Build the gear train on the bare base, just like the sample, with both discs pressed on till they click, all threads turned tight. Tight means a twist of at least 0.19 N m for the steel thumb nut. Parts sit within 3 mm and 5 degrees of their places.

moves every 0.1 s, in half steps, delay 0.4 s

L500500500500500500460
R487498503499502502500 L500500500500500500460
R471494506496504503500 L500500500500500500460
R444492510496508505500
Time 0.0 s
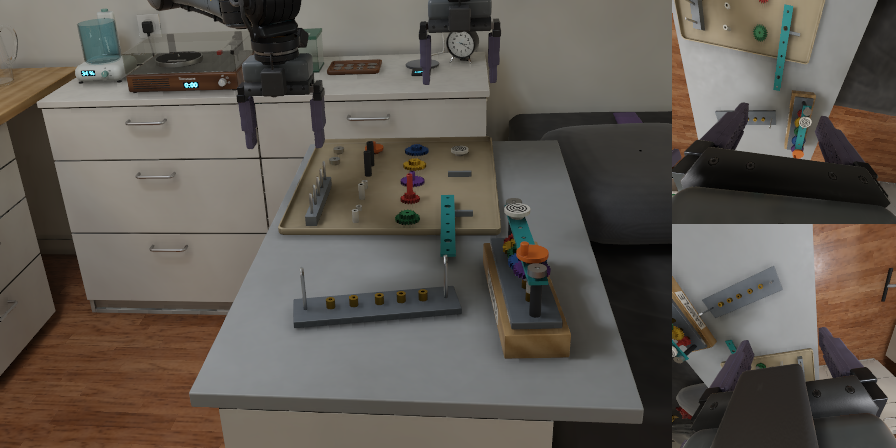C526 R476604533500600500401500514094e427551609 L546592562500600500599500486094e538545652

R420488514493512505500
R405486516492512507500 L500500500500500500460
R398486517492514507500 L500500500500500500460
R398484517490514506500 L500500500500500500466
R399484520489514508500
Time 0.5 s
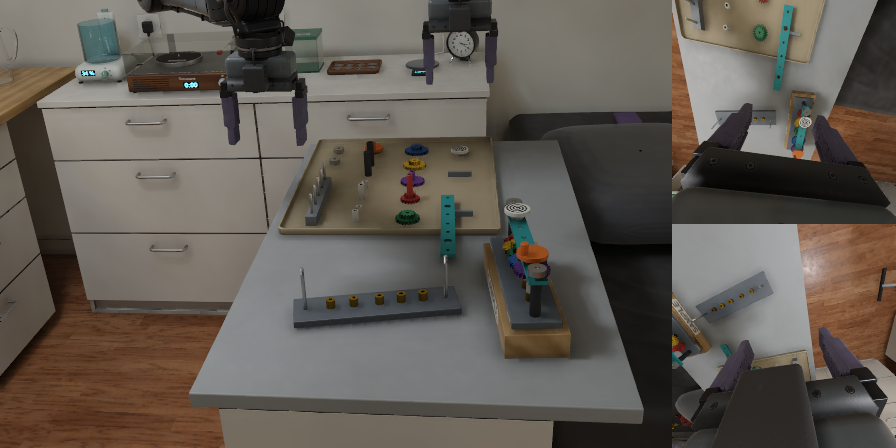C526 R470602534498600498402498518094e422552612 L546592562500600500599500486084e538545652

R397484519489514508500
R398484517490514506500
R398484517490514506500
R398484517490514506500
R397484519490514506500
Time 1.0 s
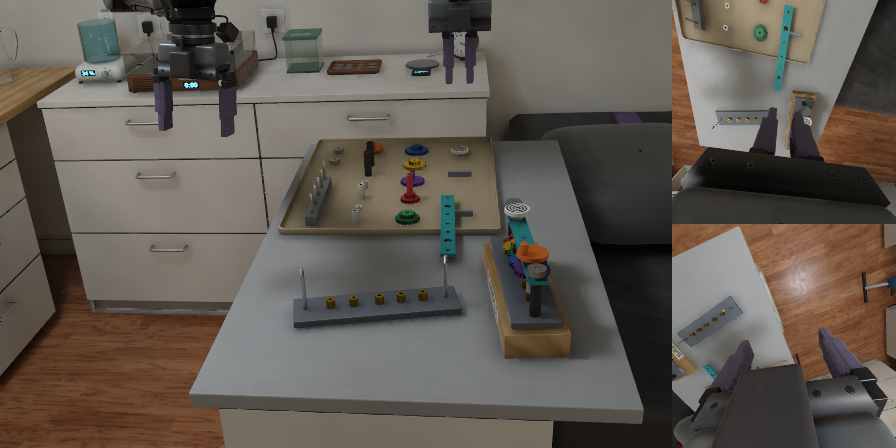C526 R442598539491599489405494531094e404554624 L546592562500600500599500486021e538545652

R397484519488514505500
R400484518488514505500
R400484518488514505500
R398484517488514507500
R398482517488514505500
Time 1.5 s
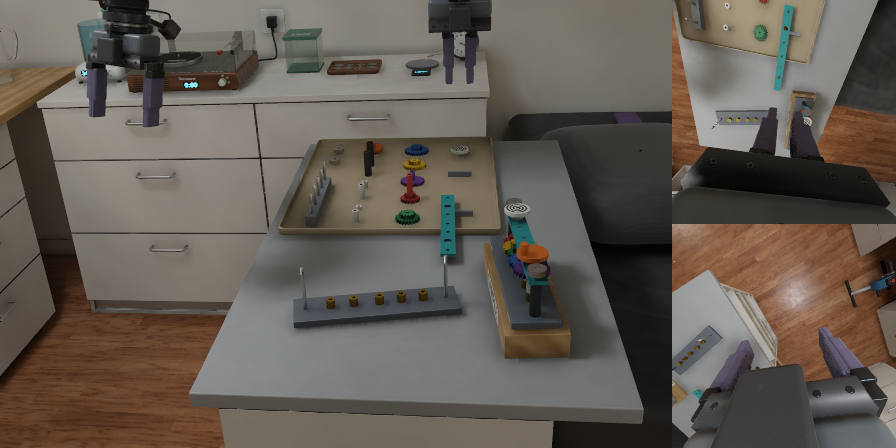C526 R411593544483597480411493545094e390551638 L546592562500600500599500486021e538545652

R398482517487514505500
R400484518487514505500
R399482515487514505500
R402482514487512505500
R420486514489510504500
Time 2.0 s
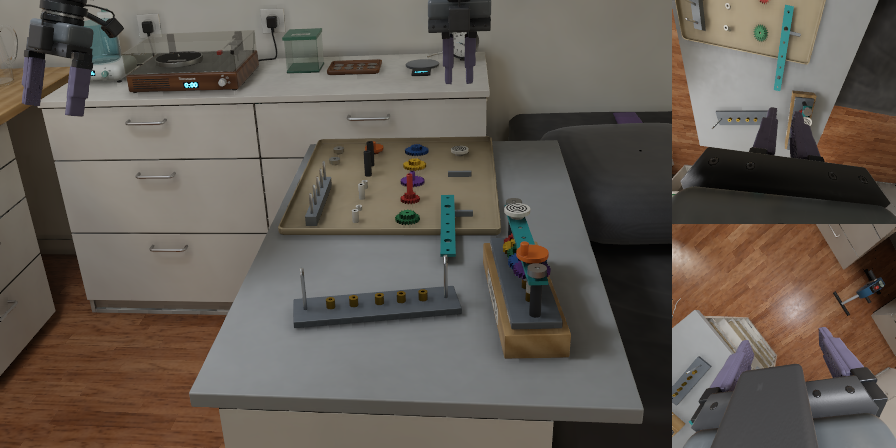C526 R382588549475593472418495557094e390548653 L546592562500600500599500486021e538545652

R441490511492508503500
R464494505
R486498502499502502500
hold
hold
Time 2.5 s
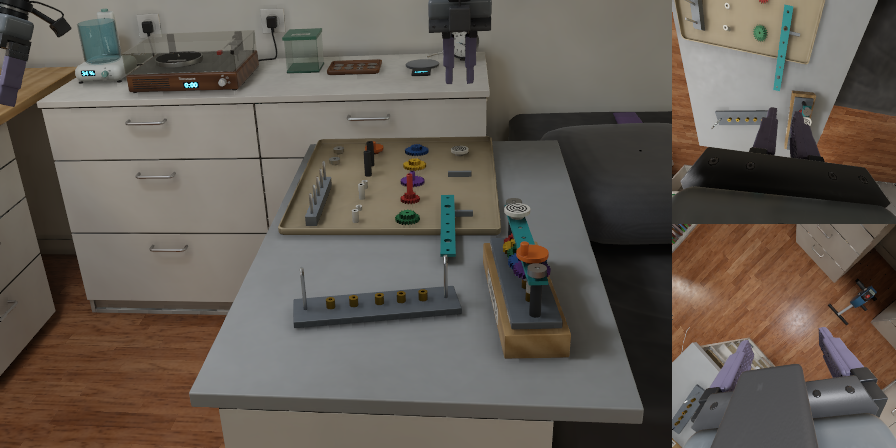C526 R357584554469589465425500566094e413551654 L546592562500600500599500486021e538545652

hold
B500499502
B501495508
B503491517
B505486526
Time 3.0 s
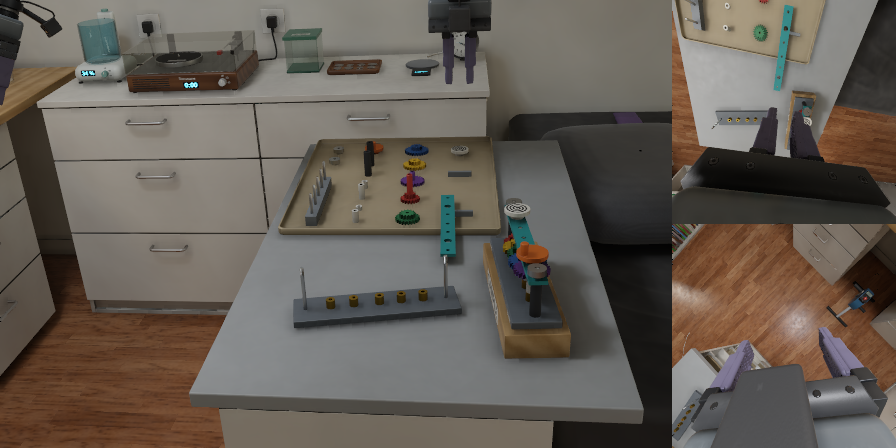C526 R354583554468588465426500567094e416552651 L546592562500600500599500486021e538545652

B506482534
B507478541
B508474548
B509471554
B511468560
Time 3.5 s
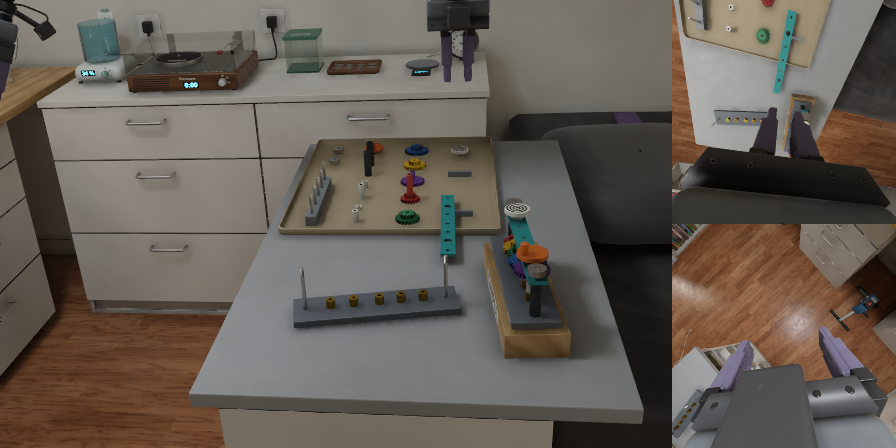C526 R354583546470588463422500563094e411551648 L545592566500600500600500492021e533545654

B512465566
B513463571
B514461574
B515459577
B515458579
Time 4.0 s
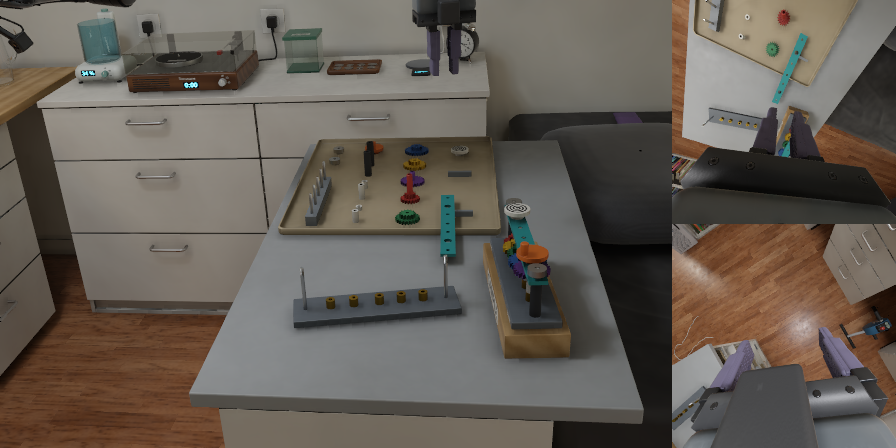C526 R358584519478588458411500545094e393551632 L541592578500600500599500513021e512545661

B516458581
B516458581
B515458580
B514458578
B514459576
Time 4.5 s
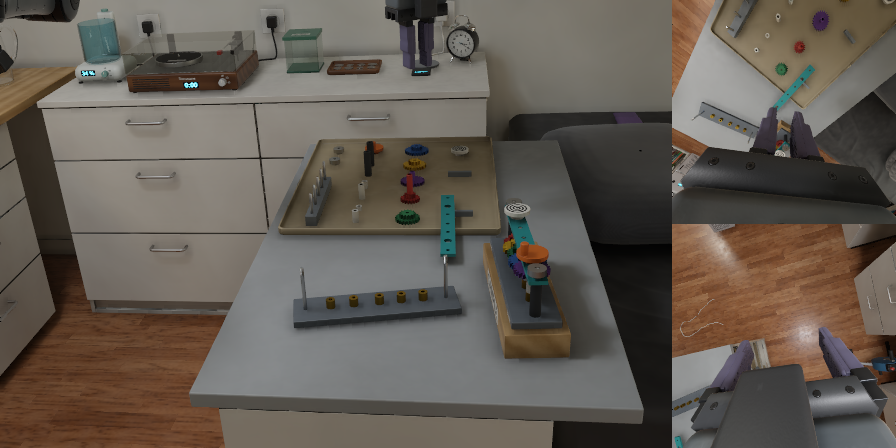C526 R371583487490588453402500520094e374551602 L532592591500600500592500538021e479545664

B514462573
B513464569
B512466564
B511469558
B509472552
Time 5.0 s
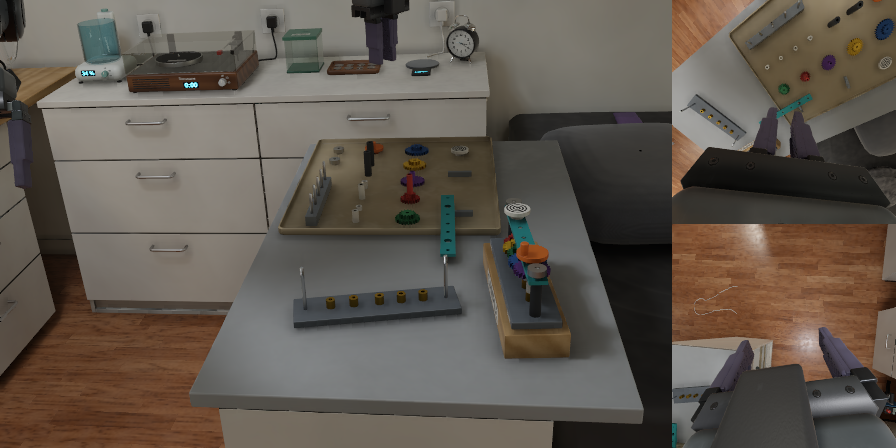C526 R398583452506588453401500487094e364551565 L516592604500600500575500567021e445545656

B508476546
B506480538
B505484530
B504488523
B502492515
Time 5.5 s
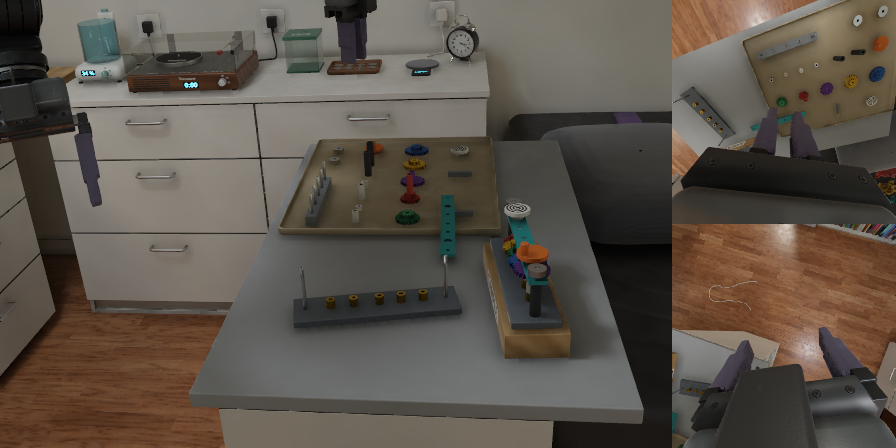C526 R423583435517588455406500465094e364551535 L503592609500600500558500582021e422545643

hold
hold
hold
hold
hold
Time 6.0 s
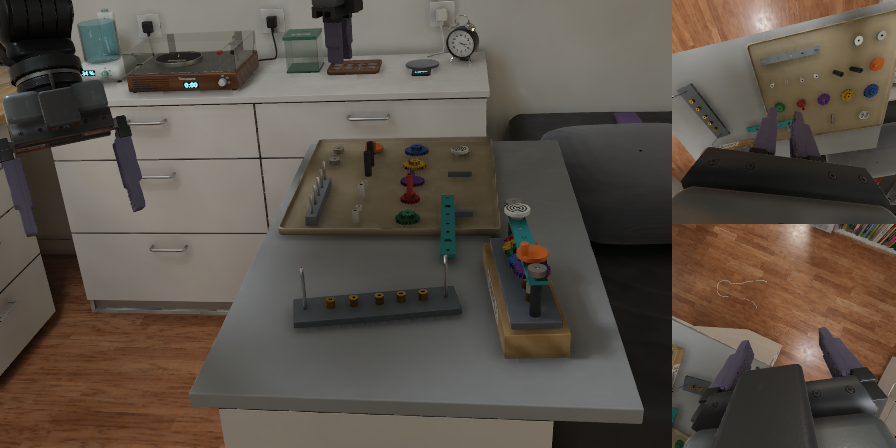C526 R434583429521588457410500456094e367551523 L498592610500600500550500587021e412545636

hold
L505500498501502498500
L512498493500506496500
L521498488502512492500
L531498482501516489500
L540496477501522485500e530506521
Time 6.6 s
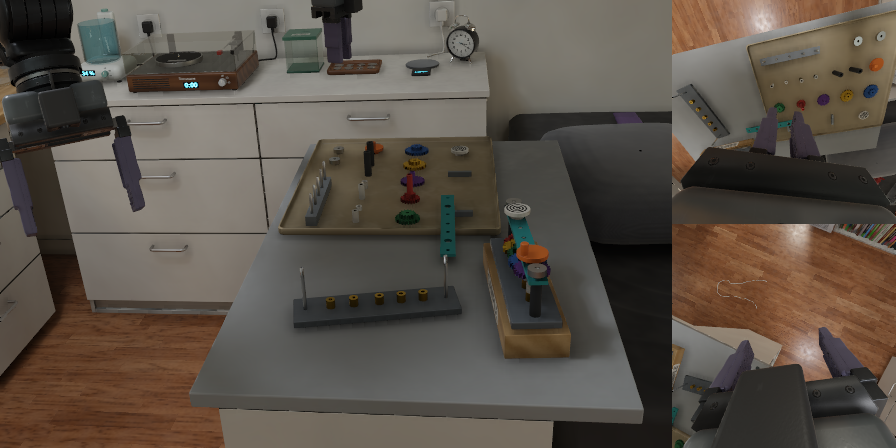C526 R434583430521588457410500456094e367551523 L498592611500600500550500587021e412545636

L546494469503526481500e538506532
L551492465503530479500e542506532
L554490458504534478500
L558488450505540476500
L557486448504544473500
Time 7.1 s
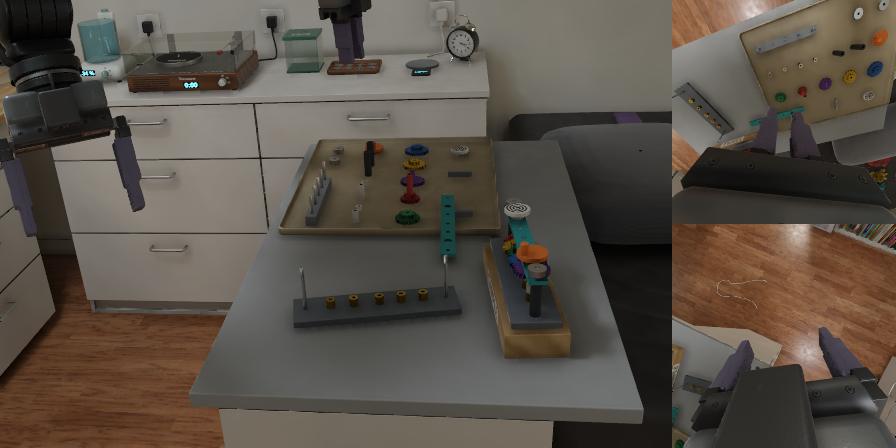C526 R434583429521588457410500456094e367551523 L505591606509600500560494579021e417546640

L555486442505546471500
L550488440508550470500
L545490440509554469500
L536492440511556470500e579480548
L528496443512558470500e578476541
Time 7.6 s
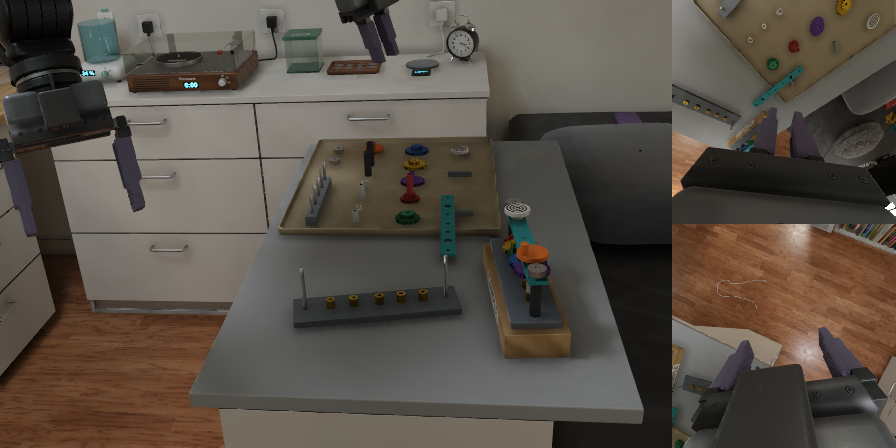C526 R434583430521588457410500456094e367551523 L520588594531595498581475553021e431547649

L518502444513560473500e580468541
L507508450514562476500e584458541
L492516454516566477500e585452540
L473524460518568482500e586446533
L456532472520566487500e582442527
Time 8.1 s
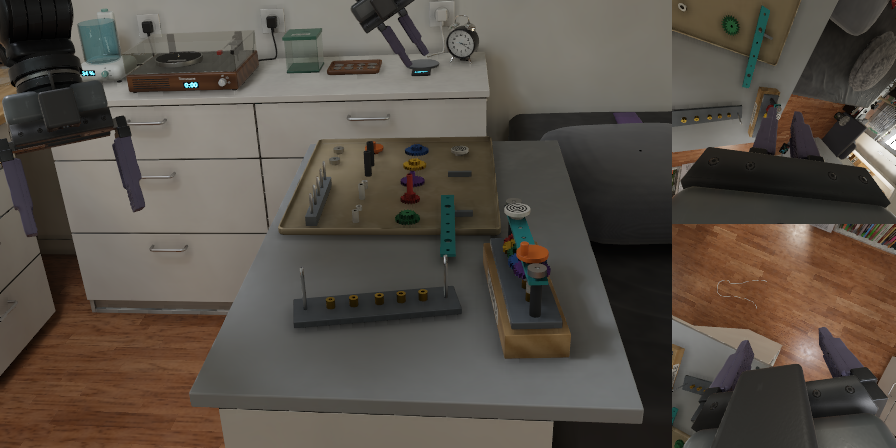C526 R434583430521588457410500456094e367552523 L532586578552584485585448505021e454542662

L446536487519562494500e576440522
L439540506521556499500e567442517
L438542525521550502500e559442516
L440544546522546504500e550440516
L445544567524540505500e543438517
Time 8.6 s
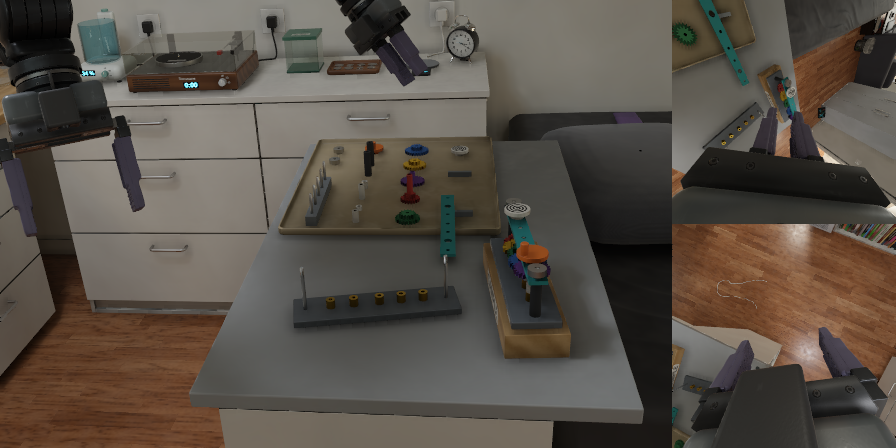C526 R434583430521588457410500456094e367551523 L528591566553578465559437449021e478529672

L450542583525534508500e537438516
L455538596526530511500e529438519
L460534605526526511500e522440520
L461528610526522511500e514446518
L463522611525518512500e508448520
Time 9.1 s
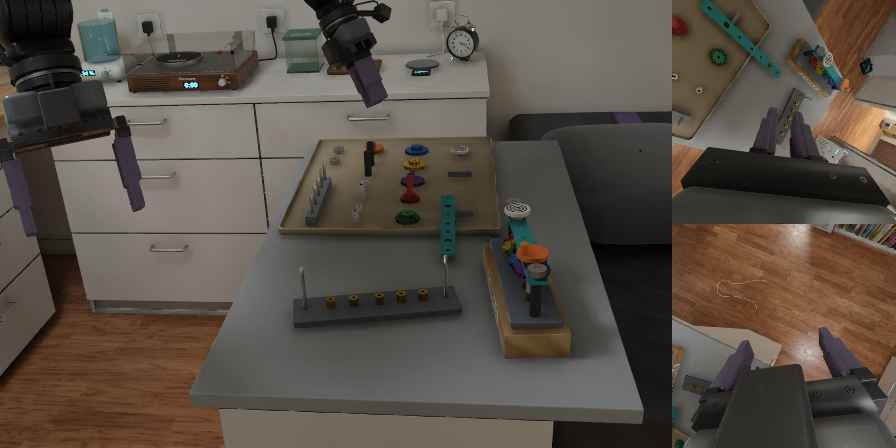C526 R434583430521588457410500456094e367551523 L512603576535586462527452416021e494513676

L466516610522512513500e502452519
L467510604520508514500e498456517
L467506595518506513500e497460516
L468502587516506512500e492466516
L468500578514504512500e490470515
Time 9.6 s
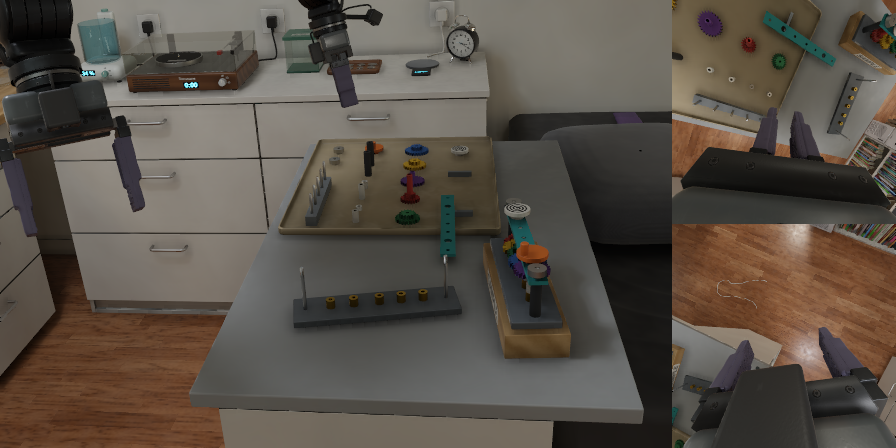C526 R434583430521588457410500456094e367552523 L500612605518596478509476403021e499497682

L472498566511502510500e492474512
L476498553510500507500
L480496541508500506500
L482498531506500505500
L490498520503500504500
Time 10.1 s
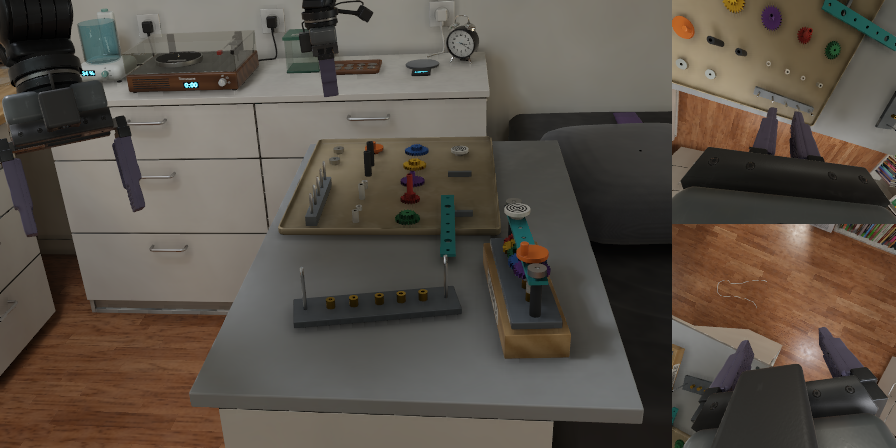C526 R434583430521588457410500456094e367551523 L491613631506600493505493400021e497486687

L496500509
hold
hold
hold
hold
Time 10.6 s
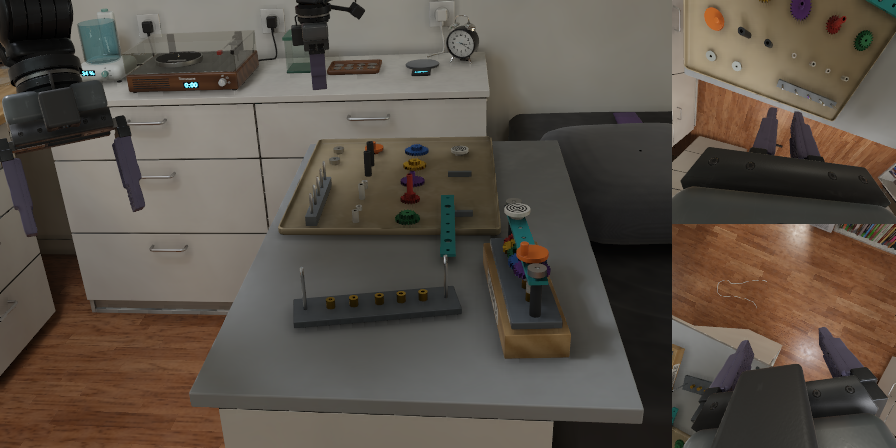C526 R434583430521588457410500456094e367552523 L486612641500600500505500400021e495482689

R500504500 L500502500
R500512500e500512500 L500512500e503512499
R500524500e500526500 L500526500e503526499
R500536500e500536500 L501536498e501538498
R500546500e498538499 L499546502e504544497
R500550500e497540501 L500550500e504548495
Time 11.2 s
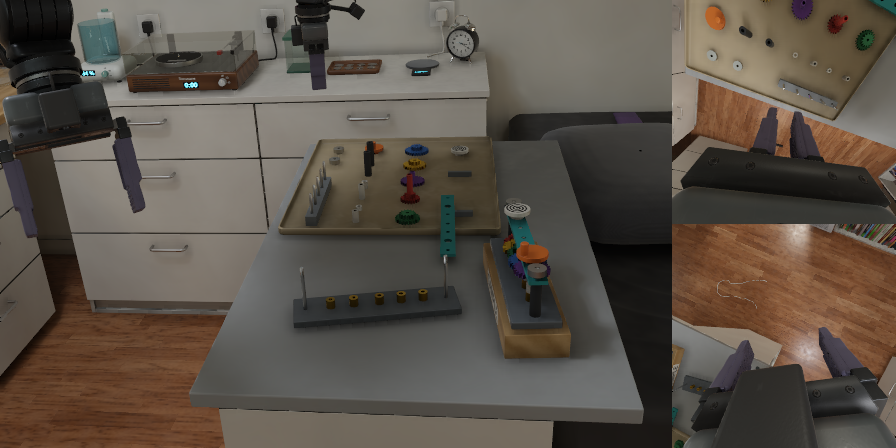C526 R434584430521588457410500456094e367552523 L486613642500600500505500400021e495482689

R500544500e500540500 L500544500e501544498
R500540500e500540500 L500538500e499540502
R500540500e500540500 L500538500e499540502
R500540500e500540500 L500540500e500542500
R500538500e500540500 L500540500e500540500
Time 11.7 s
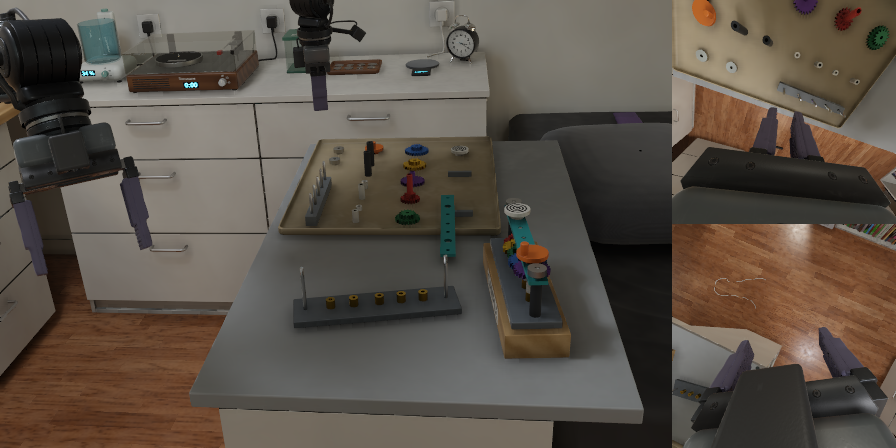C526 R434596430521588457410500456094e366561523 L486625642500600500505500400021e496492688

R500540500e500540500 L500540500e501542498
R500540500e500540500 L500538500e500540500
R500538500e500540500 L500538500e500540500
R500538500e500540500 L500538500e500540500
R500540500e500540500 L500540500e500542500
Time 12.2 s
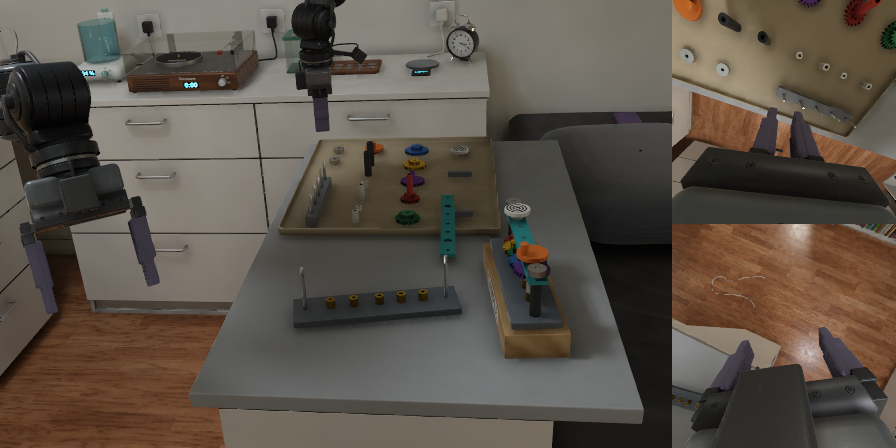C526 R434607430521588457410500456094e366572523 L486636642500600500505500400021e496503688

R500534500e502540501 L500534500e497538501
R500524500e504538500 L500524500e496528505
Re503520499 Le496514503
R500502500
hold
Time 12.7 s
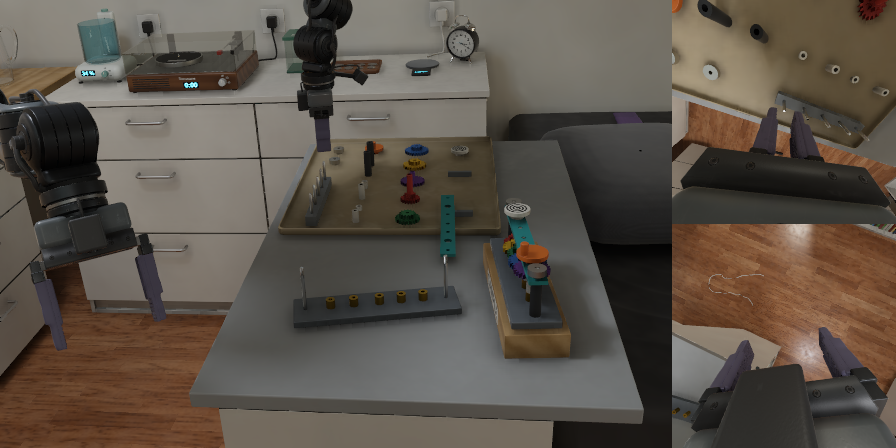C526 R434618430521588457410500456094e366583523 L486647642500600500505500400021e496514688

hold
hold
L496522498
L495542497
L495542497
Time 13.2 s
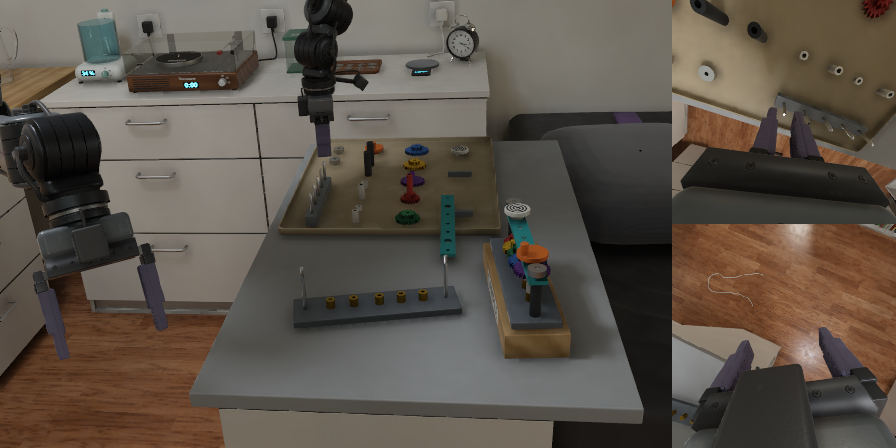C526 R434620430521588457410500456094e367588523 L486649642500600500505500400021e495518689

L498532499500500500478
L500518500
L500508500
hold
hold
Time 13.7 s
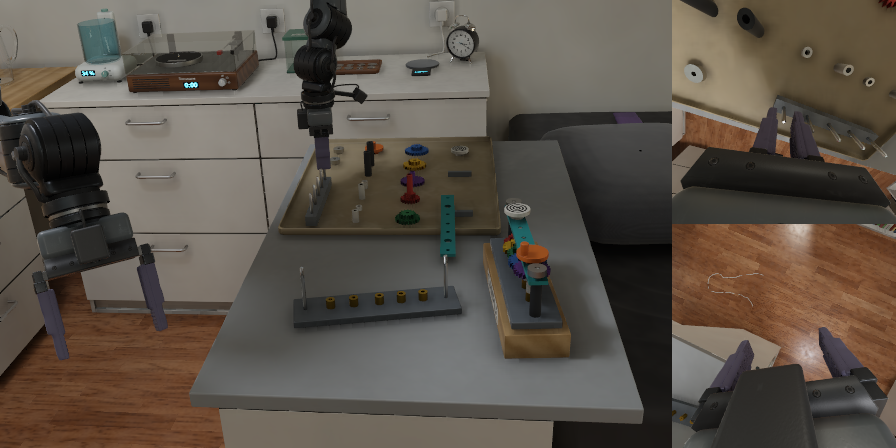C526 R434620429521588457410500456094e367588522 L485656641500600500505500400021e497523686

hold
hold
hold
hold
L500478500
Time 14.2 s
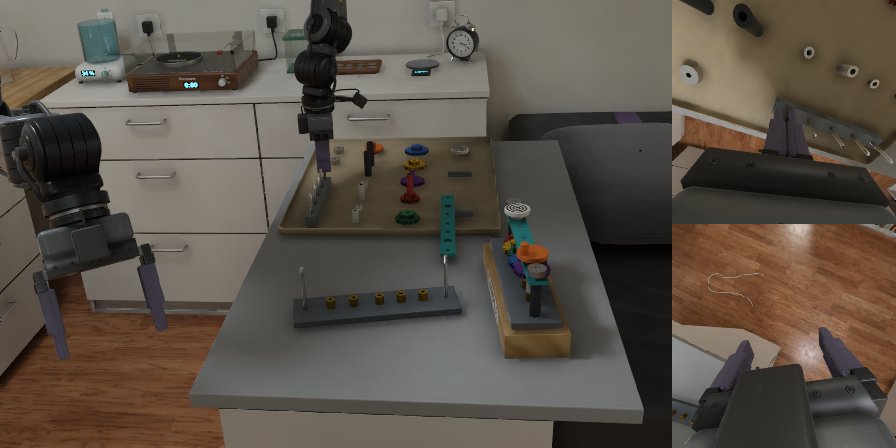C526 R434620430521588457410500456094e367588523 L485658641500600500505500400004e498525685

L501454498
L501430494
L500418482
L502434450
L502462419
L503484399
L503496394502500501500
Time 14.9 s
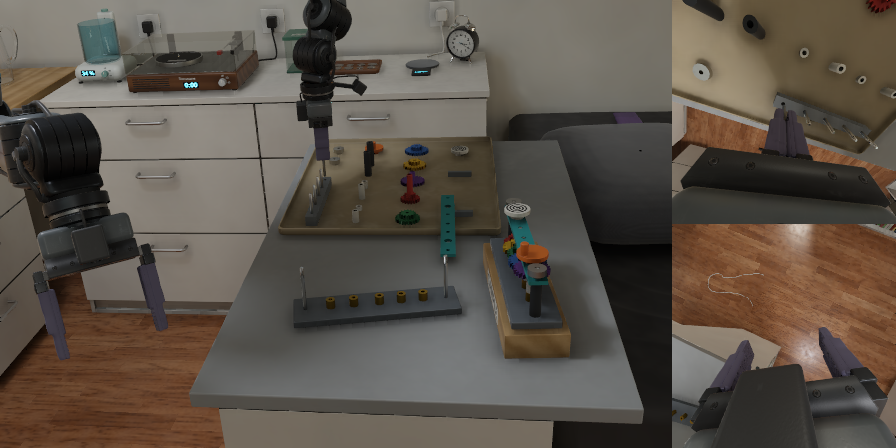C526 R434620430521588457410500456094e367588523 L485649641500600500505500400004e495518689

L503500394
L505502395e564566407
L505500395e559558398
L504500397e551552391
L502500396
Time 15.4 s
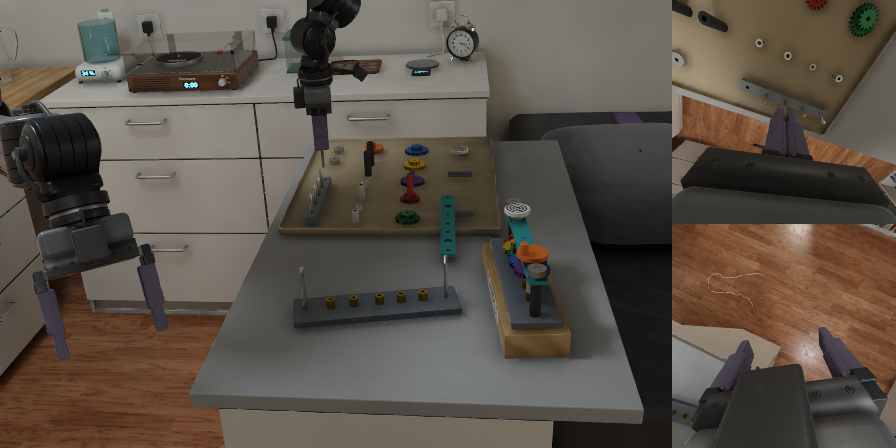C526 R434620430521588457410500456094e366588522 L486638619500600500505500400004e503525681

L503502394
L503502394
L504500397e518522391
L504500397e521502385
L502500396e516494385
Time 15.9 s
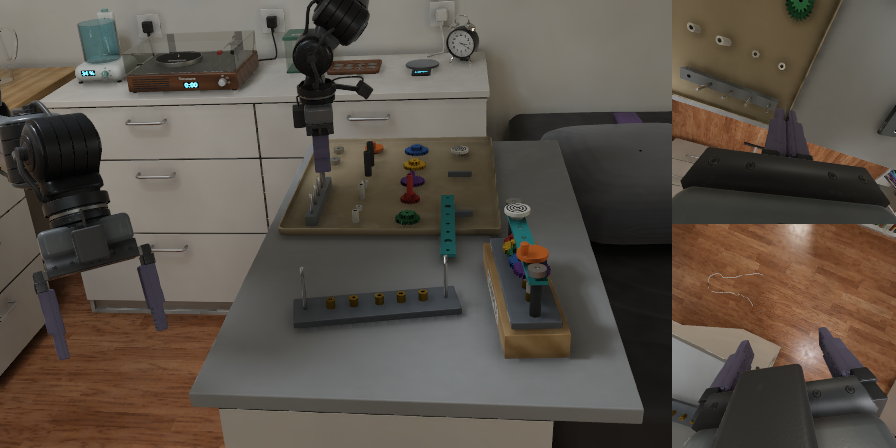C526 R434620430521588457410500456094e366588522 L487638590500600500505500400004e518541653

L503500394e509486386
L504500397e499486393
L504500397e489494403
L502500396
L502500396
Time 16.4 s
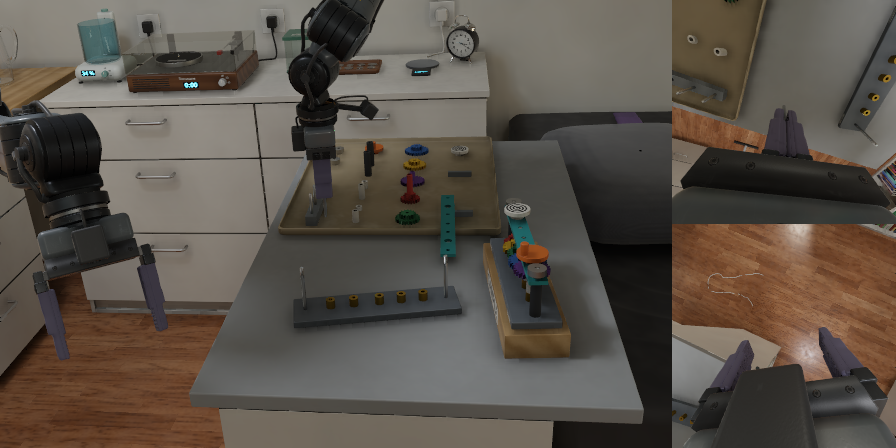C526 R434620430521588457410500456094e366588522 L488639561500600500505500400004e523546621

L504504397
L504522411
L502542428
L500548460
L501540485
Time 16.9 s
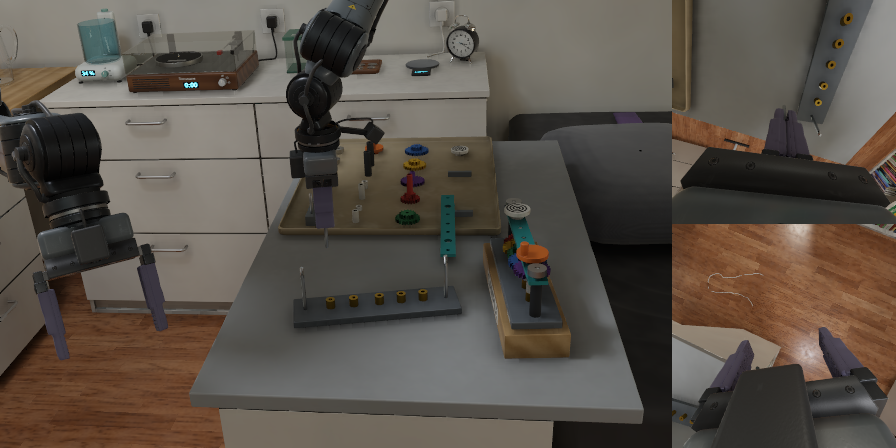C526 R434620430521588457410500456094e366588522 L489639532500600501505501400004e519544593

L503524499
hold
hold
hold
L501502503
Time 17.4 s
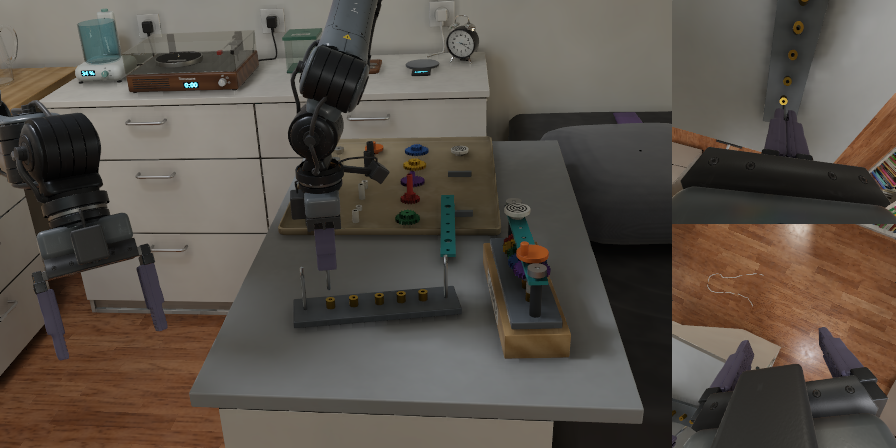C526 R434620429521588457410500456094e367588522 L489648516500600501505501400004e510548579

L499506502
L499510502
L500510500
L500510500
L500510500
L498510499
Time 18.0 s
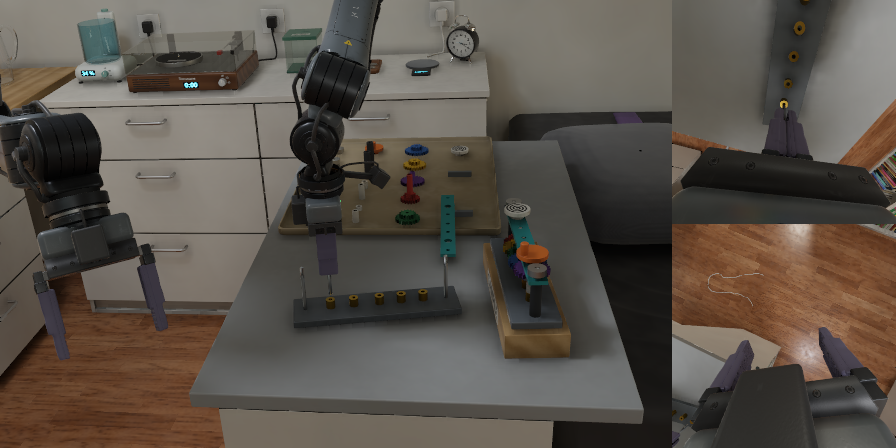C526 R434620430521588457410500456094e367588523 L489650516500600500505500400004e509549579

L500510500
L500512500
L500510500
L500508500
hold
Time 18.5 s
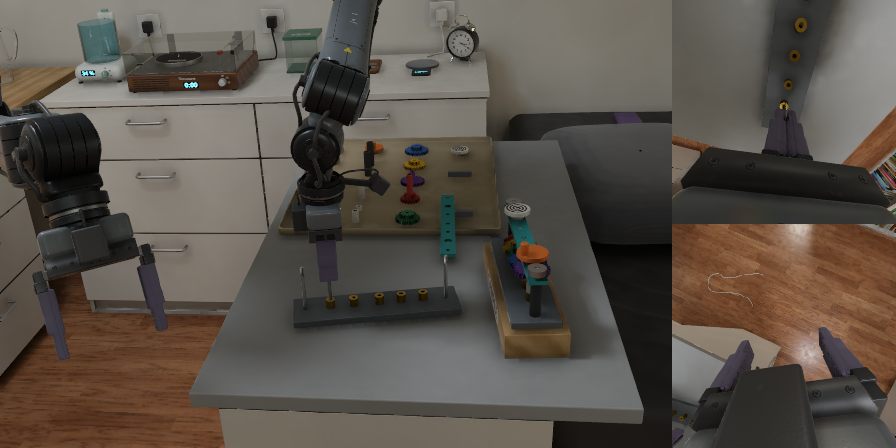C526 R434620430521588457410500456094e367588523 L489653516500600500505500400004e508550579

hold
hold
L502500501500500500512
hold
hold
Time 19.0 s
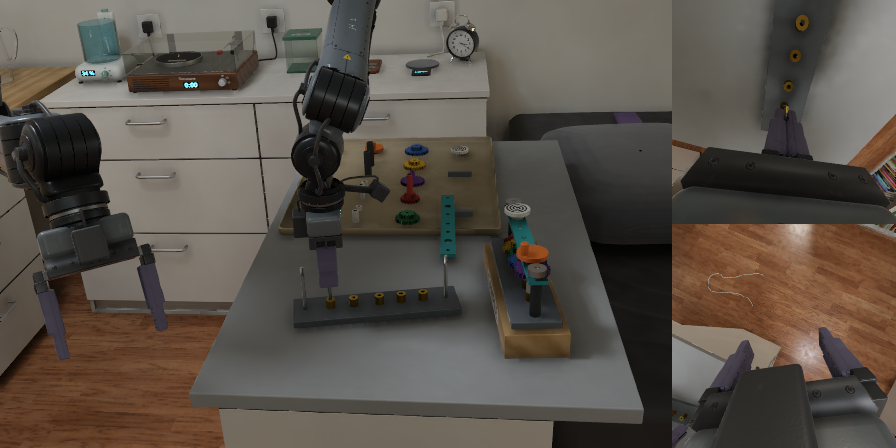C526 R434620430521588457410500456094e367588523 L489655516500600500505500400004e507551578

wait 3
L500488500
L500470500
L500448509500500500505
L498432528
L498440555
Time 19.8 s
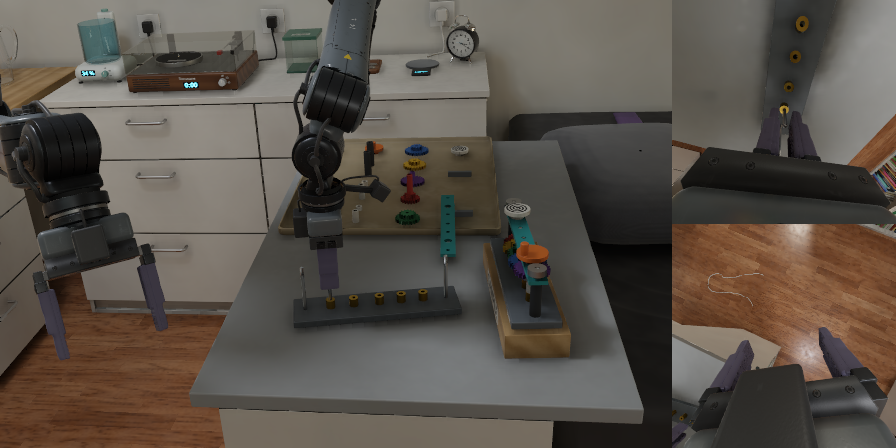C526 R434620430521588457410500456094e367588523 L489655516500600500505500400016e507551579

L497466583
L495488600e538492581
L494498604
L494500602
L494500602
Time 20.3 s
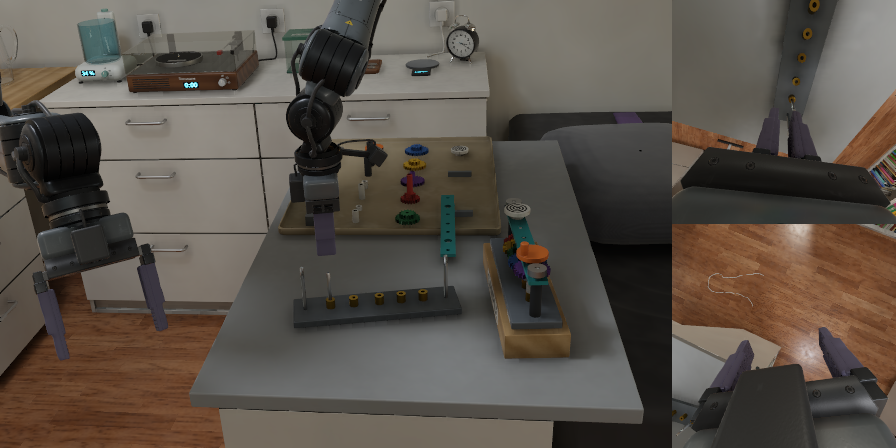C526 R434620429521588457410500456094e367588523 L489641522500600500505500400022e515546586

L494500602
L494500602
L494500602
L494498602
L496498603e494476599
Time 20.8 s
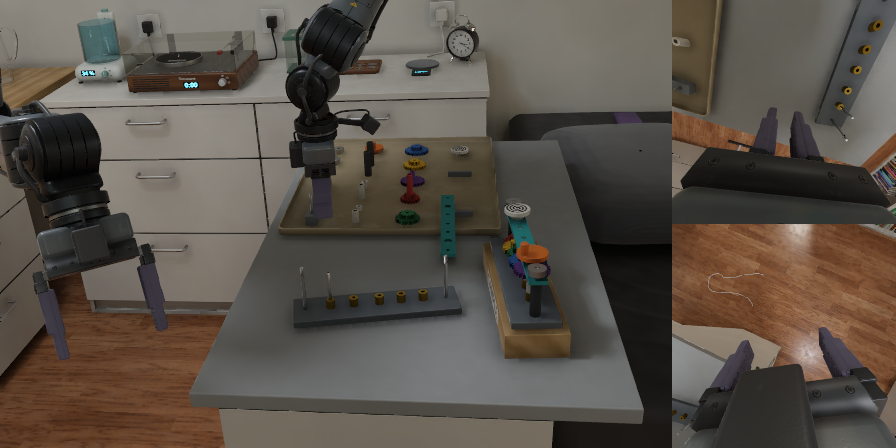C526 R434620429521588457410500456094e367588523 L488640548500600500505500400021e523545609

L496500603e487472603
L495500600e480470608
L494498602
L495498600
L495500600
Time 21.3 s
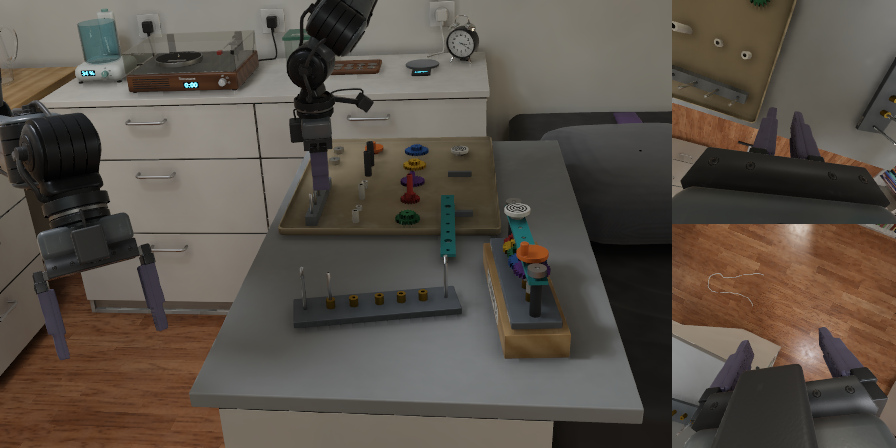C526 R434620430521588457410500456094e367588523 L486639579500600500505500400021e523541637

L495500600
L496498603
L496510594
L496534581
L498546555
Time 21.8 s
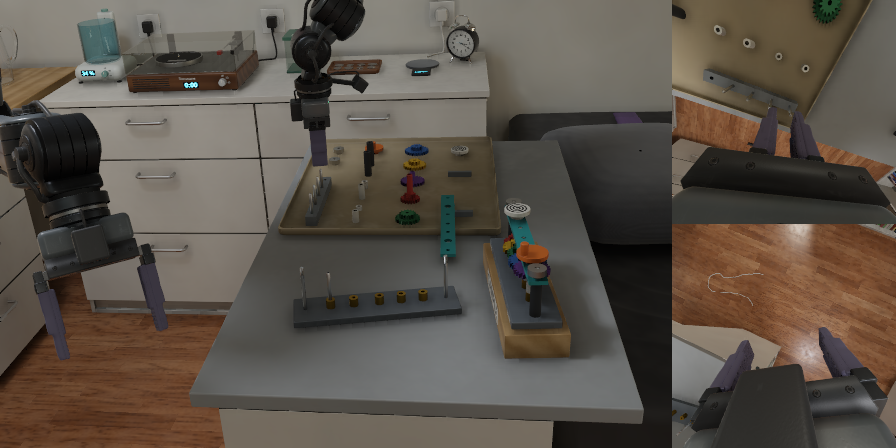C526 R434620430521588457410500456094e367588523 L485639607500600500505500400021e514531667

L498544526
L500532504
L500514500
hold
hold
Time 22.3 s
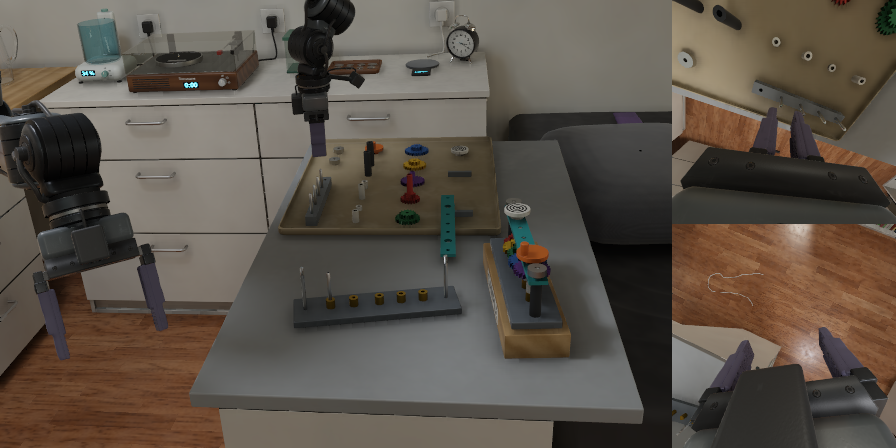C526 R434620430521588457410500456094e367588523 L484644630500600501505501400021e500522684

hold
L501520498
L501538498
L499540497
L498530499500500500478e513518482
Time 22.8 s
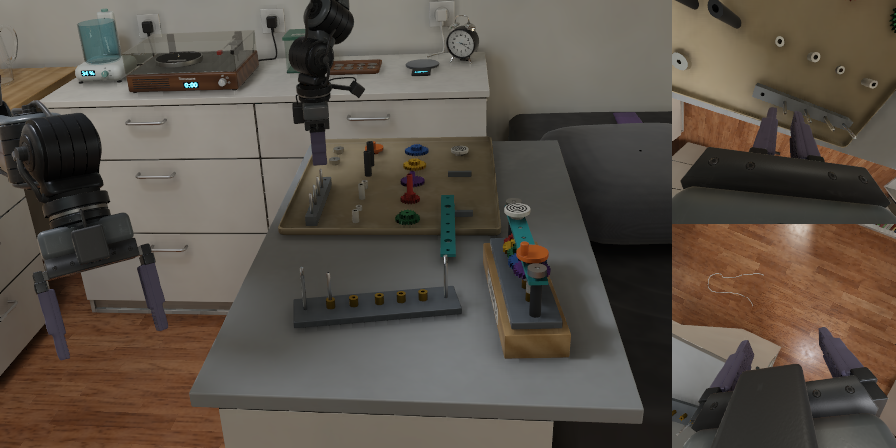C526 R434620430521588457410500456094e367588523 L484649631500600500505500400021e501524683

L500516500
L503506499
hold
hold
hold
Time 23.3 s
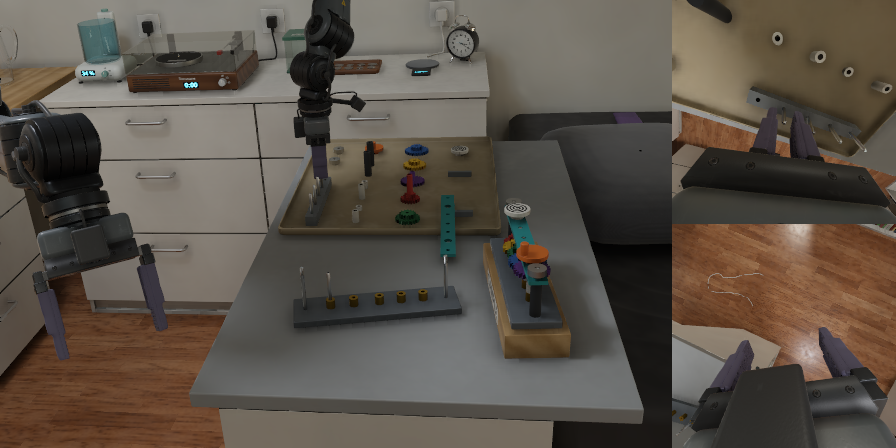C526 R434620430521588457410500456094e367588522 L484657631500600500505500400021e504529679

hold
hold
L500480500
L500454500
L501428494
L503416479
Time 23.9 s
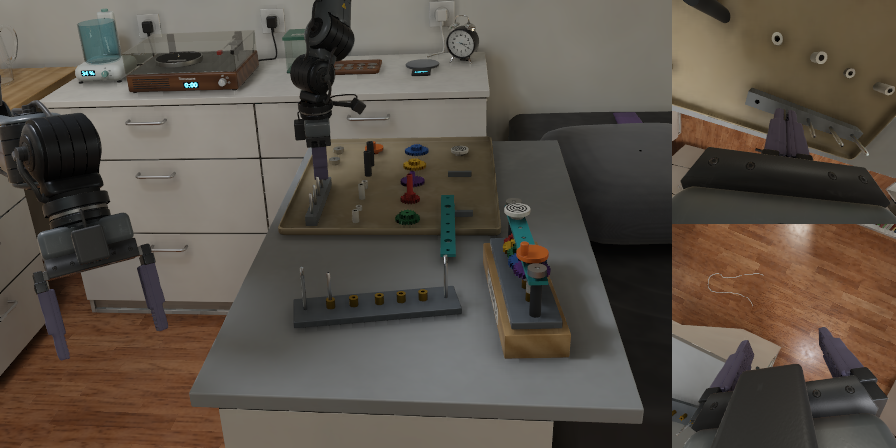C526 R434620430521588457410500456094e367588523 L484658631500600500505500400004e504529678

L508434448
L509464418
L513486397500500500500e568546420
L514496393e573548402
L514500395
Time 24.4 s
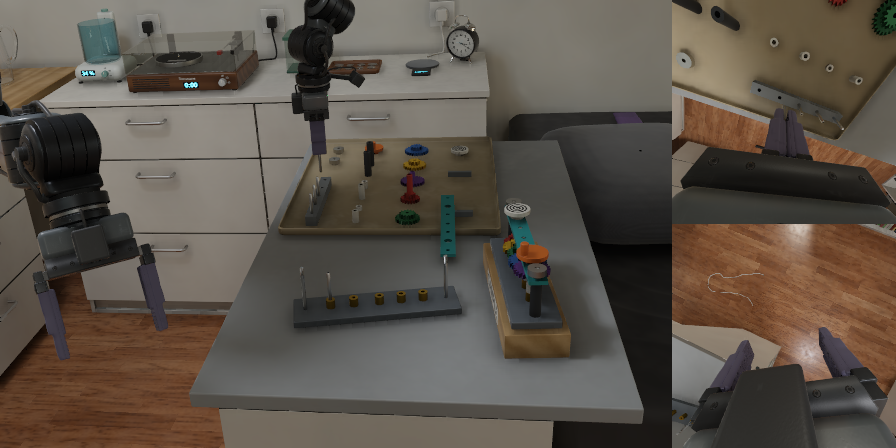C526 R434620430521588457410500456094e367588523 L484641628500600500505500400004e500521684

L514500395
L514500395
L514500395
L514500395
L512500394e520516392
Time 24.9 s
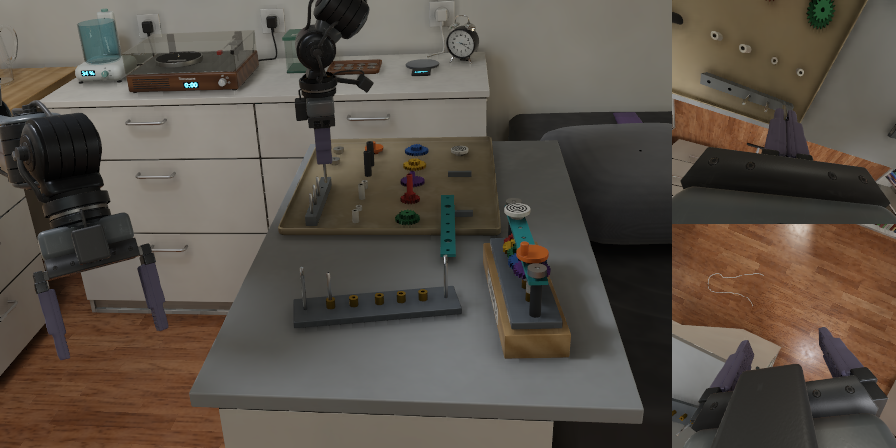C526 R434620430521588457410500456094e366588522 L488638600500600500505500400004e516532663

L512500394e514510395
L514500395e506510401
L513500397
L513500397
L514500395
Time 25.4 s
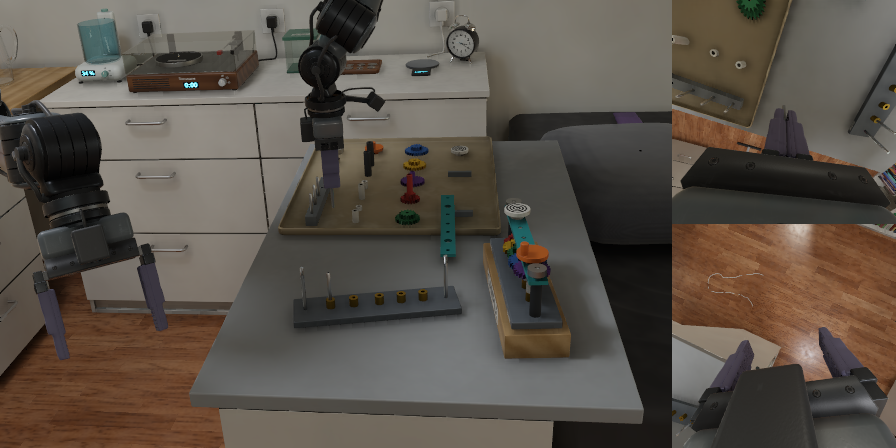C526 R434620430521588457410500456094e366588522 L491638571500600500505500400004e525540633

L514500395
L514500395
L513504397
L511522410
L509542427
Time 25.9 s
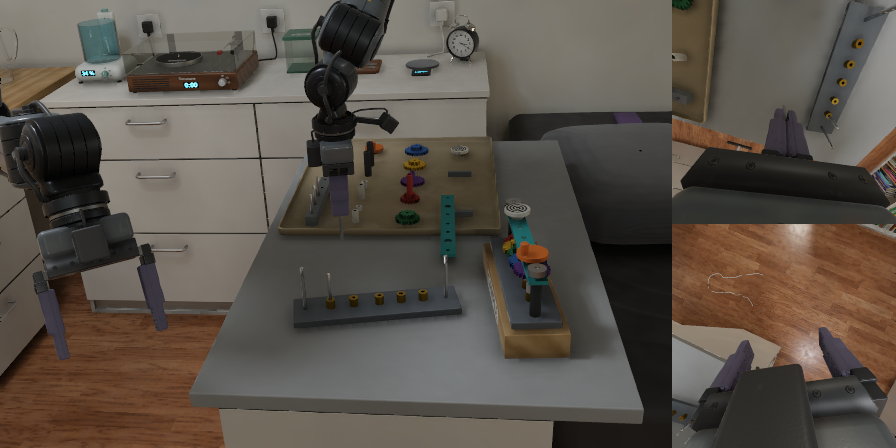C526 R434620430521588457410500456094e366588522 L495639541500600500505500400004e524542606

L505548458
L503540486
L502524501
hold
hold
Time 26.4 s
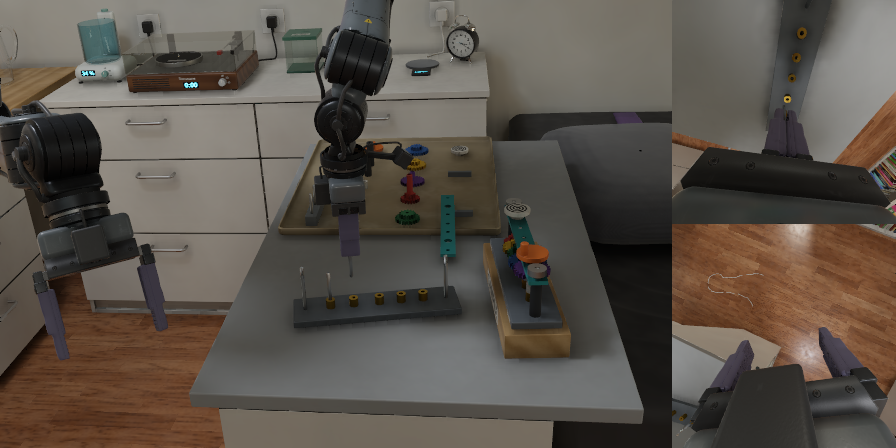C526 R434620429521588457410500456094e366588522 L498645517500600500505500400004e515544583

L500500500
hold
L500504500
L500506500
L497506501
L497508501
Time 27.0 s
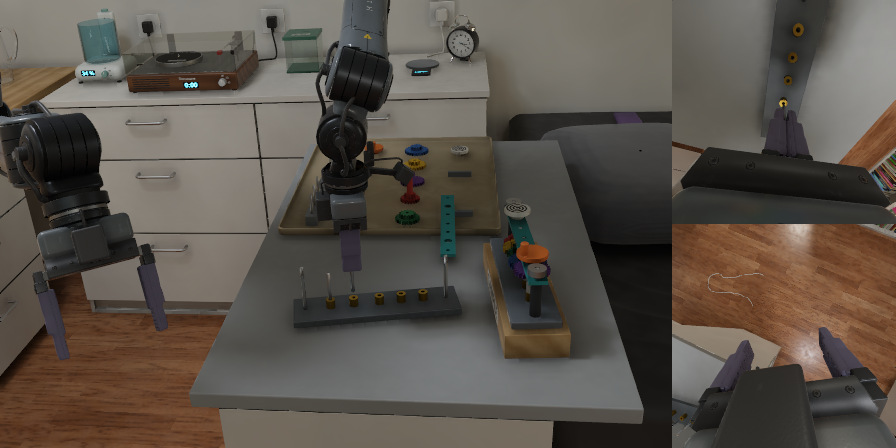C526 R434620430521588457410500456094e367588523 L498649517500600500505500400004e512547581

L500510500
L500510500
L500510500
L500510500
L498510499
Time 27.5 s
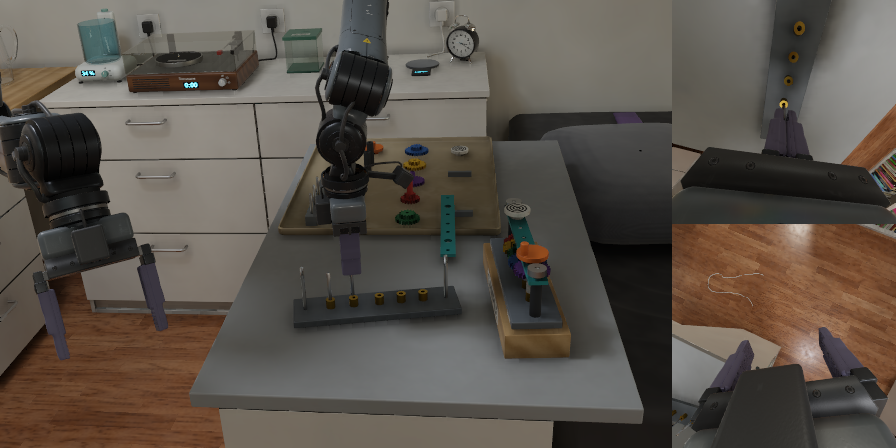C526 R434620430521588457410500456094e367588523 L498651517500600500505500400004e511547581

L500510500
L500510500
L500510500
hold
hold
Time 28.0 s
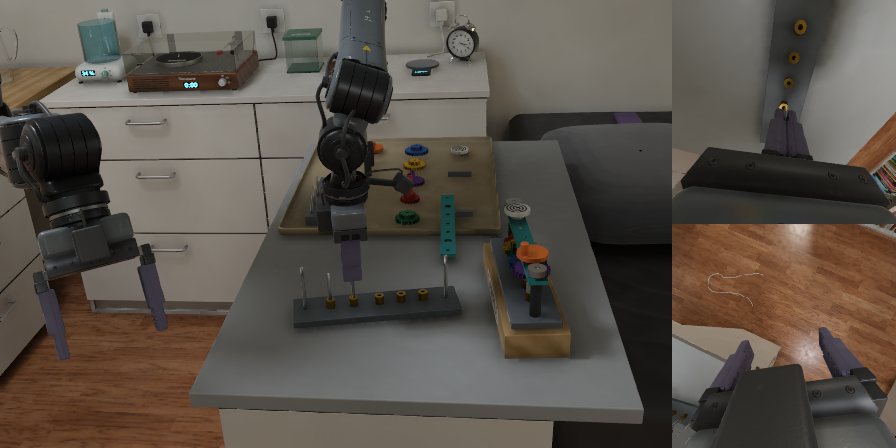C526 R434620430521588457410500456094e367588523 L498654517500600500505500400004e510549580

L500502500500500500512
hold
hold
hold
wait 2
L500496500
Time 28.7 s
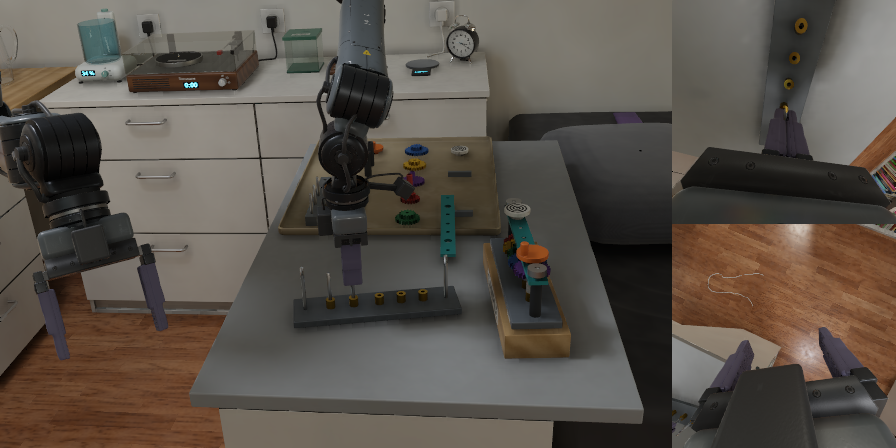C526 R434620430521588457410500456094e367588523 L498655517500600500505500400004e509549580

L500478500
L501458503500500500505
L499438520e532468525
L493432541e541466543
L490452571e542480565
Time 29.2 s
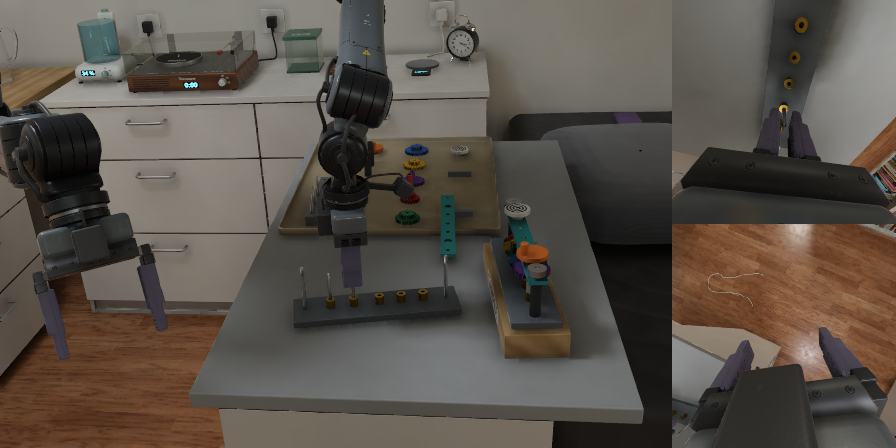C526 R434620430521588457410500456094e367588523 L498655517500600500505500400016e509549580

L485480593e536494580
L483496603
L483500603
L484500601
L486498602
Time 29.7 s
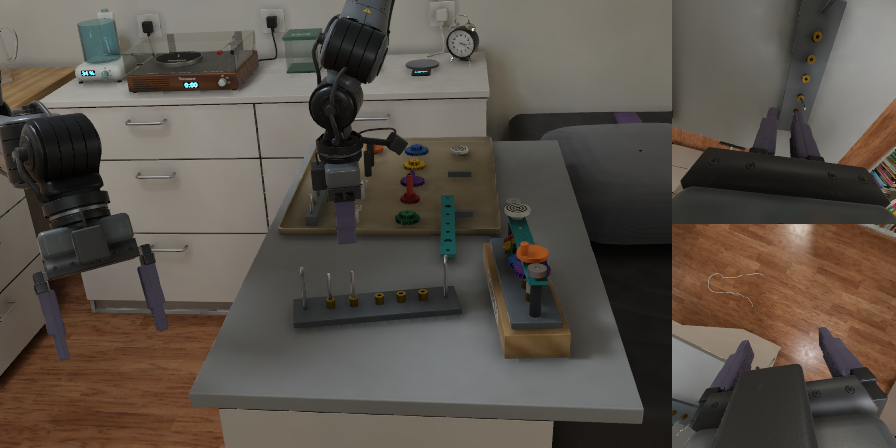C526 R434620429521588457410500456094e367588523 L497640528501600500505500400021e518543590

L486498602
L484500601
L483500603
L486498602
L486498602e488478597
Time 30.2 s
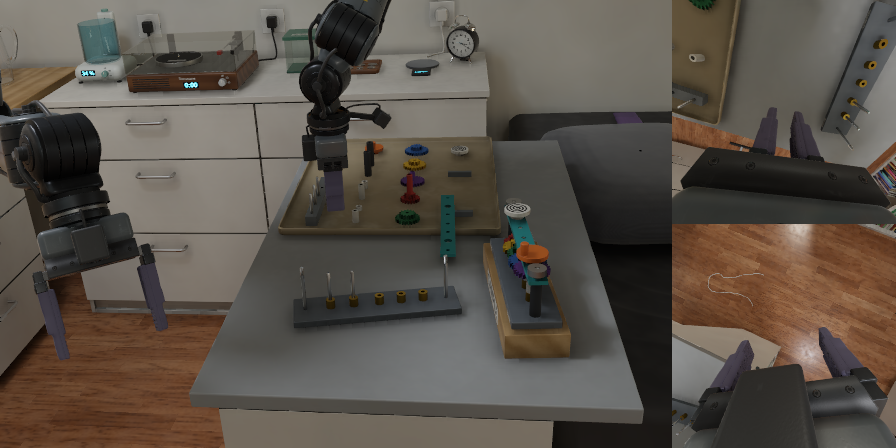C526 R434620430521588457410500456094e367588523 L492639557501600500505500400021e524542614

L484498601e483472599
L484498601
L485500604
L485500604
L485502599
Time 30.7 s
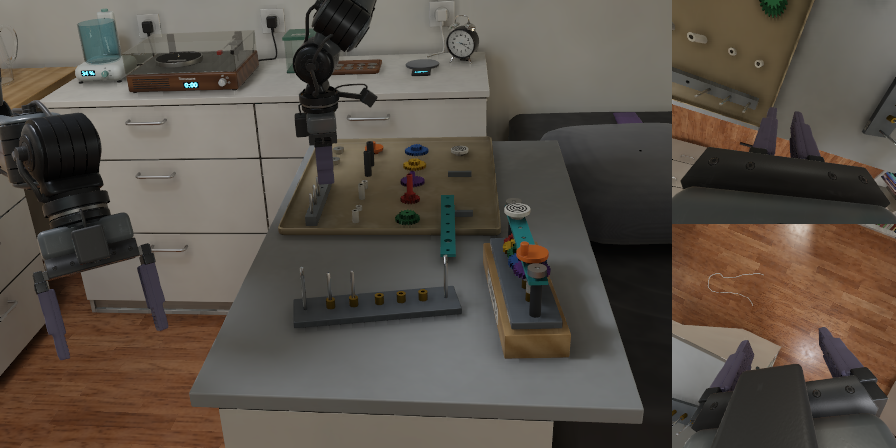C526 R434620430521588457410500456094e367588523 L488639582500600500505500400021e523539641

L486522587
L490542571
L493546541
L497538514
L502522501
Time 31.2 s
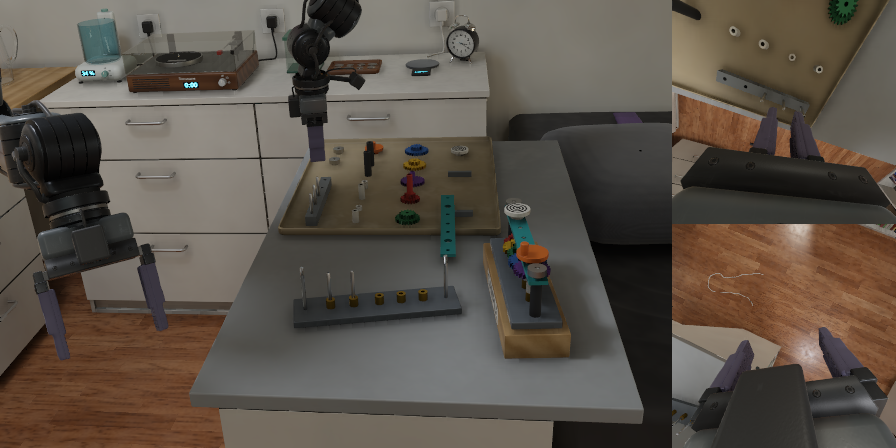C526 R434620430521588457410500456094e367588523 L484640613500600500505500400021e512529670

hold
L500500500
hold
L499504497
L499520497
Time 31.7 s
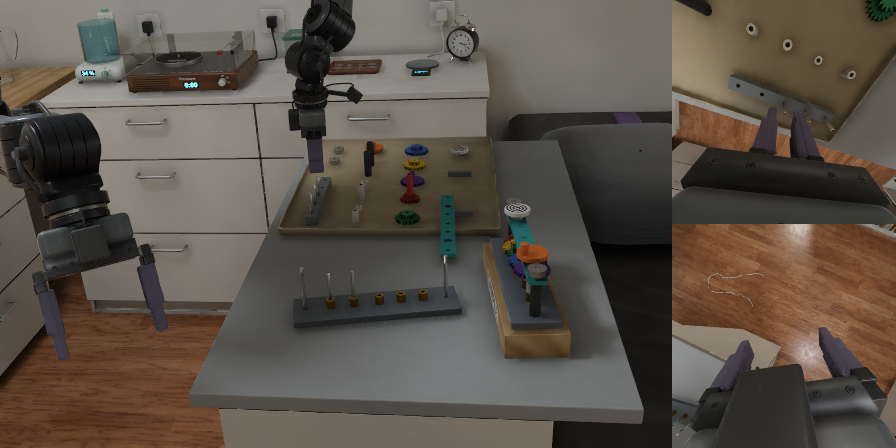C526 R434620429521588457410500456094e367588523 L483649621500600500505500400021e506529676

L501536498
L501538498
L500532500500500500478e510518480
L500518500
L501506498
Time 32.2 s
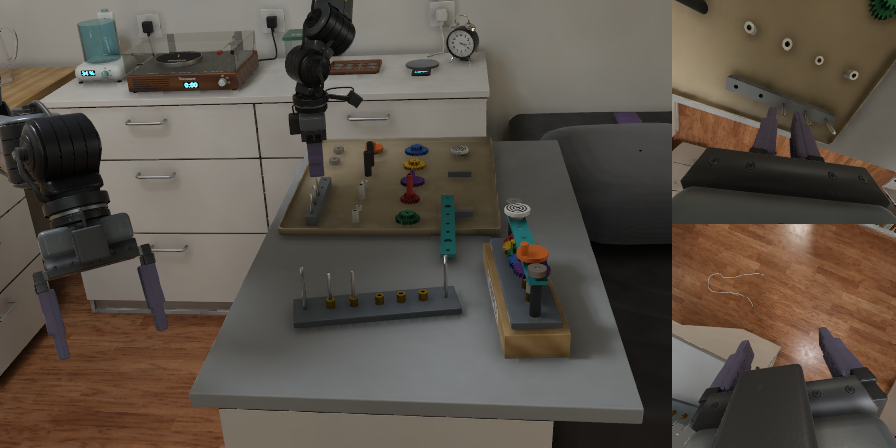C526 R434620430521588457410500456094e367588523 L483651621500600500505500400021e507531675

L499502502
hold
hold
hold
hold
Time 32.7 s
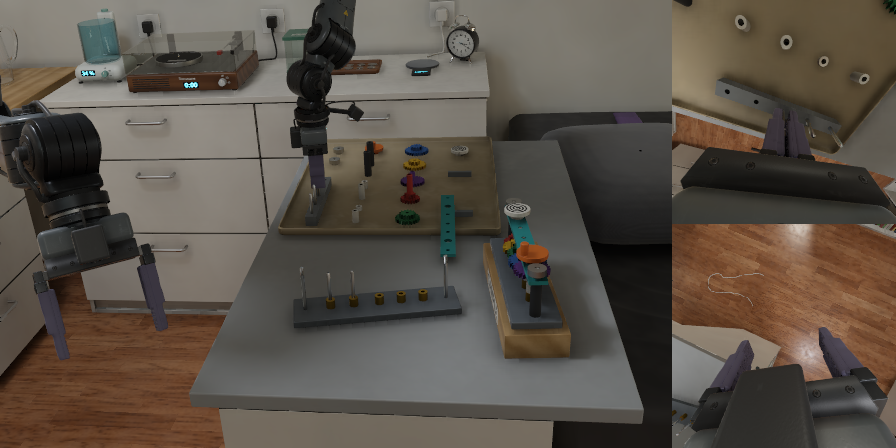C526 R434620430521588457410500456094e367588523 L483658620500600500505500400007e508535671

L500478500
L501452498
L502426492
L504416478
L513436446
L522466415
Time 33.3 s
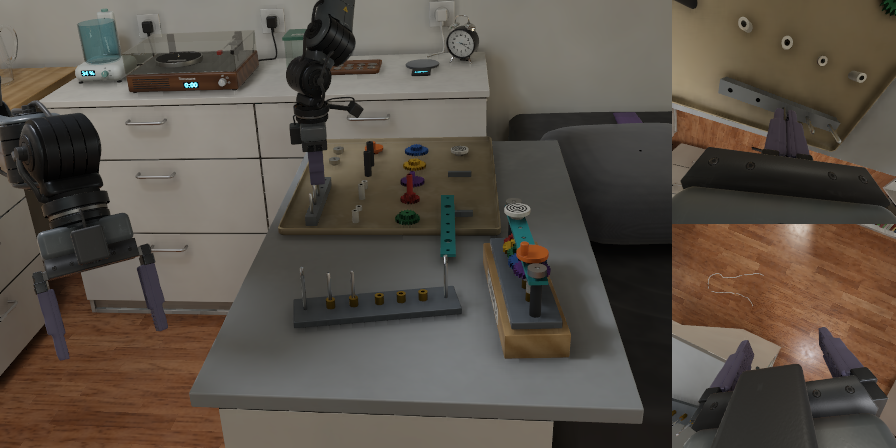C526 R434620429521588457410500456094e367588523 L483654620500600500505500400004e508533672

L526486397e563534399
L528496393e559534389
L527500395e548530390
L525502394e537526393
L525500394e529520396
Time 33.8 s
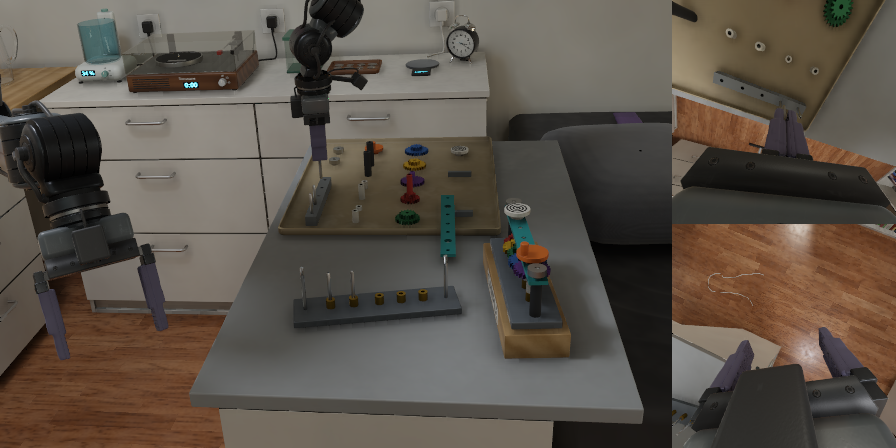C526 R434620430521588457410500456094e367588523 L486639606500600500505500400004e512530670

L527500395
L527500395
L527500395
L525500394
L527500395
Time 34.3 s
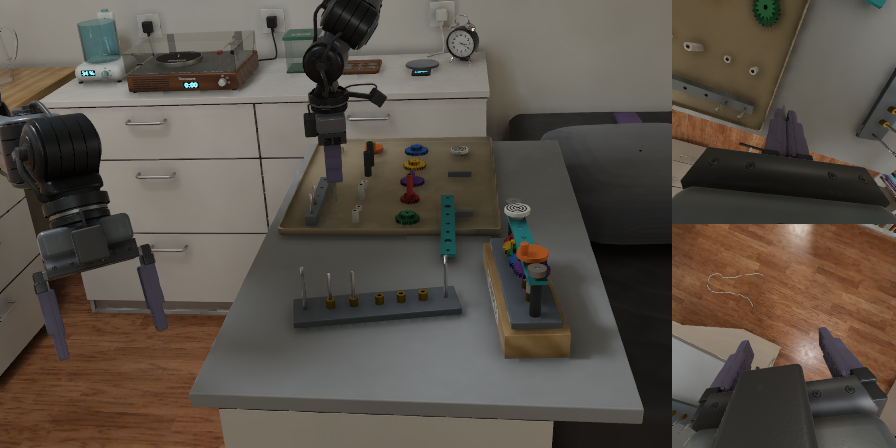C526 R434620430521588457410500456094e366588522 L493639577500600500505500400004e524538639

L526500397
L526500397
L524500396
L525502399
L523522409
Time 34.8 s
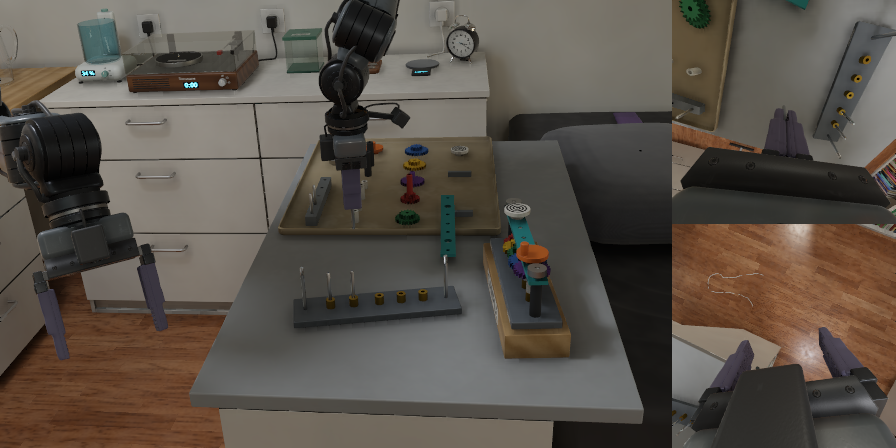C526 R434620430521588457410500456094e366588522 L501639548500600500505500400004e525541613

L519542425
L510548456
L505542485
L503526499
hold
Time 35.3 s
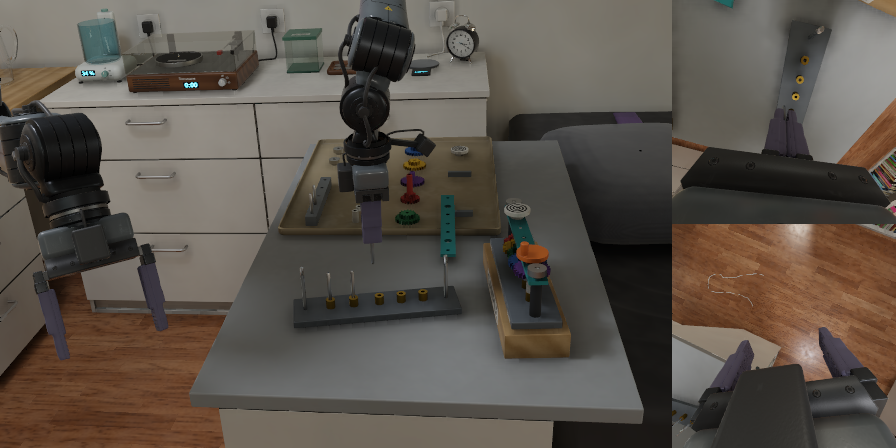C526 R434620429521588457410500456094e366588522 L507642521500600501505501400004e518541588

hold
hold
hold
hold
L499502502
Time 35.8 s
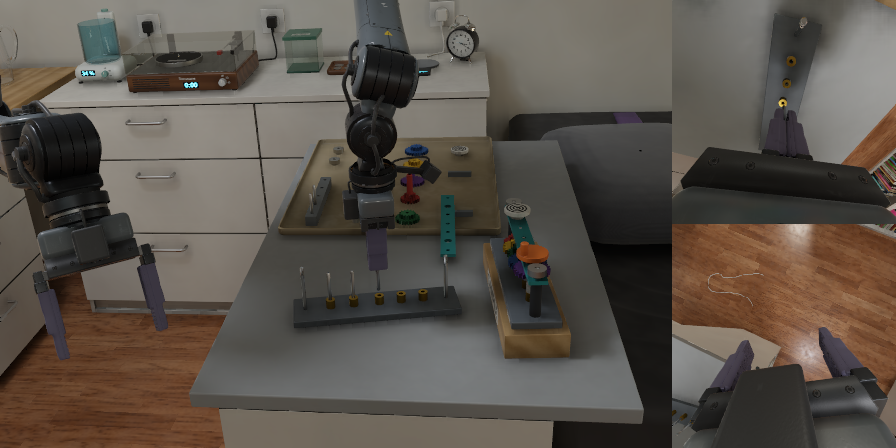C526 R434620430521588457410500456094e367588523 L508649517500600500505500400004e513545581

L501504503
L501506503
L501506503
L499508502
L500510500
L498510499
L500508500
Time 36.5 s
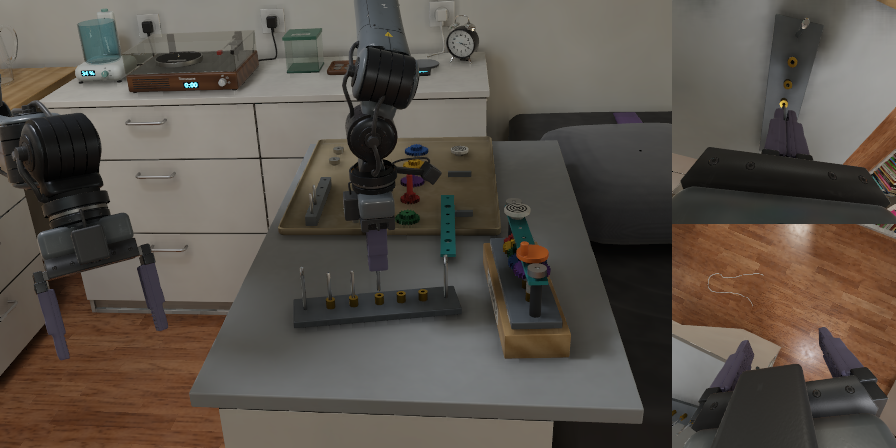C526 R434620430521588457410500456094e367588523 L508650517500600500505500400004e513545581

L500510500
L499512502
L499510502
L500510500
L500508500
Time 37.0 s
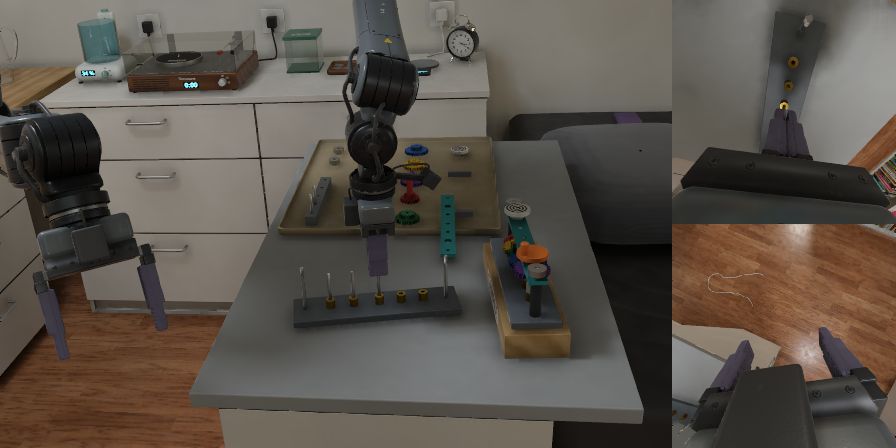C526 R434620430521588457410500456094e367588523 L508652517500600500505500400004e512547581

hold
hold
L499500502500500500512
hold
hold
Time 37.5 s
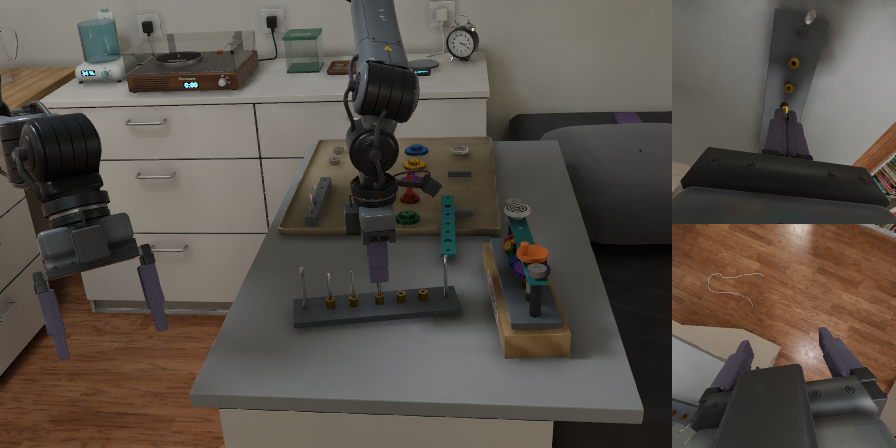C526 R434620430521588457410500456094e367588522 L508655517500600500505500400004e511548580

hold
L500500500
hold
L501496498
L500478500e511482501
L498456504500500500505
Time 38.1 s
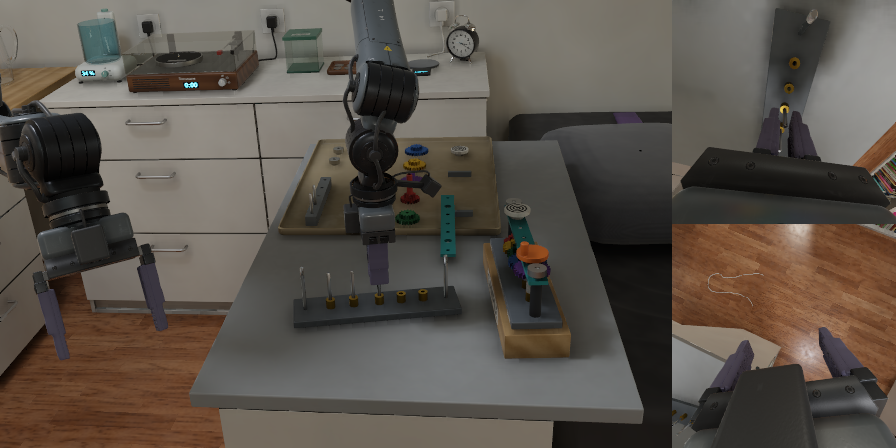C526 R434620430521588457410500456094e367588523 L508655518500600500505500400016e511548581

L495438520
L489432546
L480452573
L475482592
L469496603
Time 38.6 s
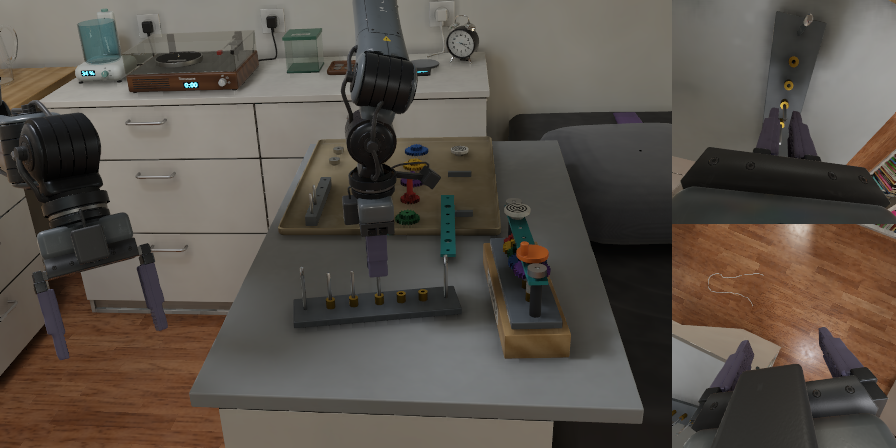C526 R434620429521588457410500456094e367588523 L508650517500600500505500400016e513545582

L469498603
L470498601
L469500600
L469500603
L469498603e502490586
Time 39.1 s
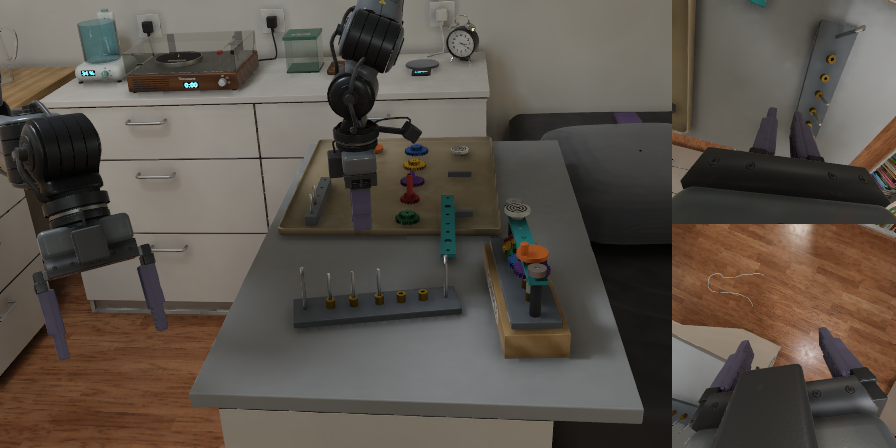C526 R434620430521588457410500456094e367588523 L502640538501600500505500400021e523541602

L470498601e498486586
L471498599
L470500601
L469500603
L470498601
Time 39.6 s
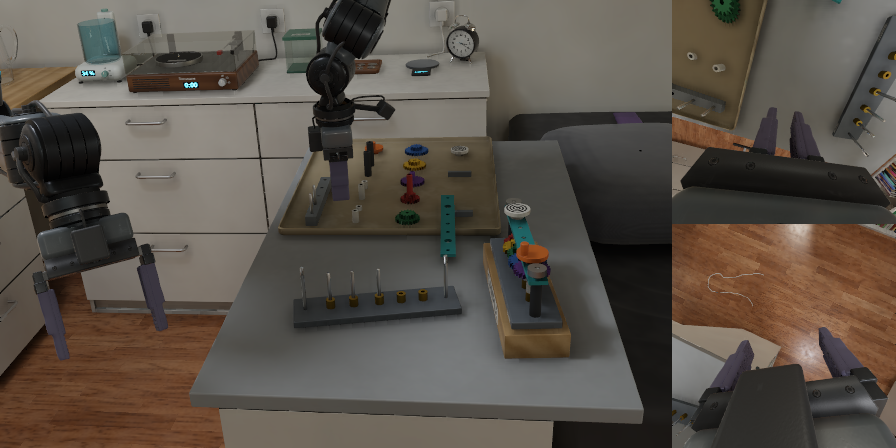C526 R434620430521588457410500456094e367588523 L495639563500600500505500400021e525540627

L471502599
L475522588
L478540572
L486546542
L497540516
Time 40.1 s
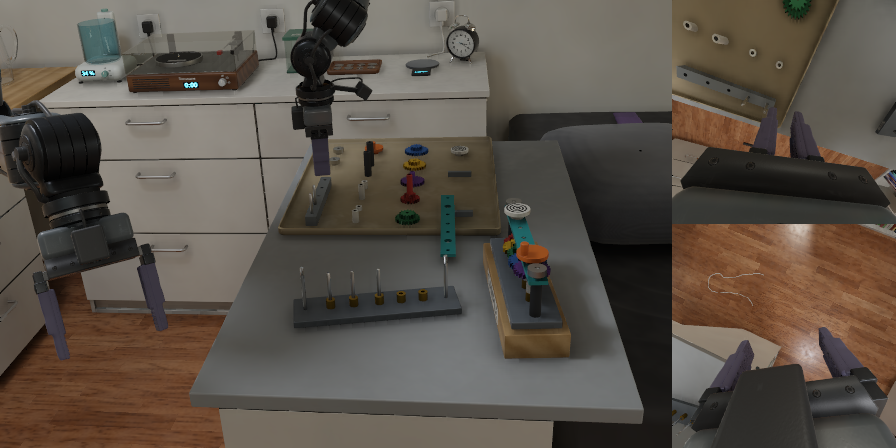C526 R434620430521588457410500456094e367588523 L486639595500600500505500400021e519536653

L499524502
hold
hold
hold
L501520498e506508487
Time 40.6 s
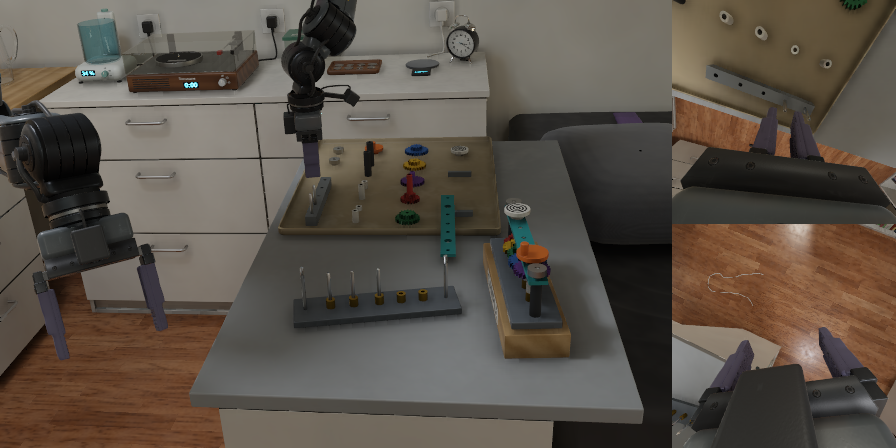C526 R434620430521588457410500456094e367588523 L481648610500600500505500400021e511535668

L502540496
L502540496
L500530500500500500478
L499518502
hold
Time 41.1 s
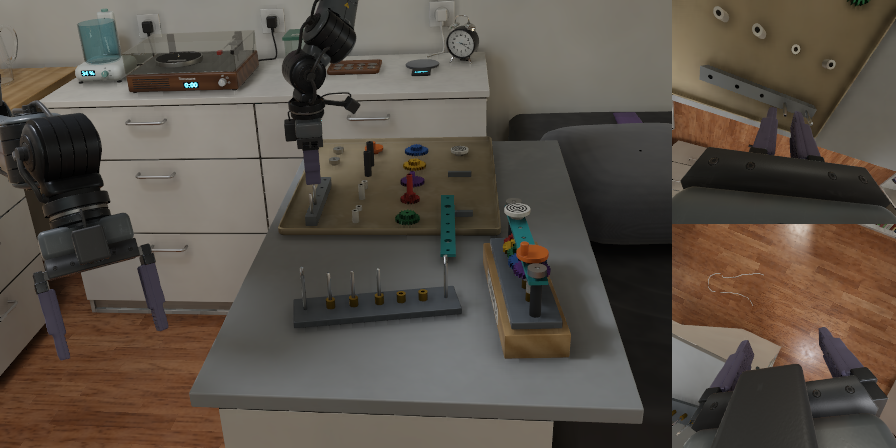C526 R434620430521588457410500456094e367588523 L481652610500600500505500400021e512536666

L500502500
hold
L500500500
hold
hold
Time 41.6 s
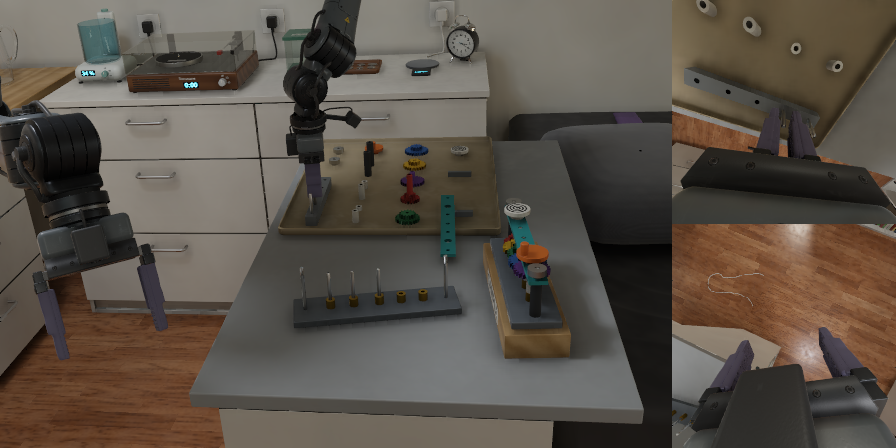C526 R434620430521588457410500456094e367588523 L481658610500600500505500400009e512540663

hold
L500480500
L501456498
L503432495
L507418486
L517432457
L529460427e543504430
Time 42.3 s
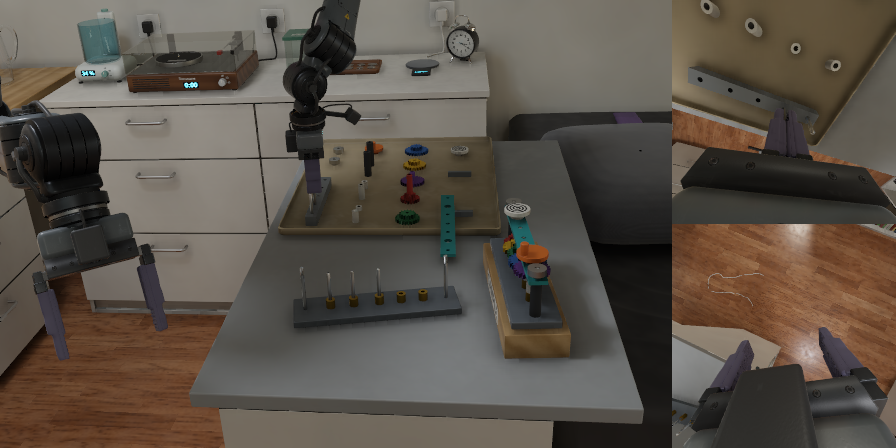C526 R434620429521588457410500456094e367588523 L481655610500600500505500400004e512539664

L537482407e549516406
L539494403e541518402
L535500406e533516405
L536500404
L536502404
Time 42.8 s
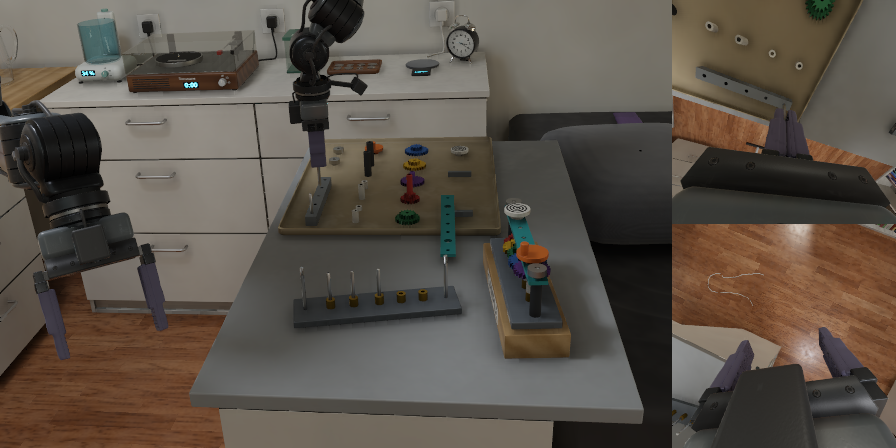C526 R434620430521588457410500456094e367588523 L486639598500600500505500400004e517534660

L538500405
L538500405
L536500404
L536500404
L538500405
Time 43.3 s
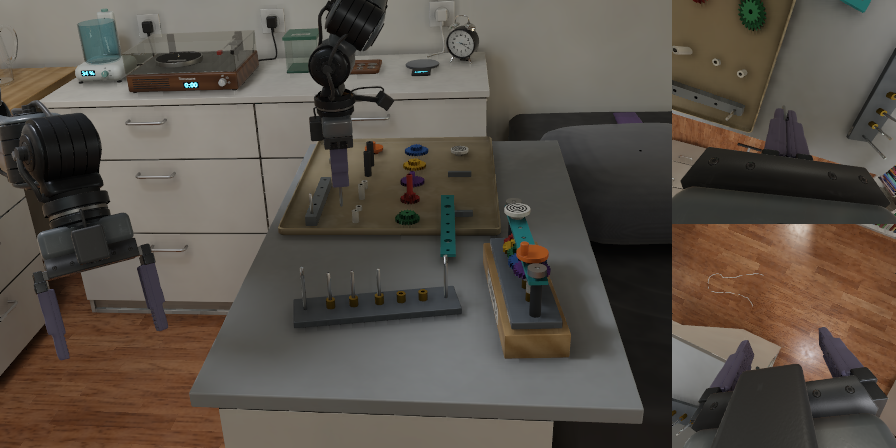C526 R434620430521588457410500456094e366588522 L496639572500600500505500400004e525538634

L537500407
L537500407
L538500405e484490414
L537504407
L532524417
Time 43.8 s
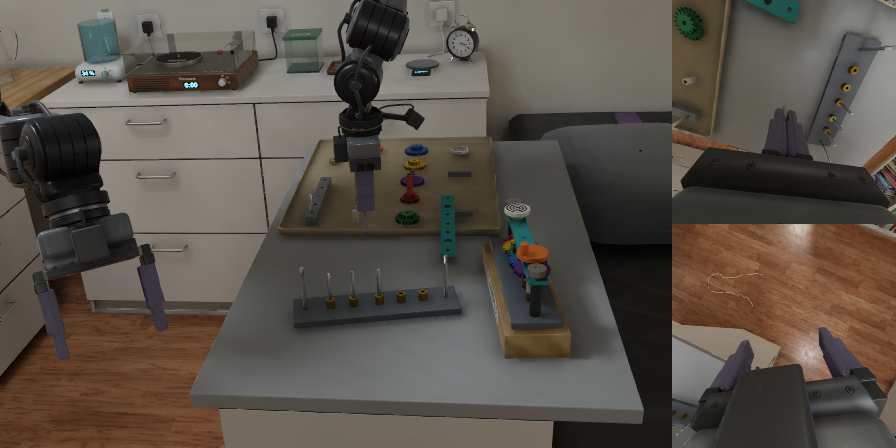C526 R434620430521588457410500456094e366588522 L505639548500600500505500400004e525540611

L525544436
L513548464
L506540487
L502522501
L499506502
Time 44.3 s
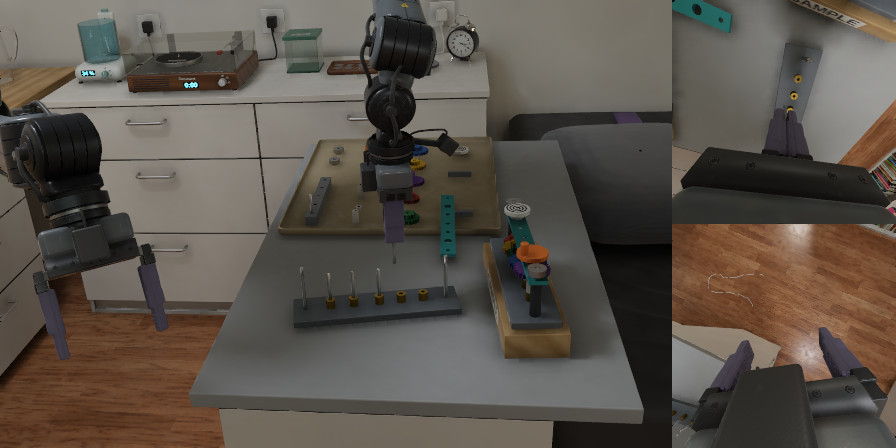C526 R434620429521588457410500456094e366588522 L516642521500600501505501400004e519539588

hold
hold
L500502500
L500504500
L500506500
L499506502
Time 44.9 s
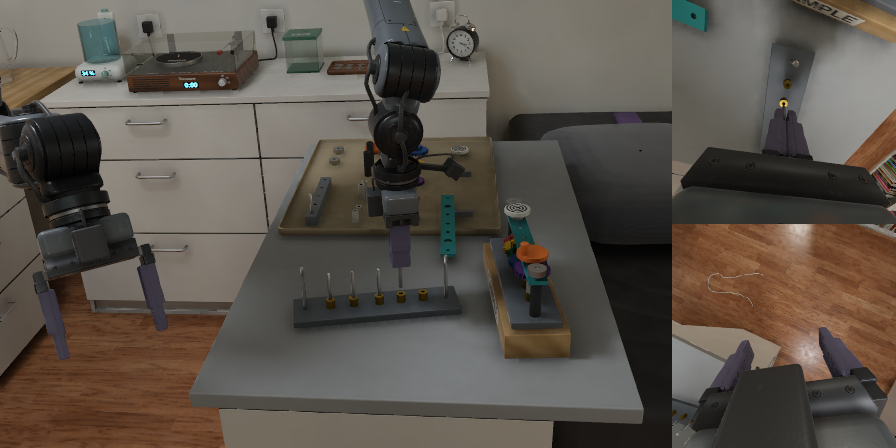C526 R434620430521588457410500456094e367588523 L517649518500600500505500400004e514543581

L499506502
L500508500
L500510500
L500510500
L500510500
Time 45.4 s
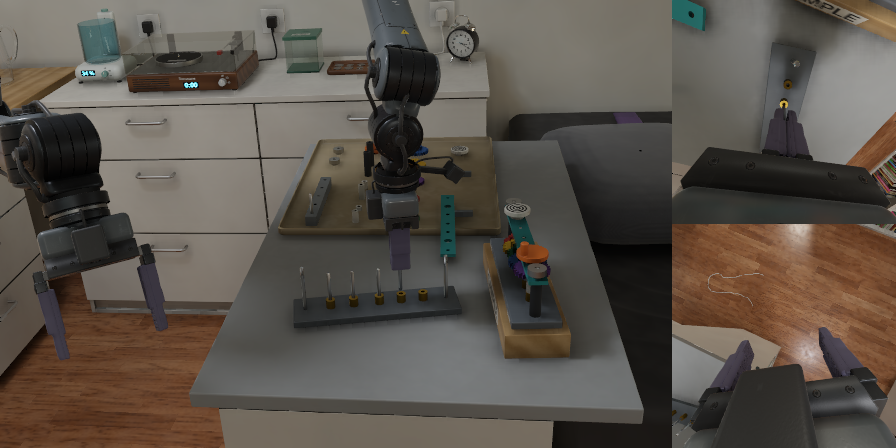C526 R434620430521588457410500456094e367588523 L517650518500600500505500400004e514544581

L500512500
L500512500
L498510499
L498508499
L500506500
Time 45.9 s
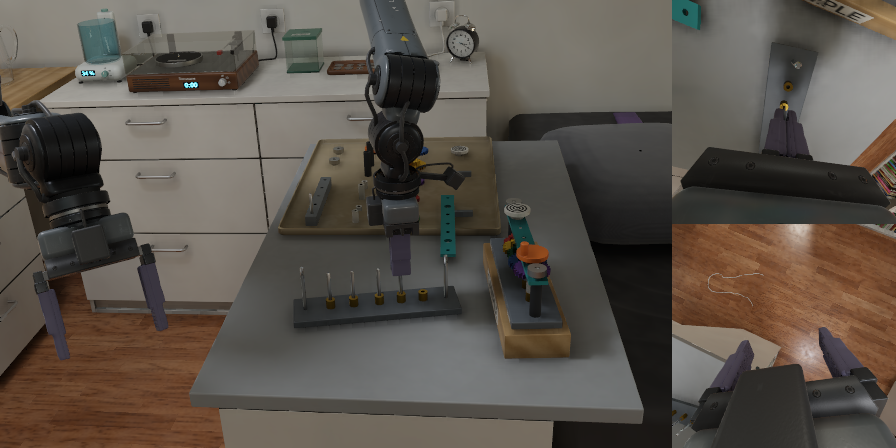C526 R434620430521588457410500456094e367588523 L517653518500600500505500400004e512545580

hold
hold
L500500500499500502512
hold
hold
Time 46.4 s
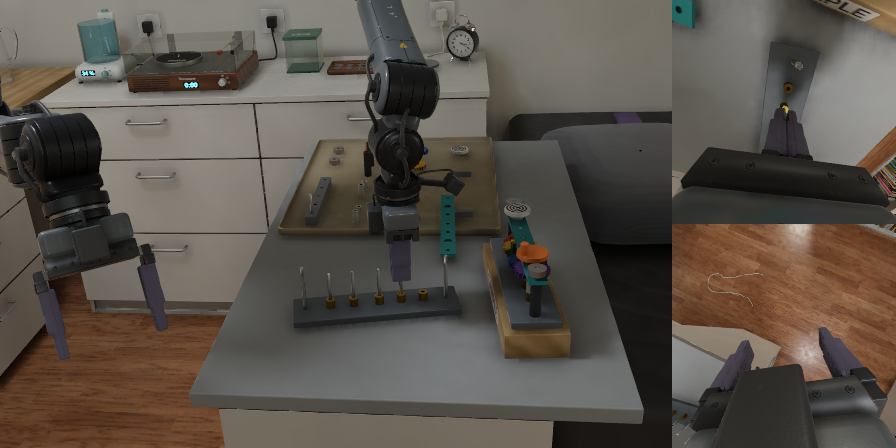C526 R434620430521588457410500456094e367588523 L517655518500600500505500400004e511546579

hold
hold
hold
L500490500
L500470500
L496450509500500500505
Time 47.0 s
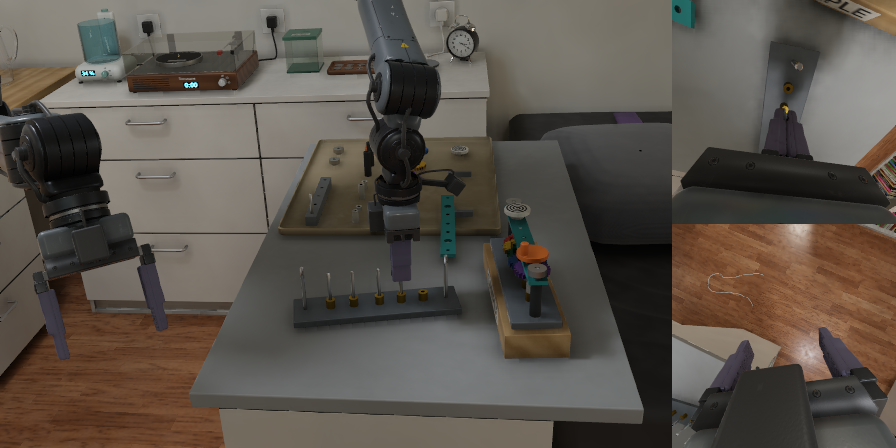C526 R434620430521588457410500456094e367588523 L517655518500600500505500400011e511546580

L490432524
L481438548
L468466574
L459488589
L457496592e522498578
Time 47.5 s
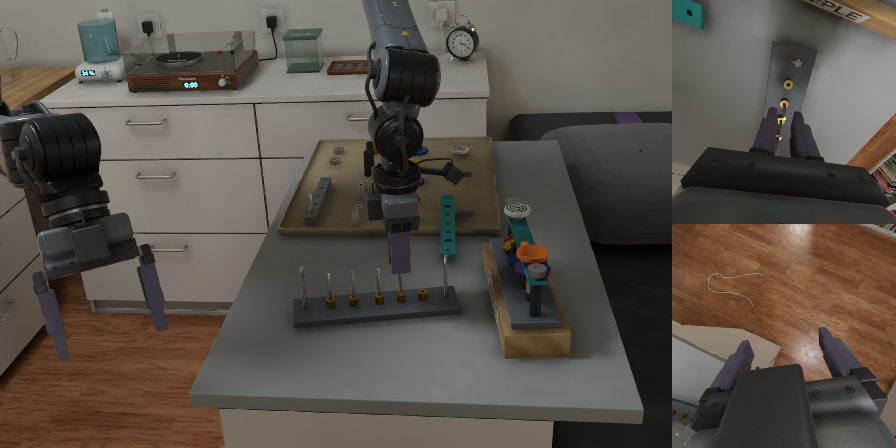C526 R434620429521588457410500456094e367588523 L516649518500600500505500400021e515543582

L458498591
L460498592
L457500592
L457500592
L458500591
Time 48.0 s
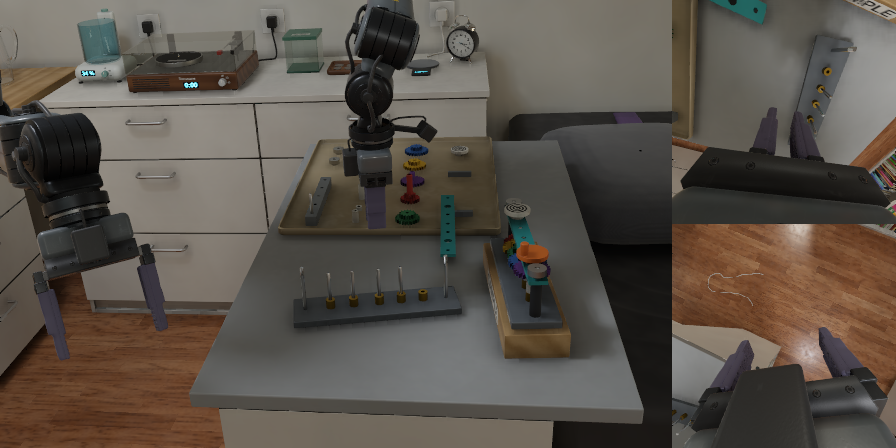C526 R434620430521588457410500456094e367588523 L508640538500600500505500400021e524540603

L460498590
L460498592e493492572
L460498592e491490573
L460498592e483492576
L458500591e478490581
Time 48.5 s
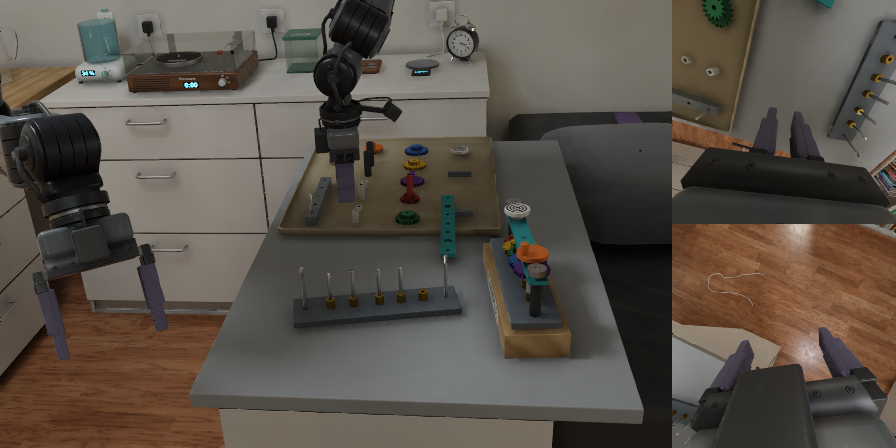C526 R434620430521588457410500456094e367588523 L497639561500600500505500400021e525540625

L461512583
L467534571
L478546549
L489544523
L497530505
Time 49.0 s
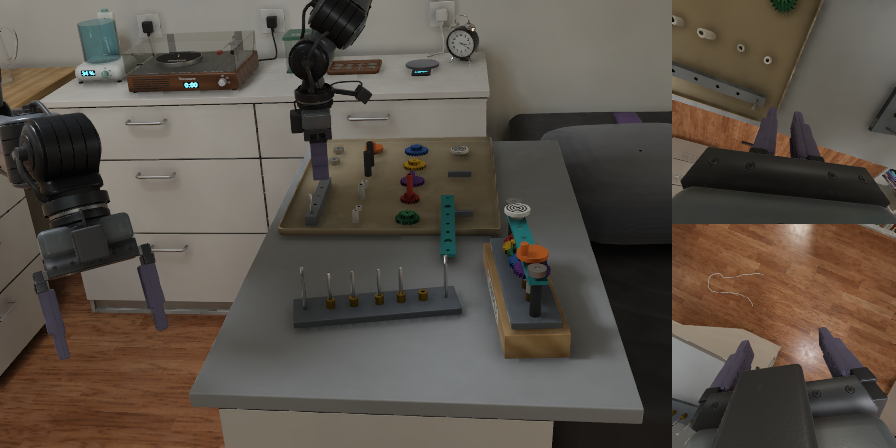C526 R434620430521588457410500456094e367588523 L486639586500600500505500400021e522538647

L500512500
hold
hold
L499522497
L499540497
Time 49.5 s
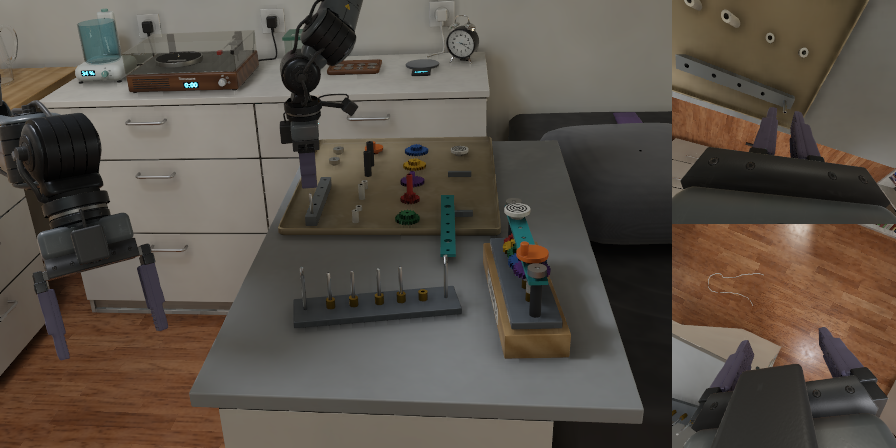C526 R434620430521588457410500456094e367588523 L480649600500600500505500400021e516540656

L498540499
L500532500501500498478
L500520500
hold
hold
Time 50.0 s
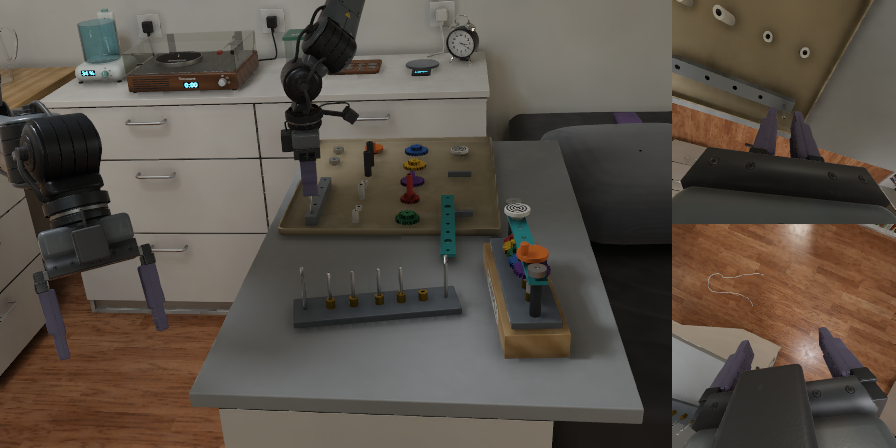C526 R434620430521588457410500456094e367588522 L479653600499600500505500400021e515543655

hold
hold
L500500500
hold
hold
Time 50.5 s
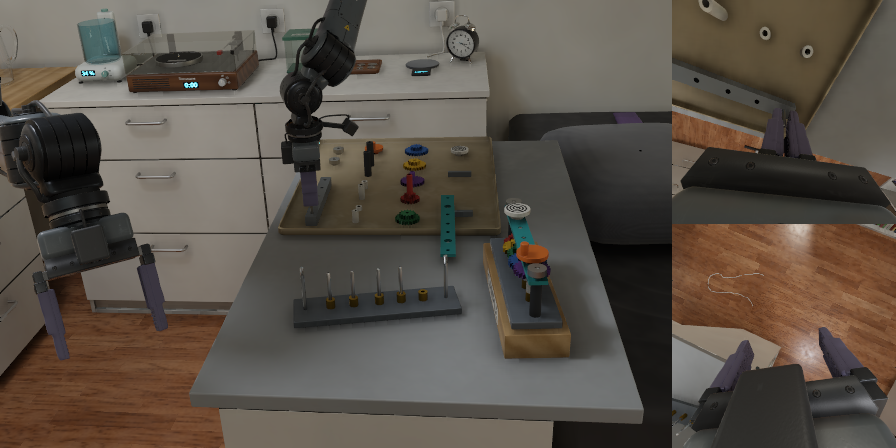C526 R434620430521588457410500456094e367588523 L479658600500600500505500400005e515545654

L500480500
L501456498
L511436483e518472495
L520430463e528474476
L535450437e530488448
L546478420e530502426
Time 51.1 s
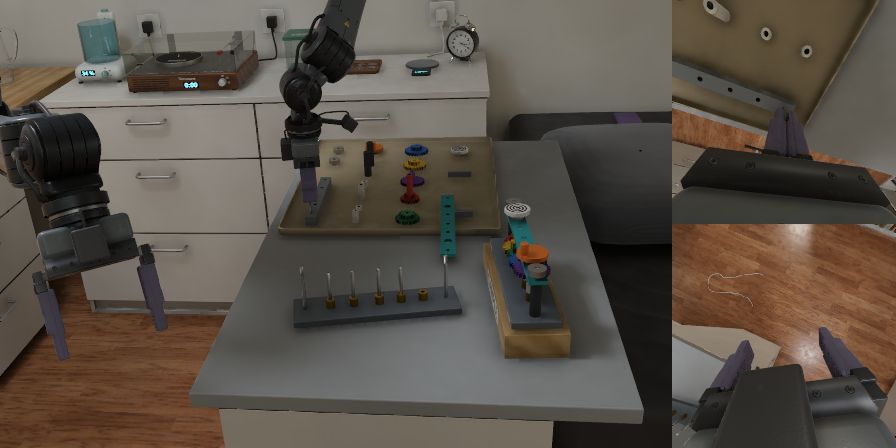C526 R434620430521588457410500456094e367588523 L479655599500600500505500400004e515544654

L551492409e528504420
L549494408e523502422
L549494408
L551496409
L551496409
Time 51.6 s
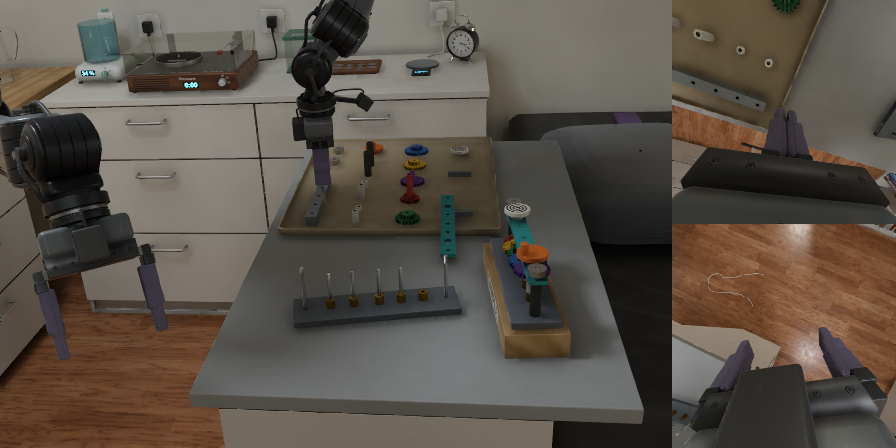C526 R434620430521588457410500456094e366588522 L488642585500600500505500400004e521540645

L550494411
L550494411
L551496409
L551496409
L549494410
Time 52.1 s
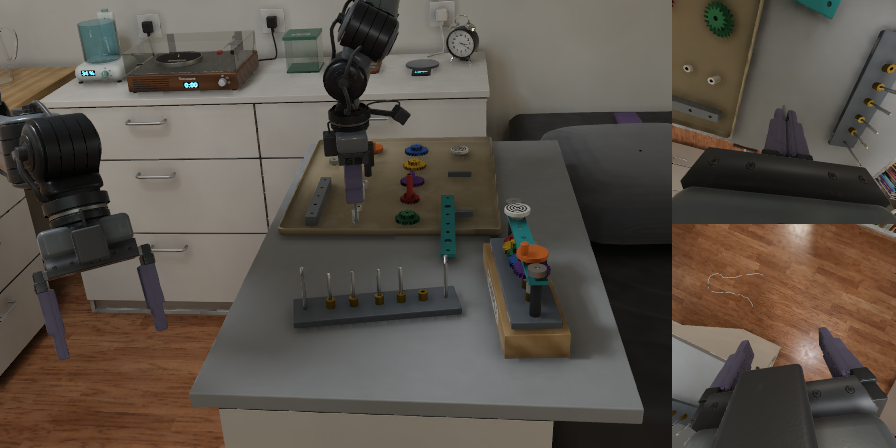C526 R434620430521588457410500456094e366588522 L501641562500600500505500400004e525540624

L550496411e487486418
L549500413
L545518422
L535538437
L519546465
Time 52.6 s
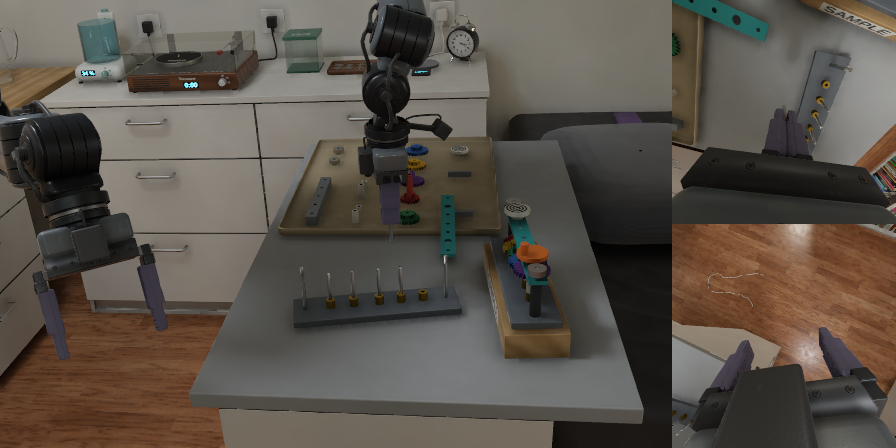C526 R434620430521588457410500456094e366588522 L515640537500600501505501400004e524540602

L509540487
L502526501
hold
hold
hold
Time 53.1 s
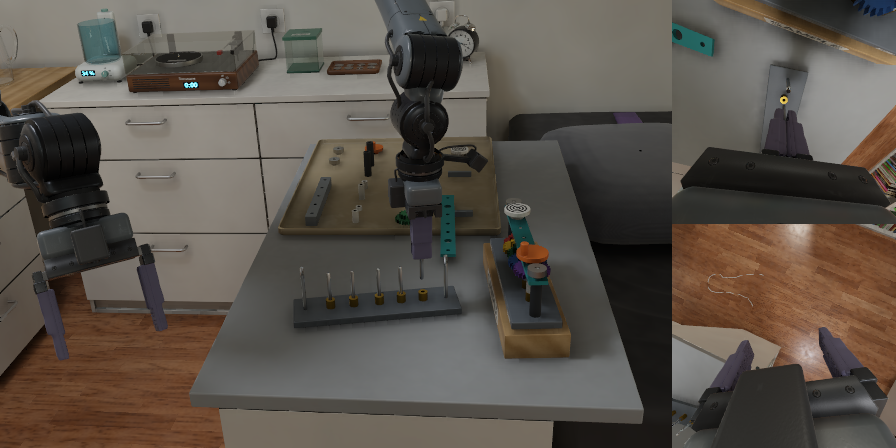C526 R434620429521588457410500456094e366588522 L525647518500600501505501400004e515541581

L500502500
L502506501
L502510501
L500510500
L498510499
L500510500
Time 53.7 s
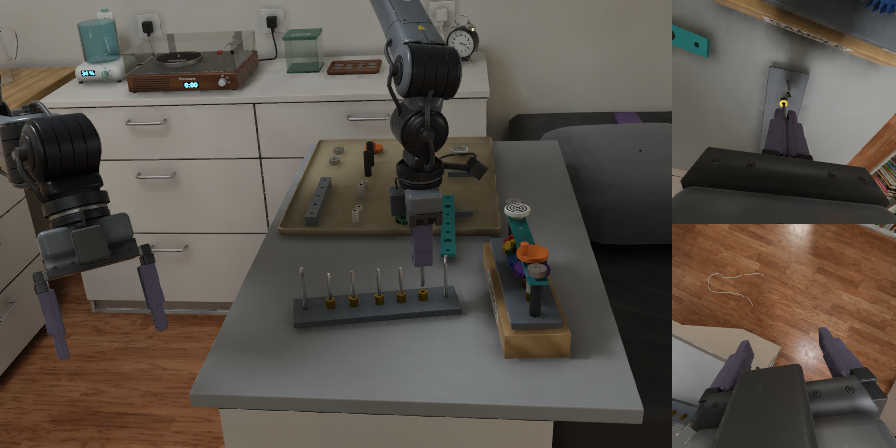C526 R434620430521588457410500456094e367588523 L525650518500600500505500400004e514543580

L500510500
L500510500
L502512501
L502510501
L500508500
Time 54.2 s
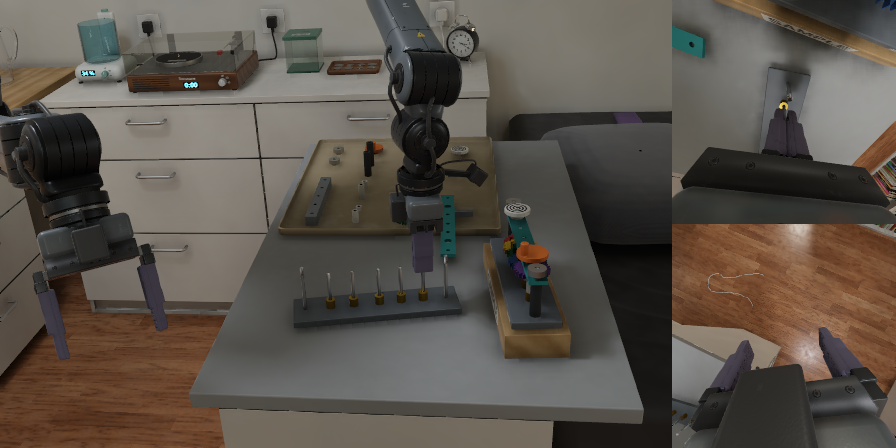C526 R434620430521588457410500456094e367588523 L525652518500600500505500400004e512544579

hold
hold
hold
L500500500500500500512
hold
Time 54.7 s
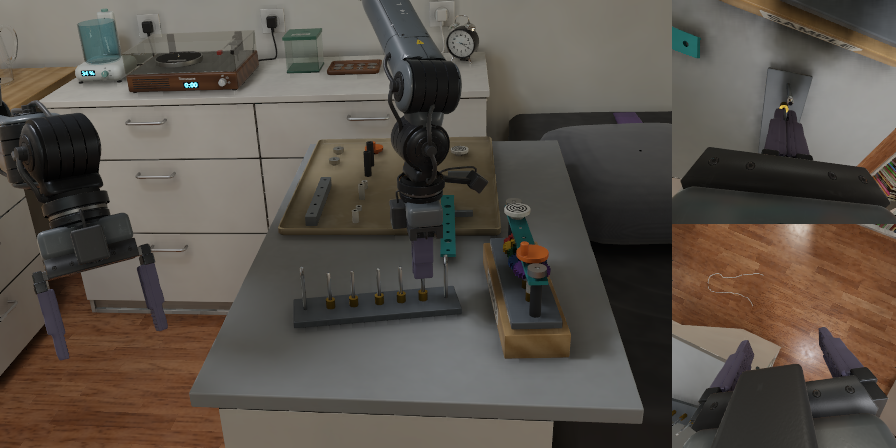C526 R434620430521588457410500456094e367588523 L525655518500600500505500400004e511545578

hold
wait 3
L500488500
L500466500
L501446512500500500511
L497432534
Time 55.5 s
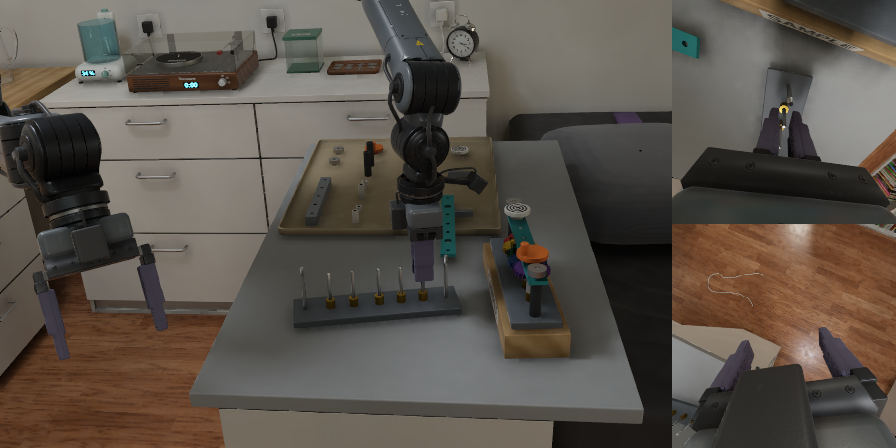C526 R434620430521588457410500456094e367588523 L525655518500600500505500400016e511545578

L489444564
L484474588
L479496601
L477504605e524494601
L477506605
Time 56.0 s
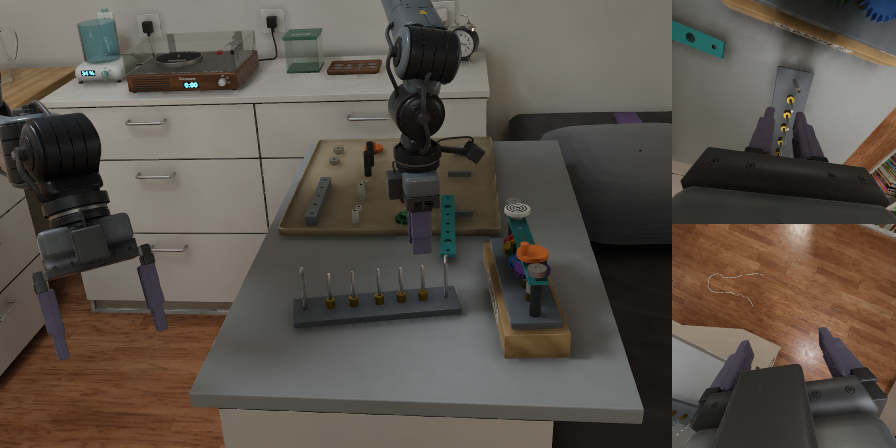C526 R434620429521588457410500456094e367588523 L525642523501600500505500400027e518540586

L480506604
L480506604
L480504604
L478504603
L477504605
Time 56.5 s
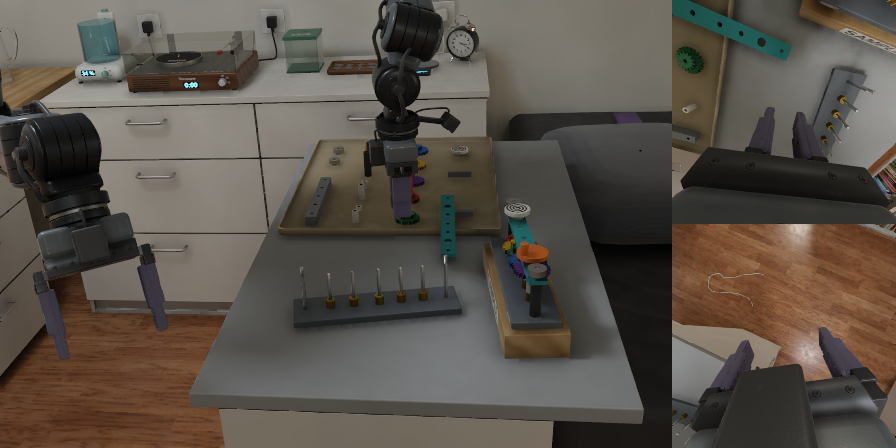C526 R434620430521588457410500456094e367588523 L519641551500600500505500400027e526538613

L480504604
L480506604
L480506604e470474592
L480504604e465470590
L480504604e459468589
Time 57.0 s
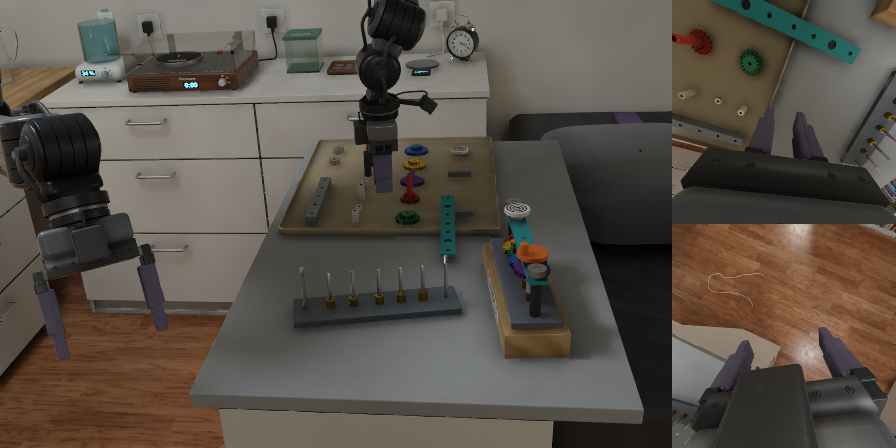C526 R434620430521588457410500456094e367588523 L513642580500600500505500400027e525536640

L477504605e453464586
L479516597
L484538582
L490548557
L495546529
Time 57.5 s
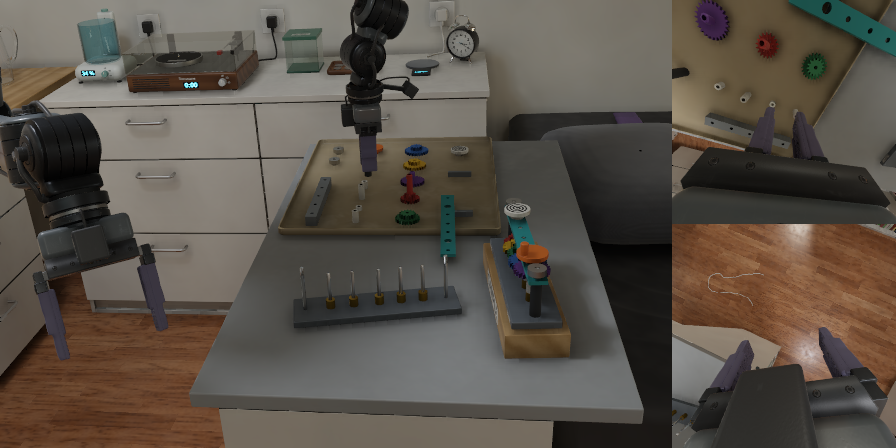C526 R434620430521588457410500456094e367588523 L508644609500600500505500400027e515529665

L499532506
L501514498
hold
hold
L500500500
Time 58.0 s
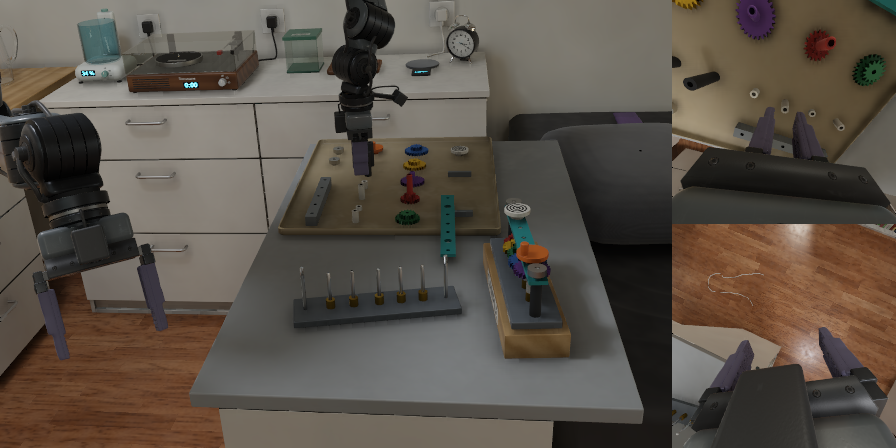C526 R434620430521588457410500456094e367588523 L505654625500600500505500400027e508527676

L500508500
L498520499
L498530499
L499536497
L500534500
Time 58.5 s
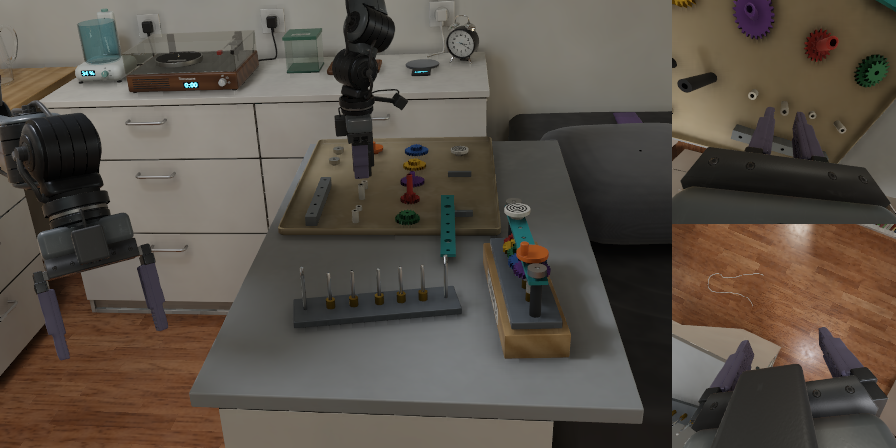C526 R434620430521588457410500456094e367588523 L505655625500600500505500400027e508528675

L500524500
L500514500500500500472
L500506500
L500502500
hold
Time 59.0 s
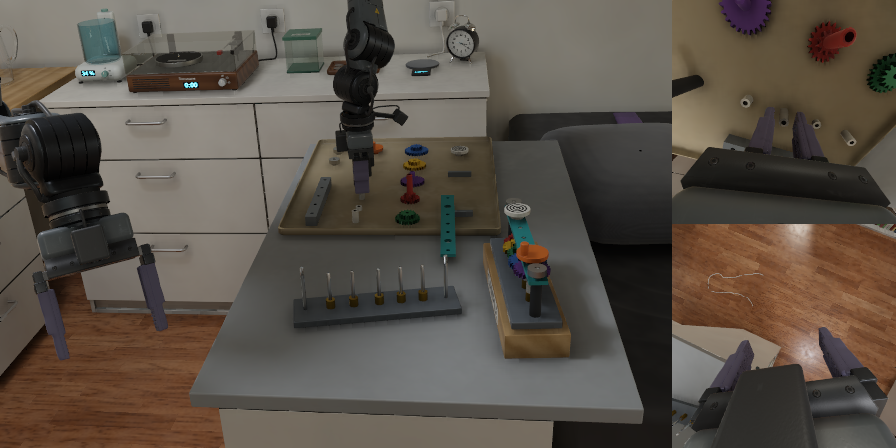C526 R434620430521588457410500456094e367588522 L505663625500600500505500400027e509533671

hold
hold
hold
hold
hold
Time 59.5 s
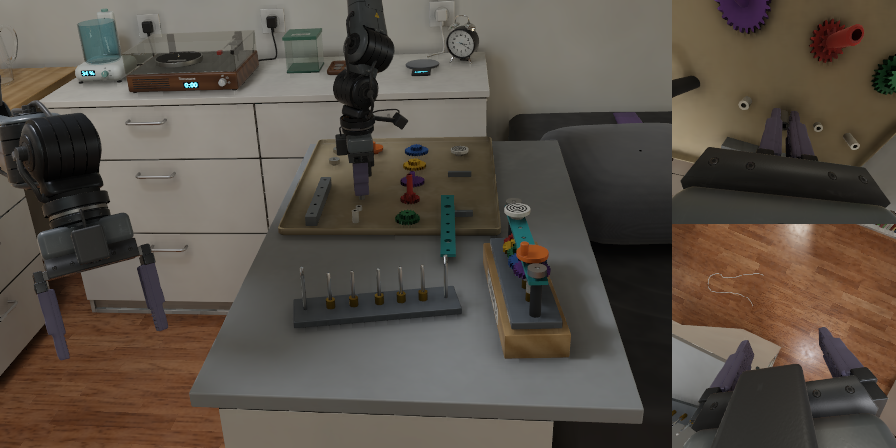C526 R434620430521588457410500456094e367588523 L504665625500600500505500400012e510534670

L500478500
L500454496
L497438474
L492434447
L490452420e528502465
L488472403e541522435
L485482395e543532421
L483484394e541532416
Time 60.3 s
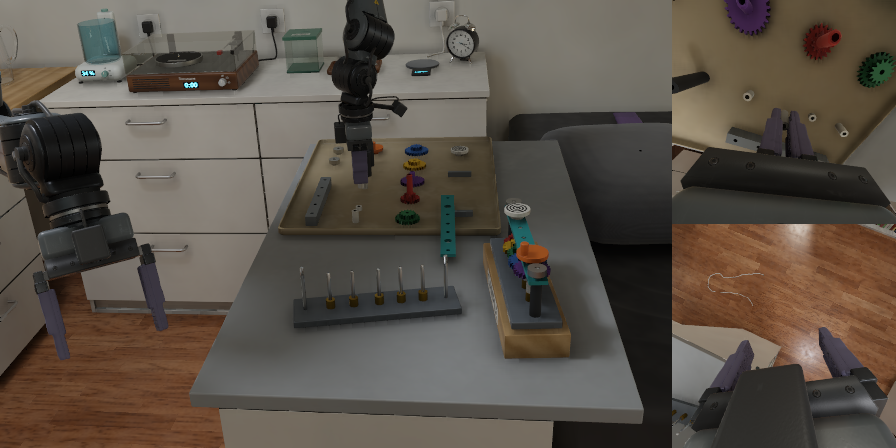C526 R434620430521588457410500456094e367588523 L504656622500600500505500400011e509530673

L487482395e536530409
L487482395e532526404
L484484396
L484484396
L486482397
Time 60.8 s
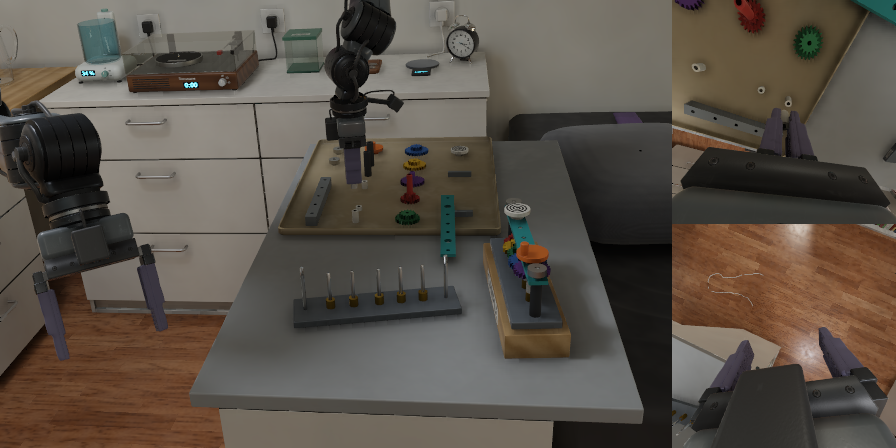C526 R434620430521588457410500456094e366588522 L501648600500600500505500400011e518535656

L486482397
L486482397
L484482396e497504398
L484482396e492496398
L486482397e490478393
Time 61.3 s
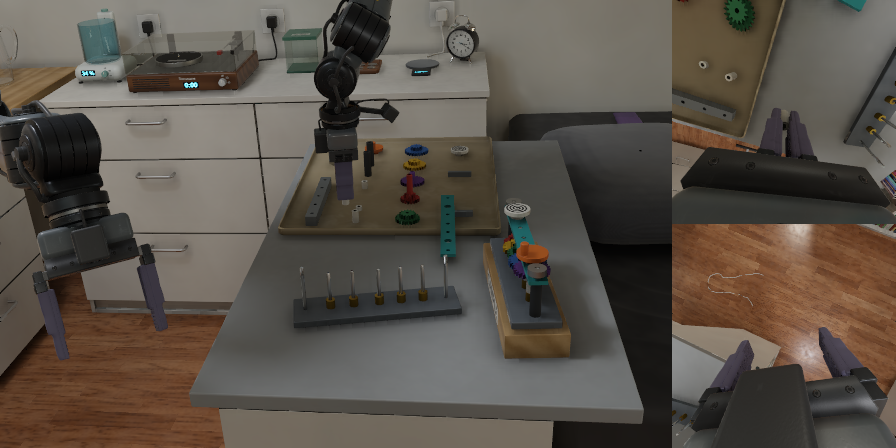C526 R434620430521588457410500456094e366588522 L496642568500600500505500400011e524542629

L486484397e482478395
L488488398e472488406
L486506406e465502418
L488528420e460512431
L492540454
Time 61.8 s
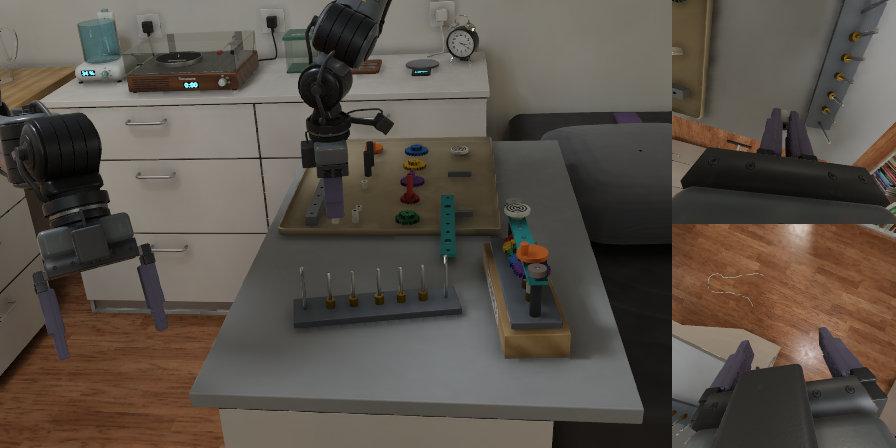C526 R434620430521588457410500456094e366588522 L493638542500600500505500400011e523541600

L497538483498500499500
L501524498
hold
hold
hold
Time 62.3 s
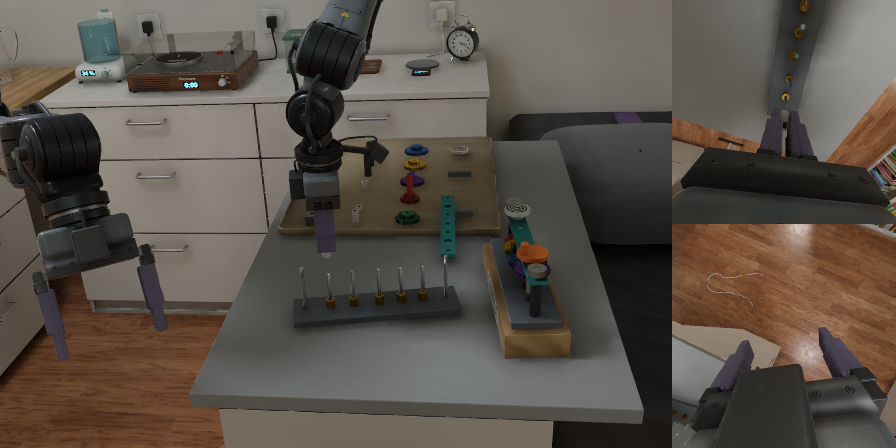C526 R434620429521588457410500456094e366588522 L489641516500600501505501400011e513542579

L501500503
L501502503
L502504501
L500506500
L500506500
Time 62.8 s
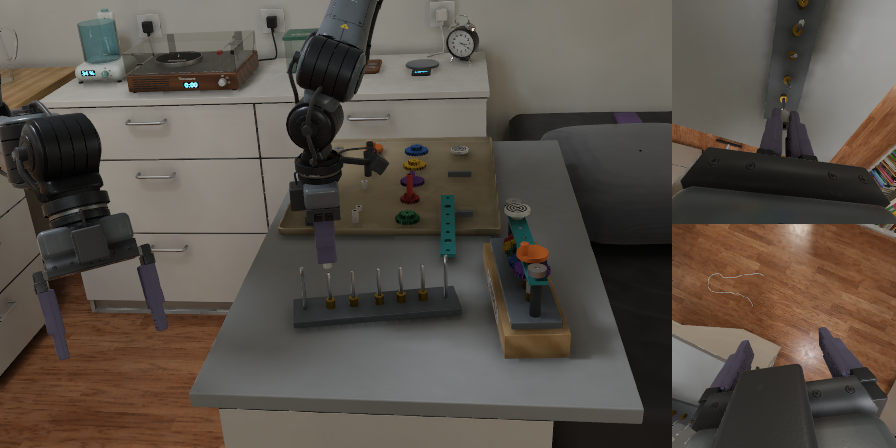C526 R434620430521588457410500456094e367588522 L489644516500600500505500400011e512544578

L500508500
L500510500
L500510500
L500510500
L500512500
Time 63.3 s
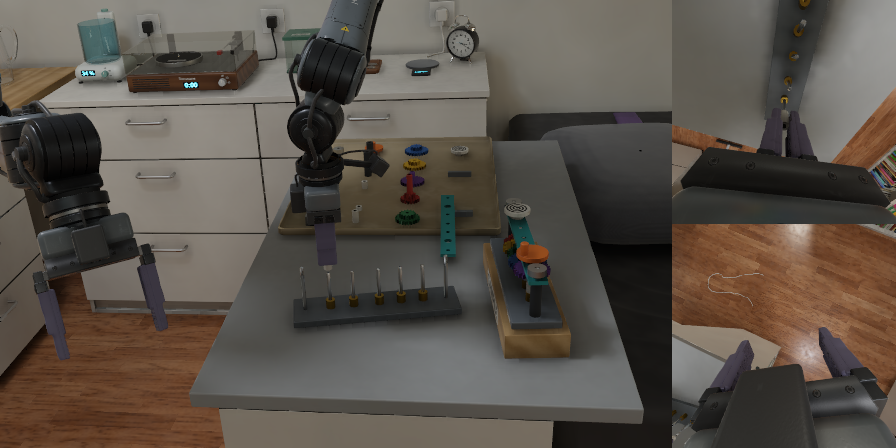C526 R434620430521588457410500456094e367588523 L489645516500600500505500400011e512544579

L500512500
L500510500
L500510500
L500510500
L500510500
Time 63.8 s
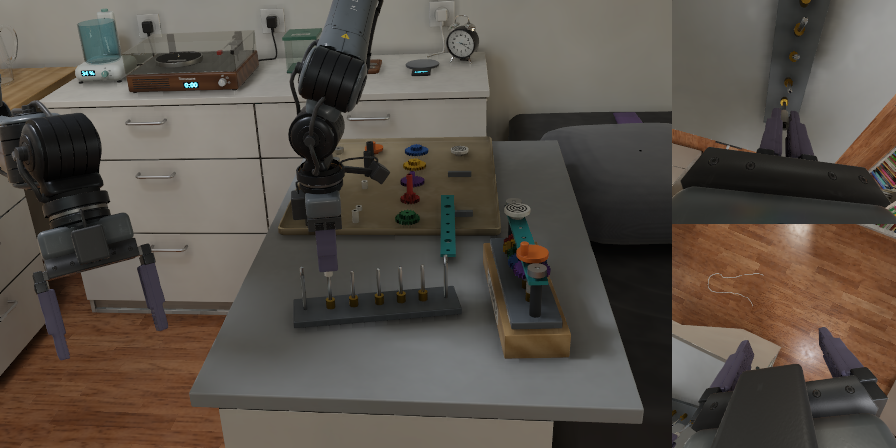C526 R434620430521588457410500456094e367588522 L489648517500600500505500400011e511546578

L500510500
L500512500
L500512500
L500510500
L500510500
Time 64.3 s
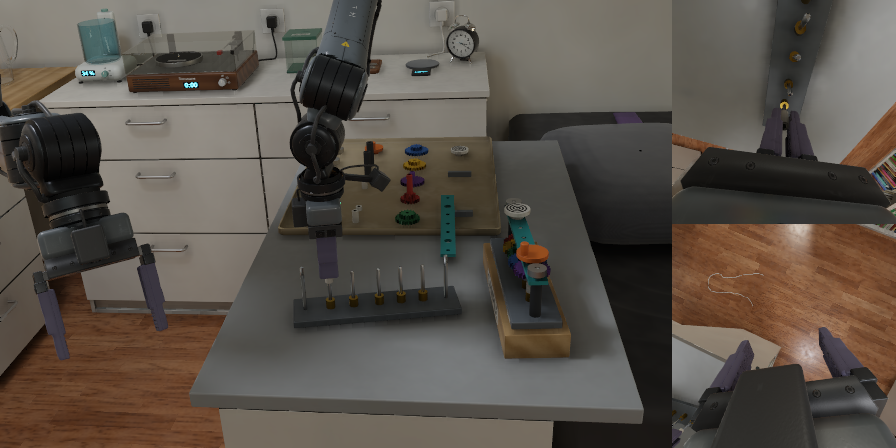C526 R434620430521588457410500456094e367588522 L489651517500600500505500400011e510547578

L500510500
L500510500
L500512500
L500512500
L500510500
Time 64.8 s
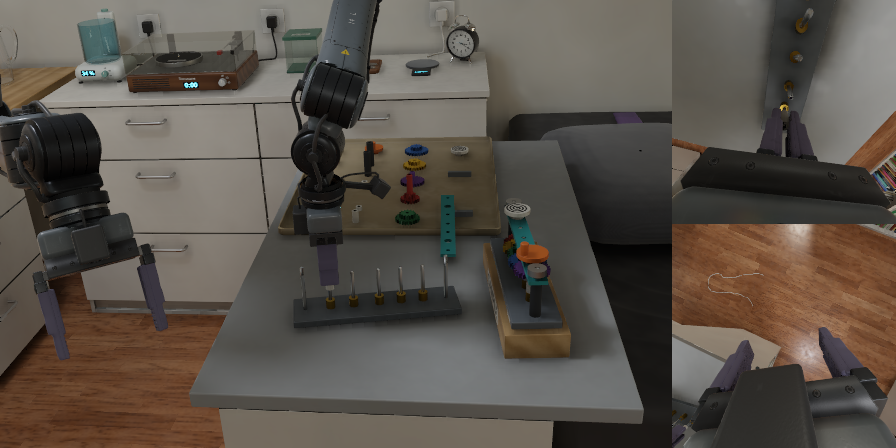C526 R434620430521588457410500456094e367588522 L489654516500600500505500400011e509548578

L500510500
L500510500
hold
hold
hold
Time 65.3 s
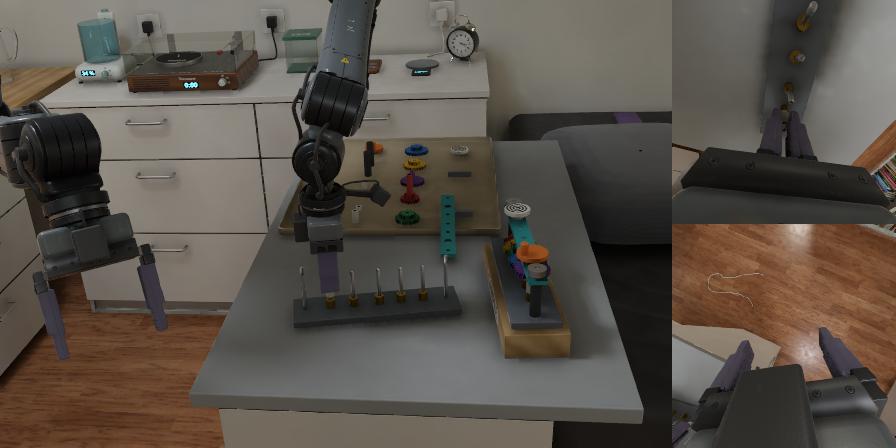C526 R434620430521588457410500456094e367588522 L489657516500600500505500400011e507550577

L500500500500500500512
hold
hold
hold
hold
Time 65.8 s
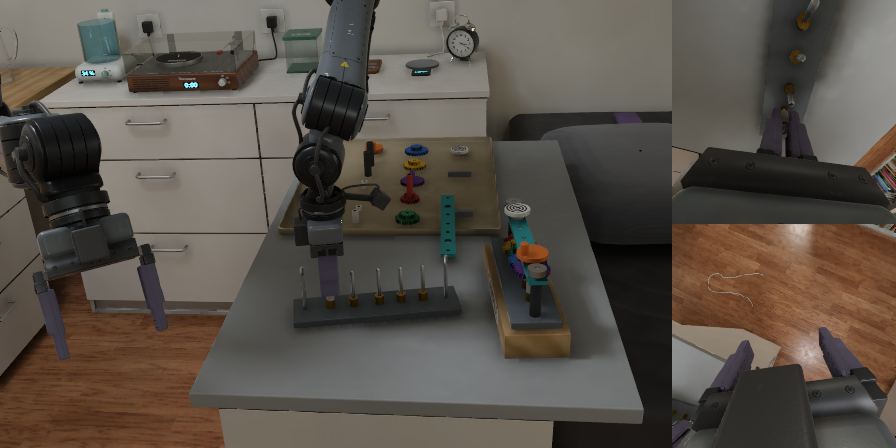C526 R434620430521588457410500456094e367588522 L489659516500600500505500400011e507551577

hold
L500488500
L500468500
L502444505500500500504
L505420518
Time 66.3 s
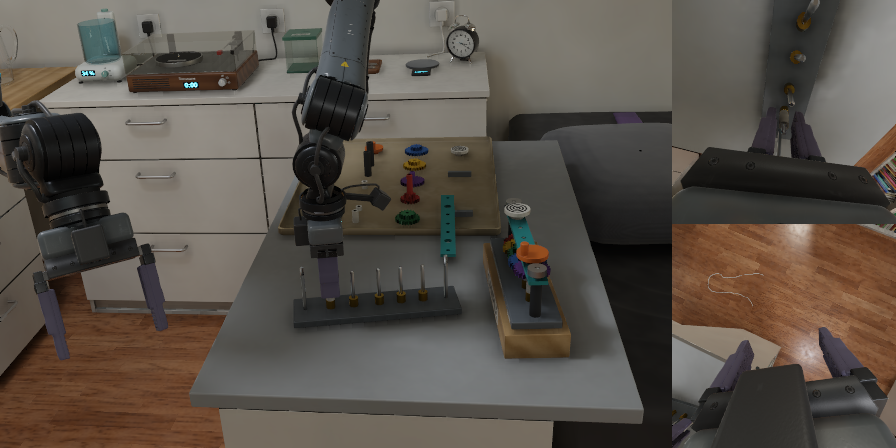C526 R434620430521588457410500456094e367588523 L489659516500600500505500400023e507551577

L507428544
L512460575e546476565
L514490598
L514504607
L514508607
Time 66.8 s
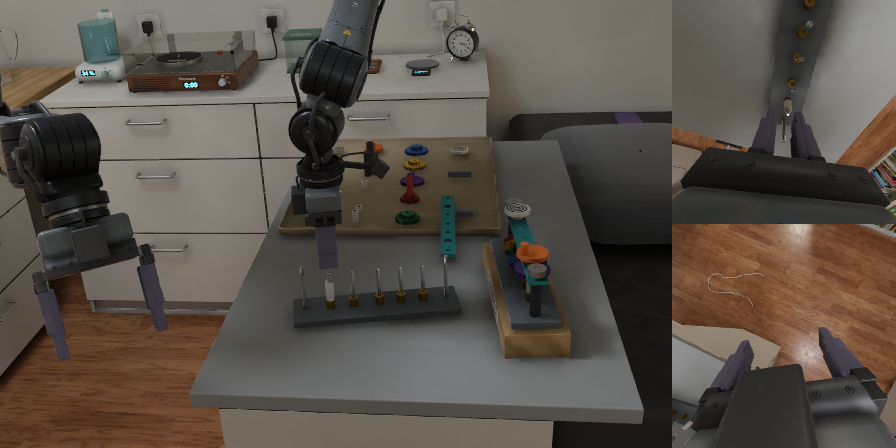C526 R434620429521588457410500456094e367588523 L489647518500600500505500400023e512545580

L513508605
L513510605
L513510605
L515508605e507480599
L517508606
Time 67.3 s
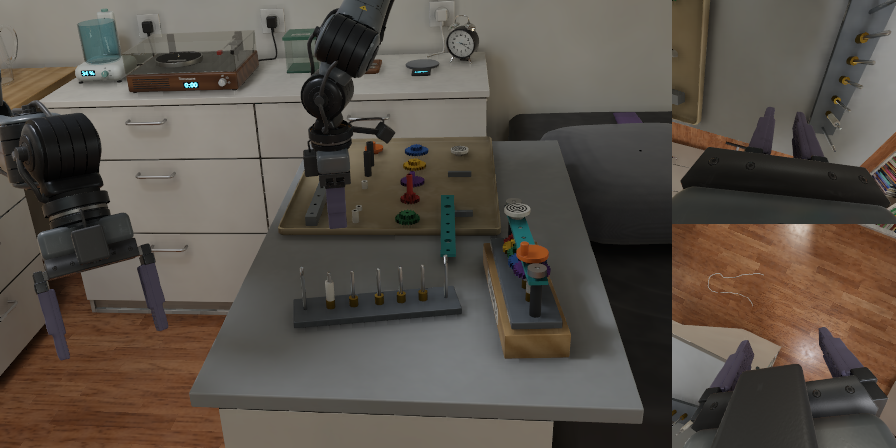C526 R434620430521588457410500456094e367588523 L494642546500600500505500400027e523542603

L515508605
L513508605
L512520597
L512540584
L508552560
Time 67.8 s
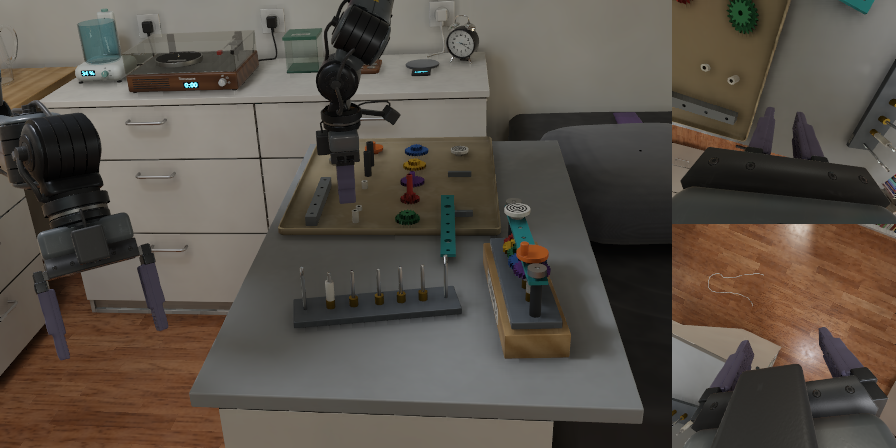C526 R434620430521588457410500456094e367588523 L497645573500600500505500400027e525538631

L505548527e492512507
L502532505e500510491
L501514498
hold
hold
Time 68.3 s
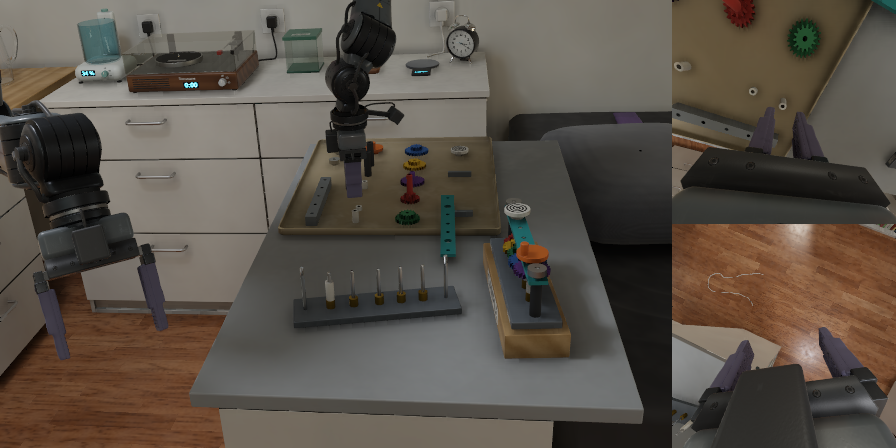C526 R434620430521588457410500456094e367588523 L501654598500600500505500400027e520536653

L500498500
L500510500
L498534499
L496544498
L499540497
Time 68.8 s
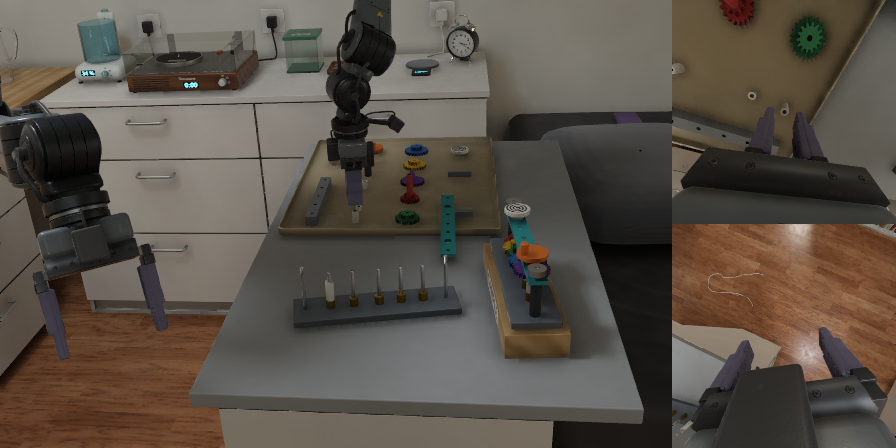C526 R434620430521588457410500456094e367588523 L501657598500600500505500400027e520537652

L503526499500500500472
L502512501
L500504500
hold
hold
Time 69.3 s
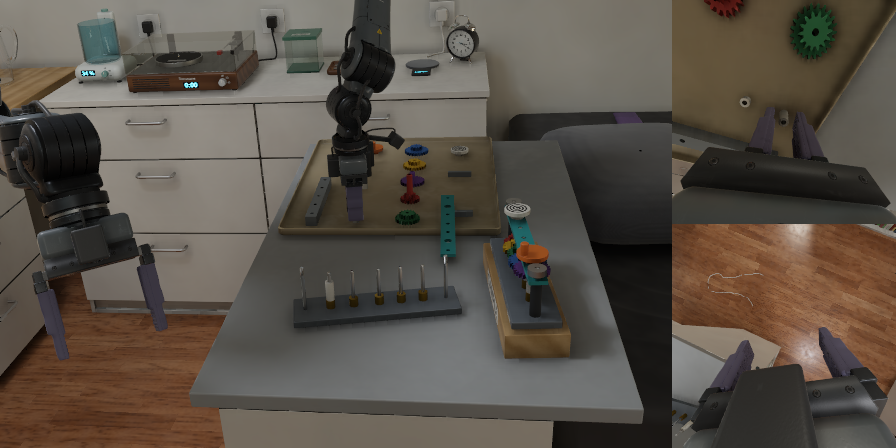C526 R434620430521588457410500456094e367588522 L501666597500600500505500400027e519542649

hold
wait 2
L500478500
L500456496
L502440479
L498434454
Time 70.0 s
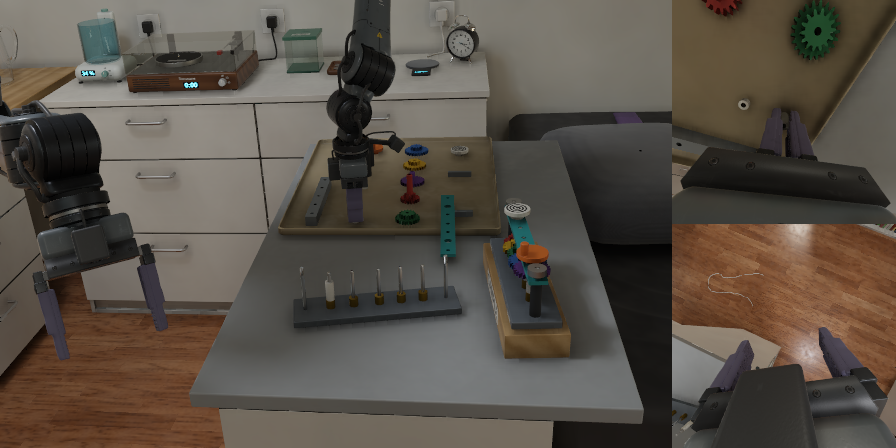C526 R434620430521588457410500456094e367588523 L501667597500600500505500400011e519543648

L499446426e524492447
L498466408e526504419
L496474400e520510410
L496478400e514510409
L498478401e509508409
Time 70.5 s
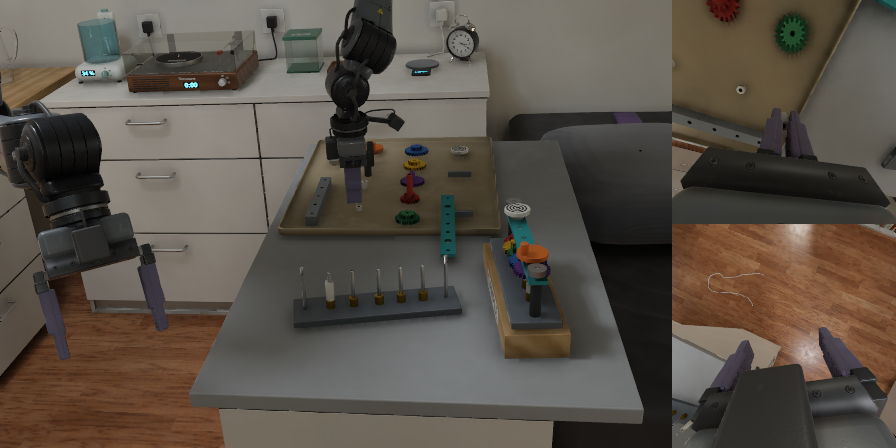C526 R434620430521588457410500456094e367588523 L500653590500600500505500400011e521538649

L498478401e504508411
L498478401e498504408
L498478401e494500408
L496478400
L496478400
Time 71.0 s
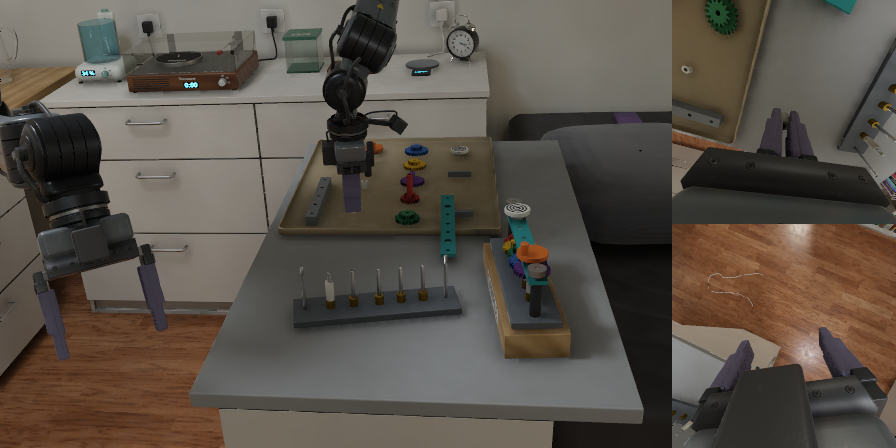C526 R434620430521588457410500456094e366588522 L500646563500600500505500400011e525540625

L498478401
L498482403
L498504412
L498526428
L496538458
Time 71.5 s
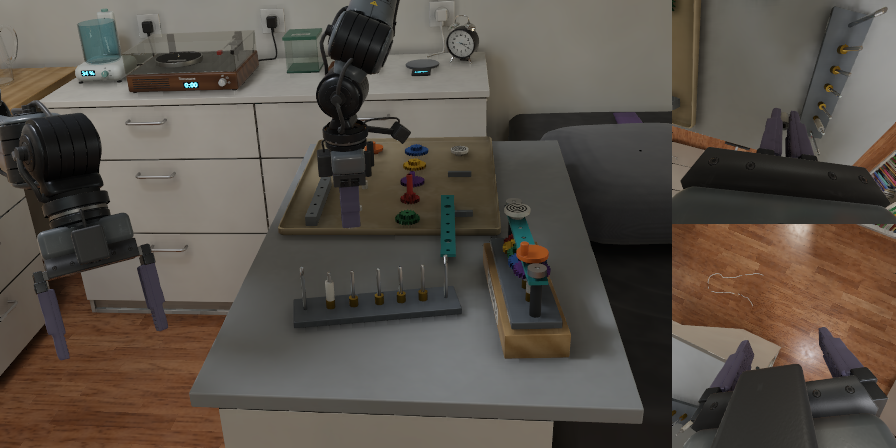C526 R434620430521588457410500456094e366588522 L499641538500600500505500400011e523540600

L499538484
L501522498
hold
hold
hold
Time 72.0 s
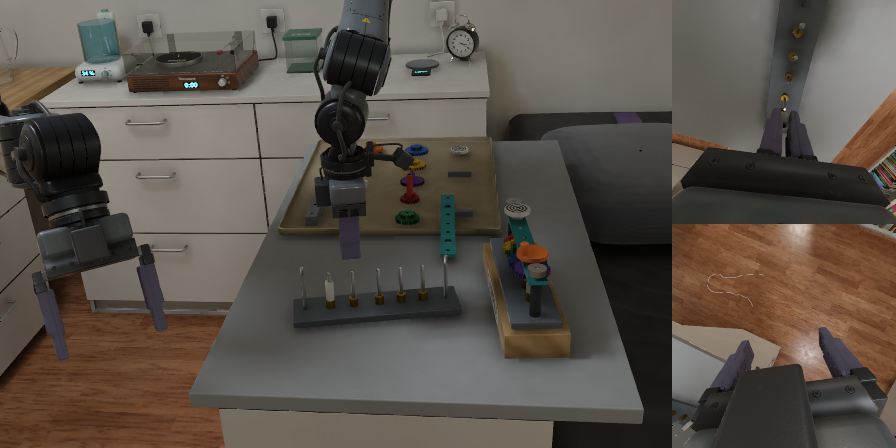C526 R434620429521588457410500456094e366588522 L498644517499600501505501400011e514542581

L502502501
L502504501
L500506500
L498508499
L498508499
L500508500
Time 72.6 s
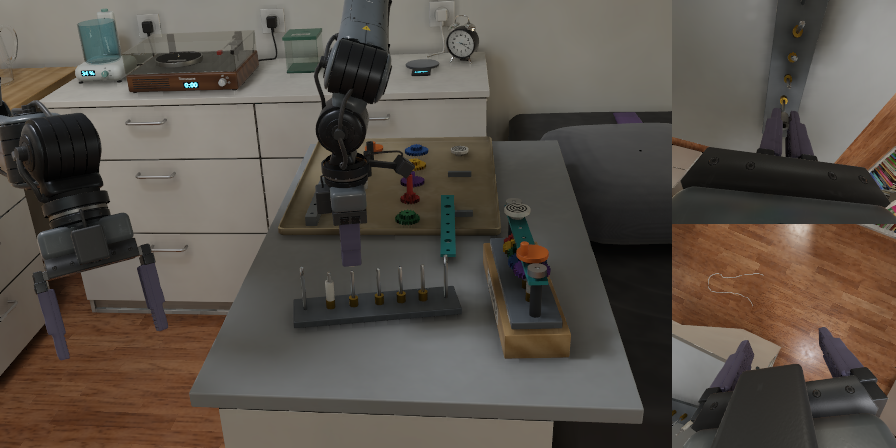C526 R434620430521588457410500456094e367588523 L498646517500600500505500400011e513544580

L500508500
L500510500
L500510500
L500510500
L500506500
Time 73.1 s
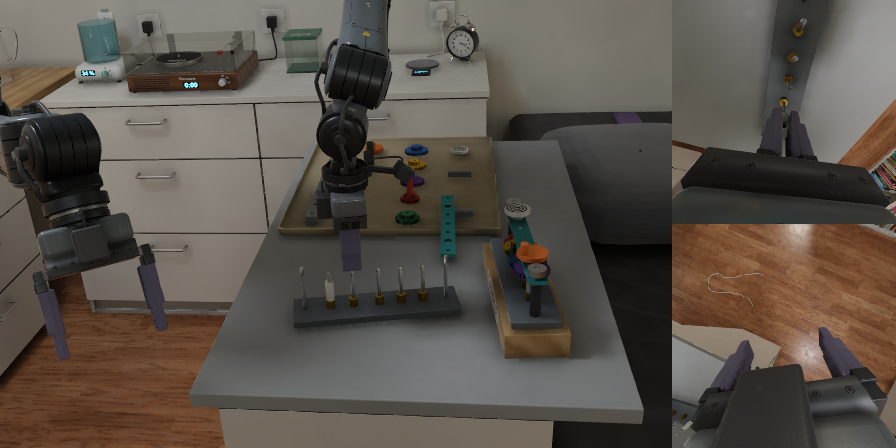C526 R434620430521588457410500456094e367588523 L498649517500600500505500400011e512545580

hold
L500500500
hold
hold
L500514500
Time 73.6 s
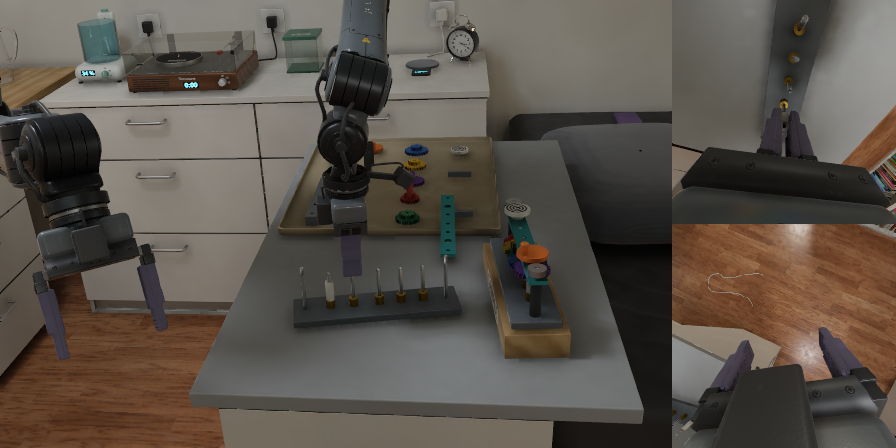C526 R434620430521588457410500456094e367588522 L498651517500600500505500400011e511546580

L500528500
L500536500
L500538500
L499530502
L500518500498500499512
L502510501
L500504500
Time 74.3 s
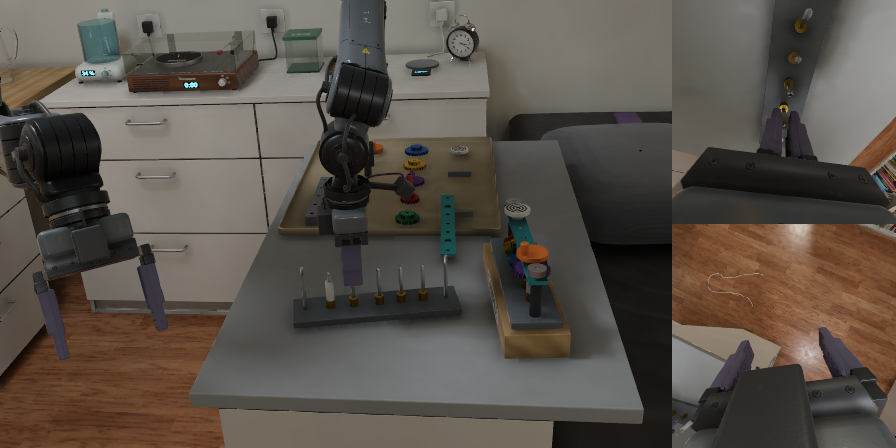C526 R434620430521588457410500456094e367588522 L498656517500600500505500400011e509548579

hold
hold
hold
L500496500
L500478500
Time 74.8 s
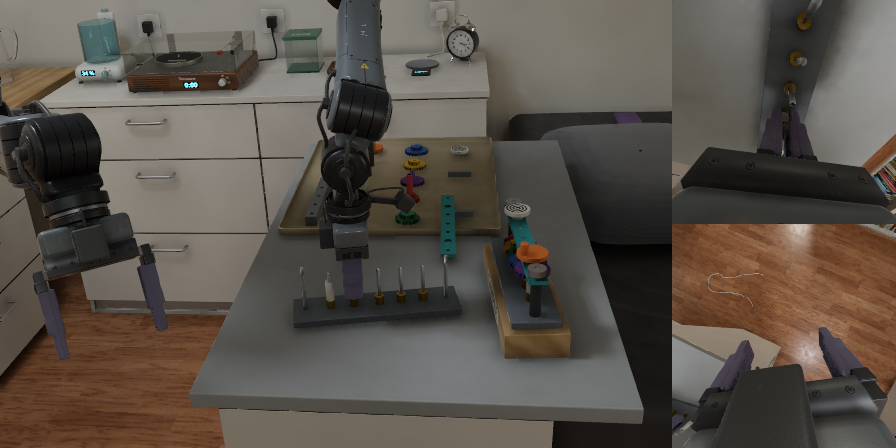C526 R434620430521588457410500456094e367588522 L498661517500600500505500400011e507551578

L502456501
L503432504e532462511
L502416514502500501504
L504432546
L506460579
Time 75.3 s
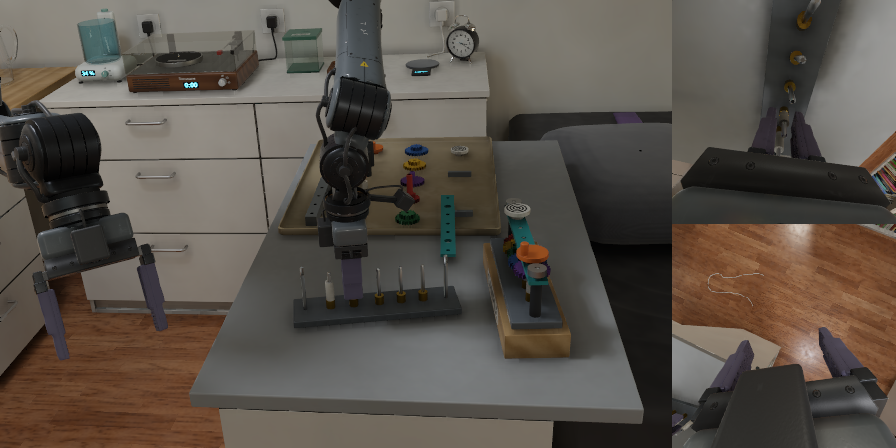C526 R434620430521588457410500456094e367588523 L498659517500600499505499400023e508550579

L505486598
L506500601500500500500
L505508603
L507508604
L507506604e515488592
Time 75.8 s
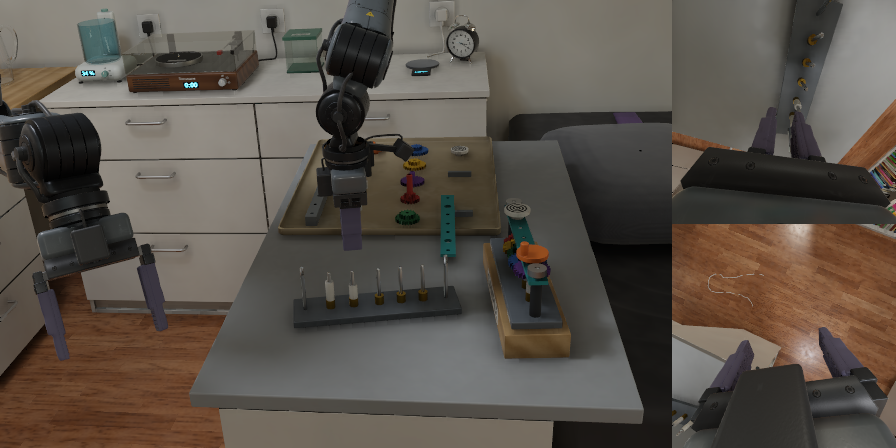C526 R434620429521588457410500456094e367588523 L499642526500600500505500400023e519541590

L507506604e510484592
L507506604
L505506603
L505508603
L507508604
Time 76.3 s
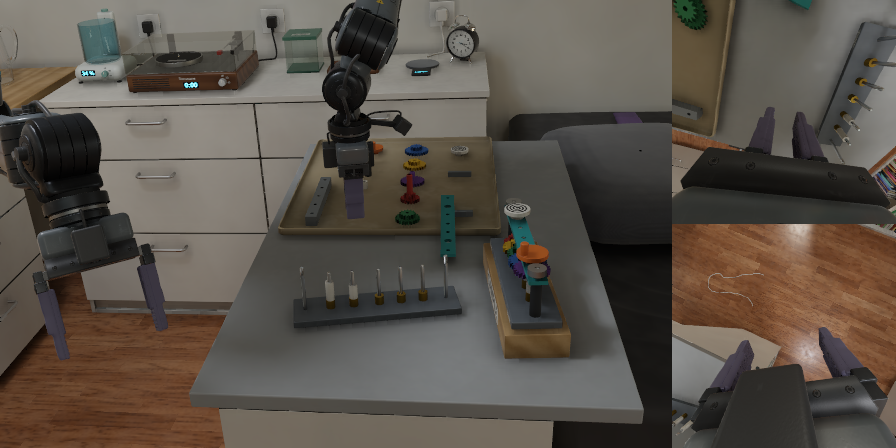C526 R434620430521588457410500456094e367588523 L501643555500600500505500400027e526540616

L508506602
L508506602
L505506603e468468589
L505506603
L508506602
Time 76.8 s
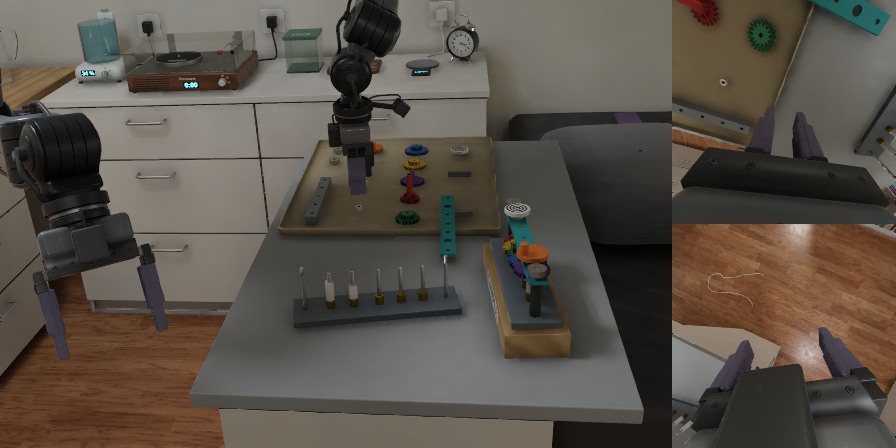C526 R434620430521588457410500456094e367588523 L502644581500600500505500400027e524535644

L507506604
L505508603
L507512599
L505532585
L506550565
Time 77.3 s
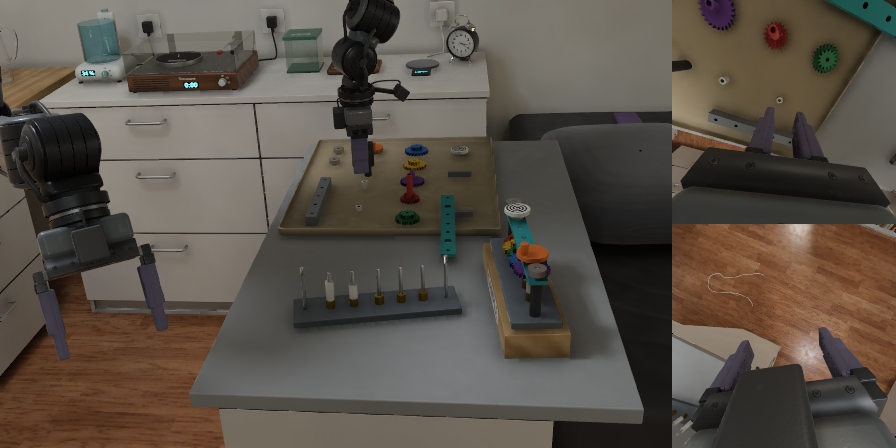C526 R434620430521588457410500456094e367588523 L505646612500600500505500400027e514527669

L502552537
L501542512
L500522500
hold
L500500500
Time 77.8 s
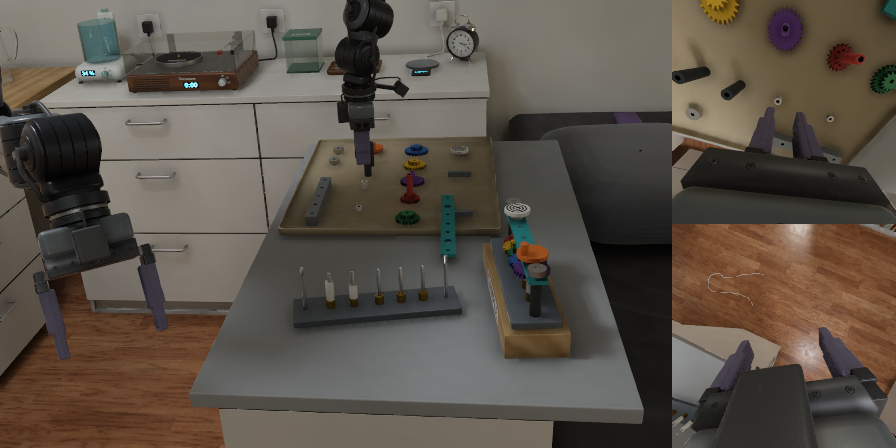C526 R434620430521588457410500456094e367588523 L506653637500600500505500400027e504522681

hold
L500504500
L500520500e512510484
L500538500
L501538498
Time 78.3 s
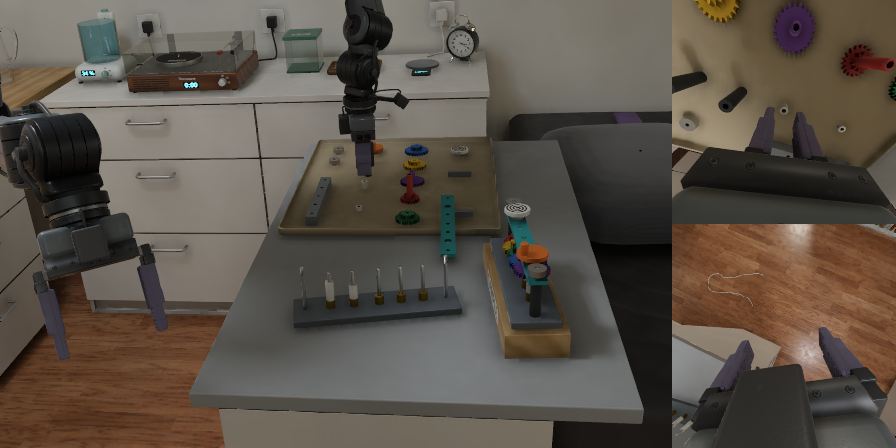C526 R434620430521588457410500456094e367588522 L506659638500600500505500400027e505525679

L500530500500500500472
L502518501
hold
L500502500
hold
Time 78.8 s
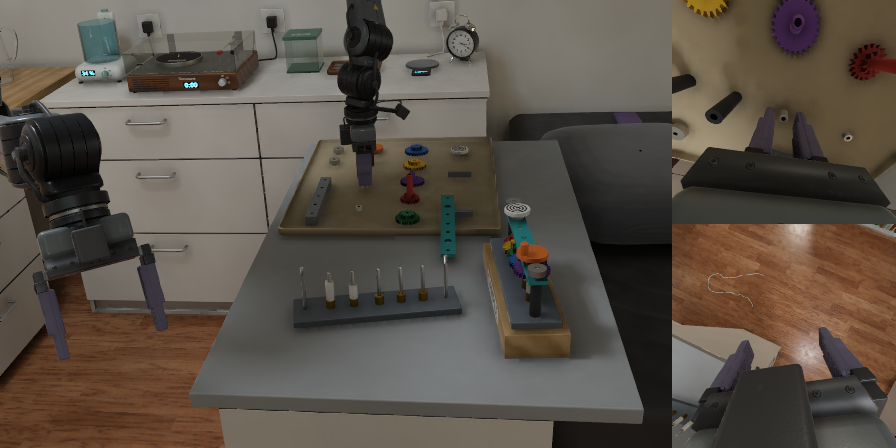C526 R434620429521588457410500456094e367588522 L506665638500600500505500400027e508529675

hold
hold
hold
L500478500
L500454496
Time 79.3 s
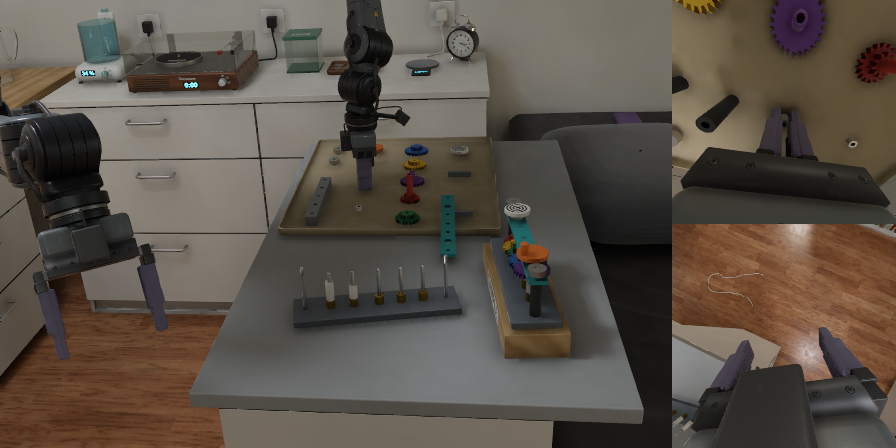C526 R434620430521588457410500456094e367588523 L507668638500600500505500400011e508531674

L500438473
L502436445
L502452419
L501472402
L501484394e549526433
L503486394e549526424
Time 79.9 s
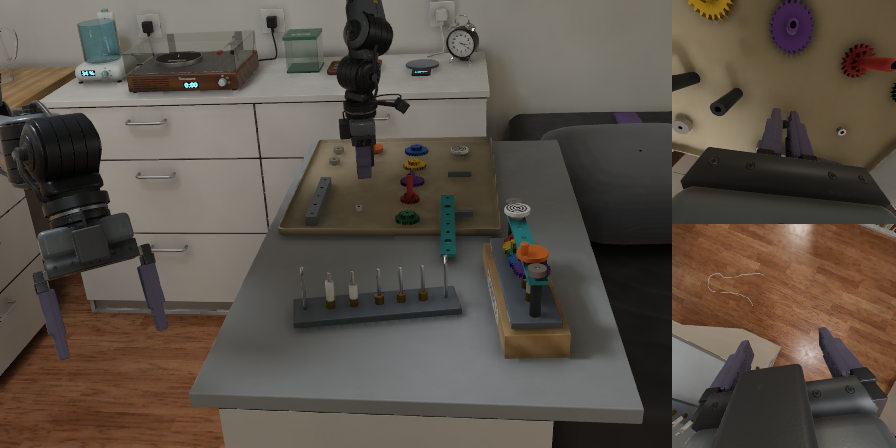C526 R434620430521588457410500456094e367588523 L506659636500600500505500400011e506525678

L502484396e544524419
L502484396
L503486394
L501486394
L502484396
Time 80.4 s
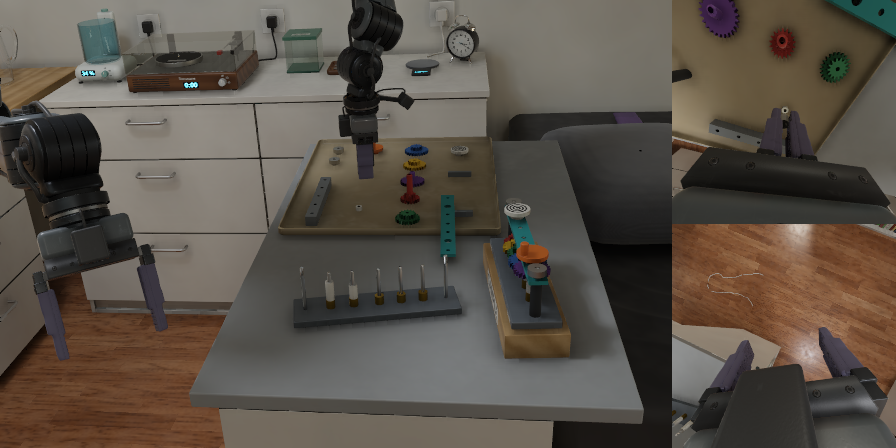C526 R434620430521588457410500456094e366588522 L507651613500600500505500400011e516529665

L502484396
L502484396
L500484395e511506401
L503486394
L502486396
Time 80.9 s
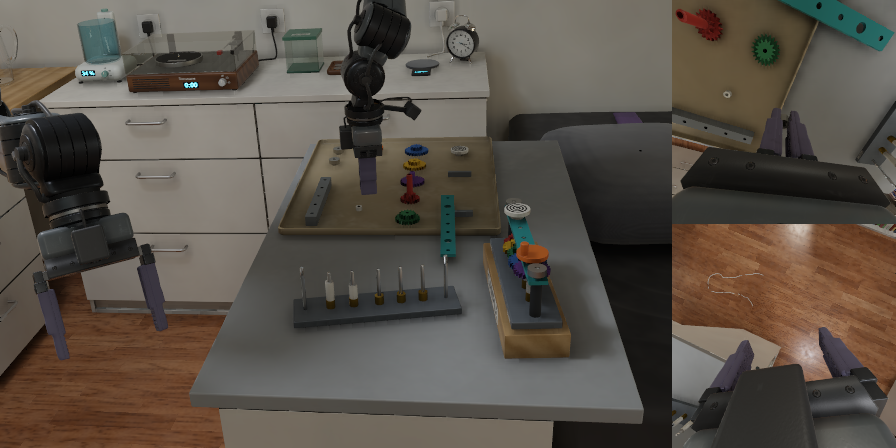C526 R434620430521588457410500456094e366588522 L507647584500600500505500400011e524535641

L502484396
L502484396
L502484396
L502488396
L502508405
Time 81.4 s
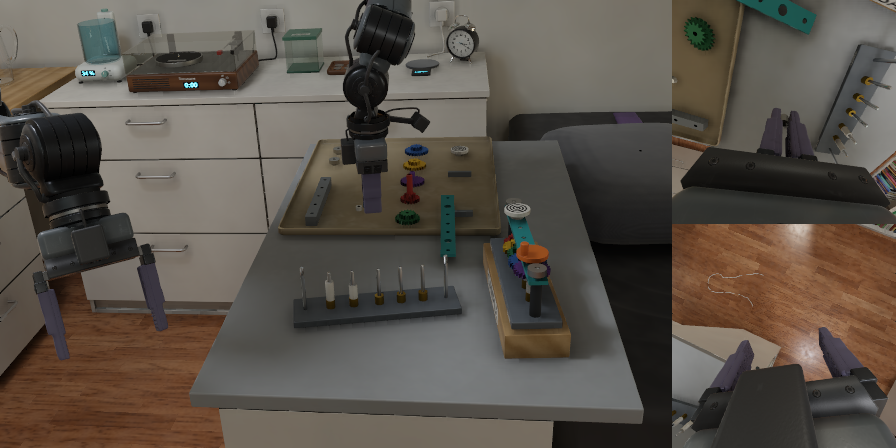C526 R434620430521588457410500456094e366588522 L508642552500600500505500400011e526538614

L500530422
L500540455
L501538485
L501524498
L500508500
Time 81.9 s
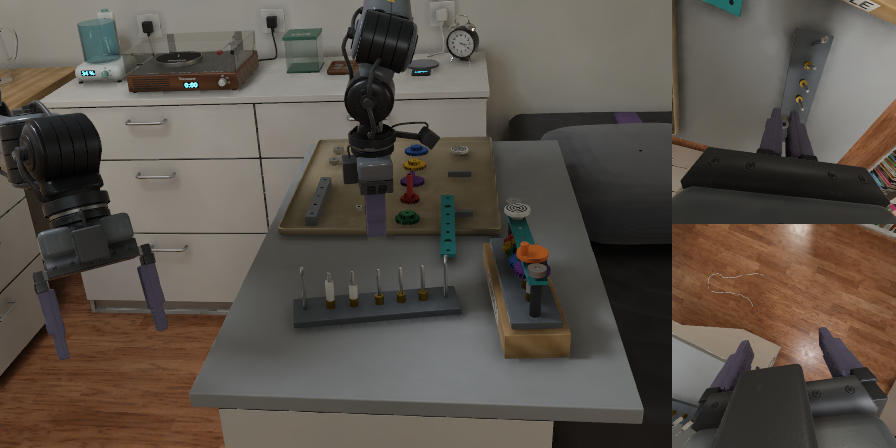C526 R434620429521588457410500456094e366588522 L509640523499600500505500400011e520539588

hold
hold
L501502503
L499506502
L499508502
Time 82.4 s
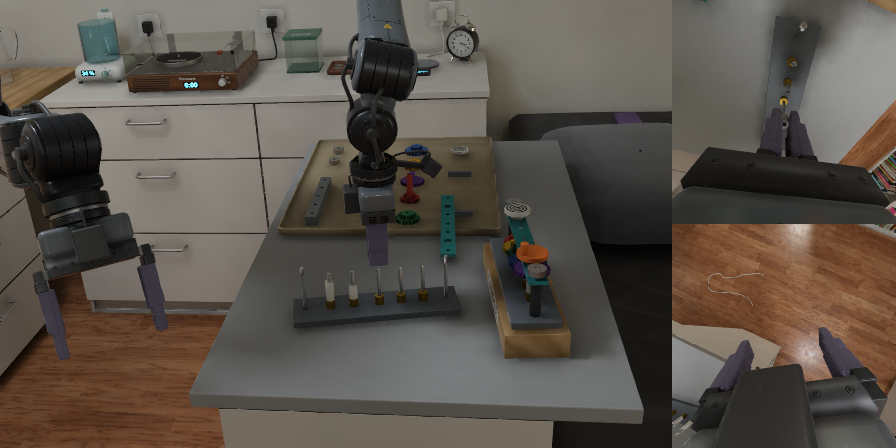C526 R434620430521588457410500456094e367588522 L508647517500600500505500400011e514542581

L500510500
L500510500
L498510499
L500510500
L500510500
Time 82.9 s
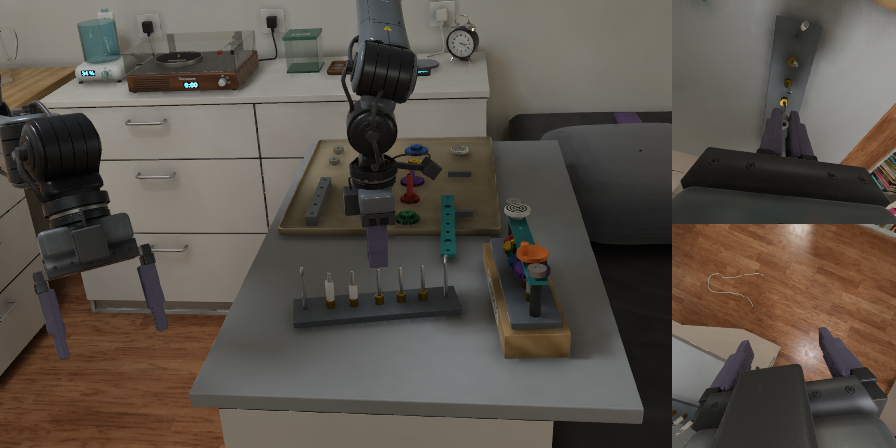C526 R434620430521588457410500456094e367588523 L508648517500600500505500400011e514543581

L500508500
L500504500
hold
hold
L500514500
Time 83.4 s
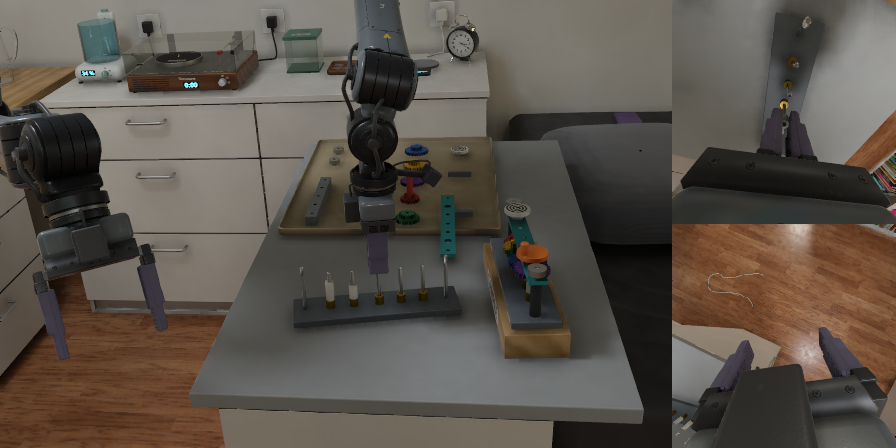C526 R434620430521588457410500456094e367588522 L508651517500600500505500400011e513544581

L500528500
L500536500
L500538500
L500530500
L500520500500500500512
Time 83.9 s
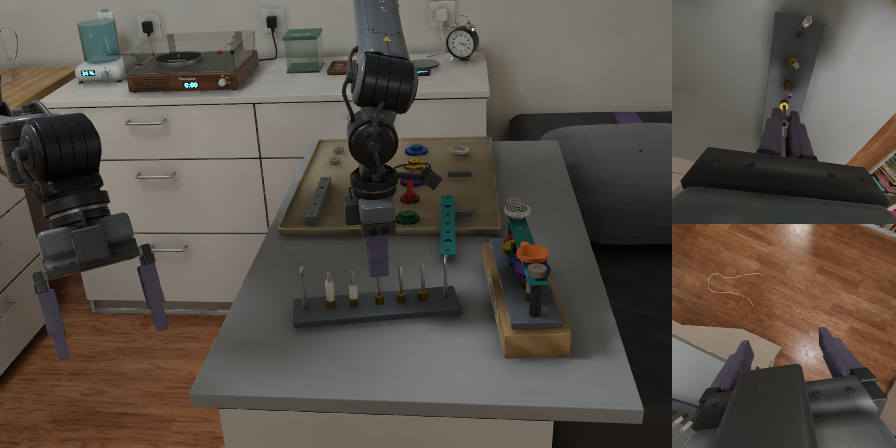C526 R434620430521588457410500456094e367588523 L508653517500600500505500400011e512545580

L500508500
L500502500
hold
hold
hold
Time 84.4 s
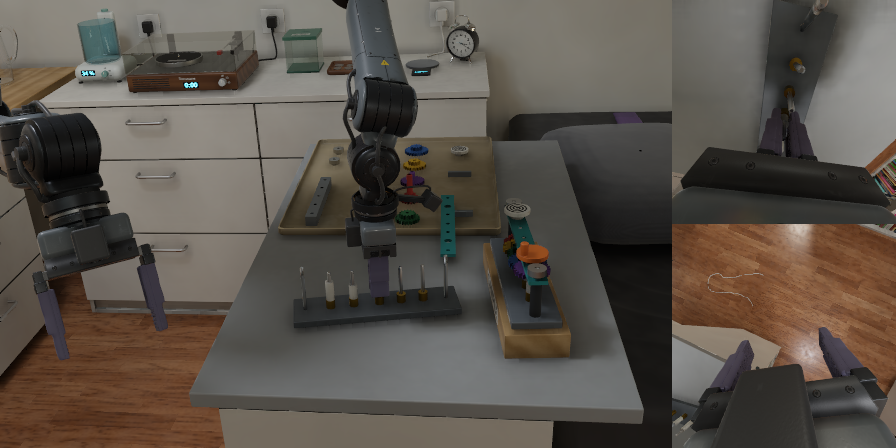C526 R434620430521588457410500456094e367588522 L508661517500600500505500400011e508550578

L500496500
L500480500
L502458501e524472510
L501432503
L499416511500500500504
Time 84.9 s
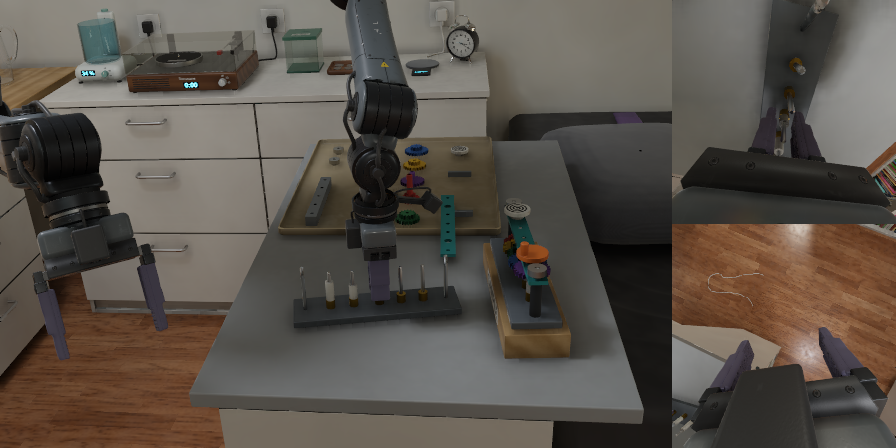C526 R434620430521588457410500456094e367588523 L508662517500600500505500400023e508550578

L498430541
L495454573
L494482595
L494500599
L493508601
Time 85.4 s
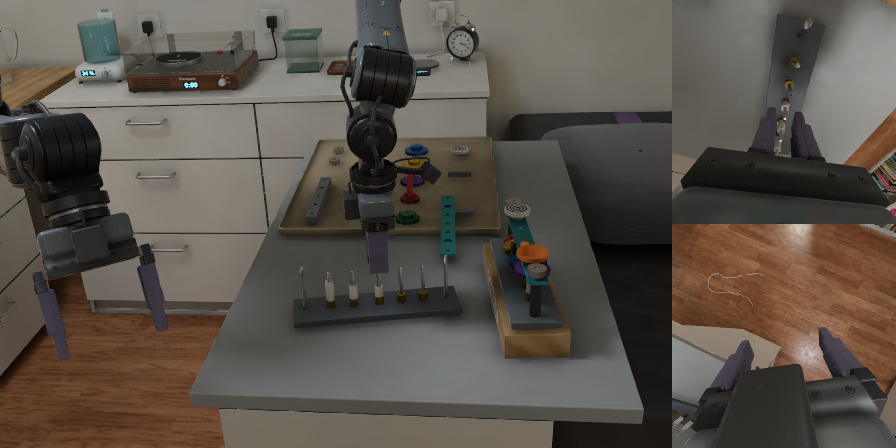C526 R434620429521588457410500456094e367588523 L508648518500600499505499400023e515542582

L492510603
L492510603e513490587
L493508601
L495508600
L492510603
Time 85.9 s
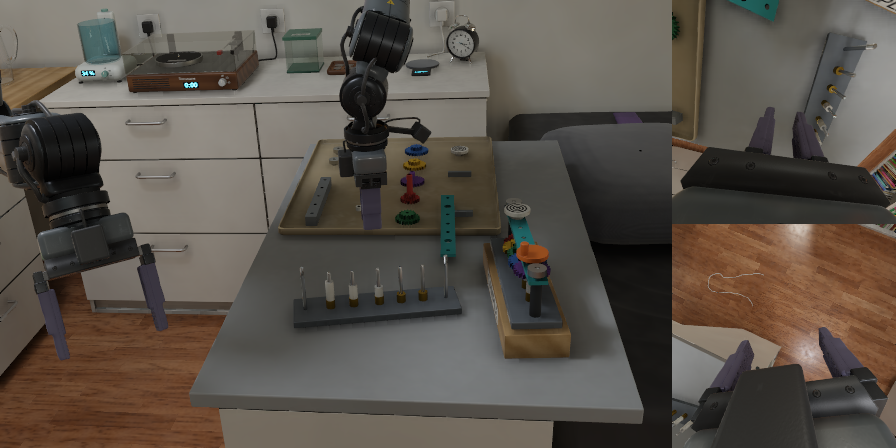C526 R434620430521588457410500456094e367588523 L507642543500600499505499400027e525539606

L493508601
L494508602
L494508602
L493508601
L494512599
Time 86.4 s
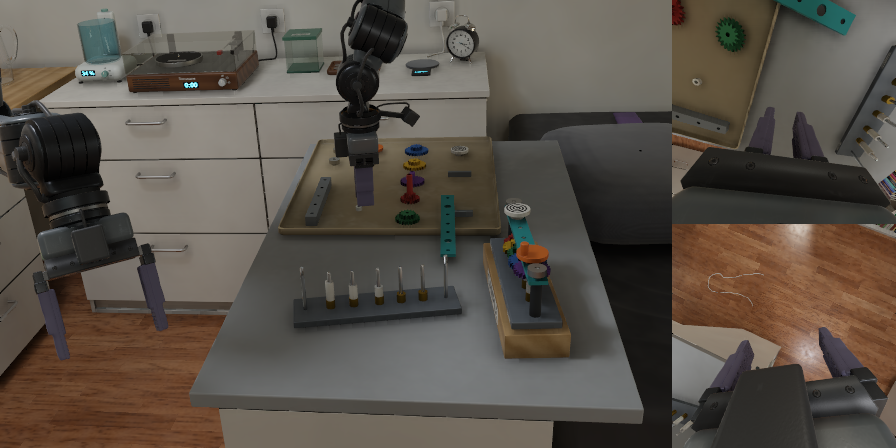C526 R434620430521588457410500456094e367588523 L505645571500600500505500400027e526537632

L494518595e469476572
L496542576e476492544
L498562550
L497560525
L499542506
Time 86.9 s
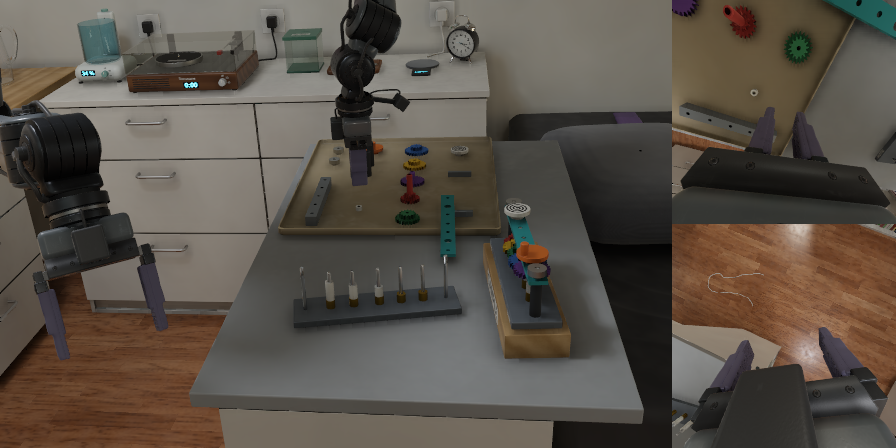C526 R434620430521588457410500456094e367588523 L503647599500600500505500400027e519532658

L502522501
hold
hold
hold
L499516497
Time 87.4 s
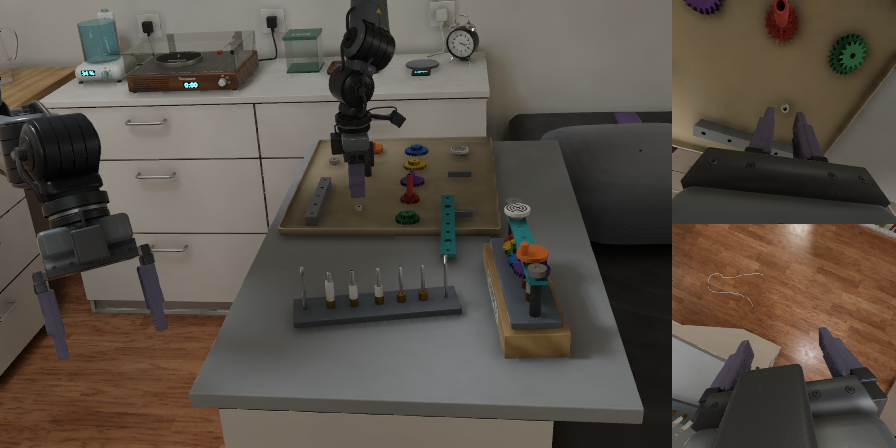C526 R434620430521588457410500456094e367588523 L502659611500600500505500400027e515534662

L499530497
L499530497
L501522498500500500472
L502514501
hold
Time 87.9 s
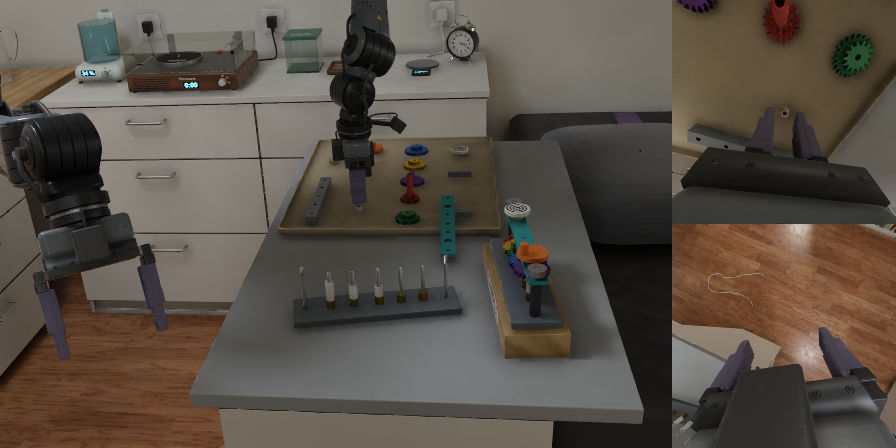C526 R434620430521588457410500456094e367588523 L502663611500600500505500400027e515536661

hold
L500500500
hold
hold
hold
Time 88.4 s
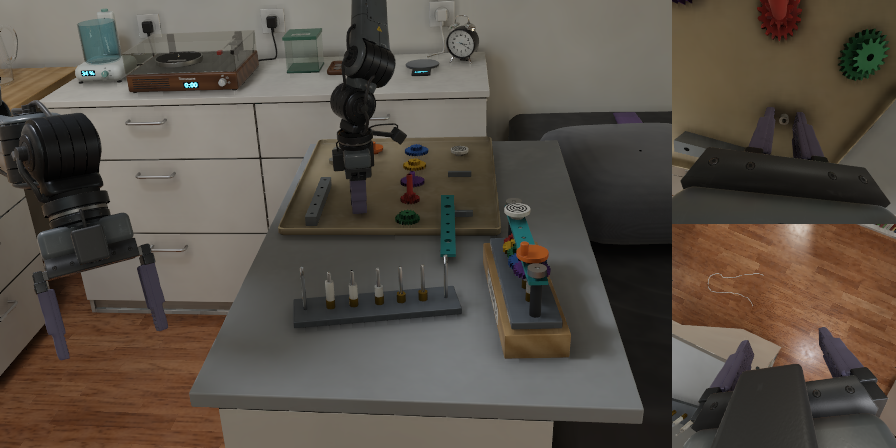C526 R434620430521588457410500456094e367588522 L503668611500600500505500400026e515539659

hold
L500480500
L501456494
L503438475
L508434453
L512448426e529492454
L515468407
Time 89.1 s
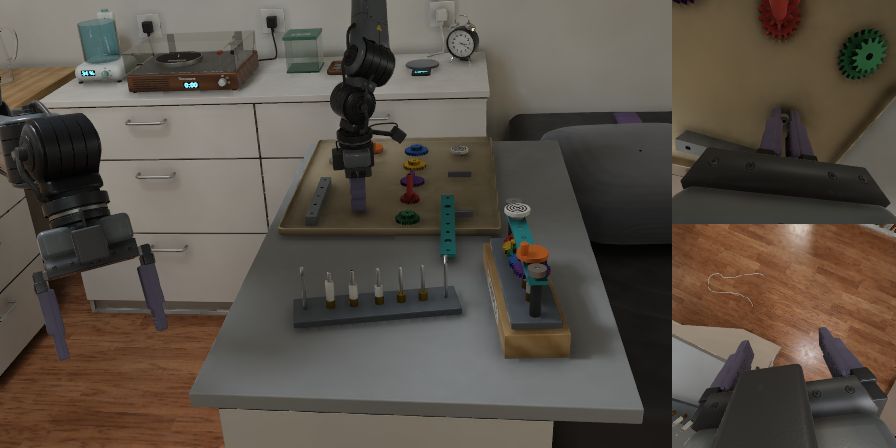C526 R434620429521588457410500456094e367588523 L502666611500600500505500400011e515538659

L515480396
L514482398
L516480399
L516480399
L515482401
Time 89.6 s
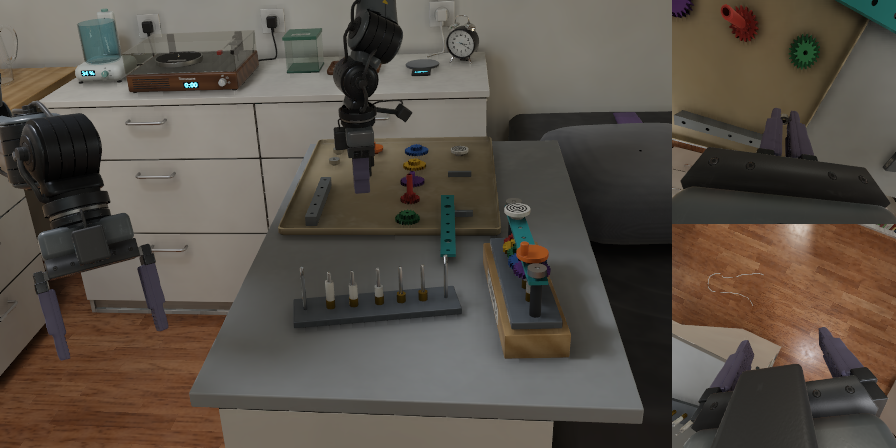C526 R434620430521588457410500456094e367588522 L505652595500600500505500400011e521535653

L515482401
L516480399e505498404
L514480398
L516480399
L515482401
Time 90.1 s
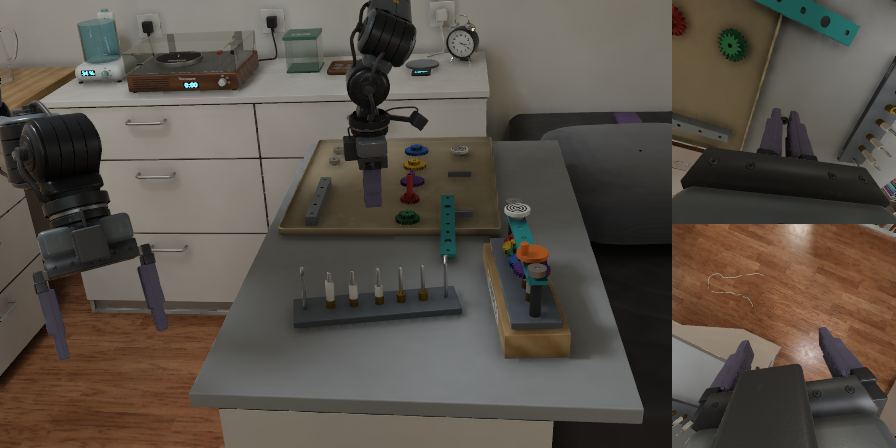C526 R434620430521588457410500456094e366588522 L509646567500600500505500400011e526538629

L516480399
L515484401501500498500
L513506410
L509528427
L506540456
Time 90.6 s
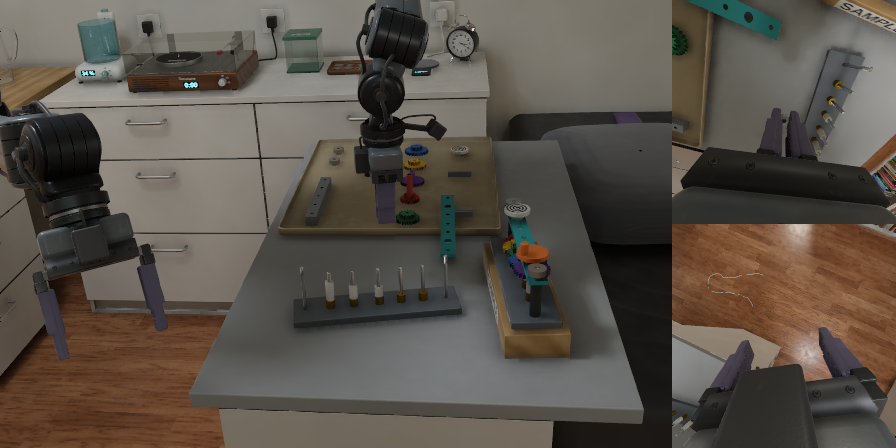C526 R434620430521588457410500456094e366588522 L513642542499600500505500400011e525538603

L503538484
L503524499
hold
hold
hold
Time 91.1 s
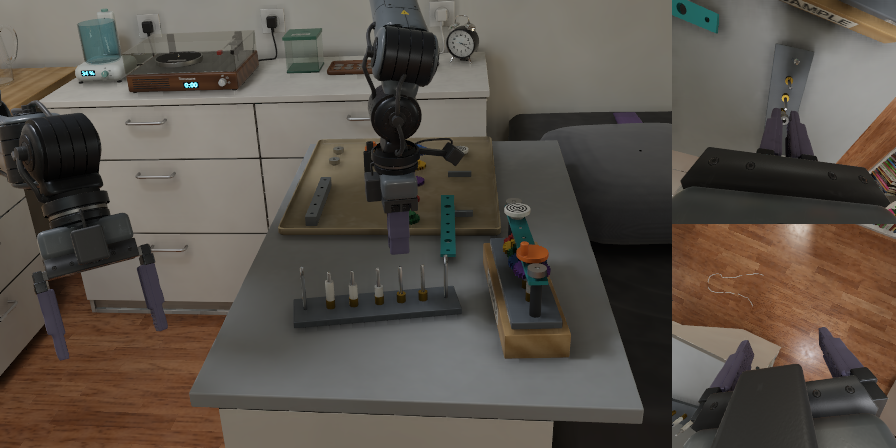C526 R434620429521588457410500456094e366588522 L517644518500600501505501400011e516540582

L499502502
L499506502
L499510502
L500510500
L500508500
L500508500
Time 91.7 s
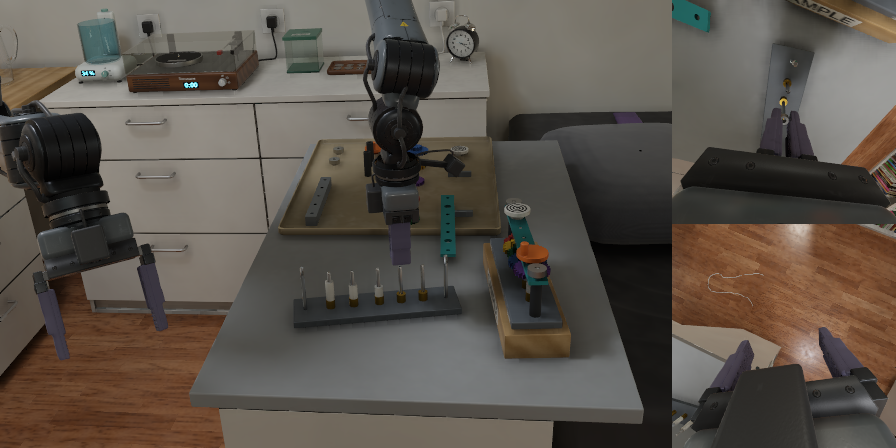C526 R434620430521588457410500456094e367588523 L517648517500600500505500400011e515541581

L500510500
L500510500
L500508500
hold
hold
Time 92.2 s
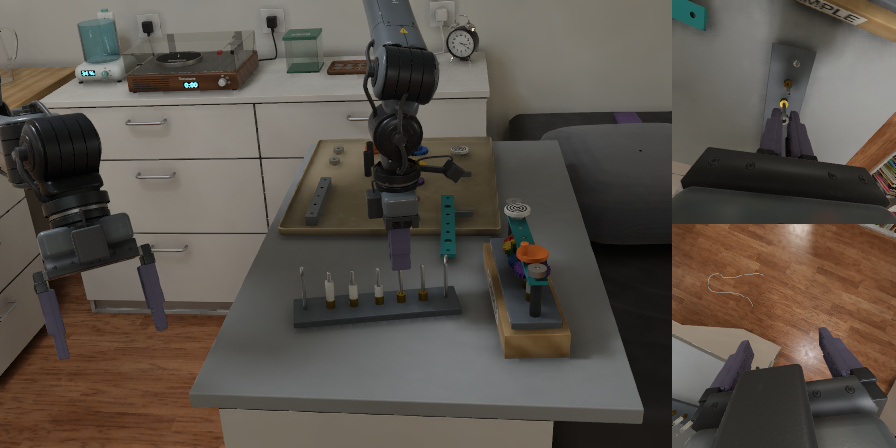C526 R434620430521588457410500456094e367588523 L517650518500600500505500400011e514543580

hold
L500512500
L500526500
L498536499
L500538500
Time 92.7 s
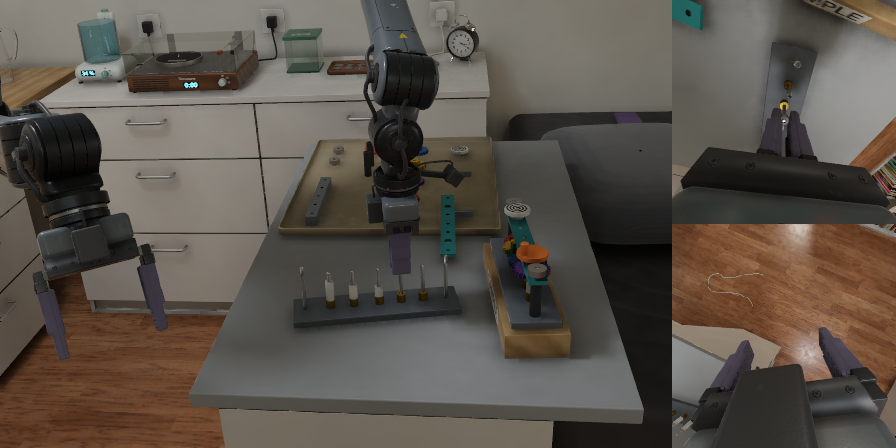C526 R434620430521588457410500456094e367588523 L517652518500600500505500400011e513544580

L500532500
L500520500498500499512
hold
L502502501
hold
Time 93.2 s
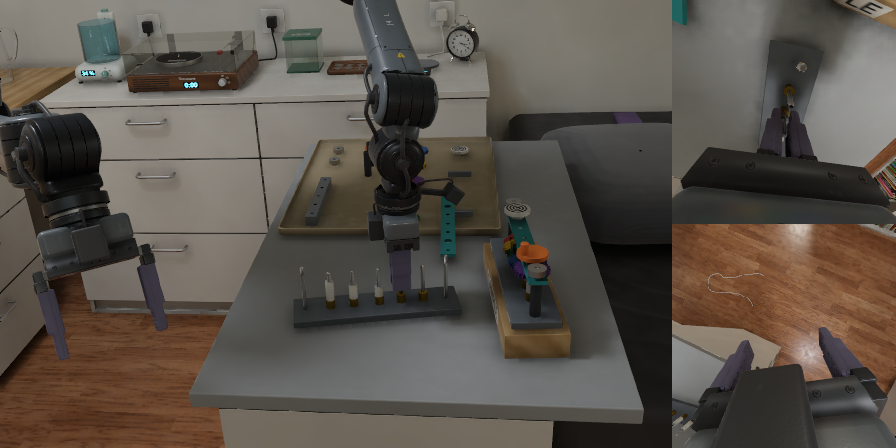C526 R434620430521588457410500456094e367588522 L517660518500600501505501400011e509547578

hold
hold
L500496500
L500478500
L500454500
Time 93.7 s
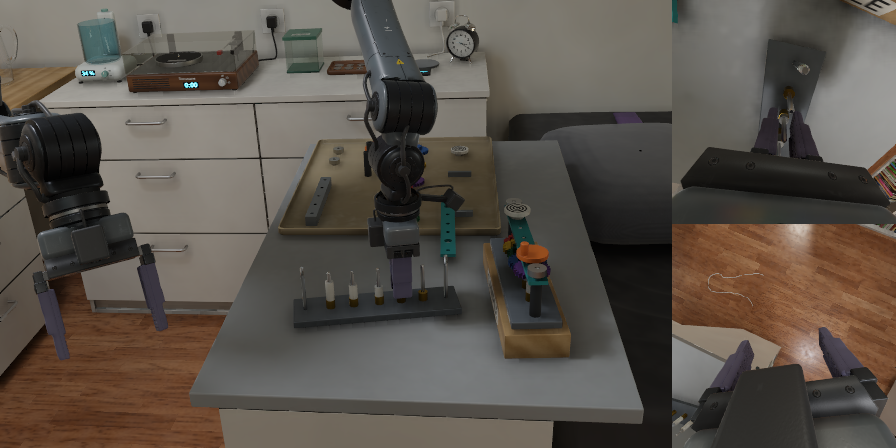C526 R434620430521588457410500456094e367588523 L517662518500600500505500400019e508549577

L502426505
L501410516502500501507e548448535
L499426547
L496454581
L494480604
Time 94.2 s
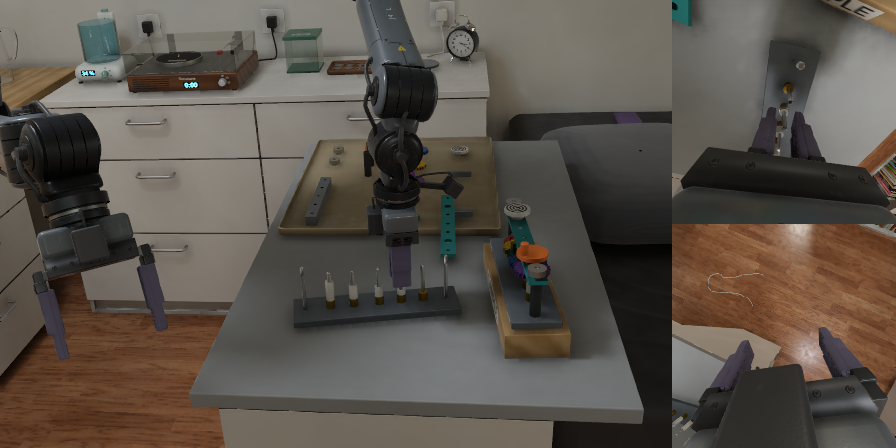C526 R434620430521588457410500456094e367588523 L517654518501600500505500400023e511546579

L494494608
L494500606
L496500607
L495500609e511484601
L495500609e504482600
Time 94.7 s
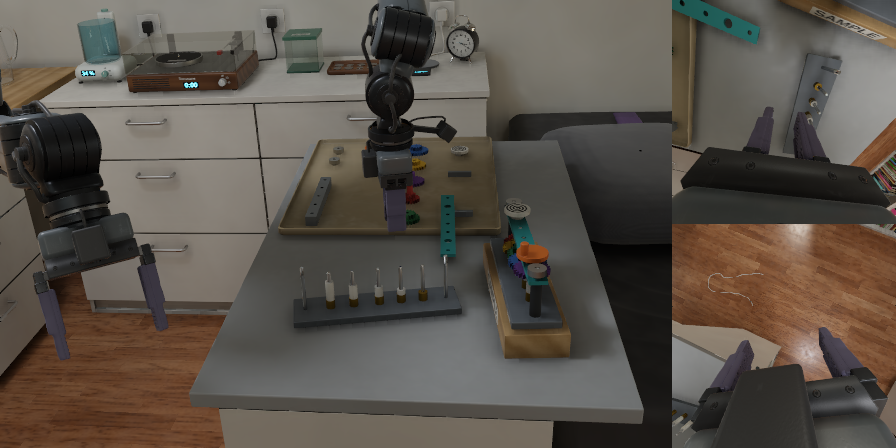C526 R434620430521588457410500456094e367588523 L516640537501600500505500400030e524537598

L496498607e497482601
L495500609e489480604
L494498606e482480600
L494500606e476476604
L496500607e469474600
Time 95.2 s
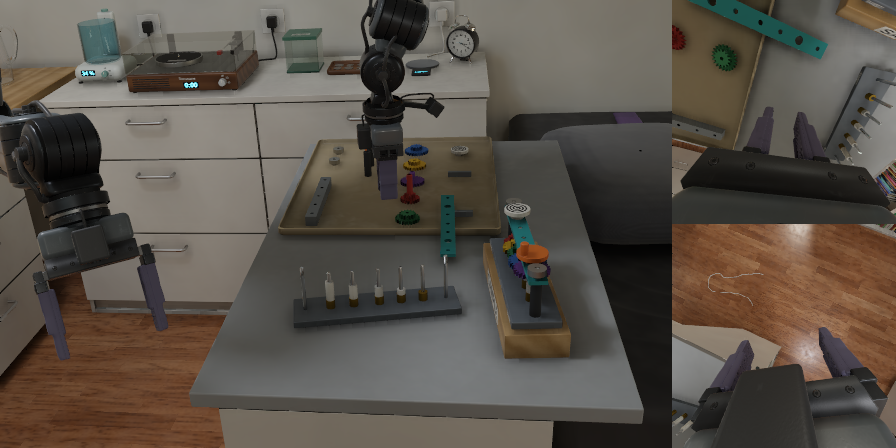C526 R434620430521588457410500456094e367588523 L515640566500600500505500400030e528534626

L496498607
L496498607
L496500607
L494500608
L496498607
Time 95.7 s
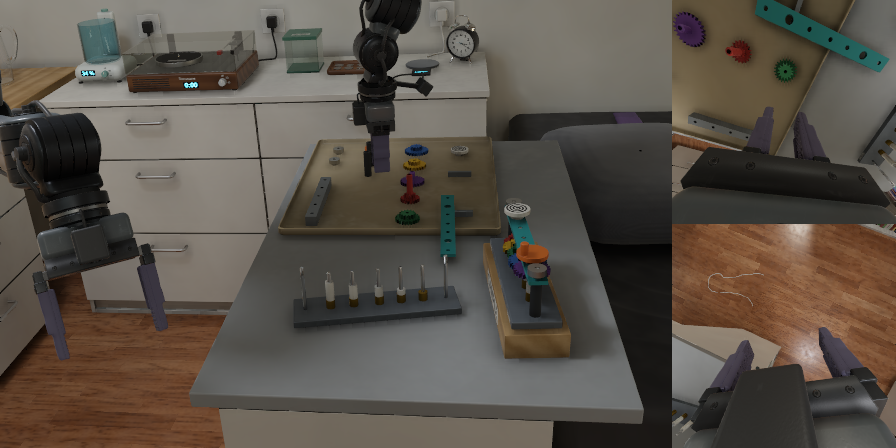C526 R434620430521588457410500456094e367588523 L514639596500600500505500400030e522528655

L496498607
L494500606
L496500607
L495498609
L496498607
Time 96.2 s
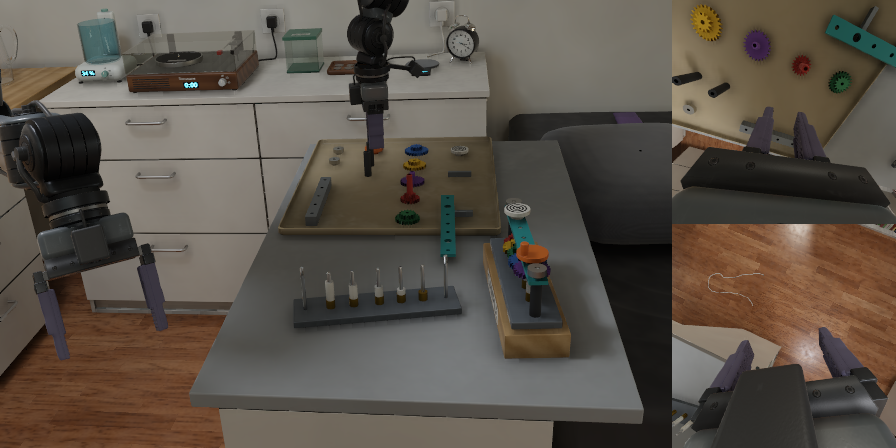C526 R434620430521588457410500456094e367588523 L513639626500600501505500400030e507519679

L495502605
L496522594
L497540579
L498546546
L498540517
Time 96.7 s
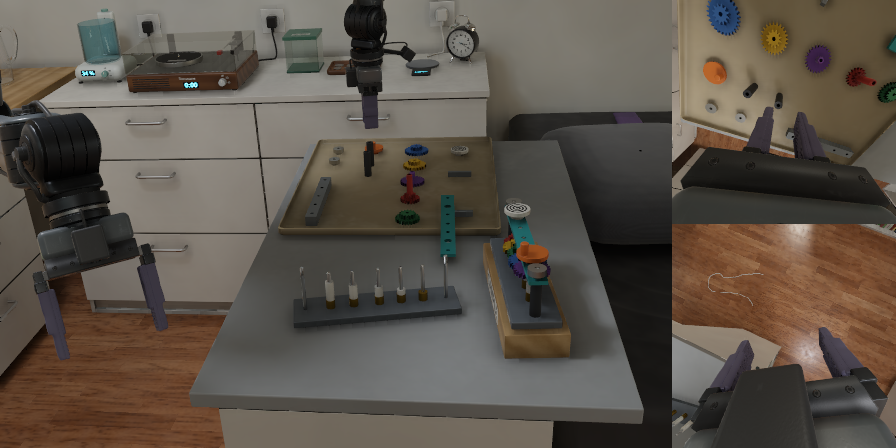C526 R434620430521588457410500456094e367588523 L512639656500600500505500400030e489509693

L501524503
L500508500
hold
hold
L501514498
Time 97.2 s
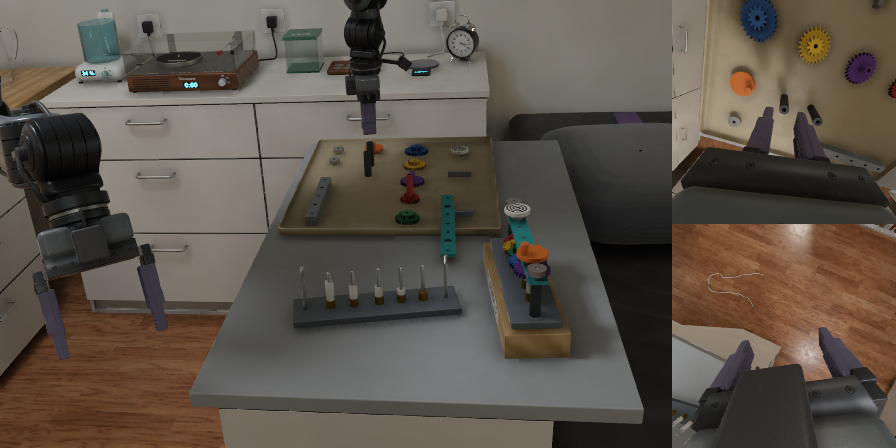C526 R434620429521588457410500456094e367588523 L511648670500600500505500400030e489510693

L501528498
L501536498
L500538500
L500532500
L500522500498500499469
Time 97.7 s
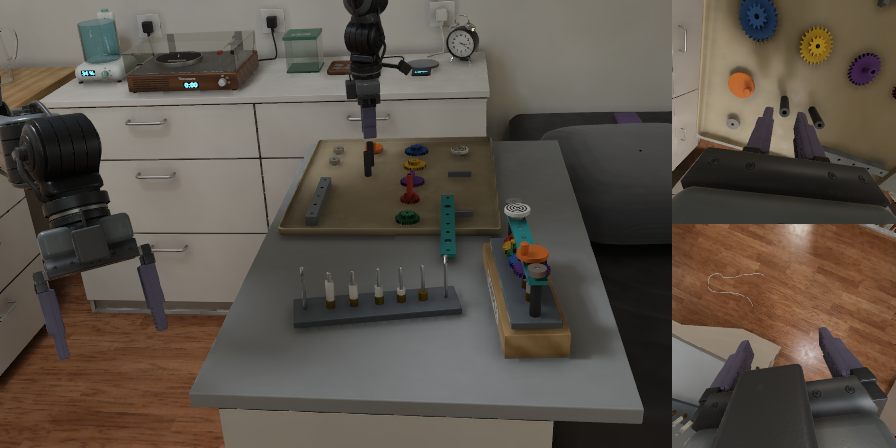C526 R434620430521588457410500456094e367588522 L511651671500600500505500400030e491511692

L500510500
L500504500
hold
L500500500
hold
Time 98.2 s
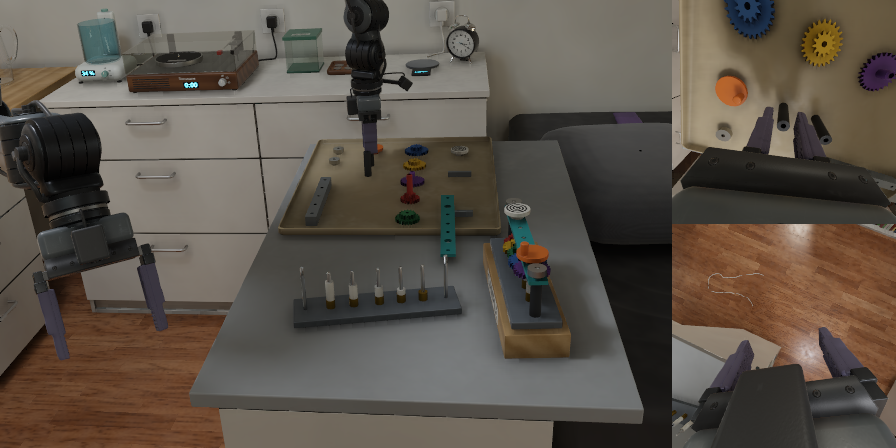C526 R434620429521588457410500456094e367588522 L511659670500600500505500400030e496517688

hold
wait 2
L500476500
L499450497
L496428489
L494418472
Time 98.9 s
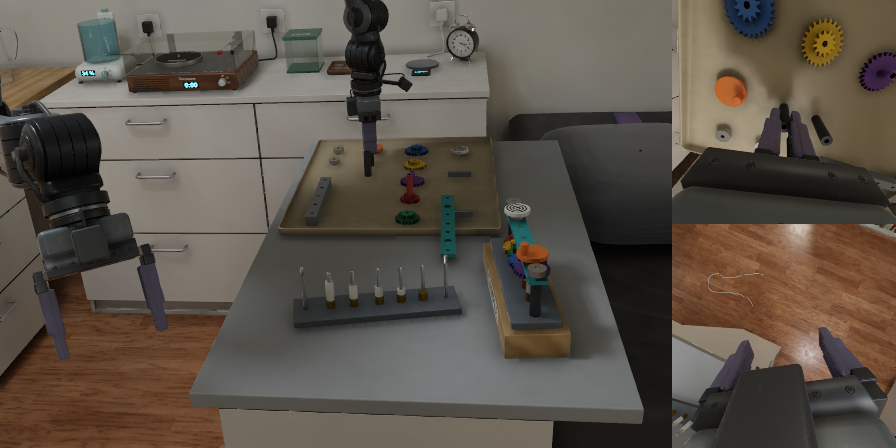C526 R434620430521588457410500456094e367588523 L511659670500600500505500400014e496517688

L488436438
L482464409
L479482394
L477488393
L477488393
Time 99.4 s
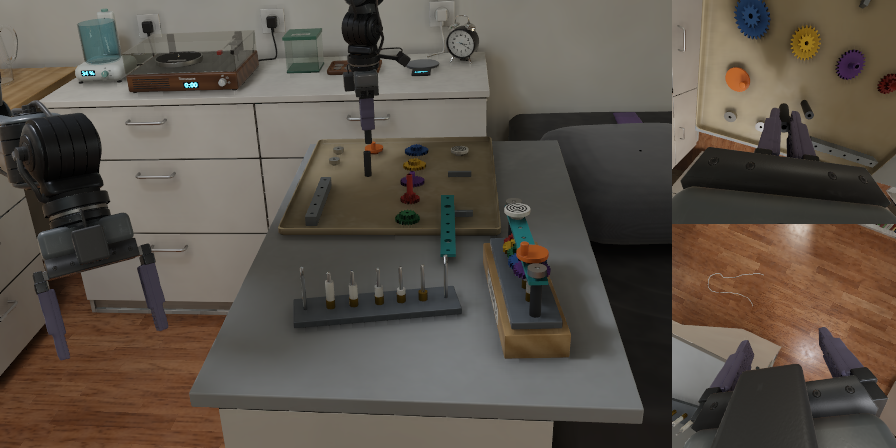C526 R434620430521588457410500456094e367588523 L510643666501600500505500400014e488508694

L480488392
L480490392e563538449
L479490394e568538438
L480488395e567542428
L476490395
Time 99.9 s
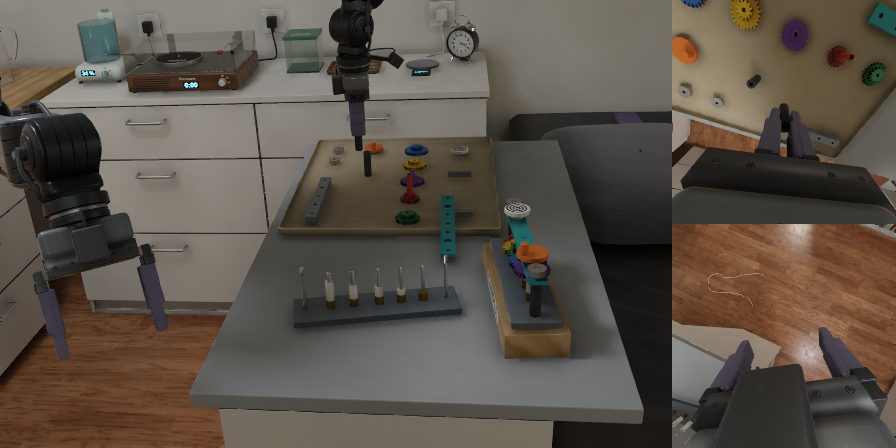C526 R434620430521588457410500456094e367588522 L505638640501600500505500400014e494512690

L477490393
L480488392
L479488394
L477490393e547532378
L477488393
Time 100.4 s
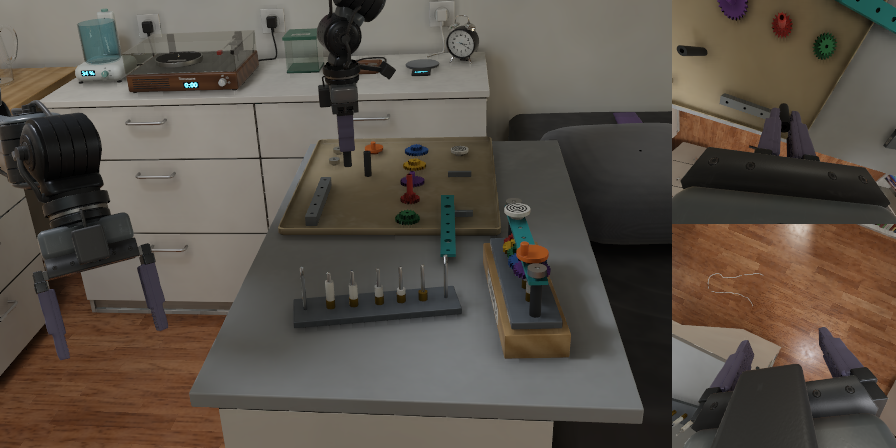C526 R434620430521588457410500456094e366588522 L498635607500600500505500400014e512524672

L479488394
L478490396e519508371
L477488393e515488365
L480488392e508474366
L479488394e496480377
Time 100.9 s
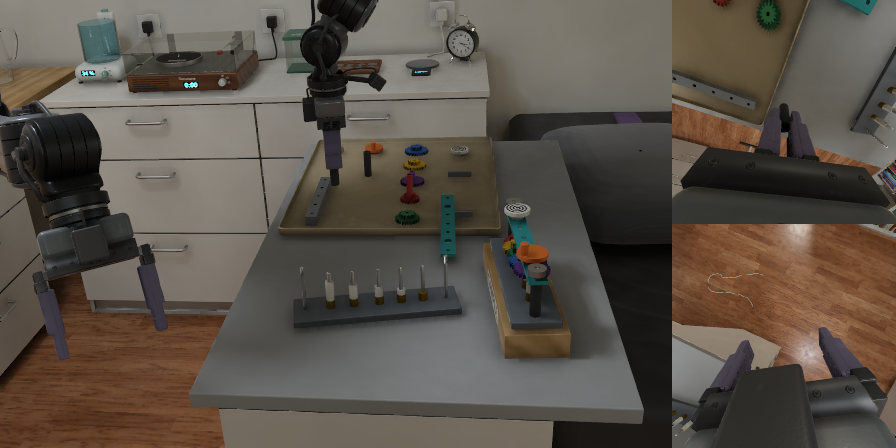C526 R434620429521588457410500456094e366588522 L492632580500600500505500400014e525534641

L478488396e485480386
L478488396e477474388
L479488394e470482398
L478492396
L480510405
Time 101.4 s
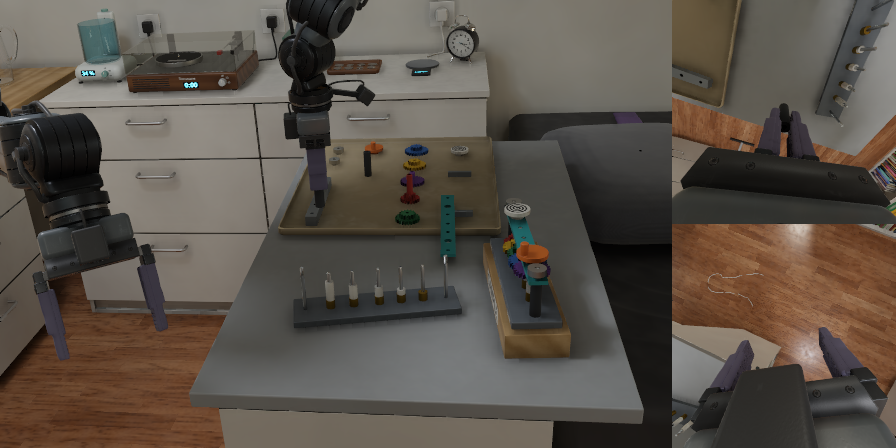C526 R434620430521588457410500456094e366588522 L486628548500600500505500400014e527532605

L484532419
L489542450
L495540482
L501524498
L504508502
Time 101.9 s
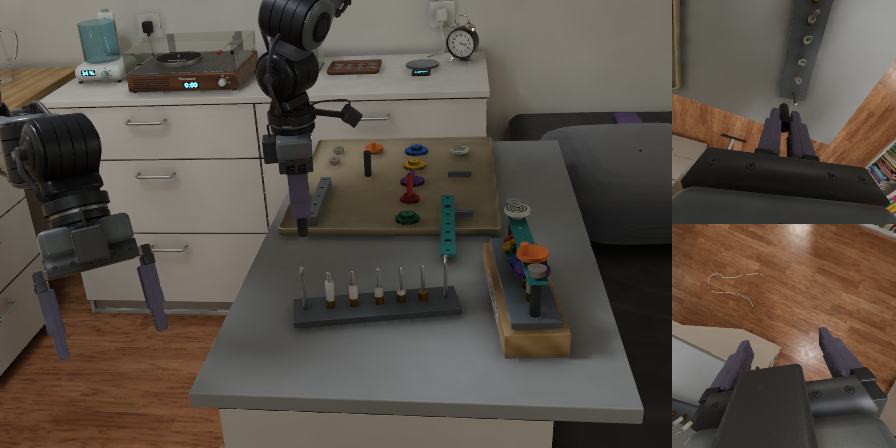C526 R434620429521588457410500456094e366588522 L480628522500600500505500400014e518530578

hold
hold
hold
L500502500
L500506500
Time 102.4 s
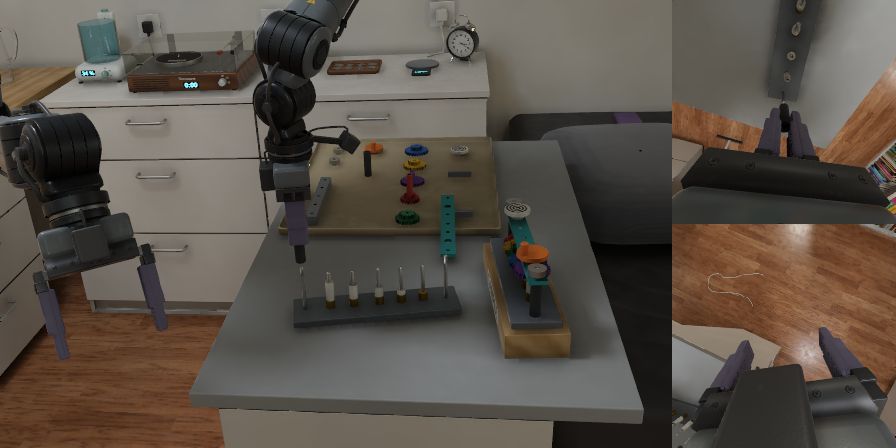C526 R434620430521588457410500456094e367588522 L479635516500600500505500400014e513534572

L499508502
L499506502500502500500
L502506501
L502508501
L500510500
L500510500
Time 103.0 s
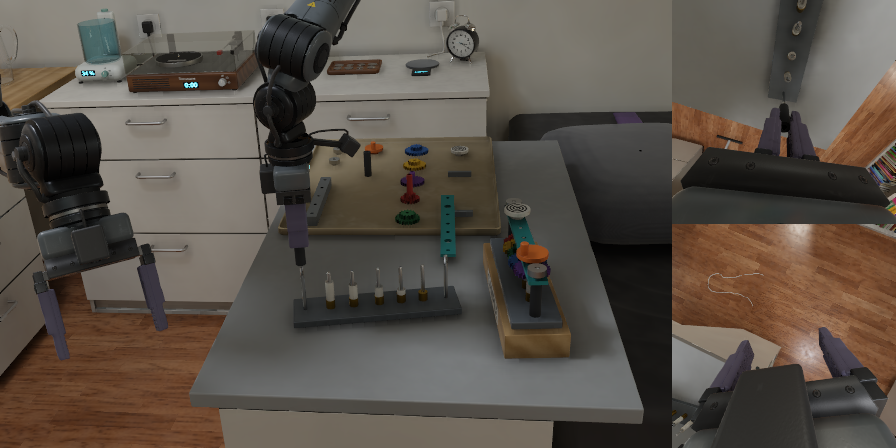C526 R434620430521588457410500456094e367588522 L479637516500600500505500400014e513535572

L500510500
L500510500
hold
hold
hold
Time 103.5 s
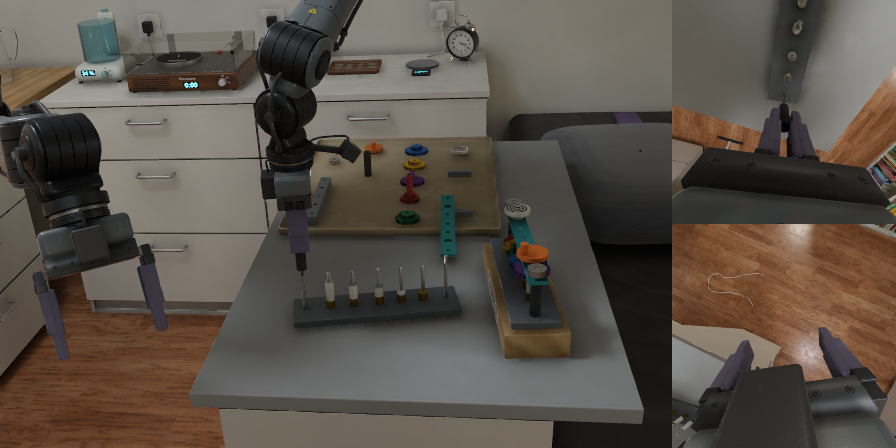C526 R434620430521588457410500456094e367588522 L479639516500600500504500400014e512536572

L500514500
L500528500
L500542500
L500550500
L500550500
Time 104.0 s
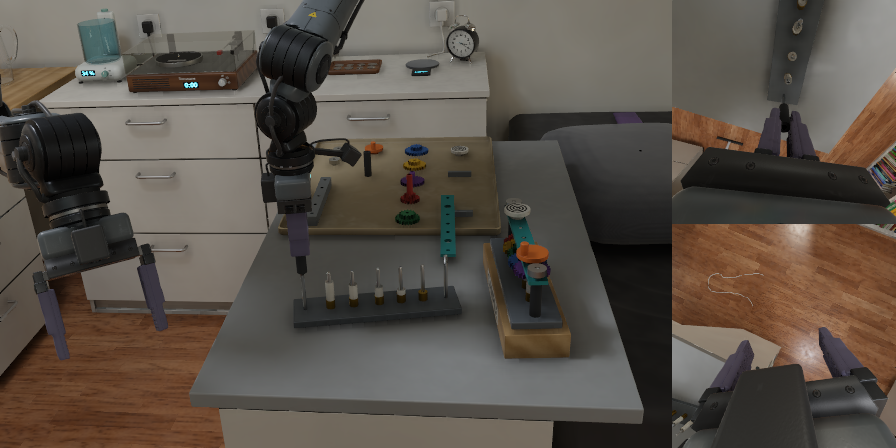C526 R434620430521588457410500456094e367588522 L479640516500600500504500400014e512537572

L500544500
L500534500
L500522500500500500512
hold
hold
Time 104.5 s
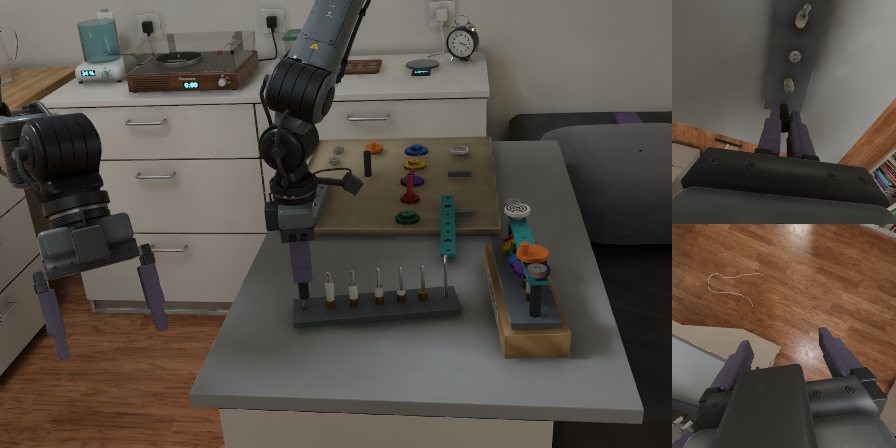C526 R434620430521588457410500456094e367588522 L479653516500600500504500400014e508543572

L502500501
hold
L500500500
L498496499
L500478500e510482498
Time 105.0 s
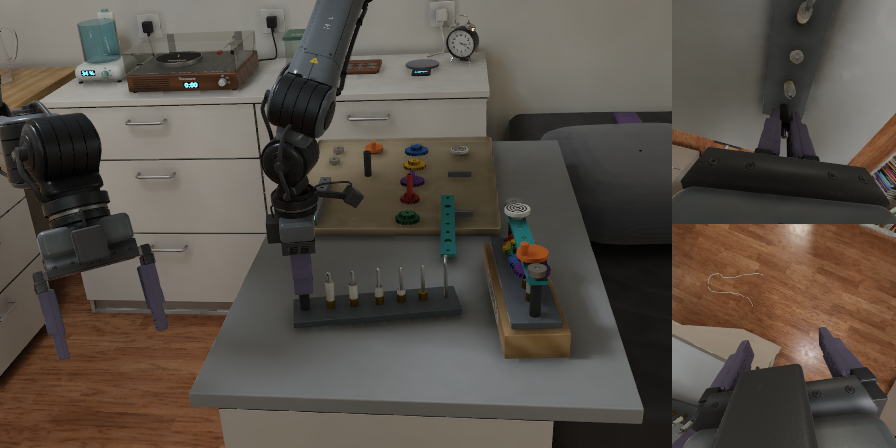C526 R434620430521588457410500456094e367588522 L479657516500600500504500400019e505546571

L502454501
L503428508
L505414522500500500505
L513434555
L518466587
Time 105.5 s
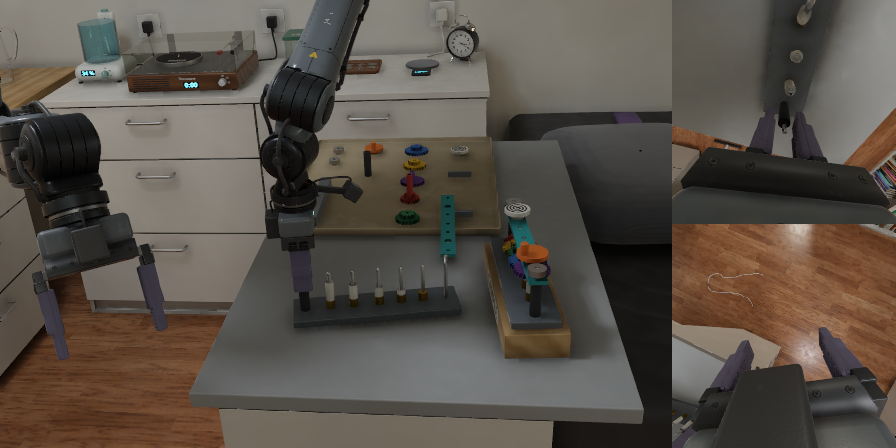C526 R434620430521588457410500456094e367588522 L479653516500600500504500400026e506544571

L520488604e549484582
L521498606e543486586
L524502605e536488589
L521502606
L521502606
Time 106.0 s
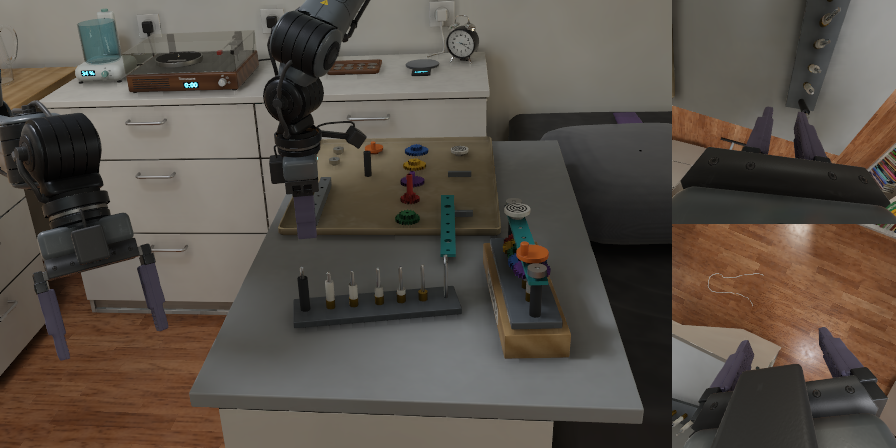C526 R434620430521588457410500456094e367588523 L482637530501600499505499400031e518535582

L522502604
L524502605
L523502607e504478609
L521500606e497474610
L522500604e485478617
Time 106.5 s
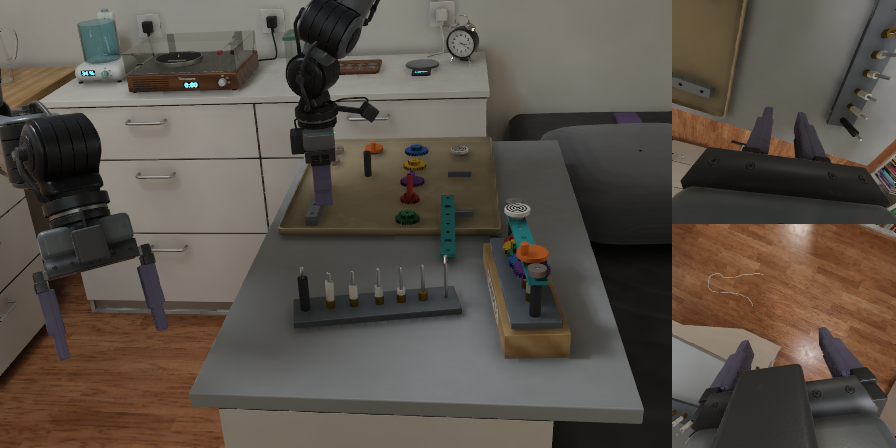C526 R434620430521588457410500456094e367588523 L488637557500600499505499400031e528532607

L522502604e467490635
L521502606e454488635
L520502605e440486631
L524502605
L524502605
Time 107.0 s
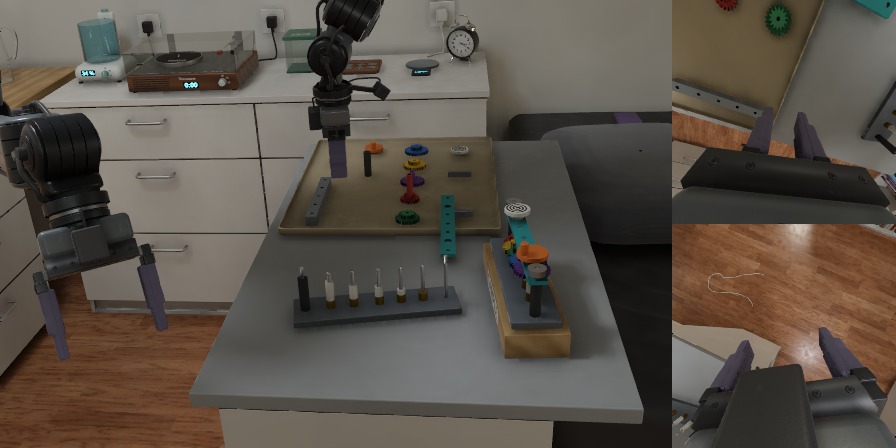C526 R434620430521588457410500456094e367588523 L495638589500600500505500400031e528526639

L522500604
L520502604
L522502604
L524500605
L523504603
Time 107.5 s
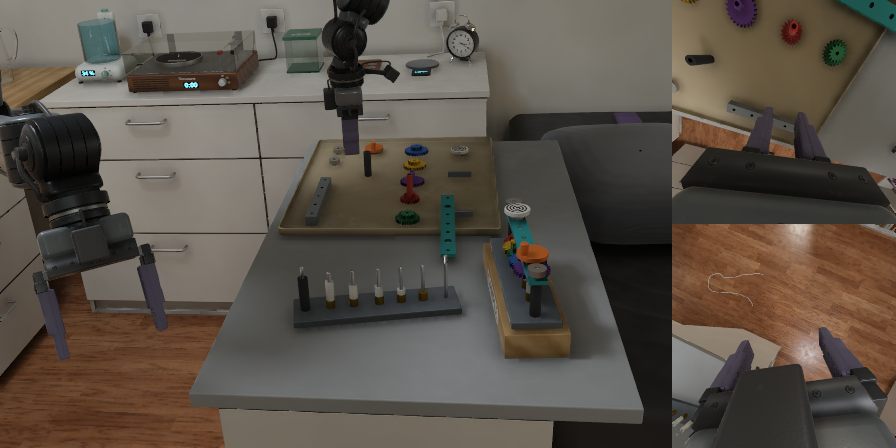C526 R434620430521588457410500456094e367588523 L501638618500600500505500400031e512521673

L519524592
L516542577
L509546545
L505540518
L501524503
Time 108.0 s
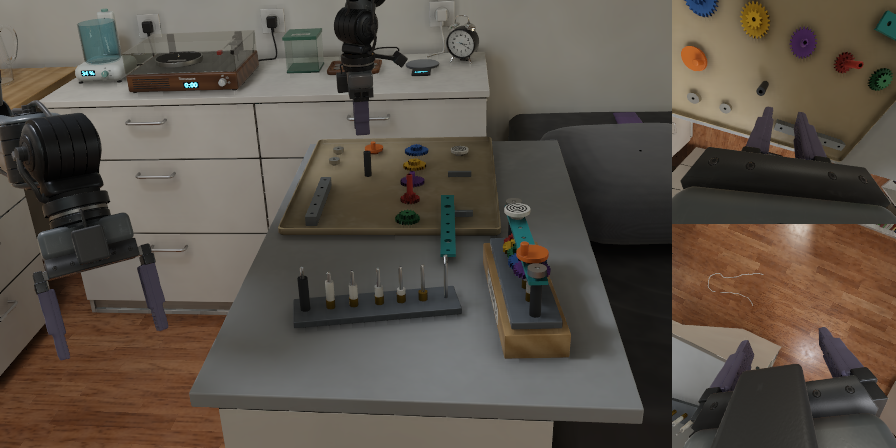C526 R434620430521588457410500456094e367588523 L507639647500600500505500400031e492511692

L500508500
hold
hold
L498514499
L498528499
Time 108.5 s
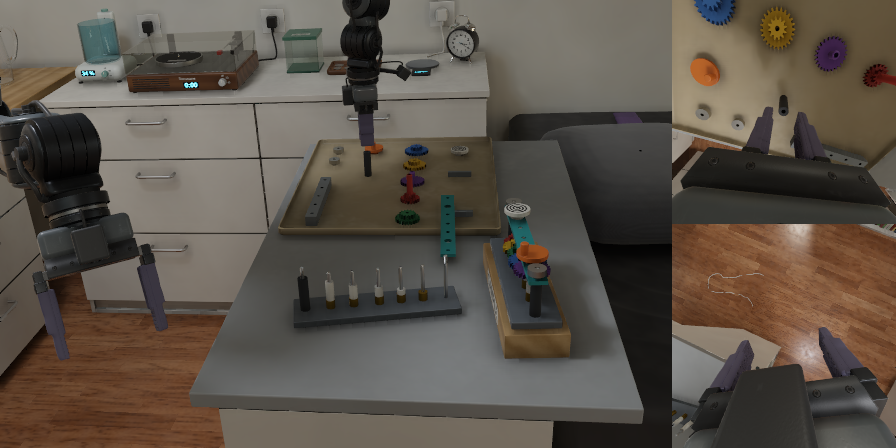C526 R434620429521588457410500456094e367588522 L509649655500600500504500400031e494513690

L499536497
L500538500e518528482
L500530500
L497520501500500500468
L500510500
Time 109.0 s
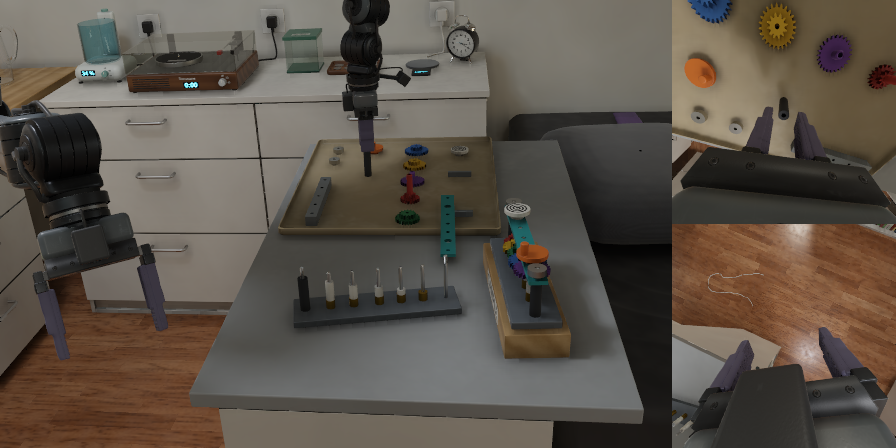C526 R434620430521588457410500456094e367588522 L509653656500600500505500400031e496515689

L501504498
hold
hold
hold
hold
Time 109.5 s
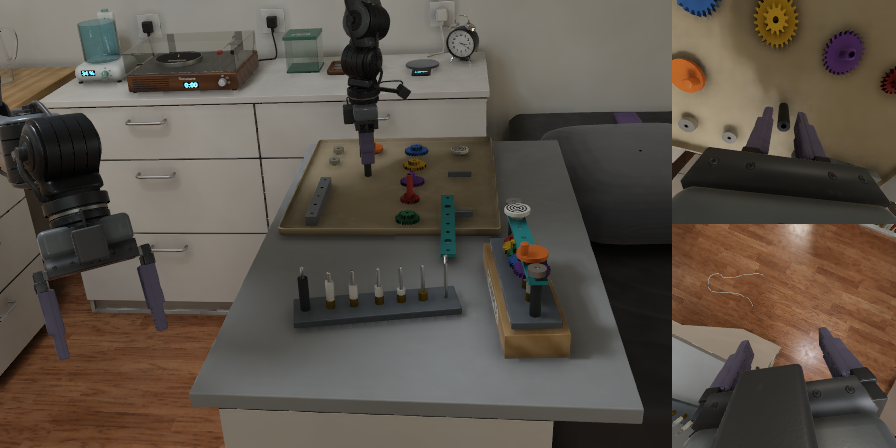C526 R434620430521588457410500456094e367588522 L509659655500600500505500400031e499520685

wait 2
L500480500
L502458496
L504440478
L509434451
L515452425
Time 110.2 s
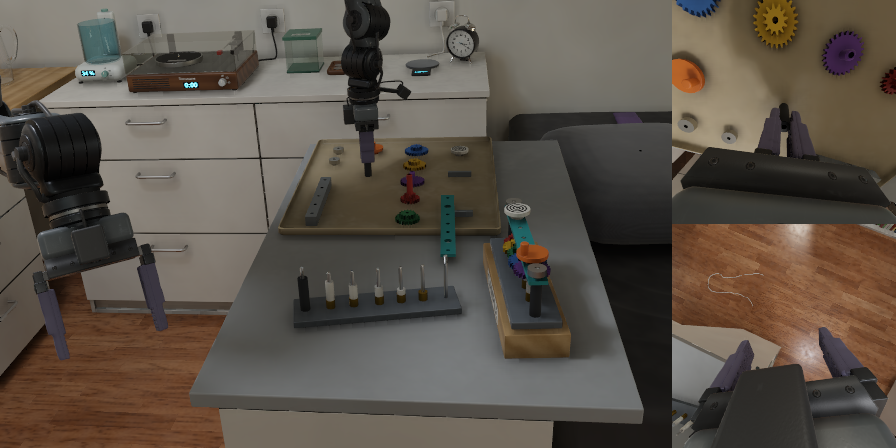C526 R434620430521588457410500456094e367588522 L509659655500600500505500400014e500520685

L516472408
L519482398
L519484398
L518486400
L518486400e557524434
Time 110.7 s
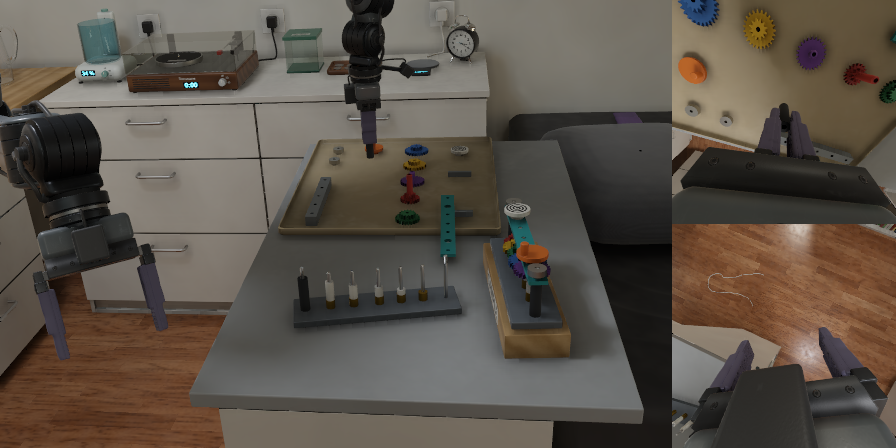C526 R434620430521588457410500456094e367588522 L511645646501600500505500400014e496515689

L520486401
L521484399
L518486400
L518484400
L520484401
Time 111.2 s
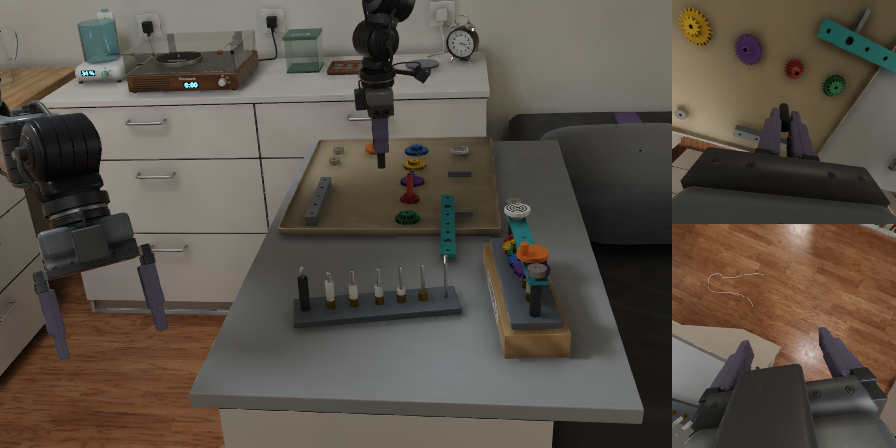C526 R434620430521588457410500456094e366588522 L515641620500600500505500400014e510522675

L518484400
L518484400e532506407
L518484400
L520484401
L519486402
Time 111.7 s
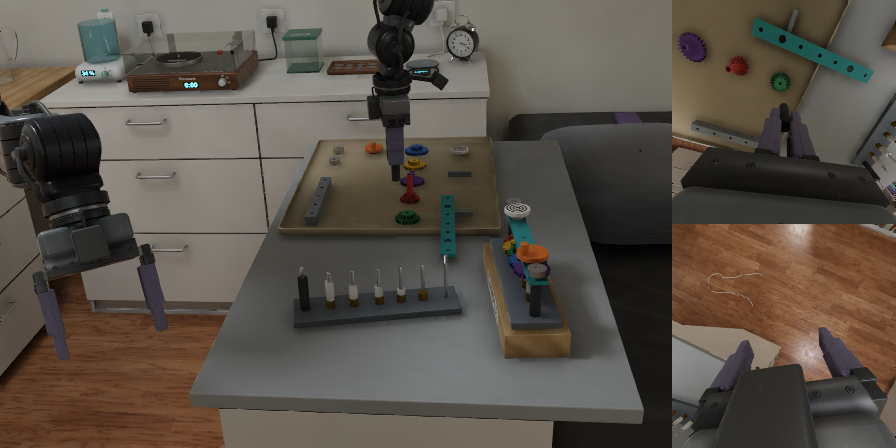C526 R434620430521588457410500456094e366588522 L521636590500600500505500400014e523528653

L520486401
L518484400
L518484400
L518484400
L520484401
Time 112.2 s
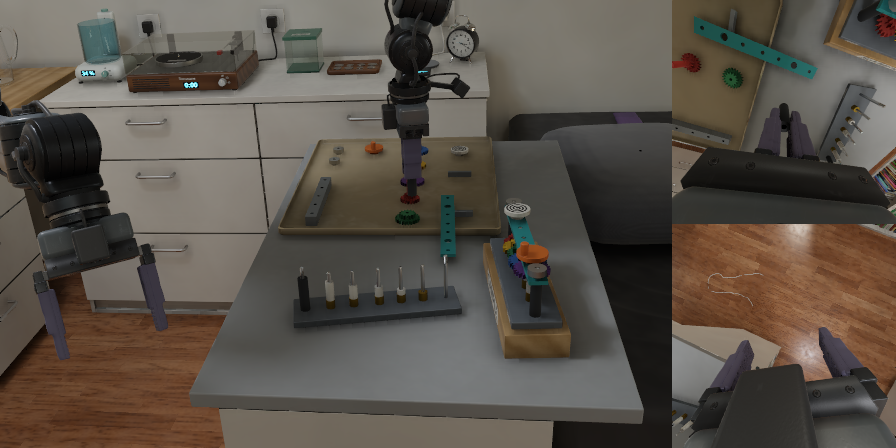C526 R434620430521588457410500456094e366588522 L526632565500600500505500400014e529529628

L519488402
L516510412
L513532428
L507542459
L503538486
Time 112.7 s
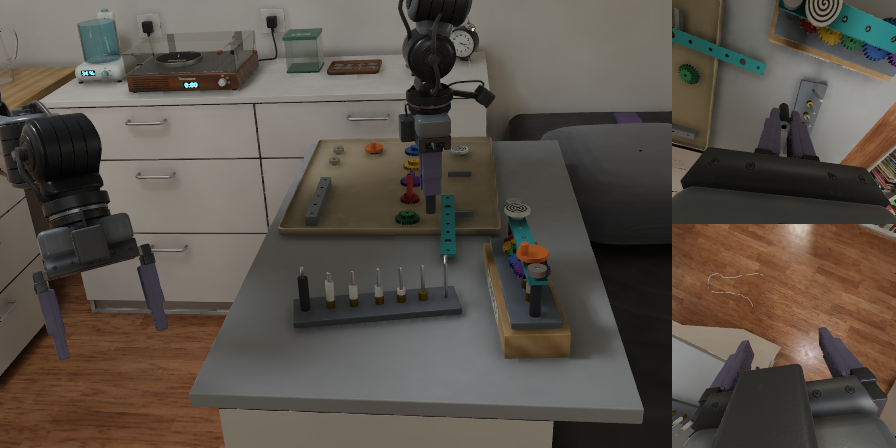C526 R434620430521588457410500456094e366588522 L532628534500600500505500400014e527529601

L503524499
hold
hold
hold
hold
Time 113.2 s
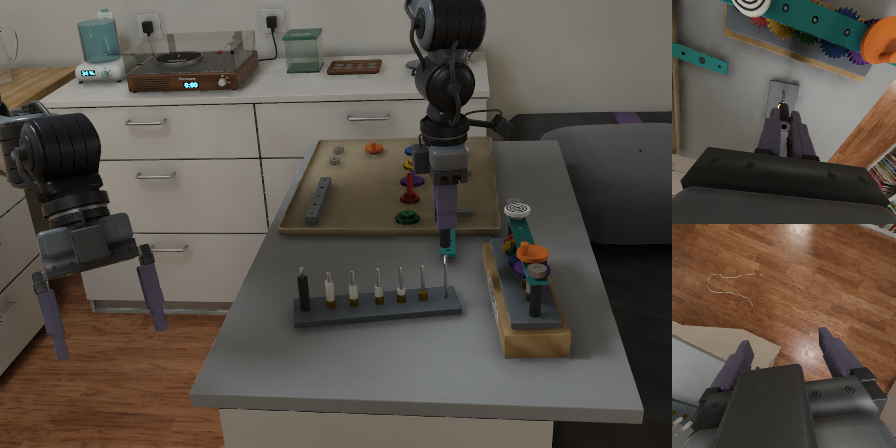C526 R434620429521588457410500456094e366588522 L534635518500600500505500400014e519533582

L499504502
L499508502
L499510502
L500510500
L500510500
L500510500
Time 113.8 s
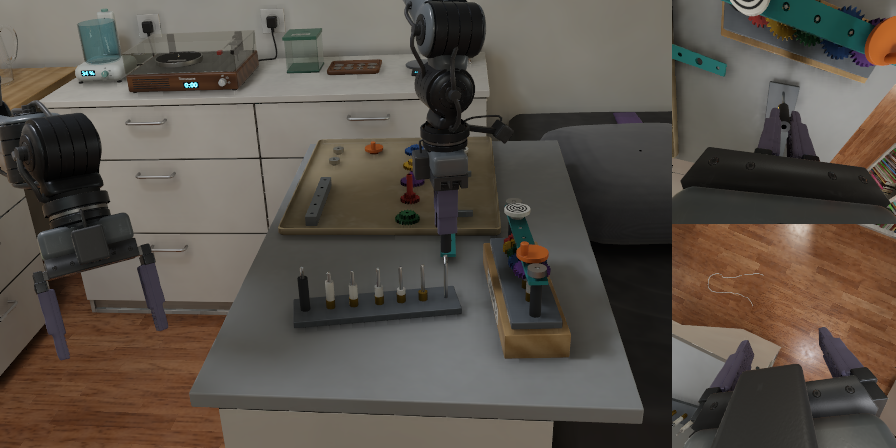C526 R434620430521588457410500456094e367588522 L534636519500600500505500400014e519534582

L500510500
L500510500
hold
hold
hold
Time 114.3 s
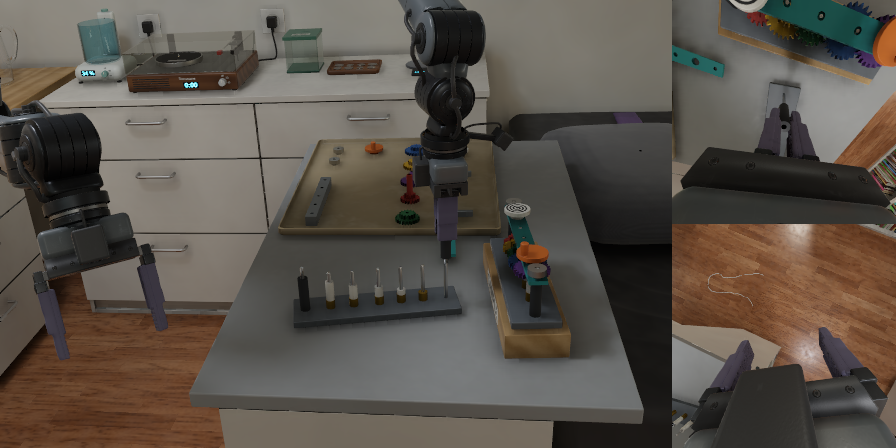C526 R434620430521588457410500456094e367588522 L535639519500600500505500400014e518535582

L500514500
L500530500
L500542500
L500548500
L499550502
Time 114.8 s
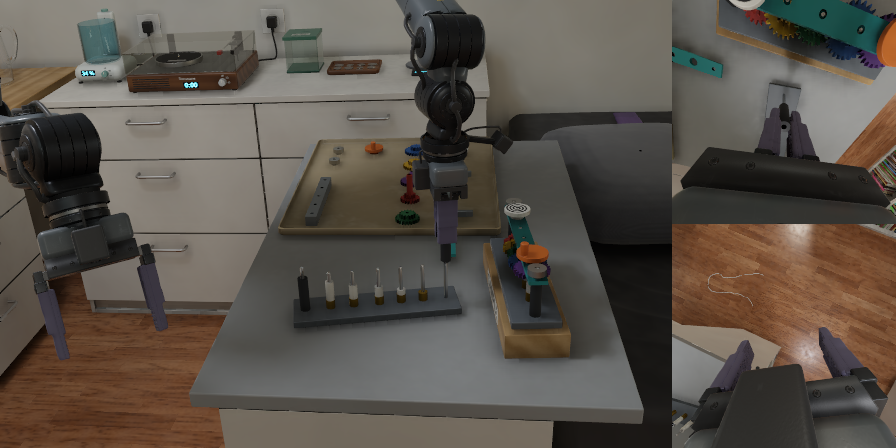C526 R434620430521588457410500456094e367588522 L535640518500600500505500400014e518536581

L500546500
L500534500
L500520500500498500512
L502508501
hold
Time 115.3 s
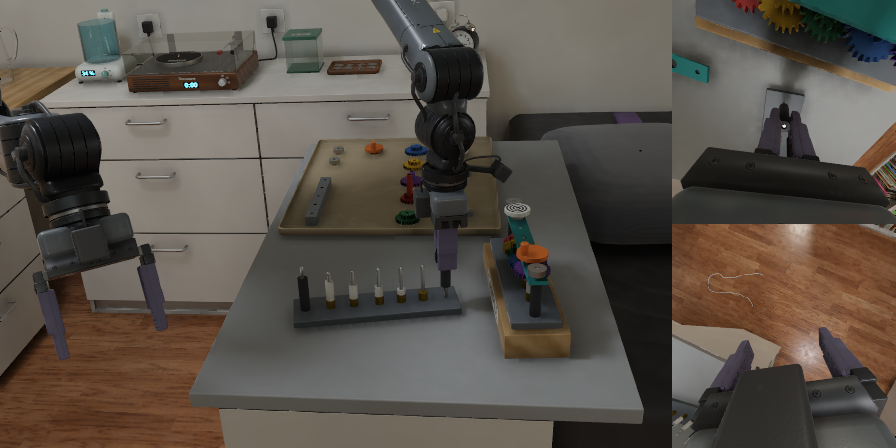C526 R434620430521588457410500456094e366588522 L534651519500600500505500400014e512542577

hold
L500500500
hold
L498498499
L500480500
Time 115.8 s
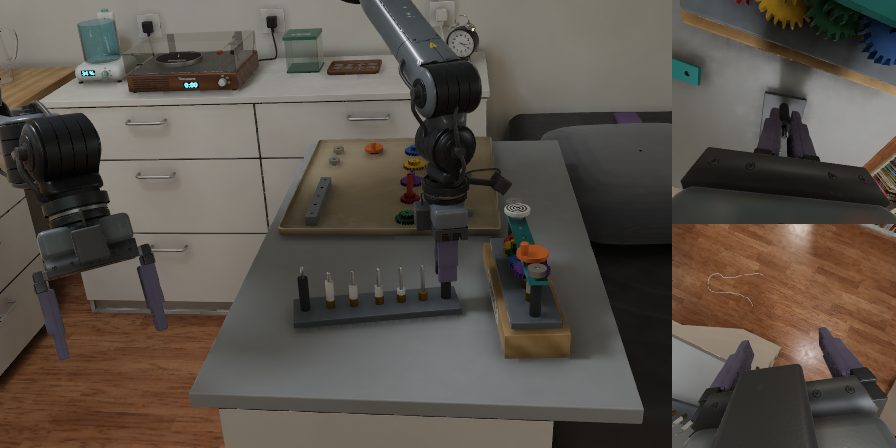C526 R434620430521588457410500456094e367588522 L535657519500600500505500400022e508546574

L502456501
L504430506e550452538
L498418517e556448550
L496434549
L494460580
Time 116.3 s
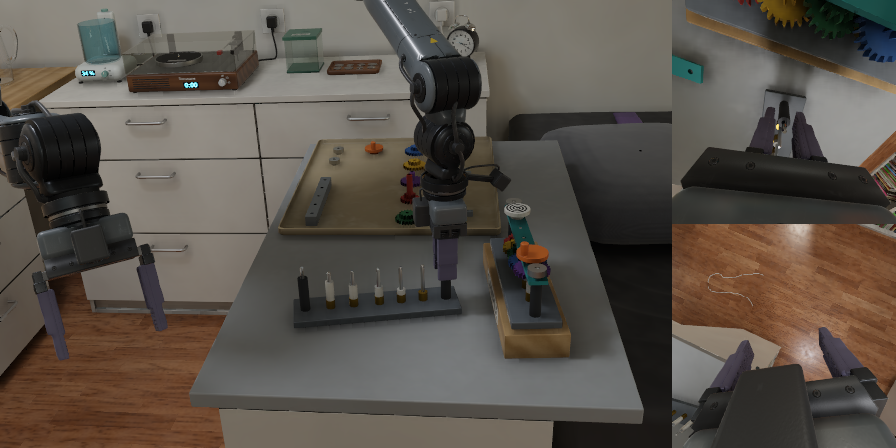C526 R434620430521588457410500456094e367588523 L534655519500600500505500400026e509545575

L494484599
L494496602
L494502604
L494502604
L494502604
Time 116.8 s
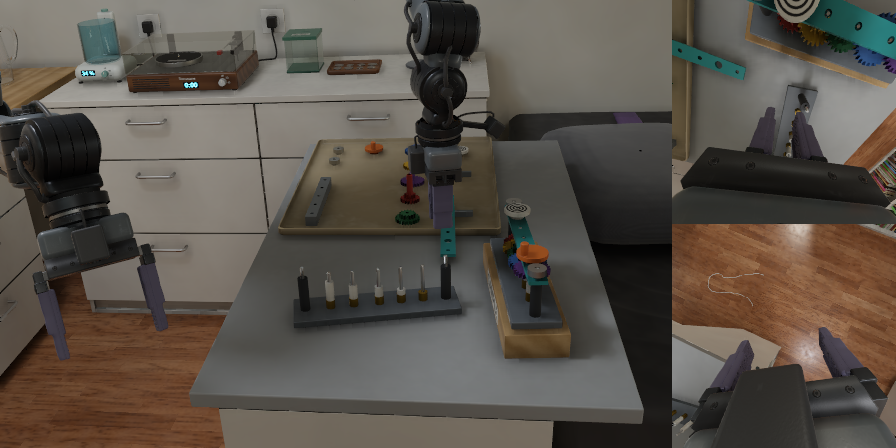C526 R434620429521588457410500456094e367588523 L534638529501600500505500400026e523534593

L493502601
L494502602
L494502604e492480590
L494502602
L494502602
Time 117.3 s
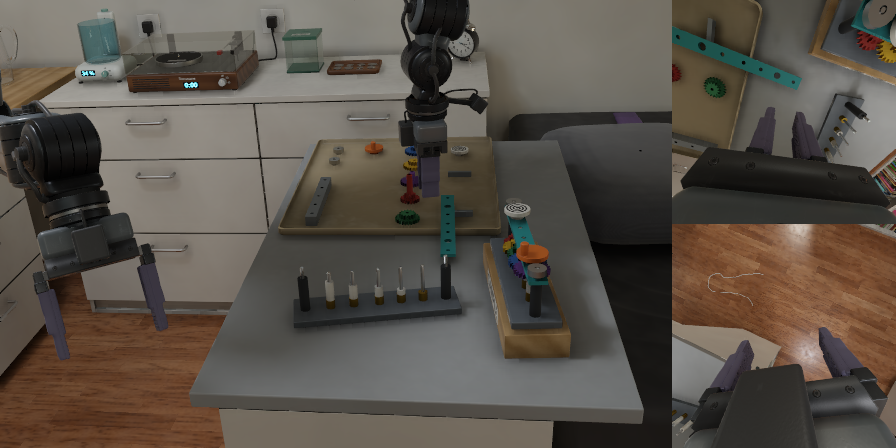C526 R434620430521588457410500456094e367588523 L532637560500600500505500400026e529532622

L494502604
L494502602
L494502602
L494506599
L494526589
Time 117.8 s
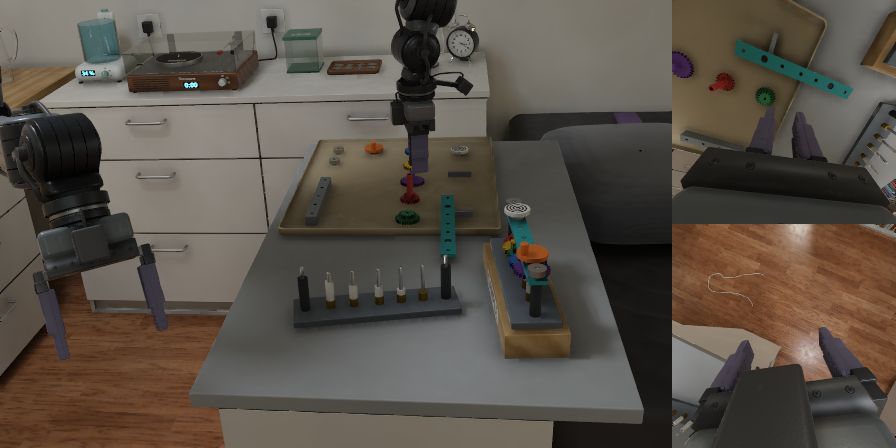C526 R434620430521588457410500456094e367588523 L530638589500600500505500400026e525528647

L494544571
L498546541
L499540515
L502522501
L501506498
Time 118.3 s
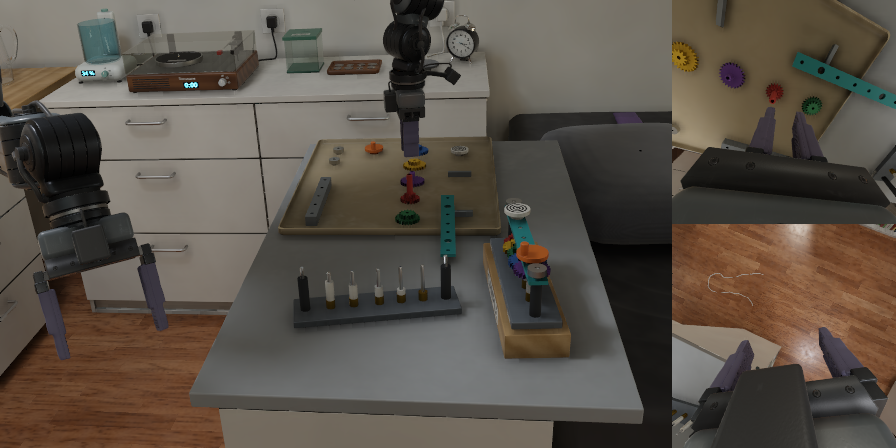C526 R434620430521588457410500456094e367588523 L529640613500600500505500400026e515523669

hold
L500500500
L500502500
L500514500
L501528498e509512482
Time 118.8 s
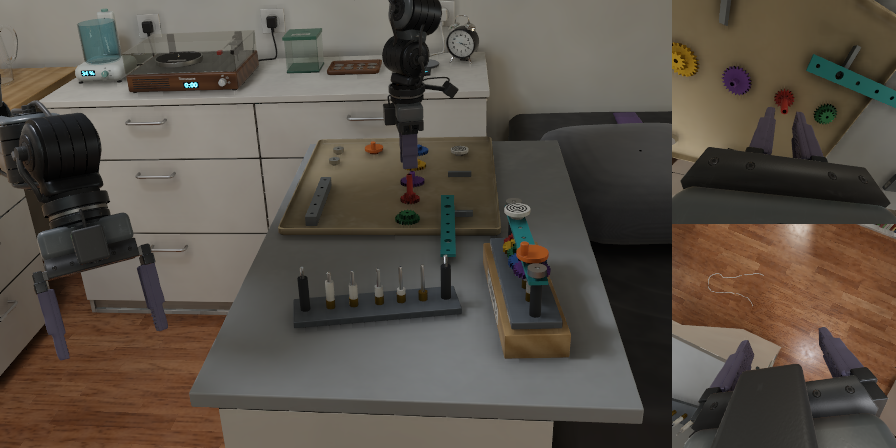C526 R434620430521588457410500456094e367588522 L529649619500600500505500400026e514526669

L499536497e511516477
L501538498
L500532500
L499522502500500500473
L499510502
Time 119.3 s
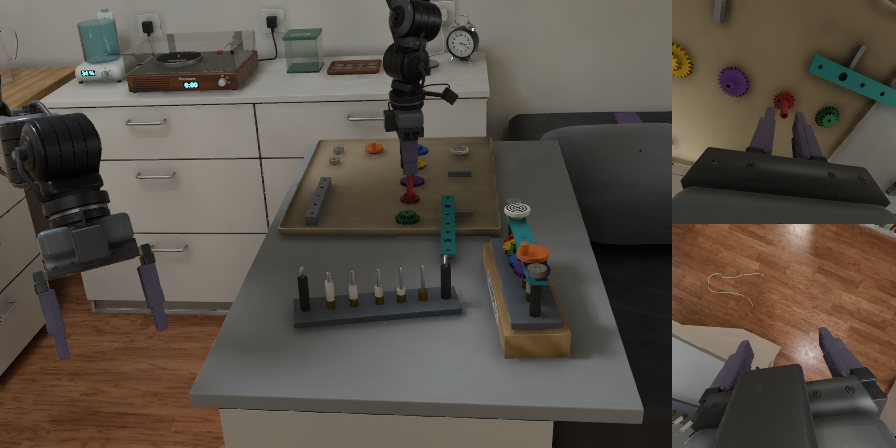C526 R434620430521588457410500456094e367588522 L529652618500600500505500400026e515527667

L500504500
hold
hold
hold
hold
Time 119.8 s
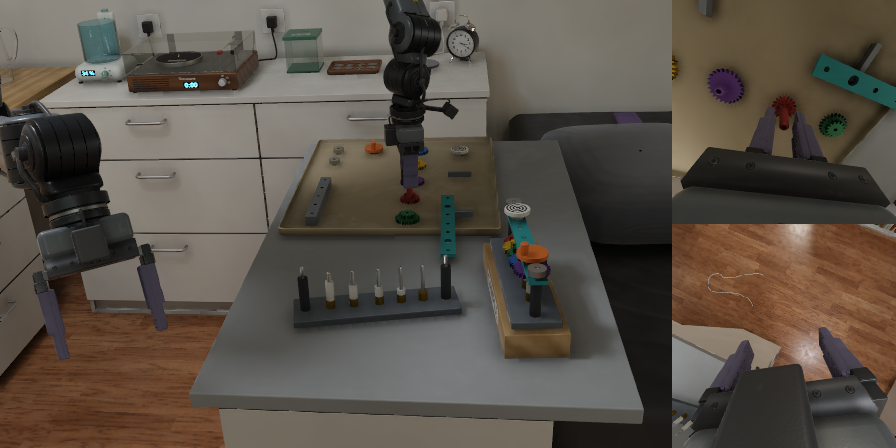C526 R434620430521588457410500456094e367588522 L529659618500600500505500400026e516531664

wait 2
L500478500
L501452494
L501436471
L499434444
L497450416
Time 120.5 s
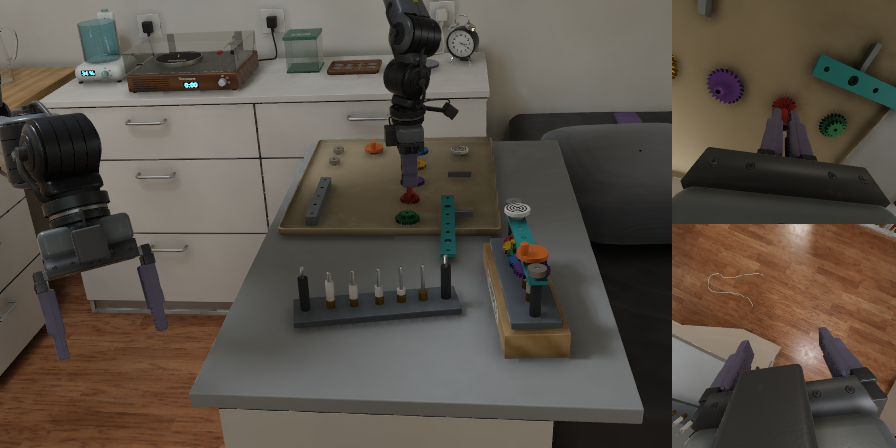C526 R434620430521588457410500456094e367588522 L529659618500600500505500400010e516531664

L496470400
L495480393e540510419
L497480392e536510413
L499480393
L497482394
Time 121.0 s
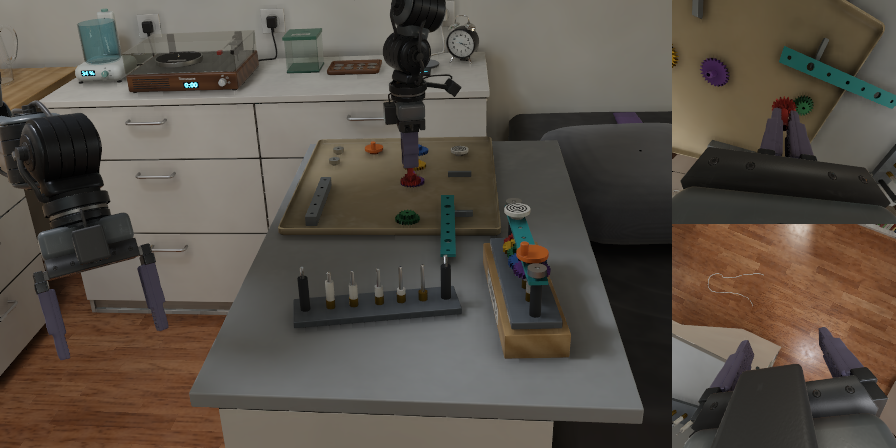C526 R434620430521588457410500456094e367588522 L528644604500600500505500400010e518526663

L497482394
L497482394
L497480394
L497480394
L497480392e500496395
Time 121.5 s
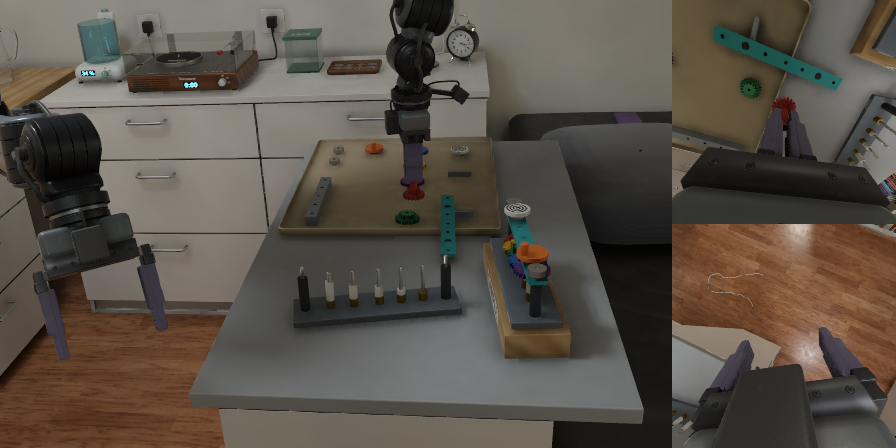C526 R434620430521588457410500456094e366588522 L527638574500600500505500400010e527530640

L495482393
L497480394
L497484396
L497504403
L496528418
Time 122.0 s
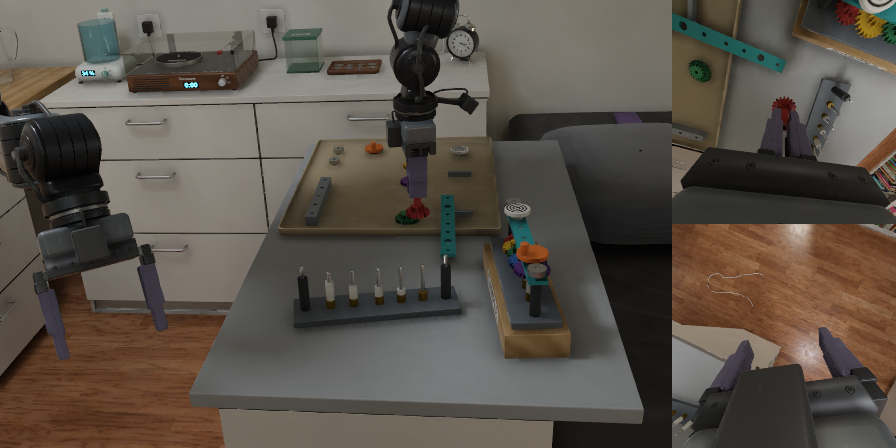C526 R434620430521588457410500456094e366588522 L526633544500600500505500400010e528532613

L497540452
L500540482
L503524499
L501508503
hold
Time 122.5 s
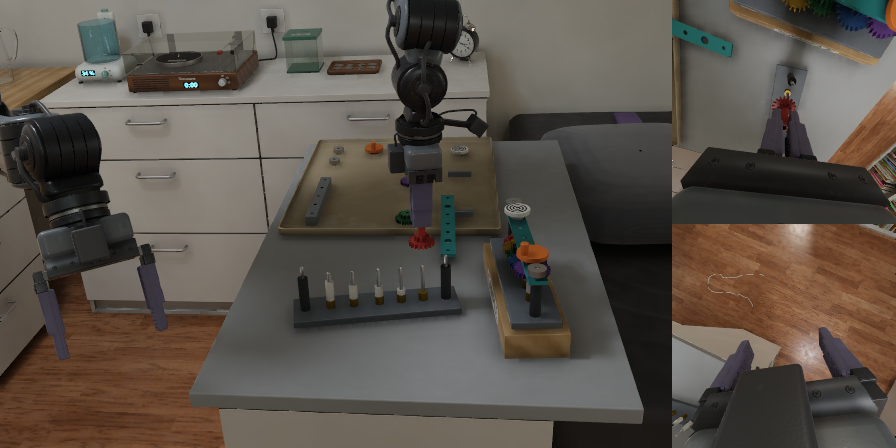C526 R434620429521588457410500456094e366588522 L525635519499600500505500400010e521533586

hold
hold
L500504500500502500500
L500508500
L499510502
L500510500
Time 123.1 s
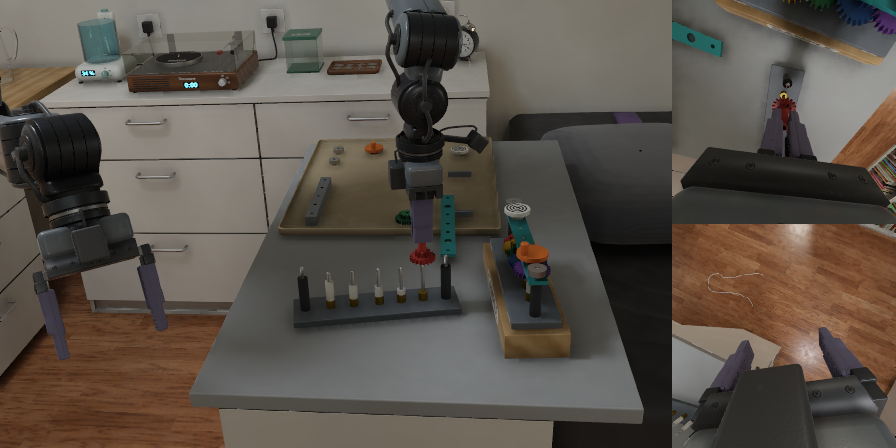C526 R434620430521588457410500456094e367588522 L525639518500600500505500400010e518536583

L500510500
L500510500
L500510500
L500508500
hold
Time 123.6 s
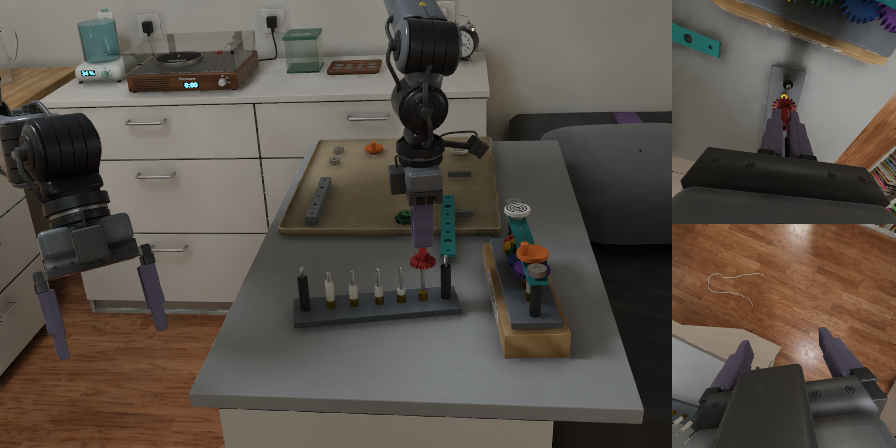C526 R434620430521588457410500456094e367588522 L525641518500600500505500400010e518537582

L500502500
hold
hold
L500514500
L500526500
L499536502
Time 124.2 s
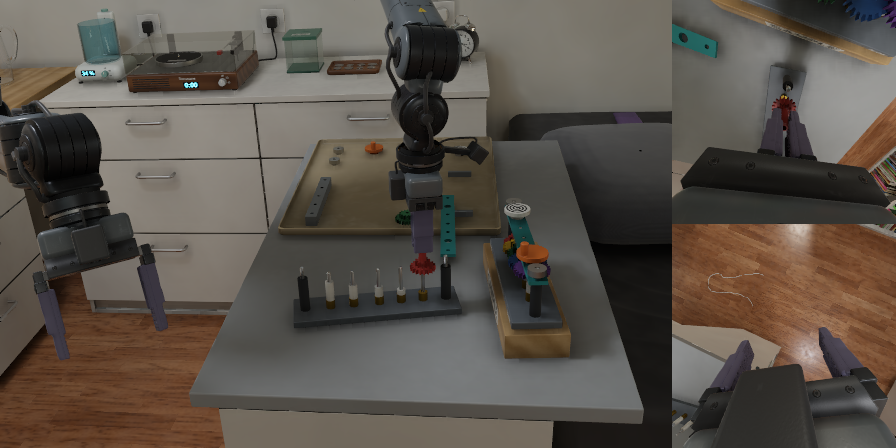C526 R434620430521588457410500456094e367588522 L525643518500600500504500400010e517538582

L500538500
L500530500
L501518498500500500512
L502510501
hold
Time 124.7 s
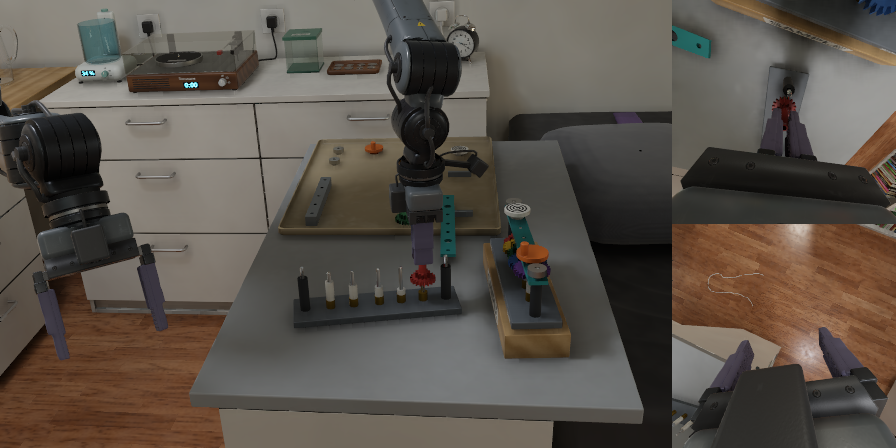C526 R434620430521588457410500456094e367588522 L525650518500600500505500400010e515541580

L500500500
hold
hold
L500496500
L500478500
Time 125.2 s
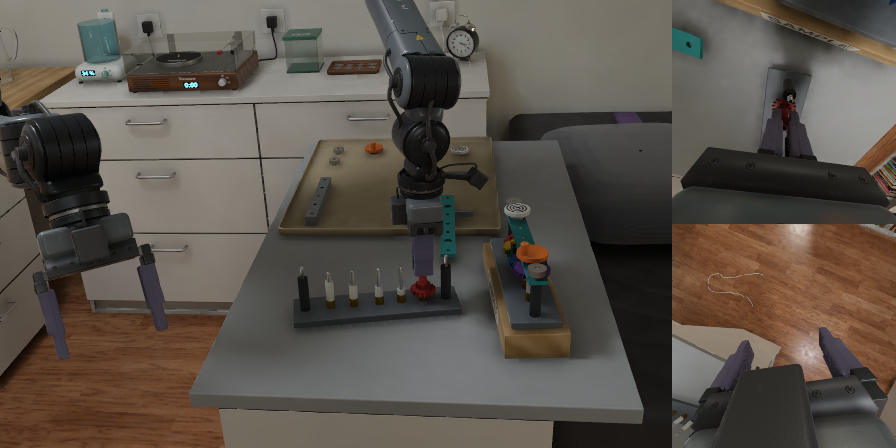C526 R434620430521588457410500456094e367588522 L525653518500600500505500400010e512544578

L500456504500500500519
L504436524
L506430547
L507458577e548470584
L505490598
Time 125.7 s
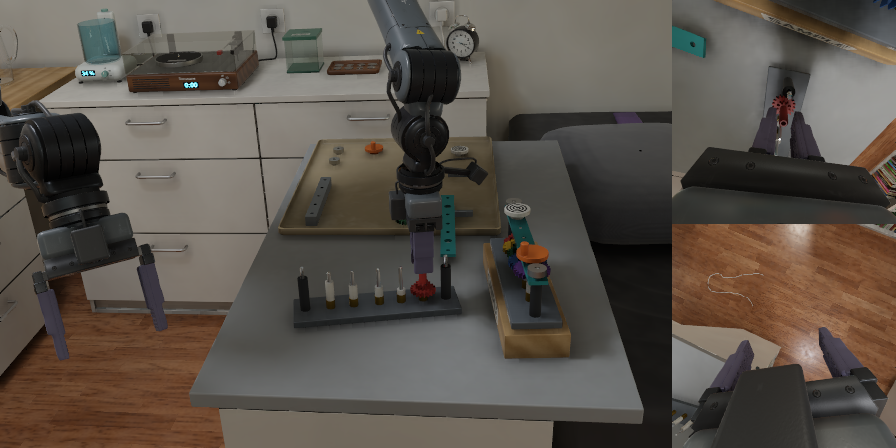C526 R434620430521588457410500456094e367588522 L525650518500600500505500400029e513543579

L504506609
L506508610
L507508608
L508508606
L507508608
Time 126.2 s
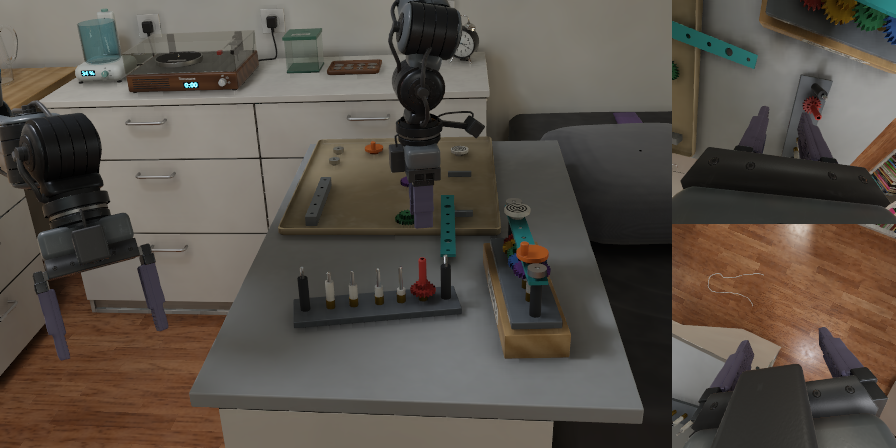C526 R434620430521588457410500456094e367588523 L527639534500600500505500400041e525535599

L507508608
L507508608e491480591
L507508608
L508506606
L505508607
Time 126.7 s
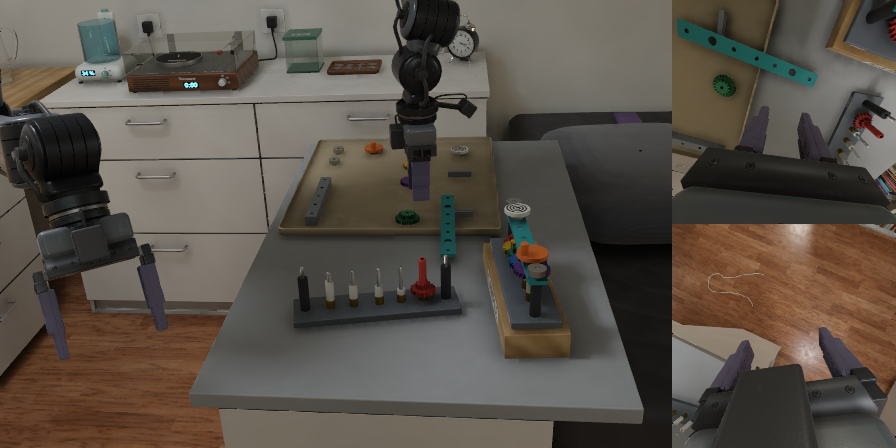C526 R434620430521588457410500456094e367588523 L529641567500600500505500400041e528533627

L505508607
L508506606
L508506606
L507508608
L507508608
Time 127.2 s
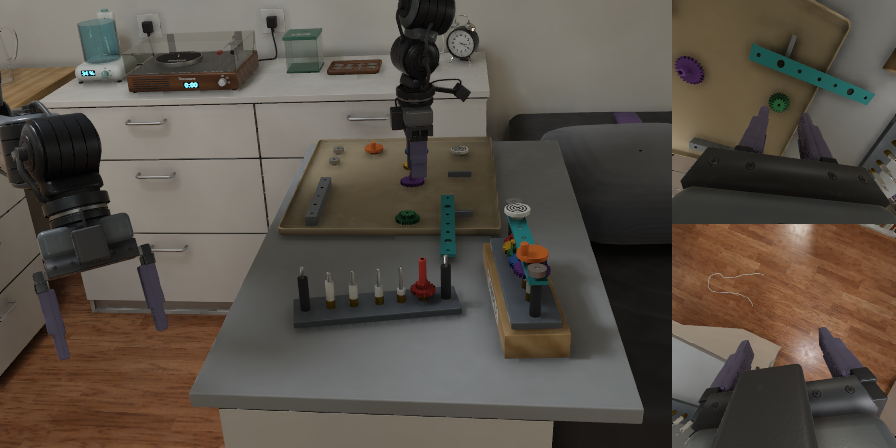C526 R434620430521588457410500456094e367588523 L531643597500600500505500400041e523528652

L508506606
L508506606
L508508606
L508508606
L509510605
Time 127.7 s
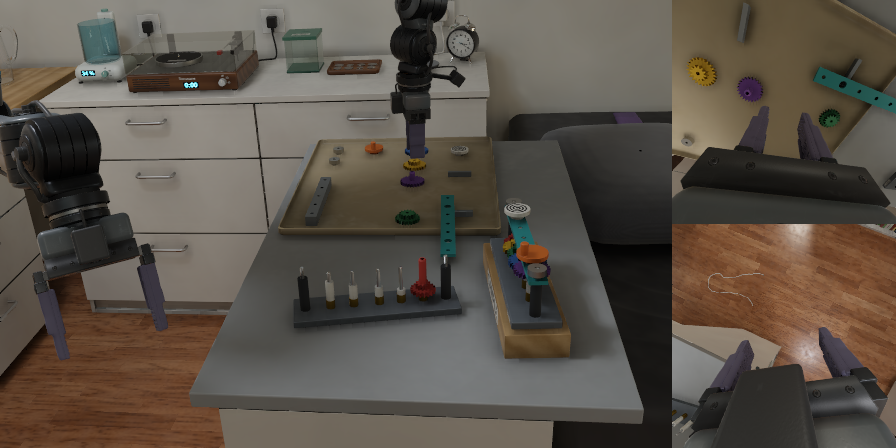C526 R434620430521588457410500456094e367588523 L533645627499600500505500400041e512522672

L506530592
L504550573
L503554539e516520481
L502544514e517520479
L503524499e508512488
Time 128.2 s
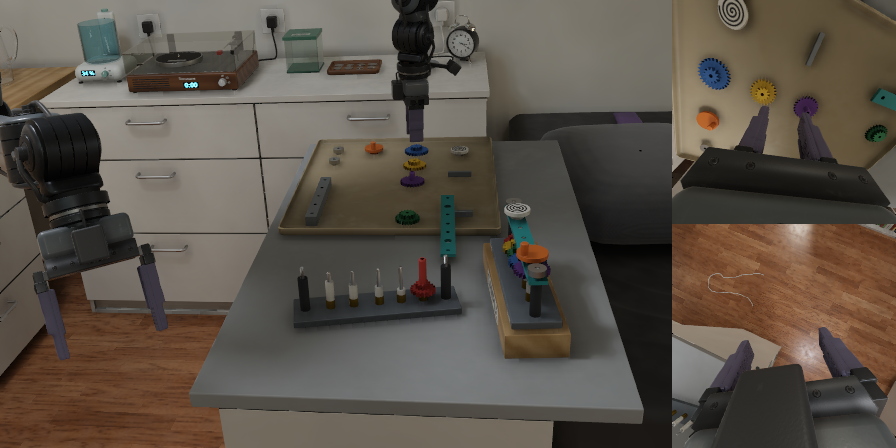C526 R434620430521588457410500456094e367588523 L535648656499600500505500400041e502518684

Le504502495
hold
hold
L499516502
L499532502
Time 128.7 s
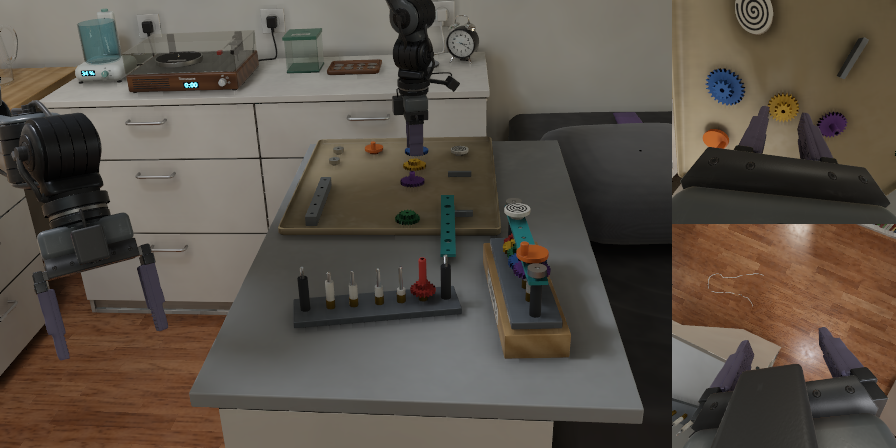C526 R434620429521588457410500456094e366588522 L536659664499600500505500400041e505522680

L498532499
L498524499501500498460
L499514502501498498460
L500506500500500500460
hold
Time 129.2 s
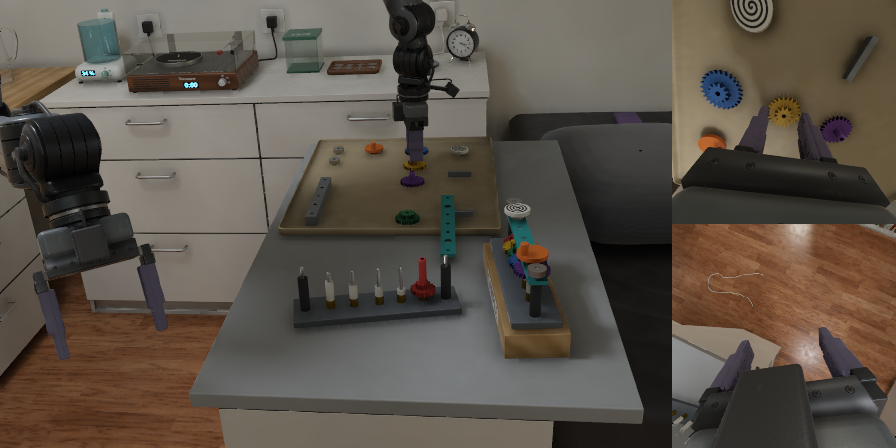C526 R434620430521588457410500456094e367588522 L536663664499600500504500400041e506525678

L500500500500500500471
hold
hold
hold
hold
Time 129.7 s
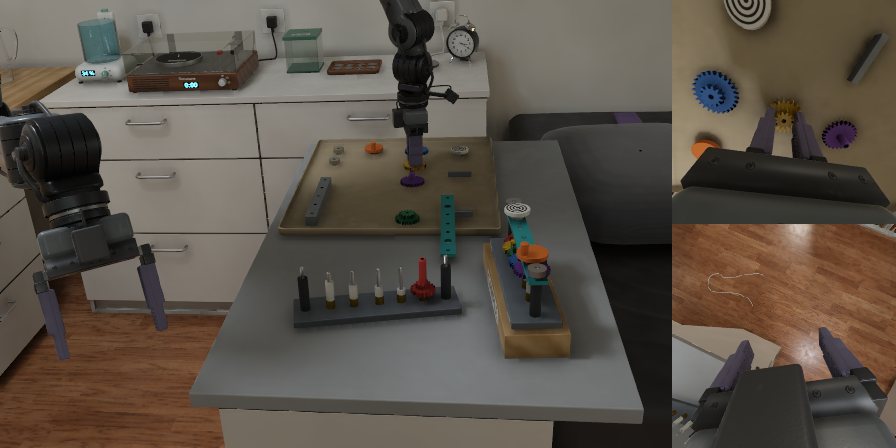C526 R434620430521588457410500456094e367588522 L535666664500600500505500400025e507527676

hold
L500478500
L498454495
L498438472
L494436444
L490454417499502502500
L487476400
L487488391500502500500
L487488391
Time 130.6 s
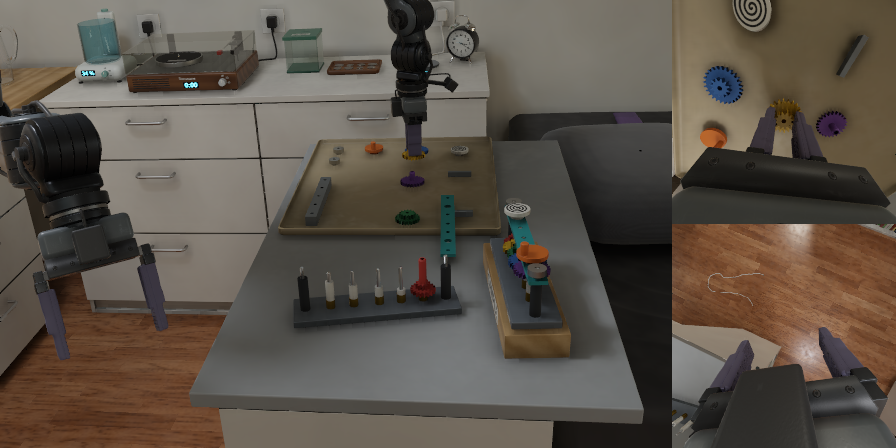C526 R434620430521588457410500456094e367588523 L535657661500600500505500400025e504521681

L488488394500502500500e538514454
L487488395500504500500
L488488394
L485488395499502502500
L487486395
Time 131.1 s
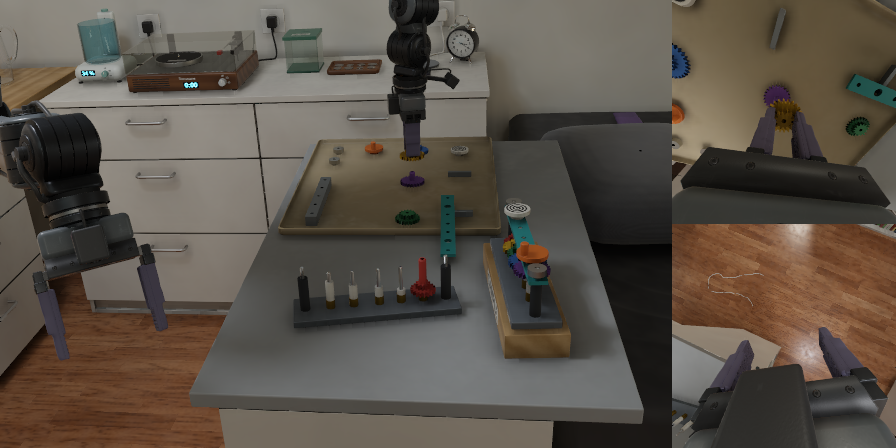C526 R434620430521588457410500456094e367588522 L532649635500600500503500400025e508522677

L488486394500502500500
L488488394500504500500e536518417
L488488394e534514412
L487486395500502500500
L487486395
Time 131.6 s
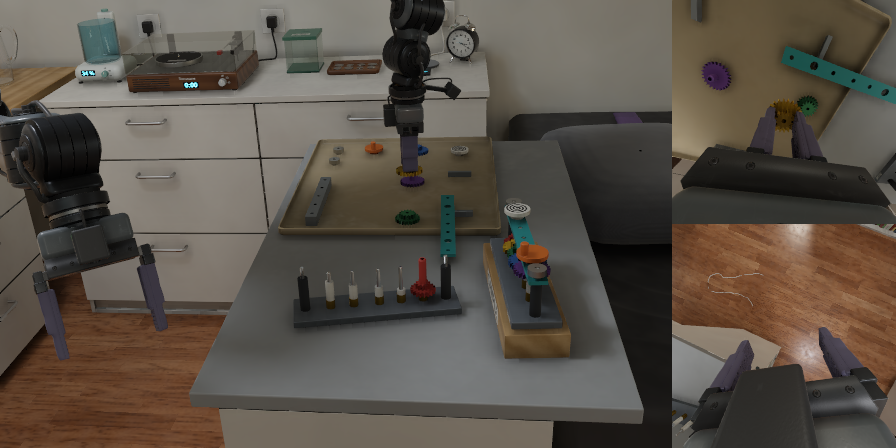C526 R434620430521588457410500456094e366588522 L528646606500600500501500400025e519527661

L487488395500502500500
L487488395500504500500
L485488395
L486486393500502500500
L488486394501502498500e495502397
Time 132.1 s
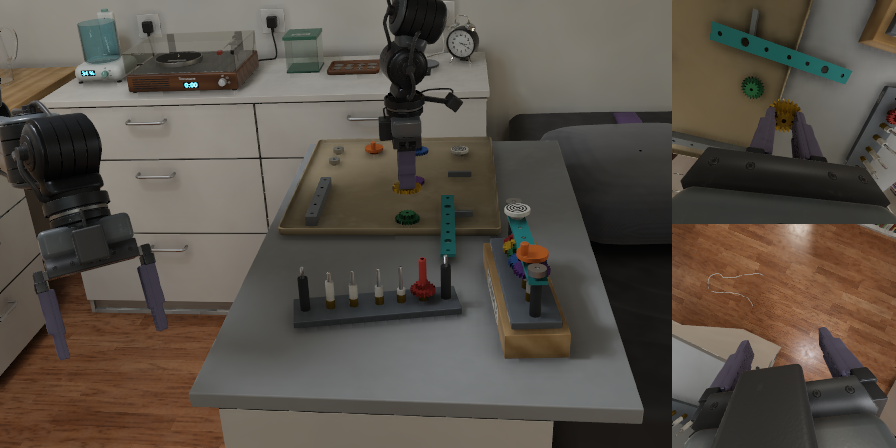C526 R434620430521588457410500456094e366588522 L524642576500600500499500400025e527532638

L488486394501502498500e489498396
L488488394500502500500e481500402
L486492397500502500500e474502403
L488510407500502500500
L490530420500502500500
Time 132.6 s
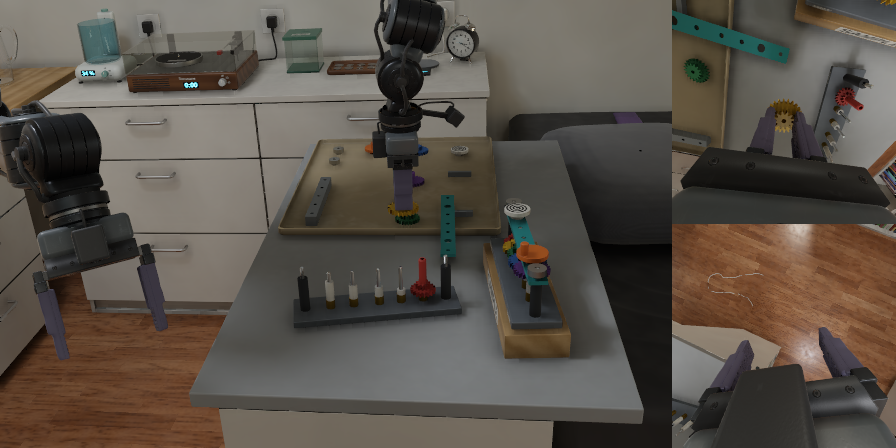C526 R434620430521588457410500456094e366588522 L521639549500600500497500400025e527535611

L494542453
L497540483
L502524501
hold
hold
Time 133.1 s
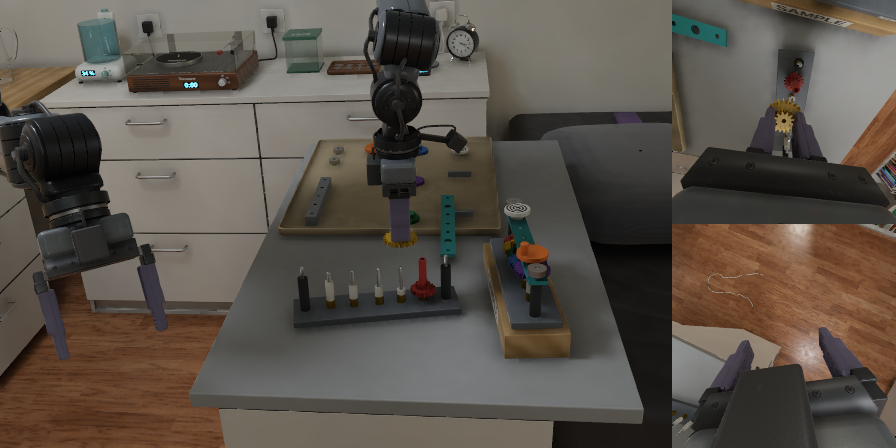C526 R434620429521588457410500456094e366588522 L517640520500600501495501400025e519537584

L501500498
hold
hold
L498504499
L498508499
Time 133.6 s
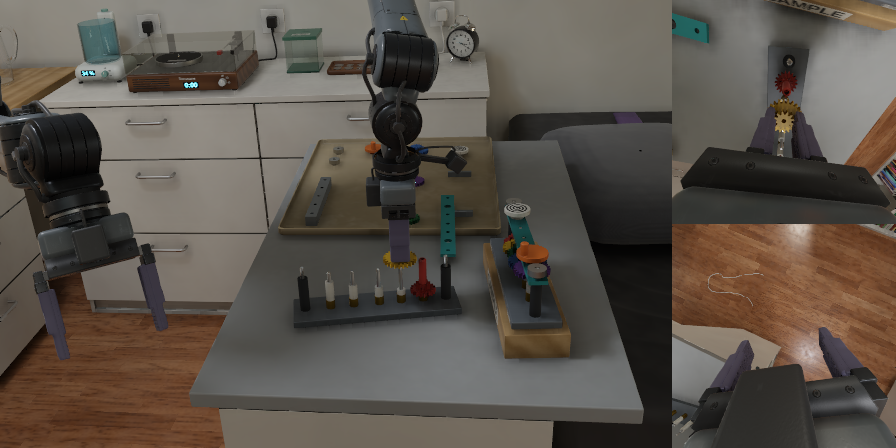C526 R434620430521588457410500456094e367588522 L517645518500600500494500400025e516540581

L498510499
L500510500
L500510500
L500510500
L500508500
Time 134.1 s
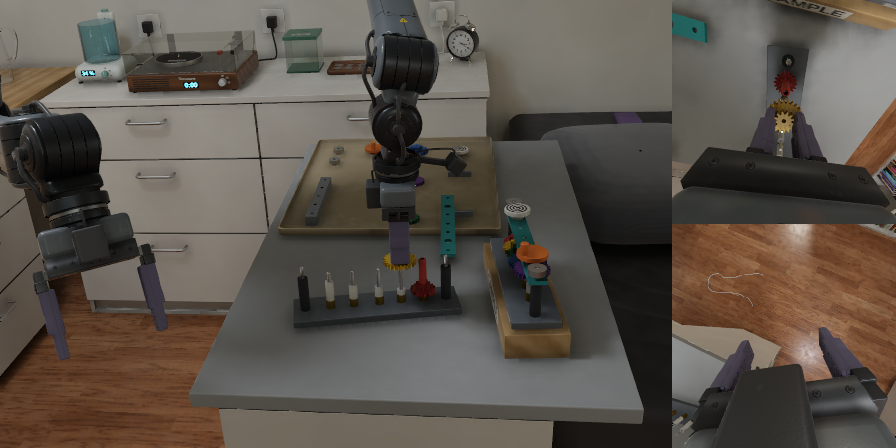C526 R434620430521588457410500456094e367588522 L517646518500600500494500400025e515540581

L500508500
L500510500
L500510500
L500510500
L500510500
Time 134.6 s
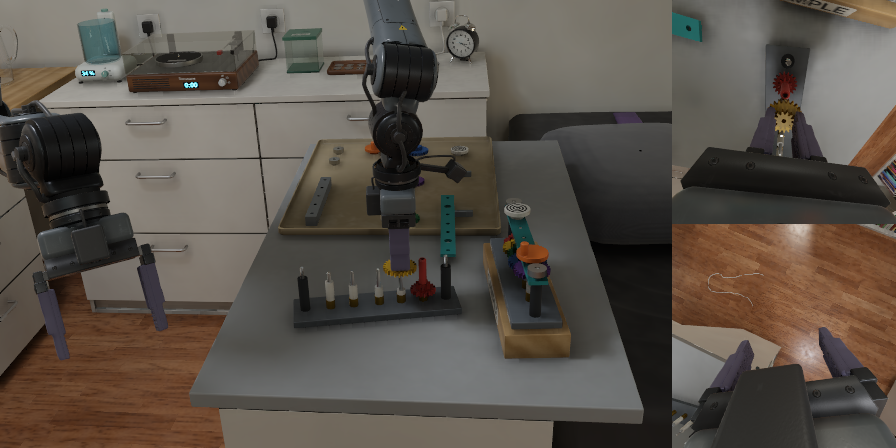C526 R434620430521588457410500456094e367588522 L517649517500600500494500400025e514542580

L500510500
L500510500
L498512499
L498512499
L500510500
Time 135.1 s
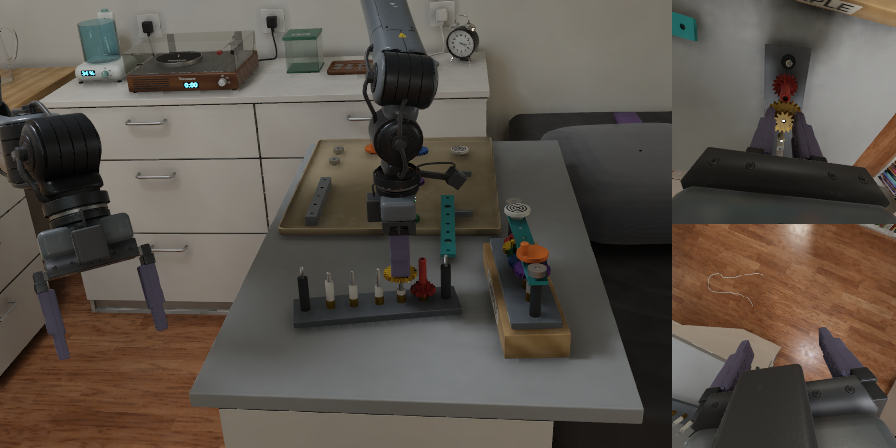C526 R434620430521588457410500456094e367588522 L517652517500600500494500400025e513543579

L502510501
L500510500
L500510500
L500510500
L500510500
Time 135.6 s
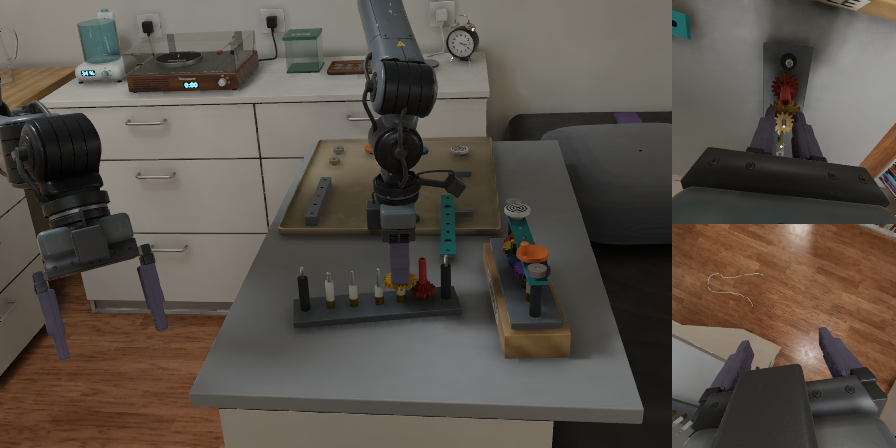C526 R434620430521588457410500456094e367588522 L517655517500600501494501400025e511545578

hold
hold
hold
L500500500500500500513
hold
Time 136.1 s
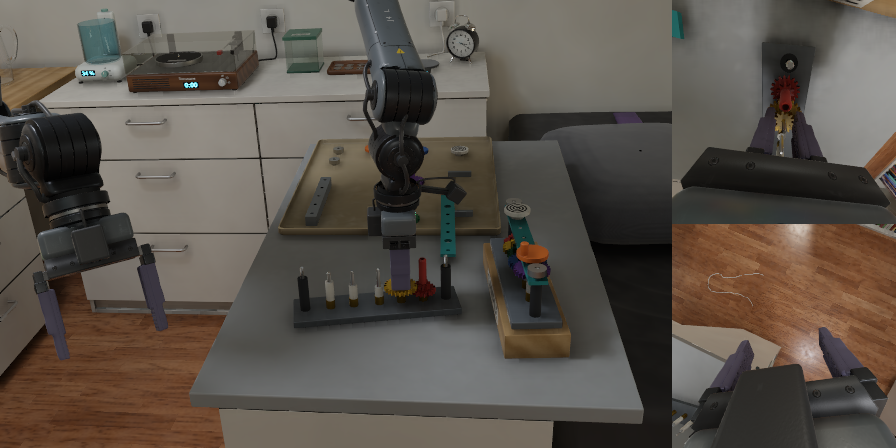C526 R434620430521588457410500456094e367588522 L517658517500600500494500400025e510546577

hold
hold
hold
hold
L500492500
L500474500
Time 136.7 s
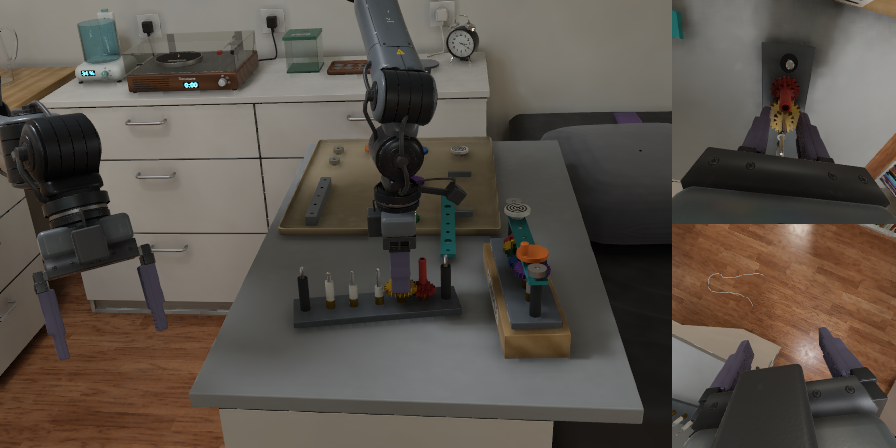C526 R434620430521588457410500456094e367588522 L517658517500600500494500400038e510546577

L504454511500500500507
L506438529
L507444555500498500500
L510470580500496500500
L509494596
L511504601499496502500e530488593
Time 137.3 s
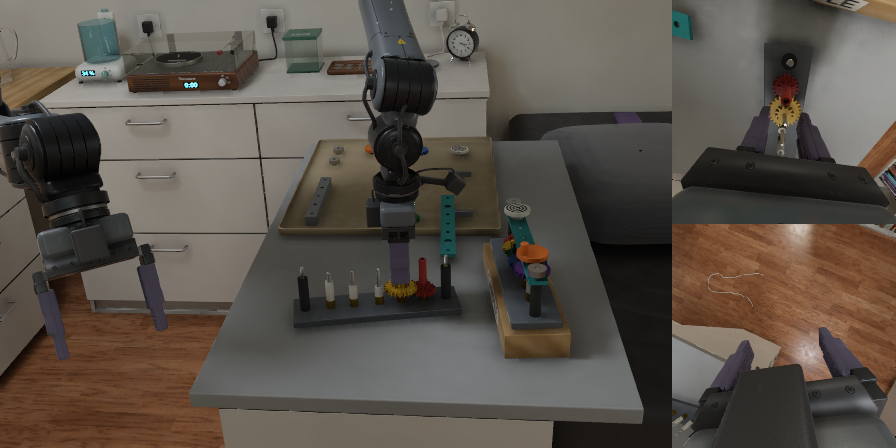C526 R434620430521588457410500456094e367588523 L517654518500600500494500400038e513543580

L511506601499496502500
L511506599500496500500
L509506600502496501500
L510504598502496501500
L512504597500496500500
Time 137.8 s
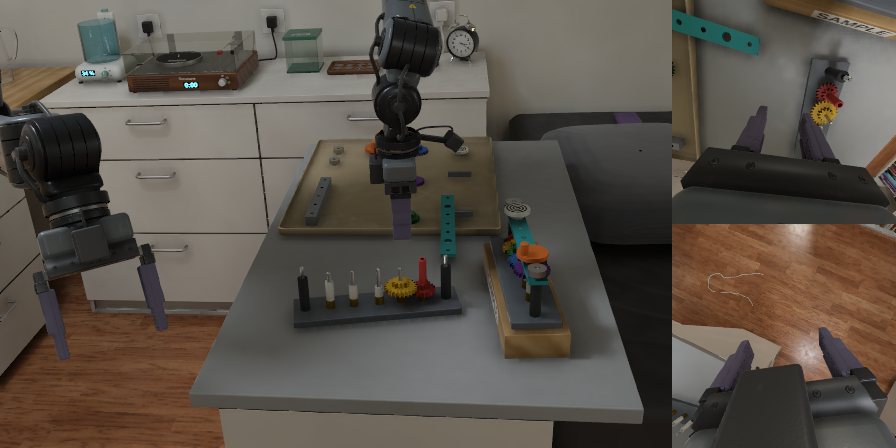C526 R434620430521588457410500456094e367588523 L519645540500600500497500400045e525538603

L511506599500496500500
L511508601500496500500
L510508598499494502500
L510518589e484484568
L509540573500498500500
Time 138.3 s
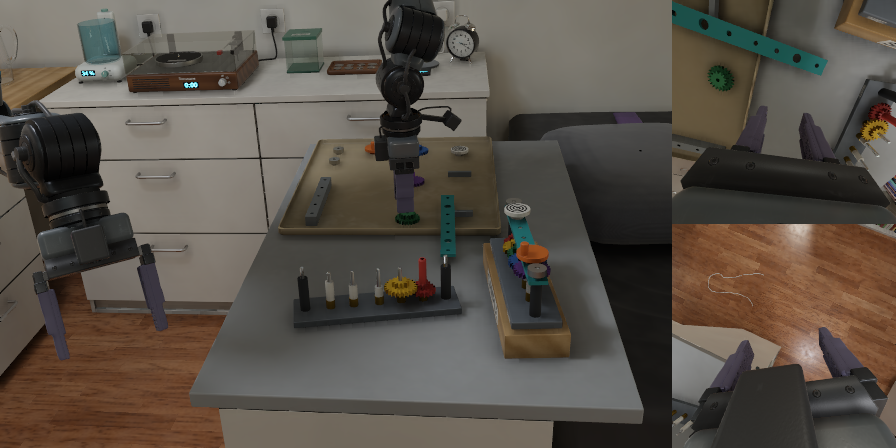C526 R434620430521588457410500456094e367588523 L523646567501600500501500400045e527535629

L507552548
L500548522
L500532504
L501514498
hold
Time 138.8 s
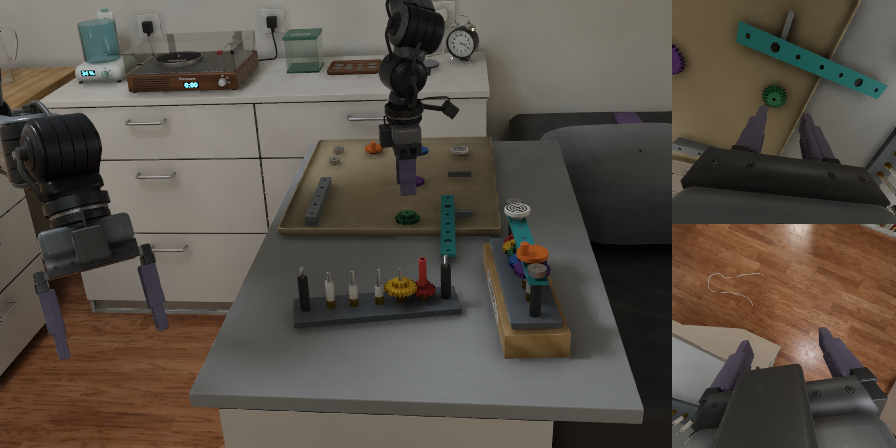C526 R434620430521588457410500456094e367588523 L526651593500600500505500400045e523532649

L500500500
hold
L500508500
L499524502
L499532502
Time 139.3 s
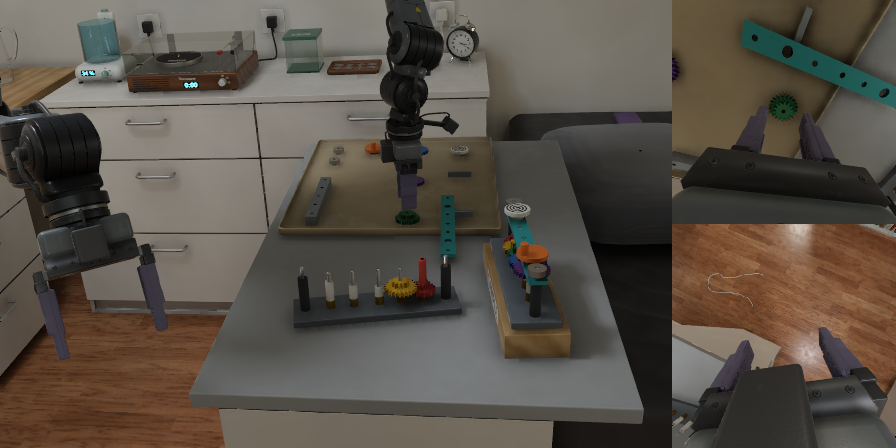C526 R434620430521588457410500456094e367588522 L526659595500600500505500400045e522536648

L499528502
L500520500500500500460
L500510500500500500460
L500504500500500500460
L500502500500500500460
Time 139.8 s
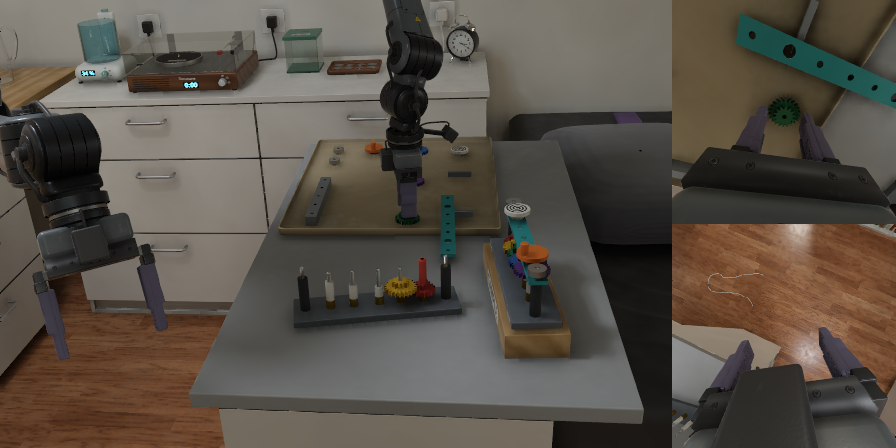C526 R434620430521588457410500456094e367588522 L526664596500600500505500400045e521538647

hold
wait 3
L500480500
L500458496
L497438479
L491432455
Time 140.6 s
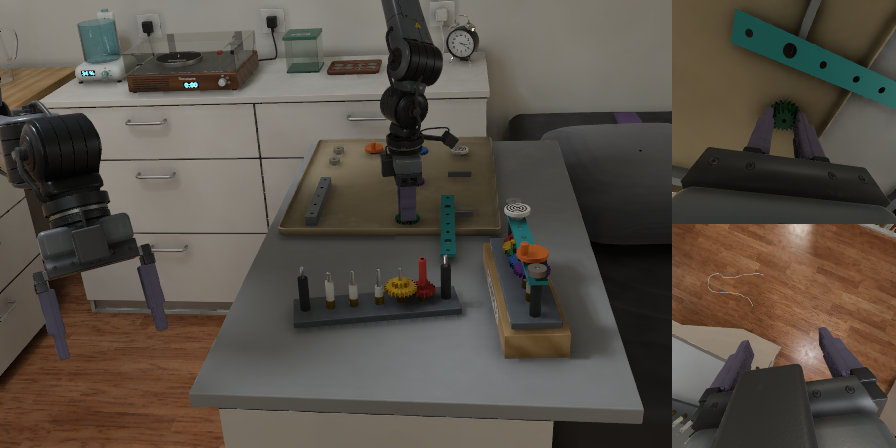C526 R434620430521588457410500456094e367588522 L526666596500600500505500400030e521540646

L485446430e519484461
L481466411500502500500
L477476402500504500500
L477478402502504501500
L479478403
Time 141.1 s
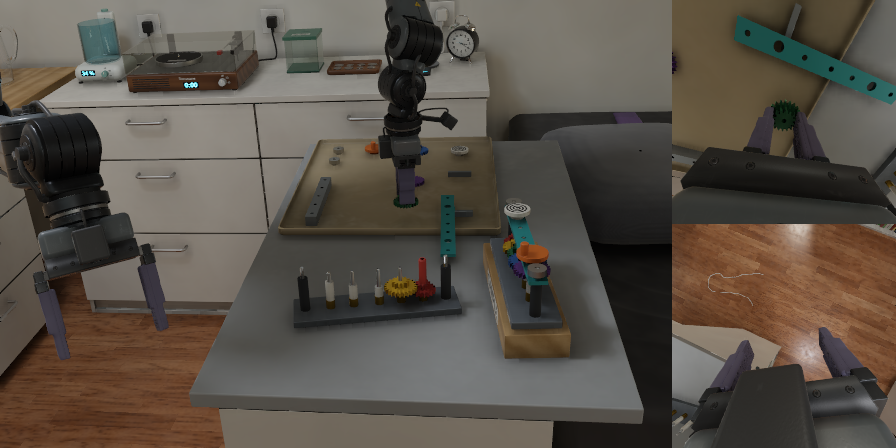C526 R434620430521588457410500456094e367588523 L524654591500600500505500400030e523535647

L481476404500502500500
L479478403500504500500
L479478403e498500410
L479478403500502500500e493496410
L481478404500504500500e488496412
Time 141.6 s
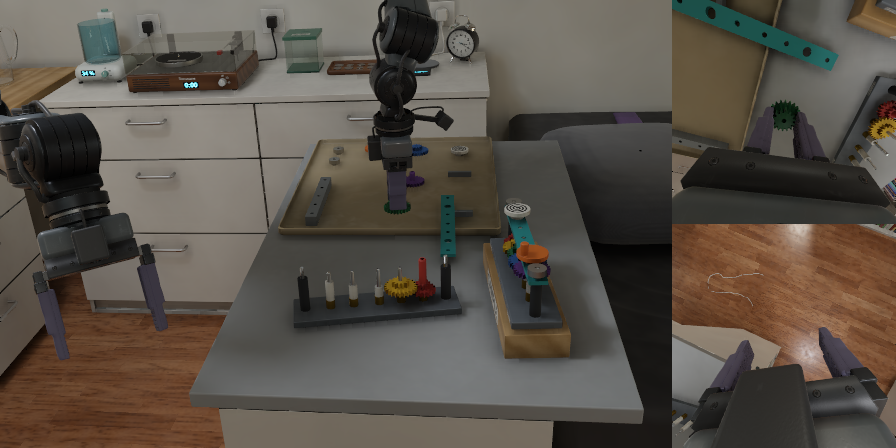C526 R434620430521588457410500456094e366588522 L519646565500600500502500400030e527537627

L481478404
L478482404498502499500
L480504414
L483526429500502500500
L491538460
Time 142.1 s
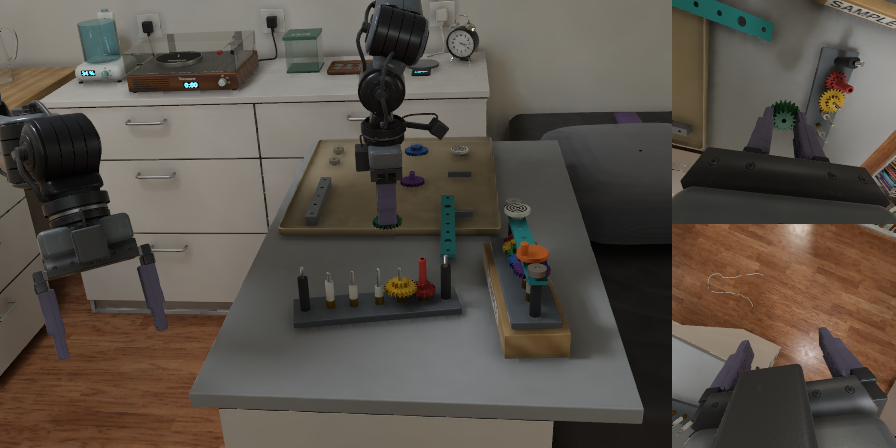C526 R434620430521588457410500456094e366588522 L513640538500600500499500400030e525537602

L498536486
L503522499
hold
hold
hold
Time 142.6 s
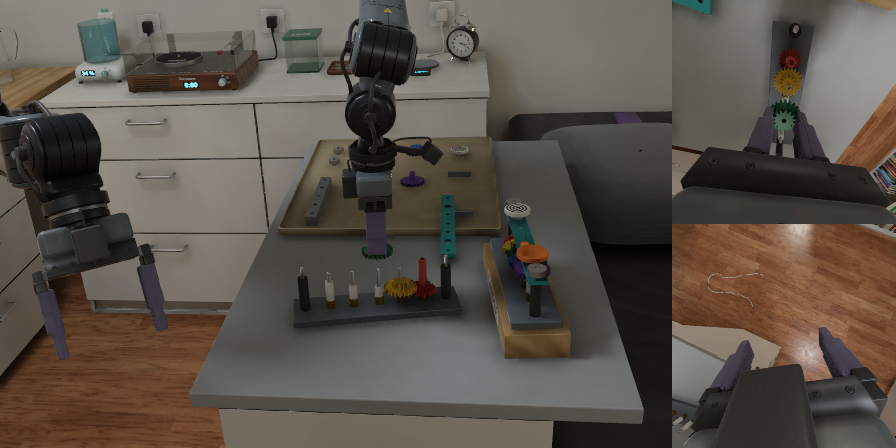C526 R434620429521588457410500456094e366588522 L508643517500600500497500400030e516540582

L499502502
L497504501
L497508501
L497510501
L500510500
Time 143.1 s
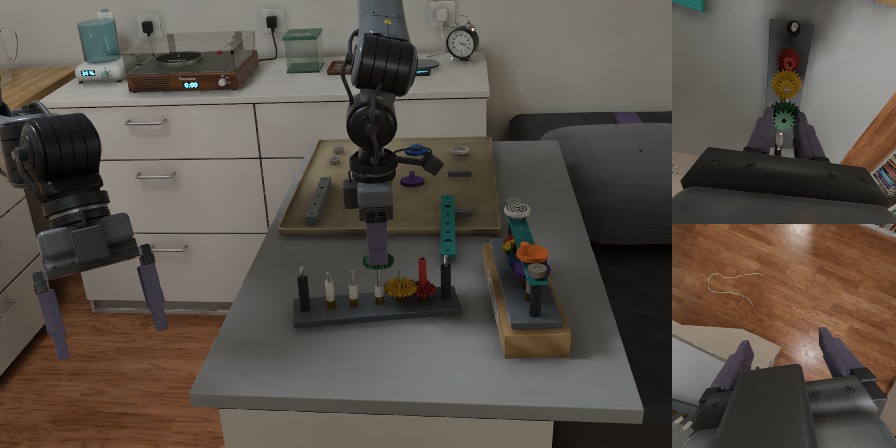C526 R434620430521588457410500456094e367588522 L508645517500600500497500400030e515541581

L501508498
L500508500
L500508500
L500508500
L498510499
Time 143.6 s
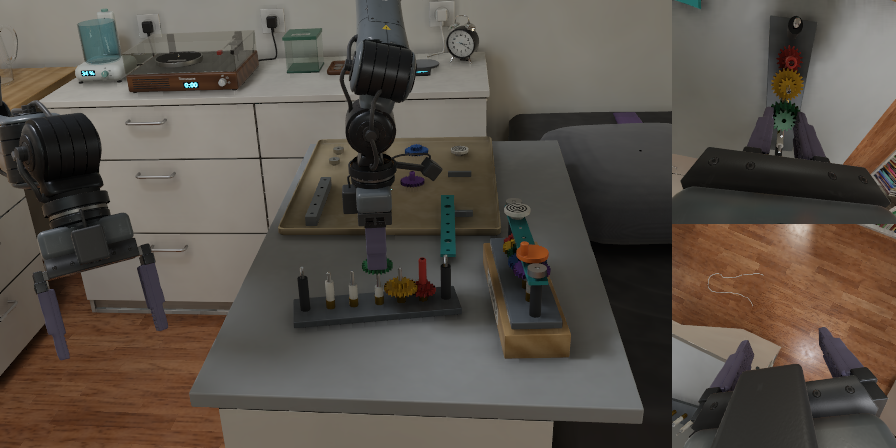C526 R434620430521588457410500456094e367588522 L508648517500600500497500400030e514542581

L499512502
L499510502
L500510500
L501510498
L500512500
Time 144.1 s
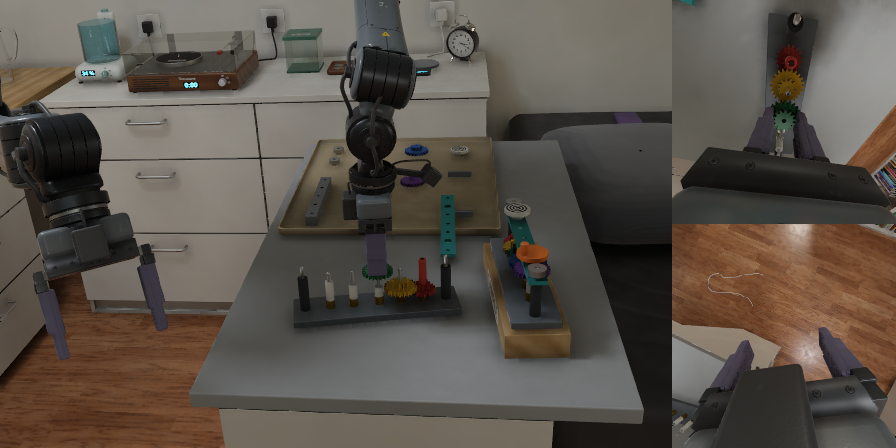C526 R434620430521588457410500456094e367588522 L508650517500600500497500400030e513544581

L500512500
L500510500
L500510500
L500510500
L500508500
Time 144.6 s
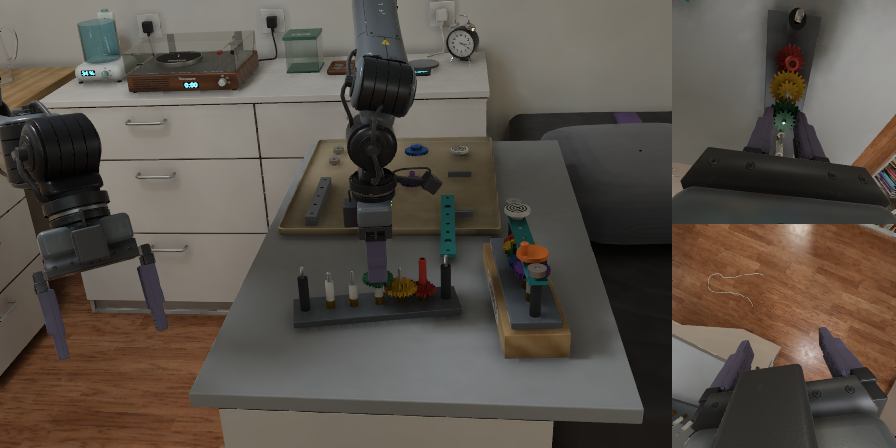C526 R434620430521588457410500456094e367588522 L508654517500600500498500400030e512545580

hold
hold
hold
L500500500500500500513
hold
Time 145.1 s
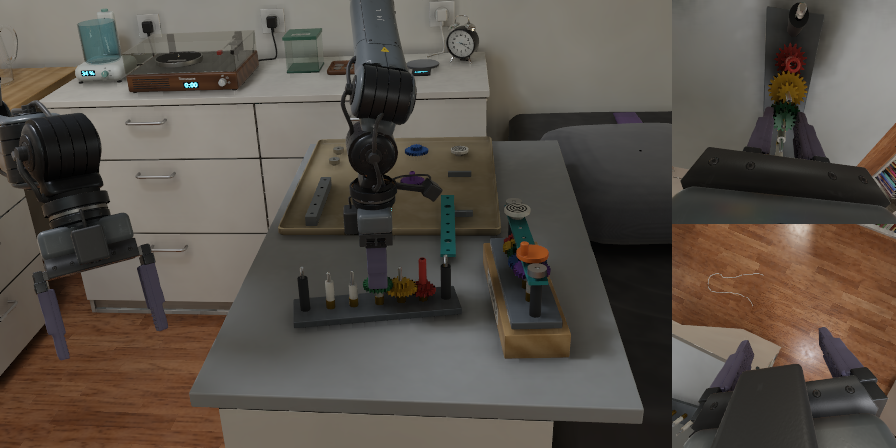C526 R434620430521588457410500456094e367588522 L508656517500600500497500400030e511547579

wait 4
L502494501
L501474503
L503456513
L508450542
L515456574e551470574
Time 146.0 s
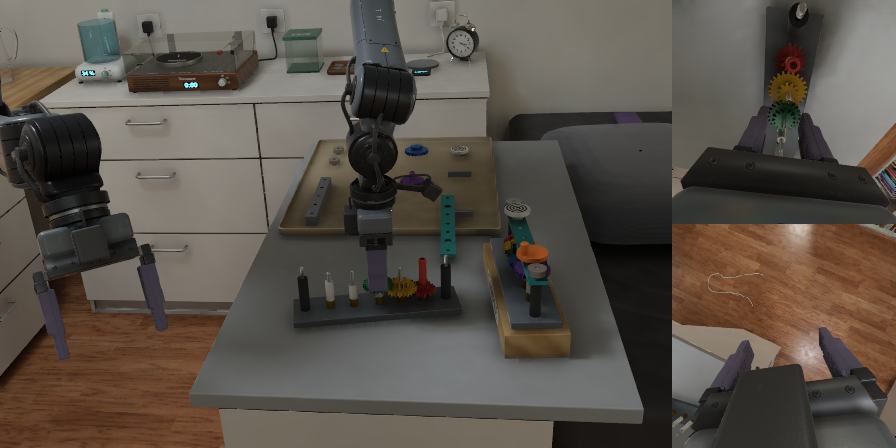C526 R434620430521588457410500456094e367588522 L508656517500600500497500400043e511547579

L518476596
L519496603500498500500
L515504605
L517504606
L520502605502498501500
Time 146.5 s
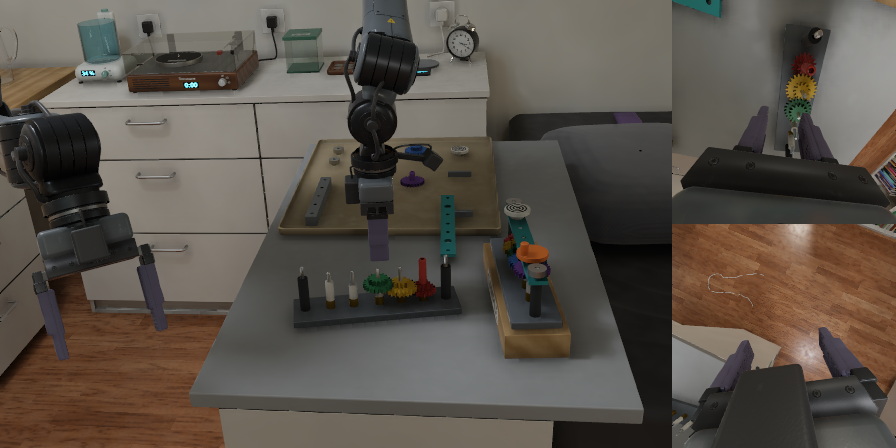C526 R434620429521588457410500456094e367588523 L510645526500600500497500400043e520541590

L520502605
L518504605e502480595
L518504605500498500500e498474595
L518502605
L518502605
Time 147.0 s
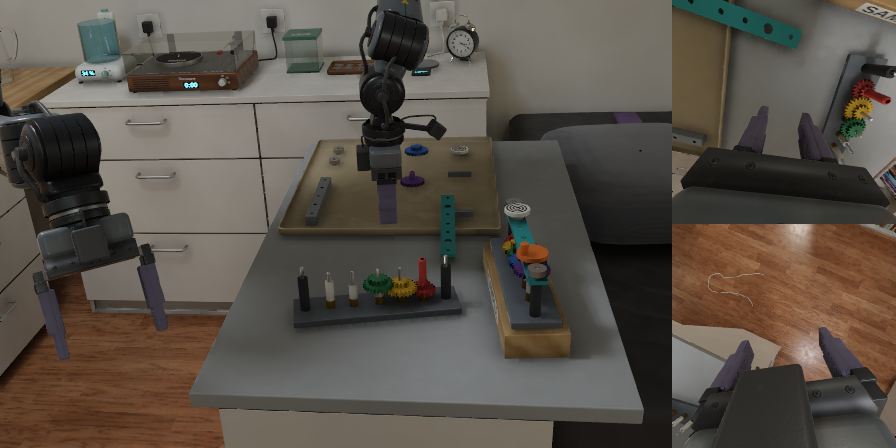C526 R434620430521588457410500456094e367588523 L515645555500600500499500400043e527538618

L520502605
L520502605500498500500
L518502605
L518502605
L520502604500498500500
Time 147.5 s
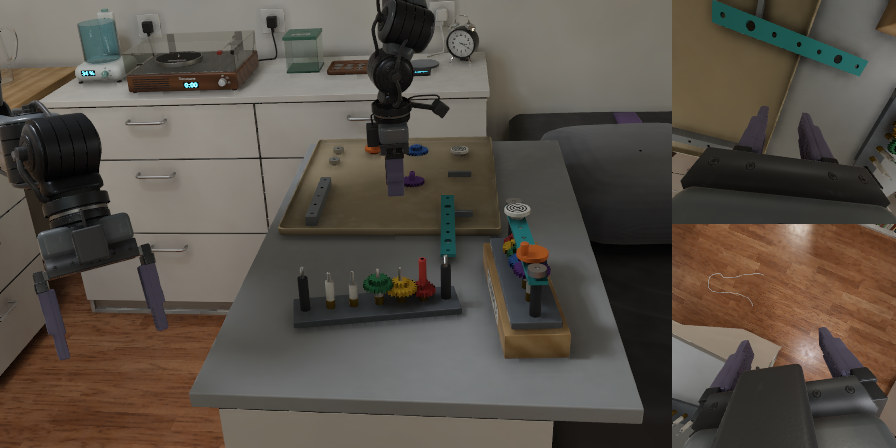C526 R434620430521588457410500456094e367588523 L520646584501600500500500400043e525532644

L520502604
L520502605500498500500
L517502606
L518502605
L520502604500498500500
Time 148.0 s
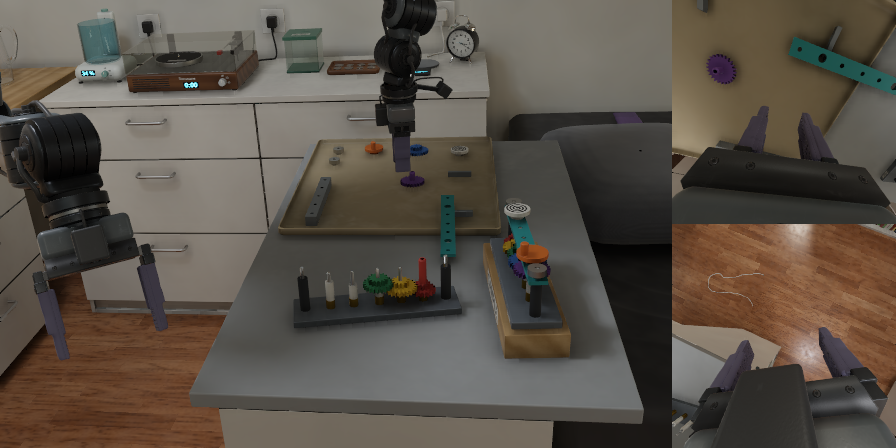C526 R434620430521588457410500456094e367588523 L525646614500600500502500400043e515525667

L520502605
L518502605500498500500
L518502605
L518502605
L520502605500498500500
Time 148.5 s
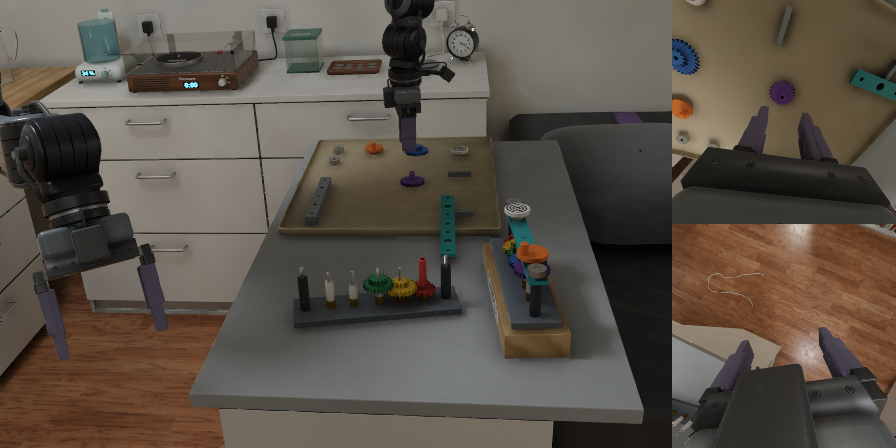C526 R434620430521588457410500456094e367588523 L531647643500600500503500400043e504519681

L518510600
L516532586
L511550563e525530477
L506550532e530530470
L505538509e520524477
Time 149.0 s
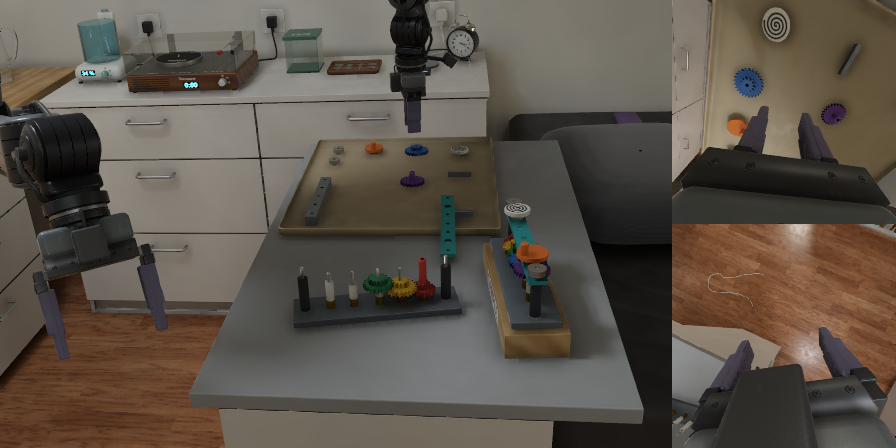C526 R434620430521588457410500456094e367588523 L536647672500600500504500400043e497515688

L502520501
hold
hold
L500500500
L500506500
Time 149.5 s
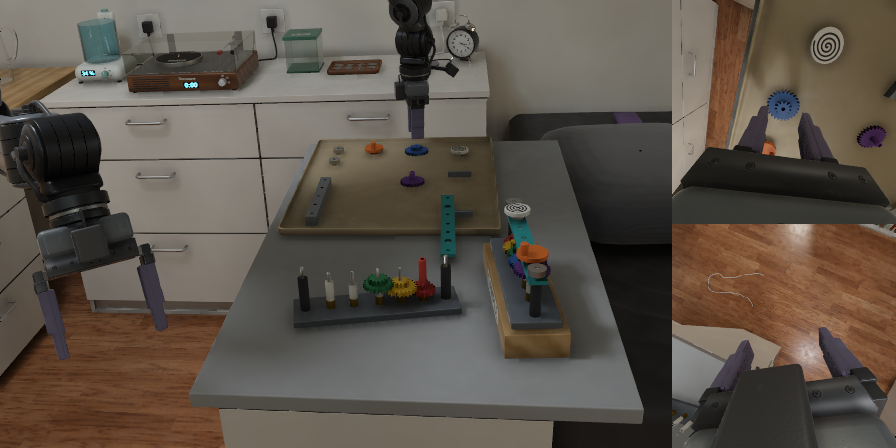C526 R434620430521588457410500456094e366588522 L539657686500600500504500400043e503521682

L500520500
L500530500
L500530500
L500522500500500500460
L500512500500500500460
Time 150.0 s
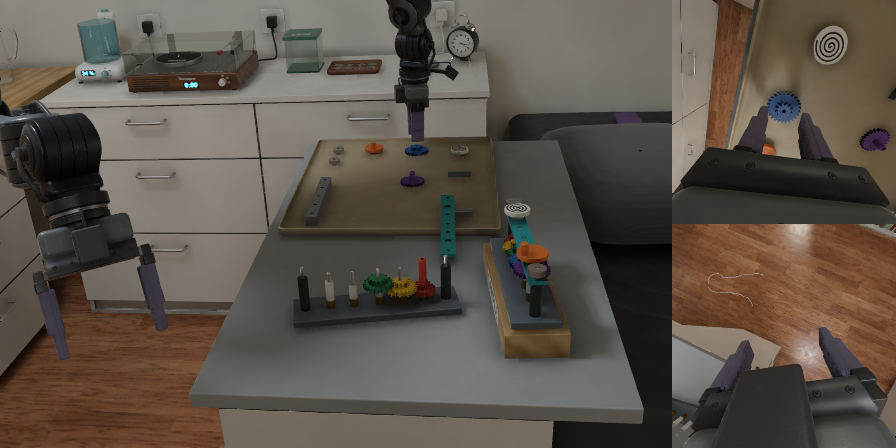C526 R434620430521588457410500456094e366588522 L539659687500600500505500400043e503522682

L500504500500498500460
hold
hold
L500500500500502500470
hold
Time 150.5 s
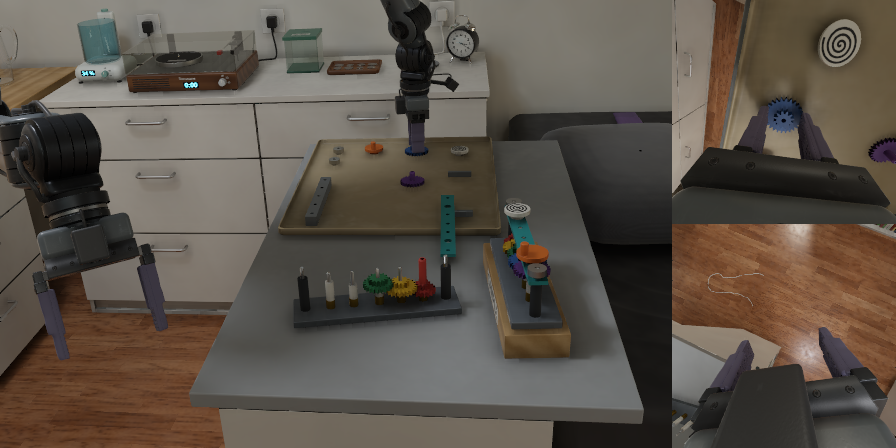C526 R434620430521588457410500456094e366588522 L539666687500600500505500400043e505528678

hold
hold
hold
hold
L500478500
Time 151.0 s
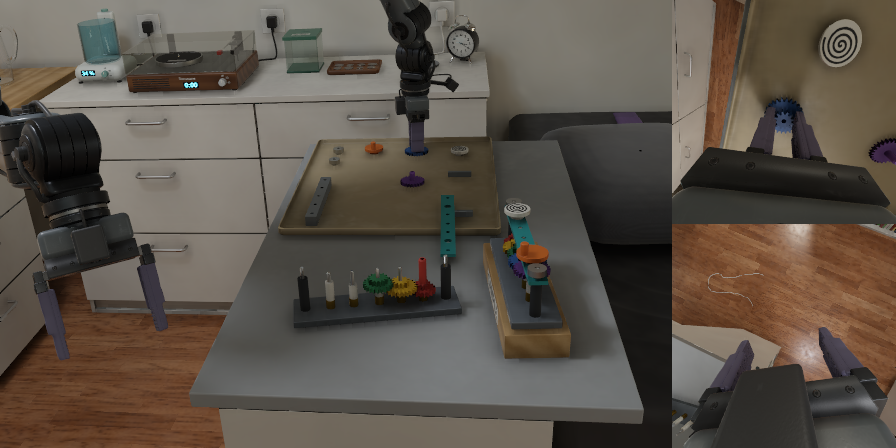C526 R434620430521588457410500456094e366588522 L539666687500600500505500400025e505528678

L498454495
L494438472500498500500
L486436442
L480456414
L476478399
L475490392500498500500
L476490395
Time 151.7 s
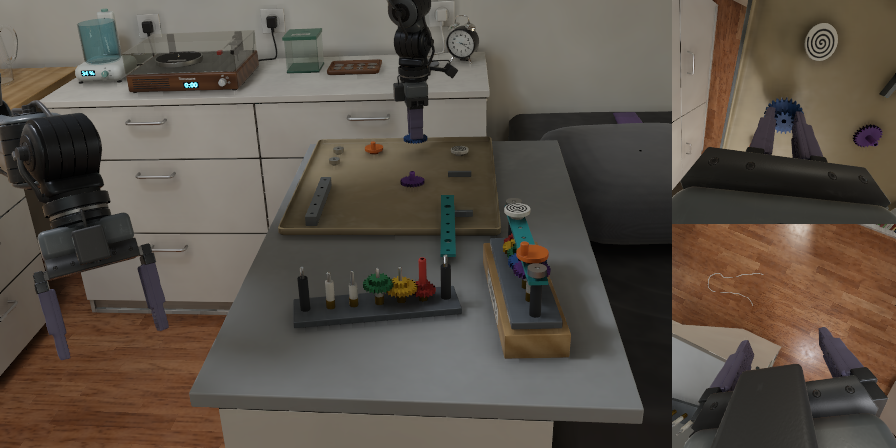C526 R434620430521588457410500456094e367588523 L538657684500600500505500400025e502521683

L476490395500498500500
L474490394
L474490394499498502500
L476488395
L476488395500498500500
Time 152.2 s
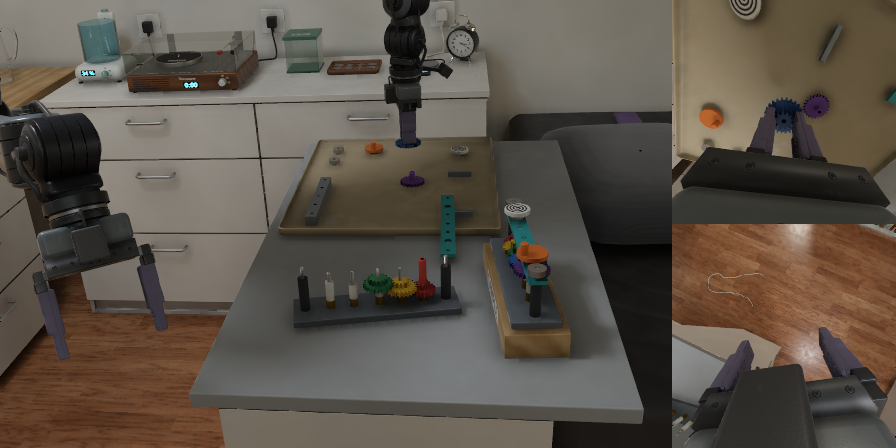C526 R434620430521588457410500456094e366588522 L531649655501600500507500400025e501517685

L474490394
L474490394
L476490395499498502500e543524434
L476490395
L476488395500498500500
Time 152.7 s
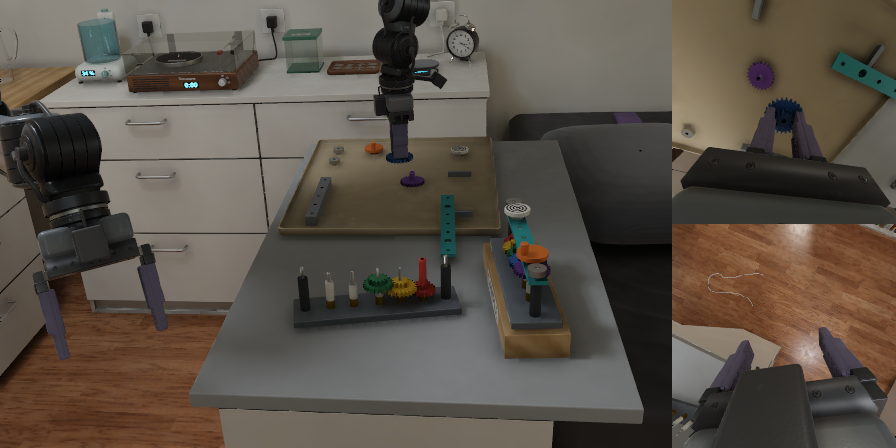C526 R434620430521588457410500456094e366588522 L524646625500600500508500400025e508522677

L474488394
L474488394
L476490395500498500500e530522403
L476490395
L476488395
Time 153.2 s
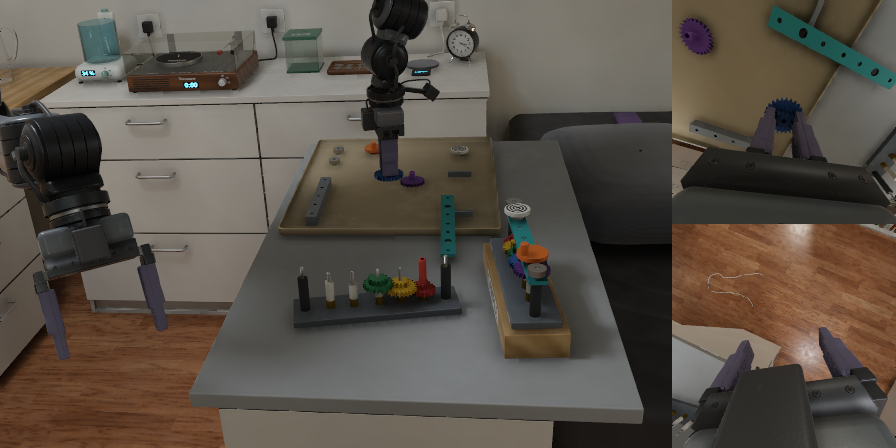C526 R434620430521588457410500456094e366588522 L517643596500600500510500401025e519529659

L476488395500498500500
L474488394
L474488394500498500500
L476488395
L476490395e485502395
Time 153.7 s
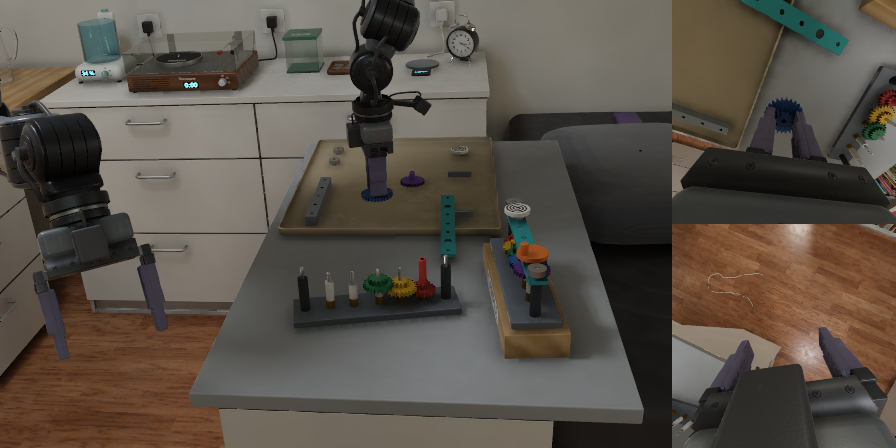C526 R434620430521588457410500456094e366588522 L510640566500600500511500401025e526536633

L473490396500498500500
L475492396
L477510406
L482532420
L488542452
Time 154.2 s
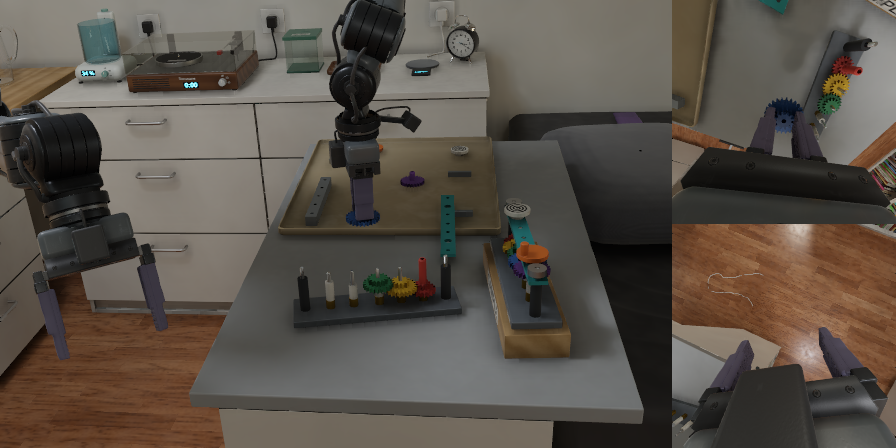C526 R434620430521588457410500456094e366588522 L504638540500600500513500401025e524539604

L495540482
L501524498
L501508503
hold
hold
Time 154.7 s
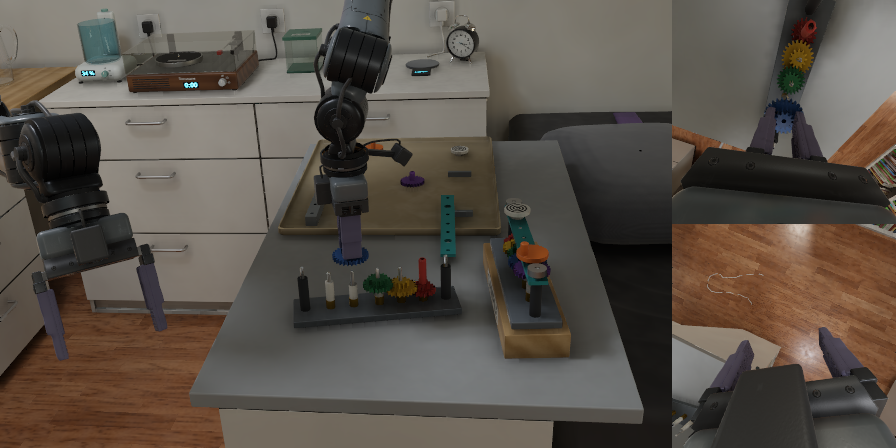C526 R434620429521588457410500456094e366588522 L498643517500600500513500401025e514543581

L500500500500498500500
L500504500
L500510500
L500512500
L500510500
L500508500
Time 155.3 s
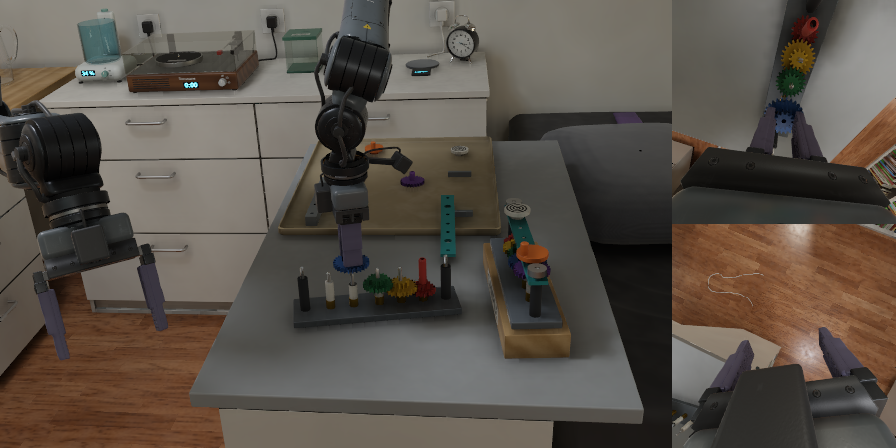C526 R434620430521588457410500456094e367588522 L498645517500600500514500401025e513544581

L500508500
L500508500
L500508500
L498508499
L498510499
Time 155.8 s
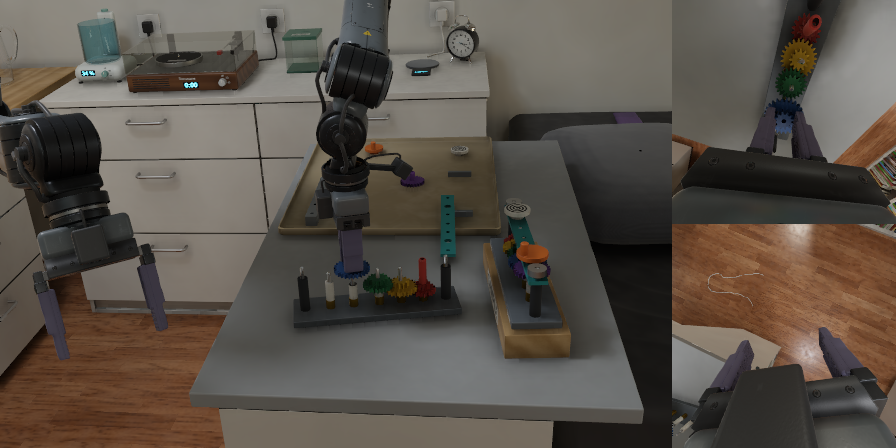C526 R434620430521588457410500456094e367588522 L498648517500600500514500401025e512546581

L500510500
L500510500
L500510500
L500510500
L500508500
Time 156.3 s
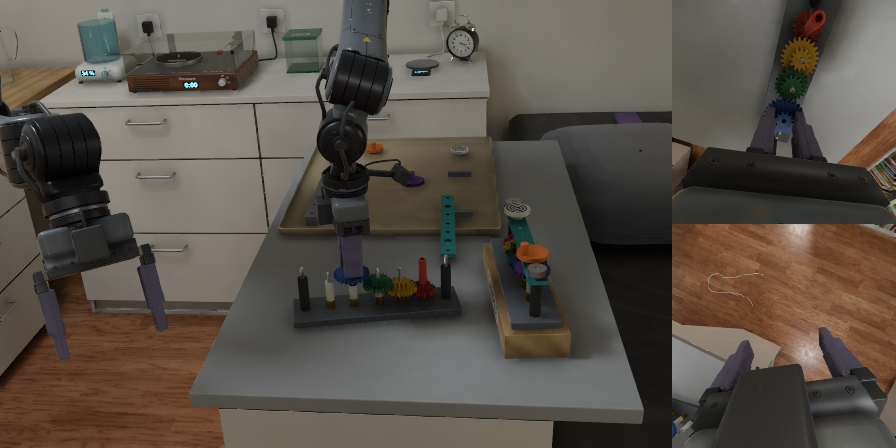C526 R434620430521588457410500456094e367588522 L498651517500600500514500401025e511547580

L502508501
hold
hold
L500500500
hold
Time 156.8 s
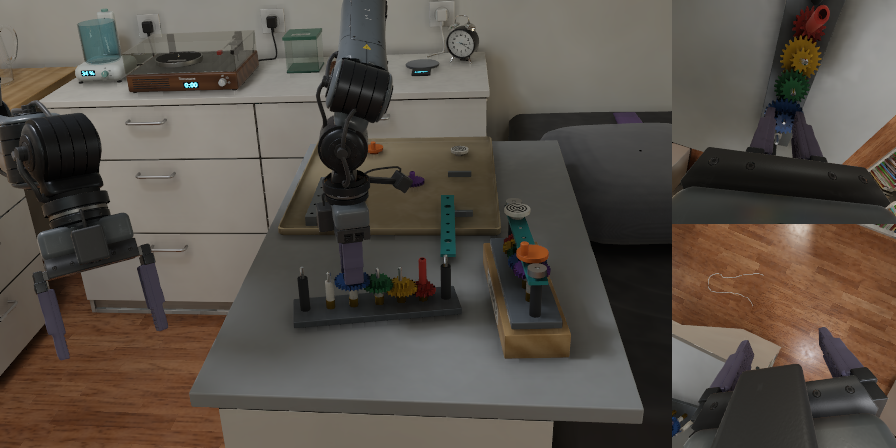C526 R434620430521588457410500456094e367588522 L498653517500600500514500401025e510548580

L500500500500500500513
hold
hold
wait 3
L500498500
L500482500
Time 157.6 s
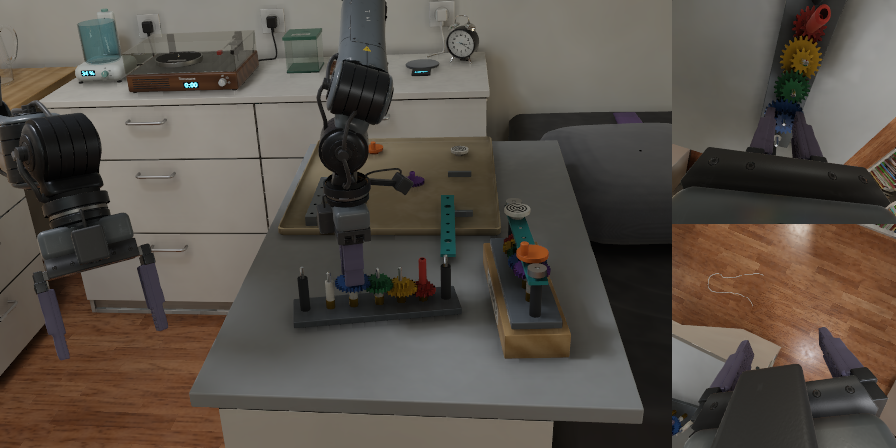C526 R434620430521588457410500456094e367588522 L498654517500600500514500401026e510548580

L501460503500500500488
L507444521
L513440546
L521462575500502500500
L524488592e540482582
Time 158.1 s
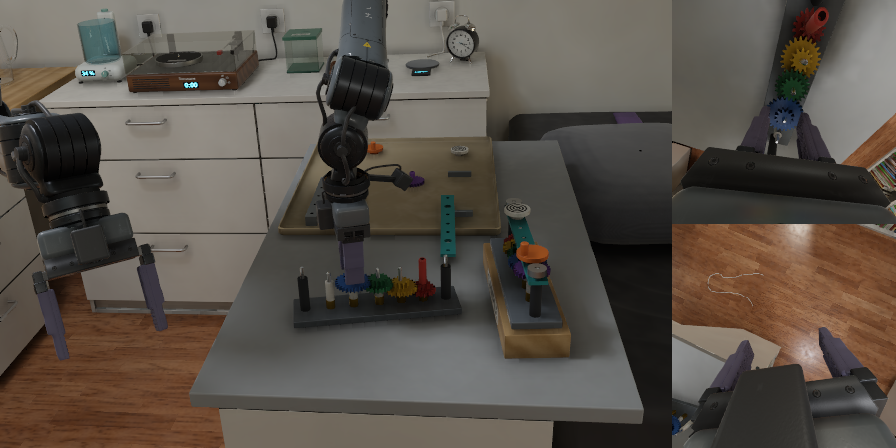C526 R434620430521588457410500456094e367588522 L498651517500600500514500401038e511548580

L525502599502502501500
L527504600
L527504600500502500500
L527504600
L527506600500502500500
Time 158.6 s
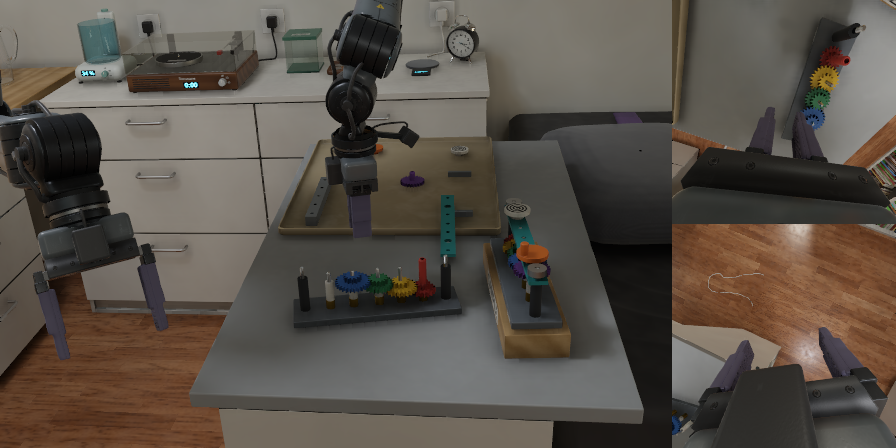C526 R434620430521588457410500456094e367588523 L503641535500600500513500401026e521541596

L527506600502504501500
L525506599
L526504597500502500500
L527504600e487472590
L527504600500502500500e484468588
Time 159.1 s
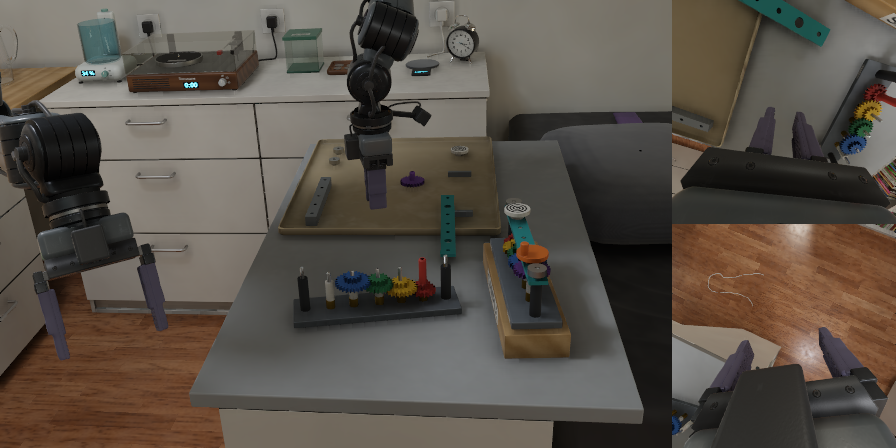C526 R434620430521588457410500456094e367588523 L511642562501600500511500401026e526538623

L528504598
L526504597500502500500
L527504600500502500500
L527506600500502500500
L527506600500502500500
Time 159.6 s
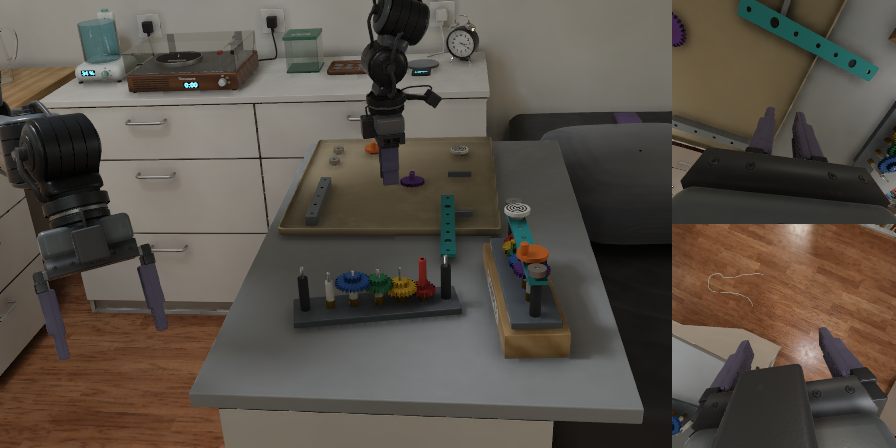C526 R434620430521588457410500456094e367588523 L518643590500600500509500400026e523532648

L528504598500502500500
L528504598500502500500
L526506597500502500500
L522524587
L520546568500502500500
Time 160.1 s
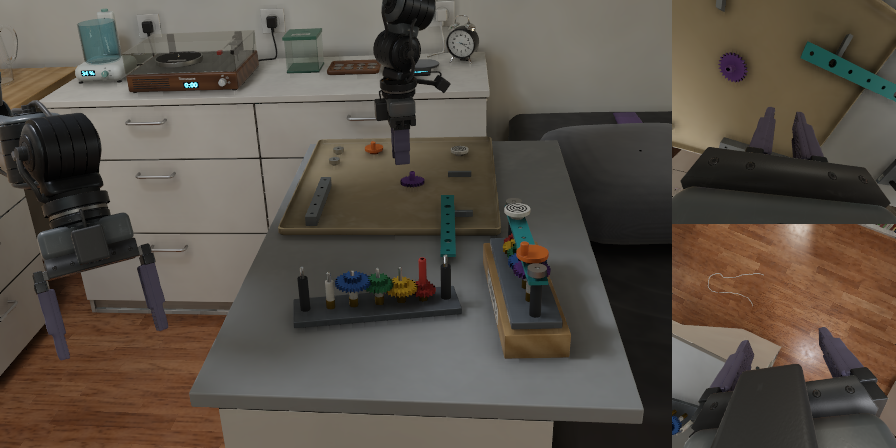C526 R434620430521588457410500456094e367588523 L526645618500600500507500400026e514525669

L512550539e508514488
L504540515e512512484
L501522503
L500508500
hold
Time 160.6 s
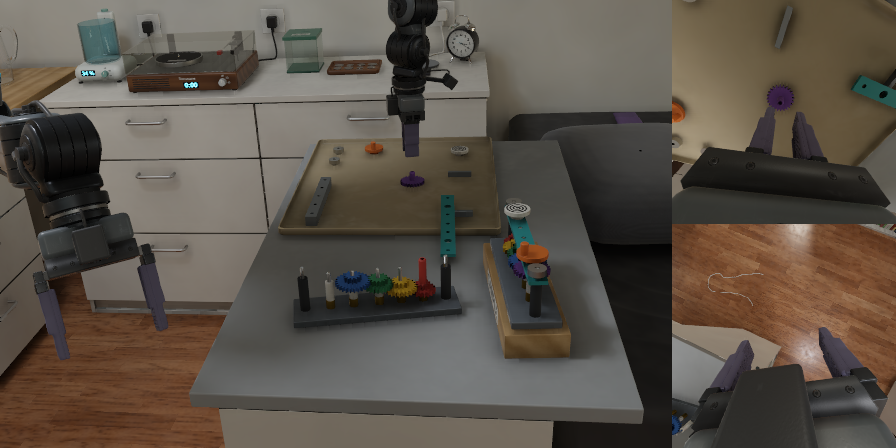C526 R434620430521588457410500456094e367588523 L531651639500600500505500400026e507522678

hold
L500522500
L501542498
L499542497
L500532500500500500473
L501520503
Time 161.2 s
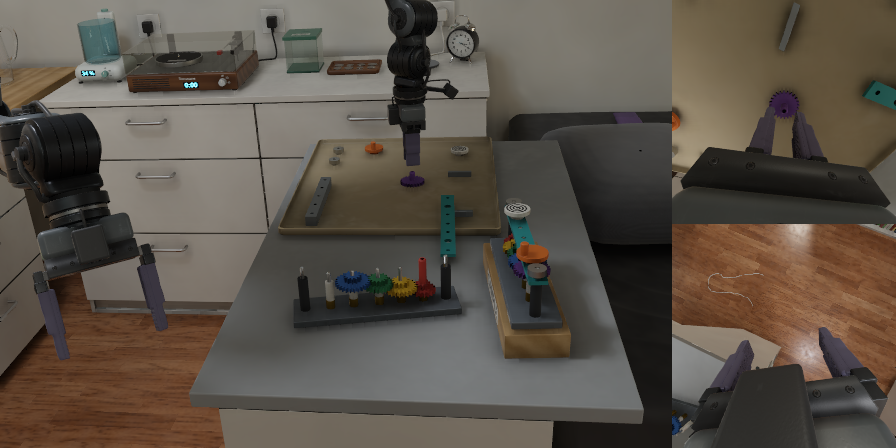C526 R434620430521588457410500456094e367588522 L532656641500600500505500400026e509524676

hold
hold
hold
L500500500
hold
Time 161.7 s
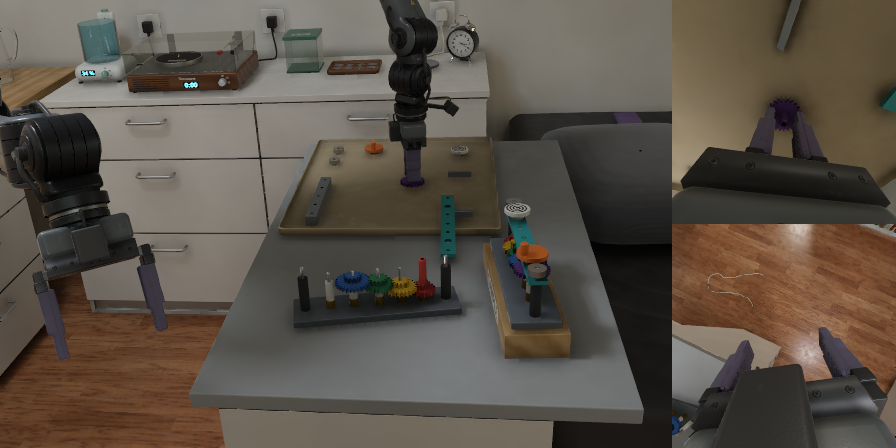C526 R434620430521588457410500456094e367588522 L532665641500600500505500400026e511530671

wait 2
L498478499
L498456495
L494440477
L484434450
L474452425
L469474409
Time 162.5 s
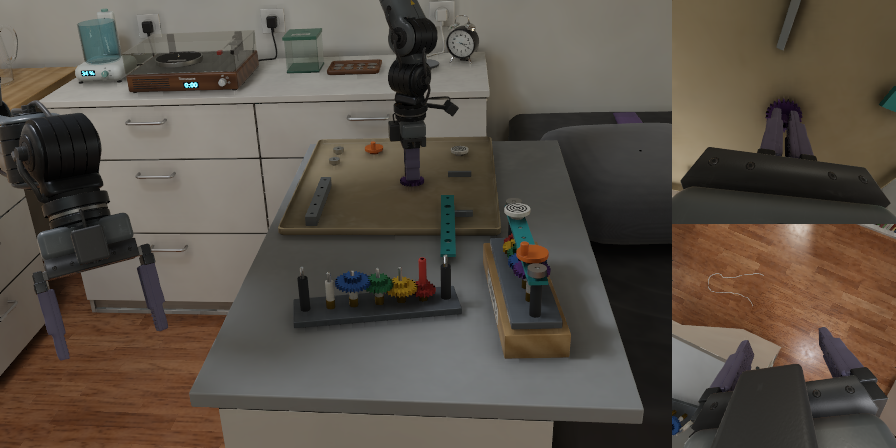C526 R434620430521588457410500456094e367588522 L532665641500600500505500400010e511529672

L465484398e534514454
L465486398
L466486401
L466488401
L466486401
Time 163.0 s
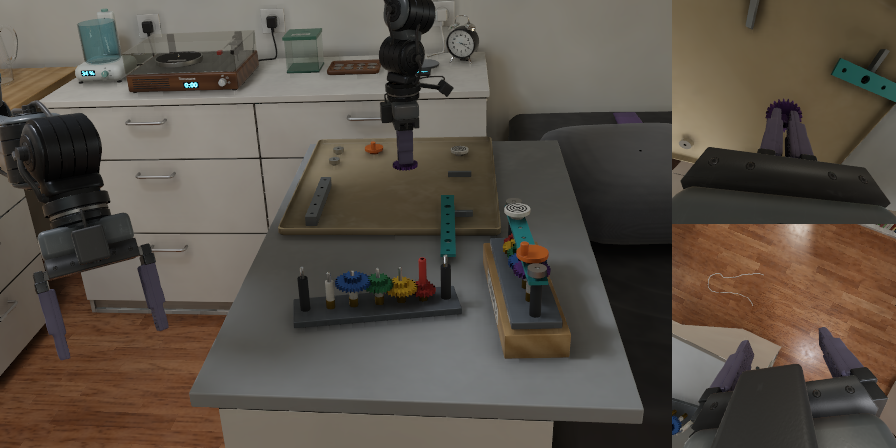C526 R434620430521588457410500456094e367588522 L528651628500600500505500400010e511524673

L466486401500502500500
L468486402
L466486401e525520412
L466486401e522516406
L466486401
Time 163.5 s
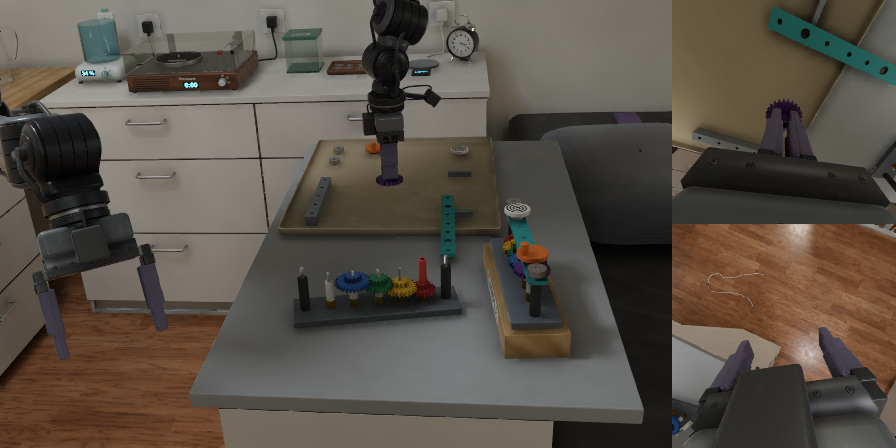C526 R434620430521588457410500456094e366588522 L517646598500600500505500400010e520531657

L466486401
L466486401
L466486401500502500500
L466486401
L467486404e487504400
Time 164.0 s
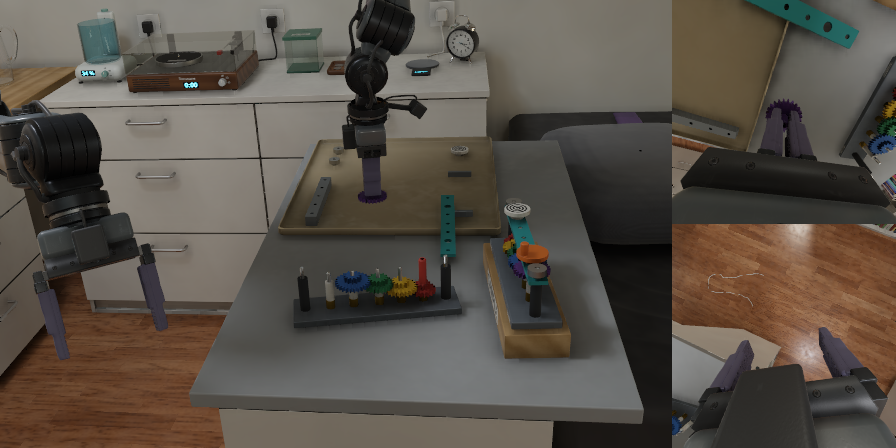C526 R434620430521588457410500456094e366588522 L509643573500600500504500400010e526536632

L468484402
L466484401
L465490403
L469512413
L475532428
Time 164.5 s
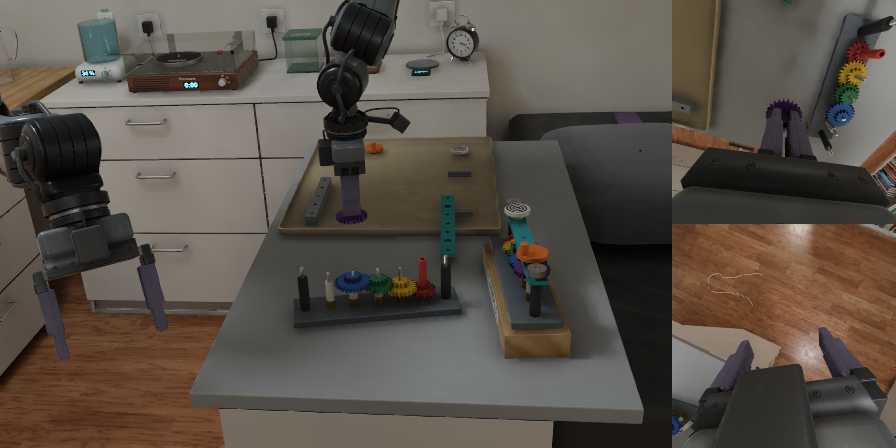C526 R434620430521588457410500456094e366588522 L498639543500600500503500400010e524540605

L485542457
L496540485
L502524501
hold
hold
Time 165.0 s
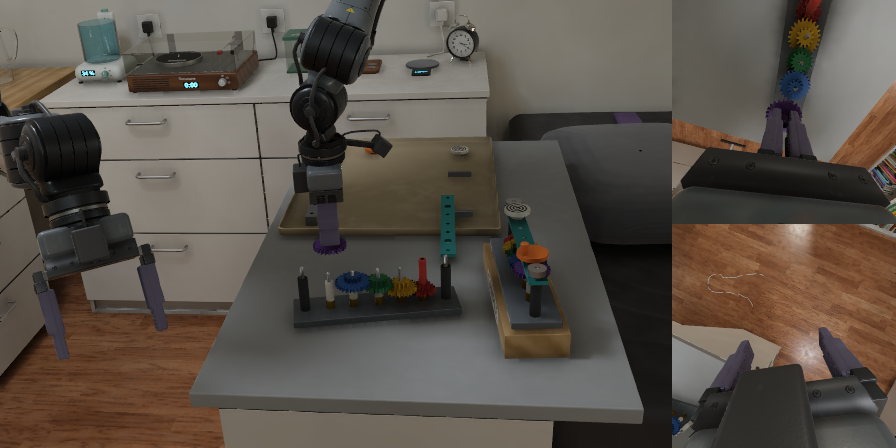C526 R434620429521588457410500456094e366588522 L490640518500600501503501400010e514543581

hold
L499502502
L499506502
L497508501
L498510499
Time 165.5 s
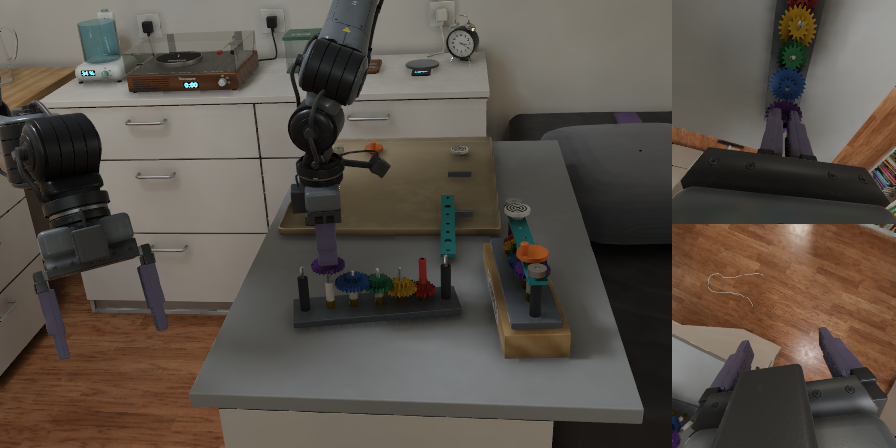C526 R434620430521588457410500456094e367588522 L489645516500600500503500400010e511545579

L500510500
L500508500
L500508500
L500508500
L500508500
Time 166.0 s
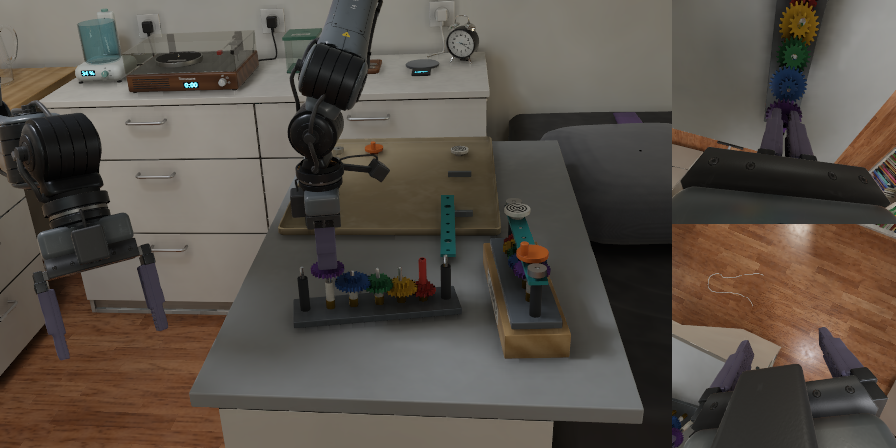C526 R434620430521588457410500456094e367588522 L489647516500600500503500400010e511546579

L500508500
L500510500500502500500
L498510499
L500510500
hold
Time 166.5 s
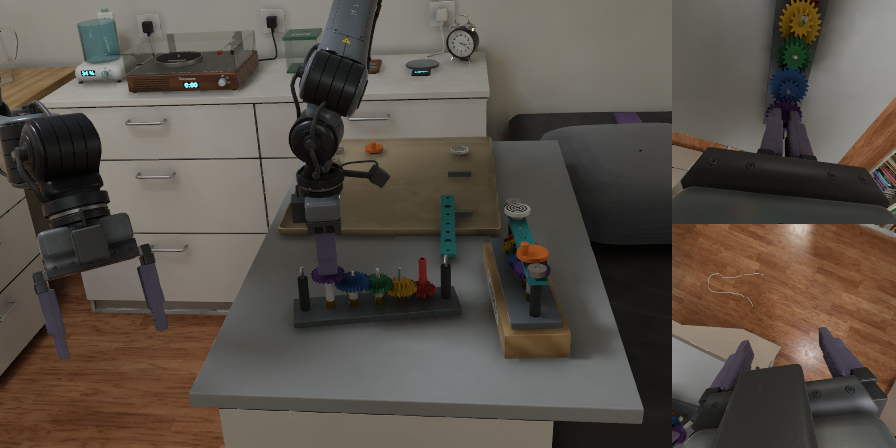C526 R434620430521588457410500456094e367588522 L489650516500600500504500400010e510547579

L500502500
hold
hold
L500500500500500500512
hold
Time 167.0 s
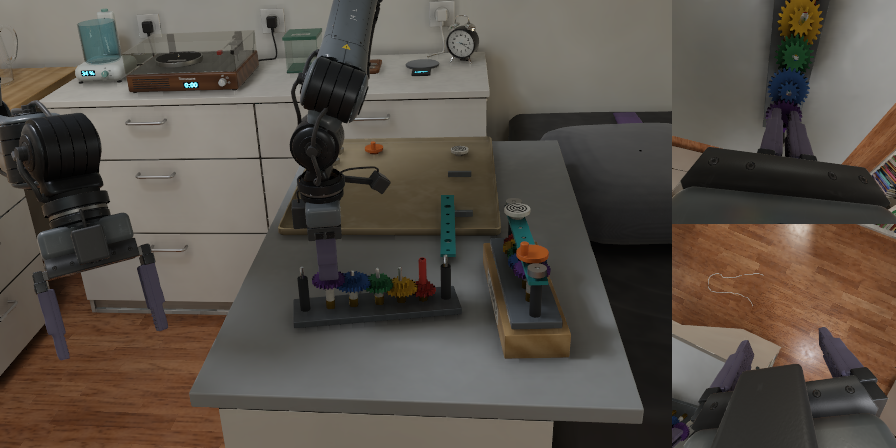C526 R434620430521588457410500456094e367588522 L489652516500600500503500400010e509548578

hold
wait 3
L500494500
L500476500
L505458504500502500515
L518444522500510500500
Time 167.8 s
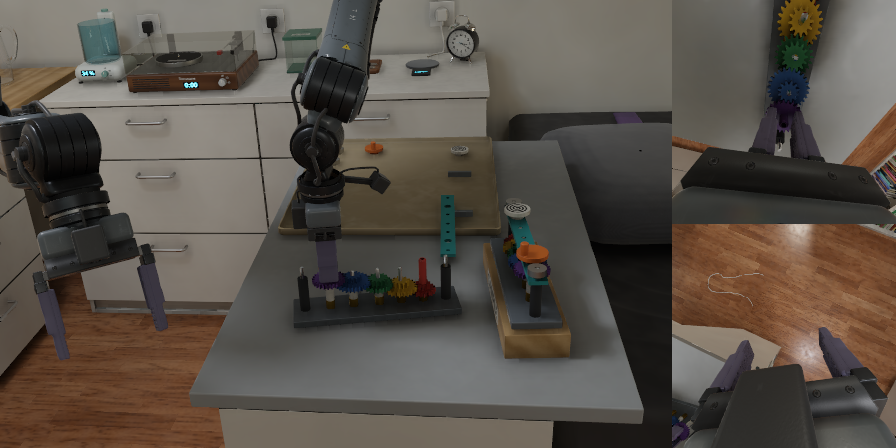C526 R434620430521588457410500456094e367588522 L489652516500600500503500400022e509548578

L533444541500522500500
L549470560500540500500e547460554
L556496572500552500500
L559508576502556501500
L559510576502556501500
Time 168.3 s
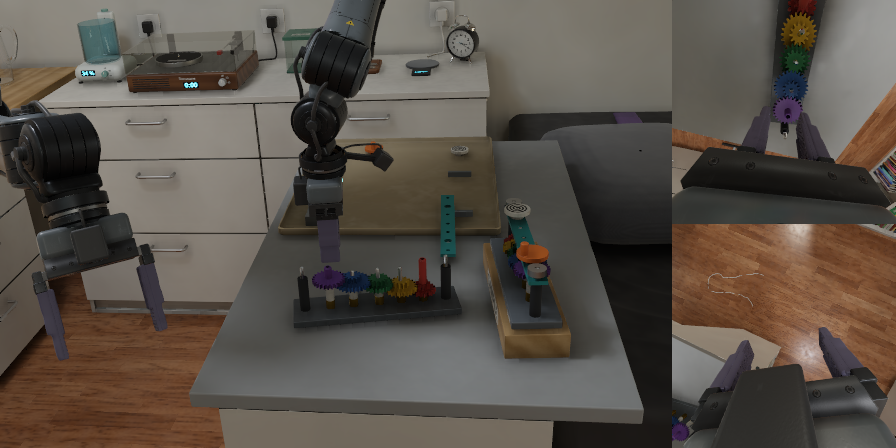C526 R434620429521588457410500456094e367588523 L491643518500600500499500400037e514544581

L561508575500556500500
L561510575500556500500
L560510574500558500500
L560510574500558500500
L560508574499556502500
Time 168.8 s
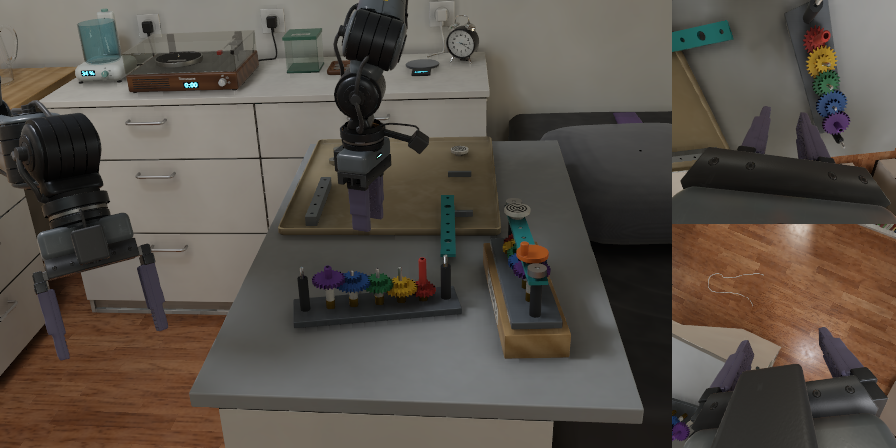C526 R434620430521588457410500456094e367588523 L507641539500600500449500414037e525535598

L559510576500556500500e511468550
L561510575500558500500e508468546
L560508574500558500500e501486556
L560510576500556500500e497496561
L556518572500554500500e492506556
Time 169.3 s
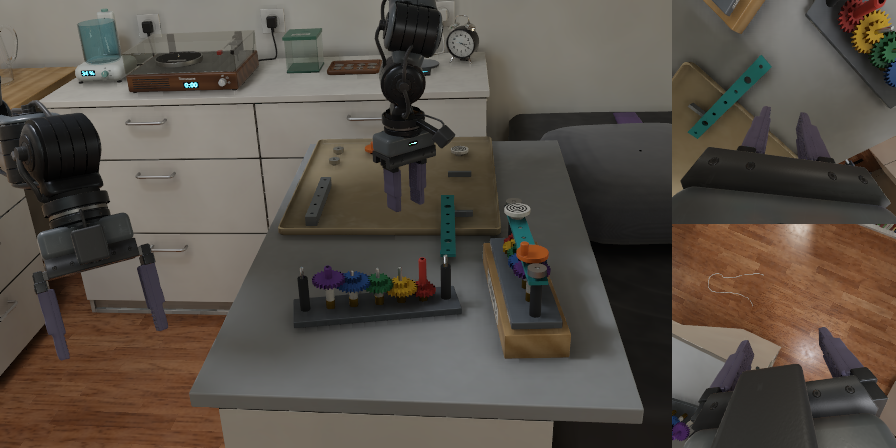C526 R434620430521588457410500456094e367588523 L524643560500600500412500453037e530528616

L549536560500544500500e490520533
L534550544500528500500
L518550522500514500500
L505536507
L502518501
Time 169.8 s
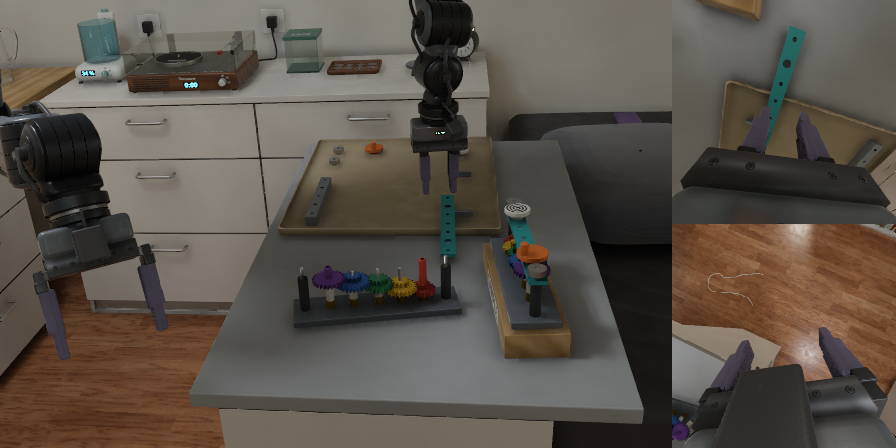C526 R434620430521588457410500456094e367588523 L541647580500600500400500504037e530525631

hold
hold
hold
L497518501501500498500
L496536503503500499500
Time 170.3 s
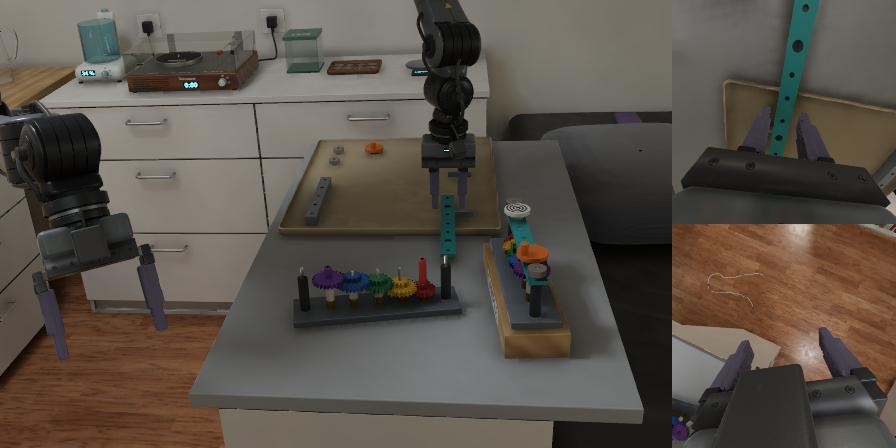C526 R434620430521588457410500456094e366588522 L544657585500600500401500513037e528530630

L495536502
L500526500500500500462
L502516501e494514504
hold
L499502502
hold
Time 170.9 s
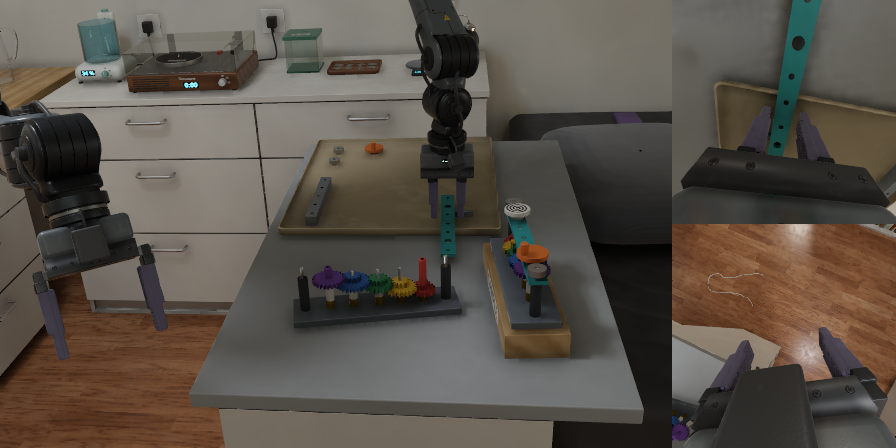C526 R434620429521588457410500456094e366588522 L543663585500600501401500513037e527534628

hold
hold
hold
hold
L499476497
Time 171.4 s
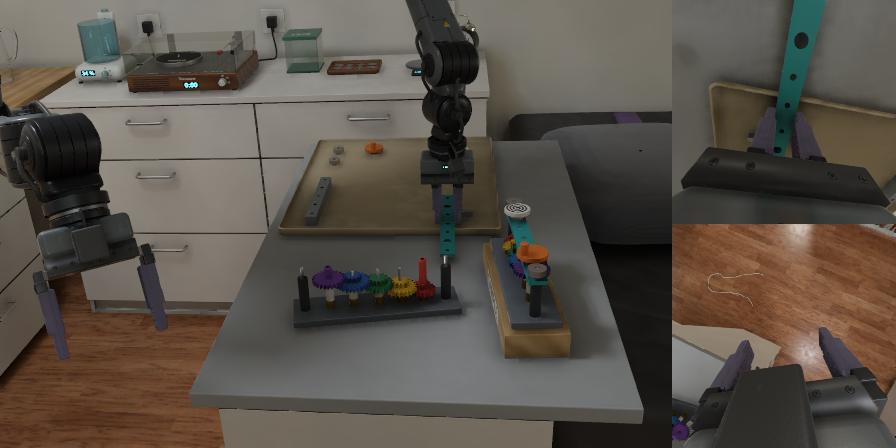C526 R434620430521588457410500456094e367588522 L544665585500600501401500513025e527537628

L495452493500496500500
L486440475500482500500
L472440453500468500500
L462452432500454500500
L456468422500444500500
L450476420500438500500
L450476420500438500500
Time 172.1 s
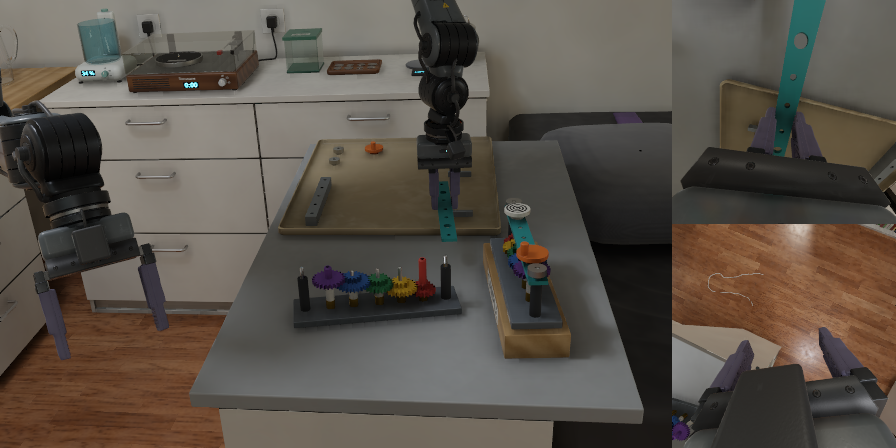C526 R434620430521588457410500456094e367588523 L541655581500600500400500504025e528532631

L452478421500438500500
L455478420500438500500
L453476419500438500500e491514437
L452476421500438500500e489514437
L452476421500438500500e485516435
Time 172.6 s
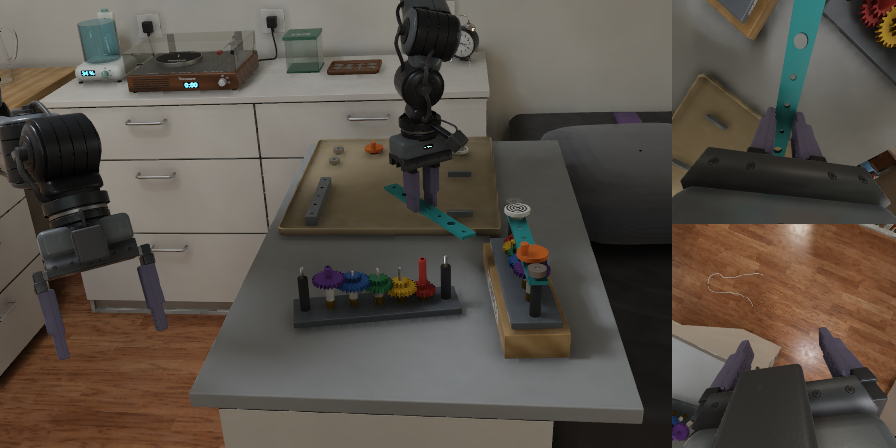C526 R434620430521588457410500456094e367588522 L528646560500600500413500451025e528534622

L452478421500438500500
L453476419500438500500
L452480421500440500500e474504425
L455500424498446499500e471500423
L461520434498458499500
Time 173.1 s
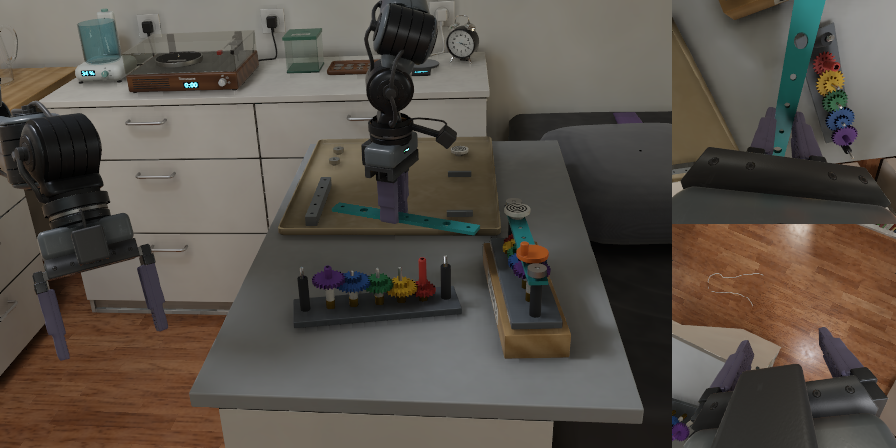C526 R434620430521588457410500456094e366588522 L515639538500600500456500410025e525539605

L475534461500476500500
L490538484
L499524497
L502508501
hold
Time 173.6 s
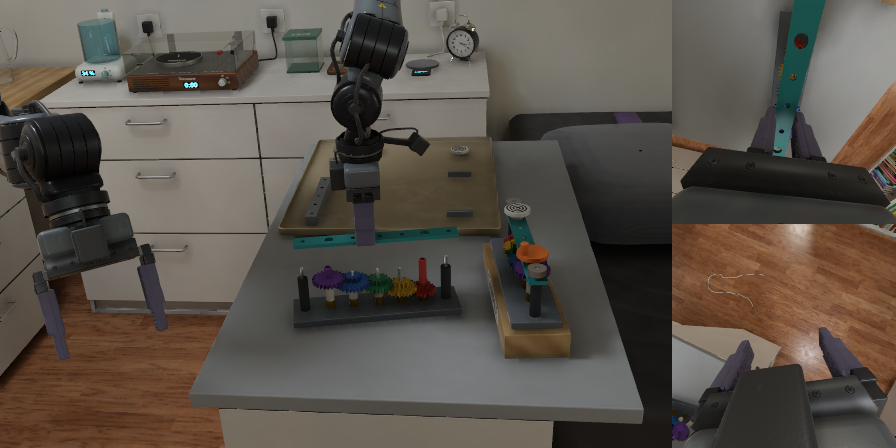C526 R434620429521588457410500456094e366588522 L503639518500600500503500400025e517542585

hold
hold
L500502500500498500500
L502506501
L500506500
L500506500
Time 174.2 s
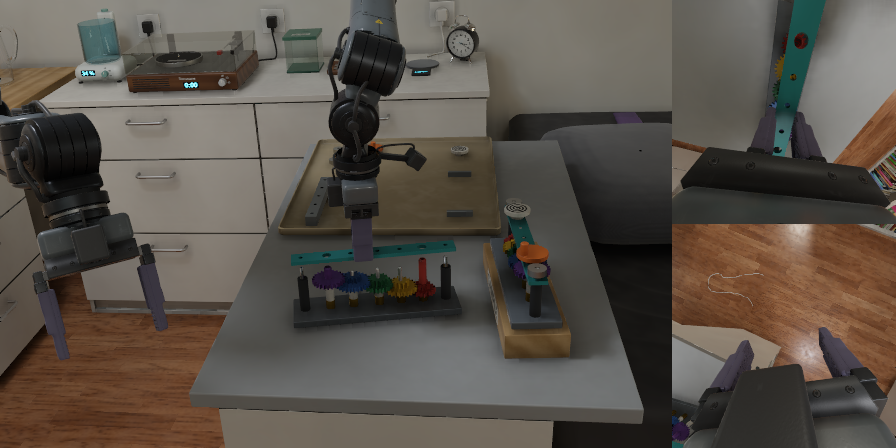C526 R434620430521588457410500456094e366588522 L503644517500600500504500400025e514545583

L500508500
L500510500
L500508500
L501508498
L501508498
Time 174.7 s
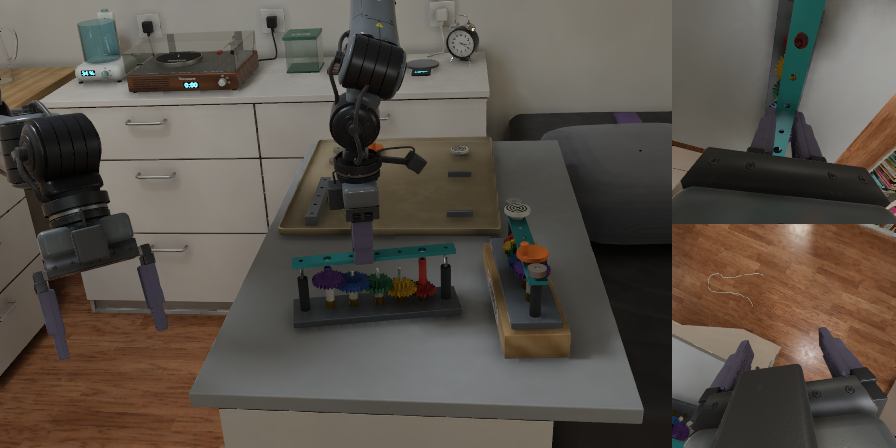C526 R434620430521588457410500456094e366588522 L503645517500600500505500400025e514545583

L500510500
L500510500
L500508500
L500508500
L500510500
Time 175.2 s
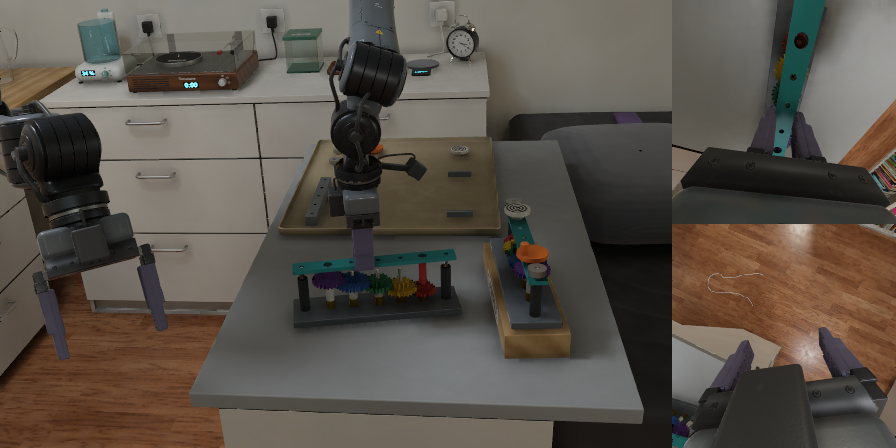C526 R434620430521588457410500456094e366588522 L503648517500600500505500400025e513546582

L500510500
L500500500500500500500
hold
hold
hold
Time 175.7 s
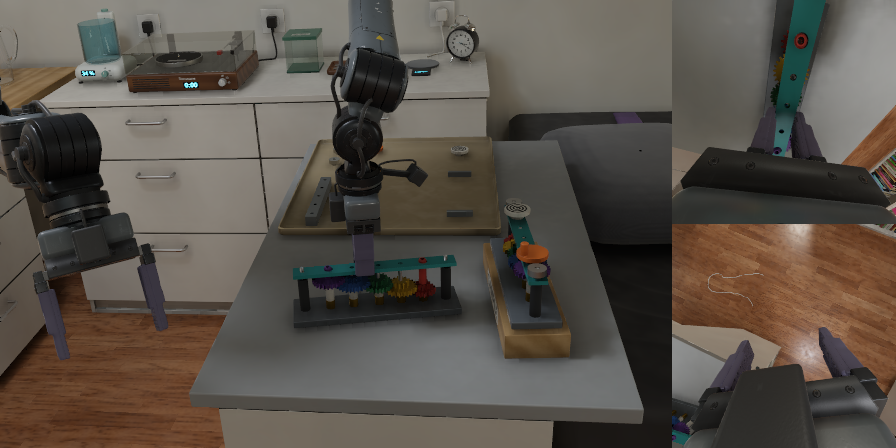C526 R434620430521588457410500456094e366588522 L503650517499600500505500400025e512547582

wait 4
L499500502
L501502503
L501502503500498500500
L500500500
hold
L500500500501502498500
hold
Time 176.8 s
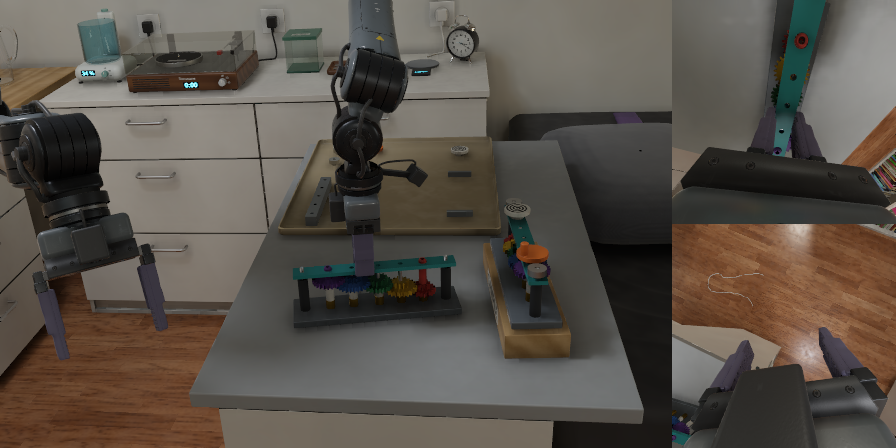C526 R434620430521588457410500456094e366588522 L503650517499600500505500400025e512547582

L500500500500498500500
L502500501
hold
hold
hold
hold
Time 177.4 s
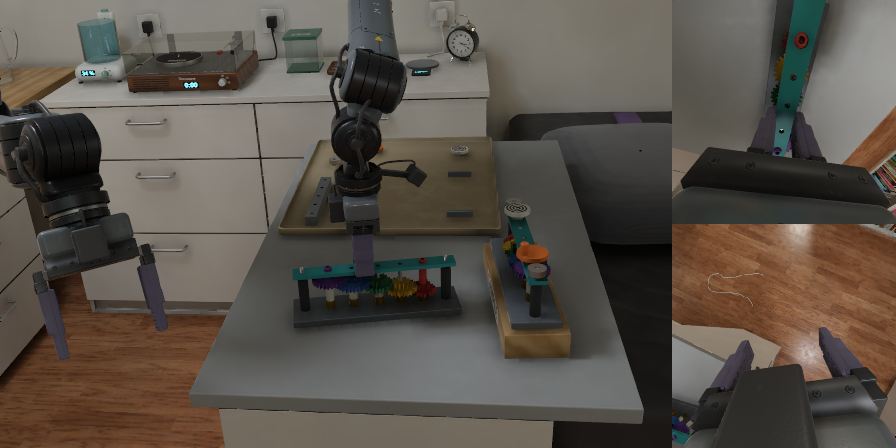C526 R434620430521588457410500456094e366588522 L503650517500600500505500400025e512547582

hold
L500504500
L500506500
L500506500
L502504501
L502502501
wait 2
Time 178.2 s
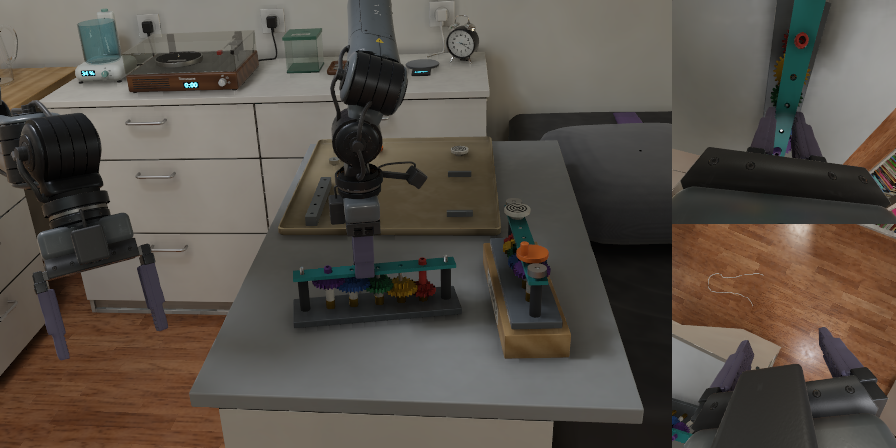C526 R434620430521588457410500456094e366588522 L503651517500600500505500400025e511548582

L500502500500500500512
hold
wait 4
L500500500
hold
L499486502
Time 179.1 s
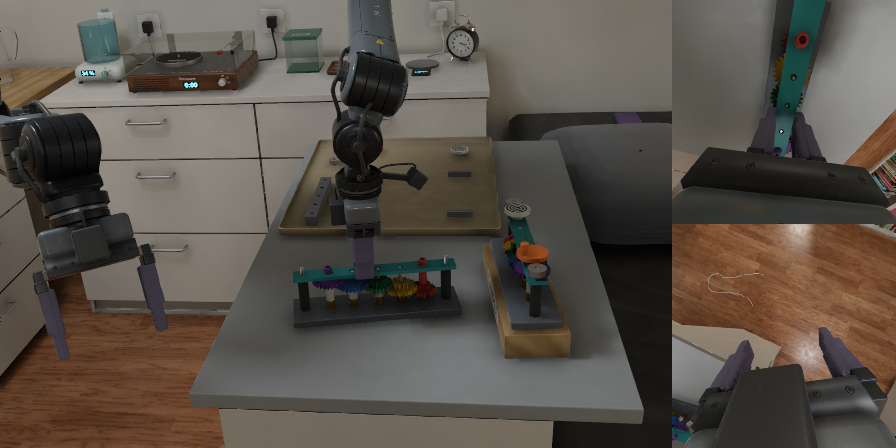C526 R434620430521588457410500456094e366588522 L503652517500600500505500400031e511548582

L500466504
L499454524500500500503
L496452558
L495466587
L494488602500500500500
L491502609
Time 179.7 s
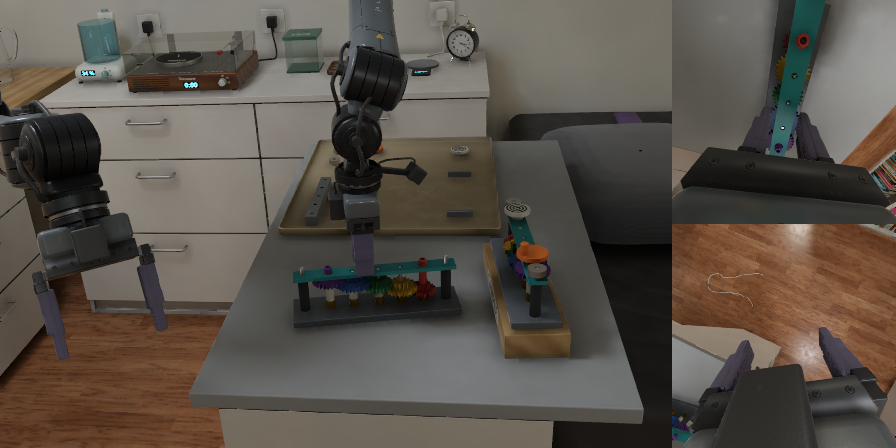C526 R434620430521588457410500456094e367588522 L503649517499600500505500400037e513547583

L493506610
L495506609
L493506610e508488597
L491506609
L494504608
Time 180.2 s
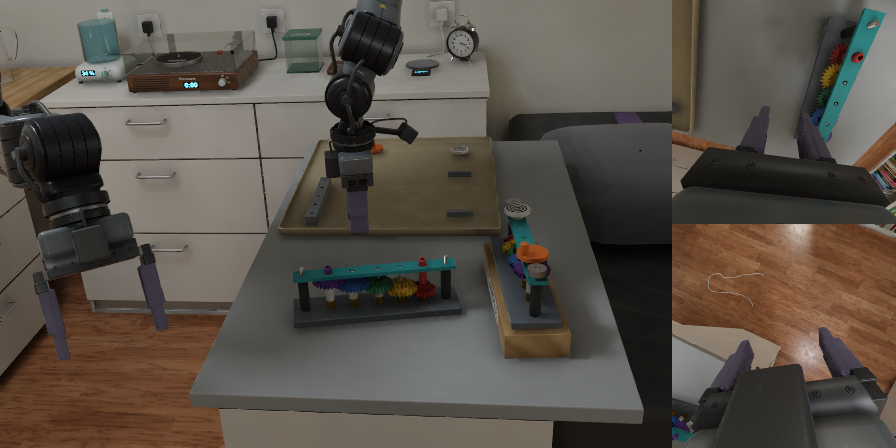C526 R434620430521588457410500456094e367588523 L501641541500600500505500400040e522545606

L493506610
L495506611
L494504608
L494504608
L493506610
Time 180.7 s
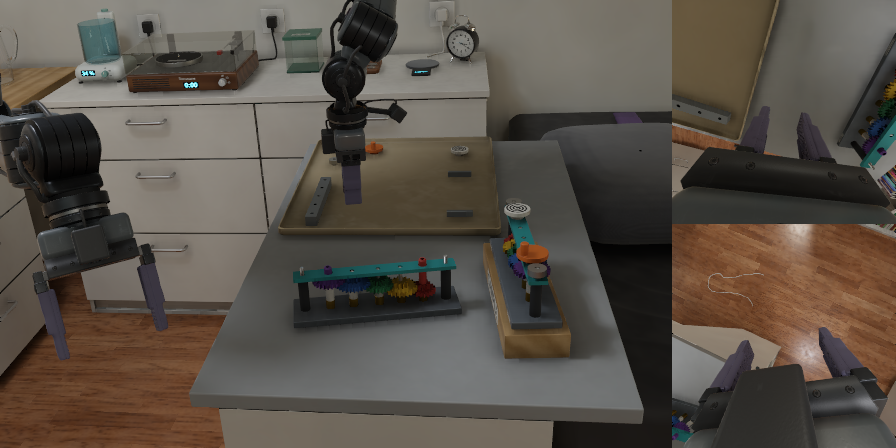C526 R434620430521588457410500456094e367588523 L500642571500600500505500400040e523542634

L494506608
L494504608
L494504608
L494504608
L494506608
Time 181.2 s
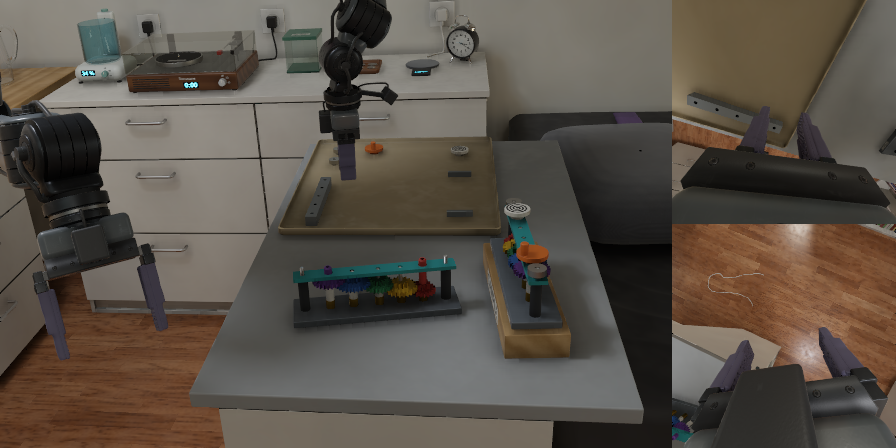C526 R434620430521588457410500456094e367588523 L498644602500600500505500400040e515534663

L495506609
L493504610
L493504610
L495504609
L494504608
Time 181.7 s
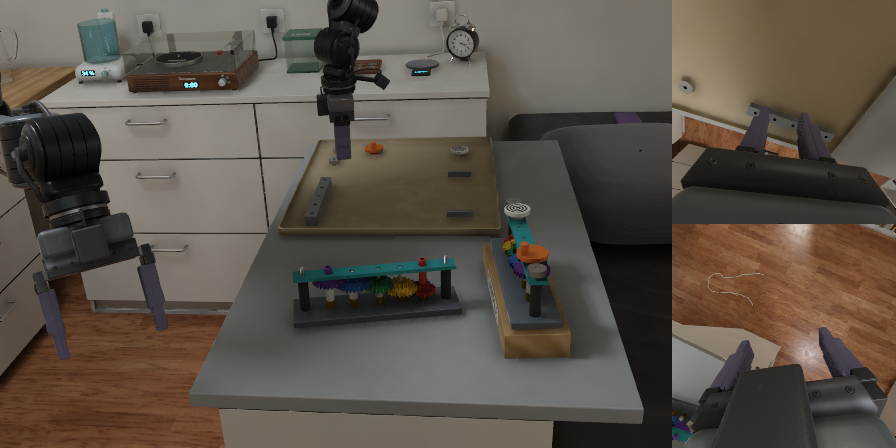C526 R434620430521588457410500456094e367588523 L496645632500600500505500400040e500520685

Re497500501 L494504608e466468519
L493504610e470474516
L494504608
L494520599
L495544582
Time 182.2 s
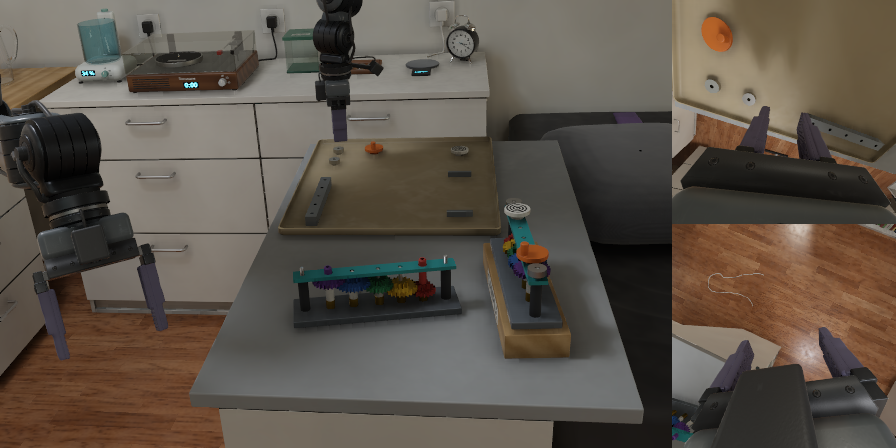C526 R434620430521588457410500456094e367588523 L495646662500600500505500400040e488508694

L498556555
L499552524
L500536504501500498500
hold
hold
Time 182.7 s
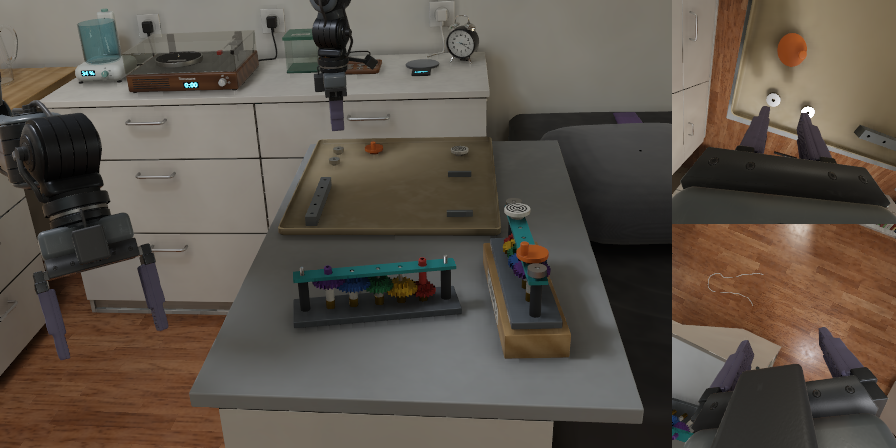C526 R434620430521588457410500456094e367588523 L493652690500600500505500400040e486507695

hold
L500500500
L500504500
L500520500
L501534498
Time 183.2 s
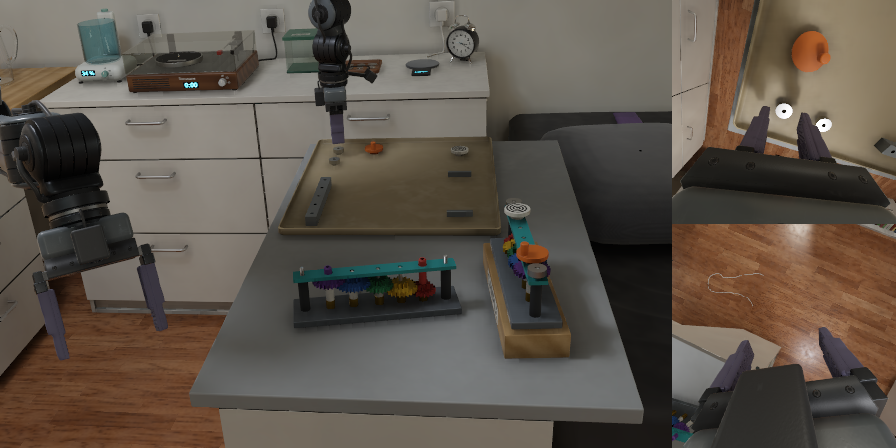C526 R434620430521588457410500456094e367588523 L493660693500600500505500400040e490514692

L500536496
L498528499500500500460
L499516502
hold
Le494500504
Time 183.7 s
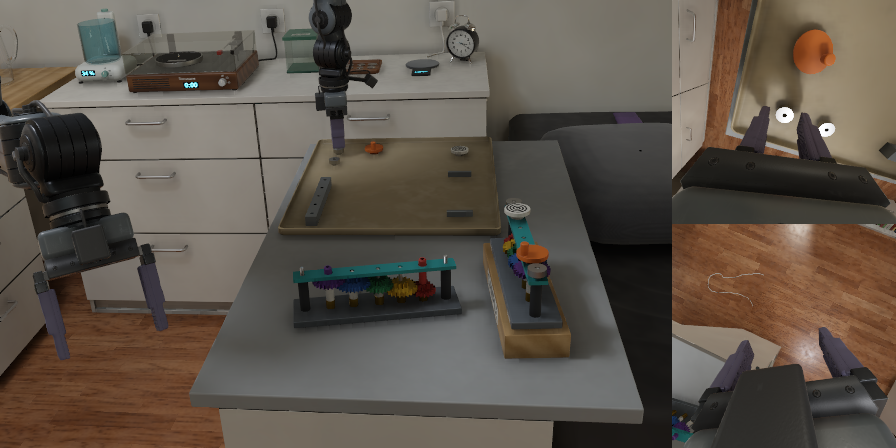C526 R434620430521588457410500456094e367588523 L493663693500600500505500400040e493518690

hold
hold
hold
L500500500
hold
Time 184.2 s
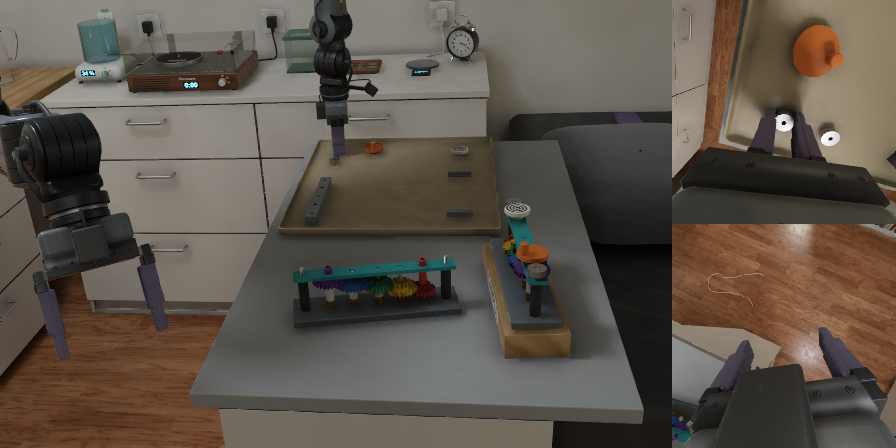C526 R434620430521588457410500456094e367588523 L493668693500600500505500400024e494522689

hold
hold
L501478498
L501456494
L508440475
L514436449
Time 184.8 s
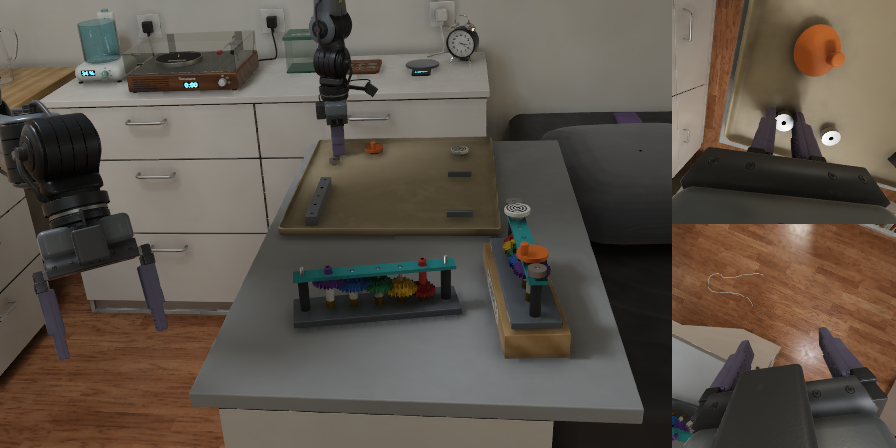C526 R434620430521588457410500456094e367588523 L493668693500600500505500400024e493522689

L521454421
L523476404
L524486396
L524488396
L525488399
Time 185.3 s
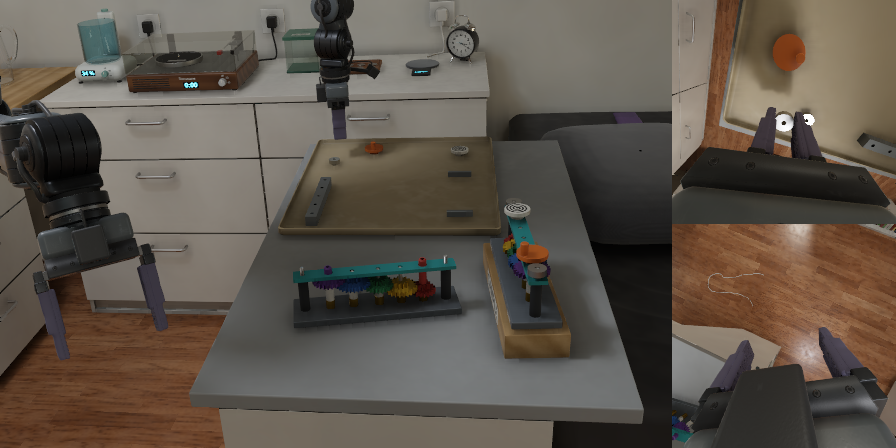C526 R434620430521588457410500456094e367588523 L495654685501600500505500400024e489510693

L525488399
L525488399
L523488398
L524488396
L525488399
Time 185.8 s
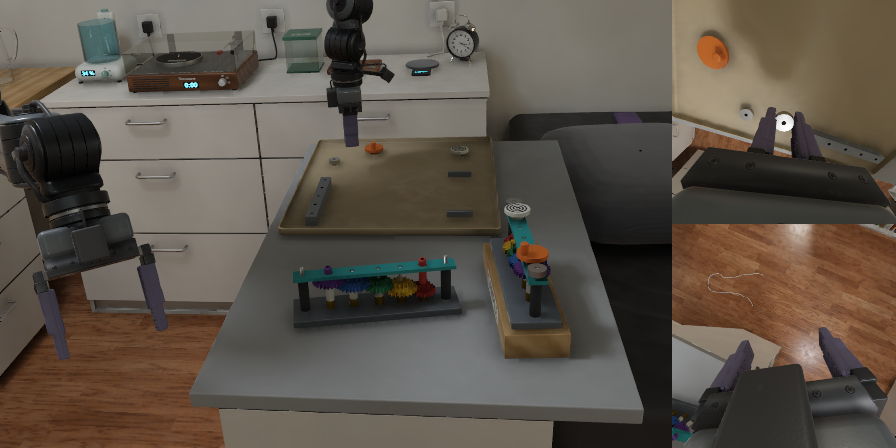C526 R434620430521588457410500456094e366588522 L502650657500600500505500400024e492512692

L525488399e548538448
L525488399
L526488397
L523488398
L523488398
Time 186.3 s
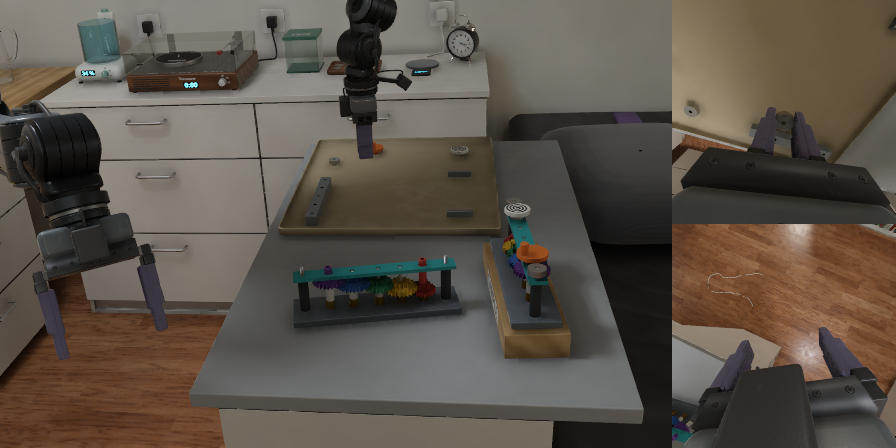C526 R434620430521588457410500456094e366588522 L508647631500600500505500400024e501522683

L525488399
L523488398
L523488398
L526488397e534516408
L525488399
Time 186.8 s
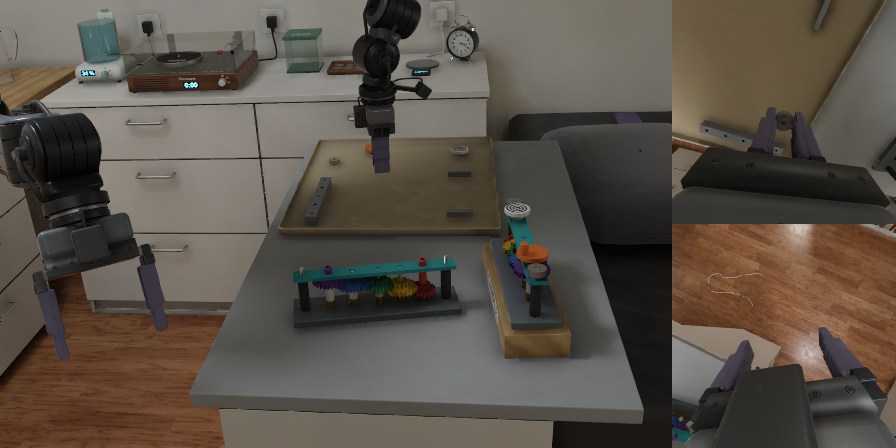C526 R434620430521588457410500456094e366587522 L514644603500600500505500400024e514532665

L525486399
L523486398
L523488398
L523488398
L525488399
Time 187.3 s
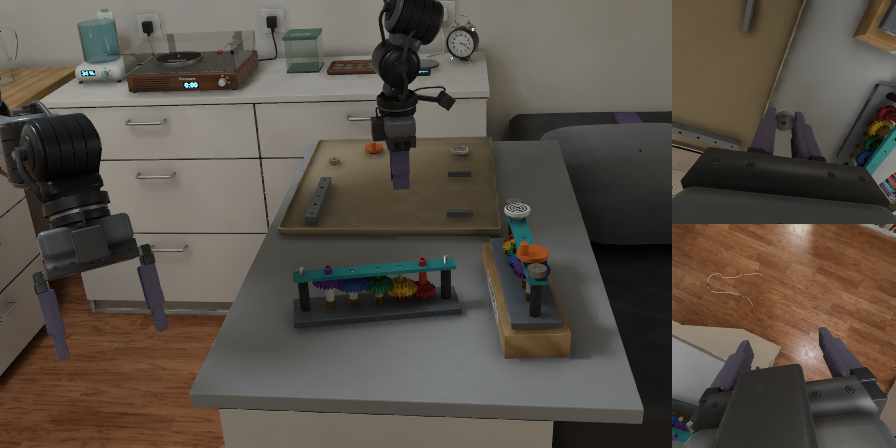C526 R434620430521588457410500456094e366588522 L522640572500600500505500400024e523538641

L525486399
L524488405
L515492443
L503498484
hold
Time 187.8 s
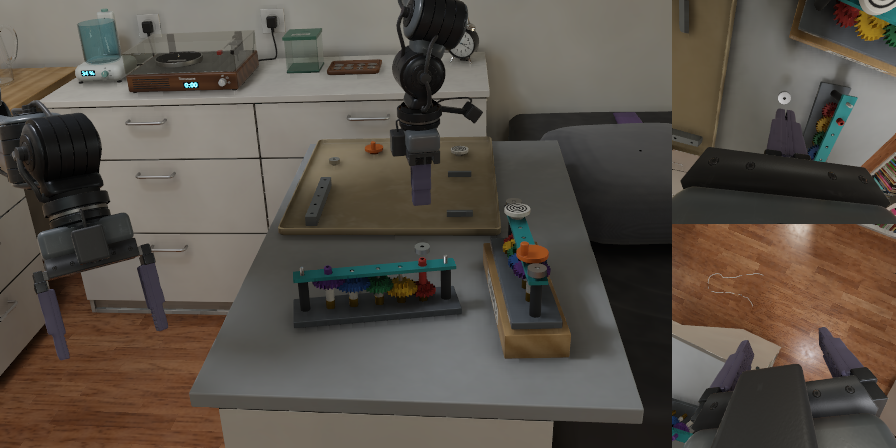C526 R434620430521588457410500456094e366588522 L529637543500600500505500400000e525540614

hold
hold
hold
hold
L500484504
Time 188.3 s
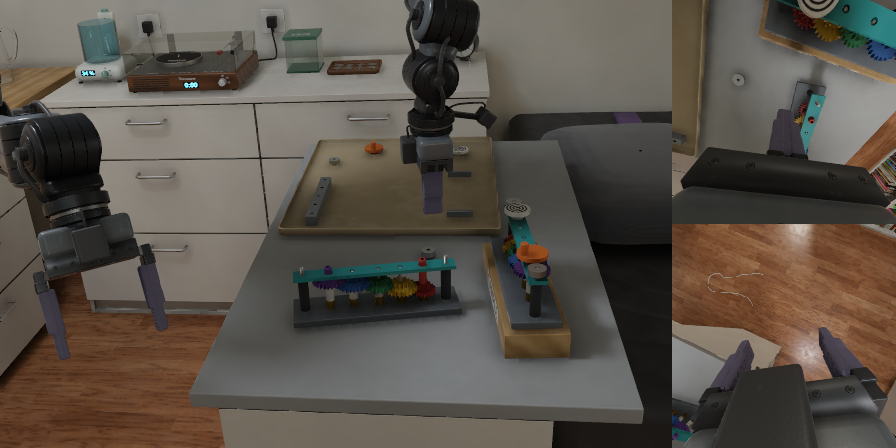C526 R434620430521588457410500456094e367588523 L531635533500600500505500400000e524539600

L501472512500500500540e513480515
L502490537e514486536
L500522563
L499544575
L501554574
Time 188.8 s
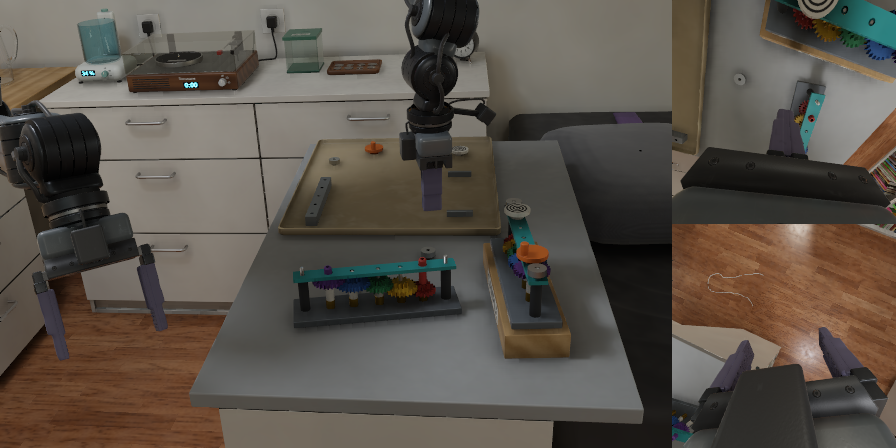C526 R434620429521588457410500456094e367588523 L531633534500600500505500400000e524539601

L502560568
L501564561
L499570544
L499572524
L500558509
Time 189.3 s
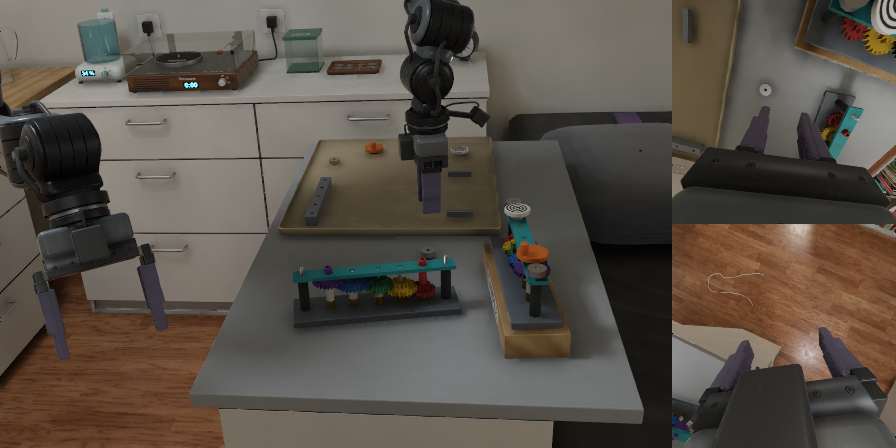C526 R434620430521588457410500456094e367588523 L532642551500600500505500400040e526540615

L501538503
L502518501500500500500
hold
hold
hold
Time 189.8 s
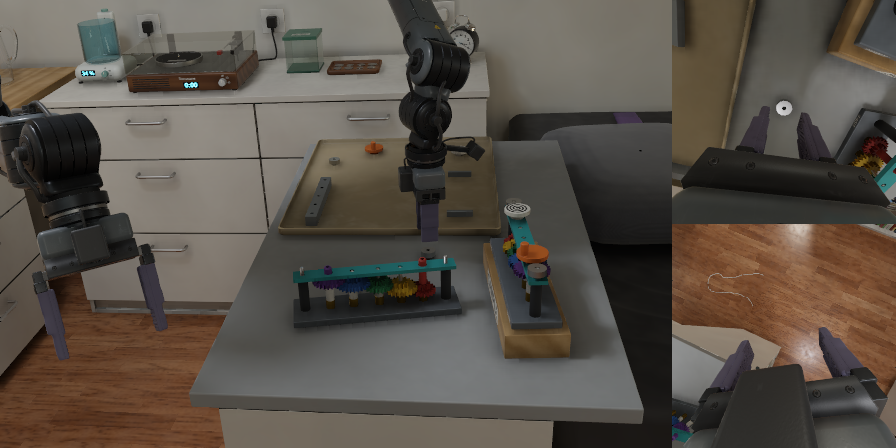C526 R434620430521588457410500456094e367588523 L532659559500600500505500400040e522547620

hold
L501518498
L501534498
L498536499
L500528500500500500460
L500516500
L500506500
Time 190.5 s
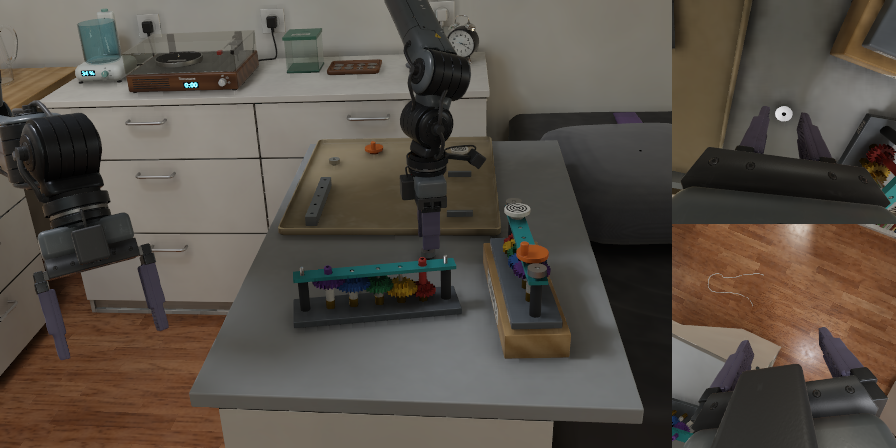C526 R434620430521588457410500456094e367588523 L532663559500600500505500400040e521549619

hold
hold
hold
hold
hold
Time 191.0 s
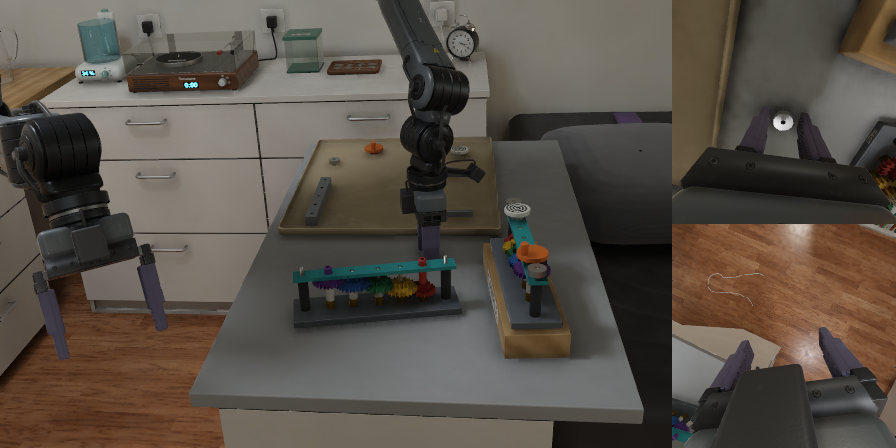C526 R434620430521588457410500456094e367588523 L532668559500600500505500400036e519552616

hold
L500480500
L501458498
L503436486
L502424468e521462494
L505428445
L506440425
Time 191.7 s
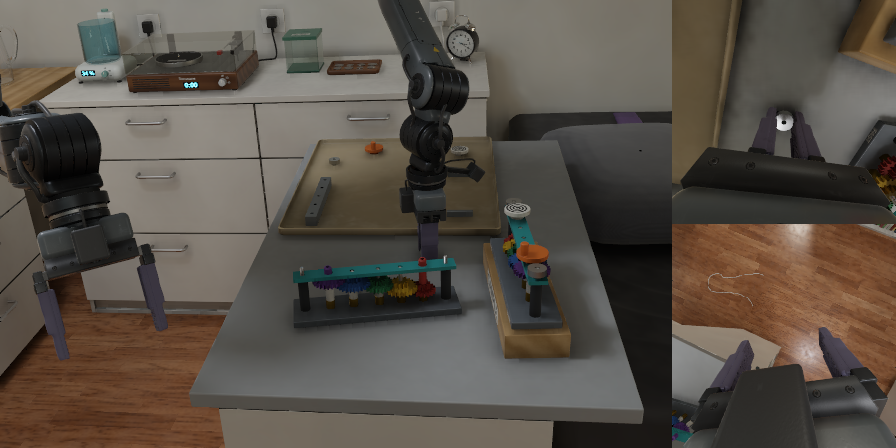C526 R434620430521588457410500456094e367588523 L532668559500600500505500400023e519552617

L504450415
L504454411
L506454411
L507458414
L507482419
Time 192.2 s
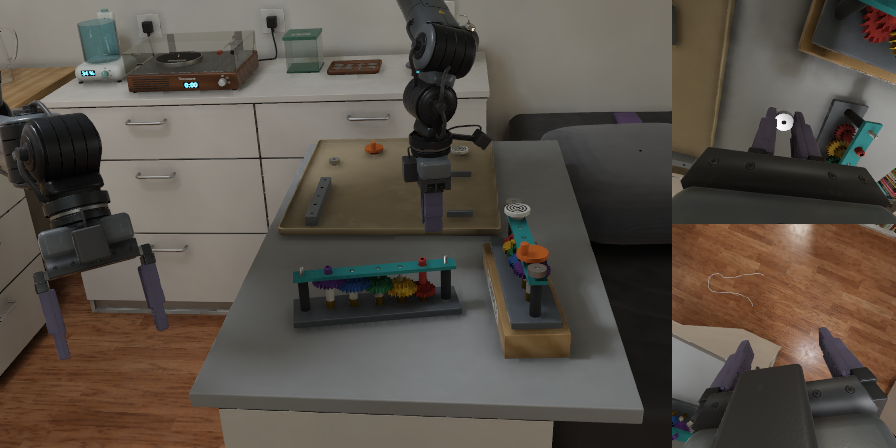C526 R434620430521588457410500456094e367588523 L533650550500600500505500400023e524544612

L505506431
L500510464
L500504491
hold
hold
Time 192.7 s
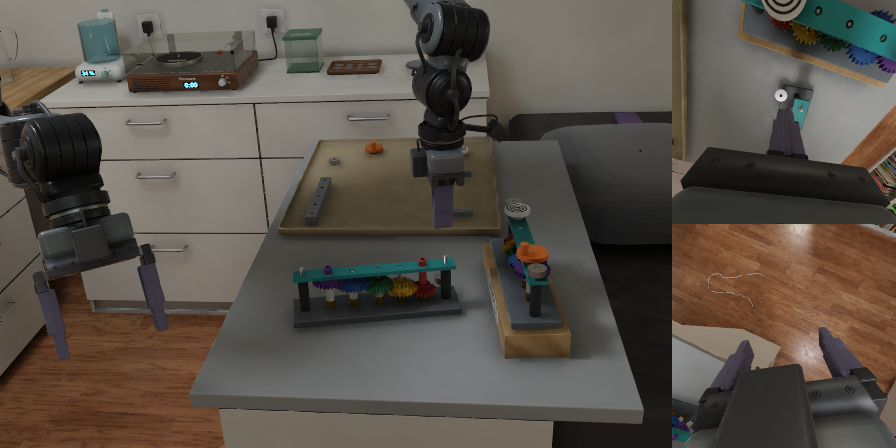C526 R434620430521588457410500456094e366588522 L534638526500600500505500400000e520539589

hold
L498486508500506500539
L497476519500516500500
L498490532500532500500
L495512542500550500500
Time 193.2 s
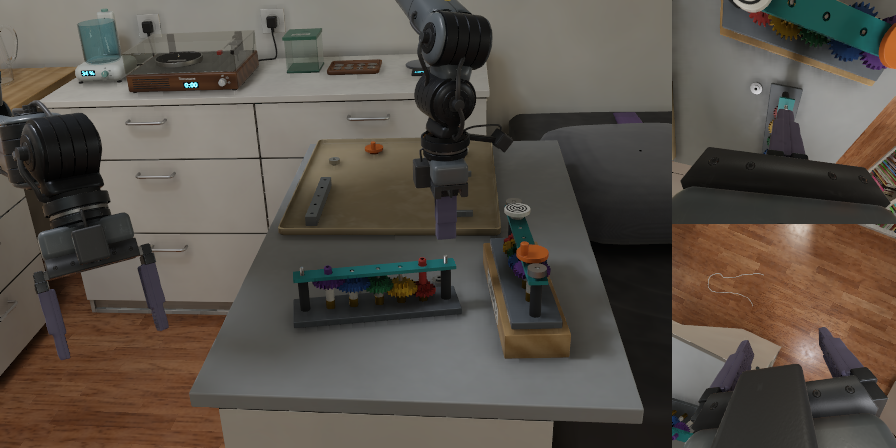C526 R434620430521588457410500456094e367588523 L535640519500600500505500400000e517540583

L491522545500558500500
L492524543500558500500
L494526539499556502500
L494530535499552502500
L495536524500532500500
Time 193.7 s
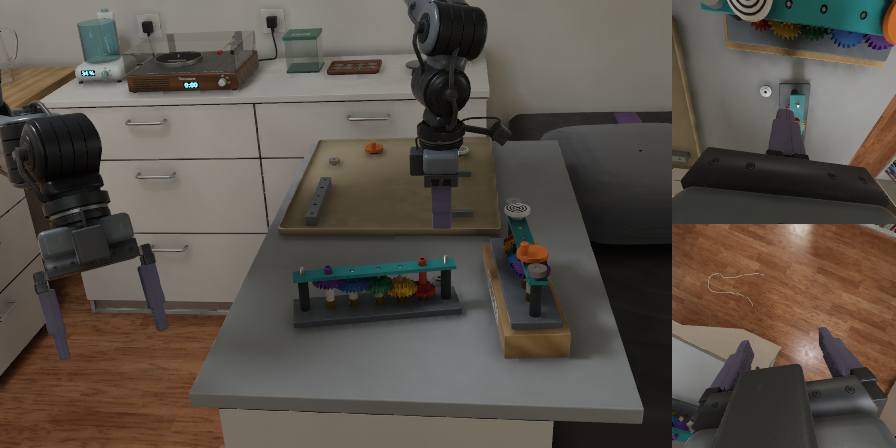C526 R434620430521588457410500456094e367588523 L534638526500600500481500402006e521538591

L498536513
L498520504
L499506502
hold
hold
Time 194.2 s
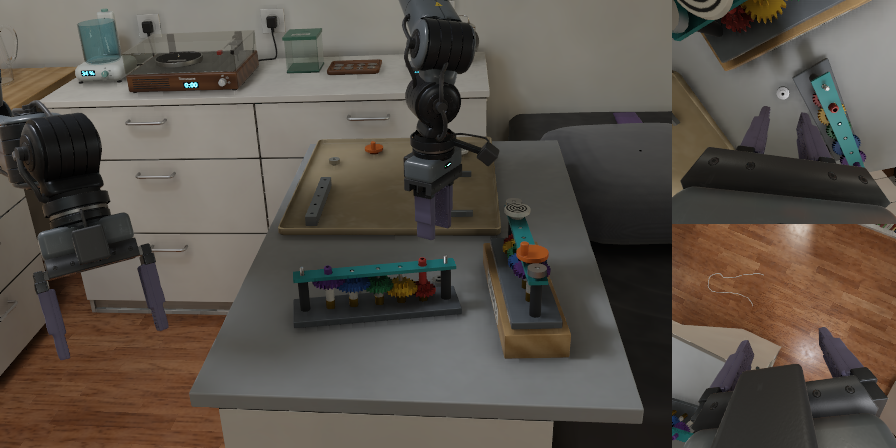C526 R434620430521588457410500456094e367588523 L532645535500600500439500421039e523539598

L503506499490500488500
L506510496482500478500
L504512500480500472500
L504510495478500472500
L503510495477500473500
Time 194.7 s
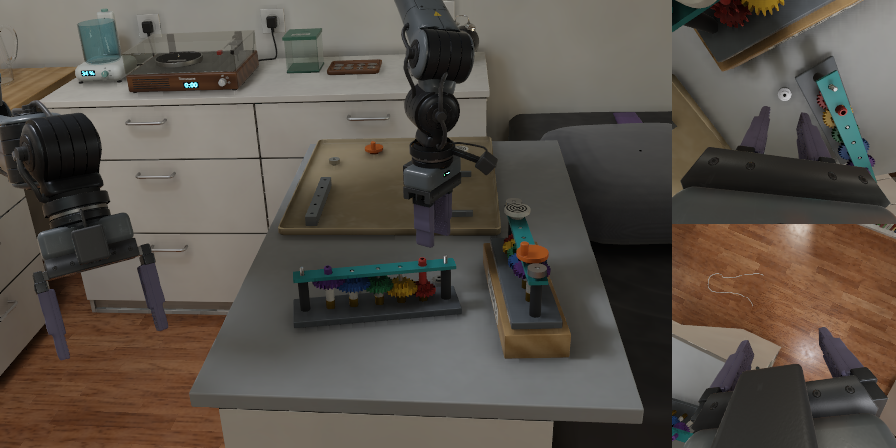C526 R434620430521588457410500456094e367588523 L532649536500600500438500421039e523540598

L504512497477500473500
L504510495477500473500
L504508495477500473500
L504508497478500472500e497508514
L504508497478500472500
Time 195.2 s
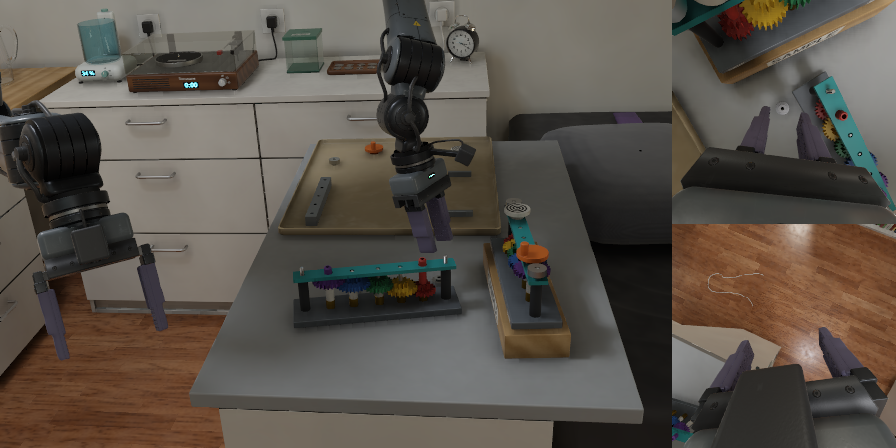C526 R434620430521588457410500456094e367588523 L533652535521596483438500422039e524543610

L504508495477500473500
L504506497477500473500e487522491
L504506500478500472500e479532488
L503508499478500472500e473542482
L502506496477500471500e465550476
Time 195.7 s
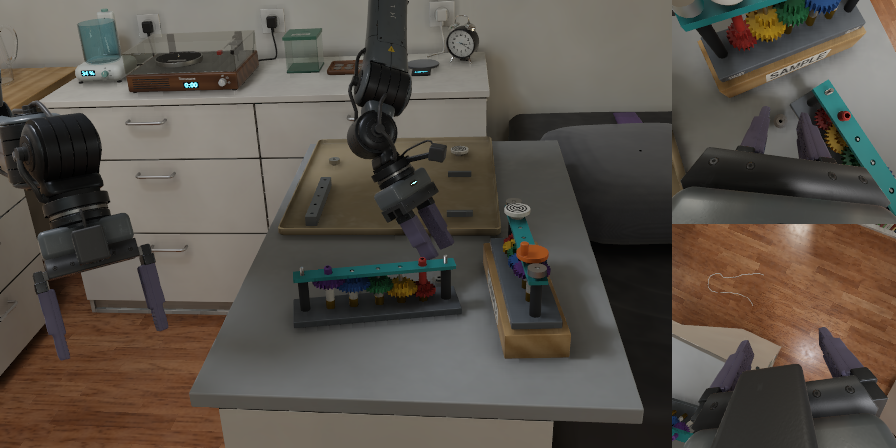C526 R434620430521588457410500456094e367588523 L534654534547580463438500421039e523546616

L502506496478500472500e458554477
L501508498482502478500e454554484
L501512498486502482500e454550493
L501526498492500489500e456548499
L498538499e459544502
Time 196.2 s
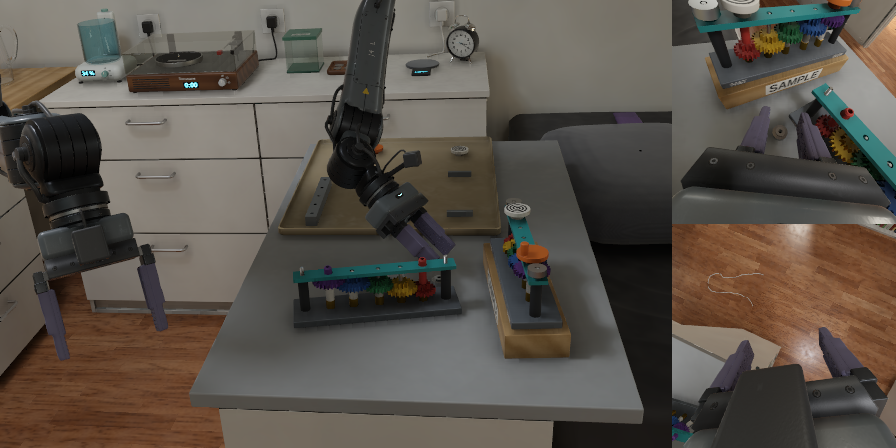C526 R434620430521588457410500456094e367588523 L535656534565557449439500421039e517555612

L499536502e465532503
L500526500e473522500
L500514500
hold
hold
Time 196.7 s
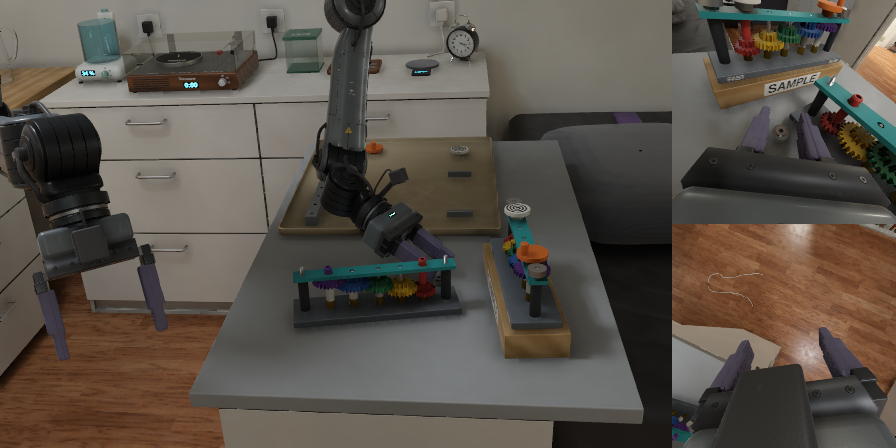C526 R434620430521588457410500456094e367588522 L535661534571542444438500421039e505568611

L500500500500500500461
hold
hold
hold
hold
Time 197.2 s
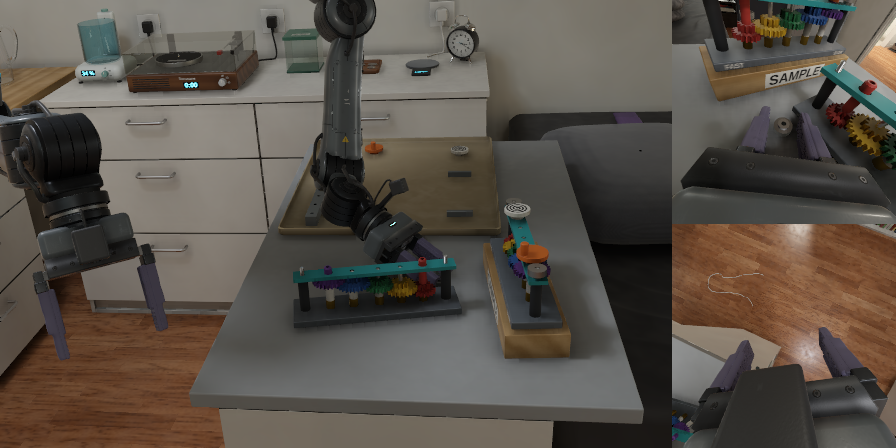C526 R434620430521588457410500456094e367588523 L535666534571542444438500421039e501571611

hold
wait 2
L500478500e513492515
L499456502e523484534
L496448509501500503500e524480545
L487450514500500509500e528474552
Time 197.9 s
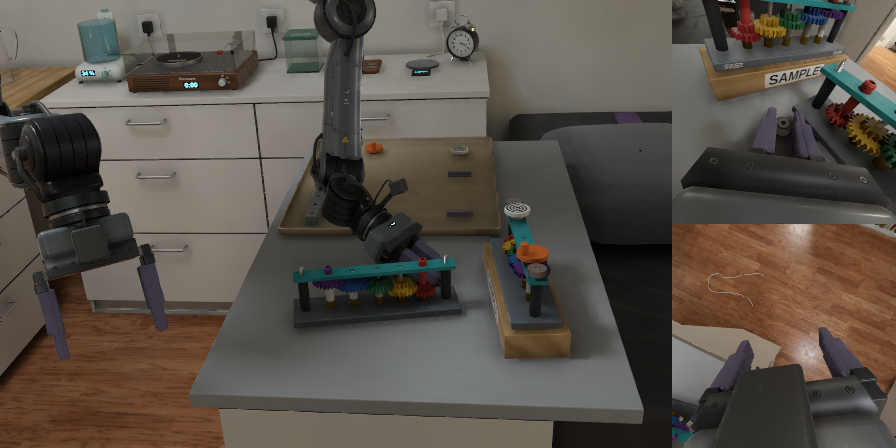C526 R434620430521588457410500456094e367588523 L535666534571542444438500421023e501571611

L481468515503498530500
L479488516507496550500
L475498519508496560500
L468502520509496564500
L466504523513494564500
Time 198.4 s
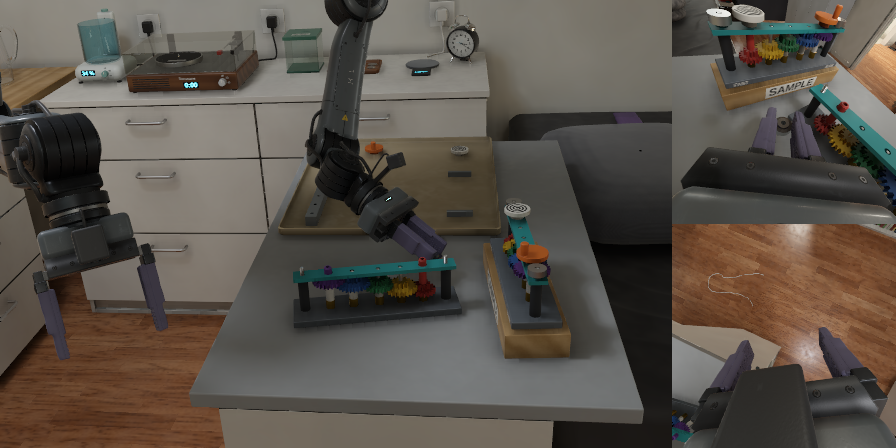C526 R434620430521588457410500456094e367588523 L533655536568548445439496421023e507567620

L468506524516492563500
L467506526516490563500e515478501
L466506528518488562500
L468506529523488562500
L464504527525488562500
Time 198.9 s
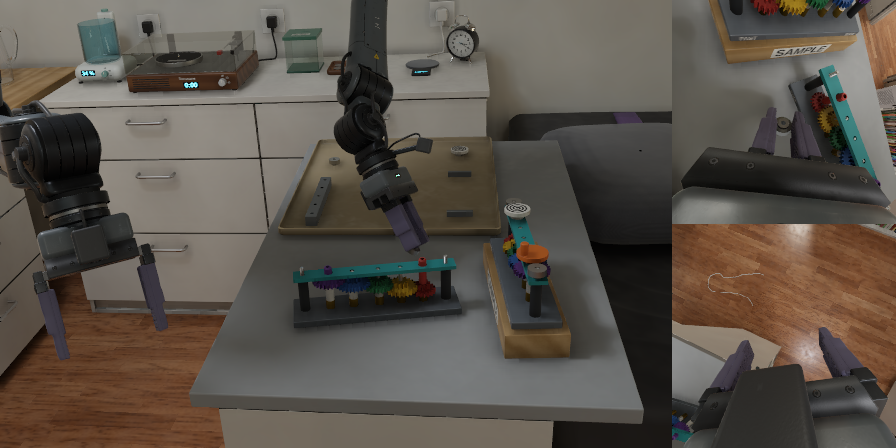C526 R434620430521588457410500456094e367588523 L525654541534582453452472417023e515555638

L464502527526486560500
L464500527526486560500
L466500528529488559500e508498428
L467500526530488557500e506500411
L471502523530490553500
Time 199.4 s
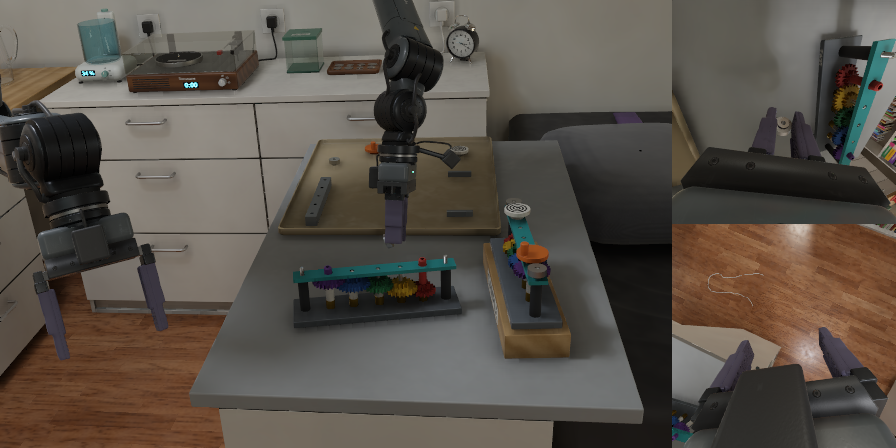C526 R434620430521588457410500456094e367588523 L517655548491595469477468408023e518551634

L469504523529492550500
L473514518524494538500e472510384
L480528514516496521500e471510410
L488538514509498509500e466516437
L494542508e462522450
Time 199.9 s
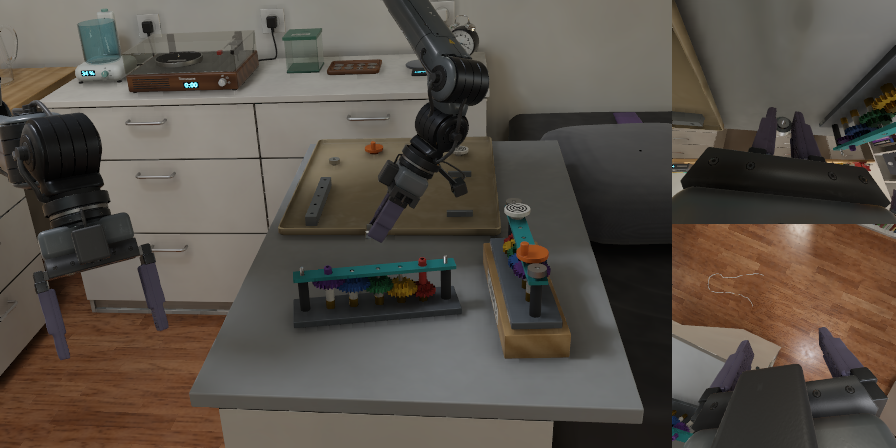C526 R434620430521588457410500456094e366588522 L508655555445583489500487401023e519552614

L499532502e470518465
Le486510487
hold
hold
hold
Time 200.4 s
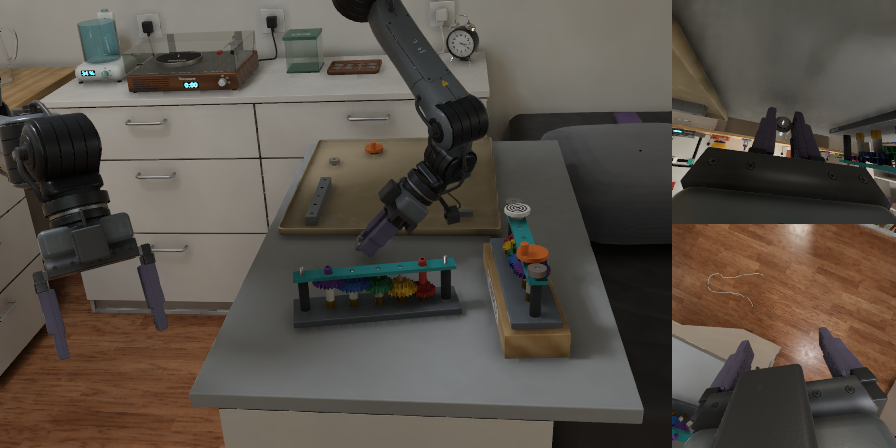C526 R434620430521588457410500456094e367588522 L503664559430571496505500400023e510556591

L498502499
L500504500
L500506500
L500506500
L500506500
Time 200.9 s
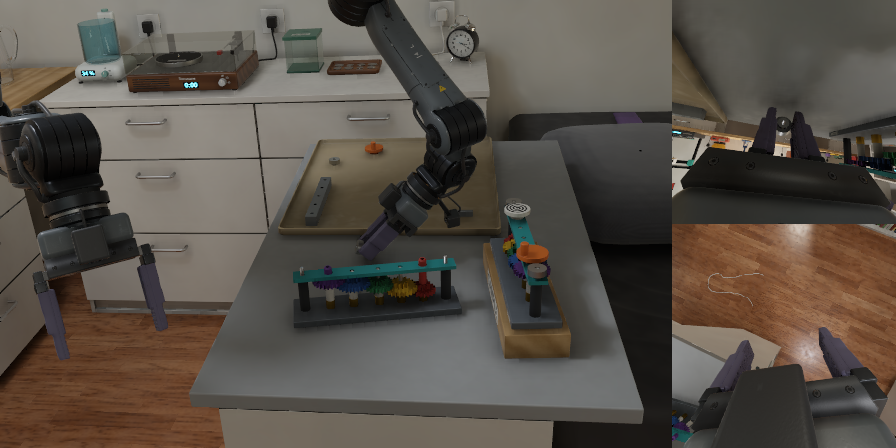C526 R434620430521588457410500456094e367588523 L503664559430571496505500400023e508558589

L500506500
hold
L500502500
hold
hold
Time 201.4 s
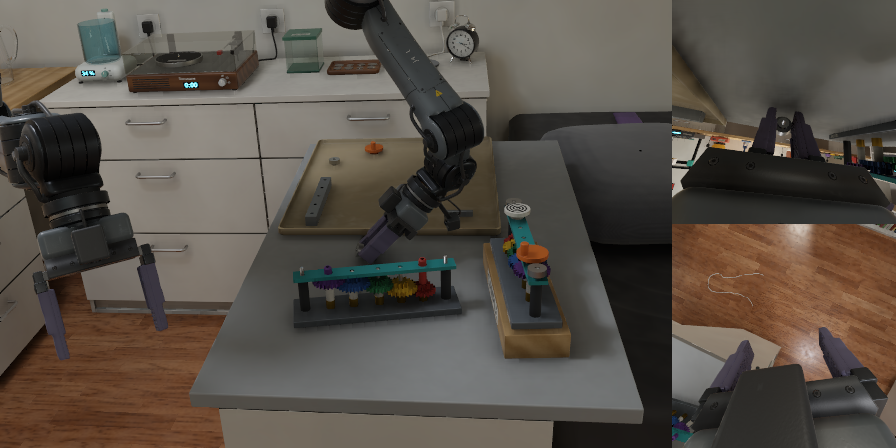C526 R434620430521588457410500456094e367588523 L503666559430571496505500400023e507559588

L498500499500500500532
hold
hold
hold
hold
hold
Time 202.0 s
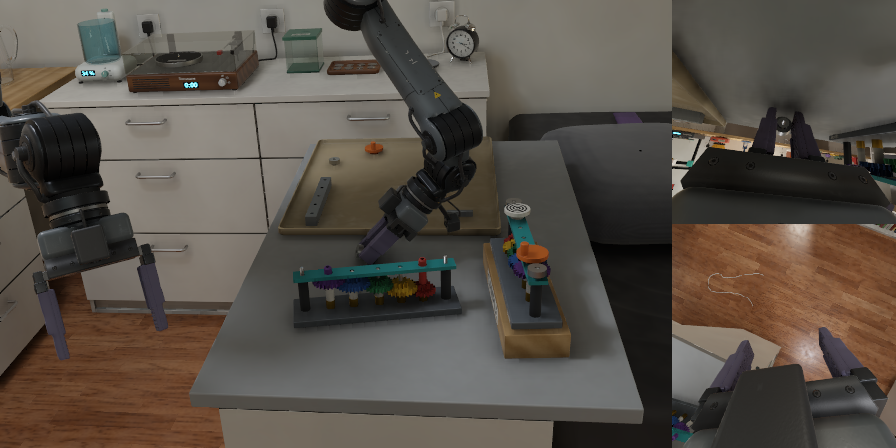C526 R434620430521588457410500456094e367588523 L503666558430571496505500400023e506559587

hold
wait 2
L500490500
L499474502
L501458503e547468554
L499446502e552462566
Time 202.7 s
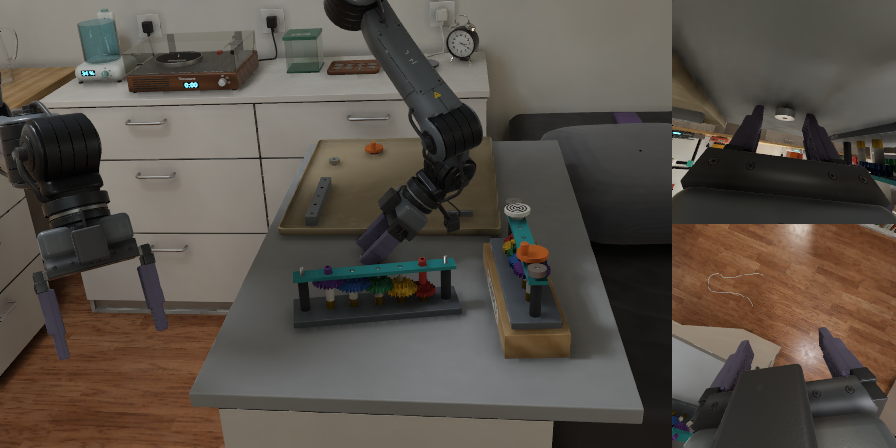C526 R434620430521588457410500456094e367588523 L503666559430571496505500400055e506559588

L497456501500500491500e546470578
L498476499502500479500
L500488500502500470500
L503490499501500467500
L503490499501500467500
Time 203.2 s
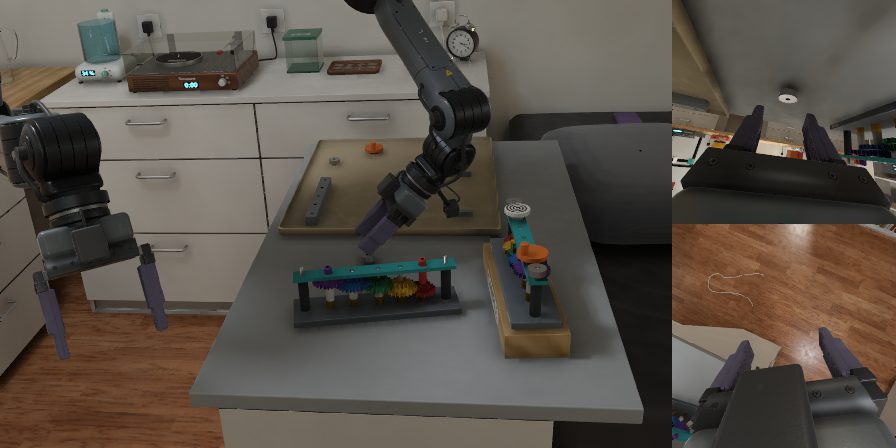C526 R434620430521588457410500456094e367588523 L503658559430571497505500400055e515553598

L501490498501500467500
L498490499501500467500e501498534
L500490500502500468500
L501490503503500466500
L503490499502500465500
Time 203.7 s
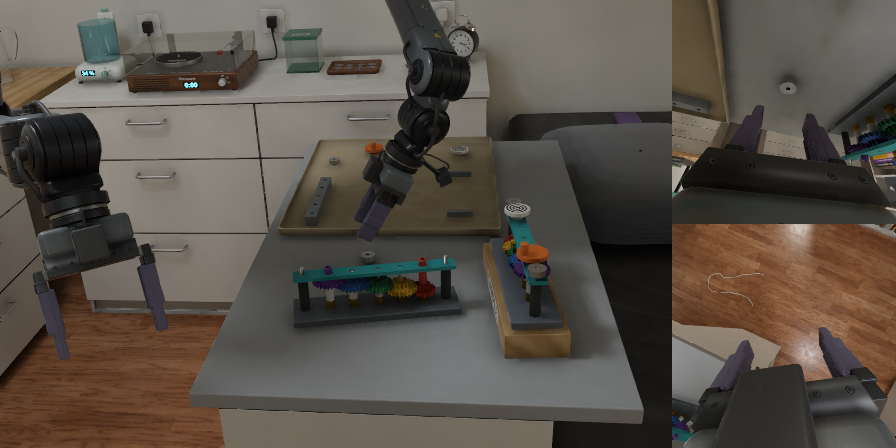C526 R434620430521588457410500456094e367588523 L503654559452588498505500400055e522548617

L500490500501500467500
L500488500502500468500
L500490500503500477500
hold
L500500500499500497500
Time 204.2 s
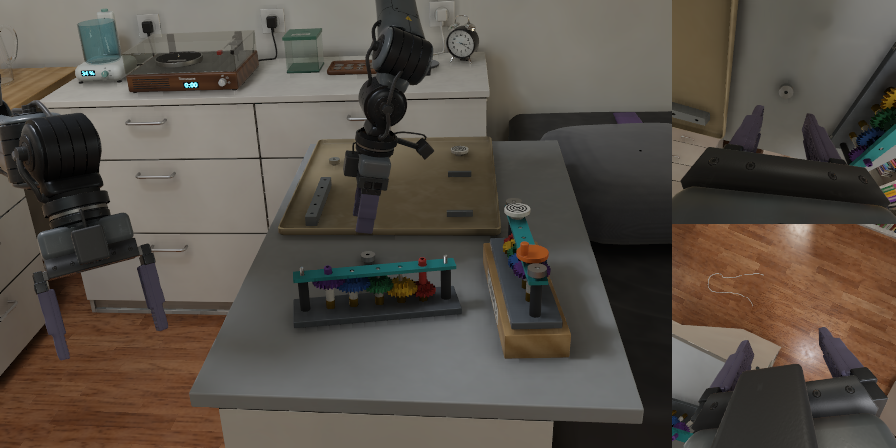C526 R434620430521588457410500456094e367588523 L503651559480598499505500400055e522546623

hold
hold
L504508500
L511522501
L511532501
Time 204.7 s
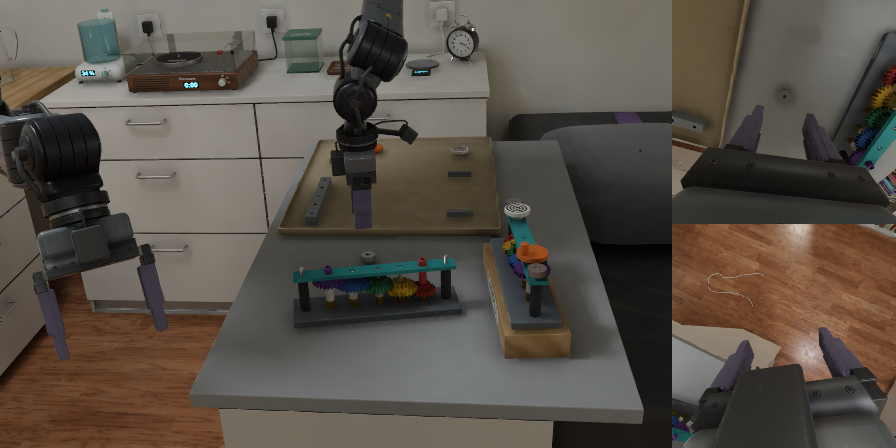C526 R434620430521588457410500456094e367588523 L503649559500600500505500400055e522546622

L504536500
L500538500
L500540500
L500540500
L500540500
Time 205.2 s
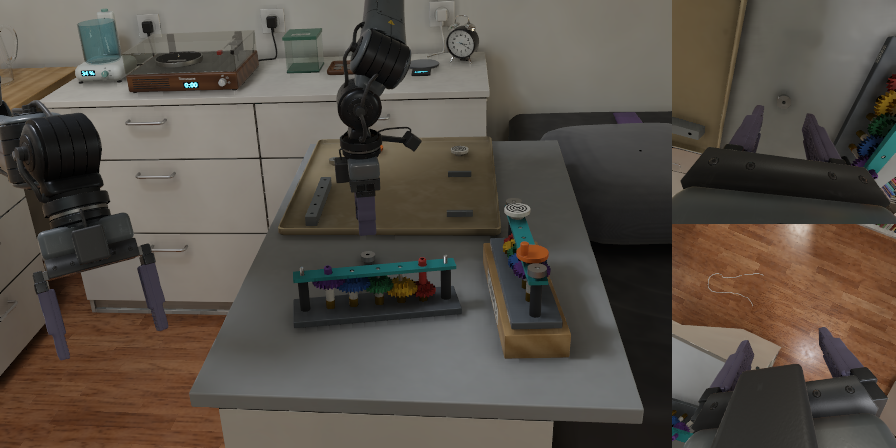C526 R434620430521588457410500456094e367588523 L505652559500600500505500400055e522548622

L498536499
L500528500500500500460
L500518500500500500460
L500510500500500500460
hold
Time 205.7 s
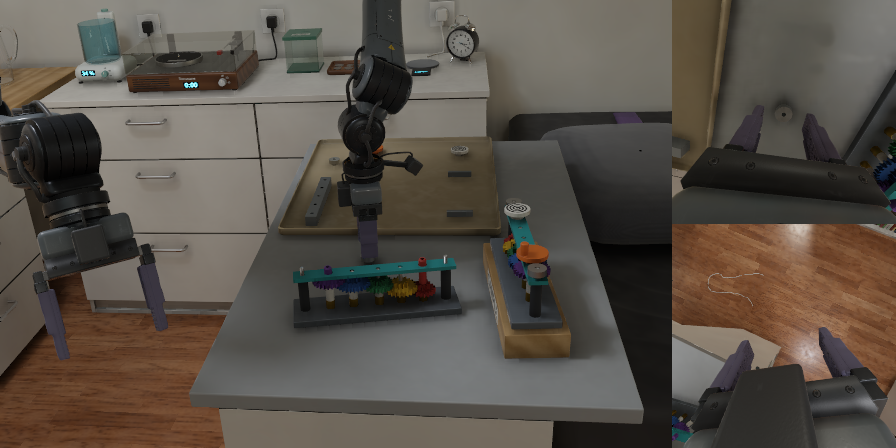C526 R434620430521588457410500456094e367588522 L505663559500600500505500400055e519553619

hold
L500500500500500500460
L500500500500500500472
hold
hold
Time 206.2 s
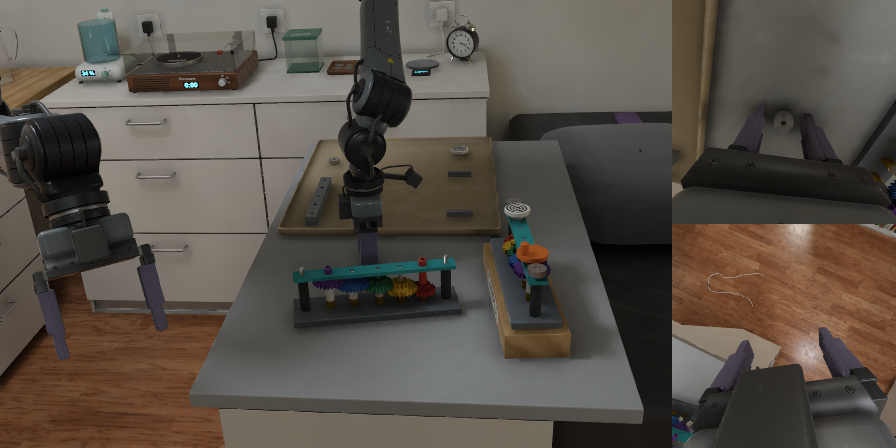C526 R434620430521588457410500456094e367588523 L505669559500600500505500400042e517555618

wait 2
L500476500
L504450497
L515430483e523464498
L527420464
L542430442
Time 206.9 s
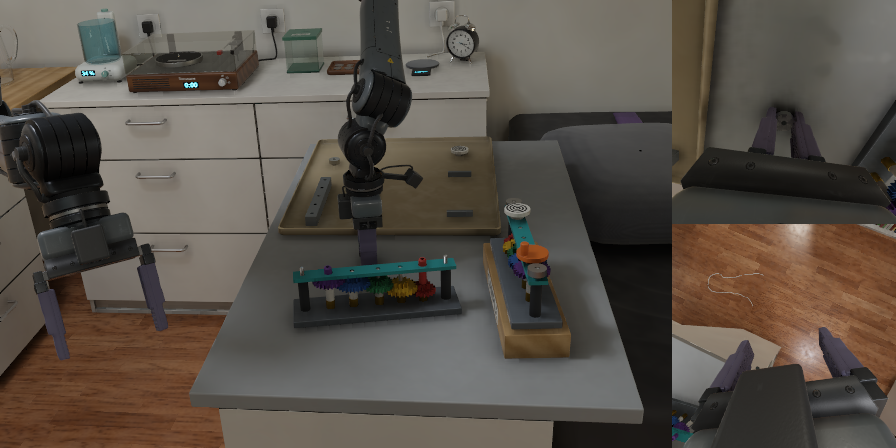C526 R434620430521588457410500456094e367588523 L505668559500600500505500400023e517555618

L554446426
L559454420
L560456418
L560456418
L558460419
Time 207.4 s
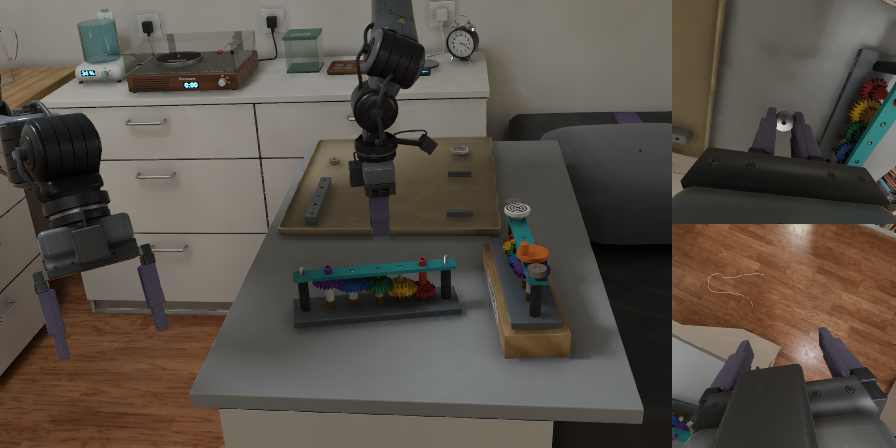C526 R434620430521588457410500456094e367588523 L512650549500600500505500400023e522547616

L556480423
L550502431
L530524457
L512534484
L503526499
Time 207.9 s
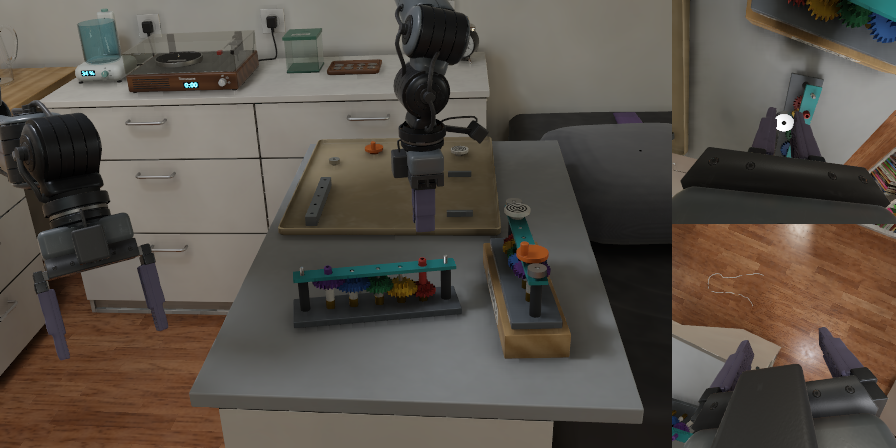C526 R434620430521588457410500456094e366588522 L529638526500600500505500400023e522540595

hold
hold
L502500501
hold
L500506500
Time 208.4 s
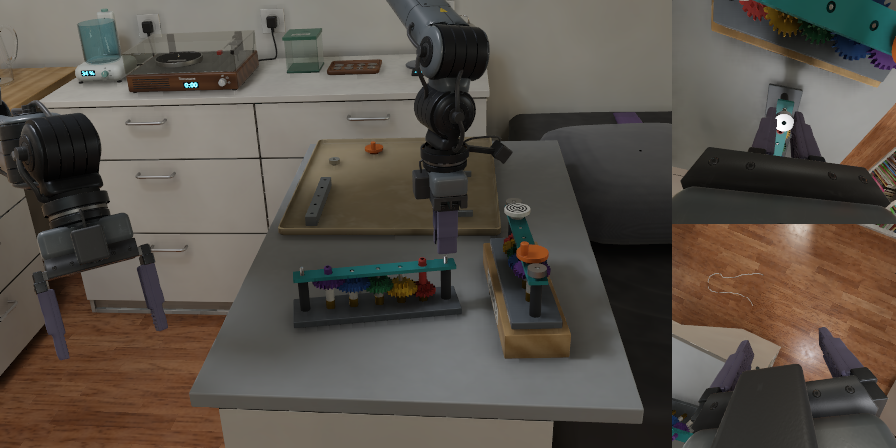C526 R434620430521588457410500456094e366588522 L534644519500600500505500400023e515541581

L501510498
L501510498
L500508500
L500508500
L500510500
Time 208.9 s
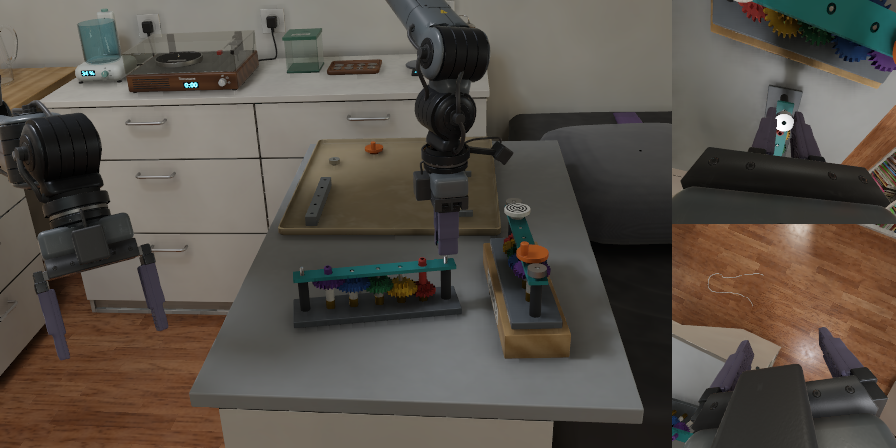C526 R434620430521588457410500456094e367588523 L535645519500600500505500400023e515541581

L500510500
L502510501
L502508501
L502508501
hold
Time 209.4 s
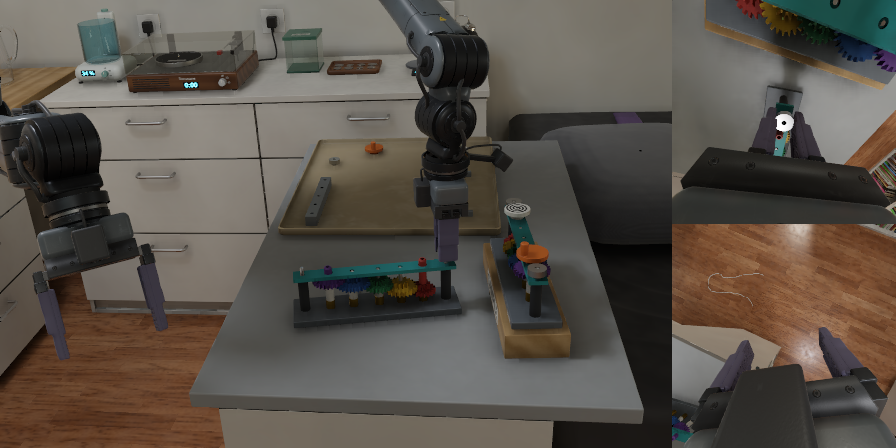C526 R434620430521588457410500456094e367588523 L535647518500600500505500400023e513542579

hold
L502502501500546500500
L502502501500590500500
L502502501500604500500
L502502501500606500500
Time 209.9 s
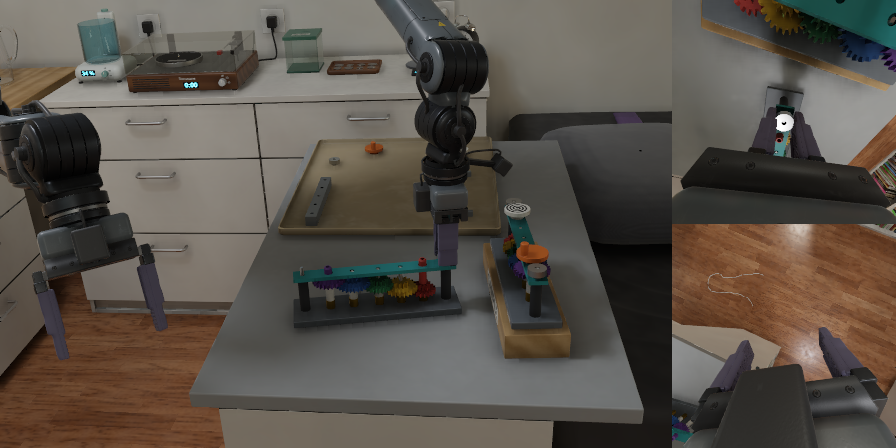C526 R434620430521588457410500456094e367588523 L534649519500600500505500400023e512543578

L502502501498606499500
L502502501498606499500
L502502501500606500500e503472484
L502502501500606500500
L502502501498606499500e503484490
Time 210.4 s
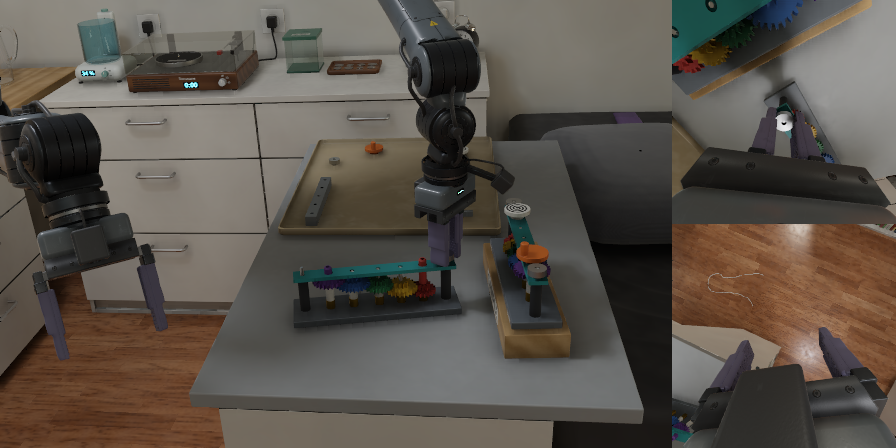C526 R434620430521588457410500456094e367588523 L534649518500600500429500429023e513539576

L502502501499606497500e502496496
L502502501501606498500e498498499
L502502501500598500510e499500497
L502502501500560500507
L502502501500522500500
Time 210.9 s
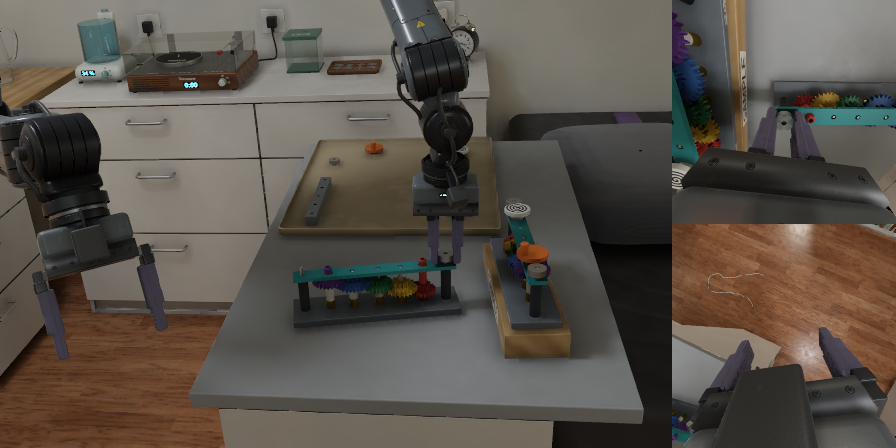C526 R434620430521588457410500456094e367588523 L534649518500600500402500522023e514533573

hold
hold
hold
L502502501
hold
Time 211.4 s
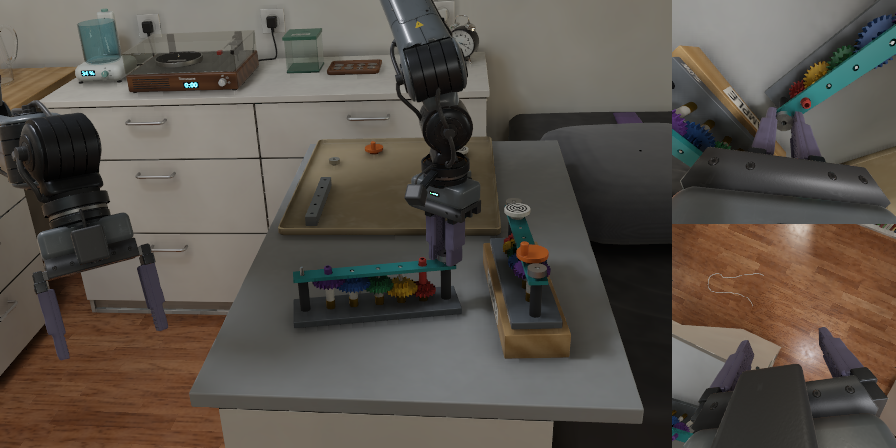C526 R434620430521588457410500456094e367588523 L534649518499600500430500571023e514532573

L500500500500492500500
L500500500500450500500
L500500500500406500500
L500500500500388500500
L500500500500384500500
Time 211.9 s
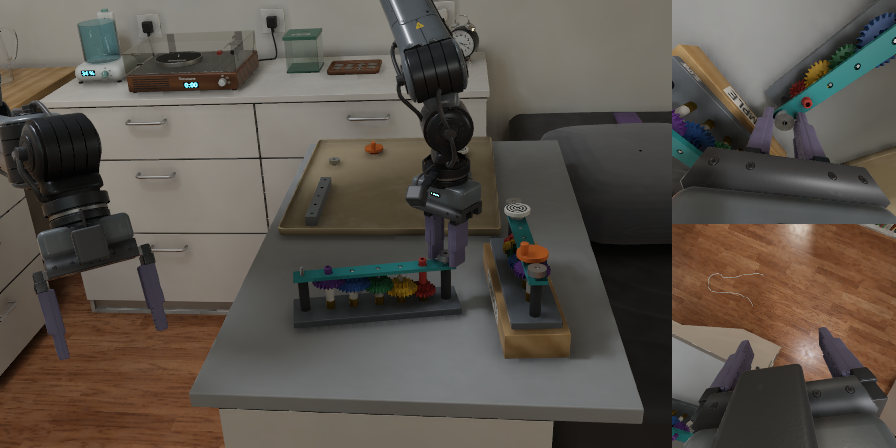C526 R434620430521588457410500456094e367588523 L535649519500600500430500571030e514532573

L500502500500384500500
L500502500500384500500
L498500499500384500500
L500500500500384500500
L500500500502384501500
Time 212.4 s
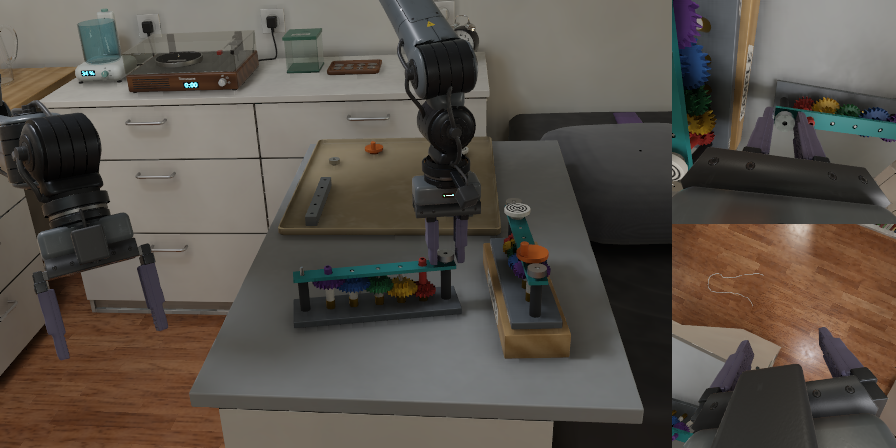C526 R434620430521588457410500456094e367588523 L535649519500600500401500486030e514538576

L502500501502384501500
L500500500500384500500
L499502502500384500500
L500500500500384500500
L499500497500384500500
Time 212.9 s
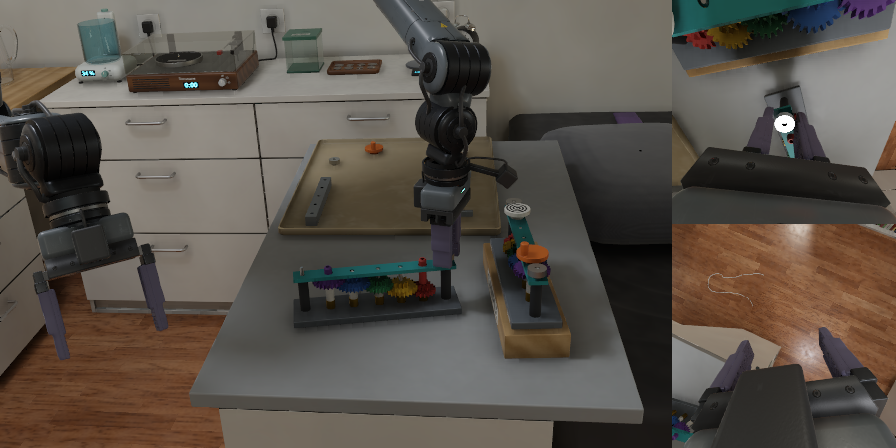C526 R434620430521588457410500456094e367588523 L535649518500600500469500405030e512544579

L500500500500384500500
L500500500500384500500
L500500500500384500500
L498502499500384500500
L500500500500384500500
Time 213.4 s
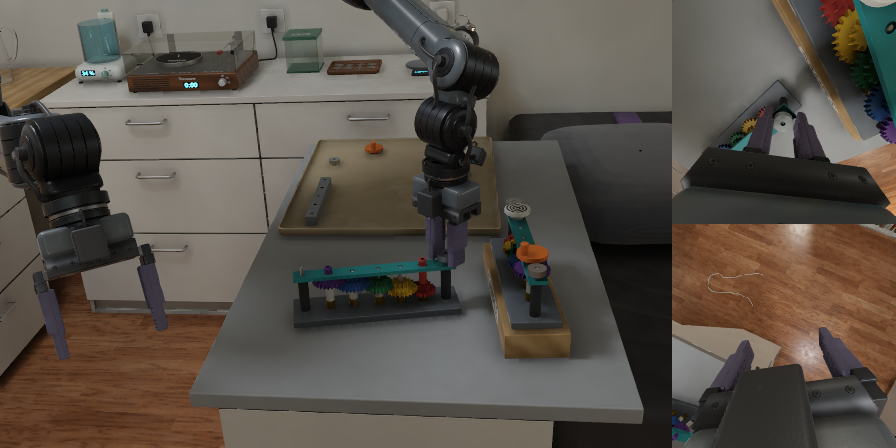C526 R434620430521588457410500456094e367588523 L535649518500600500572500431030e510550581

L500500500500384500500
L500500500500384500500
L500500500500392500470
L500500500500432500500
hold
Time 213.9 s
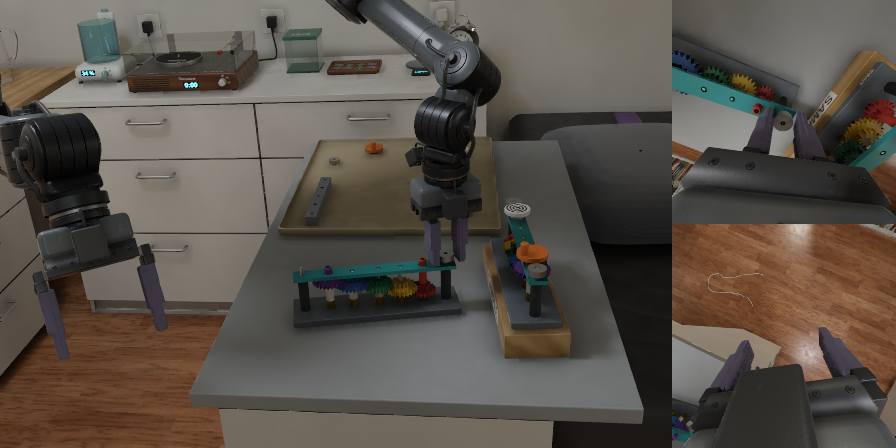C526 R434620430521588457410500456094e367588523 L535649519500600500594500535030e507555583

hold
L502500501500500500500
hold
hold
hold
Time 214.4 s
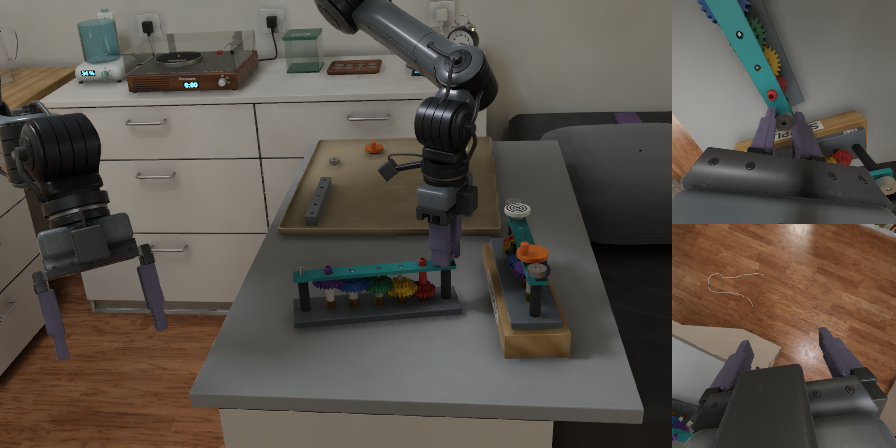C526 R434620430521588457410500456094e367588523 L534649518500600500555500584024e504559584

L502500501500550500500
L502500501500598500500
L502500501500614500500
L502500501500616500500
L502500501500616500500
L502500501500616500500e513476491
L502500501501616498500
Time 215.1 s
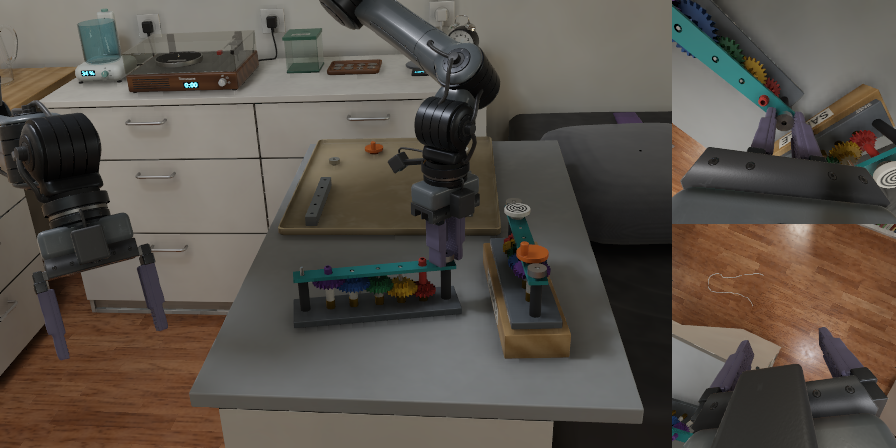C526 R434620430521588457410500456094e367588523 L534649518500600500587500550024e505558584

L502500501499616497500
L502500501498616499500
L504500502500616500500
L504500500501616498500
L504500500501616498500
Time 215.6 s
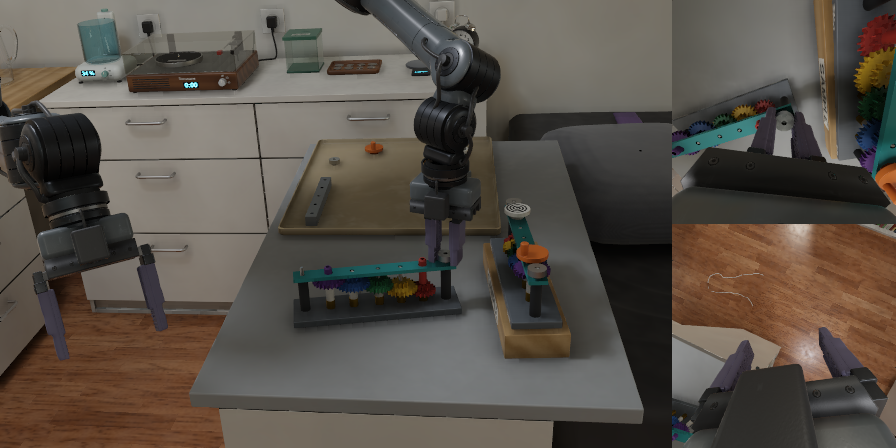C526 R434620430521588457410500456094e367588523 L534649518500600500583500445024e509552581

L503500499499614497500
L503500499498614499500
L500500500500616500500
L500500500500616500500
L502500501500614500500
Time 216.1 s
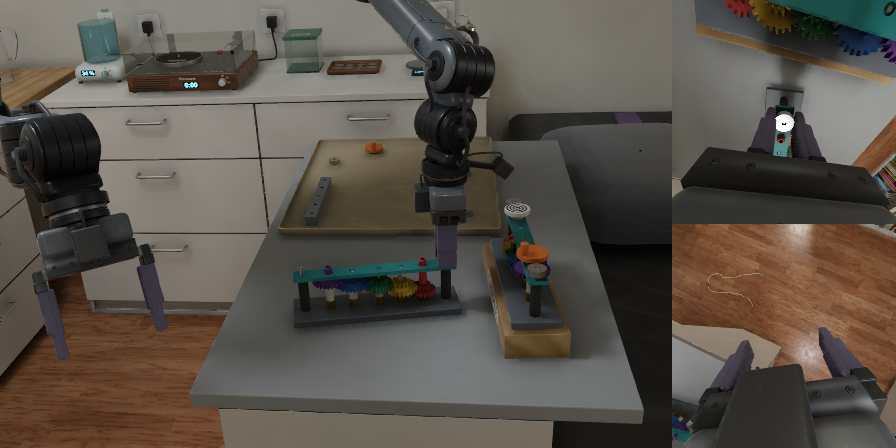C526 R434620430521588457410500456094e367588523 L534649519500600500488500401024e511547579

L502500501498616499500
L502500501498616499500
L502500501500614500500
L502500501501614498500
L504500502501606498510
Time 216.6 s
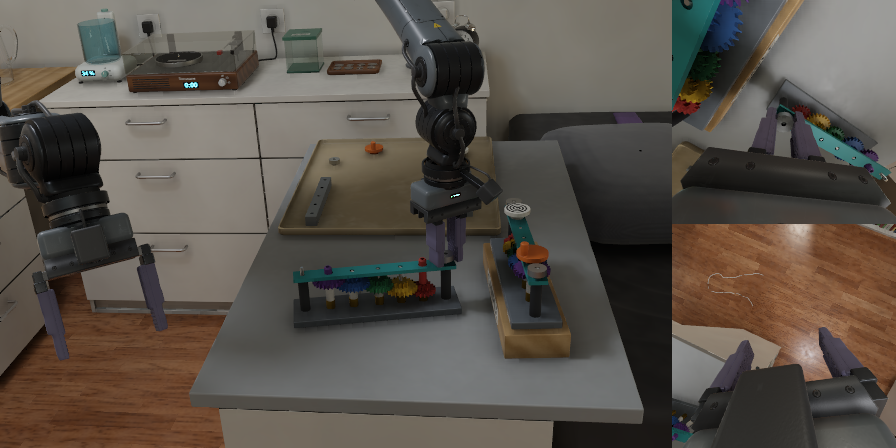C526 R434620429521588457410500456094e367588522 L534649518500600500410500456023e512541577

L504500502500566500507
hold
L504500502501504498500
L498500499501492498500
L497500496500450500500
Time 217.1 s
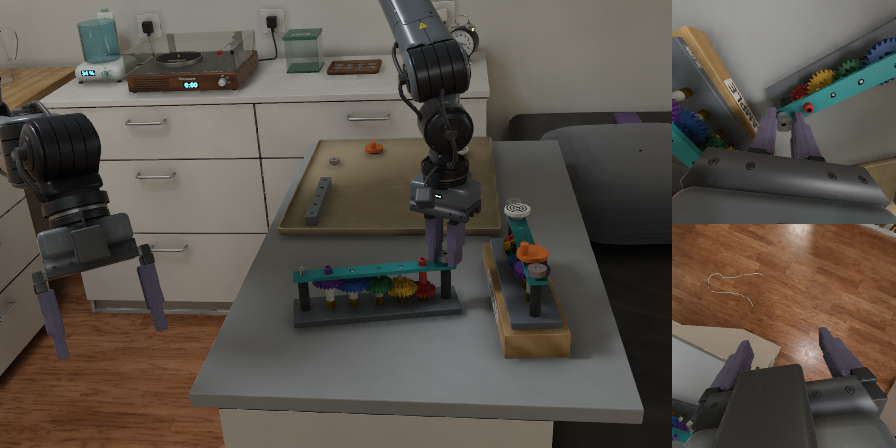C526 R434620429521588457410500456094e367588523 L534649518499600500423500563023e514535574

L500502500500406500500
L502502501500386500500
L500500500500382500500
L500500500500384500500
L500500500500384500500
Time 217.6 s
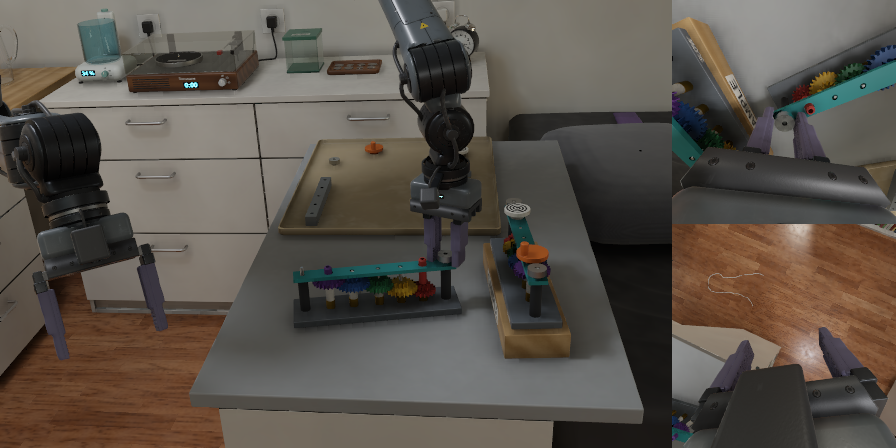C526 R434620430521588457410500456094e367588523 L535649518500600500416500554030e514535574

L498500499500384500500
L500500500500384500500
L500500500500384500500
L502500501500384500500
L499502502500384500500
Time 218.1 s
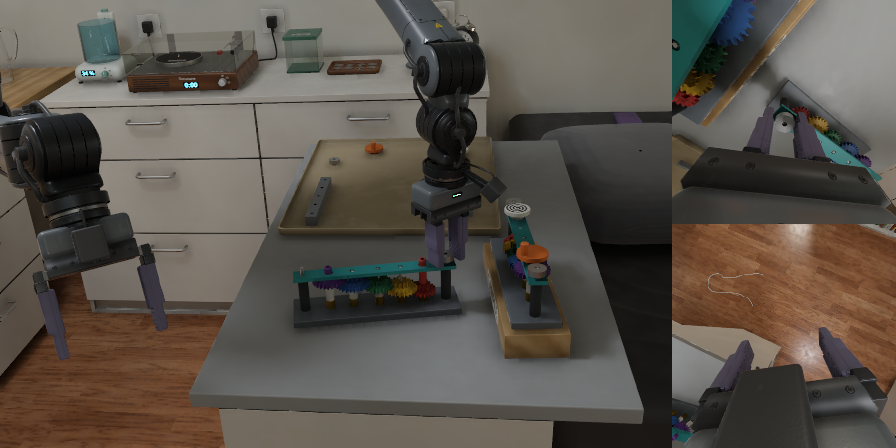C526 R434620430521588457410500456094e367588523 L535649519500600500421500439030e512542577

L498502499500384500500
L500500500500384500500
L500500500500384500500
L500500500500384500500e493512501
L498500499500384500500
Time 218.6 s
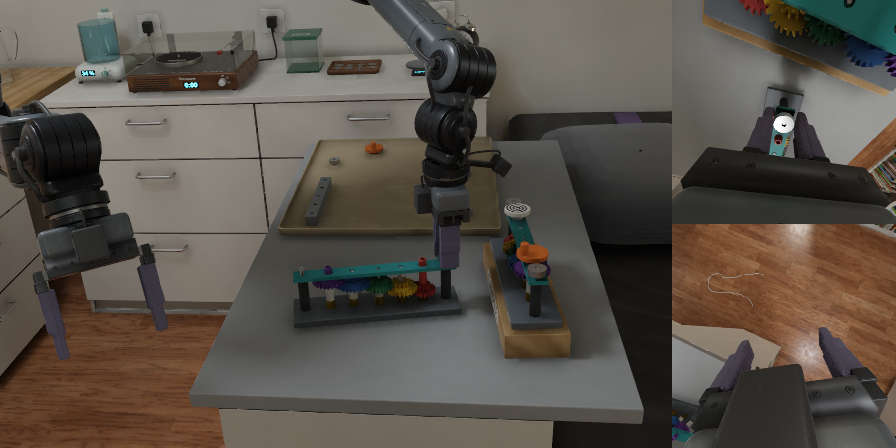C526 R434620430521588457410500456094e367588523 L535650519500600500509500400030e511548580

L499500497500384500500
L500500500500384500500
L500500500500384500500
L500500500500384500500
L500500500500384500500
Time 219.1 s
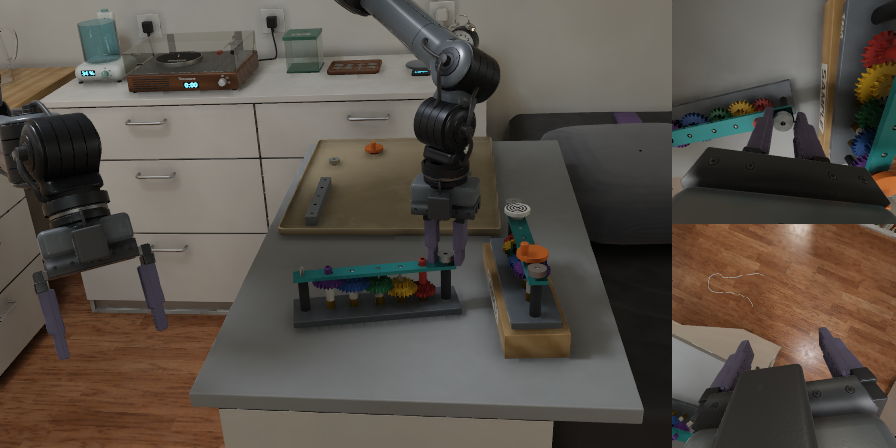C526 R434620429521588457410500456094e367588523 L535650518500600500597500476030e508552582

L500500500500392500470
L500500500500432500500
hold
hold
L502502501500500500500
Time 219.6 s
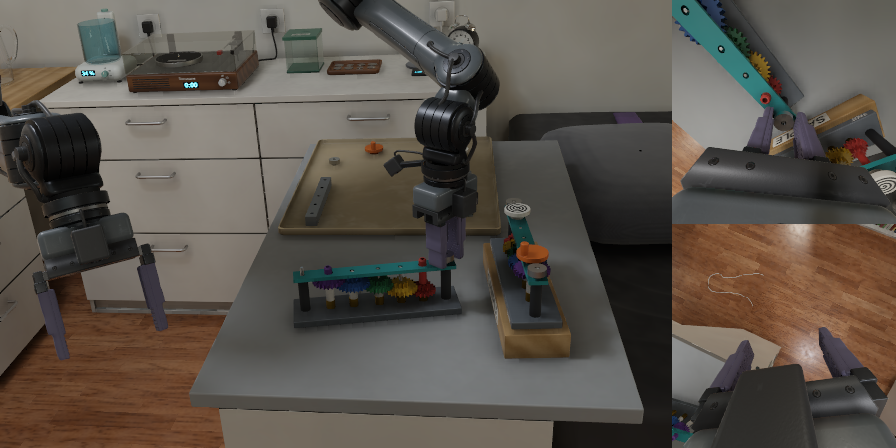C526 R434620430521588457410500456094e367588523 L535649518500600500565500576030e505558584

hold
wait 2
L502502501500550500500
L502502501500600500500
L502502501500614500500
L502502501500616500500
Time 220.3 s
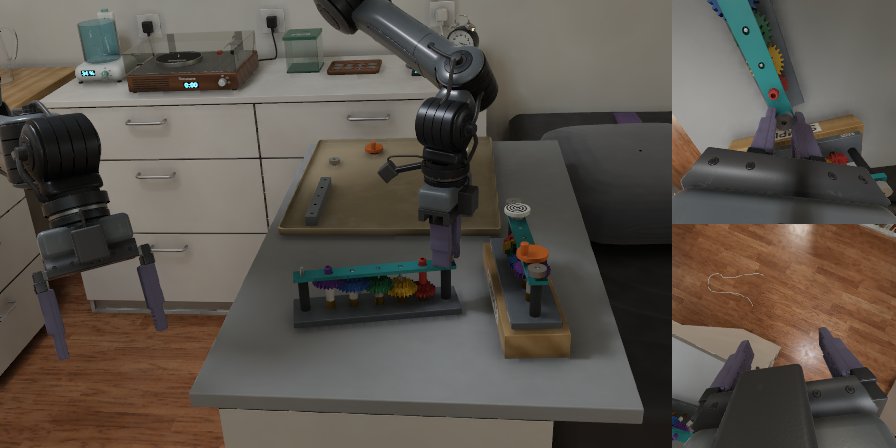C526 R434620430521588457410500456094e367588523 L534649518500600500549500587024e504559584

L502502501500616500500
L502502501498616499500
L502502501498616499500
L504502502501616498500
L504502502501616498500
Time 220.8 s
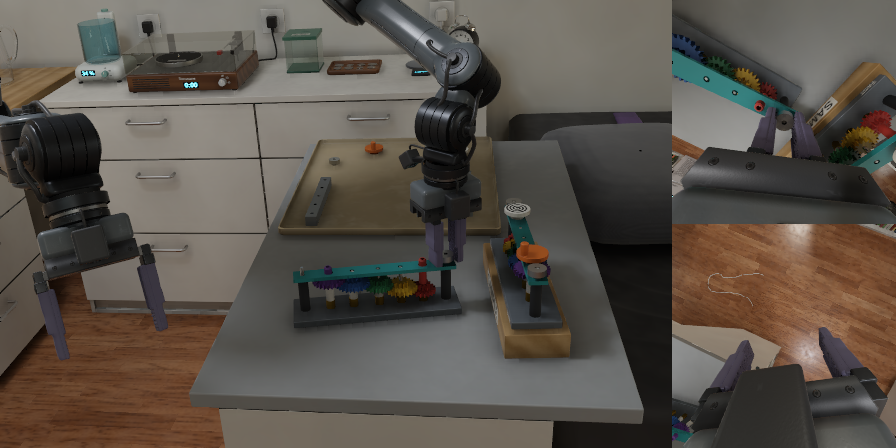C526 R434620430521588457410500456094e367588523 L534649518500600500597500525024e506555582

L504502502501616498500
L504502502499618497500
L504502500498618499500
L504502500500616500500e508474488
L504502500501616498500
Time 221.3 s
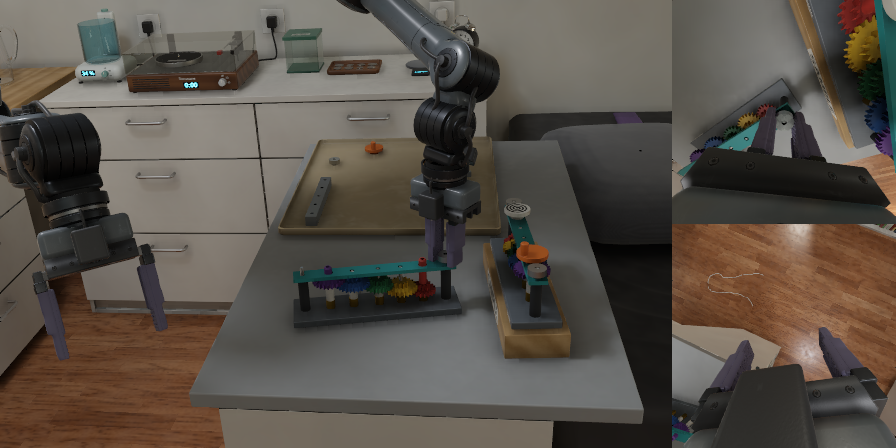C526 R434620430521588457410500456094e367588523 L534649518499600500566500425024e509551581

L504502500499616497500
L502502501500616500500
L502502501500616500500
L502502501498616499500
L502502501498616499500
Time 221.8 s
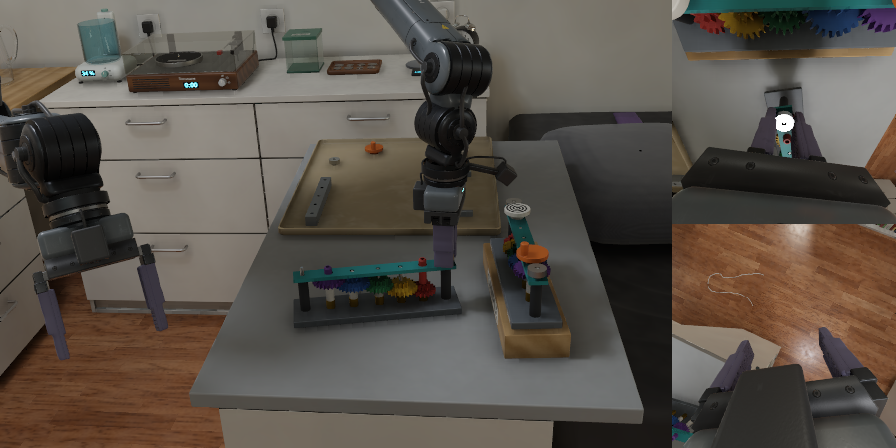C526 R434620430521588457410500456094e367588523 L534650519499600500473500404024e511545578

L502502501500616500500
L502502501501616498500
L502502501501608498510
L504502502500568500507
hold
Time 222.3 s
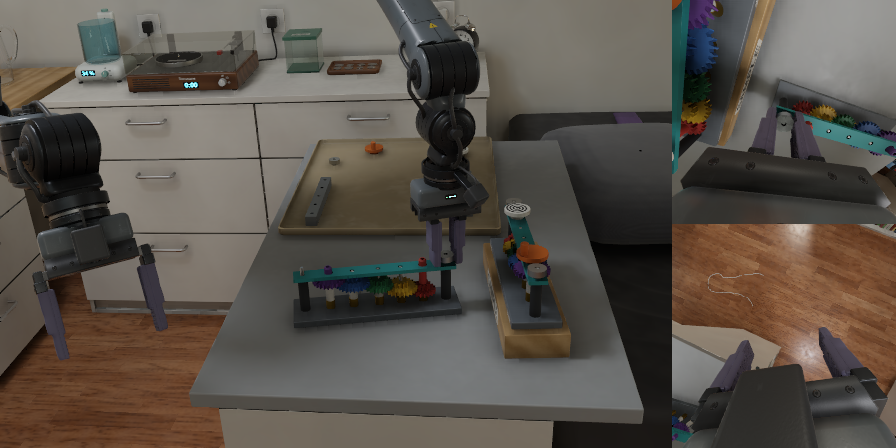C526 R434620430521588457410500456094e367588523 L534650518500600500400499492023e513539576

hold
L498500499501492498500
L498500499501450498500
L500500500500406500500
L502500501500388500500
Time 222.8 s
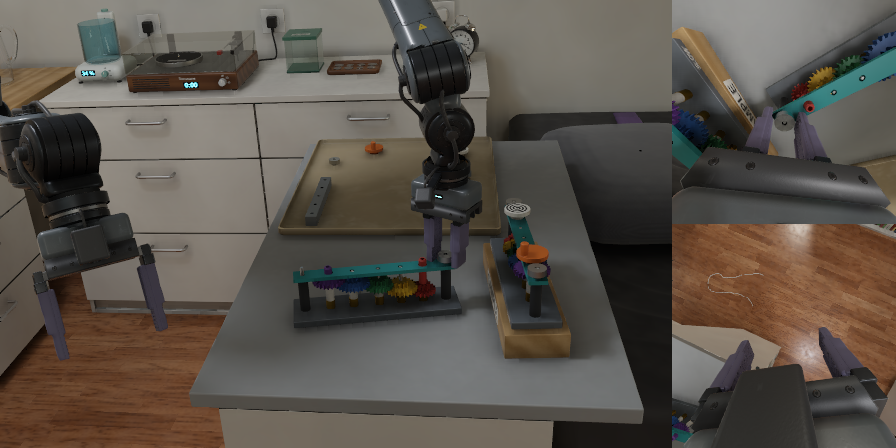C526 R434620430521588457410500456094e367588523 L535650519499600500421499561033e514534573

L500500500500384500500
L500500500500384500500
L502500501500384500500
L500500500500382500500
L498502499500384500500
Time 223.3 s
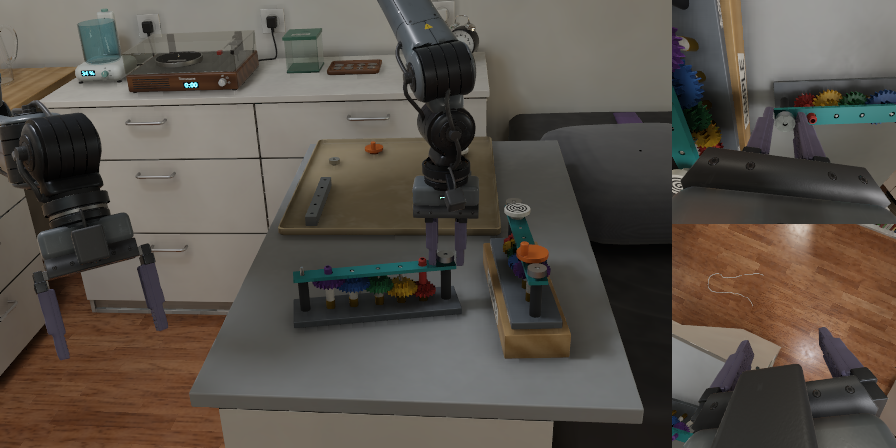C526 R434620430521588457410500456094e367588523 L535650519500600500400500506030e513538575

L498502499500384500500
L502500501500384500500
L502500501500384500500
L500500500500384500500
L498500499500384500500
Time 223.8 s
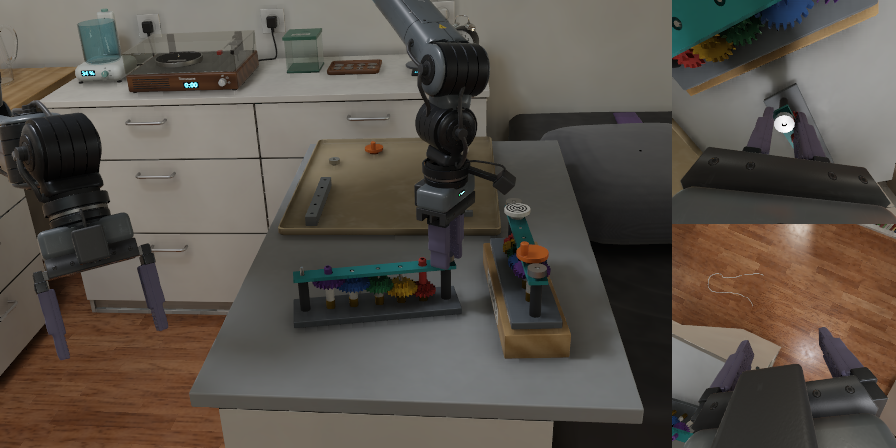C526 R434620430521588457410500456094e367588523 L534650518500600500451500413030e511544578

L500500500500384500500
L500500500502384501500
L500500500500384500500
L498502499500384500500
L499502502500384500500
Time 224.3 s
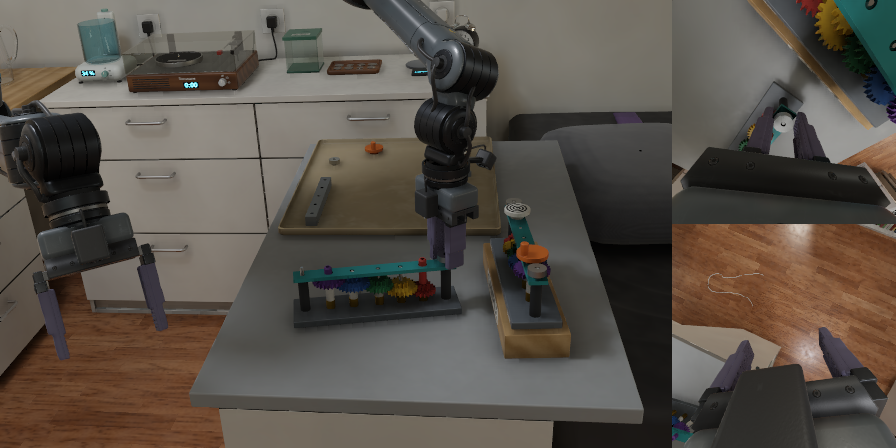C526 R434620430521588457410500456094e367588523 L535650518500600499548500412030e510550581

L501500498500384500500
L500500500500384500500e491514505
L500500500500384500500
L500500500500392500470
L500500500500434500500
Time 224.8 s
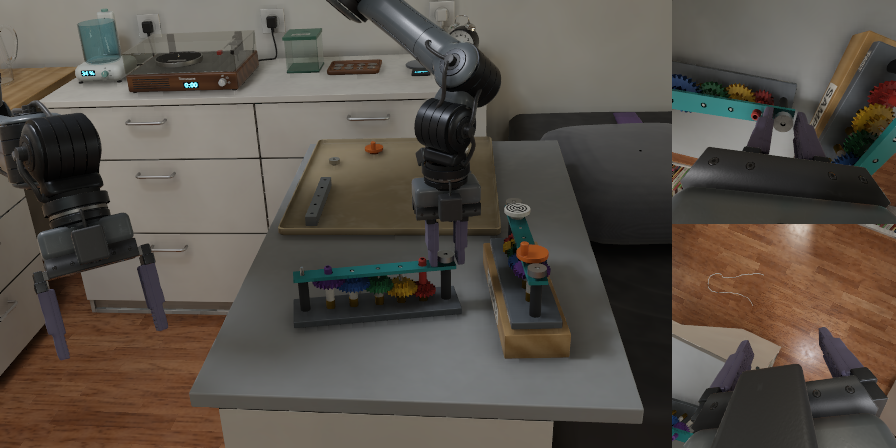C526 R434620430521588457410500456094e367588523 L534650519500600500599500516030e506555583

L500500500500478500500
hold
hold
hold
hold
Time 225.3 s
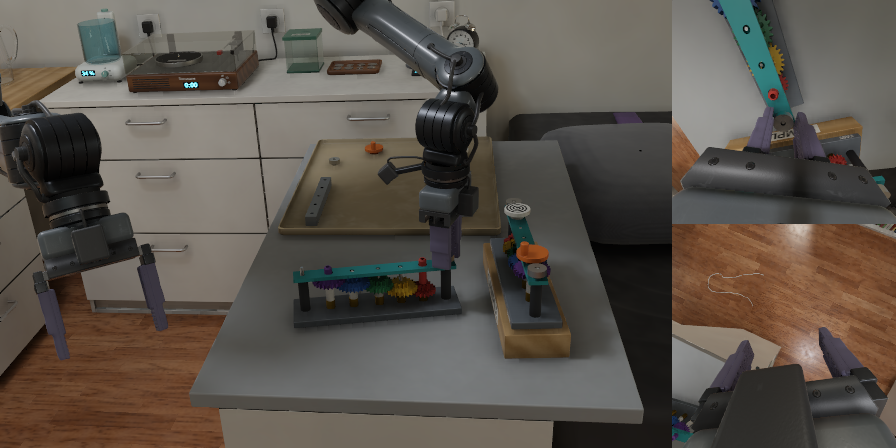C526 R434620430521588457410500456094e367588523 L535650519500600500544500590030e504560584

hold
L500500500500550500500
L500500500500600500500
L500500500500614500500
L501500503500616500500
L501500503500616500500
L501500503500616500500
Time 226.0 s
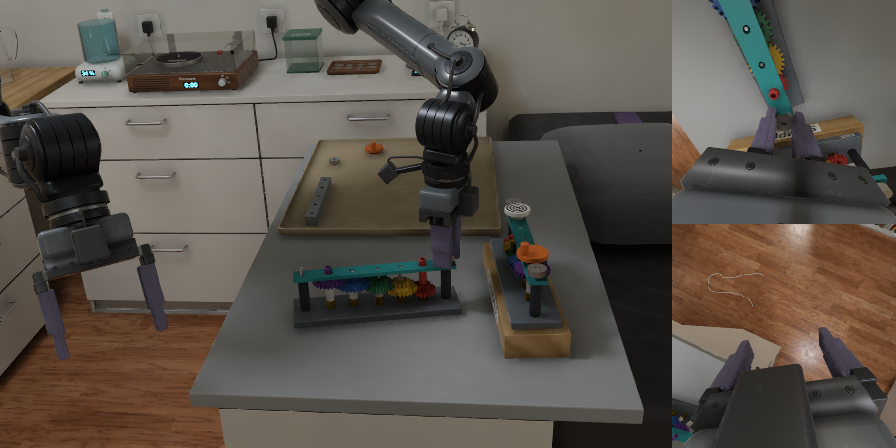C526 R434620429521588457410500456094e367588523 L535650518500600500548500588024e504559584

L502500501500616500500
L504500502500616500500
L504500502501616498500
L504500502499616497500
L504500502498616499500
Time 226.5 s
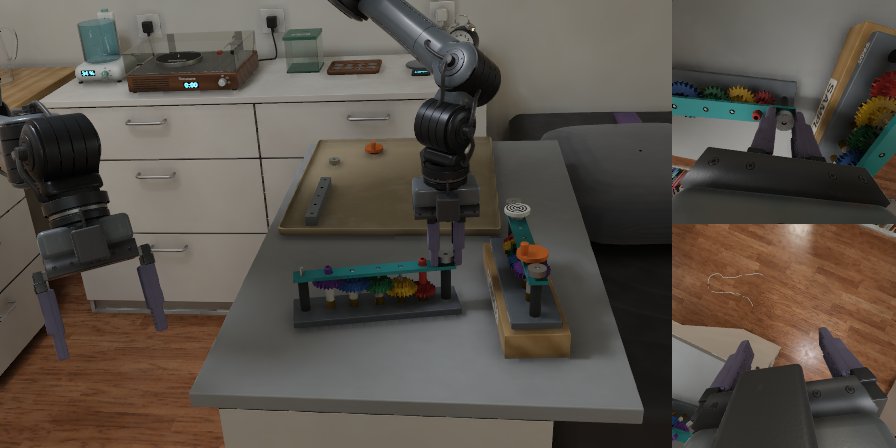C526 R434620429521588457410500456094e367588523 L534650518500600500599500486024e507554582

L504500500500618500500
L503500499501618498500
L503500499499616497500
L503500499498616499500
L503500499498616499500
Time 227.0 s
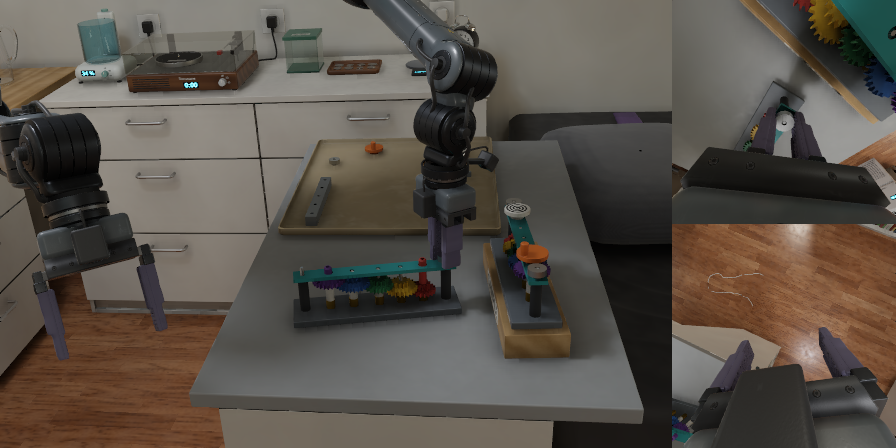C526 R434620430521588457410500456094e367588523 L534650519499600500531500405024e510549580

L503500499498616499500e509472491
L503500499498616499500
L503500499499618497500
L503500499499618497500
L503500499498616499500
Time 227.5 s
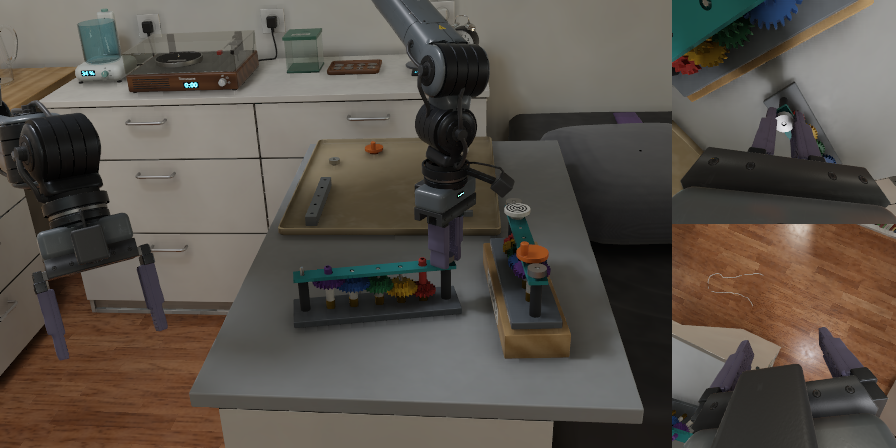C526 R434620429521588457410500456094e367588523 L534650519499600500428500431023e512543577

L502500501500608500510
L502500501501568498507
hold
hold
hold
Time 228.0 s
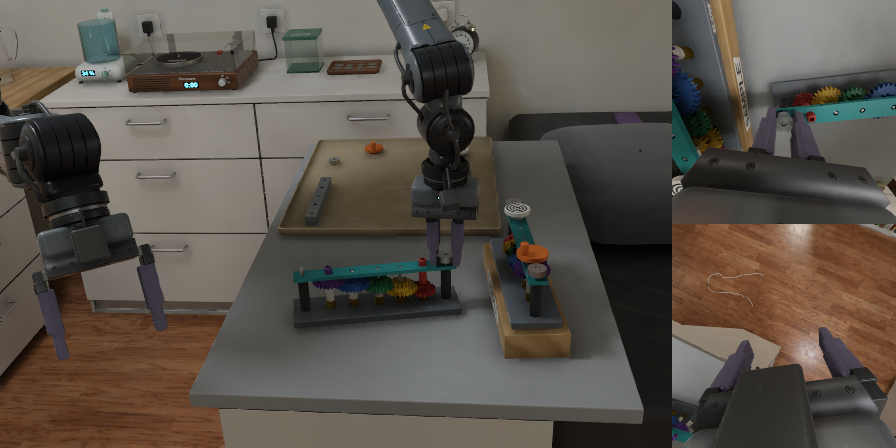C526 R434620430521588457410500456094e367588523 L534650518499600500406499535023e513536574

L499500497
L499500497500492500500
L501500498500450500500
L500500500500406500500
L499502502500388500500
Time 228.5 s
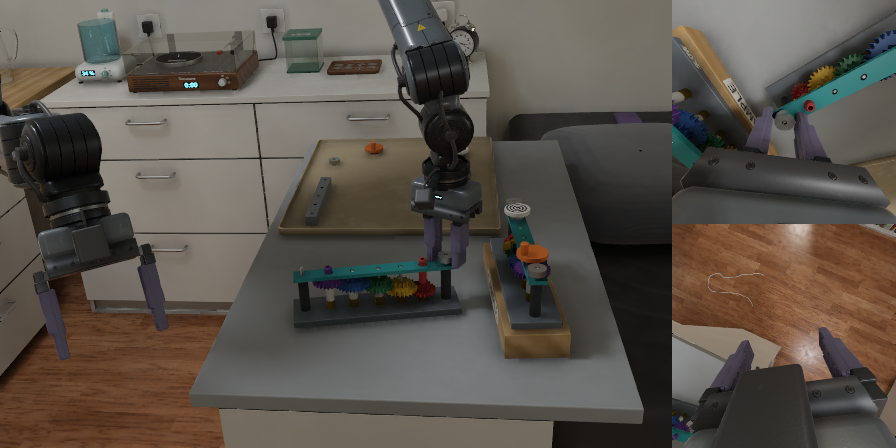C526 R434620430521588457410500456094e367588523 L535650519500600500421500561032e513534573

L498500499500384500500
L500500500500384500500
L500500500500384500500
L500500500500384500500
L500502500500384500500
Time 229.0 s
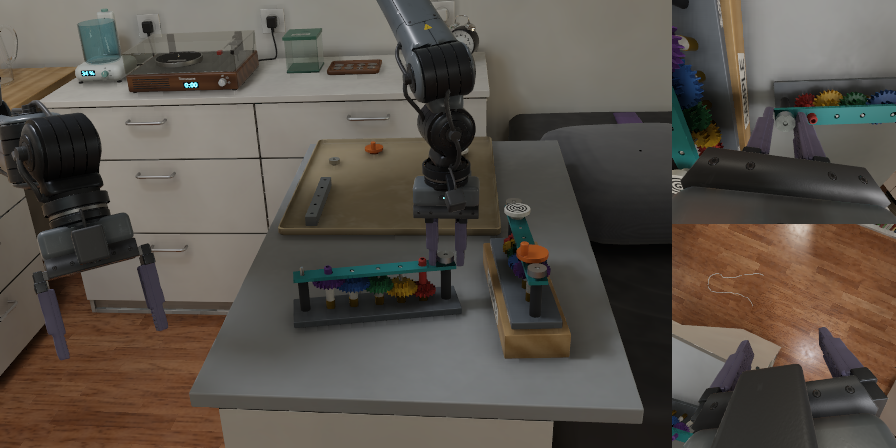C526 R434620430521588457410500456094e367588523 L535650519500600500400500506030e513538575

L500502500500384500500
L500500500500384500500
L500500500500384500500
L500500500500384500500
L500500500500384500500
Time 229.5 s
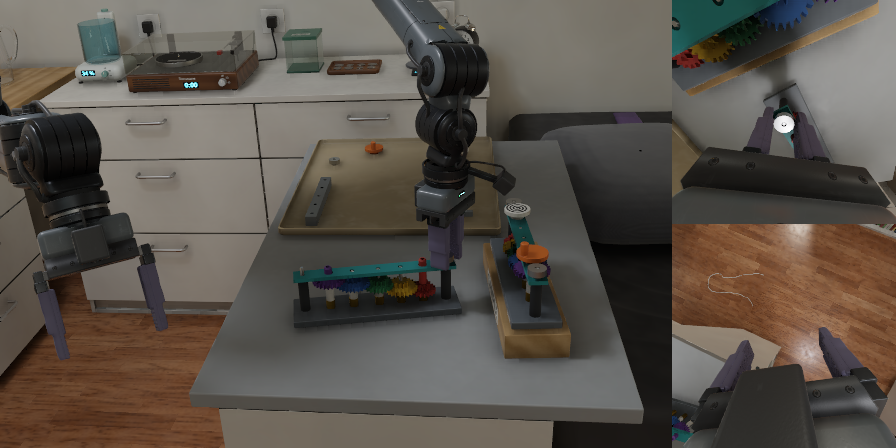C526 R434620430521588457410500456094e367588523 L535650518500600500451500413030e511544578

L500500500500384500500
L500500500500384500500
L500500500500384500500
L500502500500384500500
L498502499500384500500
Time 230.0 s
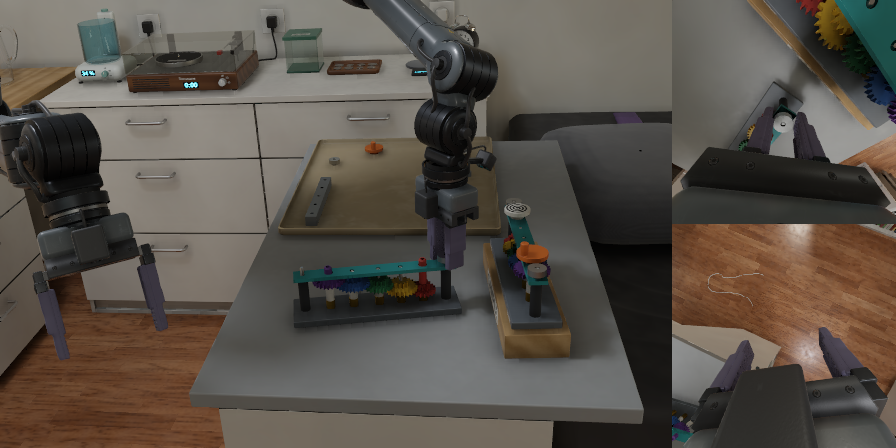C526 R434620430521588457410500456094e367588523 L535650518500600499557500418030e509550581

L498500499500384500500
L500500500499384502500
L500500500499384502500
L500500500500392500470e491516505
L500500500500434500500
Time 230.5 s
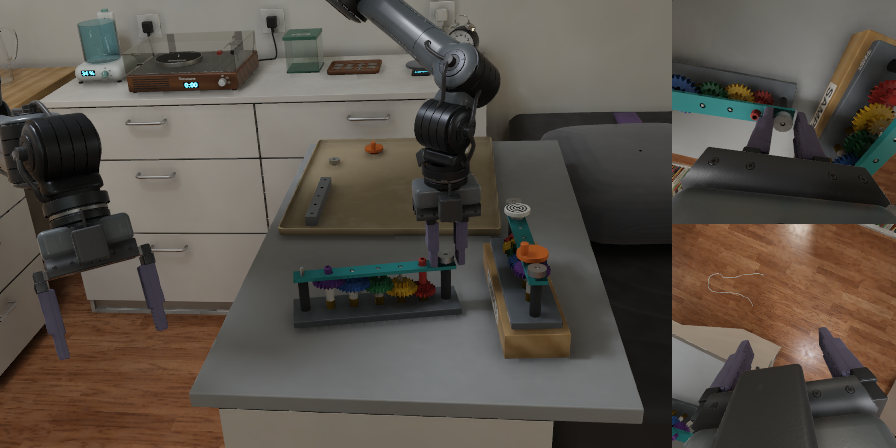C526 R434620430521588457410500456094e367588523 L535650519500600500599500516030e506555583

L500500500500476500500
L500500500
hold
hold
hold
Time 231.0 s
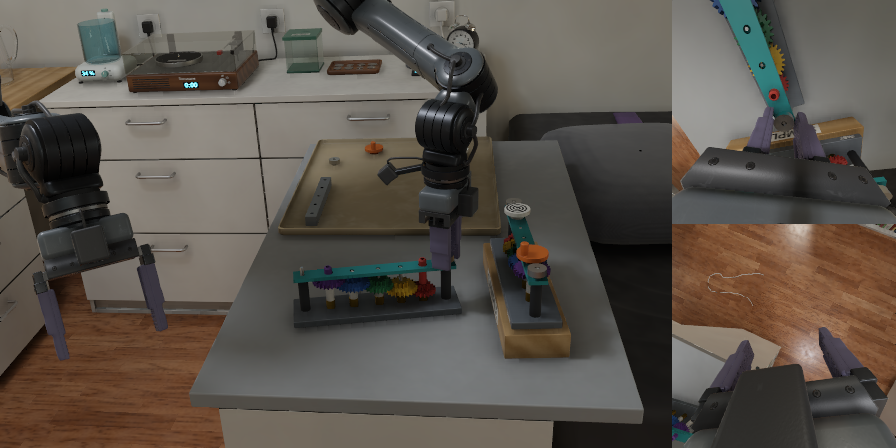C526 R434620430521588457410500456094e367588523 L534650518500600500547500588030e504560584

hold
L500500500500550500500
L500500500500600500500
L500500500500616500500
L502500501501616498500
L502500501501616498500
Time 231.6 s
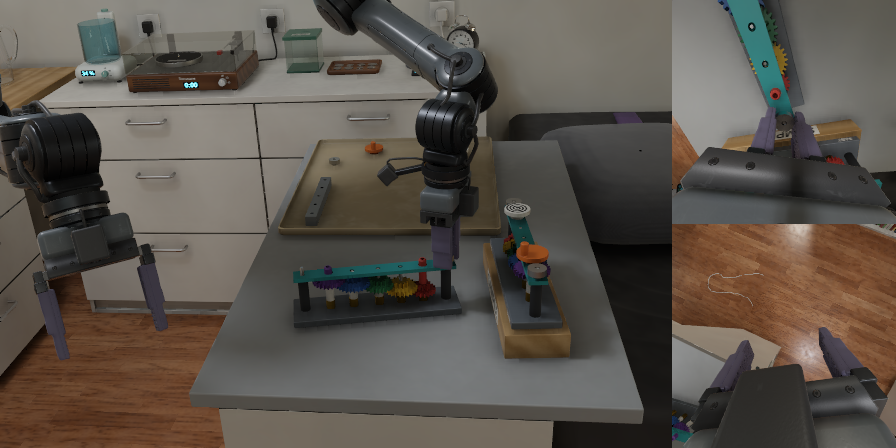C526 R434620430521588457410500456094e367588523 L535650518500600500547500588024e503560584

L502500501500616500500
L502500501500616500500
L502500501501616498500
L504500502499616497500
L504500502498616499500
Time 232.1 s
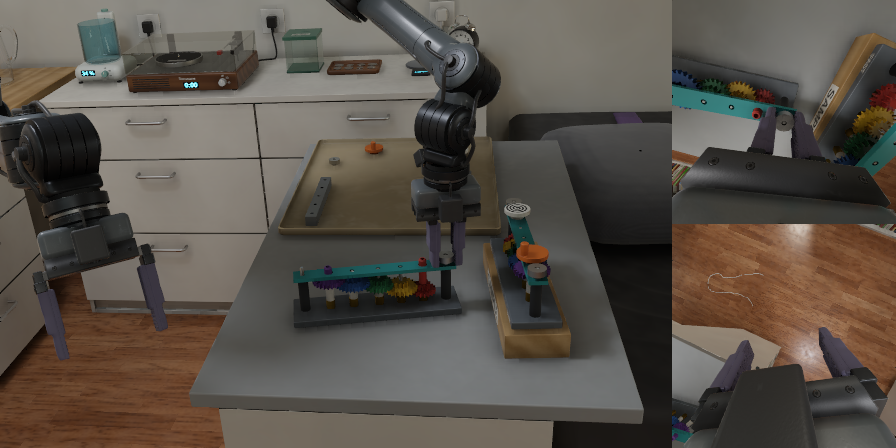C526 R434620430521588457410500456094e367588523 L534650518500600500600500497024e507555582

L504500502501618498500
L504500500501618498500
L504500500499616497500
L504500500498616499500
L504500500500616500500
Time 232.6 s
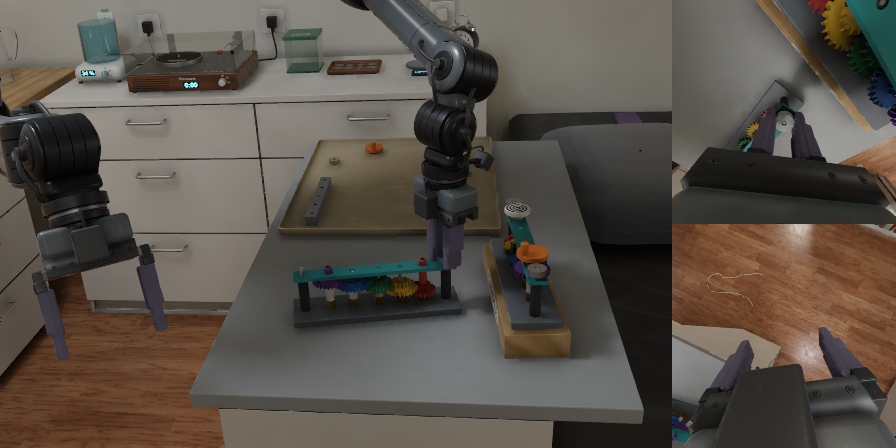C526 R434620430521588457410500456094e367588523 L534650518499600500541500409024e509550580

L504500500499616497500
L504500497498616499500
L504500497498618499500
L504500497498618499500e508470488
L504500497498618499500
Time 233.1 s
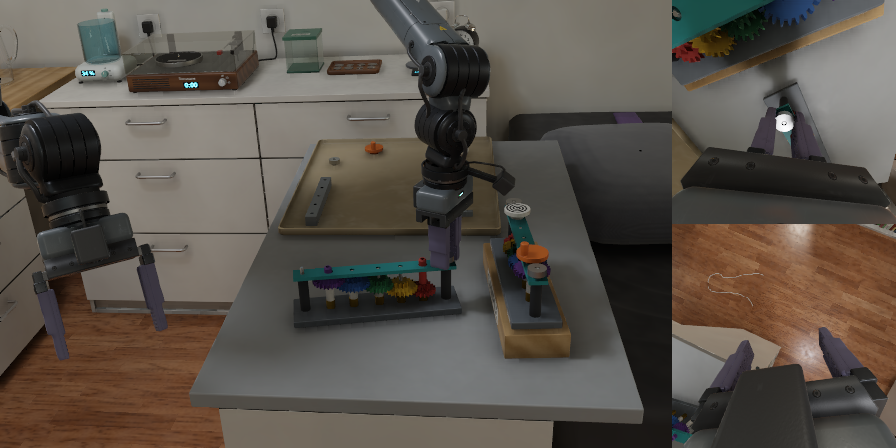C526 R434620430521588457410500456094e367588523 L534650519499600500436500423024e511545578

L504500497498616499500
L502500496498608499510
L501500498498568499506
L501500498498524499500
hold
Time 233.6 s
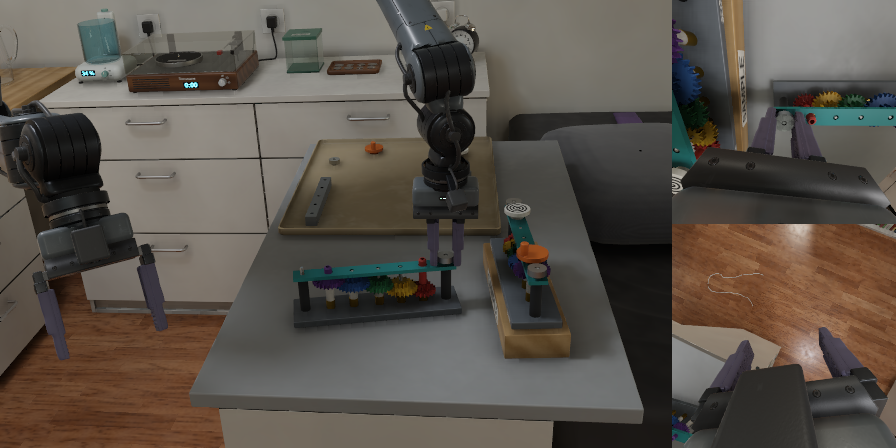C526 R434620430521588457410500456094e367588523 L534650519499600500403499524024e513538575

hold
hold
L498502499500492500500
L498502499500450500500
L498502499500406500500
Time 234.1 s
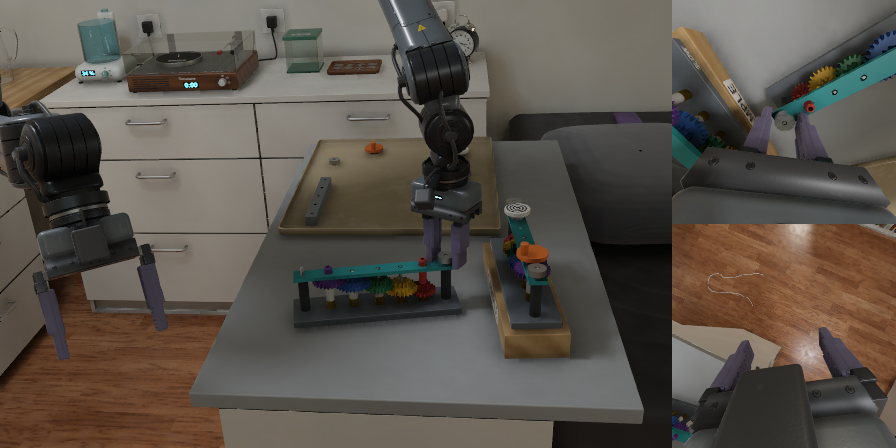C526 R434620430521588457410500456094e367588523 L535650519500600500421500561030e514534573

L498502499500386500500
L498502499500384500500
L500502500500384500500
L500502500500384500500
L499502497500384500500
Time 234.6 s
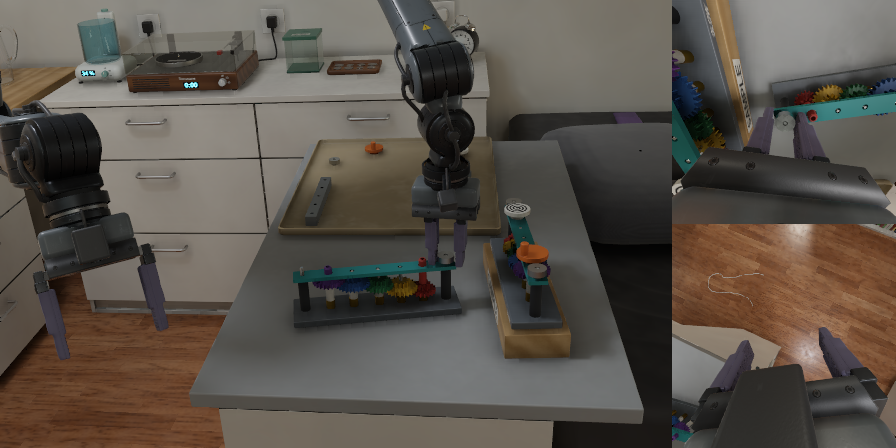C526 R434620430521588457410500456094e367588523 L535650519500600500404500528030e513537575

L500500500500382500500
L498502499500384500500
L500502500500384500500
L500502500500384500500
L502502501500384500500
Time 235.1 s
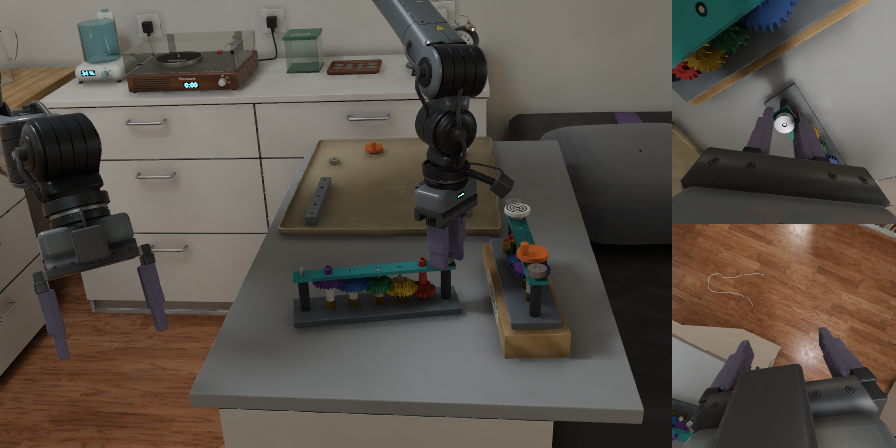C526 R434620430521588457410500456094e367588523 L535650519500600500433500426030e512543577

L500500500500384500500
L499498497500384500500
L491500491497382501500
L491502487497382501500
L494506486497382501500
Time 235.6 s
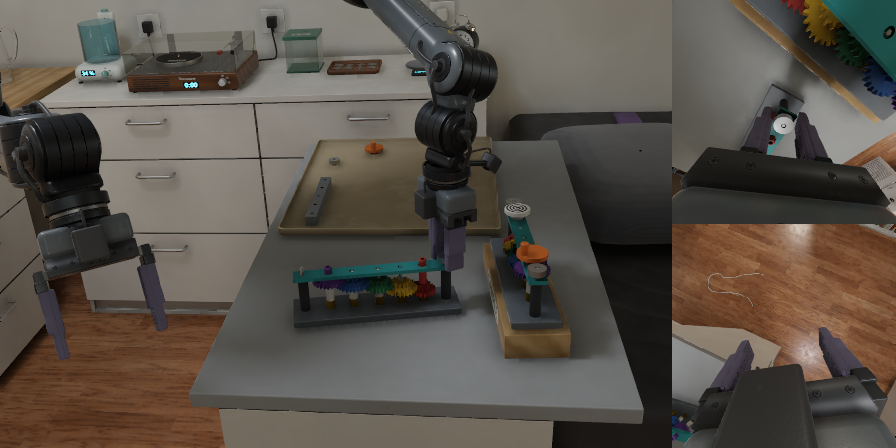C526 R434620430521588457410500456094e367588523 L535651519500600500547500412035e509549580

L495508487498380499500
L498504490498380499500
L501502489496380498500
L504500491497380496500
L505498494499390497469e488514505
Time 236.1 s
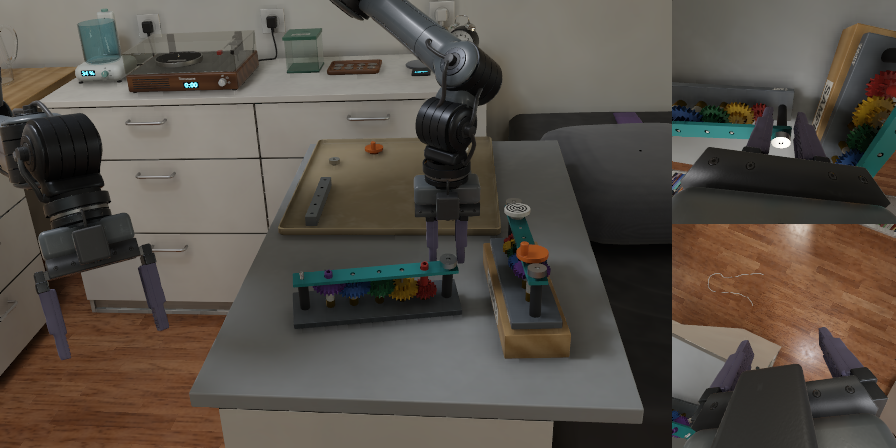C526 R434620430521588457410500456094e367588523 L535650520500600501600500492030e507554582

L508498493498432499500e496504500
L509496491498476499500
L506496492
hold
hold
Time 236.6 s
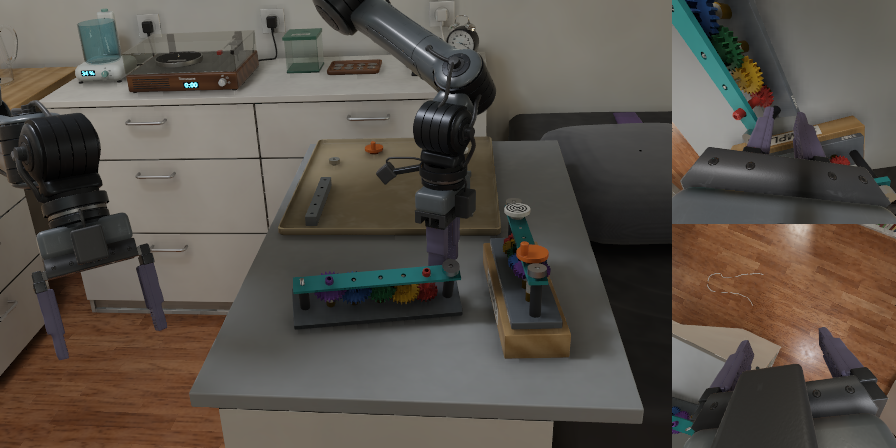C526 R434620430521588457410500456094e367588523 L534651520499600501547500588030e503560584

hold
hold
hold
L506494492
L505494494
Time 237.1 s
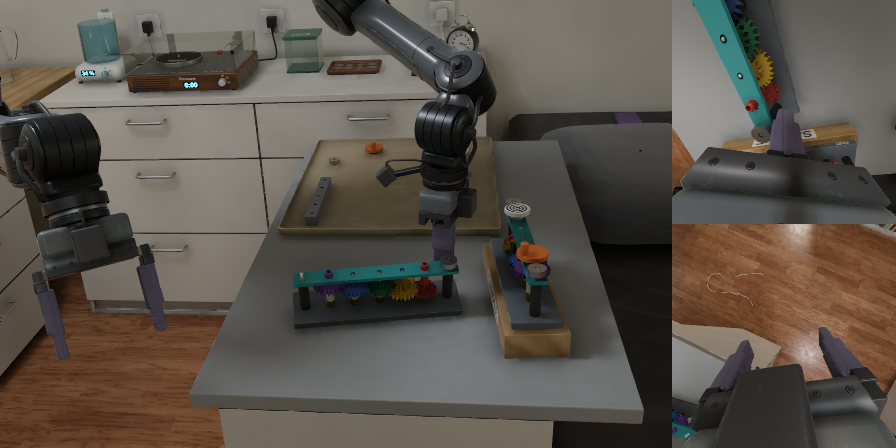C526 R434620430521588457410500456094e367588523 L534651520499600501542499591000e503560584

L506492496
L504492497
L500496500
L501500503
L499500506
L499500506
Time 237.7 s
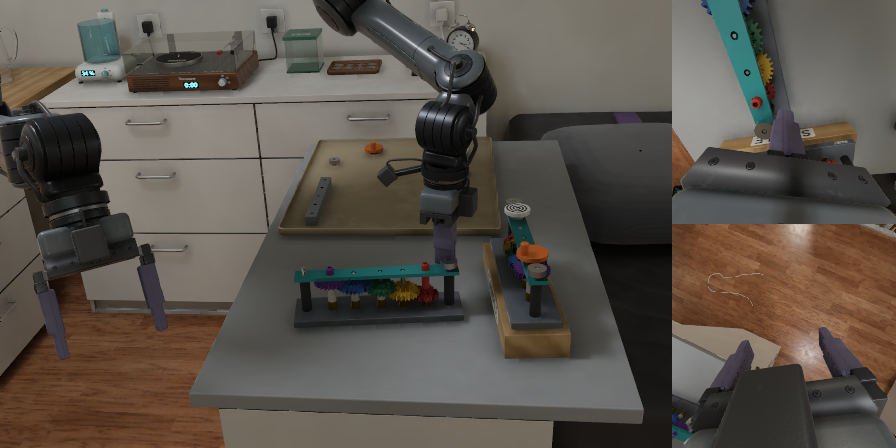C526 R434620430521588457410500456094e367588523 L535651520499600501542500591000e503560585

L499500506
L499500506
L500500509
L500500509
L499500506
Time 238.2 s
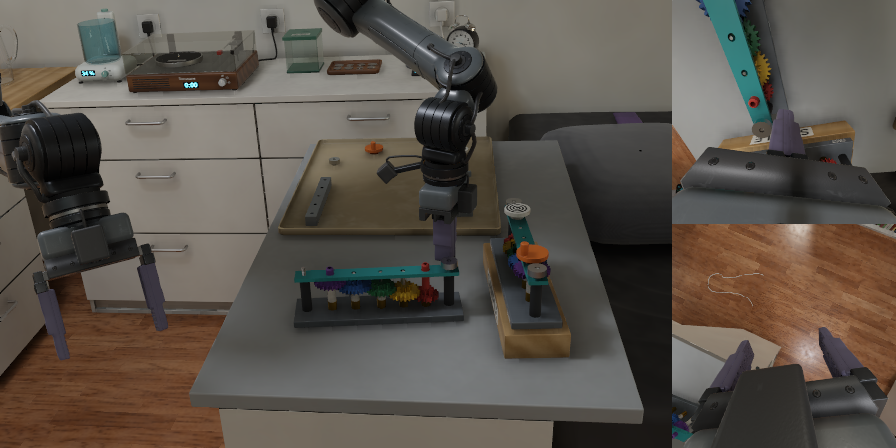C526 R434620430521588457410500456094e367588523 L534650521500600500543500590000e504562588

L499500506
L499500506
L501500507
L501500507
L500500509
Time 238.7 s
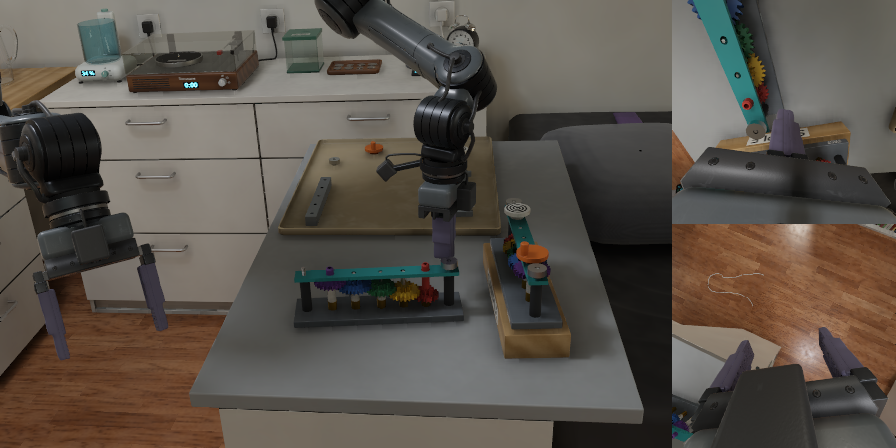C526 R434620430521588457410500456094e367588523 L534650524500600500543500590000e504563590

L498500508
L499502506
L499500506
L499500506
L501500507
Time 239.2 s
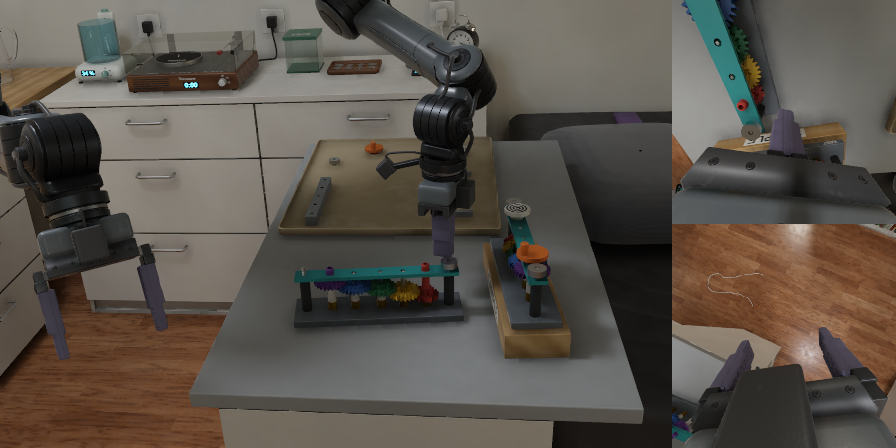C526 R434620430521588457410500456094e367588523 L534650525500600500543500590000e504563592

L501500507
L500500504
hold
hold
L500484500
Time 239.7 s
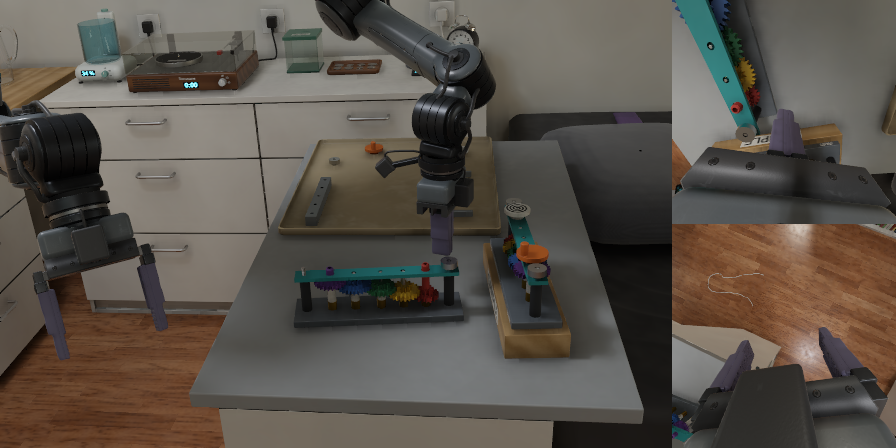C526 R434620430521588457410500456094e367588523 L534650527500600500543500590000e504564594

L501466498500500500540
L503452481
L502450459
L502468441
L503492435
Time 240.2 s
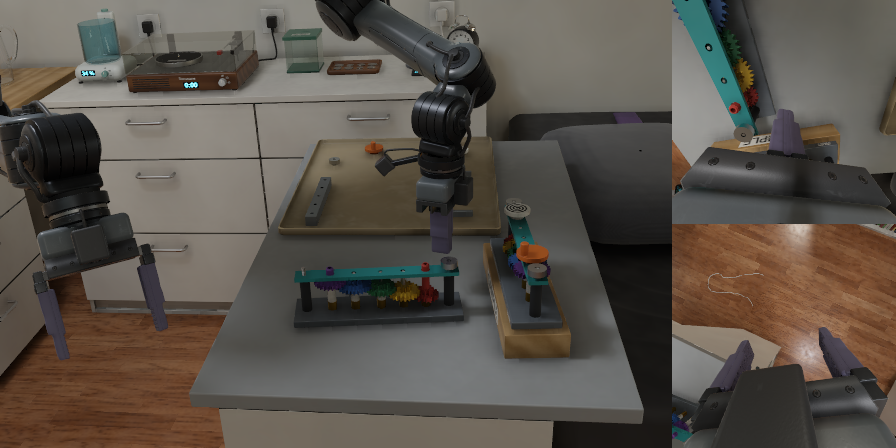C526 R434620430521588457410500456094e367588523 L534649528500600500543500590000e504565595

L502512454
L502520479
L502516496
hold
hold
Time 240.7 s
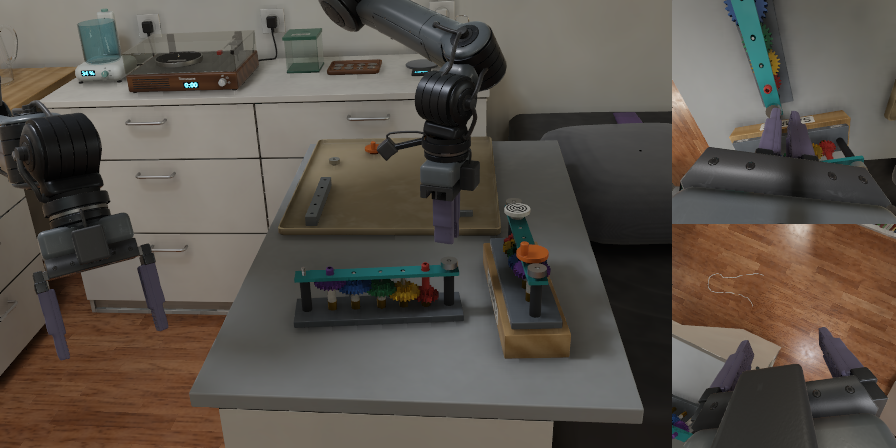C526 R434620430521588457410500456094e367588522 L535640518500600500543500590013e505558584

hold
L498514499
L498528499
L497528501
L500522500500500500460
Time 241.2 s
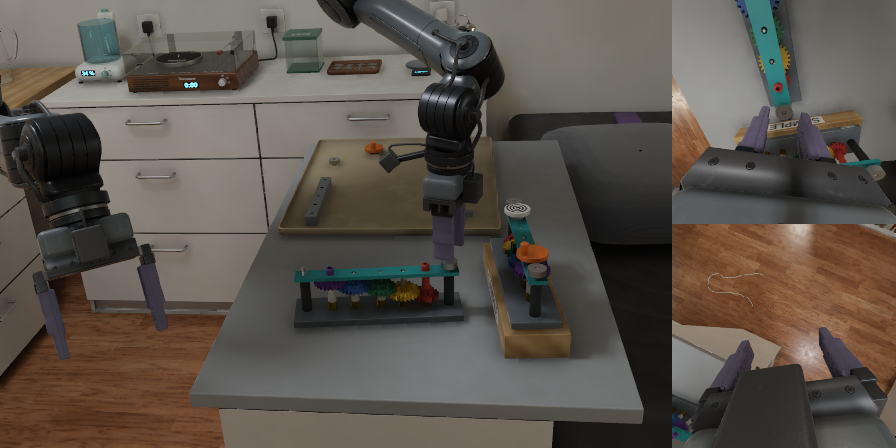C526 R434620430521588457410500456094e367588523 L535643514500600500543500590040e504556580

L500512500
L500504500
L500502500
hold
hold
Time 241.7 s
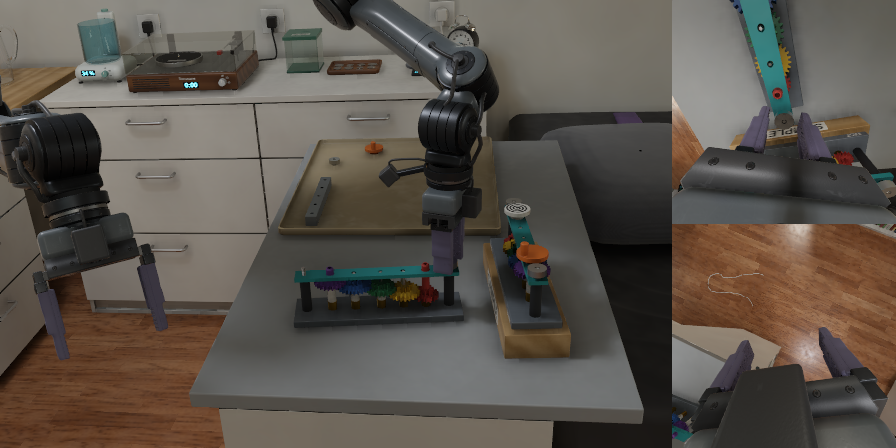C526 R434620430521588457410500456094e367588523 L535649514499600500543500590040e503556579

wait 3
L500500500500520500500
L500500500500540500500
L498500499500546500500
L499500497500546500500
L499500497500546500500
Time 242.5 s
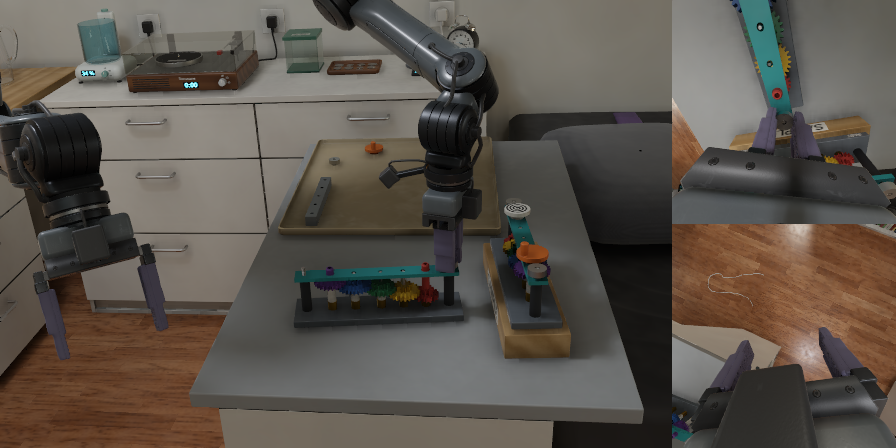C526 R434620430521588457410500456094e367588523 L535649514500600500543500590023e503557579

L499500497500544500500
L498500499500534500500
L498500499500522500500
L499500497500516500500
L499500497500516500500
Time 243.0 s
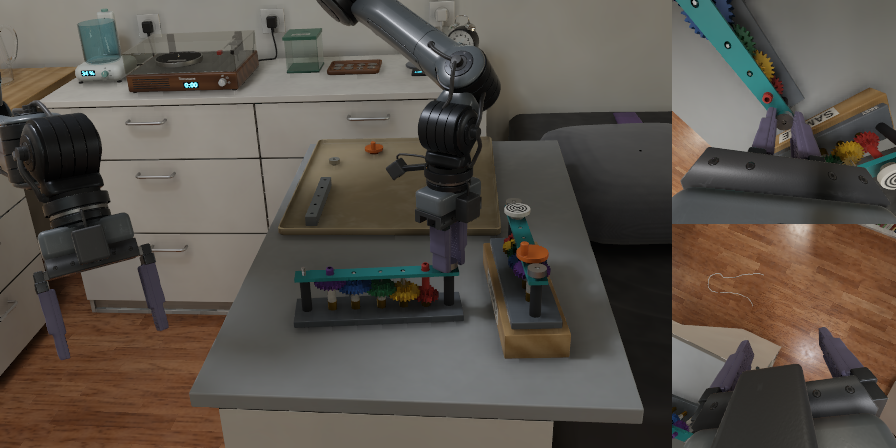C526 R434620430521588457410500456094e367588523 L535649514500600500576500565023e503554577

L499500497500516500500
L499500497500516500500
L499500497500528500500
L499500497500540500500
L499500497500546500500
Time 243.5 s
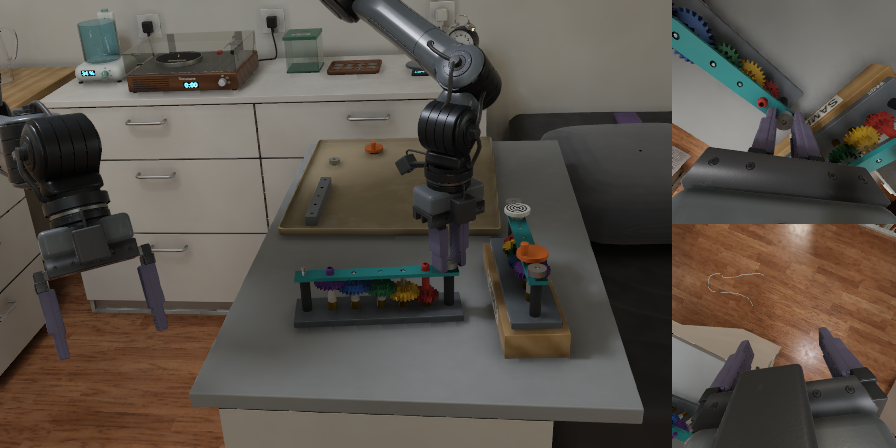C526 R434620430521588457410500456094e367588523 L535649514500600500589500546023e504553577

L499500497500544500500
L499500497500534500500
L499500497500522500500
L499500497500516500500
L499500497500514500500
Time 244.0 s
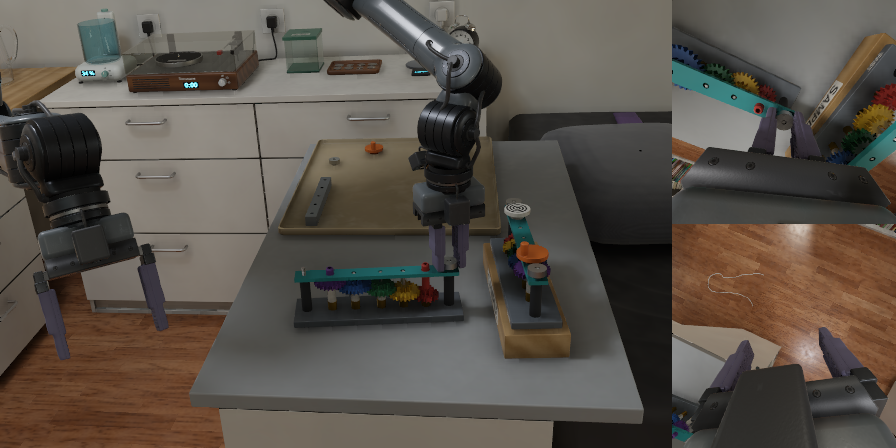C526 R434620430521588457410500456094e367588523 L535649514500600500599500517023e504552576

L499500497500514500500
L499500497500518500500
L499500497500530500500
L499500497500540500500
L498500499500544500500
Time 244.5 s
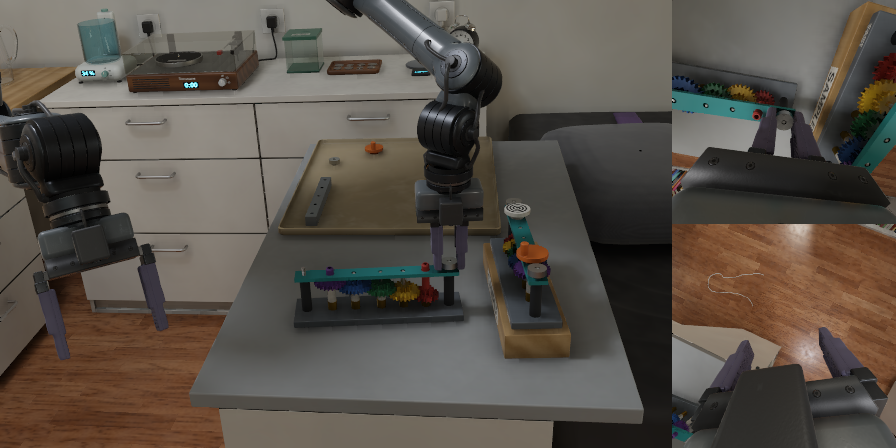C526 R434620430521588457410500456094e367588523 L535649514500600500600500494023e505551575

L498500499500546500500
L498500499499548502500
L498500499500544500500
L498500499500532500500
L498500499500522500500
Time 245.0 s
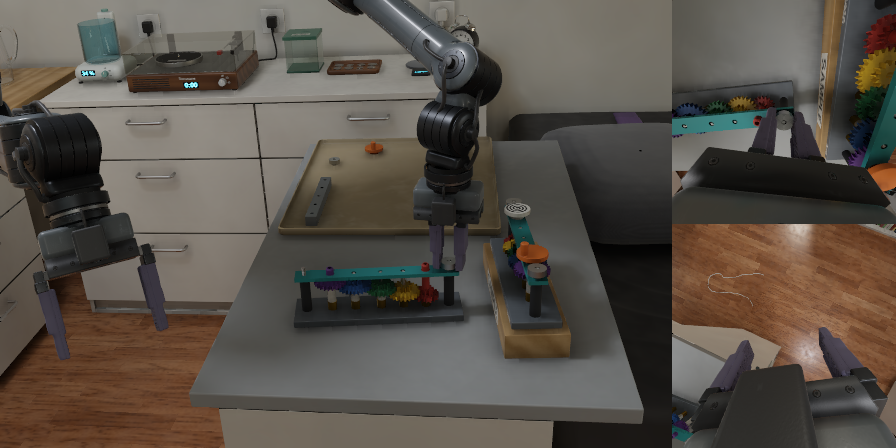C526 R434620430521588457410500456094e367588523 L535649514500600500593500464023e505550575

L498500499500516500500
L498500499500516500500
L498500499500516500500
L498500499500516500500
L498500499500528500500
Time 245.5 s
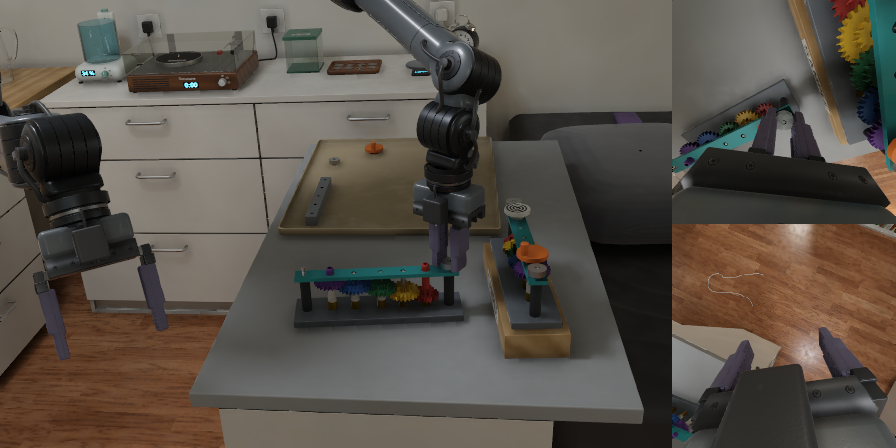C526 R434620430521588457410500456094e367588523 L535649514500600500575500434023e505549574

L498500499500538500500
L498500499500532500500
L498500499500522500500
L498500499500516500500
L498500499500516500500
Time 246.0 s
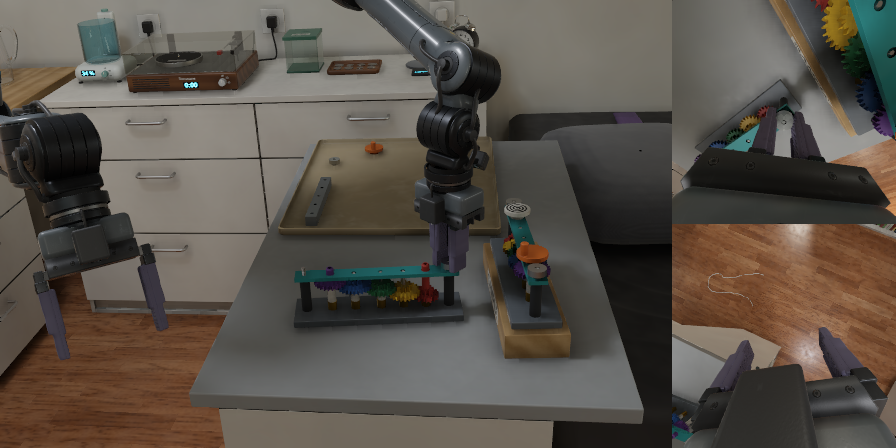C526 R434620430521588457410500456094e367588523 L535649514500600500561500421023e506548573

L498500499500516500500
L498500499500516500500
L498500499500528500500
L498500499500540500500
L498500499500546500500
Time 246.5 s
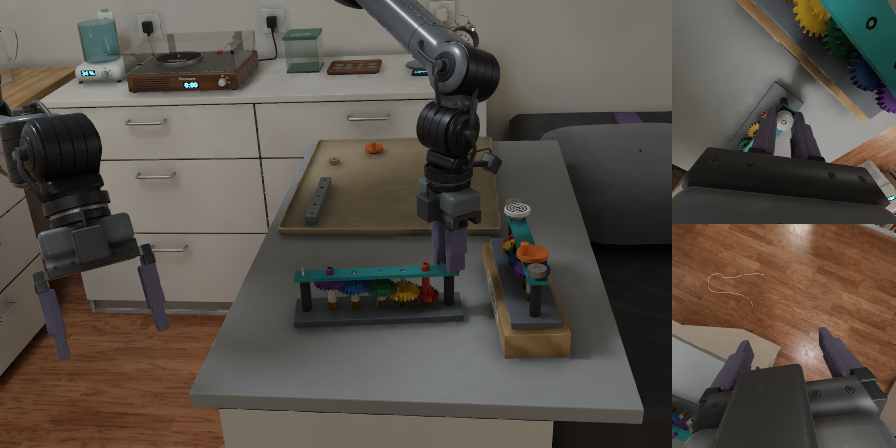C526 R434620430521588457410500456094e367588523 L535649514500600500542500409023e506548573

L498500499500544500500
L498500499500532500500
L498500499500522500500
L498500499500518500500
L498500499500514500500
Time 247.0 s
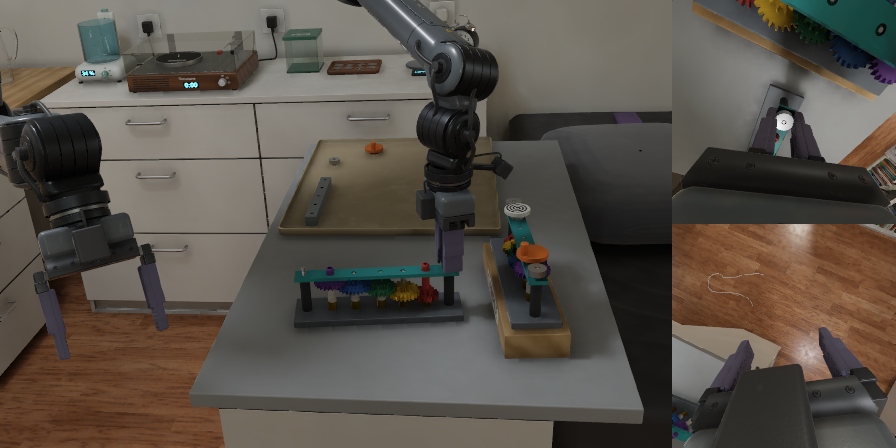C526 R434620430521588457410500456094e367588523 L535649514500600500512500401023e506547573

L498500499500514500500
L498500499500518500500
L498500499500528500500
L498500499500538500500
L498500499500532500500
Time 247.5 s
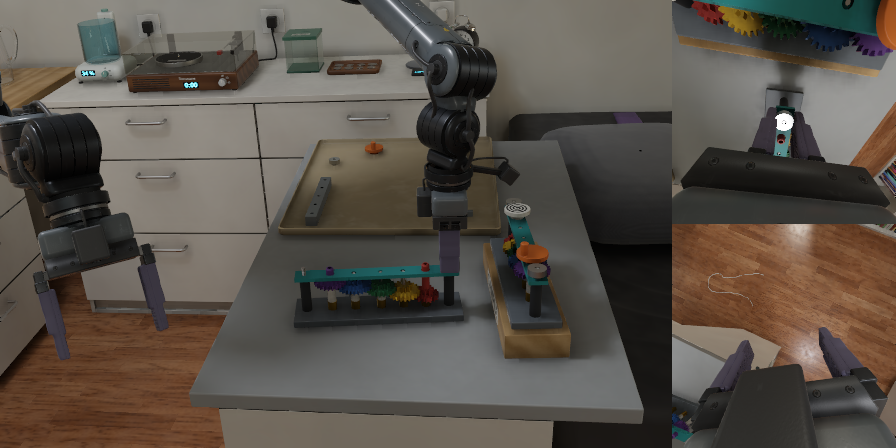C526 R434620430521588457410500456094e367588523 L535649514500600500490500401023e506546572

L498500499500520500500
L498500499500516500500
L498500499500516500500
L498500499500516500500
L498500499500514500500
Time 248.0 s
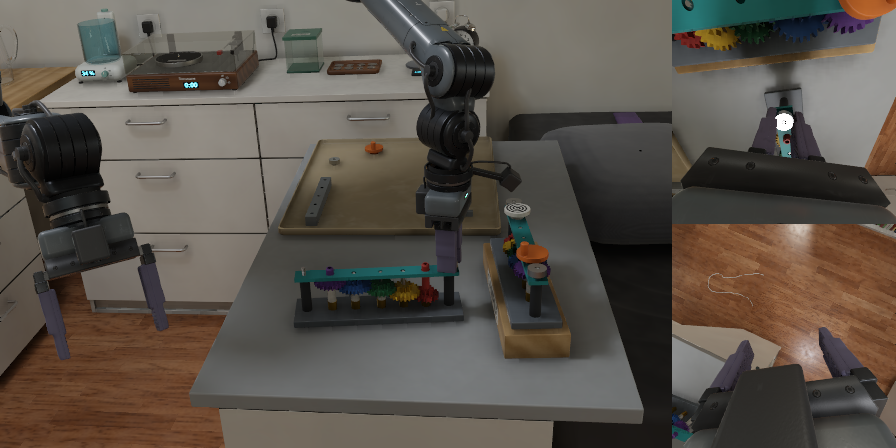C526 R434620430521588457410500456094e367588523 L535649514500600500464500407023e507545572

L498500499500514500500
L498500499500516500500
L498500499500516500500
L498500499500516500500
L498500499500514500500
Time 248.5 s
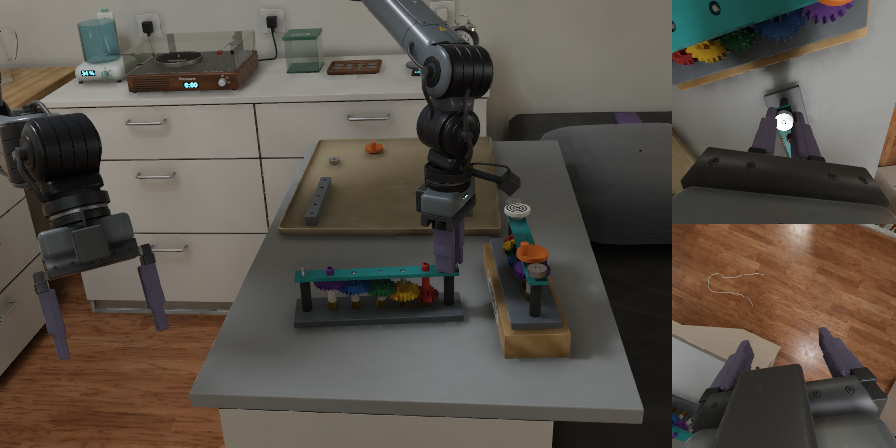C526 R434620430521588457410500456094e367588523 L535649514500600500450500413023e507544572

L498500499500516500500
L498500499500528500500
L498500499500542500500
L498500499500546500500
L498500499500544500500
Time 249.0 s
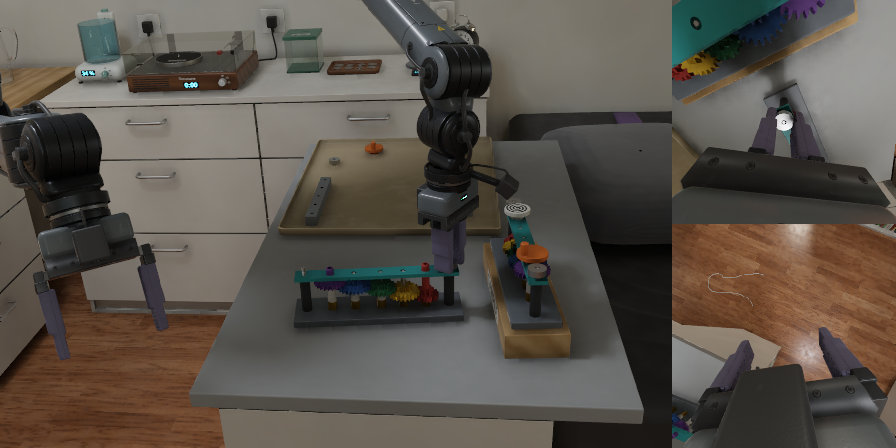C526 R434620430521588457410500456094e367588523 L535649514500600500439500421023e507544571

L498500499500534500500
L498500499500522500500
L498500499500516500500
L498500499500514500500
L498500499500514500500
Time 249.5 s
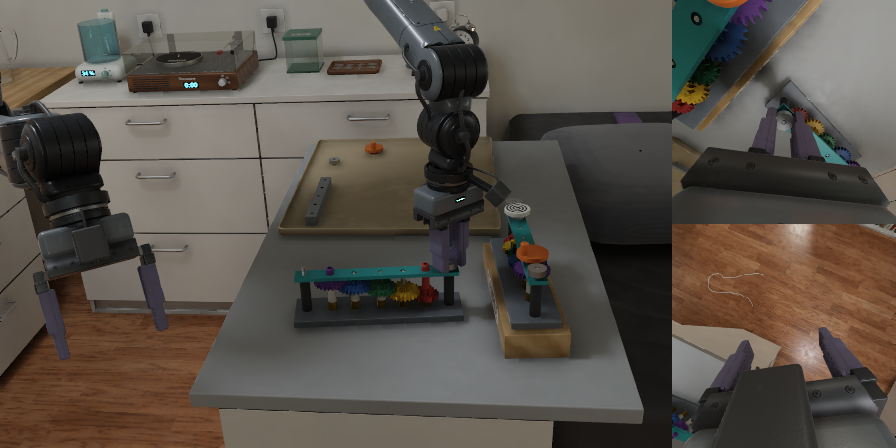C526 R434620430521588457410500456094e367588523 L535649514500600500414500449023e507542571

L498500499500518500500
L498500499500528500500e504488495
L498500499500538500500
L498500499500532500500
L498500499500522500500
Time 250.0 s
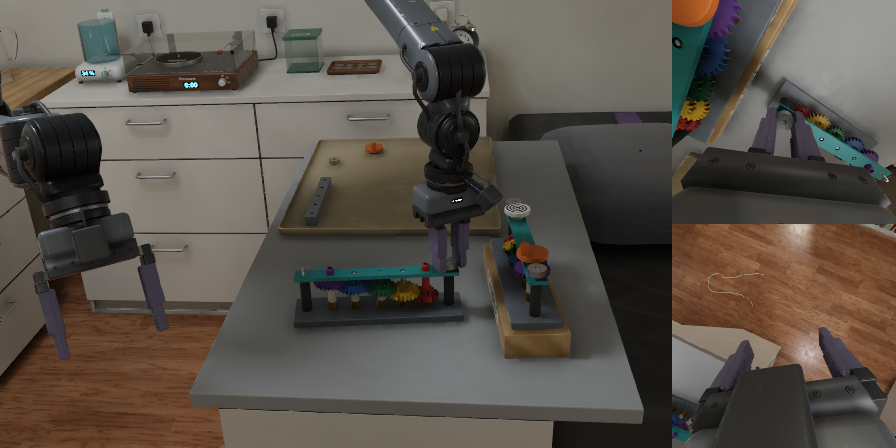C526 R434620430521588457410500456094e367588523 L535649514500600500407500464023e508542571

L498500499500516500500
L498500499500516500500
L498500499500516500500
L498500499500514500500
L498500499500508500500
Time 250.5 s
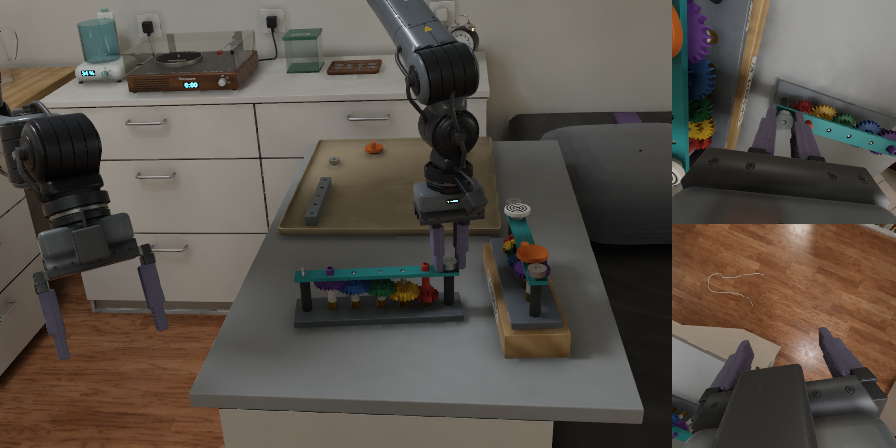C526 R434620430521588457410500456094e367588523 L535649514500600500400500491023e508539570

hold
hold
L498500499500500500510
L498500499500500500507
hold
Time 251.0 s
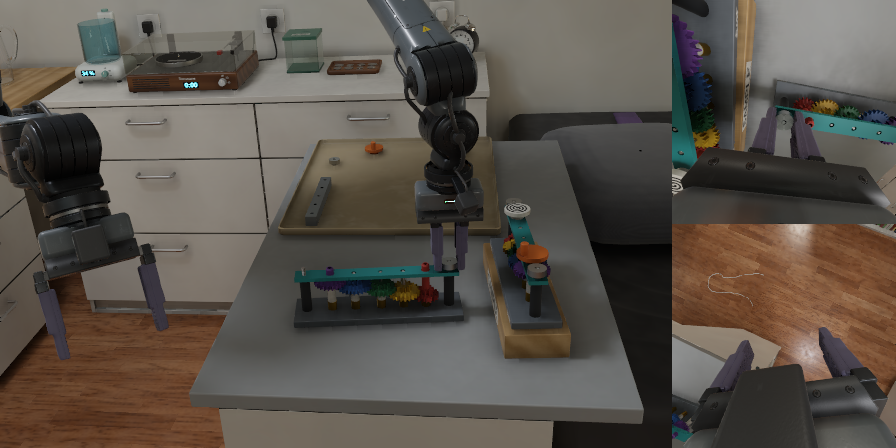C526 R434620430521588457410500456094e367588523 L535649514500600500400500503023e509539570

hold
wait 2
L504498502500474500500
L504498502500430500500
L502500501500400500500
L500500500500390500500
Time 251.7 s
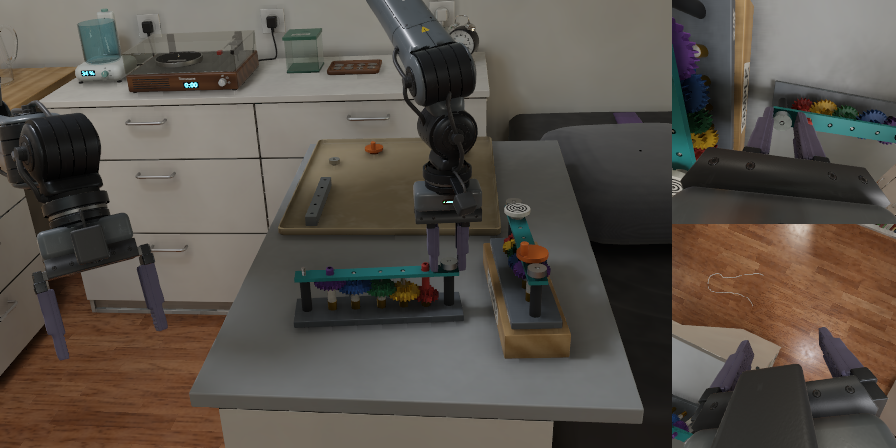C526 R434620430521588457410500456094e367588523 L534649513500600500400500504030e508539570

L500500500500390500500
L499500502500390500500
L499500502500390500500
L500500500500390500500
L500500500500390500500
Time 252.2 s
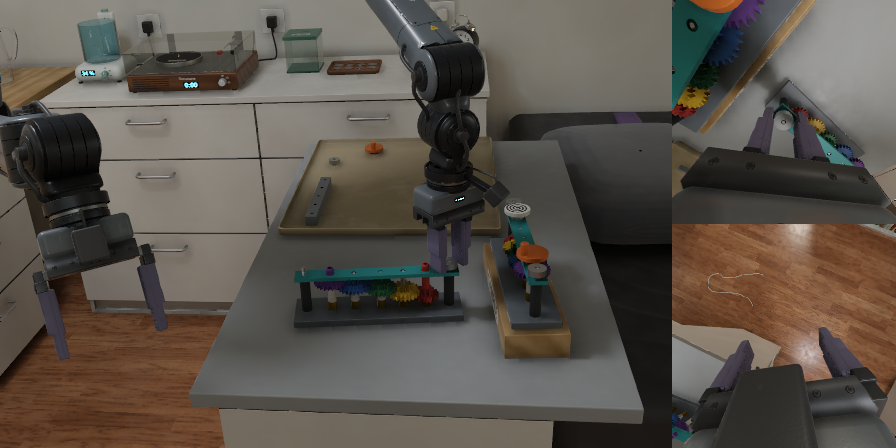C526 R434620430521588457410500456094e367588523 L535649514500600500420500441030e508542571

L500500500500388500500
L500502500499388502500
L500500500499390502500
L500500500500390500500
L501500498500390500500
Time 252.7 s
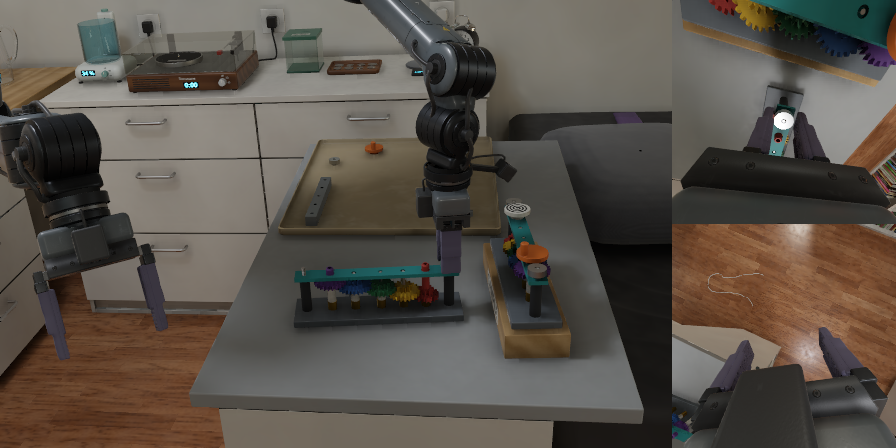C526 R434620430521588457410500456094e367588523 L535649514500600500512500401030e507546573

L500500500500390500500
L500500500500390500500
L500500500500390500500
L500500500500390500500
L498500499500390500500
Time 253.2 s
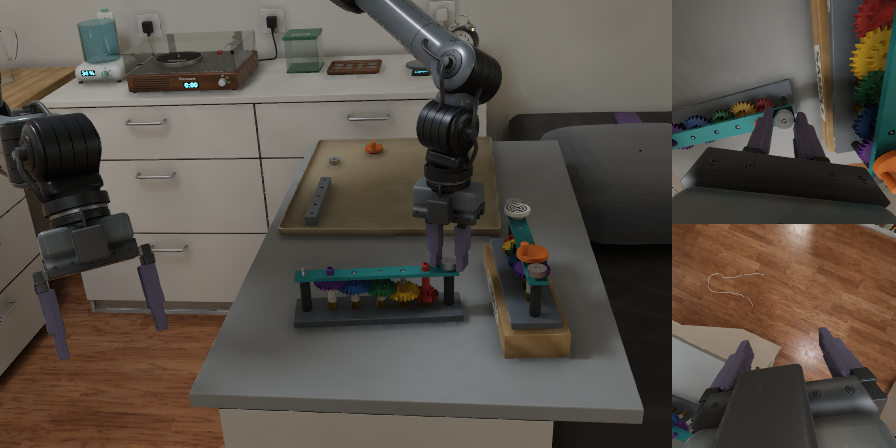C526 R434620430521588457410500456094e367588523 L535649514500600500593500463030e505550575

L498500499499390502500e492514507
L500500500499416502470
L500502500500460500500
hold
hold
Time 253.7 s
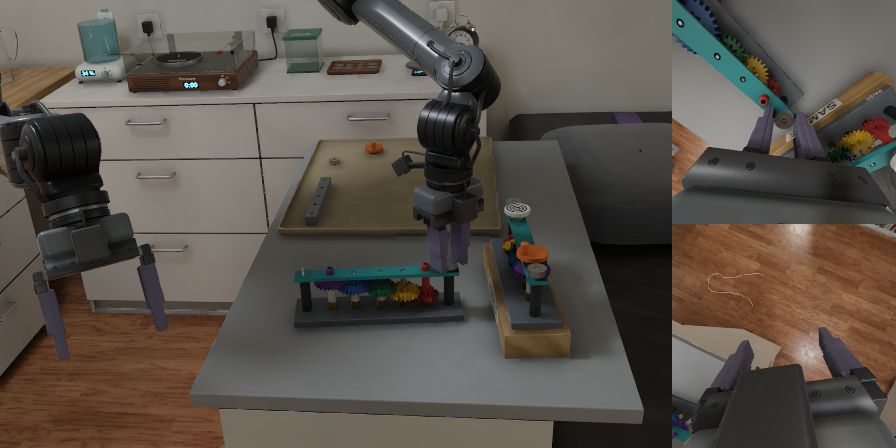C526 R434620430521588457410500456094e367588523 L535649514500600500577500563030e503555578

hold
hold
hold
hold
hold
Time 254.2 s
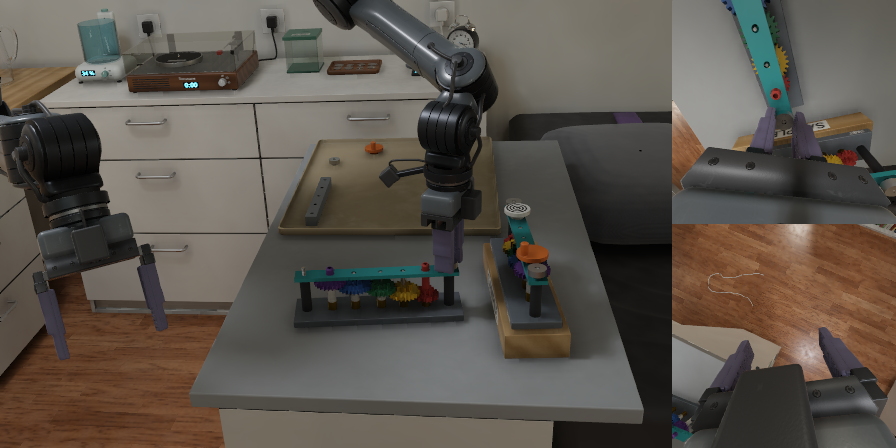C526 R434620430521588457410500456094e367588523 L535649514500600500547500588025e503556579

hold
L499498497
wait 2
L499498497500520500500
L499498497500540500500
L499498497500548500500
L499498497500548500500
L499498497500548500500
L499498497500548500500
L499498497500546500500
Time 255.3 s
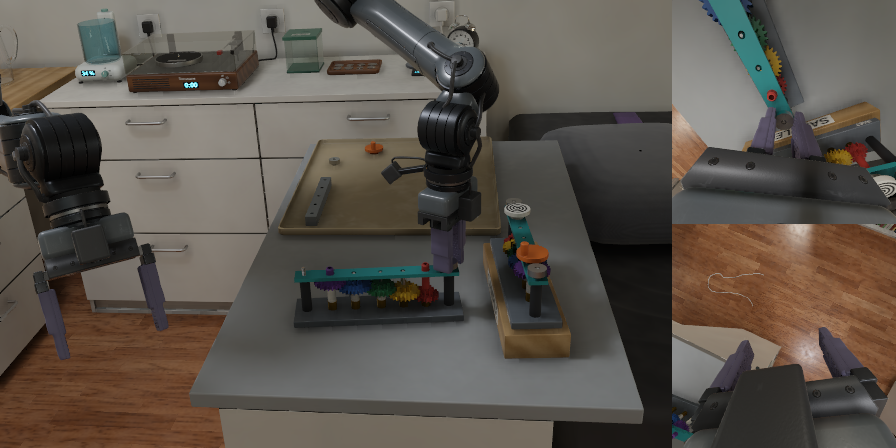C526 R434620430521588457410500456094e367588523 L535649514500600500563500577024e503556578

L499500497500546500500
L497500496499548502500
L496500498499548502500
L498500499500536500500
L498500499500486500500
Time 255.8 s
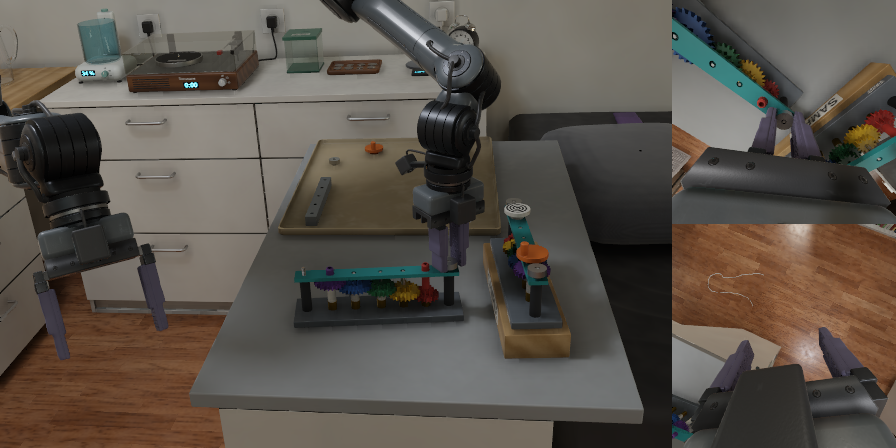C526 R434620430521588457410500456094e367588523 L535649514500600500590500543023e504553577

hold
hold
hold
hold
L498500499500508500500
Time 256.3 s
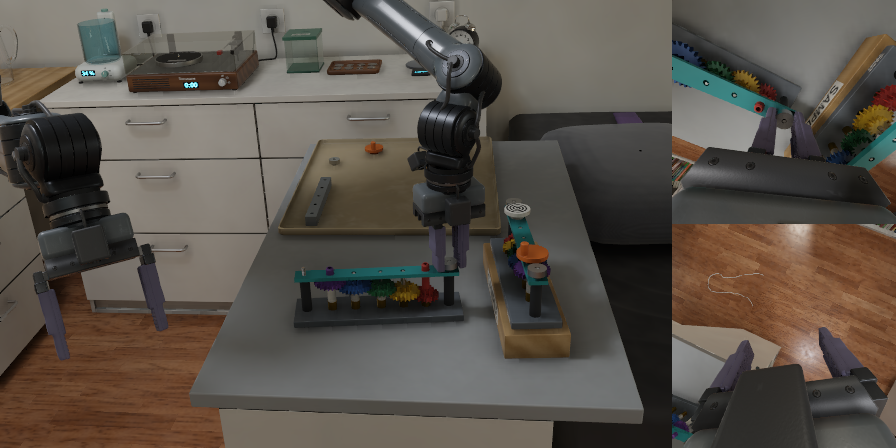C526 R434620430521588457410500456094e367588523 L535649514500600500597500526023e504552576

L498500499500520500500
L498500499500526500500
L500500500500526500510
L500500500499518502508
hold
L499500502500504500500
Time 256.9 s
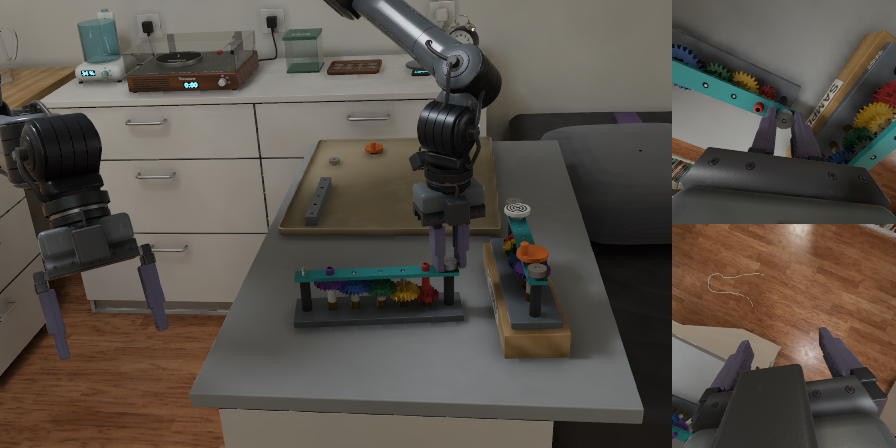C526 R434620430521588457410500456094e367588523 L535649514500600500598500518023e504552576

hold
hold
L500498500
L500486500
L501468498
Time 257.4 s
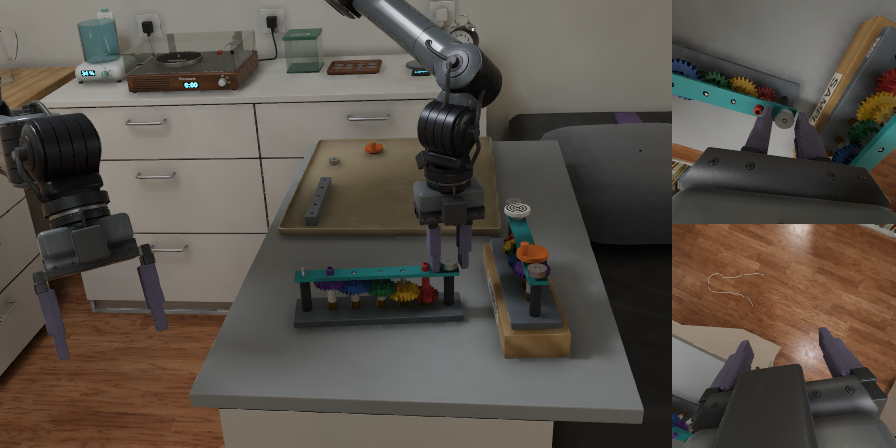C526 R434620430521588457410500456094e367588523 L535649514500600500600500509033e504552575

L502448501
L502430501
L502424501
L501424498e523472507
L501440498e530454502
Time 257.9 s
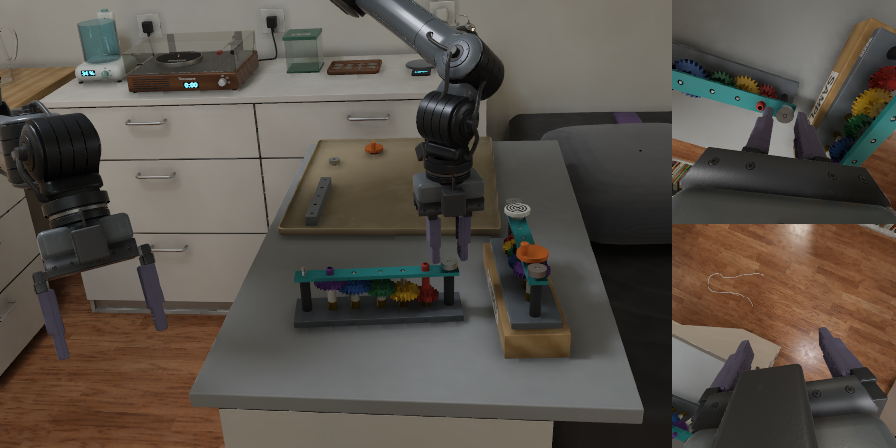C526 R434620430521588457410500456094e367588523 L535644513500600500600500508031e506551577

L500460500e529452501
L499482502e516472499
L498496504
hold
hold
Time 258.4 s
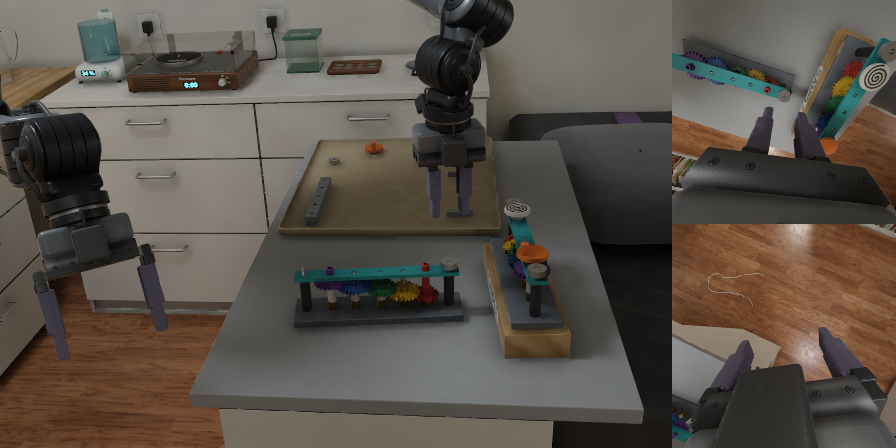C526 R434620430521588457410500456094e367588523 L535627513500600499600500508031e513545581

B501500501
B507498511
B517494528
B526491544
B530490551
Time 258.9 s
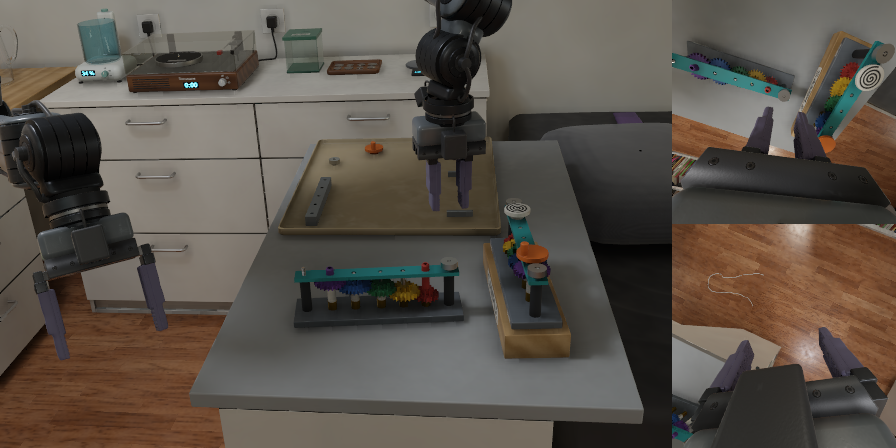C526 R434620430521588457410500456094e367588523 L535624514500600500600500508031e515542582

B528491547
B520494533
B509498514
hold
hold
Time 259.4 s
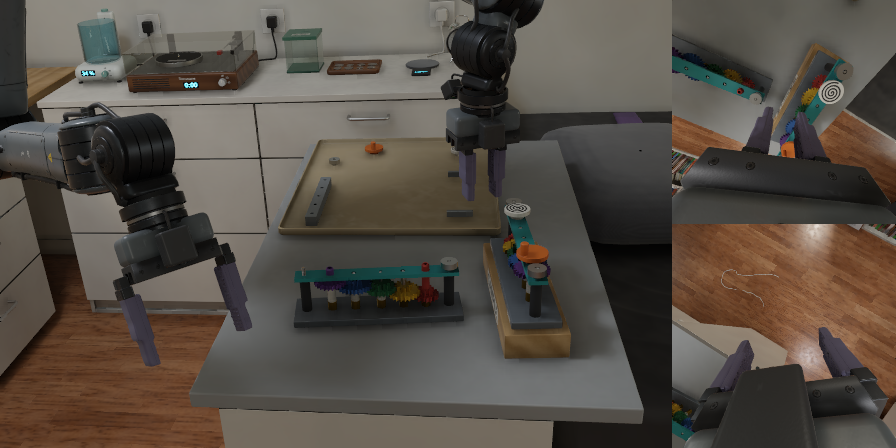C526 R462620425527588460417500444094e380588510 L550624523500600500598500522031e520542586

hold
hold
hold
hold
L497478505500500500509e517472515
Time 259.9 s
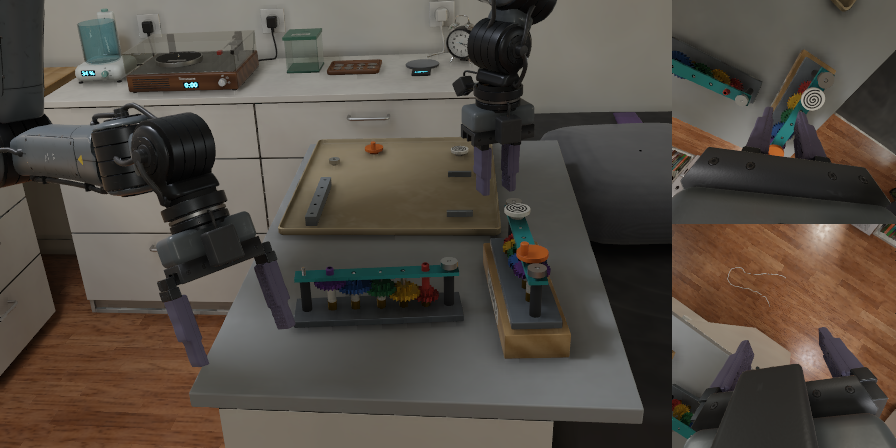C526 R470620425528588461419500441094e387588505 L554624526500600500597500526031e523542589

L493462519500502500500e530456535
L482472551500506500500e530470570
L464496583500512500500e527482600
L454512598500516500500e522478609
L454518598499518502500e513478605
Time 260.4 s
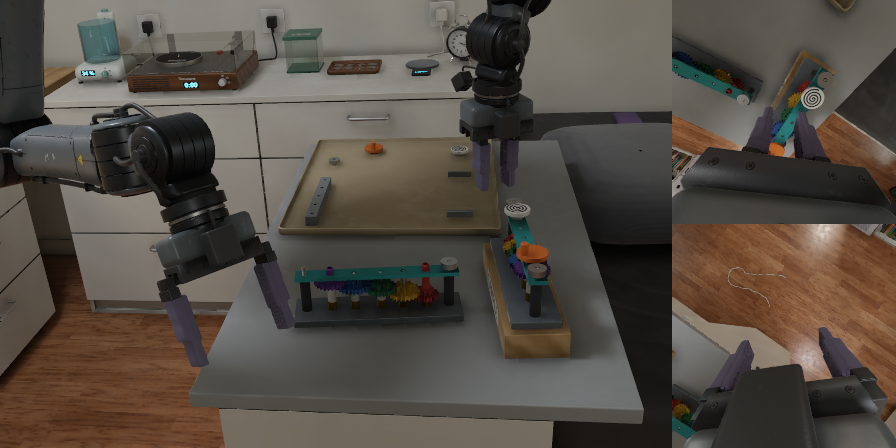C526 R470620425528588461419500441094e387588505 L554623526500600500597500526031e524539590

L455520596501516503500
L454520598501516503500
L453522600499518502500
L457520597500516500500
L457520597500516500500
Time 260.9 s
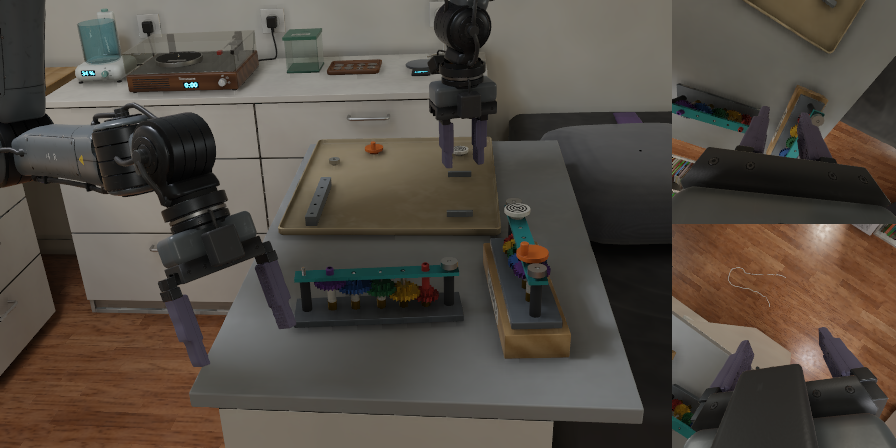C526 R470620425528588461419500441094e387588505 L544622550500600500599500513040e531532616

L458520595500516500500
L456522599500516500500
L454522598500516500500
L455520596500516500500
L458520595500518500500
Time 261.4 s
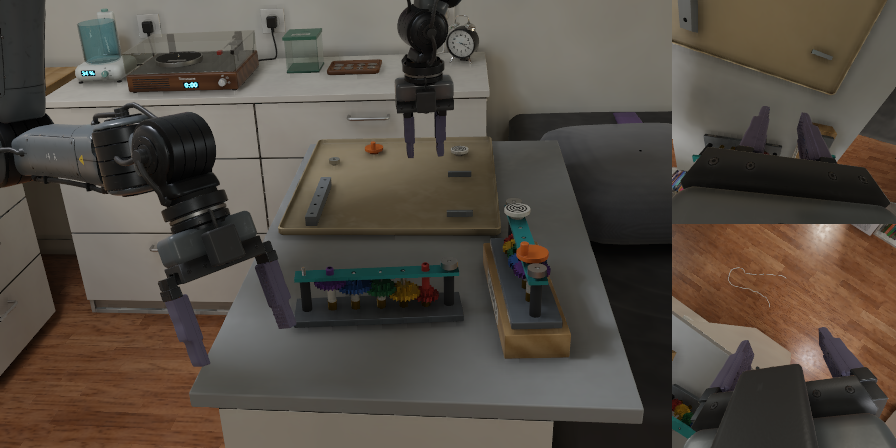C526 R470620425528588461419500441094e388588505 L531627577500600500600500497040e525533643

L457520597499518502500
L454520598499516502500
L456520599500516500500
L457520597500516500500
L457520597500516500500
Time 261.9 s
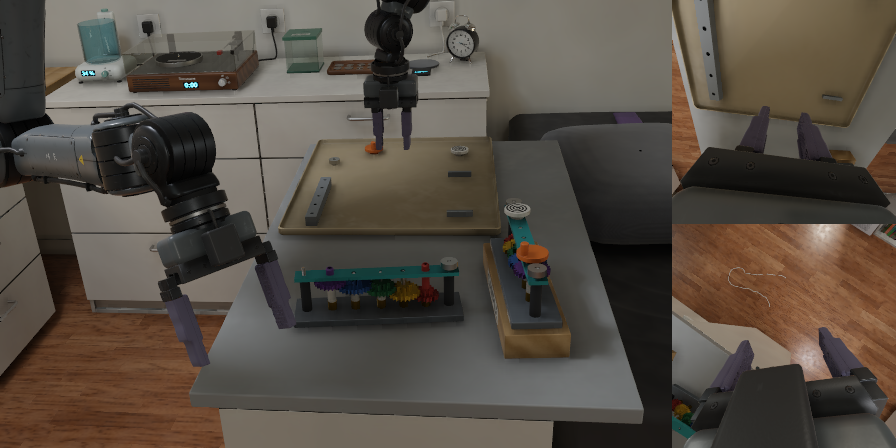C526 R470620425528588461419500441094e388588505 L520633601500600500598500482040e512530667

L455522596500516500500
L455520596500516500500
L457520597500516500500
L457520597500516500500
L456520599498518499500
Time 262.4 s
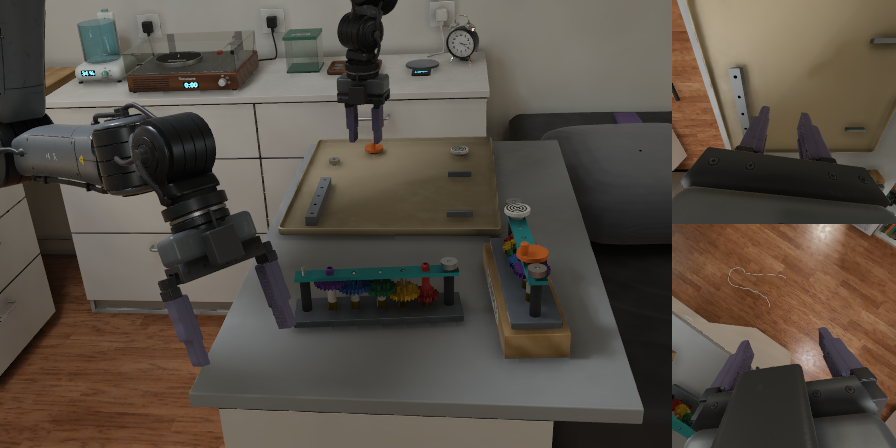C526 R470620425528588461419500441094e388588505 L507639631499600500594500466040e494521685

L456520599498518499500
L456524594500516500500
L464544578501512498500
L474562558501508498500
L485560531500504500500
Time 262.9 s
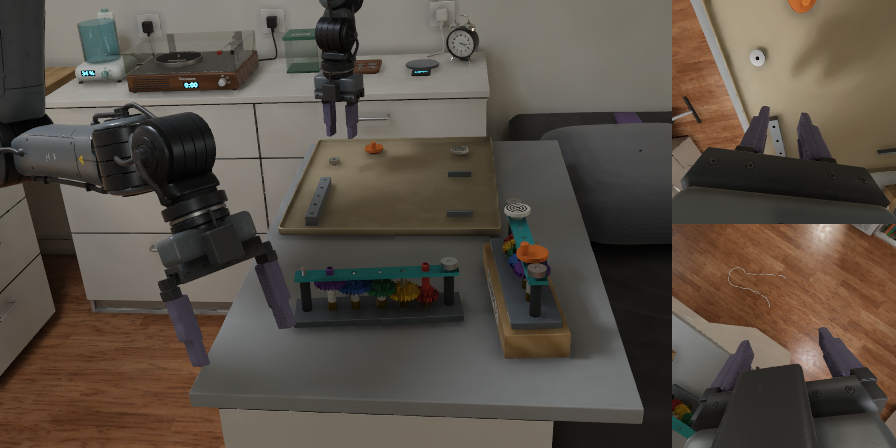C526 R470620425528588461419500441094e387588505 L495645658499600499587500451040e480511694

L496546509
L500524500
L500508500
hold
hold
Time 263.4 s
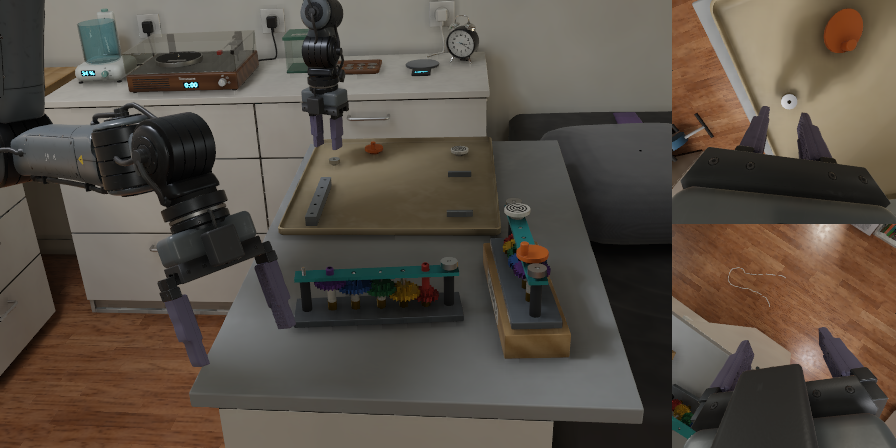C526 R470620425528588461419500441094e387588505 L487657674500600499583500444040e480514693

hold
hold
hold
L501500503
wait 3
L509506504
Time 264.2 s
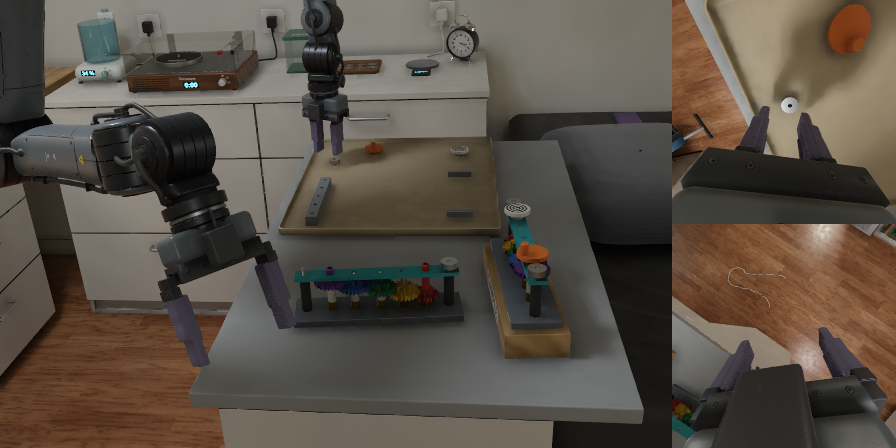C526 R470620425528588461419500441094e387588505 L487660674500600500583500444040e482517692

L517514506
L516522503
L508528502
L502526501e517522488
L498518499500500500460e516514490
L503510499
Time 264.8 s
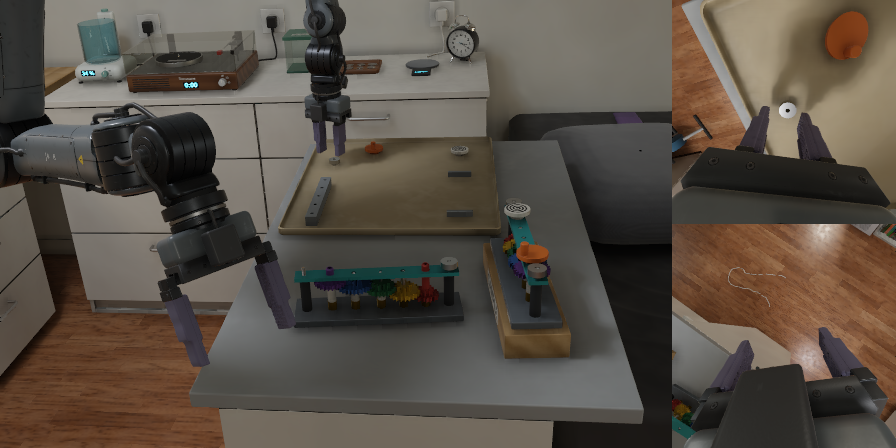C526 R470620425528588461419500441094e387588505 L489661676500600500583500444040e482518692

hold
hold
hold
hold
hold
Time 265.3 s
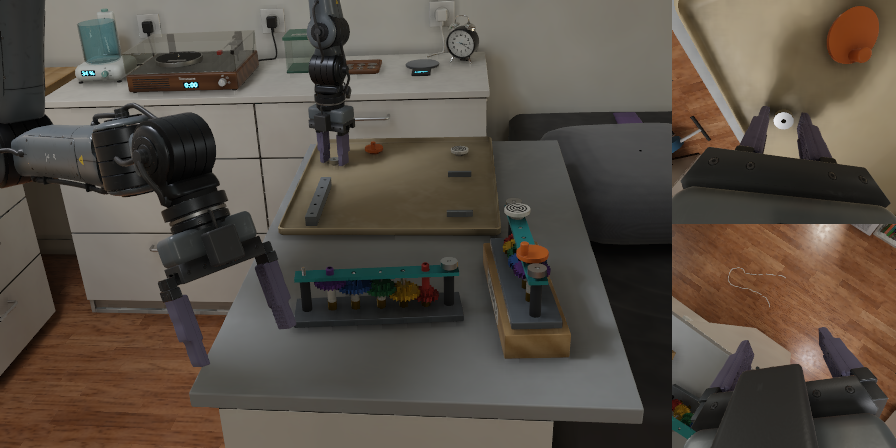C526 R470620425528588461419500441094e387588505 L490667676500600499583500444036e486523689

hold
L500478500
L500454496500502500500
L498438472500504500500
L495436442500508500500
L498454414500514500500
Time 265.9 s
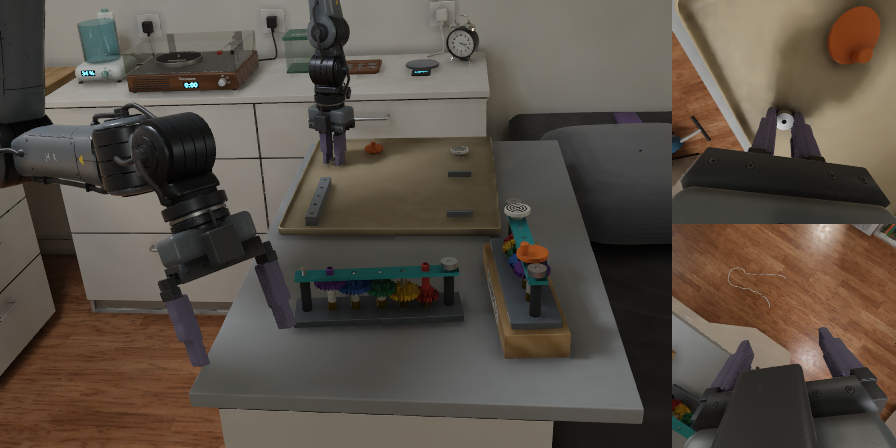C526 R470620425528588461419500441094e387588505 L490667676500600500583500444023e486523689

L494476399499518502500
L494486390500520500500
L495486393500520500500
L493486392500520500500
L493486392500520500500
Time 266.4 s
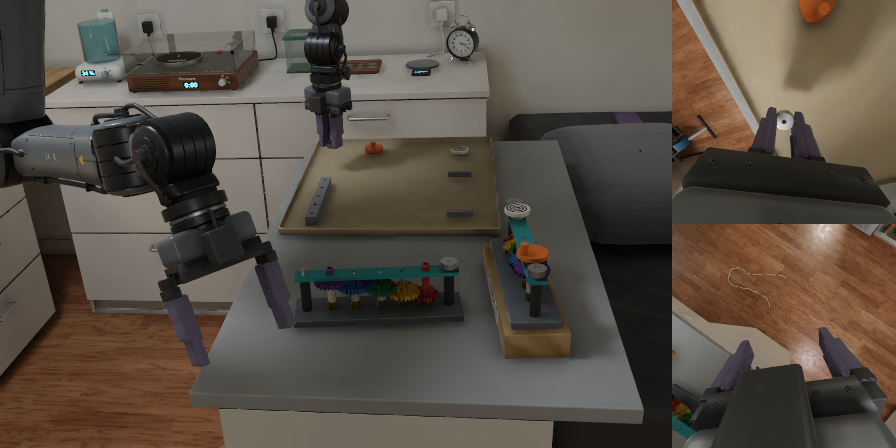C526 R470620425528588461419500441094e387588505 L489653664500600500579500439023e480513693

L493486392500520500500
L495486393500520500500e558550450
L495486393500520500500e565554436
L495486393500518500500e566556425
L492486394500518500500e565558414
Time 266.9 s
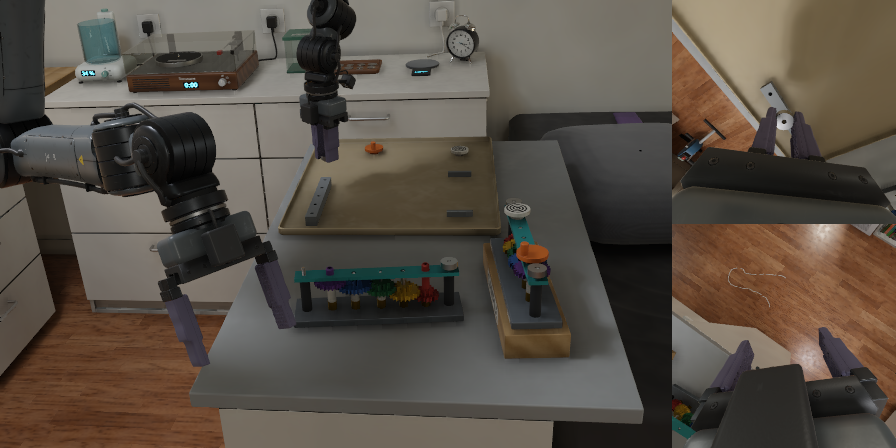C526 R470620425528588461419500441094e387588505 L487649631500600500564500423023e489523688

L494486394500520500500
L495486393502520501500
L495486393502520501500
L495486393500520500500
L492486394500518500500e538524374
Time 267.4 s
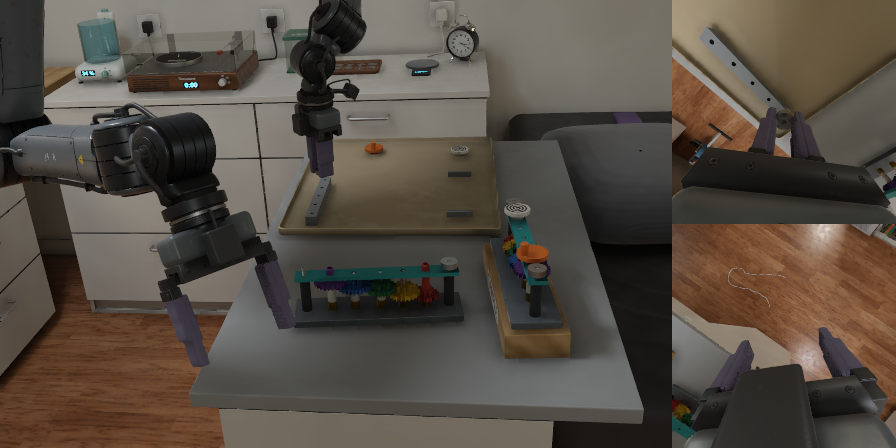C526 R470620425528588461419500441094e387588504 L486645602500600499549499413023e506538669

L490486393500520500500e542500360
L495486393500520500500e541476353
L495486393500520500500e530466357
L494484394500520500500e513468368
L492484394499520502500e502466378
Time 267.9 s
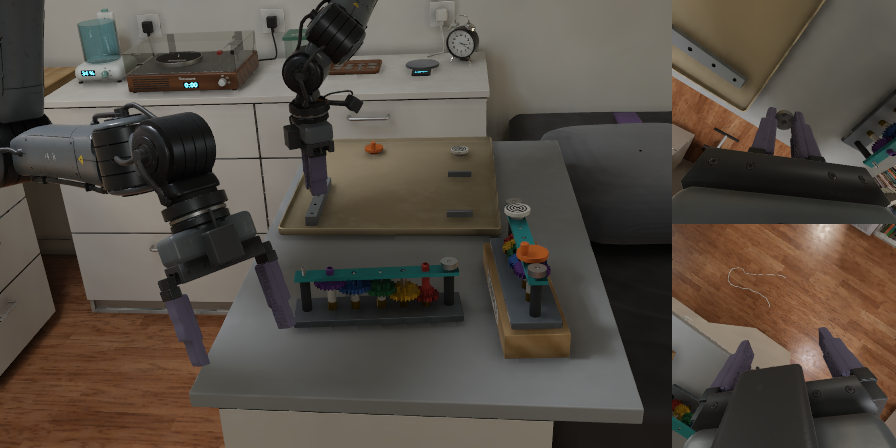C526 R470620425528588461419500441094e387588504 L484641572500600500532500405023e519550637

L492486394499518502500e492464385
L495484393500518500500e480474395
L494488394500520500500
L494508403500518500500
L495530420500512500500
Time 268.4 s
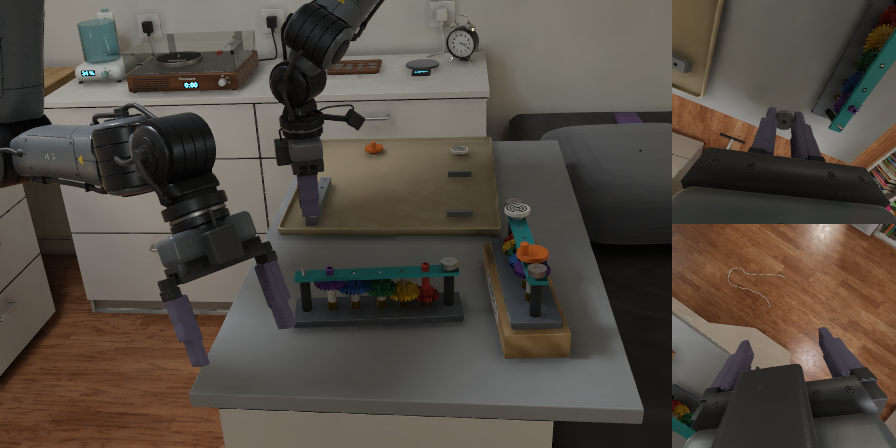C526 R470620425528588461419500441094e387588504 L482637542500600500513500401023e526542599

L497540452498506499500
L500540482498502499500
L503524499
L499508502
hold
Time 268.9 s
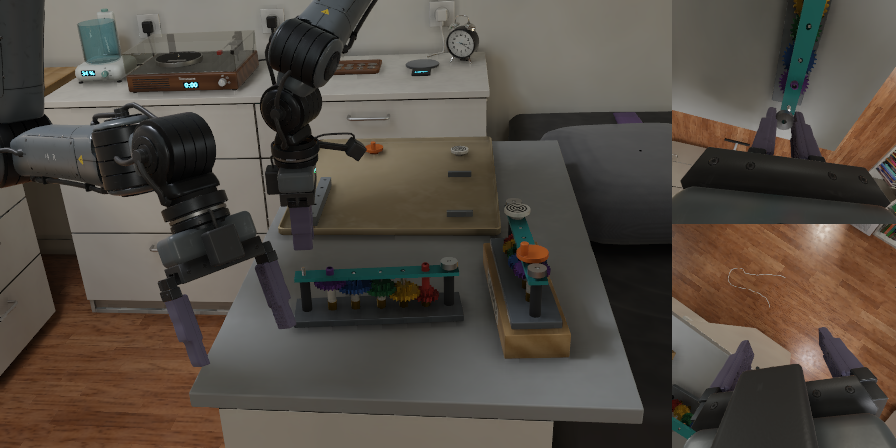C526 R470620425528588461419500441094e387588505 L481638518500600501498501400023e517539574

hold
hold
L500502500
L497504501
L496506500500502500500
L496506500
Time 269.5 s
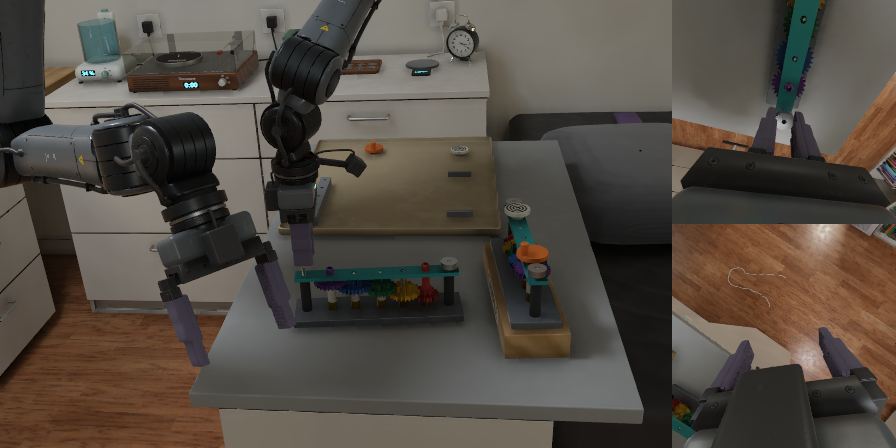C526 R470620425528588461419500441094e387588505 L480644516500600500497500400023e514542572

L497508501
L498508499
L500508500
L500508500
L500510500
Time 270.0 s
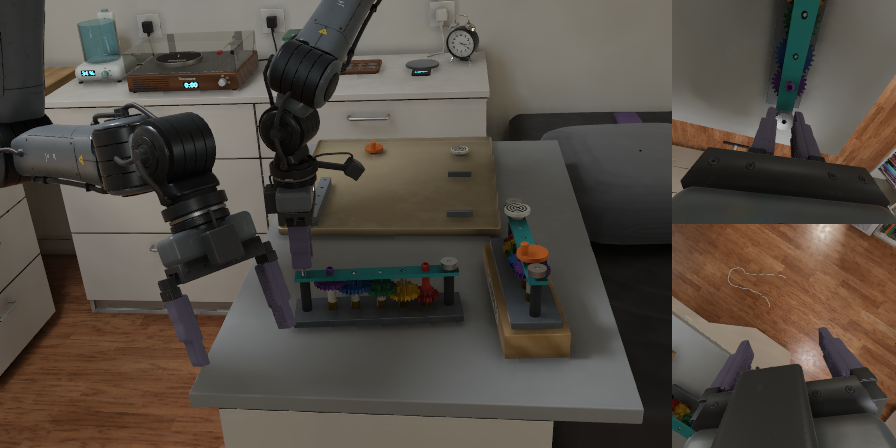C526 R470620425528588461419500441094e387588505 L480645516500600500496500400023e514543572

L500510500
L500508500
L500508500
hold
hold
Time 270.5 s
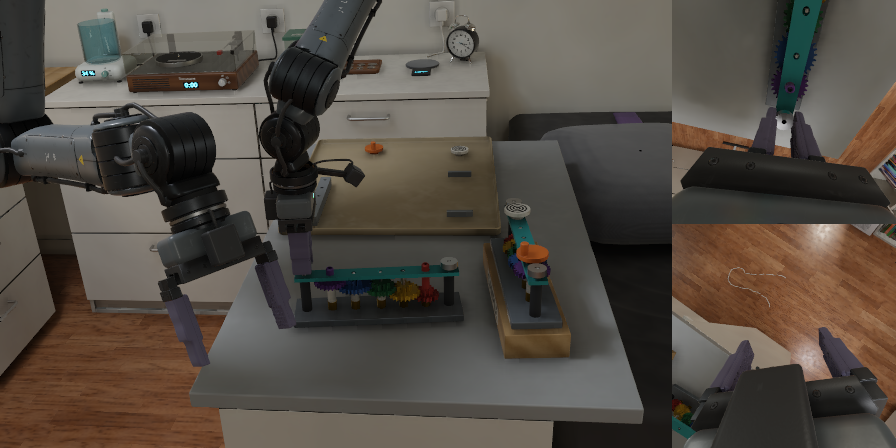C526 R470620425528588461419500441094e387588505 L480648516500600500497500400023e513544572

L500504500500544500500
L500504500500588500500
L500504500500602500500
L500504500500602500500e500482487
L500504500500604500500e498500499
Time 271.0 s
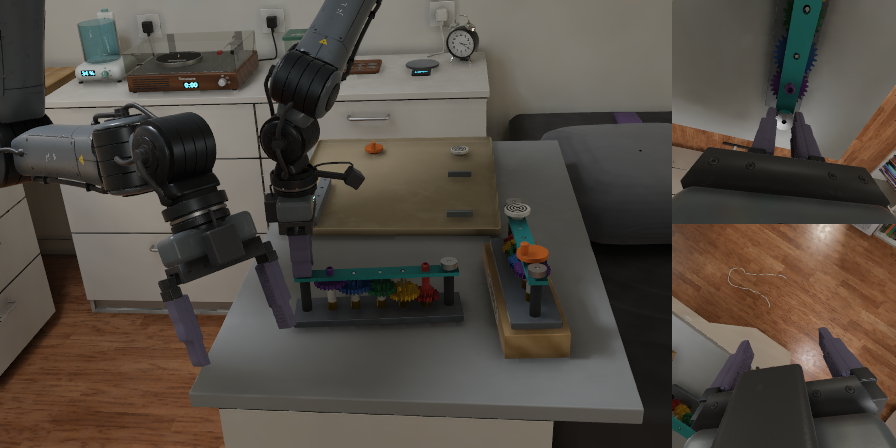C526 R470620425528588461419500441094e387588505 L480648516500600500492500400023e513545572

L500504500500604500500e498506504
L500504500500604500500e499506502
L500504500500604500500e500502500
L500504500500604500500e498500499
L500504500500604500500e499502502
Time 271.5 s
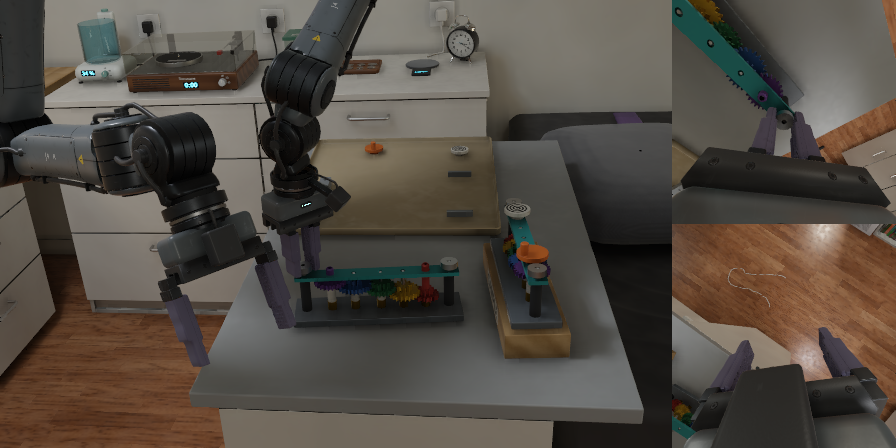C526 R470620425528588461419500441094e387588505 L480648516500600500413500450023e513539568

L500504500500604500500e499504502
L500504500500604500500e500502500
L500506500500604500500e498500499
L500506500500598500510e497506501
L500506500500560500507
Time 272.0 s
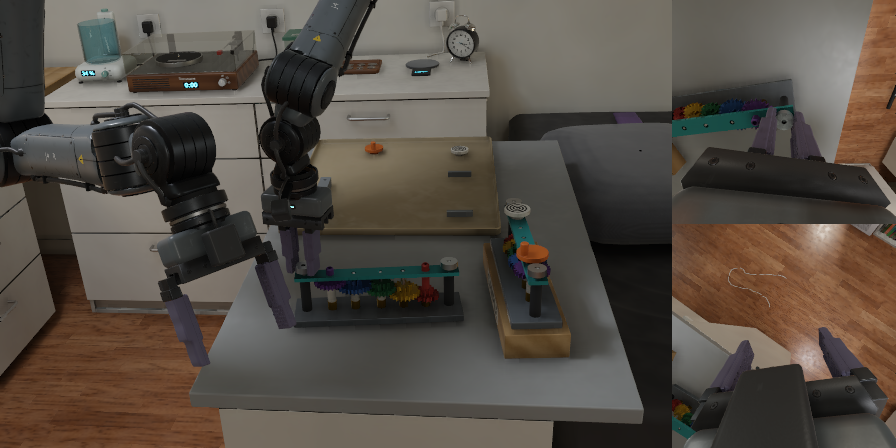C526 R470620425528588461419500441094e387588505 L480649516500600500411500545023e513540568

L500506500500520500500
L500506500500504500500
L498500499500494500500
L498498499500450500500
L498500499500406500500
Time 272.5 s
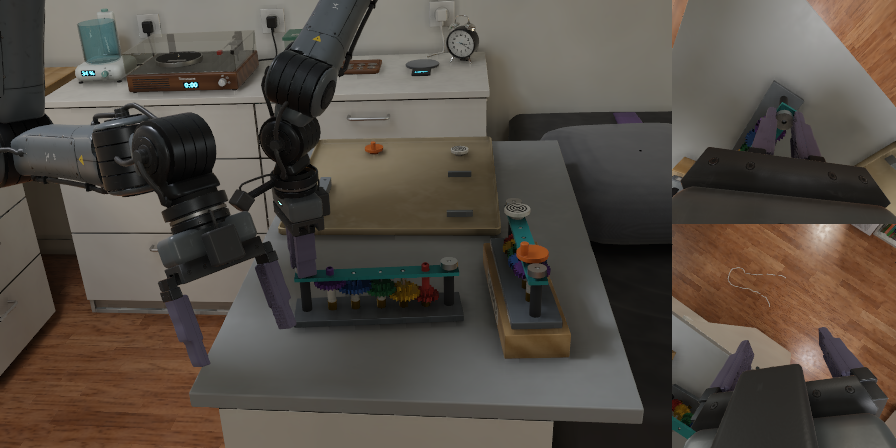C526 R470620425528588461419500441094e387588505 L480649516500600500465500594023e513540568

L499500502500388500500
L499500502500384500500e490546533
L502500501500384500500
L500502500500384500500
L500502500500384500500
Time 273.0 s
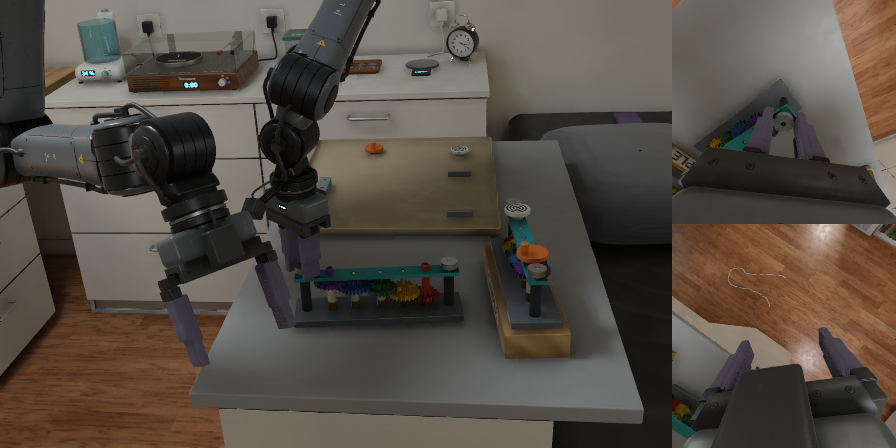C526 R470620425528588461419500441094e387588505 L479649516500600500426500568030e512544571

L500500500501384498500
L500500500501382498500
L500500500500382500500
L500500500500384500500e492514507
L500500500500384500500e501498498
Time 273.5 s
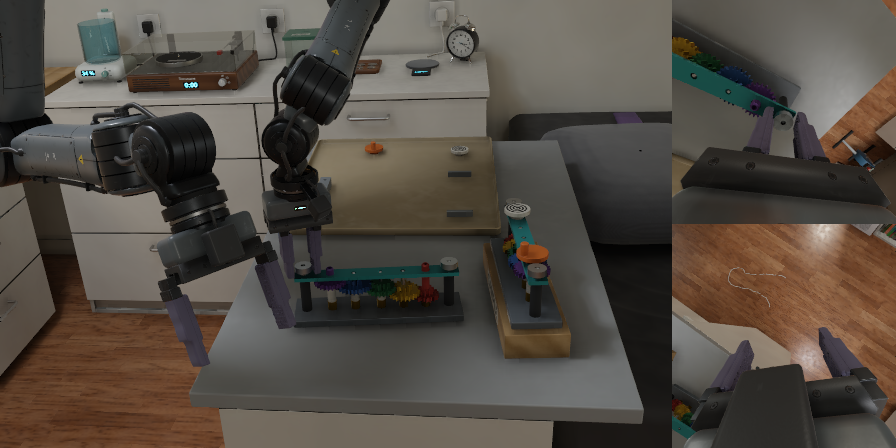C526 R470620425528588461419500441094e387588505 L479649516499600500403499474030e509555579

L501500498500384500500e504496497
L500500500500384500500e501500498
L500500500500384500500e498502499
L500500500500382500500e498500499
L500500500500382500500e498500499
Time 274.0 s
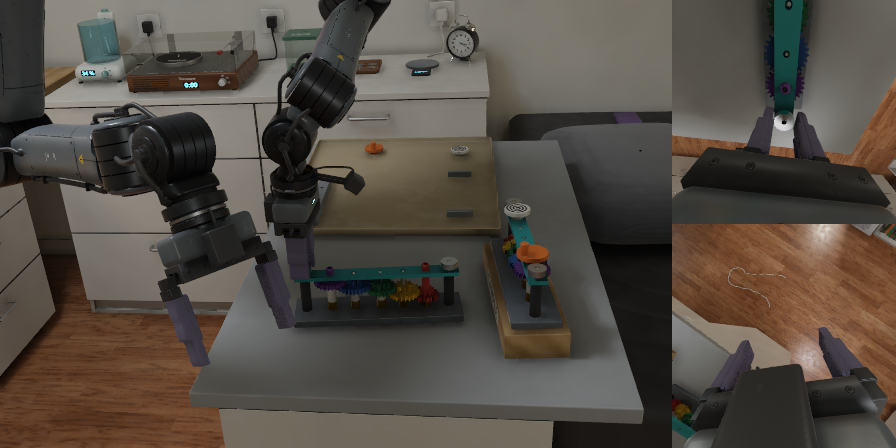C526 R470620425528588461419500441094e387588505 L479649516500600500493500400030e506561582

L500500500500384500500e497504501
L500500500502384501500e498502499
L500500500502384501500e501498498
L500500500500384500500e506492496
L500500500500392500470e502498501
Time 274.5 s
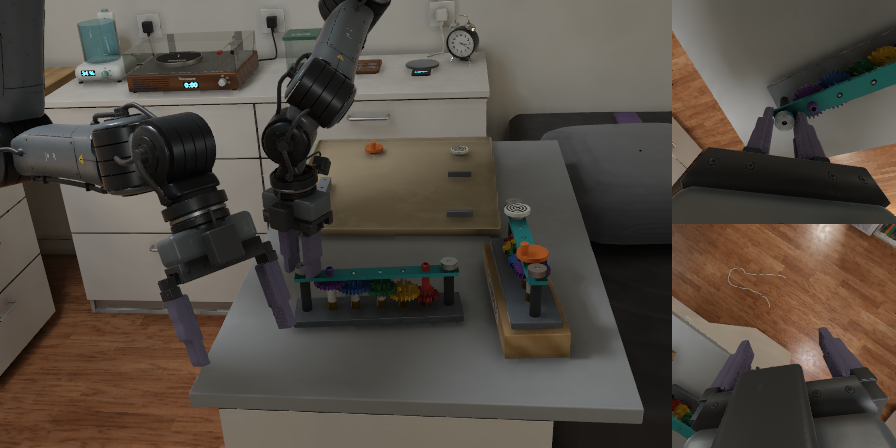C526 R470620425528588461419500441094e387588505 L479649516500600499587500450030e506561582

L502500501500432500500
L500500500500476500500
L500500500
hold
hold
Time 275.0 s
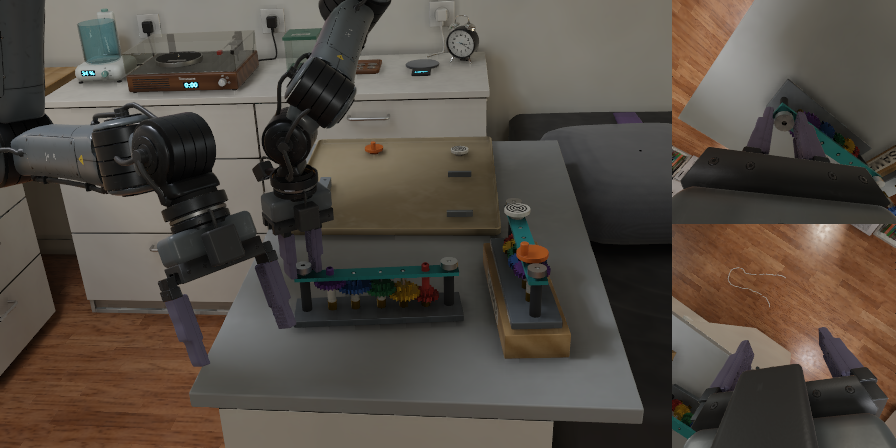C526 R470620425528588461419500441094e387588505 L480649516500600500587500549030e506561581

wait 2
L500500500500550500500e520466481
L500500500500598500500
L500500500500614500500e522456473
L500500500500616500500
L500500500500614500500
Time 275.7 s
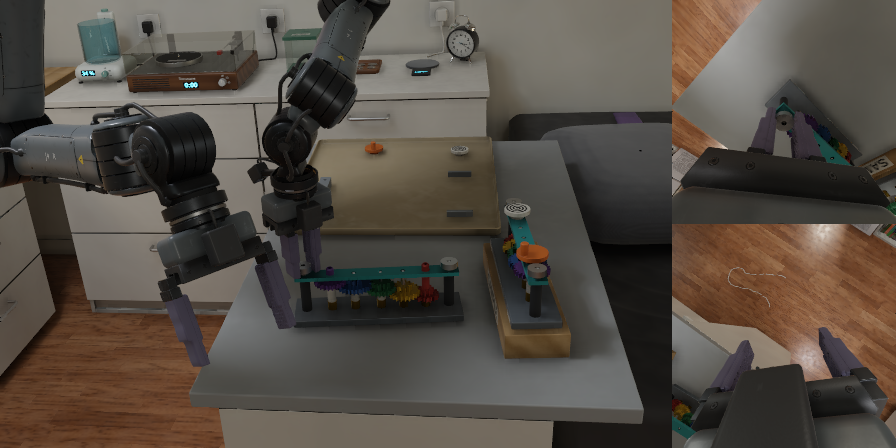C526 R470620425528588461419500441094e387588505 L480649516500600500585500553024e505561582

L500502500500614500500
L500502500500614500500
L500502500500614500500
L500502500500616500500
L500502500498616499500
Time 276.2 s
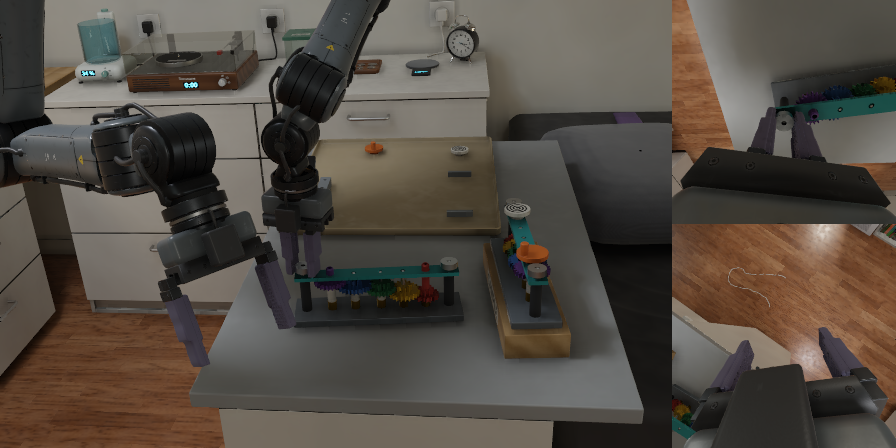C526 R470620425528588461419500441094e387588505 L480649516500600500589500454024e511550575

L500502500498614499500e500484487
L500502500500614500500e499504502
L500502500500614500500e499498497
L500502500498616499500e500494496
L500502500498616499500e500500500
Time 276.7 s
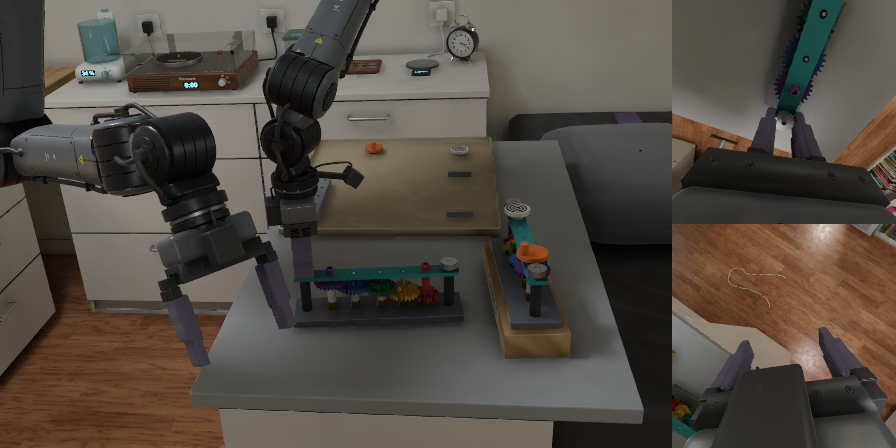C526 R470620425528588461419500441094e387588505 L480649516500600500510500401024e513540568

L500502500500614500500e500506504
L500502500500614500500e500506504
L500502500500614500500e499504502
L500502500500616500500e499504502
L500502500500616500500e499498497
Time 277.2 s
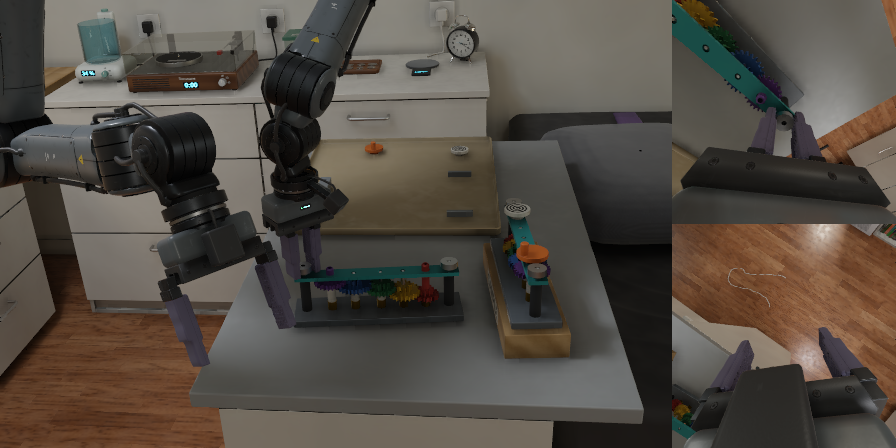C526 R470620425528588461419500441094e387588505 L480649516500600500410500456024e513539567

L500502500500614500500e499496497
L500502500500606500510e500504504
L500502500500566500506
L500502500500522500500
Le500506504
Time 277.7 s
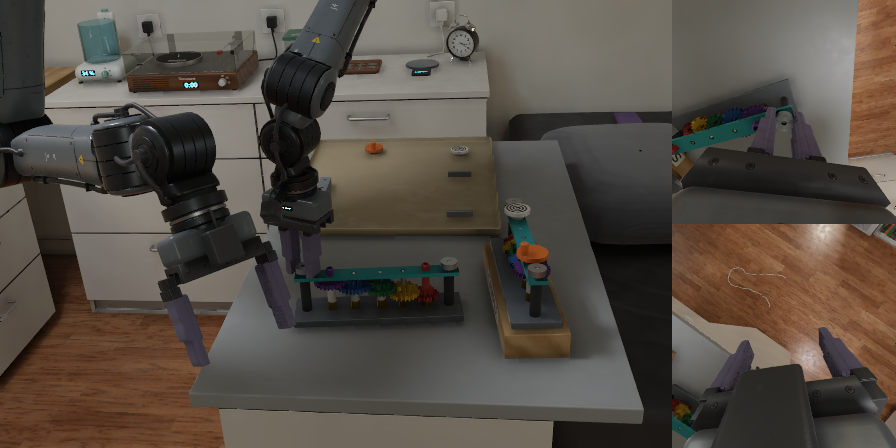C526 R470620425528588461419500441094e387588505 L480649516500600500414500551024e513539568

L500500500500492500500
L500498500500450500500
L498498499500406500500
L497500501500386500500
L500500500500384500500
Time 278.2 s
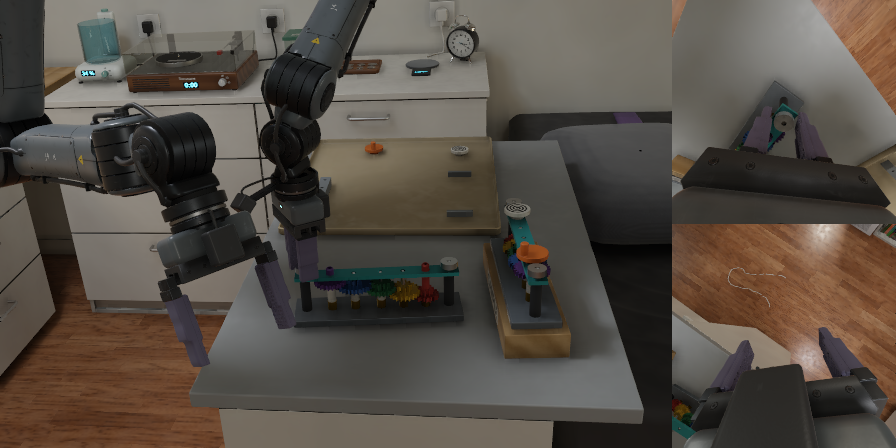C526 R470620425528588461419500441094e387588505 L480650516500600500460500592034e513540568

L500500500500384500500
L500500500500384500500
L500500500500384500500
L500500500500382500500
L500502500501382498500
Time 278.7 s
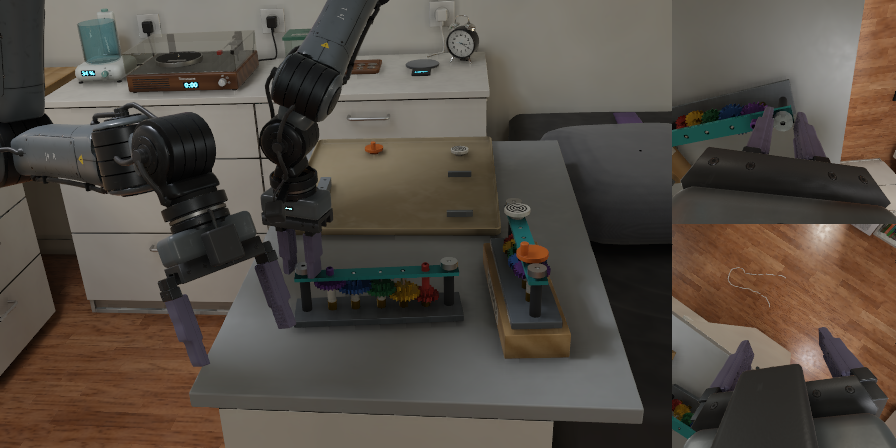C526 R470620425528588461419500441094e387588505 L479649516500600500406500533030e512548574

L500502500501384498500
L498500499500384500500e486522511
L500500500500384500500e496504503
L502500501500384500500e500500500
L500500500500384500500e500502500
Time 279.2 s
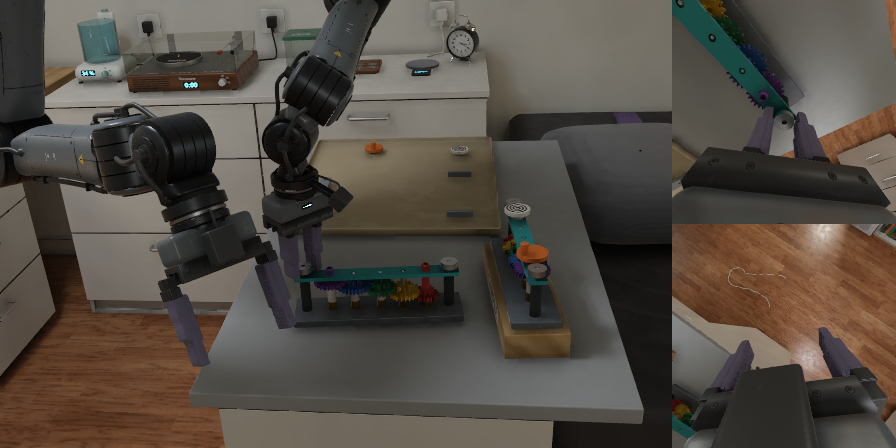C526 R470620425528588461419500441094e387588505 L480649516500600500429500429030e507558580

L500500500500384500500e501500498
L500500500500384500500e498500499
L500500500500382500500e497502501
L500500500500382500500e498500499
L500500500500384500500e498502499
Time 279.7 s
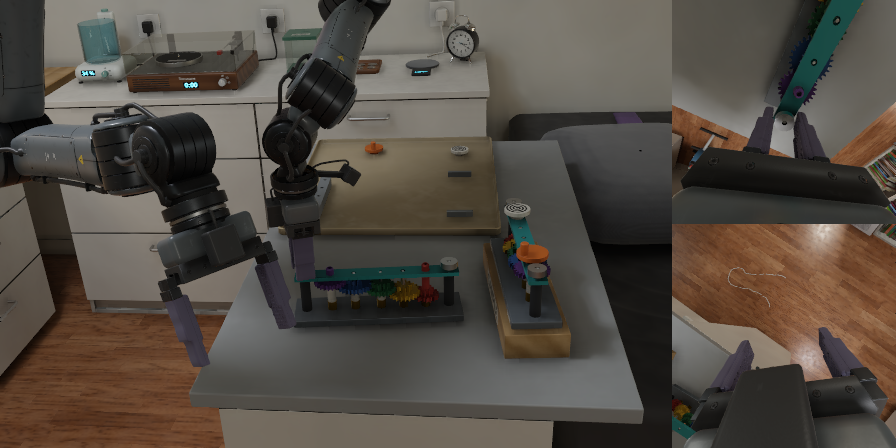C526 R470620425528588461419500441094e387588505 L480649516500600500522500402030e506561582

L500500500500384500500e501500498
L500500500500384500500e504496497
L500500500499392502470e504492495
L500500500499432502500
hold
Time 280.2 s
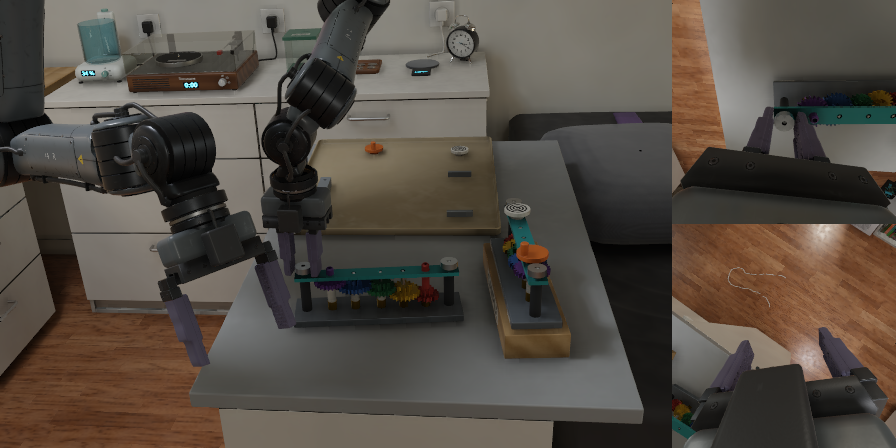C526 R470620425528588461419500441094e387588505 L480649516500600500599500488030e505561582

L500500500500496500500
hold
hold
L500500500500550500500e521464479
L500500500500600500500
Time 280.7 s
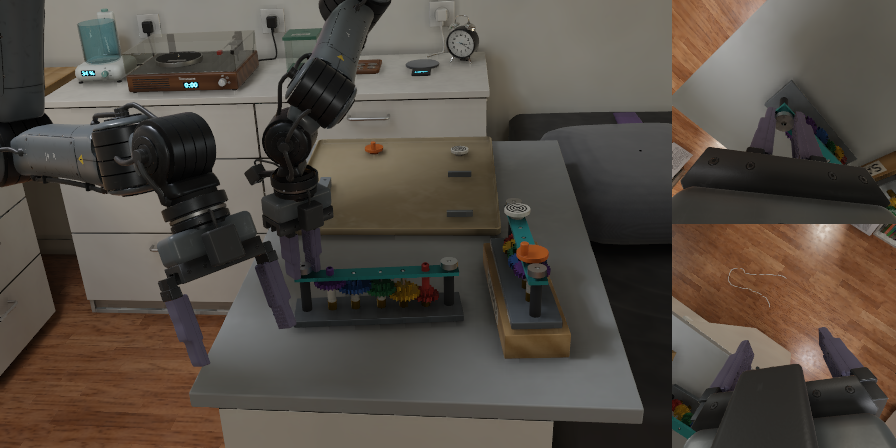C526 R470620425528588461419500441094e387588505 L480649516500600500581500559025e506561582

L500500500500614500500
L500500500500614500500e516460472
L500500500500616500500
L500500500500616500500e508470479
L498500499500614500500
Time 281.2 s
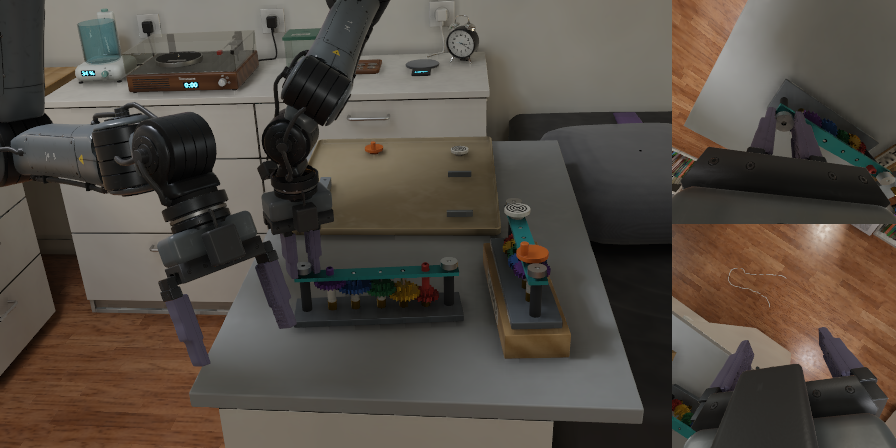C526 R470620425528588461419500441094e387588505 L480649516500600500597500526024e509555579

L498500499500614500500
L498500499500616500500
L498500499498616499500
L498500499498614499500e502482487
L497500501500614500500e500500500
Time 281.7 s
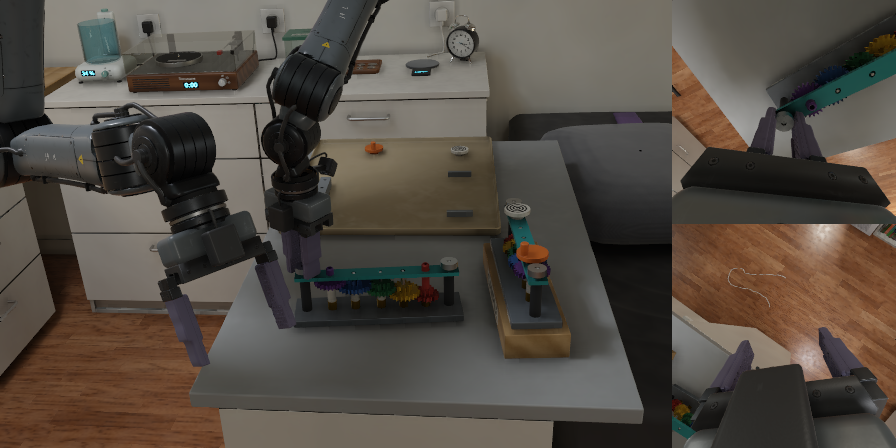C526 R470620425528588461419500441094e387588505 L480649516500600500567500425024e512546572

L499500502500614500500e500506504
L499500502500616500500e500504504
L499500502500616500500e501502503
L499500502500614500500e501496498
L499500502500614500500e501496498
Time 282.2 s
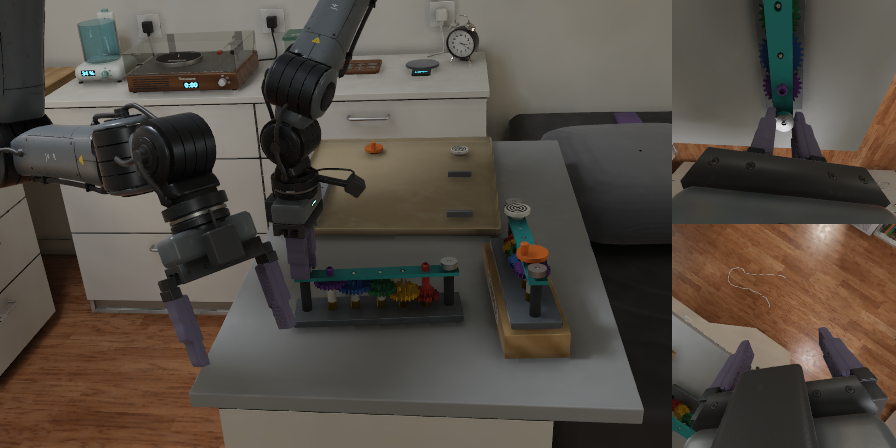C526 R470620425528588461419500441094e387588505 L480649516500600500474500404024e513539568

L499500502500616500500e501500503
L499500502500616500500e501504503
L499500502500614500500e501504503
L499500502500614500500e501502503
L499500502500606500510e500498500
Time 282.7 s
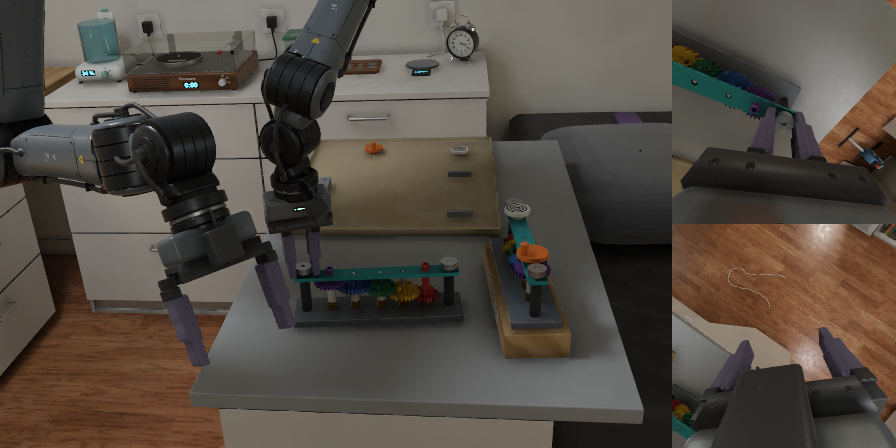C526 R470620425528588461419500441094e387588505 L480649516500600500402500480024e513539567

L499500502500566500505
L500500500500524500500
hold
hold
L502500501
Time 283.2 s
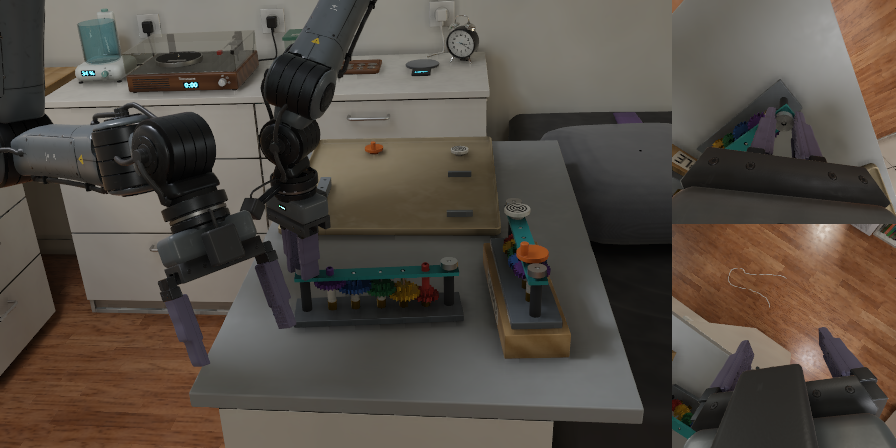C526 R470620425528588461419500441094e387588505 L480650516500600500445500583024e513539568

L502500501500490500500
L500498500500450500500
L498498499500406500500
L498498499500388500500
L500500500500384500500
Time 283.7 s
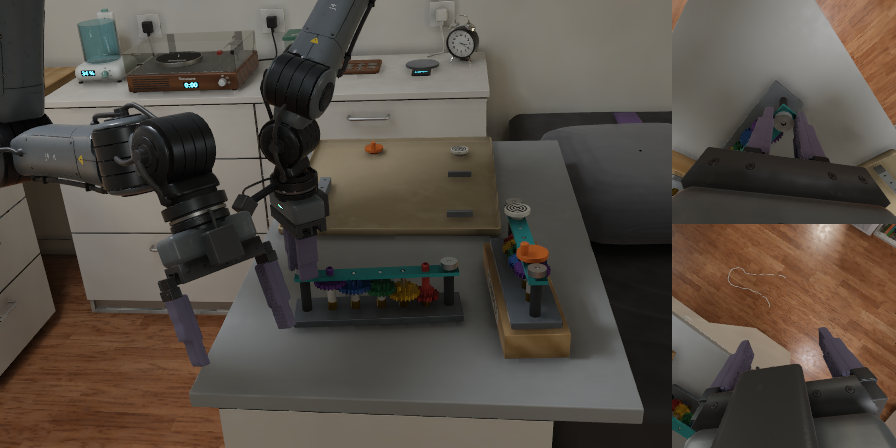C526 R470620425528588461419500441094e387588505 L479650516500600500454500589029e513539567

L500500500500382500500
L499502502500384500500
L500502500500384500500
L500500500500384500500
L500500500500384500500
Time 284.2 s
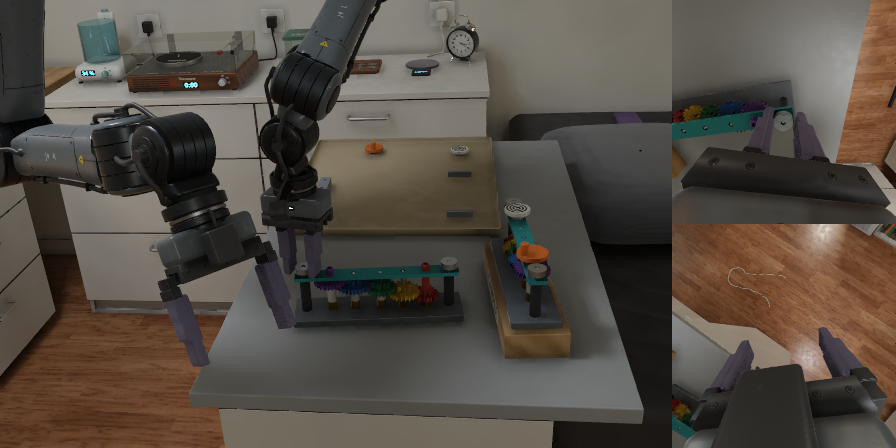C526 R470620425528588461419500441094e387588505 L479649516500600500404500527029e512547573

L500500500500384500500
L500500500500384500500e483526512
L500500500501384498500e488514505
L502500501500382500500e496502498
L500500500500384500500e504494495
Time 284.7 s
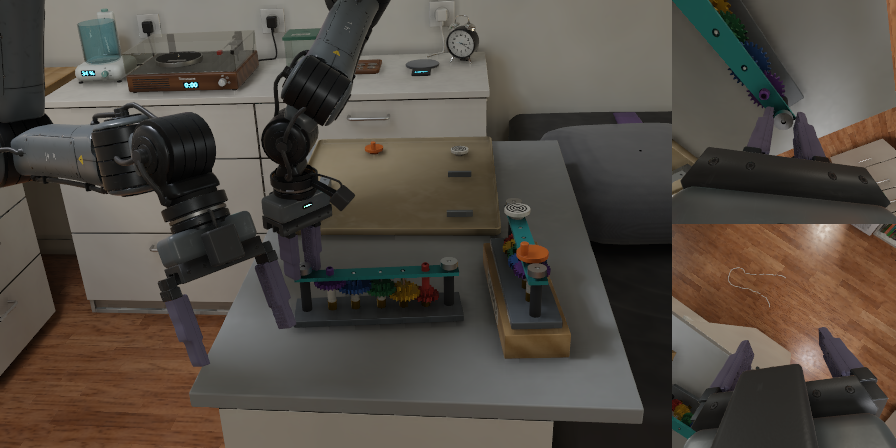C526 R470620425528588461419500441094e387588505 L479649516500600500426499433029e508558580

L500500500502384501500e502498496
L498500499500384500500e497504501
L500500500500382500500e500500500
L500500500500382500500e501498498
L501500498500384500500e497502501
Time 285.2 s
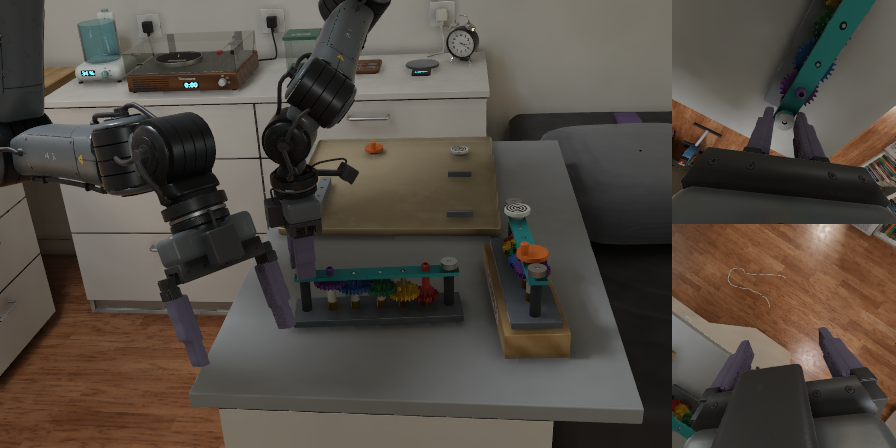C526 R470620425528588461419500441094e387588505 L480649516500600500539500408029e506561582

L500500500500384500500e499502502
L501500503500384500500e503496499
L502500501500392500470
L501500498500432500500
Le499502502
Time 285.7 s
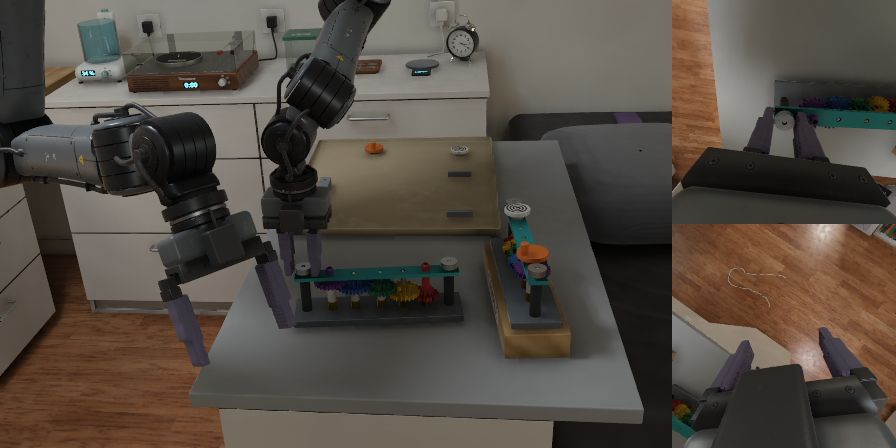C526 R470620425528588461419500441094e387588505 L479649516500600500600500495029e505561582

hold
hold
hold
hold
hold
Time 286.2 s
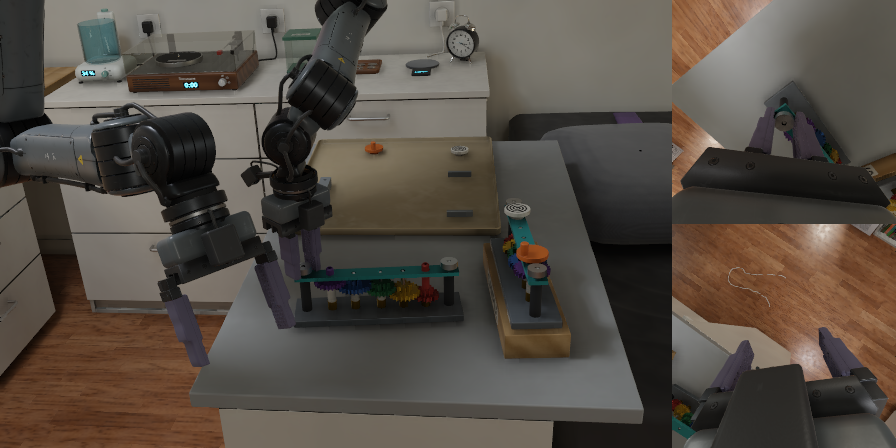C526 R470620425528588461419500441094e387588505 L480649516500600500577500564025e505562582

L501500498499550502500e521468484
L501500498500598500500
L500500500500614500500
L500500500500618500500e520460477
L500500500500618500500
L500500500500616500500
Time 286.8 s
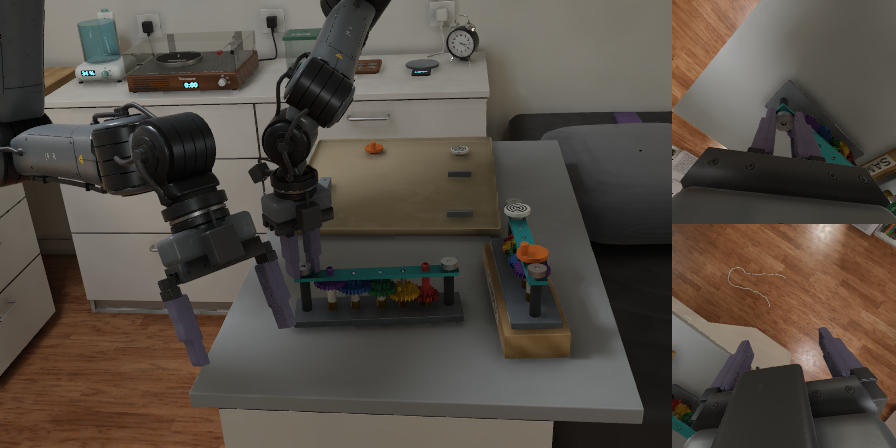C526 R470620425528588461419500441094e387588505 L480649516500600500591500542024e507559581

L498500499500616500500
L498500499500616500500
L498500499500616500500
L498500499500616500500
L498500499500618500500
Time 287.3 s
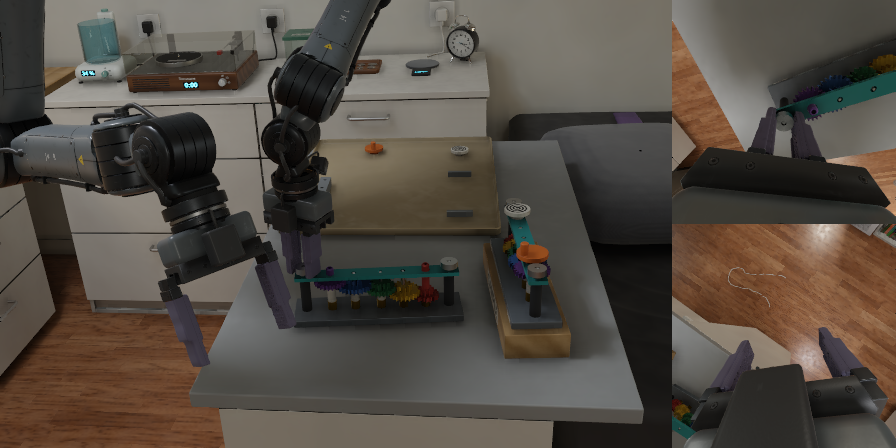C526 R470620425528588461419500441094e387588505 L480649516500600500578500437024e512549574

L497500501500618500500e501482489
L497500501500616500500e501500503
L497500501500616500500e499504502
L499500502500616500500e501502503
L499500502500616500500e501500503
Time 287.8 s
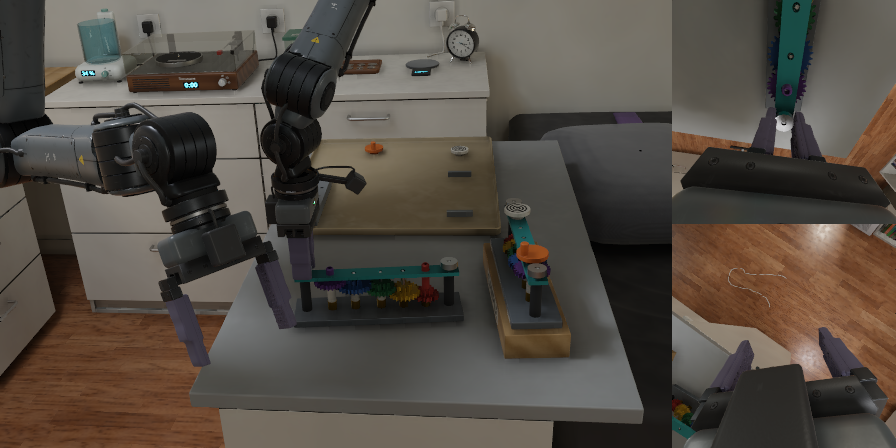C526 R470620425528588461419500441094e387588505 L480649516500600500488500401024e513538567

L499500502500616500500e501496498
L499500502500616500500e501496498
L499500502500618500500e502500501
L499500502500618500500e501502503
L499500502500616500500e499504502
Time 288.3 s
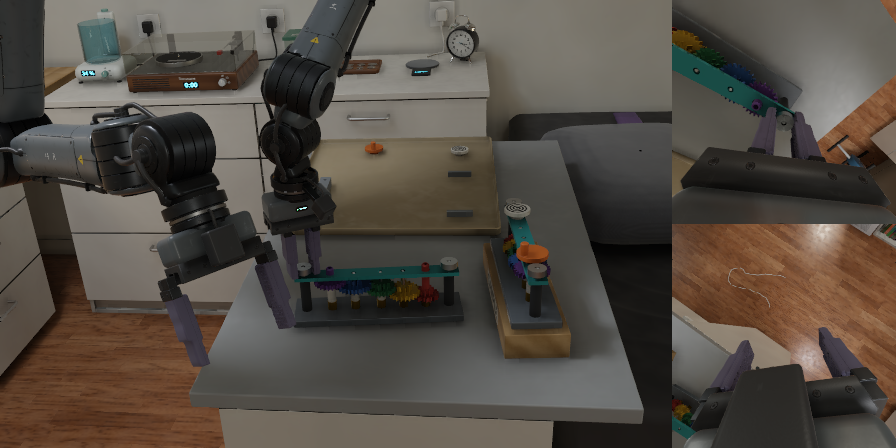C526 R470620425528588461419500441094e387588505 L480649516500600500402500478024e513538567

L501500503500608500510e499496497
L501500503500566500506
L502500501500522500500
hold
hold
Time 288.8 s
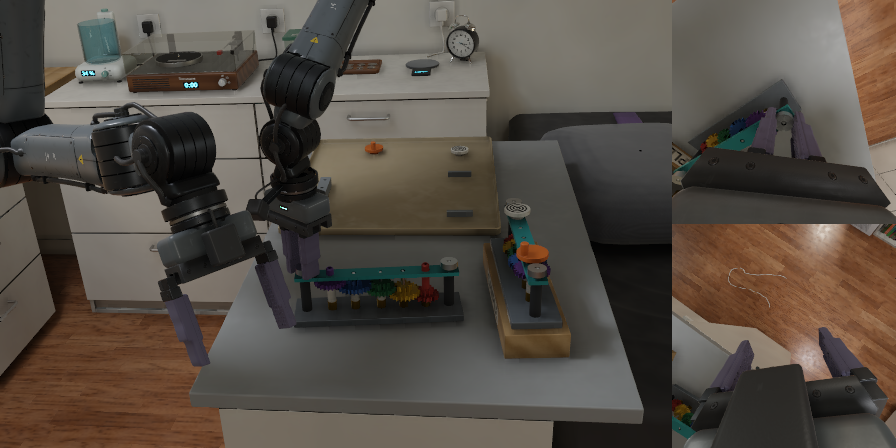C526 R470620425528588461419500441094e387588505 L480650516500600500437500578024e513538567

hold
L498500499500492500500e501512507
L498498499500450500500e499542529
L499498502500406500500
L501500503500388500500
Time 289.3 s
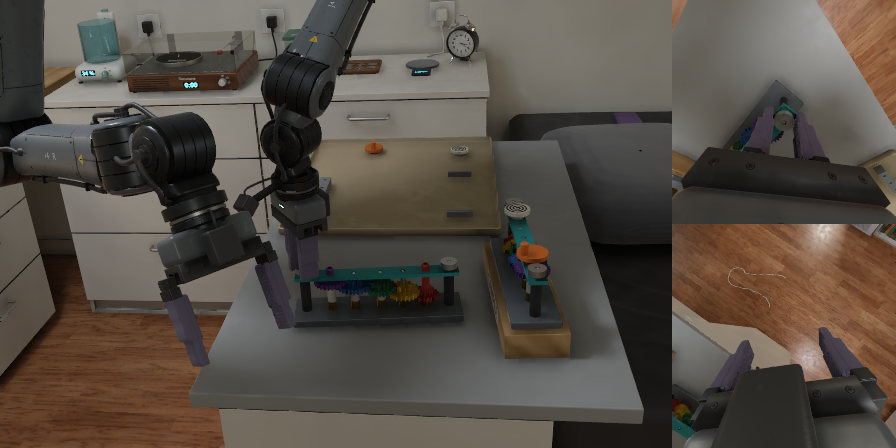C526 R470620425528588461419500441094e387588505 L480650516500600500454500589030e513537566

L500500500500384500500
L500500500500384500500e491532518
L500500500500384500500
L501500498500382500500
L500500500502384501500
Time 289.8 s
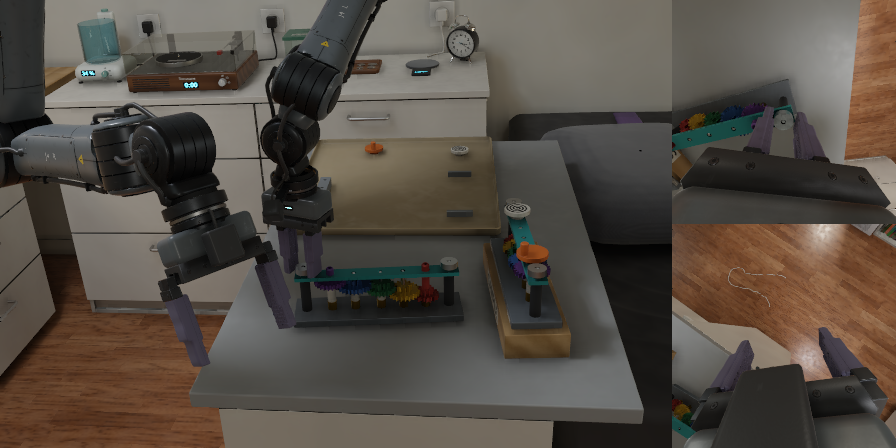C526 R470620425528588461419500441094e387588505 L480649516500600500407500537030e512546573

L500500500503384499500
L500500500501384498500
L500502500500384500500
L500502500500384500500e495510506
L500500500501384498500e502496496
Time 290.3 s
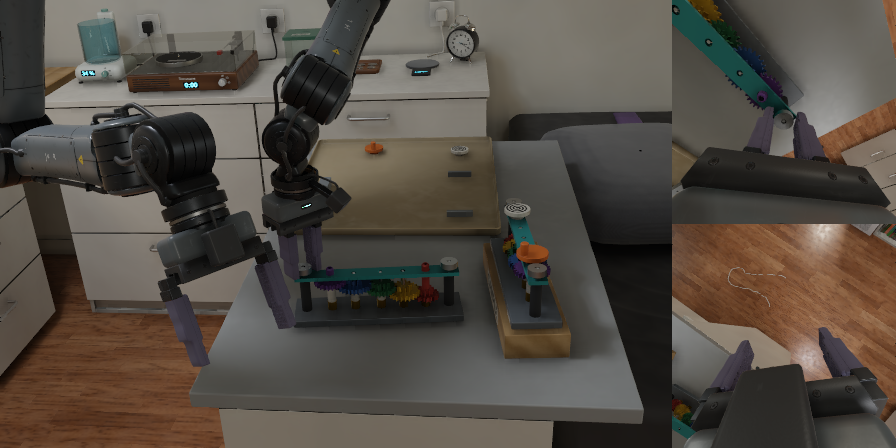C526 R470620425528588461419500441094e387588505 L480649516499600500426500433030e509556579

L501498498500384500500e498500499
L500500500500384500500e499500502
L499500502500382500500e501498498
L500500500500384500500e500502500
L500500500500384500500e500502500
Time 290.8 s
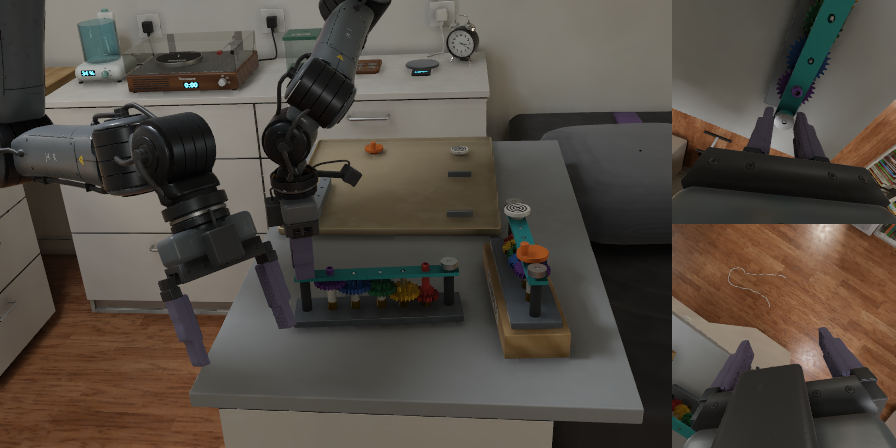C526 R470620425528588461419500441094e387588505 L480649516500600500528500404030e506561581

L500500500500382500500e501496498
L500500500500382500500e502494496
L500500500500384500500e504496497
L500500500500392500470e500500500
L500500500500434500500
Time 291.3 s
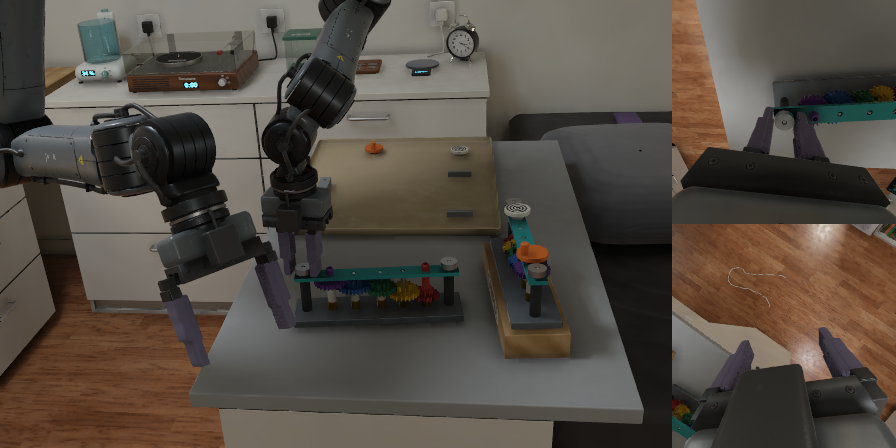C526 R470620425528588461419500441094e387588505 L479649516500600500599500484030e506561582

L500500500500476500500
hold
hold
hold
hold
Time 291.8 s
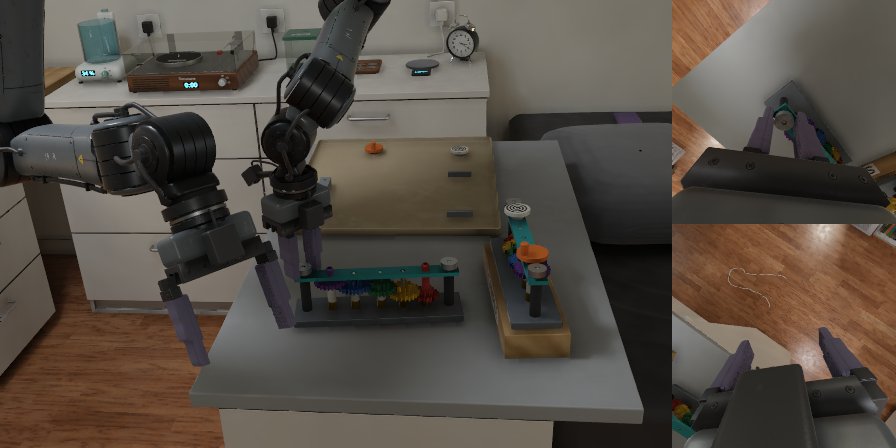C526 R470620425528588461419500441094e387588505 L480649516500600500577500564025e506561581

hold
L501500498499550502500e522464482
L500500500499600502500
L500500500500616500500
L500500500500618500500e518460473
L500500500500618500500
L500500500500616500500
L498500499500616500500
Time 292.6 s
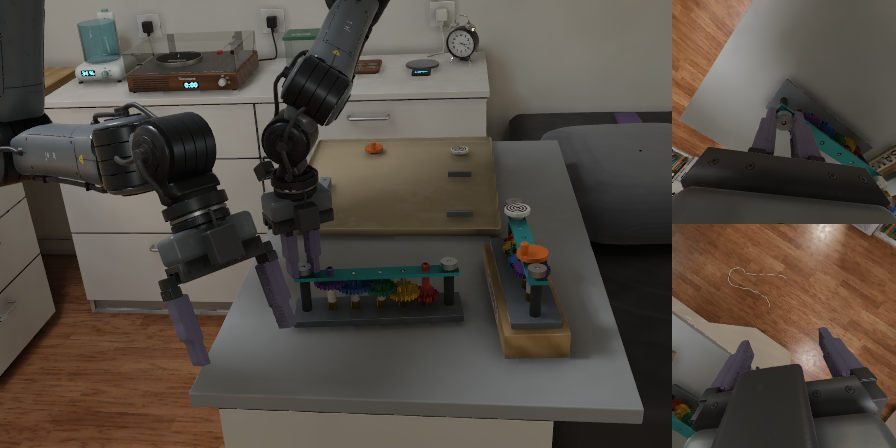C526 R470620425528588461419500441094e387587505 L480649516500600500595500532023e509555579

L498500499500616500500
L498500499500616500500
L498500499500618500500
L498500499500616500500e501482489
L498500499500616500500e501494498
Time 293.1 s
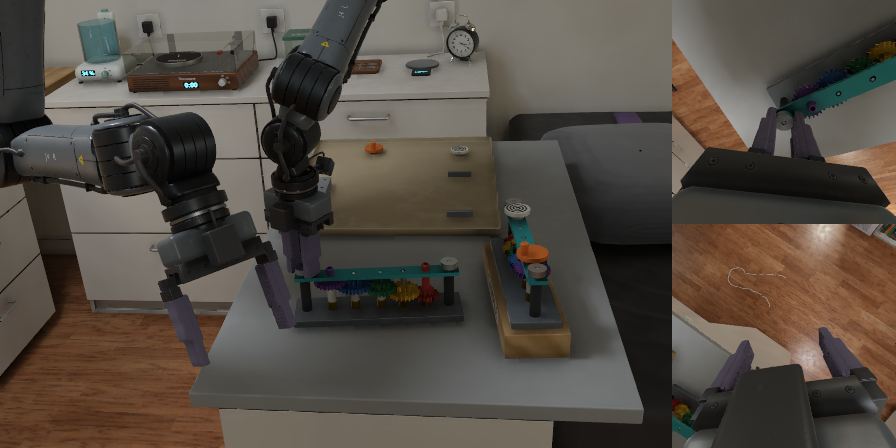C526 R470620425528588461419500441094e387588505 L480649516500600500578500437023e513545572

L497500501500616500500e501496498
L499500502500616500500e502496501
L499500502500618500500e501500503
L499500502500618500500e501502503
L499500502500616500500e502502505
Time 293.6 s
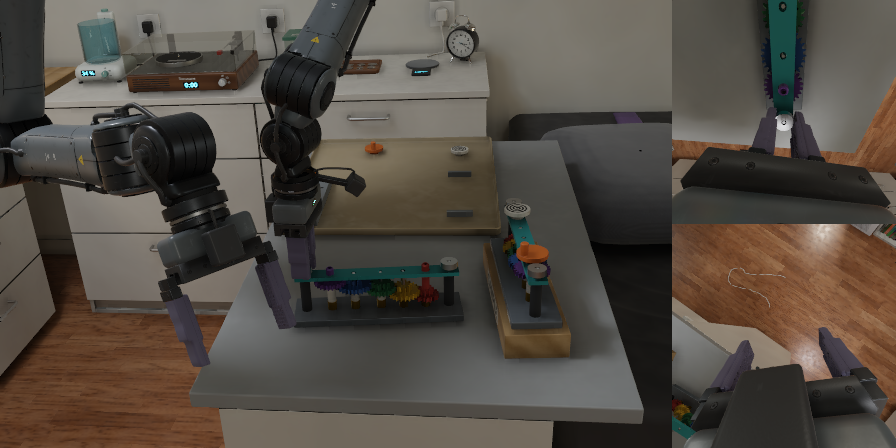C526 R470620425528588461419500441094e387588505 L480649516500600500477500403023e513538567

L499500502500616500500e502502505
L499500502500616500500e501502503
L499500502500616500500e502500501
L499500502500616500500e502500501
L501500503500610500510e501502503
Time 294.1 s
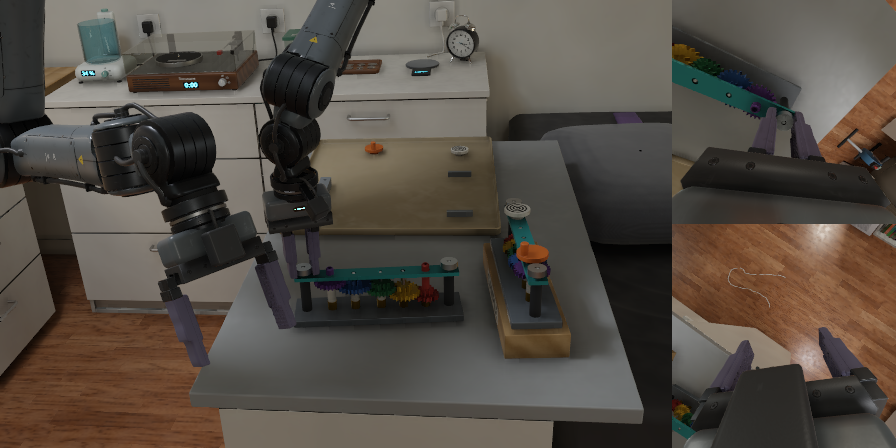C526 R470620425528588461419500441094e387588505 L480649516500600500401500489023e513538567

L501500503500568500507
L502500501500522500500
hold
L500500500500492500500e500512509
L498498499500450500500e498542530
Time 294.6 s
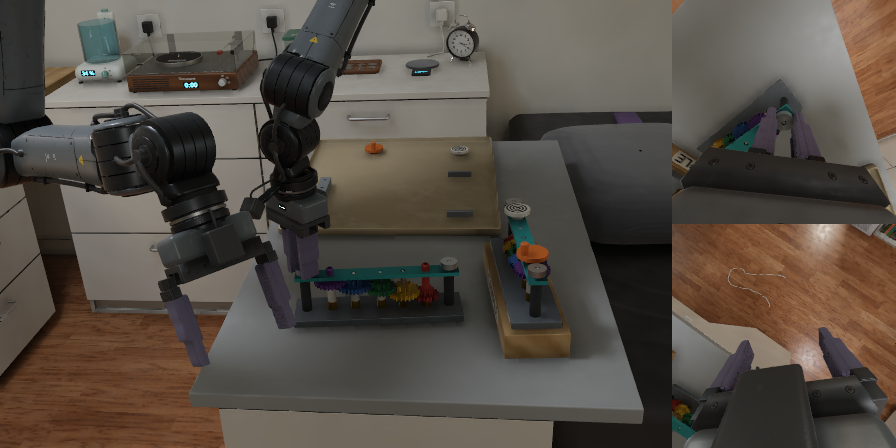C526 R470620425528588461419500441094e387588505 L480649516500600500445500584023e513538567

L498498499500406500500
L501500503500388500500
L500500500500384500500e494532522
L500500500500384500500
L498500499500384500500
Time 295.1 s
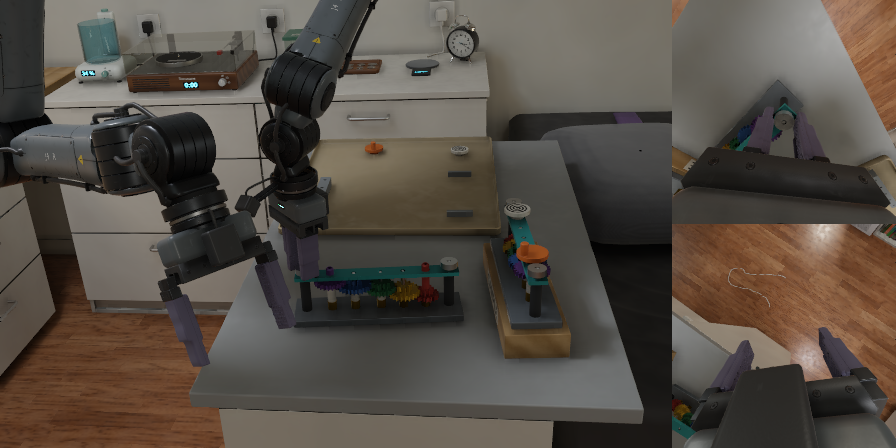C526 R470620425528588461419500441094e387588505 L479649516500600500440500580030e513542570

L500502500500384500500
L500502500500386500500
L500500500500386500500
L500500500500384500500e485526513
L500500500500384500500e495506502
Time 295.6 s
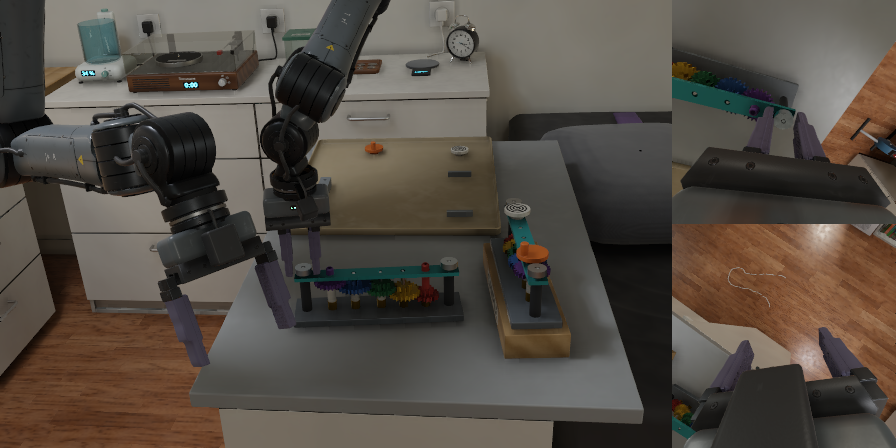C526 R470620425528588461419500441094e387588505 L479649516500600500401500483030e511552577

L500500500500384500500e499498497
L501500498500386500500e498502499
L500500500500386500500e498502499
L500500500500384500500e499498497
L500500500500384500500e498500499
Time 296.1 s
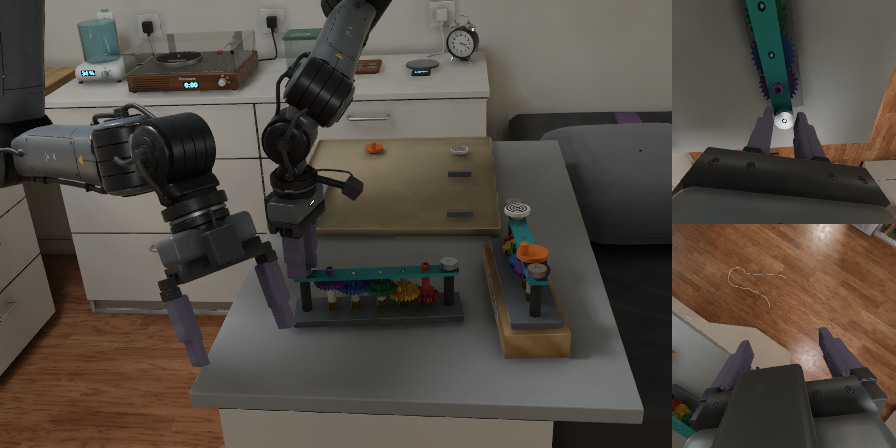C526 R470620425528588461419500441094e387588505 L479649516500600500461500408030e507559581

L500500500500384500500e497504501
L500500500500384500500e500502500
L500500500500384500500e504496497
L500500500499384502500e501498498
L500500500499384502500e500498500
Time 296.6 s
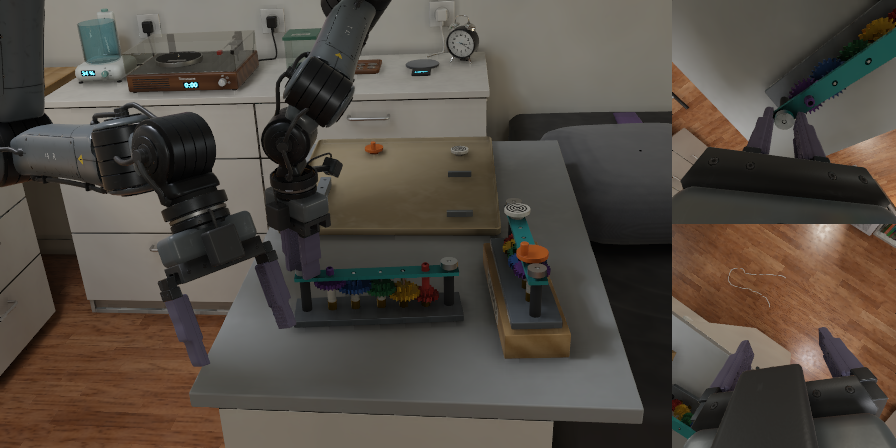C526 R470620425528588461419500441094e387588505 L480649516500600500573500432030e507559581

L502500501502394501470e502494496
L500500500500434500500
L500500500
hold
hold
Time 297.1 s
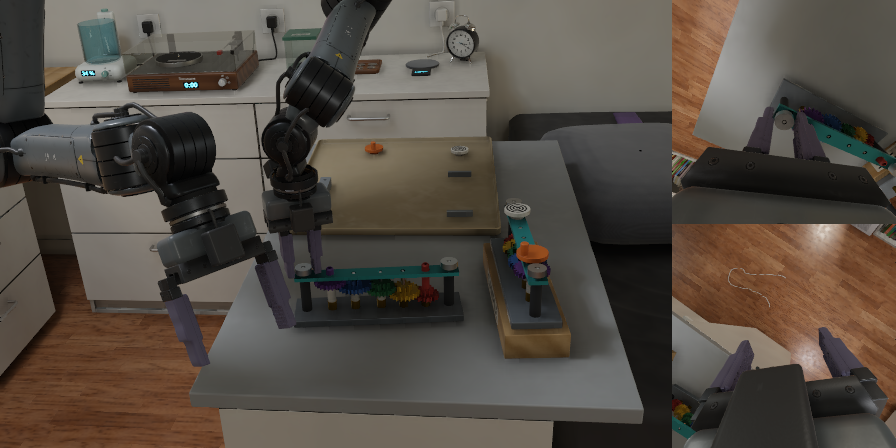C526 R470620425528588461419500441094e387588505 L479649516500600500593500535030e507559581

hold
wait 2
L500500500500544500500e511482487
L500500500500588500500
L500500500500602500500
L500500500500604500500
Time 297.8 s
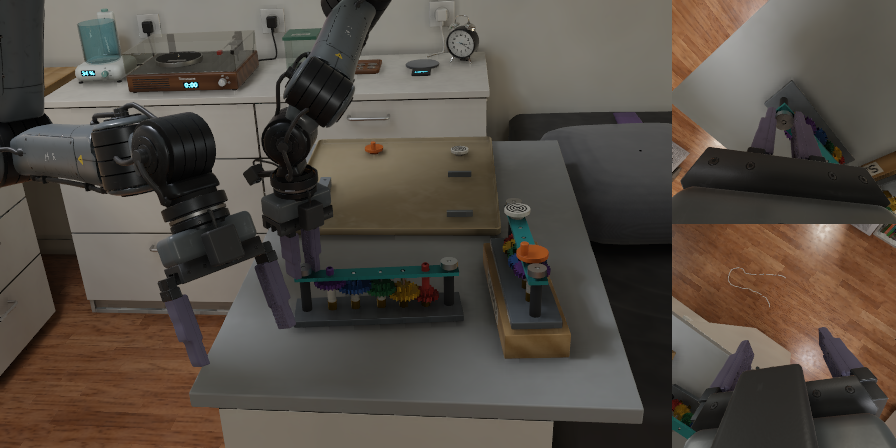C526 R470620425528588461419500441094e387588505 L480649516500600500579500561024e507559581

L500500500500604500500
L500498500501604498500e511462474
L500498500501604498500
L500498500500604500500
L500498500500604500500e507460472
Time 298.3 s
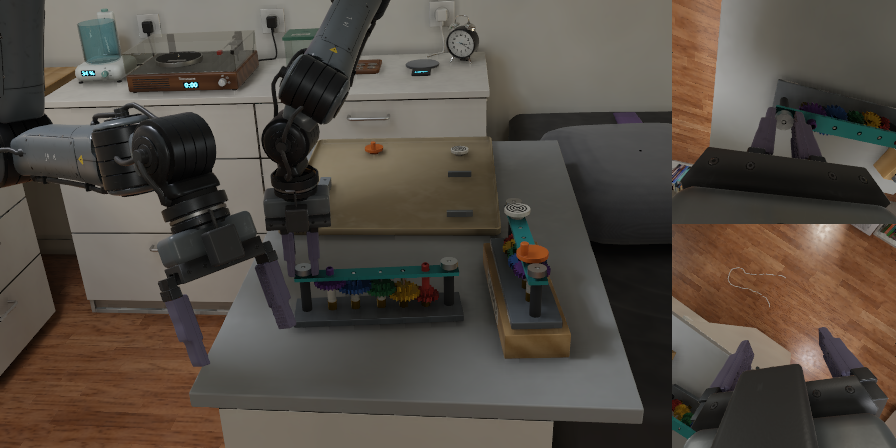C526 R470620425528588461419500441094e387588505 L480649516500600500600500492024e510553577

L500498500500602500500
L500498500500602500500e502480487
L500498500500598500500e501502503
L500498500500566500500
L500498500500532500500
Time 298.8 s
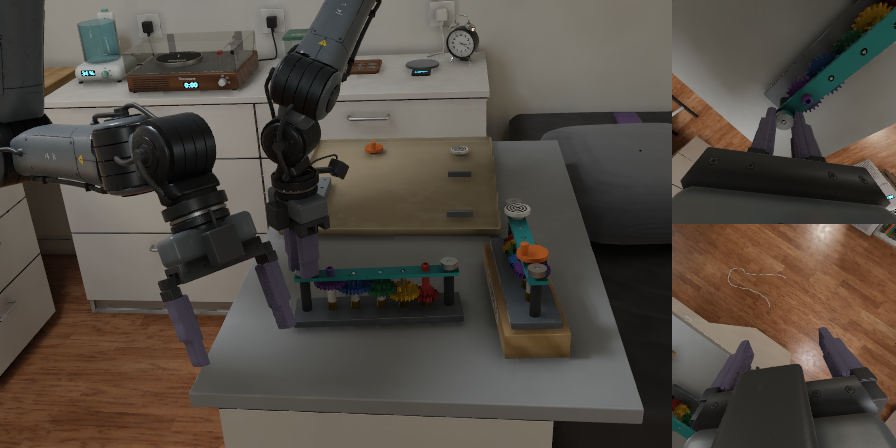C526 R470620425528588461419500441094e387588505 L480649516500600500548500412024e513543570

L499498502500518500500
L499498502500516500500
L499498502500514500500
L499498502500514500500
L499498502500516500500e501502503
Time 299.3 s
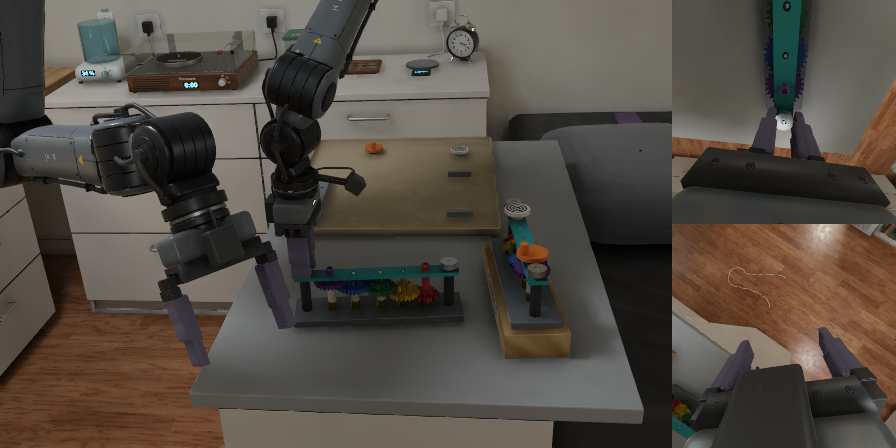C526 R470620425528588461419500441094e387588505 L480649516500600500479500402023e513540568

L499498502500516500500
L499498502500514500500e501506507
L499498502500514500500
L499498502500514500500
L499498502500518500500
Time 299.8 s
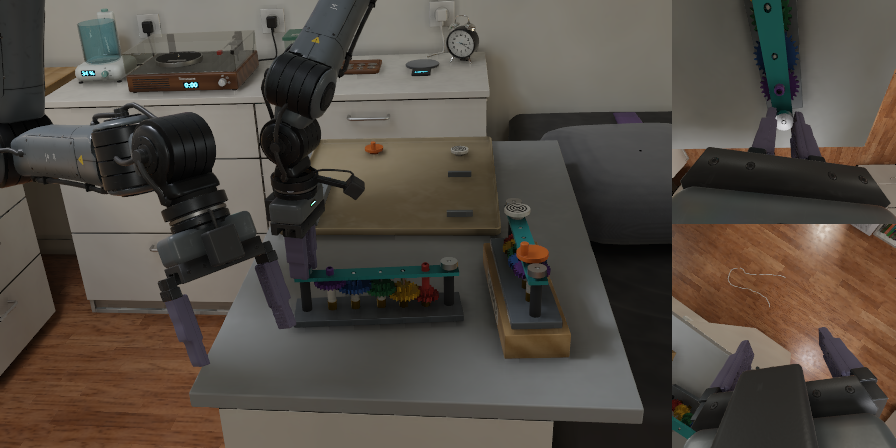C526 R470620425528588461419500441094e387588505 L480649516500600500466500406023e513539568

L499498502500528500500e503500504
L499498502500540500500e502510510
L499498502500546500500
L499498502500546500500
L499498502499546502500e503500504
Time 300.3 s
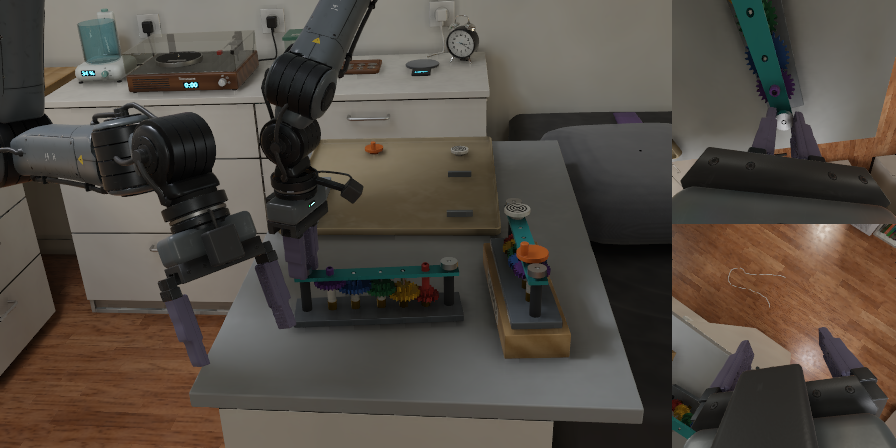C526 R470620425528588461419500441094e387588505 L480649516500600500451500413023e513539568

L499498502499544502500
L499498502500532500500
L500498500500522500500e499498497
L500498500500518500500
L500498500500516500500e500506504
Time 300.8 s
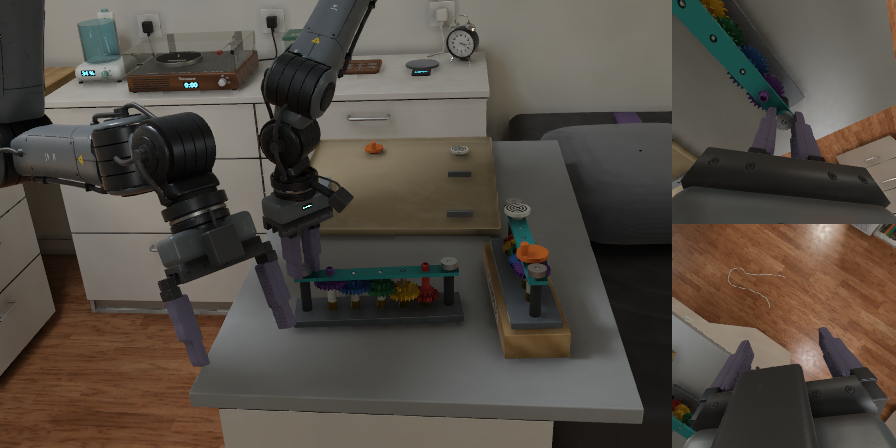C526 R470620425528588461419500441094e387588505 L480649516500600500423500437023e513540568

L500498500500516500500
L500500500500500500500
hold
hold
hold
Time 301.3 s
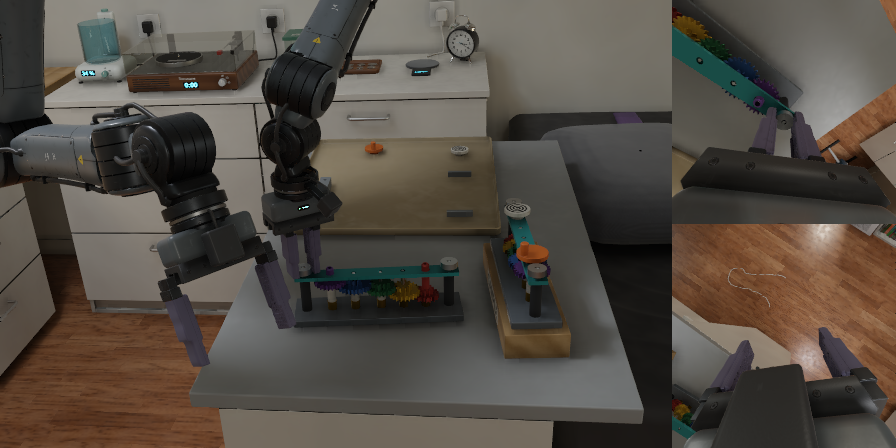C526 R470620425528588461419500441094e387588505 L480649516500600500409500459023e513540569

hold
L500500500500508500500
L500500500500520500500
L500500500500528500500e500506504
L500500500500526500510
L500500500500516500500
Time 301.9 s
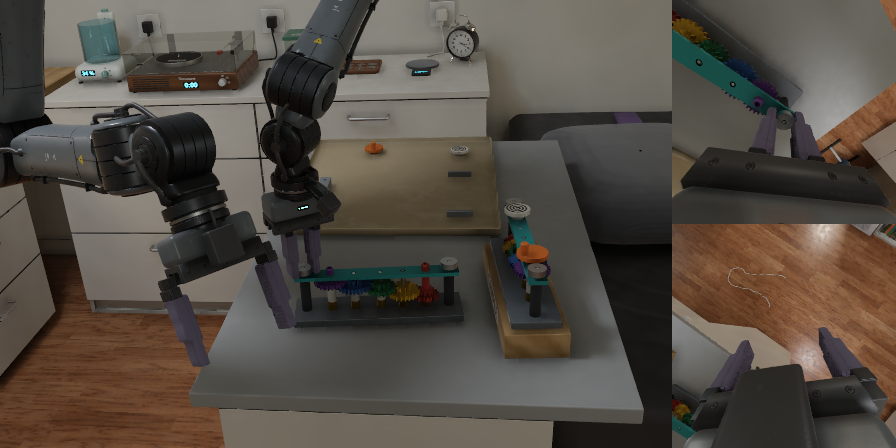C526 R470620425528588461419500441094e387588505 L480649516500600500409500459023e513541569

L500500500500508500500
hold
hold
hold
L500496500
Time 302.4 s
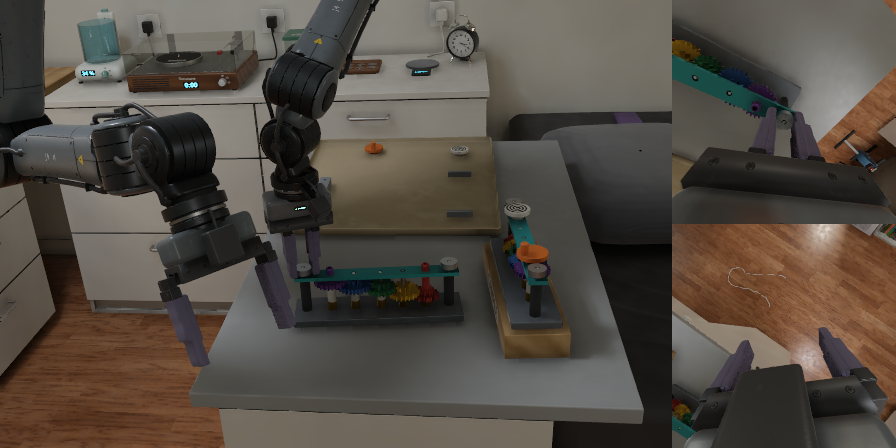C526 R470620425528588461419500441094e387588505 L480649516500600500403500476023e513541569

L501476503
L503456508500500500526
L507448535500494500500
L511452568500486500500
L519472594500480500500
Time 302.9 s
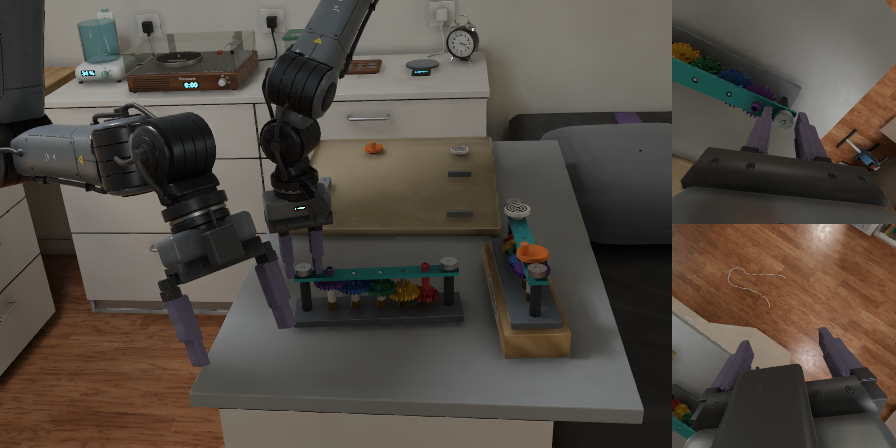C526 R470620425528588461419500441094e387588505 L480649516500600500403500478033e513540569

L520494605502476501500
L518504609502474501500
L518506609500474500500
L520506608500474500500
L520506610502474501500
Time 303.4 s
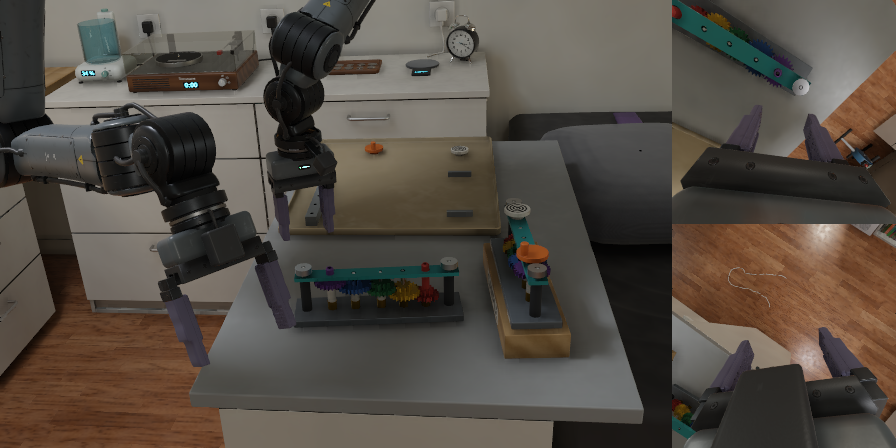C526 R470620425528588461419500441094e387588505 L482637529500600499405500469059e523534581

L519504607502476501500
L520506608500476500500e502484614
L520506608500474500500e494478617
L519504607500474500500e474490634
L519504607500476500500e457492646
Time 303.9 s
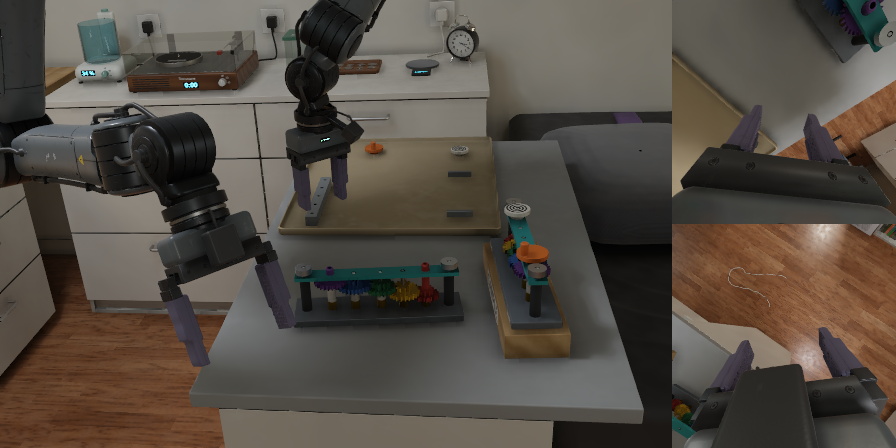C526 R470620425528588461419500441094e387588505 L488639559500600500416500446059e530534610

L518506609500476500500e439490646
L521504606500474500500e428482638
L520504608500474500500
L520504608500474500500
L520504608500474500500e416464595
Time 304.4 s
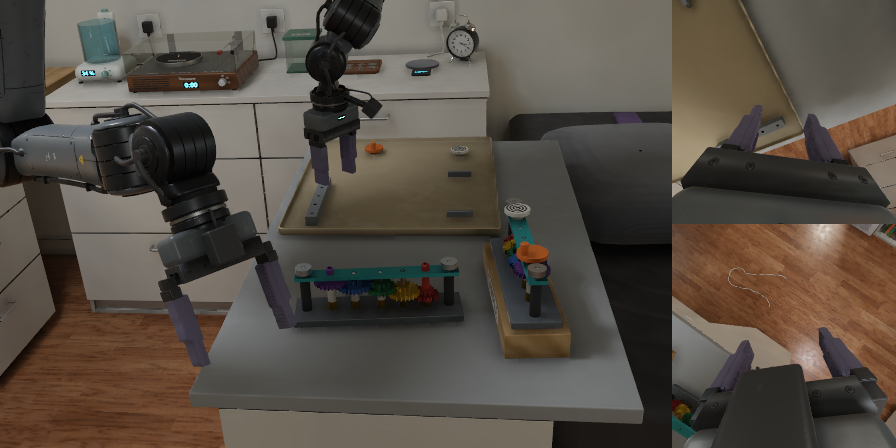C526 R470620425528588461419500441094e387588505 L493640589500600500431500427059e525531645

L520504608500474500500e413466582
L520504608500476500500e418464567
L520504608500476500500e428462551
L520506608501474498500
L519506607501474498500
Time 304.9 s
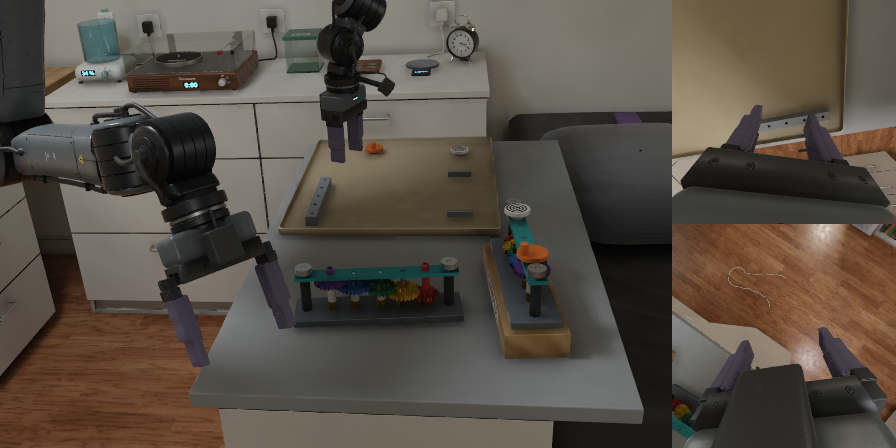C526 R470620425528588461419500441094e387588505 L499641619500600500451500413059e504523678

L519504607500474500500
L521502606500474500500
L521504606500476500500
L520506608500476500500
L520508605500476500500
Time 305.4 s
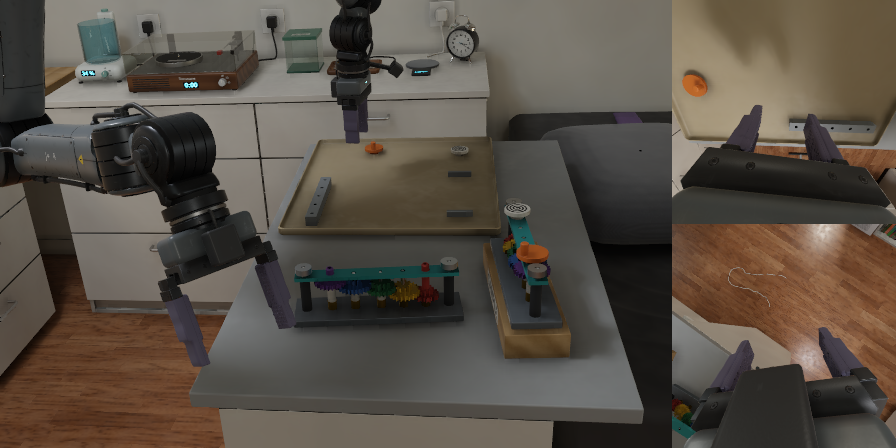C526 R470620425528588461419500441094e387588505 L504642649500600500474500403059e484513692

L518524596500478500500
L515542579501482498500
L509548545
L503544517
L501526503
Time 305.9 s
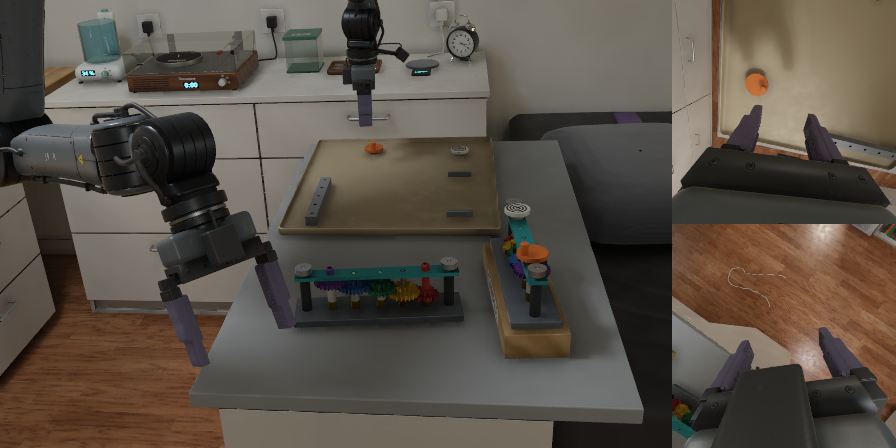C526 R470620425528588461419500441094e387588505 L510644679500600500498500400059e477509695

hold
hold
L504514500
L510532498
L508546497
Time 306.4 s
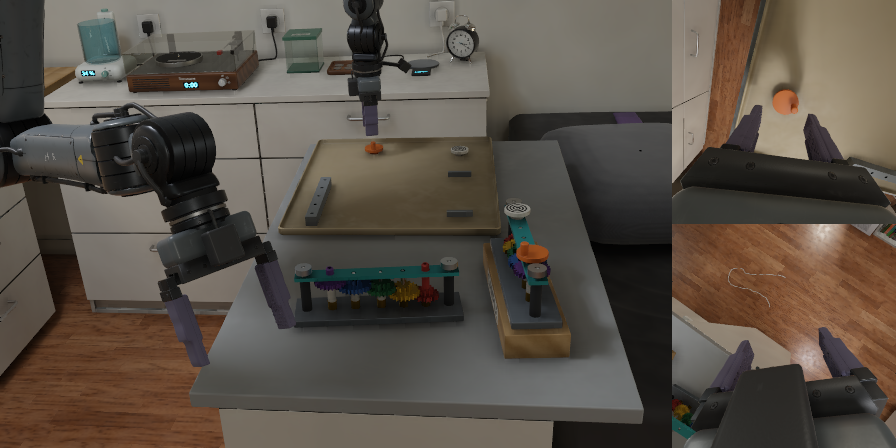C526 R470620425528588461419500441094e387588505 L512654691500600500506500400059e484515692

L501550498
L498540499
L500524500500500500460
L502512501500498500460
L502504501500498500460
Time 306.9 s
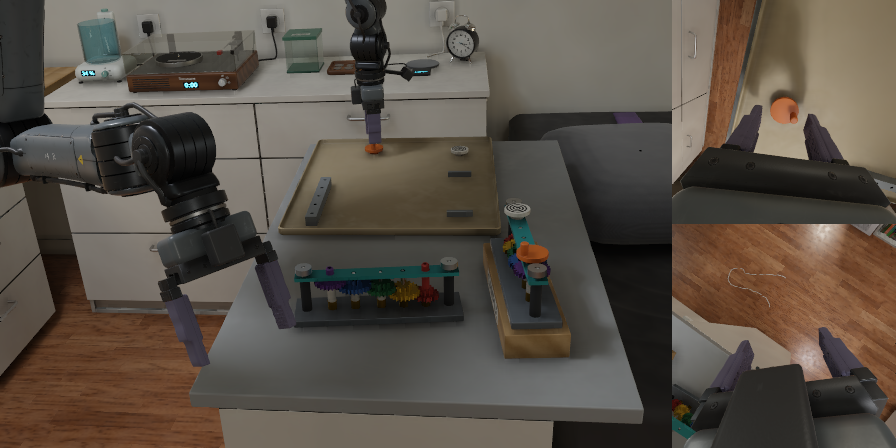C526 R470620425528588461419500441094e387588505 L514659690501600500506500400059e488520689

hold
L500500500500502500460
L500500500500502500490
L500500500500500500490
L500500500500498500490
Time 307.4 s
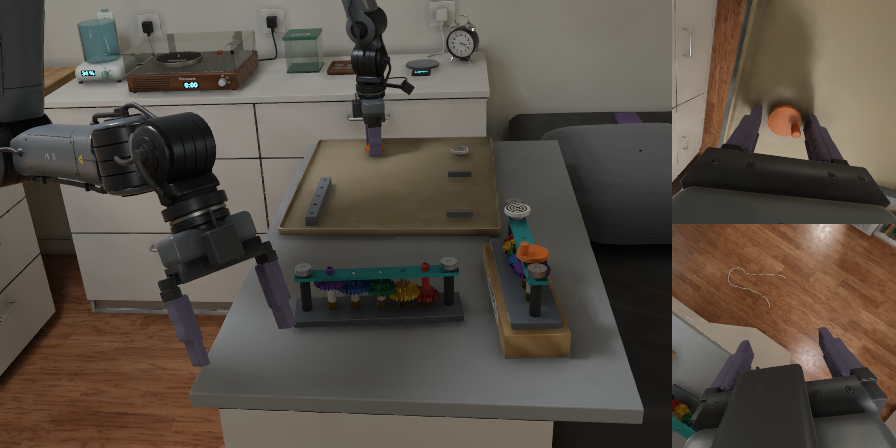C526 R470620425528588461419500441094e387588505 L514667690500600500506500400058e492525686

hold
hold
hold
hold
L498480499
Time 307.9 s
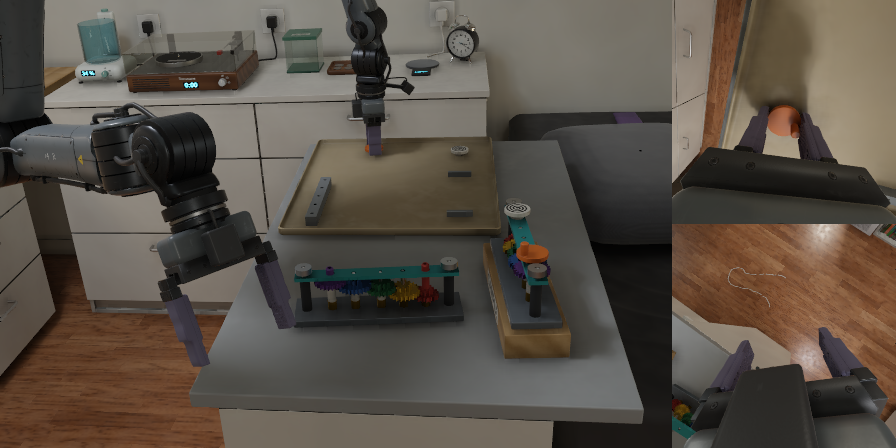C526 R470620425528588461419500441094e387588505 L514667690500600500506500400042e492525686

L498456495
L498440477
L493436450500502500500
L490454421
L487476404499502502500
L487488395
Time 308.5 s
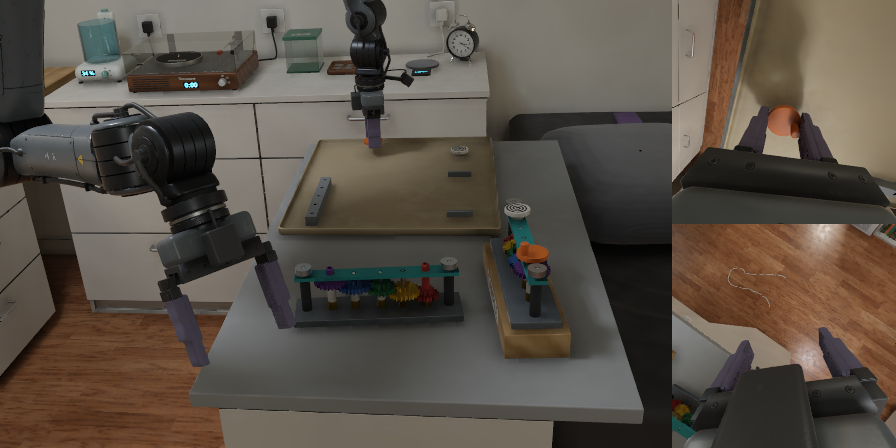C526 R470620425528588461419500441094e387588505 L514661689500600500507500400042e489521688

L487490395500502500500
L486488397
L486488397
L486490397500502500500
L486490397
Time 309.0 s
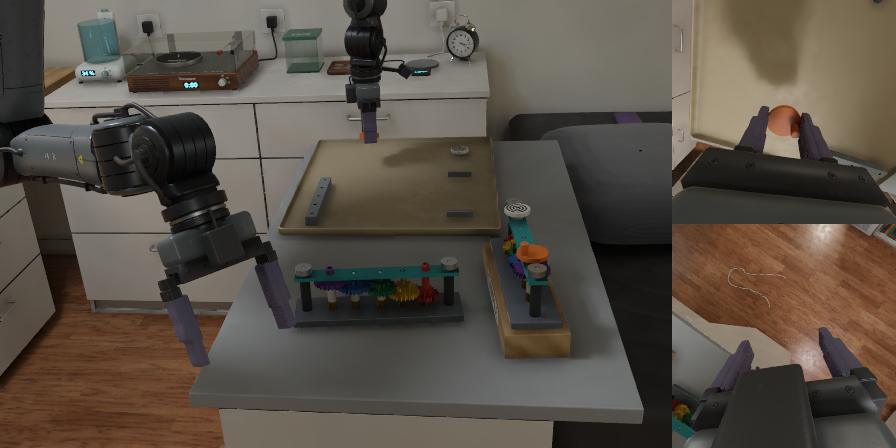C526 R470620425528588461419500441094e387588505 L511651666500600500505500400042e485515691

L486488397499502502500e546530465
L486488397e551530460
L488488398500502500500e554532453
L488488398
L486488397
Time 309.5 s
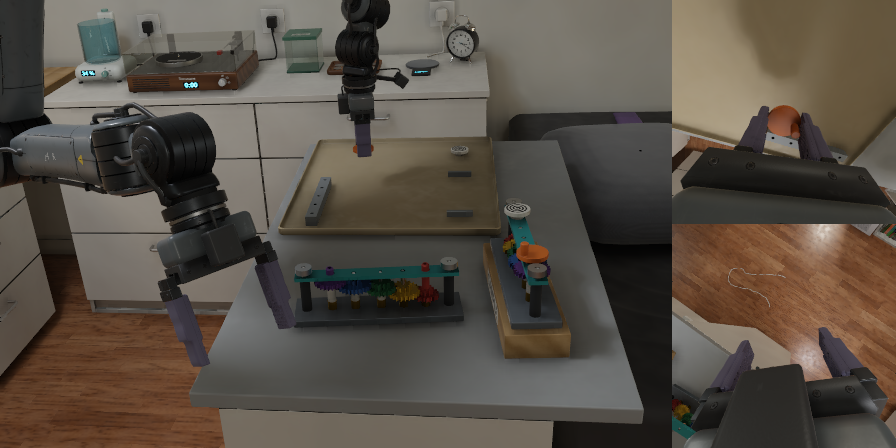C526 R470620425528588461419500441094e387588505 L506648637500600500503500400042e492520686

L486488397500502500500
L486488397
L488490398e555536407
L488490398502502501500
L488488398
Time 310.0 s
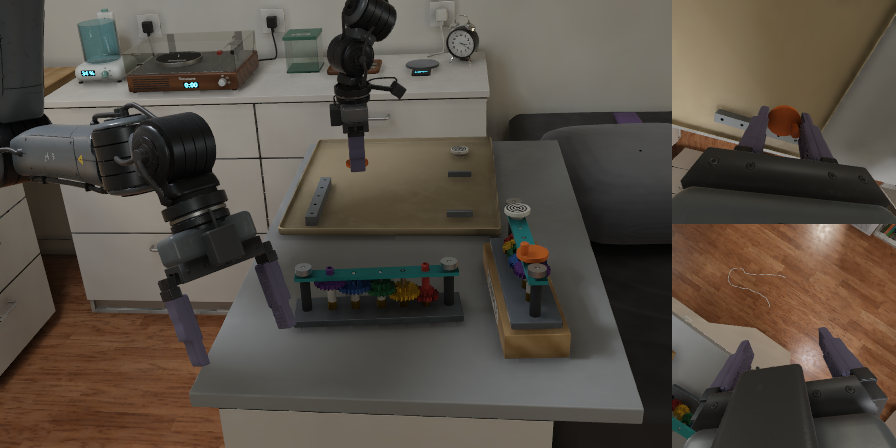C526 R470620425528588461419500441094e387588504 L503645609500600500502500400042e507530672

L486488397500502500500
L486488397
L486488397500502500500
L486488397e516508390
L486488397e518488382
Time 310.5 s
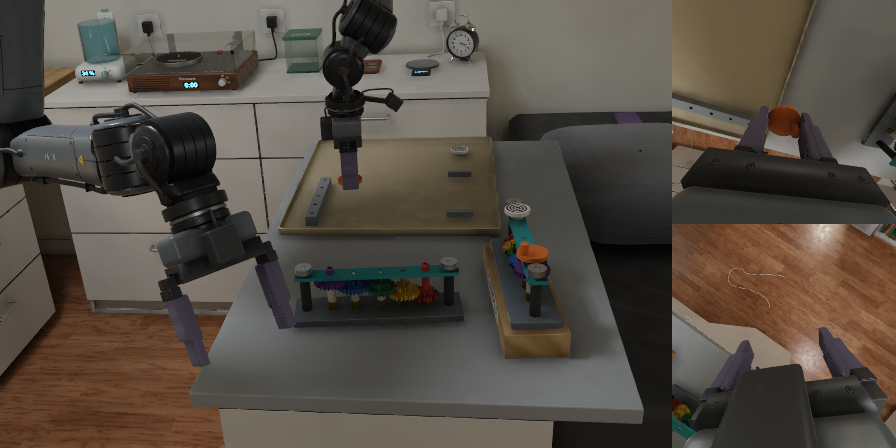C526 R470620425528588461419500441094e387588504 L499641580500600500500500400042e521540647

L486488397500502500500e511482383
L488488398e503476385
L486488397500502500500e493480392
L486488397e485478395
L486490402e480474399
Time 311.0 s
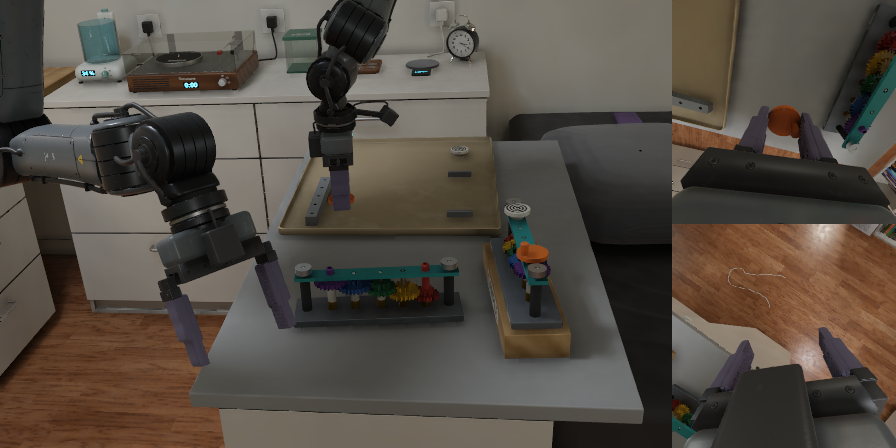C526 R470620425528588461419500441094e387588504 L495639554500600500499500400042e526543616

L490510411500502500500e471492414
L491534427e463514435
L493542456
L497538483
L501524498498500499500
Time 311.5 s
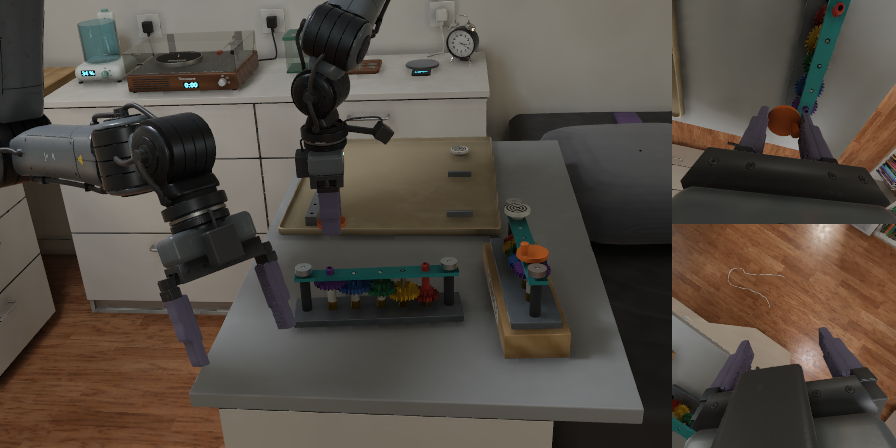C526 R470620425528588461419500441094e387588504 L491636523500600501498501400042e523537585

hold
hold
hold
L499502502
L497504501
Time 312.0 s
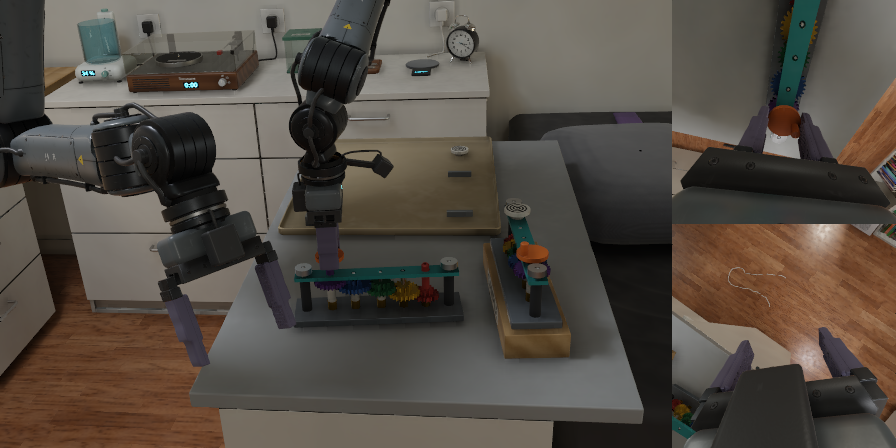C526 R470620425528588461419500441094e387588505 L490645515500600500497500400042e516542575

L496508500
L497510501
L500510500
L500510500
L500510500
L500510500
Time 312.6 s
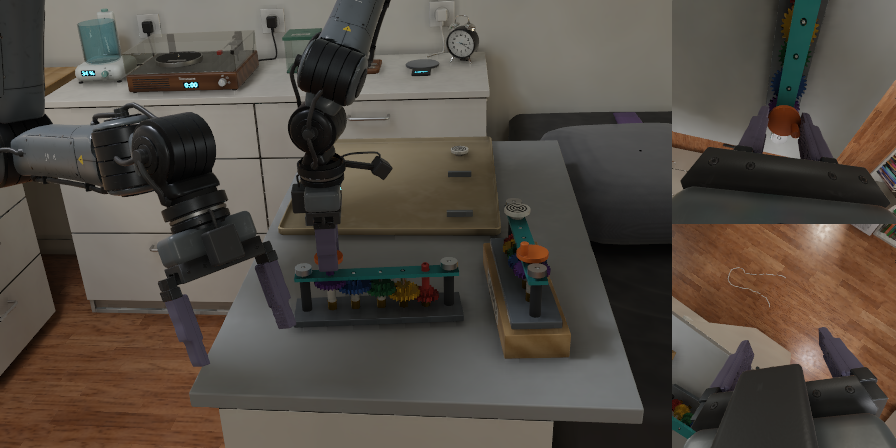C526 R470620425528588461419500441094e387588505 L490645515500600500497500400042e516542575

L500510500
L500510500
L499514502
L499518502
L499520502
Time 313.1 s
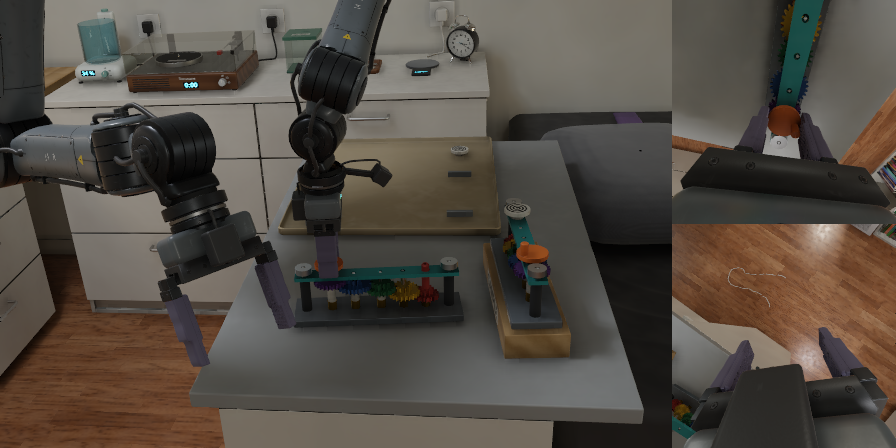C526 R470620425528588461419500441094e387588505 L490648515500600500497500400042e515544575

hold
L497500501
hold
hold
hold
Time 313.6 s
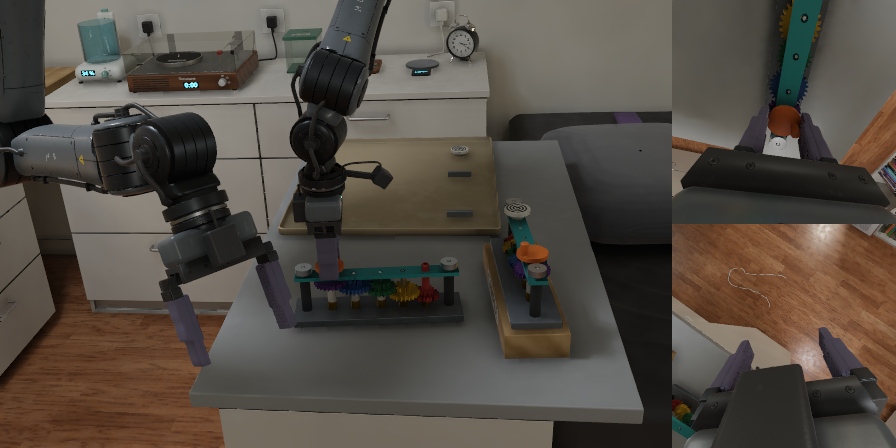C526 R470620425528588461419500441094e387588505 L490649515500600501497501400042e515544574

hold
hold
L499500502500502500513
hold
hold
hold
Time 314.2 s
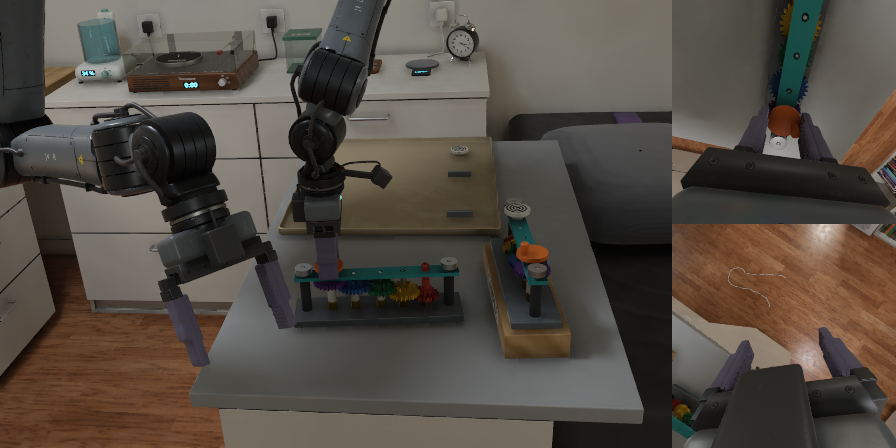C526 R470620425528588461419500441094e387588505 L490649515500600500497500400042e515544575

hold
hold
L500488500
L500468500
L505444507
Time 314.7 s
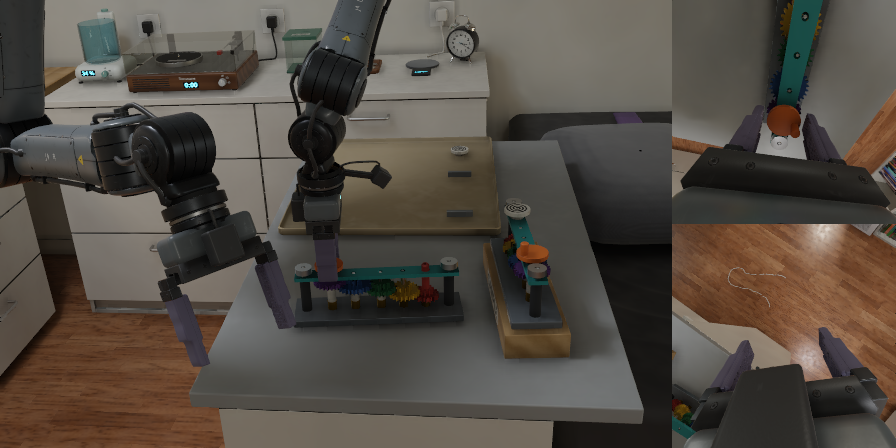C526 R470620425528588461419500441094e387588505 L489649516500600500496500400055e515544575

L512424521
L523434549500498500500
L535468578
L542498596
L543508599
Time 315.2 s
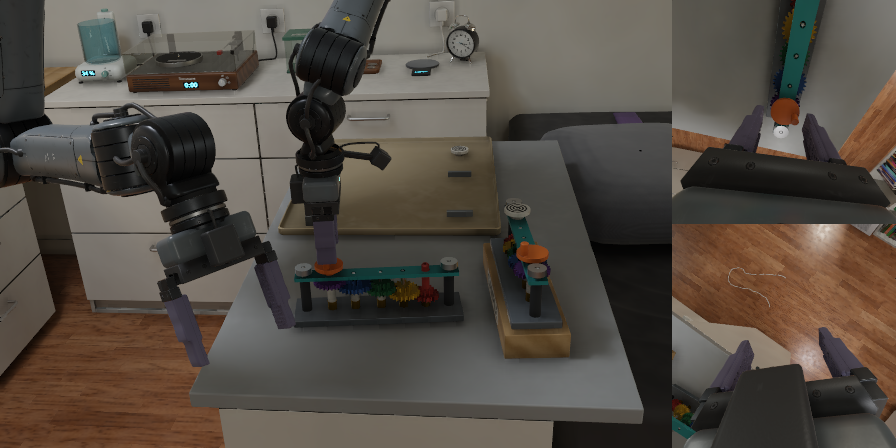C526 R470620425528588461419500441094e387588505 L490639517500600500496500400055e518541576

L544510597502498501500e526484597
L545510598e519482596
L545510600500498500500e511486604
L543512599e504486605
L544510597500498500500e499480602
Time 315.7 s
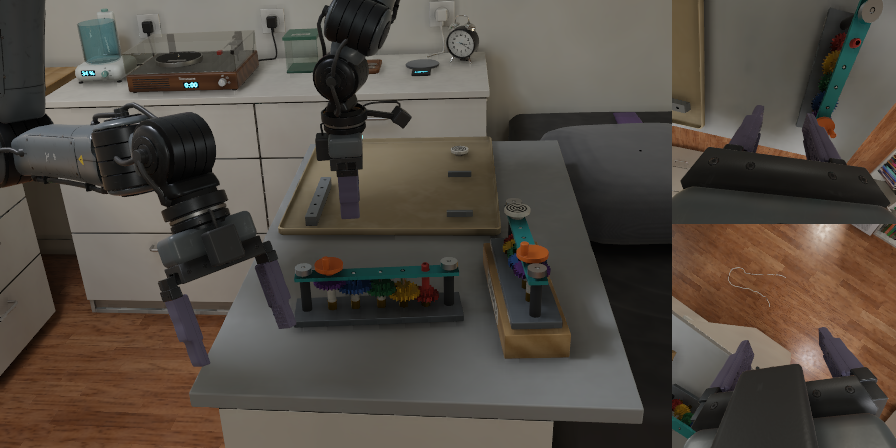C526 R470620425528588461419500441094e387588505 L500634539500600500497500400055e528535597

L544510597
L544510597500498500500
L543510599
L543510599500498500500
L543510599
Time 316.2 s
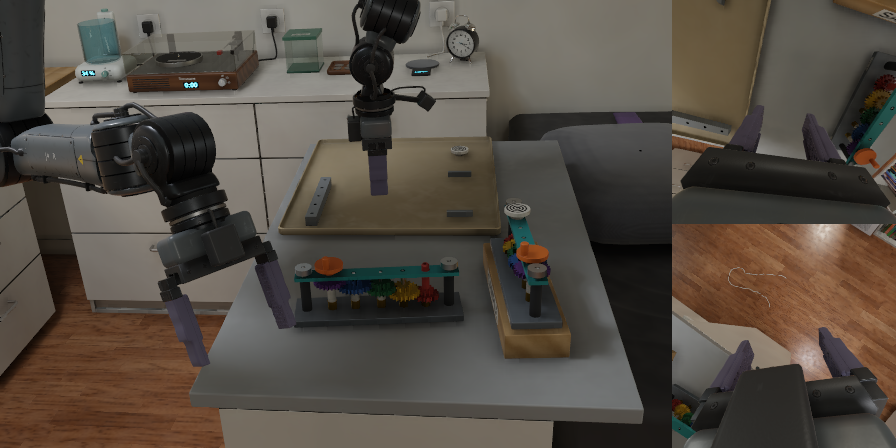C526 R470620425528588461419500441094e387588505 L511636564500600500499500400055e531530625

L544510597500498500500e468478574
L544510597e467476566
L544510597500498500500e466480561
L544510597e467482553
L544510597500498500500
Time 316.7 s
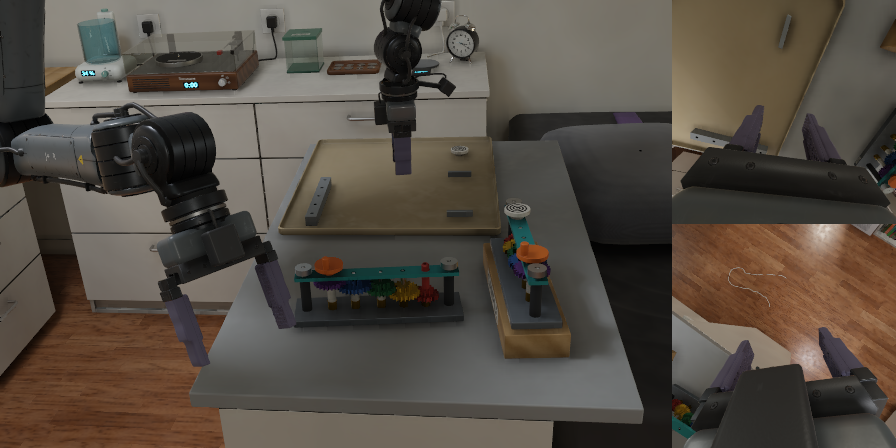C526 R470620425528588461419500441094e387588505 L525639594500600500501500400055e524525651

L544508597
L543508599
L544510597500498500500
L544510597
L544510597
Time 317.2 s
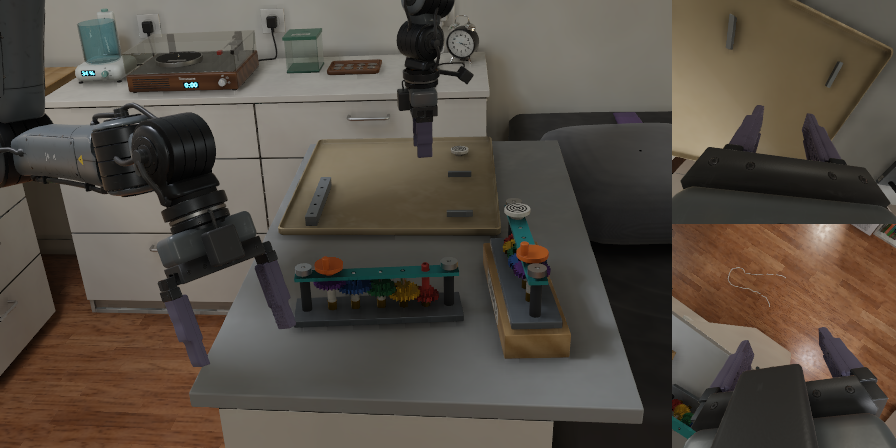C526 R470620425528588461419500441094e387588505 L536642618500600500502500400055e515520667

L544510597500498500500
L544510597
L544508597501498498500
L544510597501498498500
L538524590
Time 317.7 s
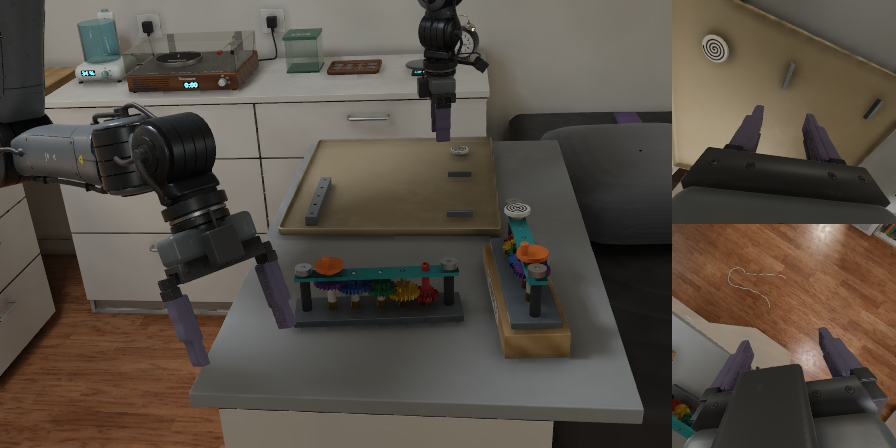C526 R470620425528588461419500441094e387588505 L549645649500600500503500400055e508519675

L534546572
L523556549
L510552521
L502536505
L500516500
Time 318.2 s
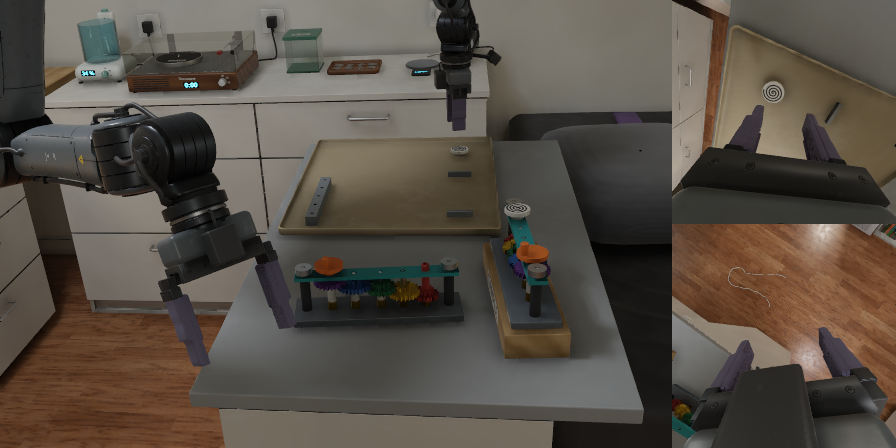C526 R470620425528588461419500441094e387588505 L561650675500600500505500400055e509523673

hold
L500500500500498500500
L500500500
hold
L499510497
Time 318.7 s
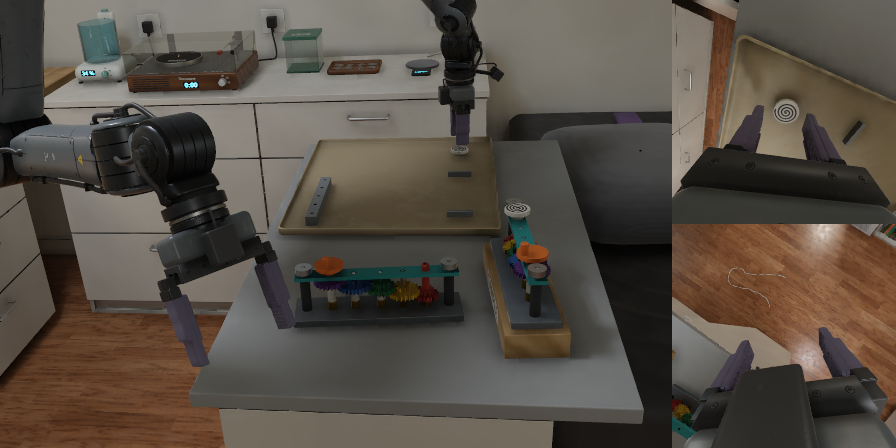C526 R470620425528588461419500441094e387588505 L563659679500600500505500400055e512534665

L498526495
L497536492
L500534496
L500522500500500500460
L500510500501500498460
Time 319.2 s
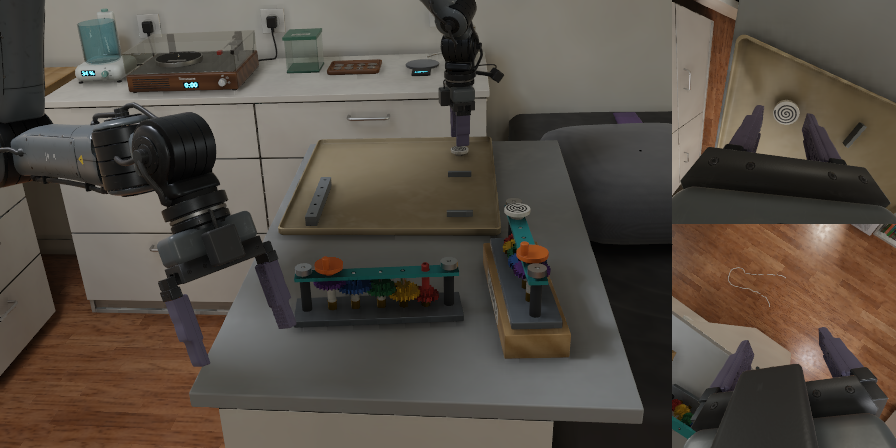C526 R470620425528588461419500441094e387588505 L563661679500600500506500400055e513534664

L502502501501500498460
hold
hold
L498500499500500500460
L500500500500500500490
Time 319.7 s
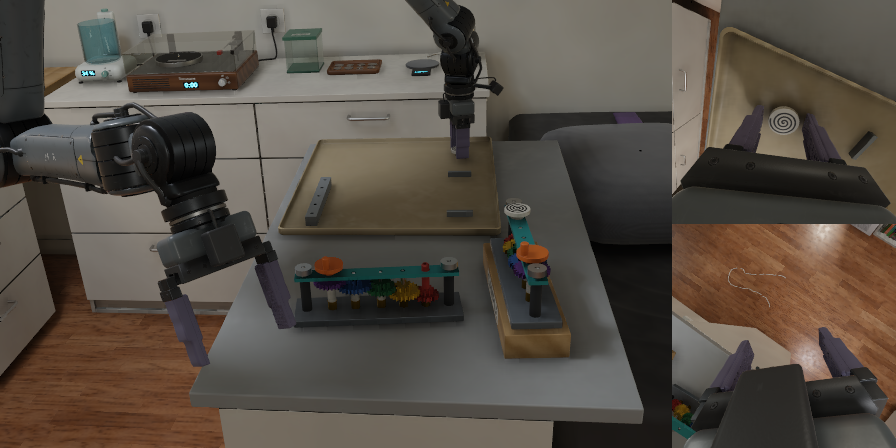C526 R470620425528588461419500441094e387588505 L563667678500600500506500400055e513541659

L500500500500500500490
L500500500500500500490
hold
hold
hold
L500480500
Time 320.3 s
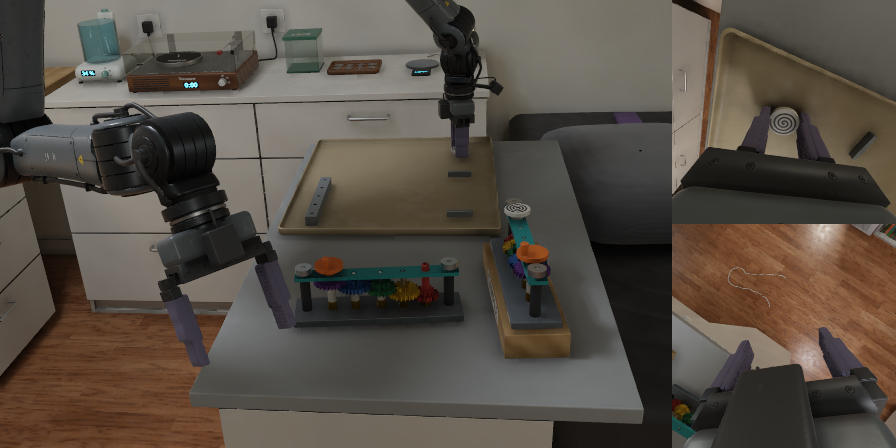C526 R470620425528588461419500441094e387588505 L563667678500600500506500400038e513541659

L498456495
L496438476
L488434447
L482454420499502502500
L479476403
L478488396499502502500
L477488397e514488489
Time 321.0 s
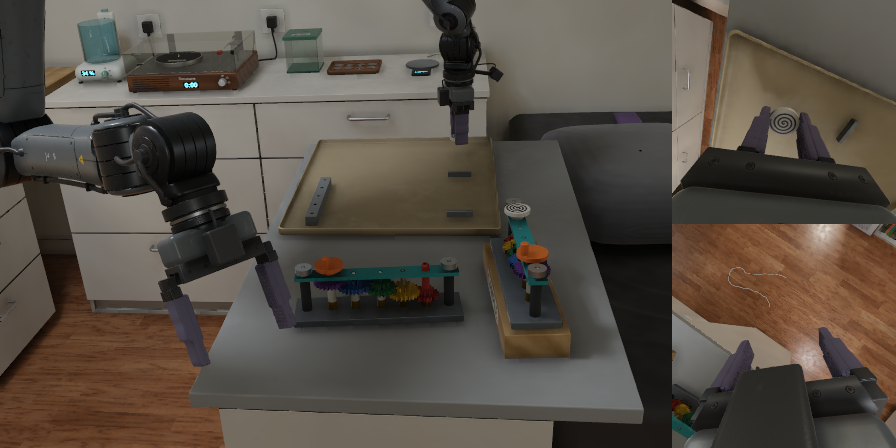C526 R470620425528588462419500441094e387588505 L562657674501600500506500400038e512532666

L477488397500502500500e517492484
L479488398
L477488397499502502500
L477488397
L480488396500502500500
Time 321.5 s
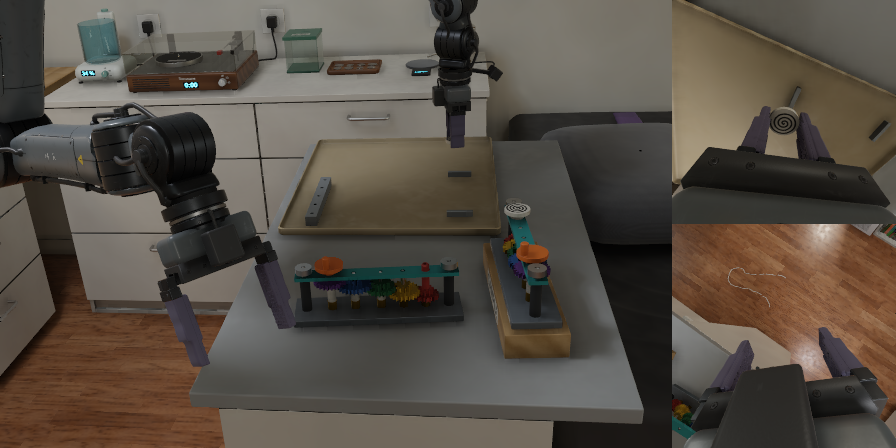C526 R470620425528588461419500441094e387588505 L556651650500600500504500400038e512524670

L479488398
L477486397500502500500e530506452
L477488397e530508448
L479488398500502500500e531508442
L476488399
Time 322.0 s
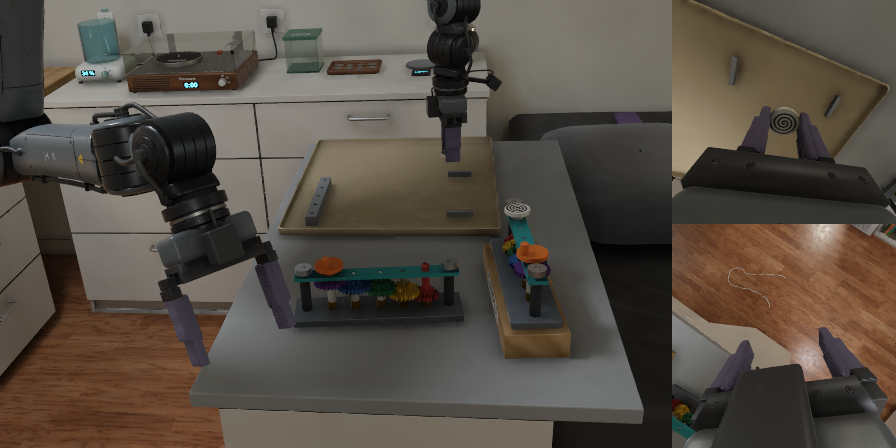C526 R470620425528588461419500441094e387587505 L550647619500600500502500400038e517525663

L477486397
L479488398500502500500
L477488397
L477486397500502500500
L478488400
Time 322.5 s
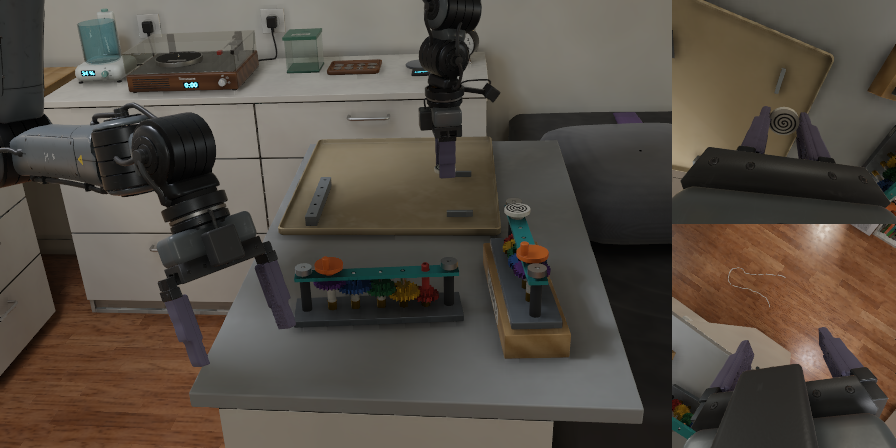C526 R470620425528588461419500441094e387588504 L544644593500600500501500400038e525527648

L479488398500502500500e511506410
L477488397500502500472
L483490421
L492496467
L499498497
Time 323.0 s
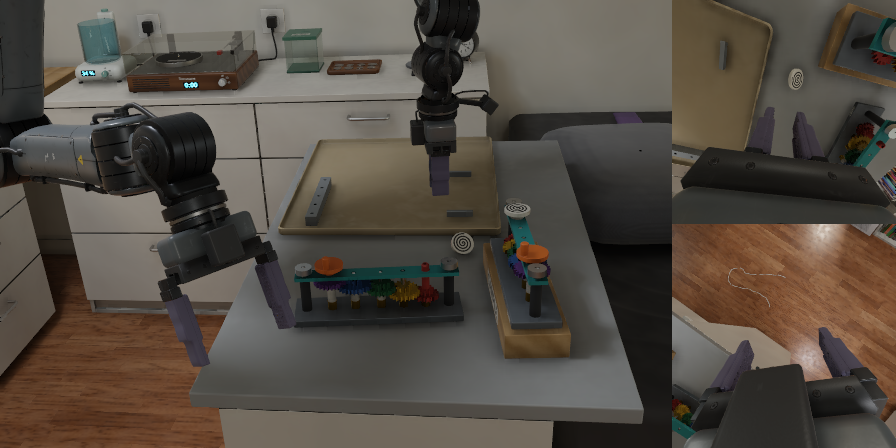C526 R470620425528588461419500441094e387588504 L538640565501600500499500400028e530531627

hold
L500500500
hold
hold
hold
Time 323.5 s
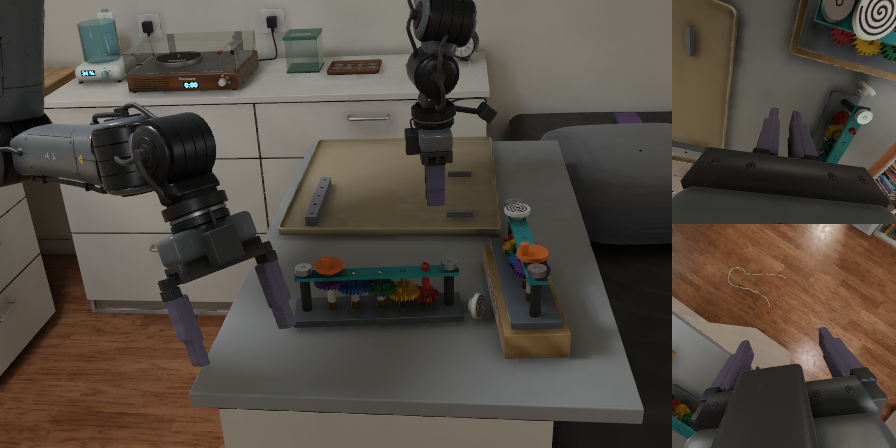C526 R470620425528588461419500441094e387588505 L534638549501600500498500400009e531532613

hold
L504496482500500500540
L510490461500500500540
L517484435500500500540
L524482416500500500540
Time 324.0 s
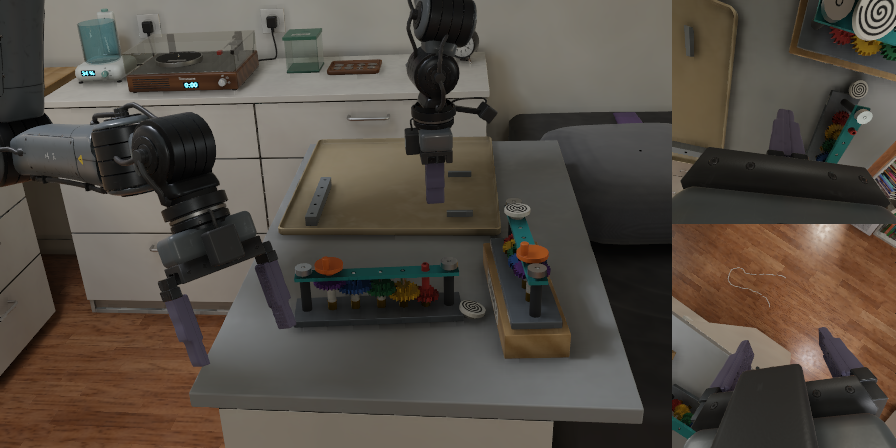C526 R470620425528588461419500441094e387588505 L534638549501600500498500400000e531532613

L524480405500502500540
L525478403500502500539
L524478405
L524480411
L518484431
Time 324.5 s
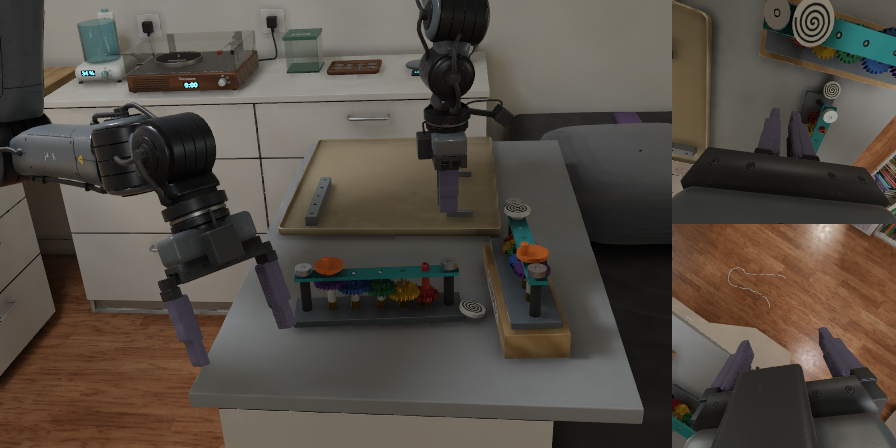C526 R470620425528588461419500441094e387588504 L538635533500600500498500400021e530532600

L512490453
L506496478
L503498495
hold
hold
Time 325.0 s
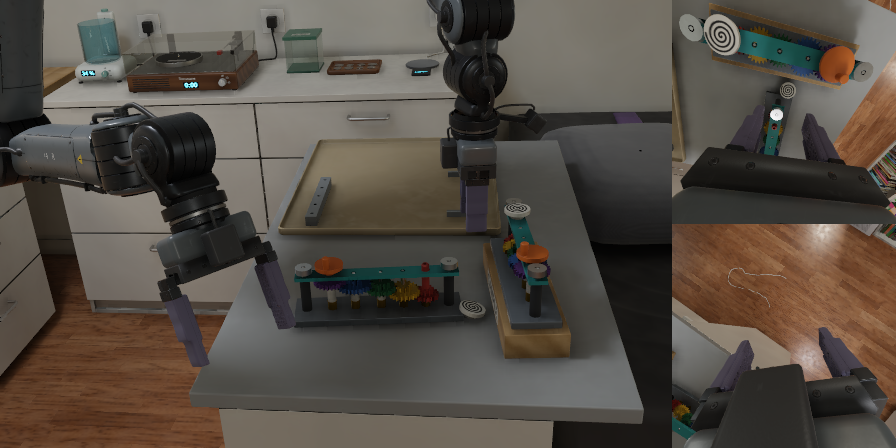C526 R470620425528588461419500441094e387588504 L544630510500600500497500400053e521529574

hold
R500508500e500508500 L500508500e500506500
R500524500e500524500 L500524500e501520498
R500540500e500538500 L498538499e498536499
R500548500e498540499 L500548500e496546498
R500550500e496538498 L502550501e495546496
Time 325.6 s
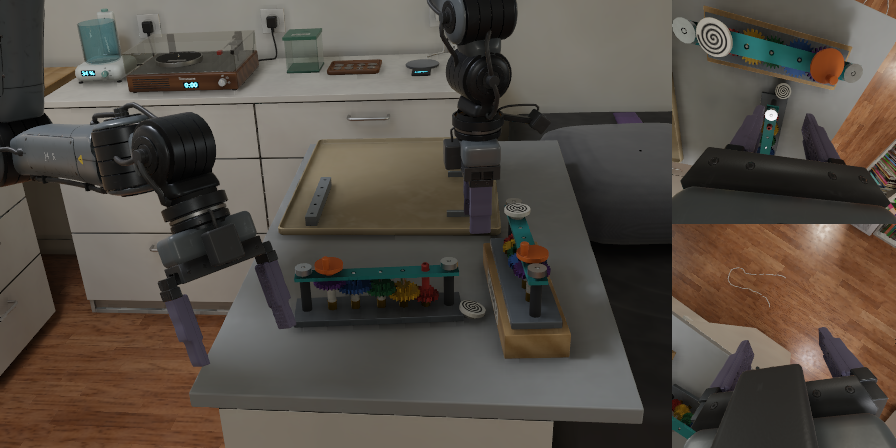C526 R470620425528588461419500441094e387588505 L545629509500600500498500400053e519529570

R499544502e496538498 L500544500e498540499
R500538500e500540500 L498540499e500540500
R500536500e502540501 L500538500e502540501
R500538500e502540501 L502538501e502540501
R500538500e500540500 L500538500e502538501
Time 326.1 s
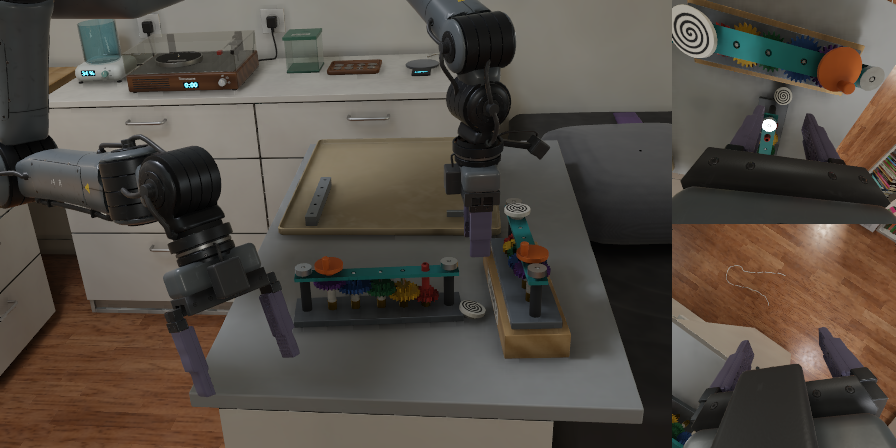C526 R470631425528588461419500441094e387596504 L545640509500600500498500400053e518539569

R500530500e504542502 L500530500e505534504
R500516500e504530500 L500516500e506522505
Re502510501
hold
hold
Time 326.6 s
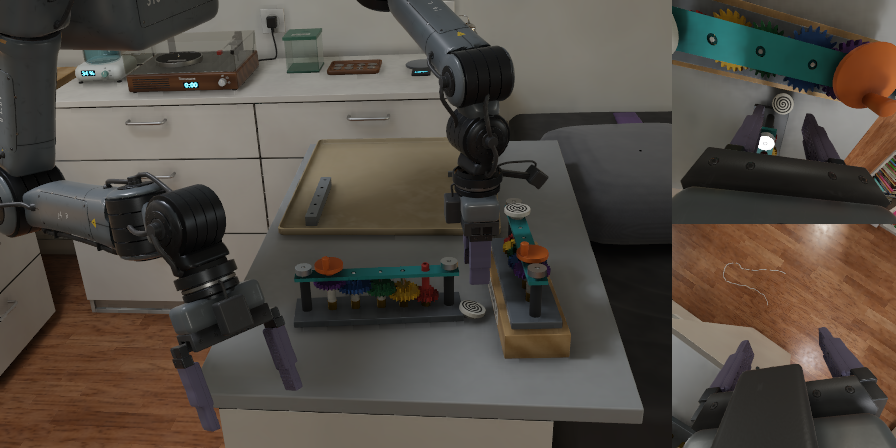C526 R470642425528588461419500441094e387608504 L544651509500600500498500400053e518550570

hold
R500500500
L500504500
L500508500
L500510500
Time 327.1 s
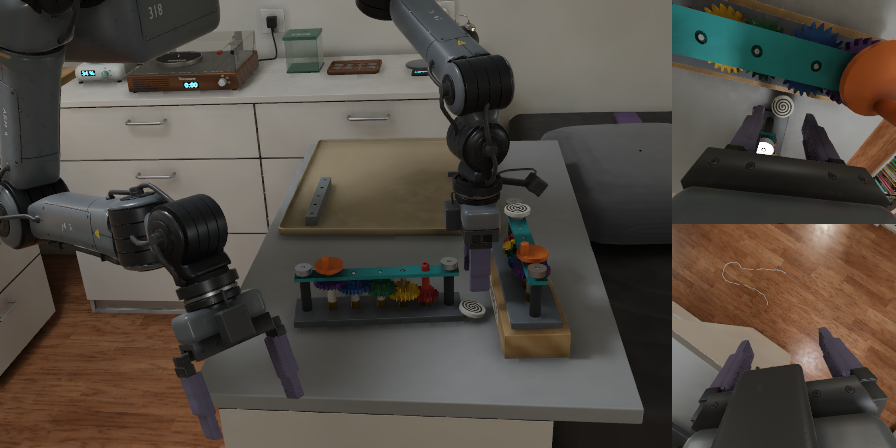C526 R470644425528588461419500441094e387611505 L545653509500600500498500400053e519553570

L500510500
L500512500
L500512500
L499510502
L500510500
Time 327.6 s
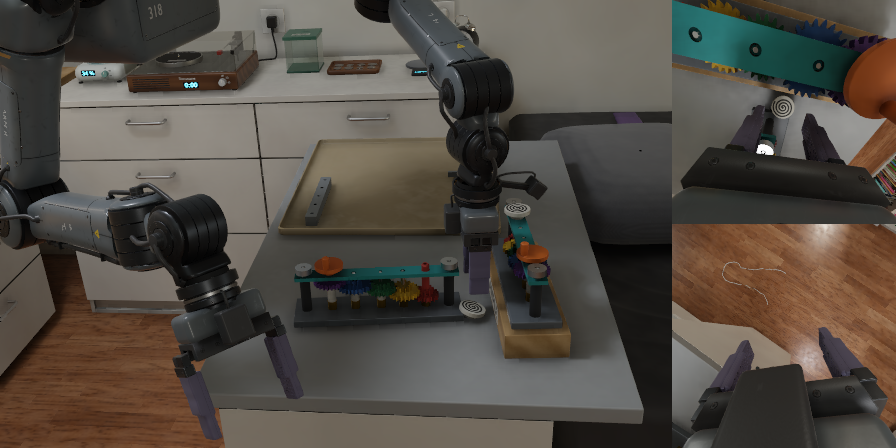C526 R470644425528588461419500441094e387611505 L544654509500600500498500400053e518553570

L502512501
L500510500
L500510500
L500510500
L500512500
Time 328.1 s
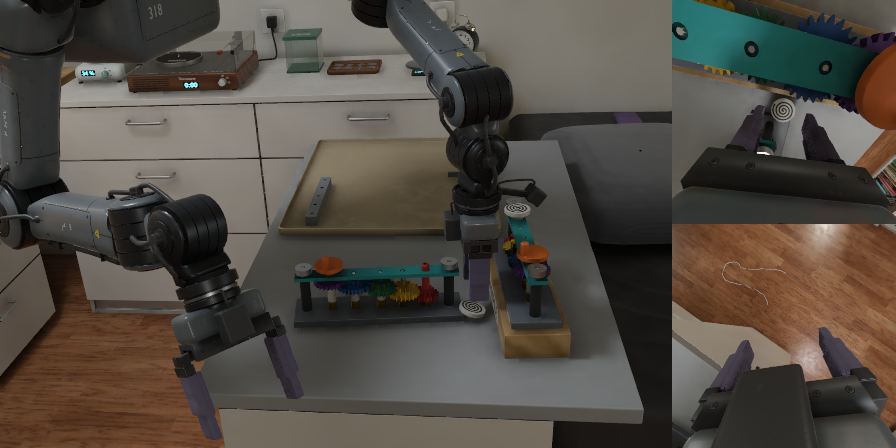C526 R470644425528588461419500441094e387611505 L545657509500600500498500400053e517555569

L500512500
L500510500
L500510500
L500510500
L500510500
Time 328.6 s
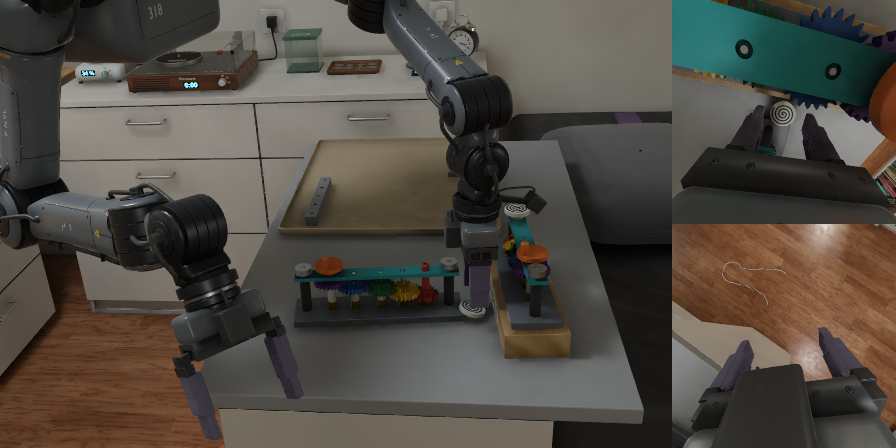C526 R470644425528588461419500441094e387611505 L545660509500600500497500400053e515557567

L500510500
L500512500
L500512500
L500510500
L500510500
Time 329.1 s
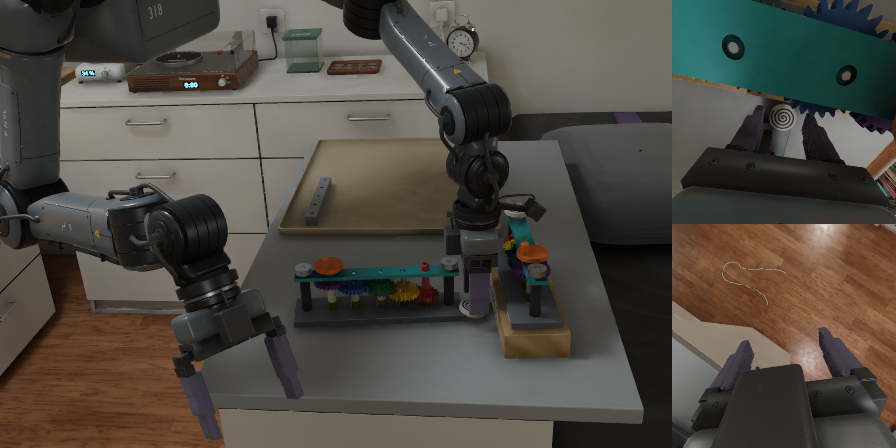C526 R470644425528588461419500441094e387611505 L545663509500600500498500400053e513559566

L500510500
L500508500
hold
L500500500
hold
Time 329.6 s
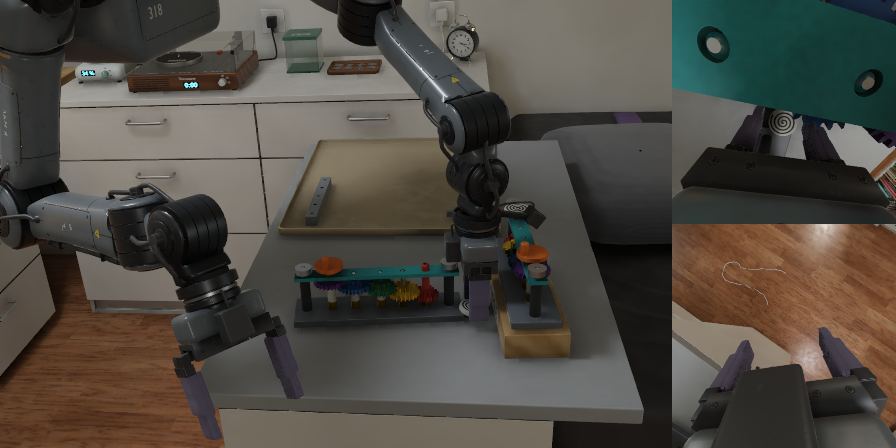C526 R470644425528588461419500441094e387611505 L545666509500600500498500400053e511561564

L500500500500500500460
L500500500500500500460
L500500500500500500460
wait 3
L500500500500500500460
L500500500500500500490
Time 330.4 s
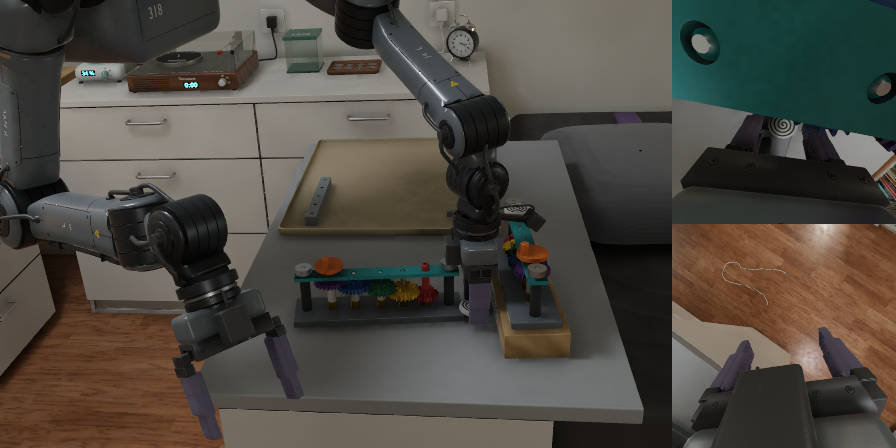C526 R470644425528588461419500441094e387611505 L545667509500600500498500400053e510561563

L500500500500500500490
L500500500500500500490
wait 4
L502486501
L504472500
L506462501
L504458500
L504456500
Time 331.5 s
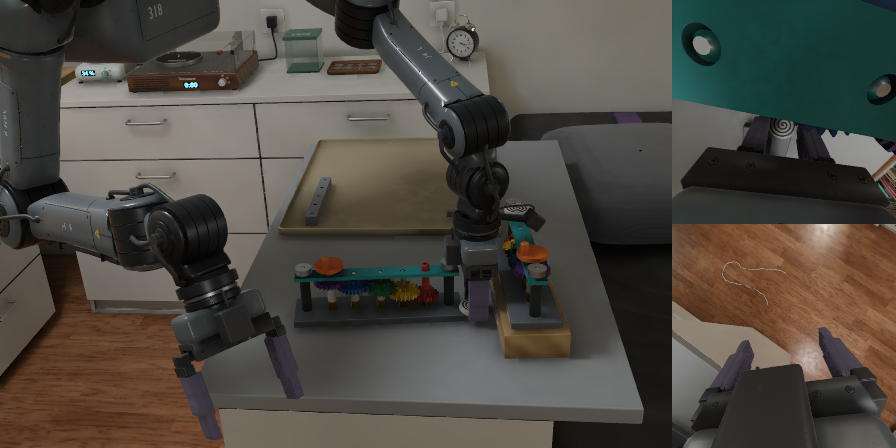C526 R470644425528588461419500441094e387611505 L545667509500600500498500400038e510561563

L504454500
L504448500
L502442501
L497438501
L492440503500500500500e523456520
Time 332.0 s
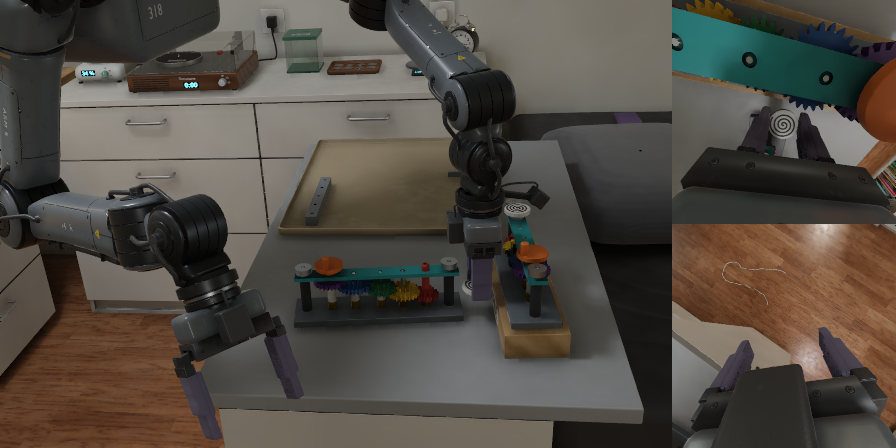C526 R470644425528588461419500441094e387611505 L546657509500600500498500400038e517555568

L474460507501502489500e524458528
L455480514501502480500
L443494517499500475500
L443500517499500475500
L446506514500502478500e500496500
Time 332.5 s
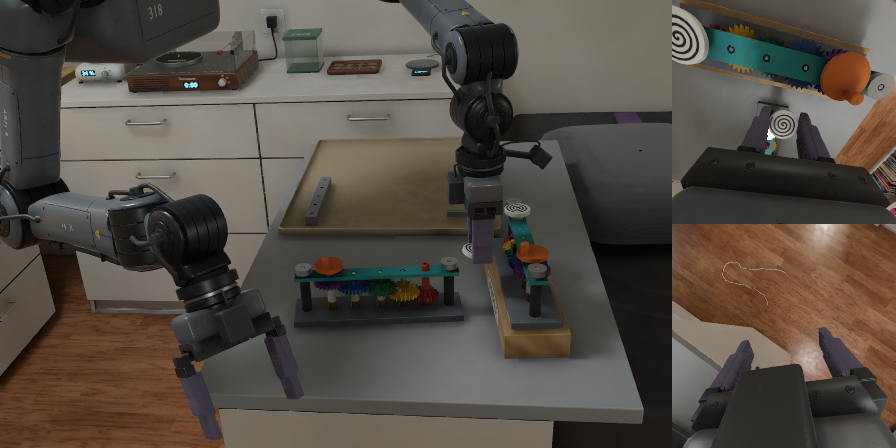C526 R470644425528588461419500441094e387611505 L546641509501600499498499400038e523545574

L454512513499502479500e495486484
L471522508e493496483
L489526504e495506491
L499516502e497508496
L500504500500500500500
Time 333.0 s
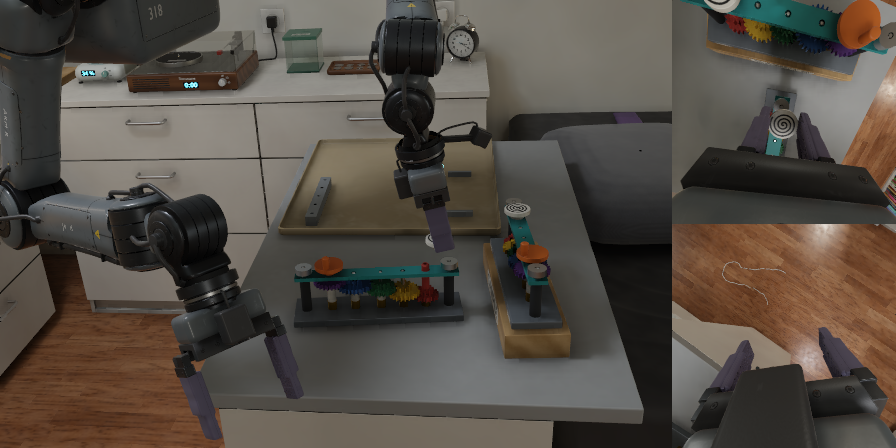C526 R470644425528588461419500441094e387611505 L532639513523597499496500400038e527542580

hold
hold
hold
L501504498
L501510498
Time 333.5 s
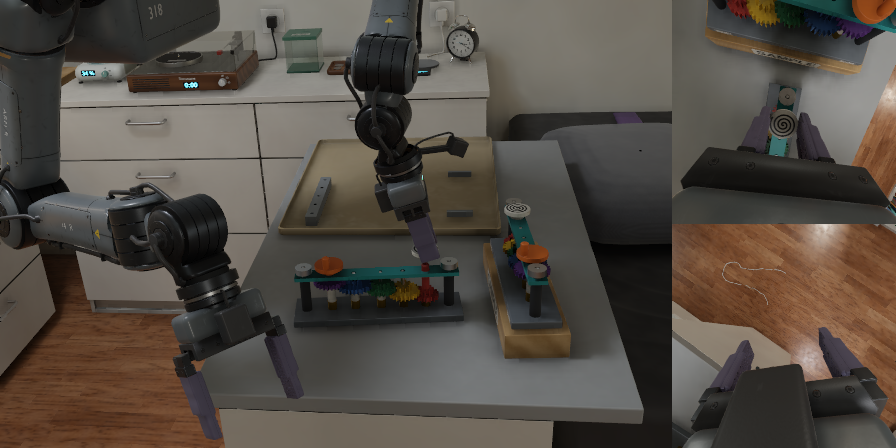C526 R470644425528588461419500441094e387611505 L528643514528596498496500400038e526542578

L500512500
L500510500
L500510500
L500510500
L500510500
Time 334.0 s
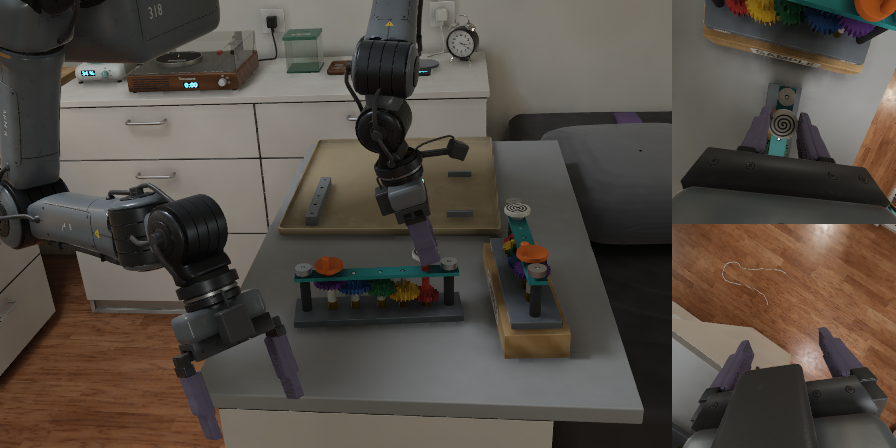C526 R470644425528588461419500441094e387611505 L528645514527596499496500400038e525543577

L500510500
L500510500
L500512500
L498516499
L497520501
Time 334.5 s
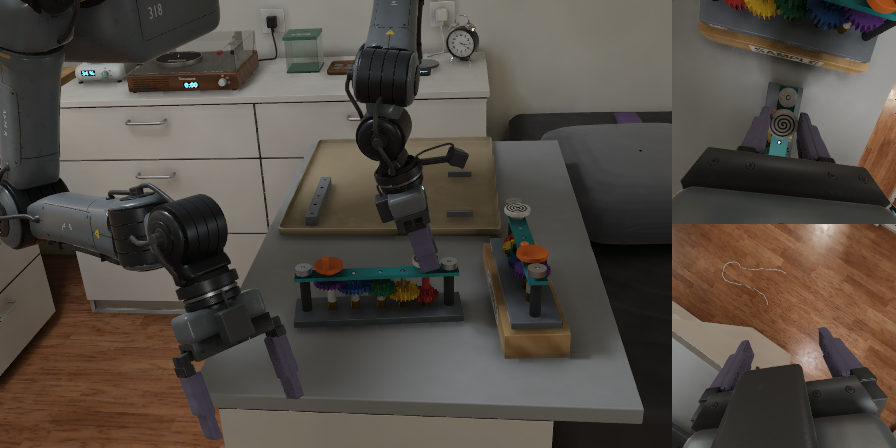C526 R470644425528588461419500441094e387611505 L528647514527596499496500400038e525544577

hold
L497500501
hold
hold
hold
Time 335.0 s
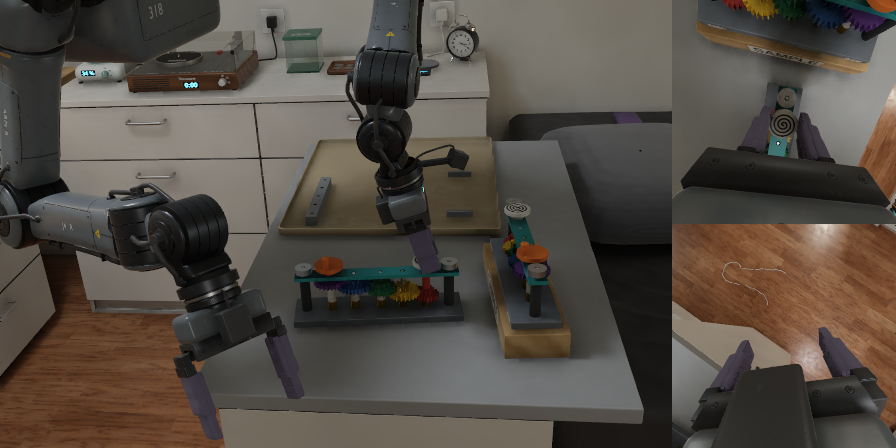C526 R471644425528588461419500441094e387611505 L528648514528596499496500400038e525545576

hold
hold
L502500501500500500513
hold
hold
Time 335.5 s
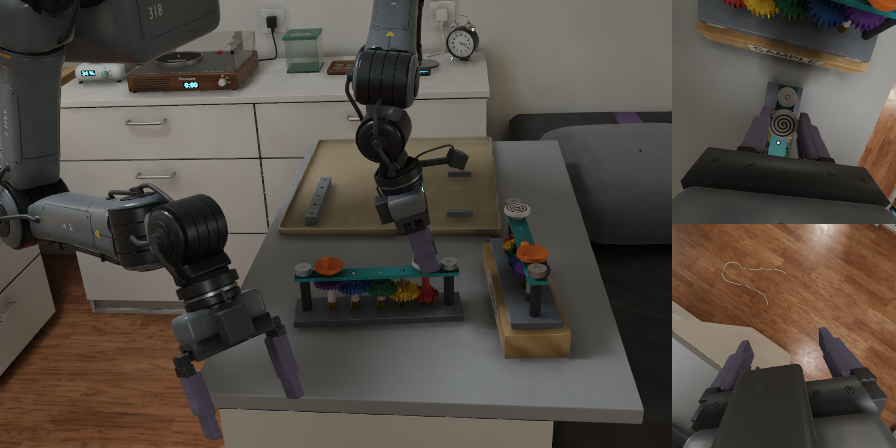C526 R470644425528588461419500441094e387611505 L528648514528596498496500400038e525545577

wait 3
L498498499
L497484501
L500466500
L502440501
L499418502e509426500
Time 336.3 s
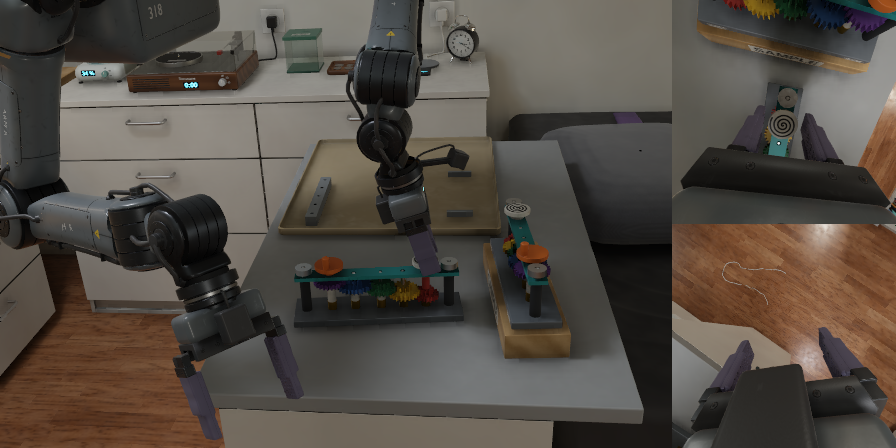C526 R470644425528588461419500441094e387611505 L528648514527596499496500400051e525545577

L486410506e503400490
L467412513e496398494
L446428523e490412493
L437446529e485422490
L445462526e485444490
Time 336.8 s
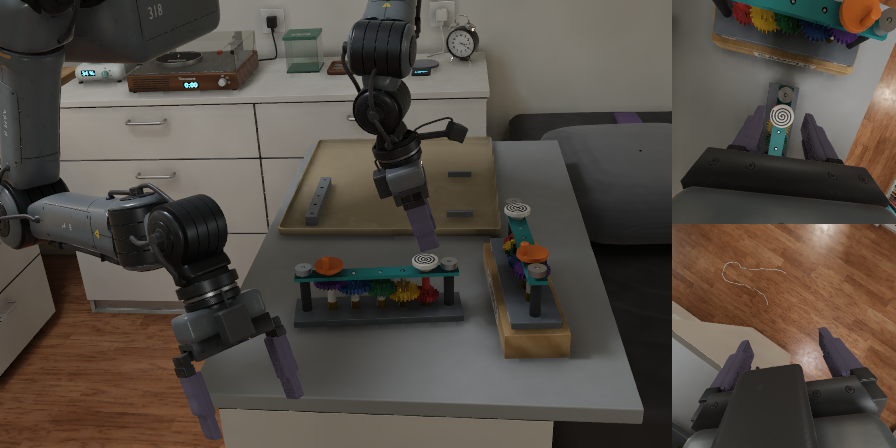C526 R470644425528588461419500441094e387611505 L528635514528596498496499400051e527535578

L460476518
L478488509
hold
hold
hold
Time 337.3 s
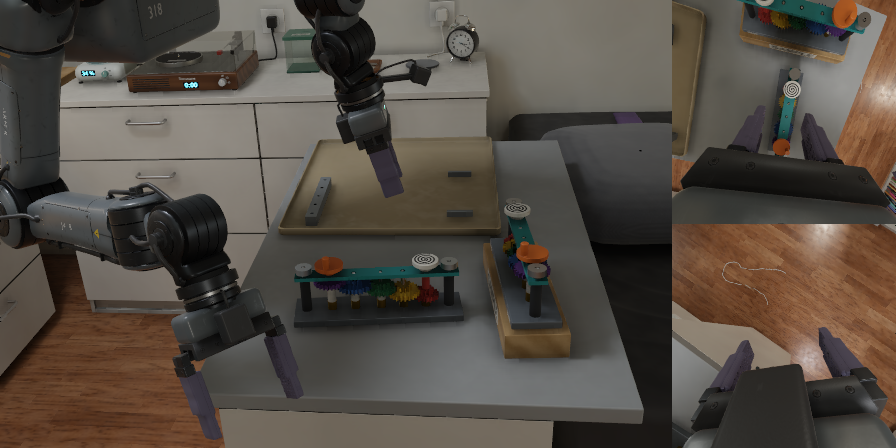C526 R470644425528588461419500441094e387611505 L515617520528596498496499400051e524512576

hold
hold
hold
hold
hold
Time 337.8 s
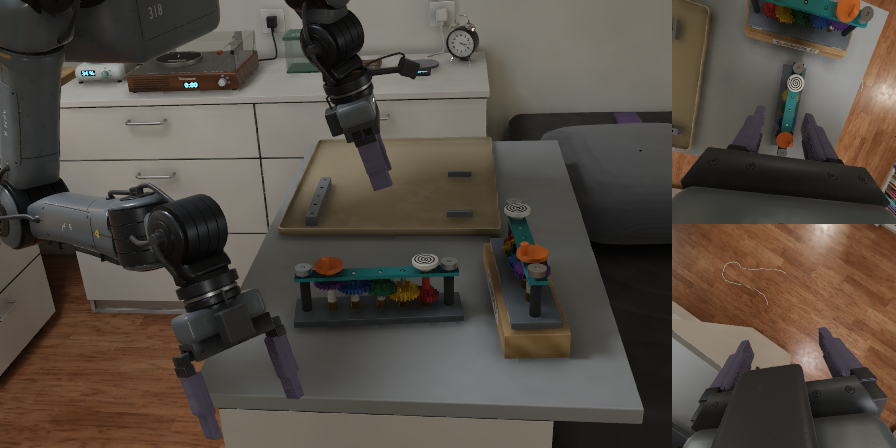C526 R470644425528588461419500441094e387611505 L512615521528596498496500400051e524511576

hold
hold
hold
hold
hold
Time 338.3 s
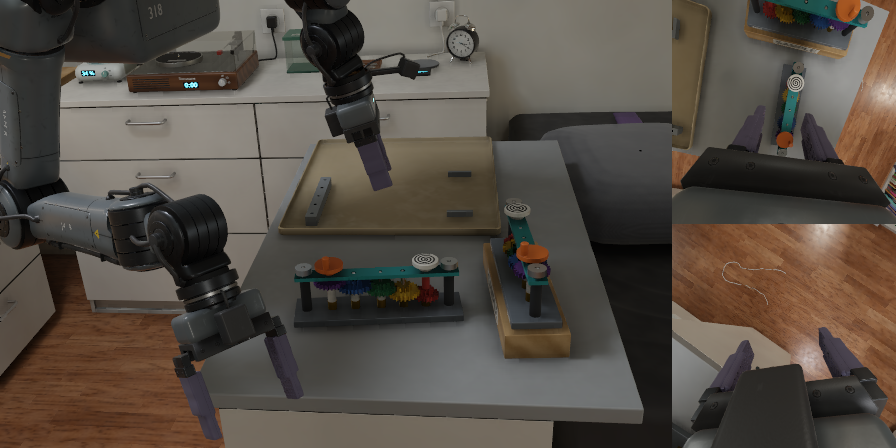C526 R470644425528588461419500441094e387611505 L512615521528596499496500400051e524511576

done
